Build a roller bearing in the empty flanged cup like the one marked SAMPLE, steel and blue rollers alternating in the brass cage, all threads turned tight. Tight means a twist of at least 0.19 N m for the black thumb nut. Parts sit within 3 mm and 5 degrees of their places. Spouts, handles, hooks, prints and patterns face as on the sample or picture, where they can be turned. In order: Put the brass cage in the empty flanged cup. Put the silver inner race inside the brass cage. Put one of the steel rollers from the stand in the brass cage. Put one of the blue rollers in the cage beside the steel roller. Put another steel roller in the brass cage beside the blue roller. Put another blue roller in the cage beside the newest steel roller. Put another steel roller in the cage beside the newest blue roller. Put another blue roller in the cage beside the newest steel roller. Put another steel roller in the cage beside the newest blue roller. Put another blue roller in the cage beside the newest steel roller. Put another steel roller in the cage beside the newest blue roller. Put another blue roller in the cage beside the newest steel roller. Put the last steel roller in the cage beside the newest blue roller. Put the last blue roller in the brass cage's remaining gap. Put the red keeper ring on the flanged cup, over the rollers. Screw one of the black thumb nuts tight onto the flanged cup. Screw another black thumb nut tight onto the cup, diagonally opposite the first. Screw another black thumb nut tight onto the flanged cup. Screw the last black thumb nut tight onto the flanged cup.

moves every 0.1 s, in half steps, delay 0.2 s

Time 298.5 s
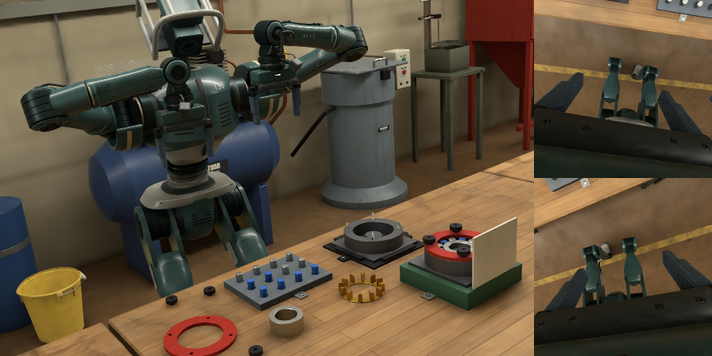C518 R443602599500600500413500451110e371557576 L499588630500600500413500451110e554549678

hold
B504502501
B513506504
B527513509
B540519513
B549524516
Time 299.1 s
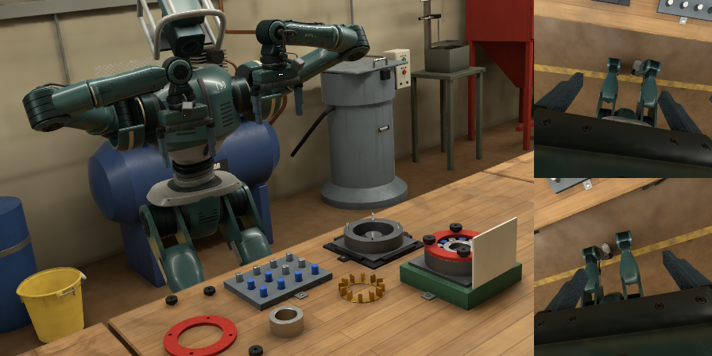C518 R446602598501600499413500450110e374557575 L502587629501600500413500450110e556549677

B554526517
B556527518
B554526518
B548524516
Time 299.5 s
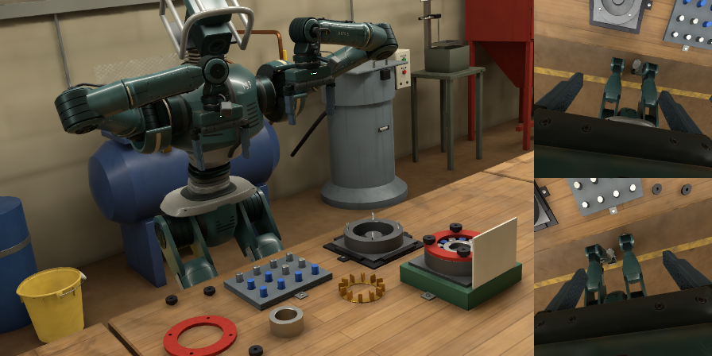C518 R469602585500600499416500446110e396557560 L524588619500600500416500446110e573549671

B539519513
B526513509
B513506504
hold
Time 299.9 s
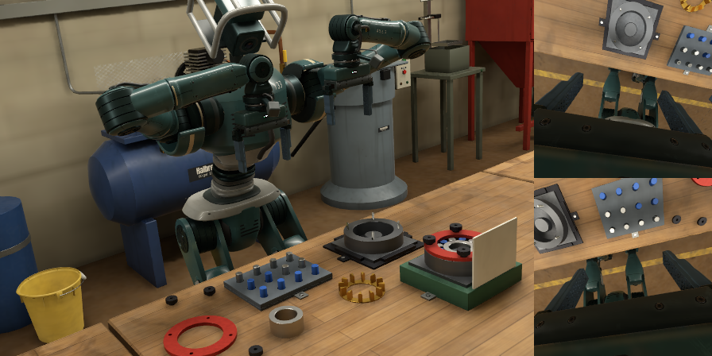C518 R492602575500600500418500443110e421557546 L545588611500600500418500442110e593549665

hold
hold
hold
hold
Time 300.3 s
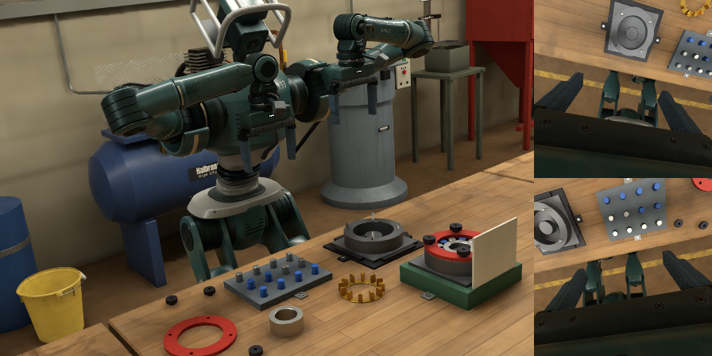C518 R493602574500600500418500442110e425557544 L546588610500600500418500442110e596549664

hold
R510512490500500500460 L514506512
R526528478500500500460 L529512526
R546546464500504500460 L549520542
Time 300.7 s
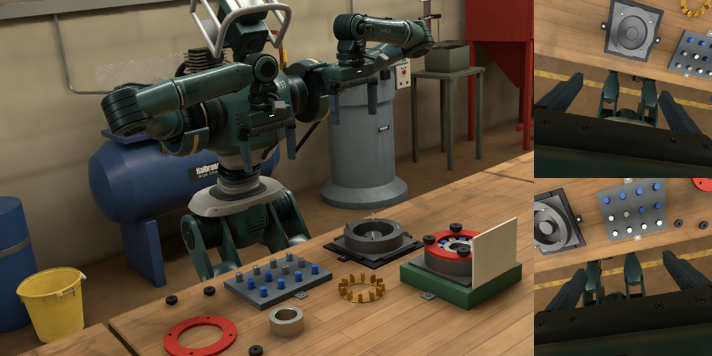C518 R493602574500600500418500442110e425557544 L546588610500600500418500442110e596549664

R558556452500510500460 L563526555
R564564445500514500460 L571530564
R567568444500514500462 L573530565
R565568443498514499500e550526497 L571530564
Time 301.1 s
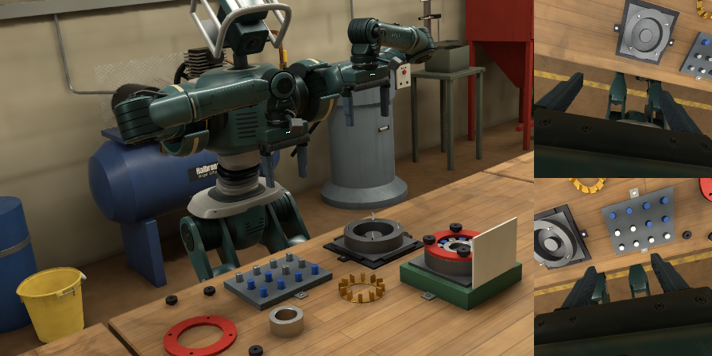C518 R503612566500600500416500446074e430562542 L557592620500600500419500442110e600555675

R565568443498514499500e549526499 L571530564
R567566444499514497500e553532501 L571530564
R567568444499514497500e558536504 L574530564
R565572443498514499500e560536507 L574530564
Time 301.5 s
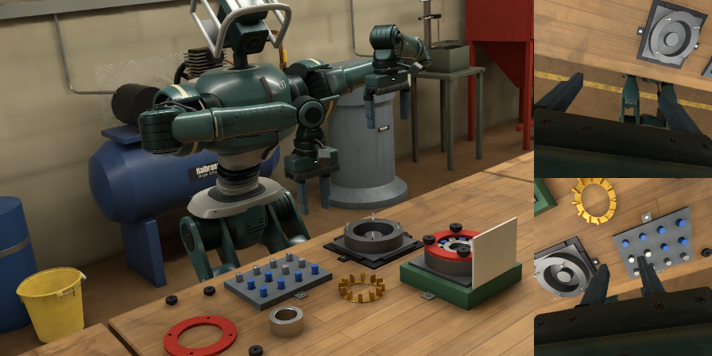C518 R517626554499600500411499455040e441568541 L572599634500600500419500442110e602565696

R562574446498514499500 L572530563
R556580451499514497500 L571528564
R546584460499514497500 L569528561
R531574474 L555522548498500499500
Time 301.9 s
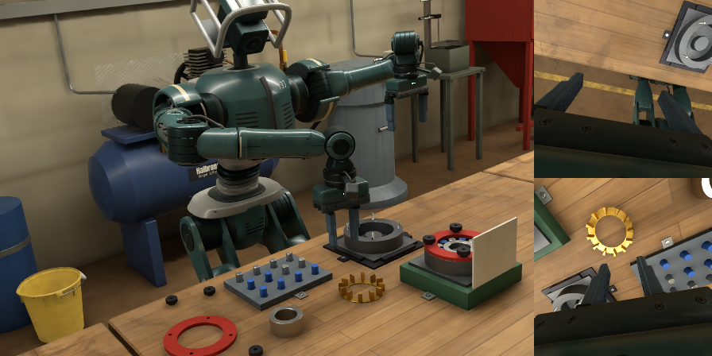C518 R530642543500600500407499464040e453576542 L588605647500600500419500442110e598574715

R517556487 L538516534
R507530495 L519508518
hold
hold
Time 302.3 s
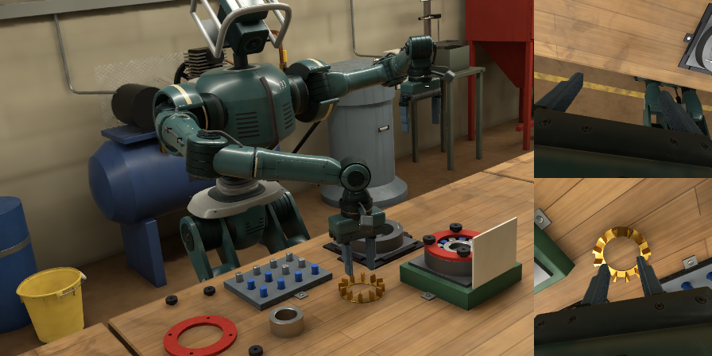C518 R535656539500600500405500469040e461584545 L598609657500600499418500442110e591579727

L501500498
R500502500
R500520504
R500538507
R500544507
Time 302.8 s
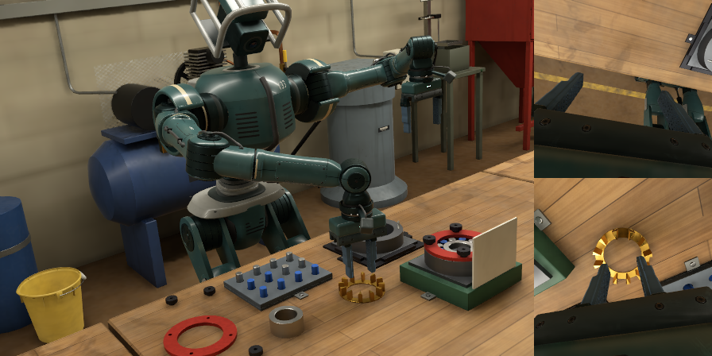C518 R535656539500600499405500468040e461585545 L598610657500600499419500442110e591579728

R501538503
R500524500
hold
R500500500
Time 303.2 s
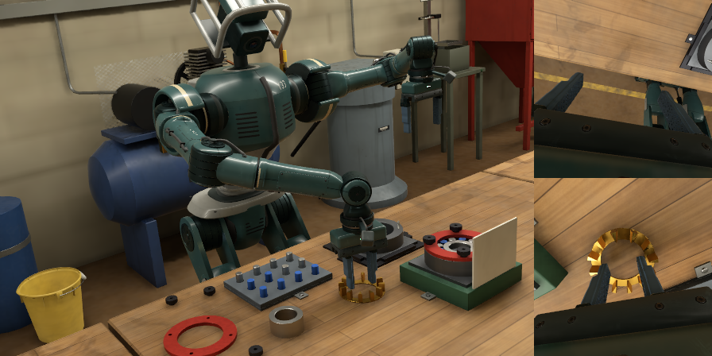C518 R535664540500600500405500468040e462589546 L598610657500600500419500442110e591579728

hold
R500500500500500500520
hold
R501502503
hold
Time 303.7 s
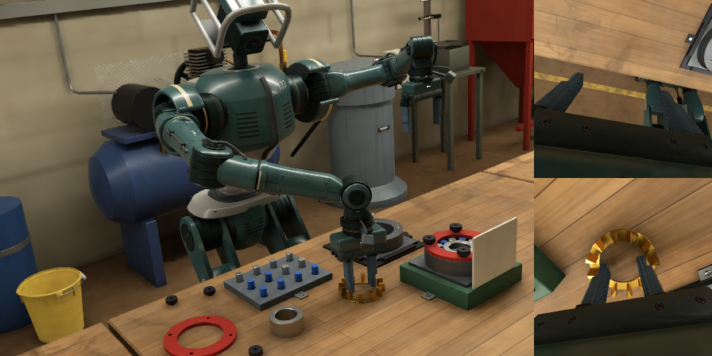C518 R535665540500600499405500468040e462590546 L598610657500600500419500442110e591579728

R499500502
hold
R500496500
R500480500
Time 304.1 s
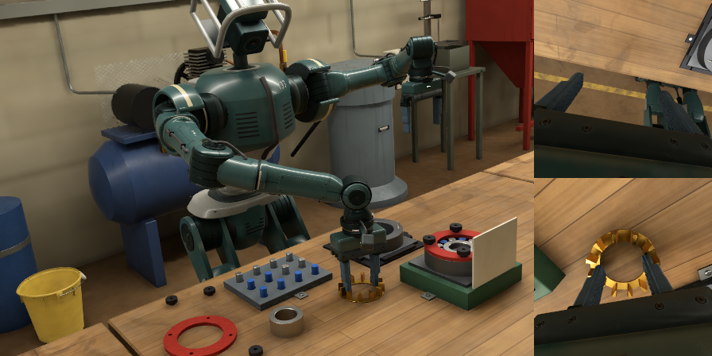C518 R535665540500600499405500468055e462590546 L598610657500600500419500442110e591579728

R500460500
R501432505
R505414515
R512418539500498500500
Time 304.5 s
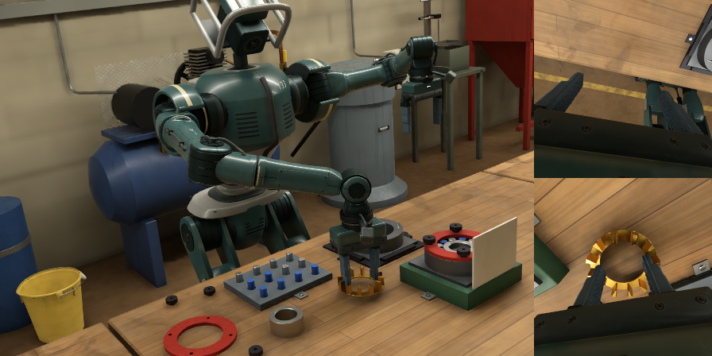C518 R535660540500600500405500468055e462588545 L598610657500600500419500442110e591579728

R519436567
R523464587501498503500
R527484597
R530498600500498500500
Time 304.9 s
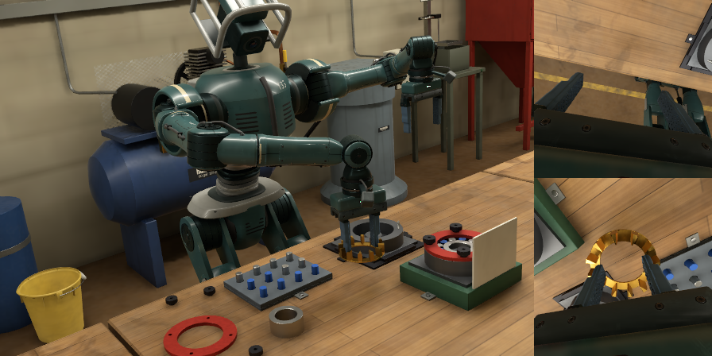C518 R538645550501600499405500468055e462580545 L598609657500600500419500442110e591579728

R530500600500498500500e546490524
R527500601500498500500e547490527
R528500599500498500500
R528502599
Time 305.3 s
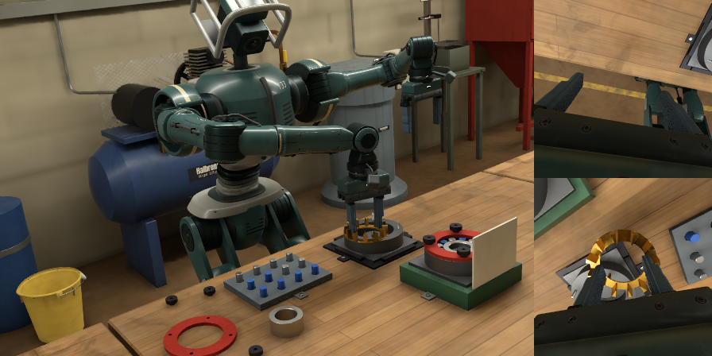C518 R544644571500600499406500467055e471578549 L598610657500600500419500442110e591579728

R527502592
R521512572
R513516545
R506512522
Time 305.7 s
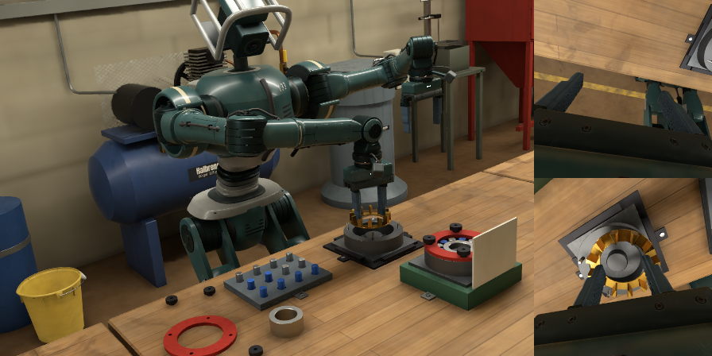C518 R550645589500600499406500466055e482578557 L598609657500600499419500442110e591580727

R502504508500498500500
R500500500
hold
R499500497
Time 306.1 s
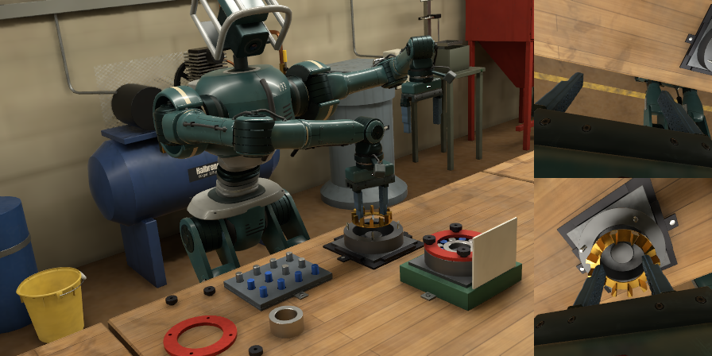C518 R551647595500600499406500465055e486580560 L598610657500600500419500442110e591580727

R501510498
R503520499
R503526502
R502526501
R499528502
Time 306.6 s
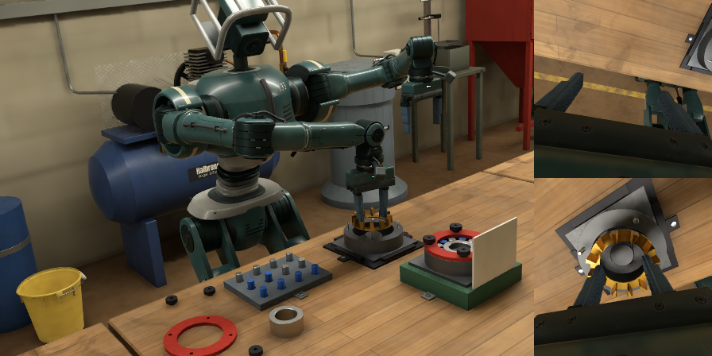C518 R552650595500600499406500465055e486581560 L598610657500600500419500442110e591580727

R500528500
R500528500
R500528500
R500526500
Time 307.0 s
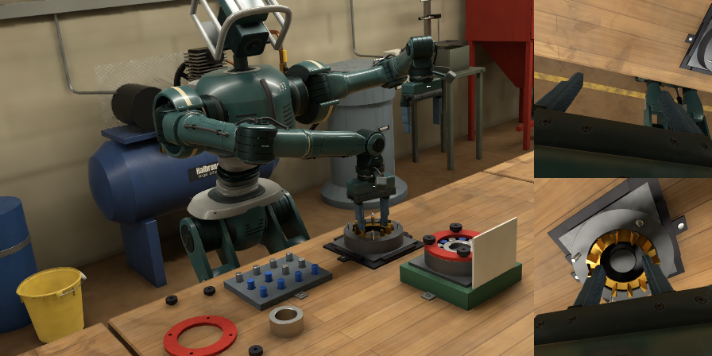C518 R552656595500600499406500465055e486584560 L598610657500600500419500442110e591580727

R500520500
R500512500
hold
hold
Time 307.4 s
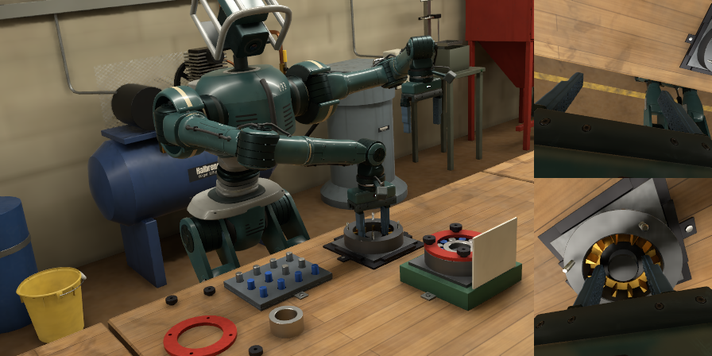C518 R552661595500600499406500465055e487587561 L598610657500600500419500442110e591580727

L500500500
hold
R500500500499500502493
hold
hold
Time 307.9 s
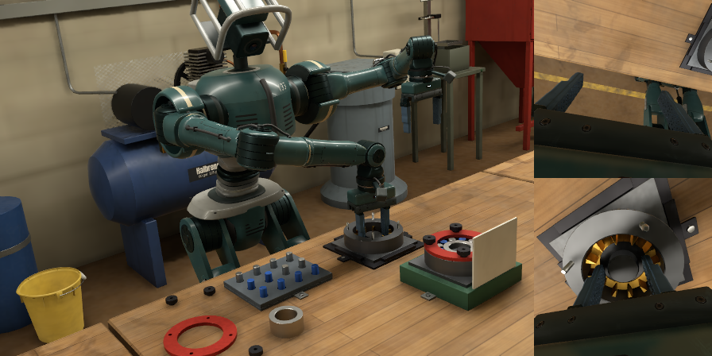C518 R552661595501600499406500465055e487588561 L598609657500600500419500442110e591580727

hold
R500492500
R500478500
R500468500
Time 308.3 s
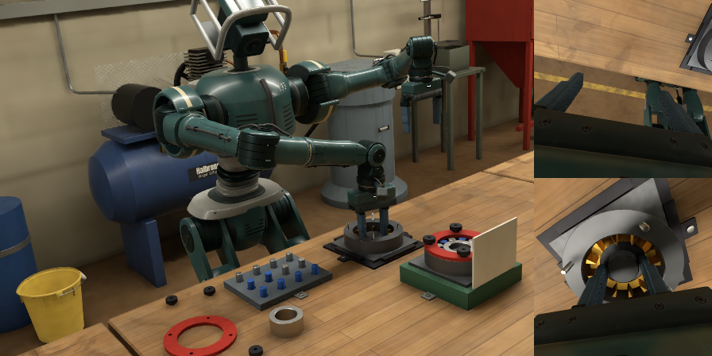C518 R552661595500600499406500465048e487588561 L598609657500600500419500442110e591580727

R500464500
R500472500
R500486500
hold
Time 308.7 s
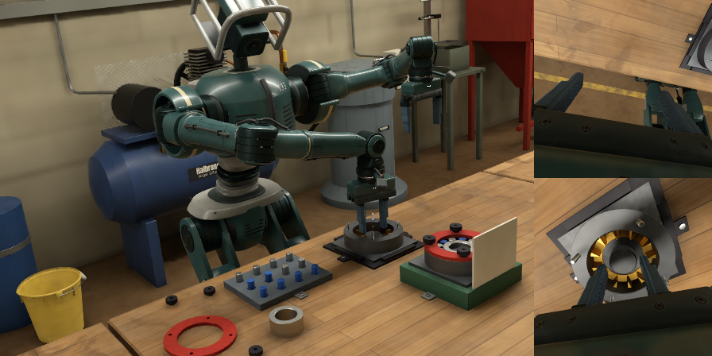C518 R552655595500600499406500465048e486584561 L598609657500600499419500442110e591580727

hold
R496482495500500500537
R490464485
R473462459
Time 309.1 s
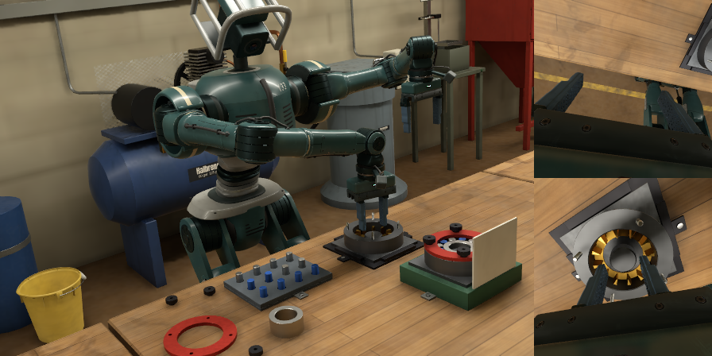C518 R552654595500600499406500465048e486584560 L598609657500600500419500442110e591580727

R455474434
R443486419
R440494412
R438500411502500501500
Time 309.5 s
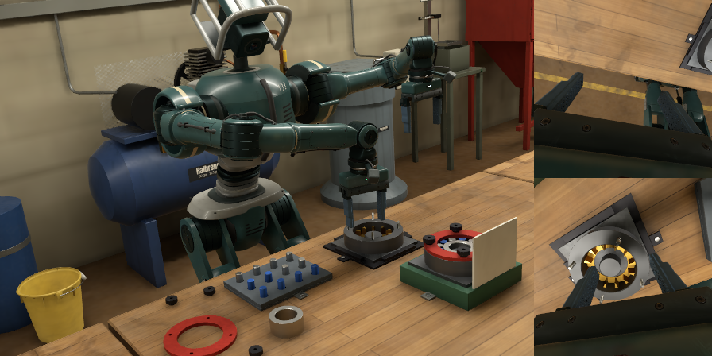C518 R545647585500600499406500465080e479580555 L598609657500600499419500442110e591580727

R439500409
R440500412
R440500412500500500500
R440500412
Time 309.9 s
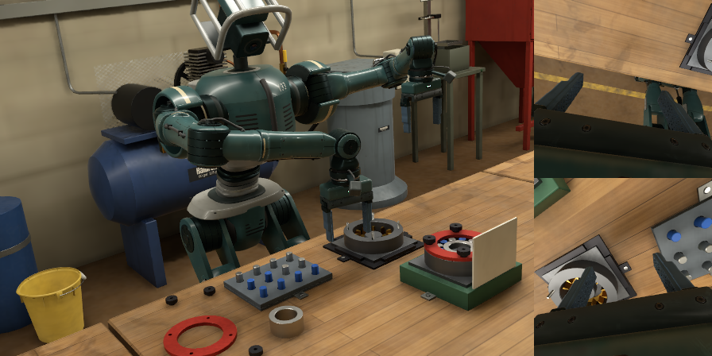C518 R532647566500600500406500465085e463579545 L598609657500600499419500442110e591580727

R439500409
R441500410e434492490
R441500410
R441498410
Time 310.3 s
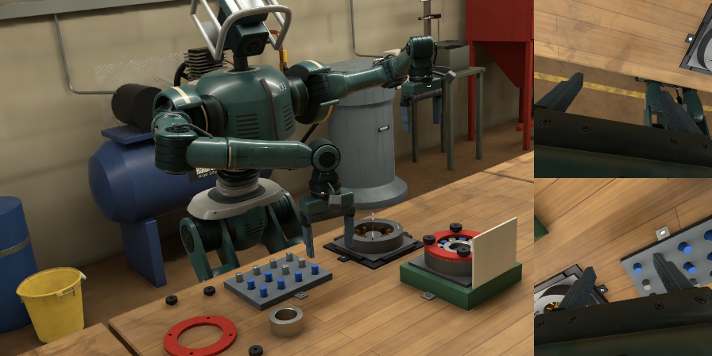C518 R519647547500600500406500465085e447579541 L598609657500600499419500442110e591580727

R440500412
R441500410498500499500
R443502411
R443514414
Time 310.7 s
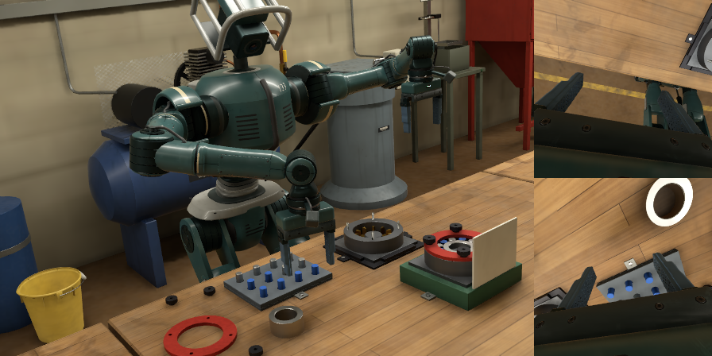C518 R507647528500600500406500465085e434578540 L598609657500600499419500442110e591581727

R447528423500500500500
R466540448
R484542472
R494528490
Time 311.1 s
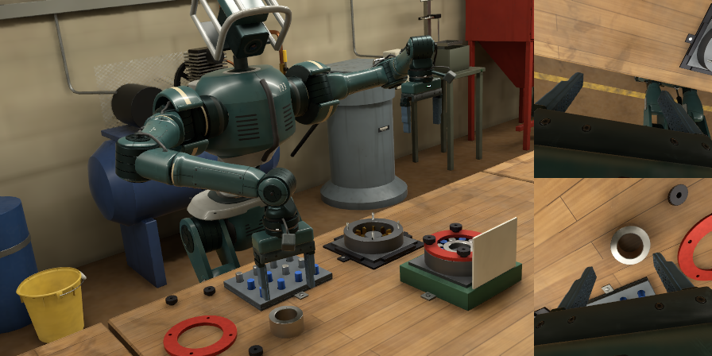C518 R495651511500600500406500465085e427581540 L598609657500600499419500442110e591581727

hold
hold
hold
R500512500
R499524497
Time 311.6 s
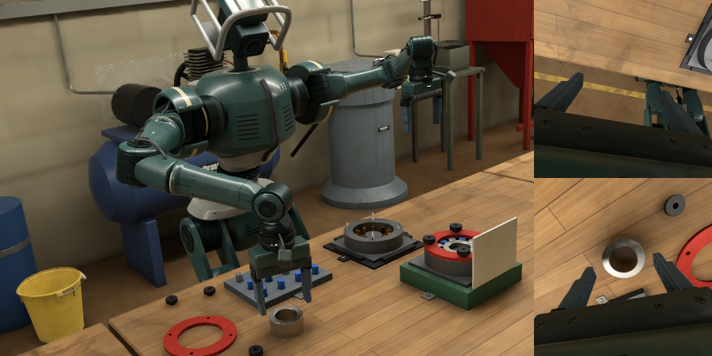C518 R494656509500600500406500465085e427584540 L598609657500600499419500442110e591581727

R498530499
R500526500
R500516500
hold
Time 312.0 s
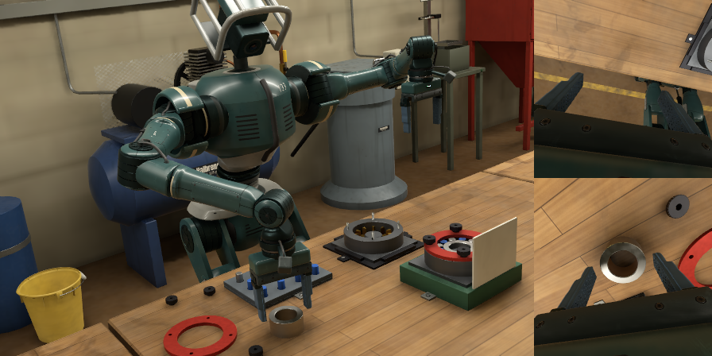C518 R494659509500600500406500465085e427585540 L598609657500600500419500442110e591581727

hold
hold
R500500500500500500461
hold
hold
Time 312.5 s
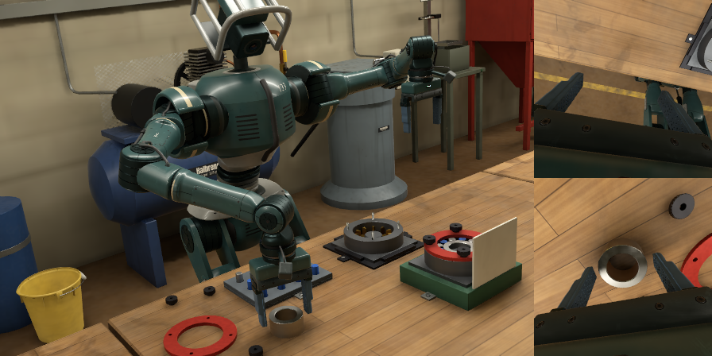C518 R494661509500600500406500465085e427586540 L598609657500600500419500442110e591581727

hold
hold
hold
R500488500
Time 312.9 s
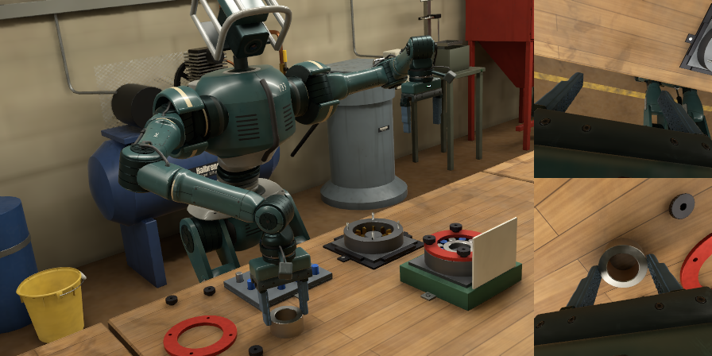C518 R494662509500600500406500465067e427586540 L598609657500600500419500442110e591581727

R500468500
R504436505e494466499
R510410515e493454500
R522404534
R539428560
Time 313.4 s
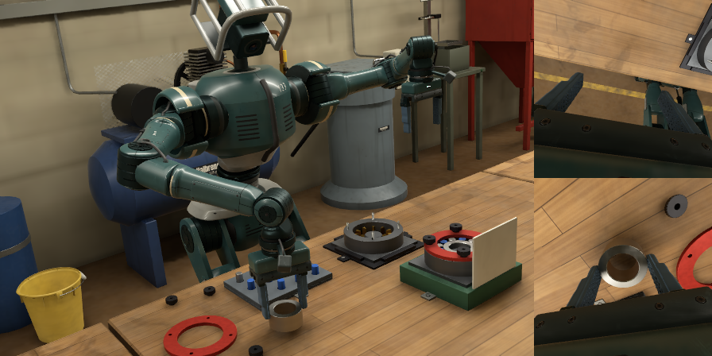C518 R494656509500600500406500465067e427583540 L598609657500600500419500442110e591581727

R555456580
R561482591
R561492593
R562498596
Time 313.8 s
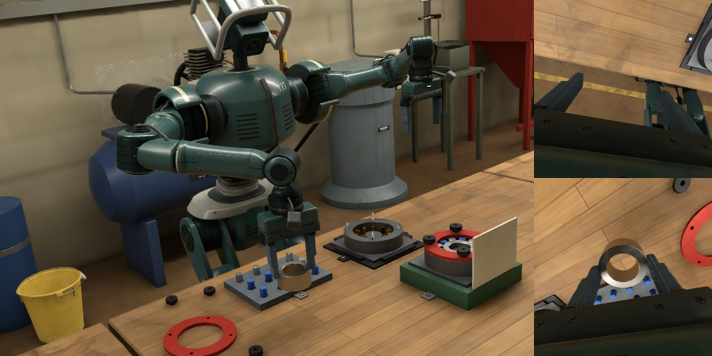C518 R501641520500600499406500465067e428576540 L598609657500600500419500442110e591580727

R561498593e561494503
R563498594e566494506
R563496594e573494510
R563496594500500500500e577492515
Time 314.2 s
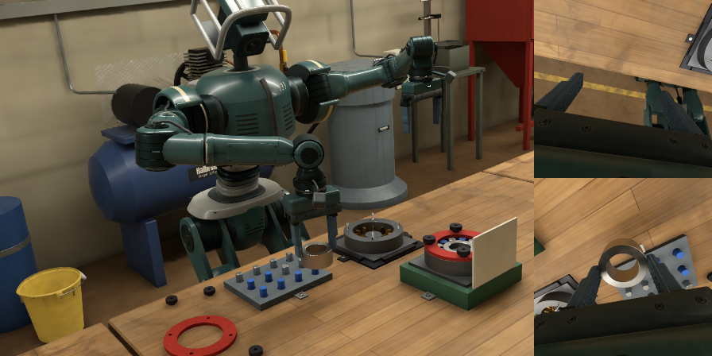C518 R513641538500600499406500465067e439576540 L598609657500600500419500442110e591580727

R563496594
R563496594
R564498593
R564498593
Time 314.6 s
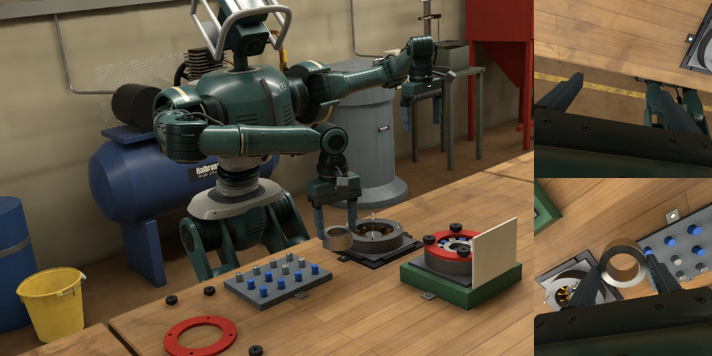C518 R528641560500600499406500465067e455574543 L598609657500600500419500442110e591580727

R562498592500500500500
R563498594
R558508584
R548528572
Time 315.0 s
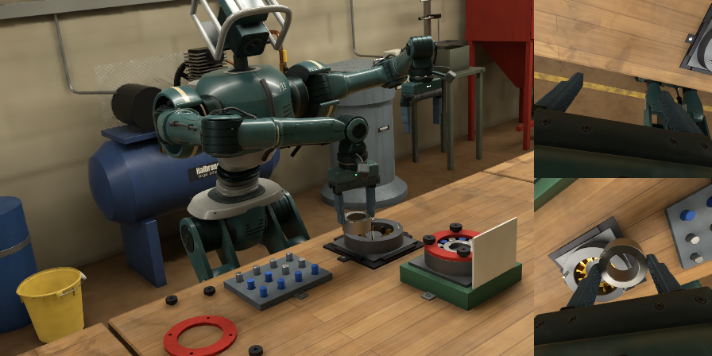C518 R541641580500600499406500465067e472575550 L598609657500600500419500442110e591580727

R533542547
R513544521
R501532503
R498514499
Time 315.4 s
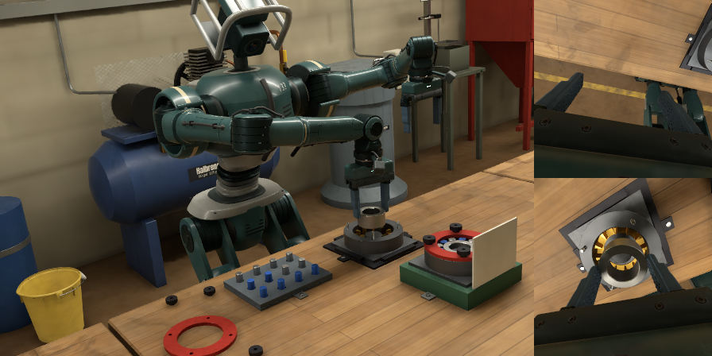C518 R552646595500600499406500465067e485579560 L598609657500600500419500442110e591580727

hold
hold
hold
hold
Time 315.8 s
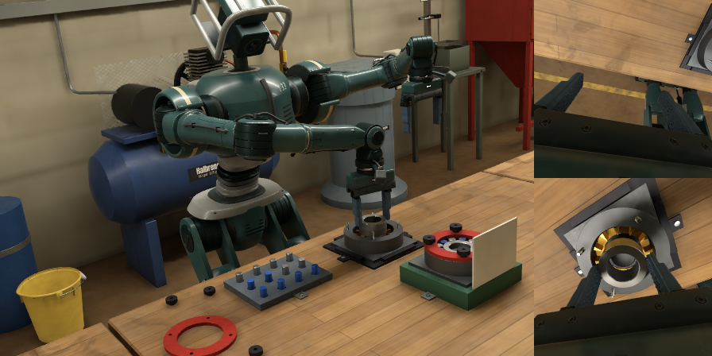C518 R552651596501600500406500465067e486581560 L598609657500600500419500442110e591580727

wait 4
R498498499
R498502499
R500506500
R500508500
R500508500
R500508500
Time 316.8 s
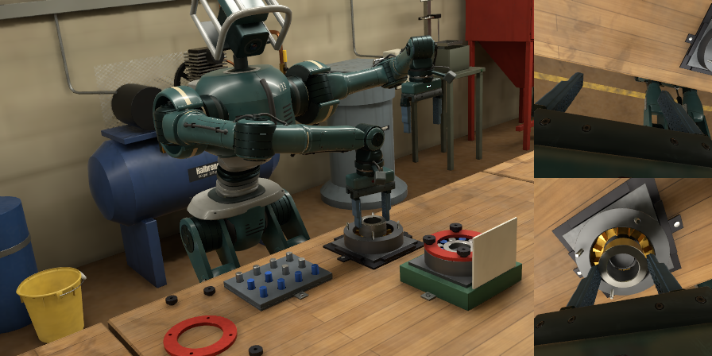C518 R552652595500600499406500465067e486582560 L598609657500600500419500442110e591580727

R500508500
R500510500
R500510500
R500508500
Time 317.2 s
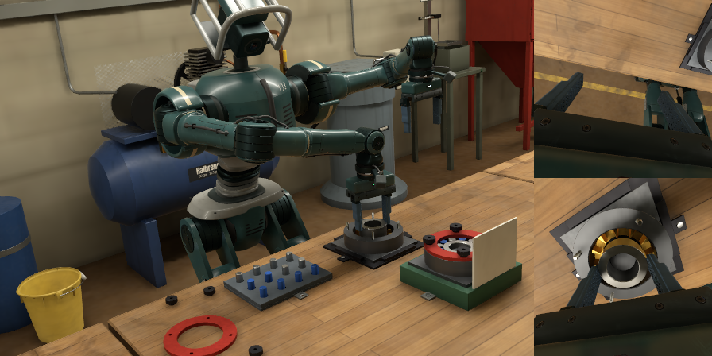C518 R552654595501600500406500465067e486583560 L598609657500600500419500442110e591580727

R500508500
R498508499
R498508499
hold
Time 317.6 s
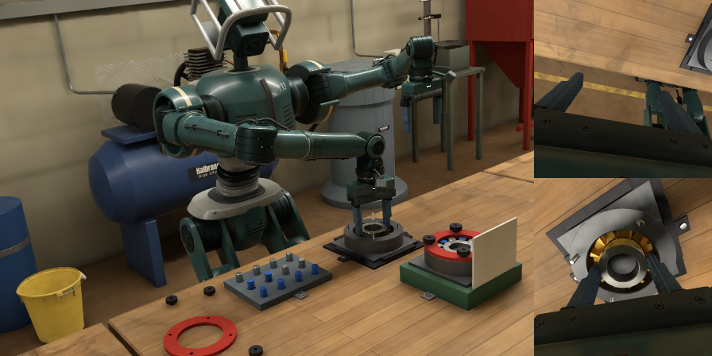C518 R552657595500600500406500465067e486585560 L598609657500600500419500442110e591580727

hold
R500500500499500502510
R500502500499500502506
hold
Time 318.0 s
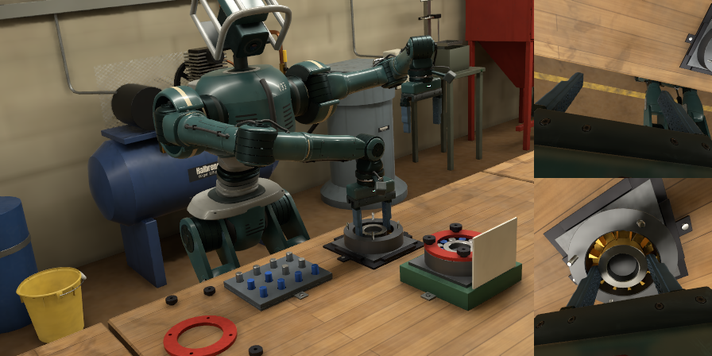C518 R552658595501600500406501465067e486585560 L598609657500600499419500442110e591580727

R500500500
R500496500
R500486500
R500478500
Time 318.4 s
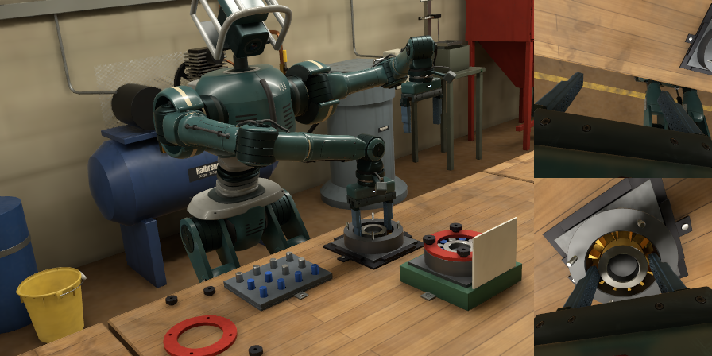C518 R552658595500600499406500465073e486585561 L598609657500600500419500442110e591580727

R498484499
R499494502
hold
hold
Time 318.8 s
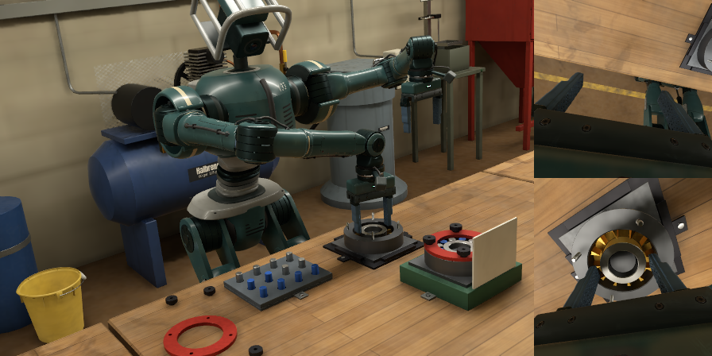C518 R552655595500600499406500465073e486584560 L598609657500600499419500442110e591580727

hold
R497480498500500500460
R490462494500500500460
R464460479500500500460
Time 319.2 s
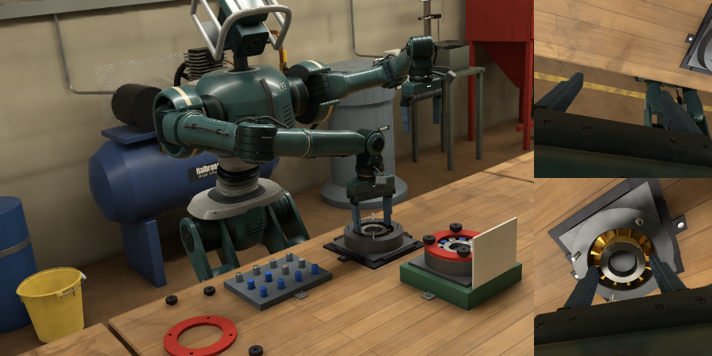C518 R552655596500600499406500465073e486583560 L598609657500600500419500442110e591580727

R434470462502500501464
R415482451
R409494450e414484448
R407500449e409484454 Le501500498
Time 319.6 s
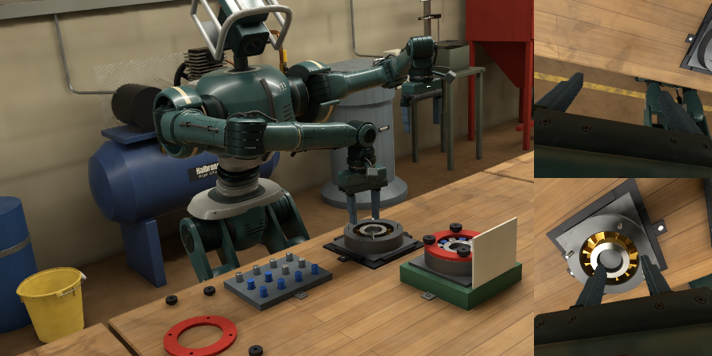C518 R544647591500600499406500465047e479579554 L598610657500600499419500442110e591580727

R407500449
R406502448
R410502448
R416518454
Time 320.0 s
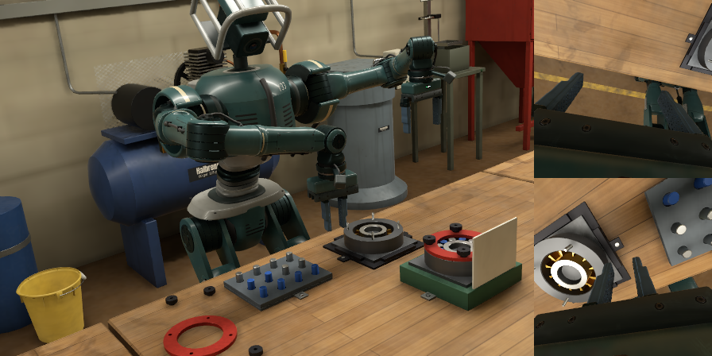C518 R525647580500600500406500465029e460576544 L598610657500600500419500442110e591581727

R430532462
R453540473
R478538487
R495522497
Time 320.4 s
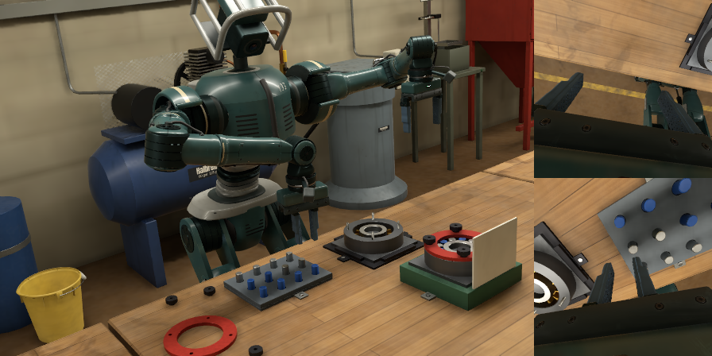C518 R508650570500600500406500465029e440577540 L598609657500600499419500442110e591581727

R498508499
R500500500
hold
R502502501
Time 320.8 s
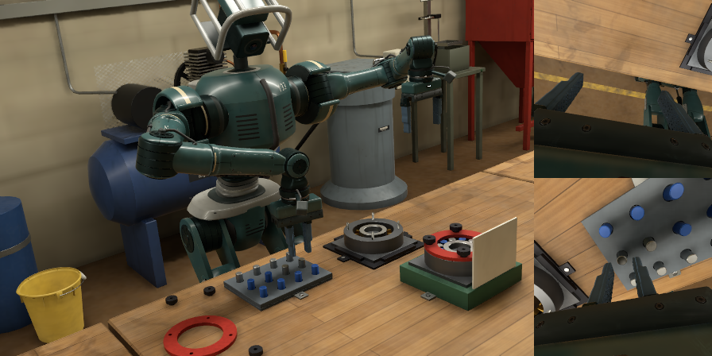C518 R505655568500600500406500465029e438580540 L598609657500600499419500442110e591581727

R501510498
R501518498
R501522498
R501520498
R501512498
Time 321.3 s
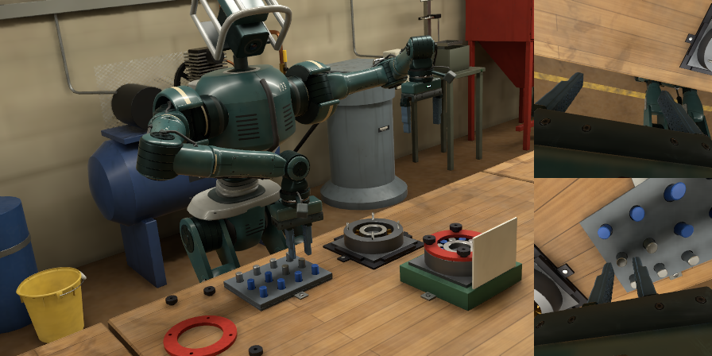C518 R505657568500600500406500465029e438581540 L598609657500600500419500442110e591581727

hold
hold
hold
R500500500500500500478
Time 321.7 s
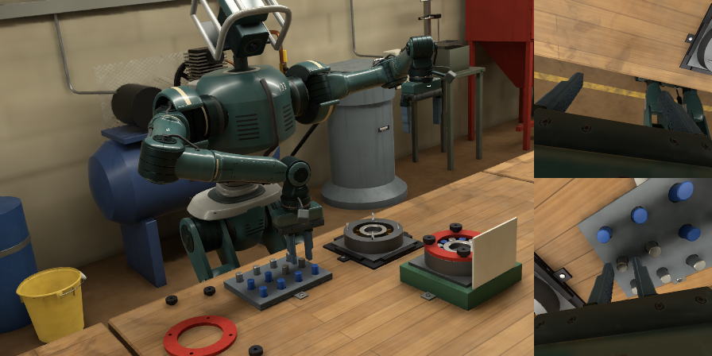C518 R505660568500600500406500465029e438583540 L598609657500600500419500442110e591581727

hold
R502500501
hold
hold
hold
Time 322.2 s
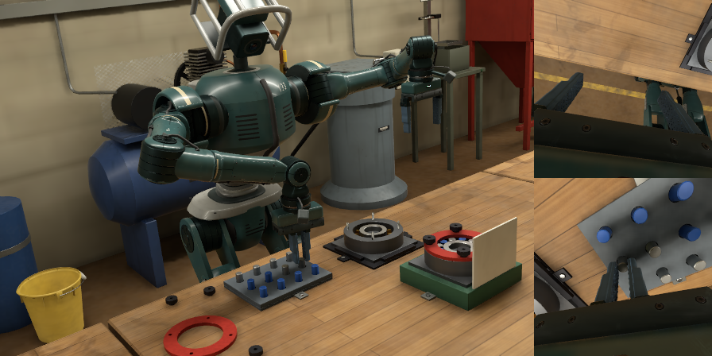C518 R505660568500600500406500465015e439583540 L598609657500600500419500442110e591581727

R500490500
R500474500
R505448503e500466500
R514426508 Le500498500
R531424518
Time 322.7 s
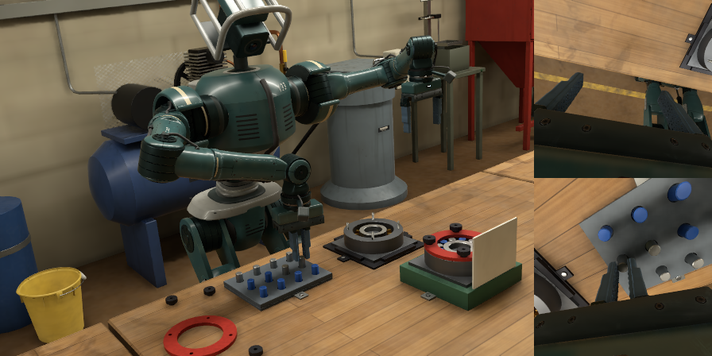C518 R505658568500600500406500465015e438582540 L598609657500600500419500442110e591581727

R555442532
R578462541
R586484547e594486522
R588496548
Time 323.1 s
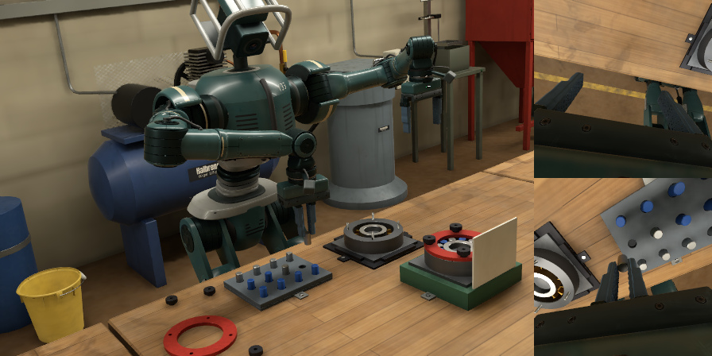C518 R512643572500600500406500465015e444574541 L598609657500600500419500442110e591580727

R589500547
R589506547
R584514546
R565526535
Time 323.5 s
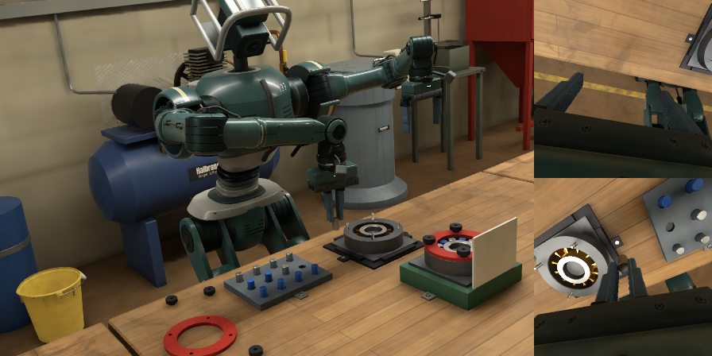C518 R530641582499600500406499465015e465573547 L598609657500600500419500442110e591581727

R532538516
R507534504
R498518499
hold
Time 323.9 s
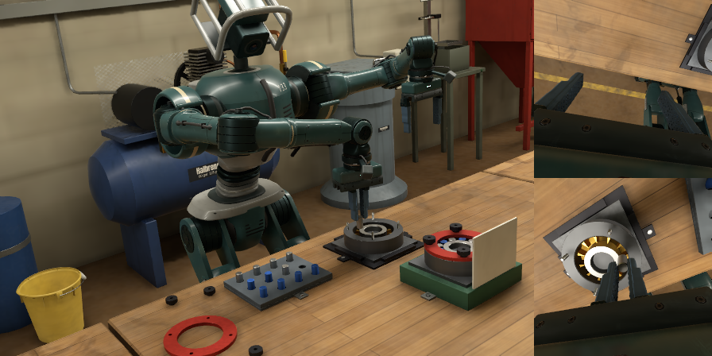C518 R543646590499600500406499465015e478577554 L599609657500600499419500442110e591581727

hold
hold
R499512497
R499524497
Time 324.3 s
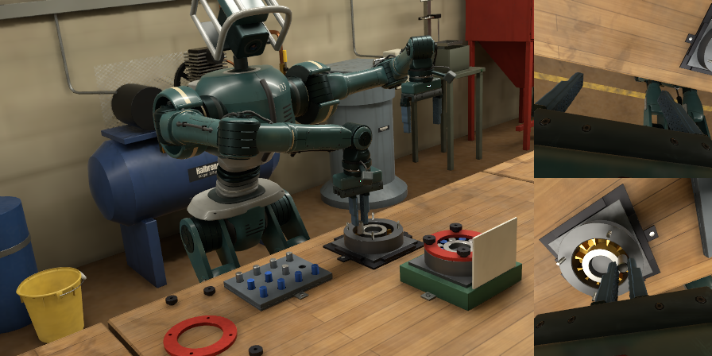C518 R543649589500600500406500465015e478578554 L598609657500600499419500442110e591581727

R501532498
R500530500
R500520500
hold
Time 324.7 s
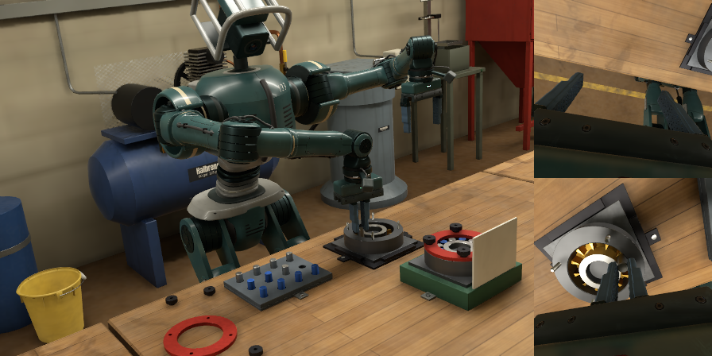C518 R543654589500600500406500465015e478581554 L598609657500600500419500442110e591581727

hold
hold
R500500500500500500513
hold
hold
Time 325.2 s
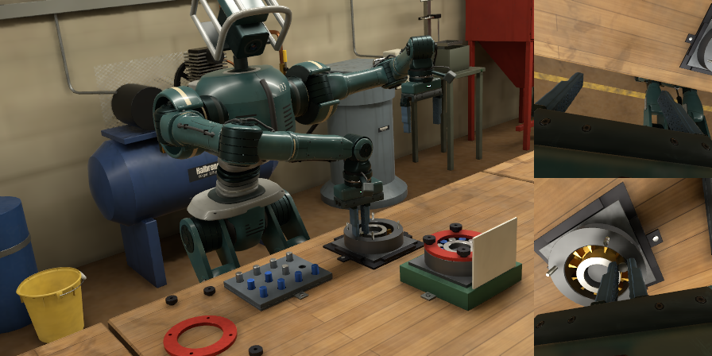C518 R543655589500600500406500465015e478582554 L598609657500600499419500442110e591581727

hold
R500490500
R500472500
R486460488
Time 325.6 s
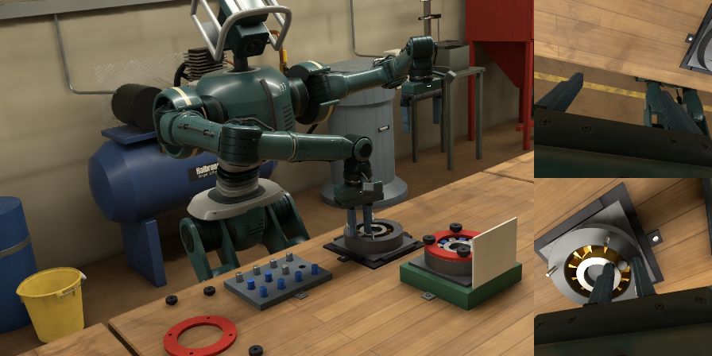C518 R543655589500600500406500465028e478582554 L598609657500600500419500442110e591581727

R464460466
R443470446
R433484436
R427496430
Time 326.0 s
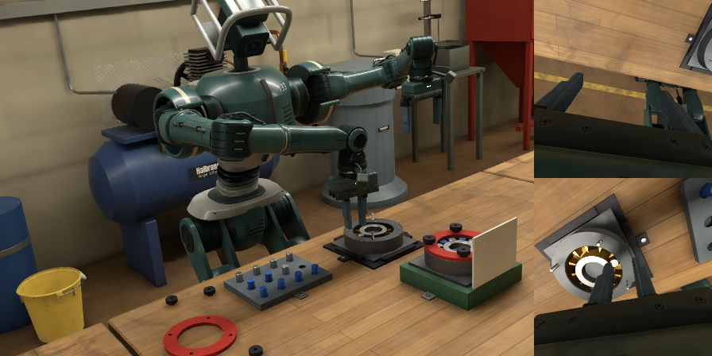C518 R539648585500600500406500465028e474578551 L598609657500600499419500442110e591581727

R428500428
R430504429e417492475
R429508431
R439526442
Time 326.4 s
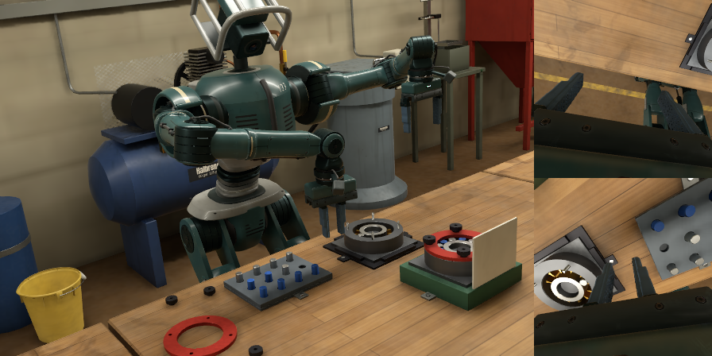C518 R524647570500600500406500465028e456577543 L598609657500600499419500442110e591581727

R459552460
R480562479500500500500
R493554492
R498534499
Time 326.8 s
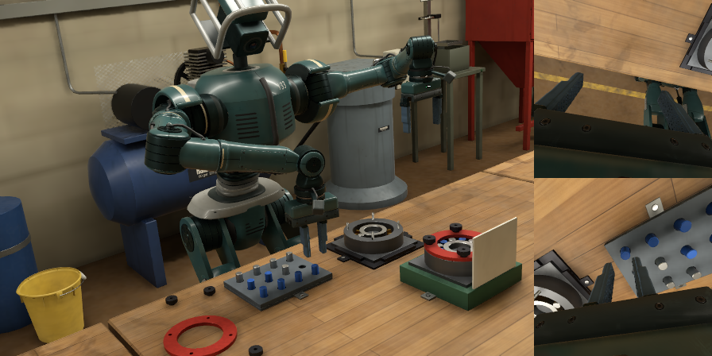C518 R513654559500600500406500465028e442578540 L598610657500600500419500442110e591580727

R500514500
hold
hold
hold
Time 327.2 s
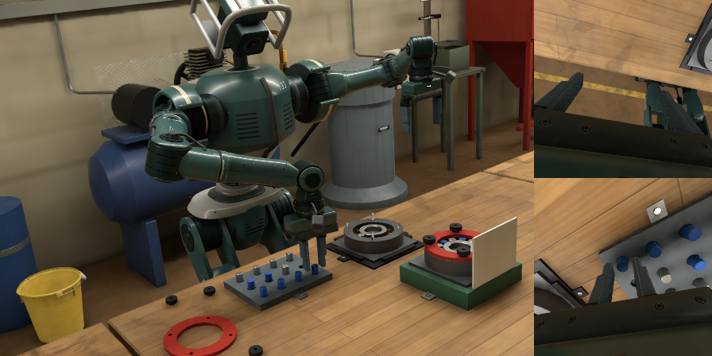C518 R512660558500600500406500465028e442582540 L598609657500600500419500442110e591580727

hold
R500500500500500500479
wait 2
R502500501
R502496501
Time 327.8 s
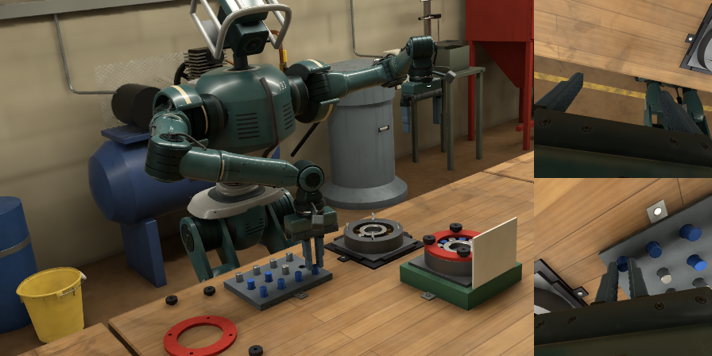C518 R512660558500600500406500465016e442582540 L598609657500600500419500442110e591580727

R500482500
R502460501
R508436507
R519422515
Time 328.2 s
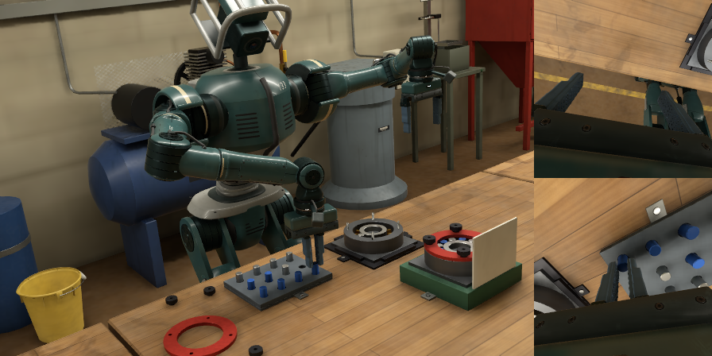C518 R512657558500600500406500465015e442582540 L598609657500600500419500442110e591580727

R541430533
R564452549e570468515
R577476559e591484523
R581492561e592494528
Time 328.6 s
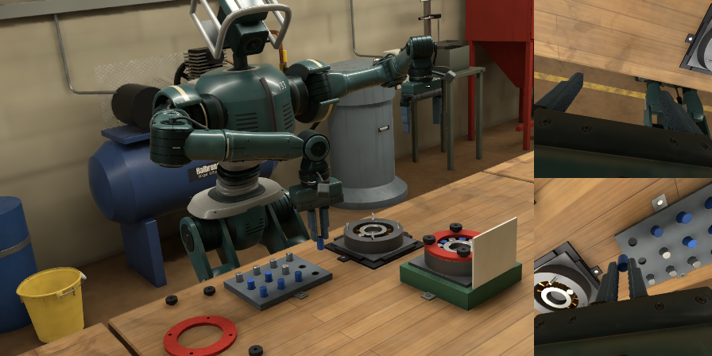C518 R518643563500600500406500465015e445575541 L598609657500600500419500442110e591580727

R581500563500500500500e594506534
R580504562e588504539
R579510560e582508543
R571518553e574516543
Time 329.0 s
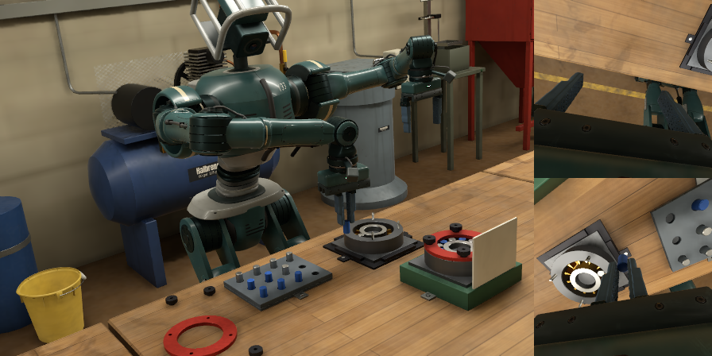C518 R533641575500600500406500465015e464573546 L598609657500600499419500442110e591580727

R544530535
R516540512
R500530500
hold
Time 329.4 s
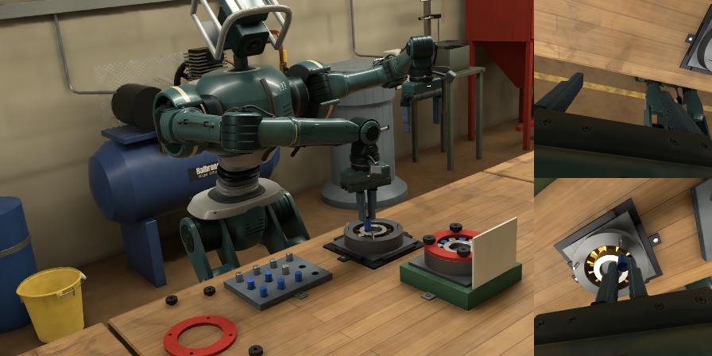C518 R547646586500600500406500465015e479576555 L598609657500600499419500442110e591580727

R500500500
hold
R501502498
R500512500
R500524500
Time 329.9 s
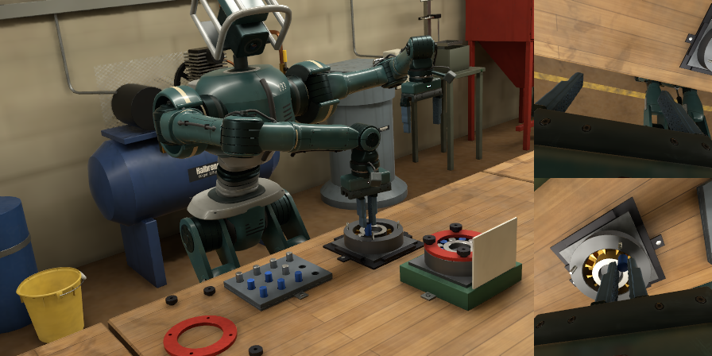C518 R547649586500600500406500465015e480578555 L598609657500600500419500442110e591580727

R500532500
R500532500
R500520500
hold
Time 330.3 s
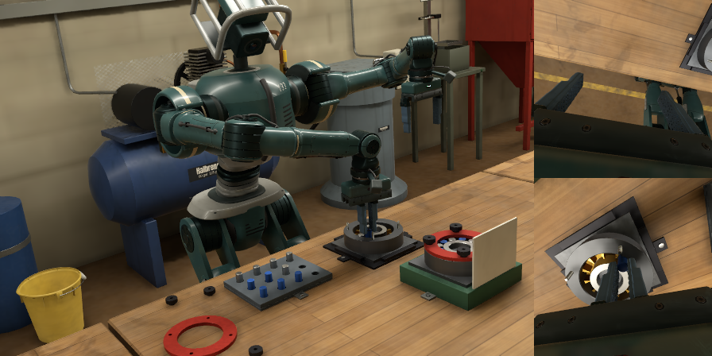C518 R547654586500600500406500465015e480580555 L598609657500600500419500442110e591580727

hold
hold
R499500502500500500514
hold
hold
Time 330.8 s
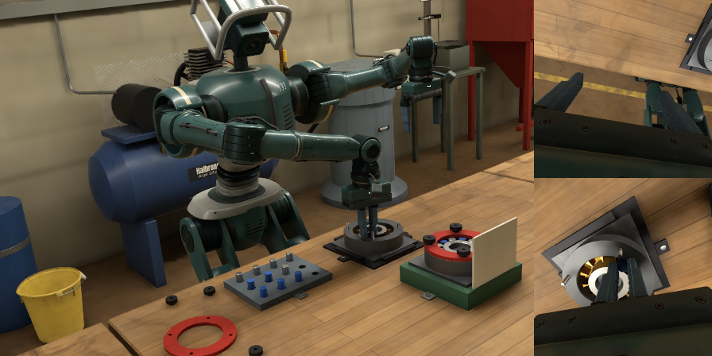C518 R547655586500600500406500465015e480582555 L598609657500600499419500442110e591580727

hold
R500488500
R498468499
R479458497500502500500
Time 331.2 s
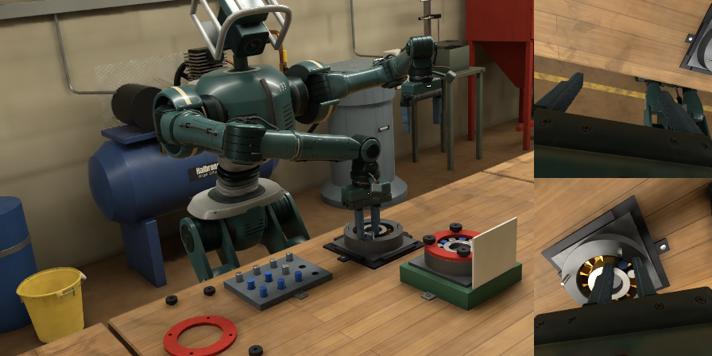C518 R547655586500600500406500465029e480582555 L598609657500600500419500442110e591580727

R442460489500506500500
R410474485500510500500
R394488483500512500500
R391498485499514502500
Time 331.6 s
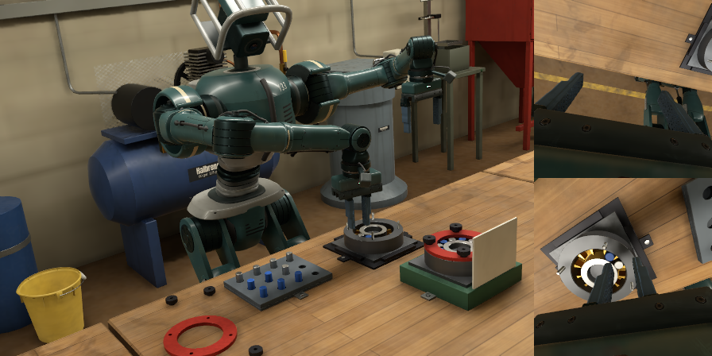C518 R542648585500600500406500466029e475577552 L599610657500600499419500442110e591580727

R392500483501514503500
R389502484502514501500
R390506482500514500500
R404524486499514502500
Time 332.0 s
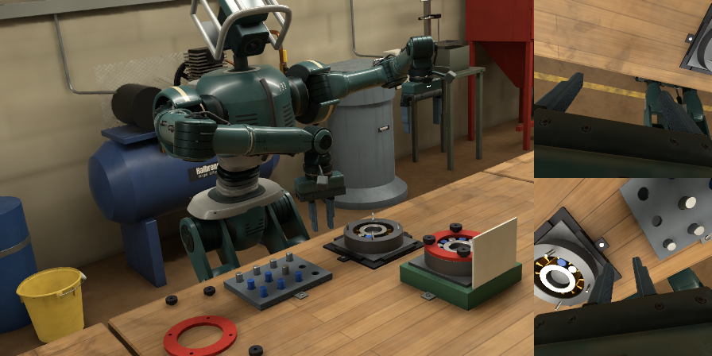C518 R517646581500600500403500477029e457574543 L598609657500600499419500442110e591580727

R430550489501510503500e438520492
R457562494502506501500e467526497
R481556496 Le500496500
R496536500
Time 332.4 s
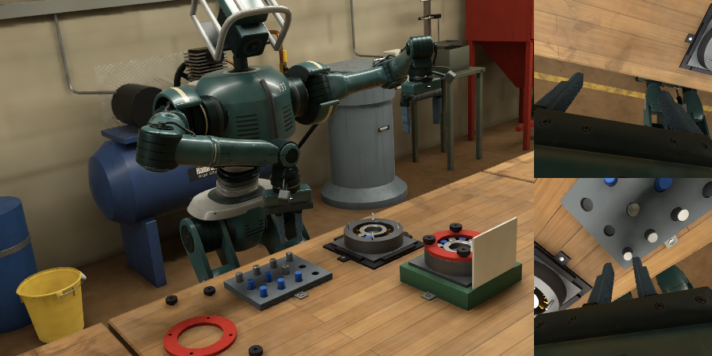C518 R501652578500600499401500484029e438576540 L598609657500600499419500442110e591581727

R502518501
hold
hold
hold
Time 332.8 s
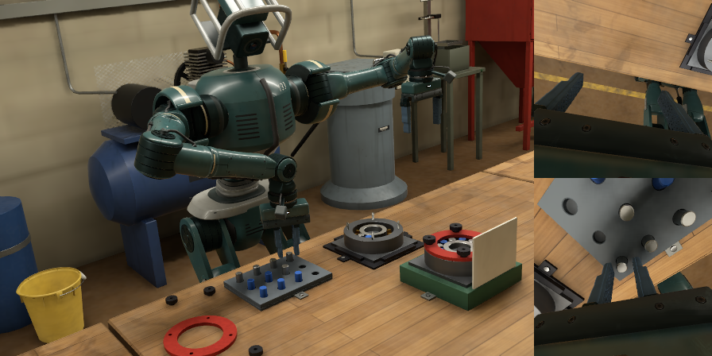C518 R498660578500600500401500485029e437580540 L598610657500600500419500442110e591580727

R500500500500500500478
R501500498
hold
hold
hold
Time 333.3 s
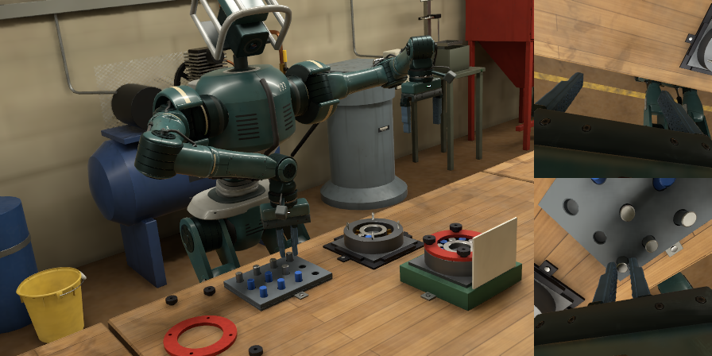C518 R498660578500600500401500485016e438580540 L598609657500600500419500442110e591580727

hold
R500490500
R500472500
R506448501
R516426505
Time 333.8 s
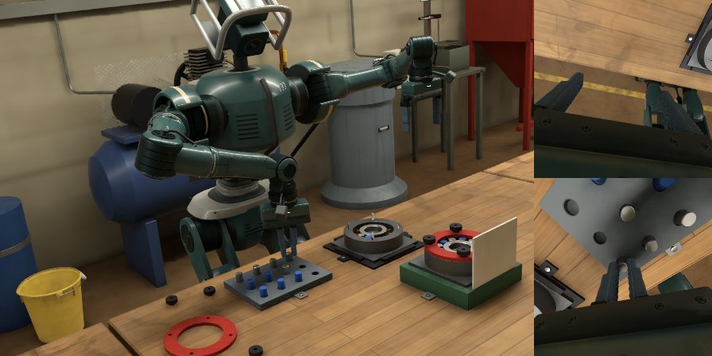C518 R498659578500600500401500485015e437580540 L598609657500600500419500442110e591580727

R538424506
R565440508
R587464509
R600484512
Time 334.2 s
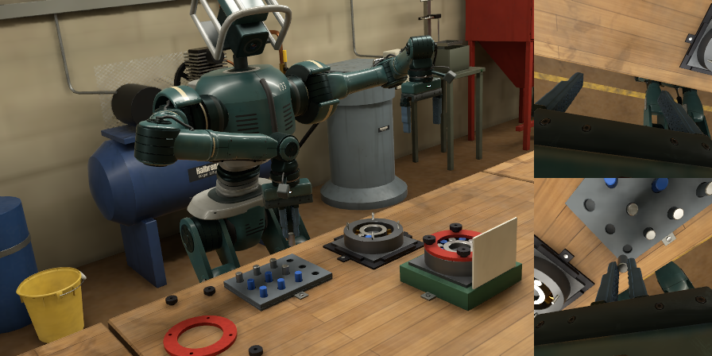C518 R502646578500600500401500485015e439573540 L598609657500600499419500442110e591580727

R603496514
R601500513498500499500
R602500511
R604502512
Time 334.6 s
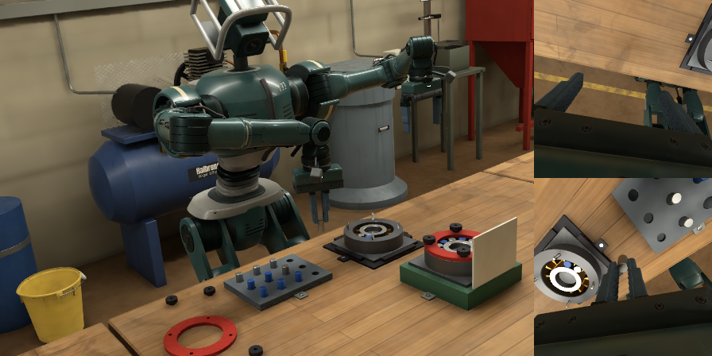C518 R522641581500600500401500485015e457572544 L598609657500600500419500442110e591580727

R602506511
R598514511
R574526508
R537538503
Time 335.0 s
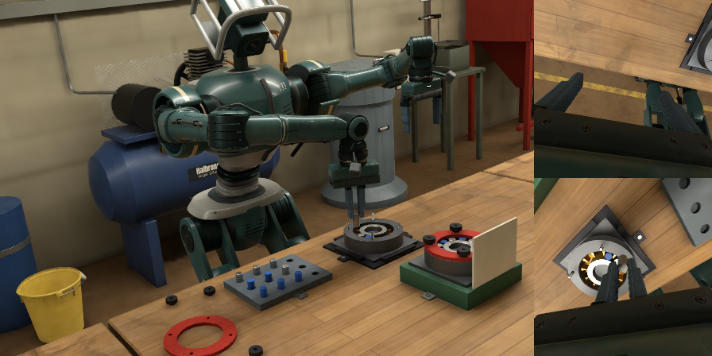C518 R543642584499600500401499485015e475574552 L598609657500600500419500442110e591580727

R510536499
R499520497
hold
hold
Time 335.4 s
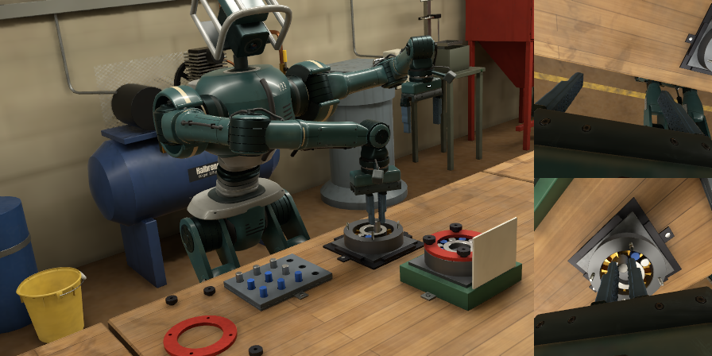C518 R553648585500600500401500485015e483579558 L598609657500600500419500442110e591580727

hold
R498514499
R498526499
R500534500e502510504
R500530500
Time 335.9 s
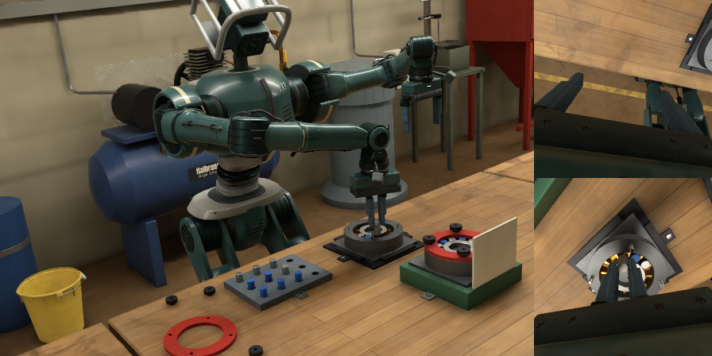C518 R553649585500600499401500485015e483580558 L598609657500600499419500442110e591580727

R500518500
hold
hold
hold
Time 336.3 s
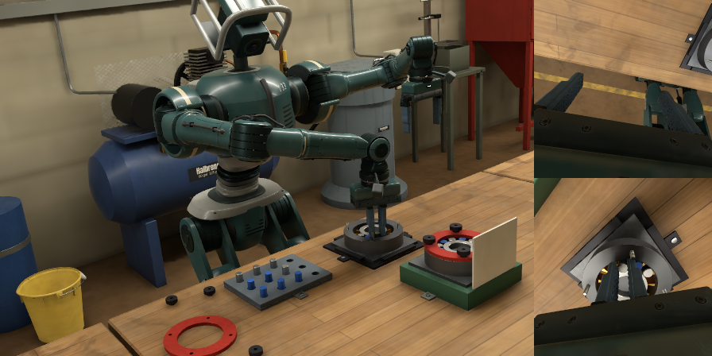C518 R552655585500600499401500485015e484582558 L598609657500600500419500442110e591581727

R500500500500500500514
hold
hold
hold
R500490500
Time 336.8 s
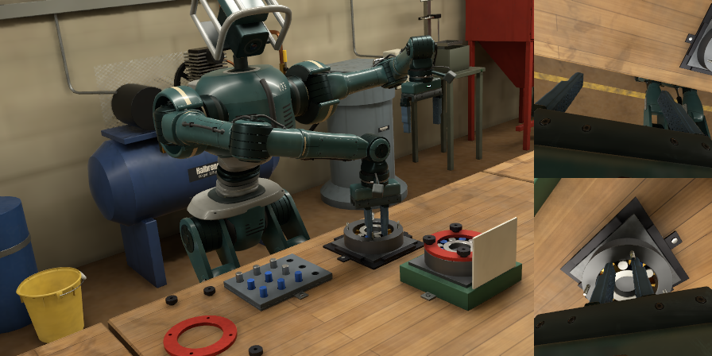C518 R552655585500600499401500485029e484582558 L598609657500600499419500442110e591580727

R499470502
R483458490
R452460467
R425472450
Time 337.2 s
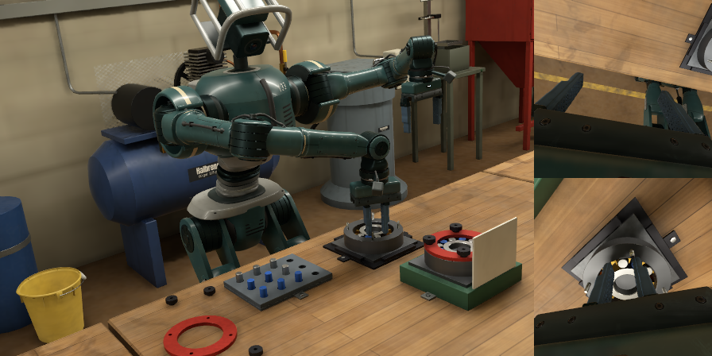C518 R552653585500600499401500485029e484580558 L598609657500600500419500442110e591580727

R413486443
R410498441
R410500441
R411500442
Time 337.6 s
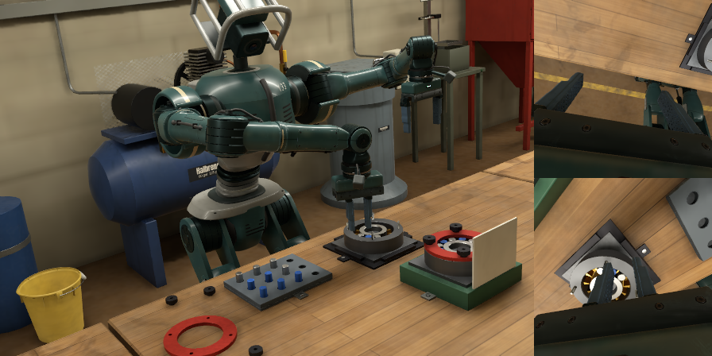C518 R539647576501600499401500485029e470576549 L598609657500600499419500442110e591580727

R411500442
R410504441
R410506441e399494487
R422522450502500501500
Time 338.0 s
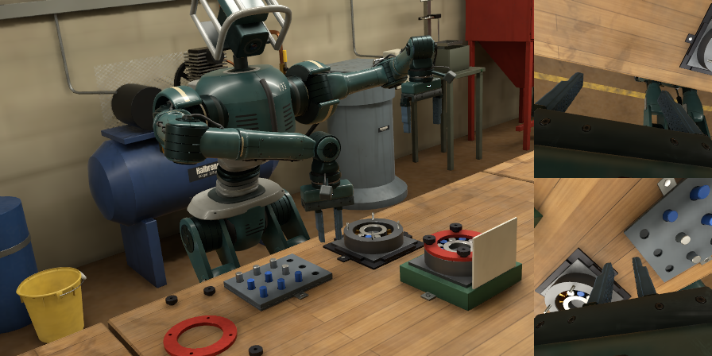C518 R523647565501600499401500485029e449575542 L598609657500600499419500442110e591580727

R445548463
R466564478
R487556490
R498536496
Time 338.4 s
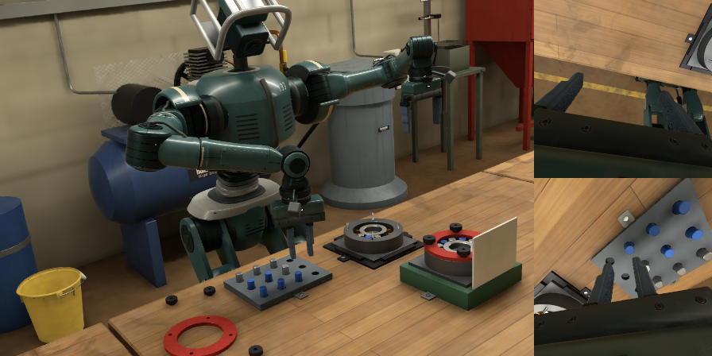C518 R504652553500600500401500485029e432577540 L598609657500600499419500442110e591581727

hold
R500504500
hold
hold
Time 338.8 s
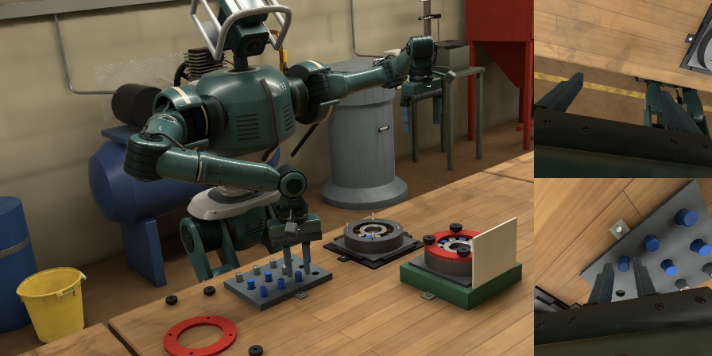C518 R503660551500600500401500485029e432581540 L598609657500600499419500442110e591581727

hold
R500498500500500500478
hold
hold
hold
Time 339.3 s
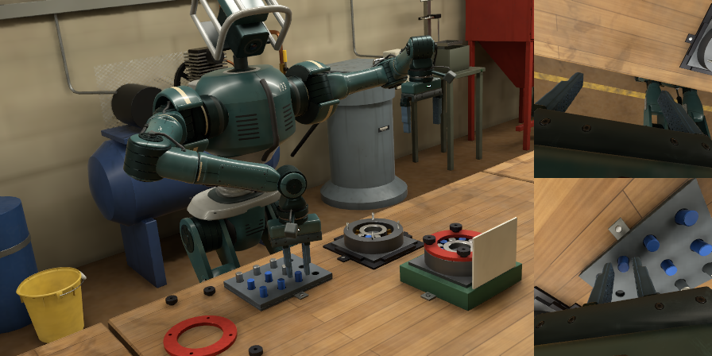C518 R503660551500600500401500485024e432581540 L598609657500600500419500442110e591581727

R500496500
R499478502
R501454503
R516428509
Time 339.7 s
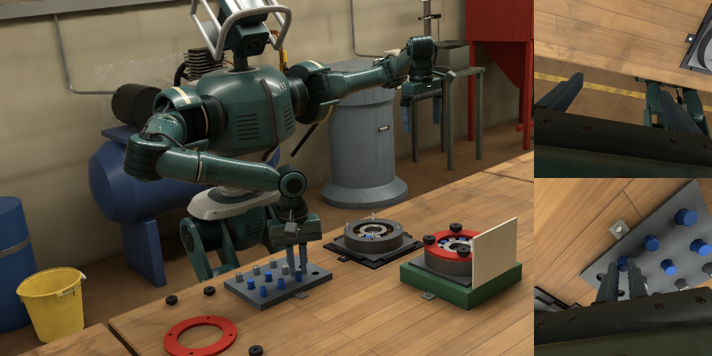C518 R503660551500600500401500485015e432580540 L598609657500600500419500442110e591581727

R535416520
R561432538e564462505
R581462552
R595486560
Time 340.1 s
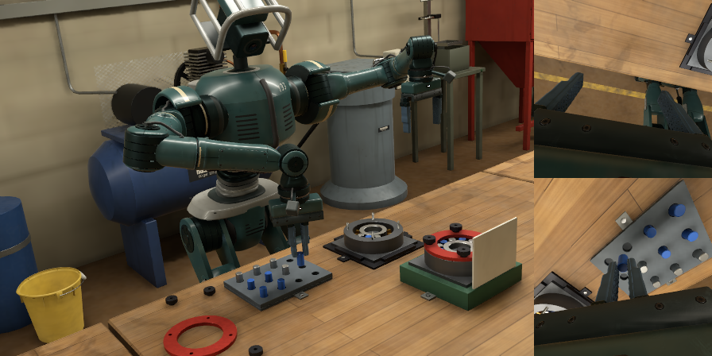C518 R506646554500600500401500485015e433575540 L598609657500600500419500442110e591581727

R598498562
R598500562
R597500561498500499500
R597500561
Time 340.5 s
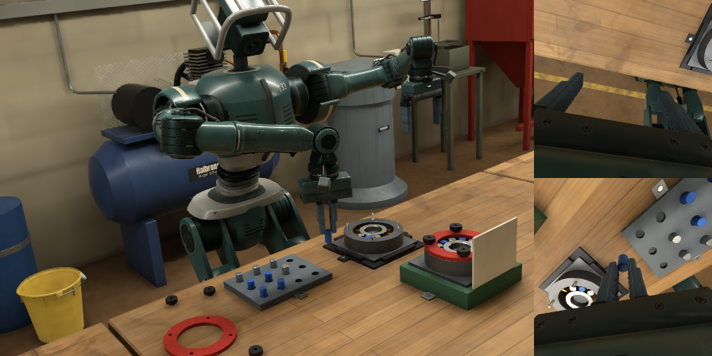C518 R524641565500600500401500485015e453572543 L598609657500600500419500442110e591580727

R598502562
R597506561
R590514557
R560530537
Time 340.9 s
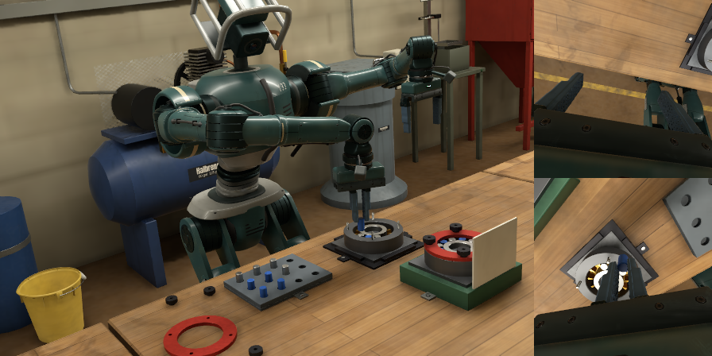C518 R542641577499600499401499486015e475574552 L598609657500600500419500442110e591580727

R526542515e525520521
R504532500e502508504
R499512497
hold
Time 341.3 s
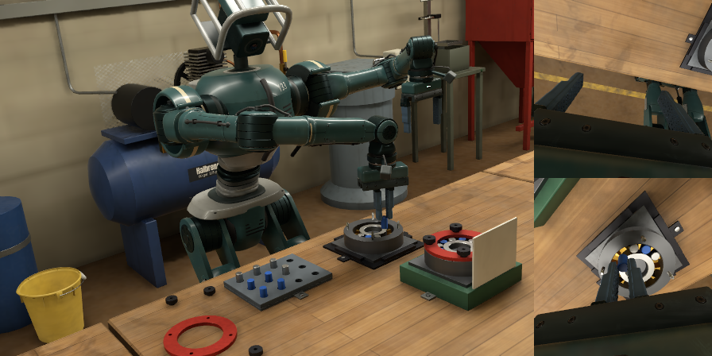C518 R558647587499600500401499486015e488578562 L598610657500600500419500442110e591580727

hold
R500514500
R500528500
R500534500
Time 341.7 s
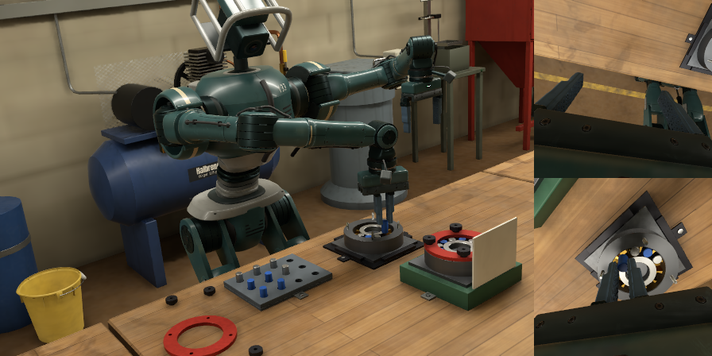C518 R558648587500600499401500485015e488578562 L598609657500600499419500442110e591581727

R500528500
R500518500
hold
hold
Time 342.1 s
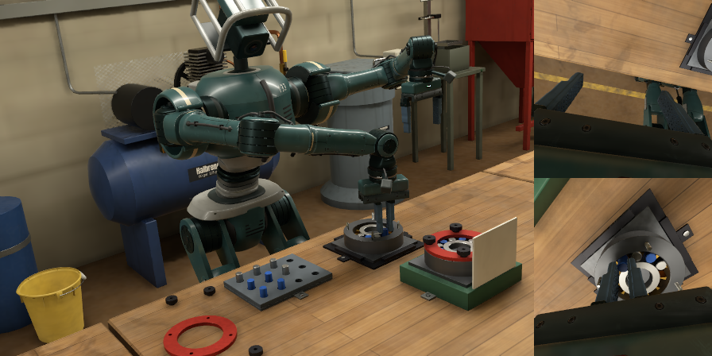C518 R558654587500600500401500485015e488581562 L598609657500600499419500442110e591581727

R500500500
R500500500500500500514
hold
hold
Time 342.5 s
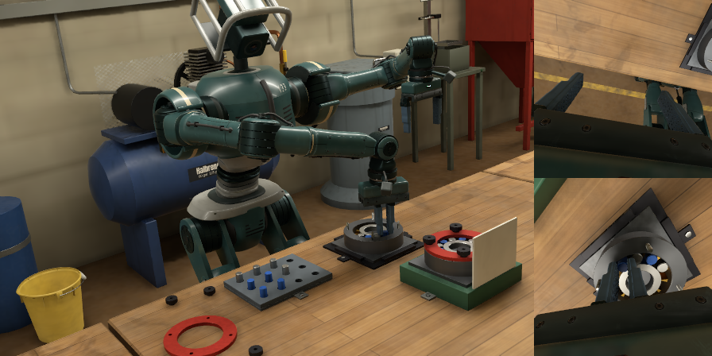C518 R558655587500600499401500485015e488582562 L598609657500600500419500442110e591581727

hold
R500496500
R500480500
R495464497
R467458485500504500500
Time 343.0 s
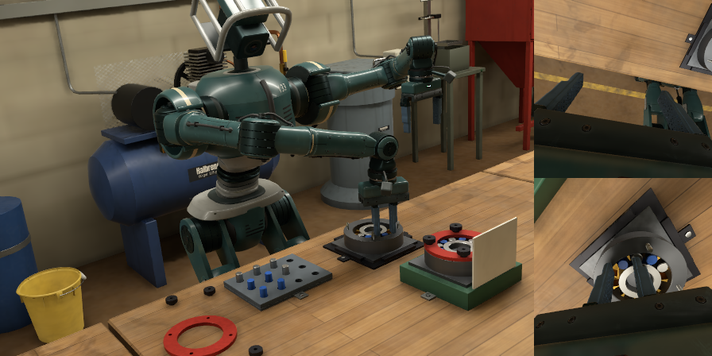C518 R558655587500600499401500485029e488582562 L598609657500600500419500442110e591581727

R436464475500508500500
R414478464500518500500
R405492464502528501500
R400500461502534501500
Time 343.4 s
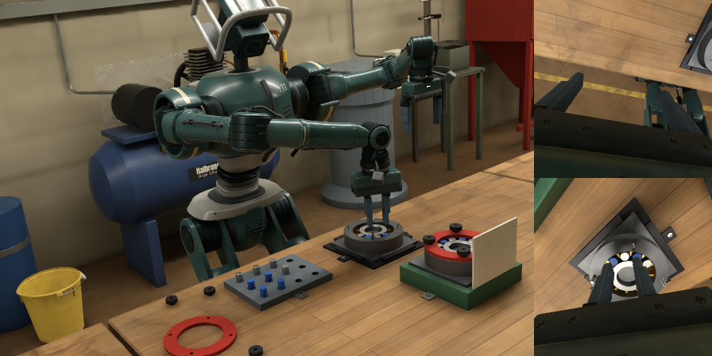C518 R551648584500600499401500488029e482577557 L598609657500600499419500442110e591581727

R400502461499534502500
R402502462499534502500
R404500463502534501500
R405500461502534501500
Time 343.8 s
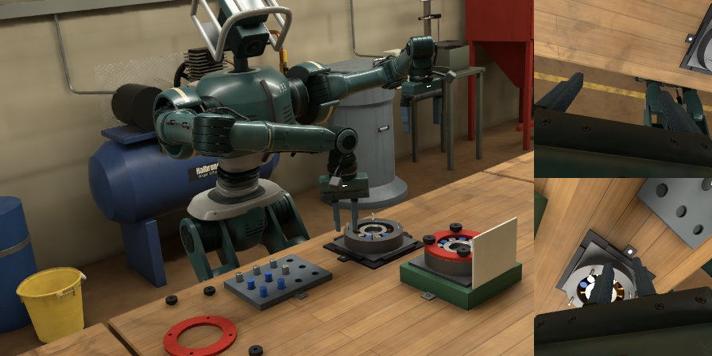C518 R534646577501600500400501507029e463574546 L598609657500600499419500442110e591581727

R403502460501534503500
R404506463499534502500e404496490
R408514463500532500500e403500497
R430538473500522500500
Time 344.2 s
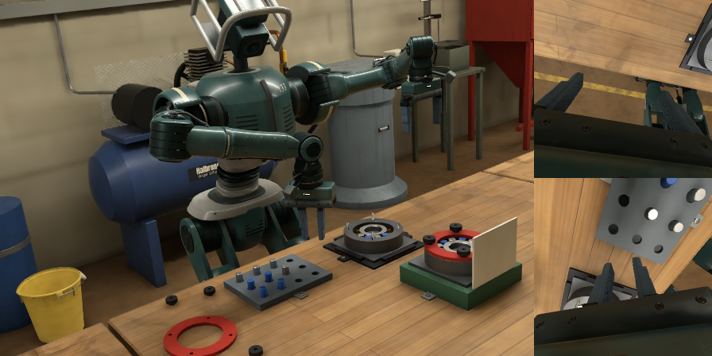C518 R511647568500600500406500534029e443573541 L598609657500600499419500442110e591581727

R457560482502510501500
R482560492
R495546497
R500524500
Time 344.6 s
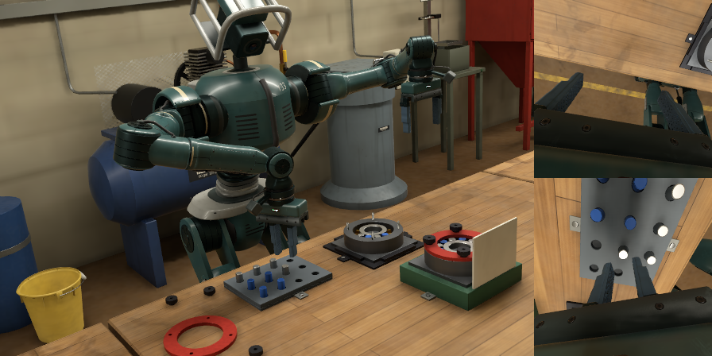C518 R496654562500600500413500549029e427576540 L598609657500600500419500442110e591581727

hold
hold
R500500500500500500478
hold
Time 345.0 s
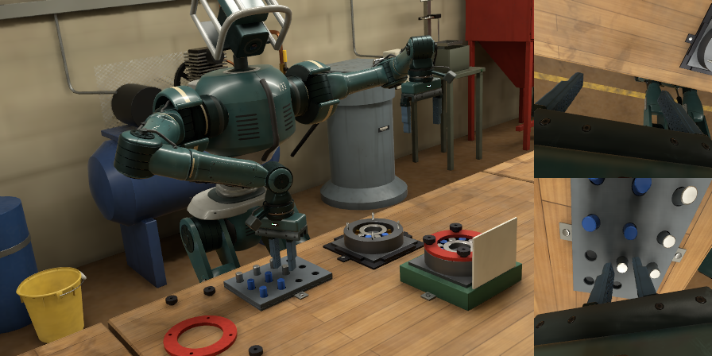C518 R495660561500600500413500549029e427579540 L598609657500600499419500442110e591580727

R502500501
hold
hold
hold
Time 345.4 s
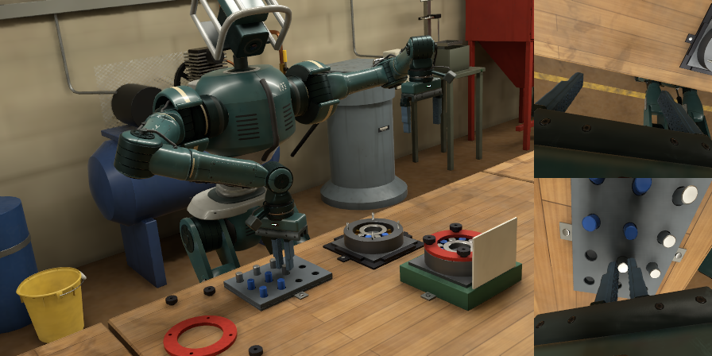C518 R495660561500600500413500549015e427579540 L598609657500600499419500442110e591580727

R500496500
R500478500
R502456501
R513432505
R530418513e526456503
R558430524499500502500
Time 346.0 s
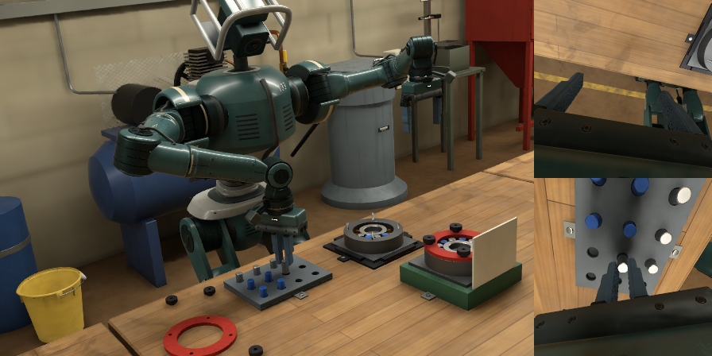C518 R496656561500600500413500549015e427577540 L598609657500600500419500442110e591580727

R581456535
R595482543
R599494544
R599500544
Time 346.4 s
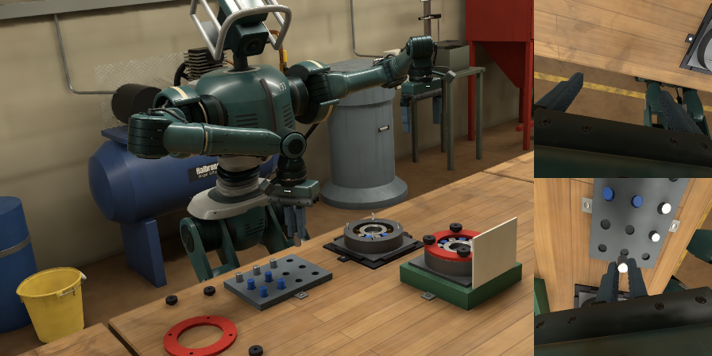C518 R504643565499600500413500549015e438570541 L598609657500600500419500442110e591580727

R599500544e602498531
R601500545e602502539
R601498545e597504544
R599500544e594514550
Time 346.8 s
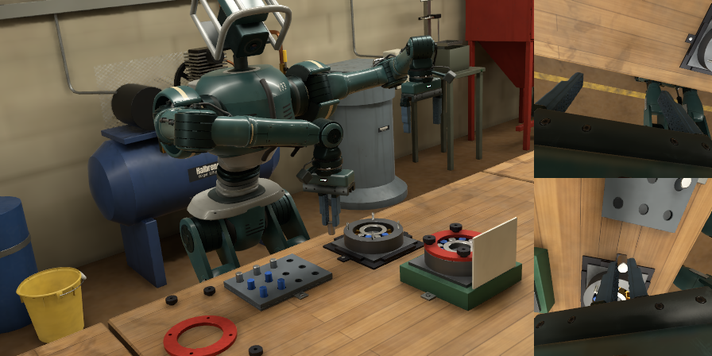C518 R527641576499600500413499549015e460570545 L598609657500600500419500442110e591581727

R600502542e591518558
R599508541e586520564
R591516539
R558530524
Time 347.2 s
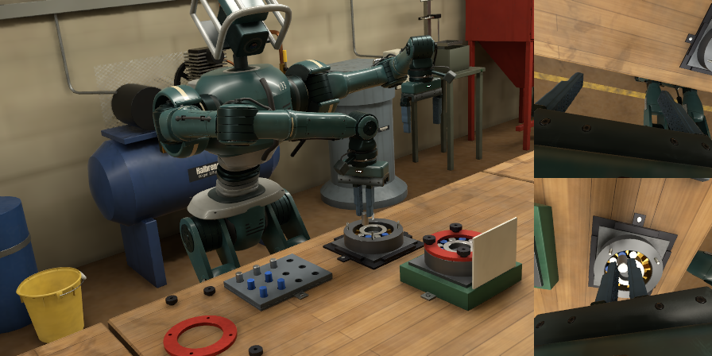C518 R548641585499600500413499549015e480572556 L598609657500600500419500442110e591580727

R523540509
R504530498
R499512497498500499500
hold
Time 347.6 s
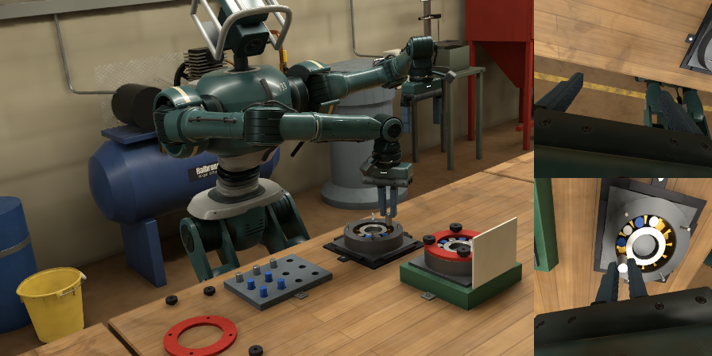C518 R561647591499600500413499549015e491577565 L598609657500600499419500442110e591580727

hold
R500514500
R499526502
R499534502
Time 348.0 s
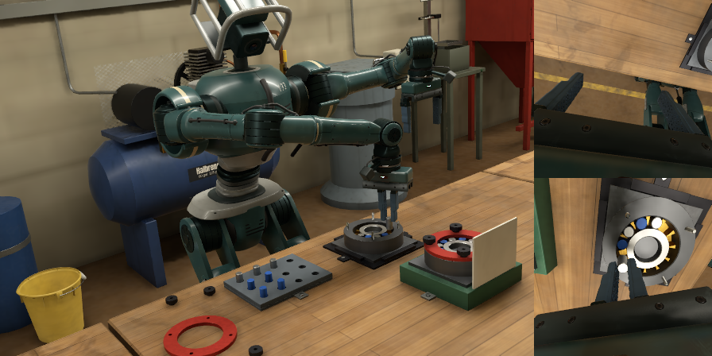C518 R561649591500600499413500549015e491578566 L598609657500600499419500442110e591580727

R500530500
R500520500
hold
R500500500
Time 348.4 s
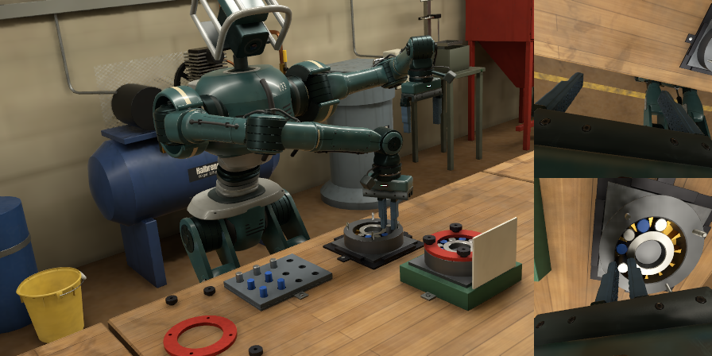C518 R561655591500600499413500549015e492581566 L598609657500600500419500442110e591580727

hold
R500500500500500500514
hold
hold
hold
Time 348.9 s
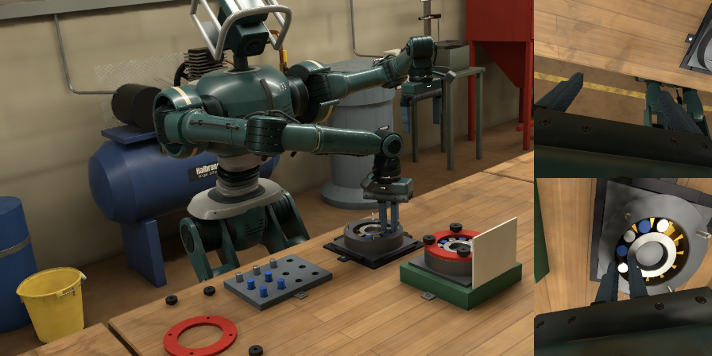C518 R561655591500600499413500549020e492582566 L598609657500600500419500442110e591580727

R500498500
R500480500
R493460496
R464456482500498500500
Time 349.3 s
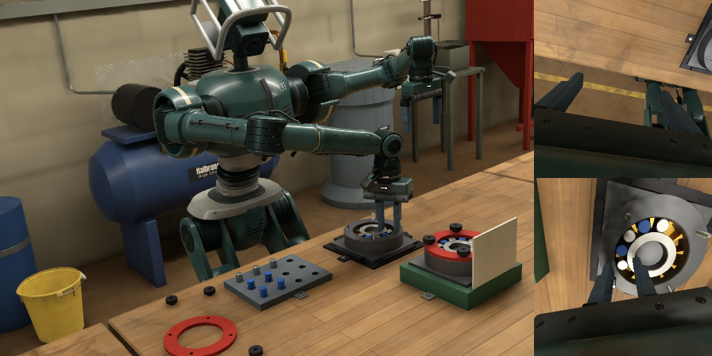C518 R561655591500600499413500549029e492582566 L598609657500600500419500442110e591580727

R430466466502494501500
R409482457502486501500
R403494456500476500500
R400500454500470500500
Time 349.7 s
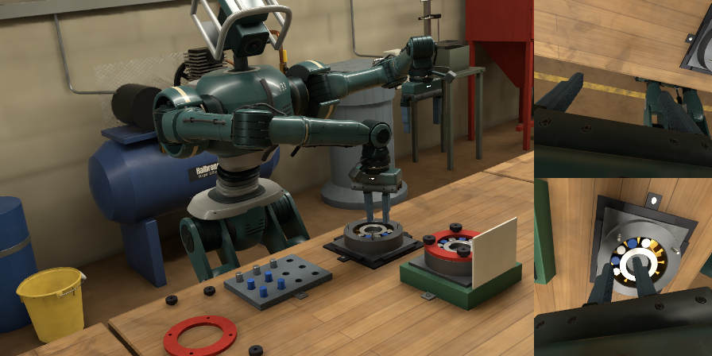C518 R552647586500600500412500547029e485576560 L598609657500600499419500442110e591580727

R398500453502468501500
R400500454501468503500e402488457
R401502452499468502500e400486465
R401502452500468500500
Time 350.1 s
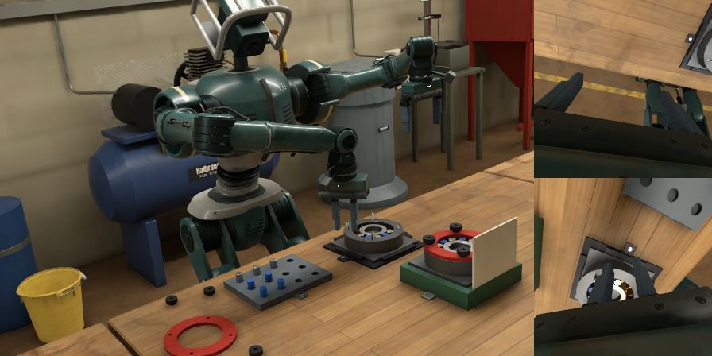C518 R531647576500600500404501527029e466574547 L598609657500600499419500442110e591580727

R400500454502470501500
R403500453502470501500
R404502454499470502500
R404504454499468502500
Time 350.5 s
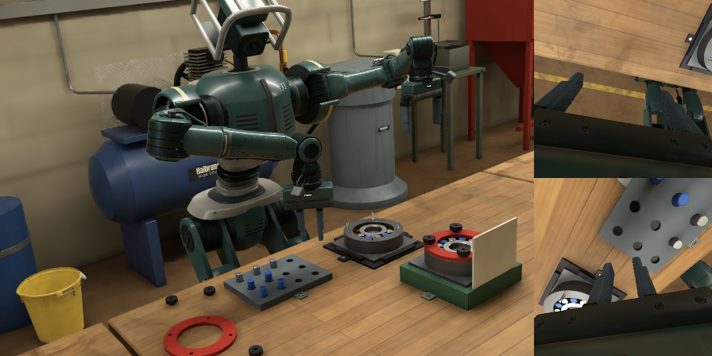C518 R510647566501600500400501505029e444572541 L598609657500600499419500442110e591581727

R406510455500470500500e395502511
R426534464500482500500
R450558475
R475562488
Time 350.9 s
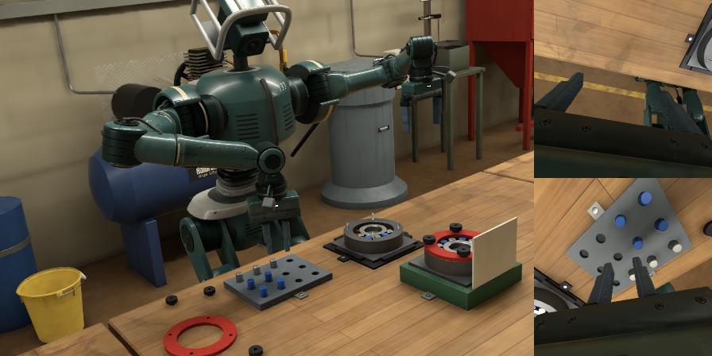C518 R490648556501600500401501484029e421573541 L598609657500600499419500442110e591580727

R491548495
R500526500
hold
hold
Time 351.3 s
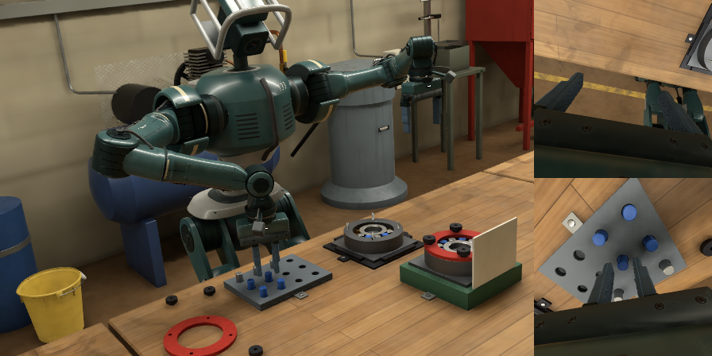C518 R486660554500600499402500482029e415578542 L598609657500600500419500442110e591580727

R500500500
R500500500500500500478
hold
hold
hold
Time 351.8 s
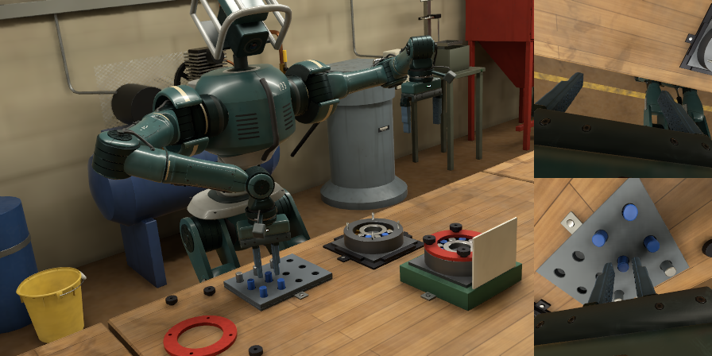C518 R486660554500600499402500482027e416578542 L598609657500600500419500442110e591580727

R498496499
R500478500
R503456502
R516430509
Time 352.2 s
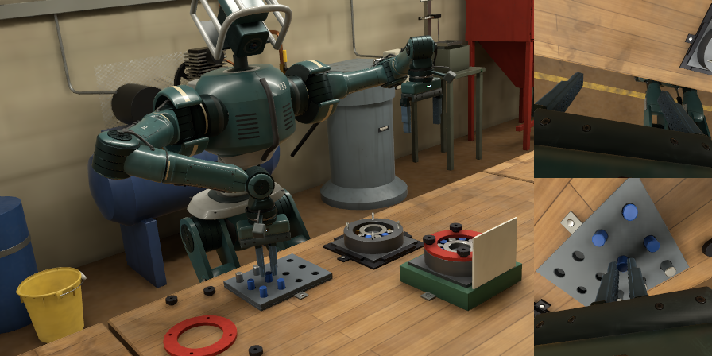C518 R486660554500600499402500482015e415578542 L598609657500600500419500442110e591580727

R532416516e526458499
R558432531
R581460544
R595484551
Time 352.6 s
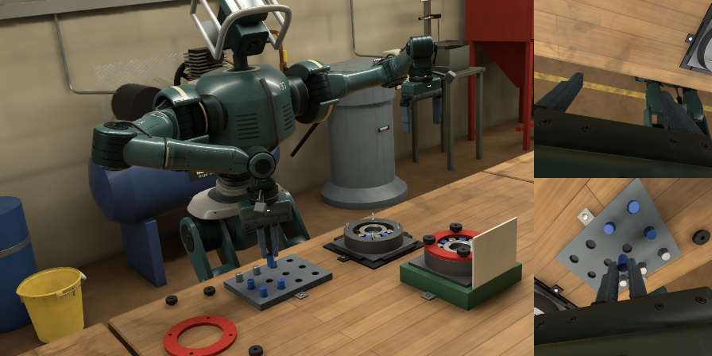C518 R489647556500600499402500483015e417573542 L598609657500600500419500442110e591580727

R599496553
R598500554500500500500e617494510
R598500554e616496519
R601500554e609498526
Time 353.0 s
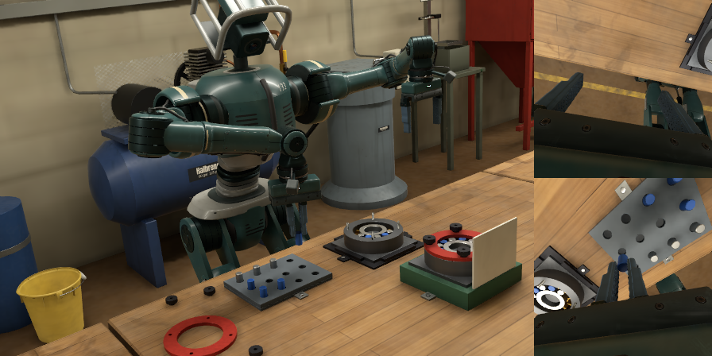C518 R507641566500600499402500483015e438569541 L598609657500600500419500442110e591580727

R601502554
R599500553
R598500554
R601500554
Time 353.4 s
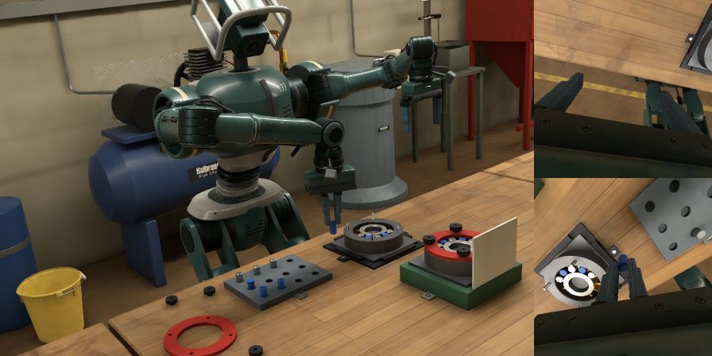C518 R528642578500600499402499483015e462569546 L598610657500600500419500442110e591581727

R599502553
R597506552
R590514548
R561530531
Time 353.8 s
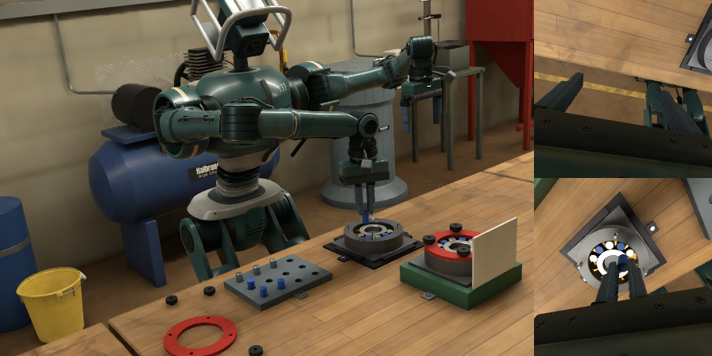C518 R549642589499600500402499483015e482572557 L598609657500600500419500442110e591581727

R526542511
R504532498
hold
hold
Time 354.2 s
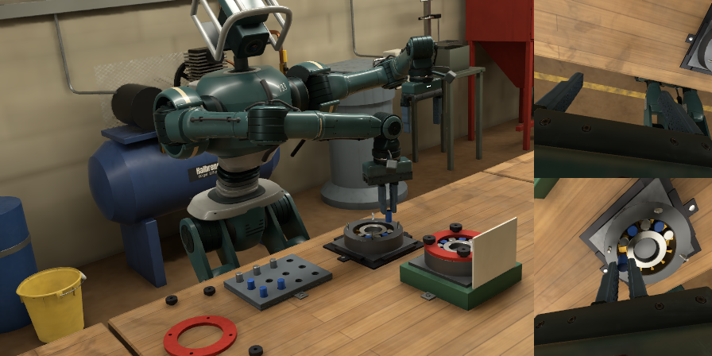C518 R562647597500600500402500483015e493577568 L598609657500600500419500442110e591581727

hold
R500514500
R500526500
R500532500
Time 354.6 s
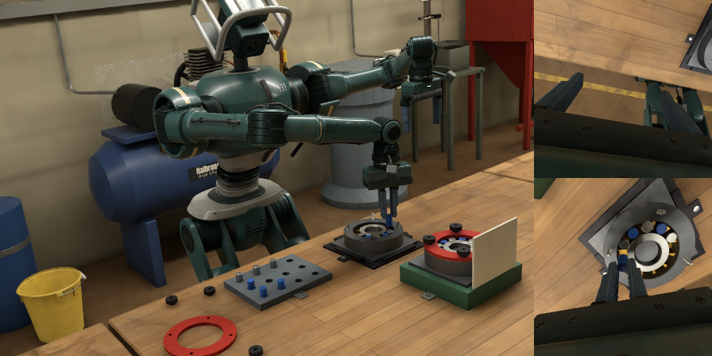C518 R562649596500600500402500483015e493578568 L598609657500600499419500442110e591581727

R500530500
R500520500
hold
hold
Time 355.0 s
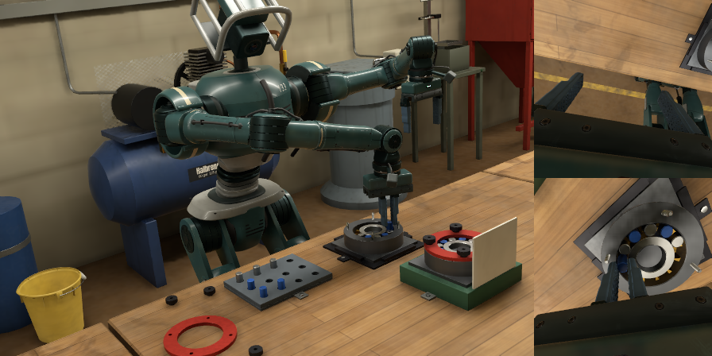C518 R562655597500600500402500483015e494582568 L598609657500600500419500442110e591581727

hold
R500500500500500500514
hold
hold
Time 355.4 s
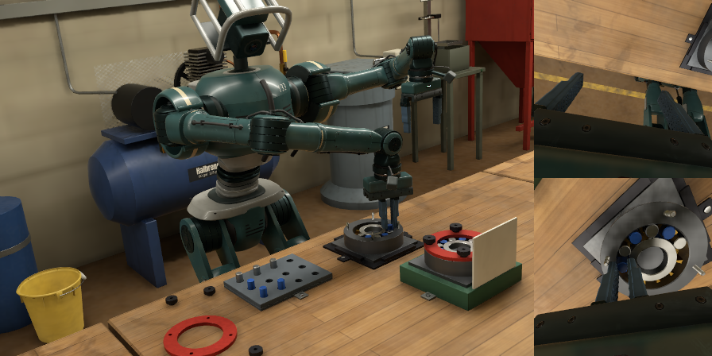C518 R562655597500600500402500483015e494582568 L598609657500600499419500442110e591581727

hold
R500488500
R498466499
R476454493
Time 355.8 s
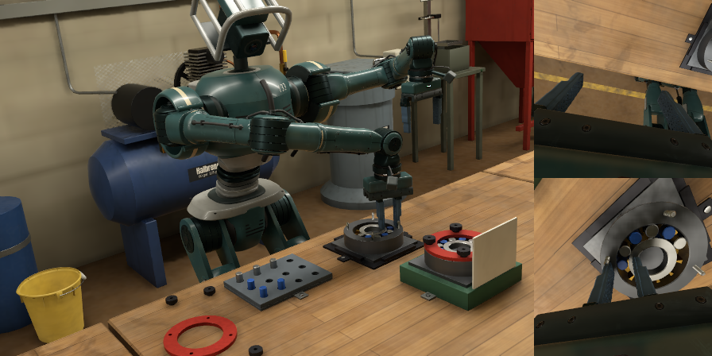C518 R562655596500600500402500483029e494582568 L598609657500600499419500442110e591581727

R436460479
R405476468e428460433
R392490463e416470430
R389498464e412480437
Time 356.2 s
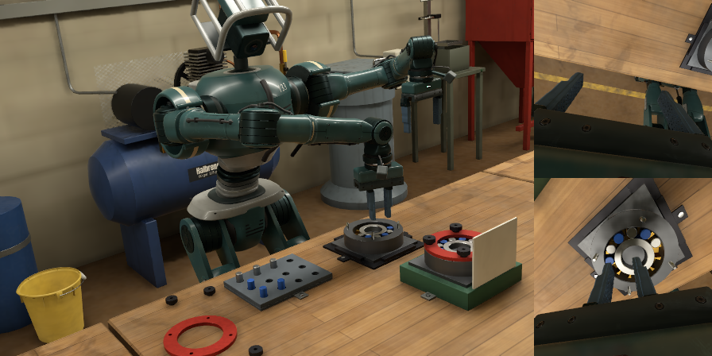C518 R554647594501600499402500482029e489577563 L598609657500600499419500442110e591581727

R388502463
R388502463
R389500464
R389500464
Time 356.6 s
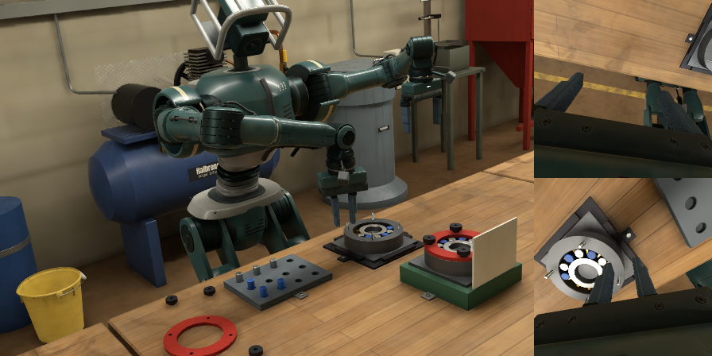C518 R531647586501600499402501482029e470572550 L598610657500600500419500442110e591580727

R388502463
R389504464e382492480
R390506462e379494490
R405520468
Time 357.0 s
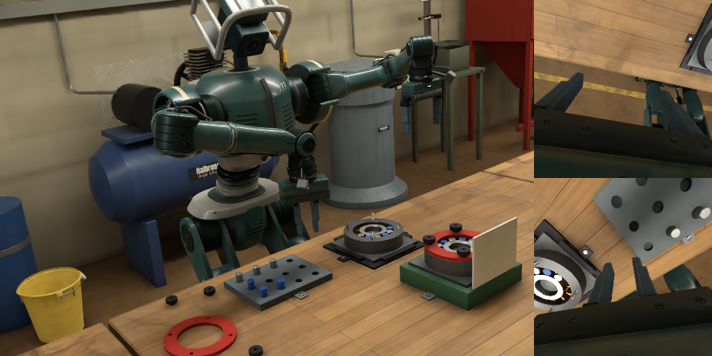C518 R508647578501600499402501482029e448570542 L598609657500600499419500442110e591580727

R424546475
R452562484
R479558492
R496540500
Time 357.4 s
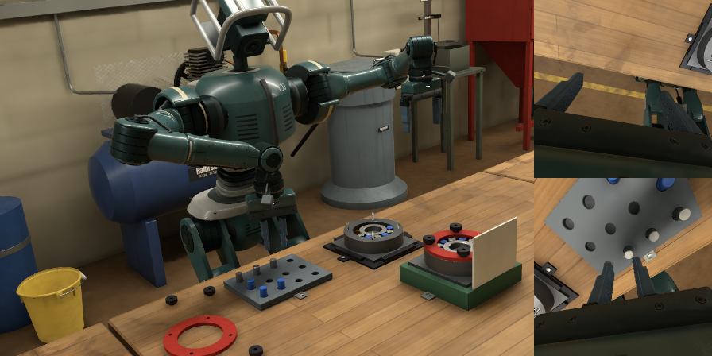C518 R490653571500600499402500482029e426572541 L598609657500600499419500442110e591581727

R500520500
hold
hold
hold
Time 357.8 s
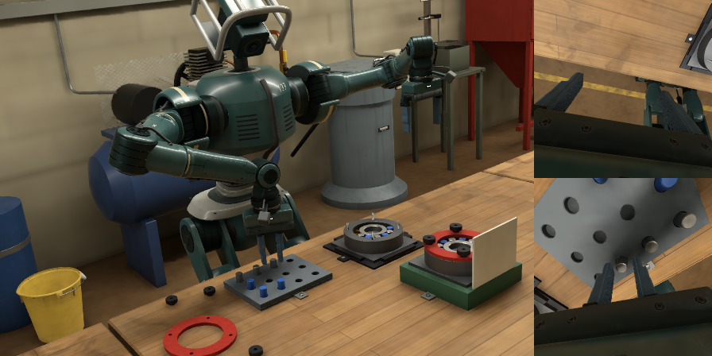C518 R488660571500600499402500482029e425577540 L598609657500600499419500442110e591581727

R502498501500500500478
hold
R502500501
hold
hold
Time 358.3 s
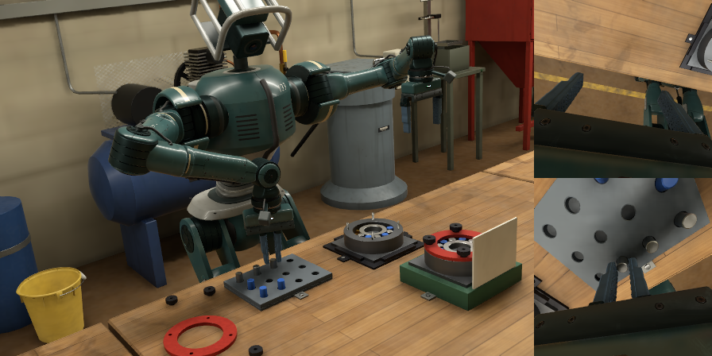C518 R488660571500600499402500482018e425577540 L598609657500600500419500442110e591581727

hold
R500488500
R500466500
R510440503
R525418510e514452504
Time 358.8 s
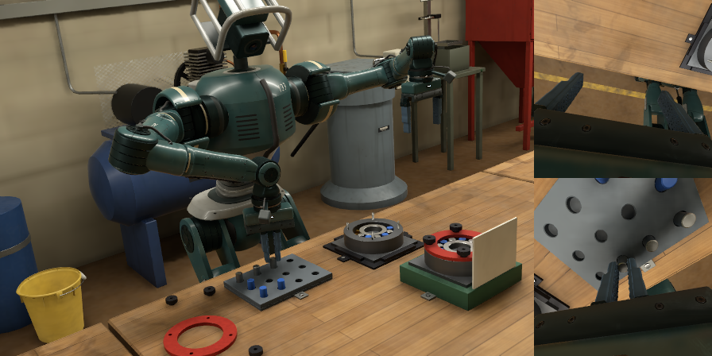C518 R489659571500600499402500482015e425576540 L598609657500600500419500442110e591581727

R550422522e547450502
R579448534
R599476541
R607492543
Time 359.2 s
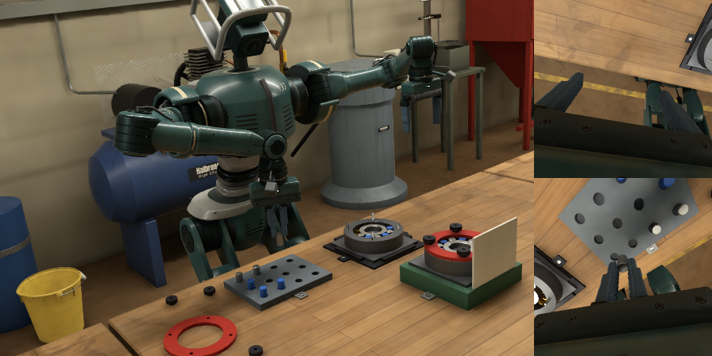C518 R494645573500600499402500482015e428568541 L598609657500600499419500442110e591581727

R607498543
R606500545e614502531
R606502545e607502539
R608500544
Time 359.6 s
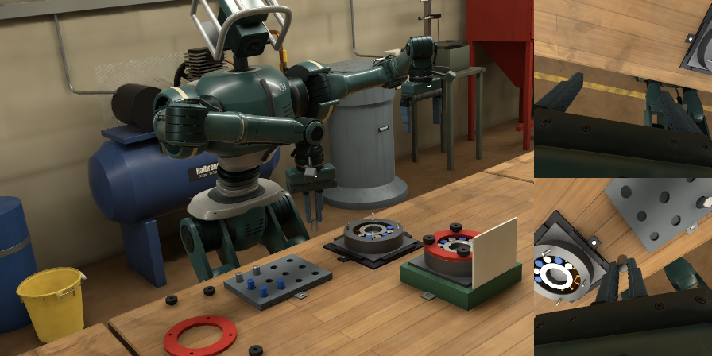C518 R518641583499600500402499482015e453567544 L598609657500600500419500442110e591581727

R607500543
R609500543
R608504544
R607508543
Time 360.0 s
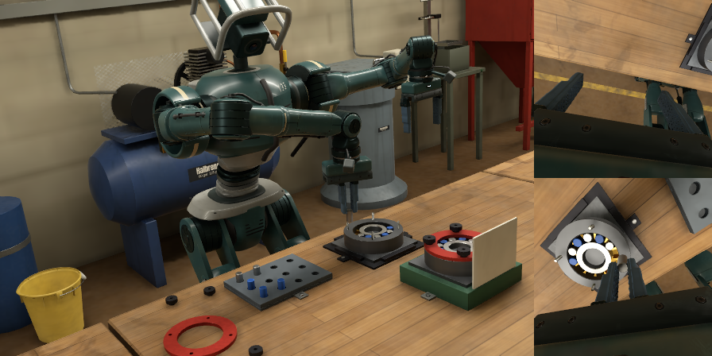C518 R540641593499600500402499483015e475568553 L598609657500600500419500442110e591581727

R585522533
R547540515
R515540502
R502522497
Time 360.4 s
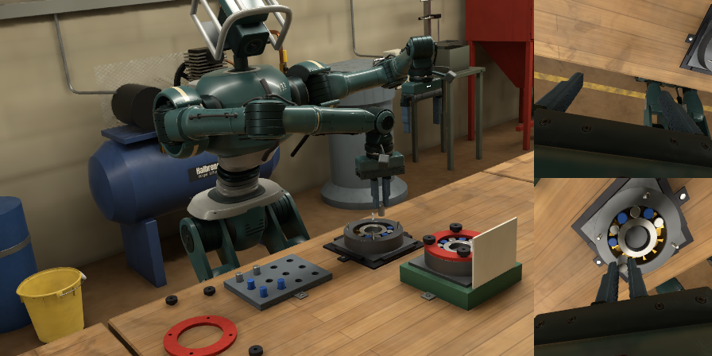C518 R559644602499600500402499483015e492574567 L599609657500600500419500442110e591581727

hold
hold
R499514497
R499526497
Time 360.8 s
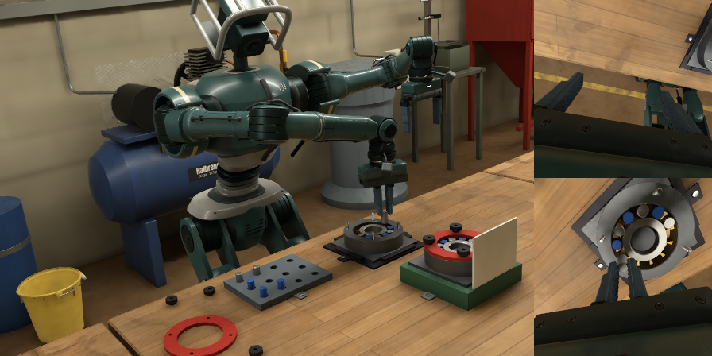C518 R560649602500600500402500483015e494577569 L598609657500600499419500442110e591581727

R498534499
R500530500
R500518500
hold
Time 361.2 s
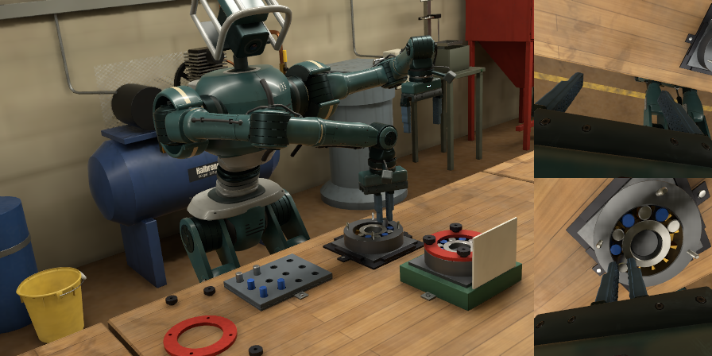C518 R560654602500600500402500482015e494579569 L598609657500600500419500442110e591581727

hold
R500500500
R500500500500500500514
hold
hold
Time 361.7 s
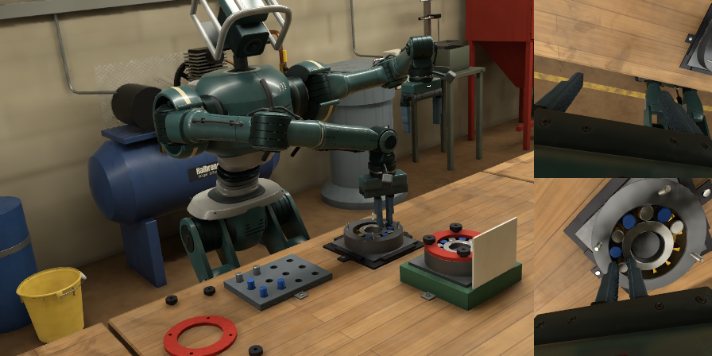C518 R560655602500600500402500482015e494581569 L598609657500600500419500442110e591581727

hold
R500496500
R500478500
R493460496
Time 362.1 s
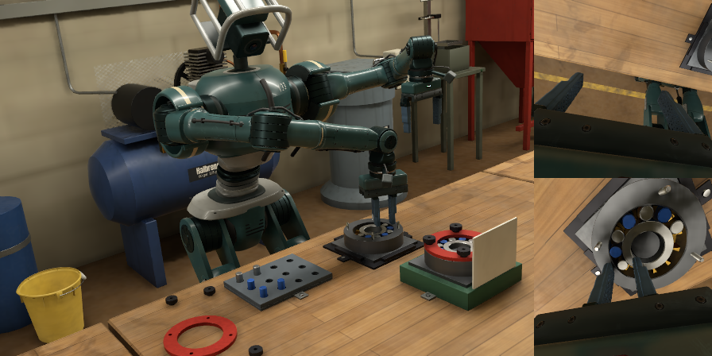C518 R560655602500600500402500482029e494581569 L598609657500600500419500442110e591581727

R465458473
R436466447
R418482430e425472431
R415494428e417474436
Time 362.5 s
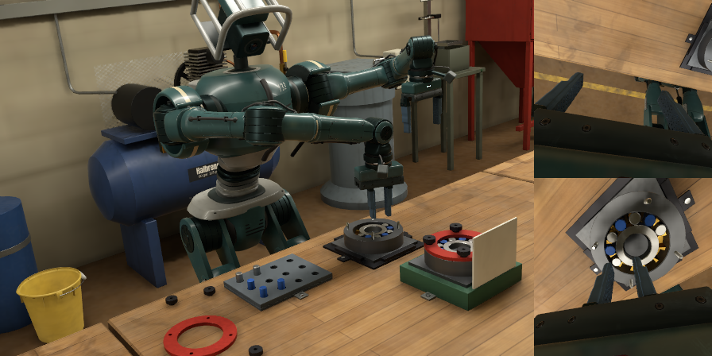C518 R555648598500600500402500482029e491576566 L599610657500600499419500442110e591581727

R412500428e416486442
R412500428e407488446
R412500428e407494453
R413500427e403494460
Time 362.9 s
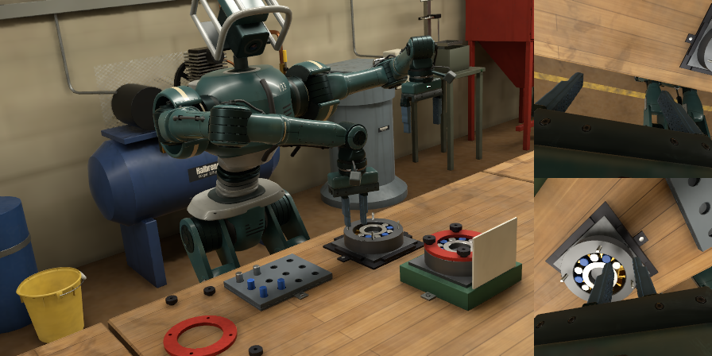C518 R538647583501600500402500482029e474572552 L598609657500600499419500442110e591581727

R415500428e399496467
R413500427e397494475
R414500429
R414500429
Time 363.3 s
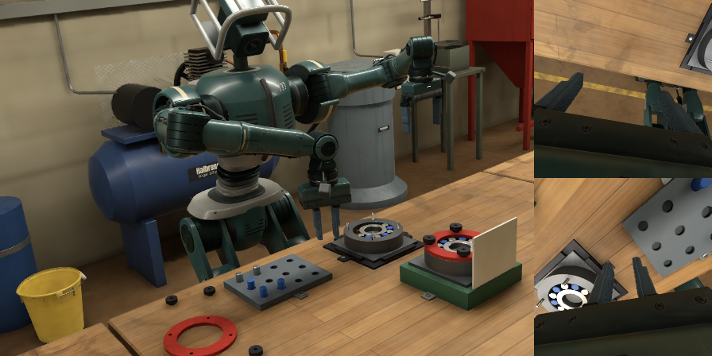C518 R519647567500600500402500482029e453570543 L598610657500600500419500442110e591580727

R414504429
R418510430500500500500
R434534443
R452558459
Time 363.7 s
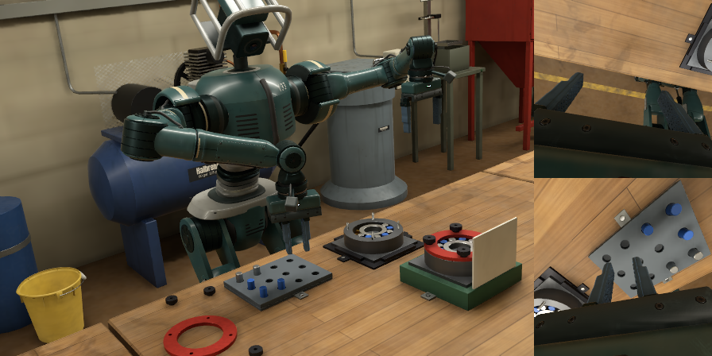C518 R501647552500600499402500482029e432571540 L598609657500600499419500442110e591580727

R475562479
R491550492e501516498
R500526500e505504499
R502510501
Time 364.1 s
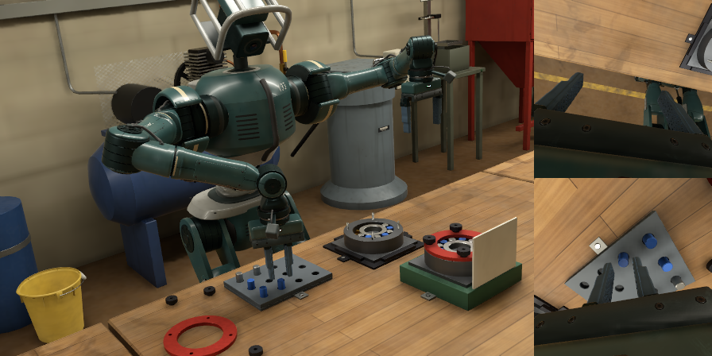C518 R493658544500600500402500482029e421576541 L598609657500600499419500442110e591580727

hold
hold
R500500500500500500478
hold
hold
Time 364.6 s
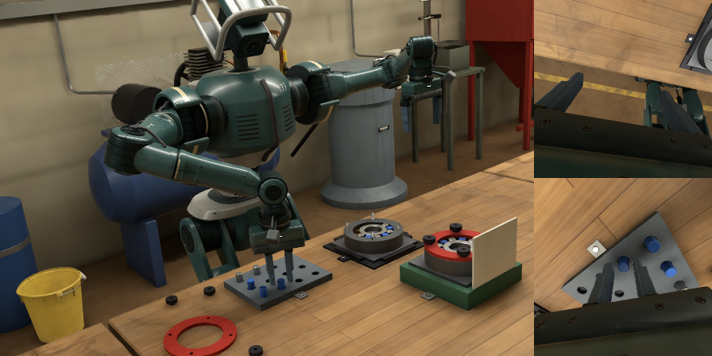C518 R493660544500600499402500482029e422577541 L598609657500600499419500442110e591581727

hold
hold
hold
R498496499
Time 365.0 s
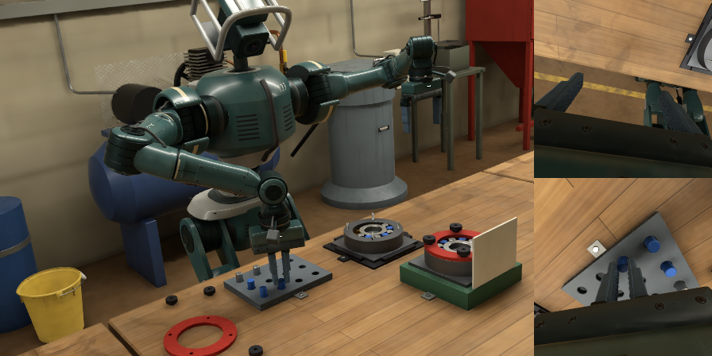C518 R493660544500600499402500482015e422577541 L598609657500600499419500442110e591581727

R498478499
R503454502
R514428512
R526416527
R549432547
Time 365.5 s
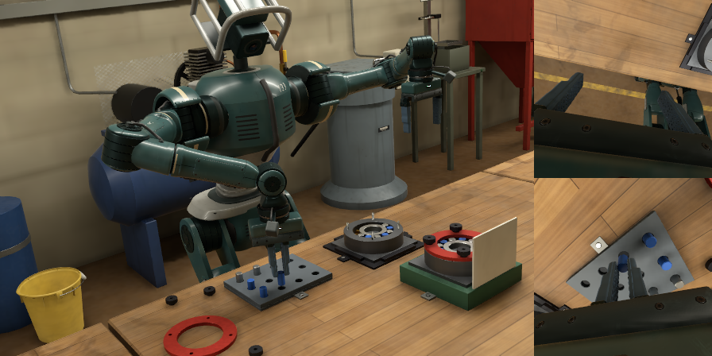C518 R493656544500600499402500482015e421575541 L598609657500600500419500442110e591581727

R569460565e575472497
R577486575e597480501
R580496577
R582500578
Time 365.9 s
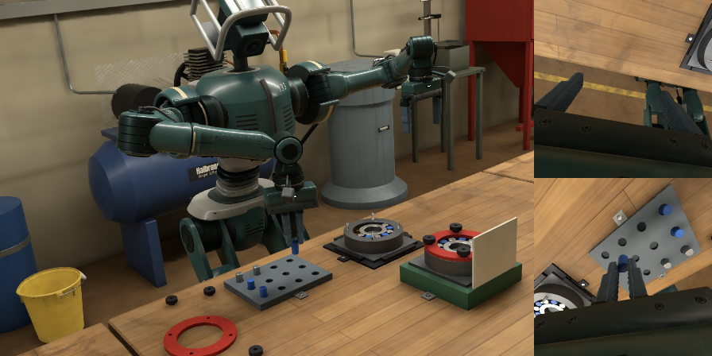C518 R504642555500600499402500482015e430568541 L598609657500600500419500442110e591581727

R582500578500500500500
R582500578
R582502578
R582500578e599500541
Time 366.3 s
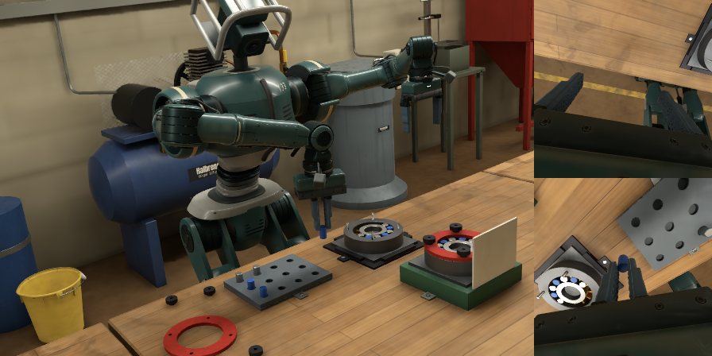C518 R521641572500600499402499482015e451567543 L598609657500600500419500442110e591580727

R582500578e595500548
R584500579e594502557
R582502578e588510560
R581506575
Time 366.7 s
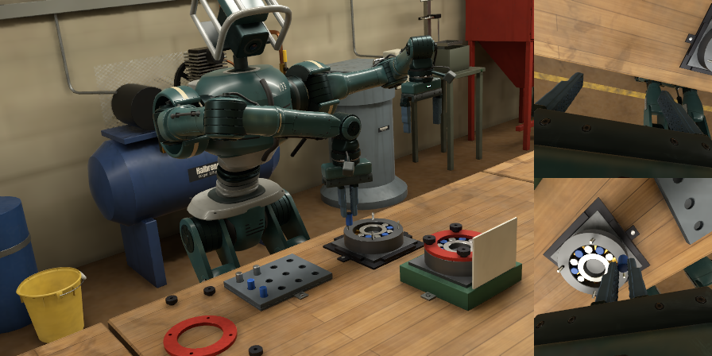C518 R539641589500600499402500482015e472567551 L598610657500600500419500442110e591580727

R575514569
R550530545
R519542518
R502532501
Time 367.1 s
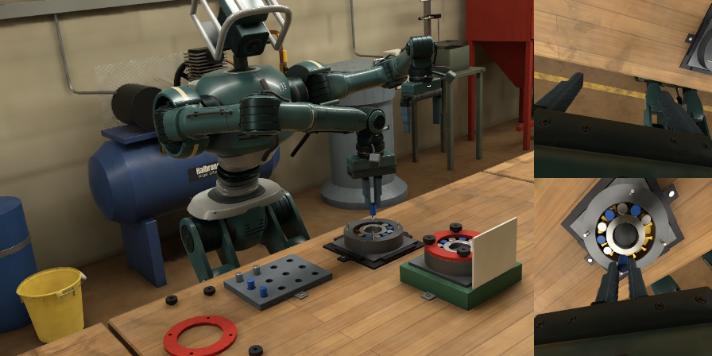C518 R555643604499600500402499482015e490571565 L598609657500600500419500442110e591581727

hold
hold
R501500498
hold
R500502500
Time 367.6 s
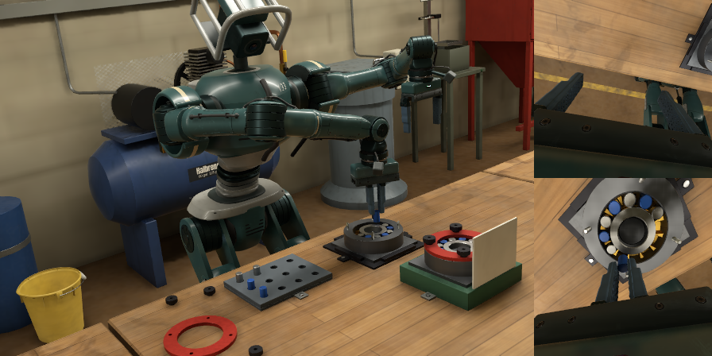C518 R556649605500600500402500482015e493574567 L598609657500600499419500442110e591581727

R500512500
R502526501
R502532501
R500530500
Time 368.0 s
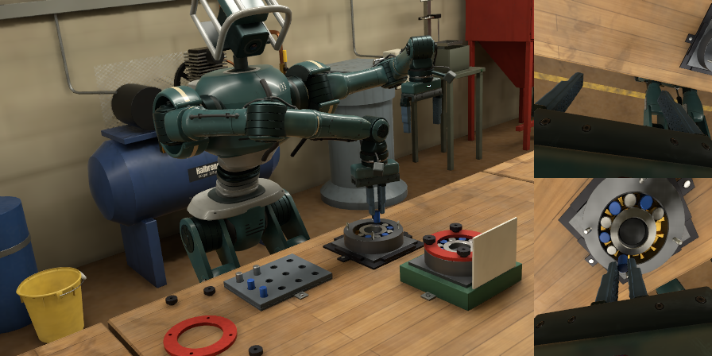C518 R556649605500600500402500482015e493575568 L598609657500600500419500442110e591581727

R499518497
R500508500
hold
hold
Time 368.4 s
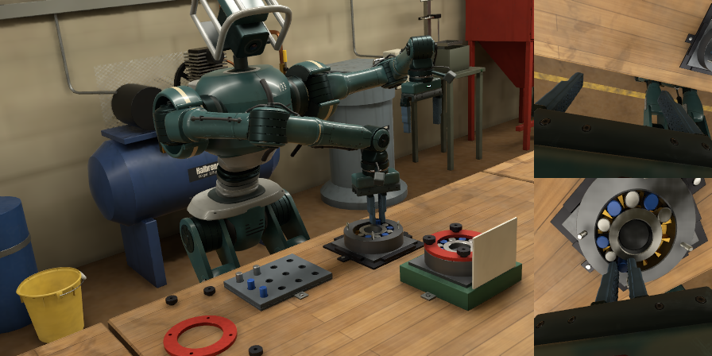C518 R556655605500600500402500482015e494578568 L598609657500600500419500442110e591581727

hold
hold
R500500500500500500514
hold
hold
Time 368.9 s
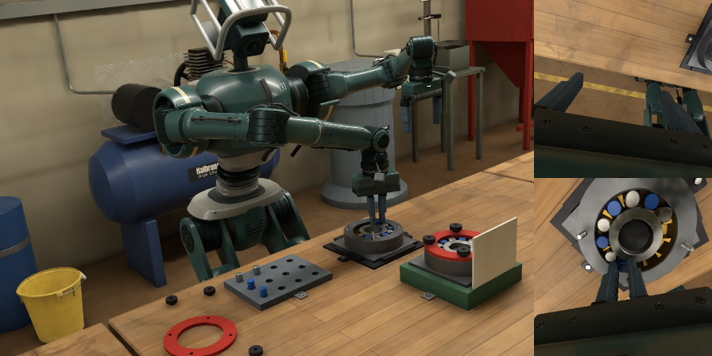C518 R556655605500600500402500482015e494578568 L598609657500600500419500442110e591581727

hold
R500488500
R498466499
R478456490
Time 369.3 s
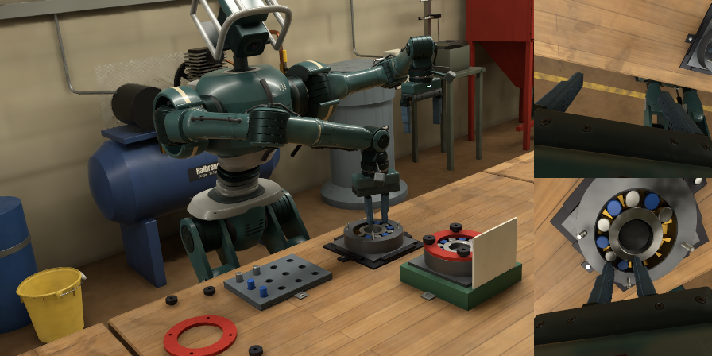C518 R556655605500600500402500482029e494578568 L598609657500600500419500442110e591581727

R444462470
R415476455
R403488448
R398496448499502502500
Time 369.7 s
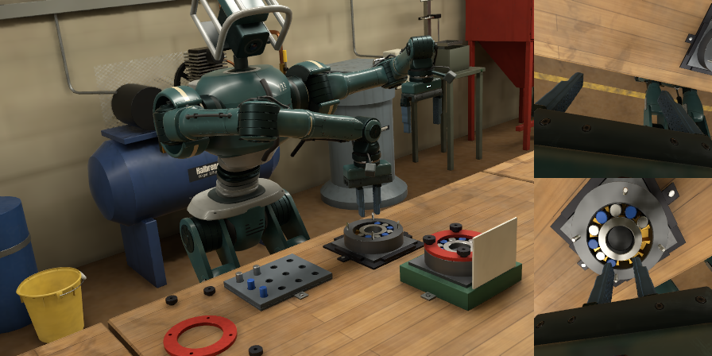C518 R549648601501600499402500482029e489573563 L598609657500600499419500442110e591581727

R398500448
R398502448501502503500e404482451
R397502447502502501500e398486457
R398500448e394490464
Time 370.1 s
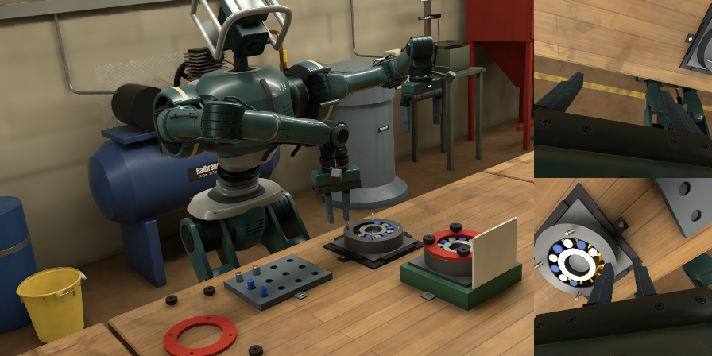C518 R528647590501600499401500483029e471569550 L598609657500600499419500442110e591581727

R400500449e389490473
R400500449
R400500449
R402502450500502500500
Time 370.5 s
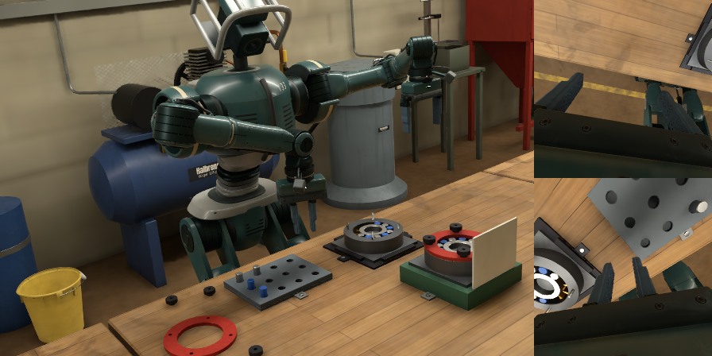C518 R507647579501600500401501484029e448566543 L598610657500600499419500442110e591580727

R401506447
R413520454
R435546465e428524512
R459562479501502503500e467526504
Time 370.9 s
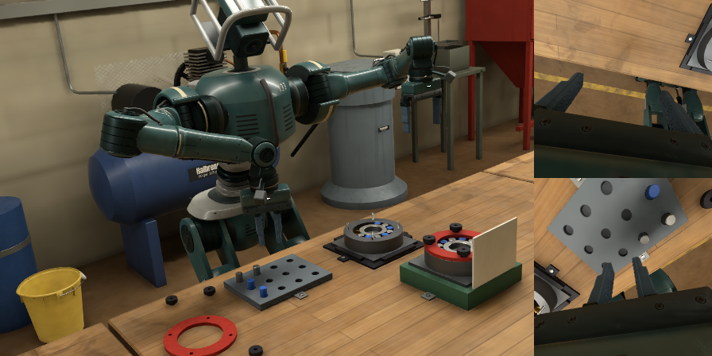C518 R488647569501600499401501485029e421568542 L598609657500600499419500442110e591581727

R483558490e497526498
R497540498e507514495
R500518500e506504497
Re503502499
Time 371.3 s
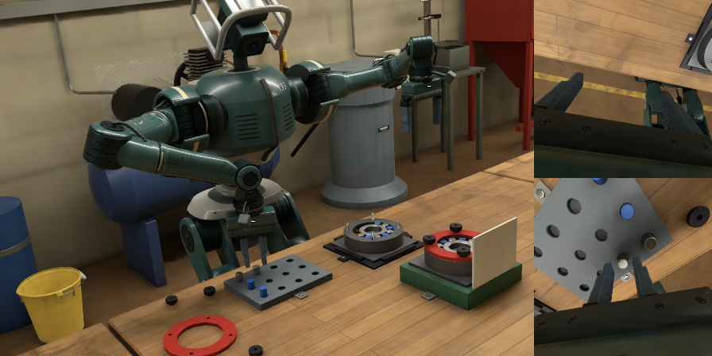C518 R478659564500600500401500486029e412573543 L598610657500600500419500442110e591580727

hold
hold
R500500500500500500478
hold
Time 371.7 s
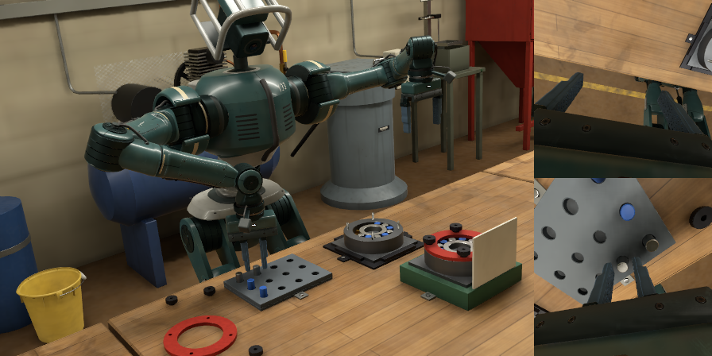C518 R479660564500600500401500486029e413574543 L598609657500600500419500442110e591581727

R501500498
hold
hold
hold
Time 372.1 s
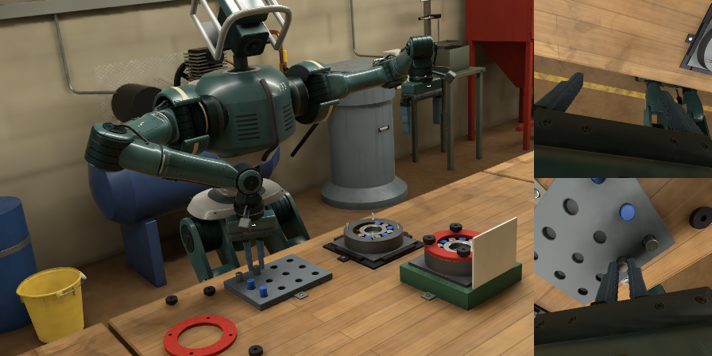C518 R479660564500600500401500486015e413574543 L598609657500600499419500442110e591581727

R500488500
R500468500
R507442504
R517422510
R540424523e534454497
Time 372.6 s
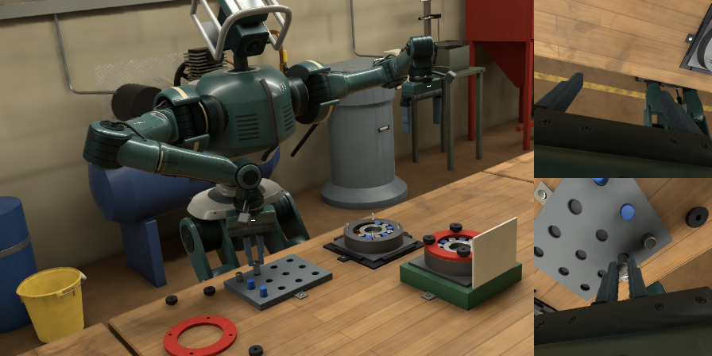C518 R479656564500600500401500486015e412573543 L598609657500600500419500442110e591581727

R566444538
R585470549
R593488554
R593498554
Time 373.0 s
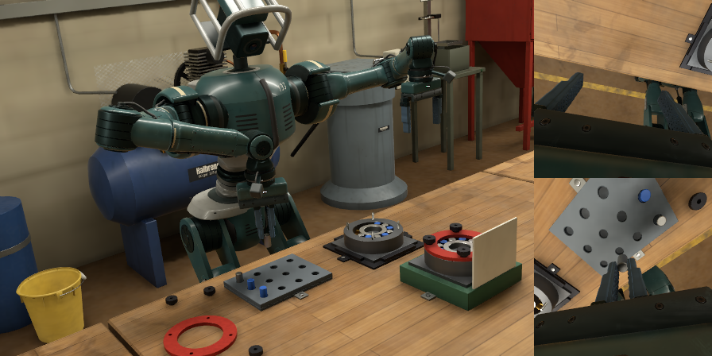C518 R489642570500600499401500486015e419565543 L598609657500600500419500442110e591580727

R593500554e620492512
R593500554
R596500553498500499500
R594502552
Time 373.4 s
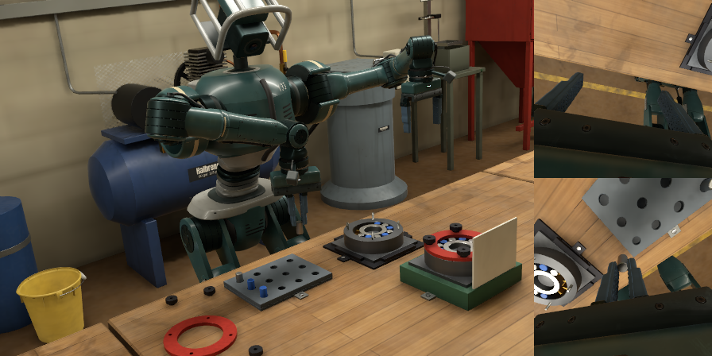C518 R509641581500600500401500486015e445563543 L598609657500600500419500442110e591580727

R596500553
R595500555
R595500555
R593504551e584512558
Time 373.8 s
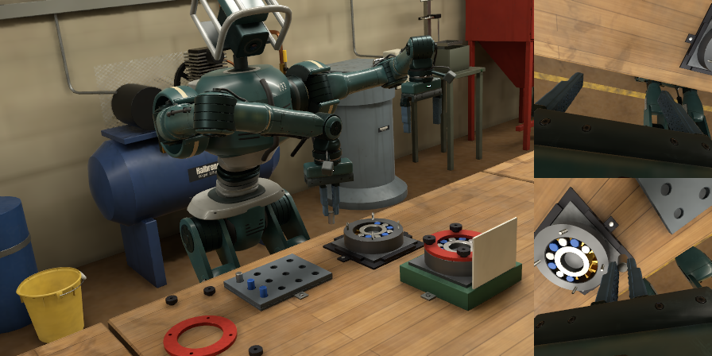C518 R529641593500600499401499486015e467564550 L598609657500600500419500442110e591580727

R593510551e580516562
R572522539e562522552
R537538519
R510538503
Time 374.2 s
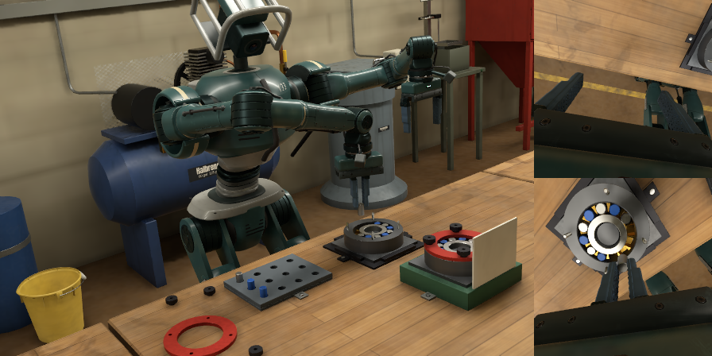C518 R548643605499600500401499486015e486567562 L598609657500600500419500442110e591581727

R499520497
hold
hold
hold
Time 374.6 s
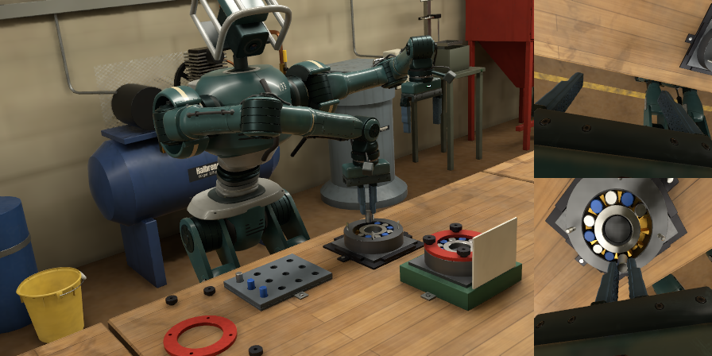C518 R551649606500600500401500486015e491572565 L598609657500600500419500442110e591580727

R500512500
R501526503
R501534503
R500530500
R500518500
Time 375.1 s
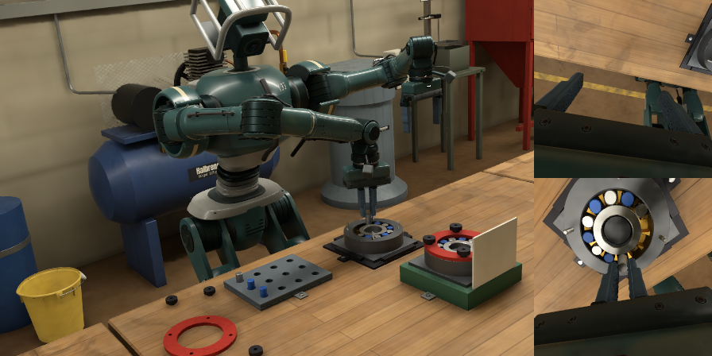C518 R551651606500600500401500486015e491573566 L598609657500600500419500442110e591580727

R500506500
hold
hold
R500500500500500500514
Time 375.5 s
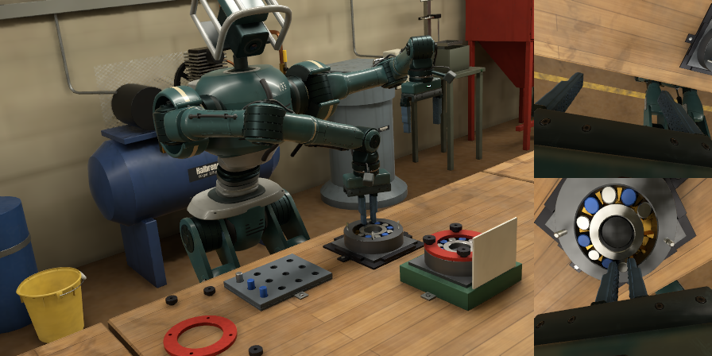C518 R551655606500600500401500486015e491575566 L598609657500600499419500442110e591580727

hold
hold
hold
R500488500
R500468500
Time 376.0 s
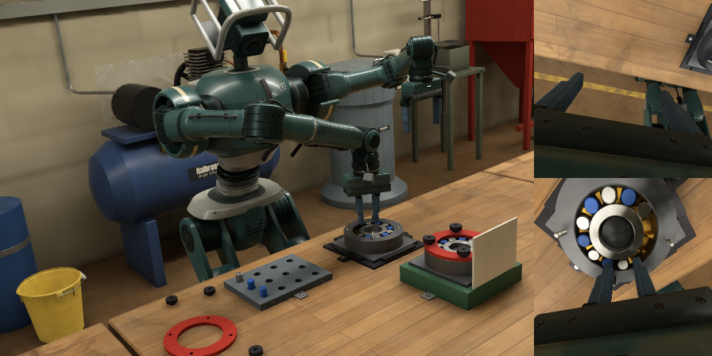C518 R551655606500600500401500486029e491575566 L598609657500600499419500442110e591580727

R483458486
R452462463
R428474444
R417486436
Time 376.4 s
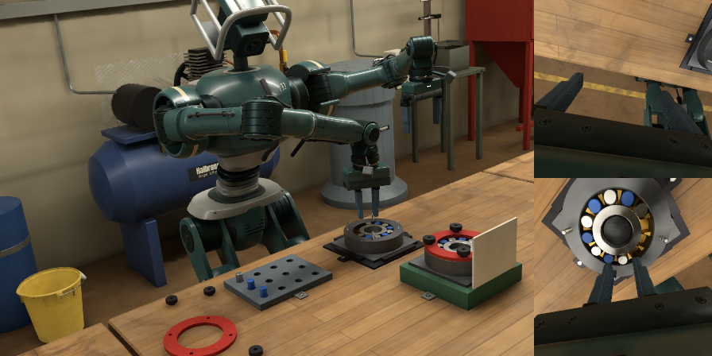C518 R551651606500600500401500486029e490572564 L598609657500600499419500442110e591580727

R414496434
R412500433
R412502433e406488455
R414500434e404488463
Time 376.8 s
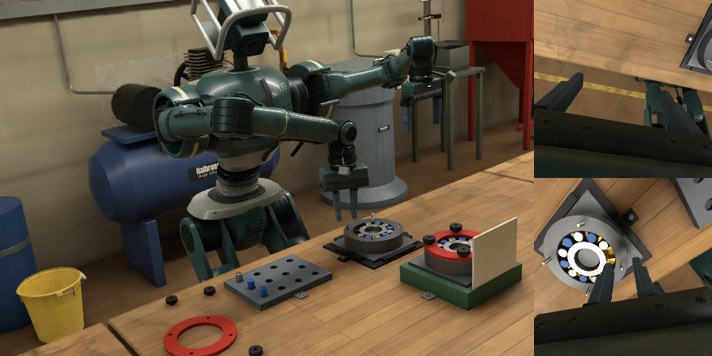C518 R534646593501600499401501486029e473568552 L598609657500600499419500442110e591580727

R415500435e400490470
R415500435e394494476
R416500433e394498483
R415500432e390502490
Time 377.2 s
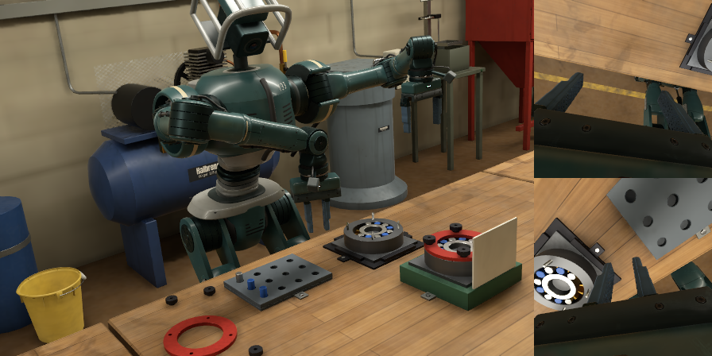C518 R515647578501600499401500486029e453566544 L598610657500600500419500442110e591580727

R414500434502500501500e388504498
R415500435e390508506
R416502433500500500500e393510514
R416506433e396514520
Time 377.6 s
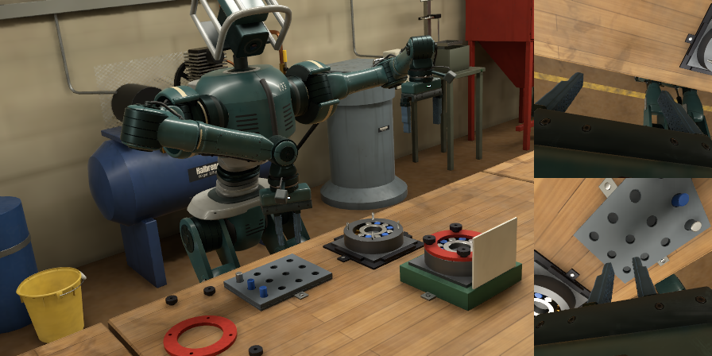C518 R497647564500600500401500486029e429566541 L598609657500600499419500442110e591580727

R427522442e415520520
R446550457e449526512
R468564475
R488556489
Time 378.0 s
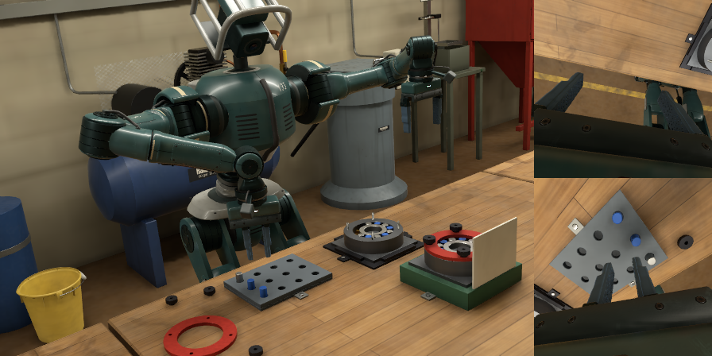C518 R480648550500600500401500486029e408569545 L598609657500600499419500442110e591580727

R498536496
R500516500
hold
hold
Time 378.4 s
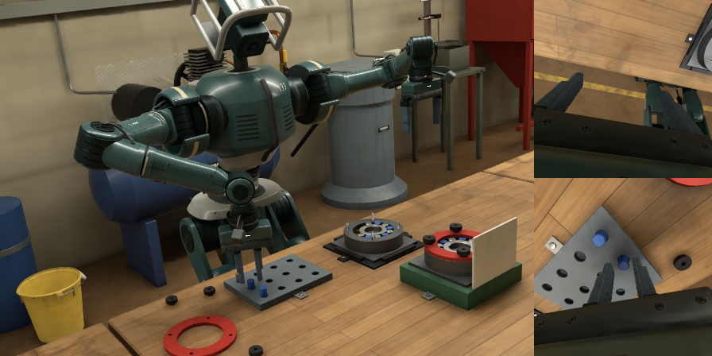C518 R476660547500600500401500485029e407574545 L598609657500600499419500442110e591581727

R500500500500500500478
hold
hold
hold
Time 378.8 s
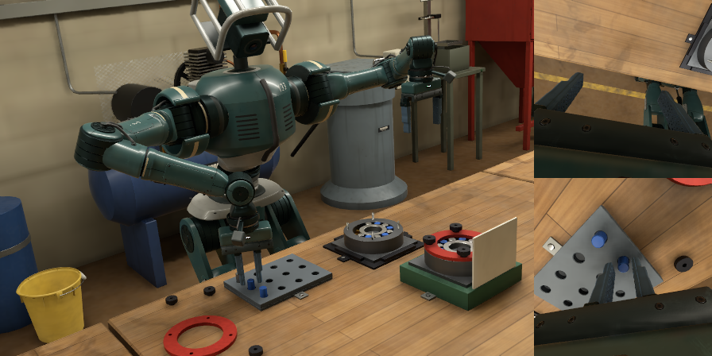C518 R476660547500600499401500485026e407574545 L598609657500600499419500442110e591581727

hold
hold
R500488500
R500466500
R508438507
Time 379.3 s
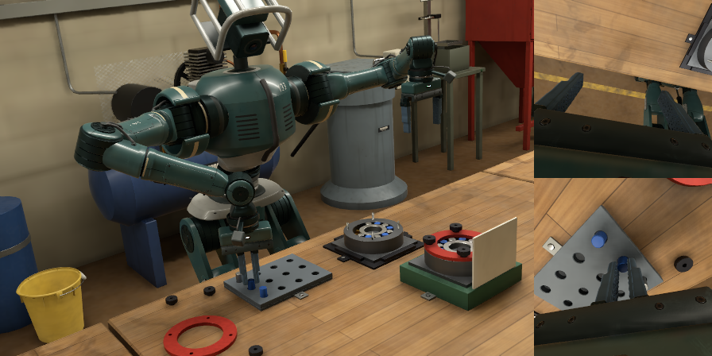C518 R476660547500600500401500485015e407574545 L598609657500600500419500442110e591581727

R521418519
R542420536e531460495
R566448554e569460485
R582476566e602468480
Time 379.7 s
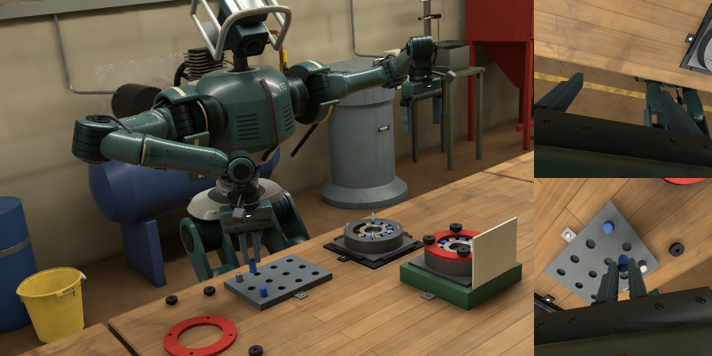C518 R479646549500600499401500486015e405570546 L598609657500600500419500442110e591581727

R588492572
R590498573
R590502573
R591502571500500500500
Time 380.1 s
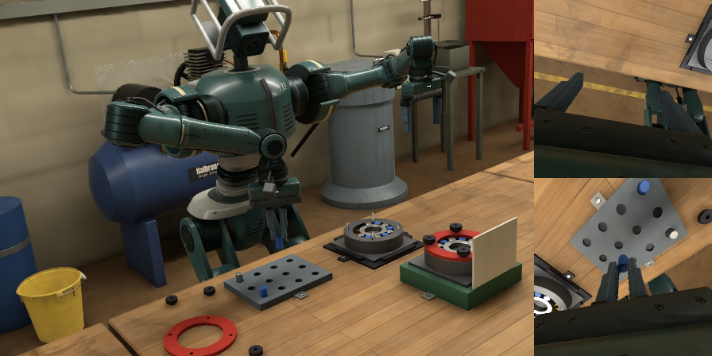C518 R496641563500600499401499486015e424563542 L598609657500600500419500442110e591580727

R591500571e619492518
R589498570e612494526
R590500573e610500534
R591500574e608506542
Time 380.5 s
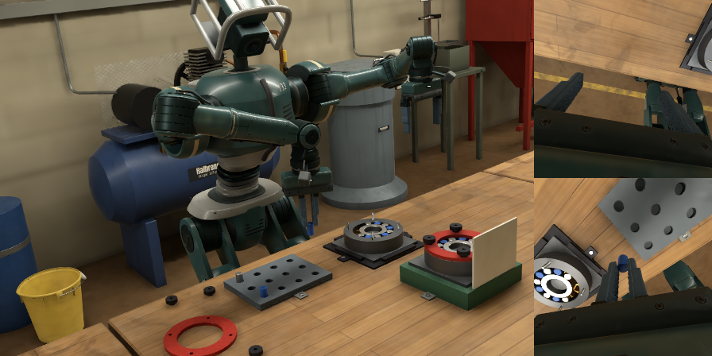C518 R515641579499600499401499486015e449562544 L598610657500600500419500442110e591580727

R591500571e601508549
R589502570
R587510569
R570522555
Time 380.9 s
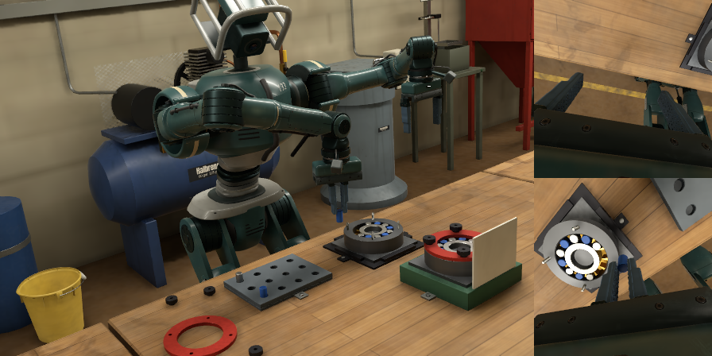C518 R534641594500600500401499486015e472563552 L598610657500600500419500442110e591580727

R539538529
R511540509
R501522498498500499500
hold
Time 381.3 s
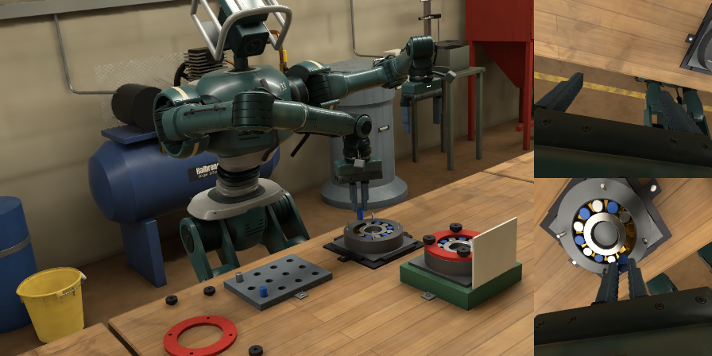C518 R546647604500600500401500486015e486568562 L598609657500600499419500442110e591581727

R500500500
hold
R500508500
R500520500
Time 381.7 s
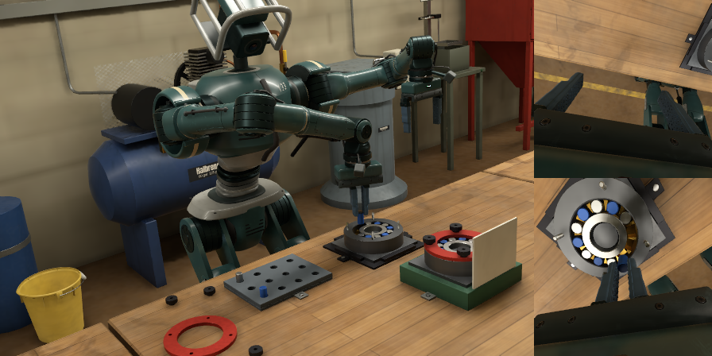C518 R546649604500600499401500486014e487569562 L598609657500600499419500442110e591581727

R500528500
R500532500
R500524500
R501514498
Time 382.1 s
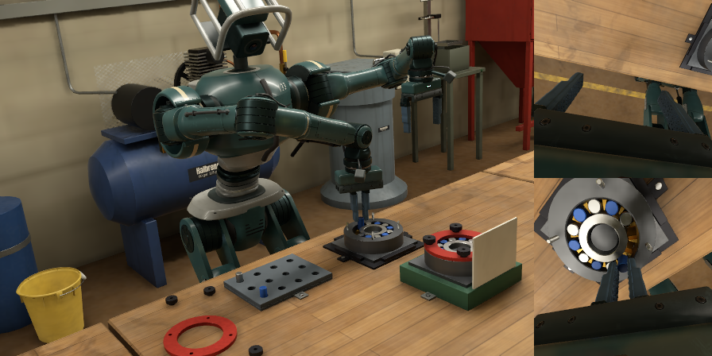C518 R546653604500600499401500486015e488571563 L598609657500600500419500442110e591581727

hold
R500500500
hold
R500498500500500500514
hold
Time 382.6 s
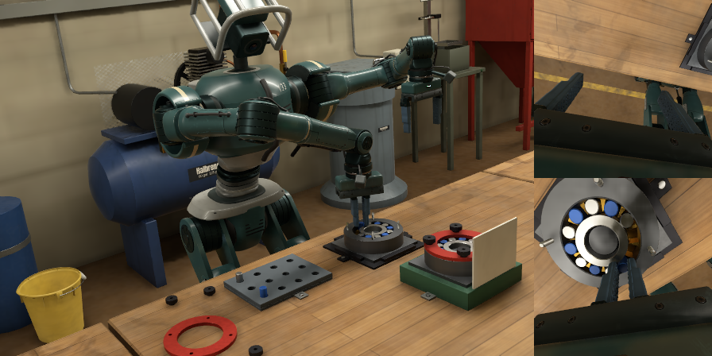C518 R546655604500600499401500486014e488573563 L598609657500600500419500442110e591581727

hold
hold
R500488500
R498466499
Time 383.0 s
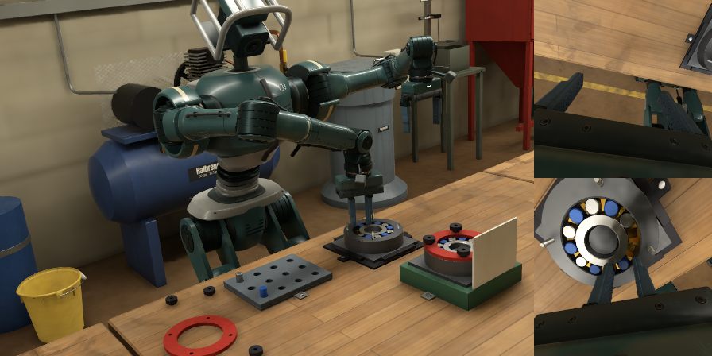C518 R546655604500600499401500486028e488573563 L598609657500600500419500442110e591581727

R478456487
R441462466500502500500
R413476450502510501500e421464445
R402488441502520501500
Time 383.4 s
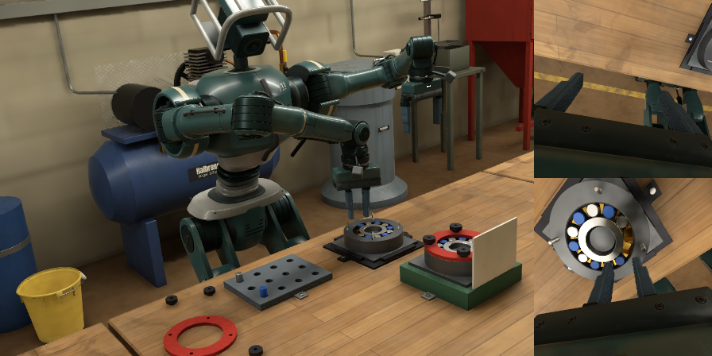C518 R543649602500600499401500486028e486570561 L598610657500600499419500442110e591581727

R401498440500526500500
R401502440500530500500
R400500442499530502500
R400500442501530503500
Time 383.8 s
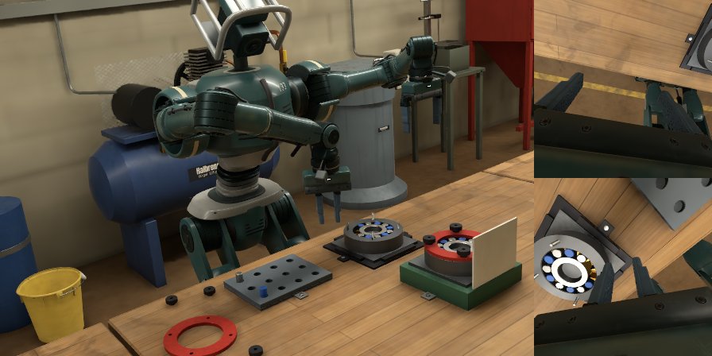C518 R523647590501600499400501500028e468564550 L598609657500600499419500442110e591580727

R402500441502528501500e388494479
R402500441500528500500e381496486
R404500442500530500500e377500496
R402502441499530502500e372510505
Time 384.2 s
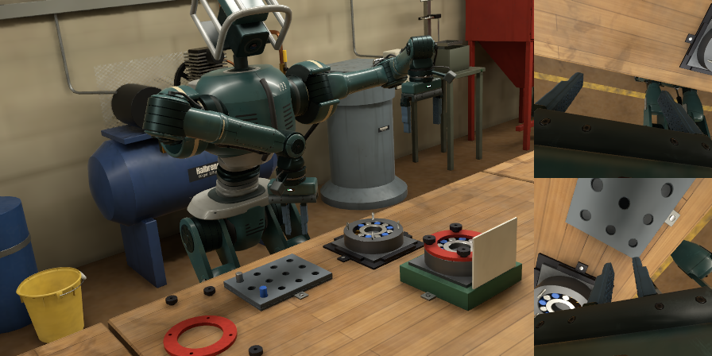C518 R502646577500600500402500522028e444562543 L598609657500600499419500442110e591580727

R402502441499528502500e366514515
R404504442500528500500e367532527
R414520448502522501500e383546530
R434548459502512501500e421554524
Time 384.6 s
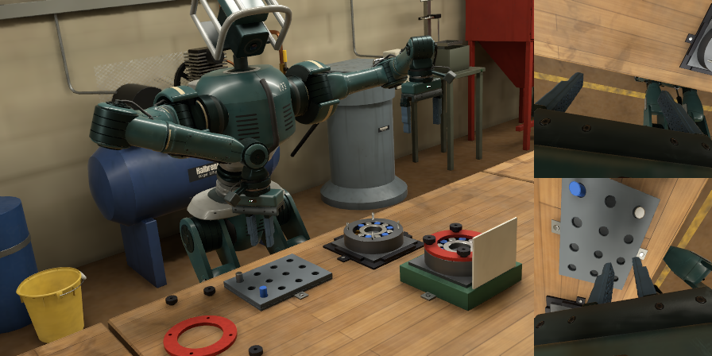C518 R481647564500600499409501542028e417564544 L598609657500600499419500442110e591580727

R458562473499504502500e458552513
R482558487
R496540495
hold
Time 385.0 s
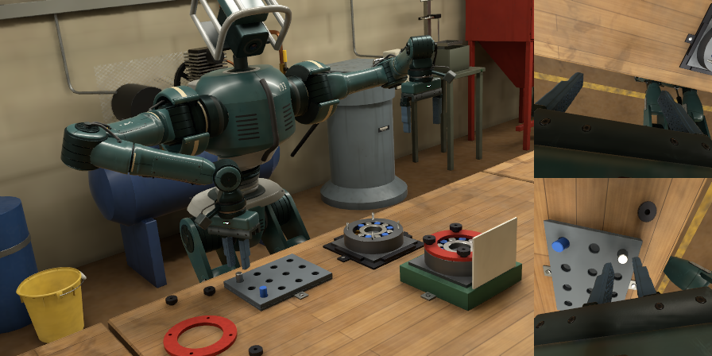C518 R469656557500600500413500549028e398574549 L598609657500600499419500442110e591580727

hold
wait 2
R502500501500500500478
hold
hold
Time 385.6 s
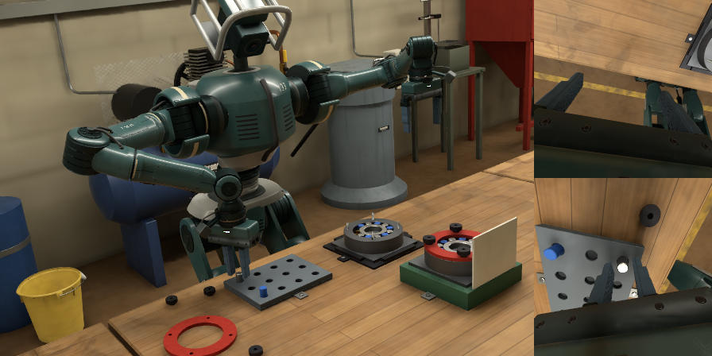C518 R469660556500600500413500549028e399576548 L598609657500600499419500442110e591581727

hold
hold
hold
R500496500
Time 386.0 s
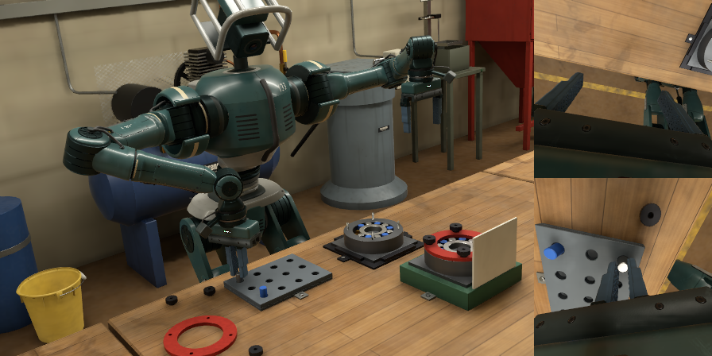C518 R469660557500600500413500549015e399576548 L598609657500600500419500442110e591581727

R500480500
R502456501
R514430508
R529416517
R553432533e558462480
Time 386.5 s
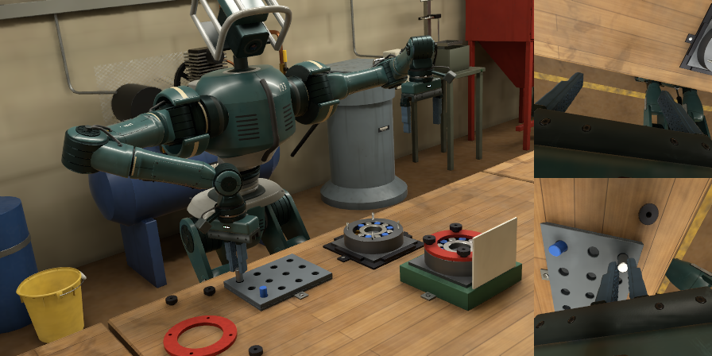C518 R469656557500600500413500549015e398575549 L598609657500600500419500442110e591581727

R576456544e596458470
R590482552
R595494555500500500500
R595500555
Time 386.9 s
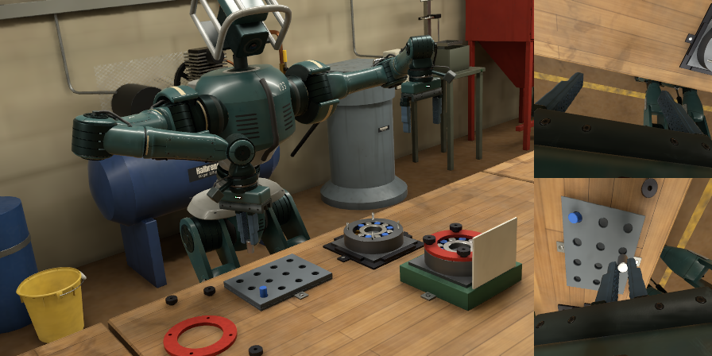C518 R479642563500600499413500549015e408568545 L598609657500600500419500442110e591580727

R596500553500500500500
R596500553e623490507
R595500555
R595500555
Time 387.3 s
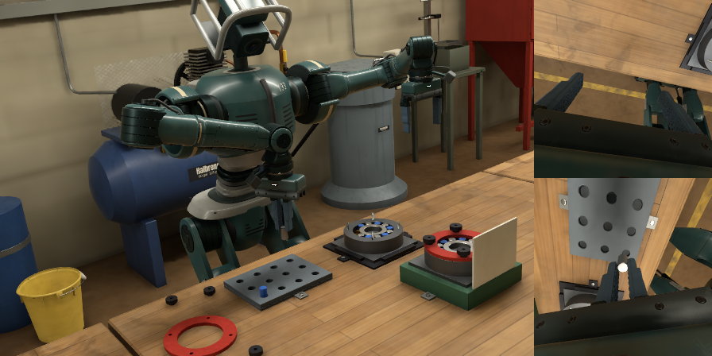C518 R500641575499600499413500549015e435565541 L598609657500600500419500442110e591580727

R597500556
R596500553
R596500553
R594506552e596506553
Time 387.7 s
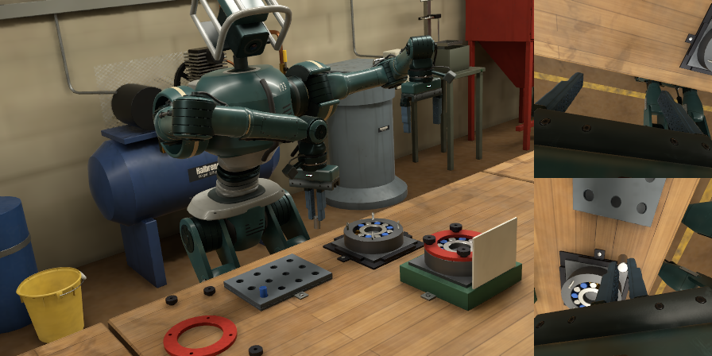C518 R520641587499600500413499549015e460565546 L598609657500600500419500442110e591581727

R587516550e586512555
R558532531e554524534
R523542511
R503530499
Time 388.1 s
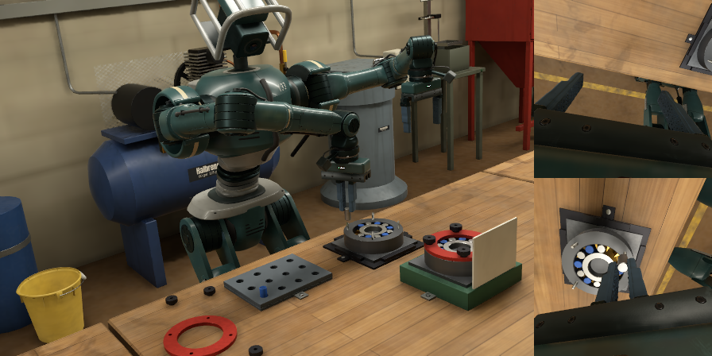C518 R539643598499600500413499549015e480567557 L598609657500600500419500442110e591580727

hold
hold
hold
R501512498
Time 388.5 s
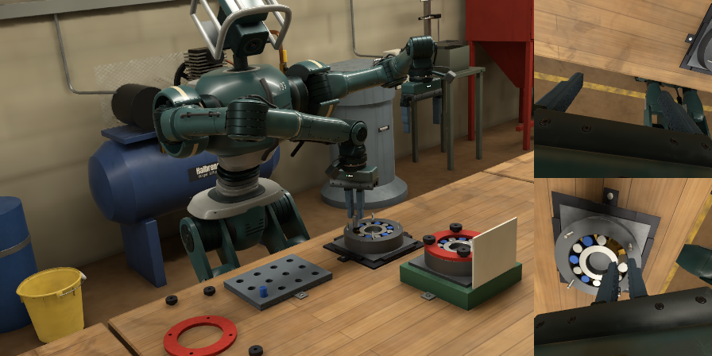C518 R542648600500600500413500549015e483571558 L598609657500600500419500442110e591580727

R501526498
R500534500
R500532500
R500520500
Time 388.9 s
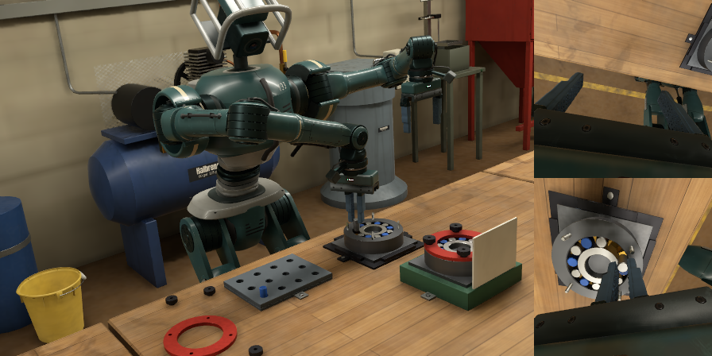C518 R542652600500600500413500549015e483572558 L598609657500600500419500442110e591580727

hold
hold
R499500502500500500514
hold
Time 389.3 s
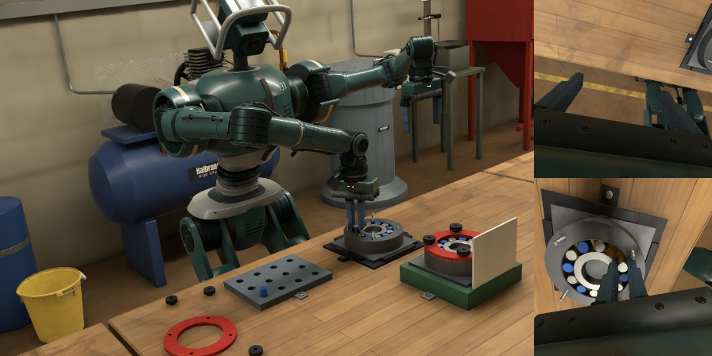C518 R542655600500600500413500549015e484575558 L598609657500600500419500442110e591580727

R500500500
hold
R500496500
R500478500
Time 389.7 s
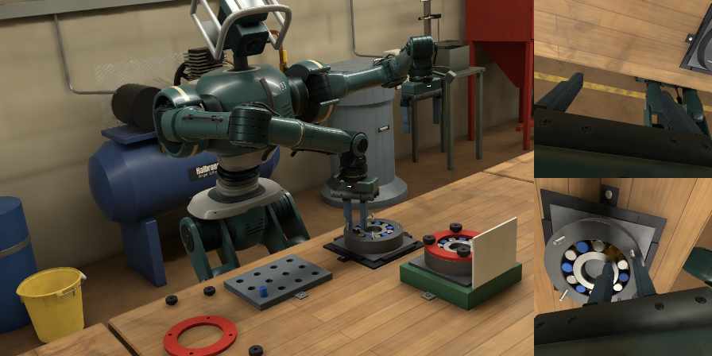C518 R542655600500600500413500549029e484575558 L598609657500600499419500442110e591580727

R496458495
R471456470500498500500
R444466442500494500500
R428482426500486500500
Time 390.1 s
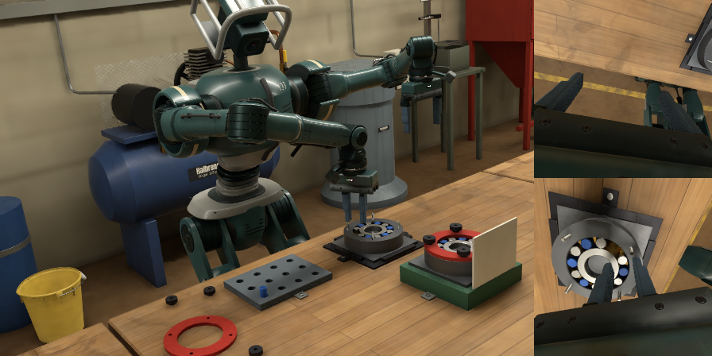C518 R542650599500600500413500549029e483572558 L598609657500600499419500442110e591580727

R423494421500476500500
R422500420500470500500
R422500420500468500500e400490465
R422500420499470502500
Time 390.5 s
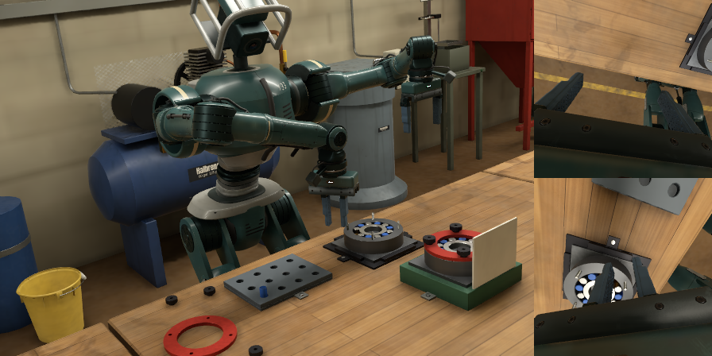C518 R527646583500600500407501537029e466569548 L598609657500600499419500442110e591580727

R423500421499470502500
R423500421500470500500
R423500418500468500500
R423500421500468500500
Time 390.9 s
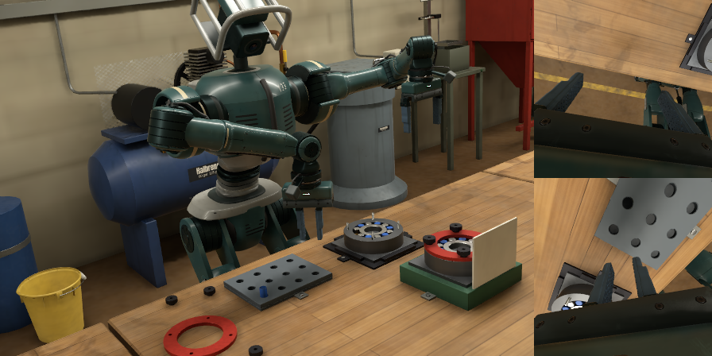C518 R510646566500600499401500516029e445568542 L598609657500600499419500442110e591581727

R424502419500468500500e406506506
R424504419500470500500e412504512
R427510423500472500500e425506514
R443534439500482500500e446520510
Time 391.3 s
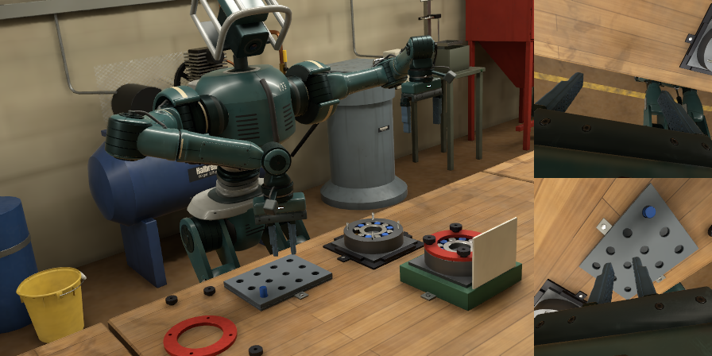C518 R494647549501600500400501493029e424570541 L598609657500600499419500442110e591580727

R461558456499492502500e477528503
R479564476499498502500
R493548492
R500526500
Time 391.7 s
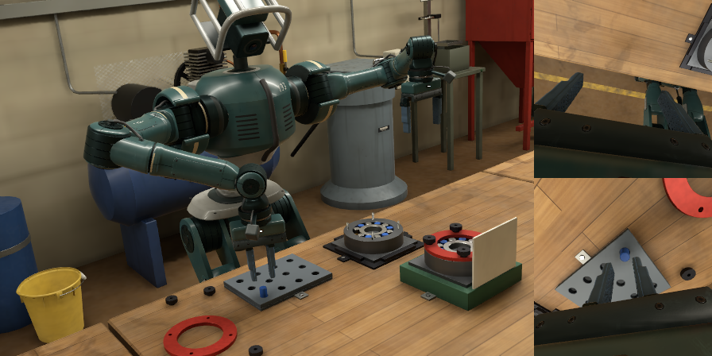C518 R483653538500600500402500483029e412573543 L598609657500600499419500442110e591581727

hold
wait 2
R500500500
R500500500500500500478
hold
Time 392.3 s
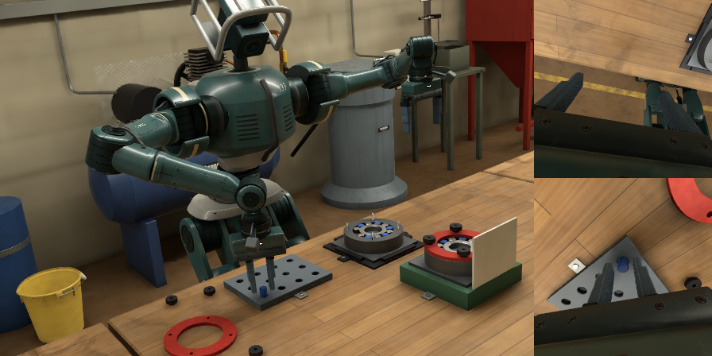C518 R482660537500600500402500482029e412576543 L598609657500600499419500442110e591581727

R501500503
hold
hold
hold
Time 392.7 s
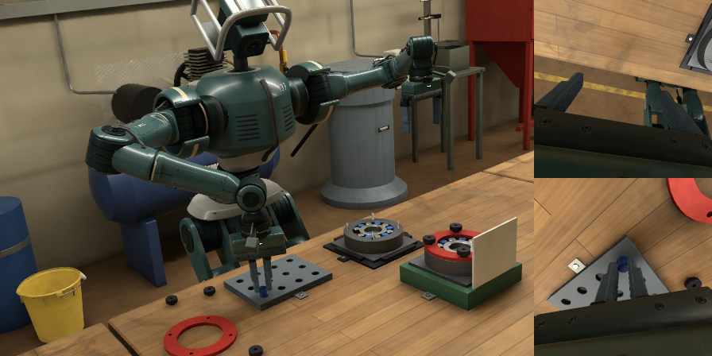C518 R483660537500600500402500482015e412576543 L598609657500600500419500442110e591581727

R500498500
R500480500
R501458503
R510432510
R522418522
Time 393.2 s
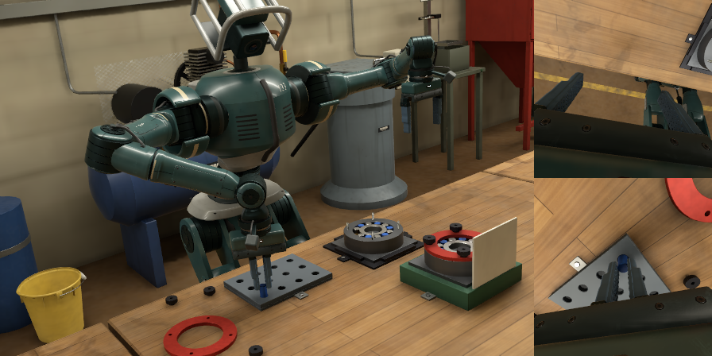C518 R483657537500600500402500482015e412575543 L598609657500600500419500442110e591581727

R543430541e533464496
R561456558e559468490
R573480570e580474489
R575494574e587490490
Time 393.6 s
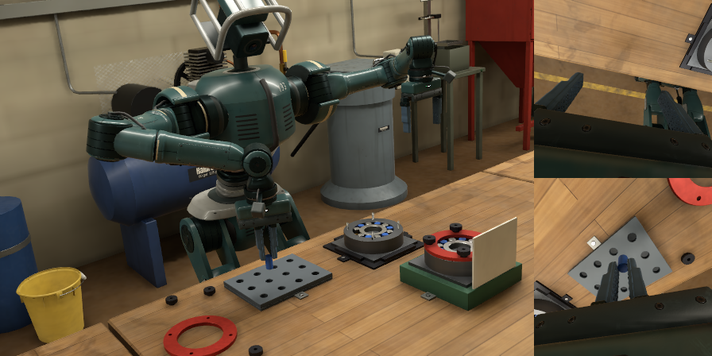C518 R489643544500600499402500483015e414570543 L598609657500600500419500442110e591581727

R577498575500500500500e594492494
R577500575e595494500
R577500575e602494508
R577502575500500500500
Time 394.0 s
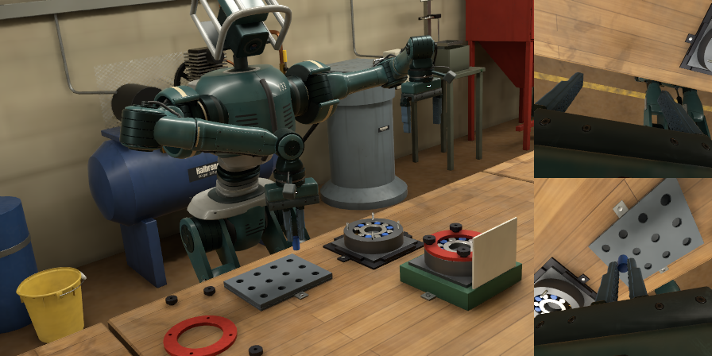C518 R503641557500600499402500482015e432566541 L598609657500600500419500442110e591580727

R578500573
R578500573
R580500574
R577502575
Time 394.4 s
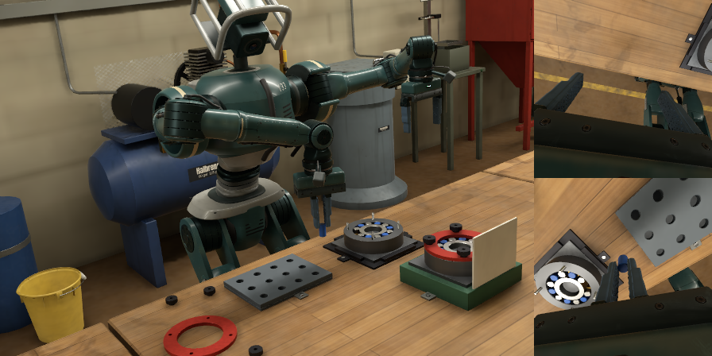C518 R521641575500600499402500483015e453565544 L598609657500600500419500442110e591580727

R575508574e590508545
R570516566e581510547
R545530542
R517540514
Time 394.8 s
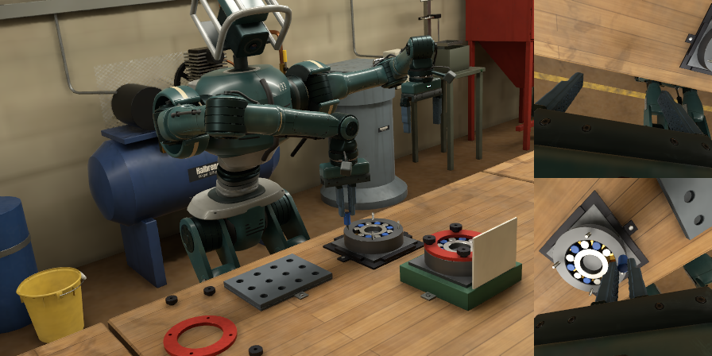C518 R538642591500600500402500483015e473567552 L598609657500600500419500442110e591580727

R500530500
R498512499
hold
hold
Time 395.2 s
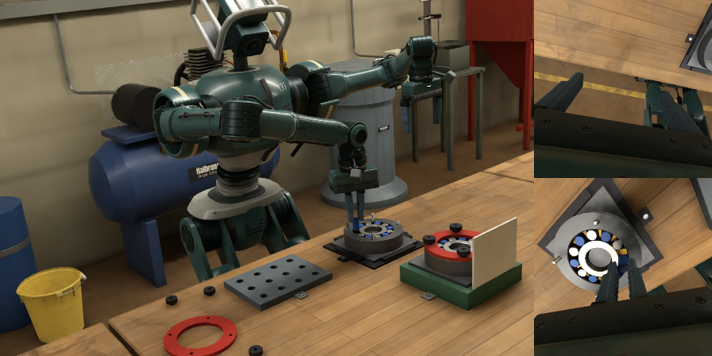C518 R541648595500600500402500483015e480570556 L598609657500600500419500442110e591580727

R499512497
R499526497
R499534497
R501530498
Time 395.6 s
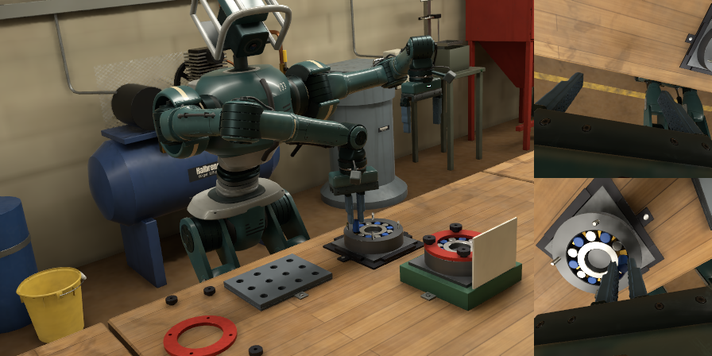C518 R541649595500600500402500483015e480571556 L598609657500600499419500442110e591580727

R500518500
R500506500
hold
hold
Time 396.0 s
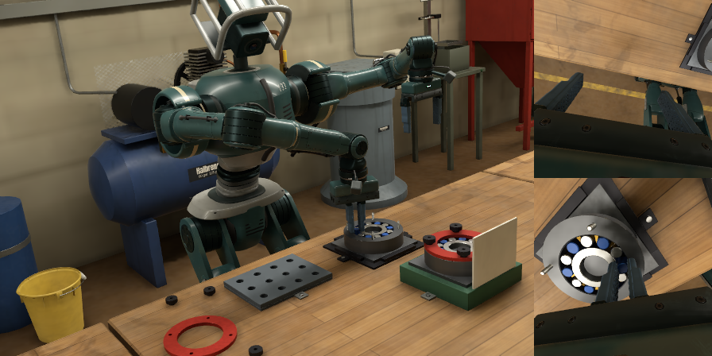C518 R541655594500600500402500482015e481574556 L598609657500600500419500442110e591580727

R500500500500500500530
hold
hold
hold
hold
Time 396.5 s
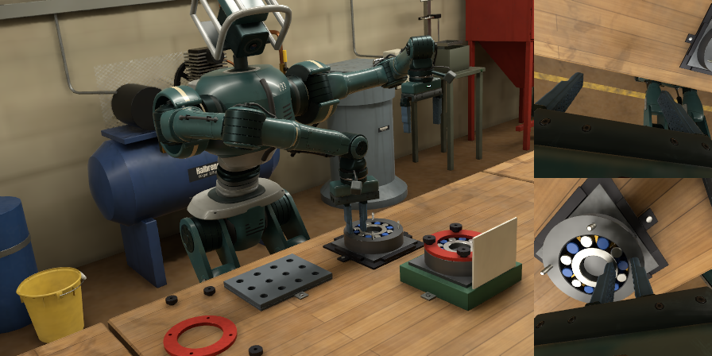C518 R541655594500600500402500482029e481574556 L598609657500600500419500442110e591580727

hold
R500488500
R500468500
R484456484
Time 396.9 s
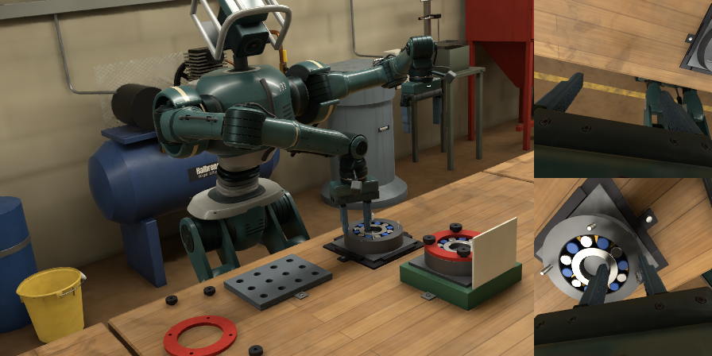C518 R541655594500600500402500482045e481574556 L598609657500600500419500442110e591580727

R459460455
R436474431500502500500
R427488418500504500500
R425498415e409490461
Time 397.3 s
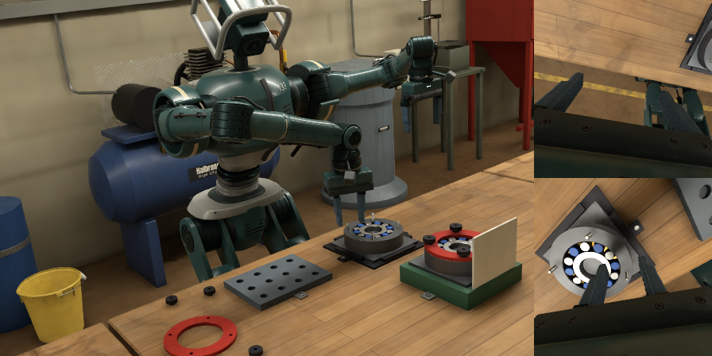C518 R536647588501600500402501483045e475570553 L598609657500600499419500442110e591580727

R424500416501504503500e408492467
R425500417502504501500e402494473
R425500417500504500500
R425500417
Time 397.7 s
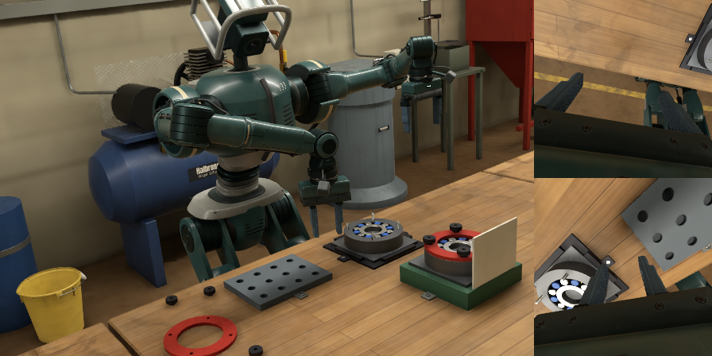C518 R520646570500600500401500486045e456568544 L598609657500600499419500442110e591580727

R426500416500504500500
R426500416
R426500416500504500500e415502504
R426500416499504502500
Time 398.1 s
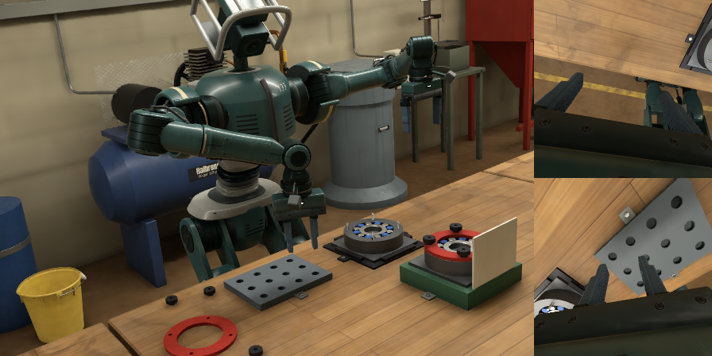C518 R504647552501600500401501488045e435568541 L598609657500600499419500442110e591581727

R426500416499504502500
R425502415500504500500
R425500415
R426502416500504500500
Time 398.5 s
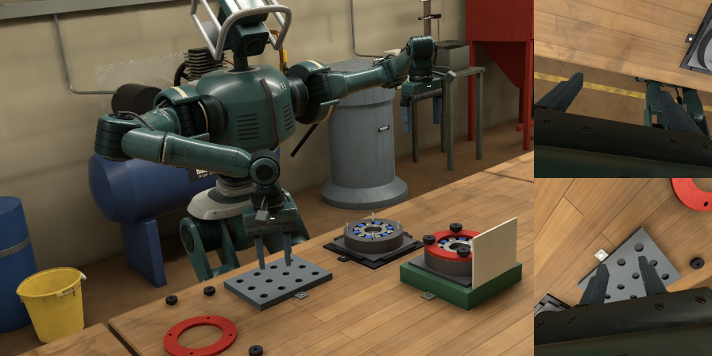C518 R489647535500600500400500491045e418570542 L598609657500600499419500442110e591580727

R428506417e457506514
R432524421497504501500e468508511
R443550435
R460568454500502500500
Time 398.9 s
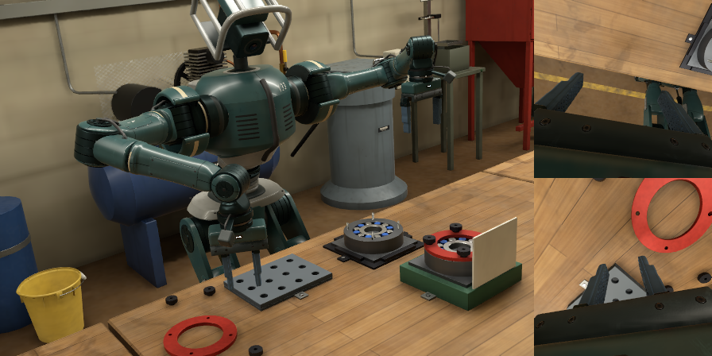C518 R473647517500600500400500493045e406572545 L598609657500600499419500442110e591581727

R479564476
R495544493
R500520500497500501500
hold
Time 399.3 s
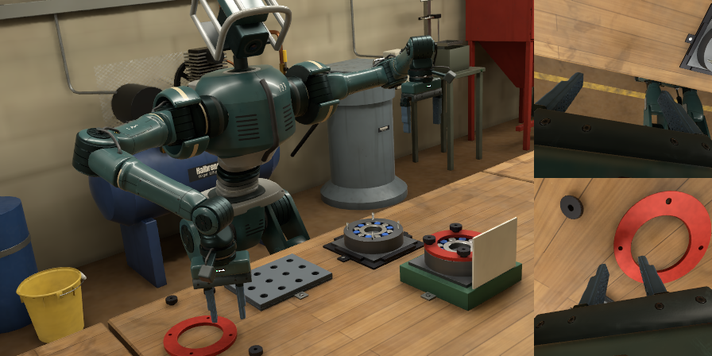C518 R465660509500600500400500494045e405577545 L598609657500600500419500442110e591581727

R502500501
hold
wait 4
R500512496
R499522495
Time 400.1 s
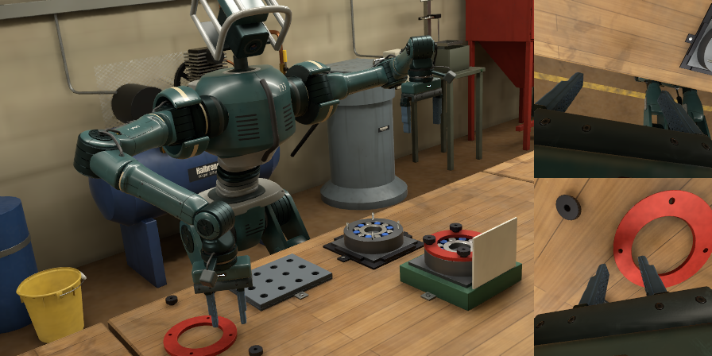C518 R466662509500600499400500494045e405578545 L598609657500600500419500442110e591581727

R498528496
R498524499
R500514500
hold
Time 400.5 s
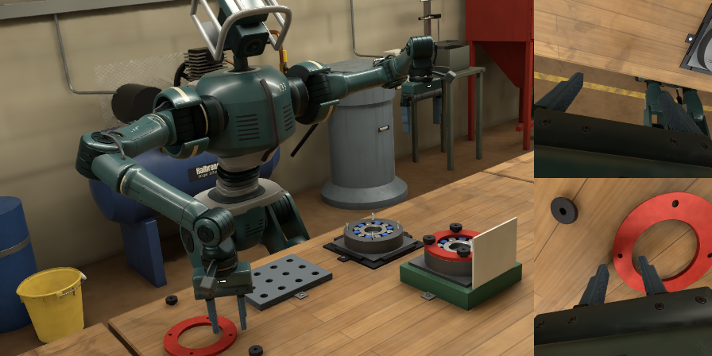C518 R466665508500600499400500494045e406579545 L598609657500600500419500442110e591581727

hold
hold
R499500497500500500465
hold
hold
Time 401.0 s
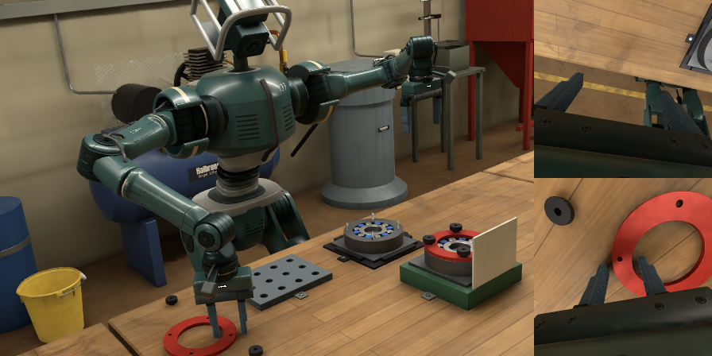C518 R465667508500600499400500494045e407580544 L598609657500600499419500442110e591581727

hold
hold
hold
R500490500
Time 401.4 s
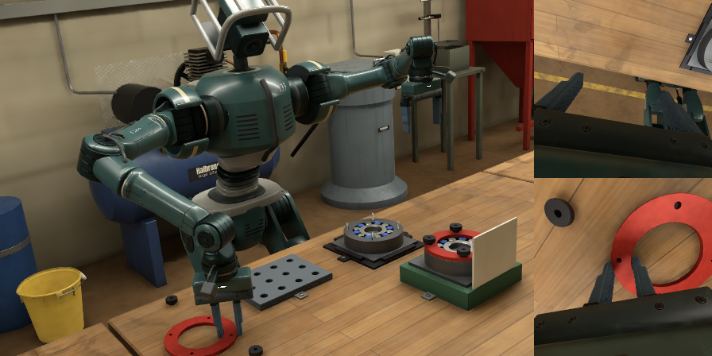C518 R465667508500600499400500494027e407580544 L598609657500600500419500442110e591581727

R500472500
R500442500
R499412502e483464509
R507396508
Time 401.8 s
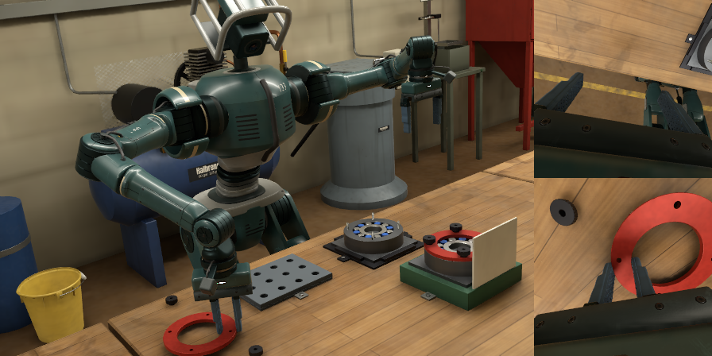C518 R465665508500600499400500494027e406579545 L598609657500600500419500442110e591581727

R521394519
R542416536
R565444556
R580474569
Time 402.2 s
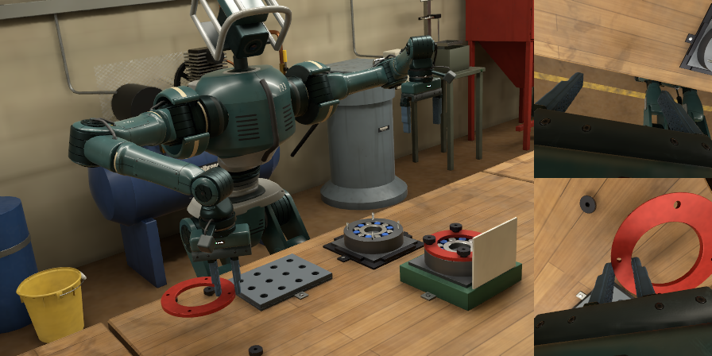C518 R468643510500600499400500495027e403572547 L598609657500600500419500442110e591581727

R586492575502500501500e558480483
R586500575
R586500575
R585498577
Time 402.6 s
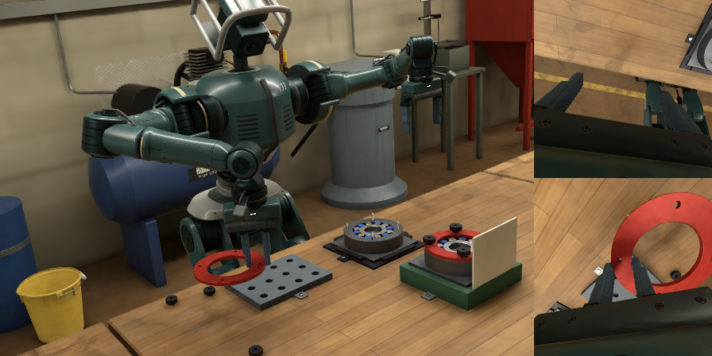C518 R485638525500600500400500495027e411568544 L598609657500600500419500442110e591581727

R588498576499500502500
R586498575e590484497
R588498576e594486501
R585498572e593490508
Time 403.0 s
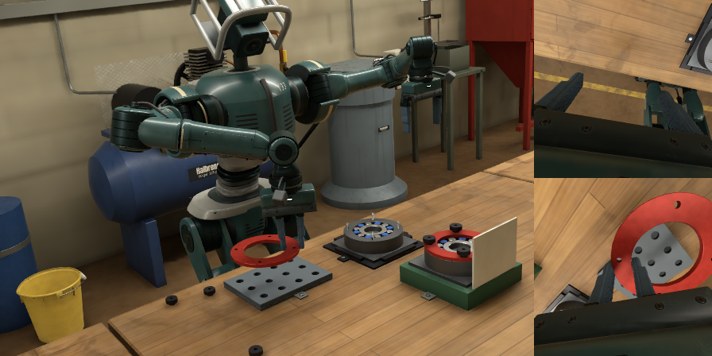C518 R503638541500600499400500495027e427566542 L598609657500600500419500442110e591580727

R585500572e594494513
R587500573e597498519
R588498576e599502525
R588498576e595500532
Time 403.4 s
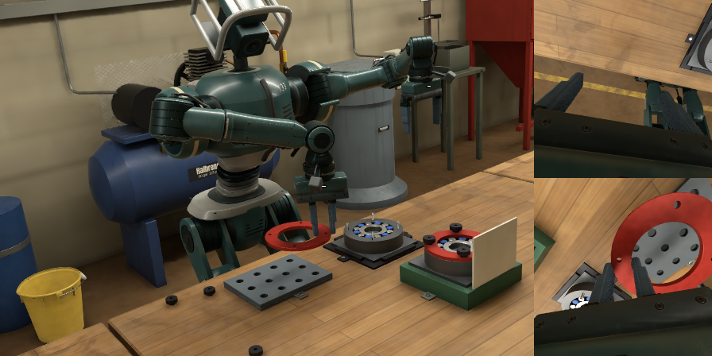C518 R521638557500600499400500495027e447564543 L598609657500600500419500442110e591581727

R587498573
R587498573
R587498573
R587498573
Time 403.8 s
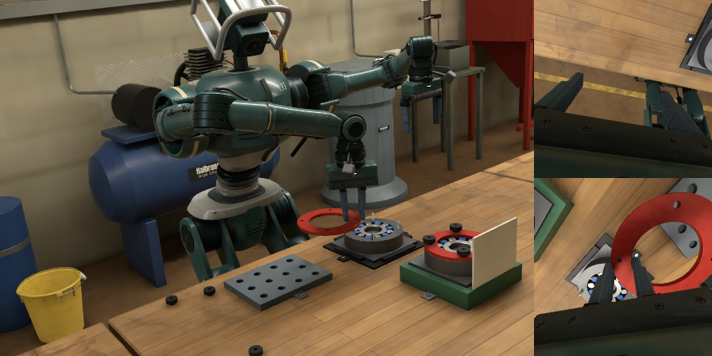C518 R540638573500600500400500495027e467564549 L598609657500600500419500442110e591580727

R586500575
R582512570
R573532561
R550548541
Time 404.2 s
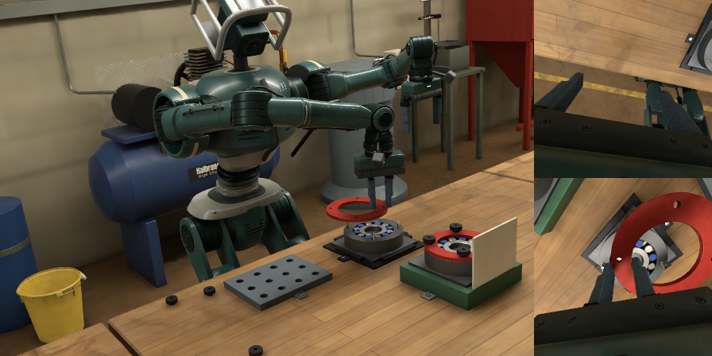C518 R558638589500600500400500495027e486567562 L598609657500600500419500442110e591580727

R524552519
R504540500
hold
R498504499
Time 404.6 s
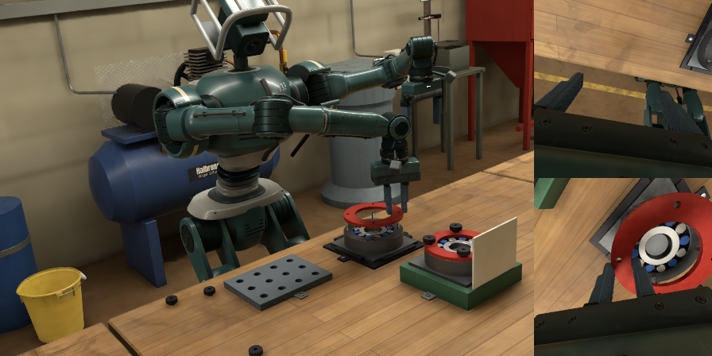C518 R567648596500600500400500495027e497574572 L598609657500600500419500442110e591580727

R500498500499500502500
hold
hold
R497500501
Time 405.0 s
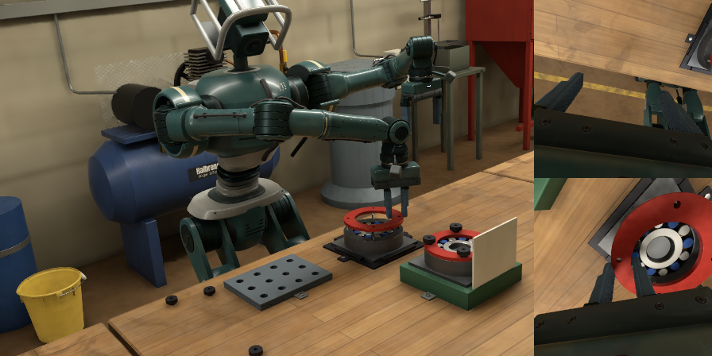C518 R567649596500600500400500495027e497576572 L598609657500600500419500442110e591580727

R497500501499502502500
R497504501
R498506499
R498510499
R500510500
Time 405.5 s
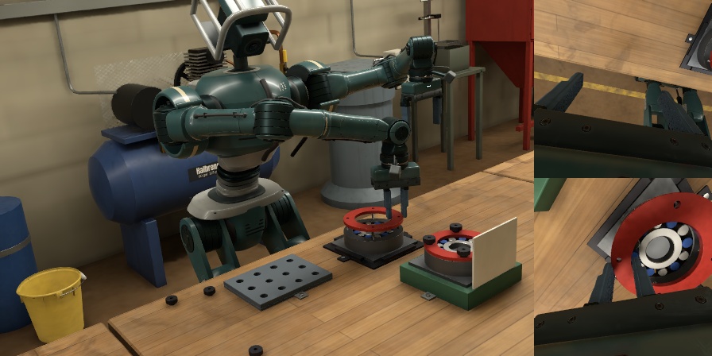C518 R566649596500600499400500496027e497576573 L598609657500600500419500442110e591580727

R500512500
R499512502
R500512500
R499510502
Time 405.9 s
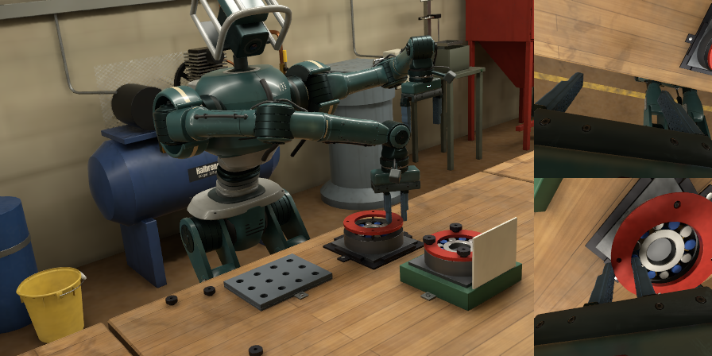C518 R566652596500600499400500496027e497577573 L598609657500600500419500442110e591580727

R500510500
R500510500
R500508500
hold
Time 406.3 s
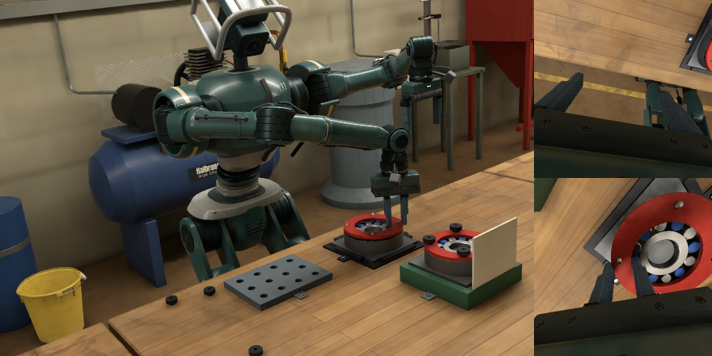C518 R566655596500600499400500496027e497579573 L598609657500600500419500442110e591580727

R500498500
hold
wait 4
R498500499500500500518
hold
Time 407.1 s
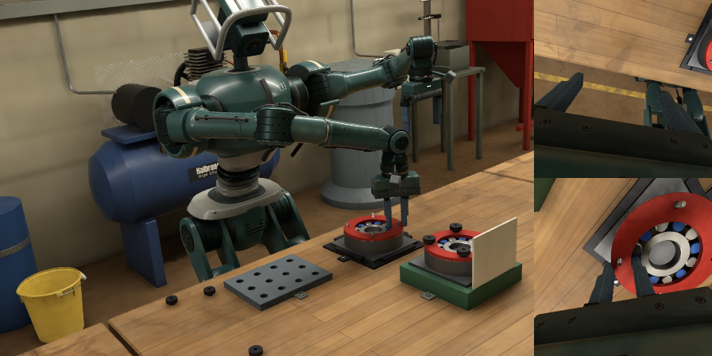C518 R566655596500600499400500496027e497579573 L598609657500600500419500442110e591580727

hold
R499500502
R499496502
R499476502
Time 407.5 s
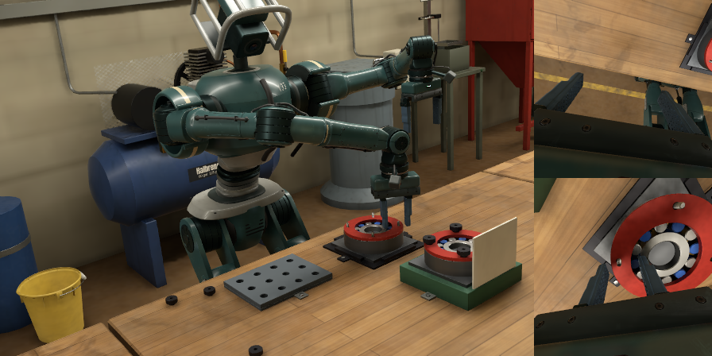C518 R566655596500600499400500496045e497579573 L598609657500600499419500442110e591580727

R494458494
R471456470
R446466441500502500500
R429480424503504499500
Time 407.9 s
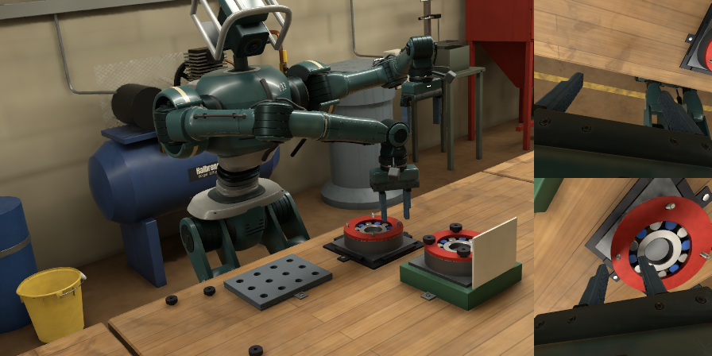C518 R565649595500600499400500495045e496576572 L598609657500600499419500442110e591580727

R424492419502504501500
R423500418500506500500
R424500416500506500500
R423500418
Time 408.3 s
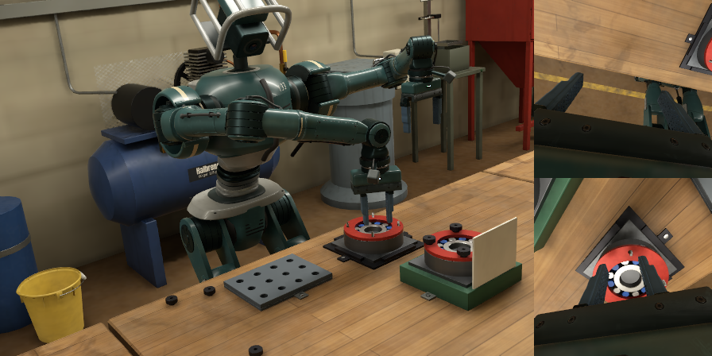C518 R551646579500600500400500498045e483571558 L598609657500600499419500442110e591580727

R423502418501504503500e419490460
R423502418499506502500e416490465
R425500417500506500500e418494471
R425500417500504500500
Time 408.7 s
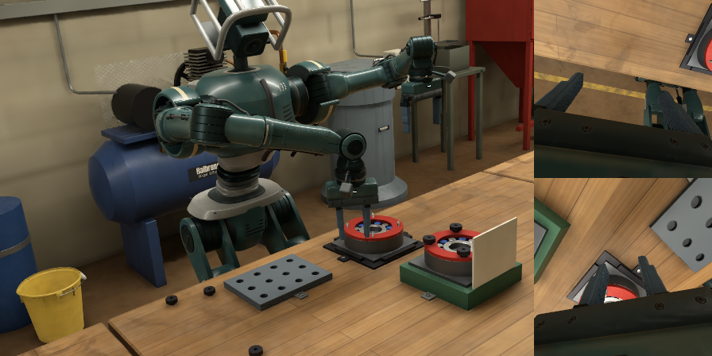C518 R534646562500600500400500502045e465569547 L598610657500600499419500442110e591581727

R423500418500504500500
R423500418500506500500
R425500417
R425500415499504502500
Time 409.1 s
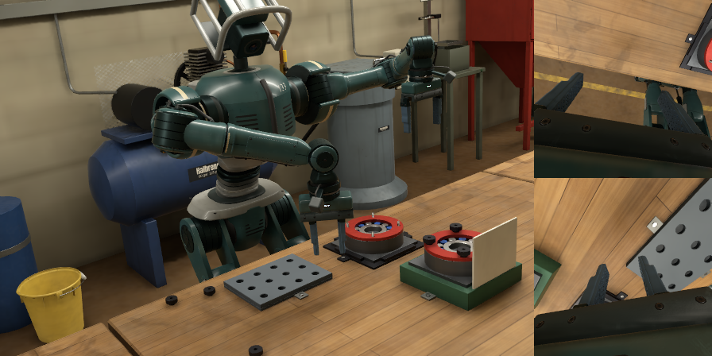C518 R518646544501600499400501505045e447569542 L598609657500600499419500442110e591581727

R424500416499506502500e434500499
R425500417500506500500e442500501
R425500417500504500500
R424500416500504500500
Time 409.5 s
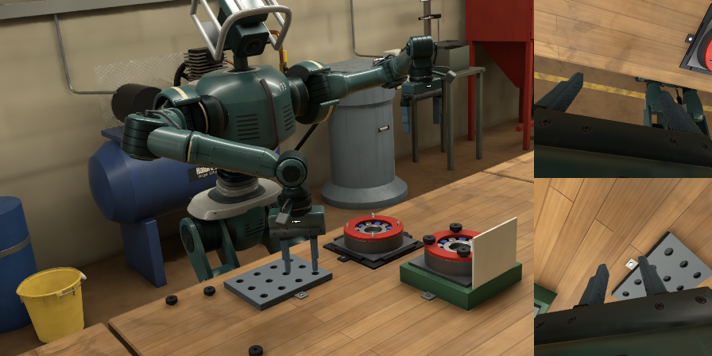C518 R502646526500600499400500509045e432570541 L598609657500600499419500442110e591581727

R425500417500506500500
R426500416500506500500
R425500415
R424500416499504502500
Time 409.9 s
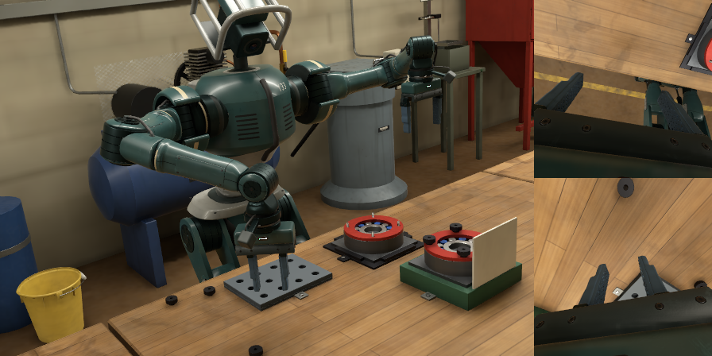C518 R488646511500600500401500512045e421572541 L598609657500600499419500442110e591580727

R424500416497506501500e487504502
R425504415498506499500
R427512418498504499500
R436540431500504500500
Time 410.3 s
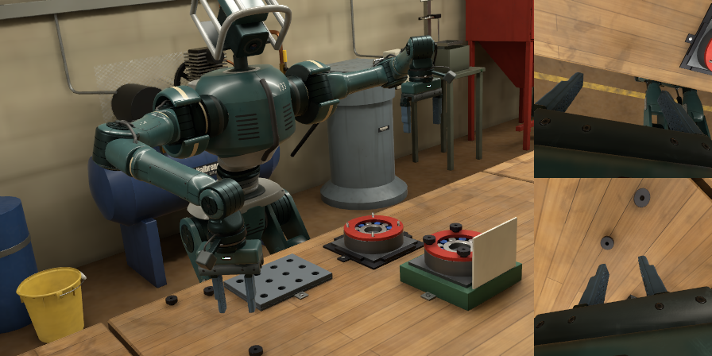C518 R470646491500600500401500516045e416574542 L598609657500600499419500442110e591580727

R451562444
R474568469
R491556488497500501500
R499532497
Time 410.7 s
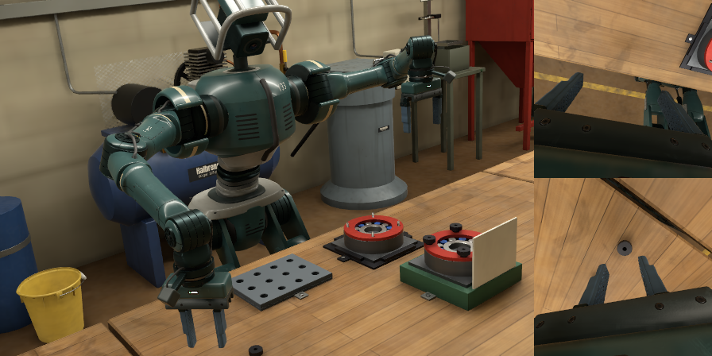C518 R458655478500600501402500518045e419580541 L598609657500600499419500442110e591580727

hold
hold
R502500501
R500510500
R498522499
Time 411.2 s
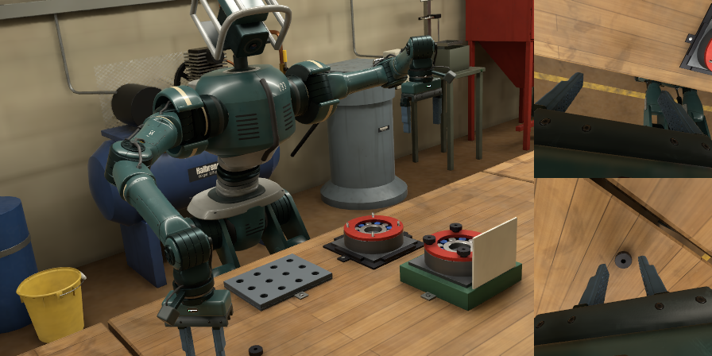C518 R457661477500600499402500518045e421584541 L598609657500600499419500442110e591580727

R498526499
R500522500
R500512500
R500506500
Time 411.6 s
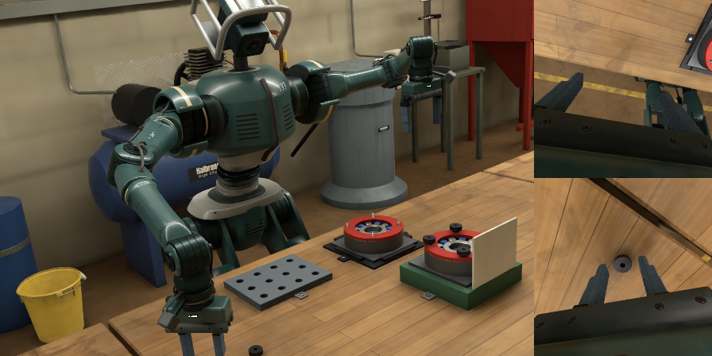C518 R457665477500600500402500518045e422586541 L598609657500600500419500442110e591580727

hold
hold
R500500500500500500465
hold
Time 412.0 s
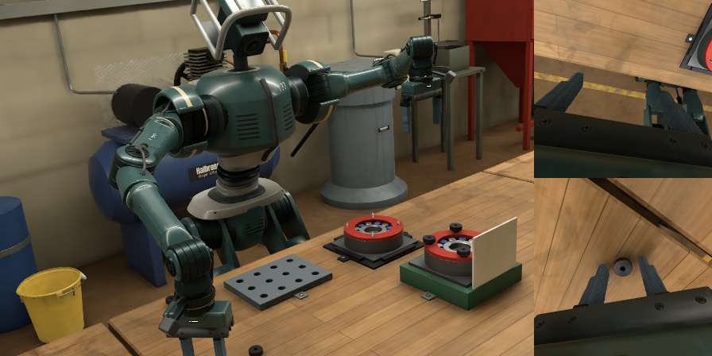C518 R457666477500600499402500518045e423587541 L598609657500600500419500442110e591580727

hold
hold
hold
hold
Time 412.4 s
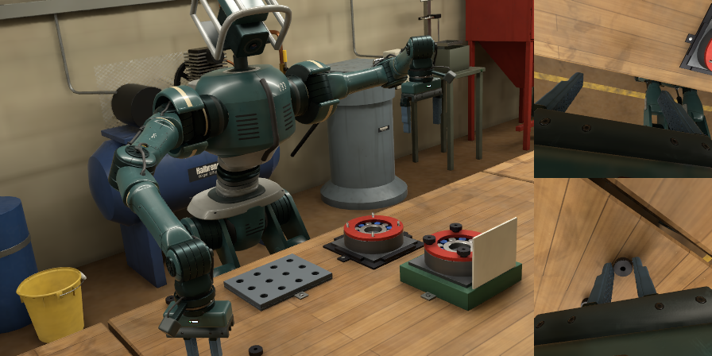C518 R457666477500600499402500518025e423587541 L598609657500600500419500442110e591580727

R500496500
R502476501
R501450503500498500500
R507422508500488500500
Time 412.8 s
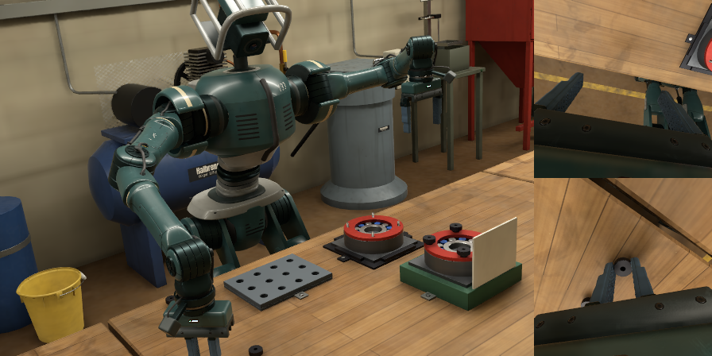C518 R457666477500600499402500518025e423587541 L598609657500600500419500442110e591580727

R517408522500478500500
R538420545500468500500e474450506
R558448568502462501500
R571476581502460501500
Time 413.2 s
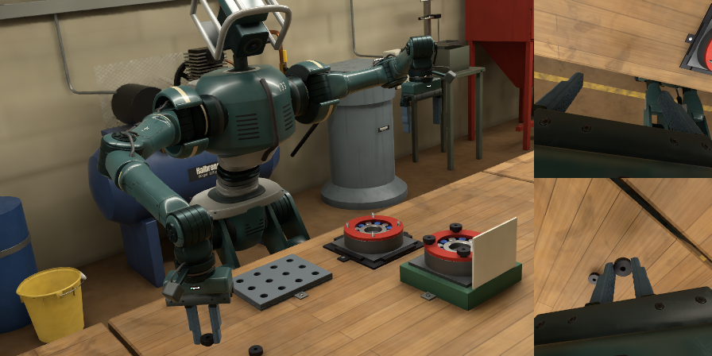C518 R460649480500600499400500507025e418579541 L598609657500600500419500442110e591580727

R574494584502462501500
R577500586500460500500
R577500586501460498500
R577500586501460498500e528488495
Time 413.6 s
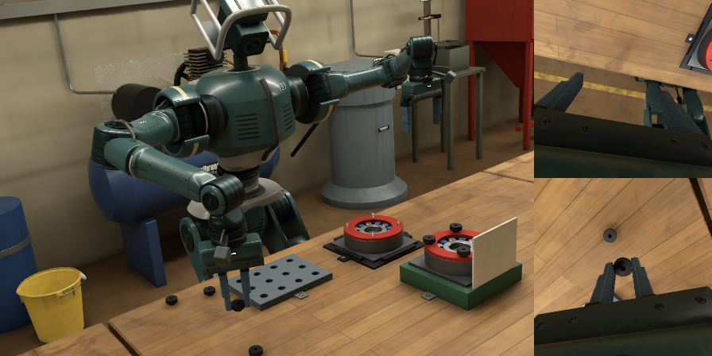C518 R474645497499600499402499479025e415574542 L598609657500600500419500442110e591580727

R577500586500460500500
R577498586500460500500
R575498585502462501500
R574502587502460501500
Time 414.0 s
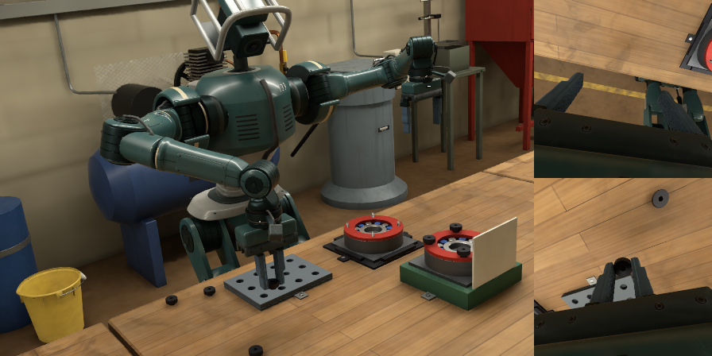C518 R491645515500600499413499451025e421572541 L598609657500600500419500442110e591581727

R575500585500460500500e559492497
R575500585501460498500e564490500
R576500584501460498500
R576500584500460500500
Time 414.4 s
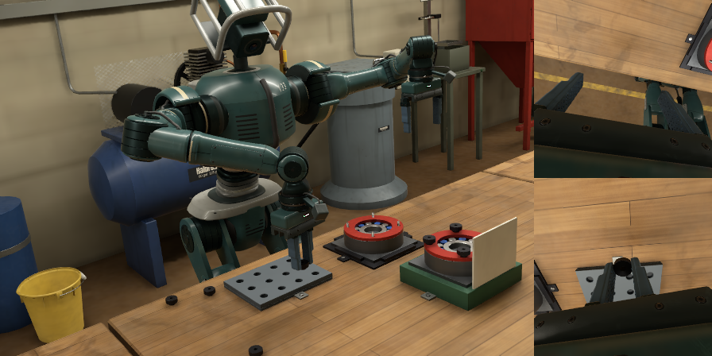C518 R507645533500600499430499428025e432571540 L598609657500600500419500442110e591580727

R576500584500460500500
R575500585500462500500
R575500585500462500500
R576498584500460500500e583500528
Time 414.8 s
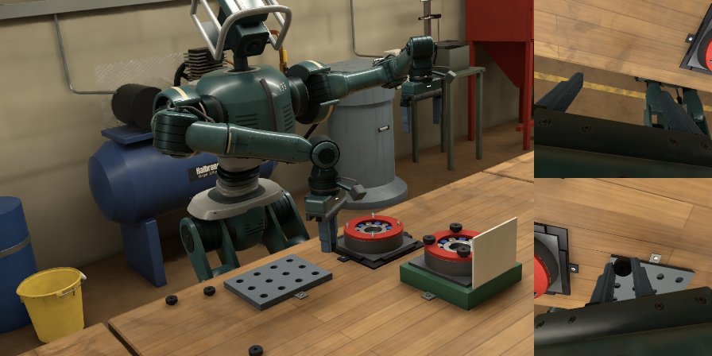C518 R523645551500600500454500411025e448570542 L598609657500600500419500442110e591581727

R576500584501460498500e587500534
R576502584501470498500
R572504579500480500500
R555514560500488500500
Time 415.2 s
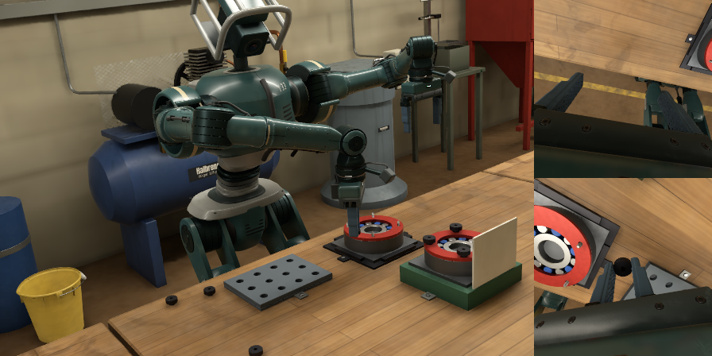C518 R539645569500600500480500402025e466571547 L598609657500600500419500442110e591580727

R533522535
R514518515
hold
hold
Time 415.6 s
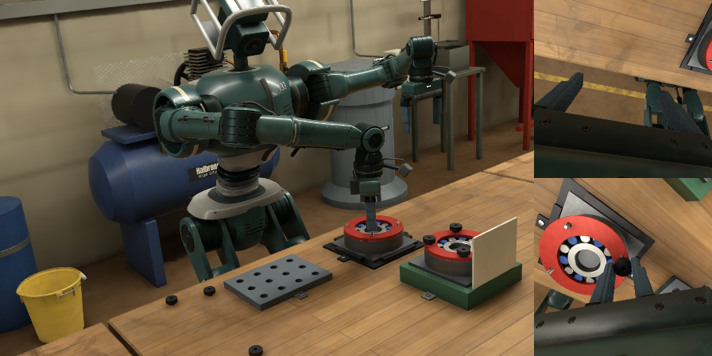C518 R549648580500600500487500401025e479574555 L598609657500600500419500442110e591580727

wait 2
R499502497
R499504497
R501508498
R501510498
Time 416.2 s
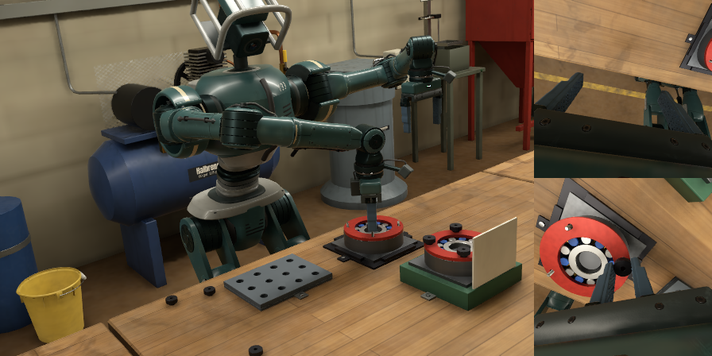C518 R549648580500600500487500401025e480574555 L598609657500600500419500442110e591580727

R500512500
R500514500
R500516500
hold
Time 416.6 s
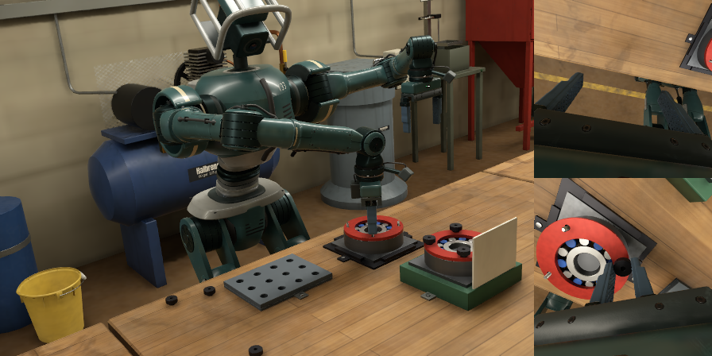C518 R549650580500600500487500401025e480575555 L598609657500600499419500442110e591580727

R500500500
hold
hold
hold
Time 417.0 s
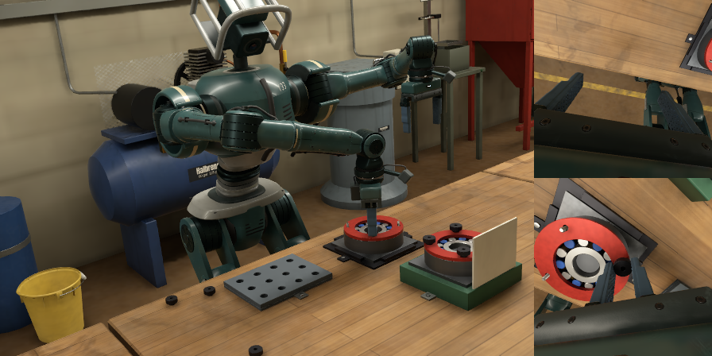C518 R549651580500600500487500401025e480576555 L598610657500600500419500442110e591580727

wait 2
R501500498498518499500
R501500498498540499500
R501500498500570500500
R501500498500596500500
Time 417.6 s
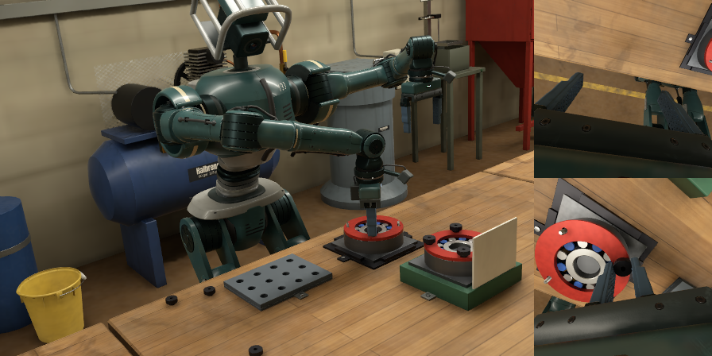C518 R549651580500600500479500402025e480576555 L598609657500600499419500442110e591580727

R501500498499610502500
R501500498499614502500
R501500498499614502500
R501500498499612502500e506488506
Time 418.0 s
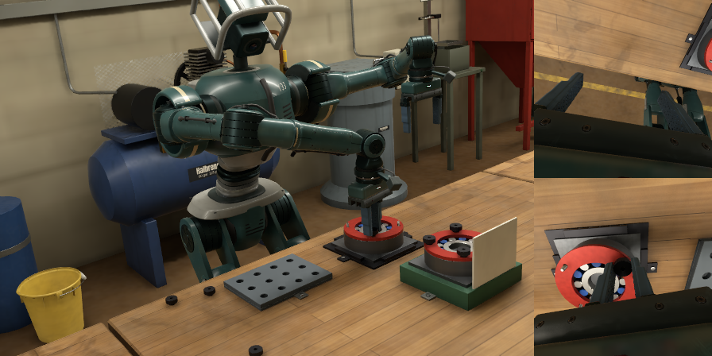C518 R549651580500600500422500438025e480575555 L598609657500600499419500442110e591580727

R501500498499612502500
R501500498497614501500
R501500498499614502500
R501500498499614502500
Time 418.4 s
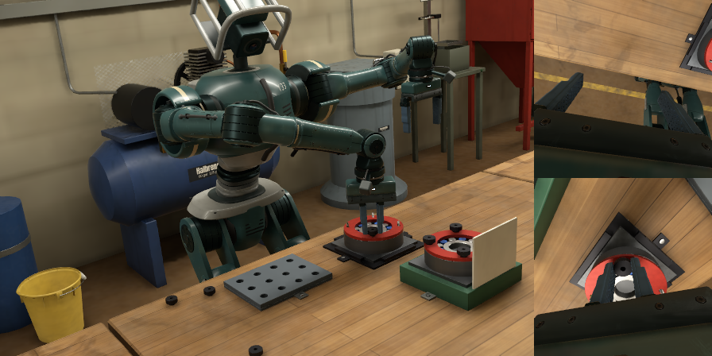C518 R549651580500600500400500504025e481573556 L598609657500600499419500442110e591580727

R501500498500614500500
R501500498500612500500e501480505
R499500497499612502500
R499500497499612502500
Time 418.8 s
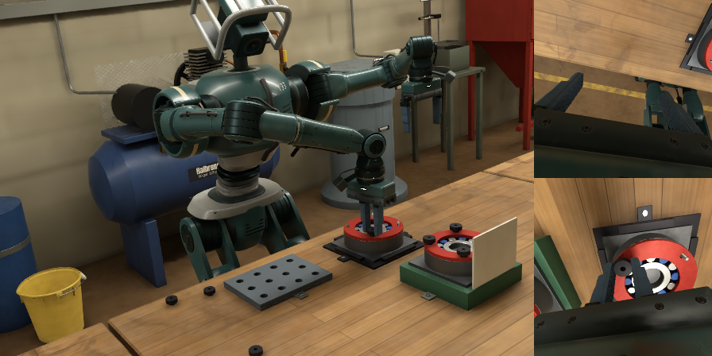C518 R549651580500600500442500582025e481571557 L598609657500600499419500442110e591580727

R500500500499614502500
R500500500499614502500
R500500500500614500500
R500500500500614500500
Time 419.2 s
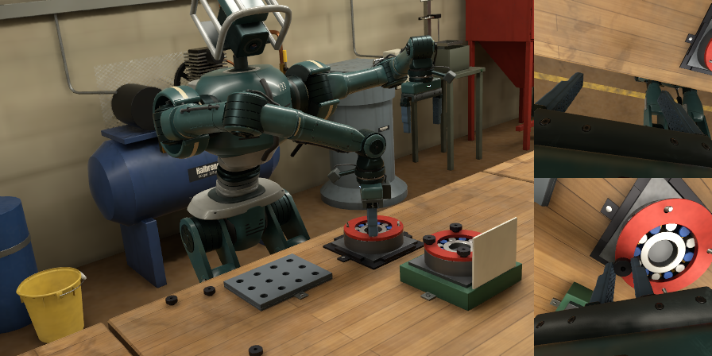C518 R549651580500600500519500598025e482568558 L598609657500600500419500442110e591580727

R500500500499612502500
R500500500499614502500
R500500500499614502500
R500500500499614502500
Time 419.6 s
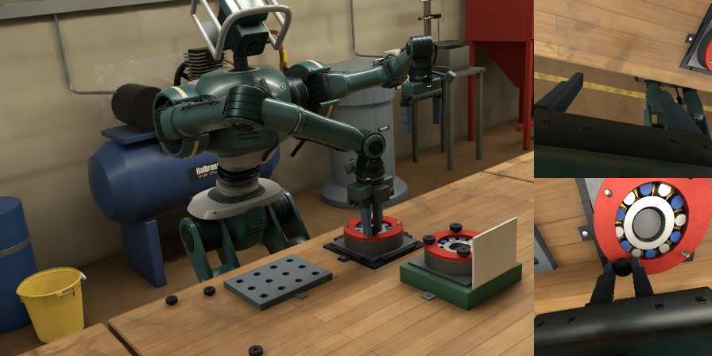C518 R549651580500600500584500554025e483565560 L598609657500600500419500442110e591580727

R501500498499612502500e509476517
R501500498500610500500
R501500498500598500500
R501500498499576502500
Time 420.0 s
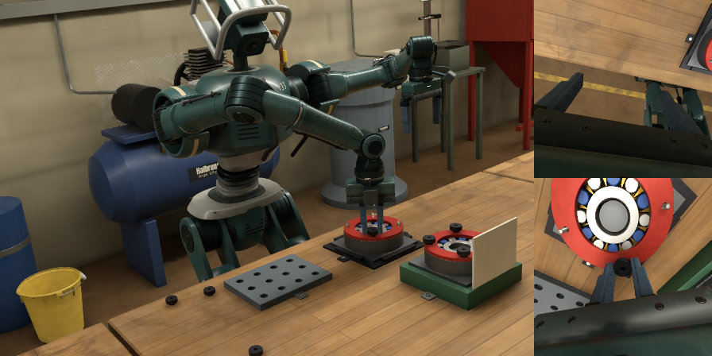C518 R549651580500600500597500476025e484561562 L598609657500600499419500442110e591580727

R501500498500544500500
hold
hold
hold
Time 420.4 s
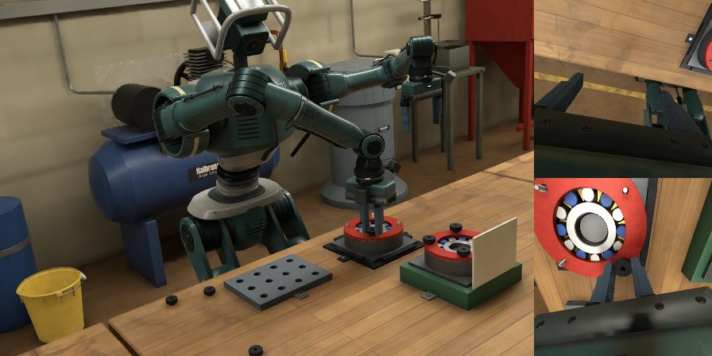C518 R549651580501600500577500436025e485557565 L598609657500600499419500442110e591580727

R501500498500482500510
R501500498500462500509
R501500498500430500500
R499502502500404500500
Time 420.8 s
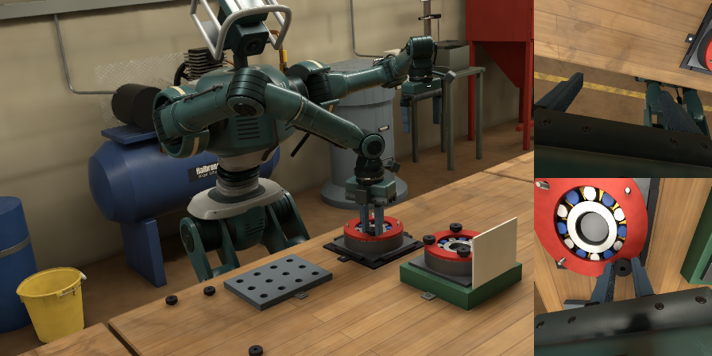C518 R549651580501600500581500442030e485557564 L598609657500600499419500442110e591580727

R499500502500390500500
R499500502500386500500
R500500500500386500500
R500502500500388500500
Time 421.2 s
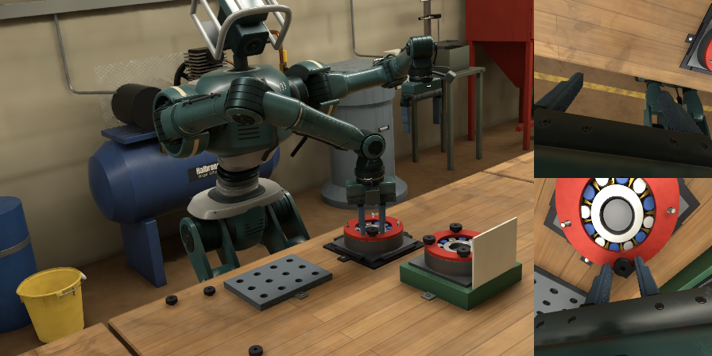C518 R549651580500600500600500506034e484561562 L598609657500600499419500442110e591580727

R500500500500388500500e495514493
R500500500501388498500
R500500500501388498500
R500502500500388500500
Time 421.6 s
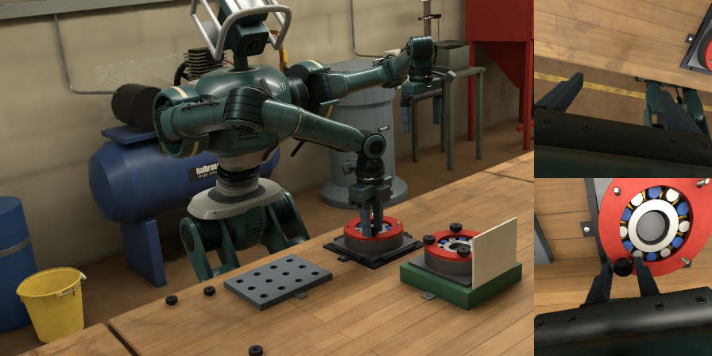C518 R549651580500600500564500577034e483565559 L598609657500600500419500442110e591580727

R500500500500388500500
R500500500500388500500e498508496
R500500500500388500500
R500500500500388500500
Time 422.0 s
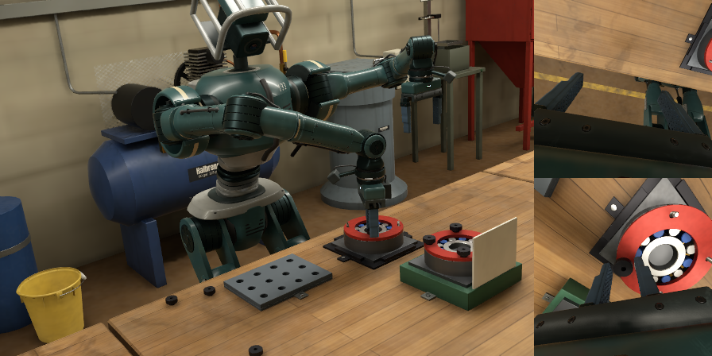C518 R549651580500600500489500599034e482569558 L598609657500600499419500442110e591580727

R500500500500388500500
R500500500501388498500
R500500500500388500500
R500500500500388500500e497504498
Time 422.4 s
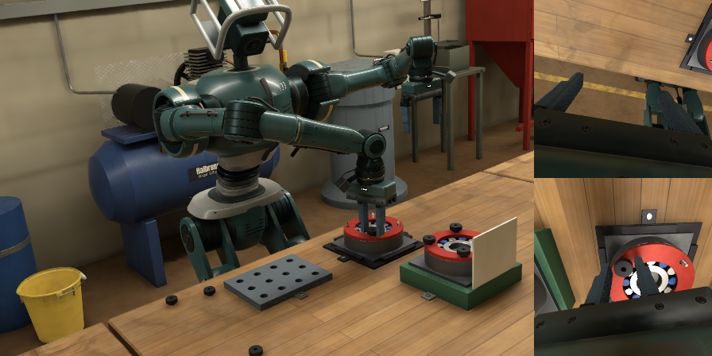C518 R549651580500600499421500561034e481571557 L598609657500600500419500442110e591580727

R500500500500388500500
R500500500500388500500
R500500500500388500500
R500500500500388500500
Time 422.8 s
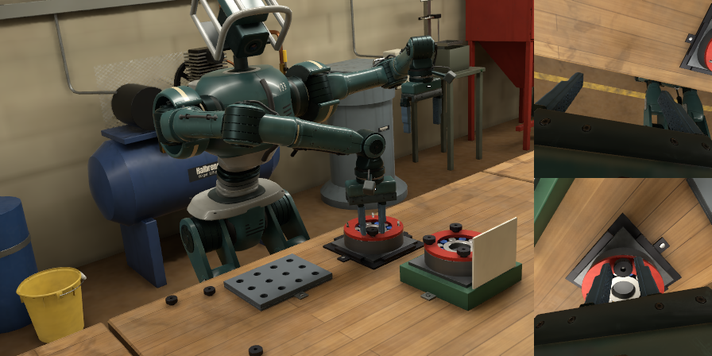C518 R549651580500600499401500485034e481573556 L598609657500600499419500442110e591581727

R502500501500388500500
R500500500500392500500e497502498
R500500500500404500500
R500500500500424500500
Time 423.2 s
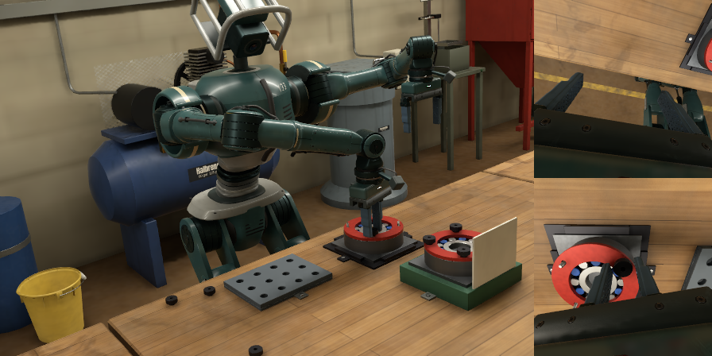C518 R549651580500600499435500424034e480576555 L598609657500600499419500442110e591581727

R500502500500456500500
R500500500500484500500
hold
hold
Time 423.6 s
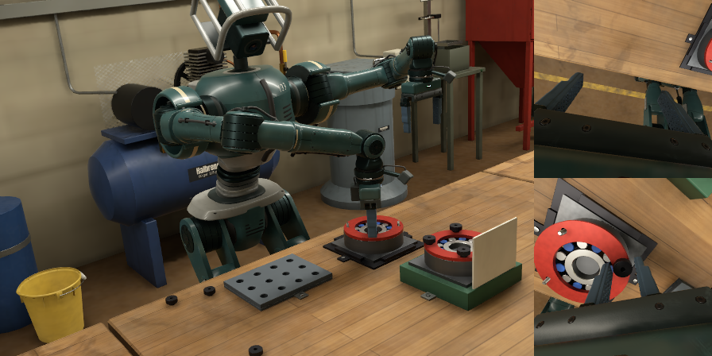C518 R549652580501600500484500401034e480576555 L598609657500600500419500442110e591581727

R500500500500518500476
R500500500500538500500
R500500500500570500500
R501500498500596500500
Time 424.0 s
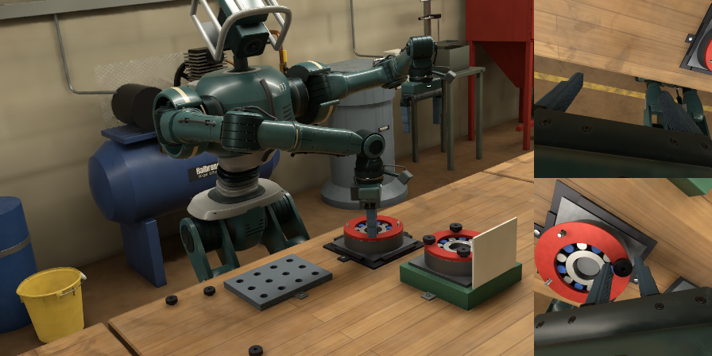C518 R549651580501600500476500403029e480576555 L598609657500600499419500442110e591581727

R501500498500610500500
R501500498500612500500
R501500498500612500500e502484504
R501500498500612500500
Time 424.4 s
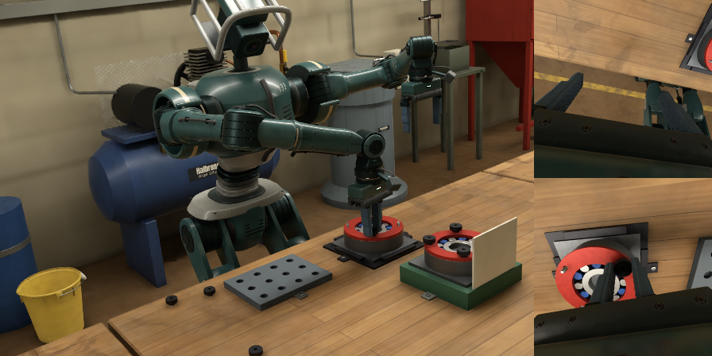C518 R549651580500600499421500439025e480575556 L598609657500600499419500442110e591581727

R501500498500614500500
R501500498500614500500
R501500498500612500500
R501500498500612500500
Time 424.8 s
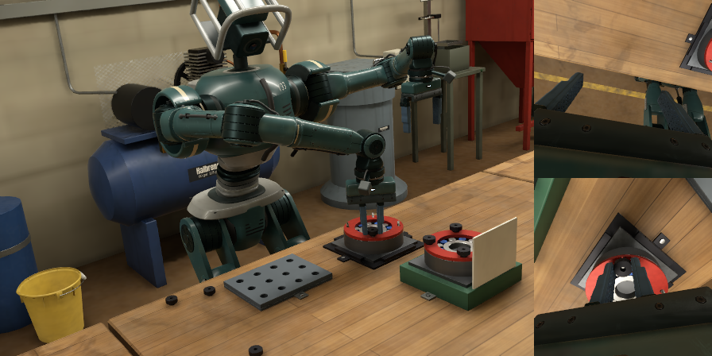C518 R549652580500600499400500505025e481573556 L598609657500600500419500442110e591580727

R501500498502612501500
R501500498502612501500
R501500498499614502500
R501500498499612502500e503484506
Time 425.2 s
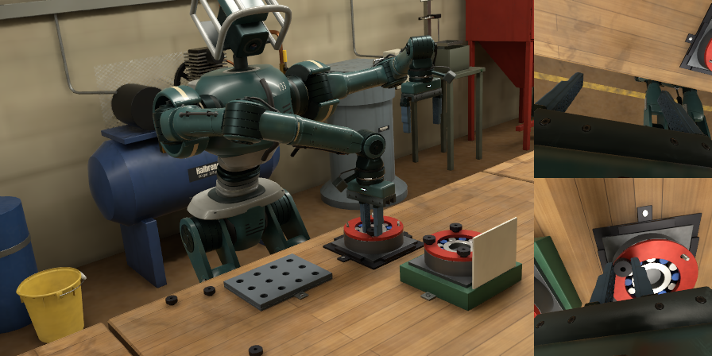C518 R549652580500600500443500582025e481571557 L598609657500600499419500442110e591580727

R501500498500612500500
R501500498500612500500
R501500498500614500500
R501500498500612500500e506478510
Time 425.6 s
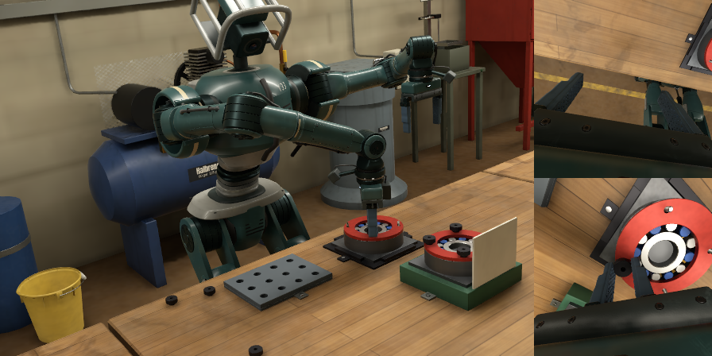C518 R549652580499600500510500600025e482569558 L598609657500600499419500442110e591580727

R501500498499612502500
R501500498499612502500
R501500498499614502500
R501500498499612502500
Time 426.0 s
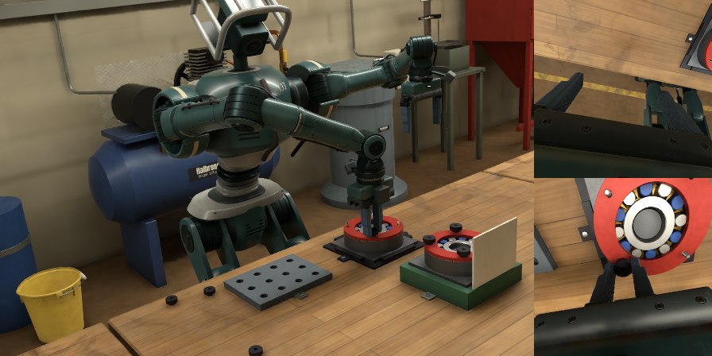C518 R549652580500600501585500553025e483565560 L598609657500600499419500442110e591581727

R501500498499612502500
R501500498499610502500
R501500498499596502500
R501500498500576500500
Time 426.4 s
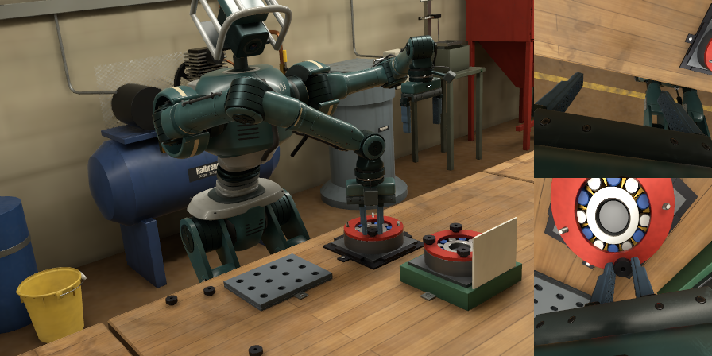C518 R549652580500600501597500476025e484561562 L598609657500600499419500442110e591580727

R501500498500542500500
R501500498500516500500
hold
hold
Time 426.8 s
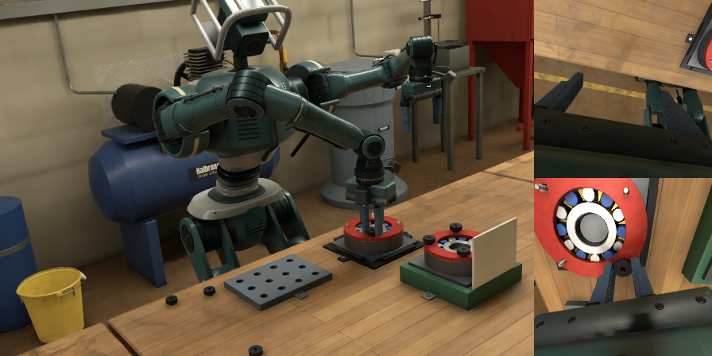C518 R549652580500600501577500436025e485558564 L598609657500600499419500442110e591580727

R501500498500482500510
R501500498500460500508
R501500498500428500500
R499500502500404500500
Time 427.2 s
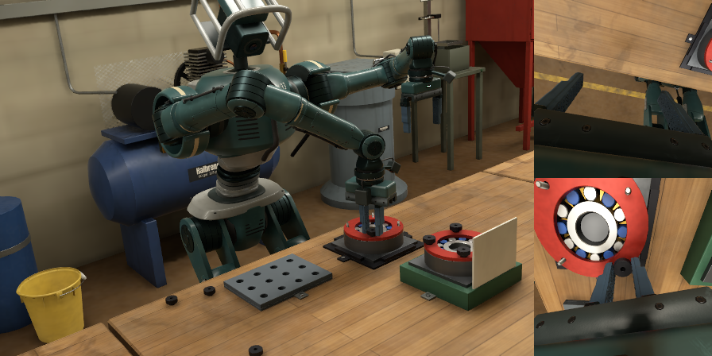C518 R549652580500600501581500442030e485558564 L598609657500600499419500442110e591580727

R499500502500390500500
R499500502501388498500
R500502500501388498500
R500500500500388500500
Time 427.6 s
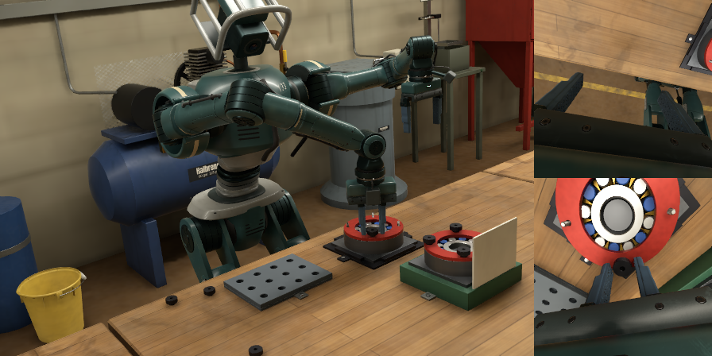C518 R549652580500600501600500507033e484562561 L598609657500600499419500442110e591580727

R500500500500388500500e499514495
R500500500500388500500
R500500500501388498500
R500500500501386498500
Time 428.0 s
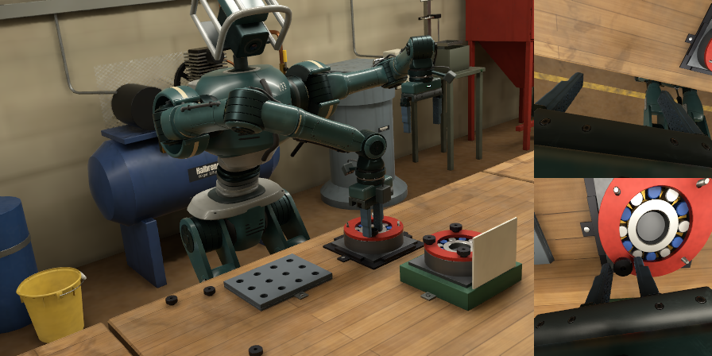C518 R549652580499600500564500576033e483566559 L598609657500600499419500442110e591580727

R500500500501388498500
R500502500500388500500e499510497
R500500500498388499500
R500500500500386500500
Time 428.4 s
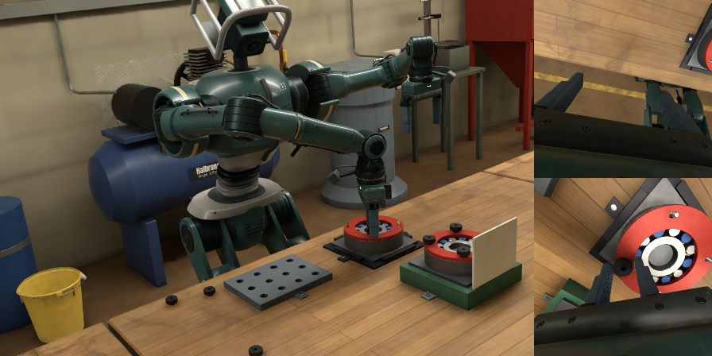C518 R549652580499600500489499599033e482570558 L598609657500600500419500442110e591580727

R500500500500388500500
R500500500501388498500
R500500500501388498500
R500500500500388500500e497504498
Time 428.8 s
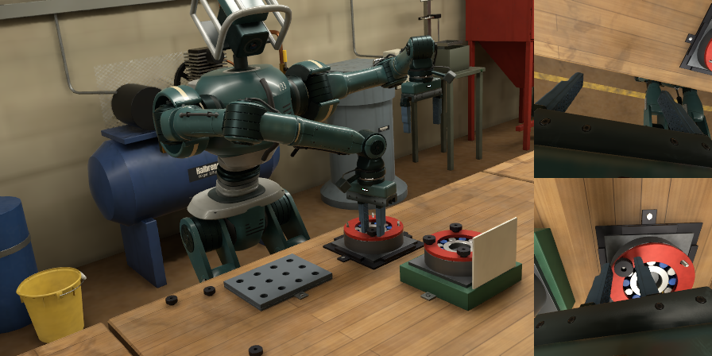C518 R549652580500600499420500561033e482572557 L598609657500600500419500442110e591580727

R500500500500388500500
R500500500500388500500
R500500500500388500500
R500500500500388500500
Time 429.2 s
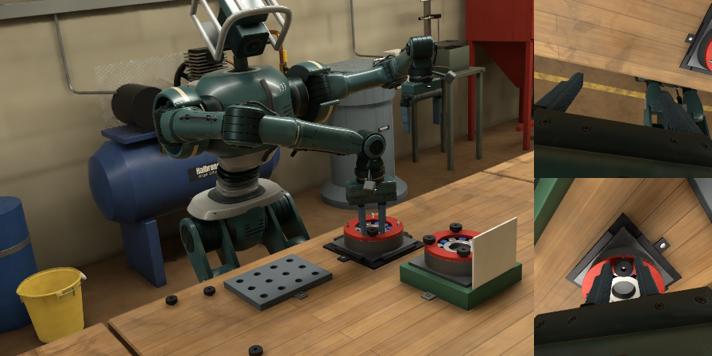C518 R549652580500600499400500494033e481573556 L598610657500600499419500442110e591581727

R500500500500388500500
R500502500500390500500e498500499
R500500500500404500500
R500500500500426500500
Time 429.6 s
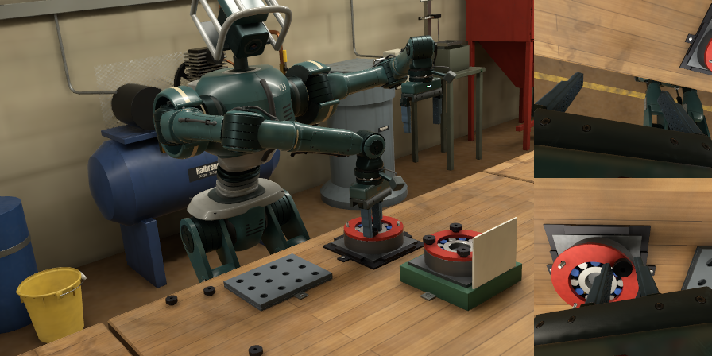C518 R549652580500600500435500424033e480576555 L598609657500600499419500442110e591581727

R500500500500458500500
R500500500500484500500
hold
hold
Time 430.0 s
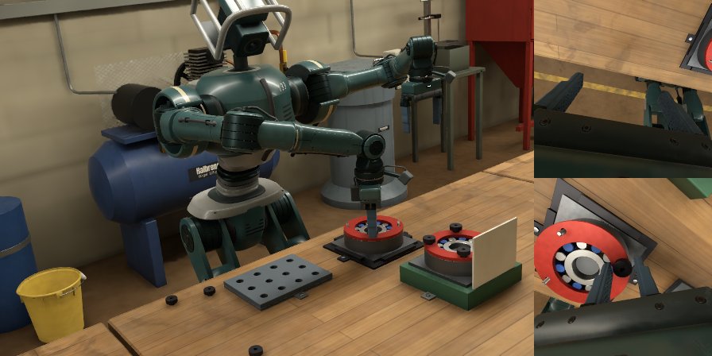C518 R549652580500600500483500401033e480576555 L598609657500600500419500442110e591580727

R500500500500518500476
R500500500500540500500
R500500500500570500500
R501500498500596500500
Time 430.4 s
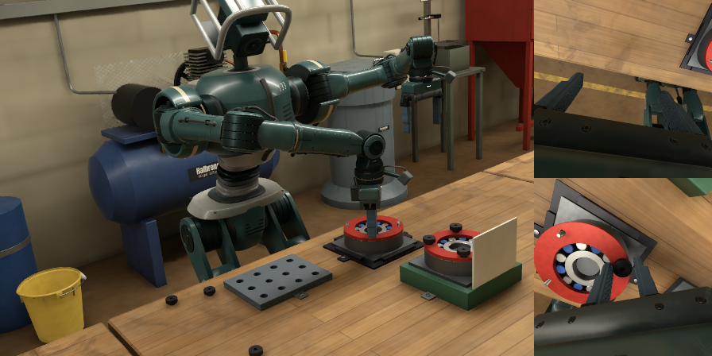C518 R549652580500600500481500402032e480576555 L598609657500600500419500442110e591580727

R501500498500610500500
R501500498500614500500
R501500498500612500500
R501500498499612502500
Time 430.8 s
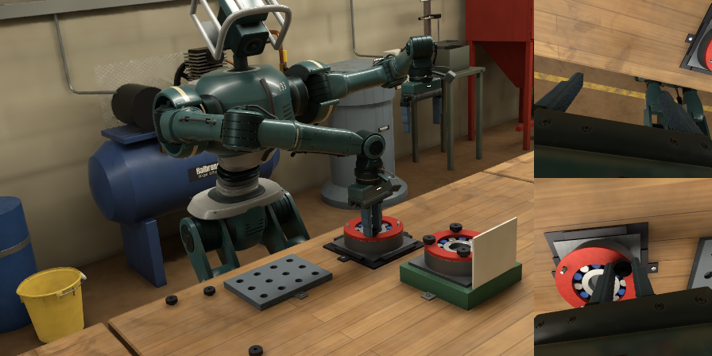C518 R549652580500600500421500439025e480575556 L598609657500600499419500442110e591580727

R501500498499612502500e506488506
R501500498500614500500
R501500498500614500500
R501500498500612500500
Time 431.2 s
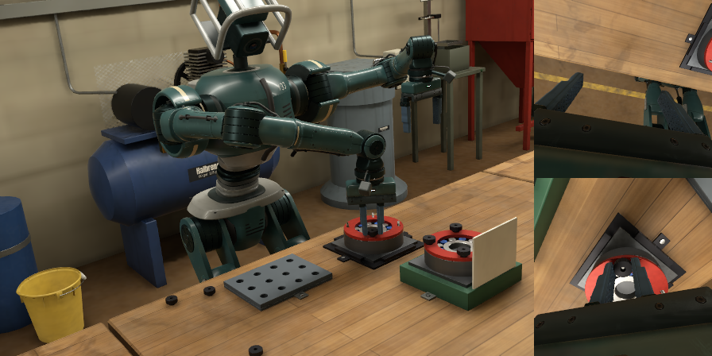C518 R549652580500600500401500515025e481574556 L598609657500600499419500442110e591580727

R501500498499612502500
R501500498499614502500e505484507
R501500498500614500500
R501500498500612500500
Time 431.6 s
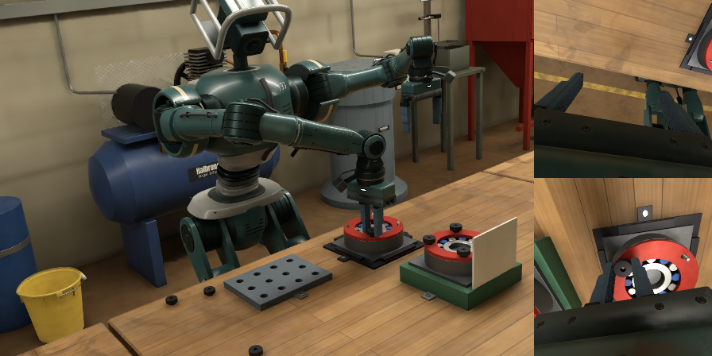C518 R549652580499600500443500582025e481572557 L598609657500600500419500442110e591580727

R501500498500612500500
R501500498500612500500
R501500498500614500500
R501500498500612500500e507482508
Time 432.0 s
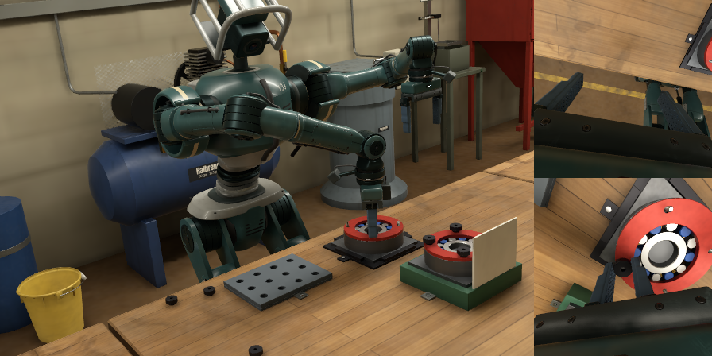C518 R549652580500600500520500598025e482569558 L598609657500600499419500442110e591580727

R501500498500612500500
R501500498500612500500
R501500498499614502500
R501500498499612502500
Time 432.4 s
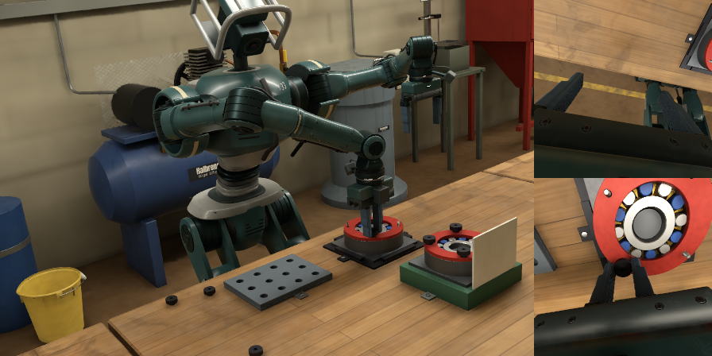C518 R549652580500600500579500562025e483566559 L598609657500600499419500442110e591580727

R501500498500614500500
R501500498500610500500
R501498498500596500500e507476516
R501498498500576500500
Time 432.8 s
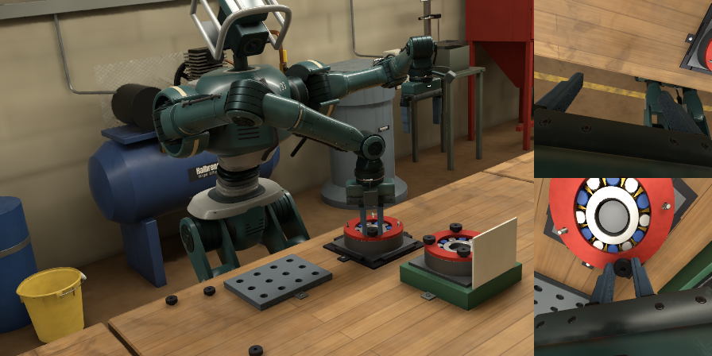C518 R549652580500600500597500475025e484562561 L598609657500600500419500442110e591580727

R501498498500544500500
hold
hold
R501498498500500500500
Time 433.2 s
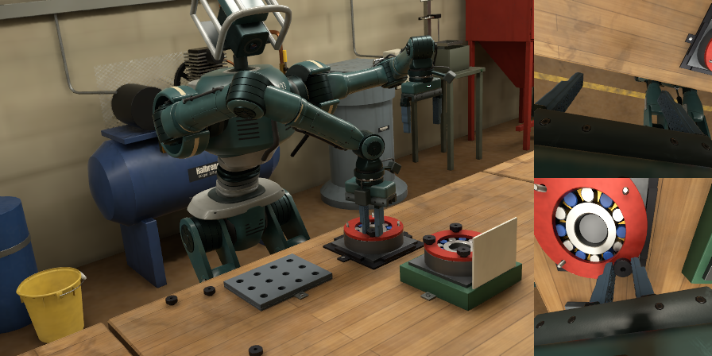C518 R549652580501600500577499436025e485559564 L598609657500600499419500442110e591580727

R501498498500498500510
R501498498500482500508
R500500500502462501500
R499502502502430501500
R500500500500404500500
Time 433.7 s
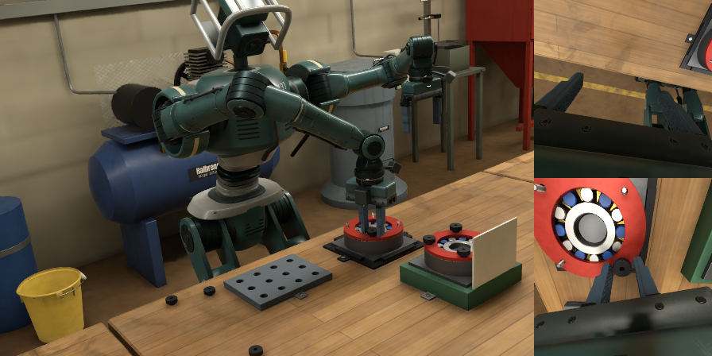C518 R549652580501600500579499439033e485559564 L598609657500600499419500442110e591580727

R498500499500390500500
R500500500500388500500
R499502502500386500500
R500500500501388498500
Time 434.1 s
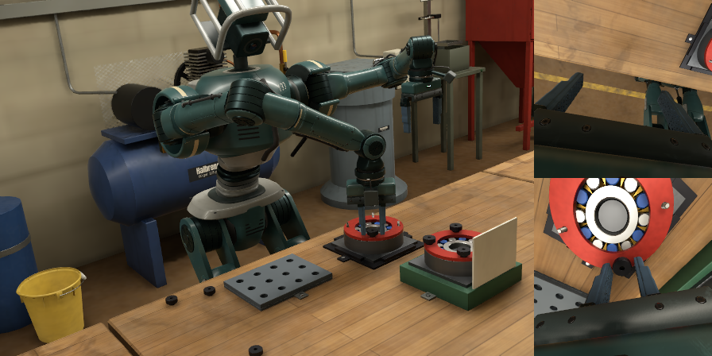C518 R549652580500600501600500496033e484563561 L598609657500600499419500442110e591580727

R500500500501388498500
R500500500501388498500e499512495
R500502500498386499500
R500500500498386499500
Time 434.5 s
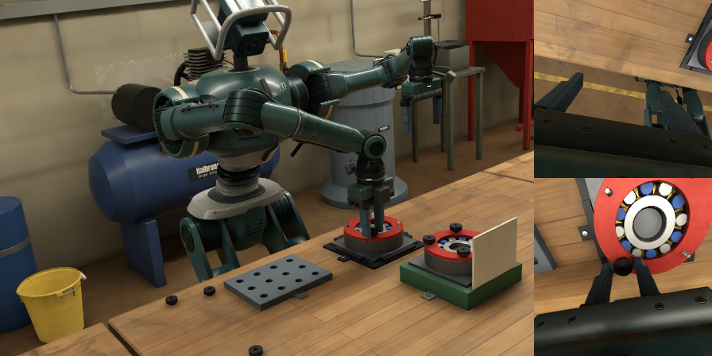C518 R549652580500600501578500562033e482567559 L598609657500600499419500442110e591580727

R499500502500388500500
R500500500502388501500
R500500500500388500500
R500500500501388498500
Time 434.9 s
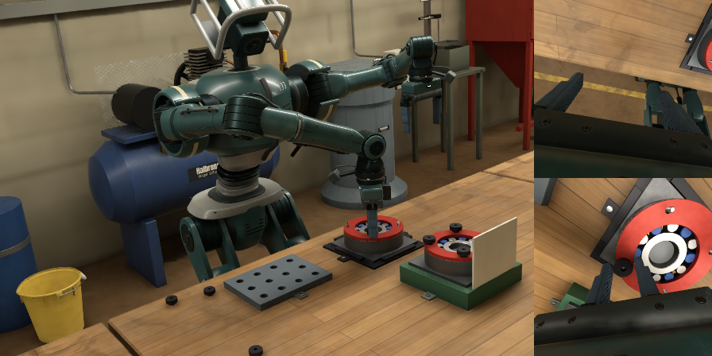C518 R549652580499600500498500600033e482570558 L598609657500600500419500442110e591580727

R500500500501388498500e498508496
R500500500500388500500
R500500500500386500500
R500500500500386500500
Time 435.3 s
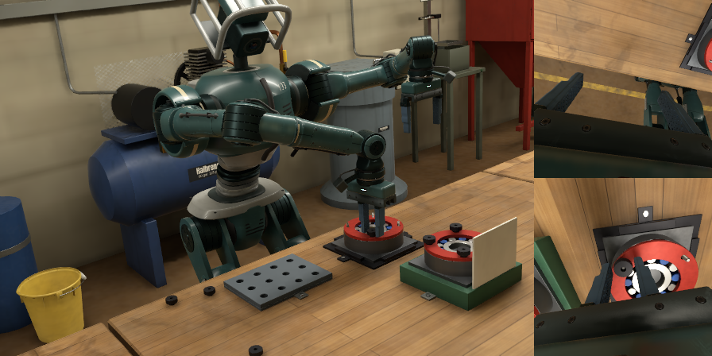C518 R549652580500600500434500575033e481572557 L598609657500600500419500442110e591580727

R500500500500388500500
R500500500500388500500e498502499
R500500500500388500500
R500500500500388500500
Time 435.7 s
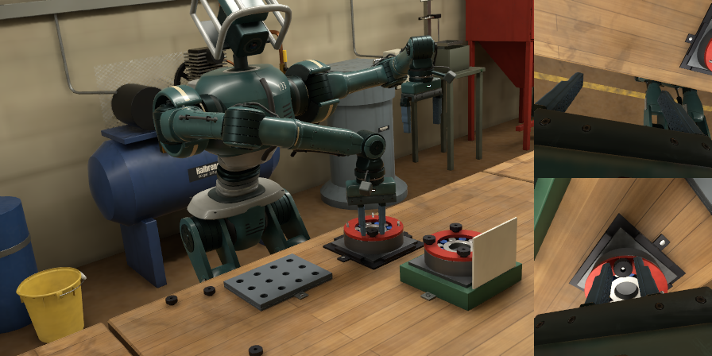C518 R549652580500600499400500504033e481574556 L598609657500600500419500442110e591580727

R502500501501388498500
R500502500500388500500
R500500500500404500500
R500500500500426500500
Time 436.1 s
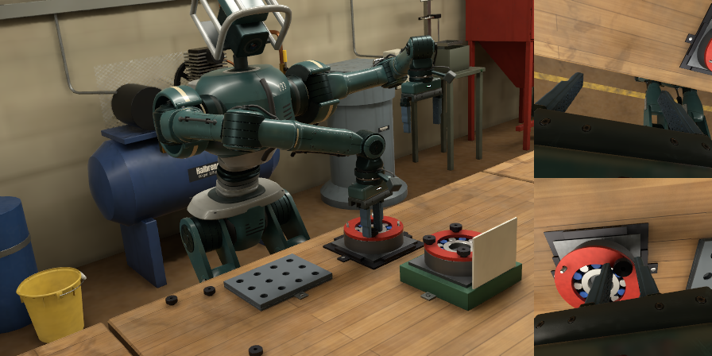C518 R549652580501600500435500424033e480576555 L598609657500600499419500442110e591580727

R500500500500456500500
R500500500
hold
hold
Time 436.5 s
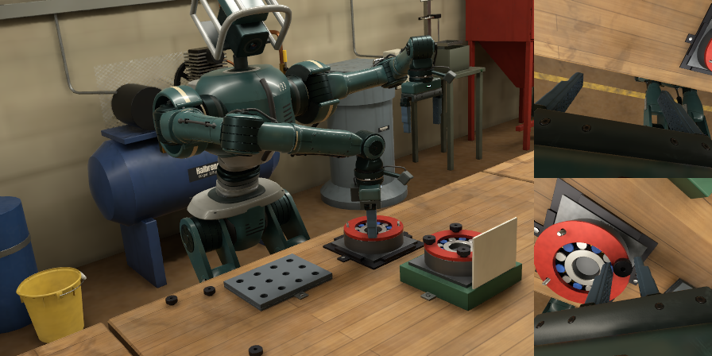C518 R549652580501600500485500401033e480577555 L598609657500600499419500442110e591580727

R500500500500518500476
R500500500500538500500
R500500500500570500500e501488503
R501500498500596500500 Le500500500
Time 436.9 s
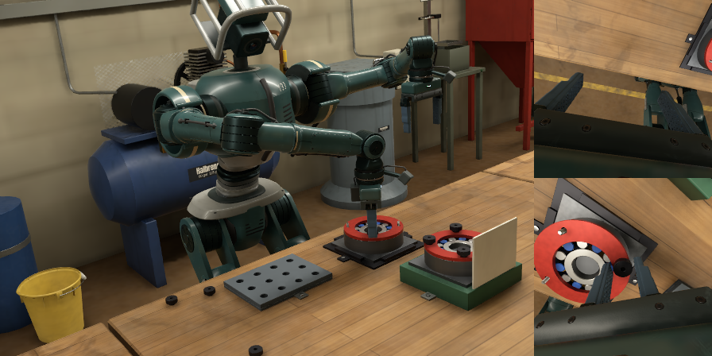C518 R549652580501600500481500402028e480577555 L598609657500600500419500442110e591580727

R500500500500610500500
R500500500500612500500
R500500500500612500500
R500500500500612500500
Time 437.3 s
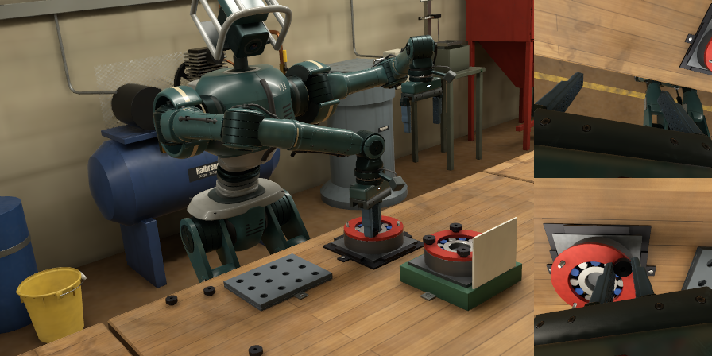C518 R549652580501600500428500431025e480575556 L598609657500600499419500442110e591580727

R500500500499612502500
R500500500501614503500
R500500500502614501500
R500500500500612500500
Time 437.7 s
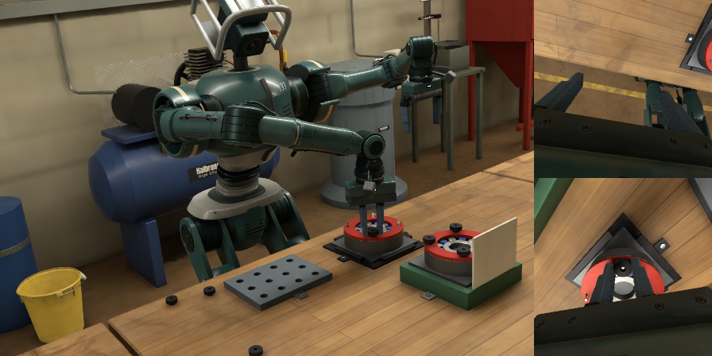C518 R549652580500600499400500494025e481573556 L598609657500600500419500442110e591580727

R500500500500612500500
R500500500499614502500
R501500498499614502500
R501500498500614500500
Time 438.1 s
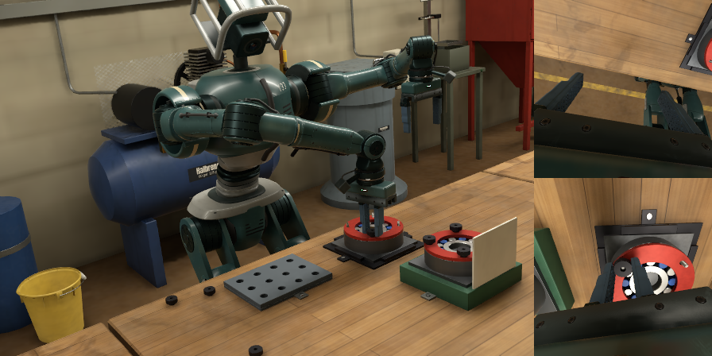C518 R549652580500600500434500575025e481572557 L598609657500600500419500442110e591580727

R501500498500612500500
R501500498500612500500e505482507
R501500498500612500500
R501500498500614500500
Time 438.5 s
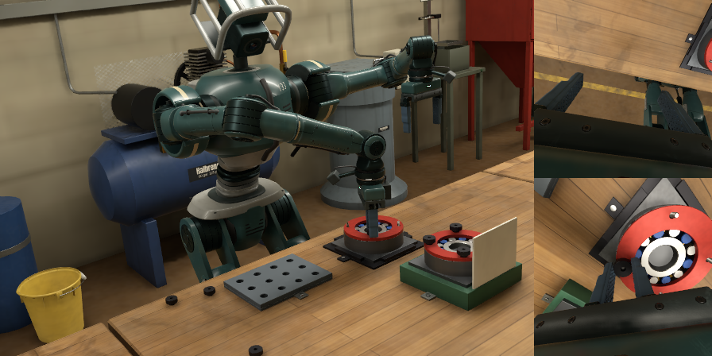C518 R549652580500600500509500600025e482570558 L598609657500600499419500442110e591580727

R501500498500612500500
R501500498500614500500
R501500498499612502500
R501500498499612502500
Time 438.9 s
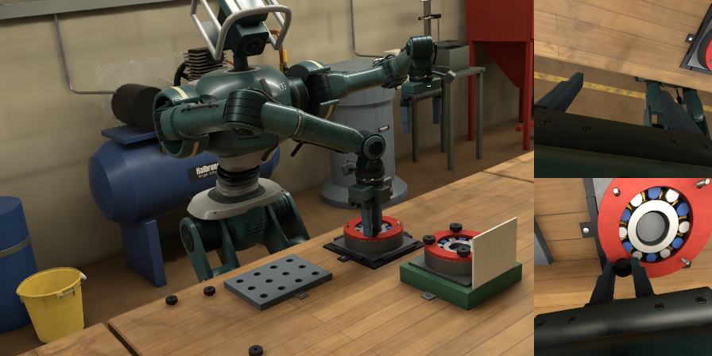C518 R549652580500600500578500562025e483566559 L598609657500600499419500442110e591580727

R501500498500612500500
R501500498500610500500
R501500498500596500500
R501500498499576502500
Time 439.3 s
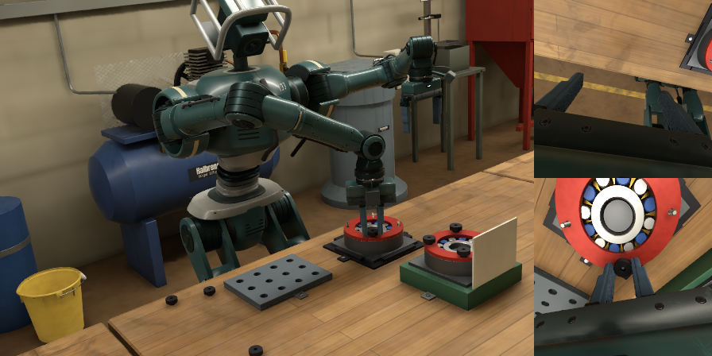C518 R549652580500600500599500486025e484563561 L598609657500600499419500442110e591580727

R501500498499544502500
R501500498500516500500
hold
hold
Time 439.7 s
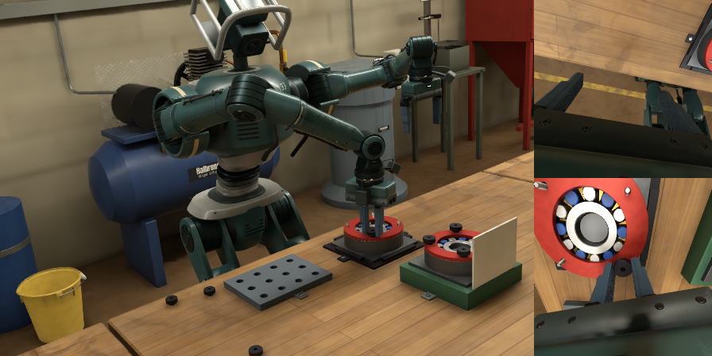C518 R549652580500600500578500437025e485560563 L598609657500600499419500442110e591580727

R501500498500482500510
R501500498500462500508
R500500500502430501500
R500500500500402500500e494514490
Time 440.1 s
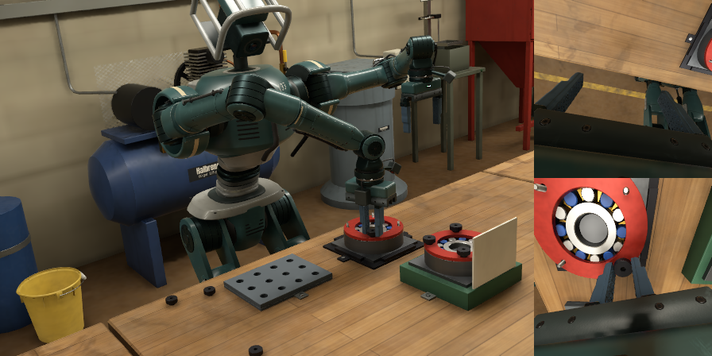C518 R549652580500600500579500439027e485560563 L598609657500600499419500442110e591580727

R500500500501390498500
R499500502500388500500
R499500502500386500500
R500500500500386500500
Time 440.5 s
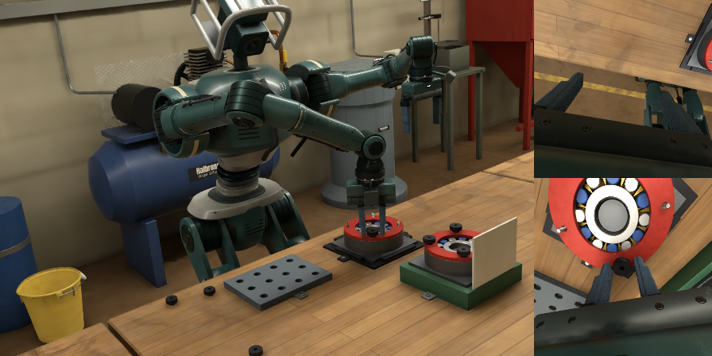C518 R549652580500600500600500496033e484563561 L598609657500600499419500442110e591580727

R498502499501386498500
R500502500501386498500e499514495
R500500500500388500500
R500498500500388500500
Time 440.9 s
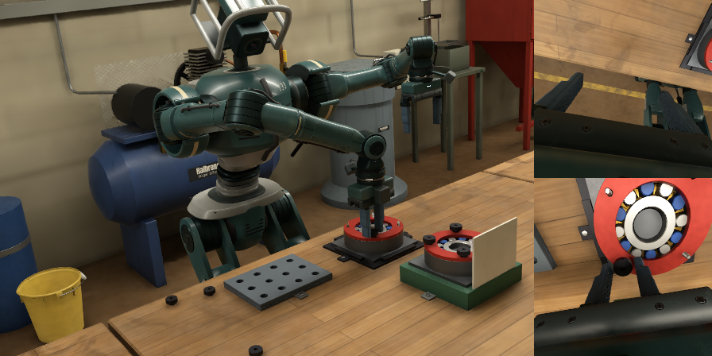C518 R549652580500600500571500570033e482568558 L598609657500600500419500442110e591580727

R500500500500388500500
R500500500501388498500
R500500500501386498500
R500500500500388500500e498504499
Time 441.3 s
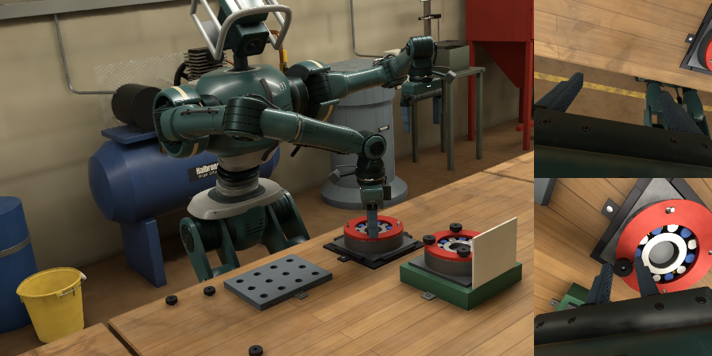C518 R549652580499600500498500600033e482570558 L598609657500600500419500442110e591580727

R500500500500386500500
R500500500500386500500
R500500500500388500500
R500500500501388498500
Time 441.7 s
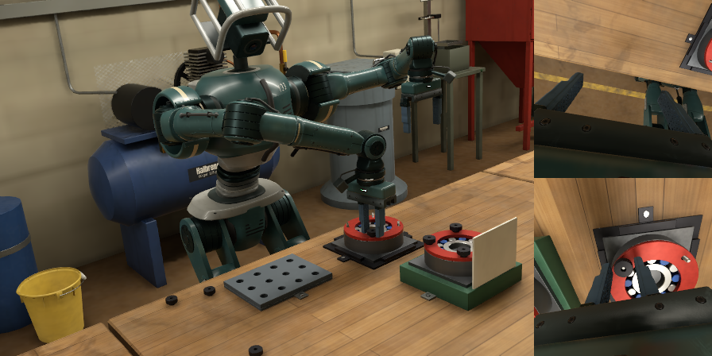C518 R549652580499600500426500567033e481572557 L598610657500600499419500442110e591581727

R500502500501386498500
R500500500500388500500
R500500500500388500500e498500499
R500500500500388500500
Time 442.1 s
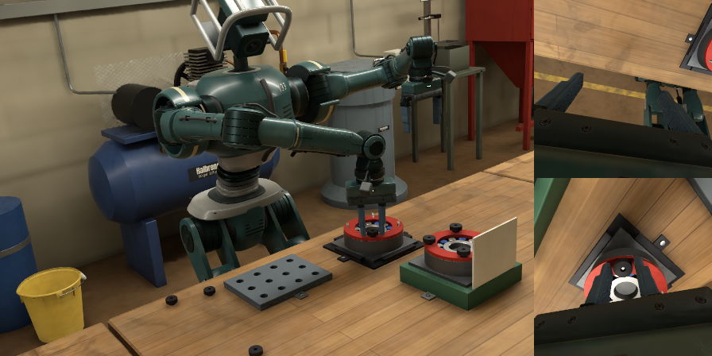C518 R549652580500600500400500492033e480575556 L598609657500600499419500442110e591581727

R500500500500388500500
R502502501500390500500
R500500500500404500500
R500500500500424500500
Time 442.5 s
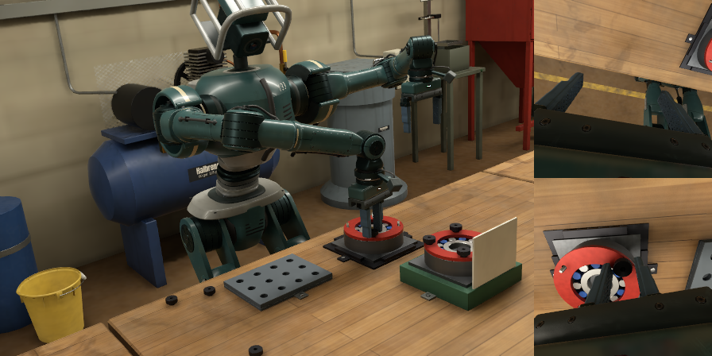C518 R549652580500600500436500423033e480576555 L598609657500600500419500442110e591580727

R500500500500456500500
hold
R500500500500498500500
hold
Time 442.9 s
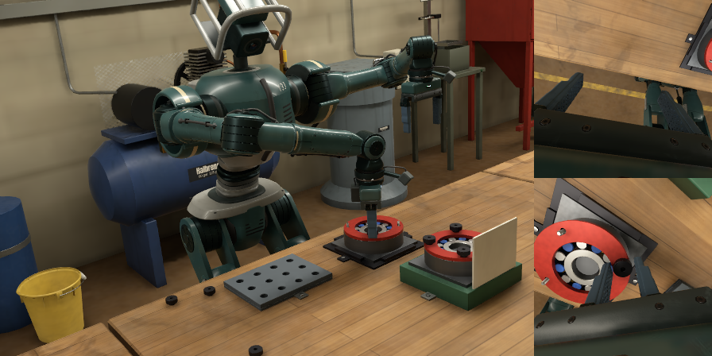C518 R549652580500600500486500401033e480577555 L598609657500600500419500442110e591580727

R500500500500502500476
R500500500500516500500
R500500500500538500500
R500500500500570500500
R500500500500596500500
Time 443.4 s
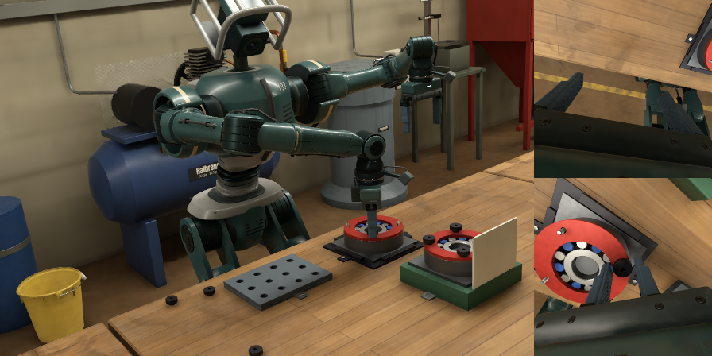C518 R549652580500600500482500402033e480577555 L598609657500600500419500442110e591580727

R500500500500608500500e501484503
R500500500500612500500
R500500500500612500500
R500500500500612500500
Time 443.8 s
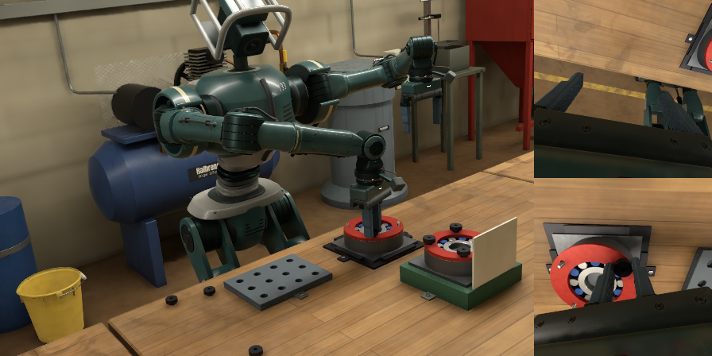C518 R549652580500600500436500423026e480576556 L598609657500600500419500442110e591580727

R500500500499614502500
R500500500499614502500
R500500500499612502500
R500500500500612500500
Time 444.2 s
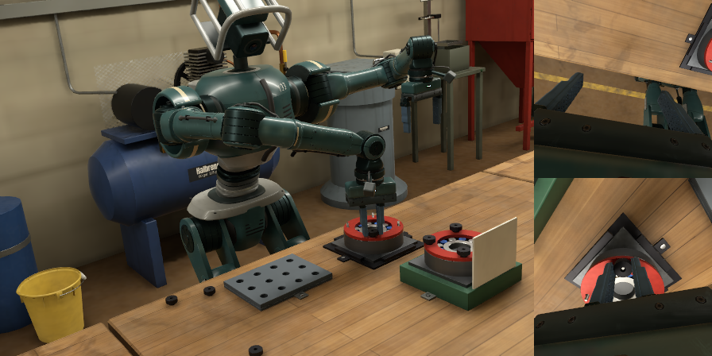C518 R549652580500600500400500504025e481574556 L598609657500600499419500442110e591581727

R500500500500612500500
R500500500500614500500
R500500500500614500500
R501500498500614500500e508486507
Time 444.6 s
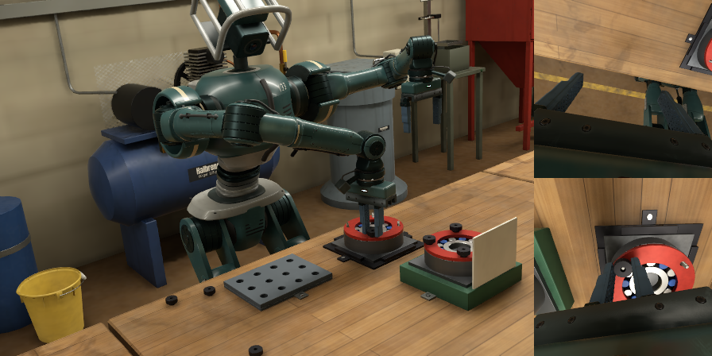C518 R549652580500600499434500575025e481572557 L598609657500600499419500442110e591581727

R501500498502612501500
R501500498500612500500
R501500498500614500500
R501500498500614500500
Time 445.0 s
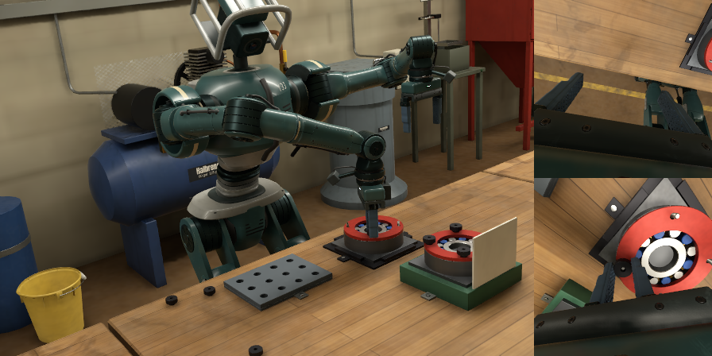C518 R549652580500600500509500600025e482570558 L598609657500600499419500442110e591580727

R501500498499614502500
R501500498499614502500e506480510
R501500498500612500500
R501500498499612502500
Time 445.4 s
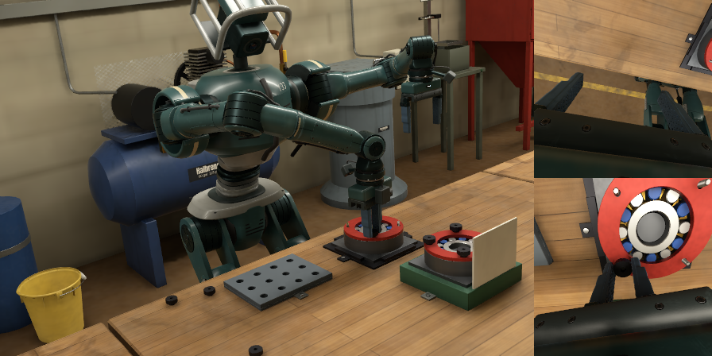C518 R549652580500600500578500562025e482567559 L598609657500600500419500442110e591580727

R501500498499612502500
R501500498499612502500
R501500498499596502500
R499500497499576502500
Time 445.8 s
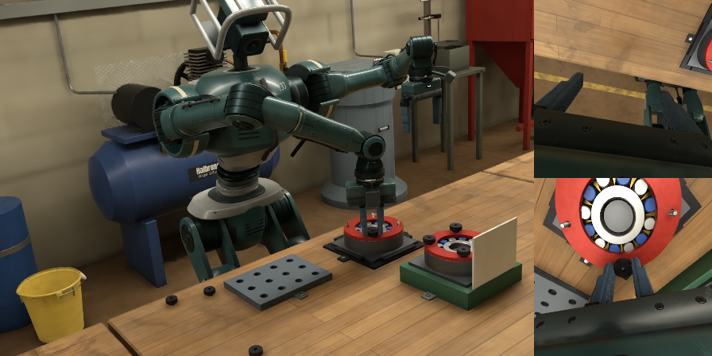C518 R549652580500600501599500486025e484563561 L598609657500600500419500442110e591580727

R500500500500494500500
hold
hold
hold
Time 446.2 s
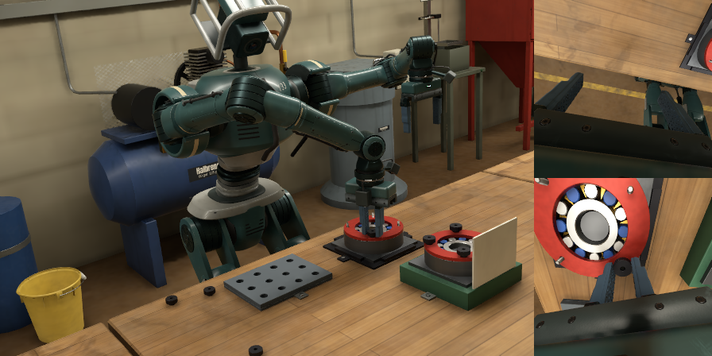C518 R549652580500600500585500447025e484561562 L598609657500600499419500442110e591580727

hold
R502500501501514498500
R502500501500526500500
R502500501500522500500
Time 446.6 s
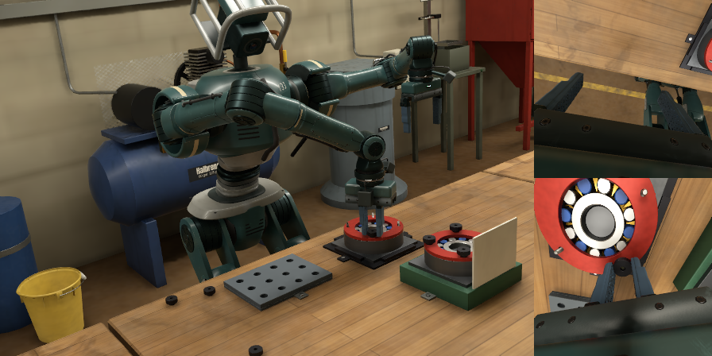C518 R549652580500600500589500454025e484562562 L598609657500600500419500442110e591580727

R502500501500510500500
hold
hold
R500500500500516500500
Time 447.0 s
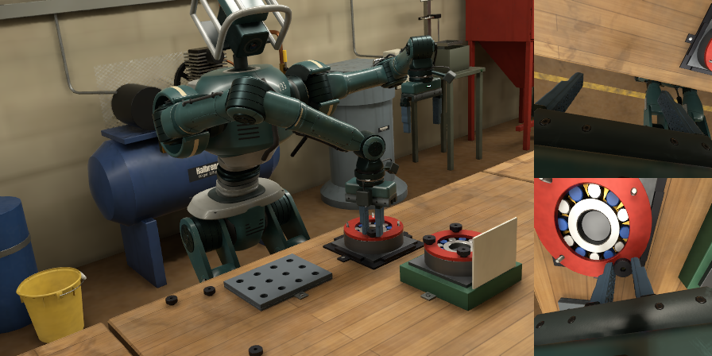C518 R549652580500600500583500444025e485561562 L598609657500600500419500442110e591580727

R500500500500528500500
R500500500500522500500
R500500500500510500500
hold
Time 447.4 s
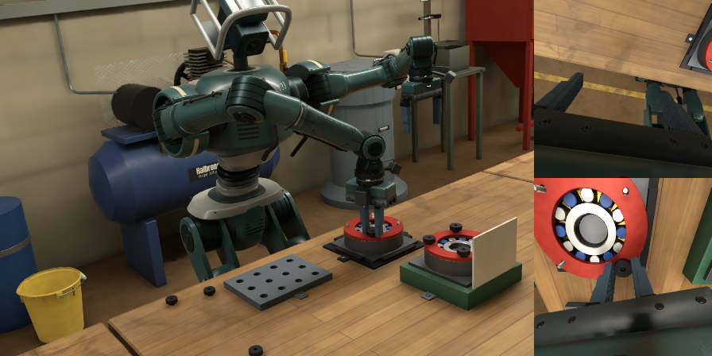C518 R549652580500600500576500435025e485561562 L598609657500600500419500442110e591580727

hold
R500500500500512500500
R500500500500520500500
R500500500500516500500
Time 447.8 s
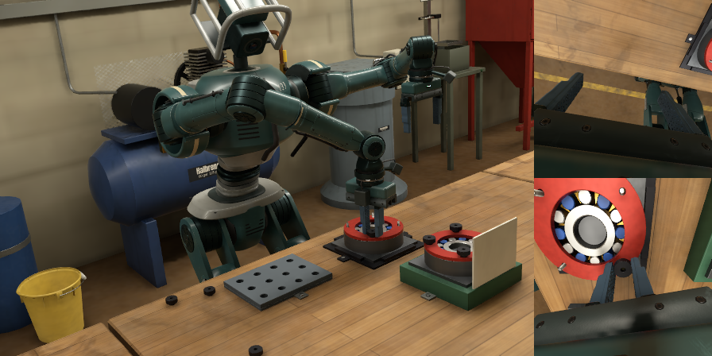C518 R549652580500600500574500433025e485561563 L598609657500600500419500442110e591580727

R500500500500508500500
hold
hold
R500500500500502500520
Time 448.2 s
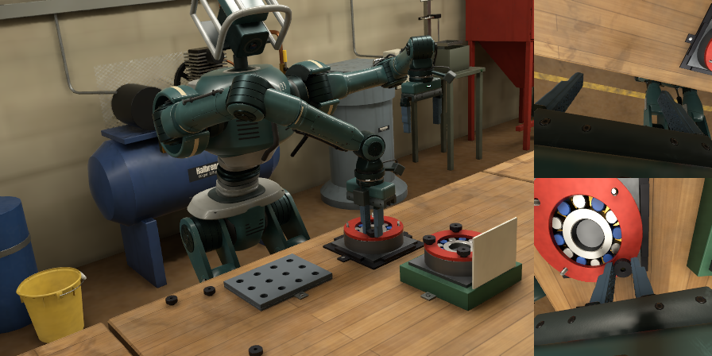C518 R549652580501600500568500427025e485560563 L598609657500600500419500442110e591580727

hold
hold
hold
hold
hold
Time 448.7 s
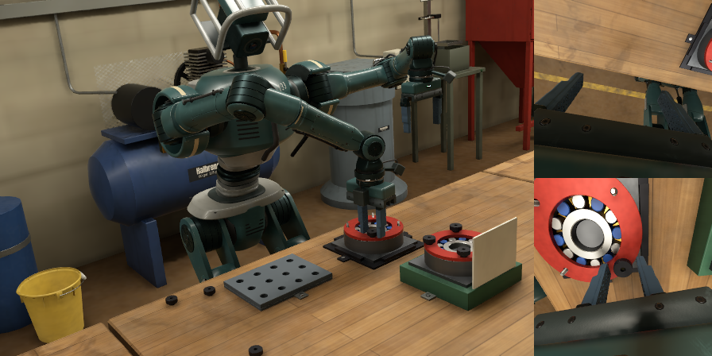C518 R549652580501600500567500426044e485560563 L598609657500600500419500442110e591580727

R498490499
R496470500
R473462491500492500500
R437468482500478500500
R407482474500458500500
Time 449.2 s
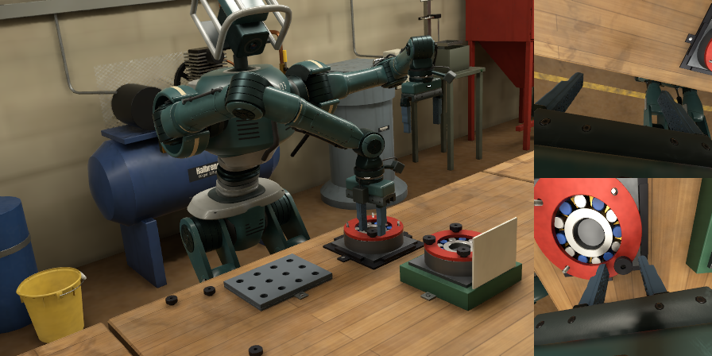C518 R549650580501600500567500426045e484558563 L598609657500600500419500442110e591580727

R394492471500440500500
R394498471502428501500
R393500470502422501500
R393502470500422500500
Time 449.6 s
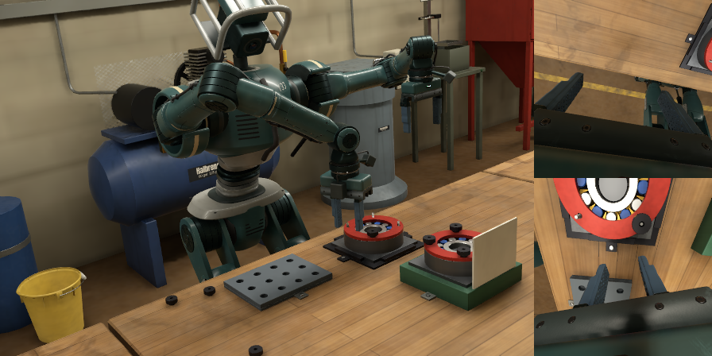C518 R532645575501600500585499447045e469552555 L598609657500600499419500442110e591580727

R393502470500422500500
R394500471500424500500e388514474
R394500471500424500500e376528479
R394500471500422500500e367546486
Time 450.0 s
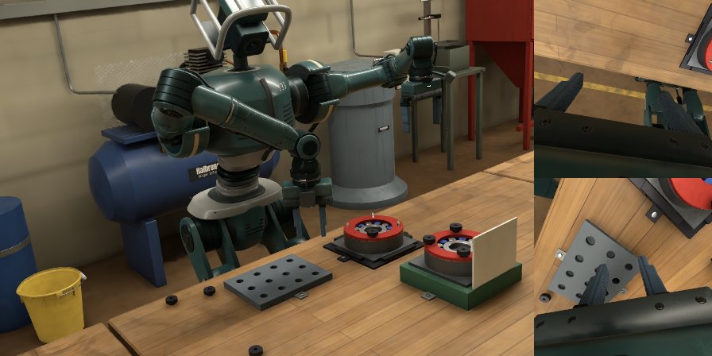C518 R510645569501600501600499501045e447552547 L598609657500600499419500442110e591580727

R394502471500420500500e363556497
R395500469500422500500e361556512
R394502471500422500500e361562528
R395500469498422499500
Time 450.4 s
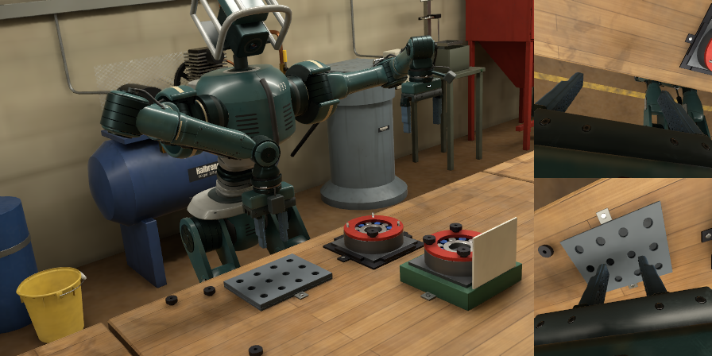C518 R487645562501600501584499554045e420560544 L598609657500600499419500442110e591580727

R395502469498422499500e373556560
R396500468500422500500
R394500468500422500500
R396502468498422499500
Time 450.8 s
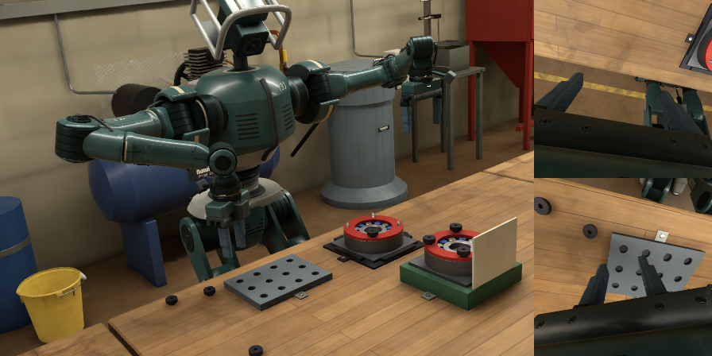C518 R465645555500600500544500590045e391572553 L598609657500600499419500442110e591580727

R398508469498422499500
R409528470498430499500
R425558477498444499500
R451572485499464502500
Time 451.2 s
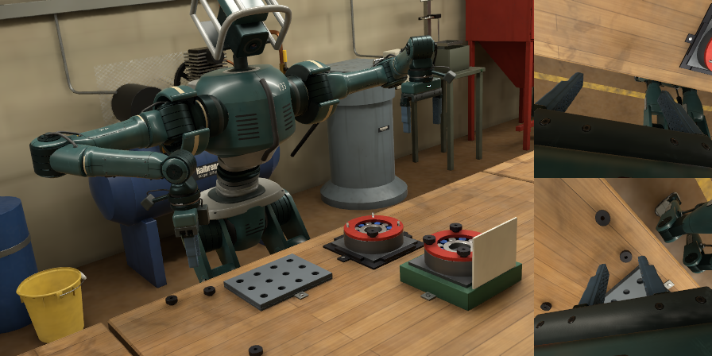C518 R443646549500600500489500599045e371583571 L598609657500600499419500442110e591580727

R477566491
R493544496500496500500e507488488
R500520500
hold
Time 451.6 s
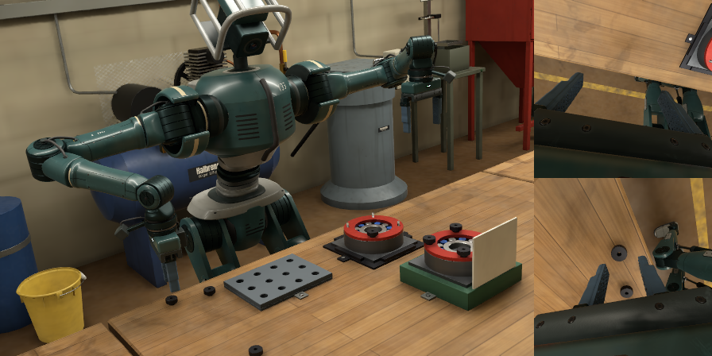C518 R431658545499600500462499592045e366586579 L598609657500600499419500442110e591580727

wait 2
R500500500
R498502499
R494510494
R492518491
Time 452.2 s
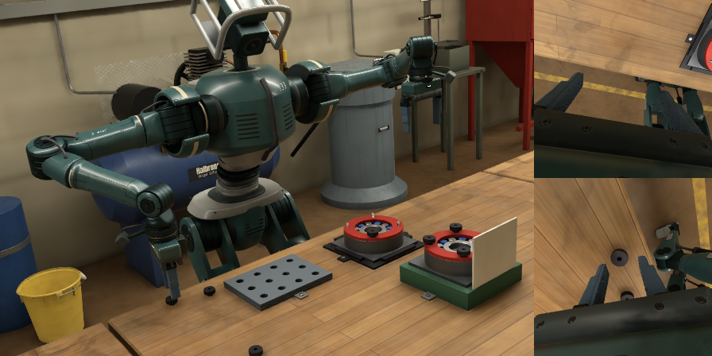C518 R431661545500600500462500592045e367585578 L598609657500600500419500442110e591580727

R493522492
R498522496
R500514500
R500506500
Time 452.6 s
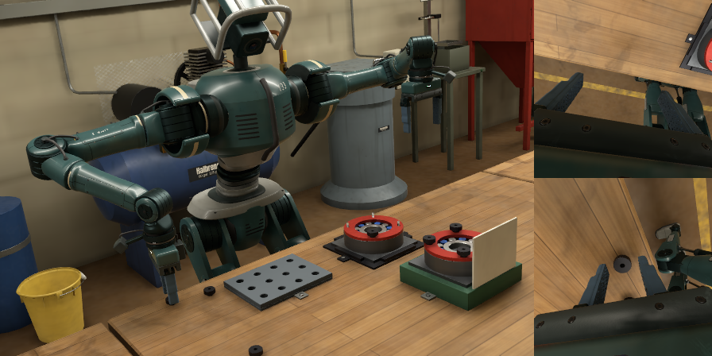C518 R430664544500600500462500592045e367585578 L598609657500600500419500442110e591580727

hold
hold
R500500500500500500465
hold
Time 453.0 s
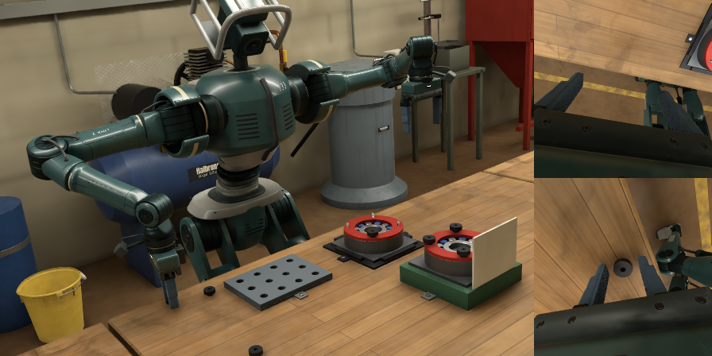C518 R430666544500600500462500592045e367585577 L598609657500600500419500442110e591580727

hold
hold
hold
hold
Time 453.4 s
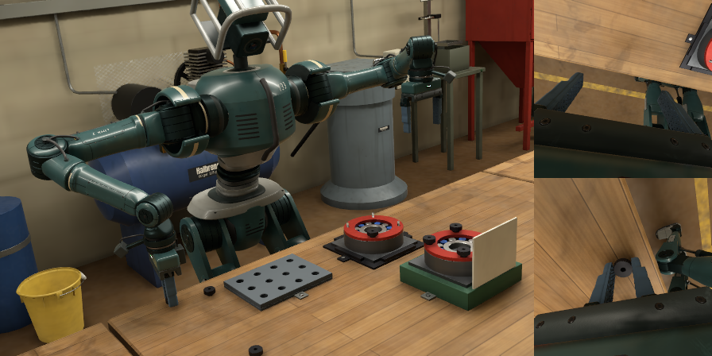C518 R430666544500600500462500592025e367585577 L598609657500600500419500442110e591580727

R500496500
R500478500
R502456501500496500500
R509430505500484500500
R519412511499468502500
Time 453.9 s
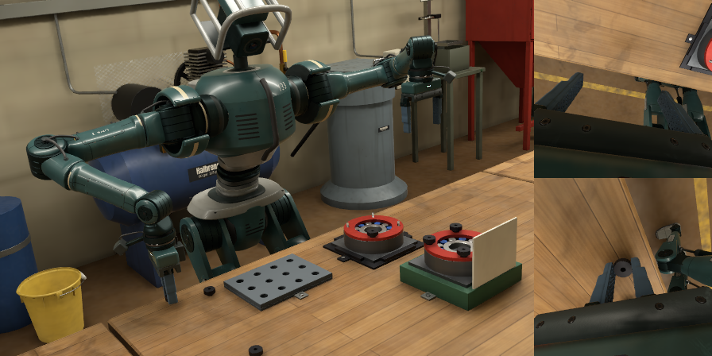C518 R430664544500600500462500592025e367585578 L598609657500600500419500442110e591580727

R544420523499452502500
R568444537500440500500
R584472546500436500500
R591490550500436500500
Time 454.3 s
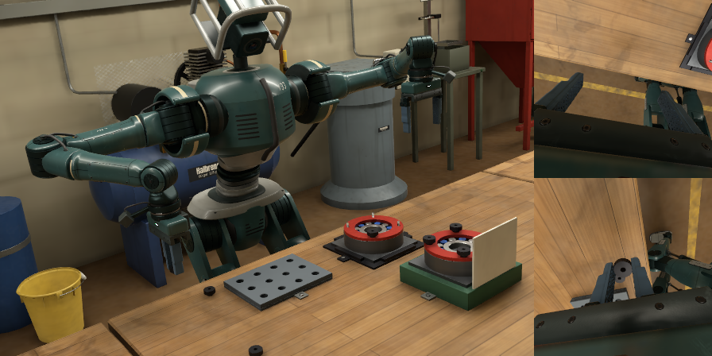C518 R434648546499600500444500583025e367585578 L598609657500600499419500442110e591580727

R594498552500436500500
R594500552501436498500e590472416
R594500550501436498500e606468421
R595500551500436500500
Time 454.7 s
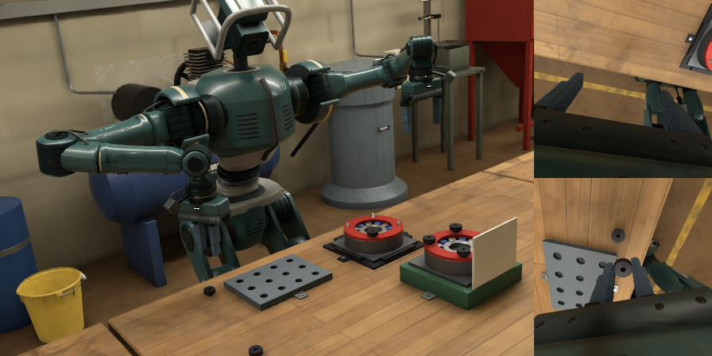C518 R456645558499600499410500543025e379580562 L598609657500600500419500442110e591580727

R594500550500436500500
R595498551501436498500
R594500550501438498500
R595500548501438498500e630486476
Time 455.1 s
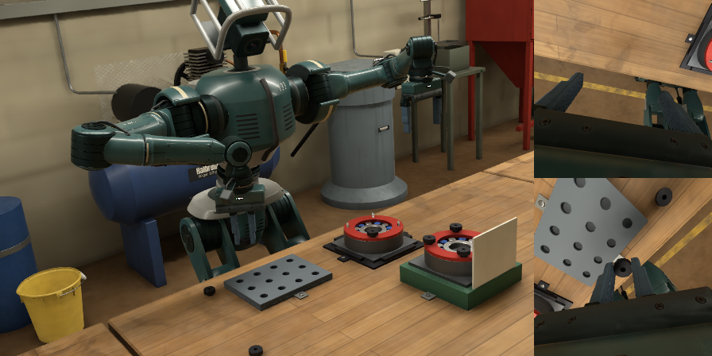C518 R476645569499600499400499497025e403574546 L598609657500600500419500442110e591580727

R595500548500436500500e634486488
R596498549500434500500e628490498
R597500552501436498500e624496509
R595500551501438498500e616502519
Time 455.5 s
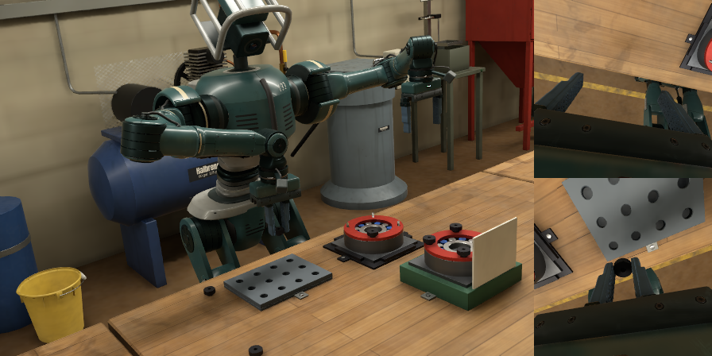C518 R497645580499600500412499452025e431571540 L598609657500600500419500442110e591580727

R596498549499436497500
R596500549498436499500
R596500549500436500500
R597500552501436498500
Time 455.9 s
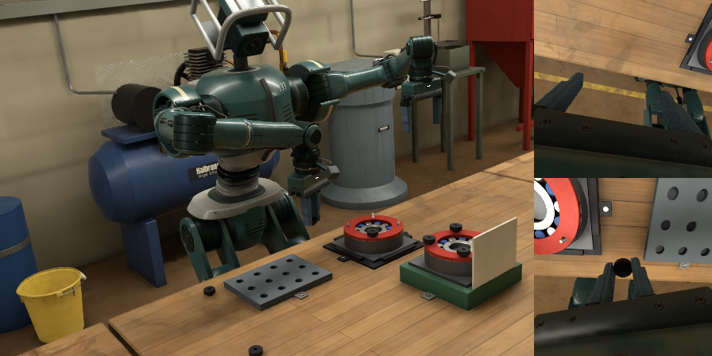C518 R514645589500600500438500422025e456571544 L598609657500600500419500442110e591580727

R596500549501436498500
R596500549501438498500
R596502549501452498500
R589506547499470497500
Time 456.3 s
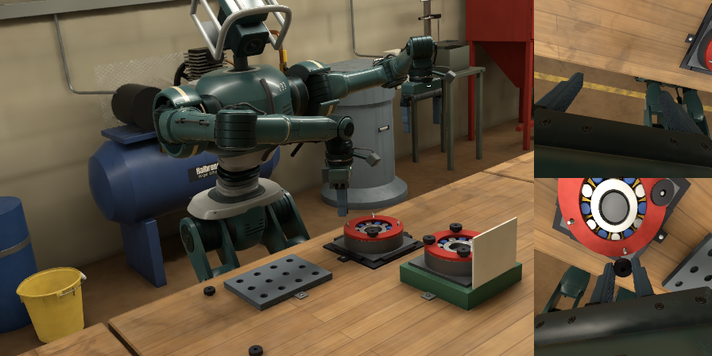C518 R537645601500600500485500401025e477574553 L598609657500600500419500442110e591580727

R566514534498486499500
R540520519
R518516506
hold
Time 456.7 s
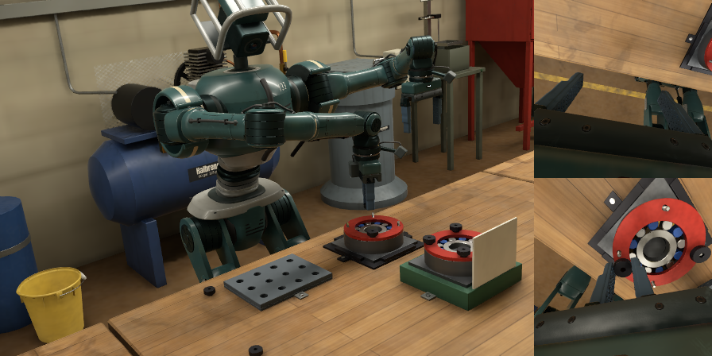C518 R552646610500600500505500400025e492578566 L598609657500600500419500442110e591580727

R499502497
hold
hold
hold
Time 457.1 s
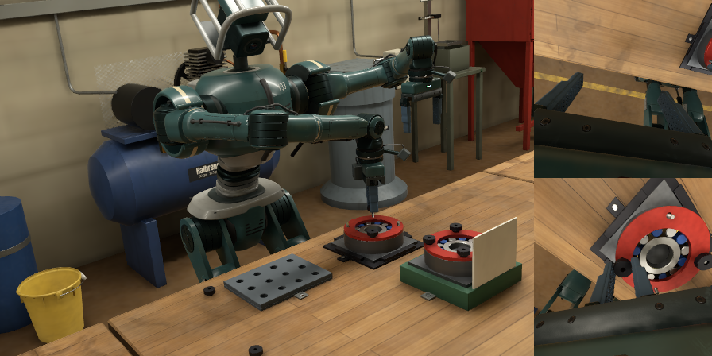C518 R554648611500600500505500400025e493579568 L598609657500600500419500442110e591580727

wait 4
R502502501
R502504501
R501508503
R500512500
R500512500
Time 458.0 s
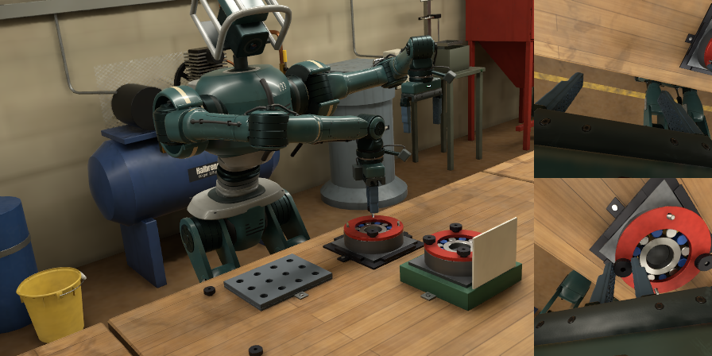C518 R554649611500600500505500400025e493579568 L598609657500600500419500442110e591580727

R500512500
hold
R499504497
hold
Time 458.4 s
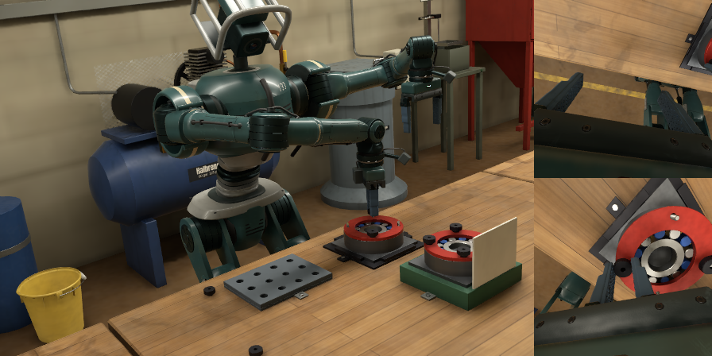C518 R554651611500600500505500400025e494581568 L598609657500600499419500442110e591580727

hold
R499504497500516500500
R501504498500538500500
R499506497500570500500
R499506497500596500500
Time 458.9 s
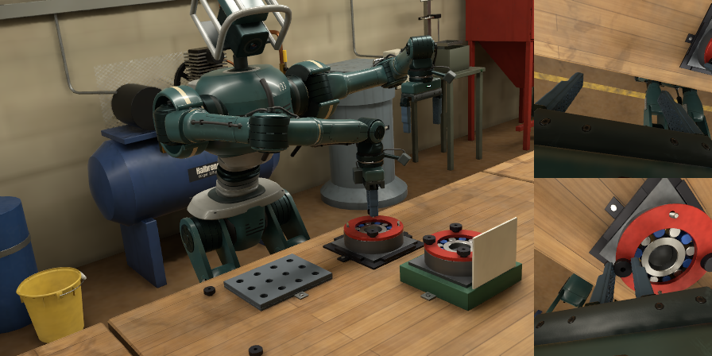C518 R554651611500600500497500400025e494581568 L598609657500600499419500442110e591580727

R499506497498608499500e500494500
R499506497498612499500
R501506498500612500500
R501506498499612502500
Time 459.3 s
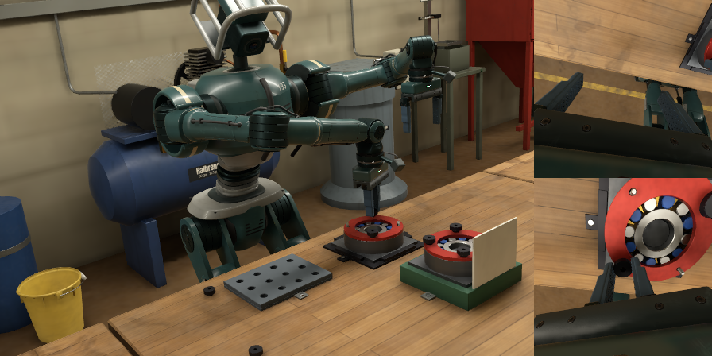C518 R554651611500600500444500417025e494580568 L598609657500600499419500442110e591580727

R501506498499614502500
R501506498500614500500
R501506498498612499500
R501506498498612499500e502488504
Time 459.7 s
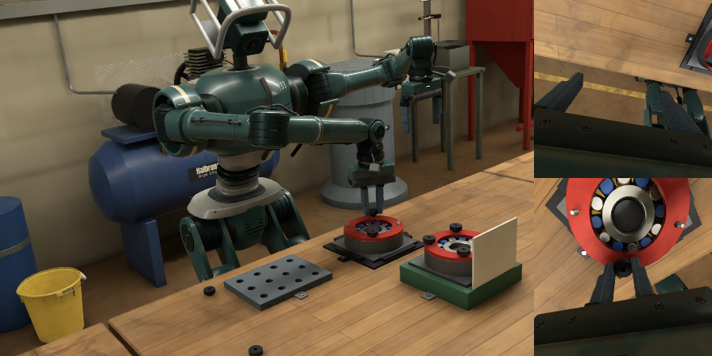C518 R554651611500600500401500483025e494579569 L598609657500600500419500442110e591580727

R501506498500612500500
R501506498500612500500
R501506498499612502500
R501506498499612502500
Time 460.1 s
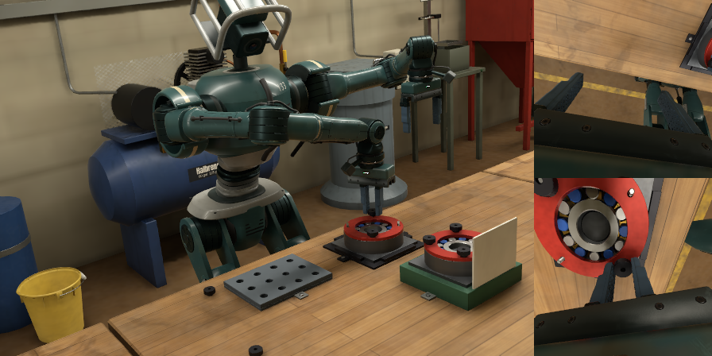C518 R554651611500600500425500566025e494577569 L598609657500600499419500442110e591580727

R501506498500612500500
R501506498498612499500
R501506498497612501500
R501506498499614502500
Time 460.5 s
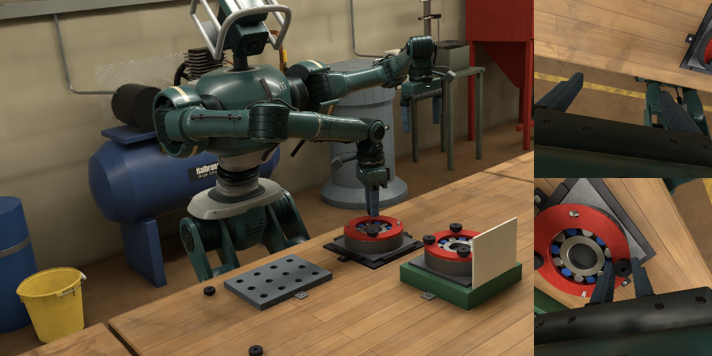C518 R554651611500600501495499600025e494576569 L598609657500600499419500442110e591580727

R501506498500614500500
R502506497500614500500
R502506497499612502500
R502506497497612501500
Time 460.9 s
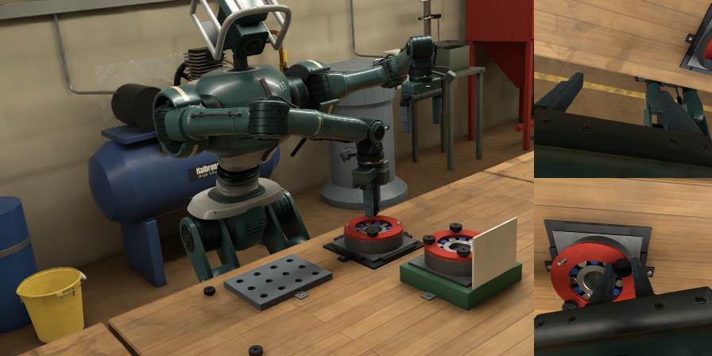C518 R554651611500600501569499573025e494574569 L598609657500600499419500442110e591580727

R502506497497612501500
R502506497498608499500
R502506497500596500500
R502506497500576500500
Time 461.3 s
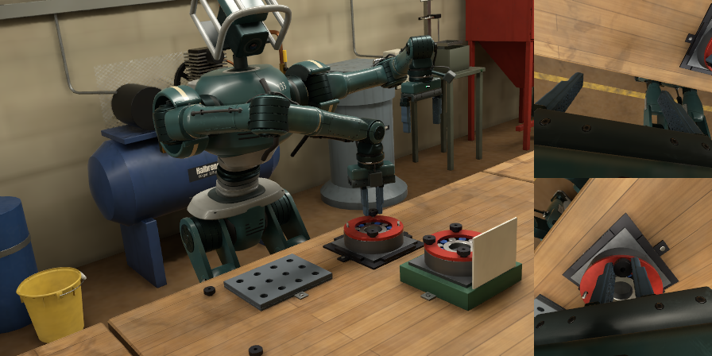C518 R554651611500600500600500503025e495572570 L598609657500600499419500442110e591580727

R500506496500546500500
hold
hold
hold
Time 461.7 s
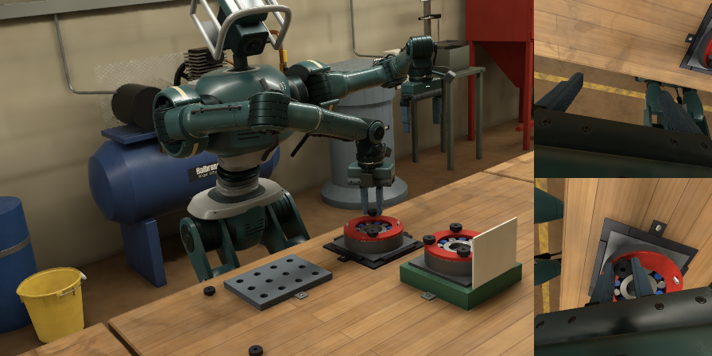C518 R554651611500600501591500459025e495571571 L598609657500600499419500442110e591580727

R500500500500500500500
hold
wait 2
R501502498498484499510
R499504497498462499508
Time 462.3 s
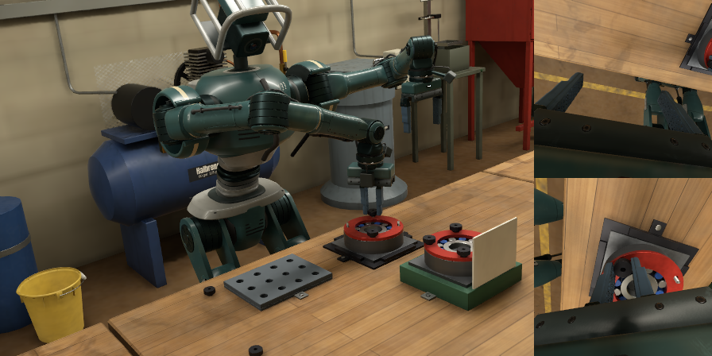C518 R554651611500600501591500459025e495571571 L598609657500600500419500442110e591580727

R499506497500430500500
R500502500500402500500
R500500500500390500500
R500500500500388500500
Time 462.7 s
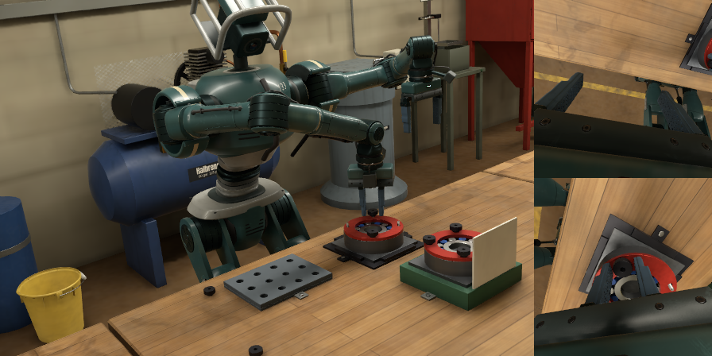C518 R554652611501600500599500485033e495572570 L598609657500600499419500442110e591580727

R500500500500386500500
R500500500500386500500
R500500500500386500500
R502500501500386500500
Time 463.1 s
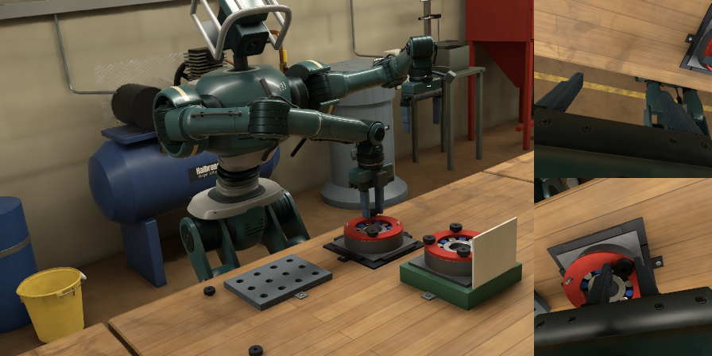C518 R554652611500600500580500561033e494574570 L598609657500600500419500442110e591580727

R500500500500386500500
R500500500500386500500
R500500500503386499500
R500500500503386499500
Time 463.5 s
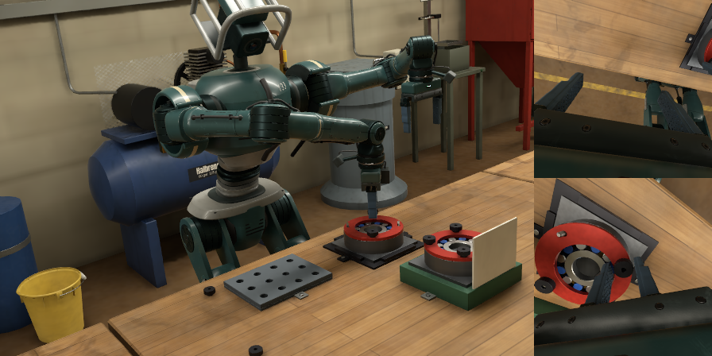C518 R554652611500600500510500600033e494577569 L598609657500600500419500442110e591580727

R500500500500386500500
R500500500500386500500
R500500500500386500500e500502500
R500502500500388500500
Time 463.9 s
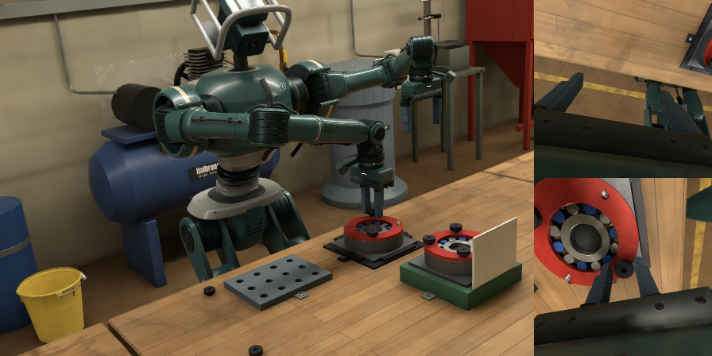C518 R554652611500600500442500582033e494578569 L598609657500600500419500442110e591580727

R500500500500386500500
R500500500500386500500
R500500500500386500500
R500500500502386501500
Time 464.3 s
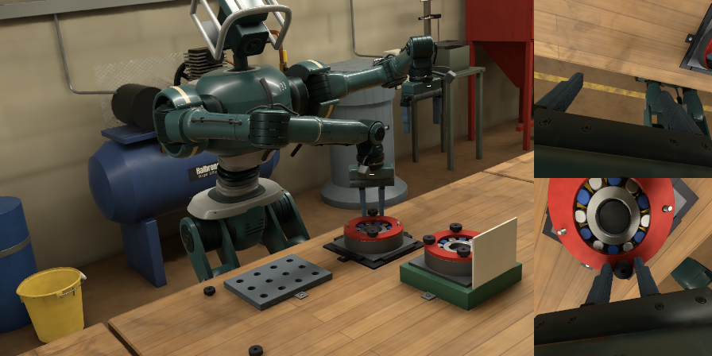C518 R554652611500600499400500503033e494579569 L598609657500600499419500442110e591580727

R500500500502386501500
R500500500500386500500
R500500500500388500500
R500500500500390500500
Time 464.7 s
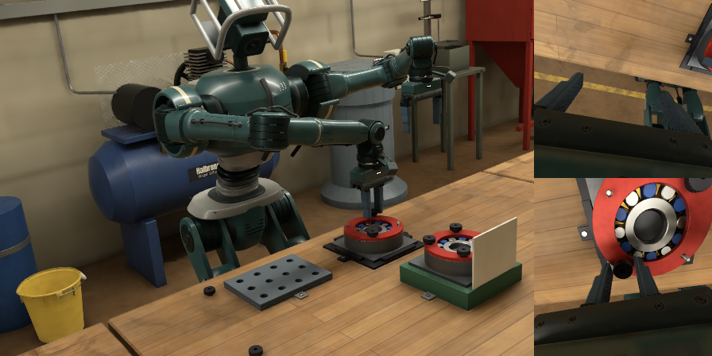C518 R554652611500600500430500429033e494580568 L598609657500600500419500442110e591580727

R501500498500404500500
R500500500500424500500e498498499
R500500500502456501500
hold
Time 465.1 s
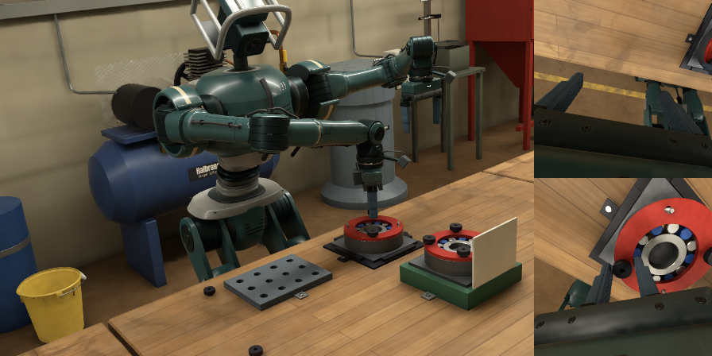C518 R554652611500600499499499400033e494581568 L598609657500600500419500442110e591580727

R500500500500498500500
R500500500
R500500500500504500476
R500500500500518500500
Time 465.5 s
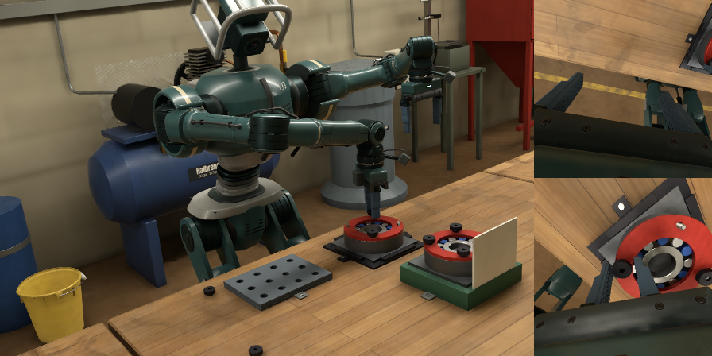C518 R554652611500600500519500402033e494581568 L598609657500600500419500442110e591580727

R500500500500538500500
R501500498498570499500
R501500498498598499500
R501500498498610499500
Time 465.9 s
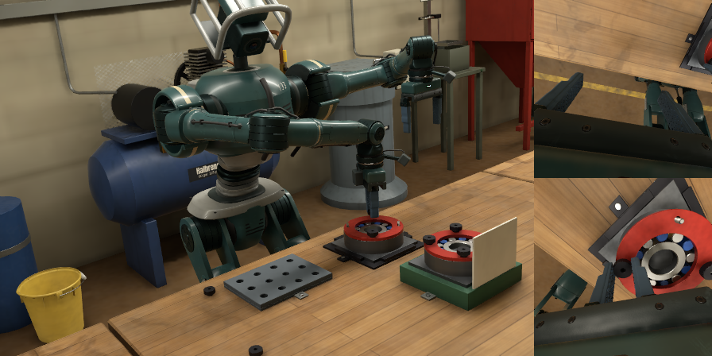C518 R554652611500600500506500400025e494581568 L598609657500600500419500442110e591580727

R501500498500614500500
R501500498499616502500
R501500498499614502500
R501500498497614501500
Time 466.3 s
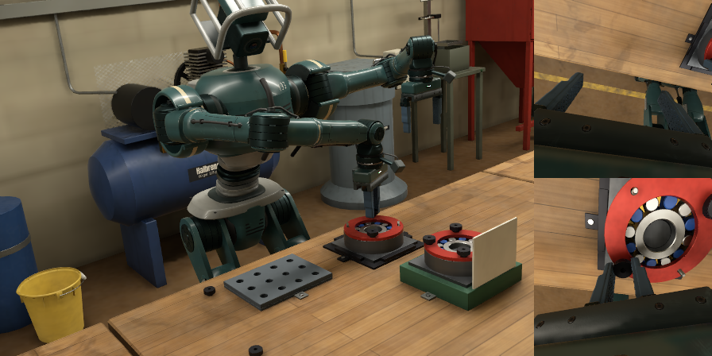C518 R554652611500600500437500423025e494580568 L598609657500600499419500442110e591580727

R501500498497614501500e501488503
R499500497497614501500
R499500497500614500500
R499500497500616500500
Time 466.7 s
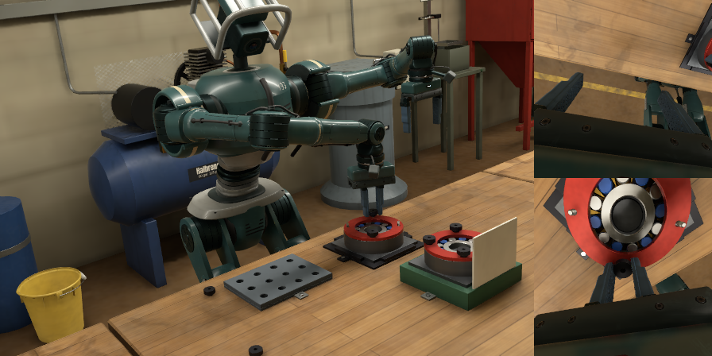C518 R554652611500600500400500494025e494579569 L598609657500600500419500442110e591580727

R499500497499614502500
R499500497499614502500
R499500497499614502500
R499500497499616502500
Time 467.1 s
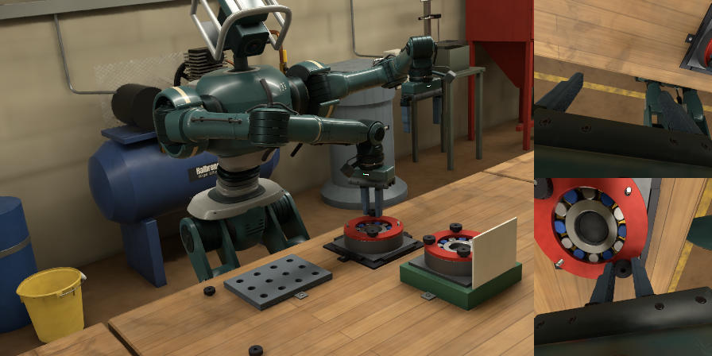C518 R554652611500600500427500569025e494578569 L598609657500600499419500442110e591580727

R499500497499614502500
R499500497499614502500
R499500497499614502500
R501500498499616502500
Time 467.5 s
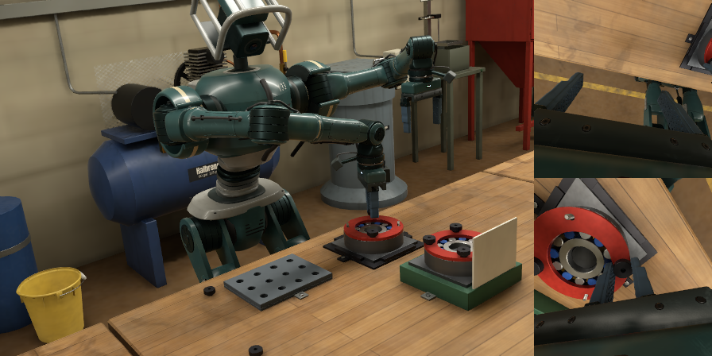C518 R554652611500600501501499600025e494577569 L598609657500600499419500442110e591580727

R501500498499614502500
R501500498499614502500
R501500498497614501500
R501500498497614501500
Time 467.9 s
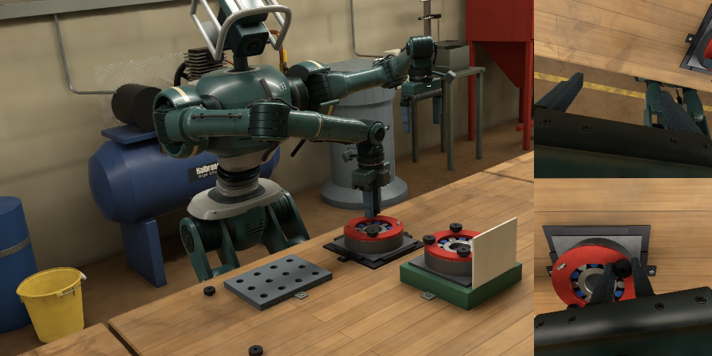C518 R554652611500600501574499568025e494575569 L598609657500600499419500442110e591580727

R501500498497612501500
R501500498500598500500
R501500498500576500500
R501500498500544500500
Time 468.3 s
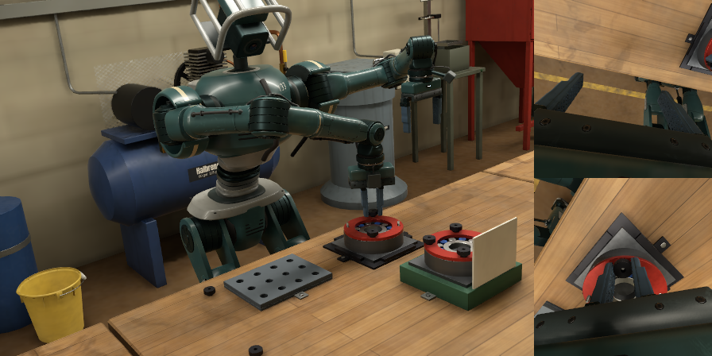C518 R554652611500600500600500493025e495573570 L598609657500600499419500442110e591580727

R501500498500518500500
hold
hold
R501500498500482500510
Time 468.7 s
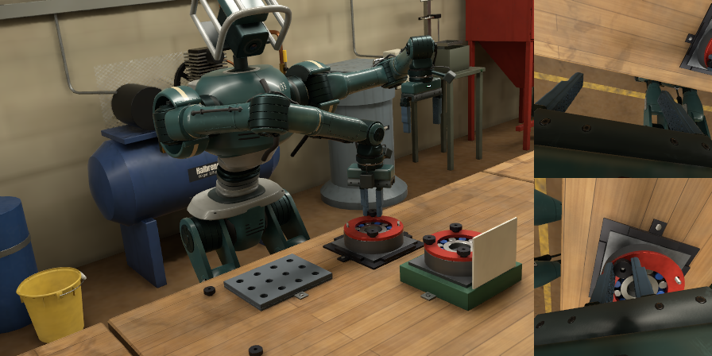C518 R554652611501600501591500458025e495572570 L598609657500600499419500442110e591580727

R501500498500460500508
R501500498500426500500
R500500500500400500500
R499500502500388500500
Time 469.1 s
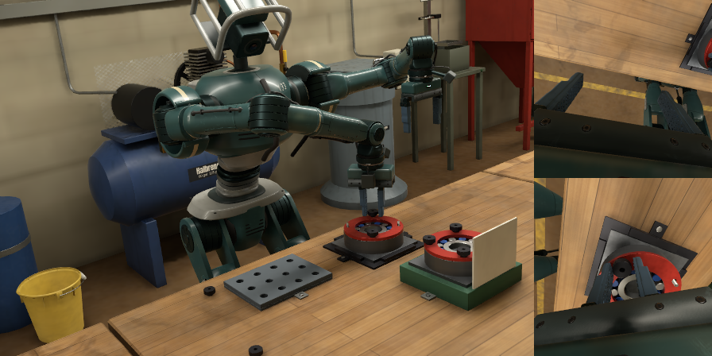C518 R554652611501600501595500469033e495572570 L598609657500600500419500442110e591580727

R499500502500386500500
R500500500500386500500
R500500500500386500500
R500500500500386500500
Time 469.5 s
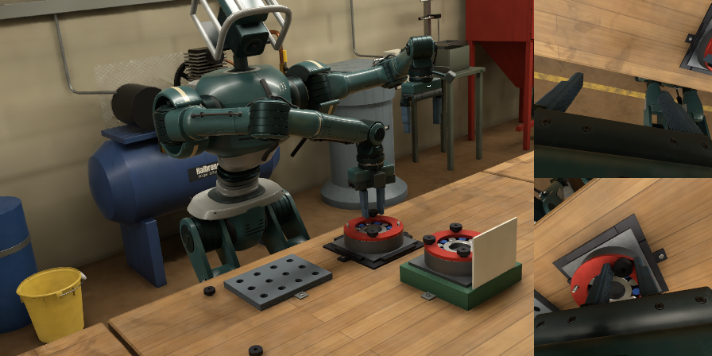C518 R554652611500600501594500533033e494575570 L598609657500600500419500442110e591580727

R500502500500386500500
R500500500500386500500e500502500
R500500500503384499500
R499500502503384499500
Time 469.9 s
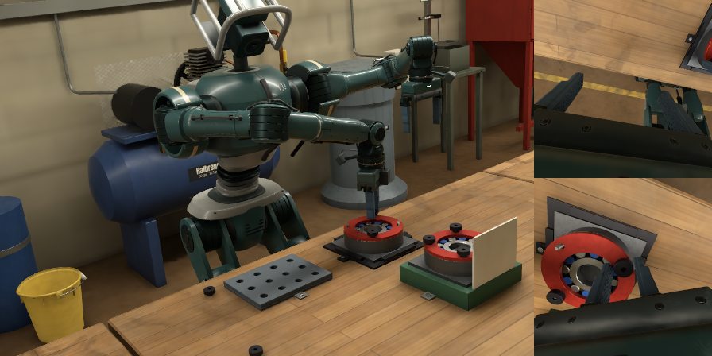C518 R554652611500600500530500595033e494577569 L598609657500600499419500442110e591580727

R500500500500384500500
R500500500500386500500
R500500500500386500500
R500500500500386500500
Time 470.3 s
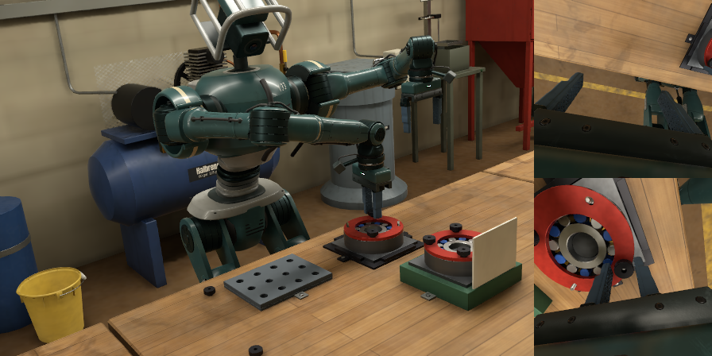C518 R554652611500600500450500587033e494578569 L598609657500600500419500442110e591580727

R500500500500386500500
R500500500500386500500
R500500500502384501500
R500500500502386501500e498496499
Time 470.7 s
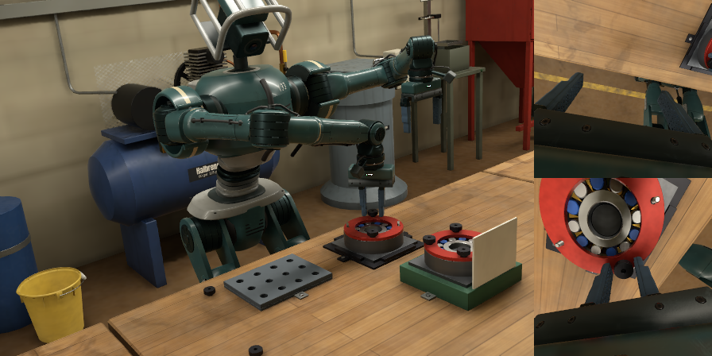C518 R554652611500600499403500523033e494579569 L598609657500600500419500442110e591580727

R500500500501386498500
R500500500501384498500
R500500500500386500500
R500500500500386500500
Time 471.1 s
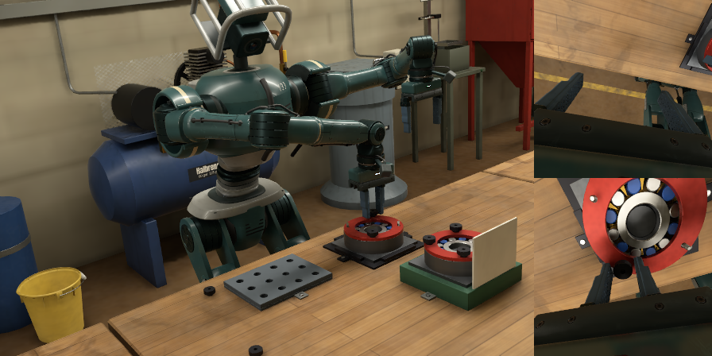C518 R554652611500600500418500443033e494579568 L598609657500600499419500442110e591580727

R500500500500388500500
R500500500500402500500
R500500500500424500500
R500500500500456500500
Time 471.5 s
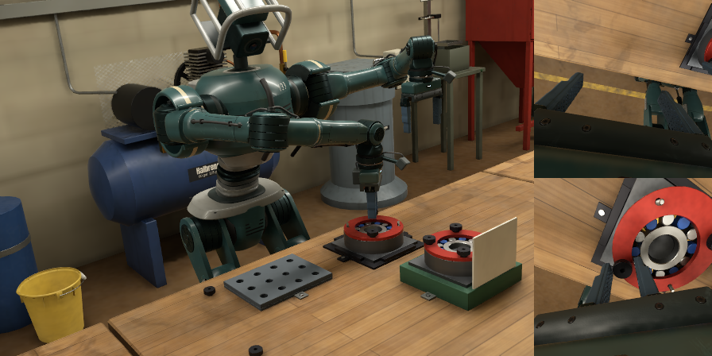C518 R554652611501600500485500401033e494580568 L598609657500600500419500442110e591580727

hold
hold
hold
R500500500500518500476
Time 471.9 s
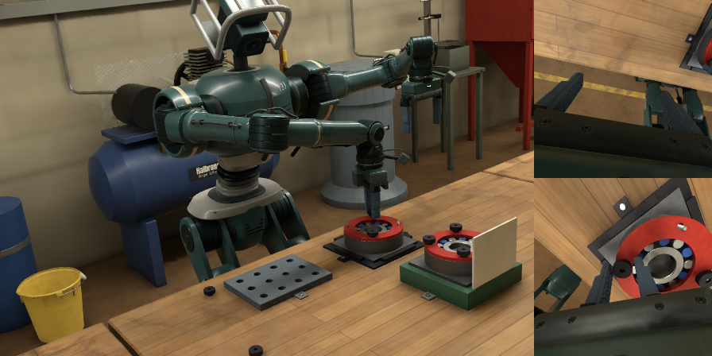C518 R554652611501600500521500402033e493581568 L598609657500600500419500442110e591580727

R500500500500540500500
R500500500500572500500
R501500498499598502500
R501500498499610502500
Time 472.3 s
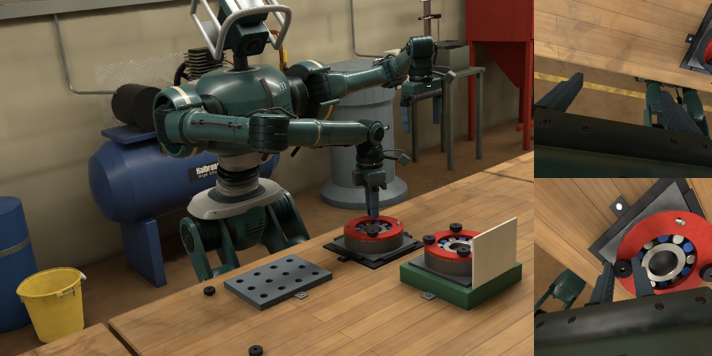C518 R554652611500600500513500401026e494581568 L598609657500600500419500442110e591580727

R501500498500614500500
R501500498498614499500
R501500498497616501500
R501500498497616501500
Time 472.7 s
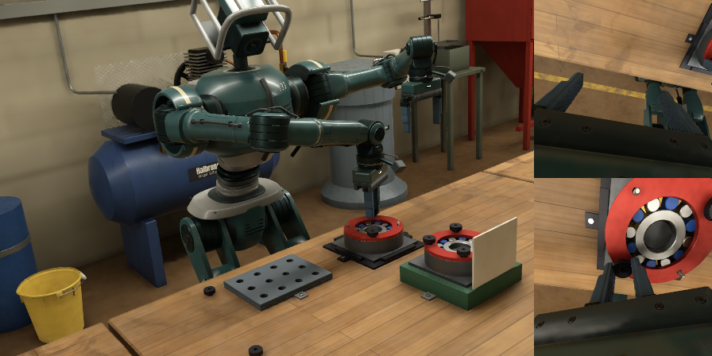C518 R554652611500600500438500421025e494580568 L598609657500600499419500442110e591580727

R501500498500616500500
R501500498500616500500
R499500497499616502500
R499500497499614502500
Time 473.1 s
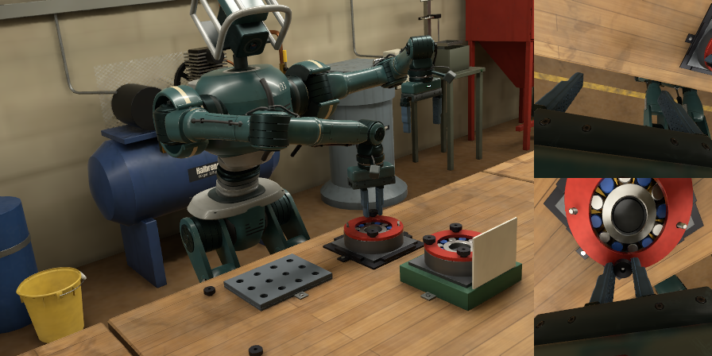C518 R554652611500600500400500492025e494580568 L598609657500600499419500442110e591580727

R499500497499614502500
R499500497499614502500
R499500497499614502500
R499500497499614502500e502486504
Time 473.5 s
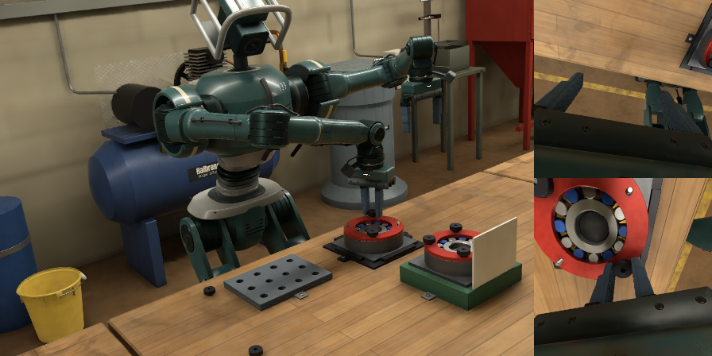C518 R554652611500600500427500568025e494579568 L598609657500600499419500442110e591580727

R499500497499614502500
R499500497499616502500
R499500497499616502500
R499500497499616502500
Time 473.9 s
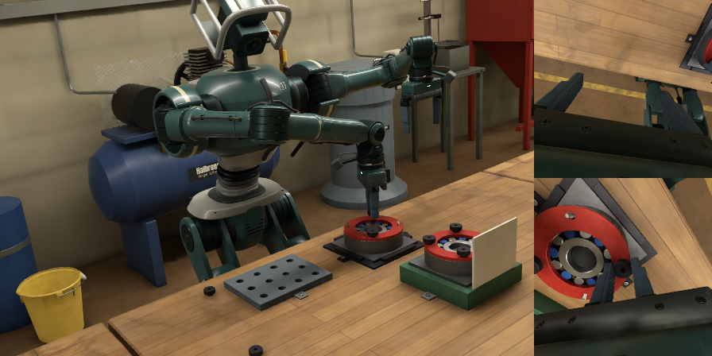C518 R554652611500600501489499599025e494577569 L598609657500600499419500442110e591580727

R501500498497614501500
R501500498497614501500
R501500498499614502500
R501500498500614500500
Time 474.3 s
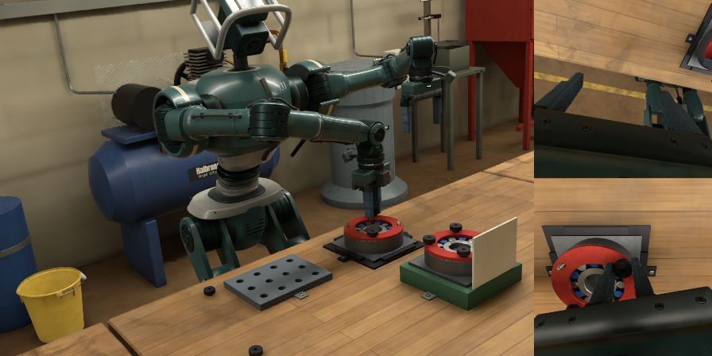C518 R554652611500600501574500568025e494575569 L598609657500600500419500442110e591580727

R501500498499610502500
R501500498497598501500
R501500498498578499500
R501500498500544500500
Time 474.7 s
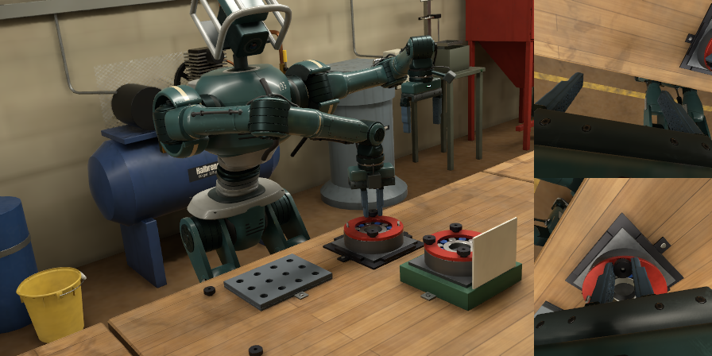C518 R554653611500600501600500503025e495573570 L598609657500600500419500442110e591580727

R501500498500516500500
hold
hold
R501500498500482500510
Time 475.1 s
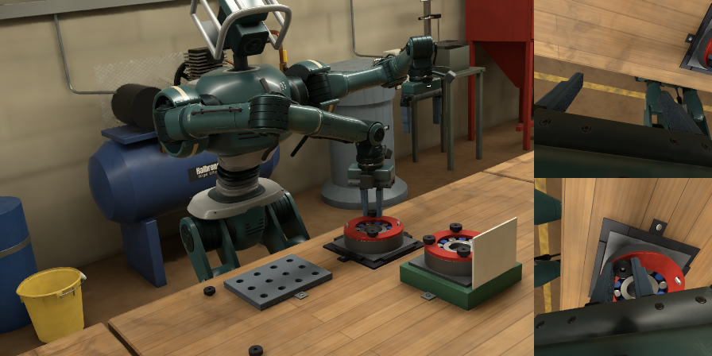C518 R554653611500600500591500458025e495572571 L598609657500600499419500442110e591580727

R501500498500460500508
R500500500500428500500
R500500500500402500500
R499500502500390500500
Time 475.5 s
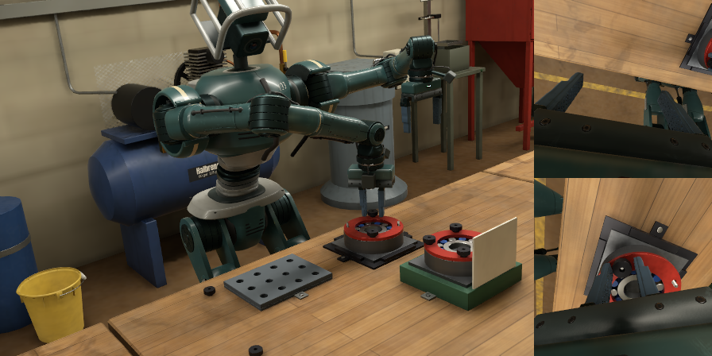C518 R554653611500600500595500470035e495572570 L598609657500600500419500442110e591580727

R500500500500386500500
R500500500500384500500
R500500500502386501500
R499500502503386499500
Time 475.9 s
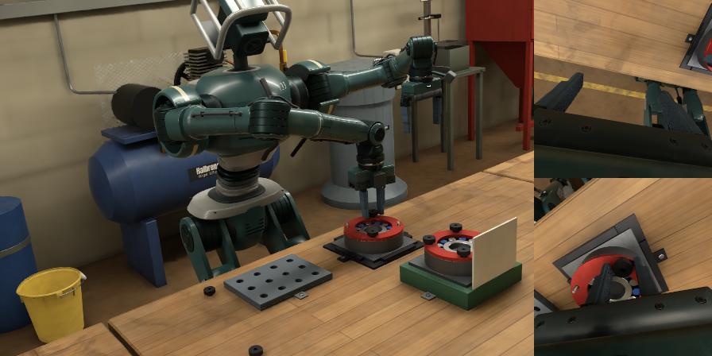C518 R554652611500600500590500543033e495575570 L598609657500600500419500442110e591580727

R500500500501386498500
R500502500500384500500
R500502500500384500500
R500500500500386500500
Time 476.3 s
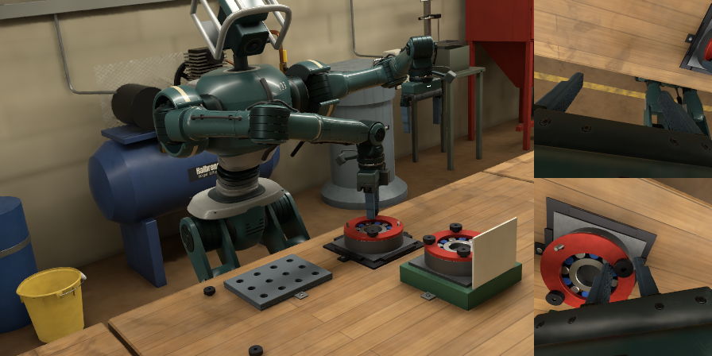C518 R554652611500600500530500595033e494577569 L598609657500600500419500442110e591580727

R500498500501388498500
R500500500500386500500
R500500500500384500500
R500500500500386500500
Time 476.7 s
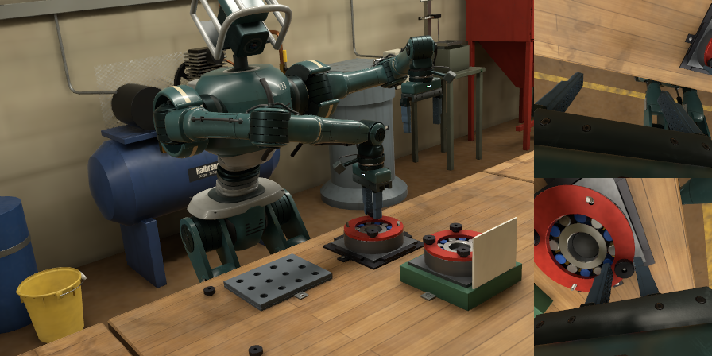C518 R554652611500600500451500587033e494578569 L598609657500600500419500442110e591580727

R500500500502388501500
R500500500502386501500
R500500500500386500500e498498499
R500500500501386498500
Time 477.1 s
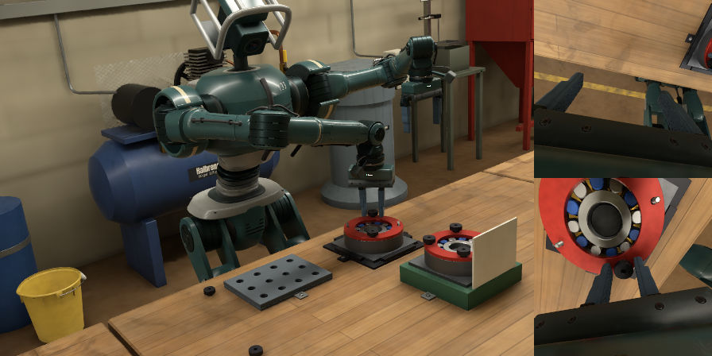C518 R554653611500600500403500523033e494580569 L598609657500600500419500442110e591580727

R500500500500384500500
R500500500500386500500
R500500500500386500500
R500500500502386501500
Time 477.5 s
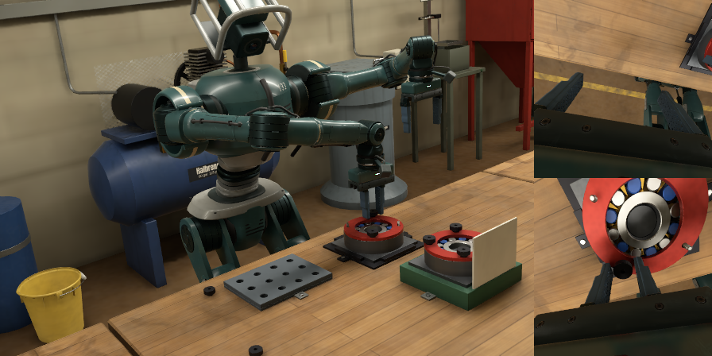C518 R554653611500600500417500444033e494580568 L598609657500600499419500442110e591580727

R500500500500390500500
R500500500500404500500
R500500500500422500500
R500500500500456500500
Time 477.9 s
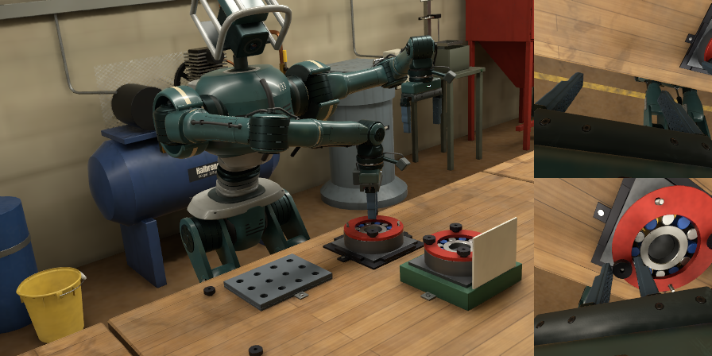C518 R554652611500600500484500401033e494581568 L598609657500600499419500442110e591580727

R500500500500484500500
hold
hold
R500500500500518500476
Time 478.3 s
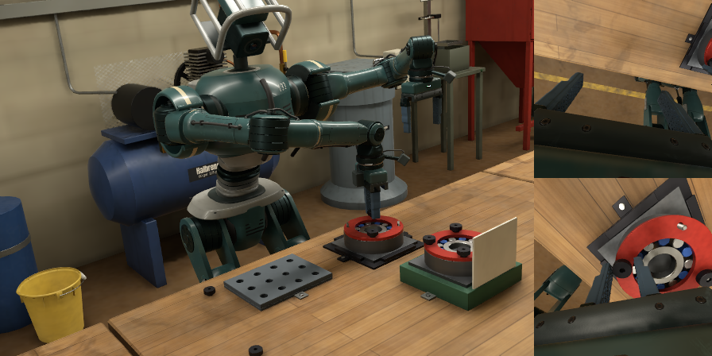C518 R554652611500600500520500402033e494581568 L598609657500600500419500442110e591580727

R500500500500540500500
R500500500500572500500
R502500497500598500500
R502500497498610499500
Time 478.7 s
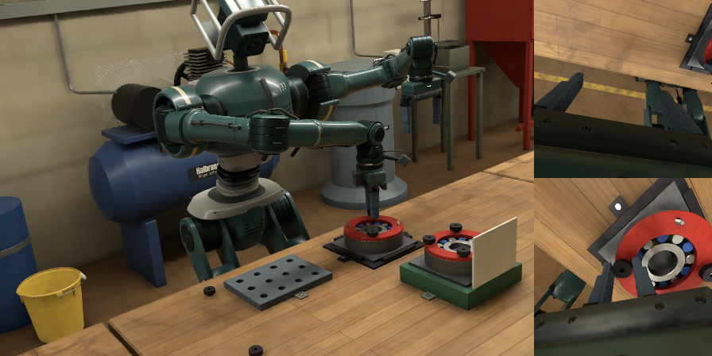C518 R554652611500600500508500400026e494581568 L598609657500600500419500442110e591580727

R502500497498614499500e504488505
R502500497500616500500
R502500497499616502500
R502500497499616502500
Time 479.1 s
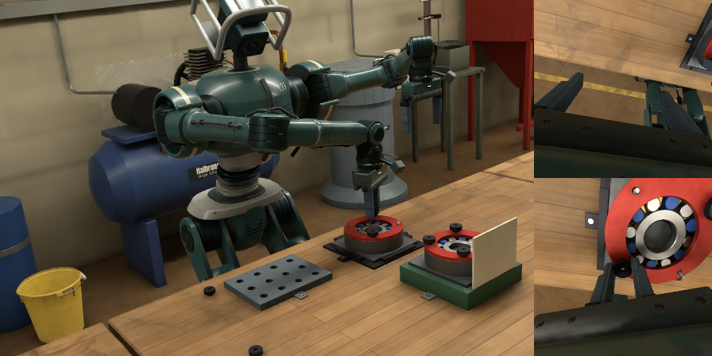C518 R554653611500600500438500422025e494580568 L598609657500600500419500442110e591581727

R502500497497614501500
R501500498498614499500
R499500497498614499500
R499500497497614501500
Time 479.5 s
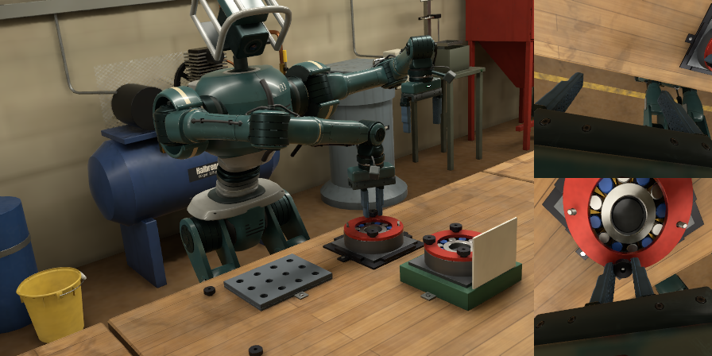C518 R554653611500600500400500493025e494579569 L598609657500600499419500442110e591581727

R499500497499614502500
R499500497499614502500
R499500497499614502500
R499500497499614502500
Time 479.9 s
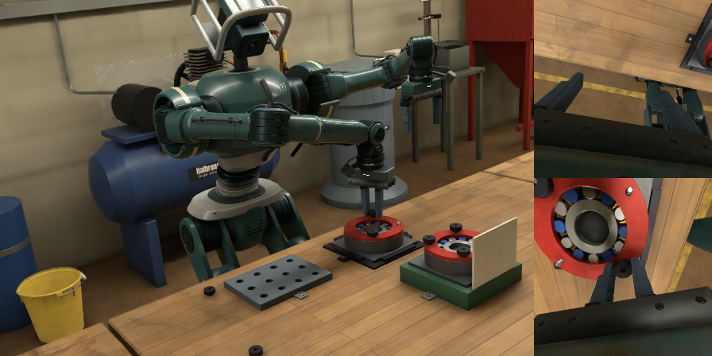C518 R554653611500600500427500568025e494578569 L598609657500600499419500442110e591581727

R501500498500616500500
R501500498500616500500
R501500498499614502500
R499500497499614502500
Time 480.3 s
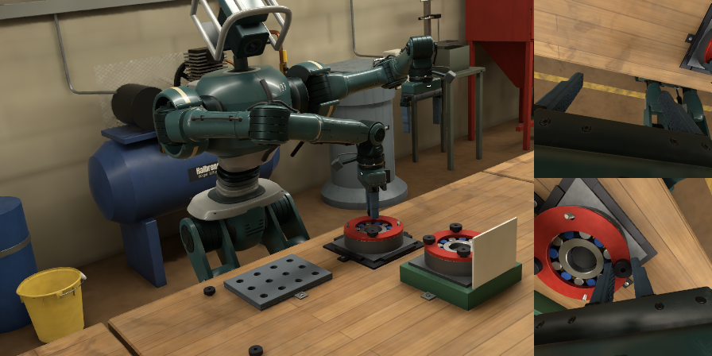C518 R554653611500600501500499600025e494577569 L598609657500600499419500442110e591581727

R499500497497614501500
R501500498497614501500
R501500498497614501500
R501500498499614502500
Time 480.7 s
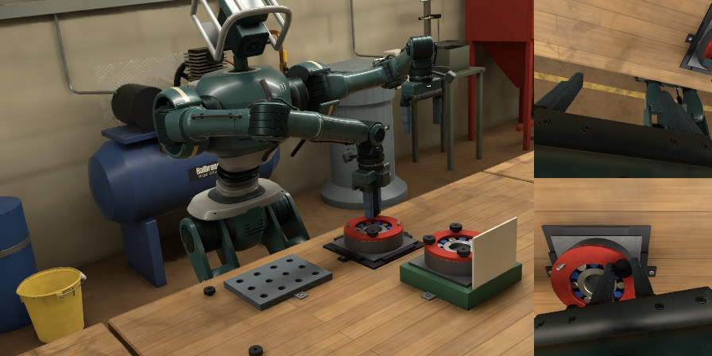C518 R554653611500600501573499568025e494575569 L598609657500600499419500442110e591581727

R501500498500612500500
R501500498500598500500
R501500498499578502500
R501500498499544502500
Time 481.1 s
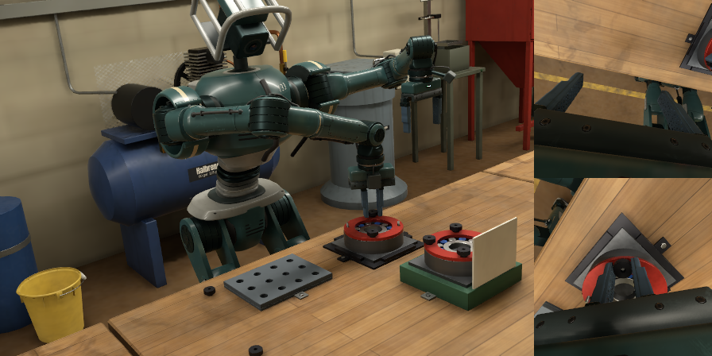C518 R554653611500600501600500494025e495573570 L598609657500600499419500442110e591581727

R501500498500518500500
hold
hold
R501500498500480500510
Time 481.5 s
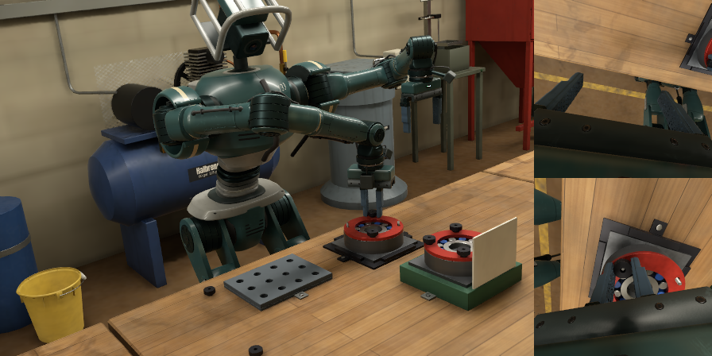C518 R554653611500600501591500458025e495572571 L598609657500600499419500442110e591581727

R501500498500458500509
R501500498500428500500
R500500500500402500500
R499500502500388500500
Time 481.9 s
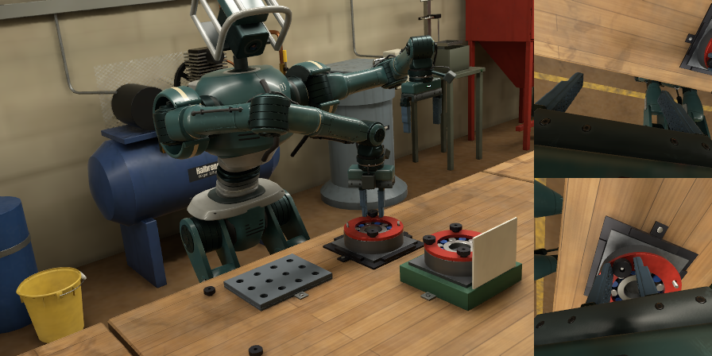C518 R554653611500600501595500470034e495572570 L598609657500600500419500442110e591581727

R499500502501386498500
R500500500501386498500
R500500500500386500500
R500500500500386500500
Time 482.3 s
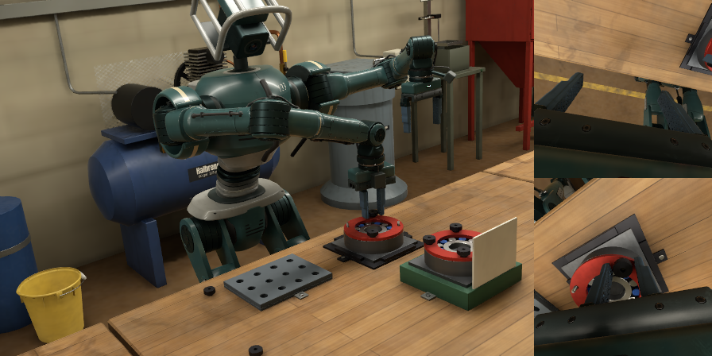C518 R554653611500600501590500543034e495575570 L598609657500600499419500442110e591581727

R499502502500386500500
R500500500500386500500
R500500500500386500500
R500500500501384498500
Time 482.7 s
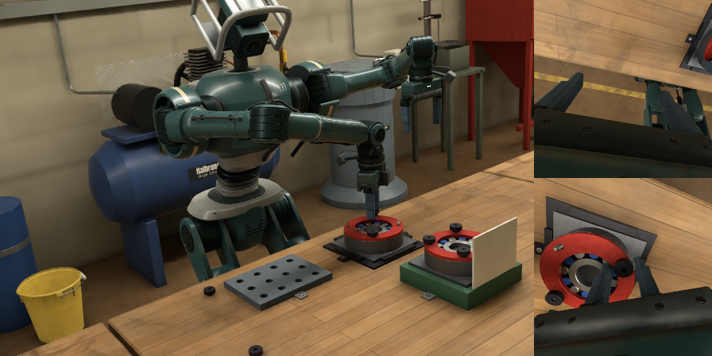C518 R554653611500600500530500595034e494577569 L598609657500600499419500442110e591581727

R500500500503386499500
R500500500500386500500
R500500500500386500500
R500500500500384500500
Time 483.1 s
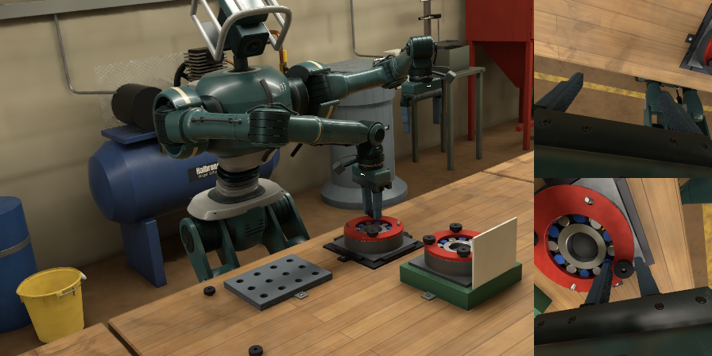C518 R554653611500600500459500591034e494579569 L598609657500600499419500442110e591581727

R501500498500386500500
R500500500500386500500e498496499
R500500500500386500500
R500500500500386500500
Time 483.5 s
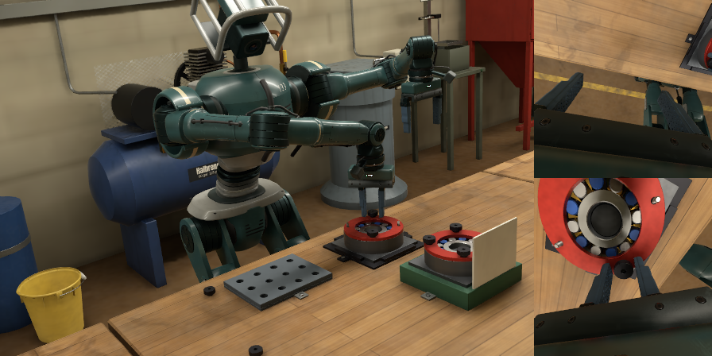C518 R554653611500600500403500522034e494580568 L598609657500600500419500442110e591581727

R500502500502386501500
R500500500502386501500
R500500500500386500500
R500500500500384500500
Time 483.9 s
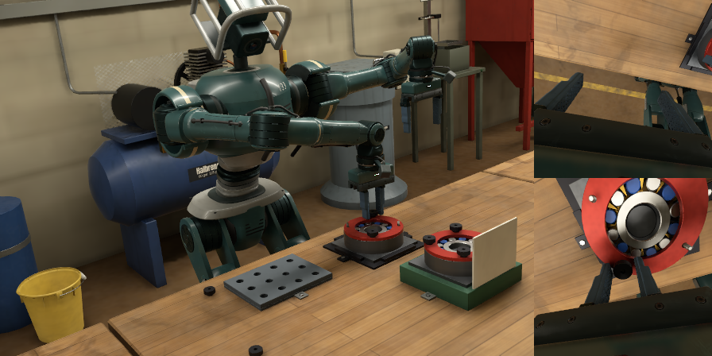C518 R554653611500600500417500444034e494580568 L598609657500600500419500442110e591580727

R500500500500388500500
R500500500500404500500
R500500500500424500500
R500500500500456500500
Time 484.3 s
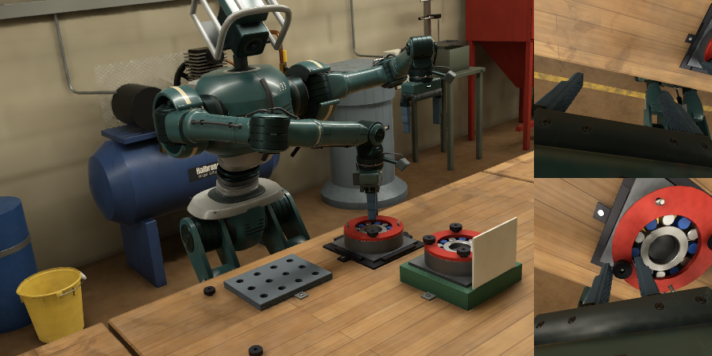C518 R554653611500600500484500401034e494581568 L598609657500600500419500442110e591580727

R500500500500482500500
R500500500
hold
R500500500500504500476
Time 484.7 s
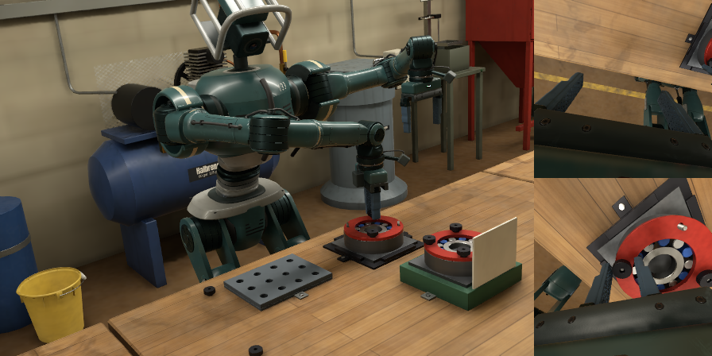C518 R554653611500600500520500402034e494581568 L598609657500600499419500442110e591580727

R500500500500518500500
R500500500500538500500
R501500498500572500500
R501500498500598500500
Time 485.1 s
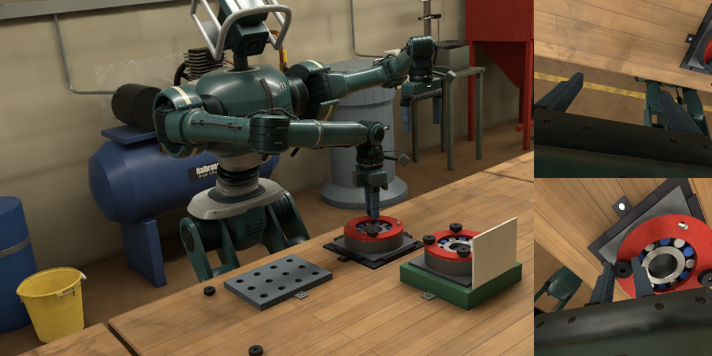C518 R554653611500600500516500401025e494581568 L598609657500600499419500442110e591580727

R501500498500612500500
R501500498500614500500
R501500498500614500500
R501500498499614502500
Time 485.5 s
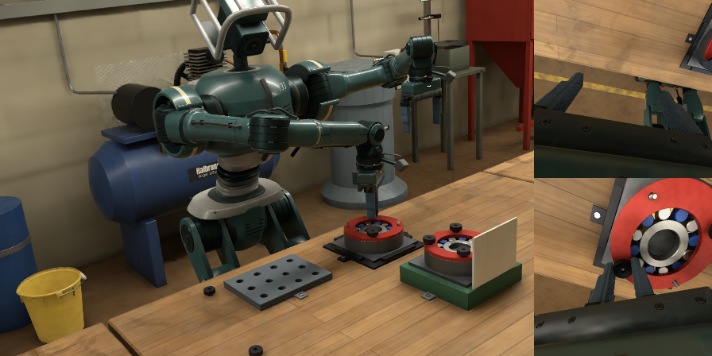C518 R554653611500600500455500411025e494581568 L598609657500600499419500442110e591580727

R501500498499614502500e502490504
R501500498497616501500
R501500498497616501500
R501500498498616499500
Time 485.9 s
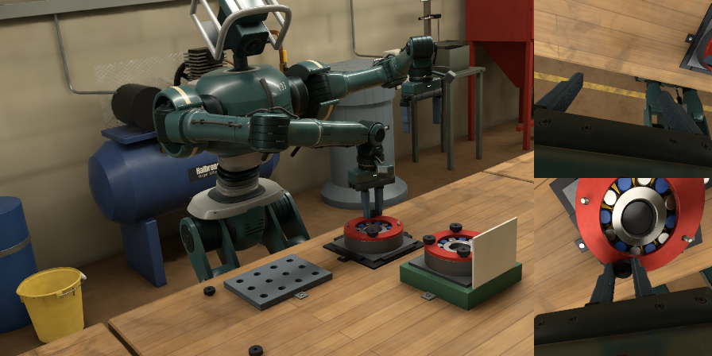C518 R554653611500600500407500462025e494580568 L598609657500600499419500442110e591580727

R501500498500614500500
R501500498500614500500
R501500498499614502500
R501500498499614502500
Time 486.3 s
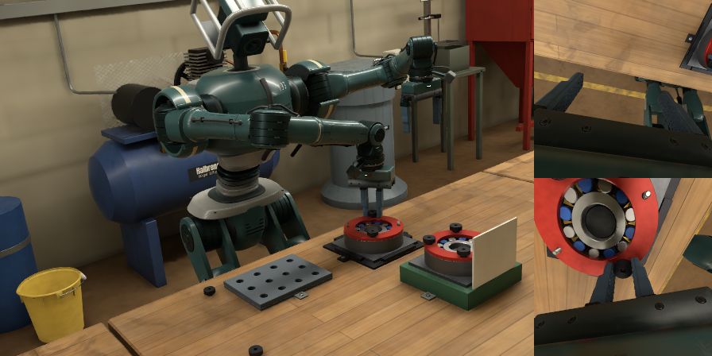C518 R554653611500600500410500543025e494579569 L598609657500600500419500442110e591580727

R501500498499614502500
R501500498498614499500
R501500498498614499500
R501500498500614500500
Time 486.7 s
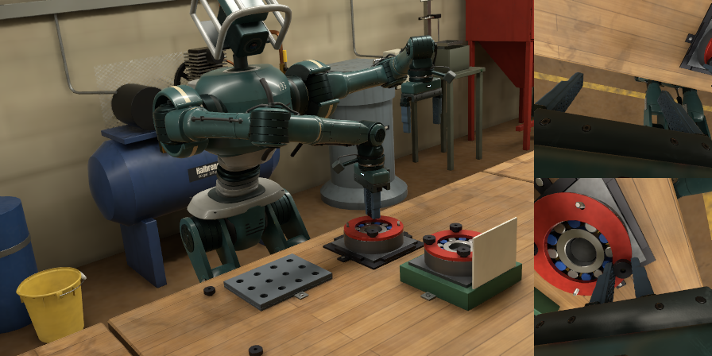C518 R554653611499600500480499598025e494578569 L598609657500600499419500442110e591580727

R501500498499614502500
R501500498499616502500
R501500498497616501500
R501500498498614499500
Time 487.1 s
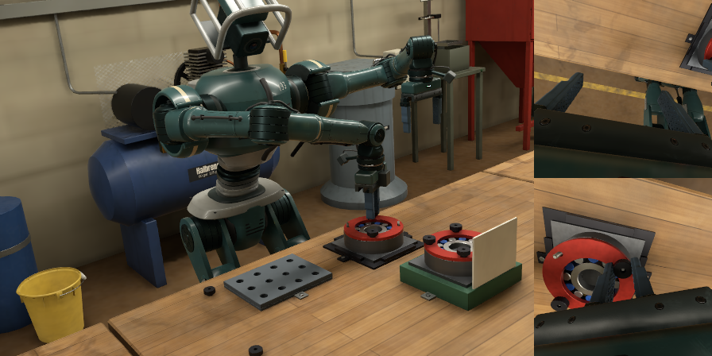C518 R554653611500600501558500582025e494577569 L598609657500600499419500442110e591580727

R501500498498614499500
R500500500500496500500
hold
hold
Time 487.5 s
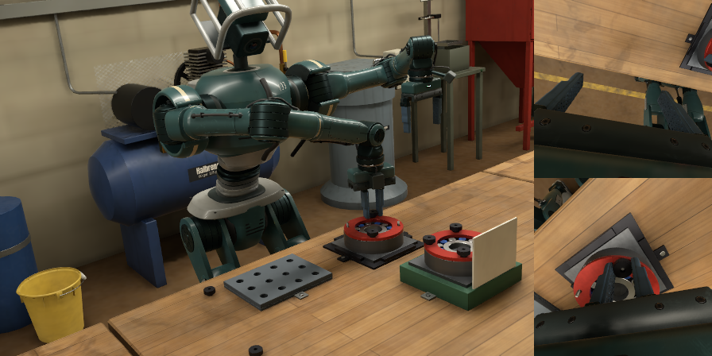C518 R554653611501600500599499514025e494575569 L598609657500600500419500442110e591580727

hold
hold
R499500502500542500500
R499500502500580500500
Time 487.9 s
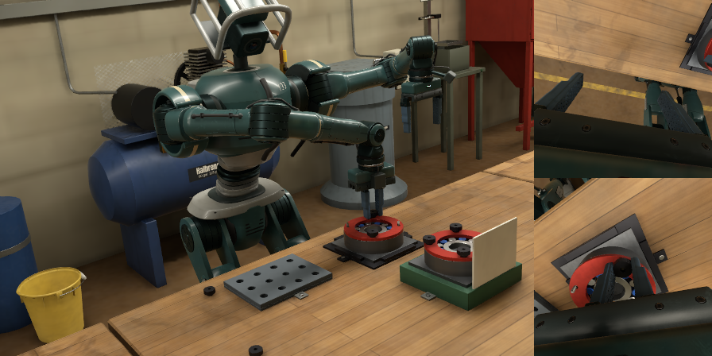C518 R554653611500600500594500535025e494576569 L598609657500600500419500442110e591580727

R500500500500566500500
R500500500500528500500
hold
hold
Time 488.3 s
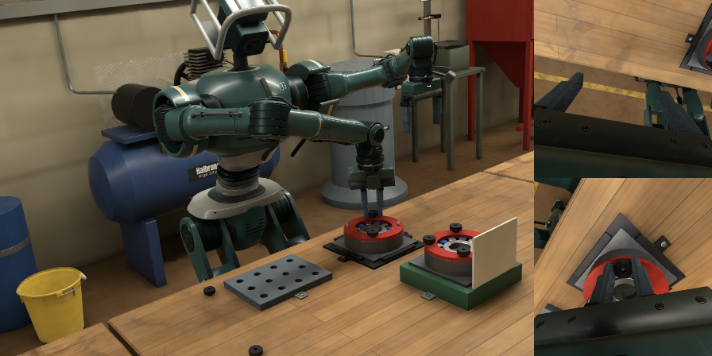C518 R554653611501600500600499498025e495575570 L598609657500600500419500442110e591580727

R500500500500502500519
hold
hold
hold
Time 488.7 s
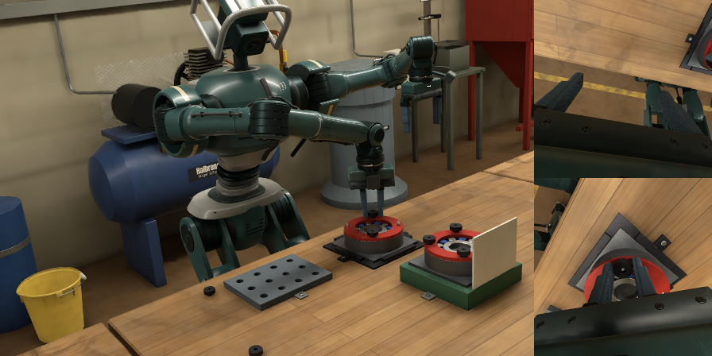C518 R554653611501600500600499497033e495575570 L598609657500600500419500442110e591580727

R501496498
R498480496
R492462486500498500500
R472462456500490500500
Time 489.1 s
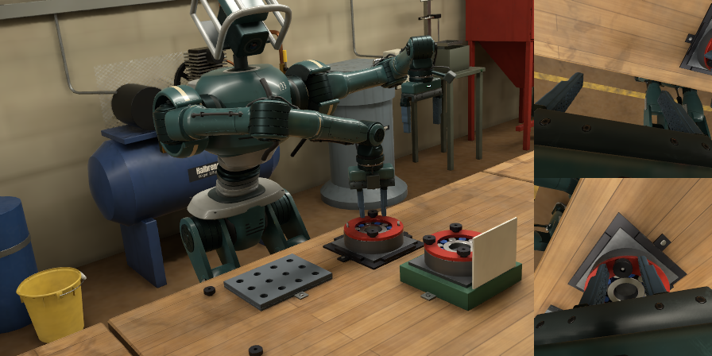C518 R554652611501600500600500496044e495575570 L598609657500600500419500442110e591580727

R453476426500478500500
R441488406500460500500
R439496402502446501500
R438500404502440501500
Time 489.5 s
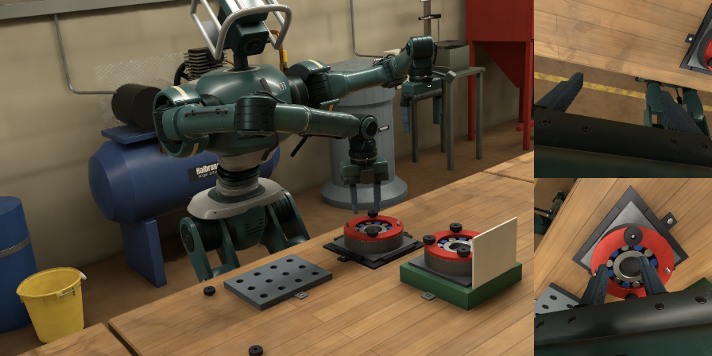C518 R548646600501600500600499508044e487570562 L598609657500600499419500442110e591580727

R438502404500438500500
R438500404500436500500
R439500402500436500500
R439500402500438500500
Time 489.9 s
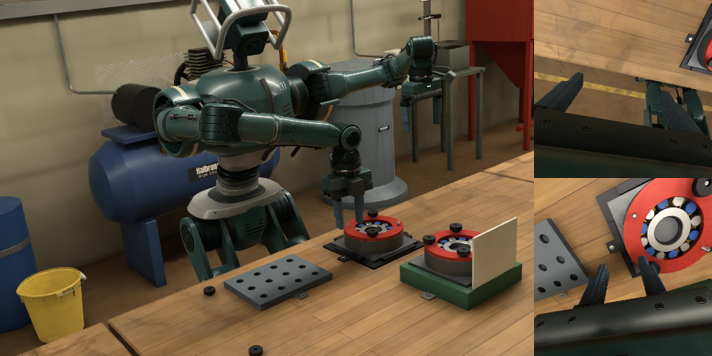C518 R535646579501600501587499549044e470570550 L598609657500600499419500442110e591580727

R441500403500438500500e419498476
R441500403498438499500
R439500402498436499500
R439500402500436500500
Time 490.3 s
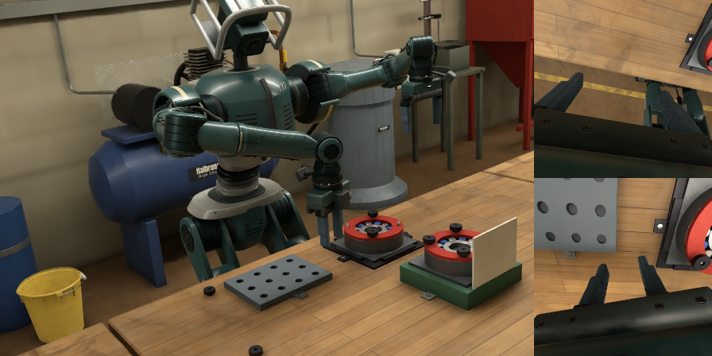C518 R522646558500600501557499582044e452571543 L598609657500600499419500442110e591580727

R441500403500438500500
R440500400498438499500
R440500400498436499500
R441500403498436499500e455502502
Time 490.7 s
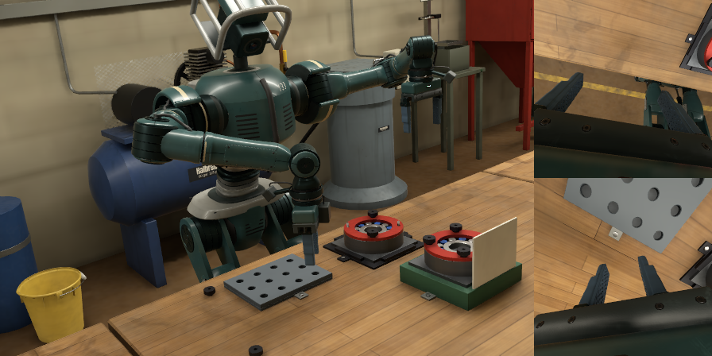C518 R509646538500600501516499599044e437572540 L598609657500600499419500442110e591580727

R441500403498436499500
R440498400498436499500
R438500399500436500500
R440502400498438499500
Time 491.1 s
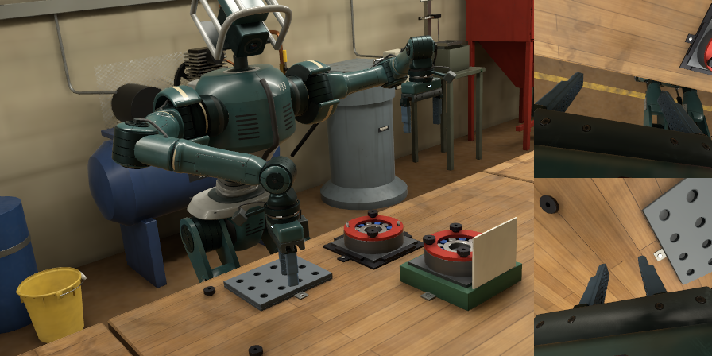C518 R498646519500600500477500597044e426574540 L598609657500600499419500442110e591580727

R442510404498440499500
R450536415498450499500
R460562433497464501500
R477570459497480501500
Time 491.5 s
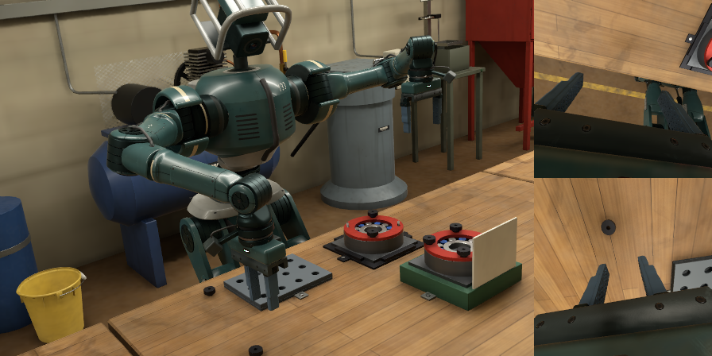C518 R485647499500600501437500578044e423577541 L598609657500600499419500442110e591580727

R491558483
R499534497
hold
hold
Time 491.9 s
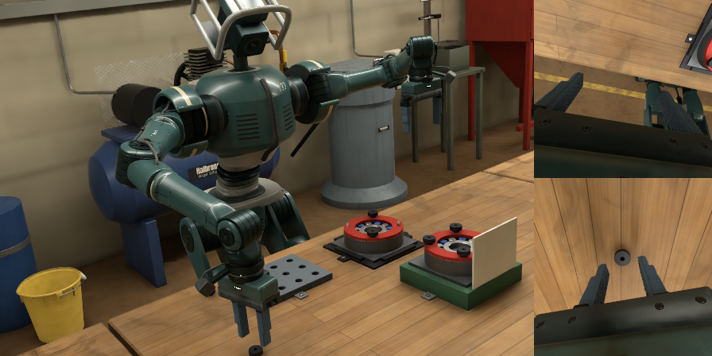C518 R479660489500600500425500566044e426584540 L598609657500600499419500442110e591580727

hold
hold
R499510497
R499522497
R500528500
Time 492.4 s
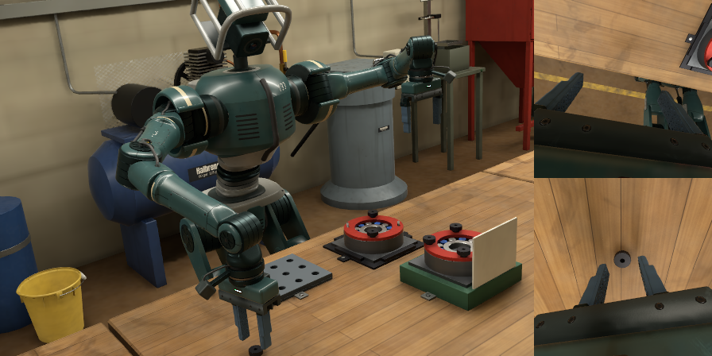C518 R479661489500600500425500566044e427585540 L598609657500600500419500442110e591580727

R500524500
R500514500
hold
hold
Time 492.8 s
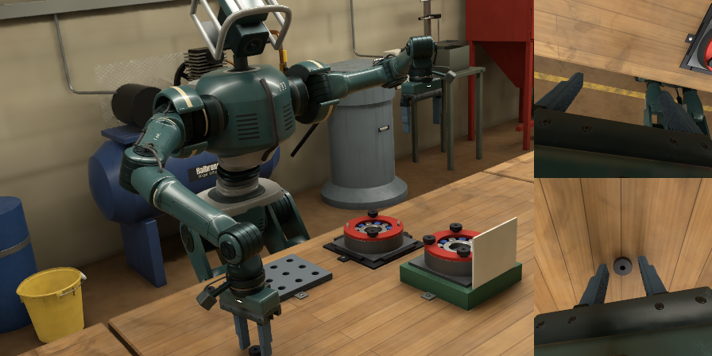C518 R479666489500600500425500566044e428587540 L598609657500600500419500442110e591580727

hold
R500500500500500500465
hold
hold
hold
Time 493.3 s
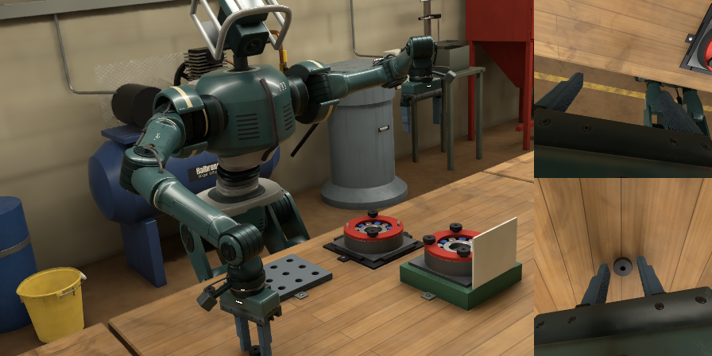C518 R479666489500600500425500566036e428588540 L598609657500600500419500442110e591580727

hold
hold
R500488500
R500466500
R502436504500490500500e487464499
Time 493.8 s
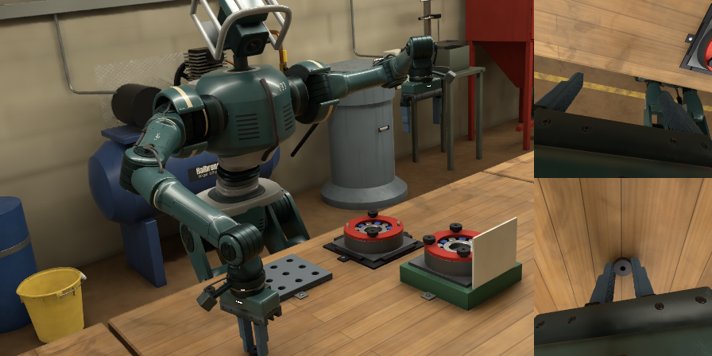C518 R479666489500600500425500566025e428588540 L598609657500600500419500442110e591580727

R508412514500470500500e481454501
R518410536500452500500e478454501
R532432565500442500500e477464503
R542462587502436501500e481476505
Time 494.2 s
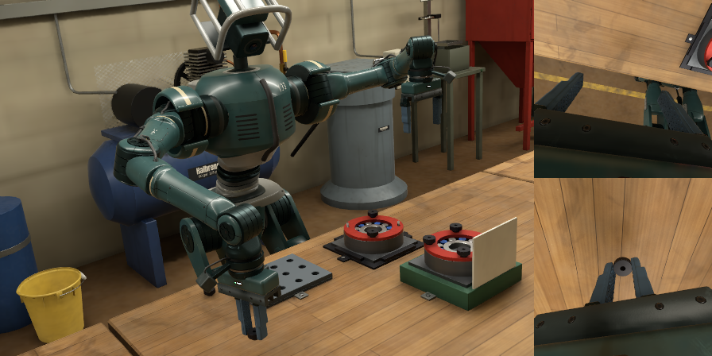C518 R479654490500600500419500558025e425581540 L598609657500600500419500442110e591580727

R551484596502434501500e494484503
R553498600502434501500
R553500600500436500500
R552500602500434500500
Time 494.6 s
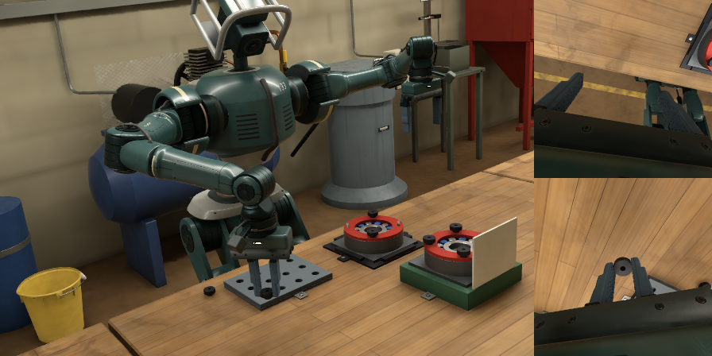C518 R488645506500600500402500517025e422575541 L598610657500600500419500442110e591581727

R552500602500434500500
R553500600503436499500
R555500601503434499500
R551500599500434500500e554492499
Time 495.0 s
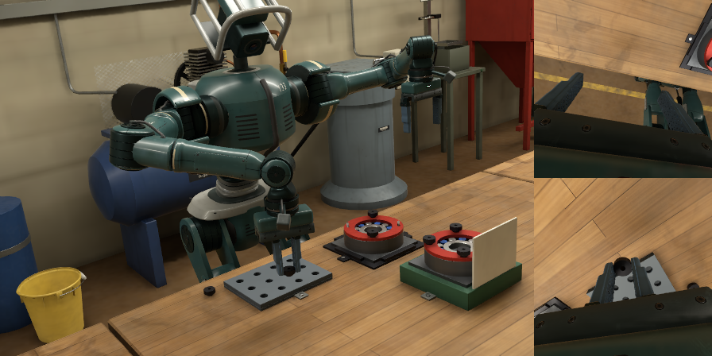C518 R499644527500600499404500470025e425575540 L598609657500600499419500442110e591581727

R551502599500434500500
R551500599500436500500
R553500600500436500500
R553500600500436500500
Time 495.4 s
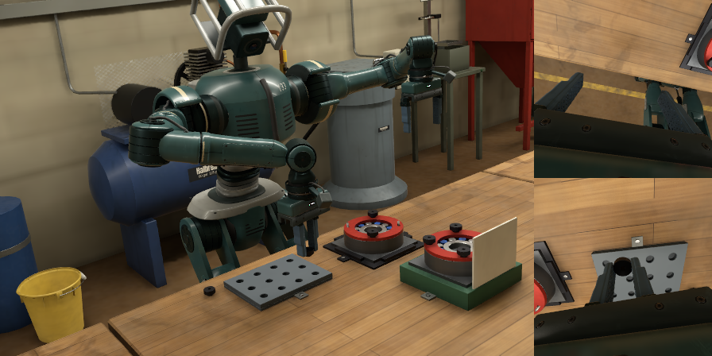C518 R509644546500600500425500434025e436574540 L598609657500600500419500442110e591580727

R553502600503434499500
R552500597501434498500e580496521
R552500597500434500500
R552500597500442500500
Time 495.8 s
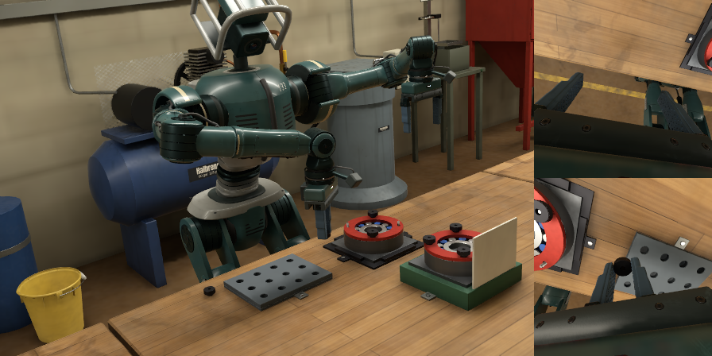C518 R521645569500600500469500405025e452574542 L598609657500600500419500442110e591580727

R552502597500456500500
R544508583500472500500
R530520556
R514522527501496498500
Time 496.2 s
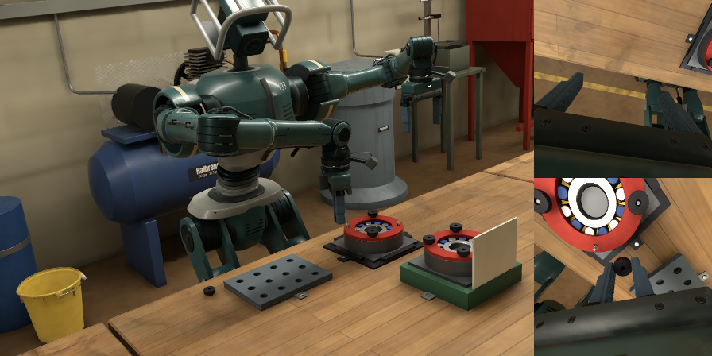C518 R532645590500600500511500401025e470574549 L598609657500600500419500442110e591580727

R505512507501500498500
hold
hold
hold
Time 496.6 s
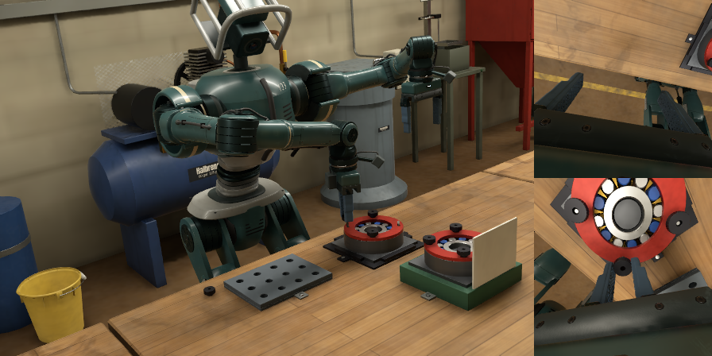C518 R536648598500600500517500401025e477577553 L598609657500600500419500442110e591580727

R501500498
R501502498
R501506498
R500510500
R500512500
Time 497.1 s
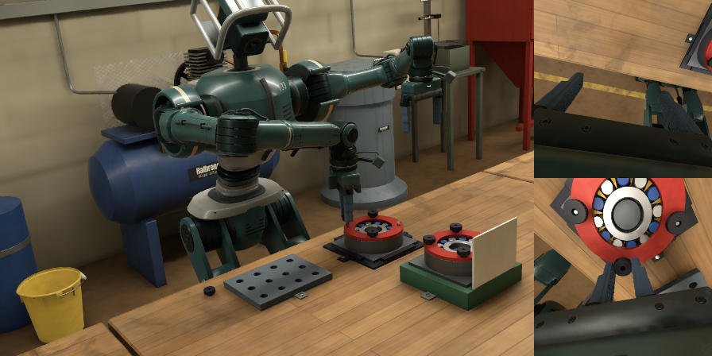C518 R537648598500600500516500401025e477577553 L598609657500600500419500442110e591580727

R500512500
R501512498
hold
R501506498
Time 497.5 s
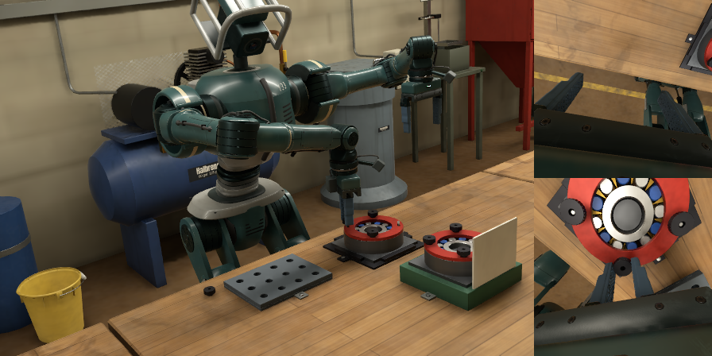C518 R537651598500600500516500401025e477578553 L598609657500600500419500442110e591580727

R500500500
hold
hold
hold
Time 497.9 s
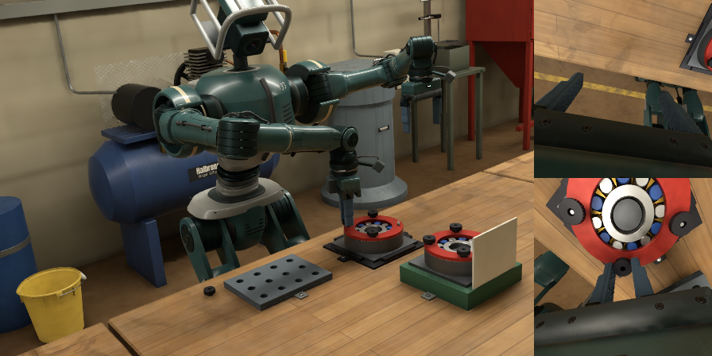C518 R536651598500600500516500401025e477578553 L598610657500600500419500442110e591580727

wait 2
R501500498500516500500
R501500498500538500500
R501500498500570500500
R501500498500596500500
R501500498500610500500
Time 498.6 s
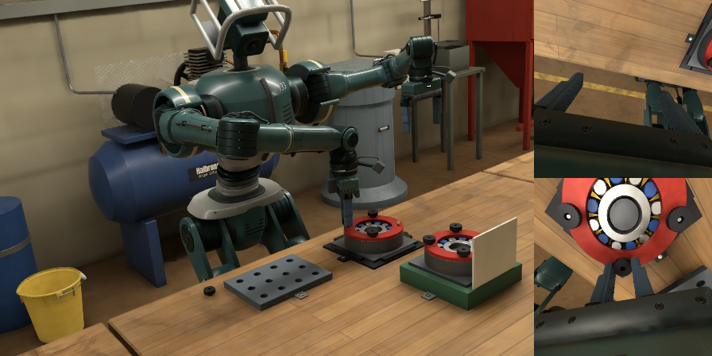C518 R536651598500600500504500400025e477578553 L598609657500600499419500442110e591580727

R501500498497614501500
R501500498497612501500
R501500498500612500500
R501500498500612500500
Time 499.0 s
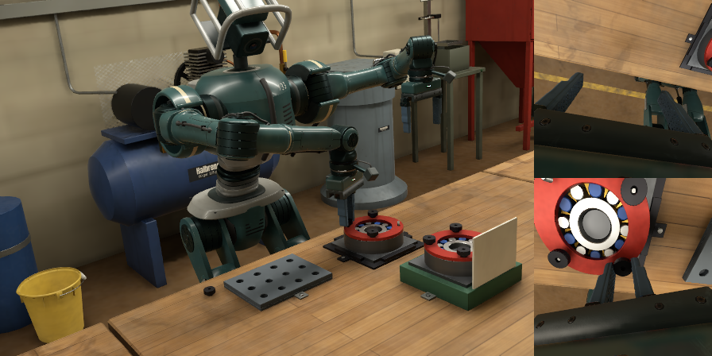C518 R536651598500600500435500424025e477579553 L598609657500600499419500442110e591580727

R501500498499614502500
R499500497497612501500
R499500497497612501500
R499500497500612500500
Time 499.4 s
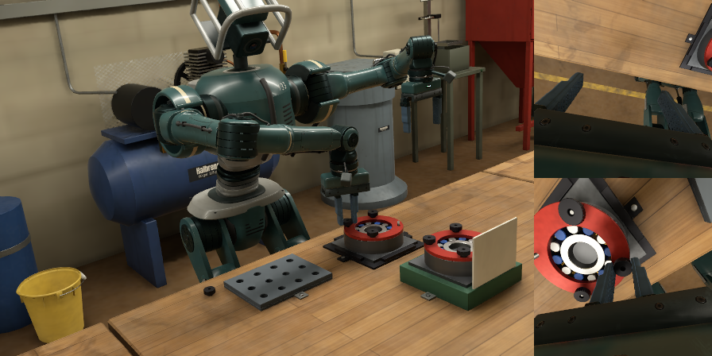C518 R537651598500600500400500494025e477579553 L598609657500600499419500442110e591580727

R499500497500614500500
R499500497499614502500
R499500497499612502500e502494501
R499500497499614502500
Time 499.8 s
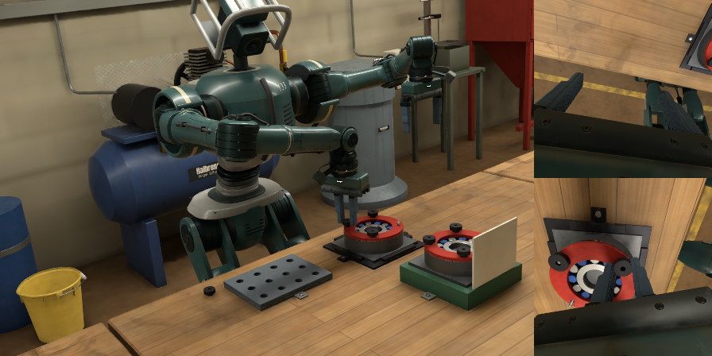C518 R537651598501600501427500568025e477579553 L598609657500600499419500442110e591580727

R499500497499614502500
R499500497499612502500
R499500497499612502500
R499500497499612502500
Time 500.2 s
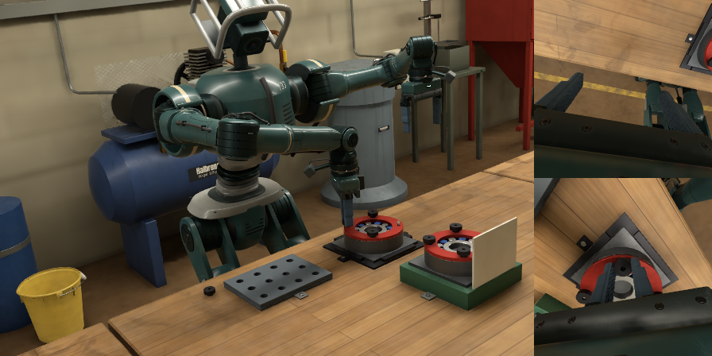C518 R537651598500600500499500600025e477579553 L598609657500600500419500442110e591580727

R499500497499614502500
R498500499499612502500
R498502499499614502500
R498502499499614502500
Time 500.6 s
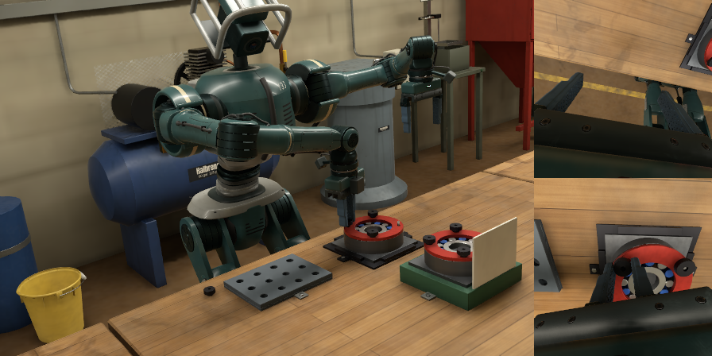C518 R537651598500600500571500570025e477579553 L598609657500600500419500442110e591580727

R501502498499610502500
R501502498499596502500e502496501
R500500500499576502500
R500500500499544502500
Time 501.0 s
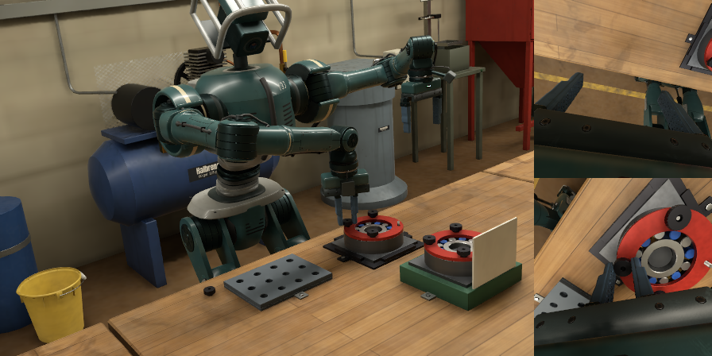C518 R537651598500600501600500496025e477580553 L598609657500600499419500442110e591580727

R500500500499516502500
hold
hold
R501502498500482500510
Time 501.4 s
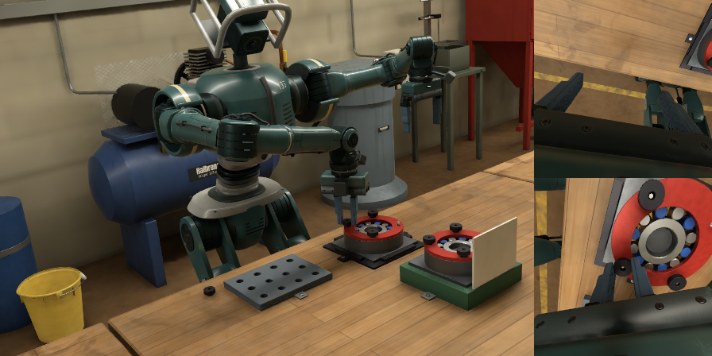C518 R537651598500600500592500462025e477579553 L598609657500600500419500442110e591579728

R500502500500460500509
R500500500500428500500
R500500500500402500500
R500500500500388500500
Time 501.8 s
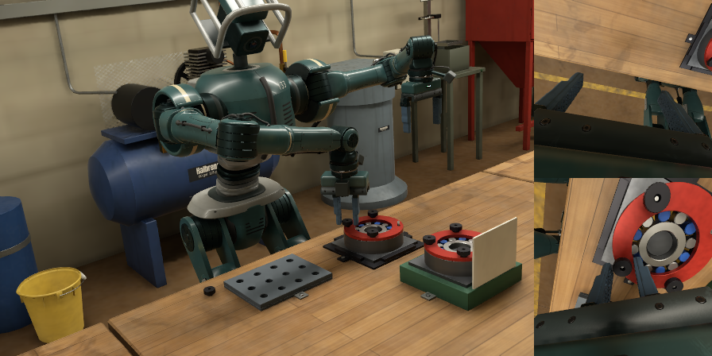C518 R537651598500600500597500474034e477579553 L598609657500600500419500442110e591579728

R500500500500386500500
R500500500500386500500
R500500500500386500500
R500500500500384500500
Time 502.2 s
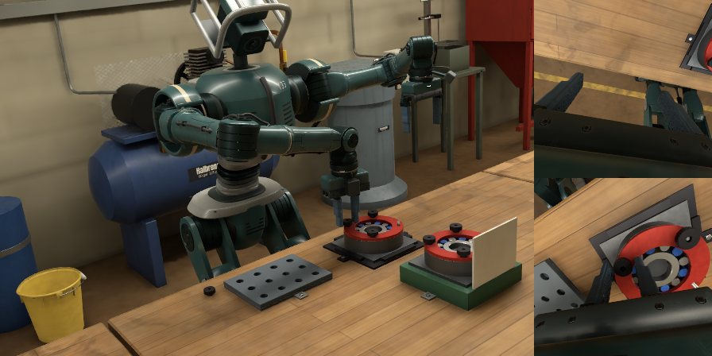C518 R537651598500600500588500547034e477579553 L598609657500600500419500442110e591579728

R500500500502384501500
R500500500502384501500
R500500500501386498500e500492500 Le500502500
R500500500501386498500
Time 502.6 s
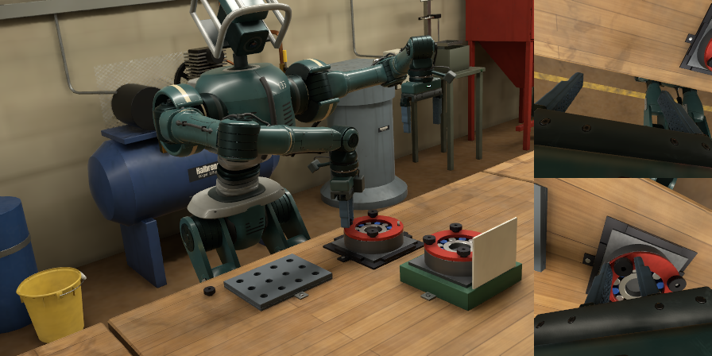C518 R537651598500600500526500597034e478580553 L598609657500600500419500442110e591579728

R500500500500384500500
R500500500500384500500
R500500500500386500500
R500500500502386501500
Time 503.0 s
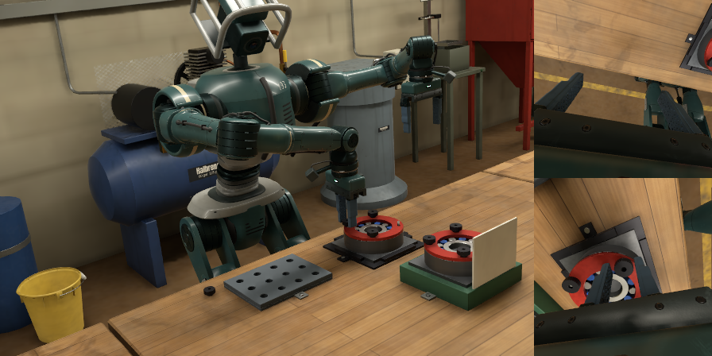C518 R537651598500600500455500589034e478579553 L598609657500600500419500442110e591580727

R500500500502386501500
R500500500501386498500
R500500500501386498500
R500500500500386500500
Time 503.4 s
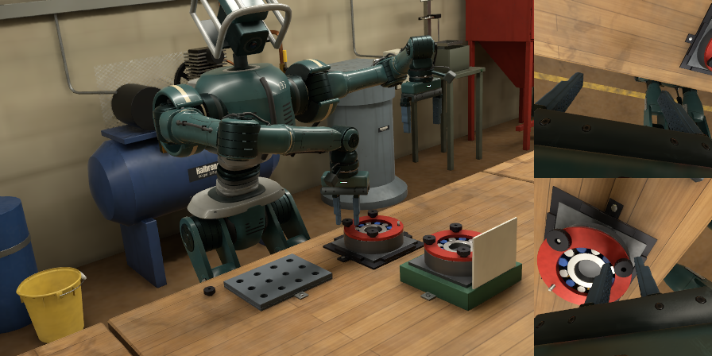C518 R537651598500600500401500517034e478579553 L598609657500600500419500442110e591580727

R500500500500386500500
R500500500500386500500
R500500500500384500500
R500500500500386500500e500494500
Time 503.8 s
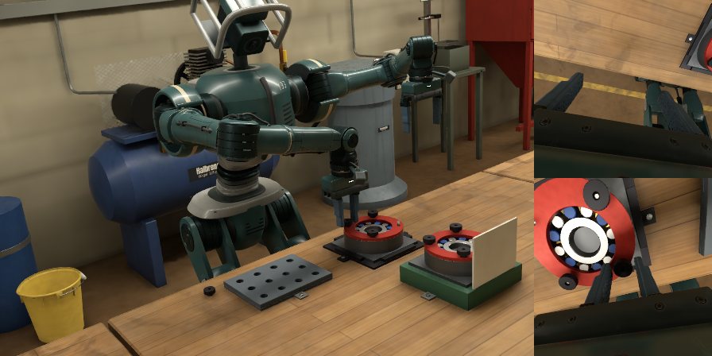C518 R537651598500600500420500440034e477579553 L598609657500600500419500442110e591580727

R500500500500388500500
R500500500500402500500
R500500500500424500500
R500500500500456500500
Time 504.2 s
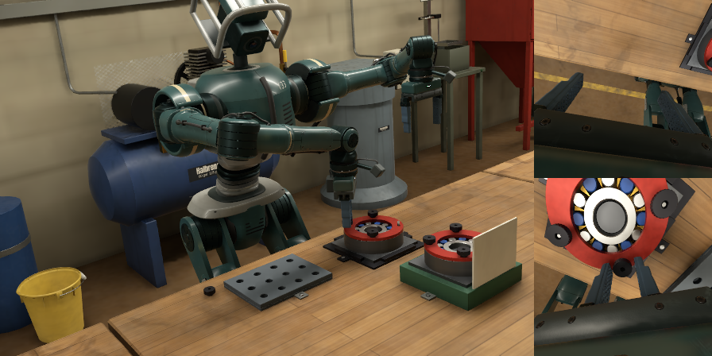C518 R537651598500600500490500401034e477579553 L598609657500600500419500442110e591579728

hold
hold
hold
R500500500500518500476
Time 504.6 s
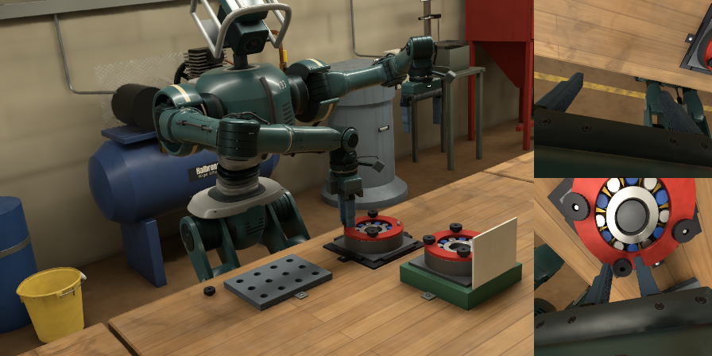C518 R537651598500600500526500403034e478579553 L598609657500600500419500442110e591579728

R500500500500540500500
R500500500500570500500
R501500498500598500500
R501500498500612500500
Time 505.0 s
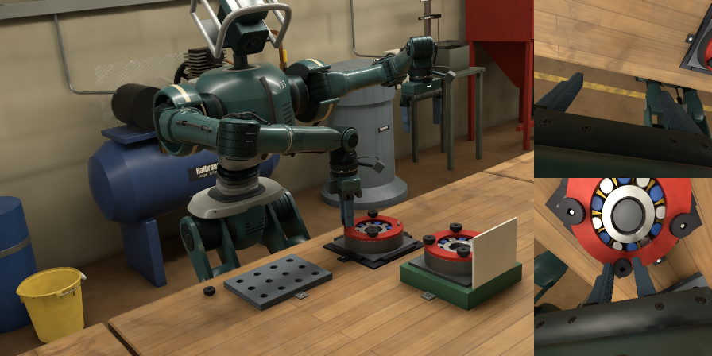C518 R537651598500600500513500401025e478579553 L598609657500600500419500442110e591579728

R501500498500614500500e500494500 Le500502500
R501500498500614500500
R501500498499616502500
R501500498499616502500
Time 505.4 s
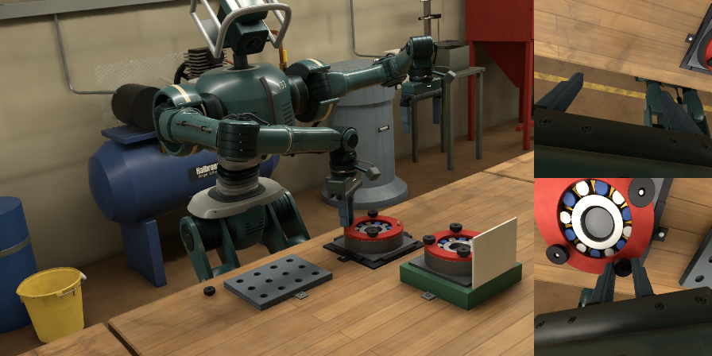C518 R537651598500600500442500418025e477579553 L598609657500600499419500442110e591580728

R501500498499614502500
R501500498499614502500
R499500497497616501500
R499500497497614501500
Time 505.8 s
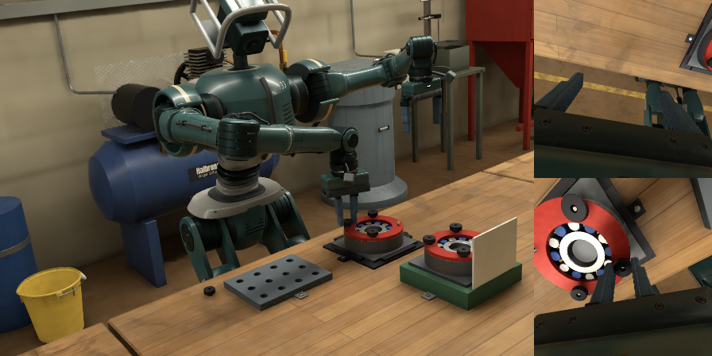C518 R537651598500600500401500487025e477579553 L598609657500600499419500442110e591580727

R499500497499616502500
R499500497500616500500
R501500498499614502500
R499500497499614502500
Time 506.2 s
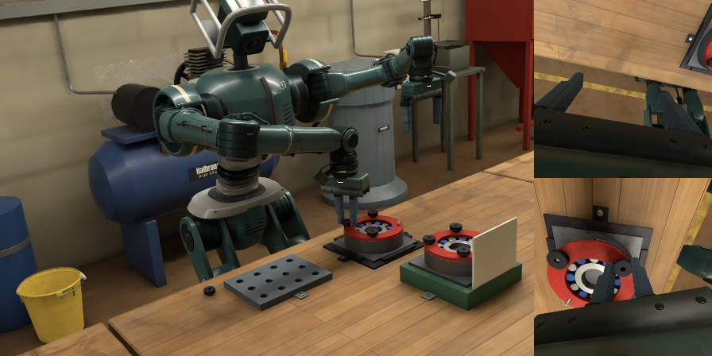C518 R537651598500600500424500564025e477579553 L598609657500600499419500442110e591580727

R499500497499616502500e502494501 Le500502500
R499500497499614502500
R499500497499614502500
R499500497497616501500
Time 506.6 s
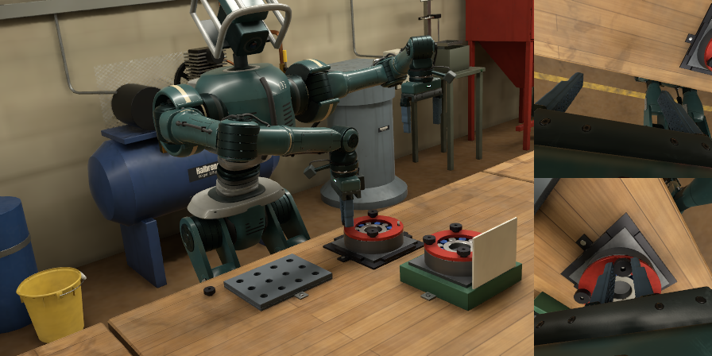C518 R537651598500600500496500600025e477579553 L598609657500600499419500442110e591580727

R499500497497616501500
R499500497499616502500
R499500497499616502500
R501500498499616502500
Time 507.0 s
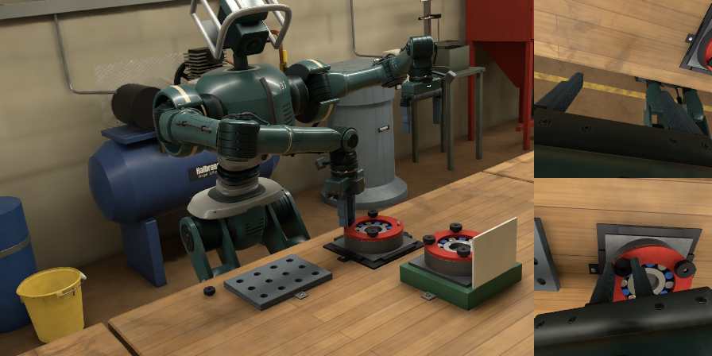C518 R537651598500600500570500571025e477579553 L598609657500600499419500442110e591580727

R501500498499612502500
R501500498499598502500
R499500497499578502500
R499500497499544502500
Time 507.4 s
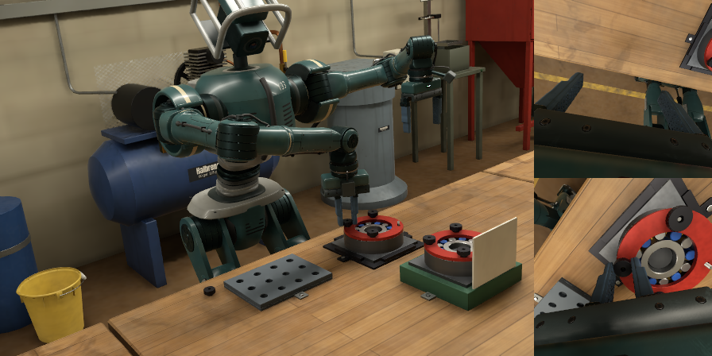C518 R537652598500600501600500498025e477580553 L598609657500600499419500442110e591580727

R501500498499516502500
hold
hold
R501500498500482500510
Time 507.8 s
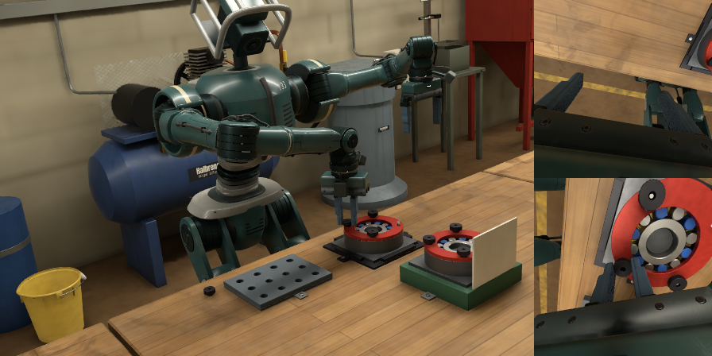C518 R537652598500600500592500462025e477580553 L598609657500600499419500442110e591580727

R501500498500460500509
R500500500500428500500
R499500502500402500500
R499500502500388500500e502494501
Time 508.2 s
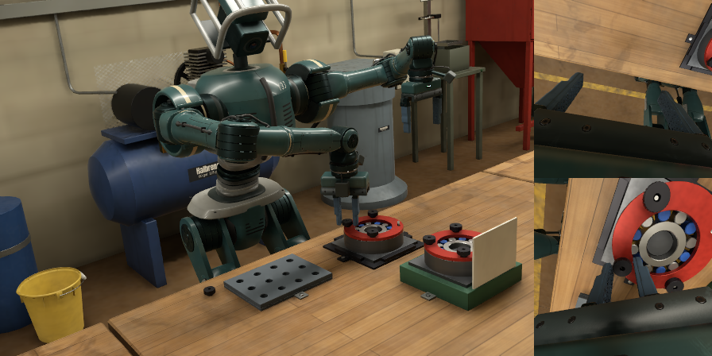C518 R537652598500600500596500473034e477580553 L598609657500600500419500442110e591580727

R500500500500384500500
R500500500500384500500
R500500500500386500500
R500500500500386500500
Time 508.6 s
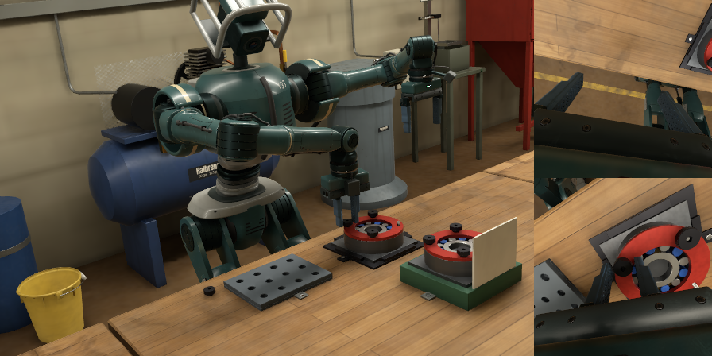C518 R537651598500600500588500547034e477579553 L598609657500600500419500442110e591579728

R500500500500384500500
R500500500501384498500
R500500500501386498500
R500500500500386500500
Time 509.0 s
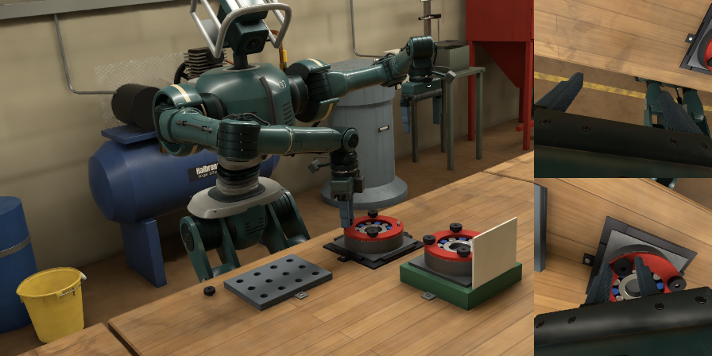C518 R537652598500600500525500597034e478579553 L598609657500600500419500442110e591579728

R500500500500386500500
R500500500502386501500
R500500500502386501500
R500500500500384500500e502492501 Le500502500
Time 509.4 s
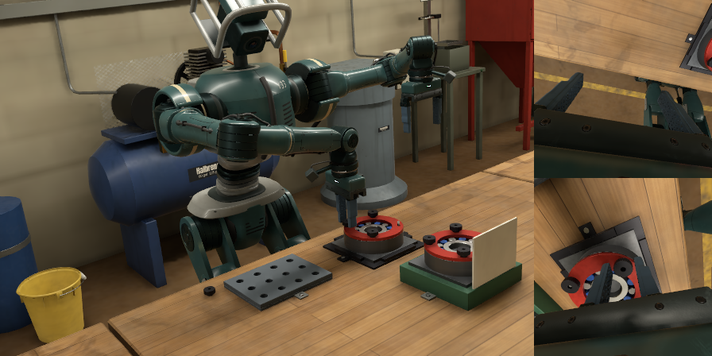C518 R537652598500600500446500584034e477580553 L598609657500600500419500442110e591579728

R500500500501384498500
R500500500501386498500
R500500500500386500500
R500500500500386500500
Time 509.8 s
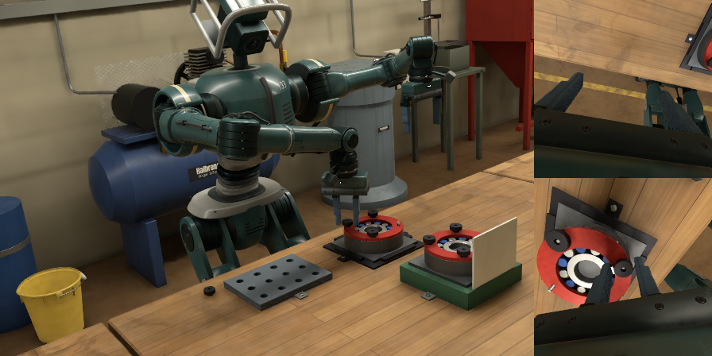C518 R537652598500600500402500518034e478579553 L598609657500600499419500442110e591580727

R500500500500384500500
R500500500502384501500
R500500500500386500500
R500500500500386500500
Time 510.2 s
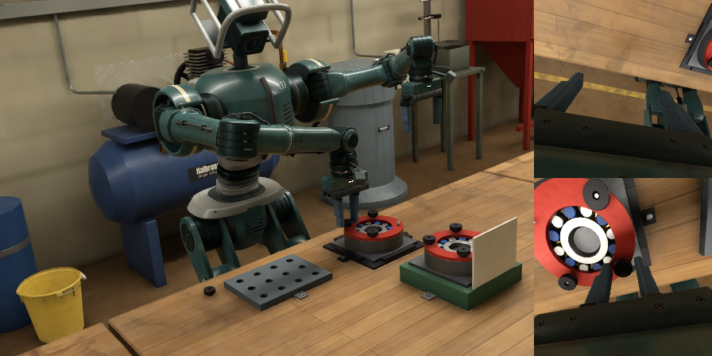C518 R537652598500600500420500440034e477579553 L598609657500600499419500442110e591580727

R500500500500388500500
R500500500500402500500
R500500500500424500500
R500500500500456500500
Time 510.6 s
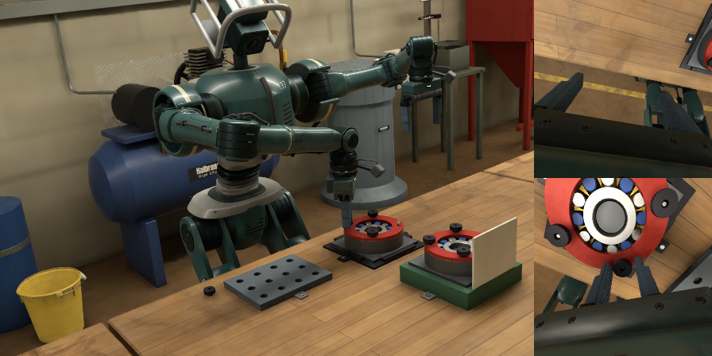C518 R537652598500600500489500401034e477579553 L598609657500600500419500442110e591580727

hold
hold
hold
R500500500500518500476
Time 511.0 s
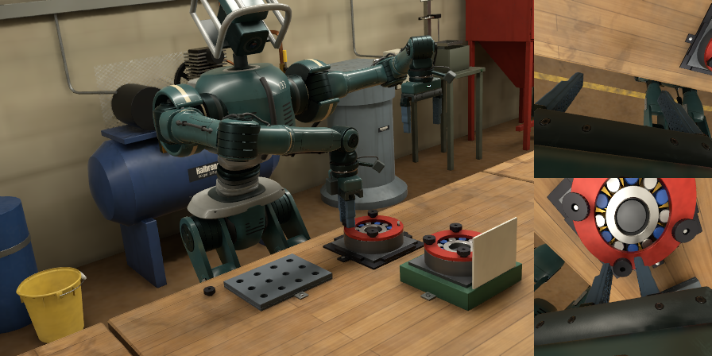C518 R537652598500600500526500403034e477579553 L598609657500600500419500442110e591580727

R500500500500540500500
R500500500500572500500e500494500 Le500502500
R499500497500598500500
R501500498500610500500
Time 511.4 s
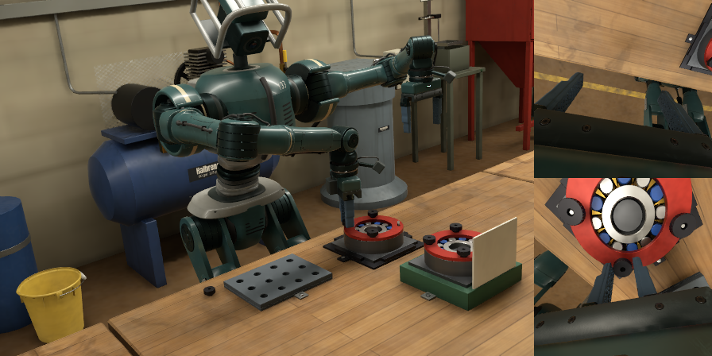C518 R537652598500600500513500401025e478579553 L598609657500600500419500442110e591580727

R501500498500614500500
R501500498499614502500
R501500498499616502500
R501500498500616500500
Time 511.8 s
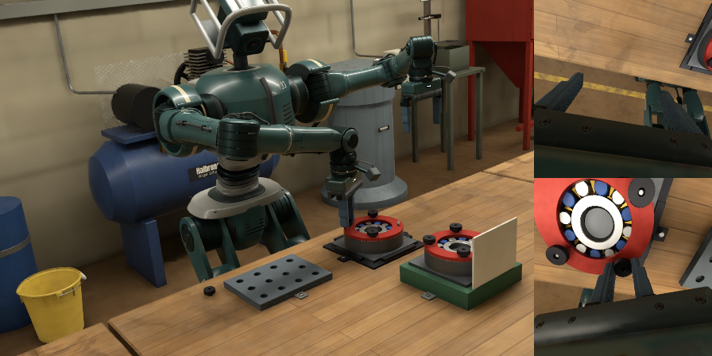C518 R537652598500600500442500419025e477579553 L598609657500600499419500442110e591580727

R499500497498616499500
R501500498497614501500
R501500498499614502500e500496500
R501500498499614502500
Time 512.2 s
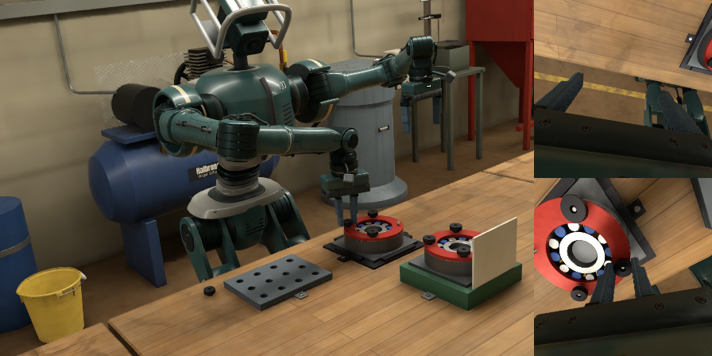C518 R537652598500600500401500488025e477579553 L598609657500600499419500442110e591580727

R501500498499614502500
R501500498499616502500
R501500498500616500500
R501500498500614500500
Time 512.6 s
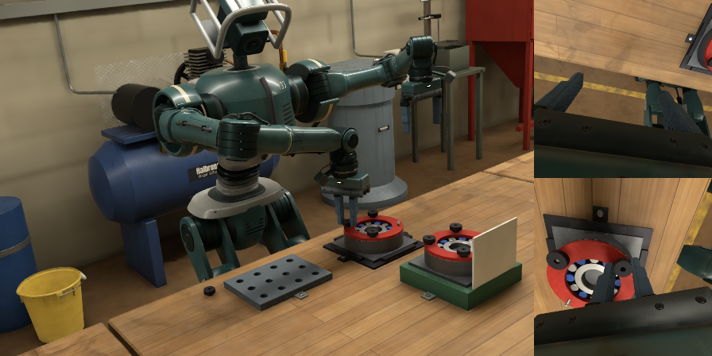C518 R537652598500600500423500564025e478579553 L598609657500600499419500442110e591580727

R501500498499614502500
R501500498499614502500
R501500498497616501500
R501500498498614499500e498496499
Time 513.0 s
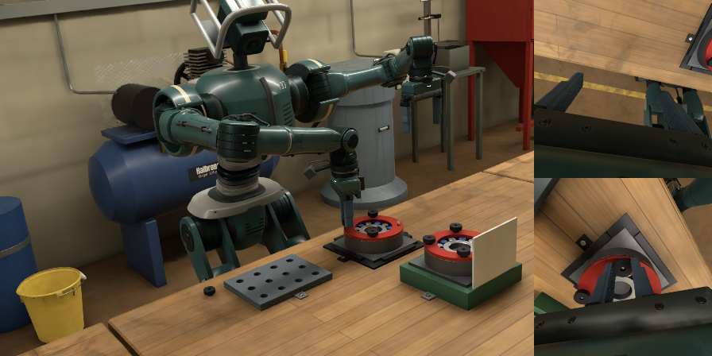C518 R537652598500600500495500600025e477580553 L598609657500600500419500442110e591580727

R501500498497616501500
R501500498499614502500
R501500498499614502500
R501500498497614501500
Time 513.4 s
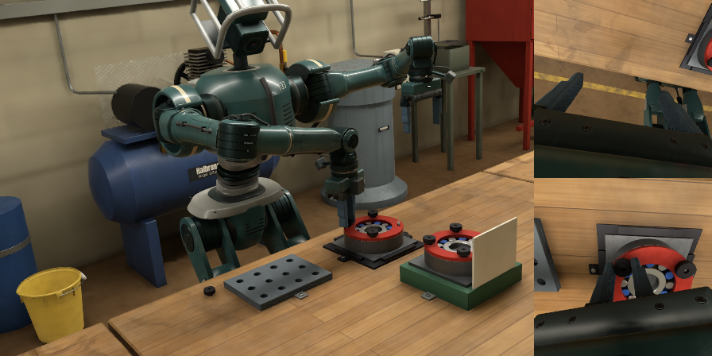C518 R537652598500600500570500571025e477580553 L598609657500600500419500442110e591580727

R499500497497612501500
R499500497499598502500
R501500498499578502500e500496500
R501500498499546502500
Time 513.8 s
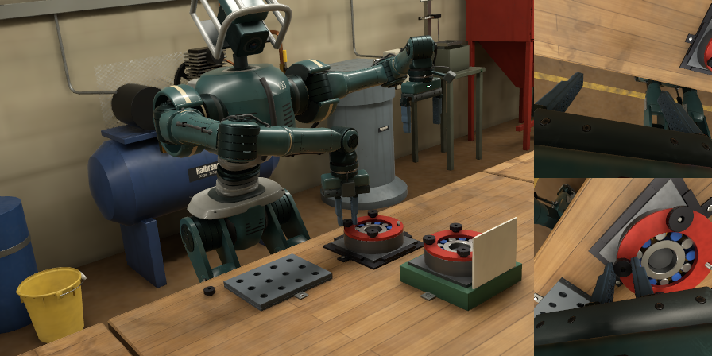C518 R537652598500600500600500497025e477580553 L598609657500600499419500442110e591580727

hold
hold
hold
R499500497500482500510
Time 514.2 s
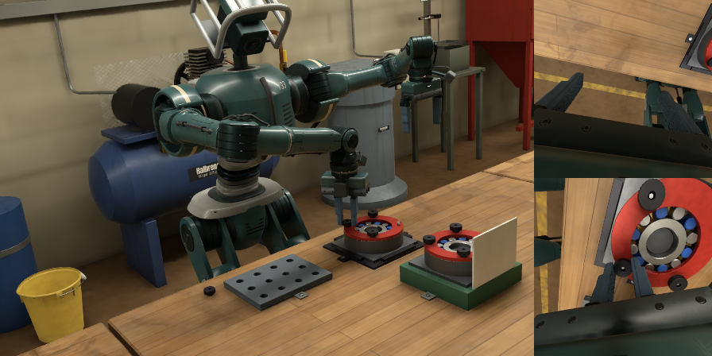C518 R537652598500600500592500461025e477580553 L598609657500600499419500442110e591580727

R499500497500460500509
R500500500500428500500
R499500502500402500500
R499500502500388500500
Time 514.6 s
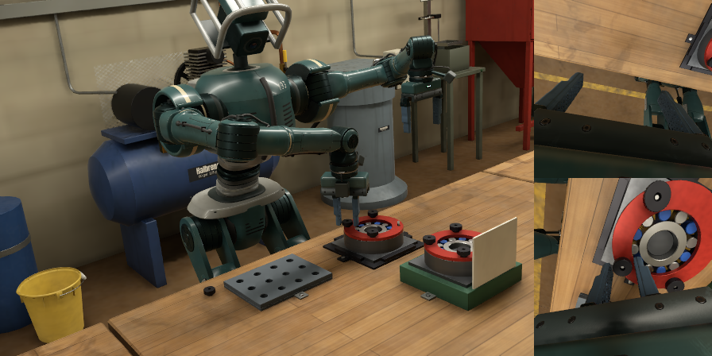C518 R537652598500600500596500474035e477580553 L598609657500600500419500442110e591580727

R500500500500384500500
R500500500500386500500
R500500500500386500500
R500500500500386500500
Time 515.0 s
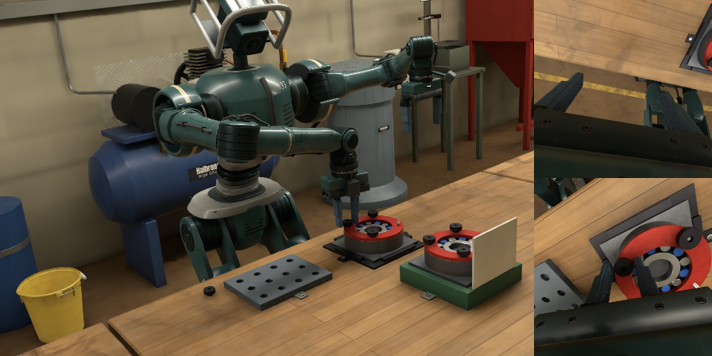C518 R536652598500600500588500547034e477580553 L598609657500600500419500442110e591580727

R500500500502386501500e502492501 Le500502500
R500500500502384501500
R500500500501386498500
R500500500501386498500
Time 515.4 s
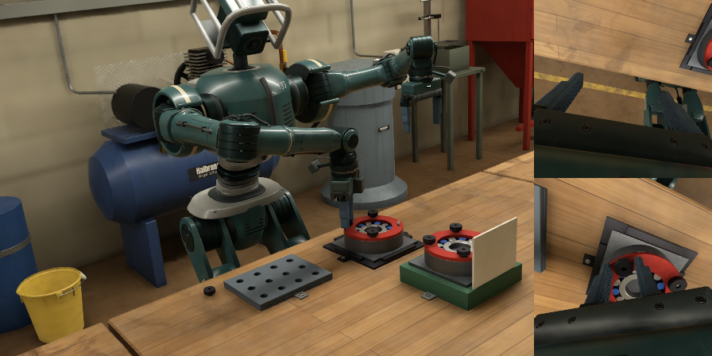C518 R536652598500600500526500597034e478579553 L598609657500600499419500442110e591580727

R500500500500384500500
R500500500500386500500
R500500500502386501500
R500500500502386501500
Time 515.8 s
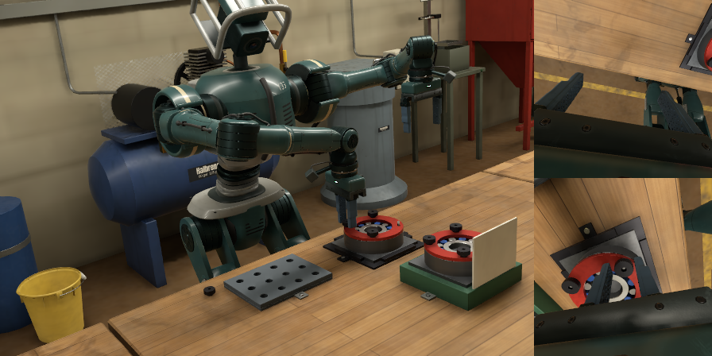C518 R536652598500600500446500584034e477579553 L598609657500600499419500442110e591580727

R500500500500386500500
R500500500501386498500
R500500500501384498500e498494499
R500500500500384500500
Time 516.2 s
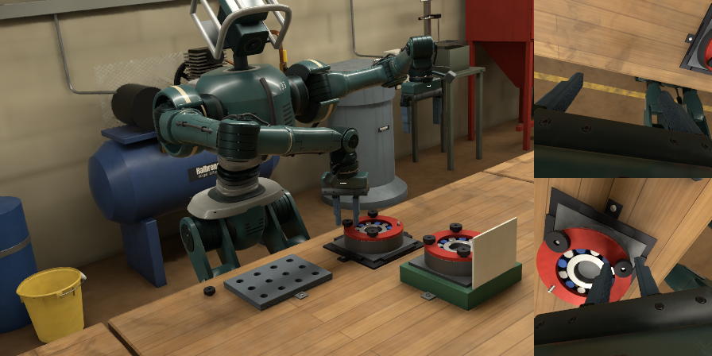C518 R537652598500600500402500518034e477580553 L598609657500600500419500442110e591580727

R500500500500386500500
R500500500502386501500
R500500500500386500500
R500500500500386500500
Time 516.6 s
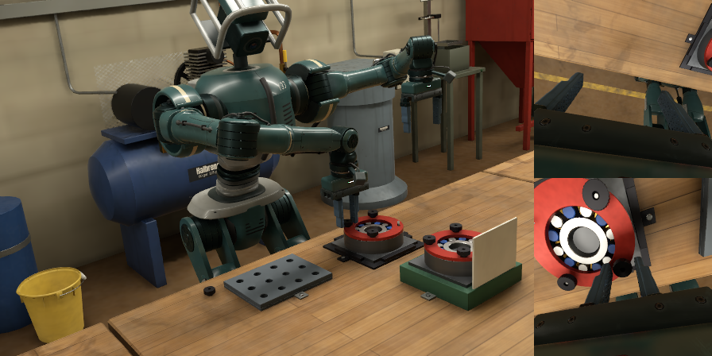C518 R536652598500600500420500440034e477579553 L598609657500600500419500442110e591580727

R500500500500388500500
R500500500500402500500
R500500500500424500500
R500500500500456500500
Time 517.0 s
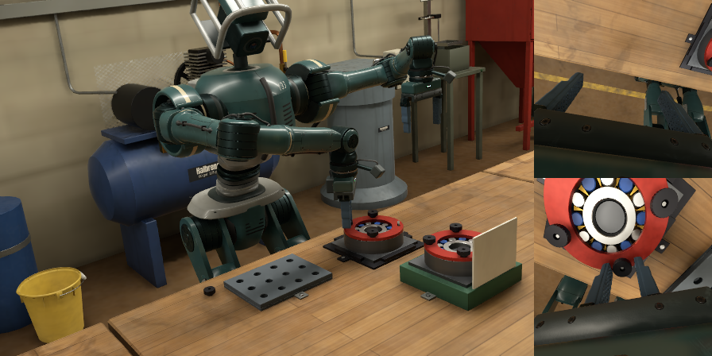C518 R537652598500600500489500401034e477579553 L598609657500600500419500442110e591580727

R500500500500484500500
hold
hold
R500500500500518500476
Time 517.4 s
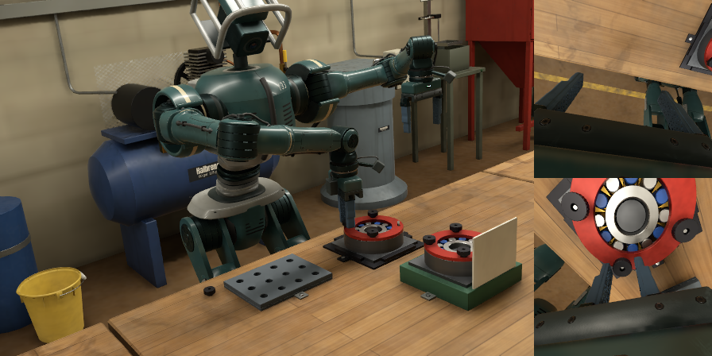C518 R537652598500600500526500403034e477579553 L598609657500600500419500442110e591580727

R500500500500540500500
R500500500500572500500e500496500
R501500498500598500500
R501500498500612500500
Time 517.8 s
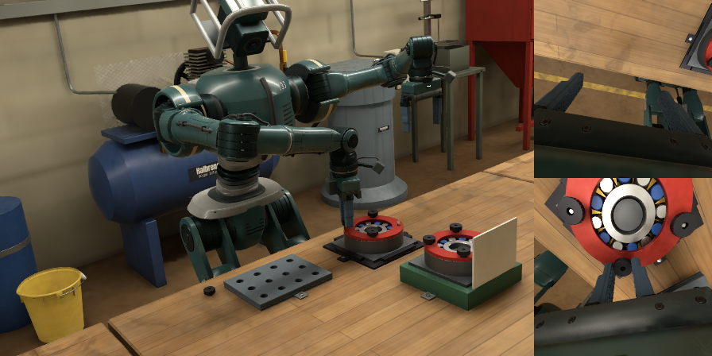C518 R536652598500600500517500402025e477579553 L598609657500600500419500442110e591580727

R501500498500614500500
R501500498499616502500
R501500498499614502500
R501500498499616502500
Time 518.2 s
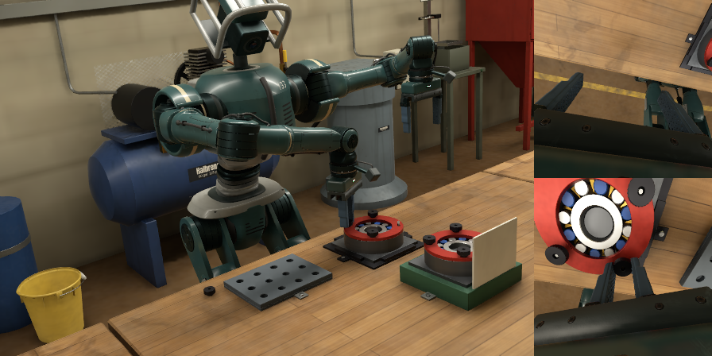C518 R536652598500600500442500419025e477579553 L598609657500600500419500442110e591580727

R501500498497616501500e502494501 Le500502500
R499500497497614501500
R499500497497614501500
R499500497499614502500
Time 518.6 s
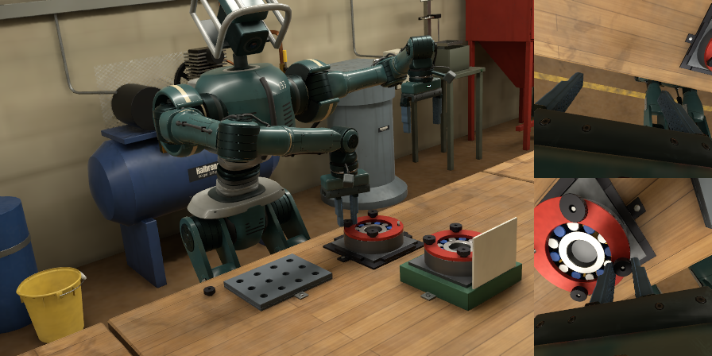C518 R537652598500600501401500488025e477579553 L598609657500600499419500442110e591580727

R499500497499616502500
R499500497499616502500
R499500497499616502500
R499500497499614502500
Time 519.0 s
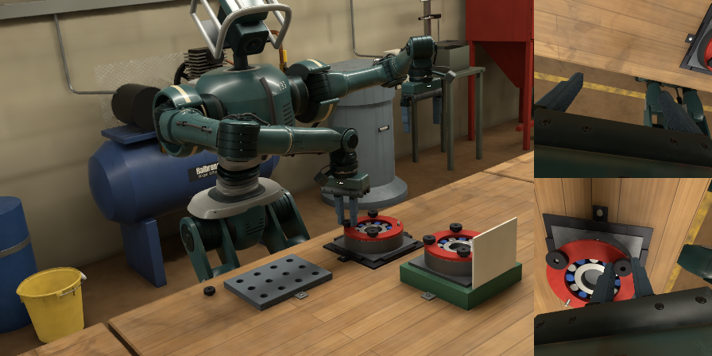C518 R537652598500600500424500564025e477580553 L598609657500600499419500442110e591580727

R499500497499614502500e500496500
R498500499499614502500
R498500499499616502500
R498500499499616502500
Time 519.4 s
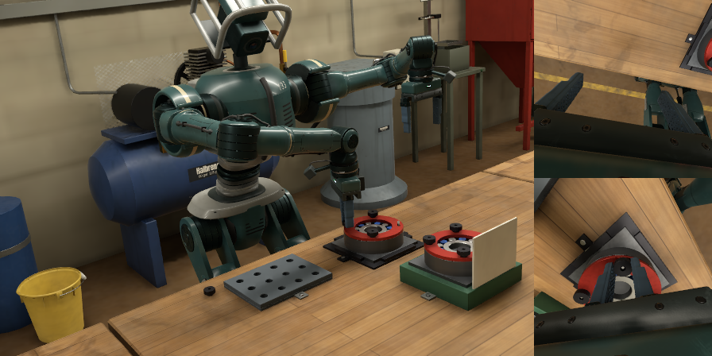C518 R537652598500600500495500600025e477580553 L598609657500600499419500442110e591580727

R498500499499614502500
R498500499499616502500
R498500499499616502500
R498500499499614502500e502494501 Le500502500
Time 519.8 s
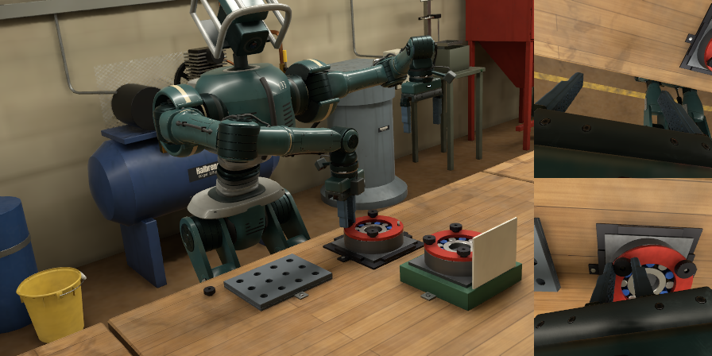C518 R537652598500600500570500571025e477580553 L598609657500600500419500442110e591580727

R500500500499612502500
R500500500499598502500
R500500500499576502500
R500500500499544502500
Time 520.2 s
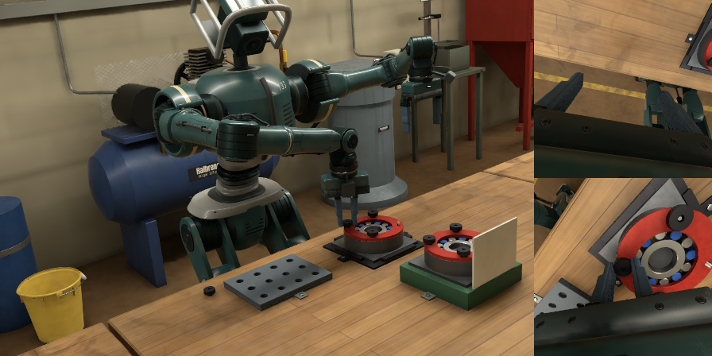C518 R537652598501600500600499497025e477580553 L598610657500600499419500442110e591580727

hold
hold
hold
R500500500502482501510
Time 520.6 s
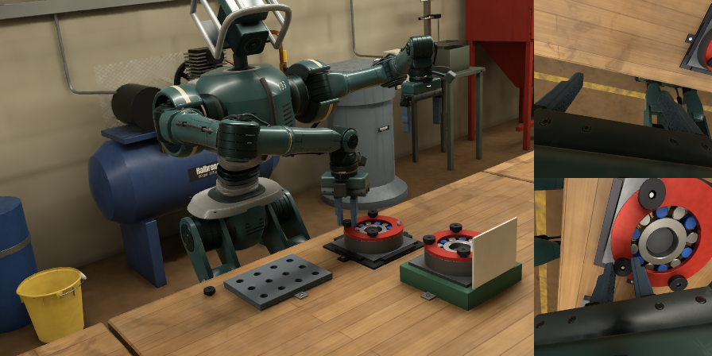C518 R537652598500600500592500462025e477580553 L598609657500600499419500442110e591580727

R500500500502460501509
R500500500500428500500
R500500500500402500500
R500500500500390500500
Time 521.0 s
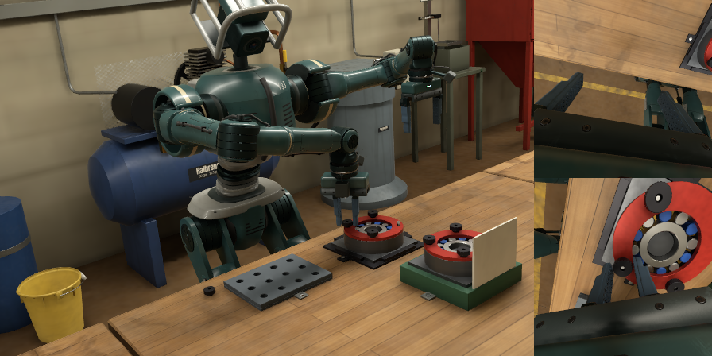C518 R537652598500600500597500474035e477580553 L598609657500600500419500442110e591580727

R500500500500386500500
R500500500500386500500
R500500500500386500500
R500500500502386501500
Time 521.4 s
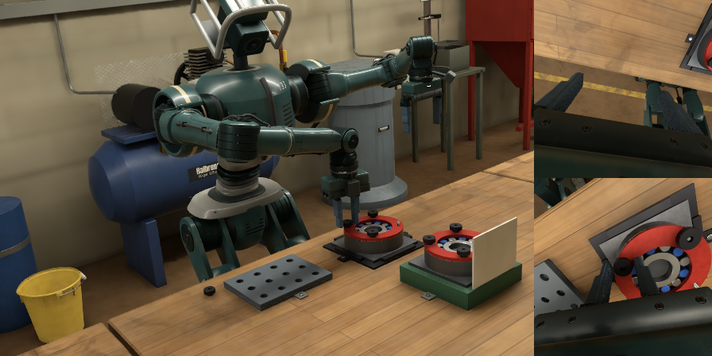C518 R537652598500600500588500547034e477580553 L598609657500600500419500442110e591580727

R500500500502384501500e498494499
R500500500501384498500
R500500500501386498500
R500500500500386500500
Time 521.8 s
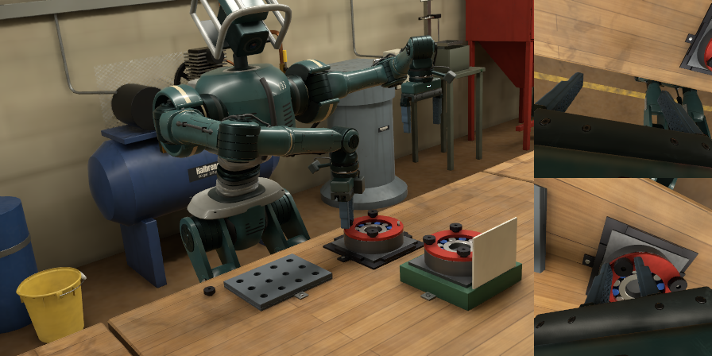C518 R537652598499600500526500597034e478580553 L598609657500600500419500442110e591580727

R500500500500386500500
R500500500500386500500
R500500500502386501500
R500500500502386501500
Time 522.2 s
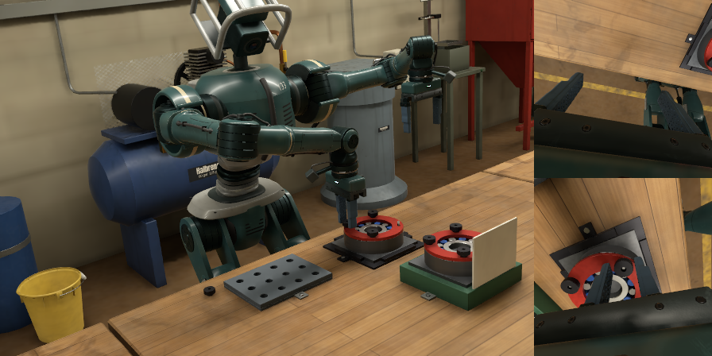C518 R537652598500600500446500584034e478579553 L598609657500600499419500442110e591580727

R500500500501386498500e498496499
R500500500501384498500
R500500500500384500500
R500500500500386500500
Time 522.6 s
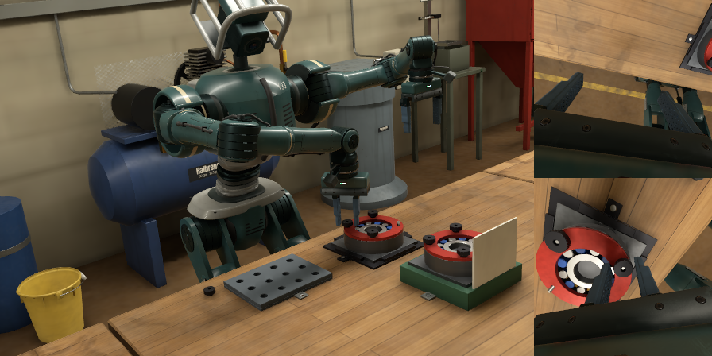C518 R537652598500600500404500528034e477579553 L598609657500600500419500442110e591580727

R500500500500386500500
R500500500500384500500
R500500500502386501500
R500500500502386501500e500496500
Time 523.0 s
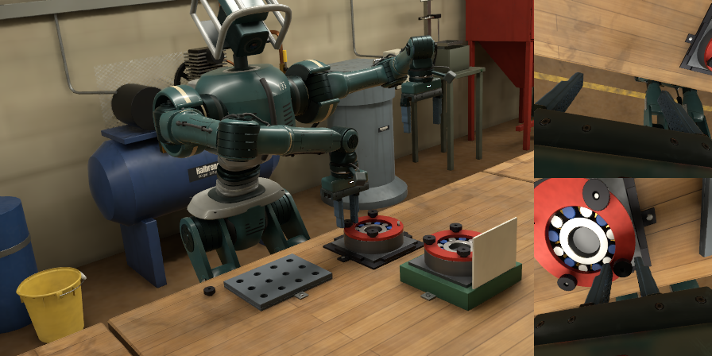C518 R537652598500600500415500448034e477579553 L598609657500600500419500442110e591580727

R500500500500388500500
R500500500500402500500
R500500500500424500500
R500500500500456500500
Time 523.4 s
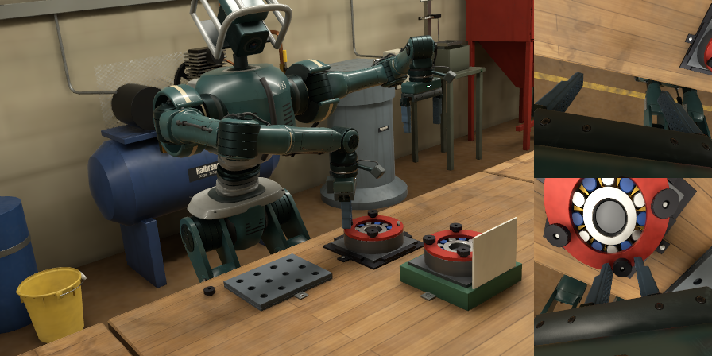C518 R537652598500600500490500400034e478579553 L598609657500600500419500442110e591580727

hold
hold
hold
R500500500500518500476
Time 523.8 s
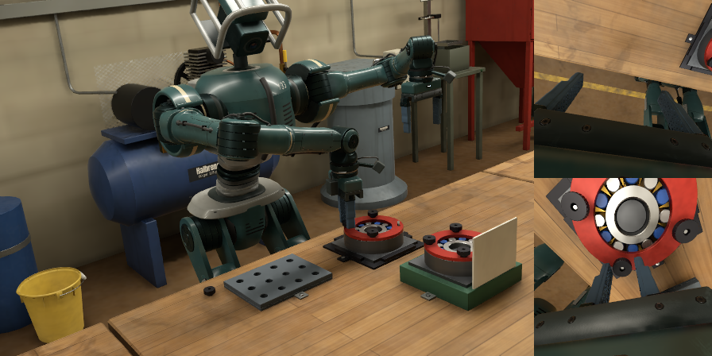C518 R537652598500600500526500403034e478579553 L598609657500600500419500442110e591580727

R500500500500540500500
R500500500500572500500
R501500498500598500500
R501500498500612500500
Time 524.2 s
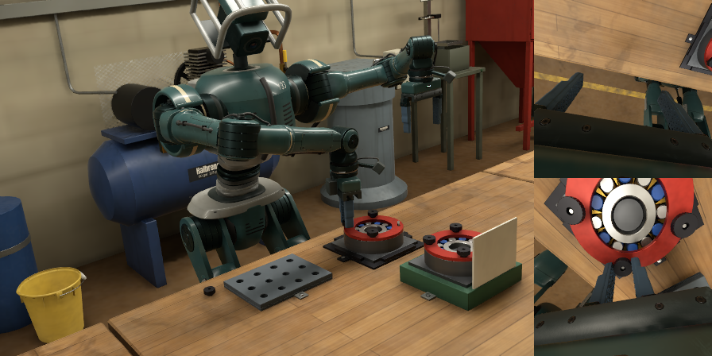C518 R536652598500600500513500401025e478579553 L598609657500600500419500442110e591580727

R501500498500614500500e498496499
R501500498498616499500
R501500498497616501500
R501500498499614502500
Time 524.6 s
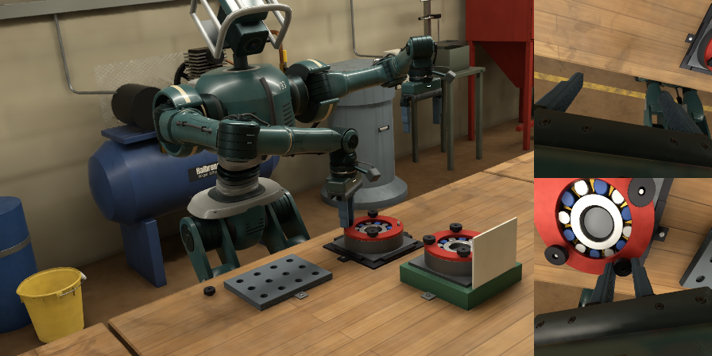C518 R536652598500600500450500413025e477579553 L598609657500600499419500442110e591580727

R501500498499614502500
R499500497499614502500
R499500497497616501500
R499500497497614501500
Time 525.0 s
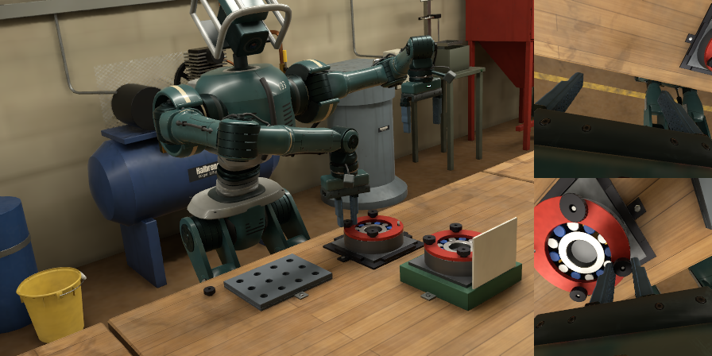C518 R537652598500600500401500487025e478579553 L598609657500600499419500442110e591580727

R499500497499614502500
R499500497499616502500
R499500497499616502500e500496500
R499500497499614502500
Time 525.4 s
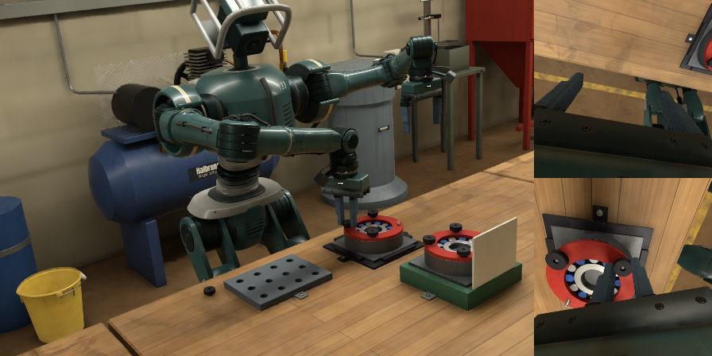C518 R537652598500600500424500564025e477580553 L598609657500600499419500442110e591580727

R499500497499614502500
R498500499499614502500
R498500499499616502500
R498500499499616502500
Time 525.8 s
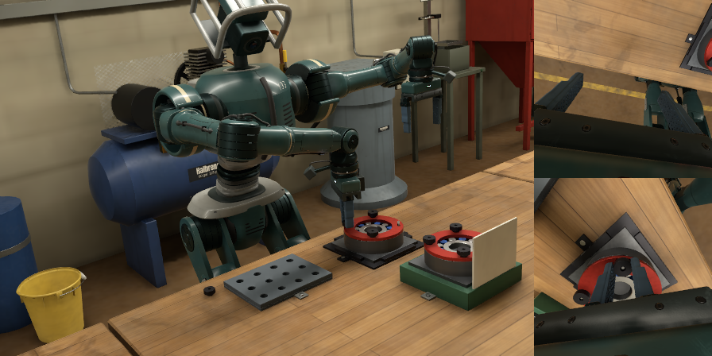C518 R537652598500600500496500600025e477580553 L598609657500600499419500442110e591580727

R498500499499614502500
R498500499499616502500e500496500
R498500499499616502500
R500500500499614502500
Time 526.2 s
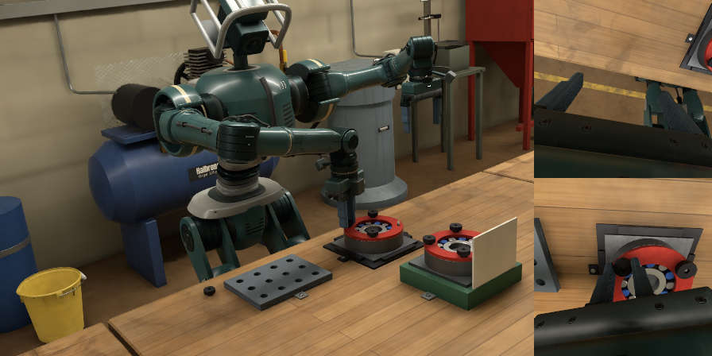C518 R537652598500600500570499571025e477580553 L598609657500600500419500442110e591580727

R500500500500490500500
hold
hold
hold
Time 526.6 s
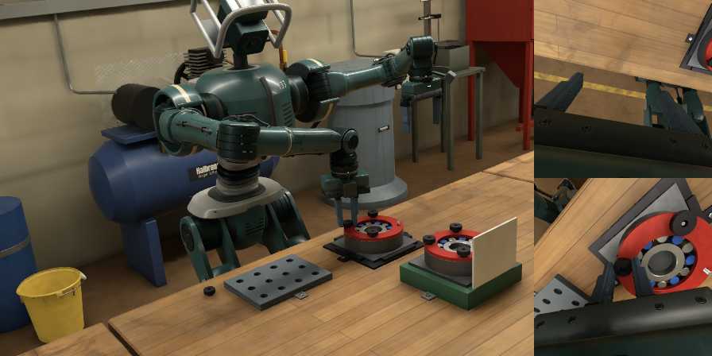C518 R537652598500600500597500526025e477580553 L598609657500600500419500442110e591579728

hold
R499500502500544500500
R499500502500580500500
R500500500500566500500
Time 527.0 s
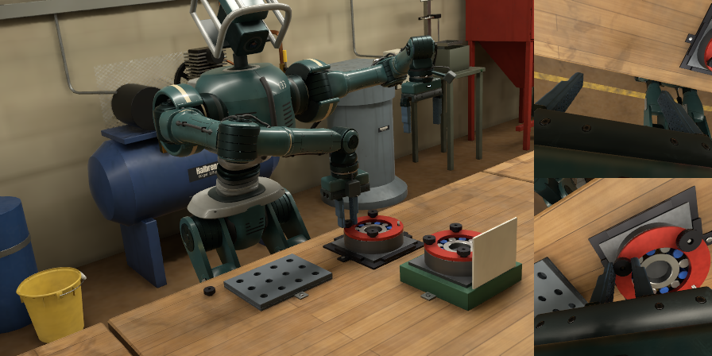C518 R537652598500600500592500540025e477580553 L598609657500600500419500442110e591579728

R501500498500528500500
R501500498500508500500
R500500500
hold
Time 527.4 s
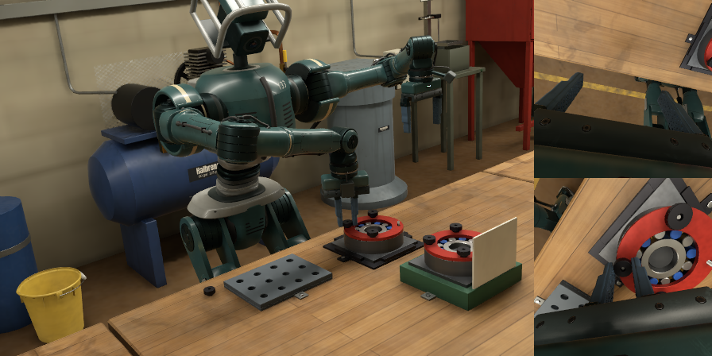C518 R537652598501600500600499503025e477580553 L598609657500600500419500442110e591579728

R500500500500500500519
hold
hold
hold
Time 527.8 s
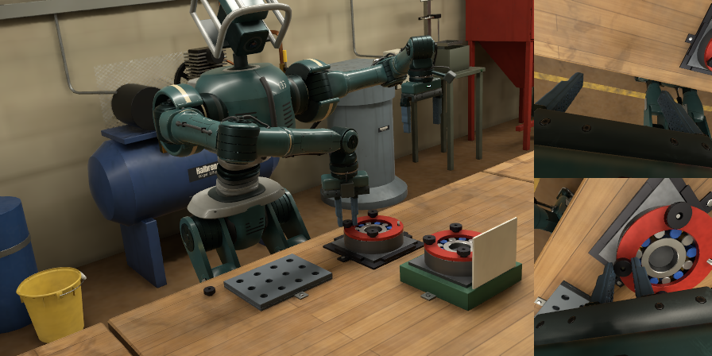C518 R537652598501600500600499502026e477580553 L598609657500600500419500442110e591579728

R500496500
R498480499
R490464494500498500500
R461464480500482500500
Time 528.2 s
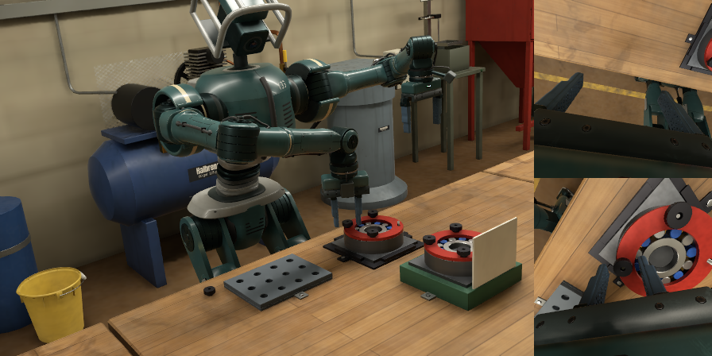C518 R537652598501600500600499502044e477580553 L598609657500600500419500442110e591579728

R429474463500462500500
R410488452500444500500
R405496449500430500500
R404500451502424501500e395490467
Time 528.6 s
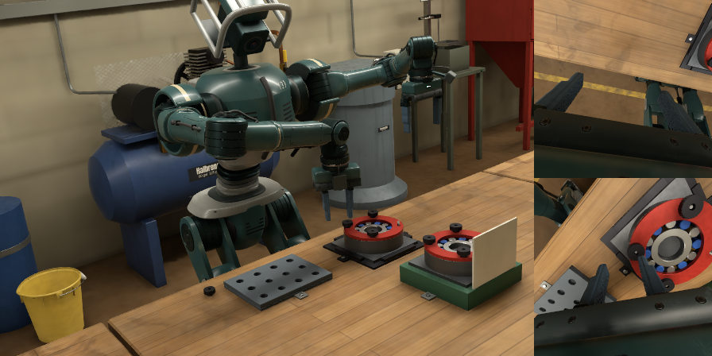C518 R531646595500600500599499510044e469576548 L599610657500600499419500442110e591579728

R404500451502424501500e391490474
R405500452500426500500e385492482
R404500451500424500500e382494492 Le500500500
R406500450500424500500e377498500
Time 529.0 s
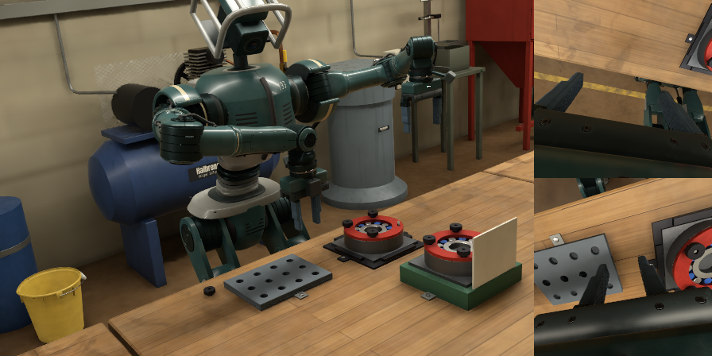C518 R509645583501600501578499562044e447574541 L598609657500600499419500442110e591579728

R407498449500424500500e374498510
R406502450500424500500e374504522
R406500450500424500500e377502533
R406500450498424499500
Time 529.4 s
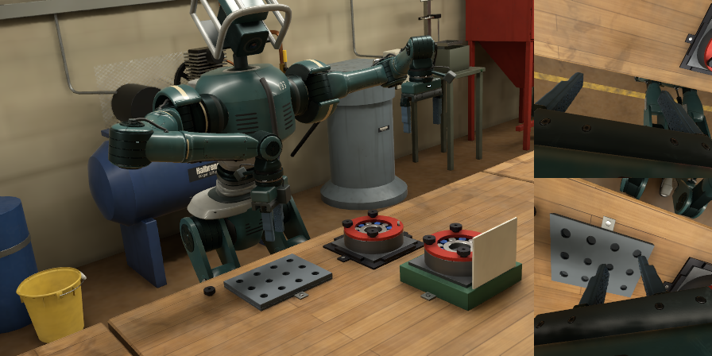C518 R489645572501600501535499594044e421574541 L598610657500600499419500442110e591580727

R406502450498424499500
R408508451500424500500 L500500500
R411516451500424500500
R427542458498432499500
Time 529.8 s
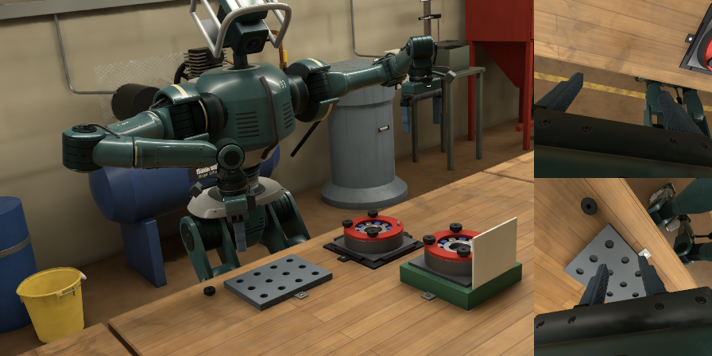C518 R471645563501600500488500599044e395576550 L598609657500600499419500442110e591579728

R446566469498446499500
R468570484499468502500
R488556493
R498530499
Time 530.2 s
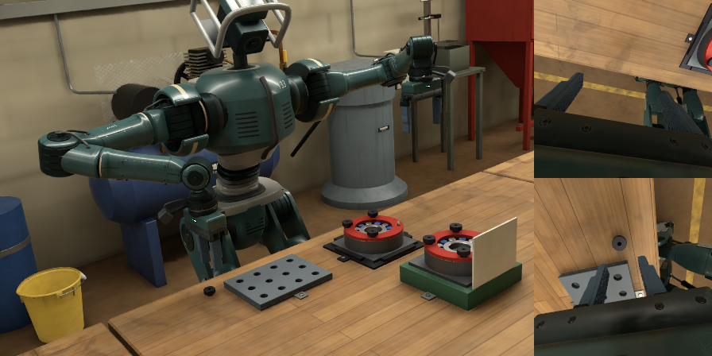C518 R453653553500600500439500579044e380580561 L598609657500600499419500442110e591579728

R500510500
hold
hold
R500510496
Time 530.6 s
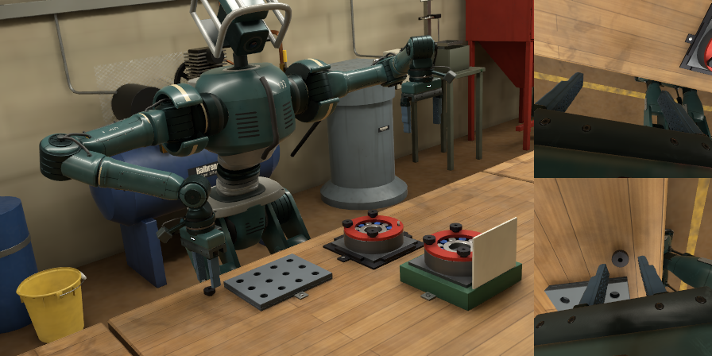C518 R451661552500600500435500576044e380581561 L598609657500600499419500442110e591579728

R498522492
R498526492
R499522497
R502514501
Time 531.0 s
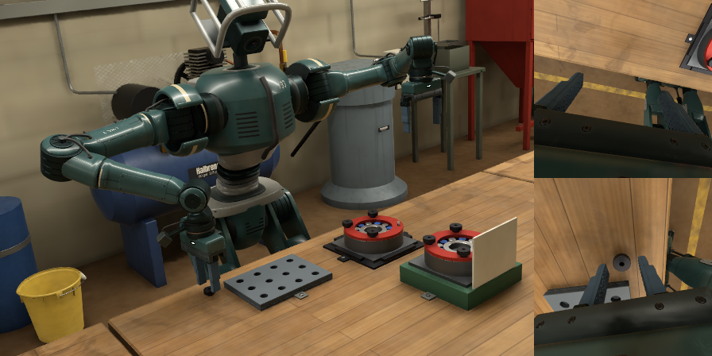C518 R451664551499600500435500576044e381582560 L598609657500600500419500442110e591579728

hold
hold
hold
R498498499500500500465
R499500497
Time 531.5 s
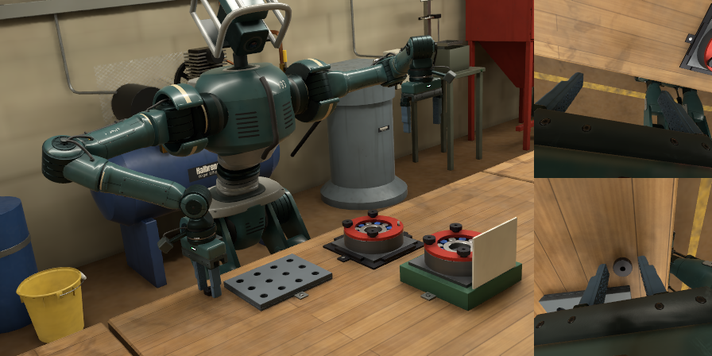C518 R451666551500600500435500576044e382582559 L598609657500600500419500442110e591579728

hold
hold
hold
hold
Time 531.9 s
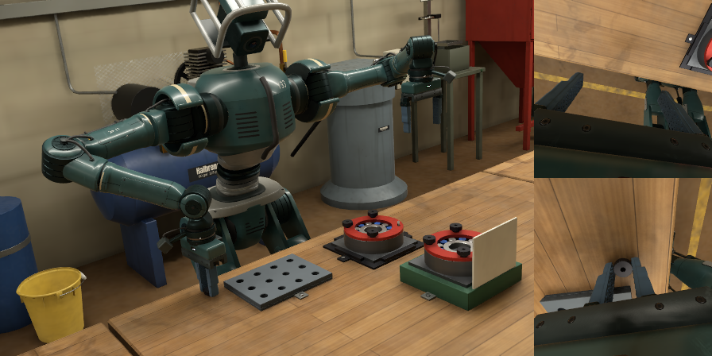C518 R451666551500600500435500576026e382582560 L598609657500600500419500442110e591579728

R500488500
R500466500
R505438503500490500500
R514414508500472500500
R536412514500456500500
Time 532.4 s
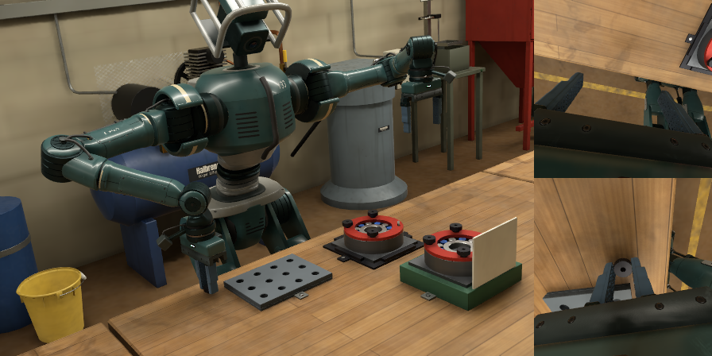C518 R451663550500600500435500576025e381582560 L598609657500600500419500442110e591579728

R565434524500446500500e552470458
R588460532500440500500
R600482535500438500500
R605496538500440500500
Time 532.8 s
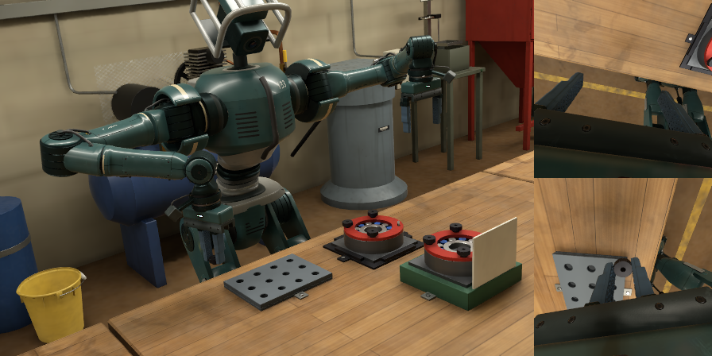C518 R459647553500600500417500555025e384578557 L598609657500600500419500442110e591579728

R605502538500440500500
R606500536501440498500
R606500536501440498500e629488473
R606500536501440498500
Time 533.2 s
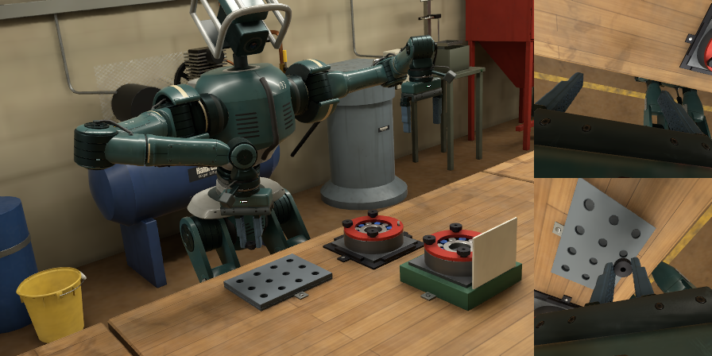C518 R480644561499600499401499514025e409573544 L598609657500600500419500442110e591580727

R606500536500440500500
R605500538500440500500
R608498537499438497500
R606500536499440497500
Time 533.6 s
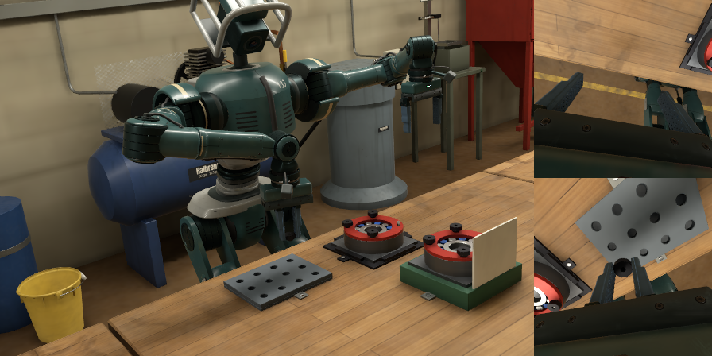C518 R503645569499600500405499470025e435572540 L598609657500600500419500442110e591579728

R608500537501440498500e609504531
R606500536501440498500e602500539
R608498537499440497500e601510545
R608498537499438497500e595514551
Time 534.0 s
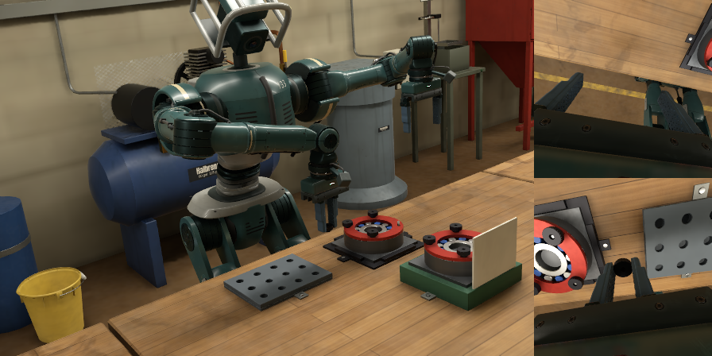C518 R525645578499600500426500432025e459573544 L598609657500600500419500442110e591579728

R608500537499438497500
R607502534498446499500
R606500536498458499500
R589508531499472497500
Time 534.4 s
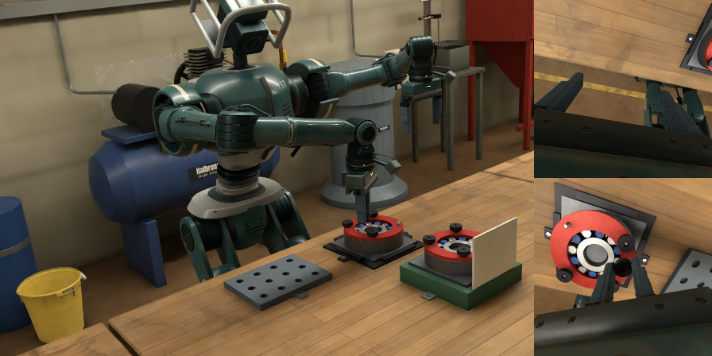C518 R548645586500600500463500407025e480576555 L598610657500600500419500442110e591580727

R561520519
R531520506
R512512500500500500500
hold
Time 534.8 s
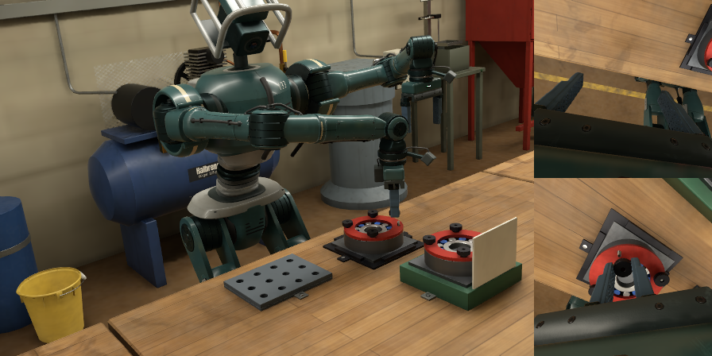C518 R566646593500600500484500401025e494580569 L598609657500600500419500442110e591580727

hold
hold
hold
R497502501
R497506501
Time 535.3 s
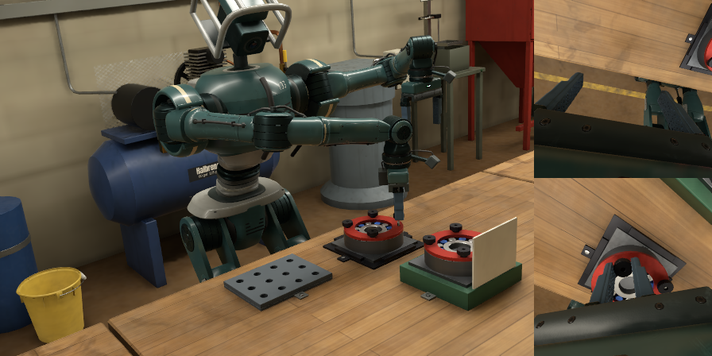C518 R567648593500600500484500401025e496581571 L598609657500600500419500442110e591580727

R499510502
R500510500
R500510500
R500512500
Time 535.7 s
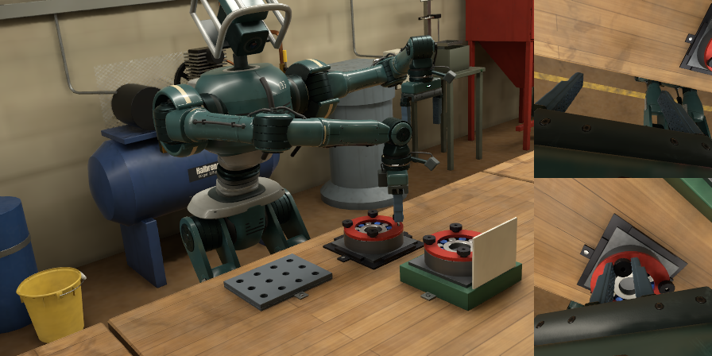C518 R567649593500600500484500401025e496581570 L598609657500600500419500442110e591580727

R500512500
R500508500
hold
hold
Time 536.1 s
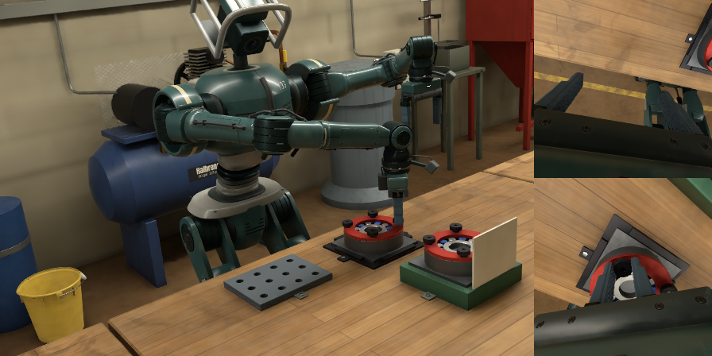C518 R567651593500600500484500401025e496583571 L598609657500600499419500442110e591580727

R501506498500518500500
R501506498500540500500
R501506498500572500500
R500506500500596500500
R500506500500610500500
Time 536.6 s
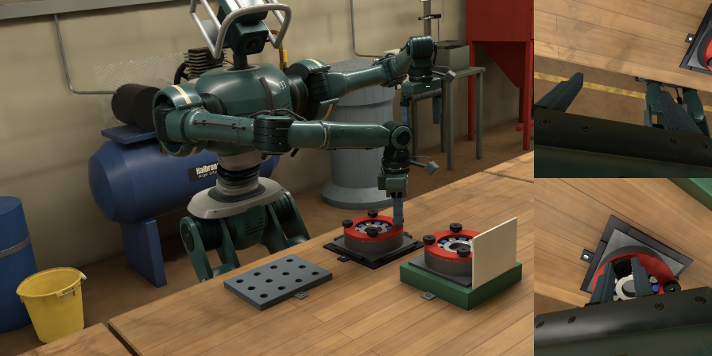C518 R567651593500600500471500404025e496583571 L598609657500600499419500442110e591580727

R500506500500614500500
R500506500499614502500
R500506500500614500500
R500506500500614500500
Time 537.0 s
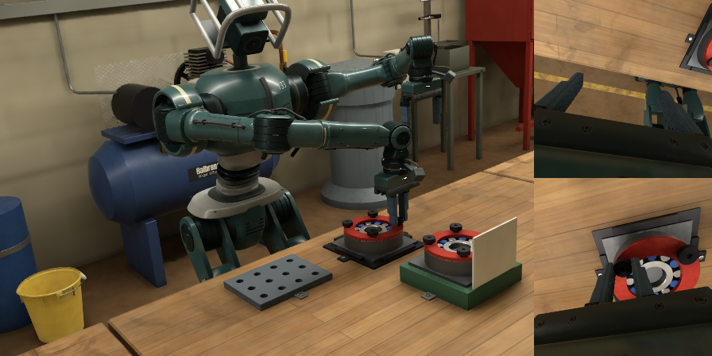C518 R567651593500600500414500449025e496582571 L598609657500600499419500442110e591580727

R500506500500614500500
R500506500500616500500
R500506500500616500500
R501506498500614500500
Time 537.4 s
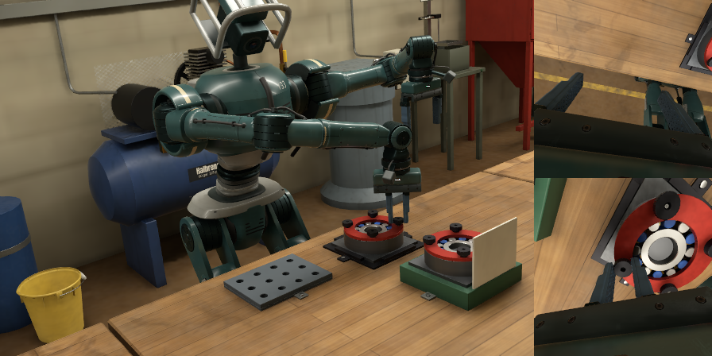C518 R567651593500600500404500527025e496581571 L598609657500600499419500442110e591580727

R503506499500614500500
R503506499500616500500
R503506499500616500500
R501506498500614500500
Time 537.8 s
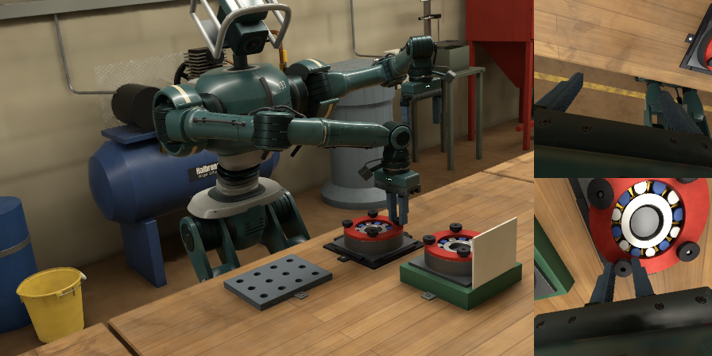C518 R567651593500600500453500589025e496581571 L598609657500600499419500442110e591580727

R501506498500614500500e502490504
R501506498500616500500
R501506498500616500500
R501506498500614500500
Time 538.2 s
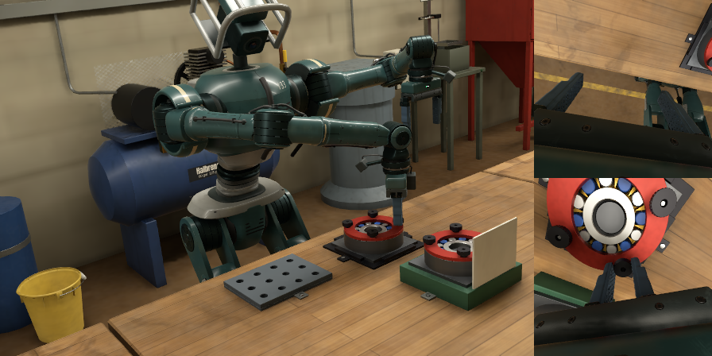C518 R567651593500600500532500595025e496579571 L598609657500600499419500442110e591579727

R501508498500614500500
R502508497500614500500
R502508497500616500500
R502508497500616500500
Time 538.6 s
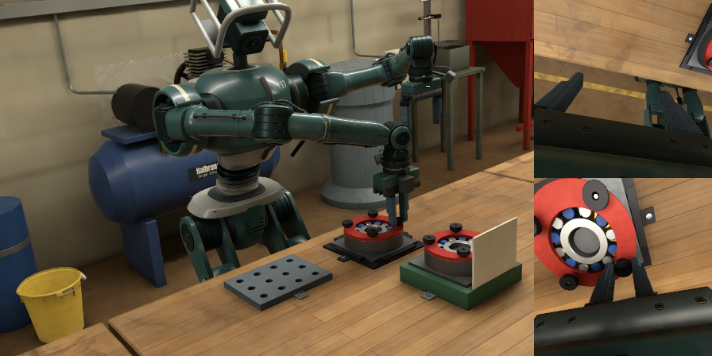C518 R567651593500600500591500541025e496577572 L598609657500600499419500442110e591579728

R501508498500612500500
R499508497500598500500
R499508497500578500500
R499508497500546500500
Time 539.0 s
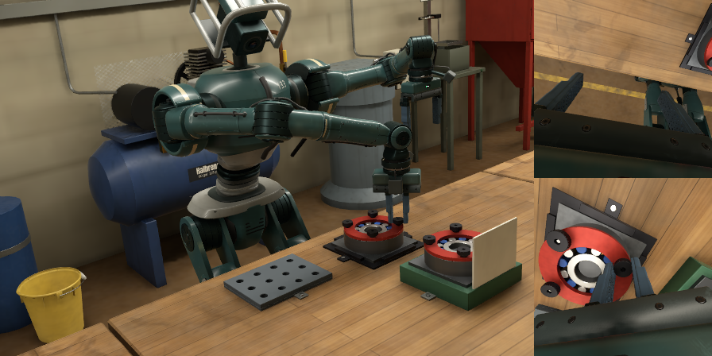C518 R567651593500600500593500463025e497576572 L598609657500600499419500442110e591579728

hold
hold
hold
R500500500
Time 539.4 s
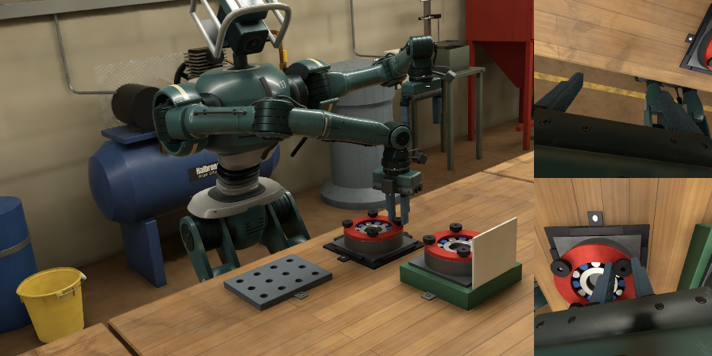C518 R567651593500600500573500432025e497575573 L598609657500600499419500442110e591579728

hold
hold
hold
R501504498500484500510
R499506497500462500508
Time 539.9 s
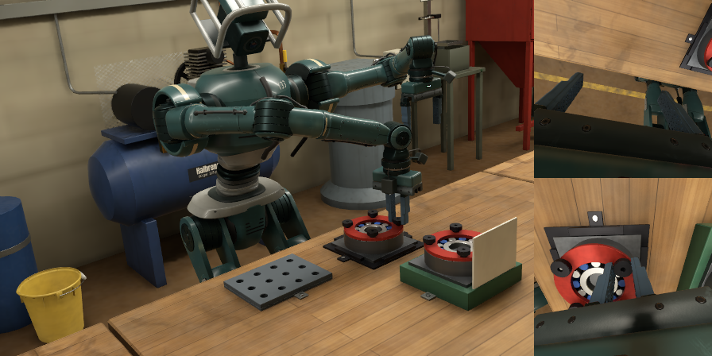C518 R567651593500600500573500432025e497575573 L598609657500600500419500442110e591579727

R499508497500428500500
R499508497500402500500
R499508497500388500500
R500502500500386500500
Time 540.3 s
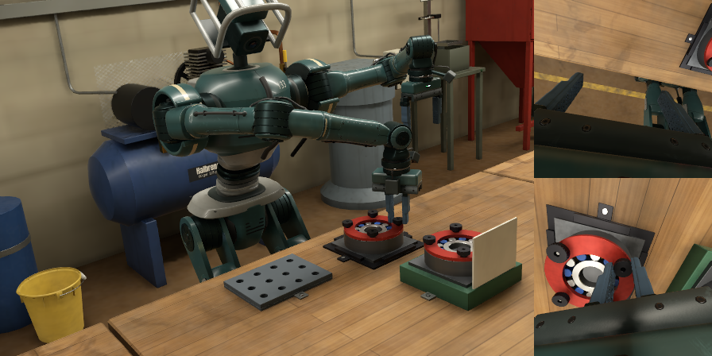C518 R567652593500600500593500463028e497576572 L598609657500600499419500442110e591579728

R500498500498384499500
R500498500500384500500
R500500500500386500500
R500500500500386500500
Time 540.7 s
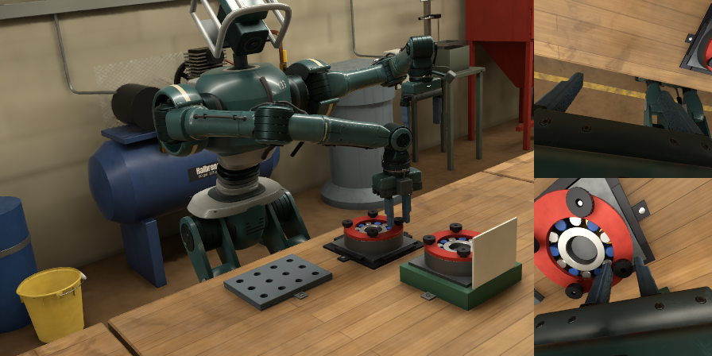C518 R567652593500600500591500542033e496578572 L598609657500600500419500442110e591579727

R500500500501386498500
R500500500501386498500
R500500500500386500500
R502500501500384500500
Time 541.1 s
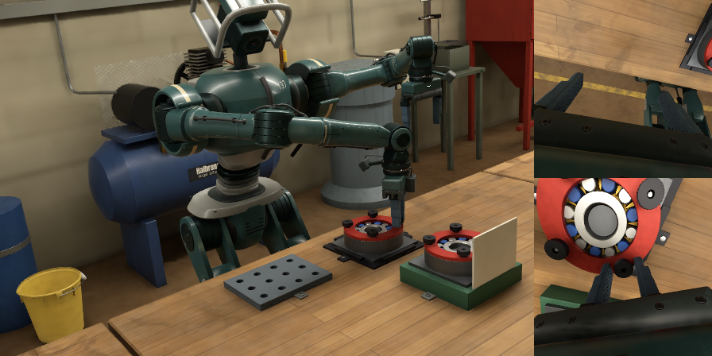C518 R567652593500600500531500595033e496580571 L598609657500600499419500442110e591579728

R502500501500384500500
R500502500500386500500
R500500500500388500500
R500500500500386500500
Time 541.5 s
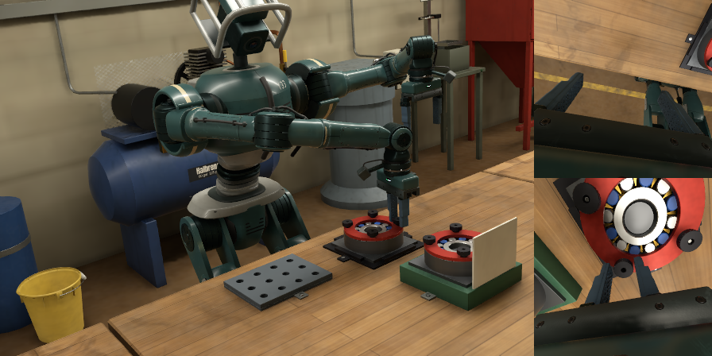C518 R567652593500600500451500587033e496581571 L598609657500600500419500442110e591579728

R500500500501386498500
R500500500501386498500
R500500500500386500500
R500500500500384500500
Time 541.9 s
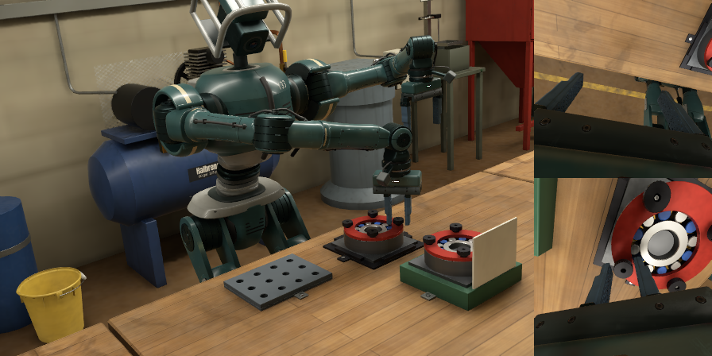C518 R567652593500600500403500524033e496582571 L598609657500600500419500442110e591579728

R500500500500386500500
R500500500500386500500
R500500500500386500500
R500500500500390500500
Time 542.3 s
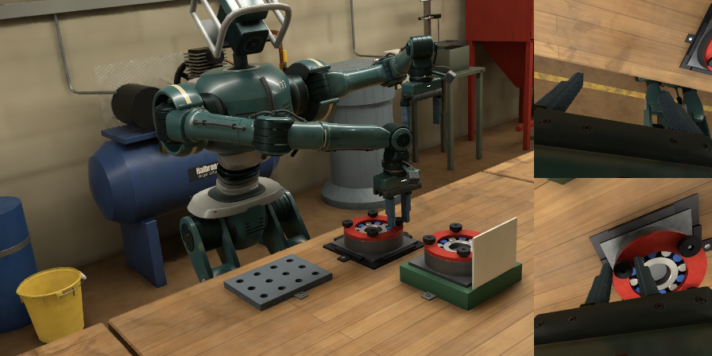C518 R567652593500600500417500445033e496583571 L598609657500600500419500442110e591579728

R500500500500404500500
R500502500500424500500
R500500500500456500500
R500500500500484500500
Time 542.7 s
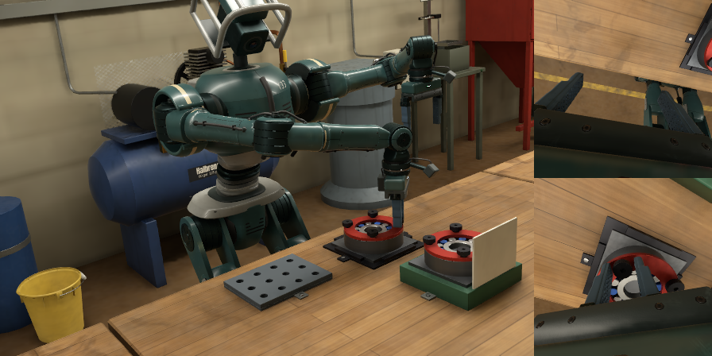C518 R567652593500600500475500403033e496584571 L598609657500600500419500442110e591579728

hold
hold
R500500500500518500476
R500500500500538500500
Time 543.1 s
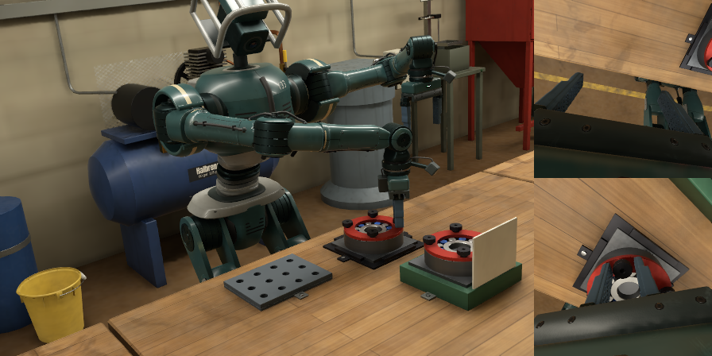C518 R567652593500600500488500401033e496584571 L598609657500600500419500442110e591579728

R500500500500570500500e502490501
R501500498500598500500
R501500498500612500500
R501500498500614500500
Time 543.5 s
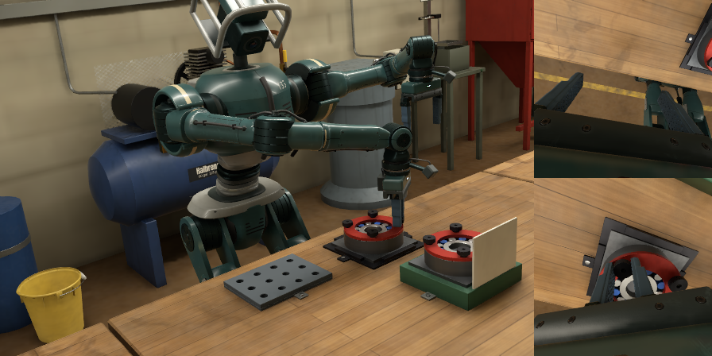C518 R567652593500600500453500412025e496583571 L598609657500600500419500442110e591579728

R501500498499614502500
R501500498499616502500
R501500498500614500500
R501500498500614500500
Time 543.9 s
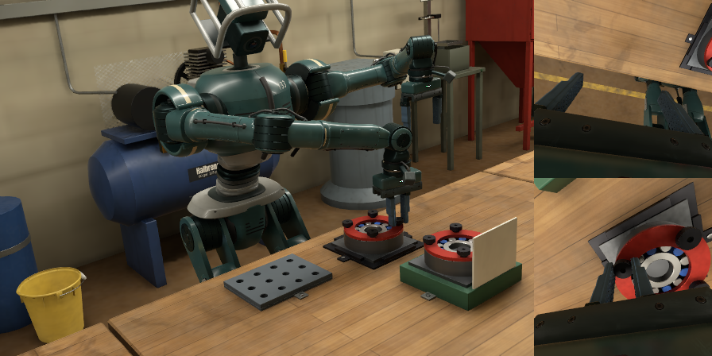C518 R567652593500600500403500474025e496582571 L598609657500600499419500442110e591579727

R501500498499614502500
R501500498499614502500
R501500498500614500500
R501500498500614500500
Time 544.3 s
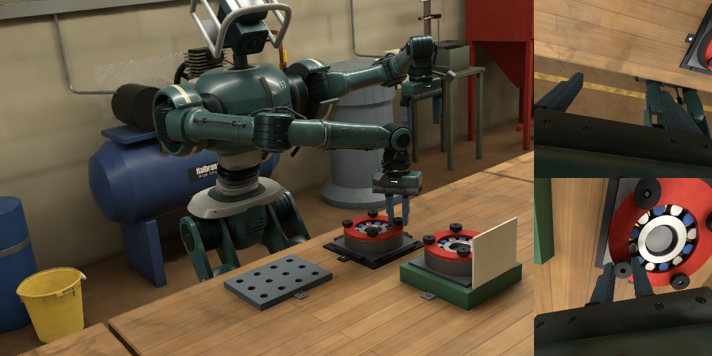C518 R567652593500600500415500553025e496581571 L598609657500600499419500442110e591579727

R501500498500614500500
R501500498500614500500
R501500498500614500500
R501500498500614500500
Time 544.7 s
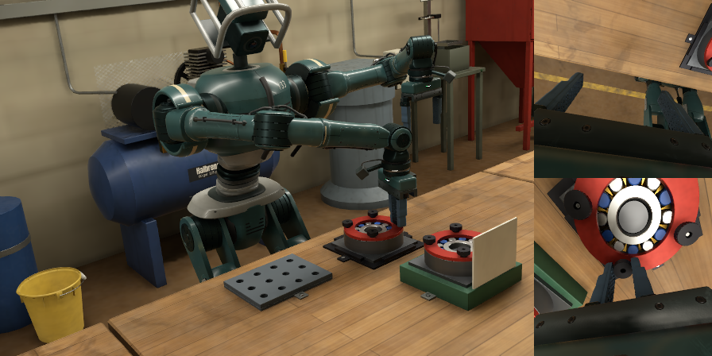C518 R567652593500600500481500598025e496580571 L598609657500600499419500442110e591579727

R501500498500616500500
R501500498499616502500
R501500498499614502500
R501500498500614500500
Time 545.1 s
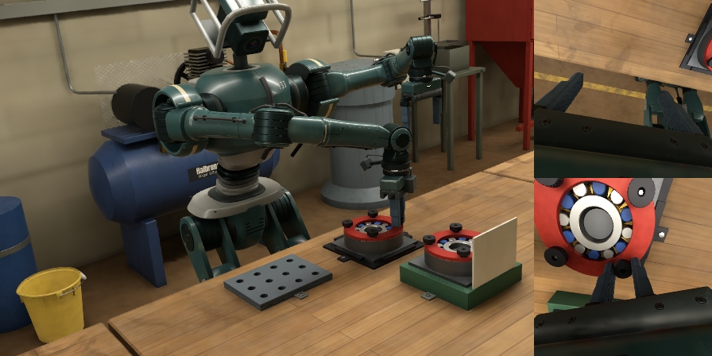C518 R567652593500600500559500581025e496579571 L598609657500600500419500442110e591579727

R501500498500616500500
R501500498500616500500
R501500498500616500500
R501500498500612500500
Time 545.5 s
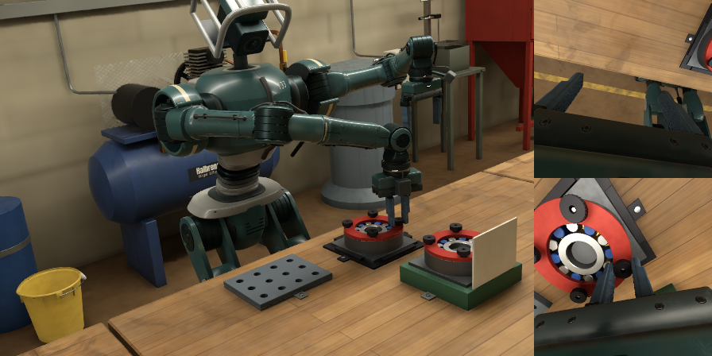C518 R567652593500600500599500512025e496578572 L598609657500600500419500442110e591579727

R501500498500598500500
R499500497500576500500
R499500497500544500500
hold
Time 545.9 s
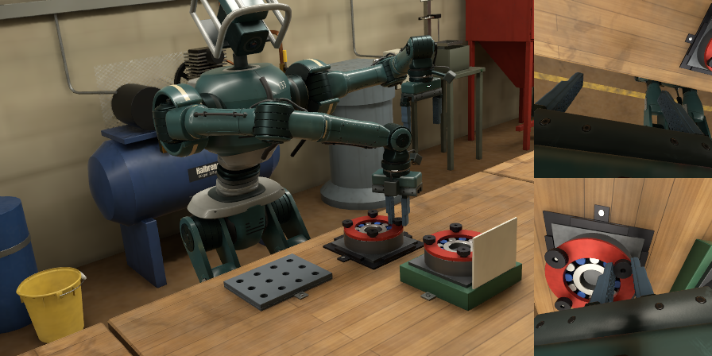C518 R567652593501600500581499442025e497577572 L598609657500600499419500442110e591579727

hold
hold
R499500497500482500510
R499500497500460500509
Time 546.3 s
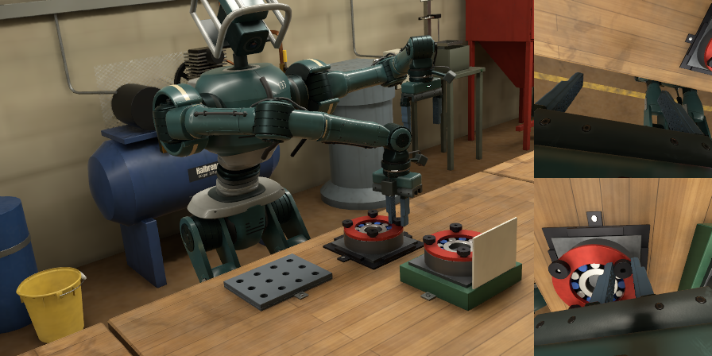C518 R567652593501600500573499432025e497576572 L598609657500600499419500442110e591579728

R501500498500428500500
R502500501500402500500
R500500500499388502500
R498500499500386500500
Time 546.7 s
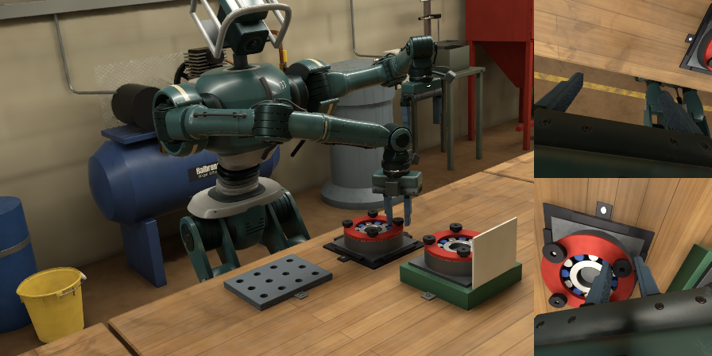C518 R567652593501600500593499463034e497577572 L598609657500600500419500442110e591579727

R499500502500384500500
R500502500500386500500
R501500503500384500500
R500500500500386500500
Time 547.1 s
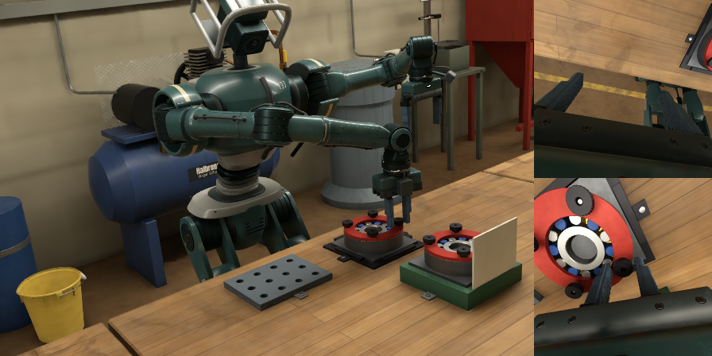C518 R567652593500600500595500533034e496579571 L598609657500600500419500442110e591579727

R500500500500386500500
R500500500500386500500
R500500500501386498500
R500500500500386500500
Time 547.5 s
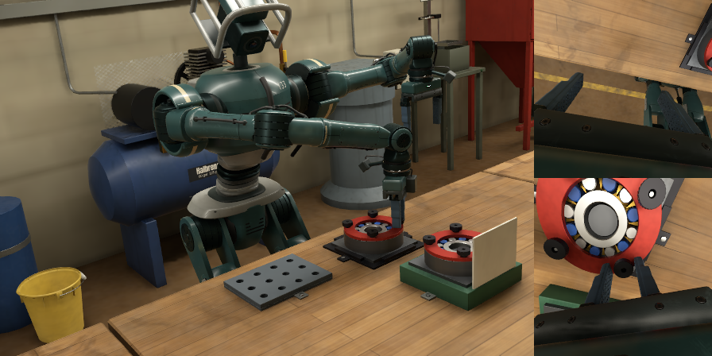C518 R567653593500600500530500595034e496580571 L598609657500600500419500442110e591579727

R500500500500386500500
R499500502500386500500
R500500500500386500500
R500500500500386500500
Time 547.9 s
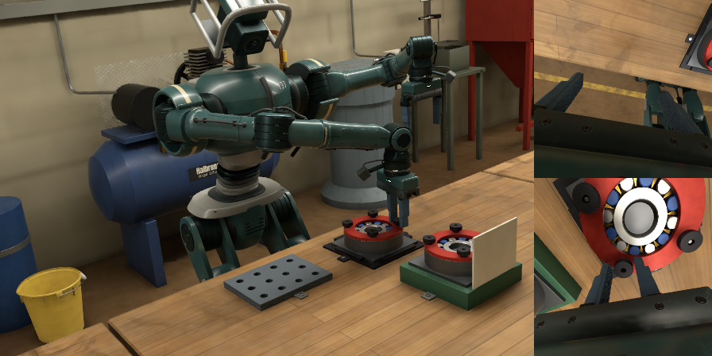C518 R567652593500600500451500587034e496581571 L598609657500600500419500442110e591579727

R502500501500386500500
R500500500500386500500
R500500500500386500500
R500500500500384500500
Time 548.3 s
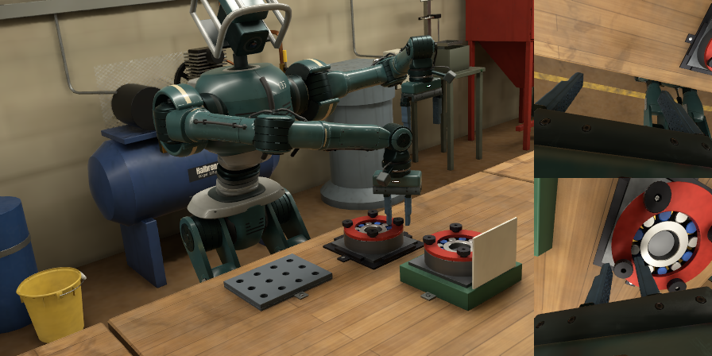C518 R567652593500600500403500523034e496582571 L598609657500600500419500442110e591579727

R500500500500384500500
R500500500500386500500
R500500500500386500500
R500500500502390501500
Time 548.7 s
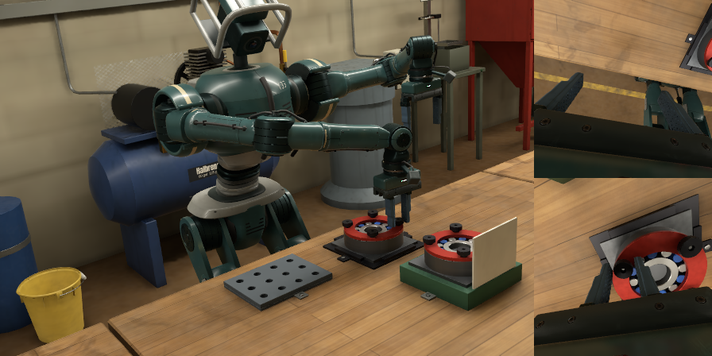C518 R567652593500600499417500444034e496583571 L598609657500600500419500442110e591579727

R500500500500404500500
R500500500500422500500
R500500500500456500500
R500500500500484500500
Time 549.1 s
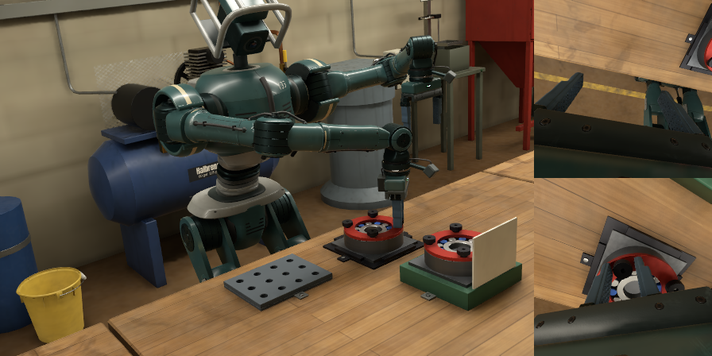C518 R567652593500600500476500403034e496584571 L598609657500600500419500442110e591579727

hold
hold
R501500498500518500476e503494502
R500500500500540500500
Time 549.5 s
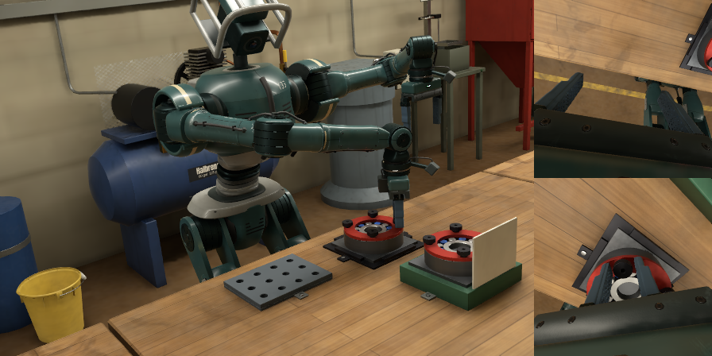C518 R567652593500600500489500401034e496584571 L598609657500600500419500442110e591579727

R500500500500572500500
R498500499500598500500
R500500500500612500500
R500500500500612500500
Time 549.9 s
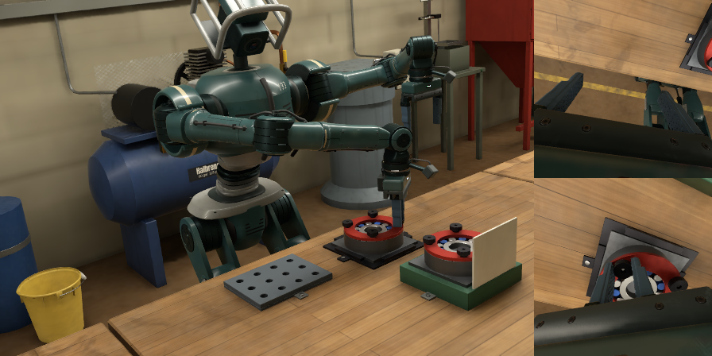C518 R567653593500600500454500411025e496583571 L598609657500600499419500442110e591580727

R500500500500612500500
R500500500500614500500
R500500500500614500500
R500500500502614501500
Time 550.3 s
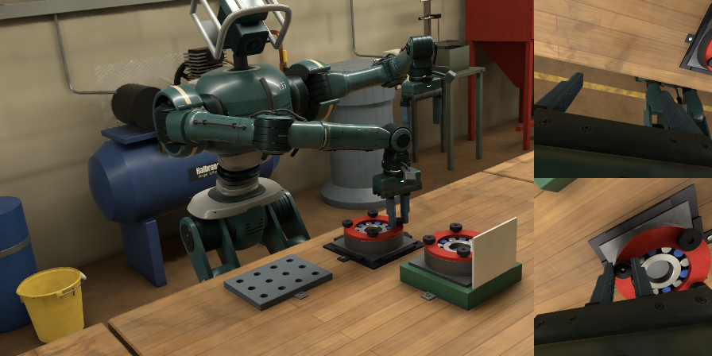C518 R567653593500600500404500473025e496583571 L598609657500600499419500442110e591580727

R500500500500614500500
R500500500500616500500
R500500500500614500500
R503500499500616500500
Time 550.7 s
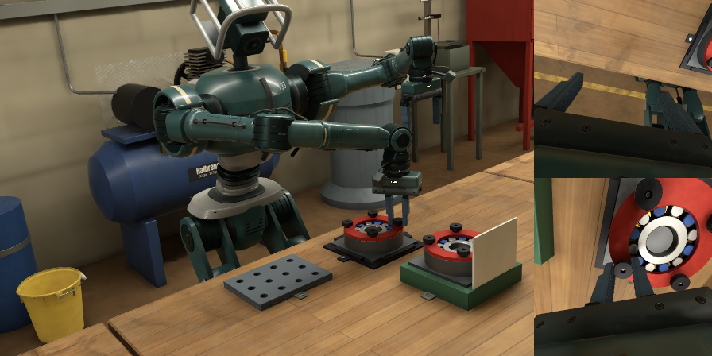C518 R567653593500600500414500552025e496582571 L598609657500600500419500442110e591580727

R503500499500616500500
R503500499500614500500
R503500499500614500500
R501500498500616500500
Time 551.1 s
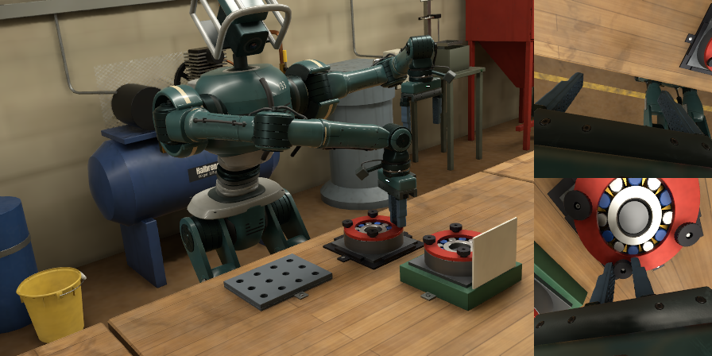C518 R567653593500600500480500598025e496581571 L598609657500600500419500442110e591580727

R501500498500616500500
R501500498500614500500
R502500497500614500500
R502500497500614500500
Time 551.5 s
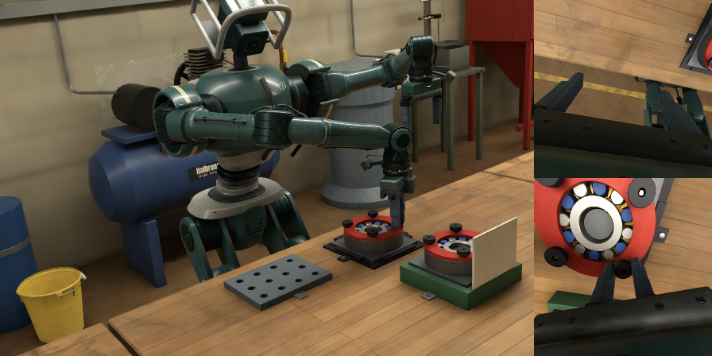C518 R567653593500600500558500581025e496580571 L598609657500600499419500442110e591580727

R502500497500614500500
R502500497500616500500
R502500497500616500500
R500500496499612502500
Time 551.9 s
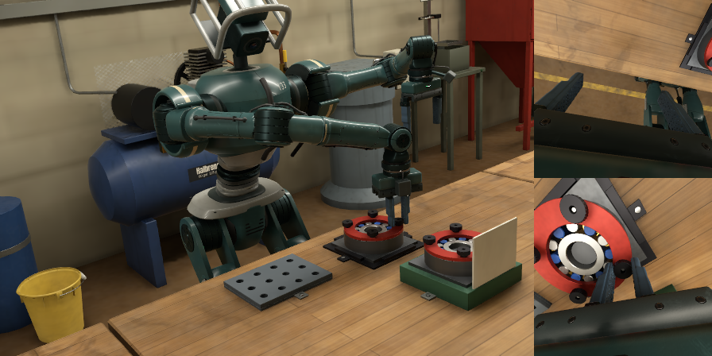C518 R567653593500600500599500513025e496579572 L598609657500600499419500442110e591580727

R500500496499596502500
R499500497499578502500
R499500497500546500500
hold
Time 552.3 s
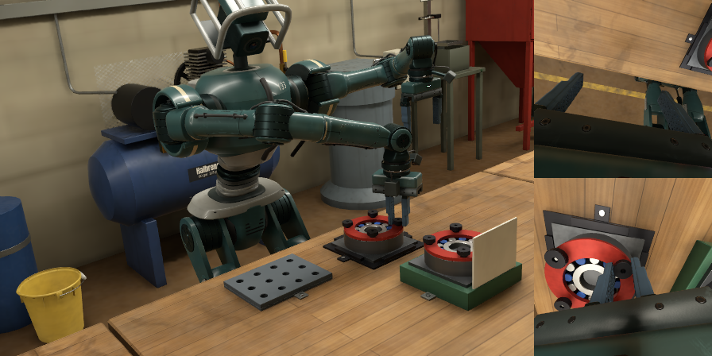C518 R567653593500600500582500442025e497577572 L598609657500600499419500442110e591580727

hold
hold
R499500497500482500510
R499500497500460500509
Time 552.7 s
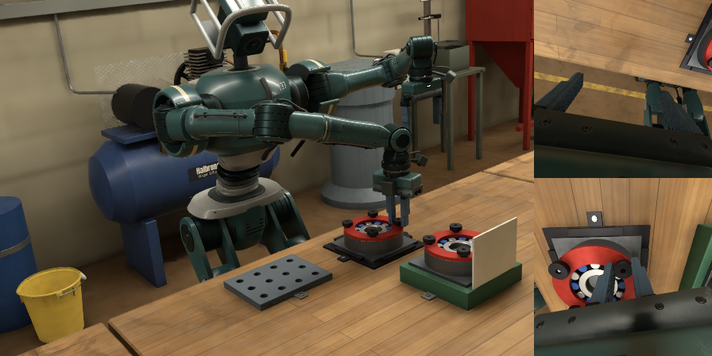C518 R567653593500600500573500432025e497577572 L598609657500600499419500442110e591580727

R500500500500428500500
R500500500500402500500
R500500500500388500500
R500500500500386500500
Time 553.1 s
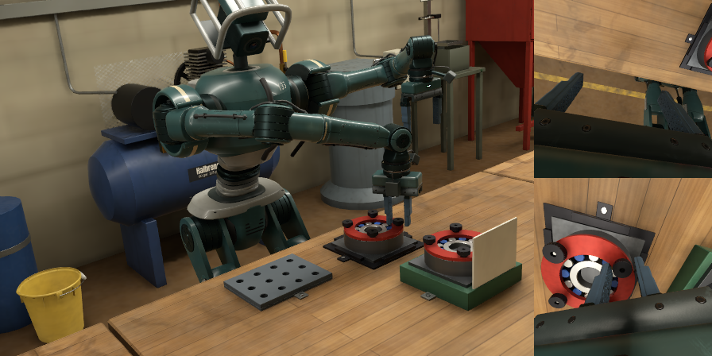C518 R567653593500600500593500463034e497578572 L598609657500600500419500442110e591580727

R500500500500386500500
R500500500500386500500
R500500500500384500500e500502500
R500502500501386498500
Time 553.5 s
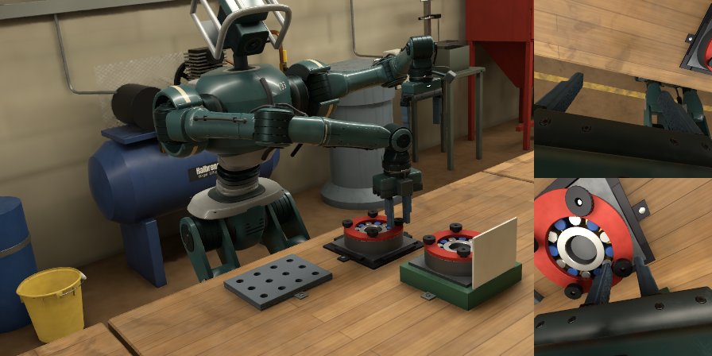C518 R567653593500600500591500542034e496579572 L598609657500600500419500442110e591580727

R500500500501386498500
R500500500500386500500
R500500500498386499500
R502500501500386500500
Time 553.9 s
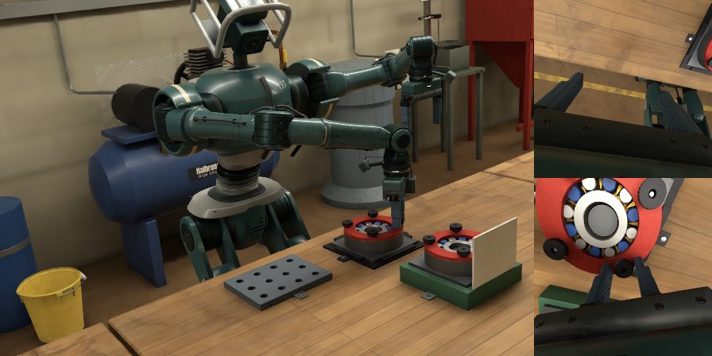C518 R567653593500600500531500595034e496580571 L598609657500600500419500442110e591579728

R500500500500386500500
R499500502500386500500
R500500500501384498500
R500500500501386498500
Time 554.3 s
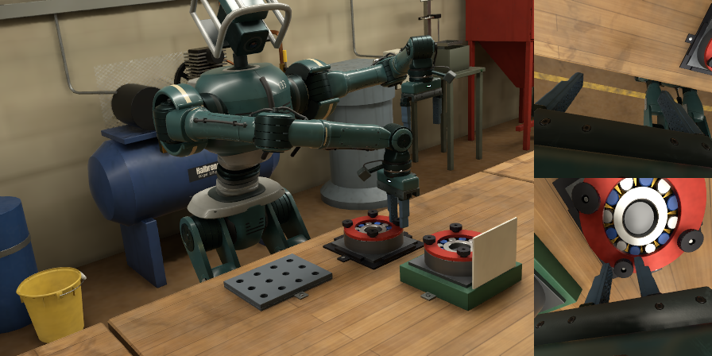C518 R567653593500600500460500592034e496582571 L598609657500600500419500442110e591579728

R500500500500386500500
R500500500500386500500
R502500501500384500500
R500500500500386500500
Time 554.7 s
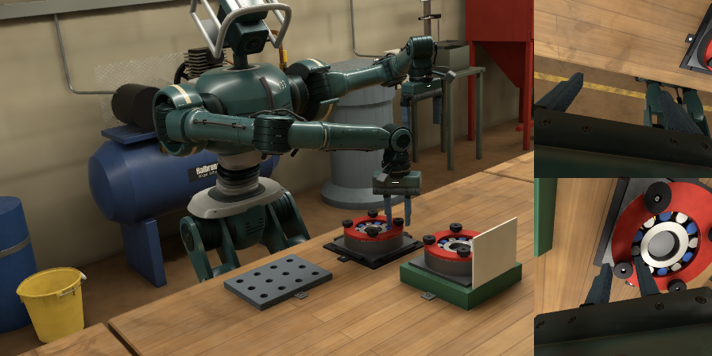C518 R567653593500600500403500523034e496582571 L598609657500600500419500442110e591579728

R500500500500386500500
R500500500500386500500
R500500500500386500500
R500500500500388500500
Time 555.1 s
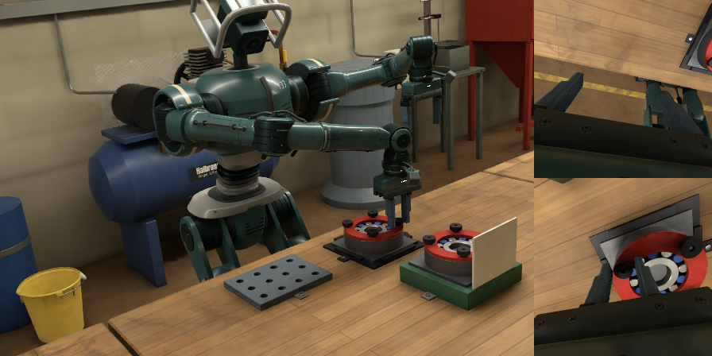C518 R567653593500600500417500444034e496583571 L598609657500600500419500442110e591579728

R500500500500402500500
R500500500500424500500
R500500500500456500500
R500500500500484500500
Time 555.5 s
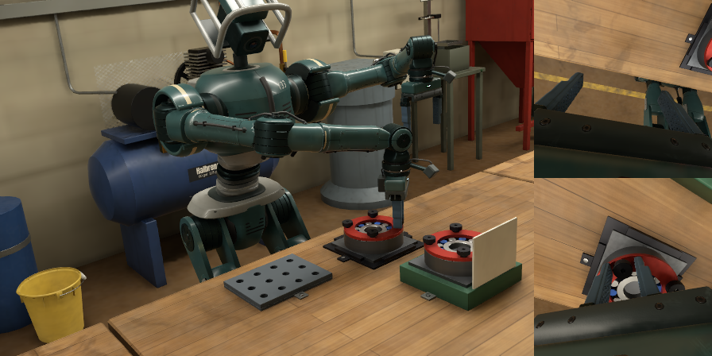C518 R567653593500600500470500405034e496584571 L598609657500600500419500442110e591579728

hold
hold
R500500500500518500476
R500500500500540500500
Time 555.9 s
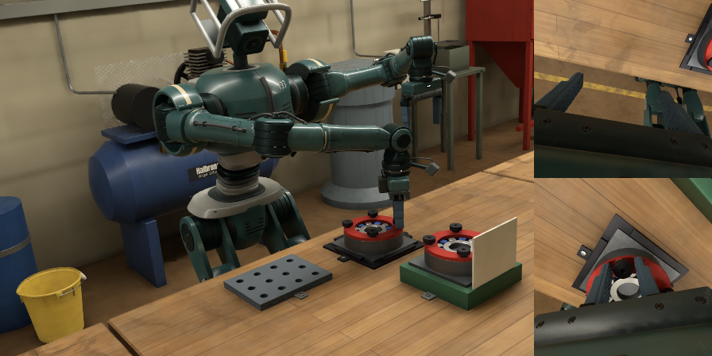C518 R567653593500600500489500401034e496584571 L598609657500600500419500442110e591579728

R500500500500572500500
R501500498500598500500e503490502
R501500498500612500500
R500500500500614500500
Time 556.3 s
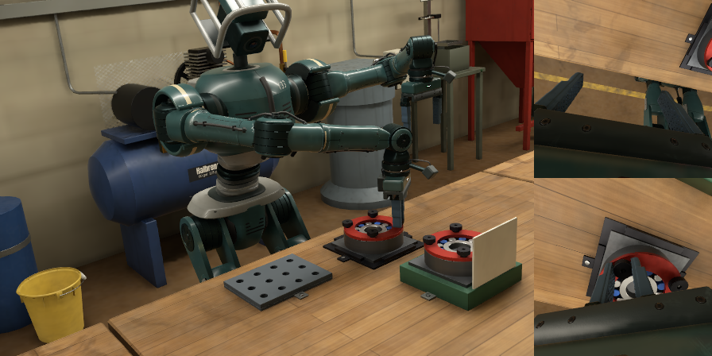C518 R567653593500600500454500411025e496584571 L598609657500600500419500442110e591579728

R500500500499614502500
R500500500499614502500
R500500500500616500500
R500500500500616500500
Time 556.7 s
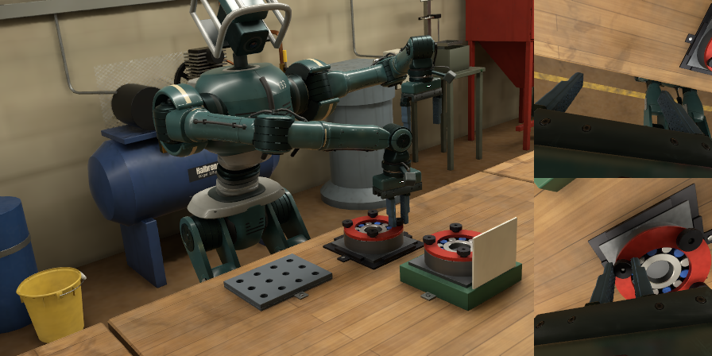C518 R567653593500600500404500473025e496582571 L598609657500600500419500442110e591579728

R501500498500616500500
R501500498500614500500
R501500498500614500500
R501500498500614500500
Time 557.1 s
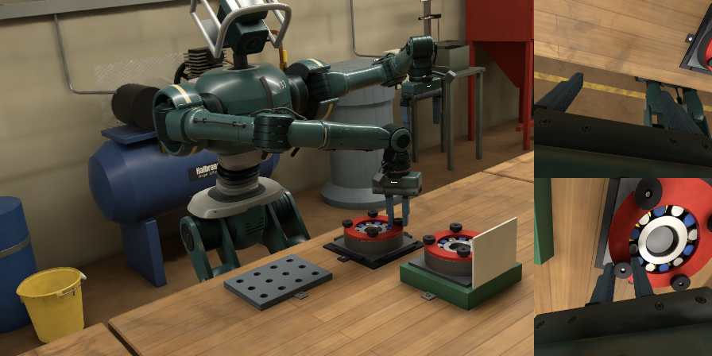C518 R567653593500600500415500552025e496582571 L598609657500600500419500442110e591579728

R501500498500616500500
R501500498500616500500
R501500498500616500500
R501500498502616501500
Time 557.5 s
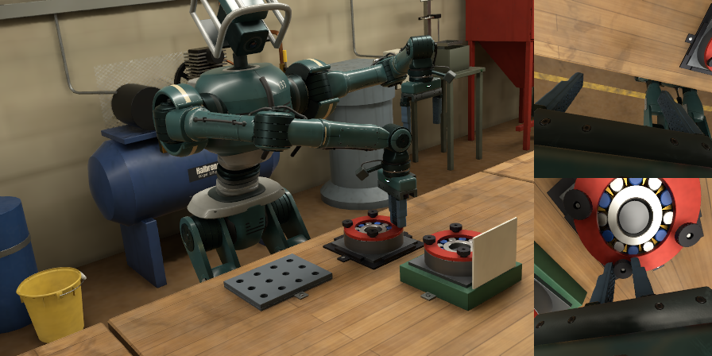C518 R567653593500600500480500598025e496581571 L598609657500600499419500442110e591579728

R501500498502614501500
R501500498500614500500
R501500498500614500500
R501500498500614500500
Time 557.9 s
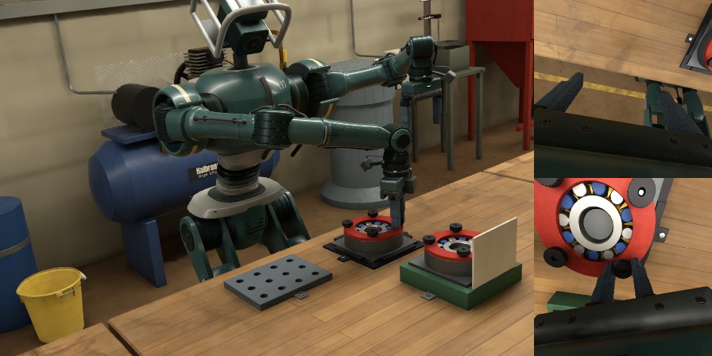C518 R567653593500600500559500581025e496580571 L598609657500600499419500442110e591579728

R501500498500616500500
R501500498499616502500
R501500498499616502500
R499500497500610500500
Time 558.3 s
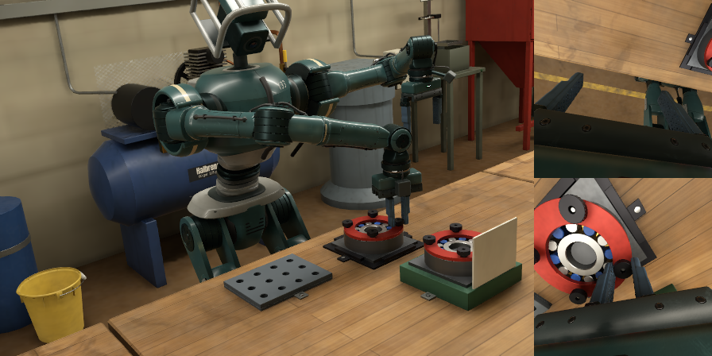C518 R567653593500600500597499522025e496579572 L598609657500600499419500442110e591579728

R499500497500596500500
R499500497500576500500
R499500497499546502500
hold
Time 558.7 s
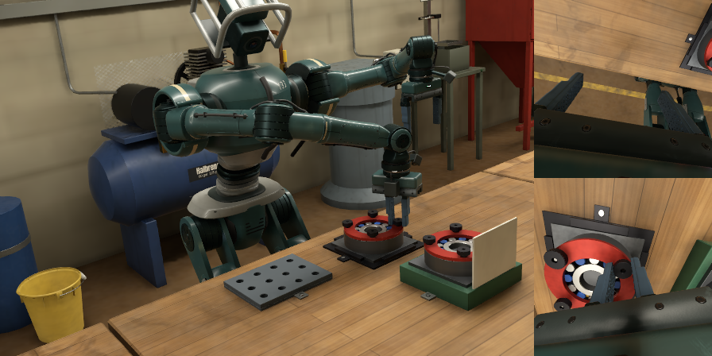C518 R567653593501600500585500448025e497577572 L598609657500600500419500442110e591579728

hold
hold
R499500497500482500510
R499500497500460500509
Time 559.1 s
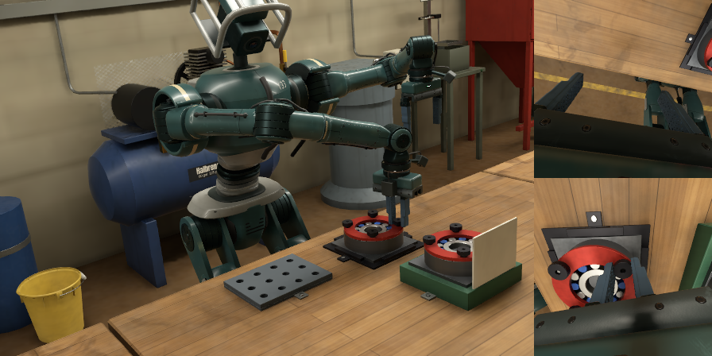C518 R567653593500600500573500431025e497577572 L598609657500600499419500442110e591579728

R499500497500428500500
R500502500500402500500
R500500500500388500500
R499500502500384500500
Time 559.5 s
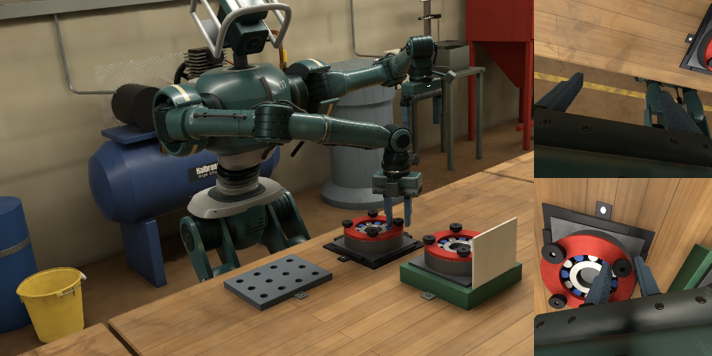C518 R567653593500600500592500462034e497577572 L598609657500600500419500442110e591579727

R500500500500386500500
R502500501500386500500
R502500501500386500500
R500500500500384500500
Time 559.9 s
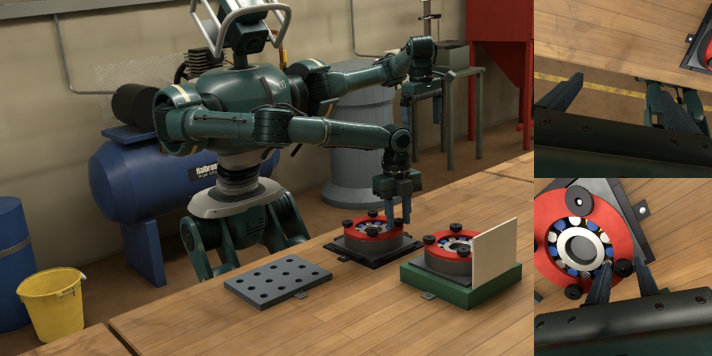C518 R567653593500600500591500542034e496579572 L598609657500600500419500442110e591579728

R500500500500384500500
R500500500501386498500
R500500500501384498500
R500500500500384500500
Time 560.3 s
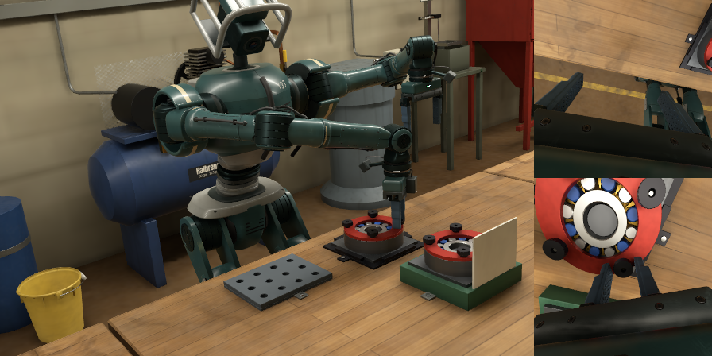C518 R567653593500600500531500595034e496581572 L598609657500600500419500442110e591579728

R499500502500386500500
R499500502500386500500
R501500498500386500500
R501500498500386500500
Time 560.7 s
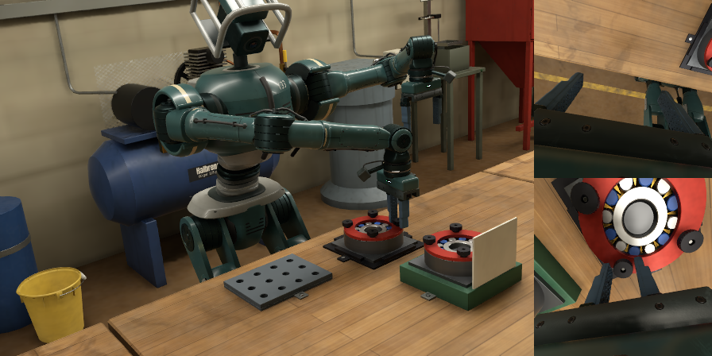C518 R567653593500600500451500587034e496582571 L598609657500600500419500442110e591579728

R500500500501386498500
R500500500501386498500
R500500500500384500500
R499500502500386500500
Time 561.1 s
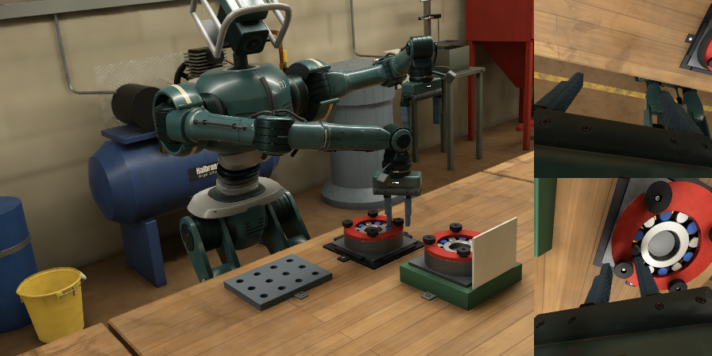C518 R567653593500600500403500523034e496583571 L598609657500600500419500442110e591579728

R499500502500386500500
R500500500500386500500
R500500500500386500500
R500500500500388500500
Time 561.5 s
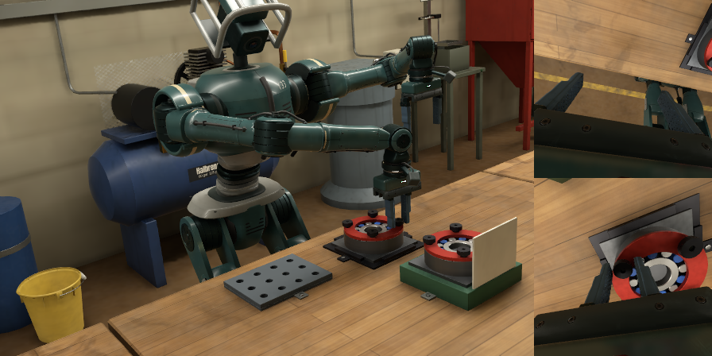C518 R567653593500600500417500444034e496584571 L598609657500600500419500442110e591579728

R500500500500402500500
R500500500500424500500
R500500500500456500500
hold
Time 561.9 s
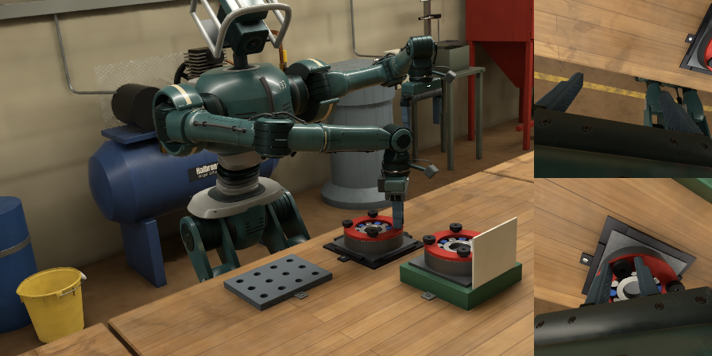C518 R567653593500600500476500403034e496584571 L598609657500600500419500442110e591579728

hold
hold
R501500498500518500476e502492501
R500500500500540500500
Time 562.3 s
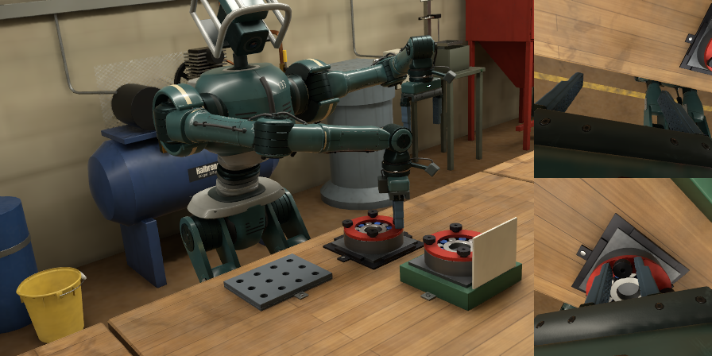C518 R567653593500600500489500401034e496584571 L598609657500600500419500442110e591579728

R502500501500570500500
R501500498500596500500
R501500498500612500500
R501500498500614500500
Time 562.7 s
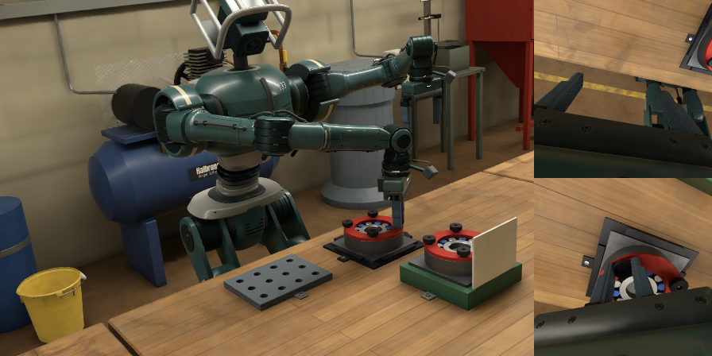C518 R567653593500600500454500411025e496583571 L598609657500600499419500442110e591580727

R501500498500614500500
R500500500500616500500
R500500500499616502500
R501500498499614502500
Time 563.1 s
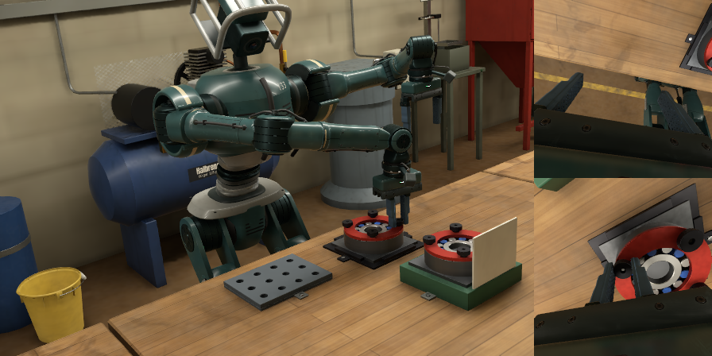C518 R567653593500600500404500473025e496583571 L598609657500600499419500442110e591580727

R501500498500614500500
R501500498500614500500
R501500498500614500500
R501500498500614500500
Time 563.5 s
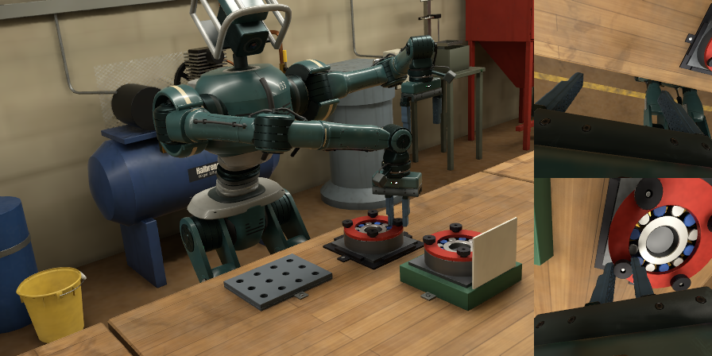C518 R567653593500600500415500552025e496582571 L598609657500600499419500442110e591580727

R501500498500616500500
R501500498500614500500
R501500498500614500500
R501500498500614500500
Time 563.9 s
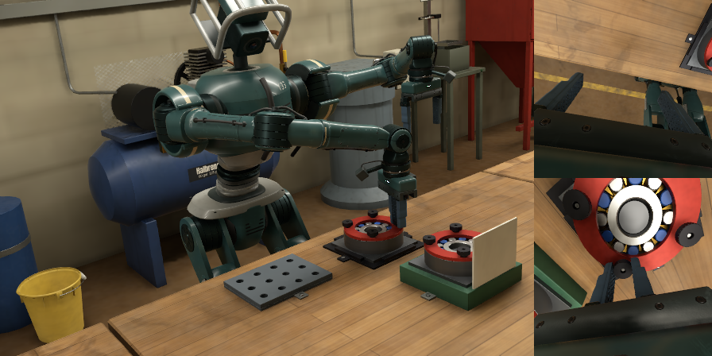C518 R567653593500600500480500598025e496581571 L598609657500600499419500442110e591580727

R501500498500614500500
R501500498502616501500
R501500498502616501500
R501500498500616500500
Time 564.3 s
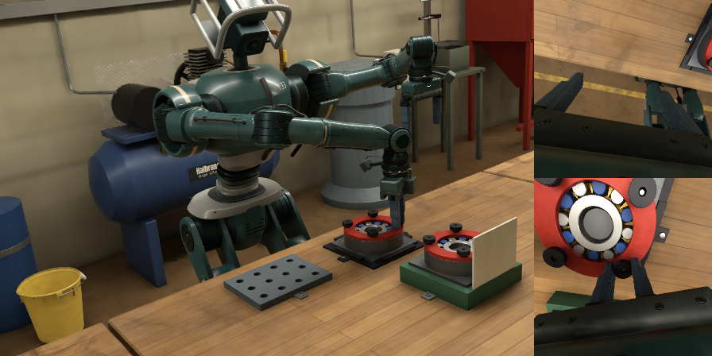C518 R567653593500600500558500581025e496580571 L598609657500600499419500442110e591580727

R501500498499614502500
R501500498499614502500
R501500498499614502500
R501500498500610500500
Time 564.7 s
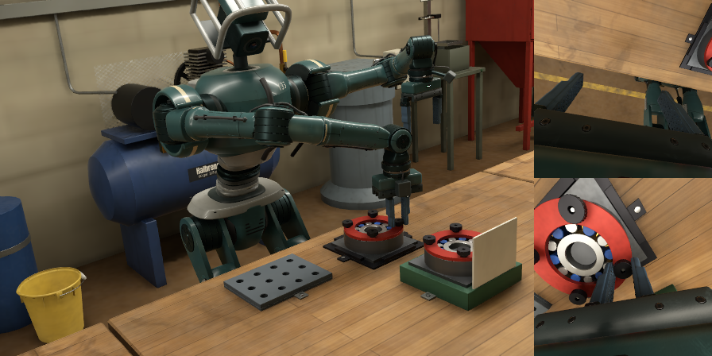C518 R567653593500600500599500512025e496579572 L598609657500600500419500442110e591580727

R500500500500472500500
hold
hold
hold
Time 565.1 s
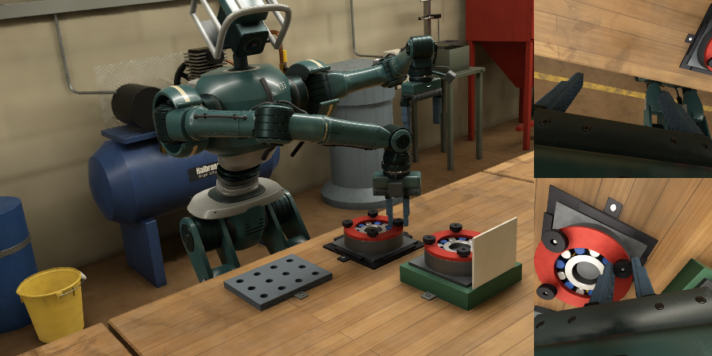C518 R567653593500600500599500485025e497578572 L598609657500600500419500442110e591580727

hold
R500500500500544500500
R500500500500582500500
R500500500500568500500
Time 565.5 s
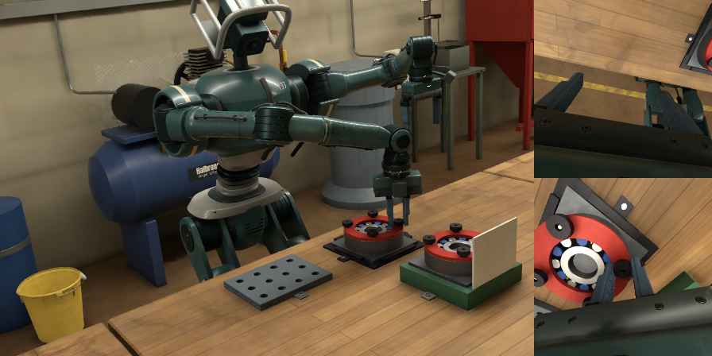C518 R567653593500600500600500492025e497578572 L598609657500600500419500442110e591580727

hold
hold
hold
R500500500500502500540
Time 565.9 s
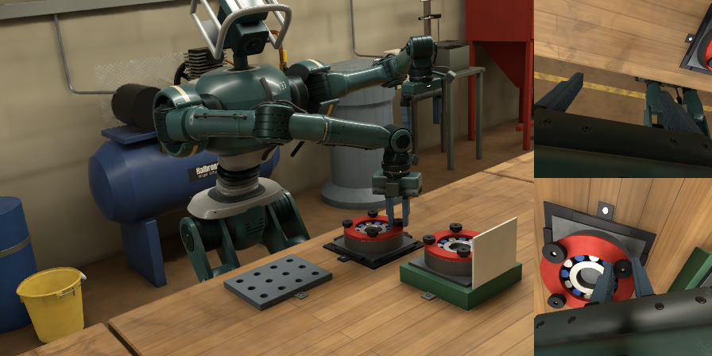C518 R567653593500600500590500456025e497578572 L598609657500600500419500442110e591580727

R500498500500502500540
R500498500500500500540
R500494500500500500540
R500484500500500500540
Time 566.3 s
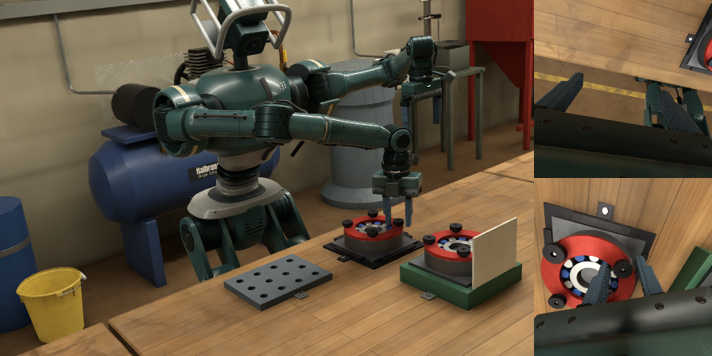C518 R567653593500600500590500456044e497578572 L598609657500600500419500442110e591580727

R498468499500500500533
R493444496
R484426491
R465426477
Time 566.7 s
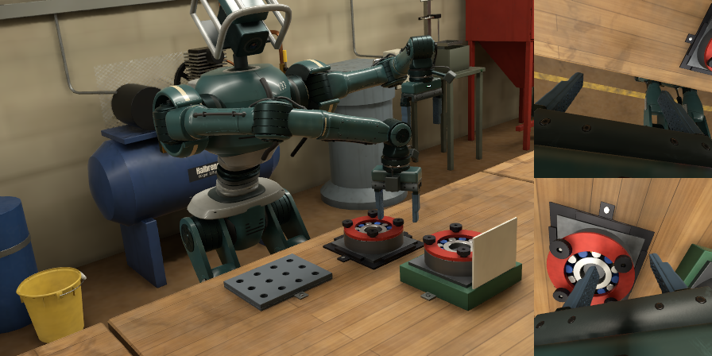C518 R567648593500600500590500456080e496576572 L598609657500600500419500442110e591580727

R445436463
R429454452
R422470448
R420478447
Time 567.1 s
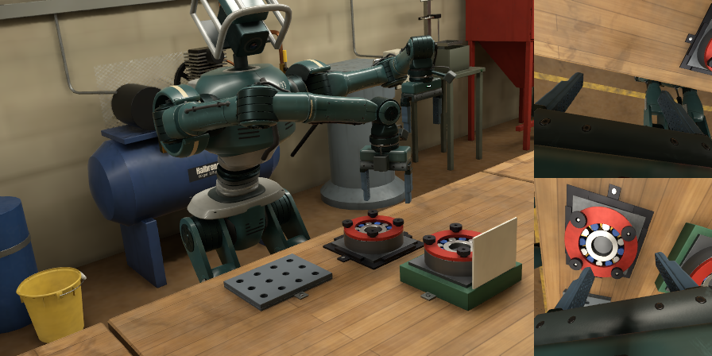C518 R558634587501600500590499456090e489566565 L598609657500600499419500442110e591580727

R420480447
R419480448
R424480451
R440484460
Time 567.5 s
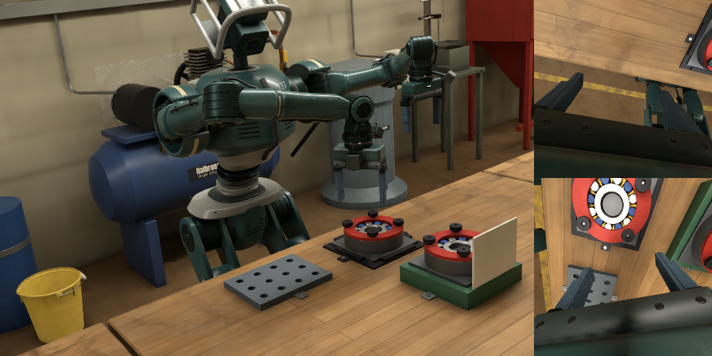C518 R541629576501600500590499456090e472560553 L598609657500600499419500442110e591580727

R457490470
R479496485
R493498496
hold
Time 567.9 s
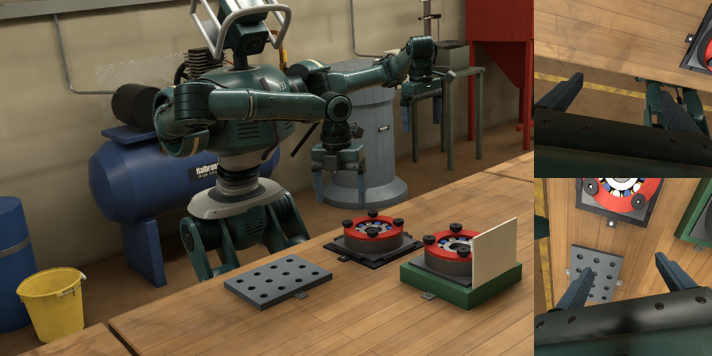C518 R530626568501600500590499456090e458558547 L598609657500600499419500442110e591580727

R500500500
hold
hold
hold
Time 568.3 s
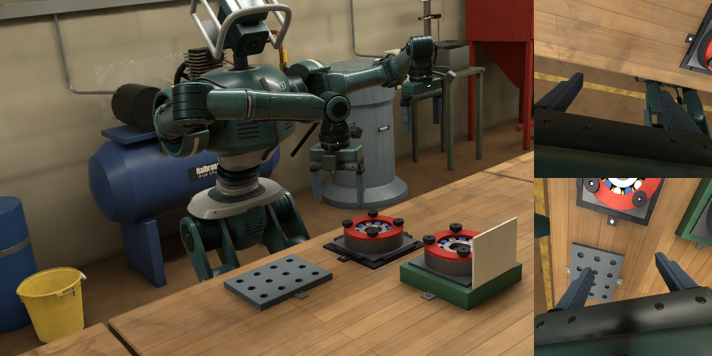C518 R530626568500600500590500456090e458558547 L598609657500600500419500442110e591580727

hold
hold
hold
hold
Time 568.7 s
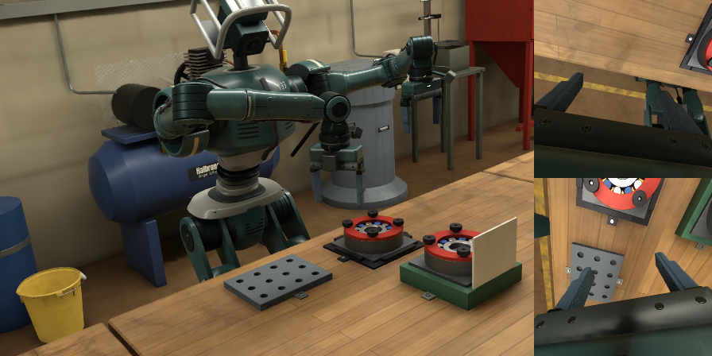C518 R530626568500600500590500456090e458558547 L598609657500600500419500442110e591580727

done
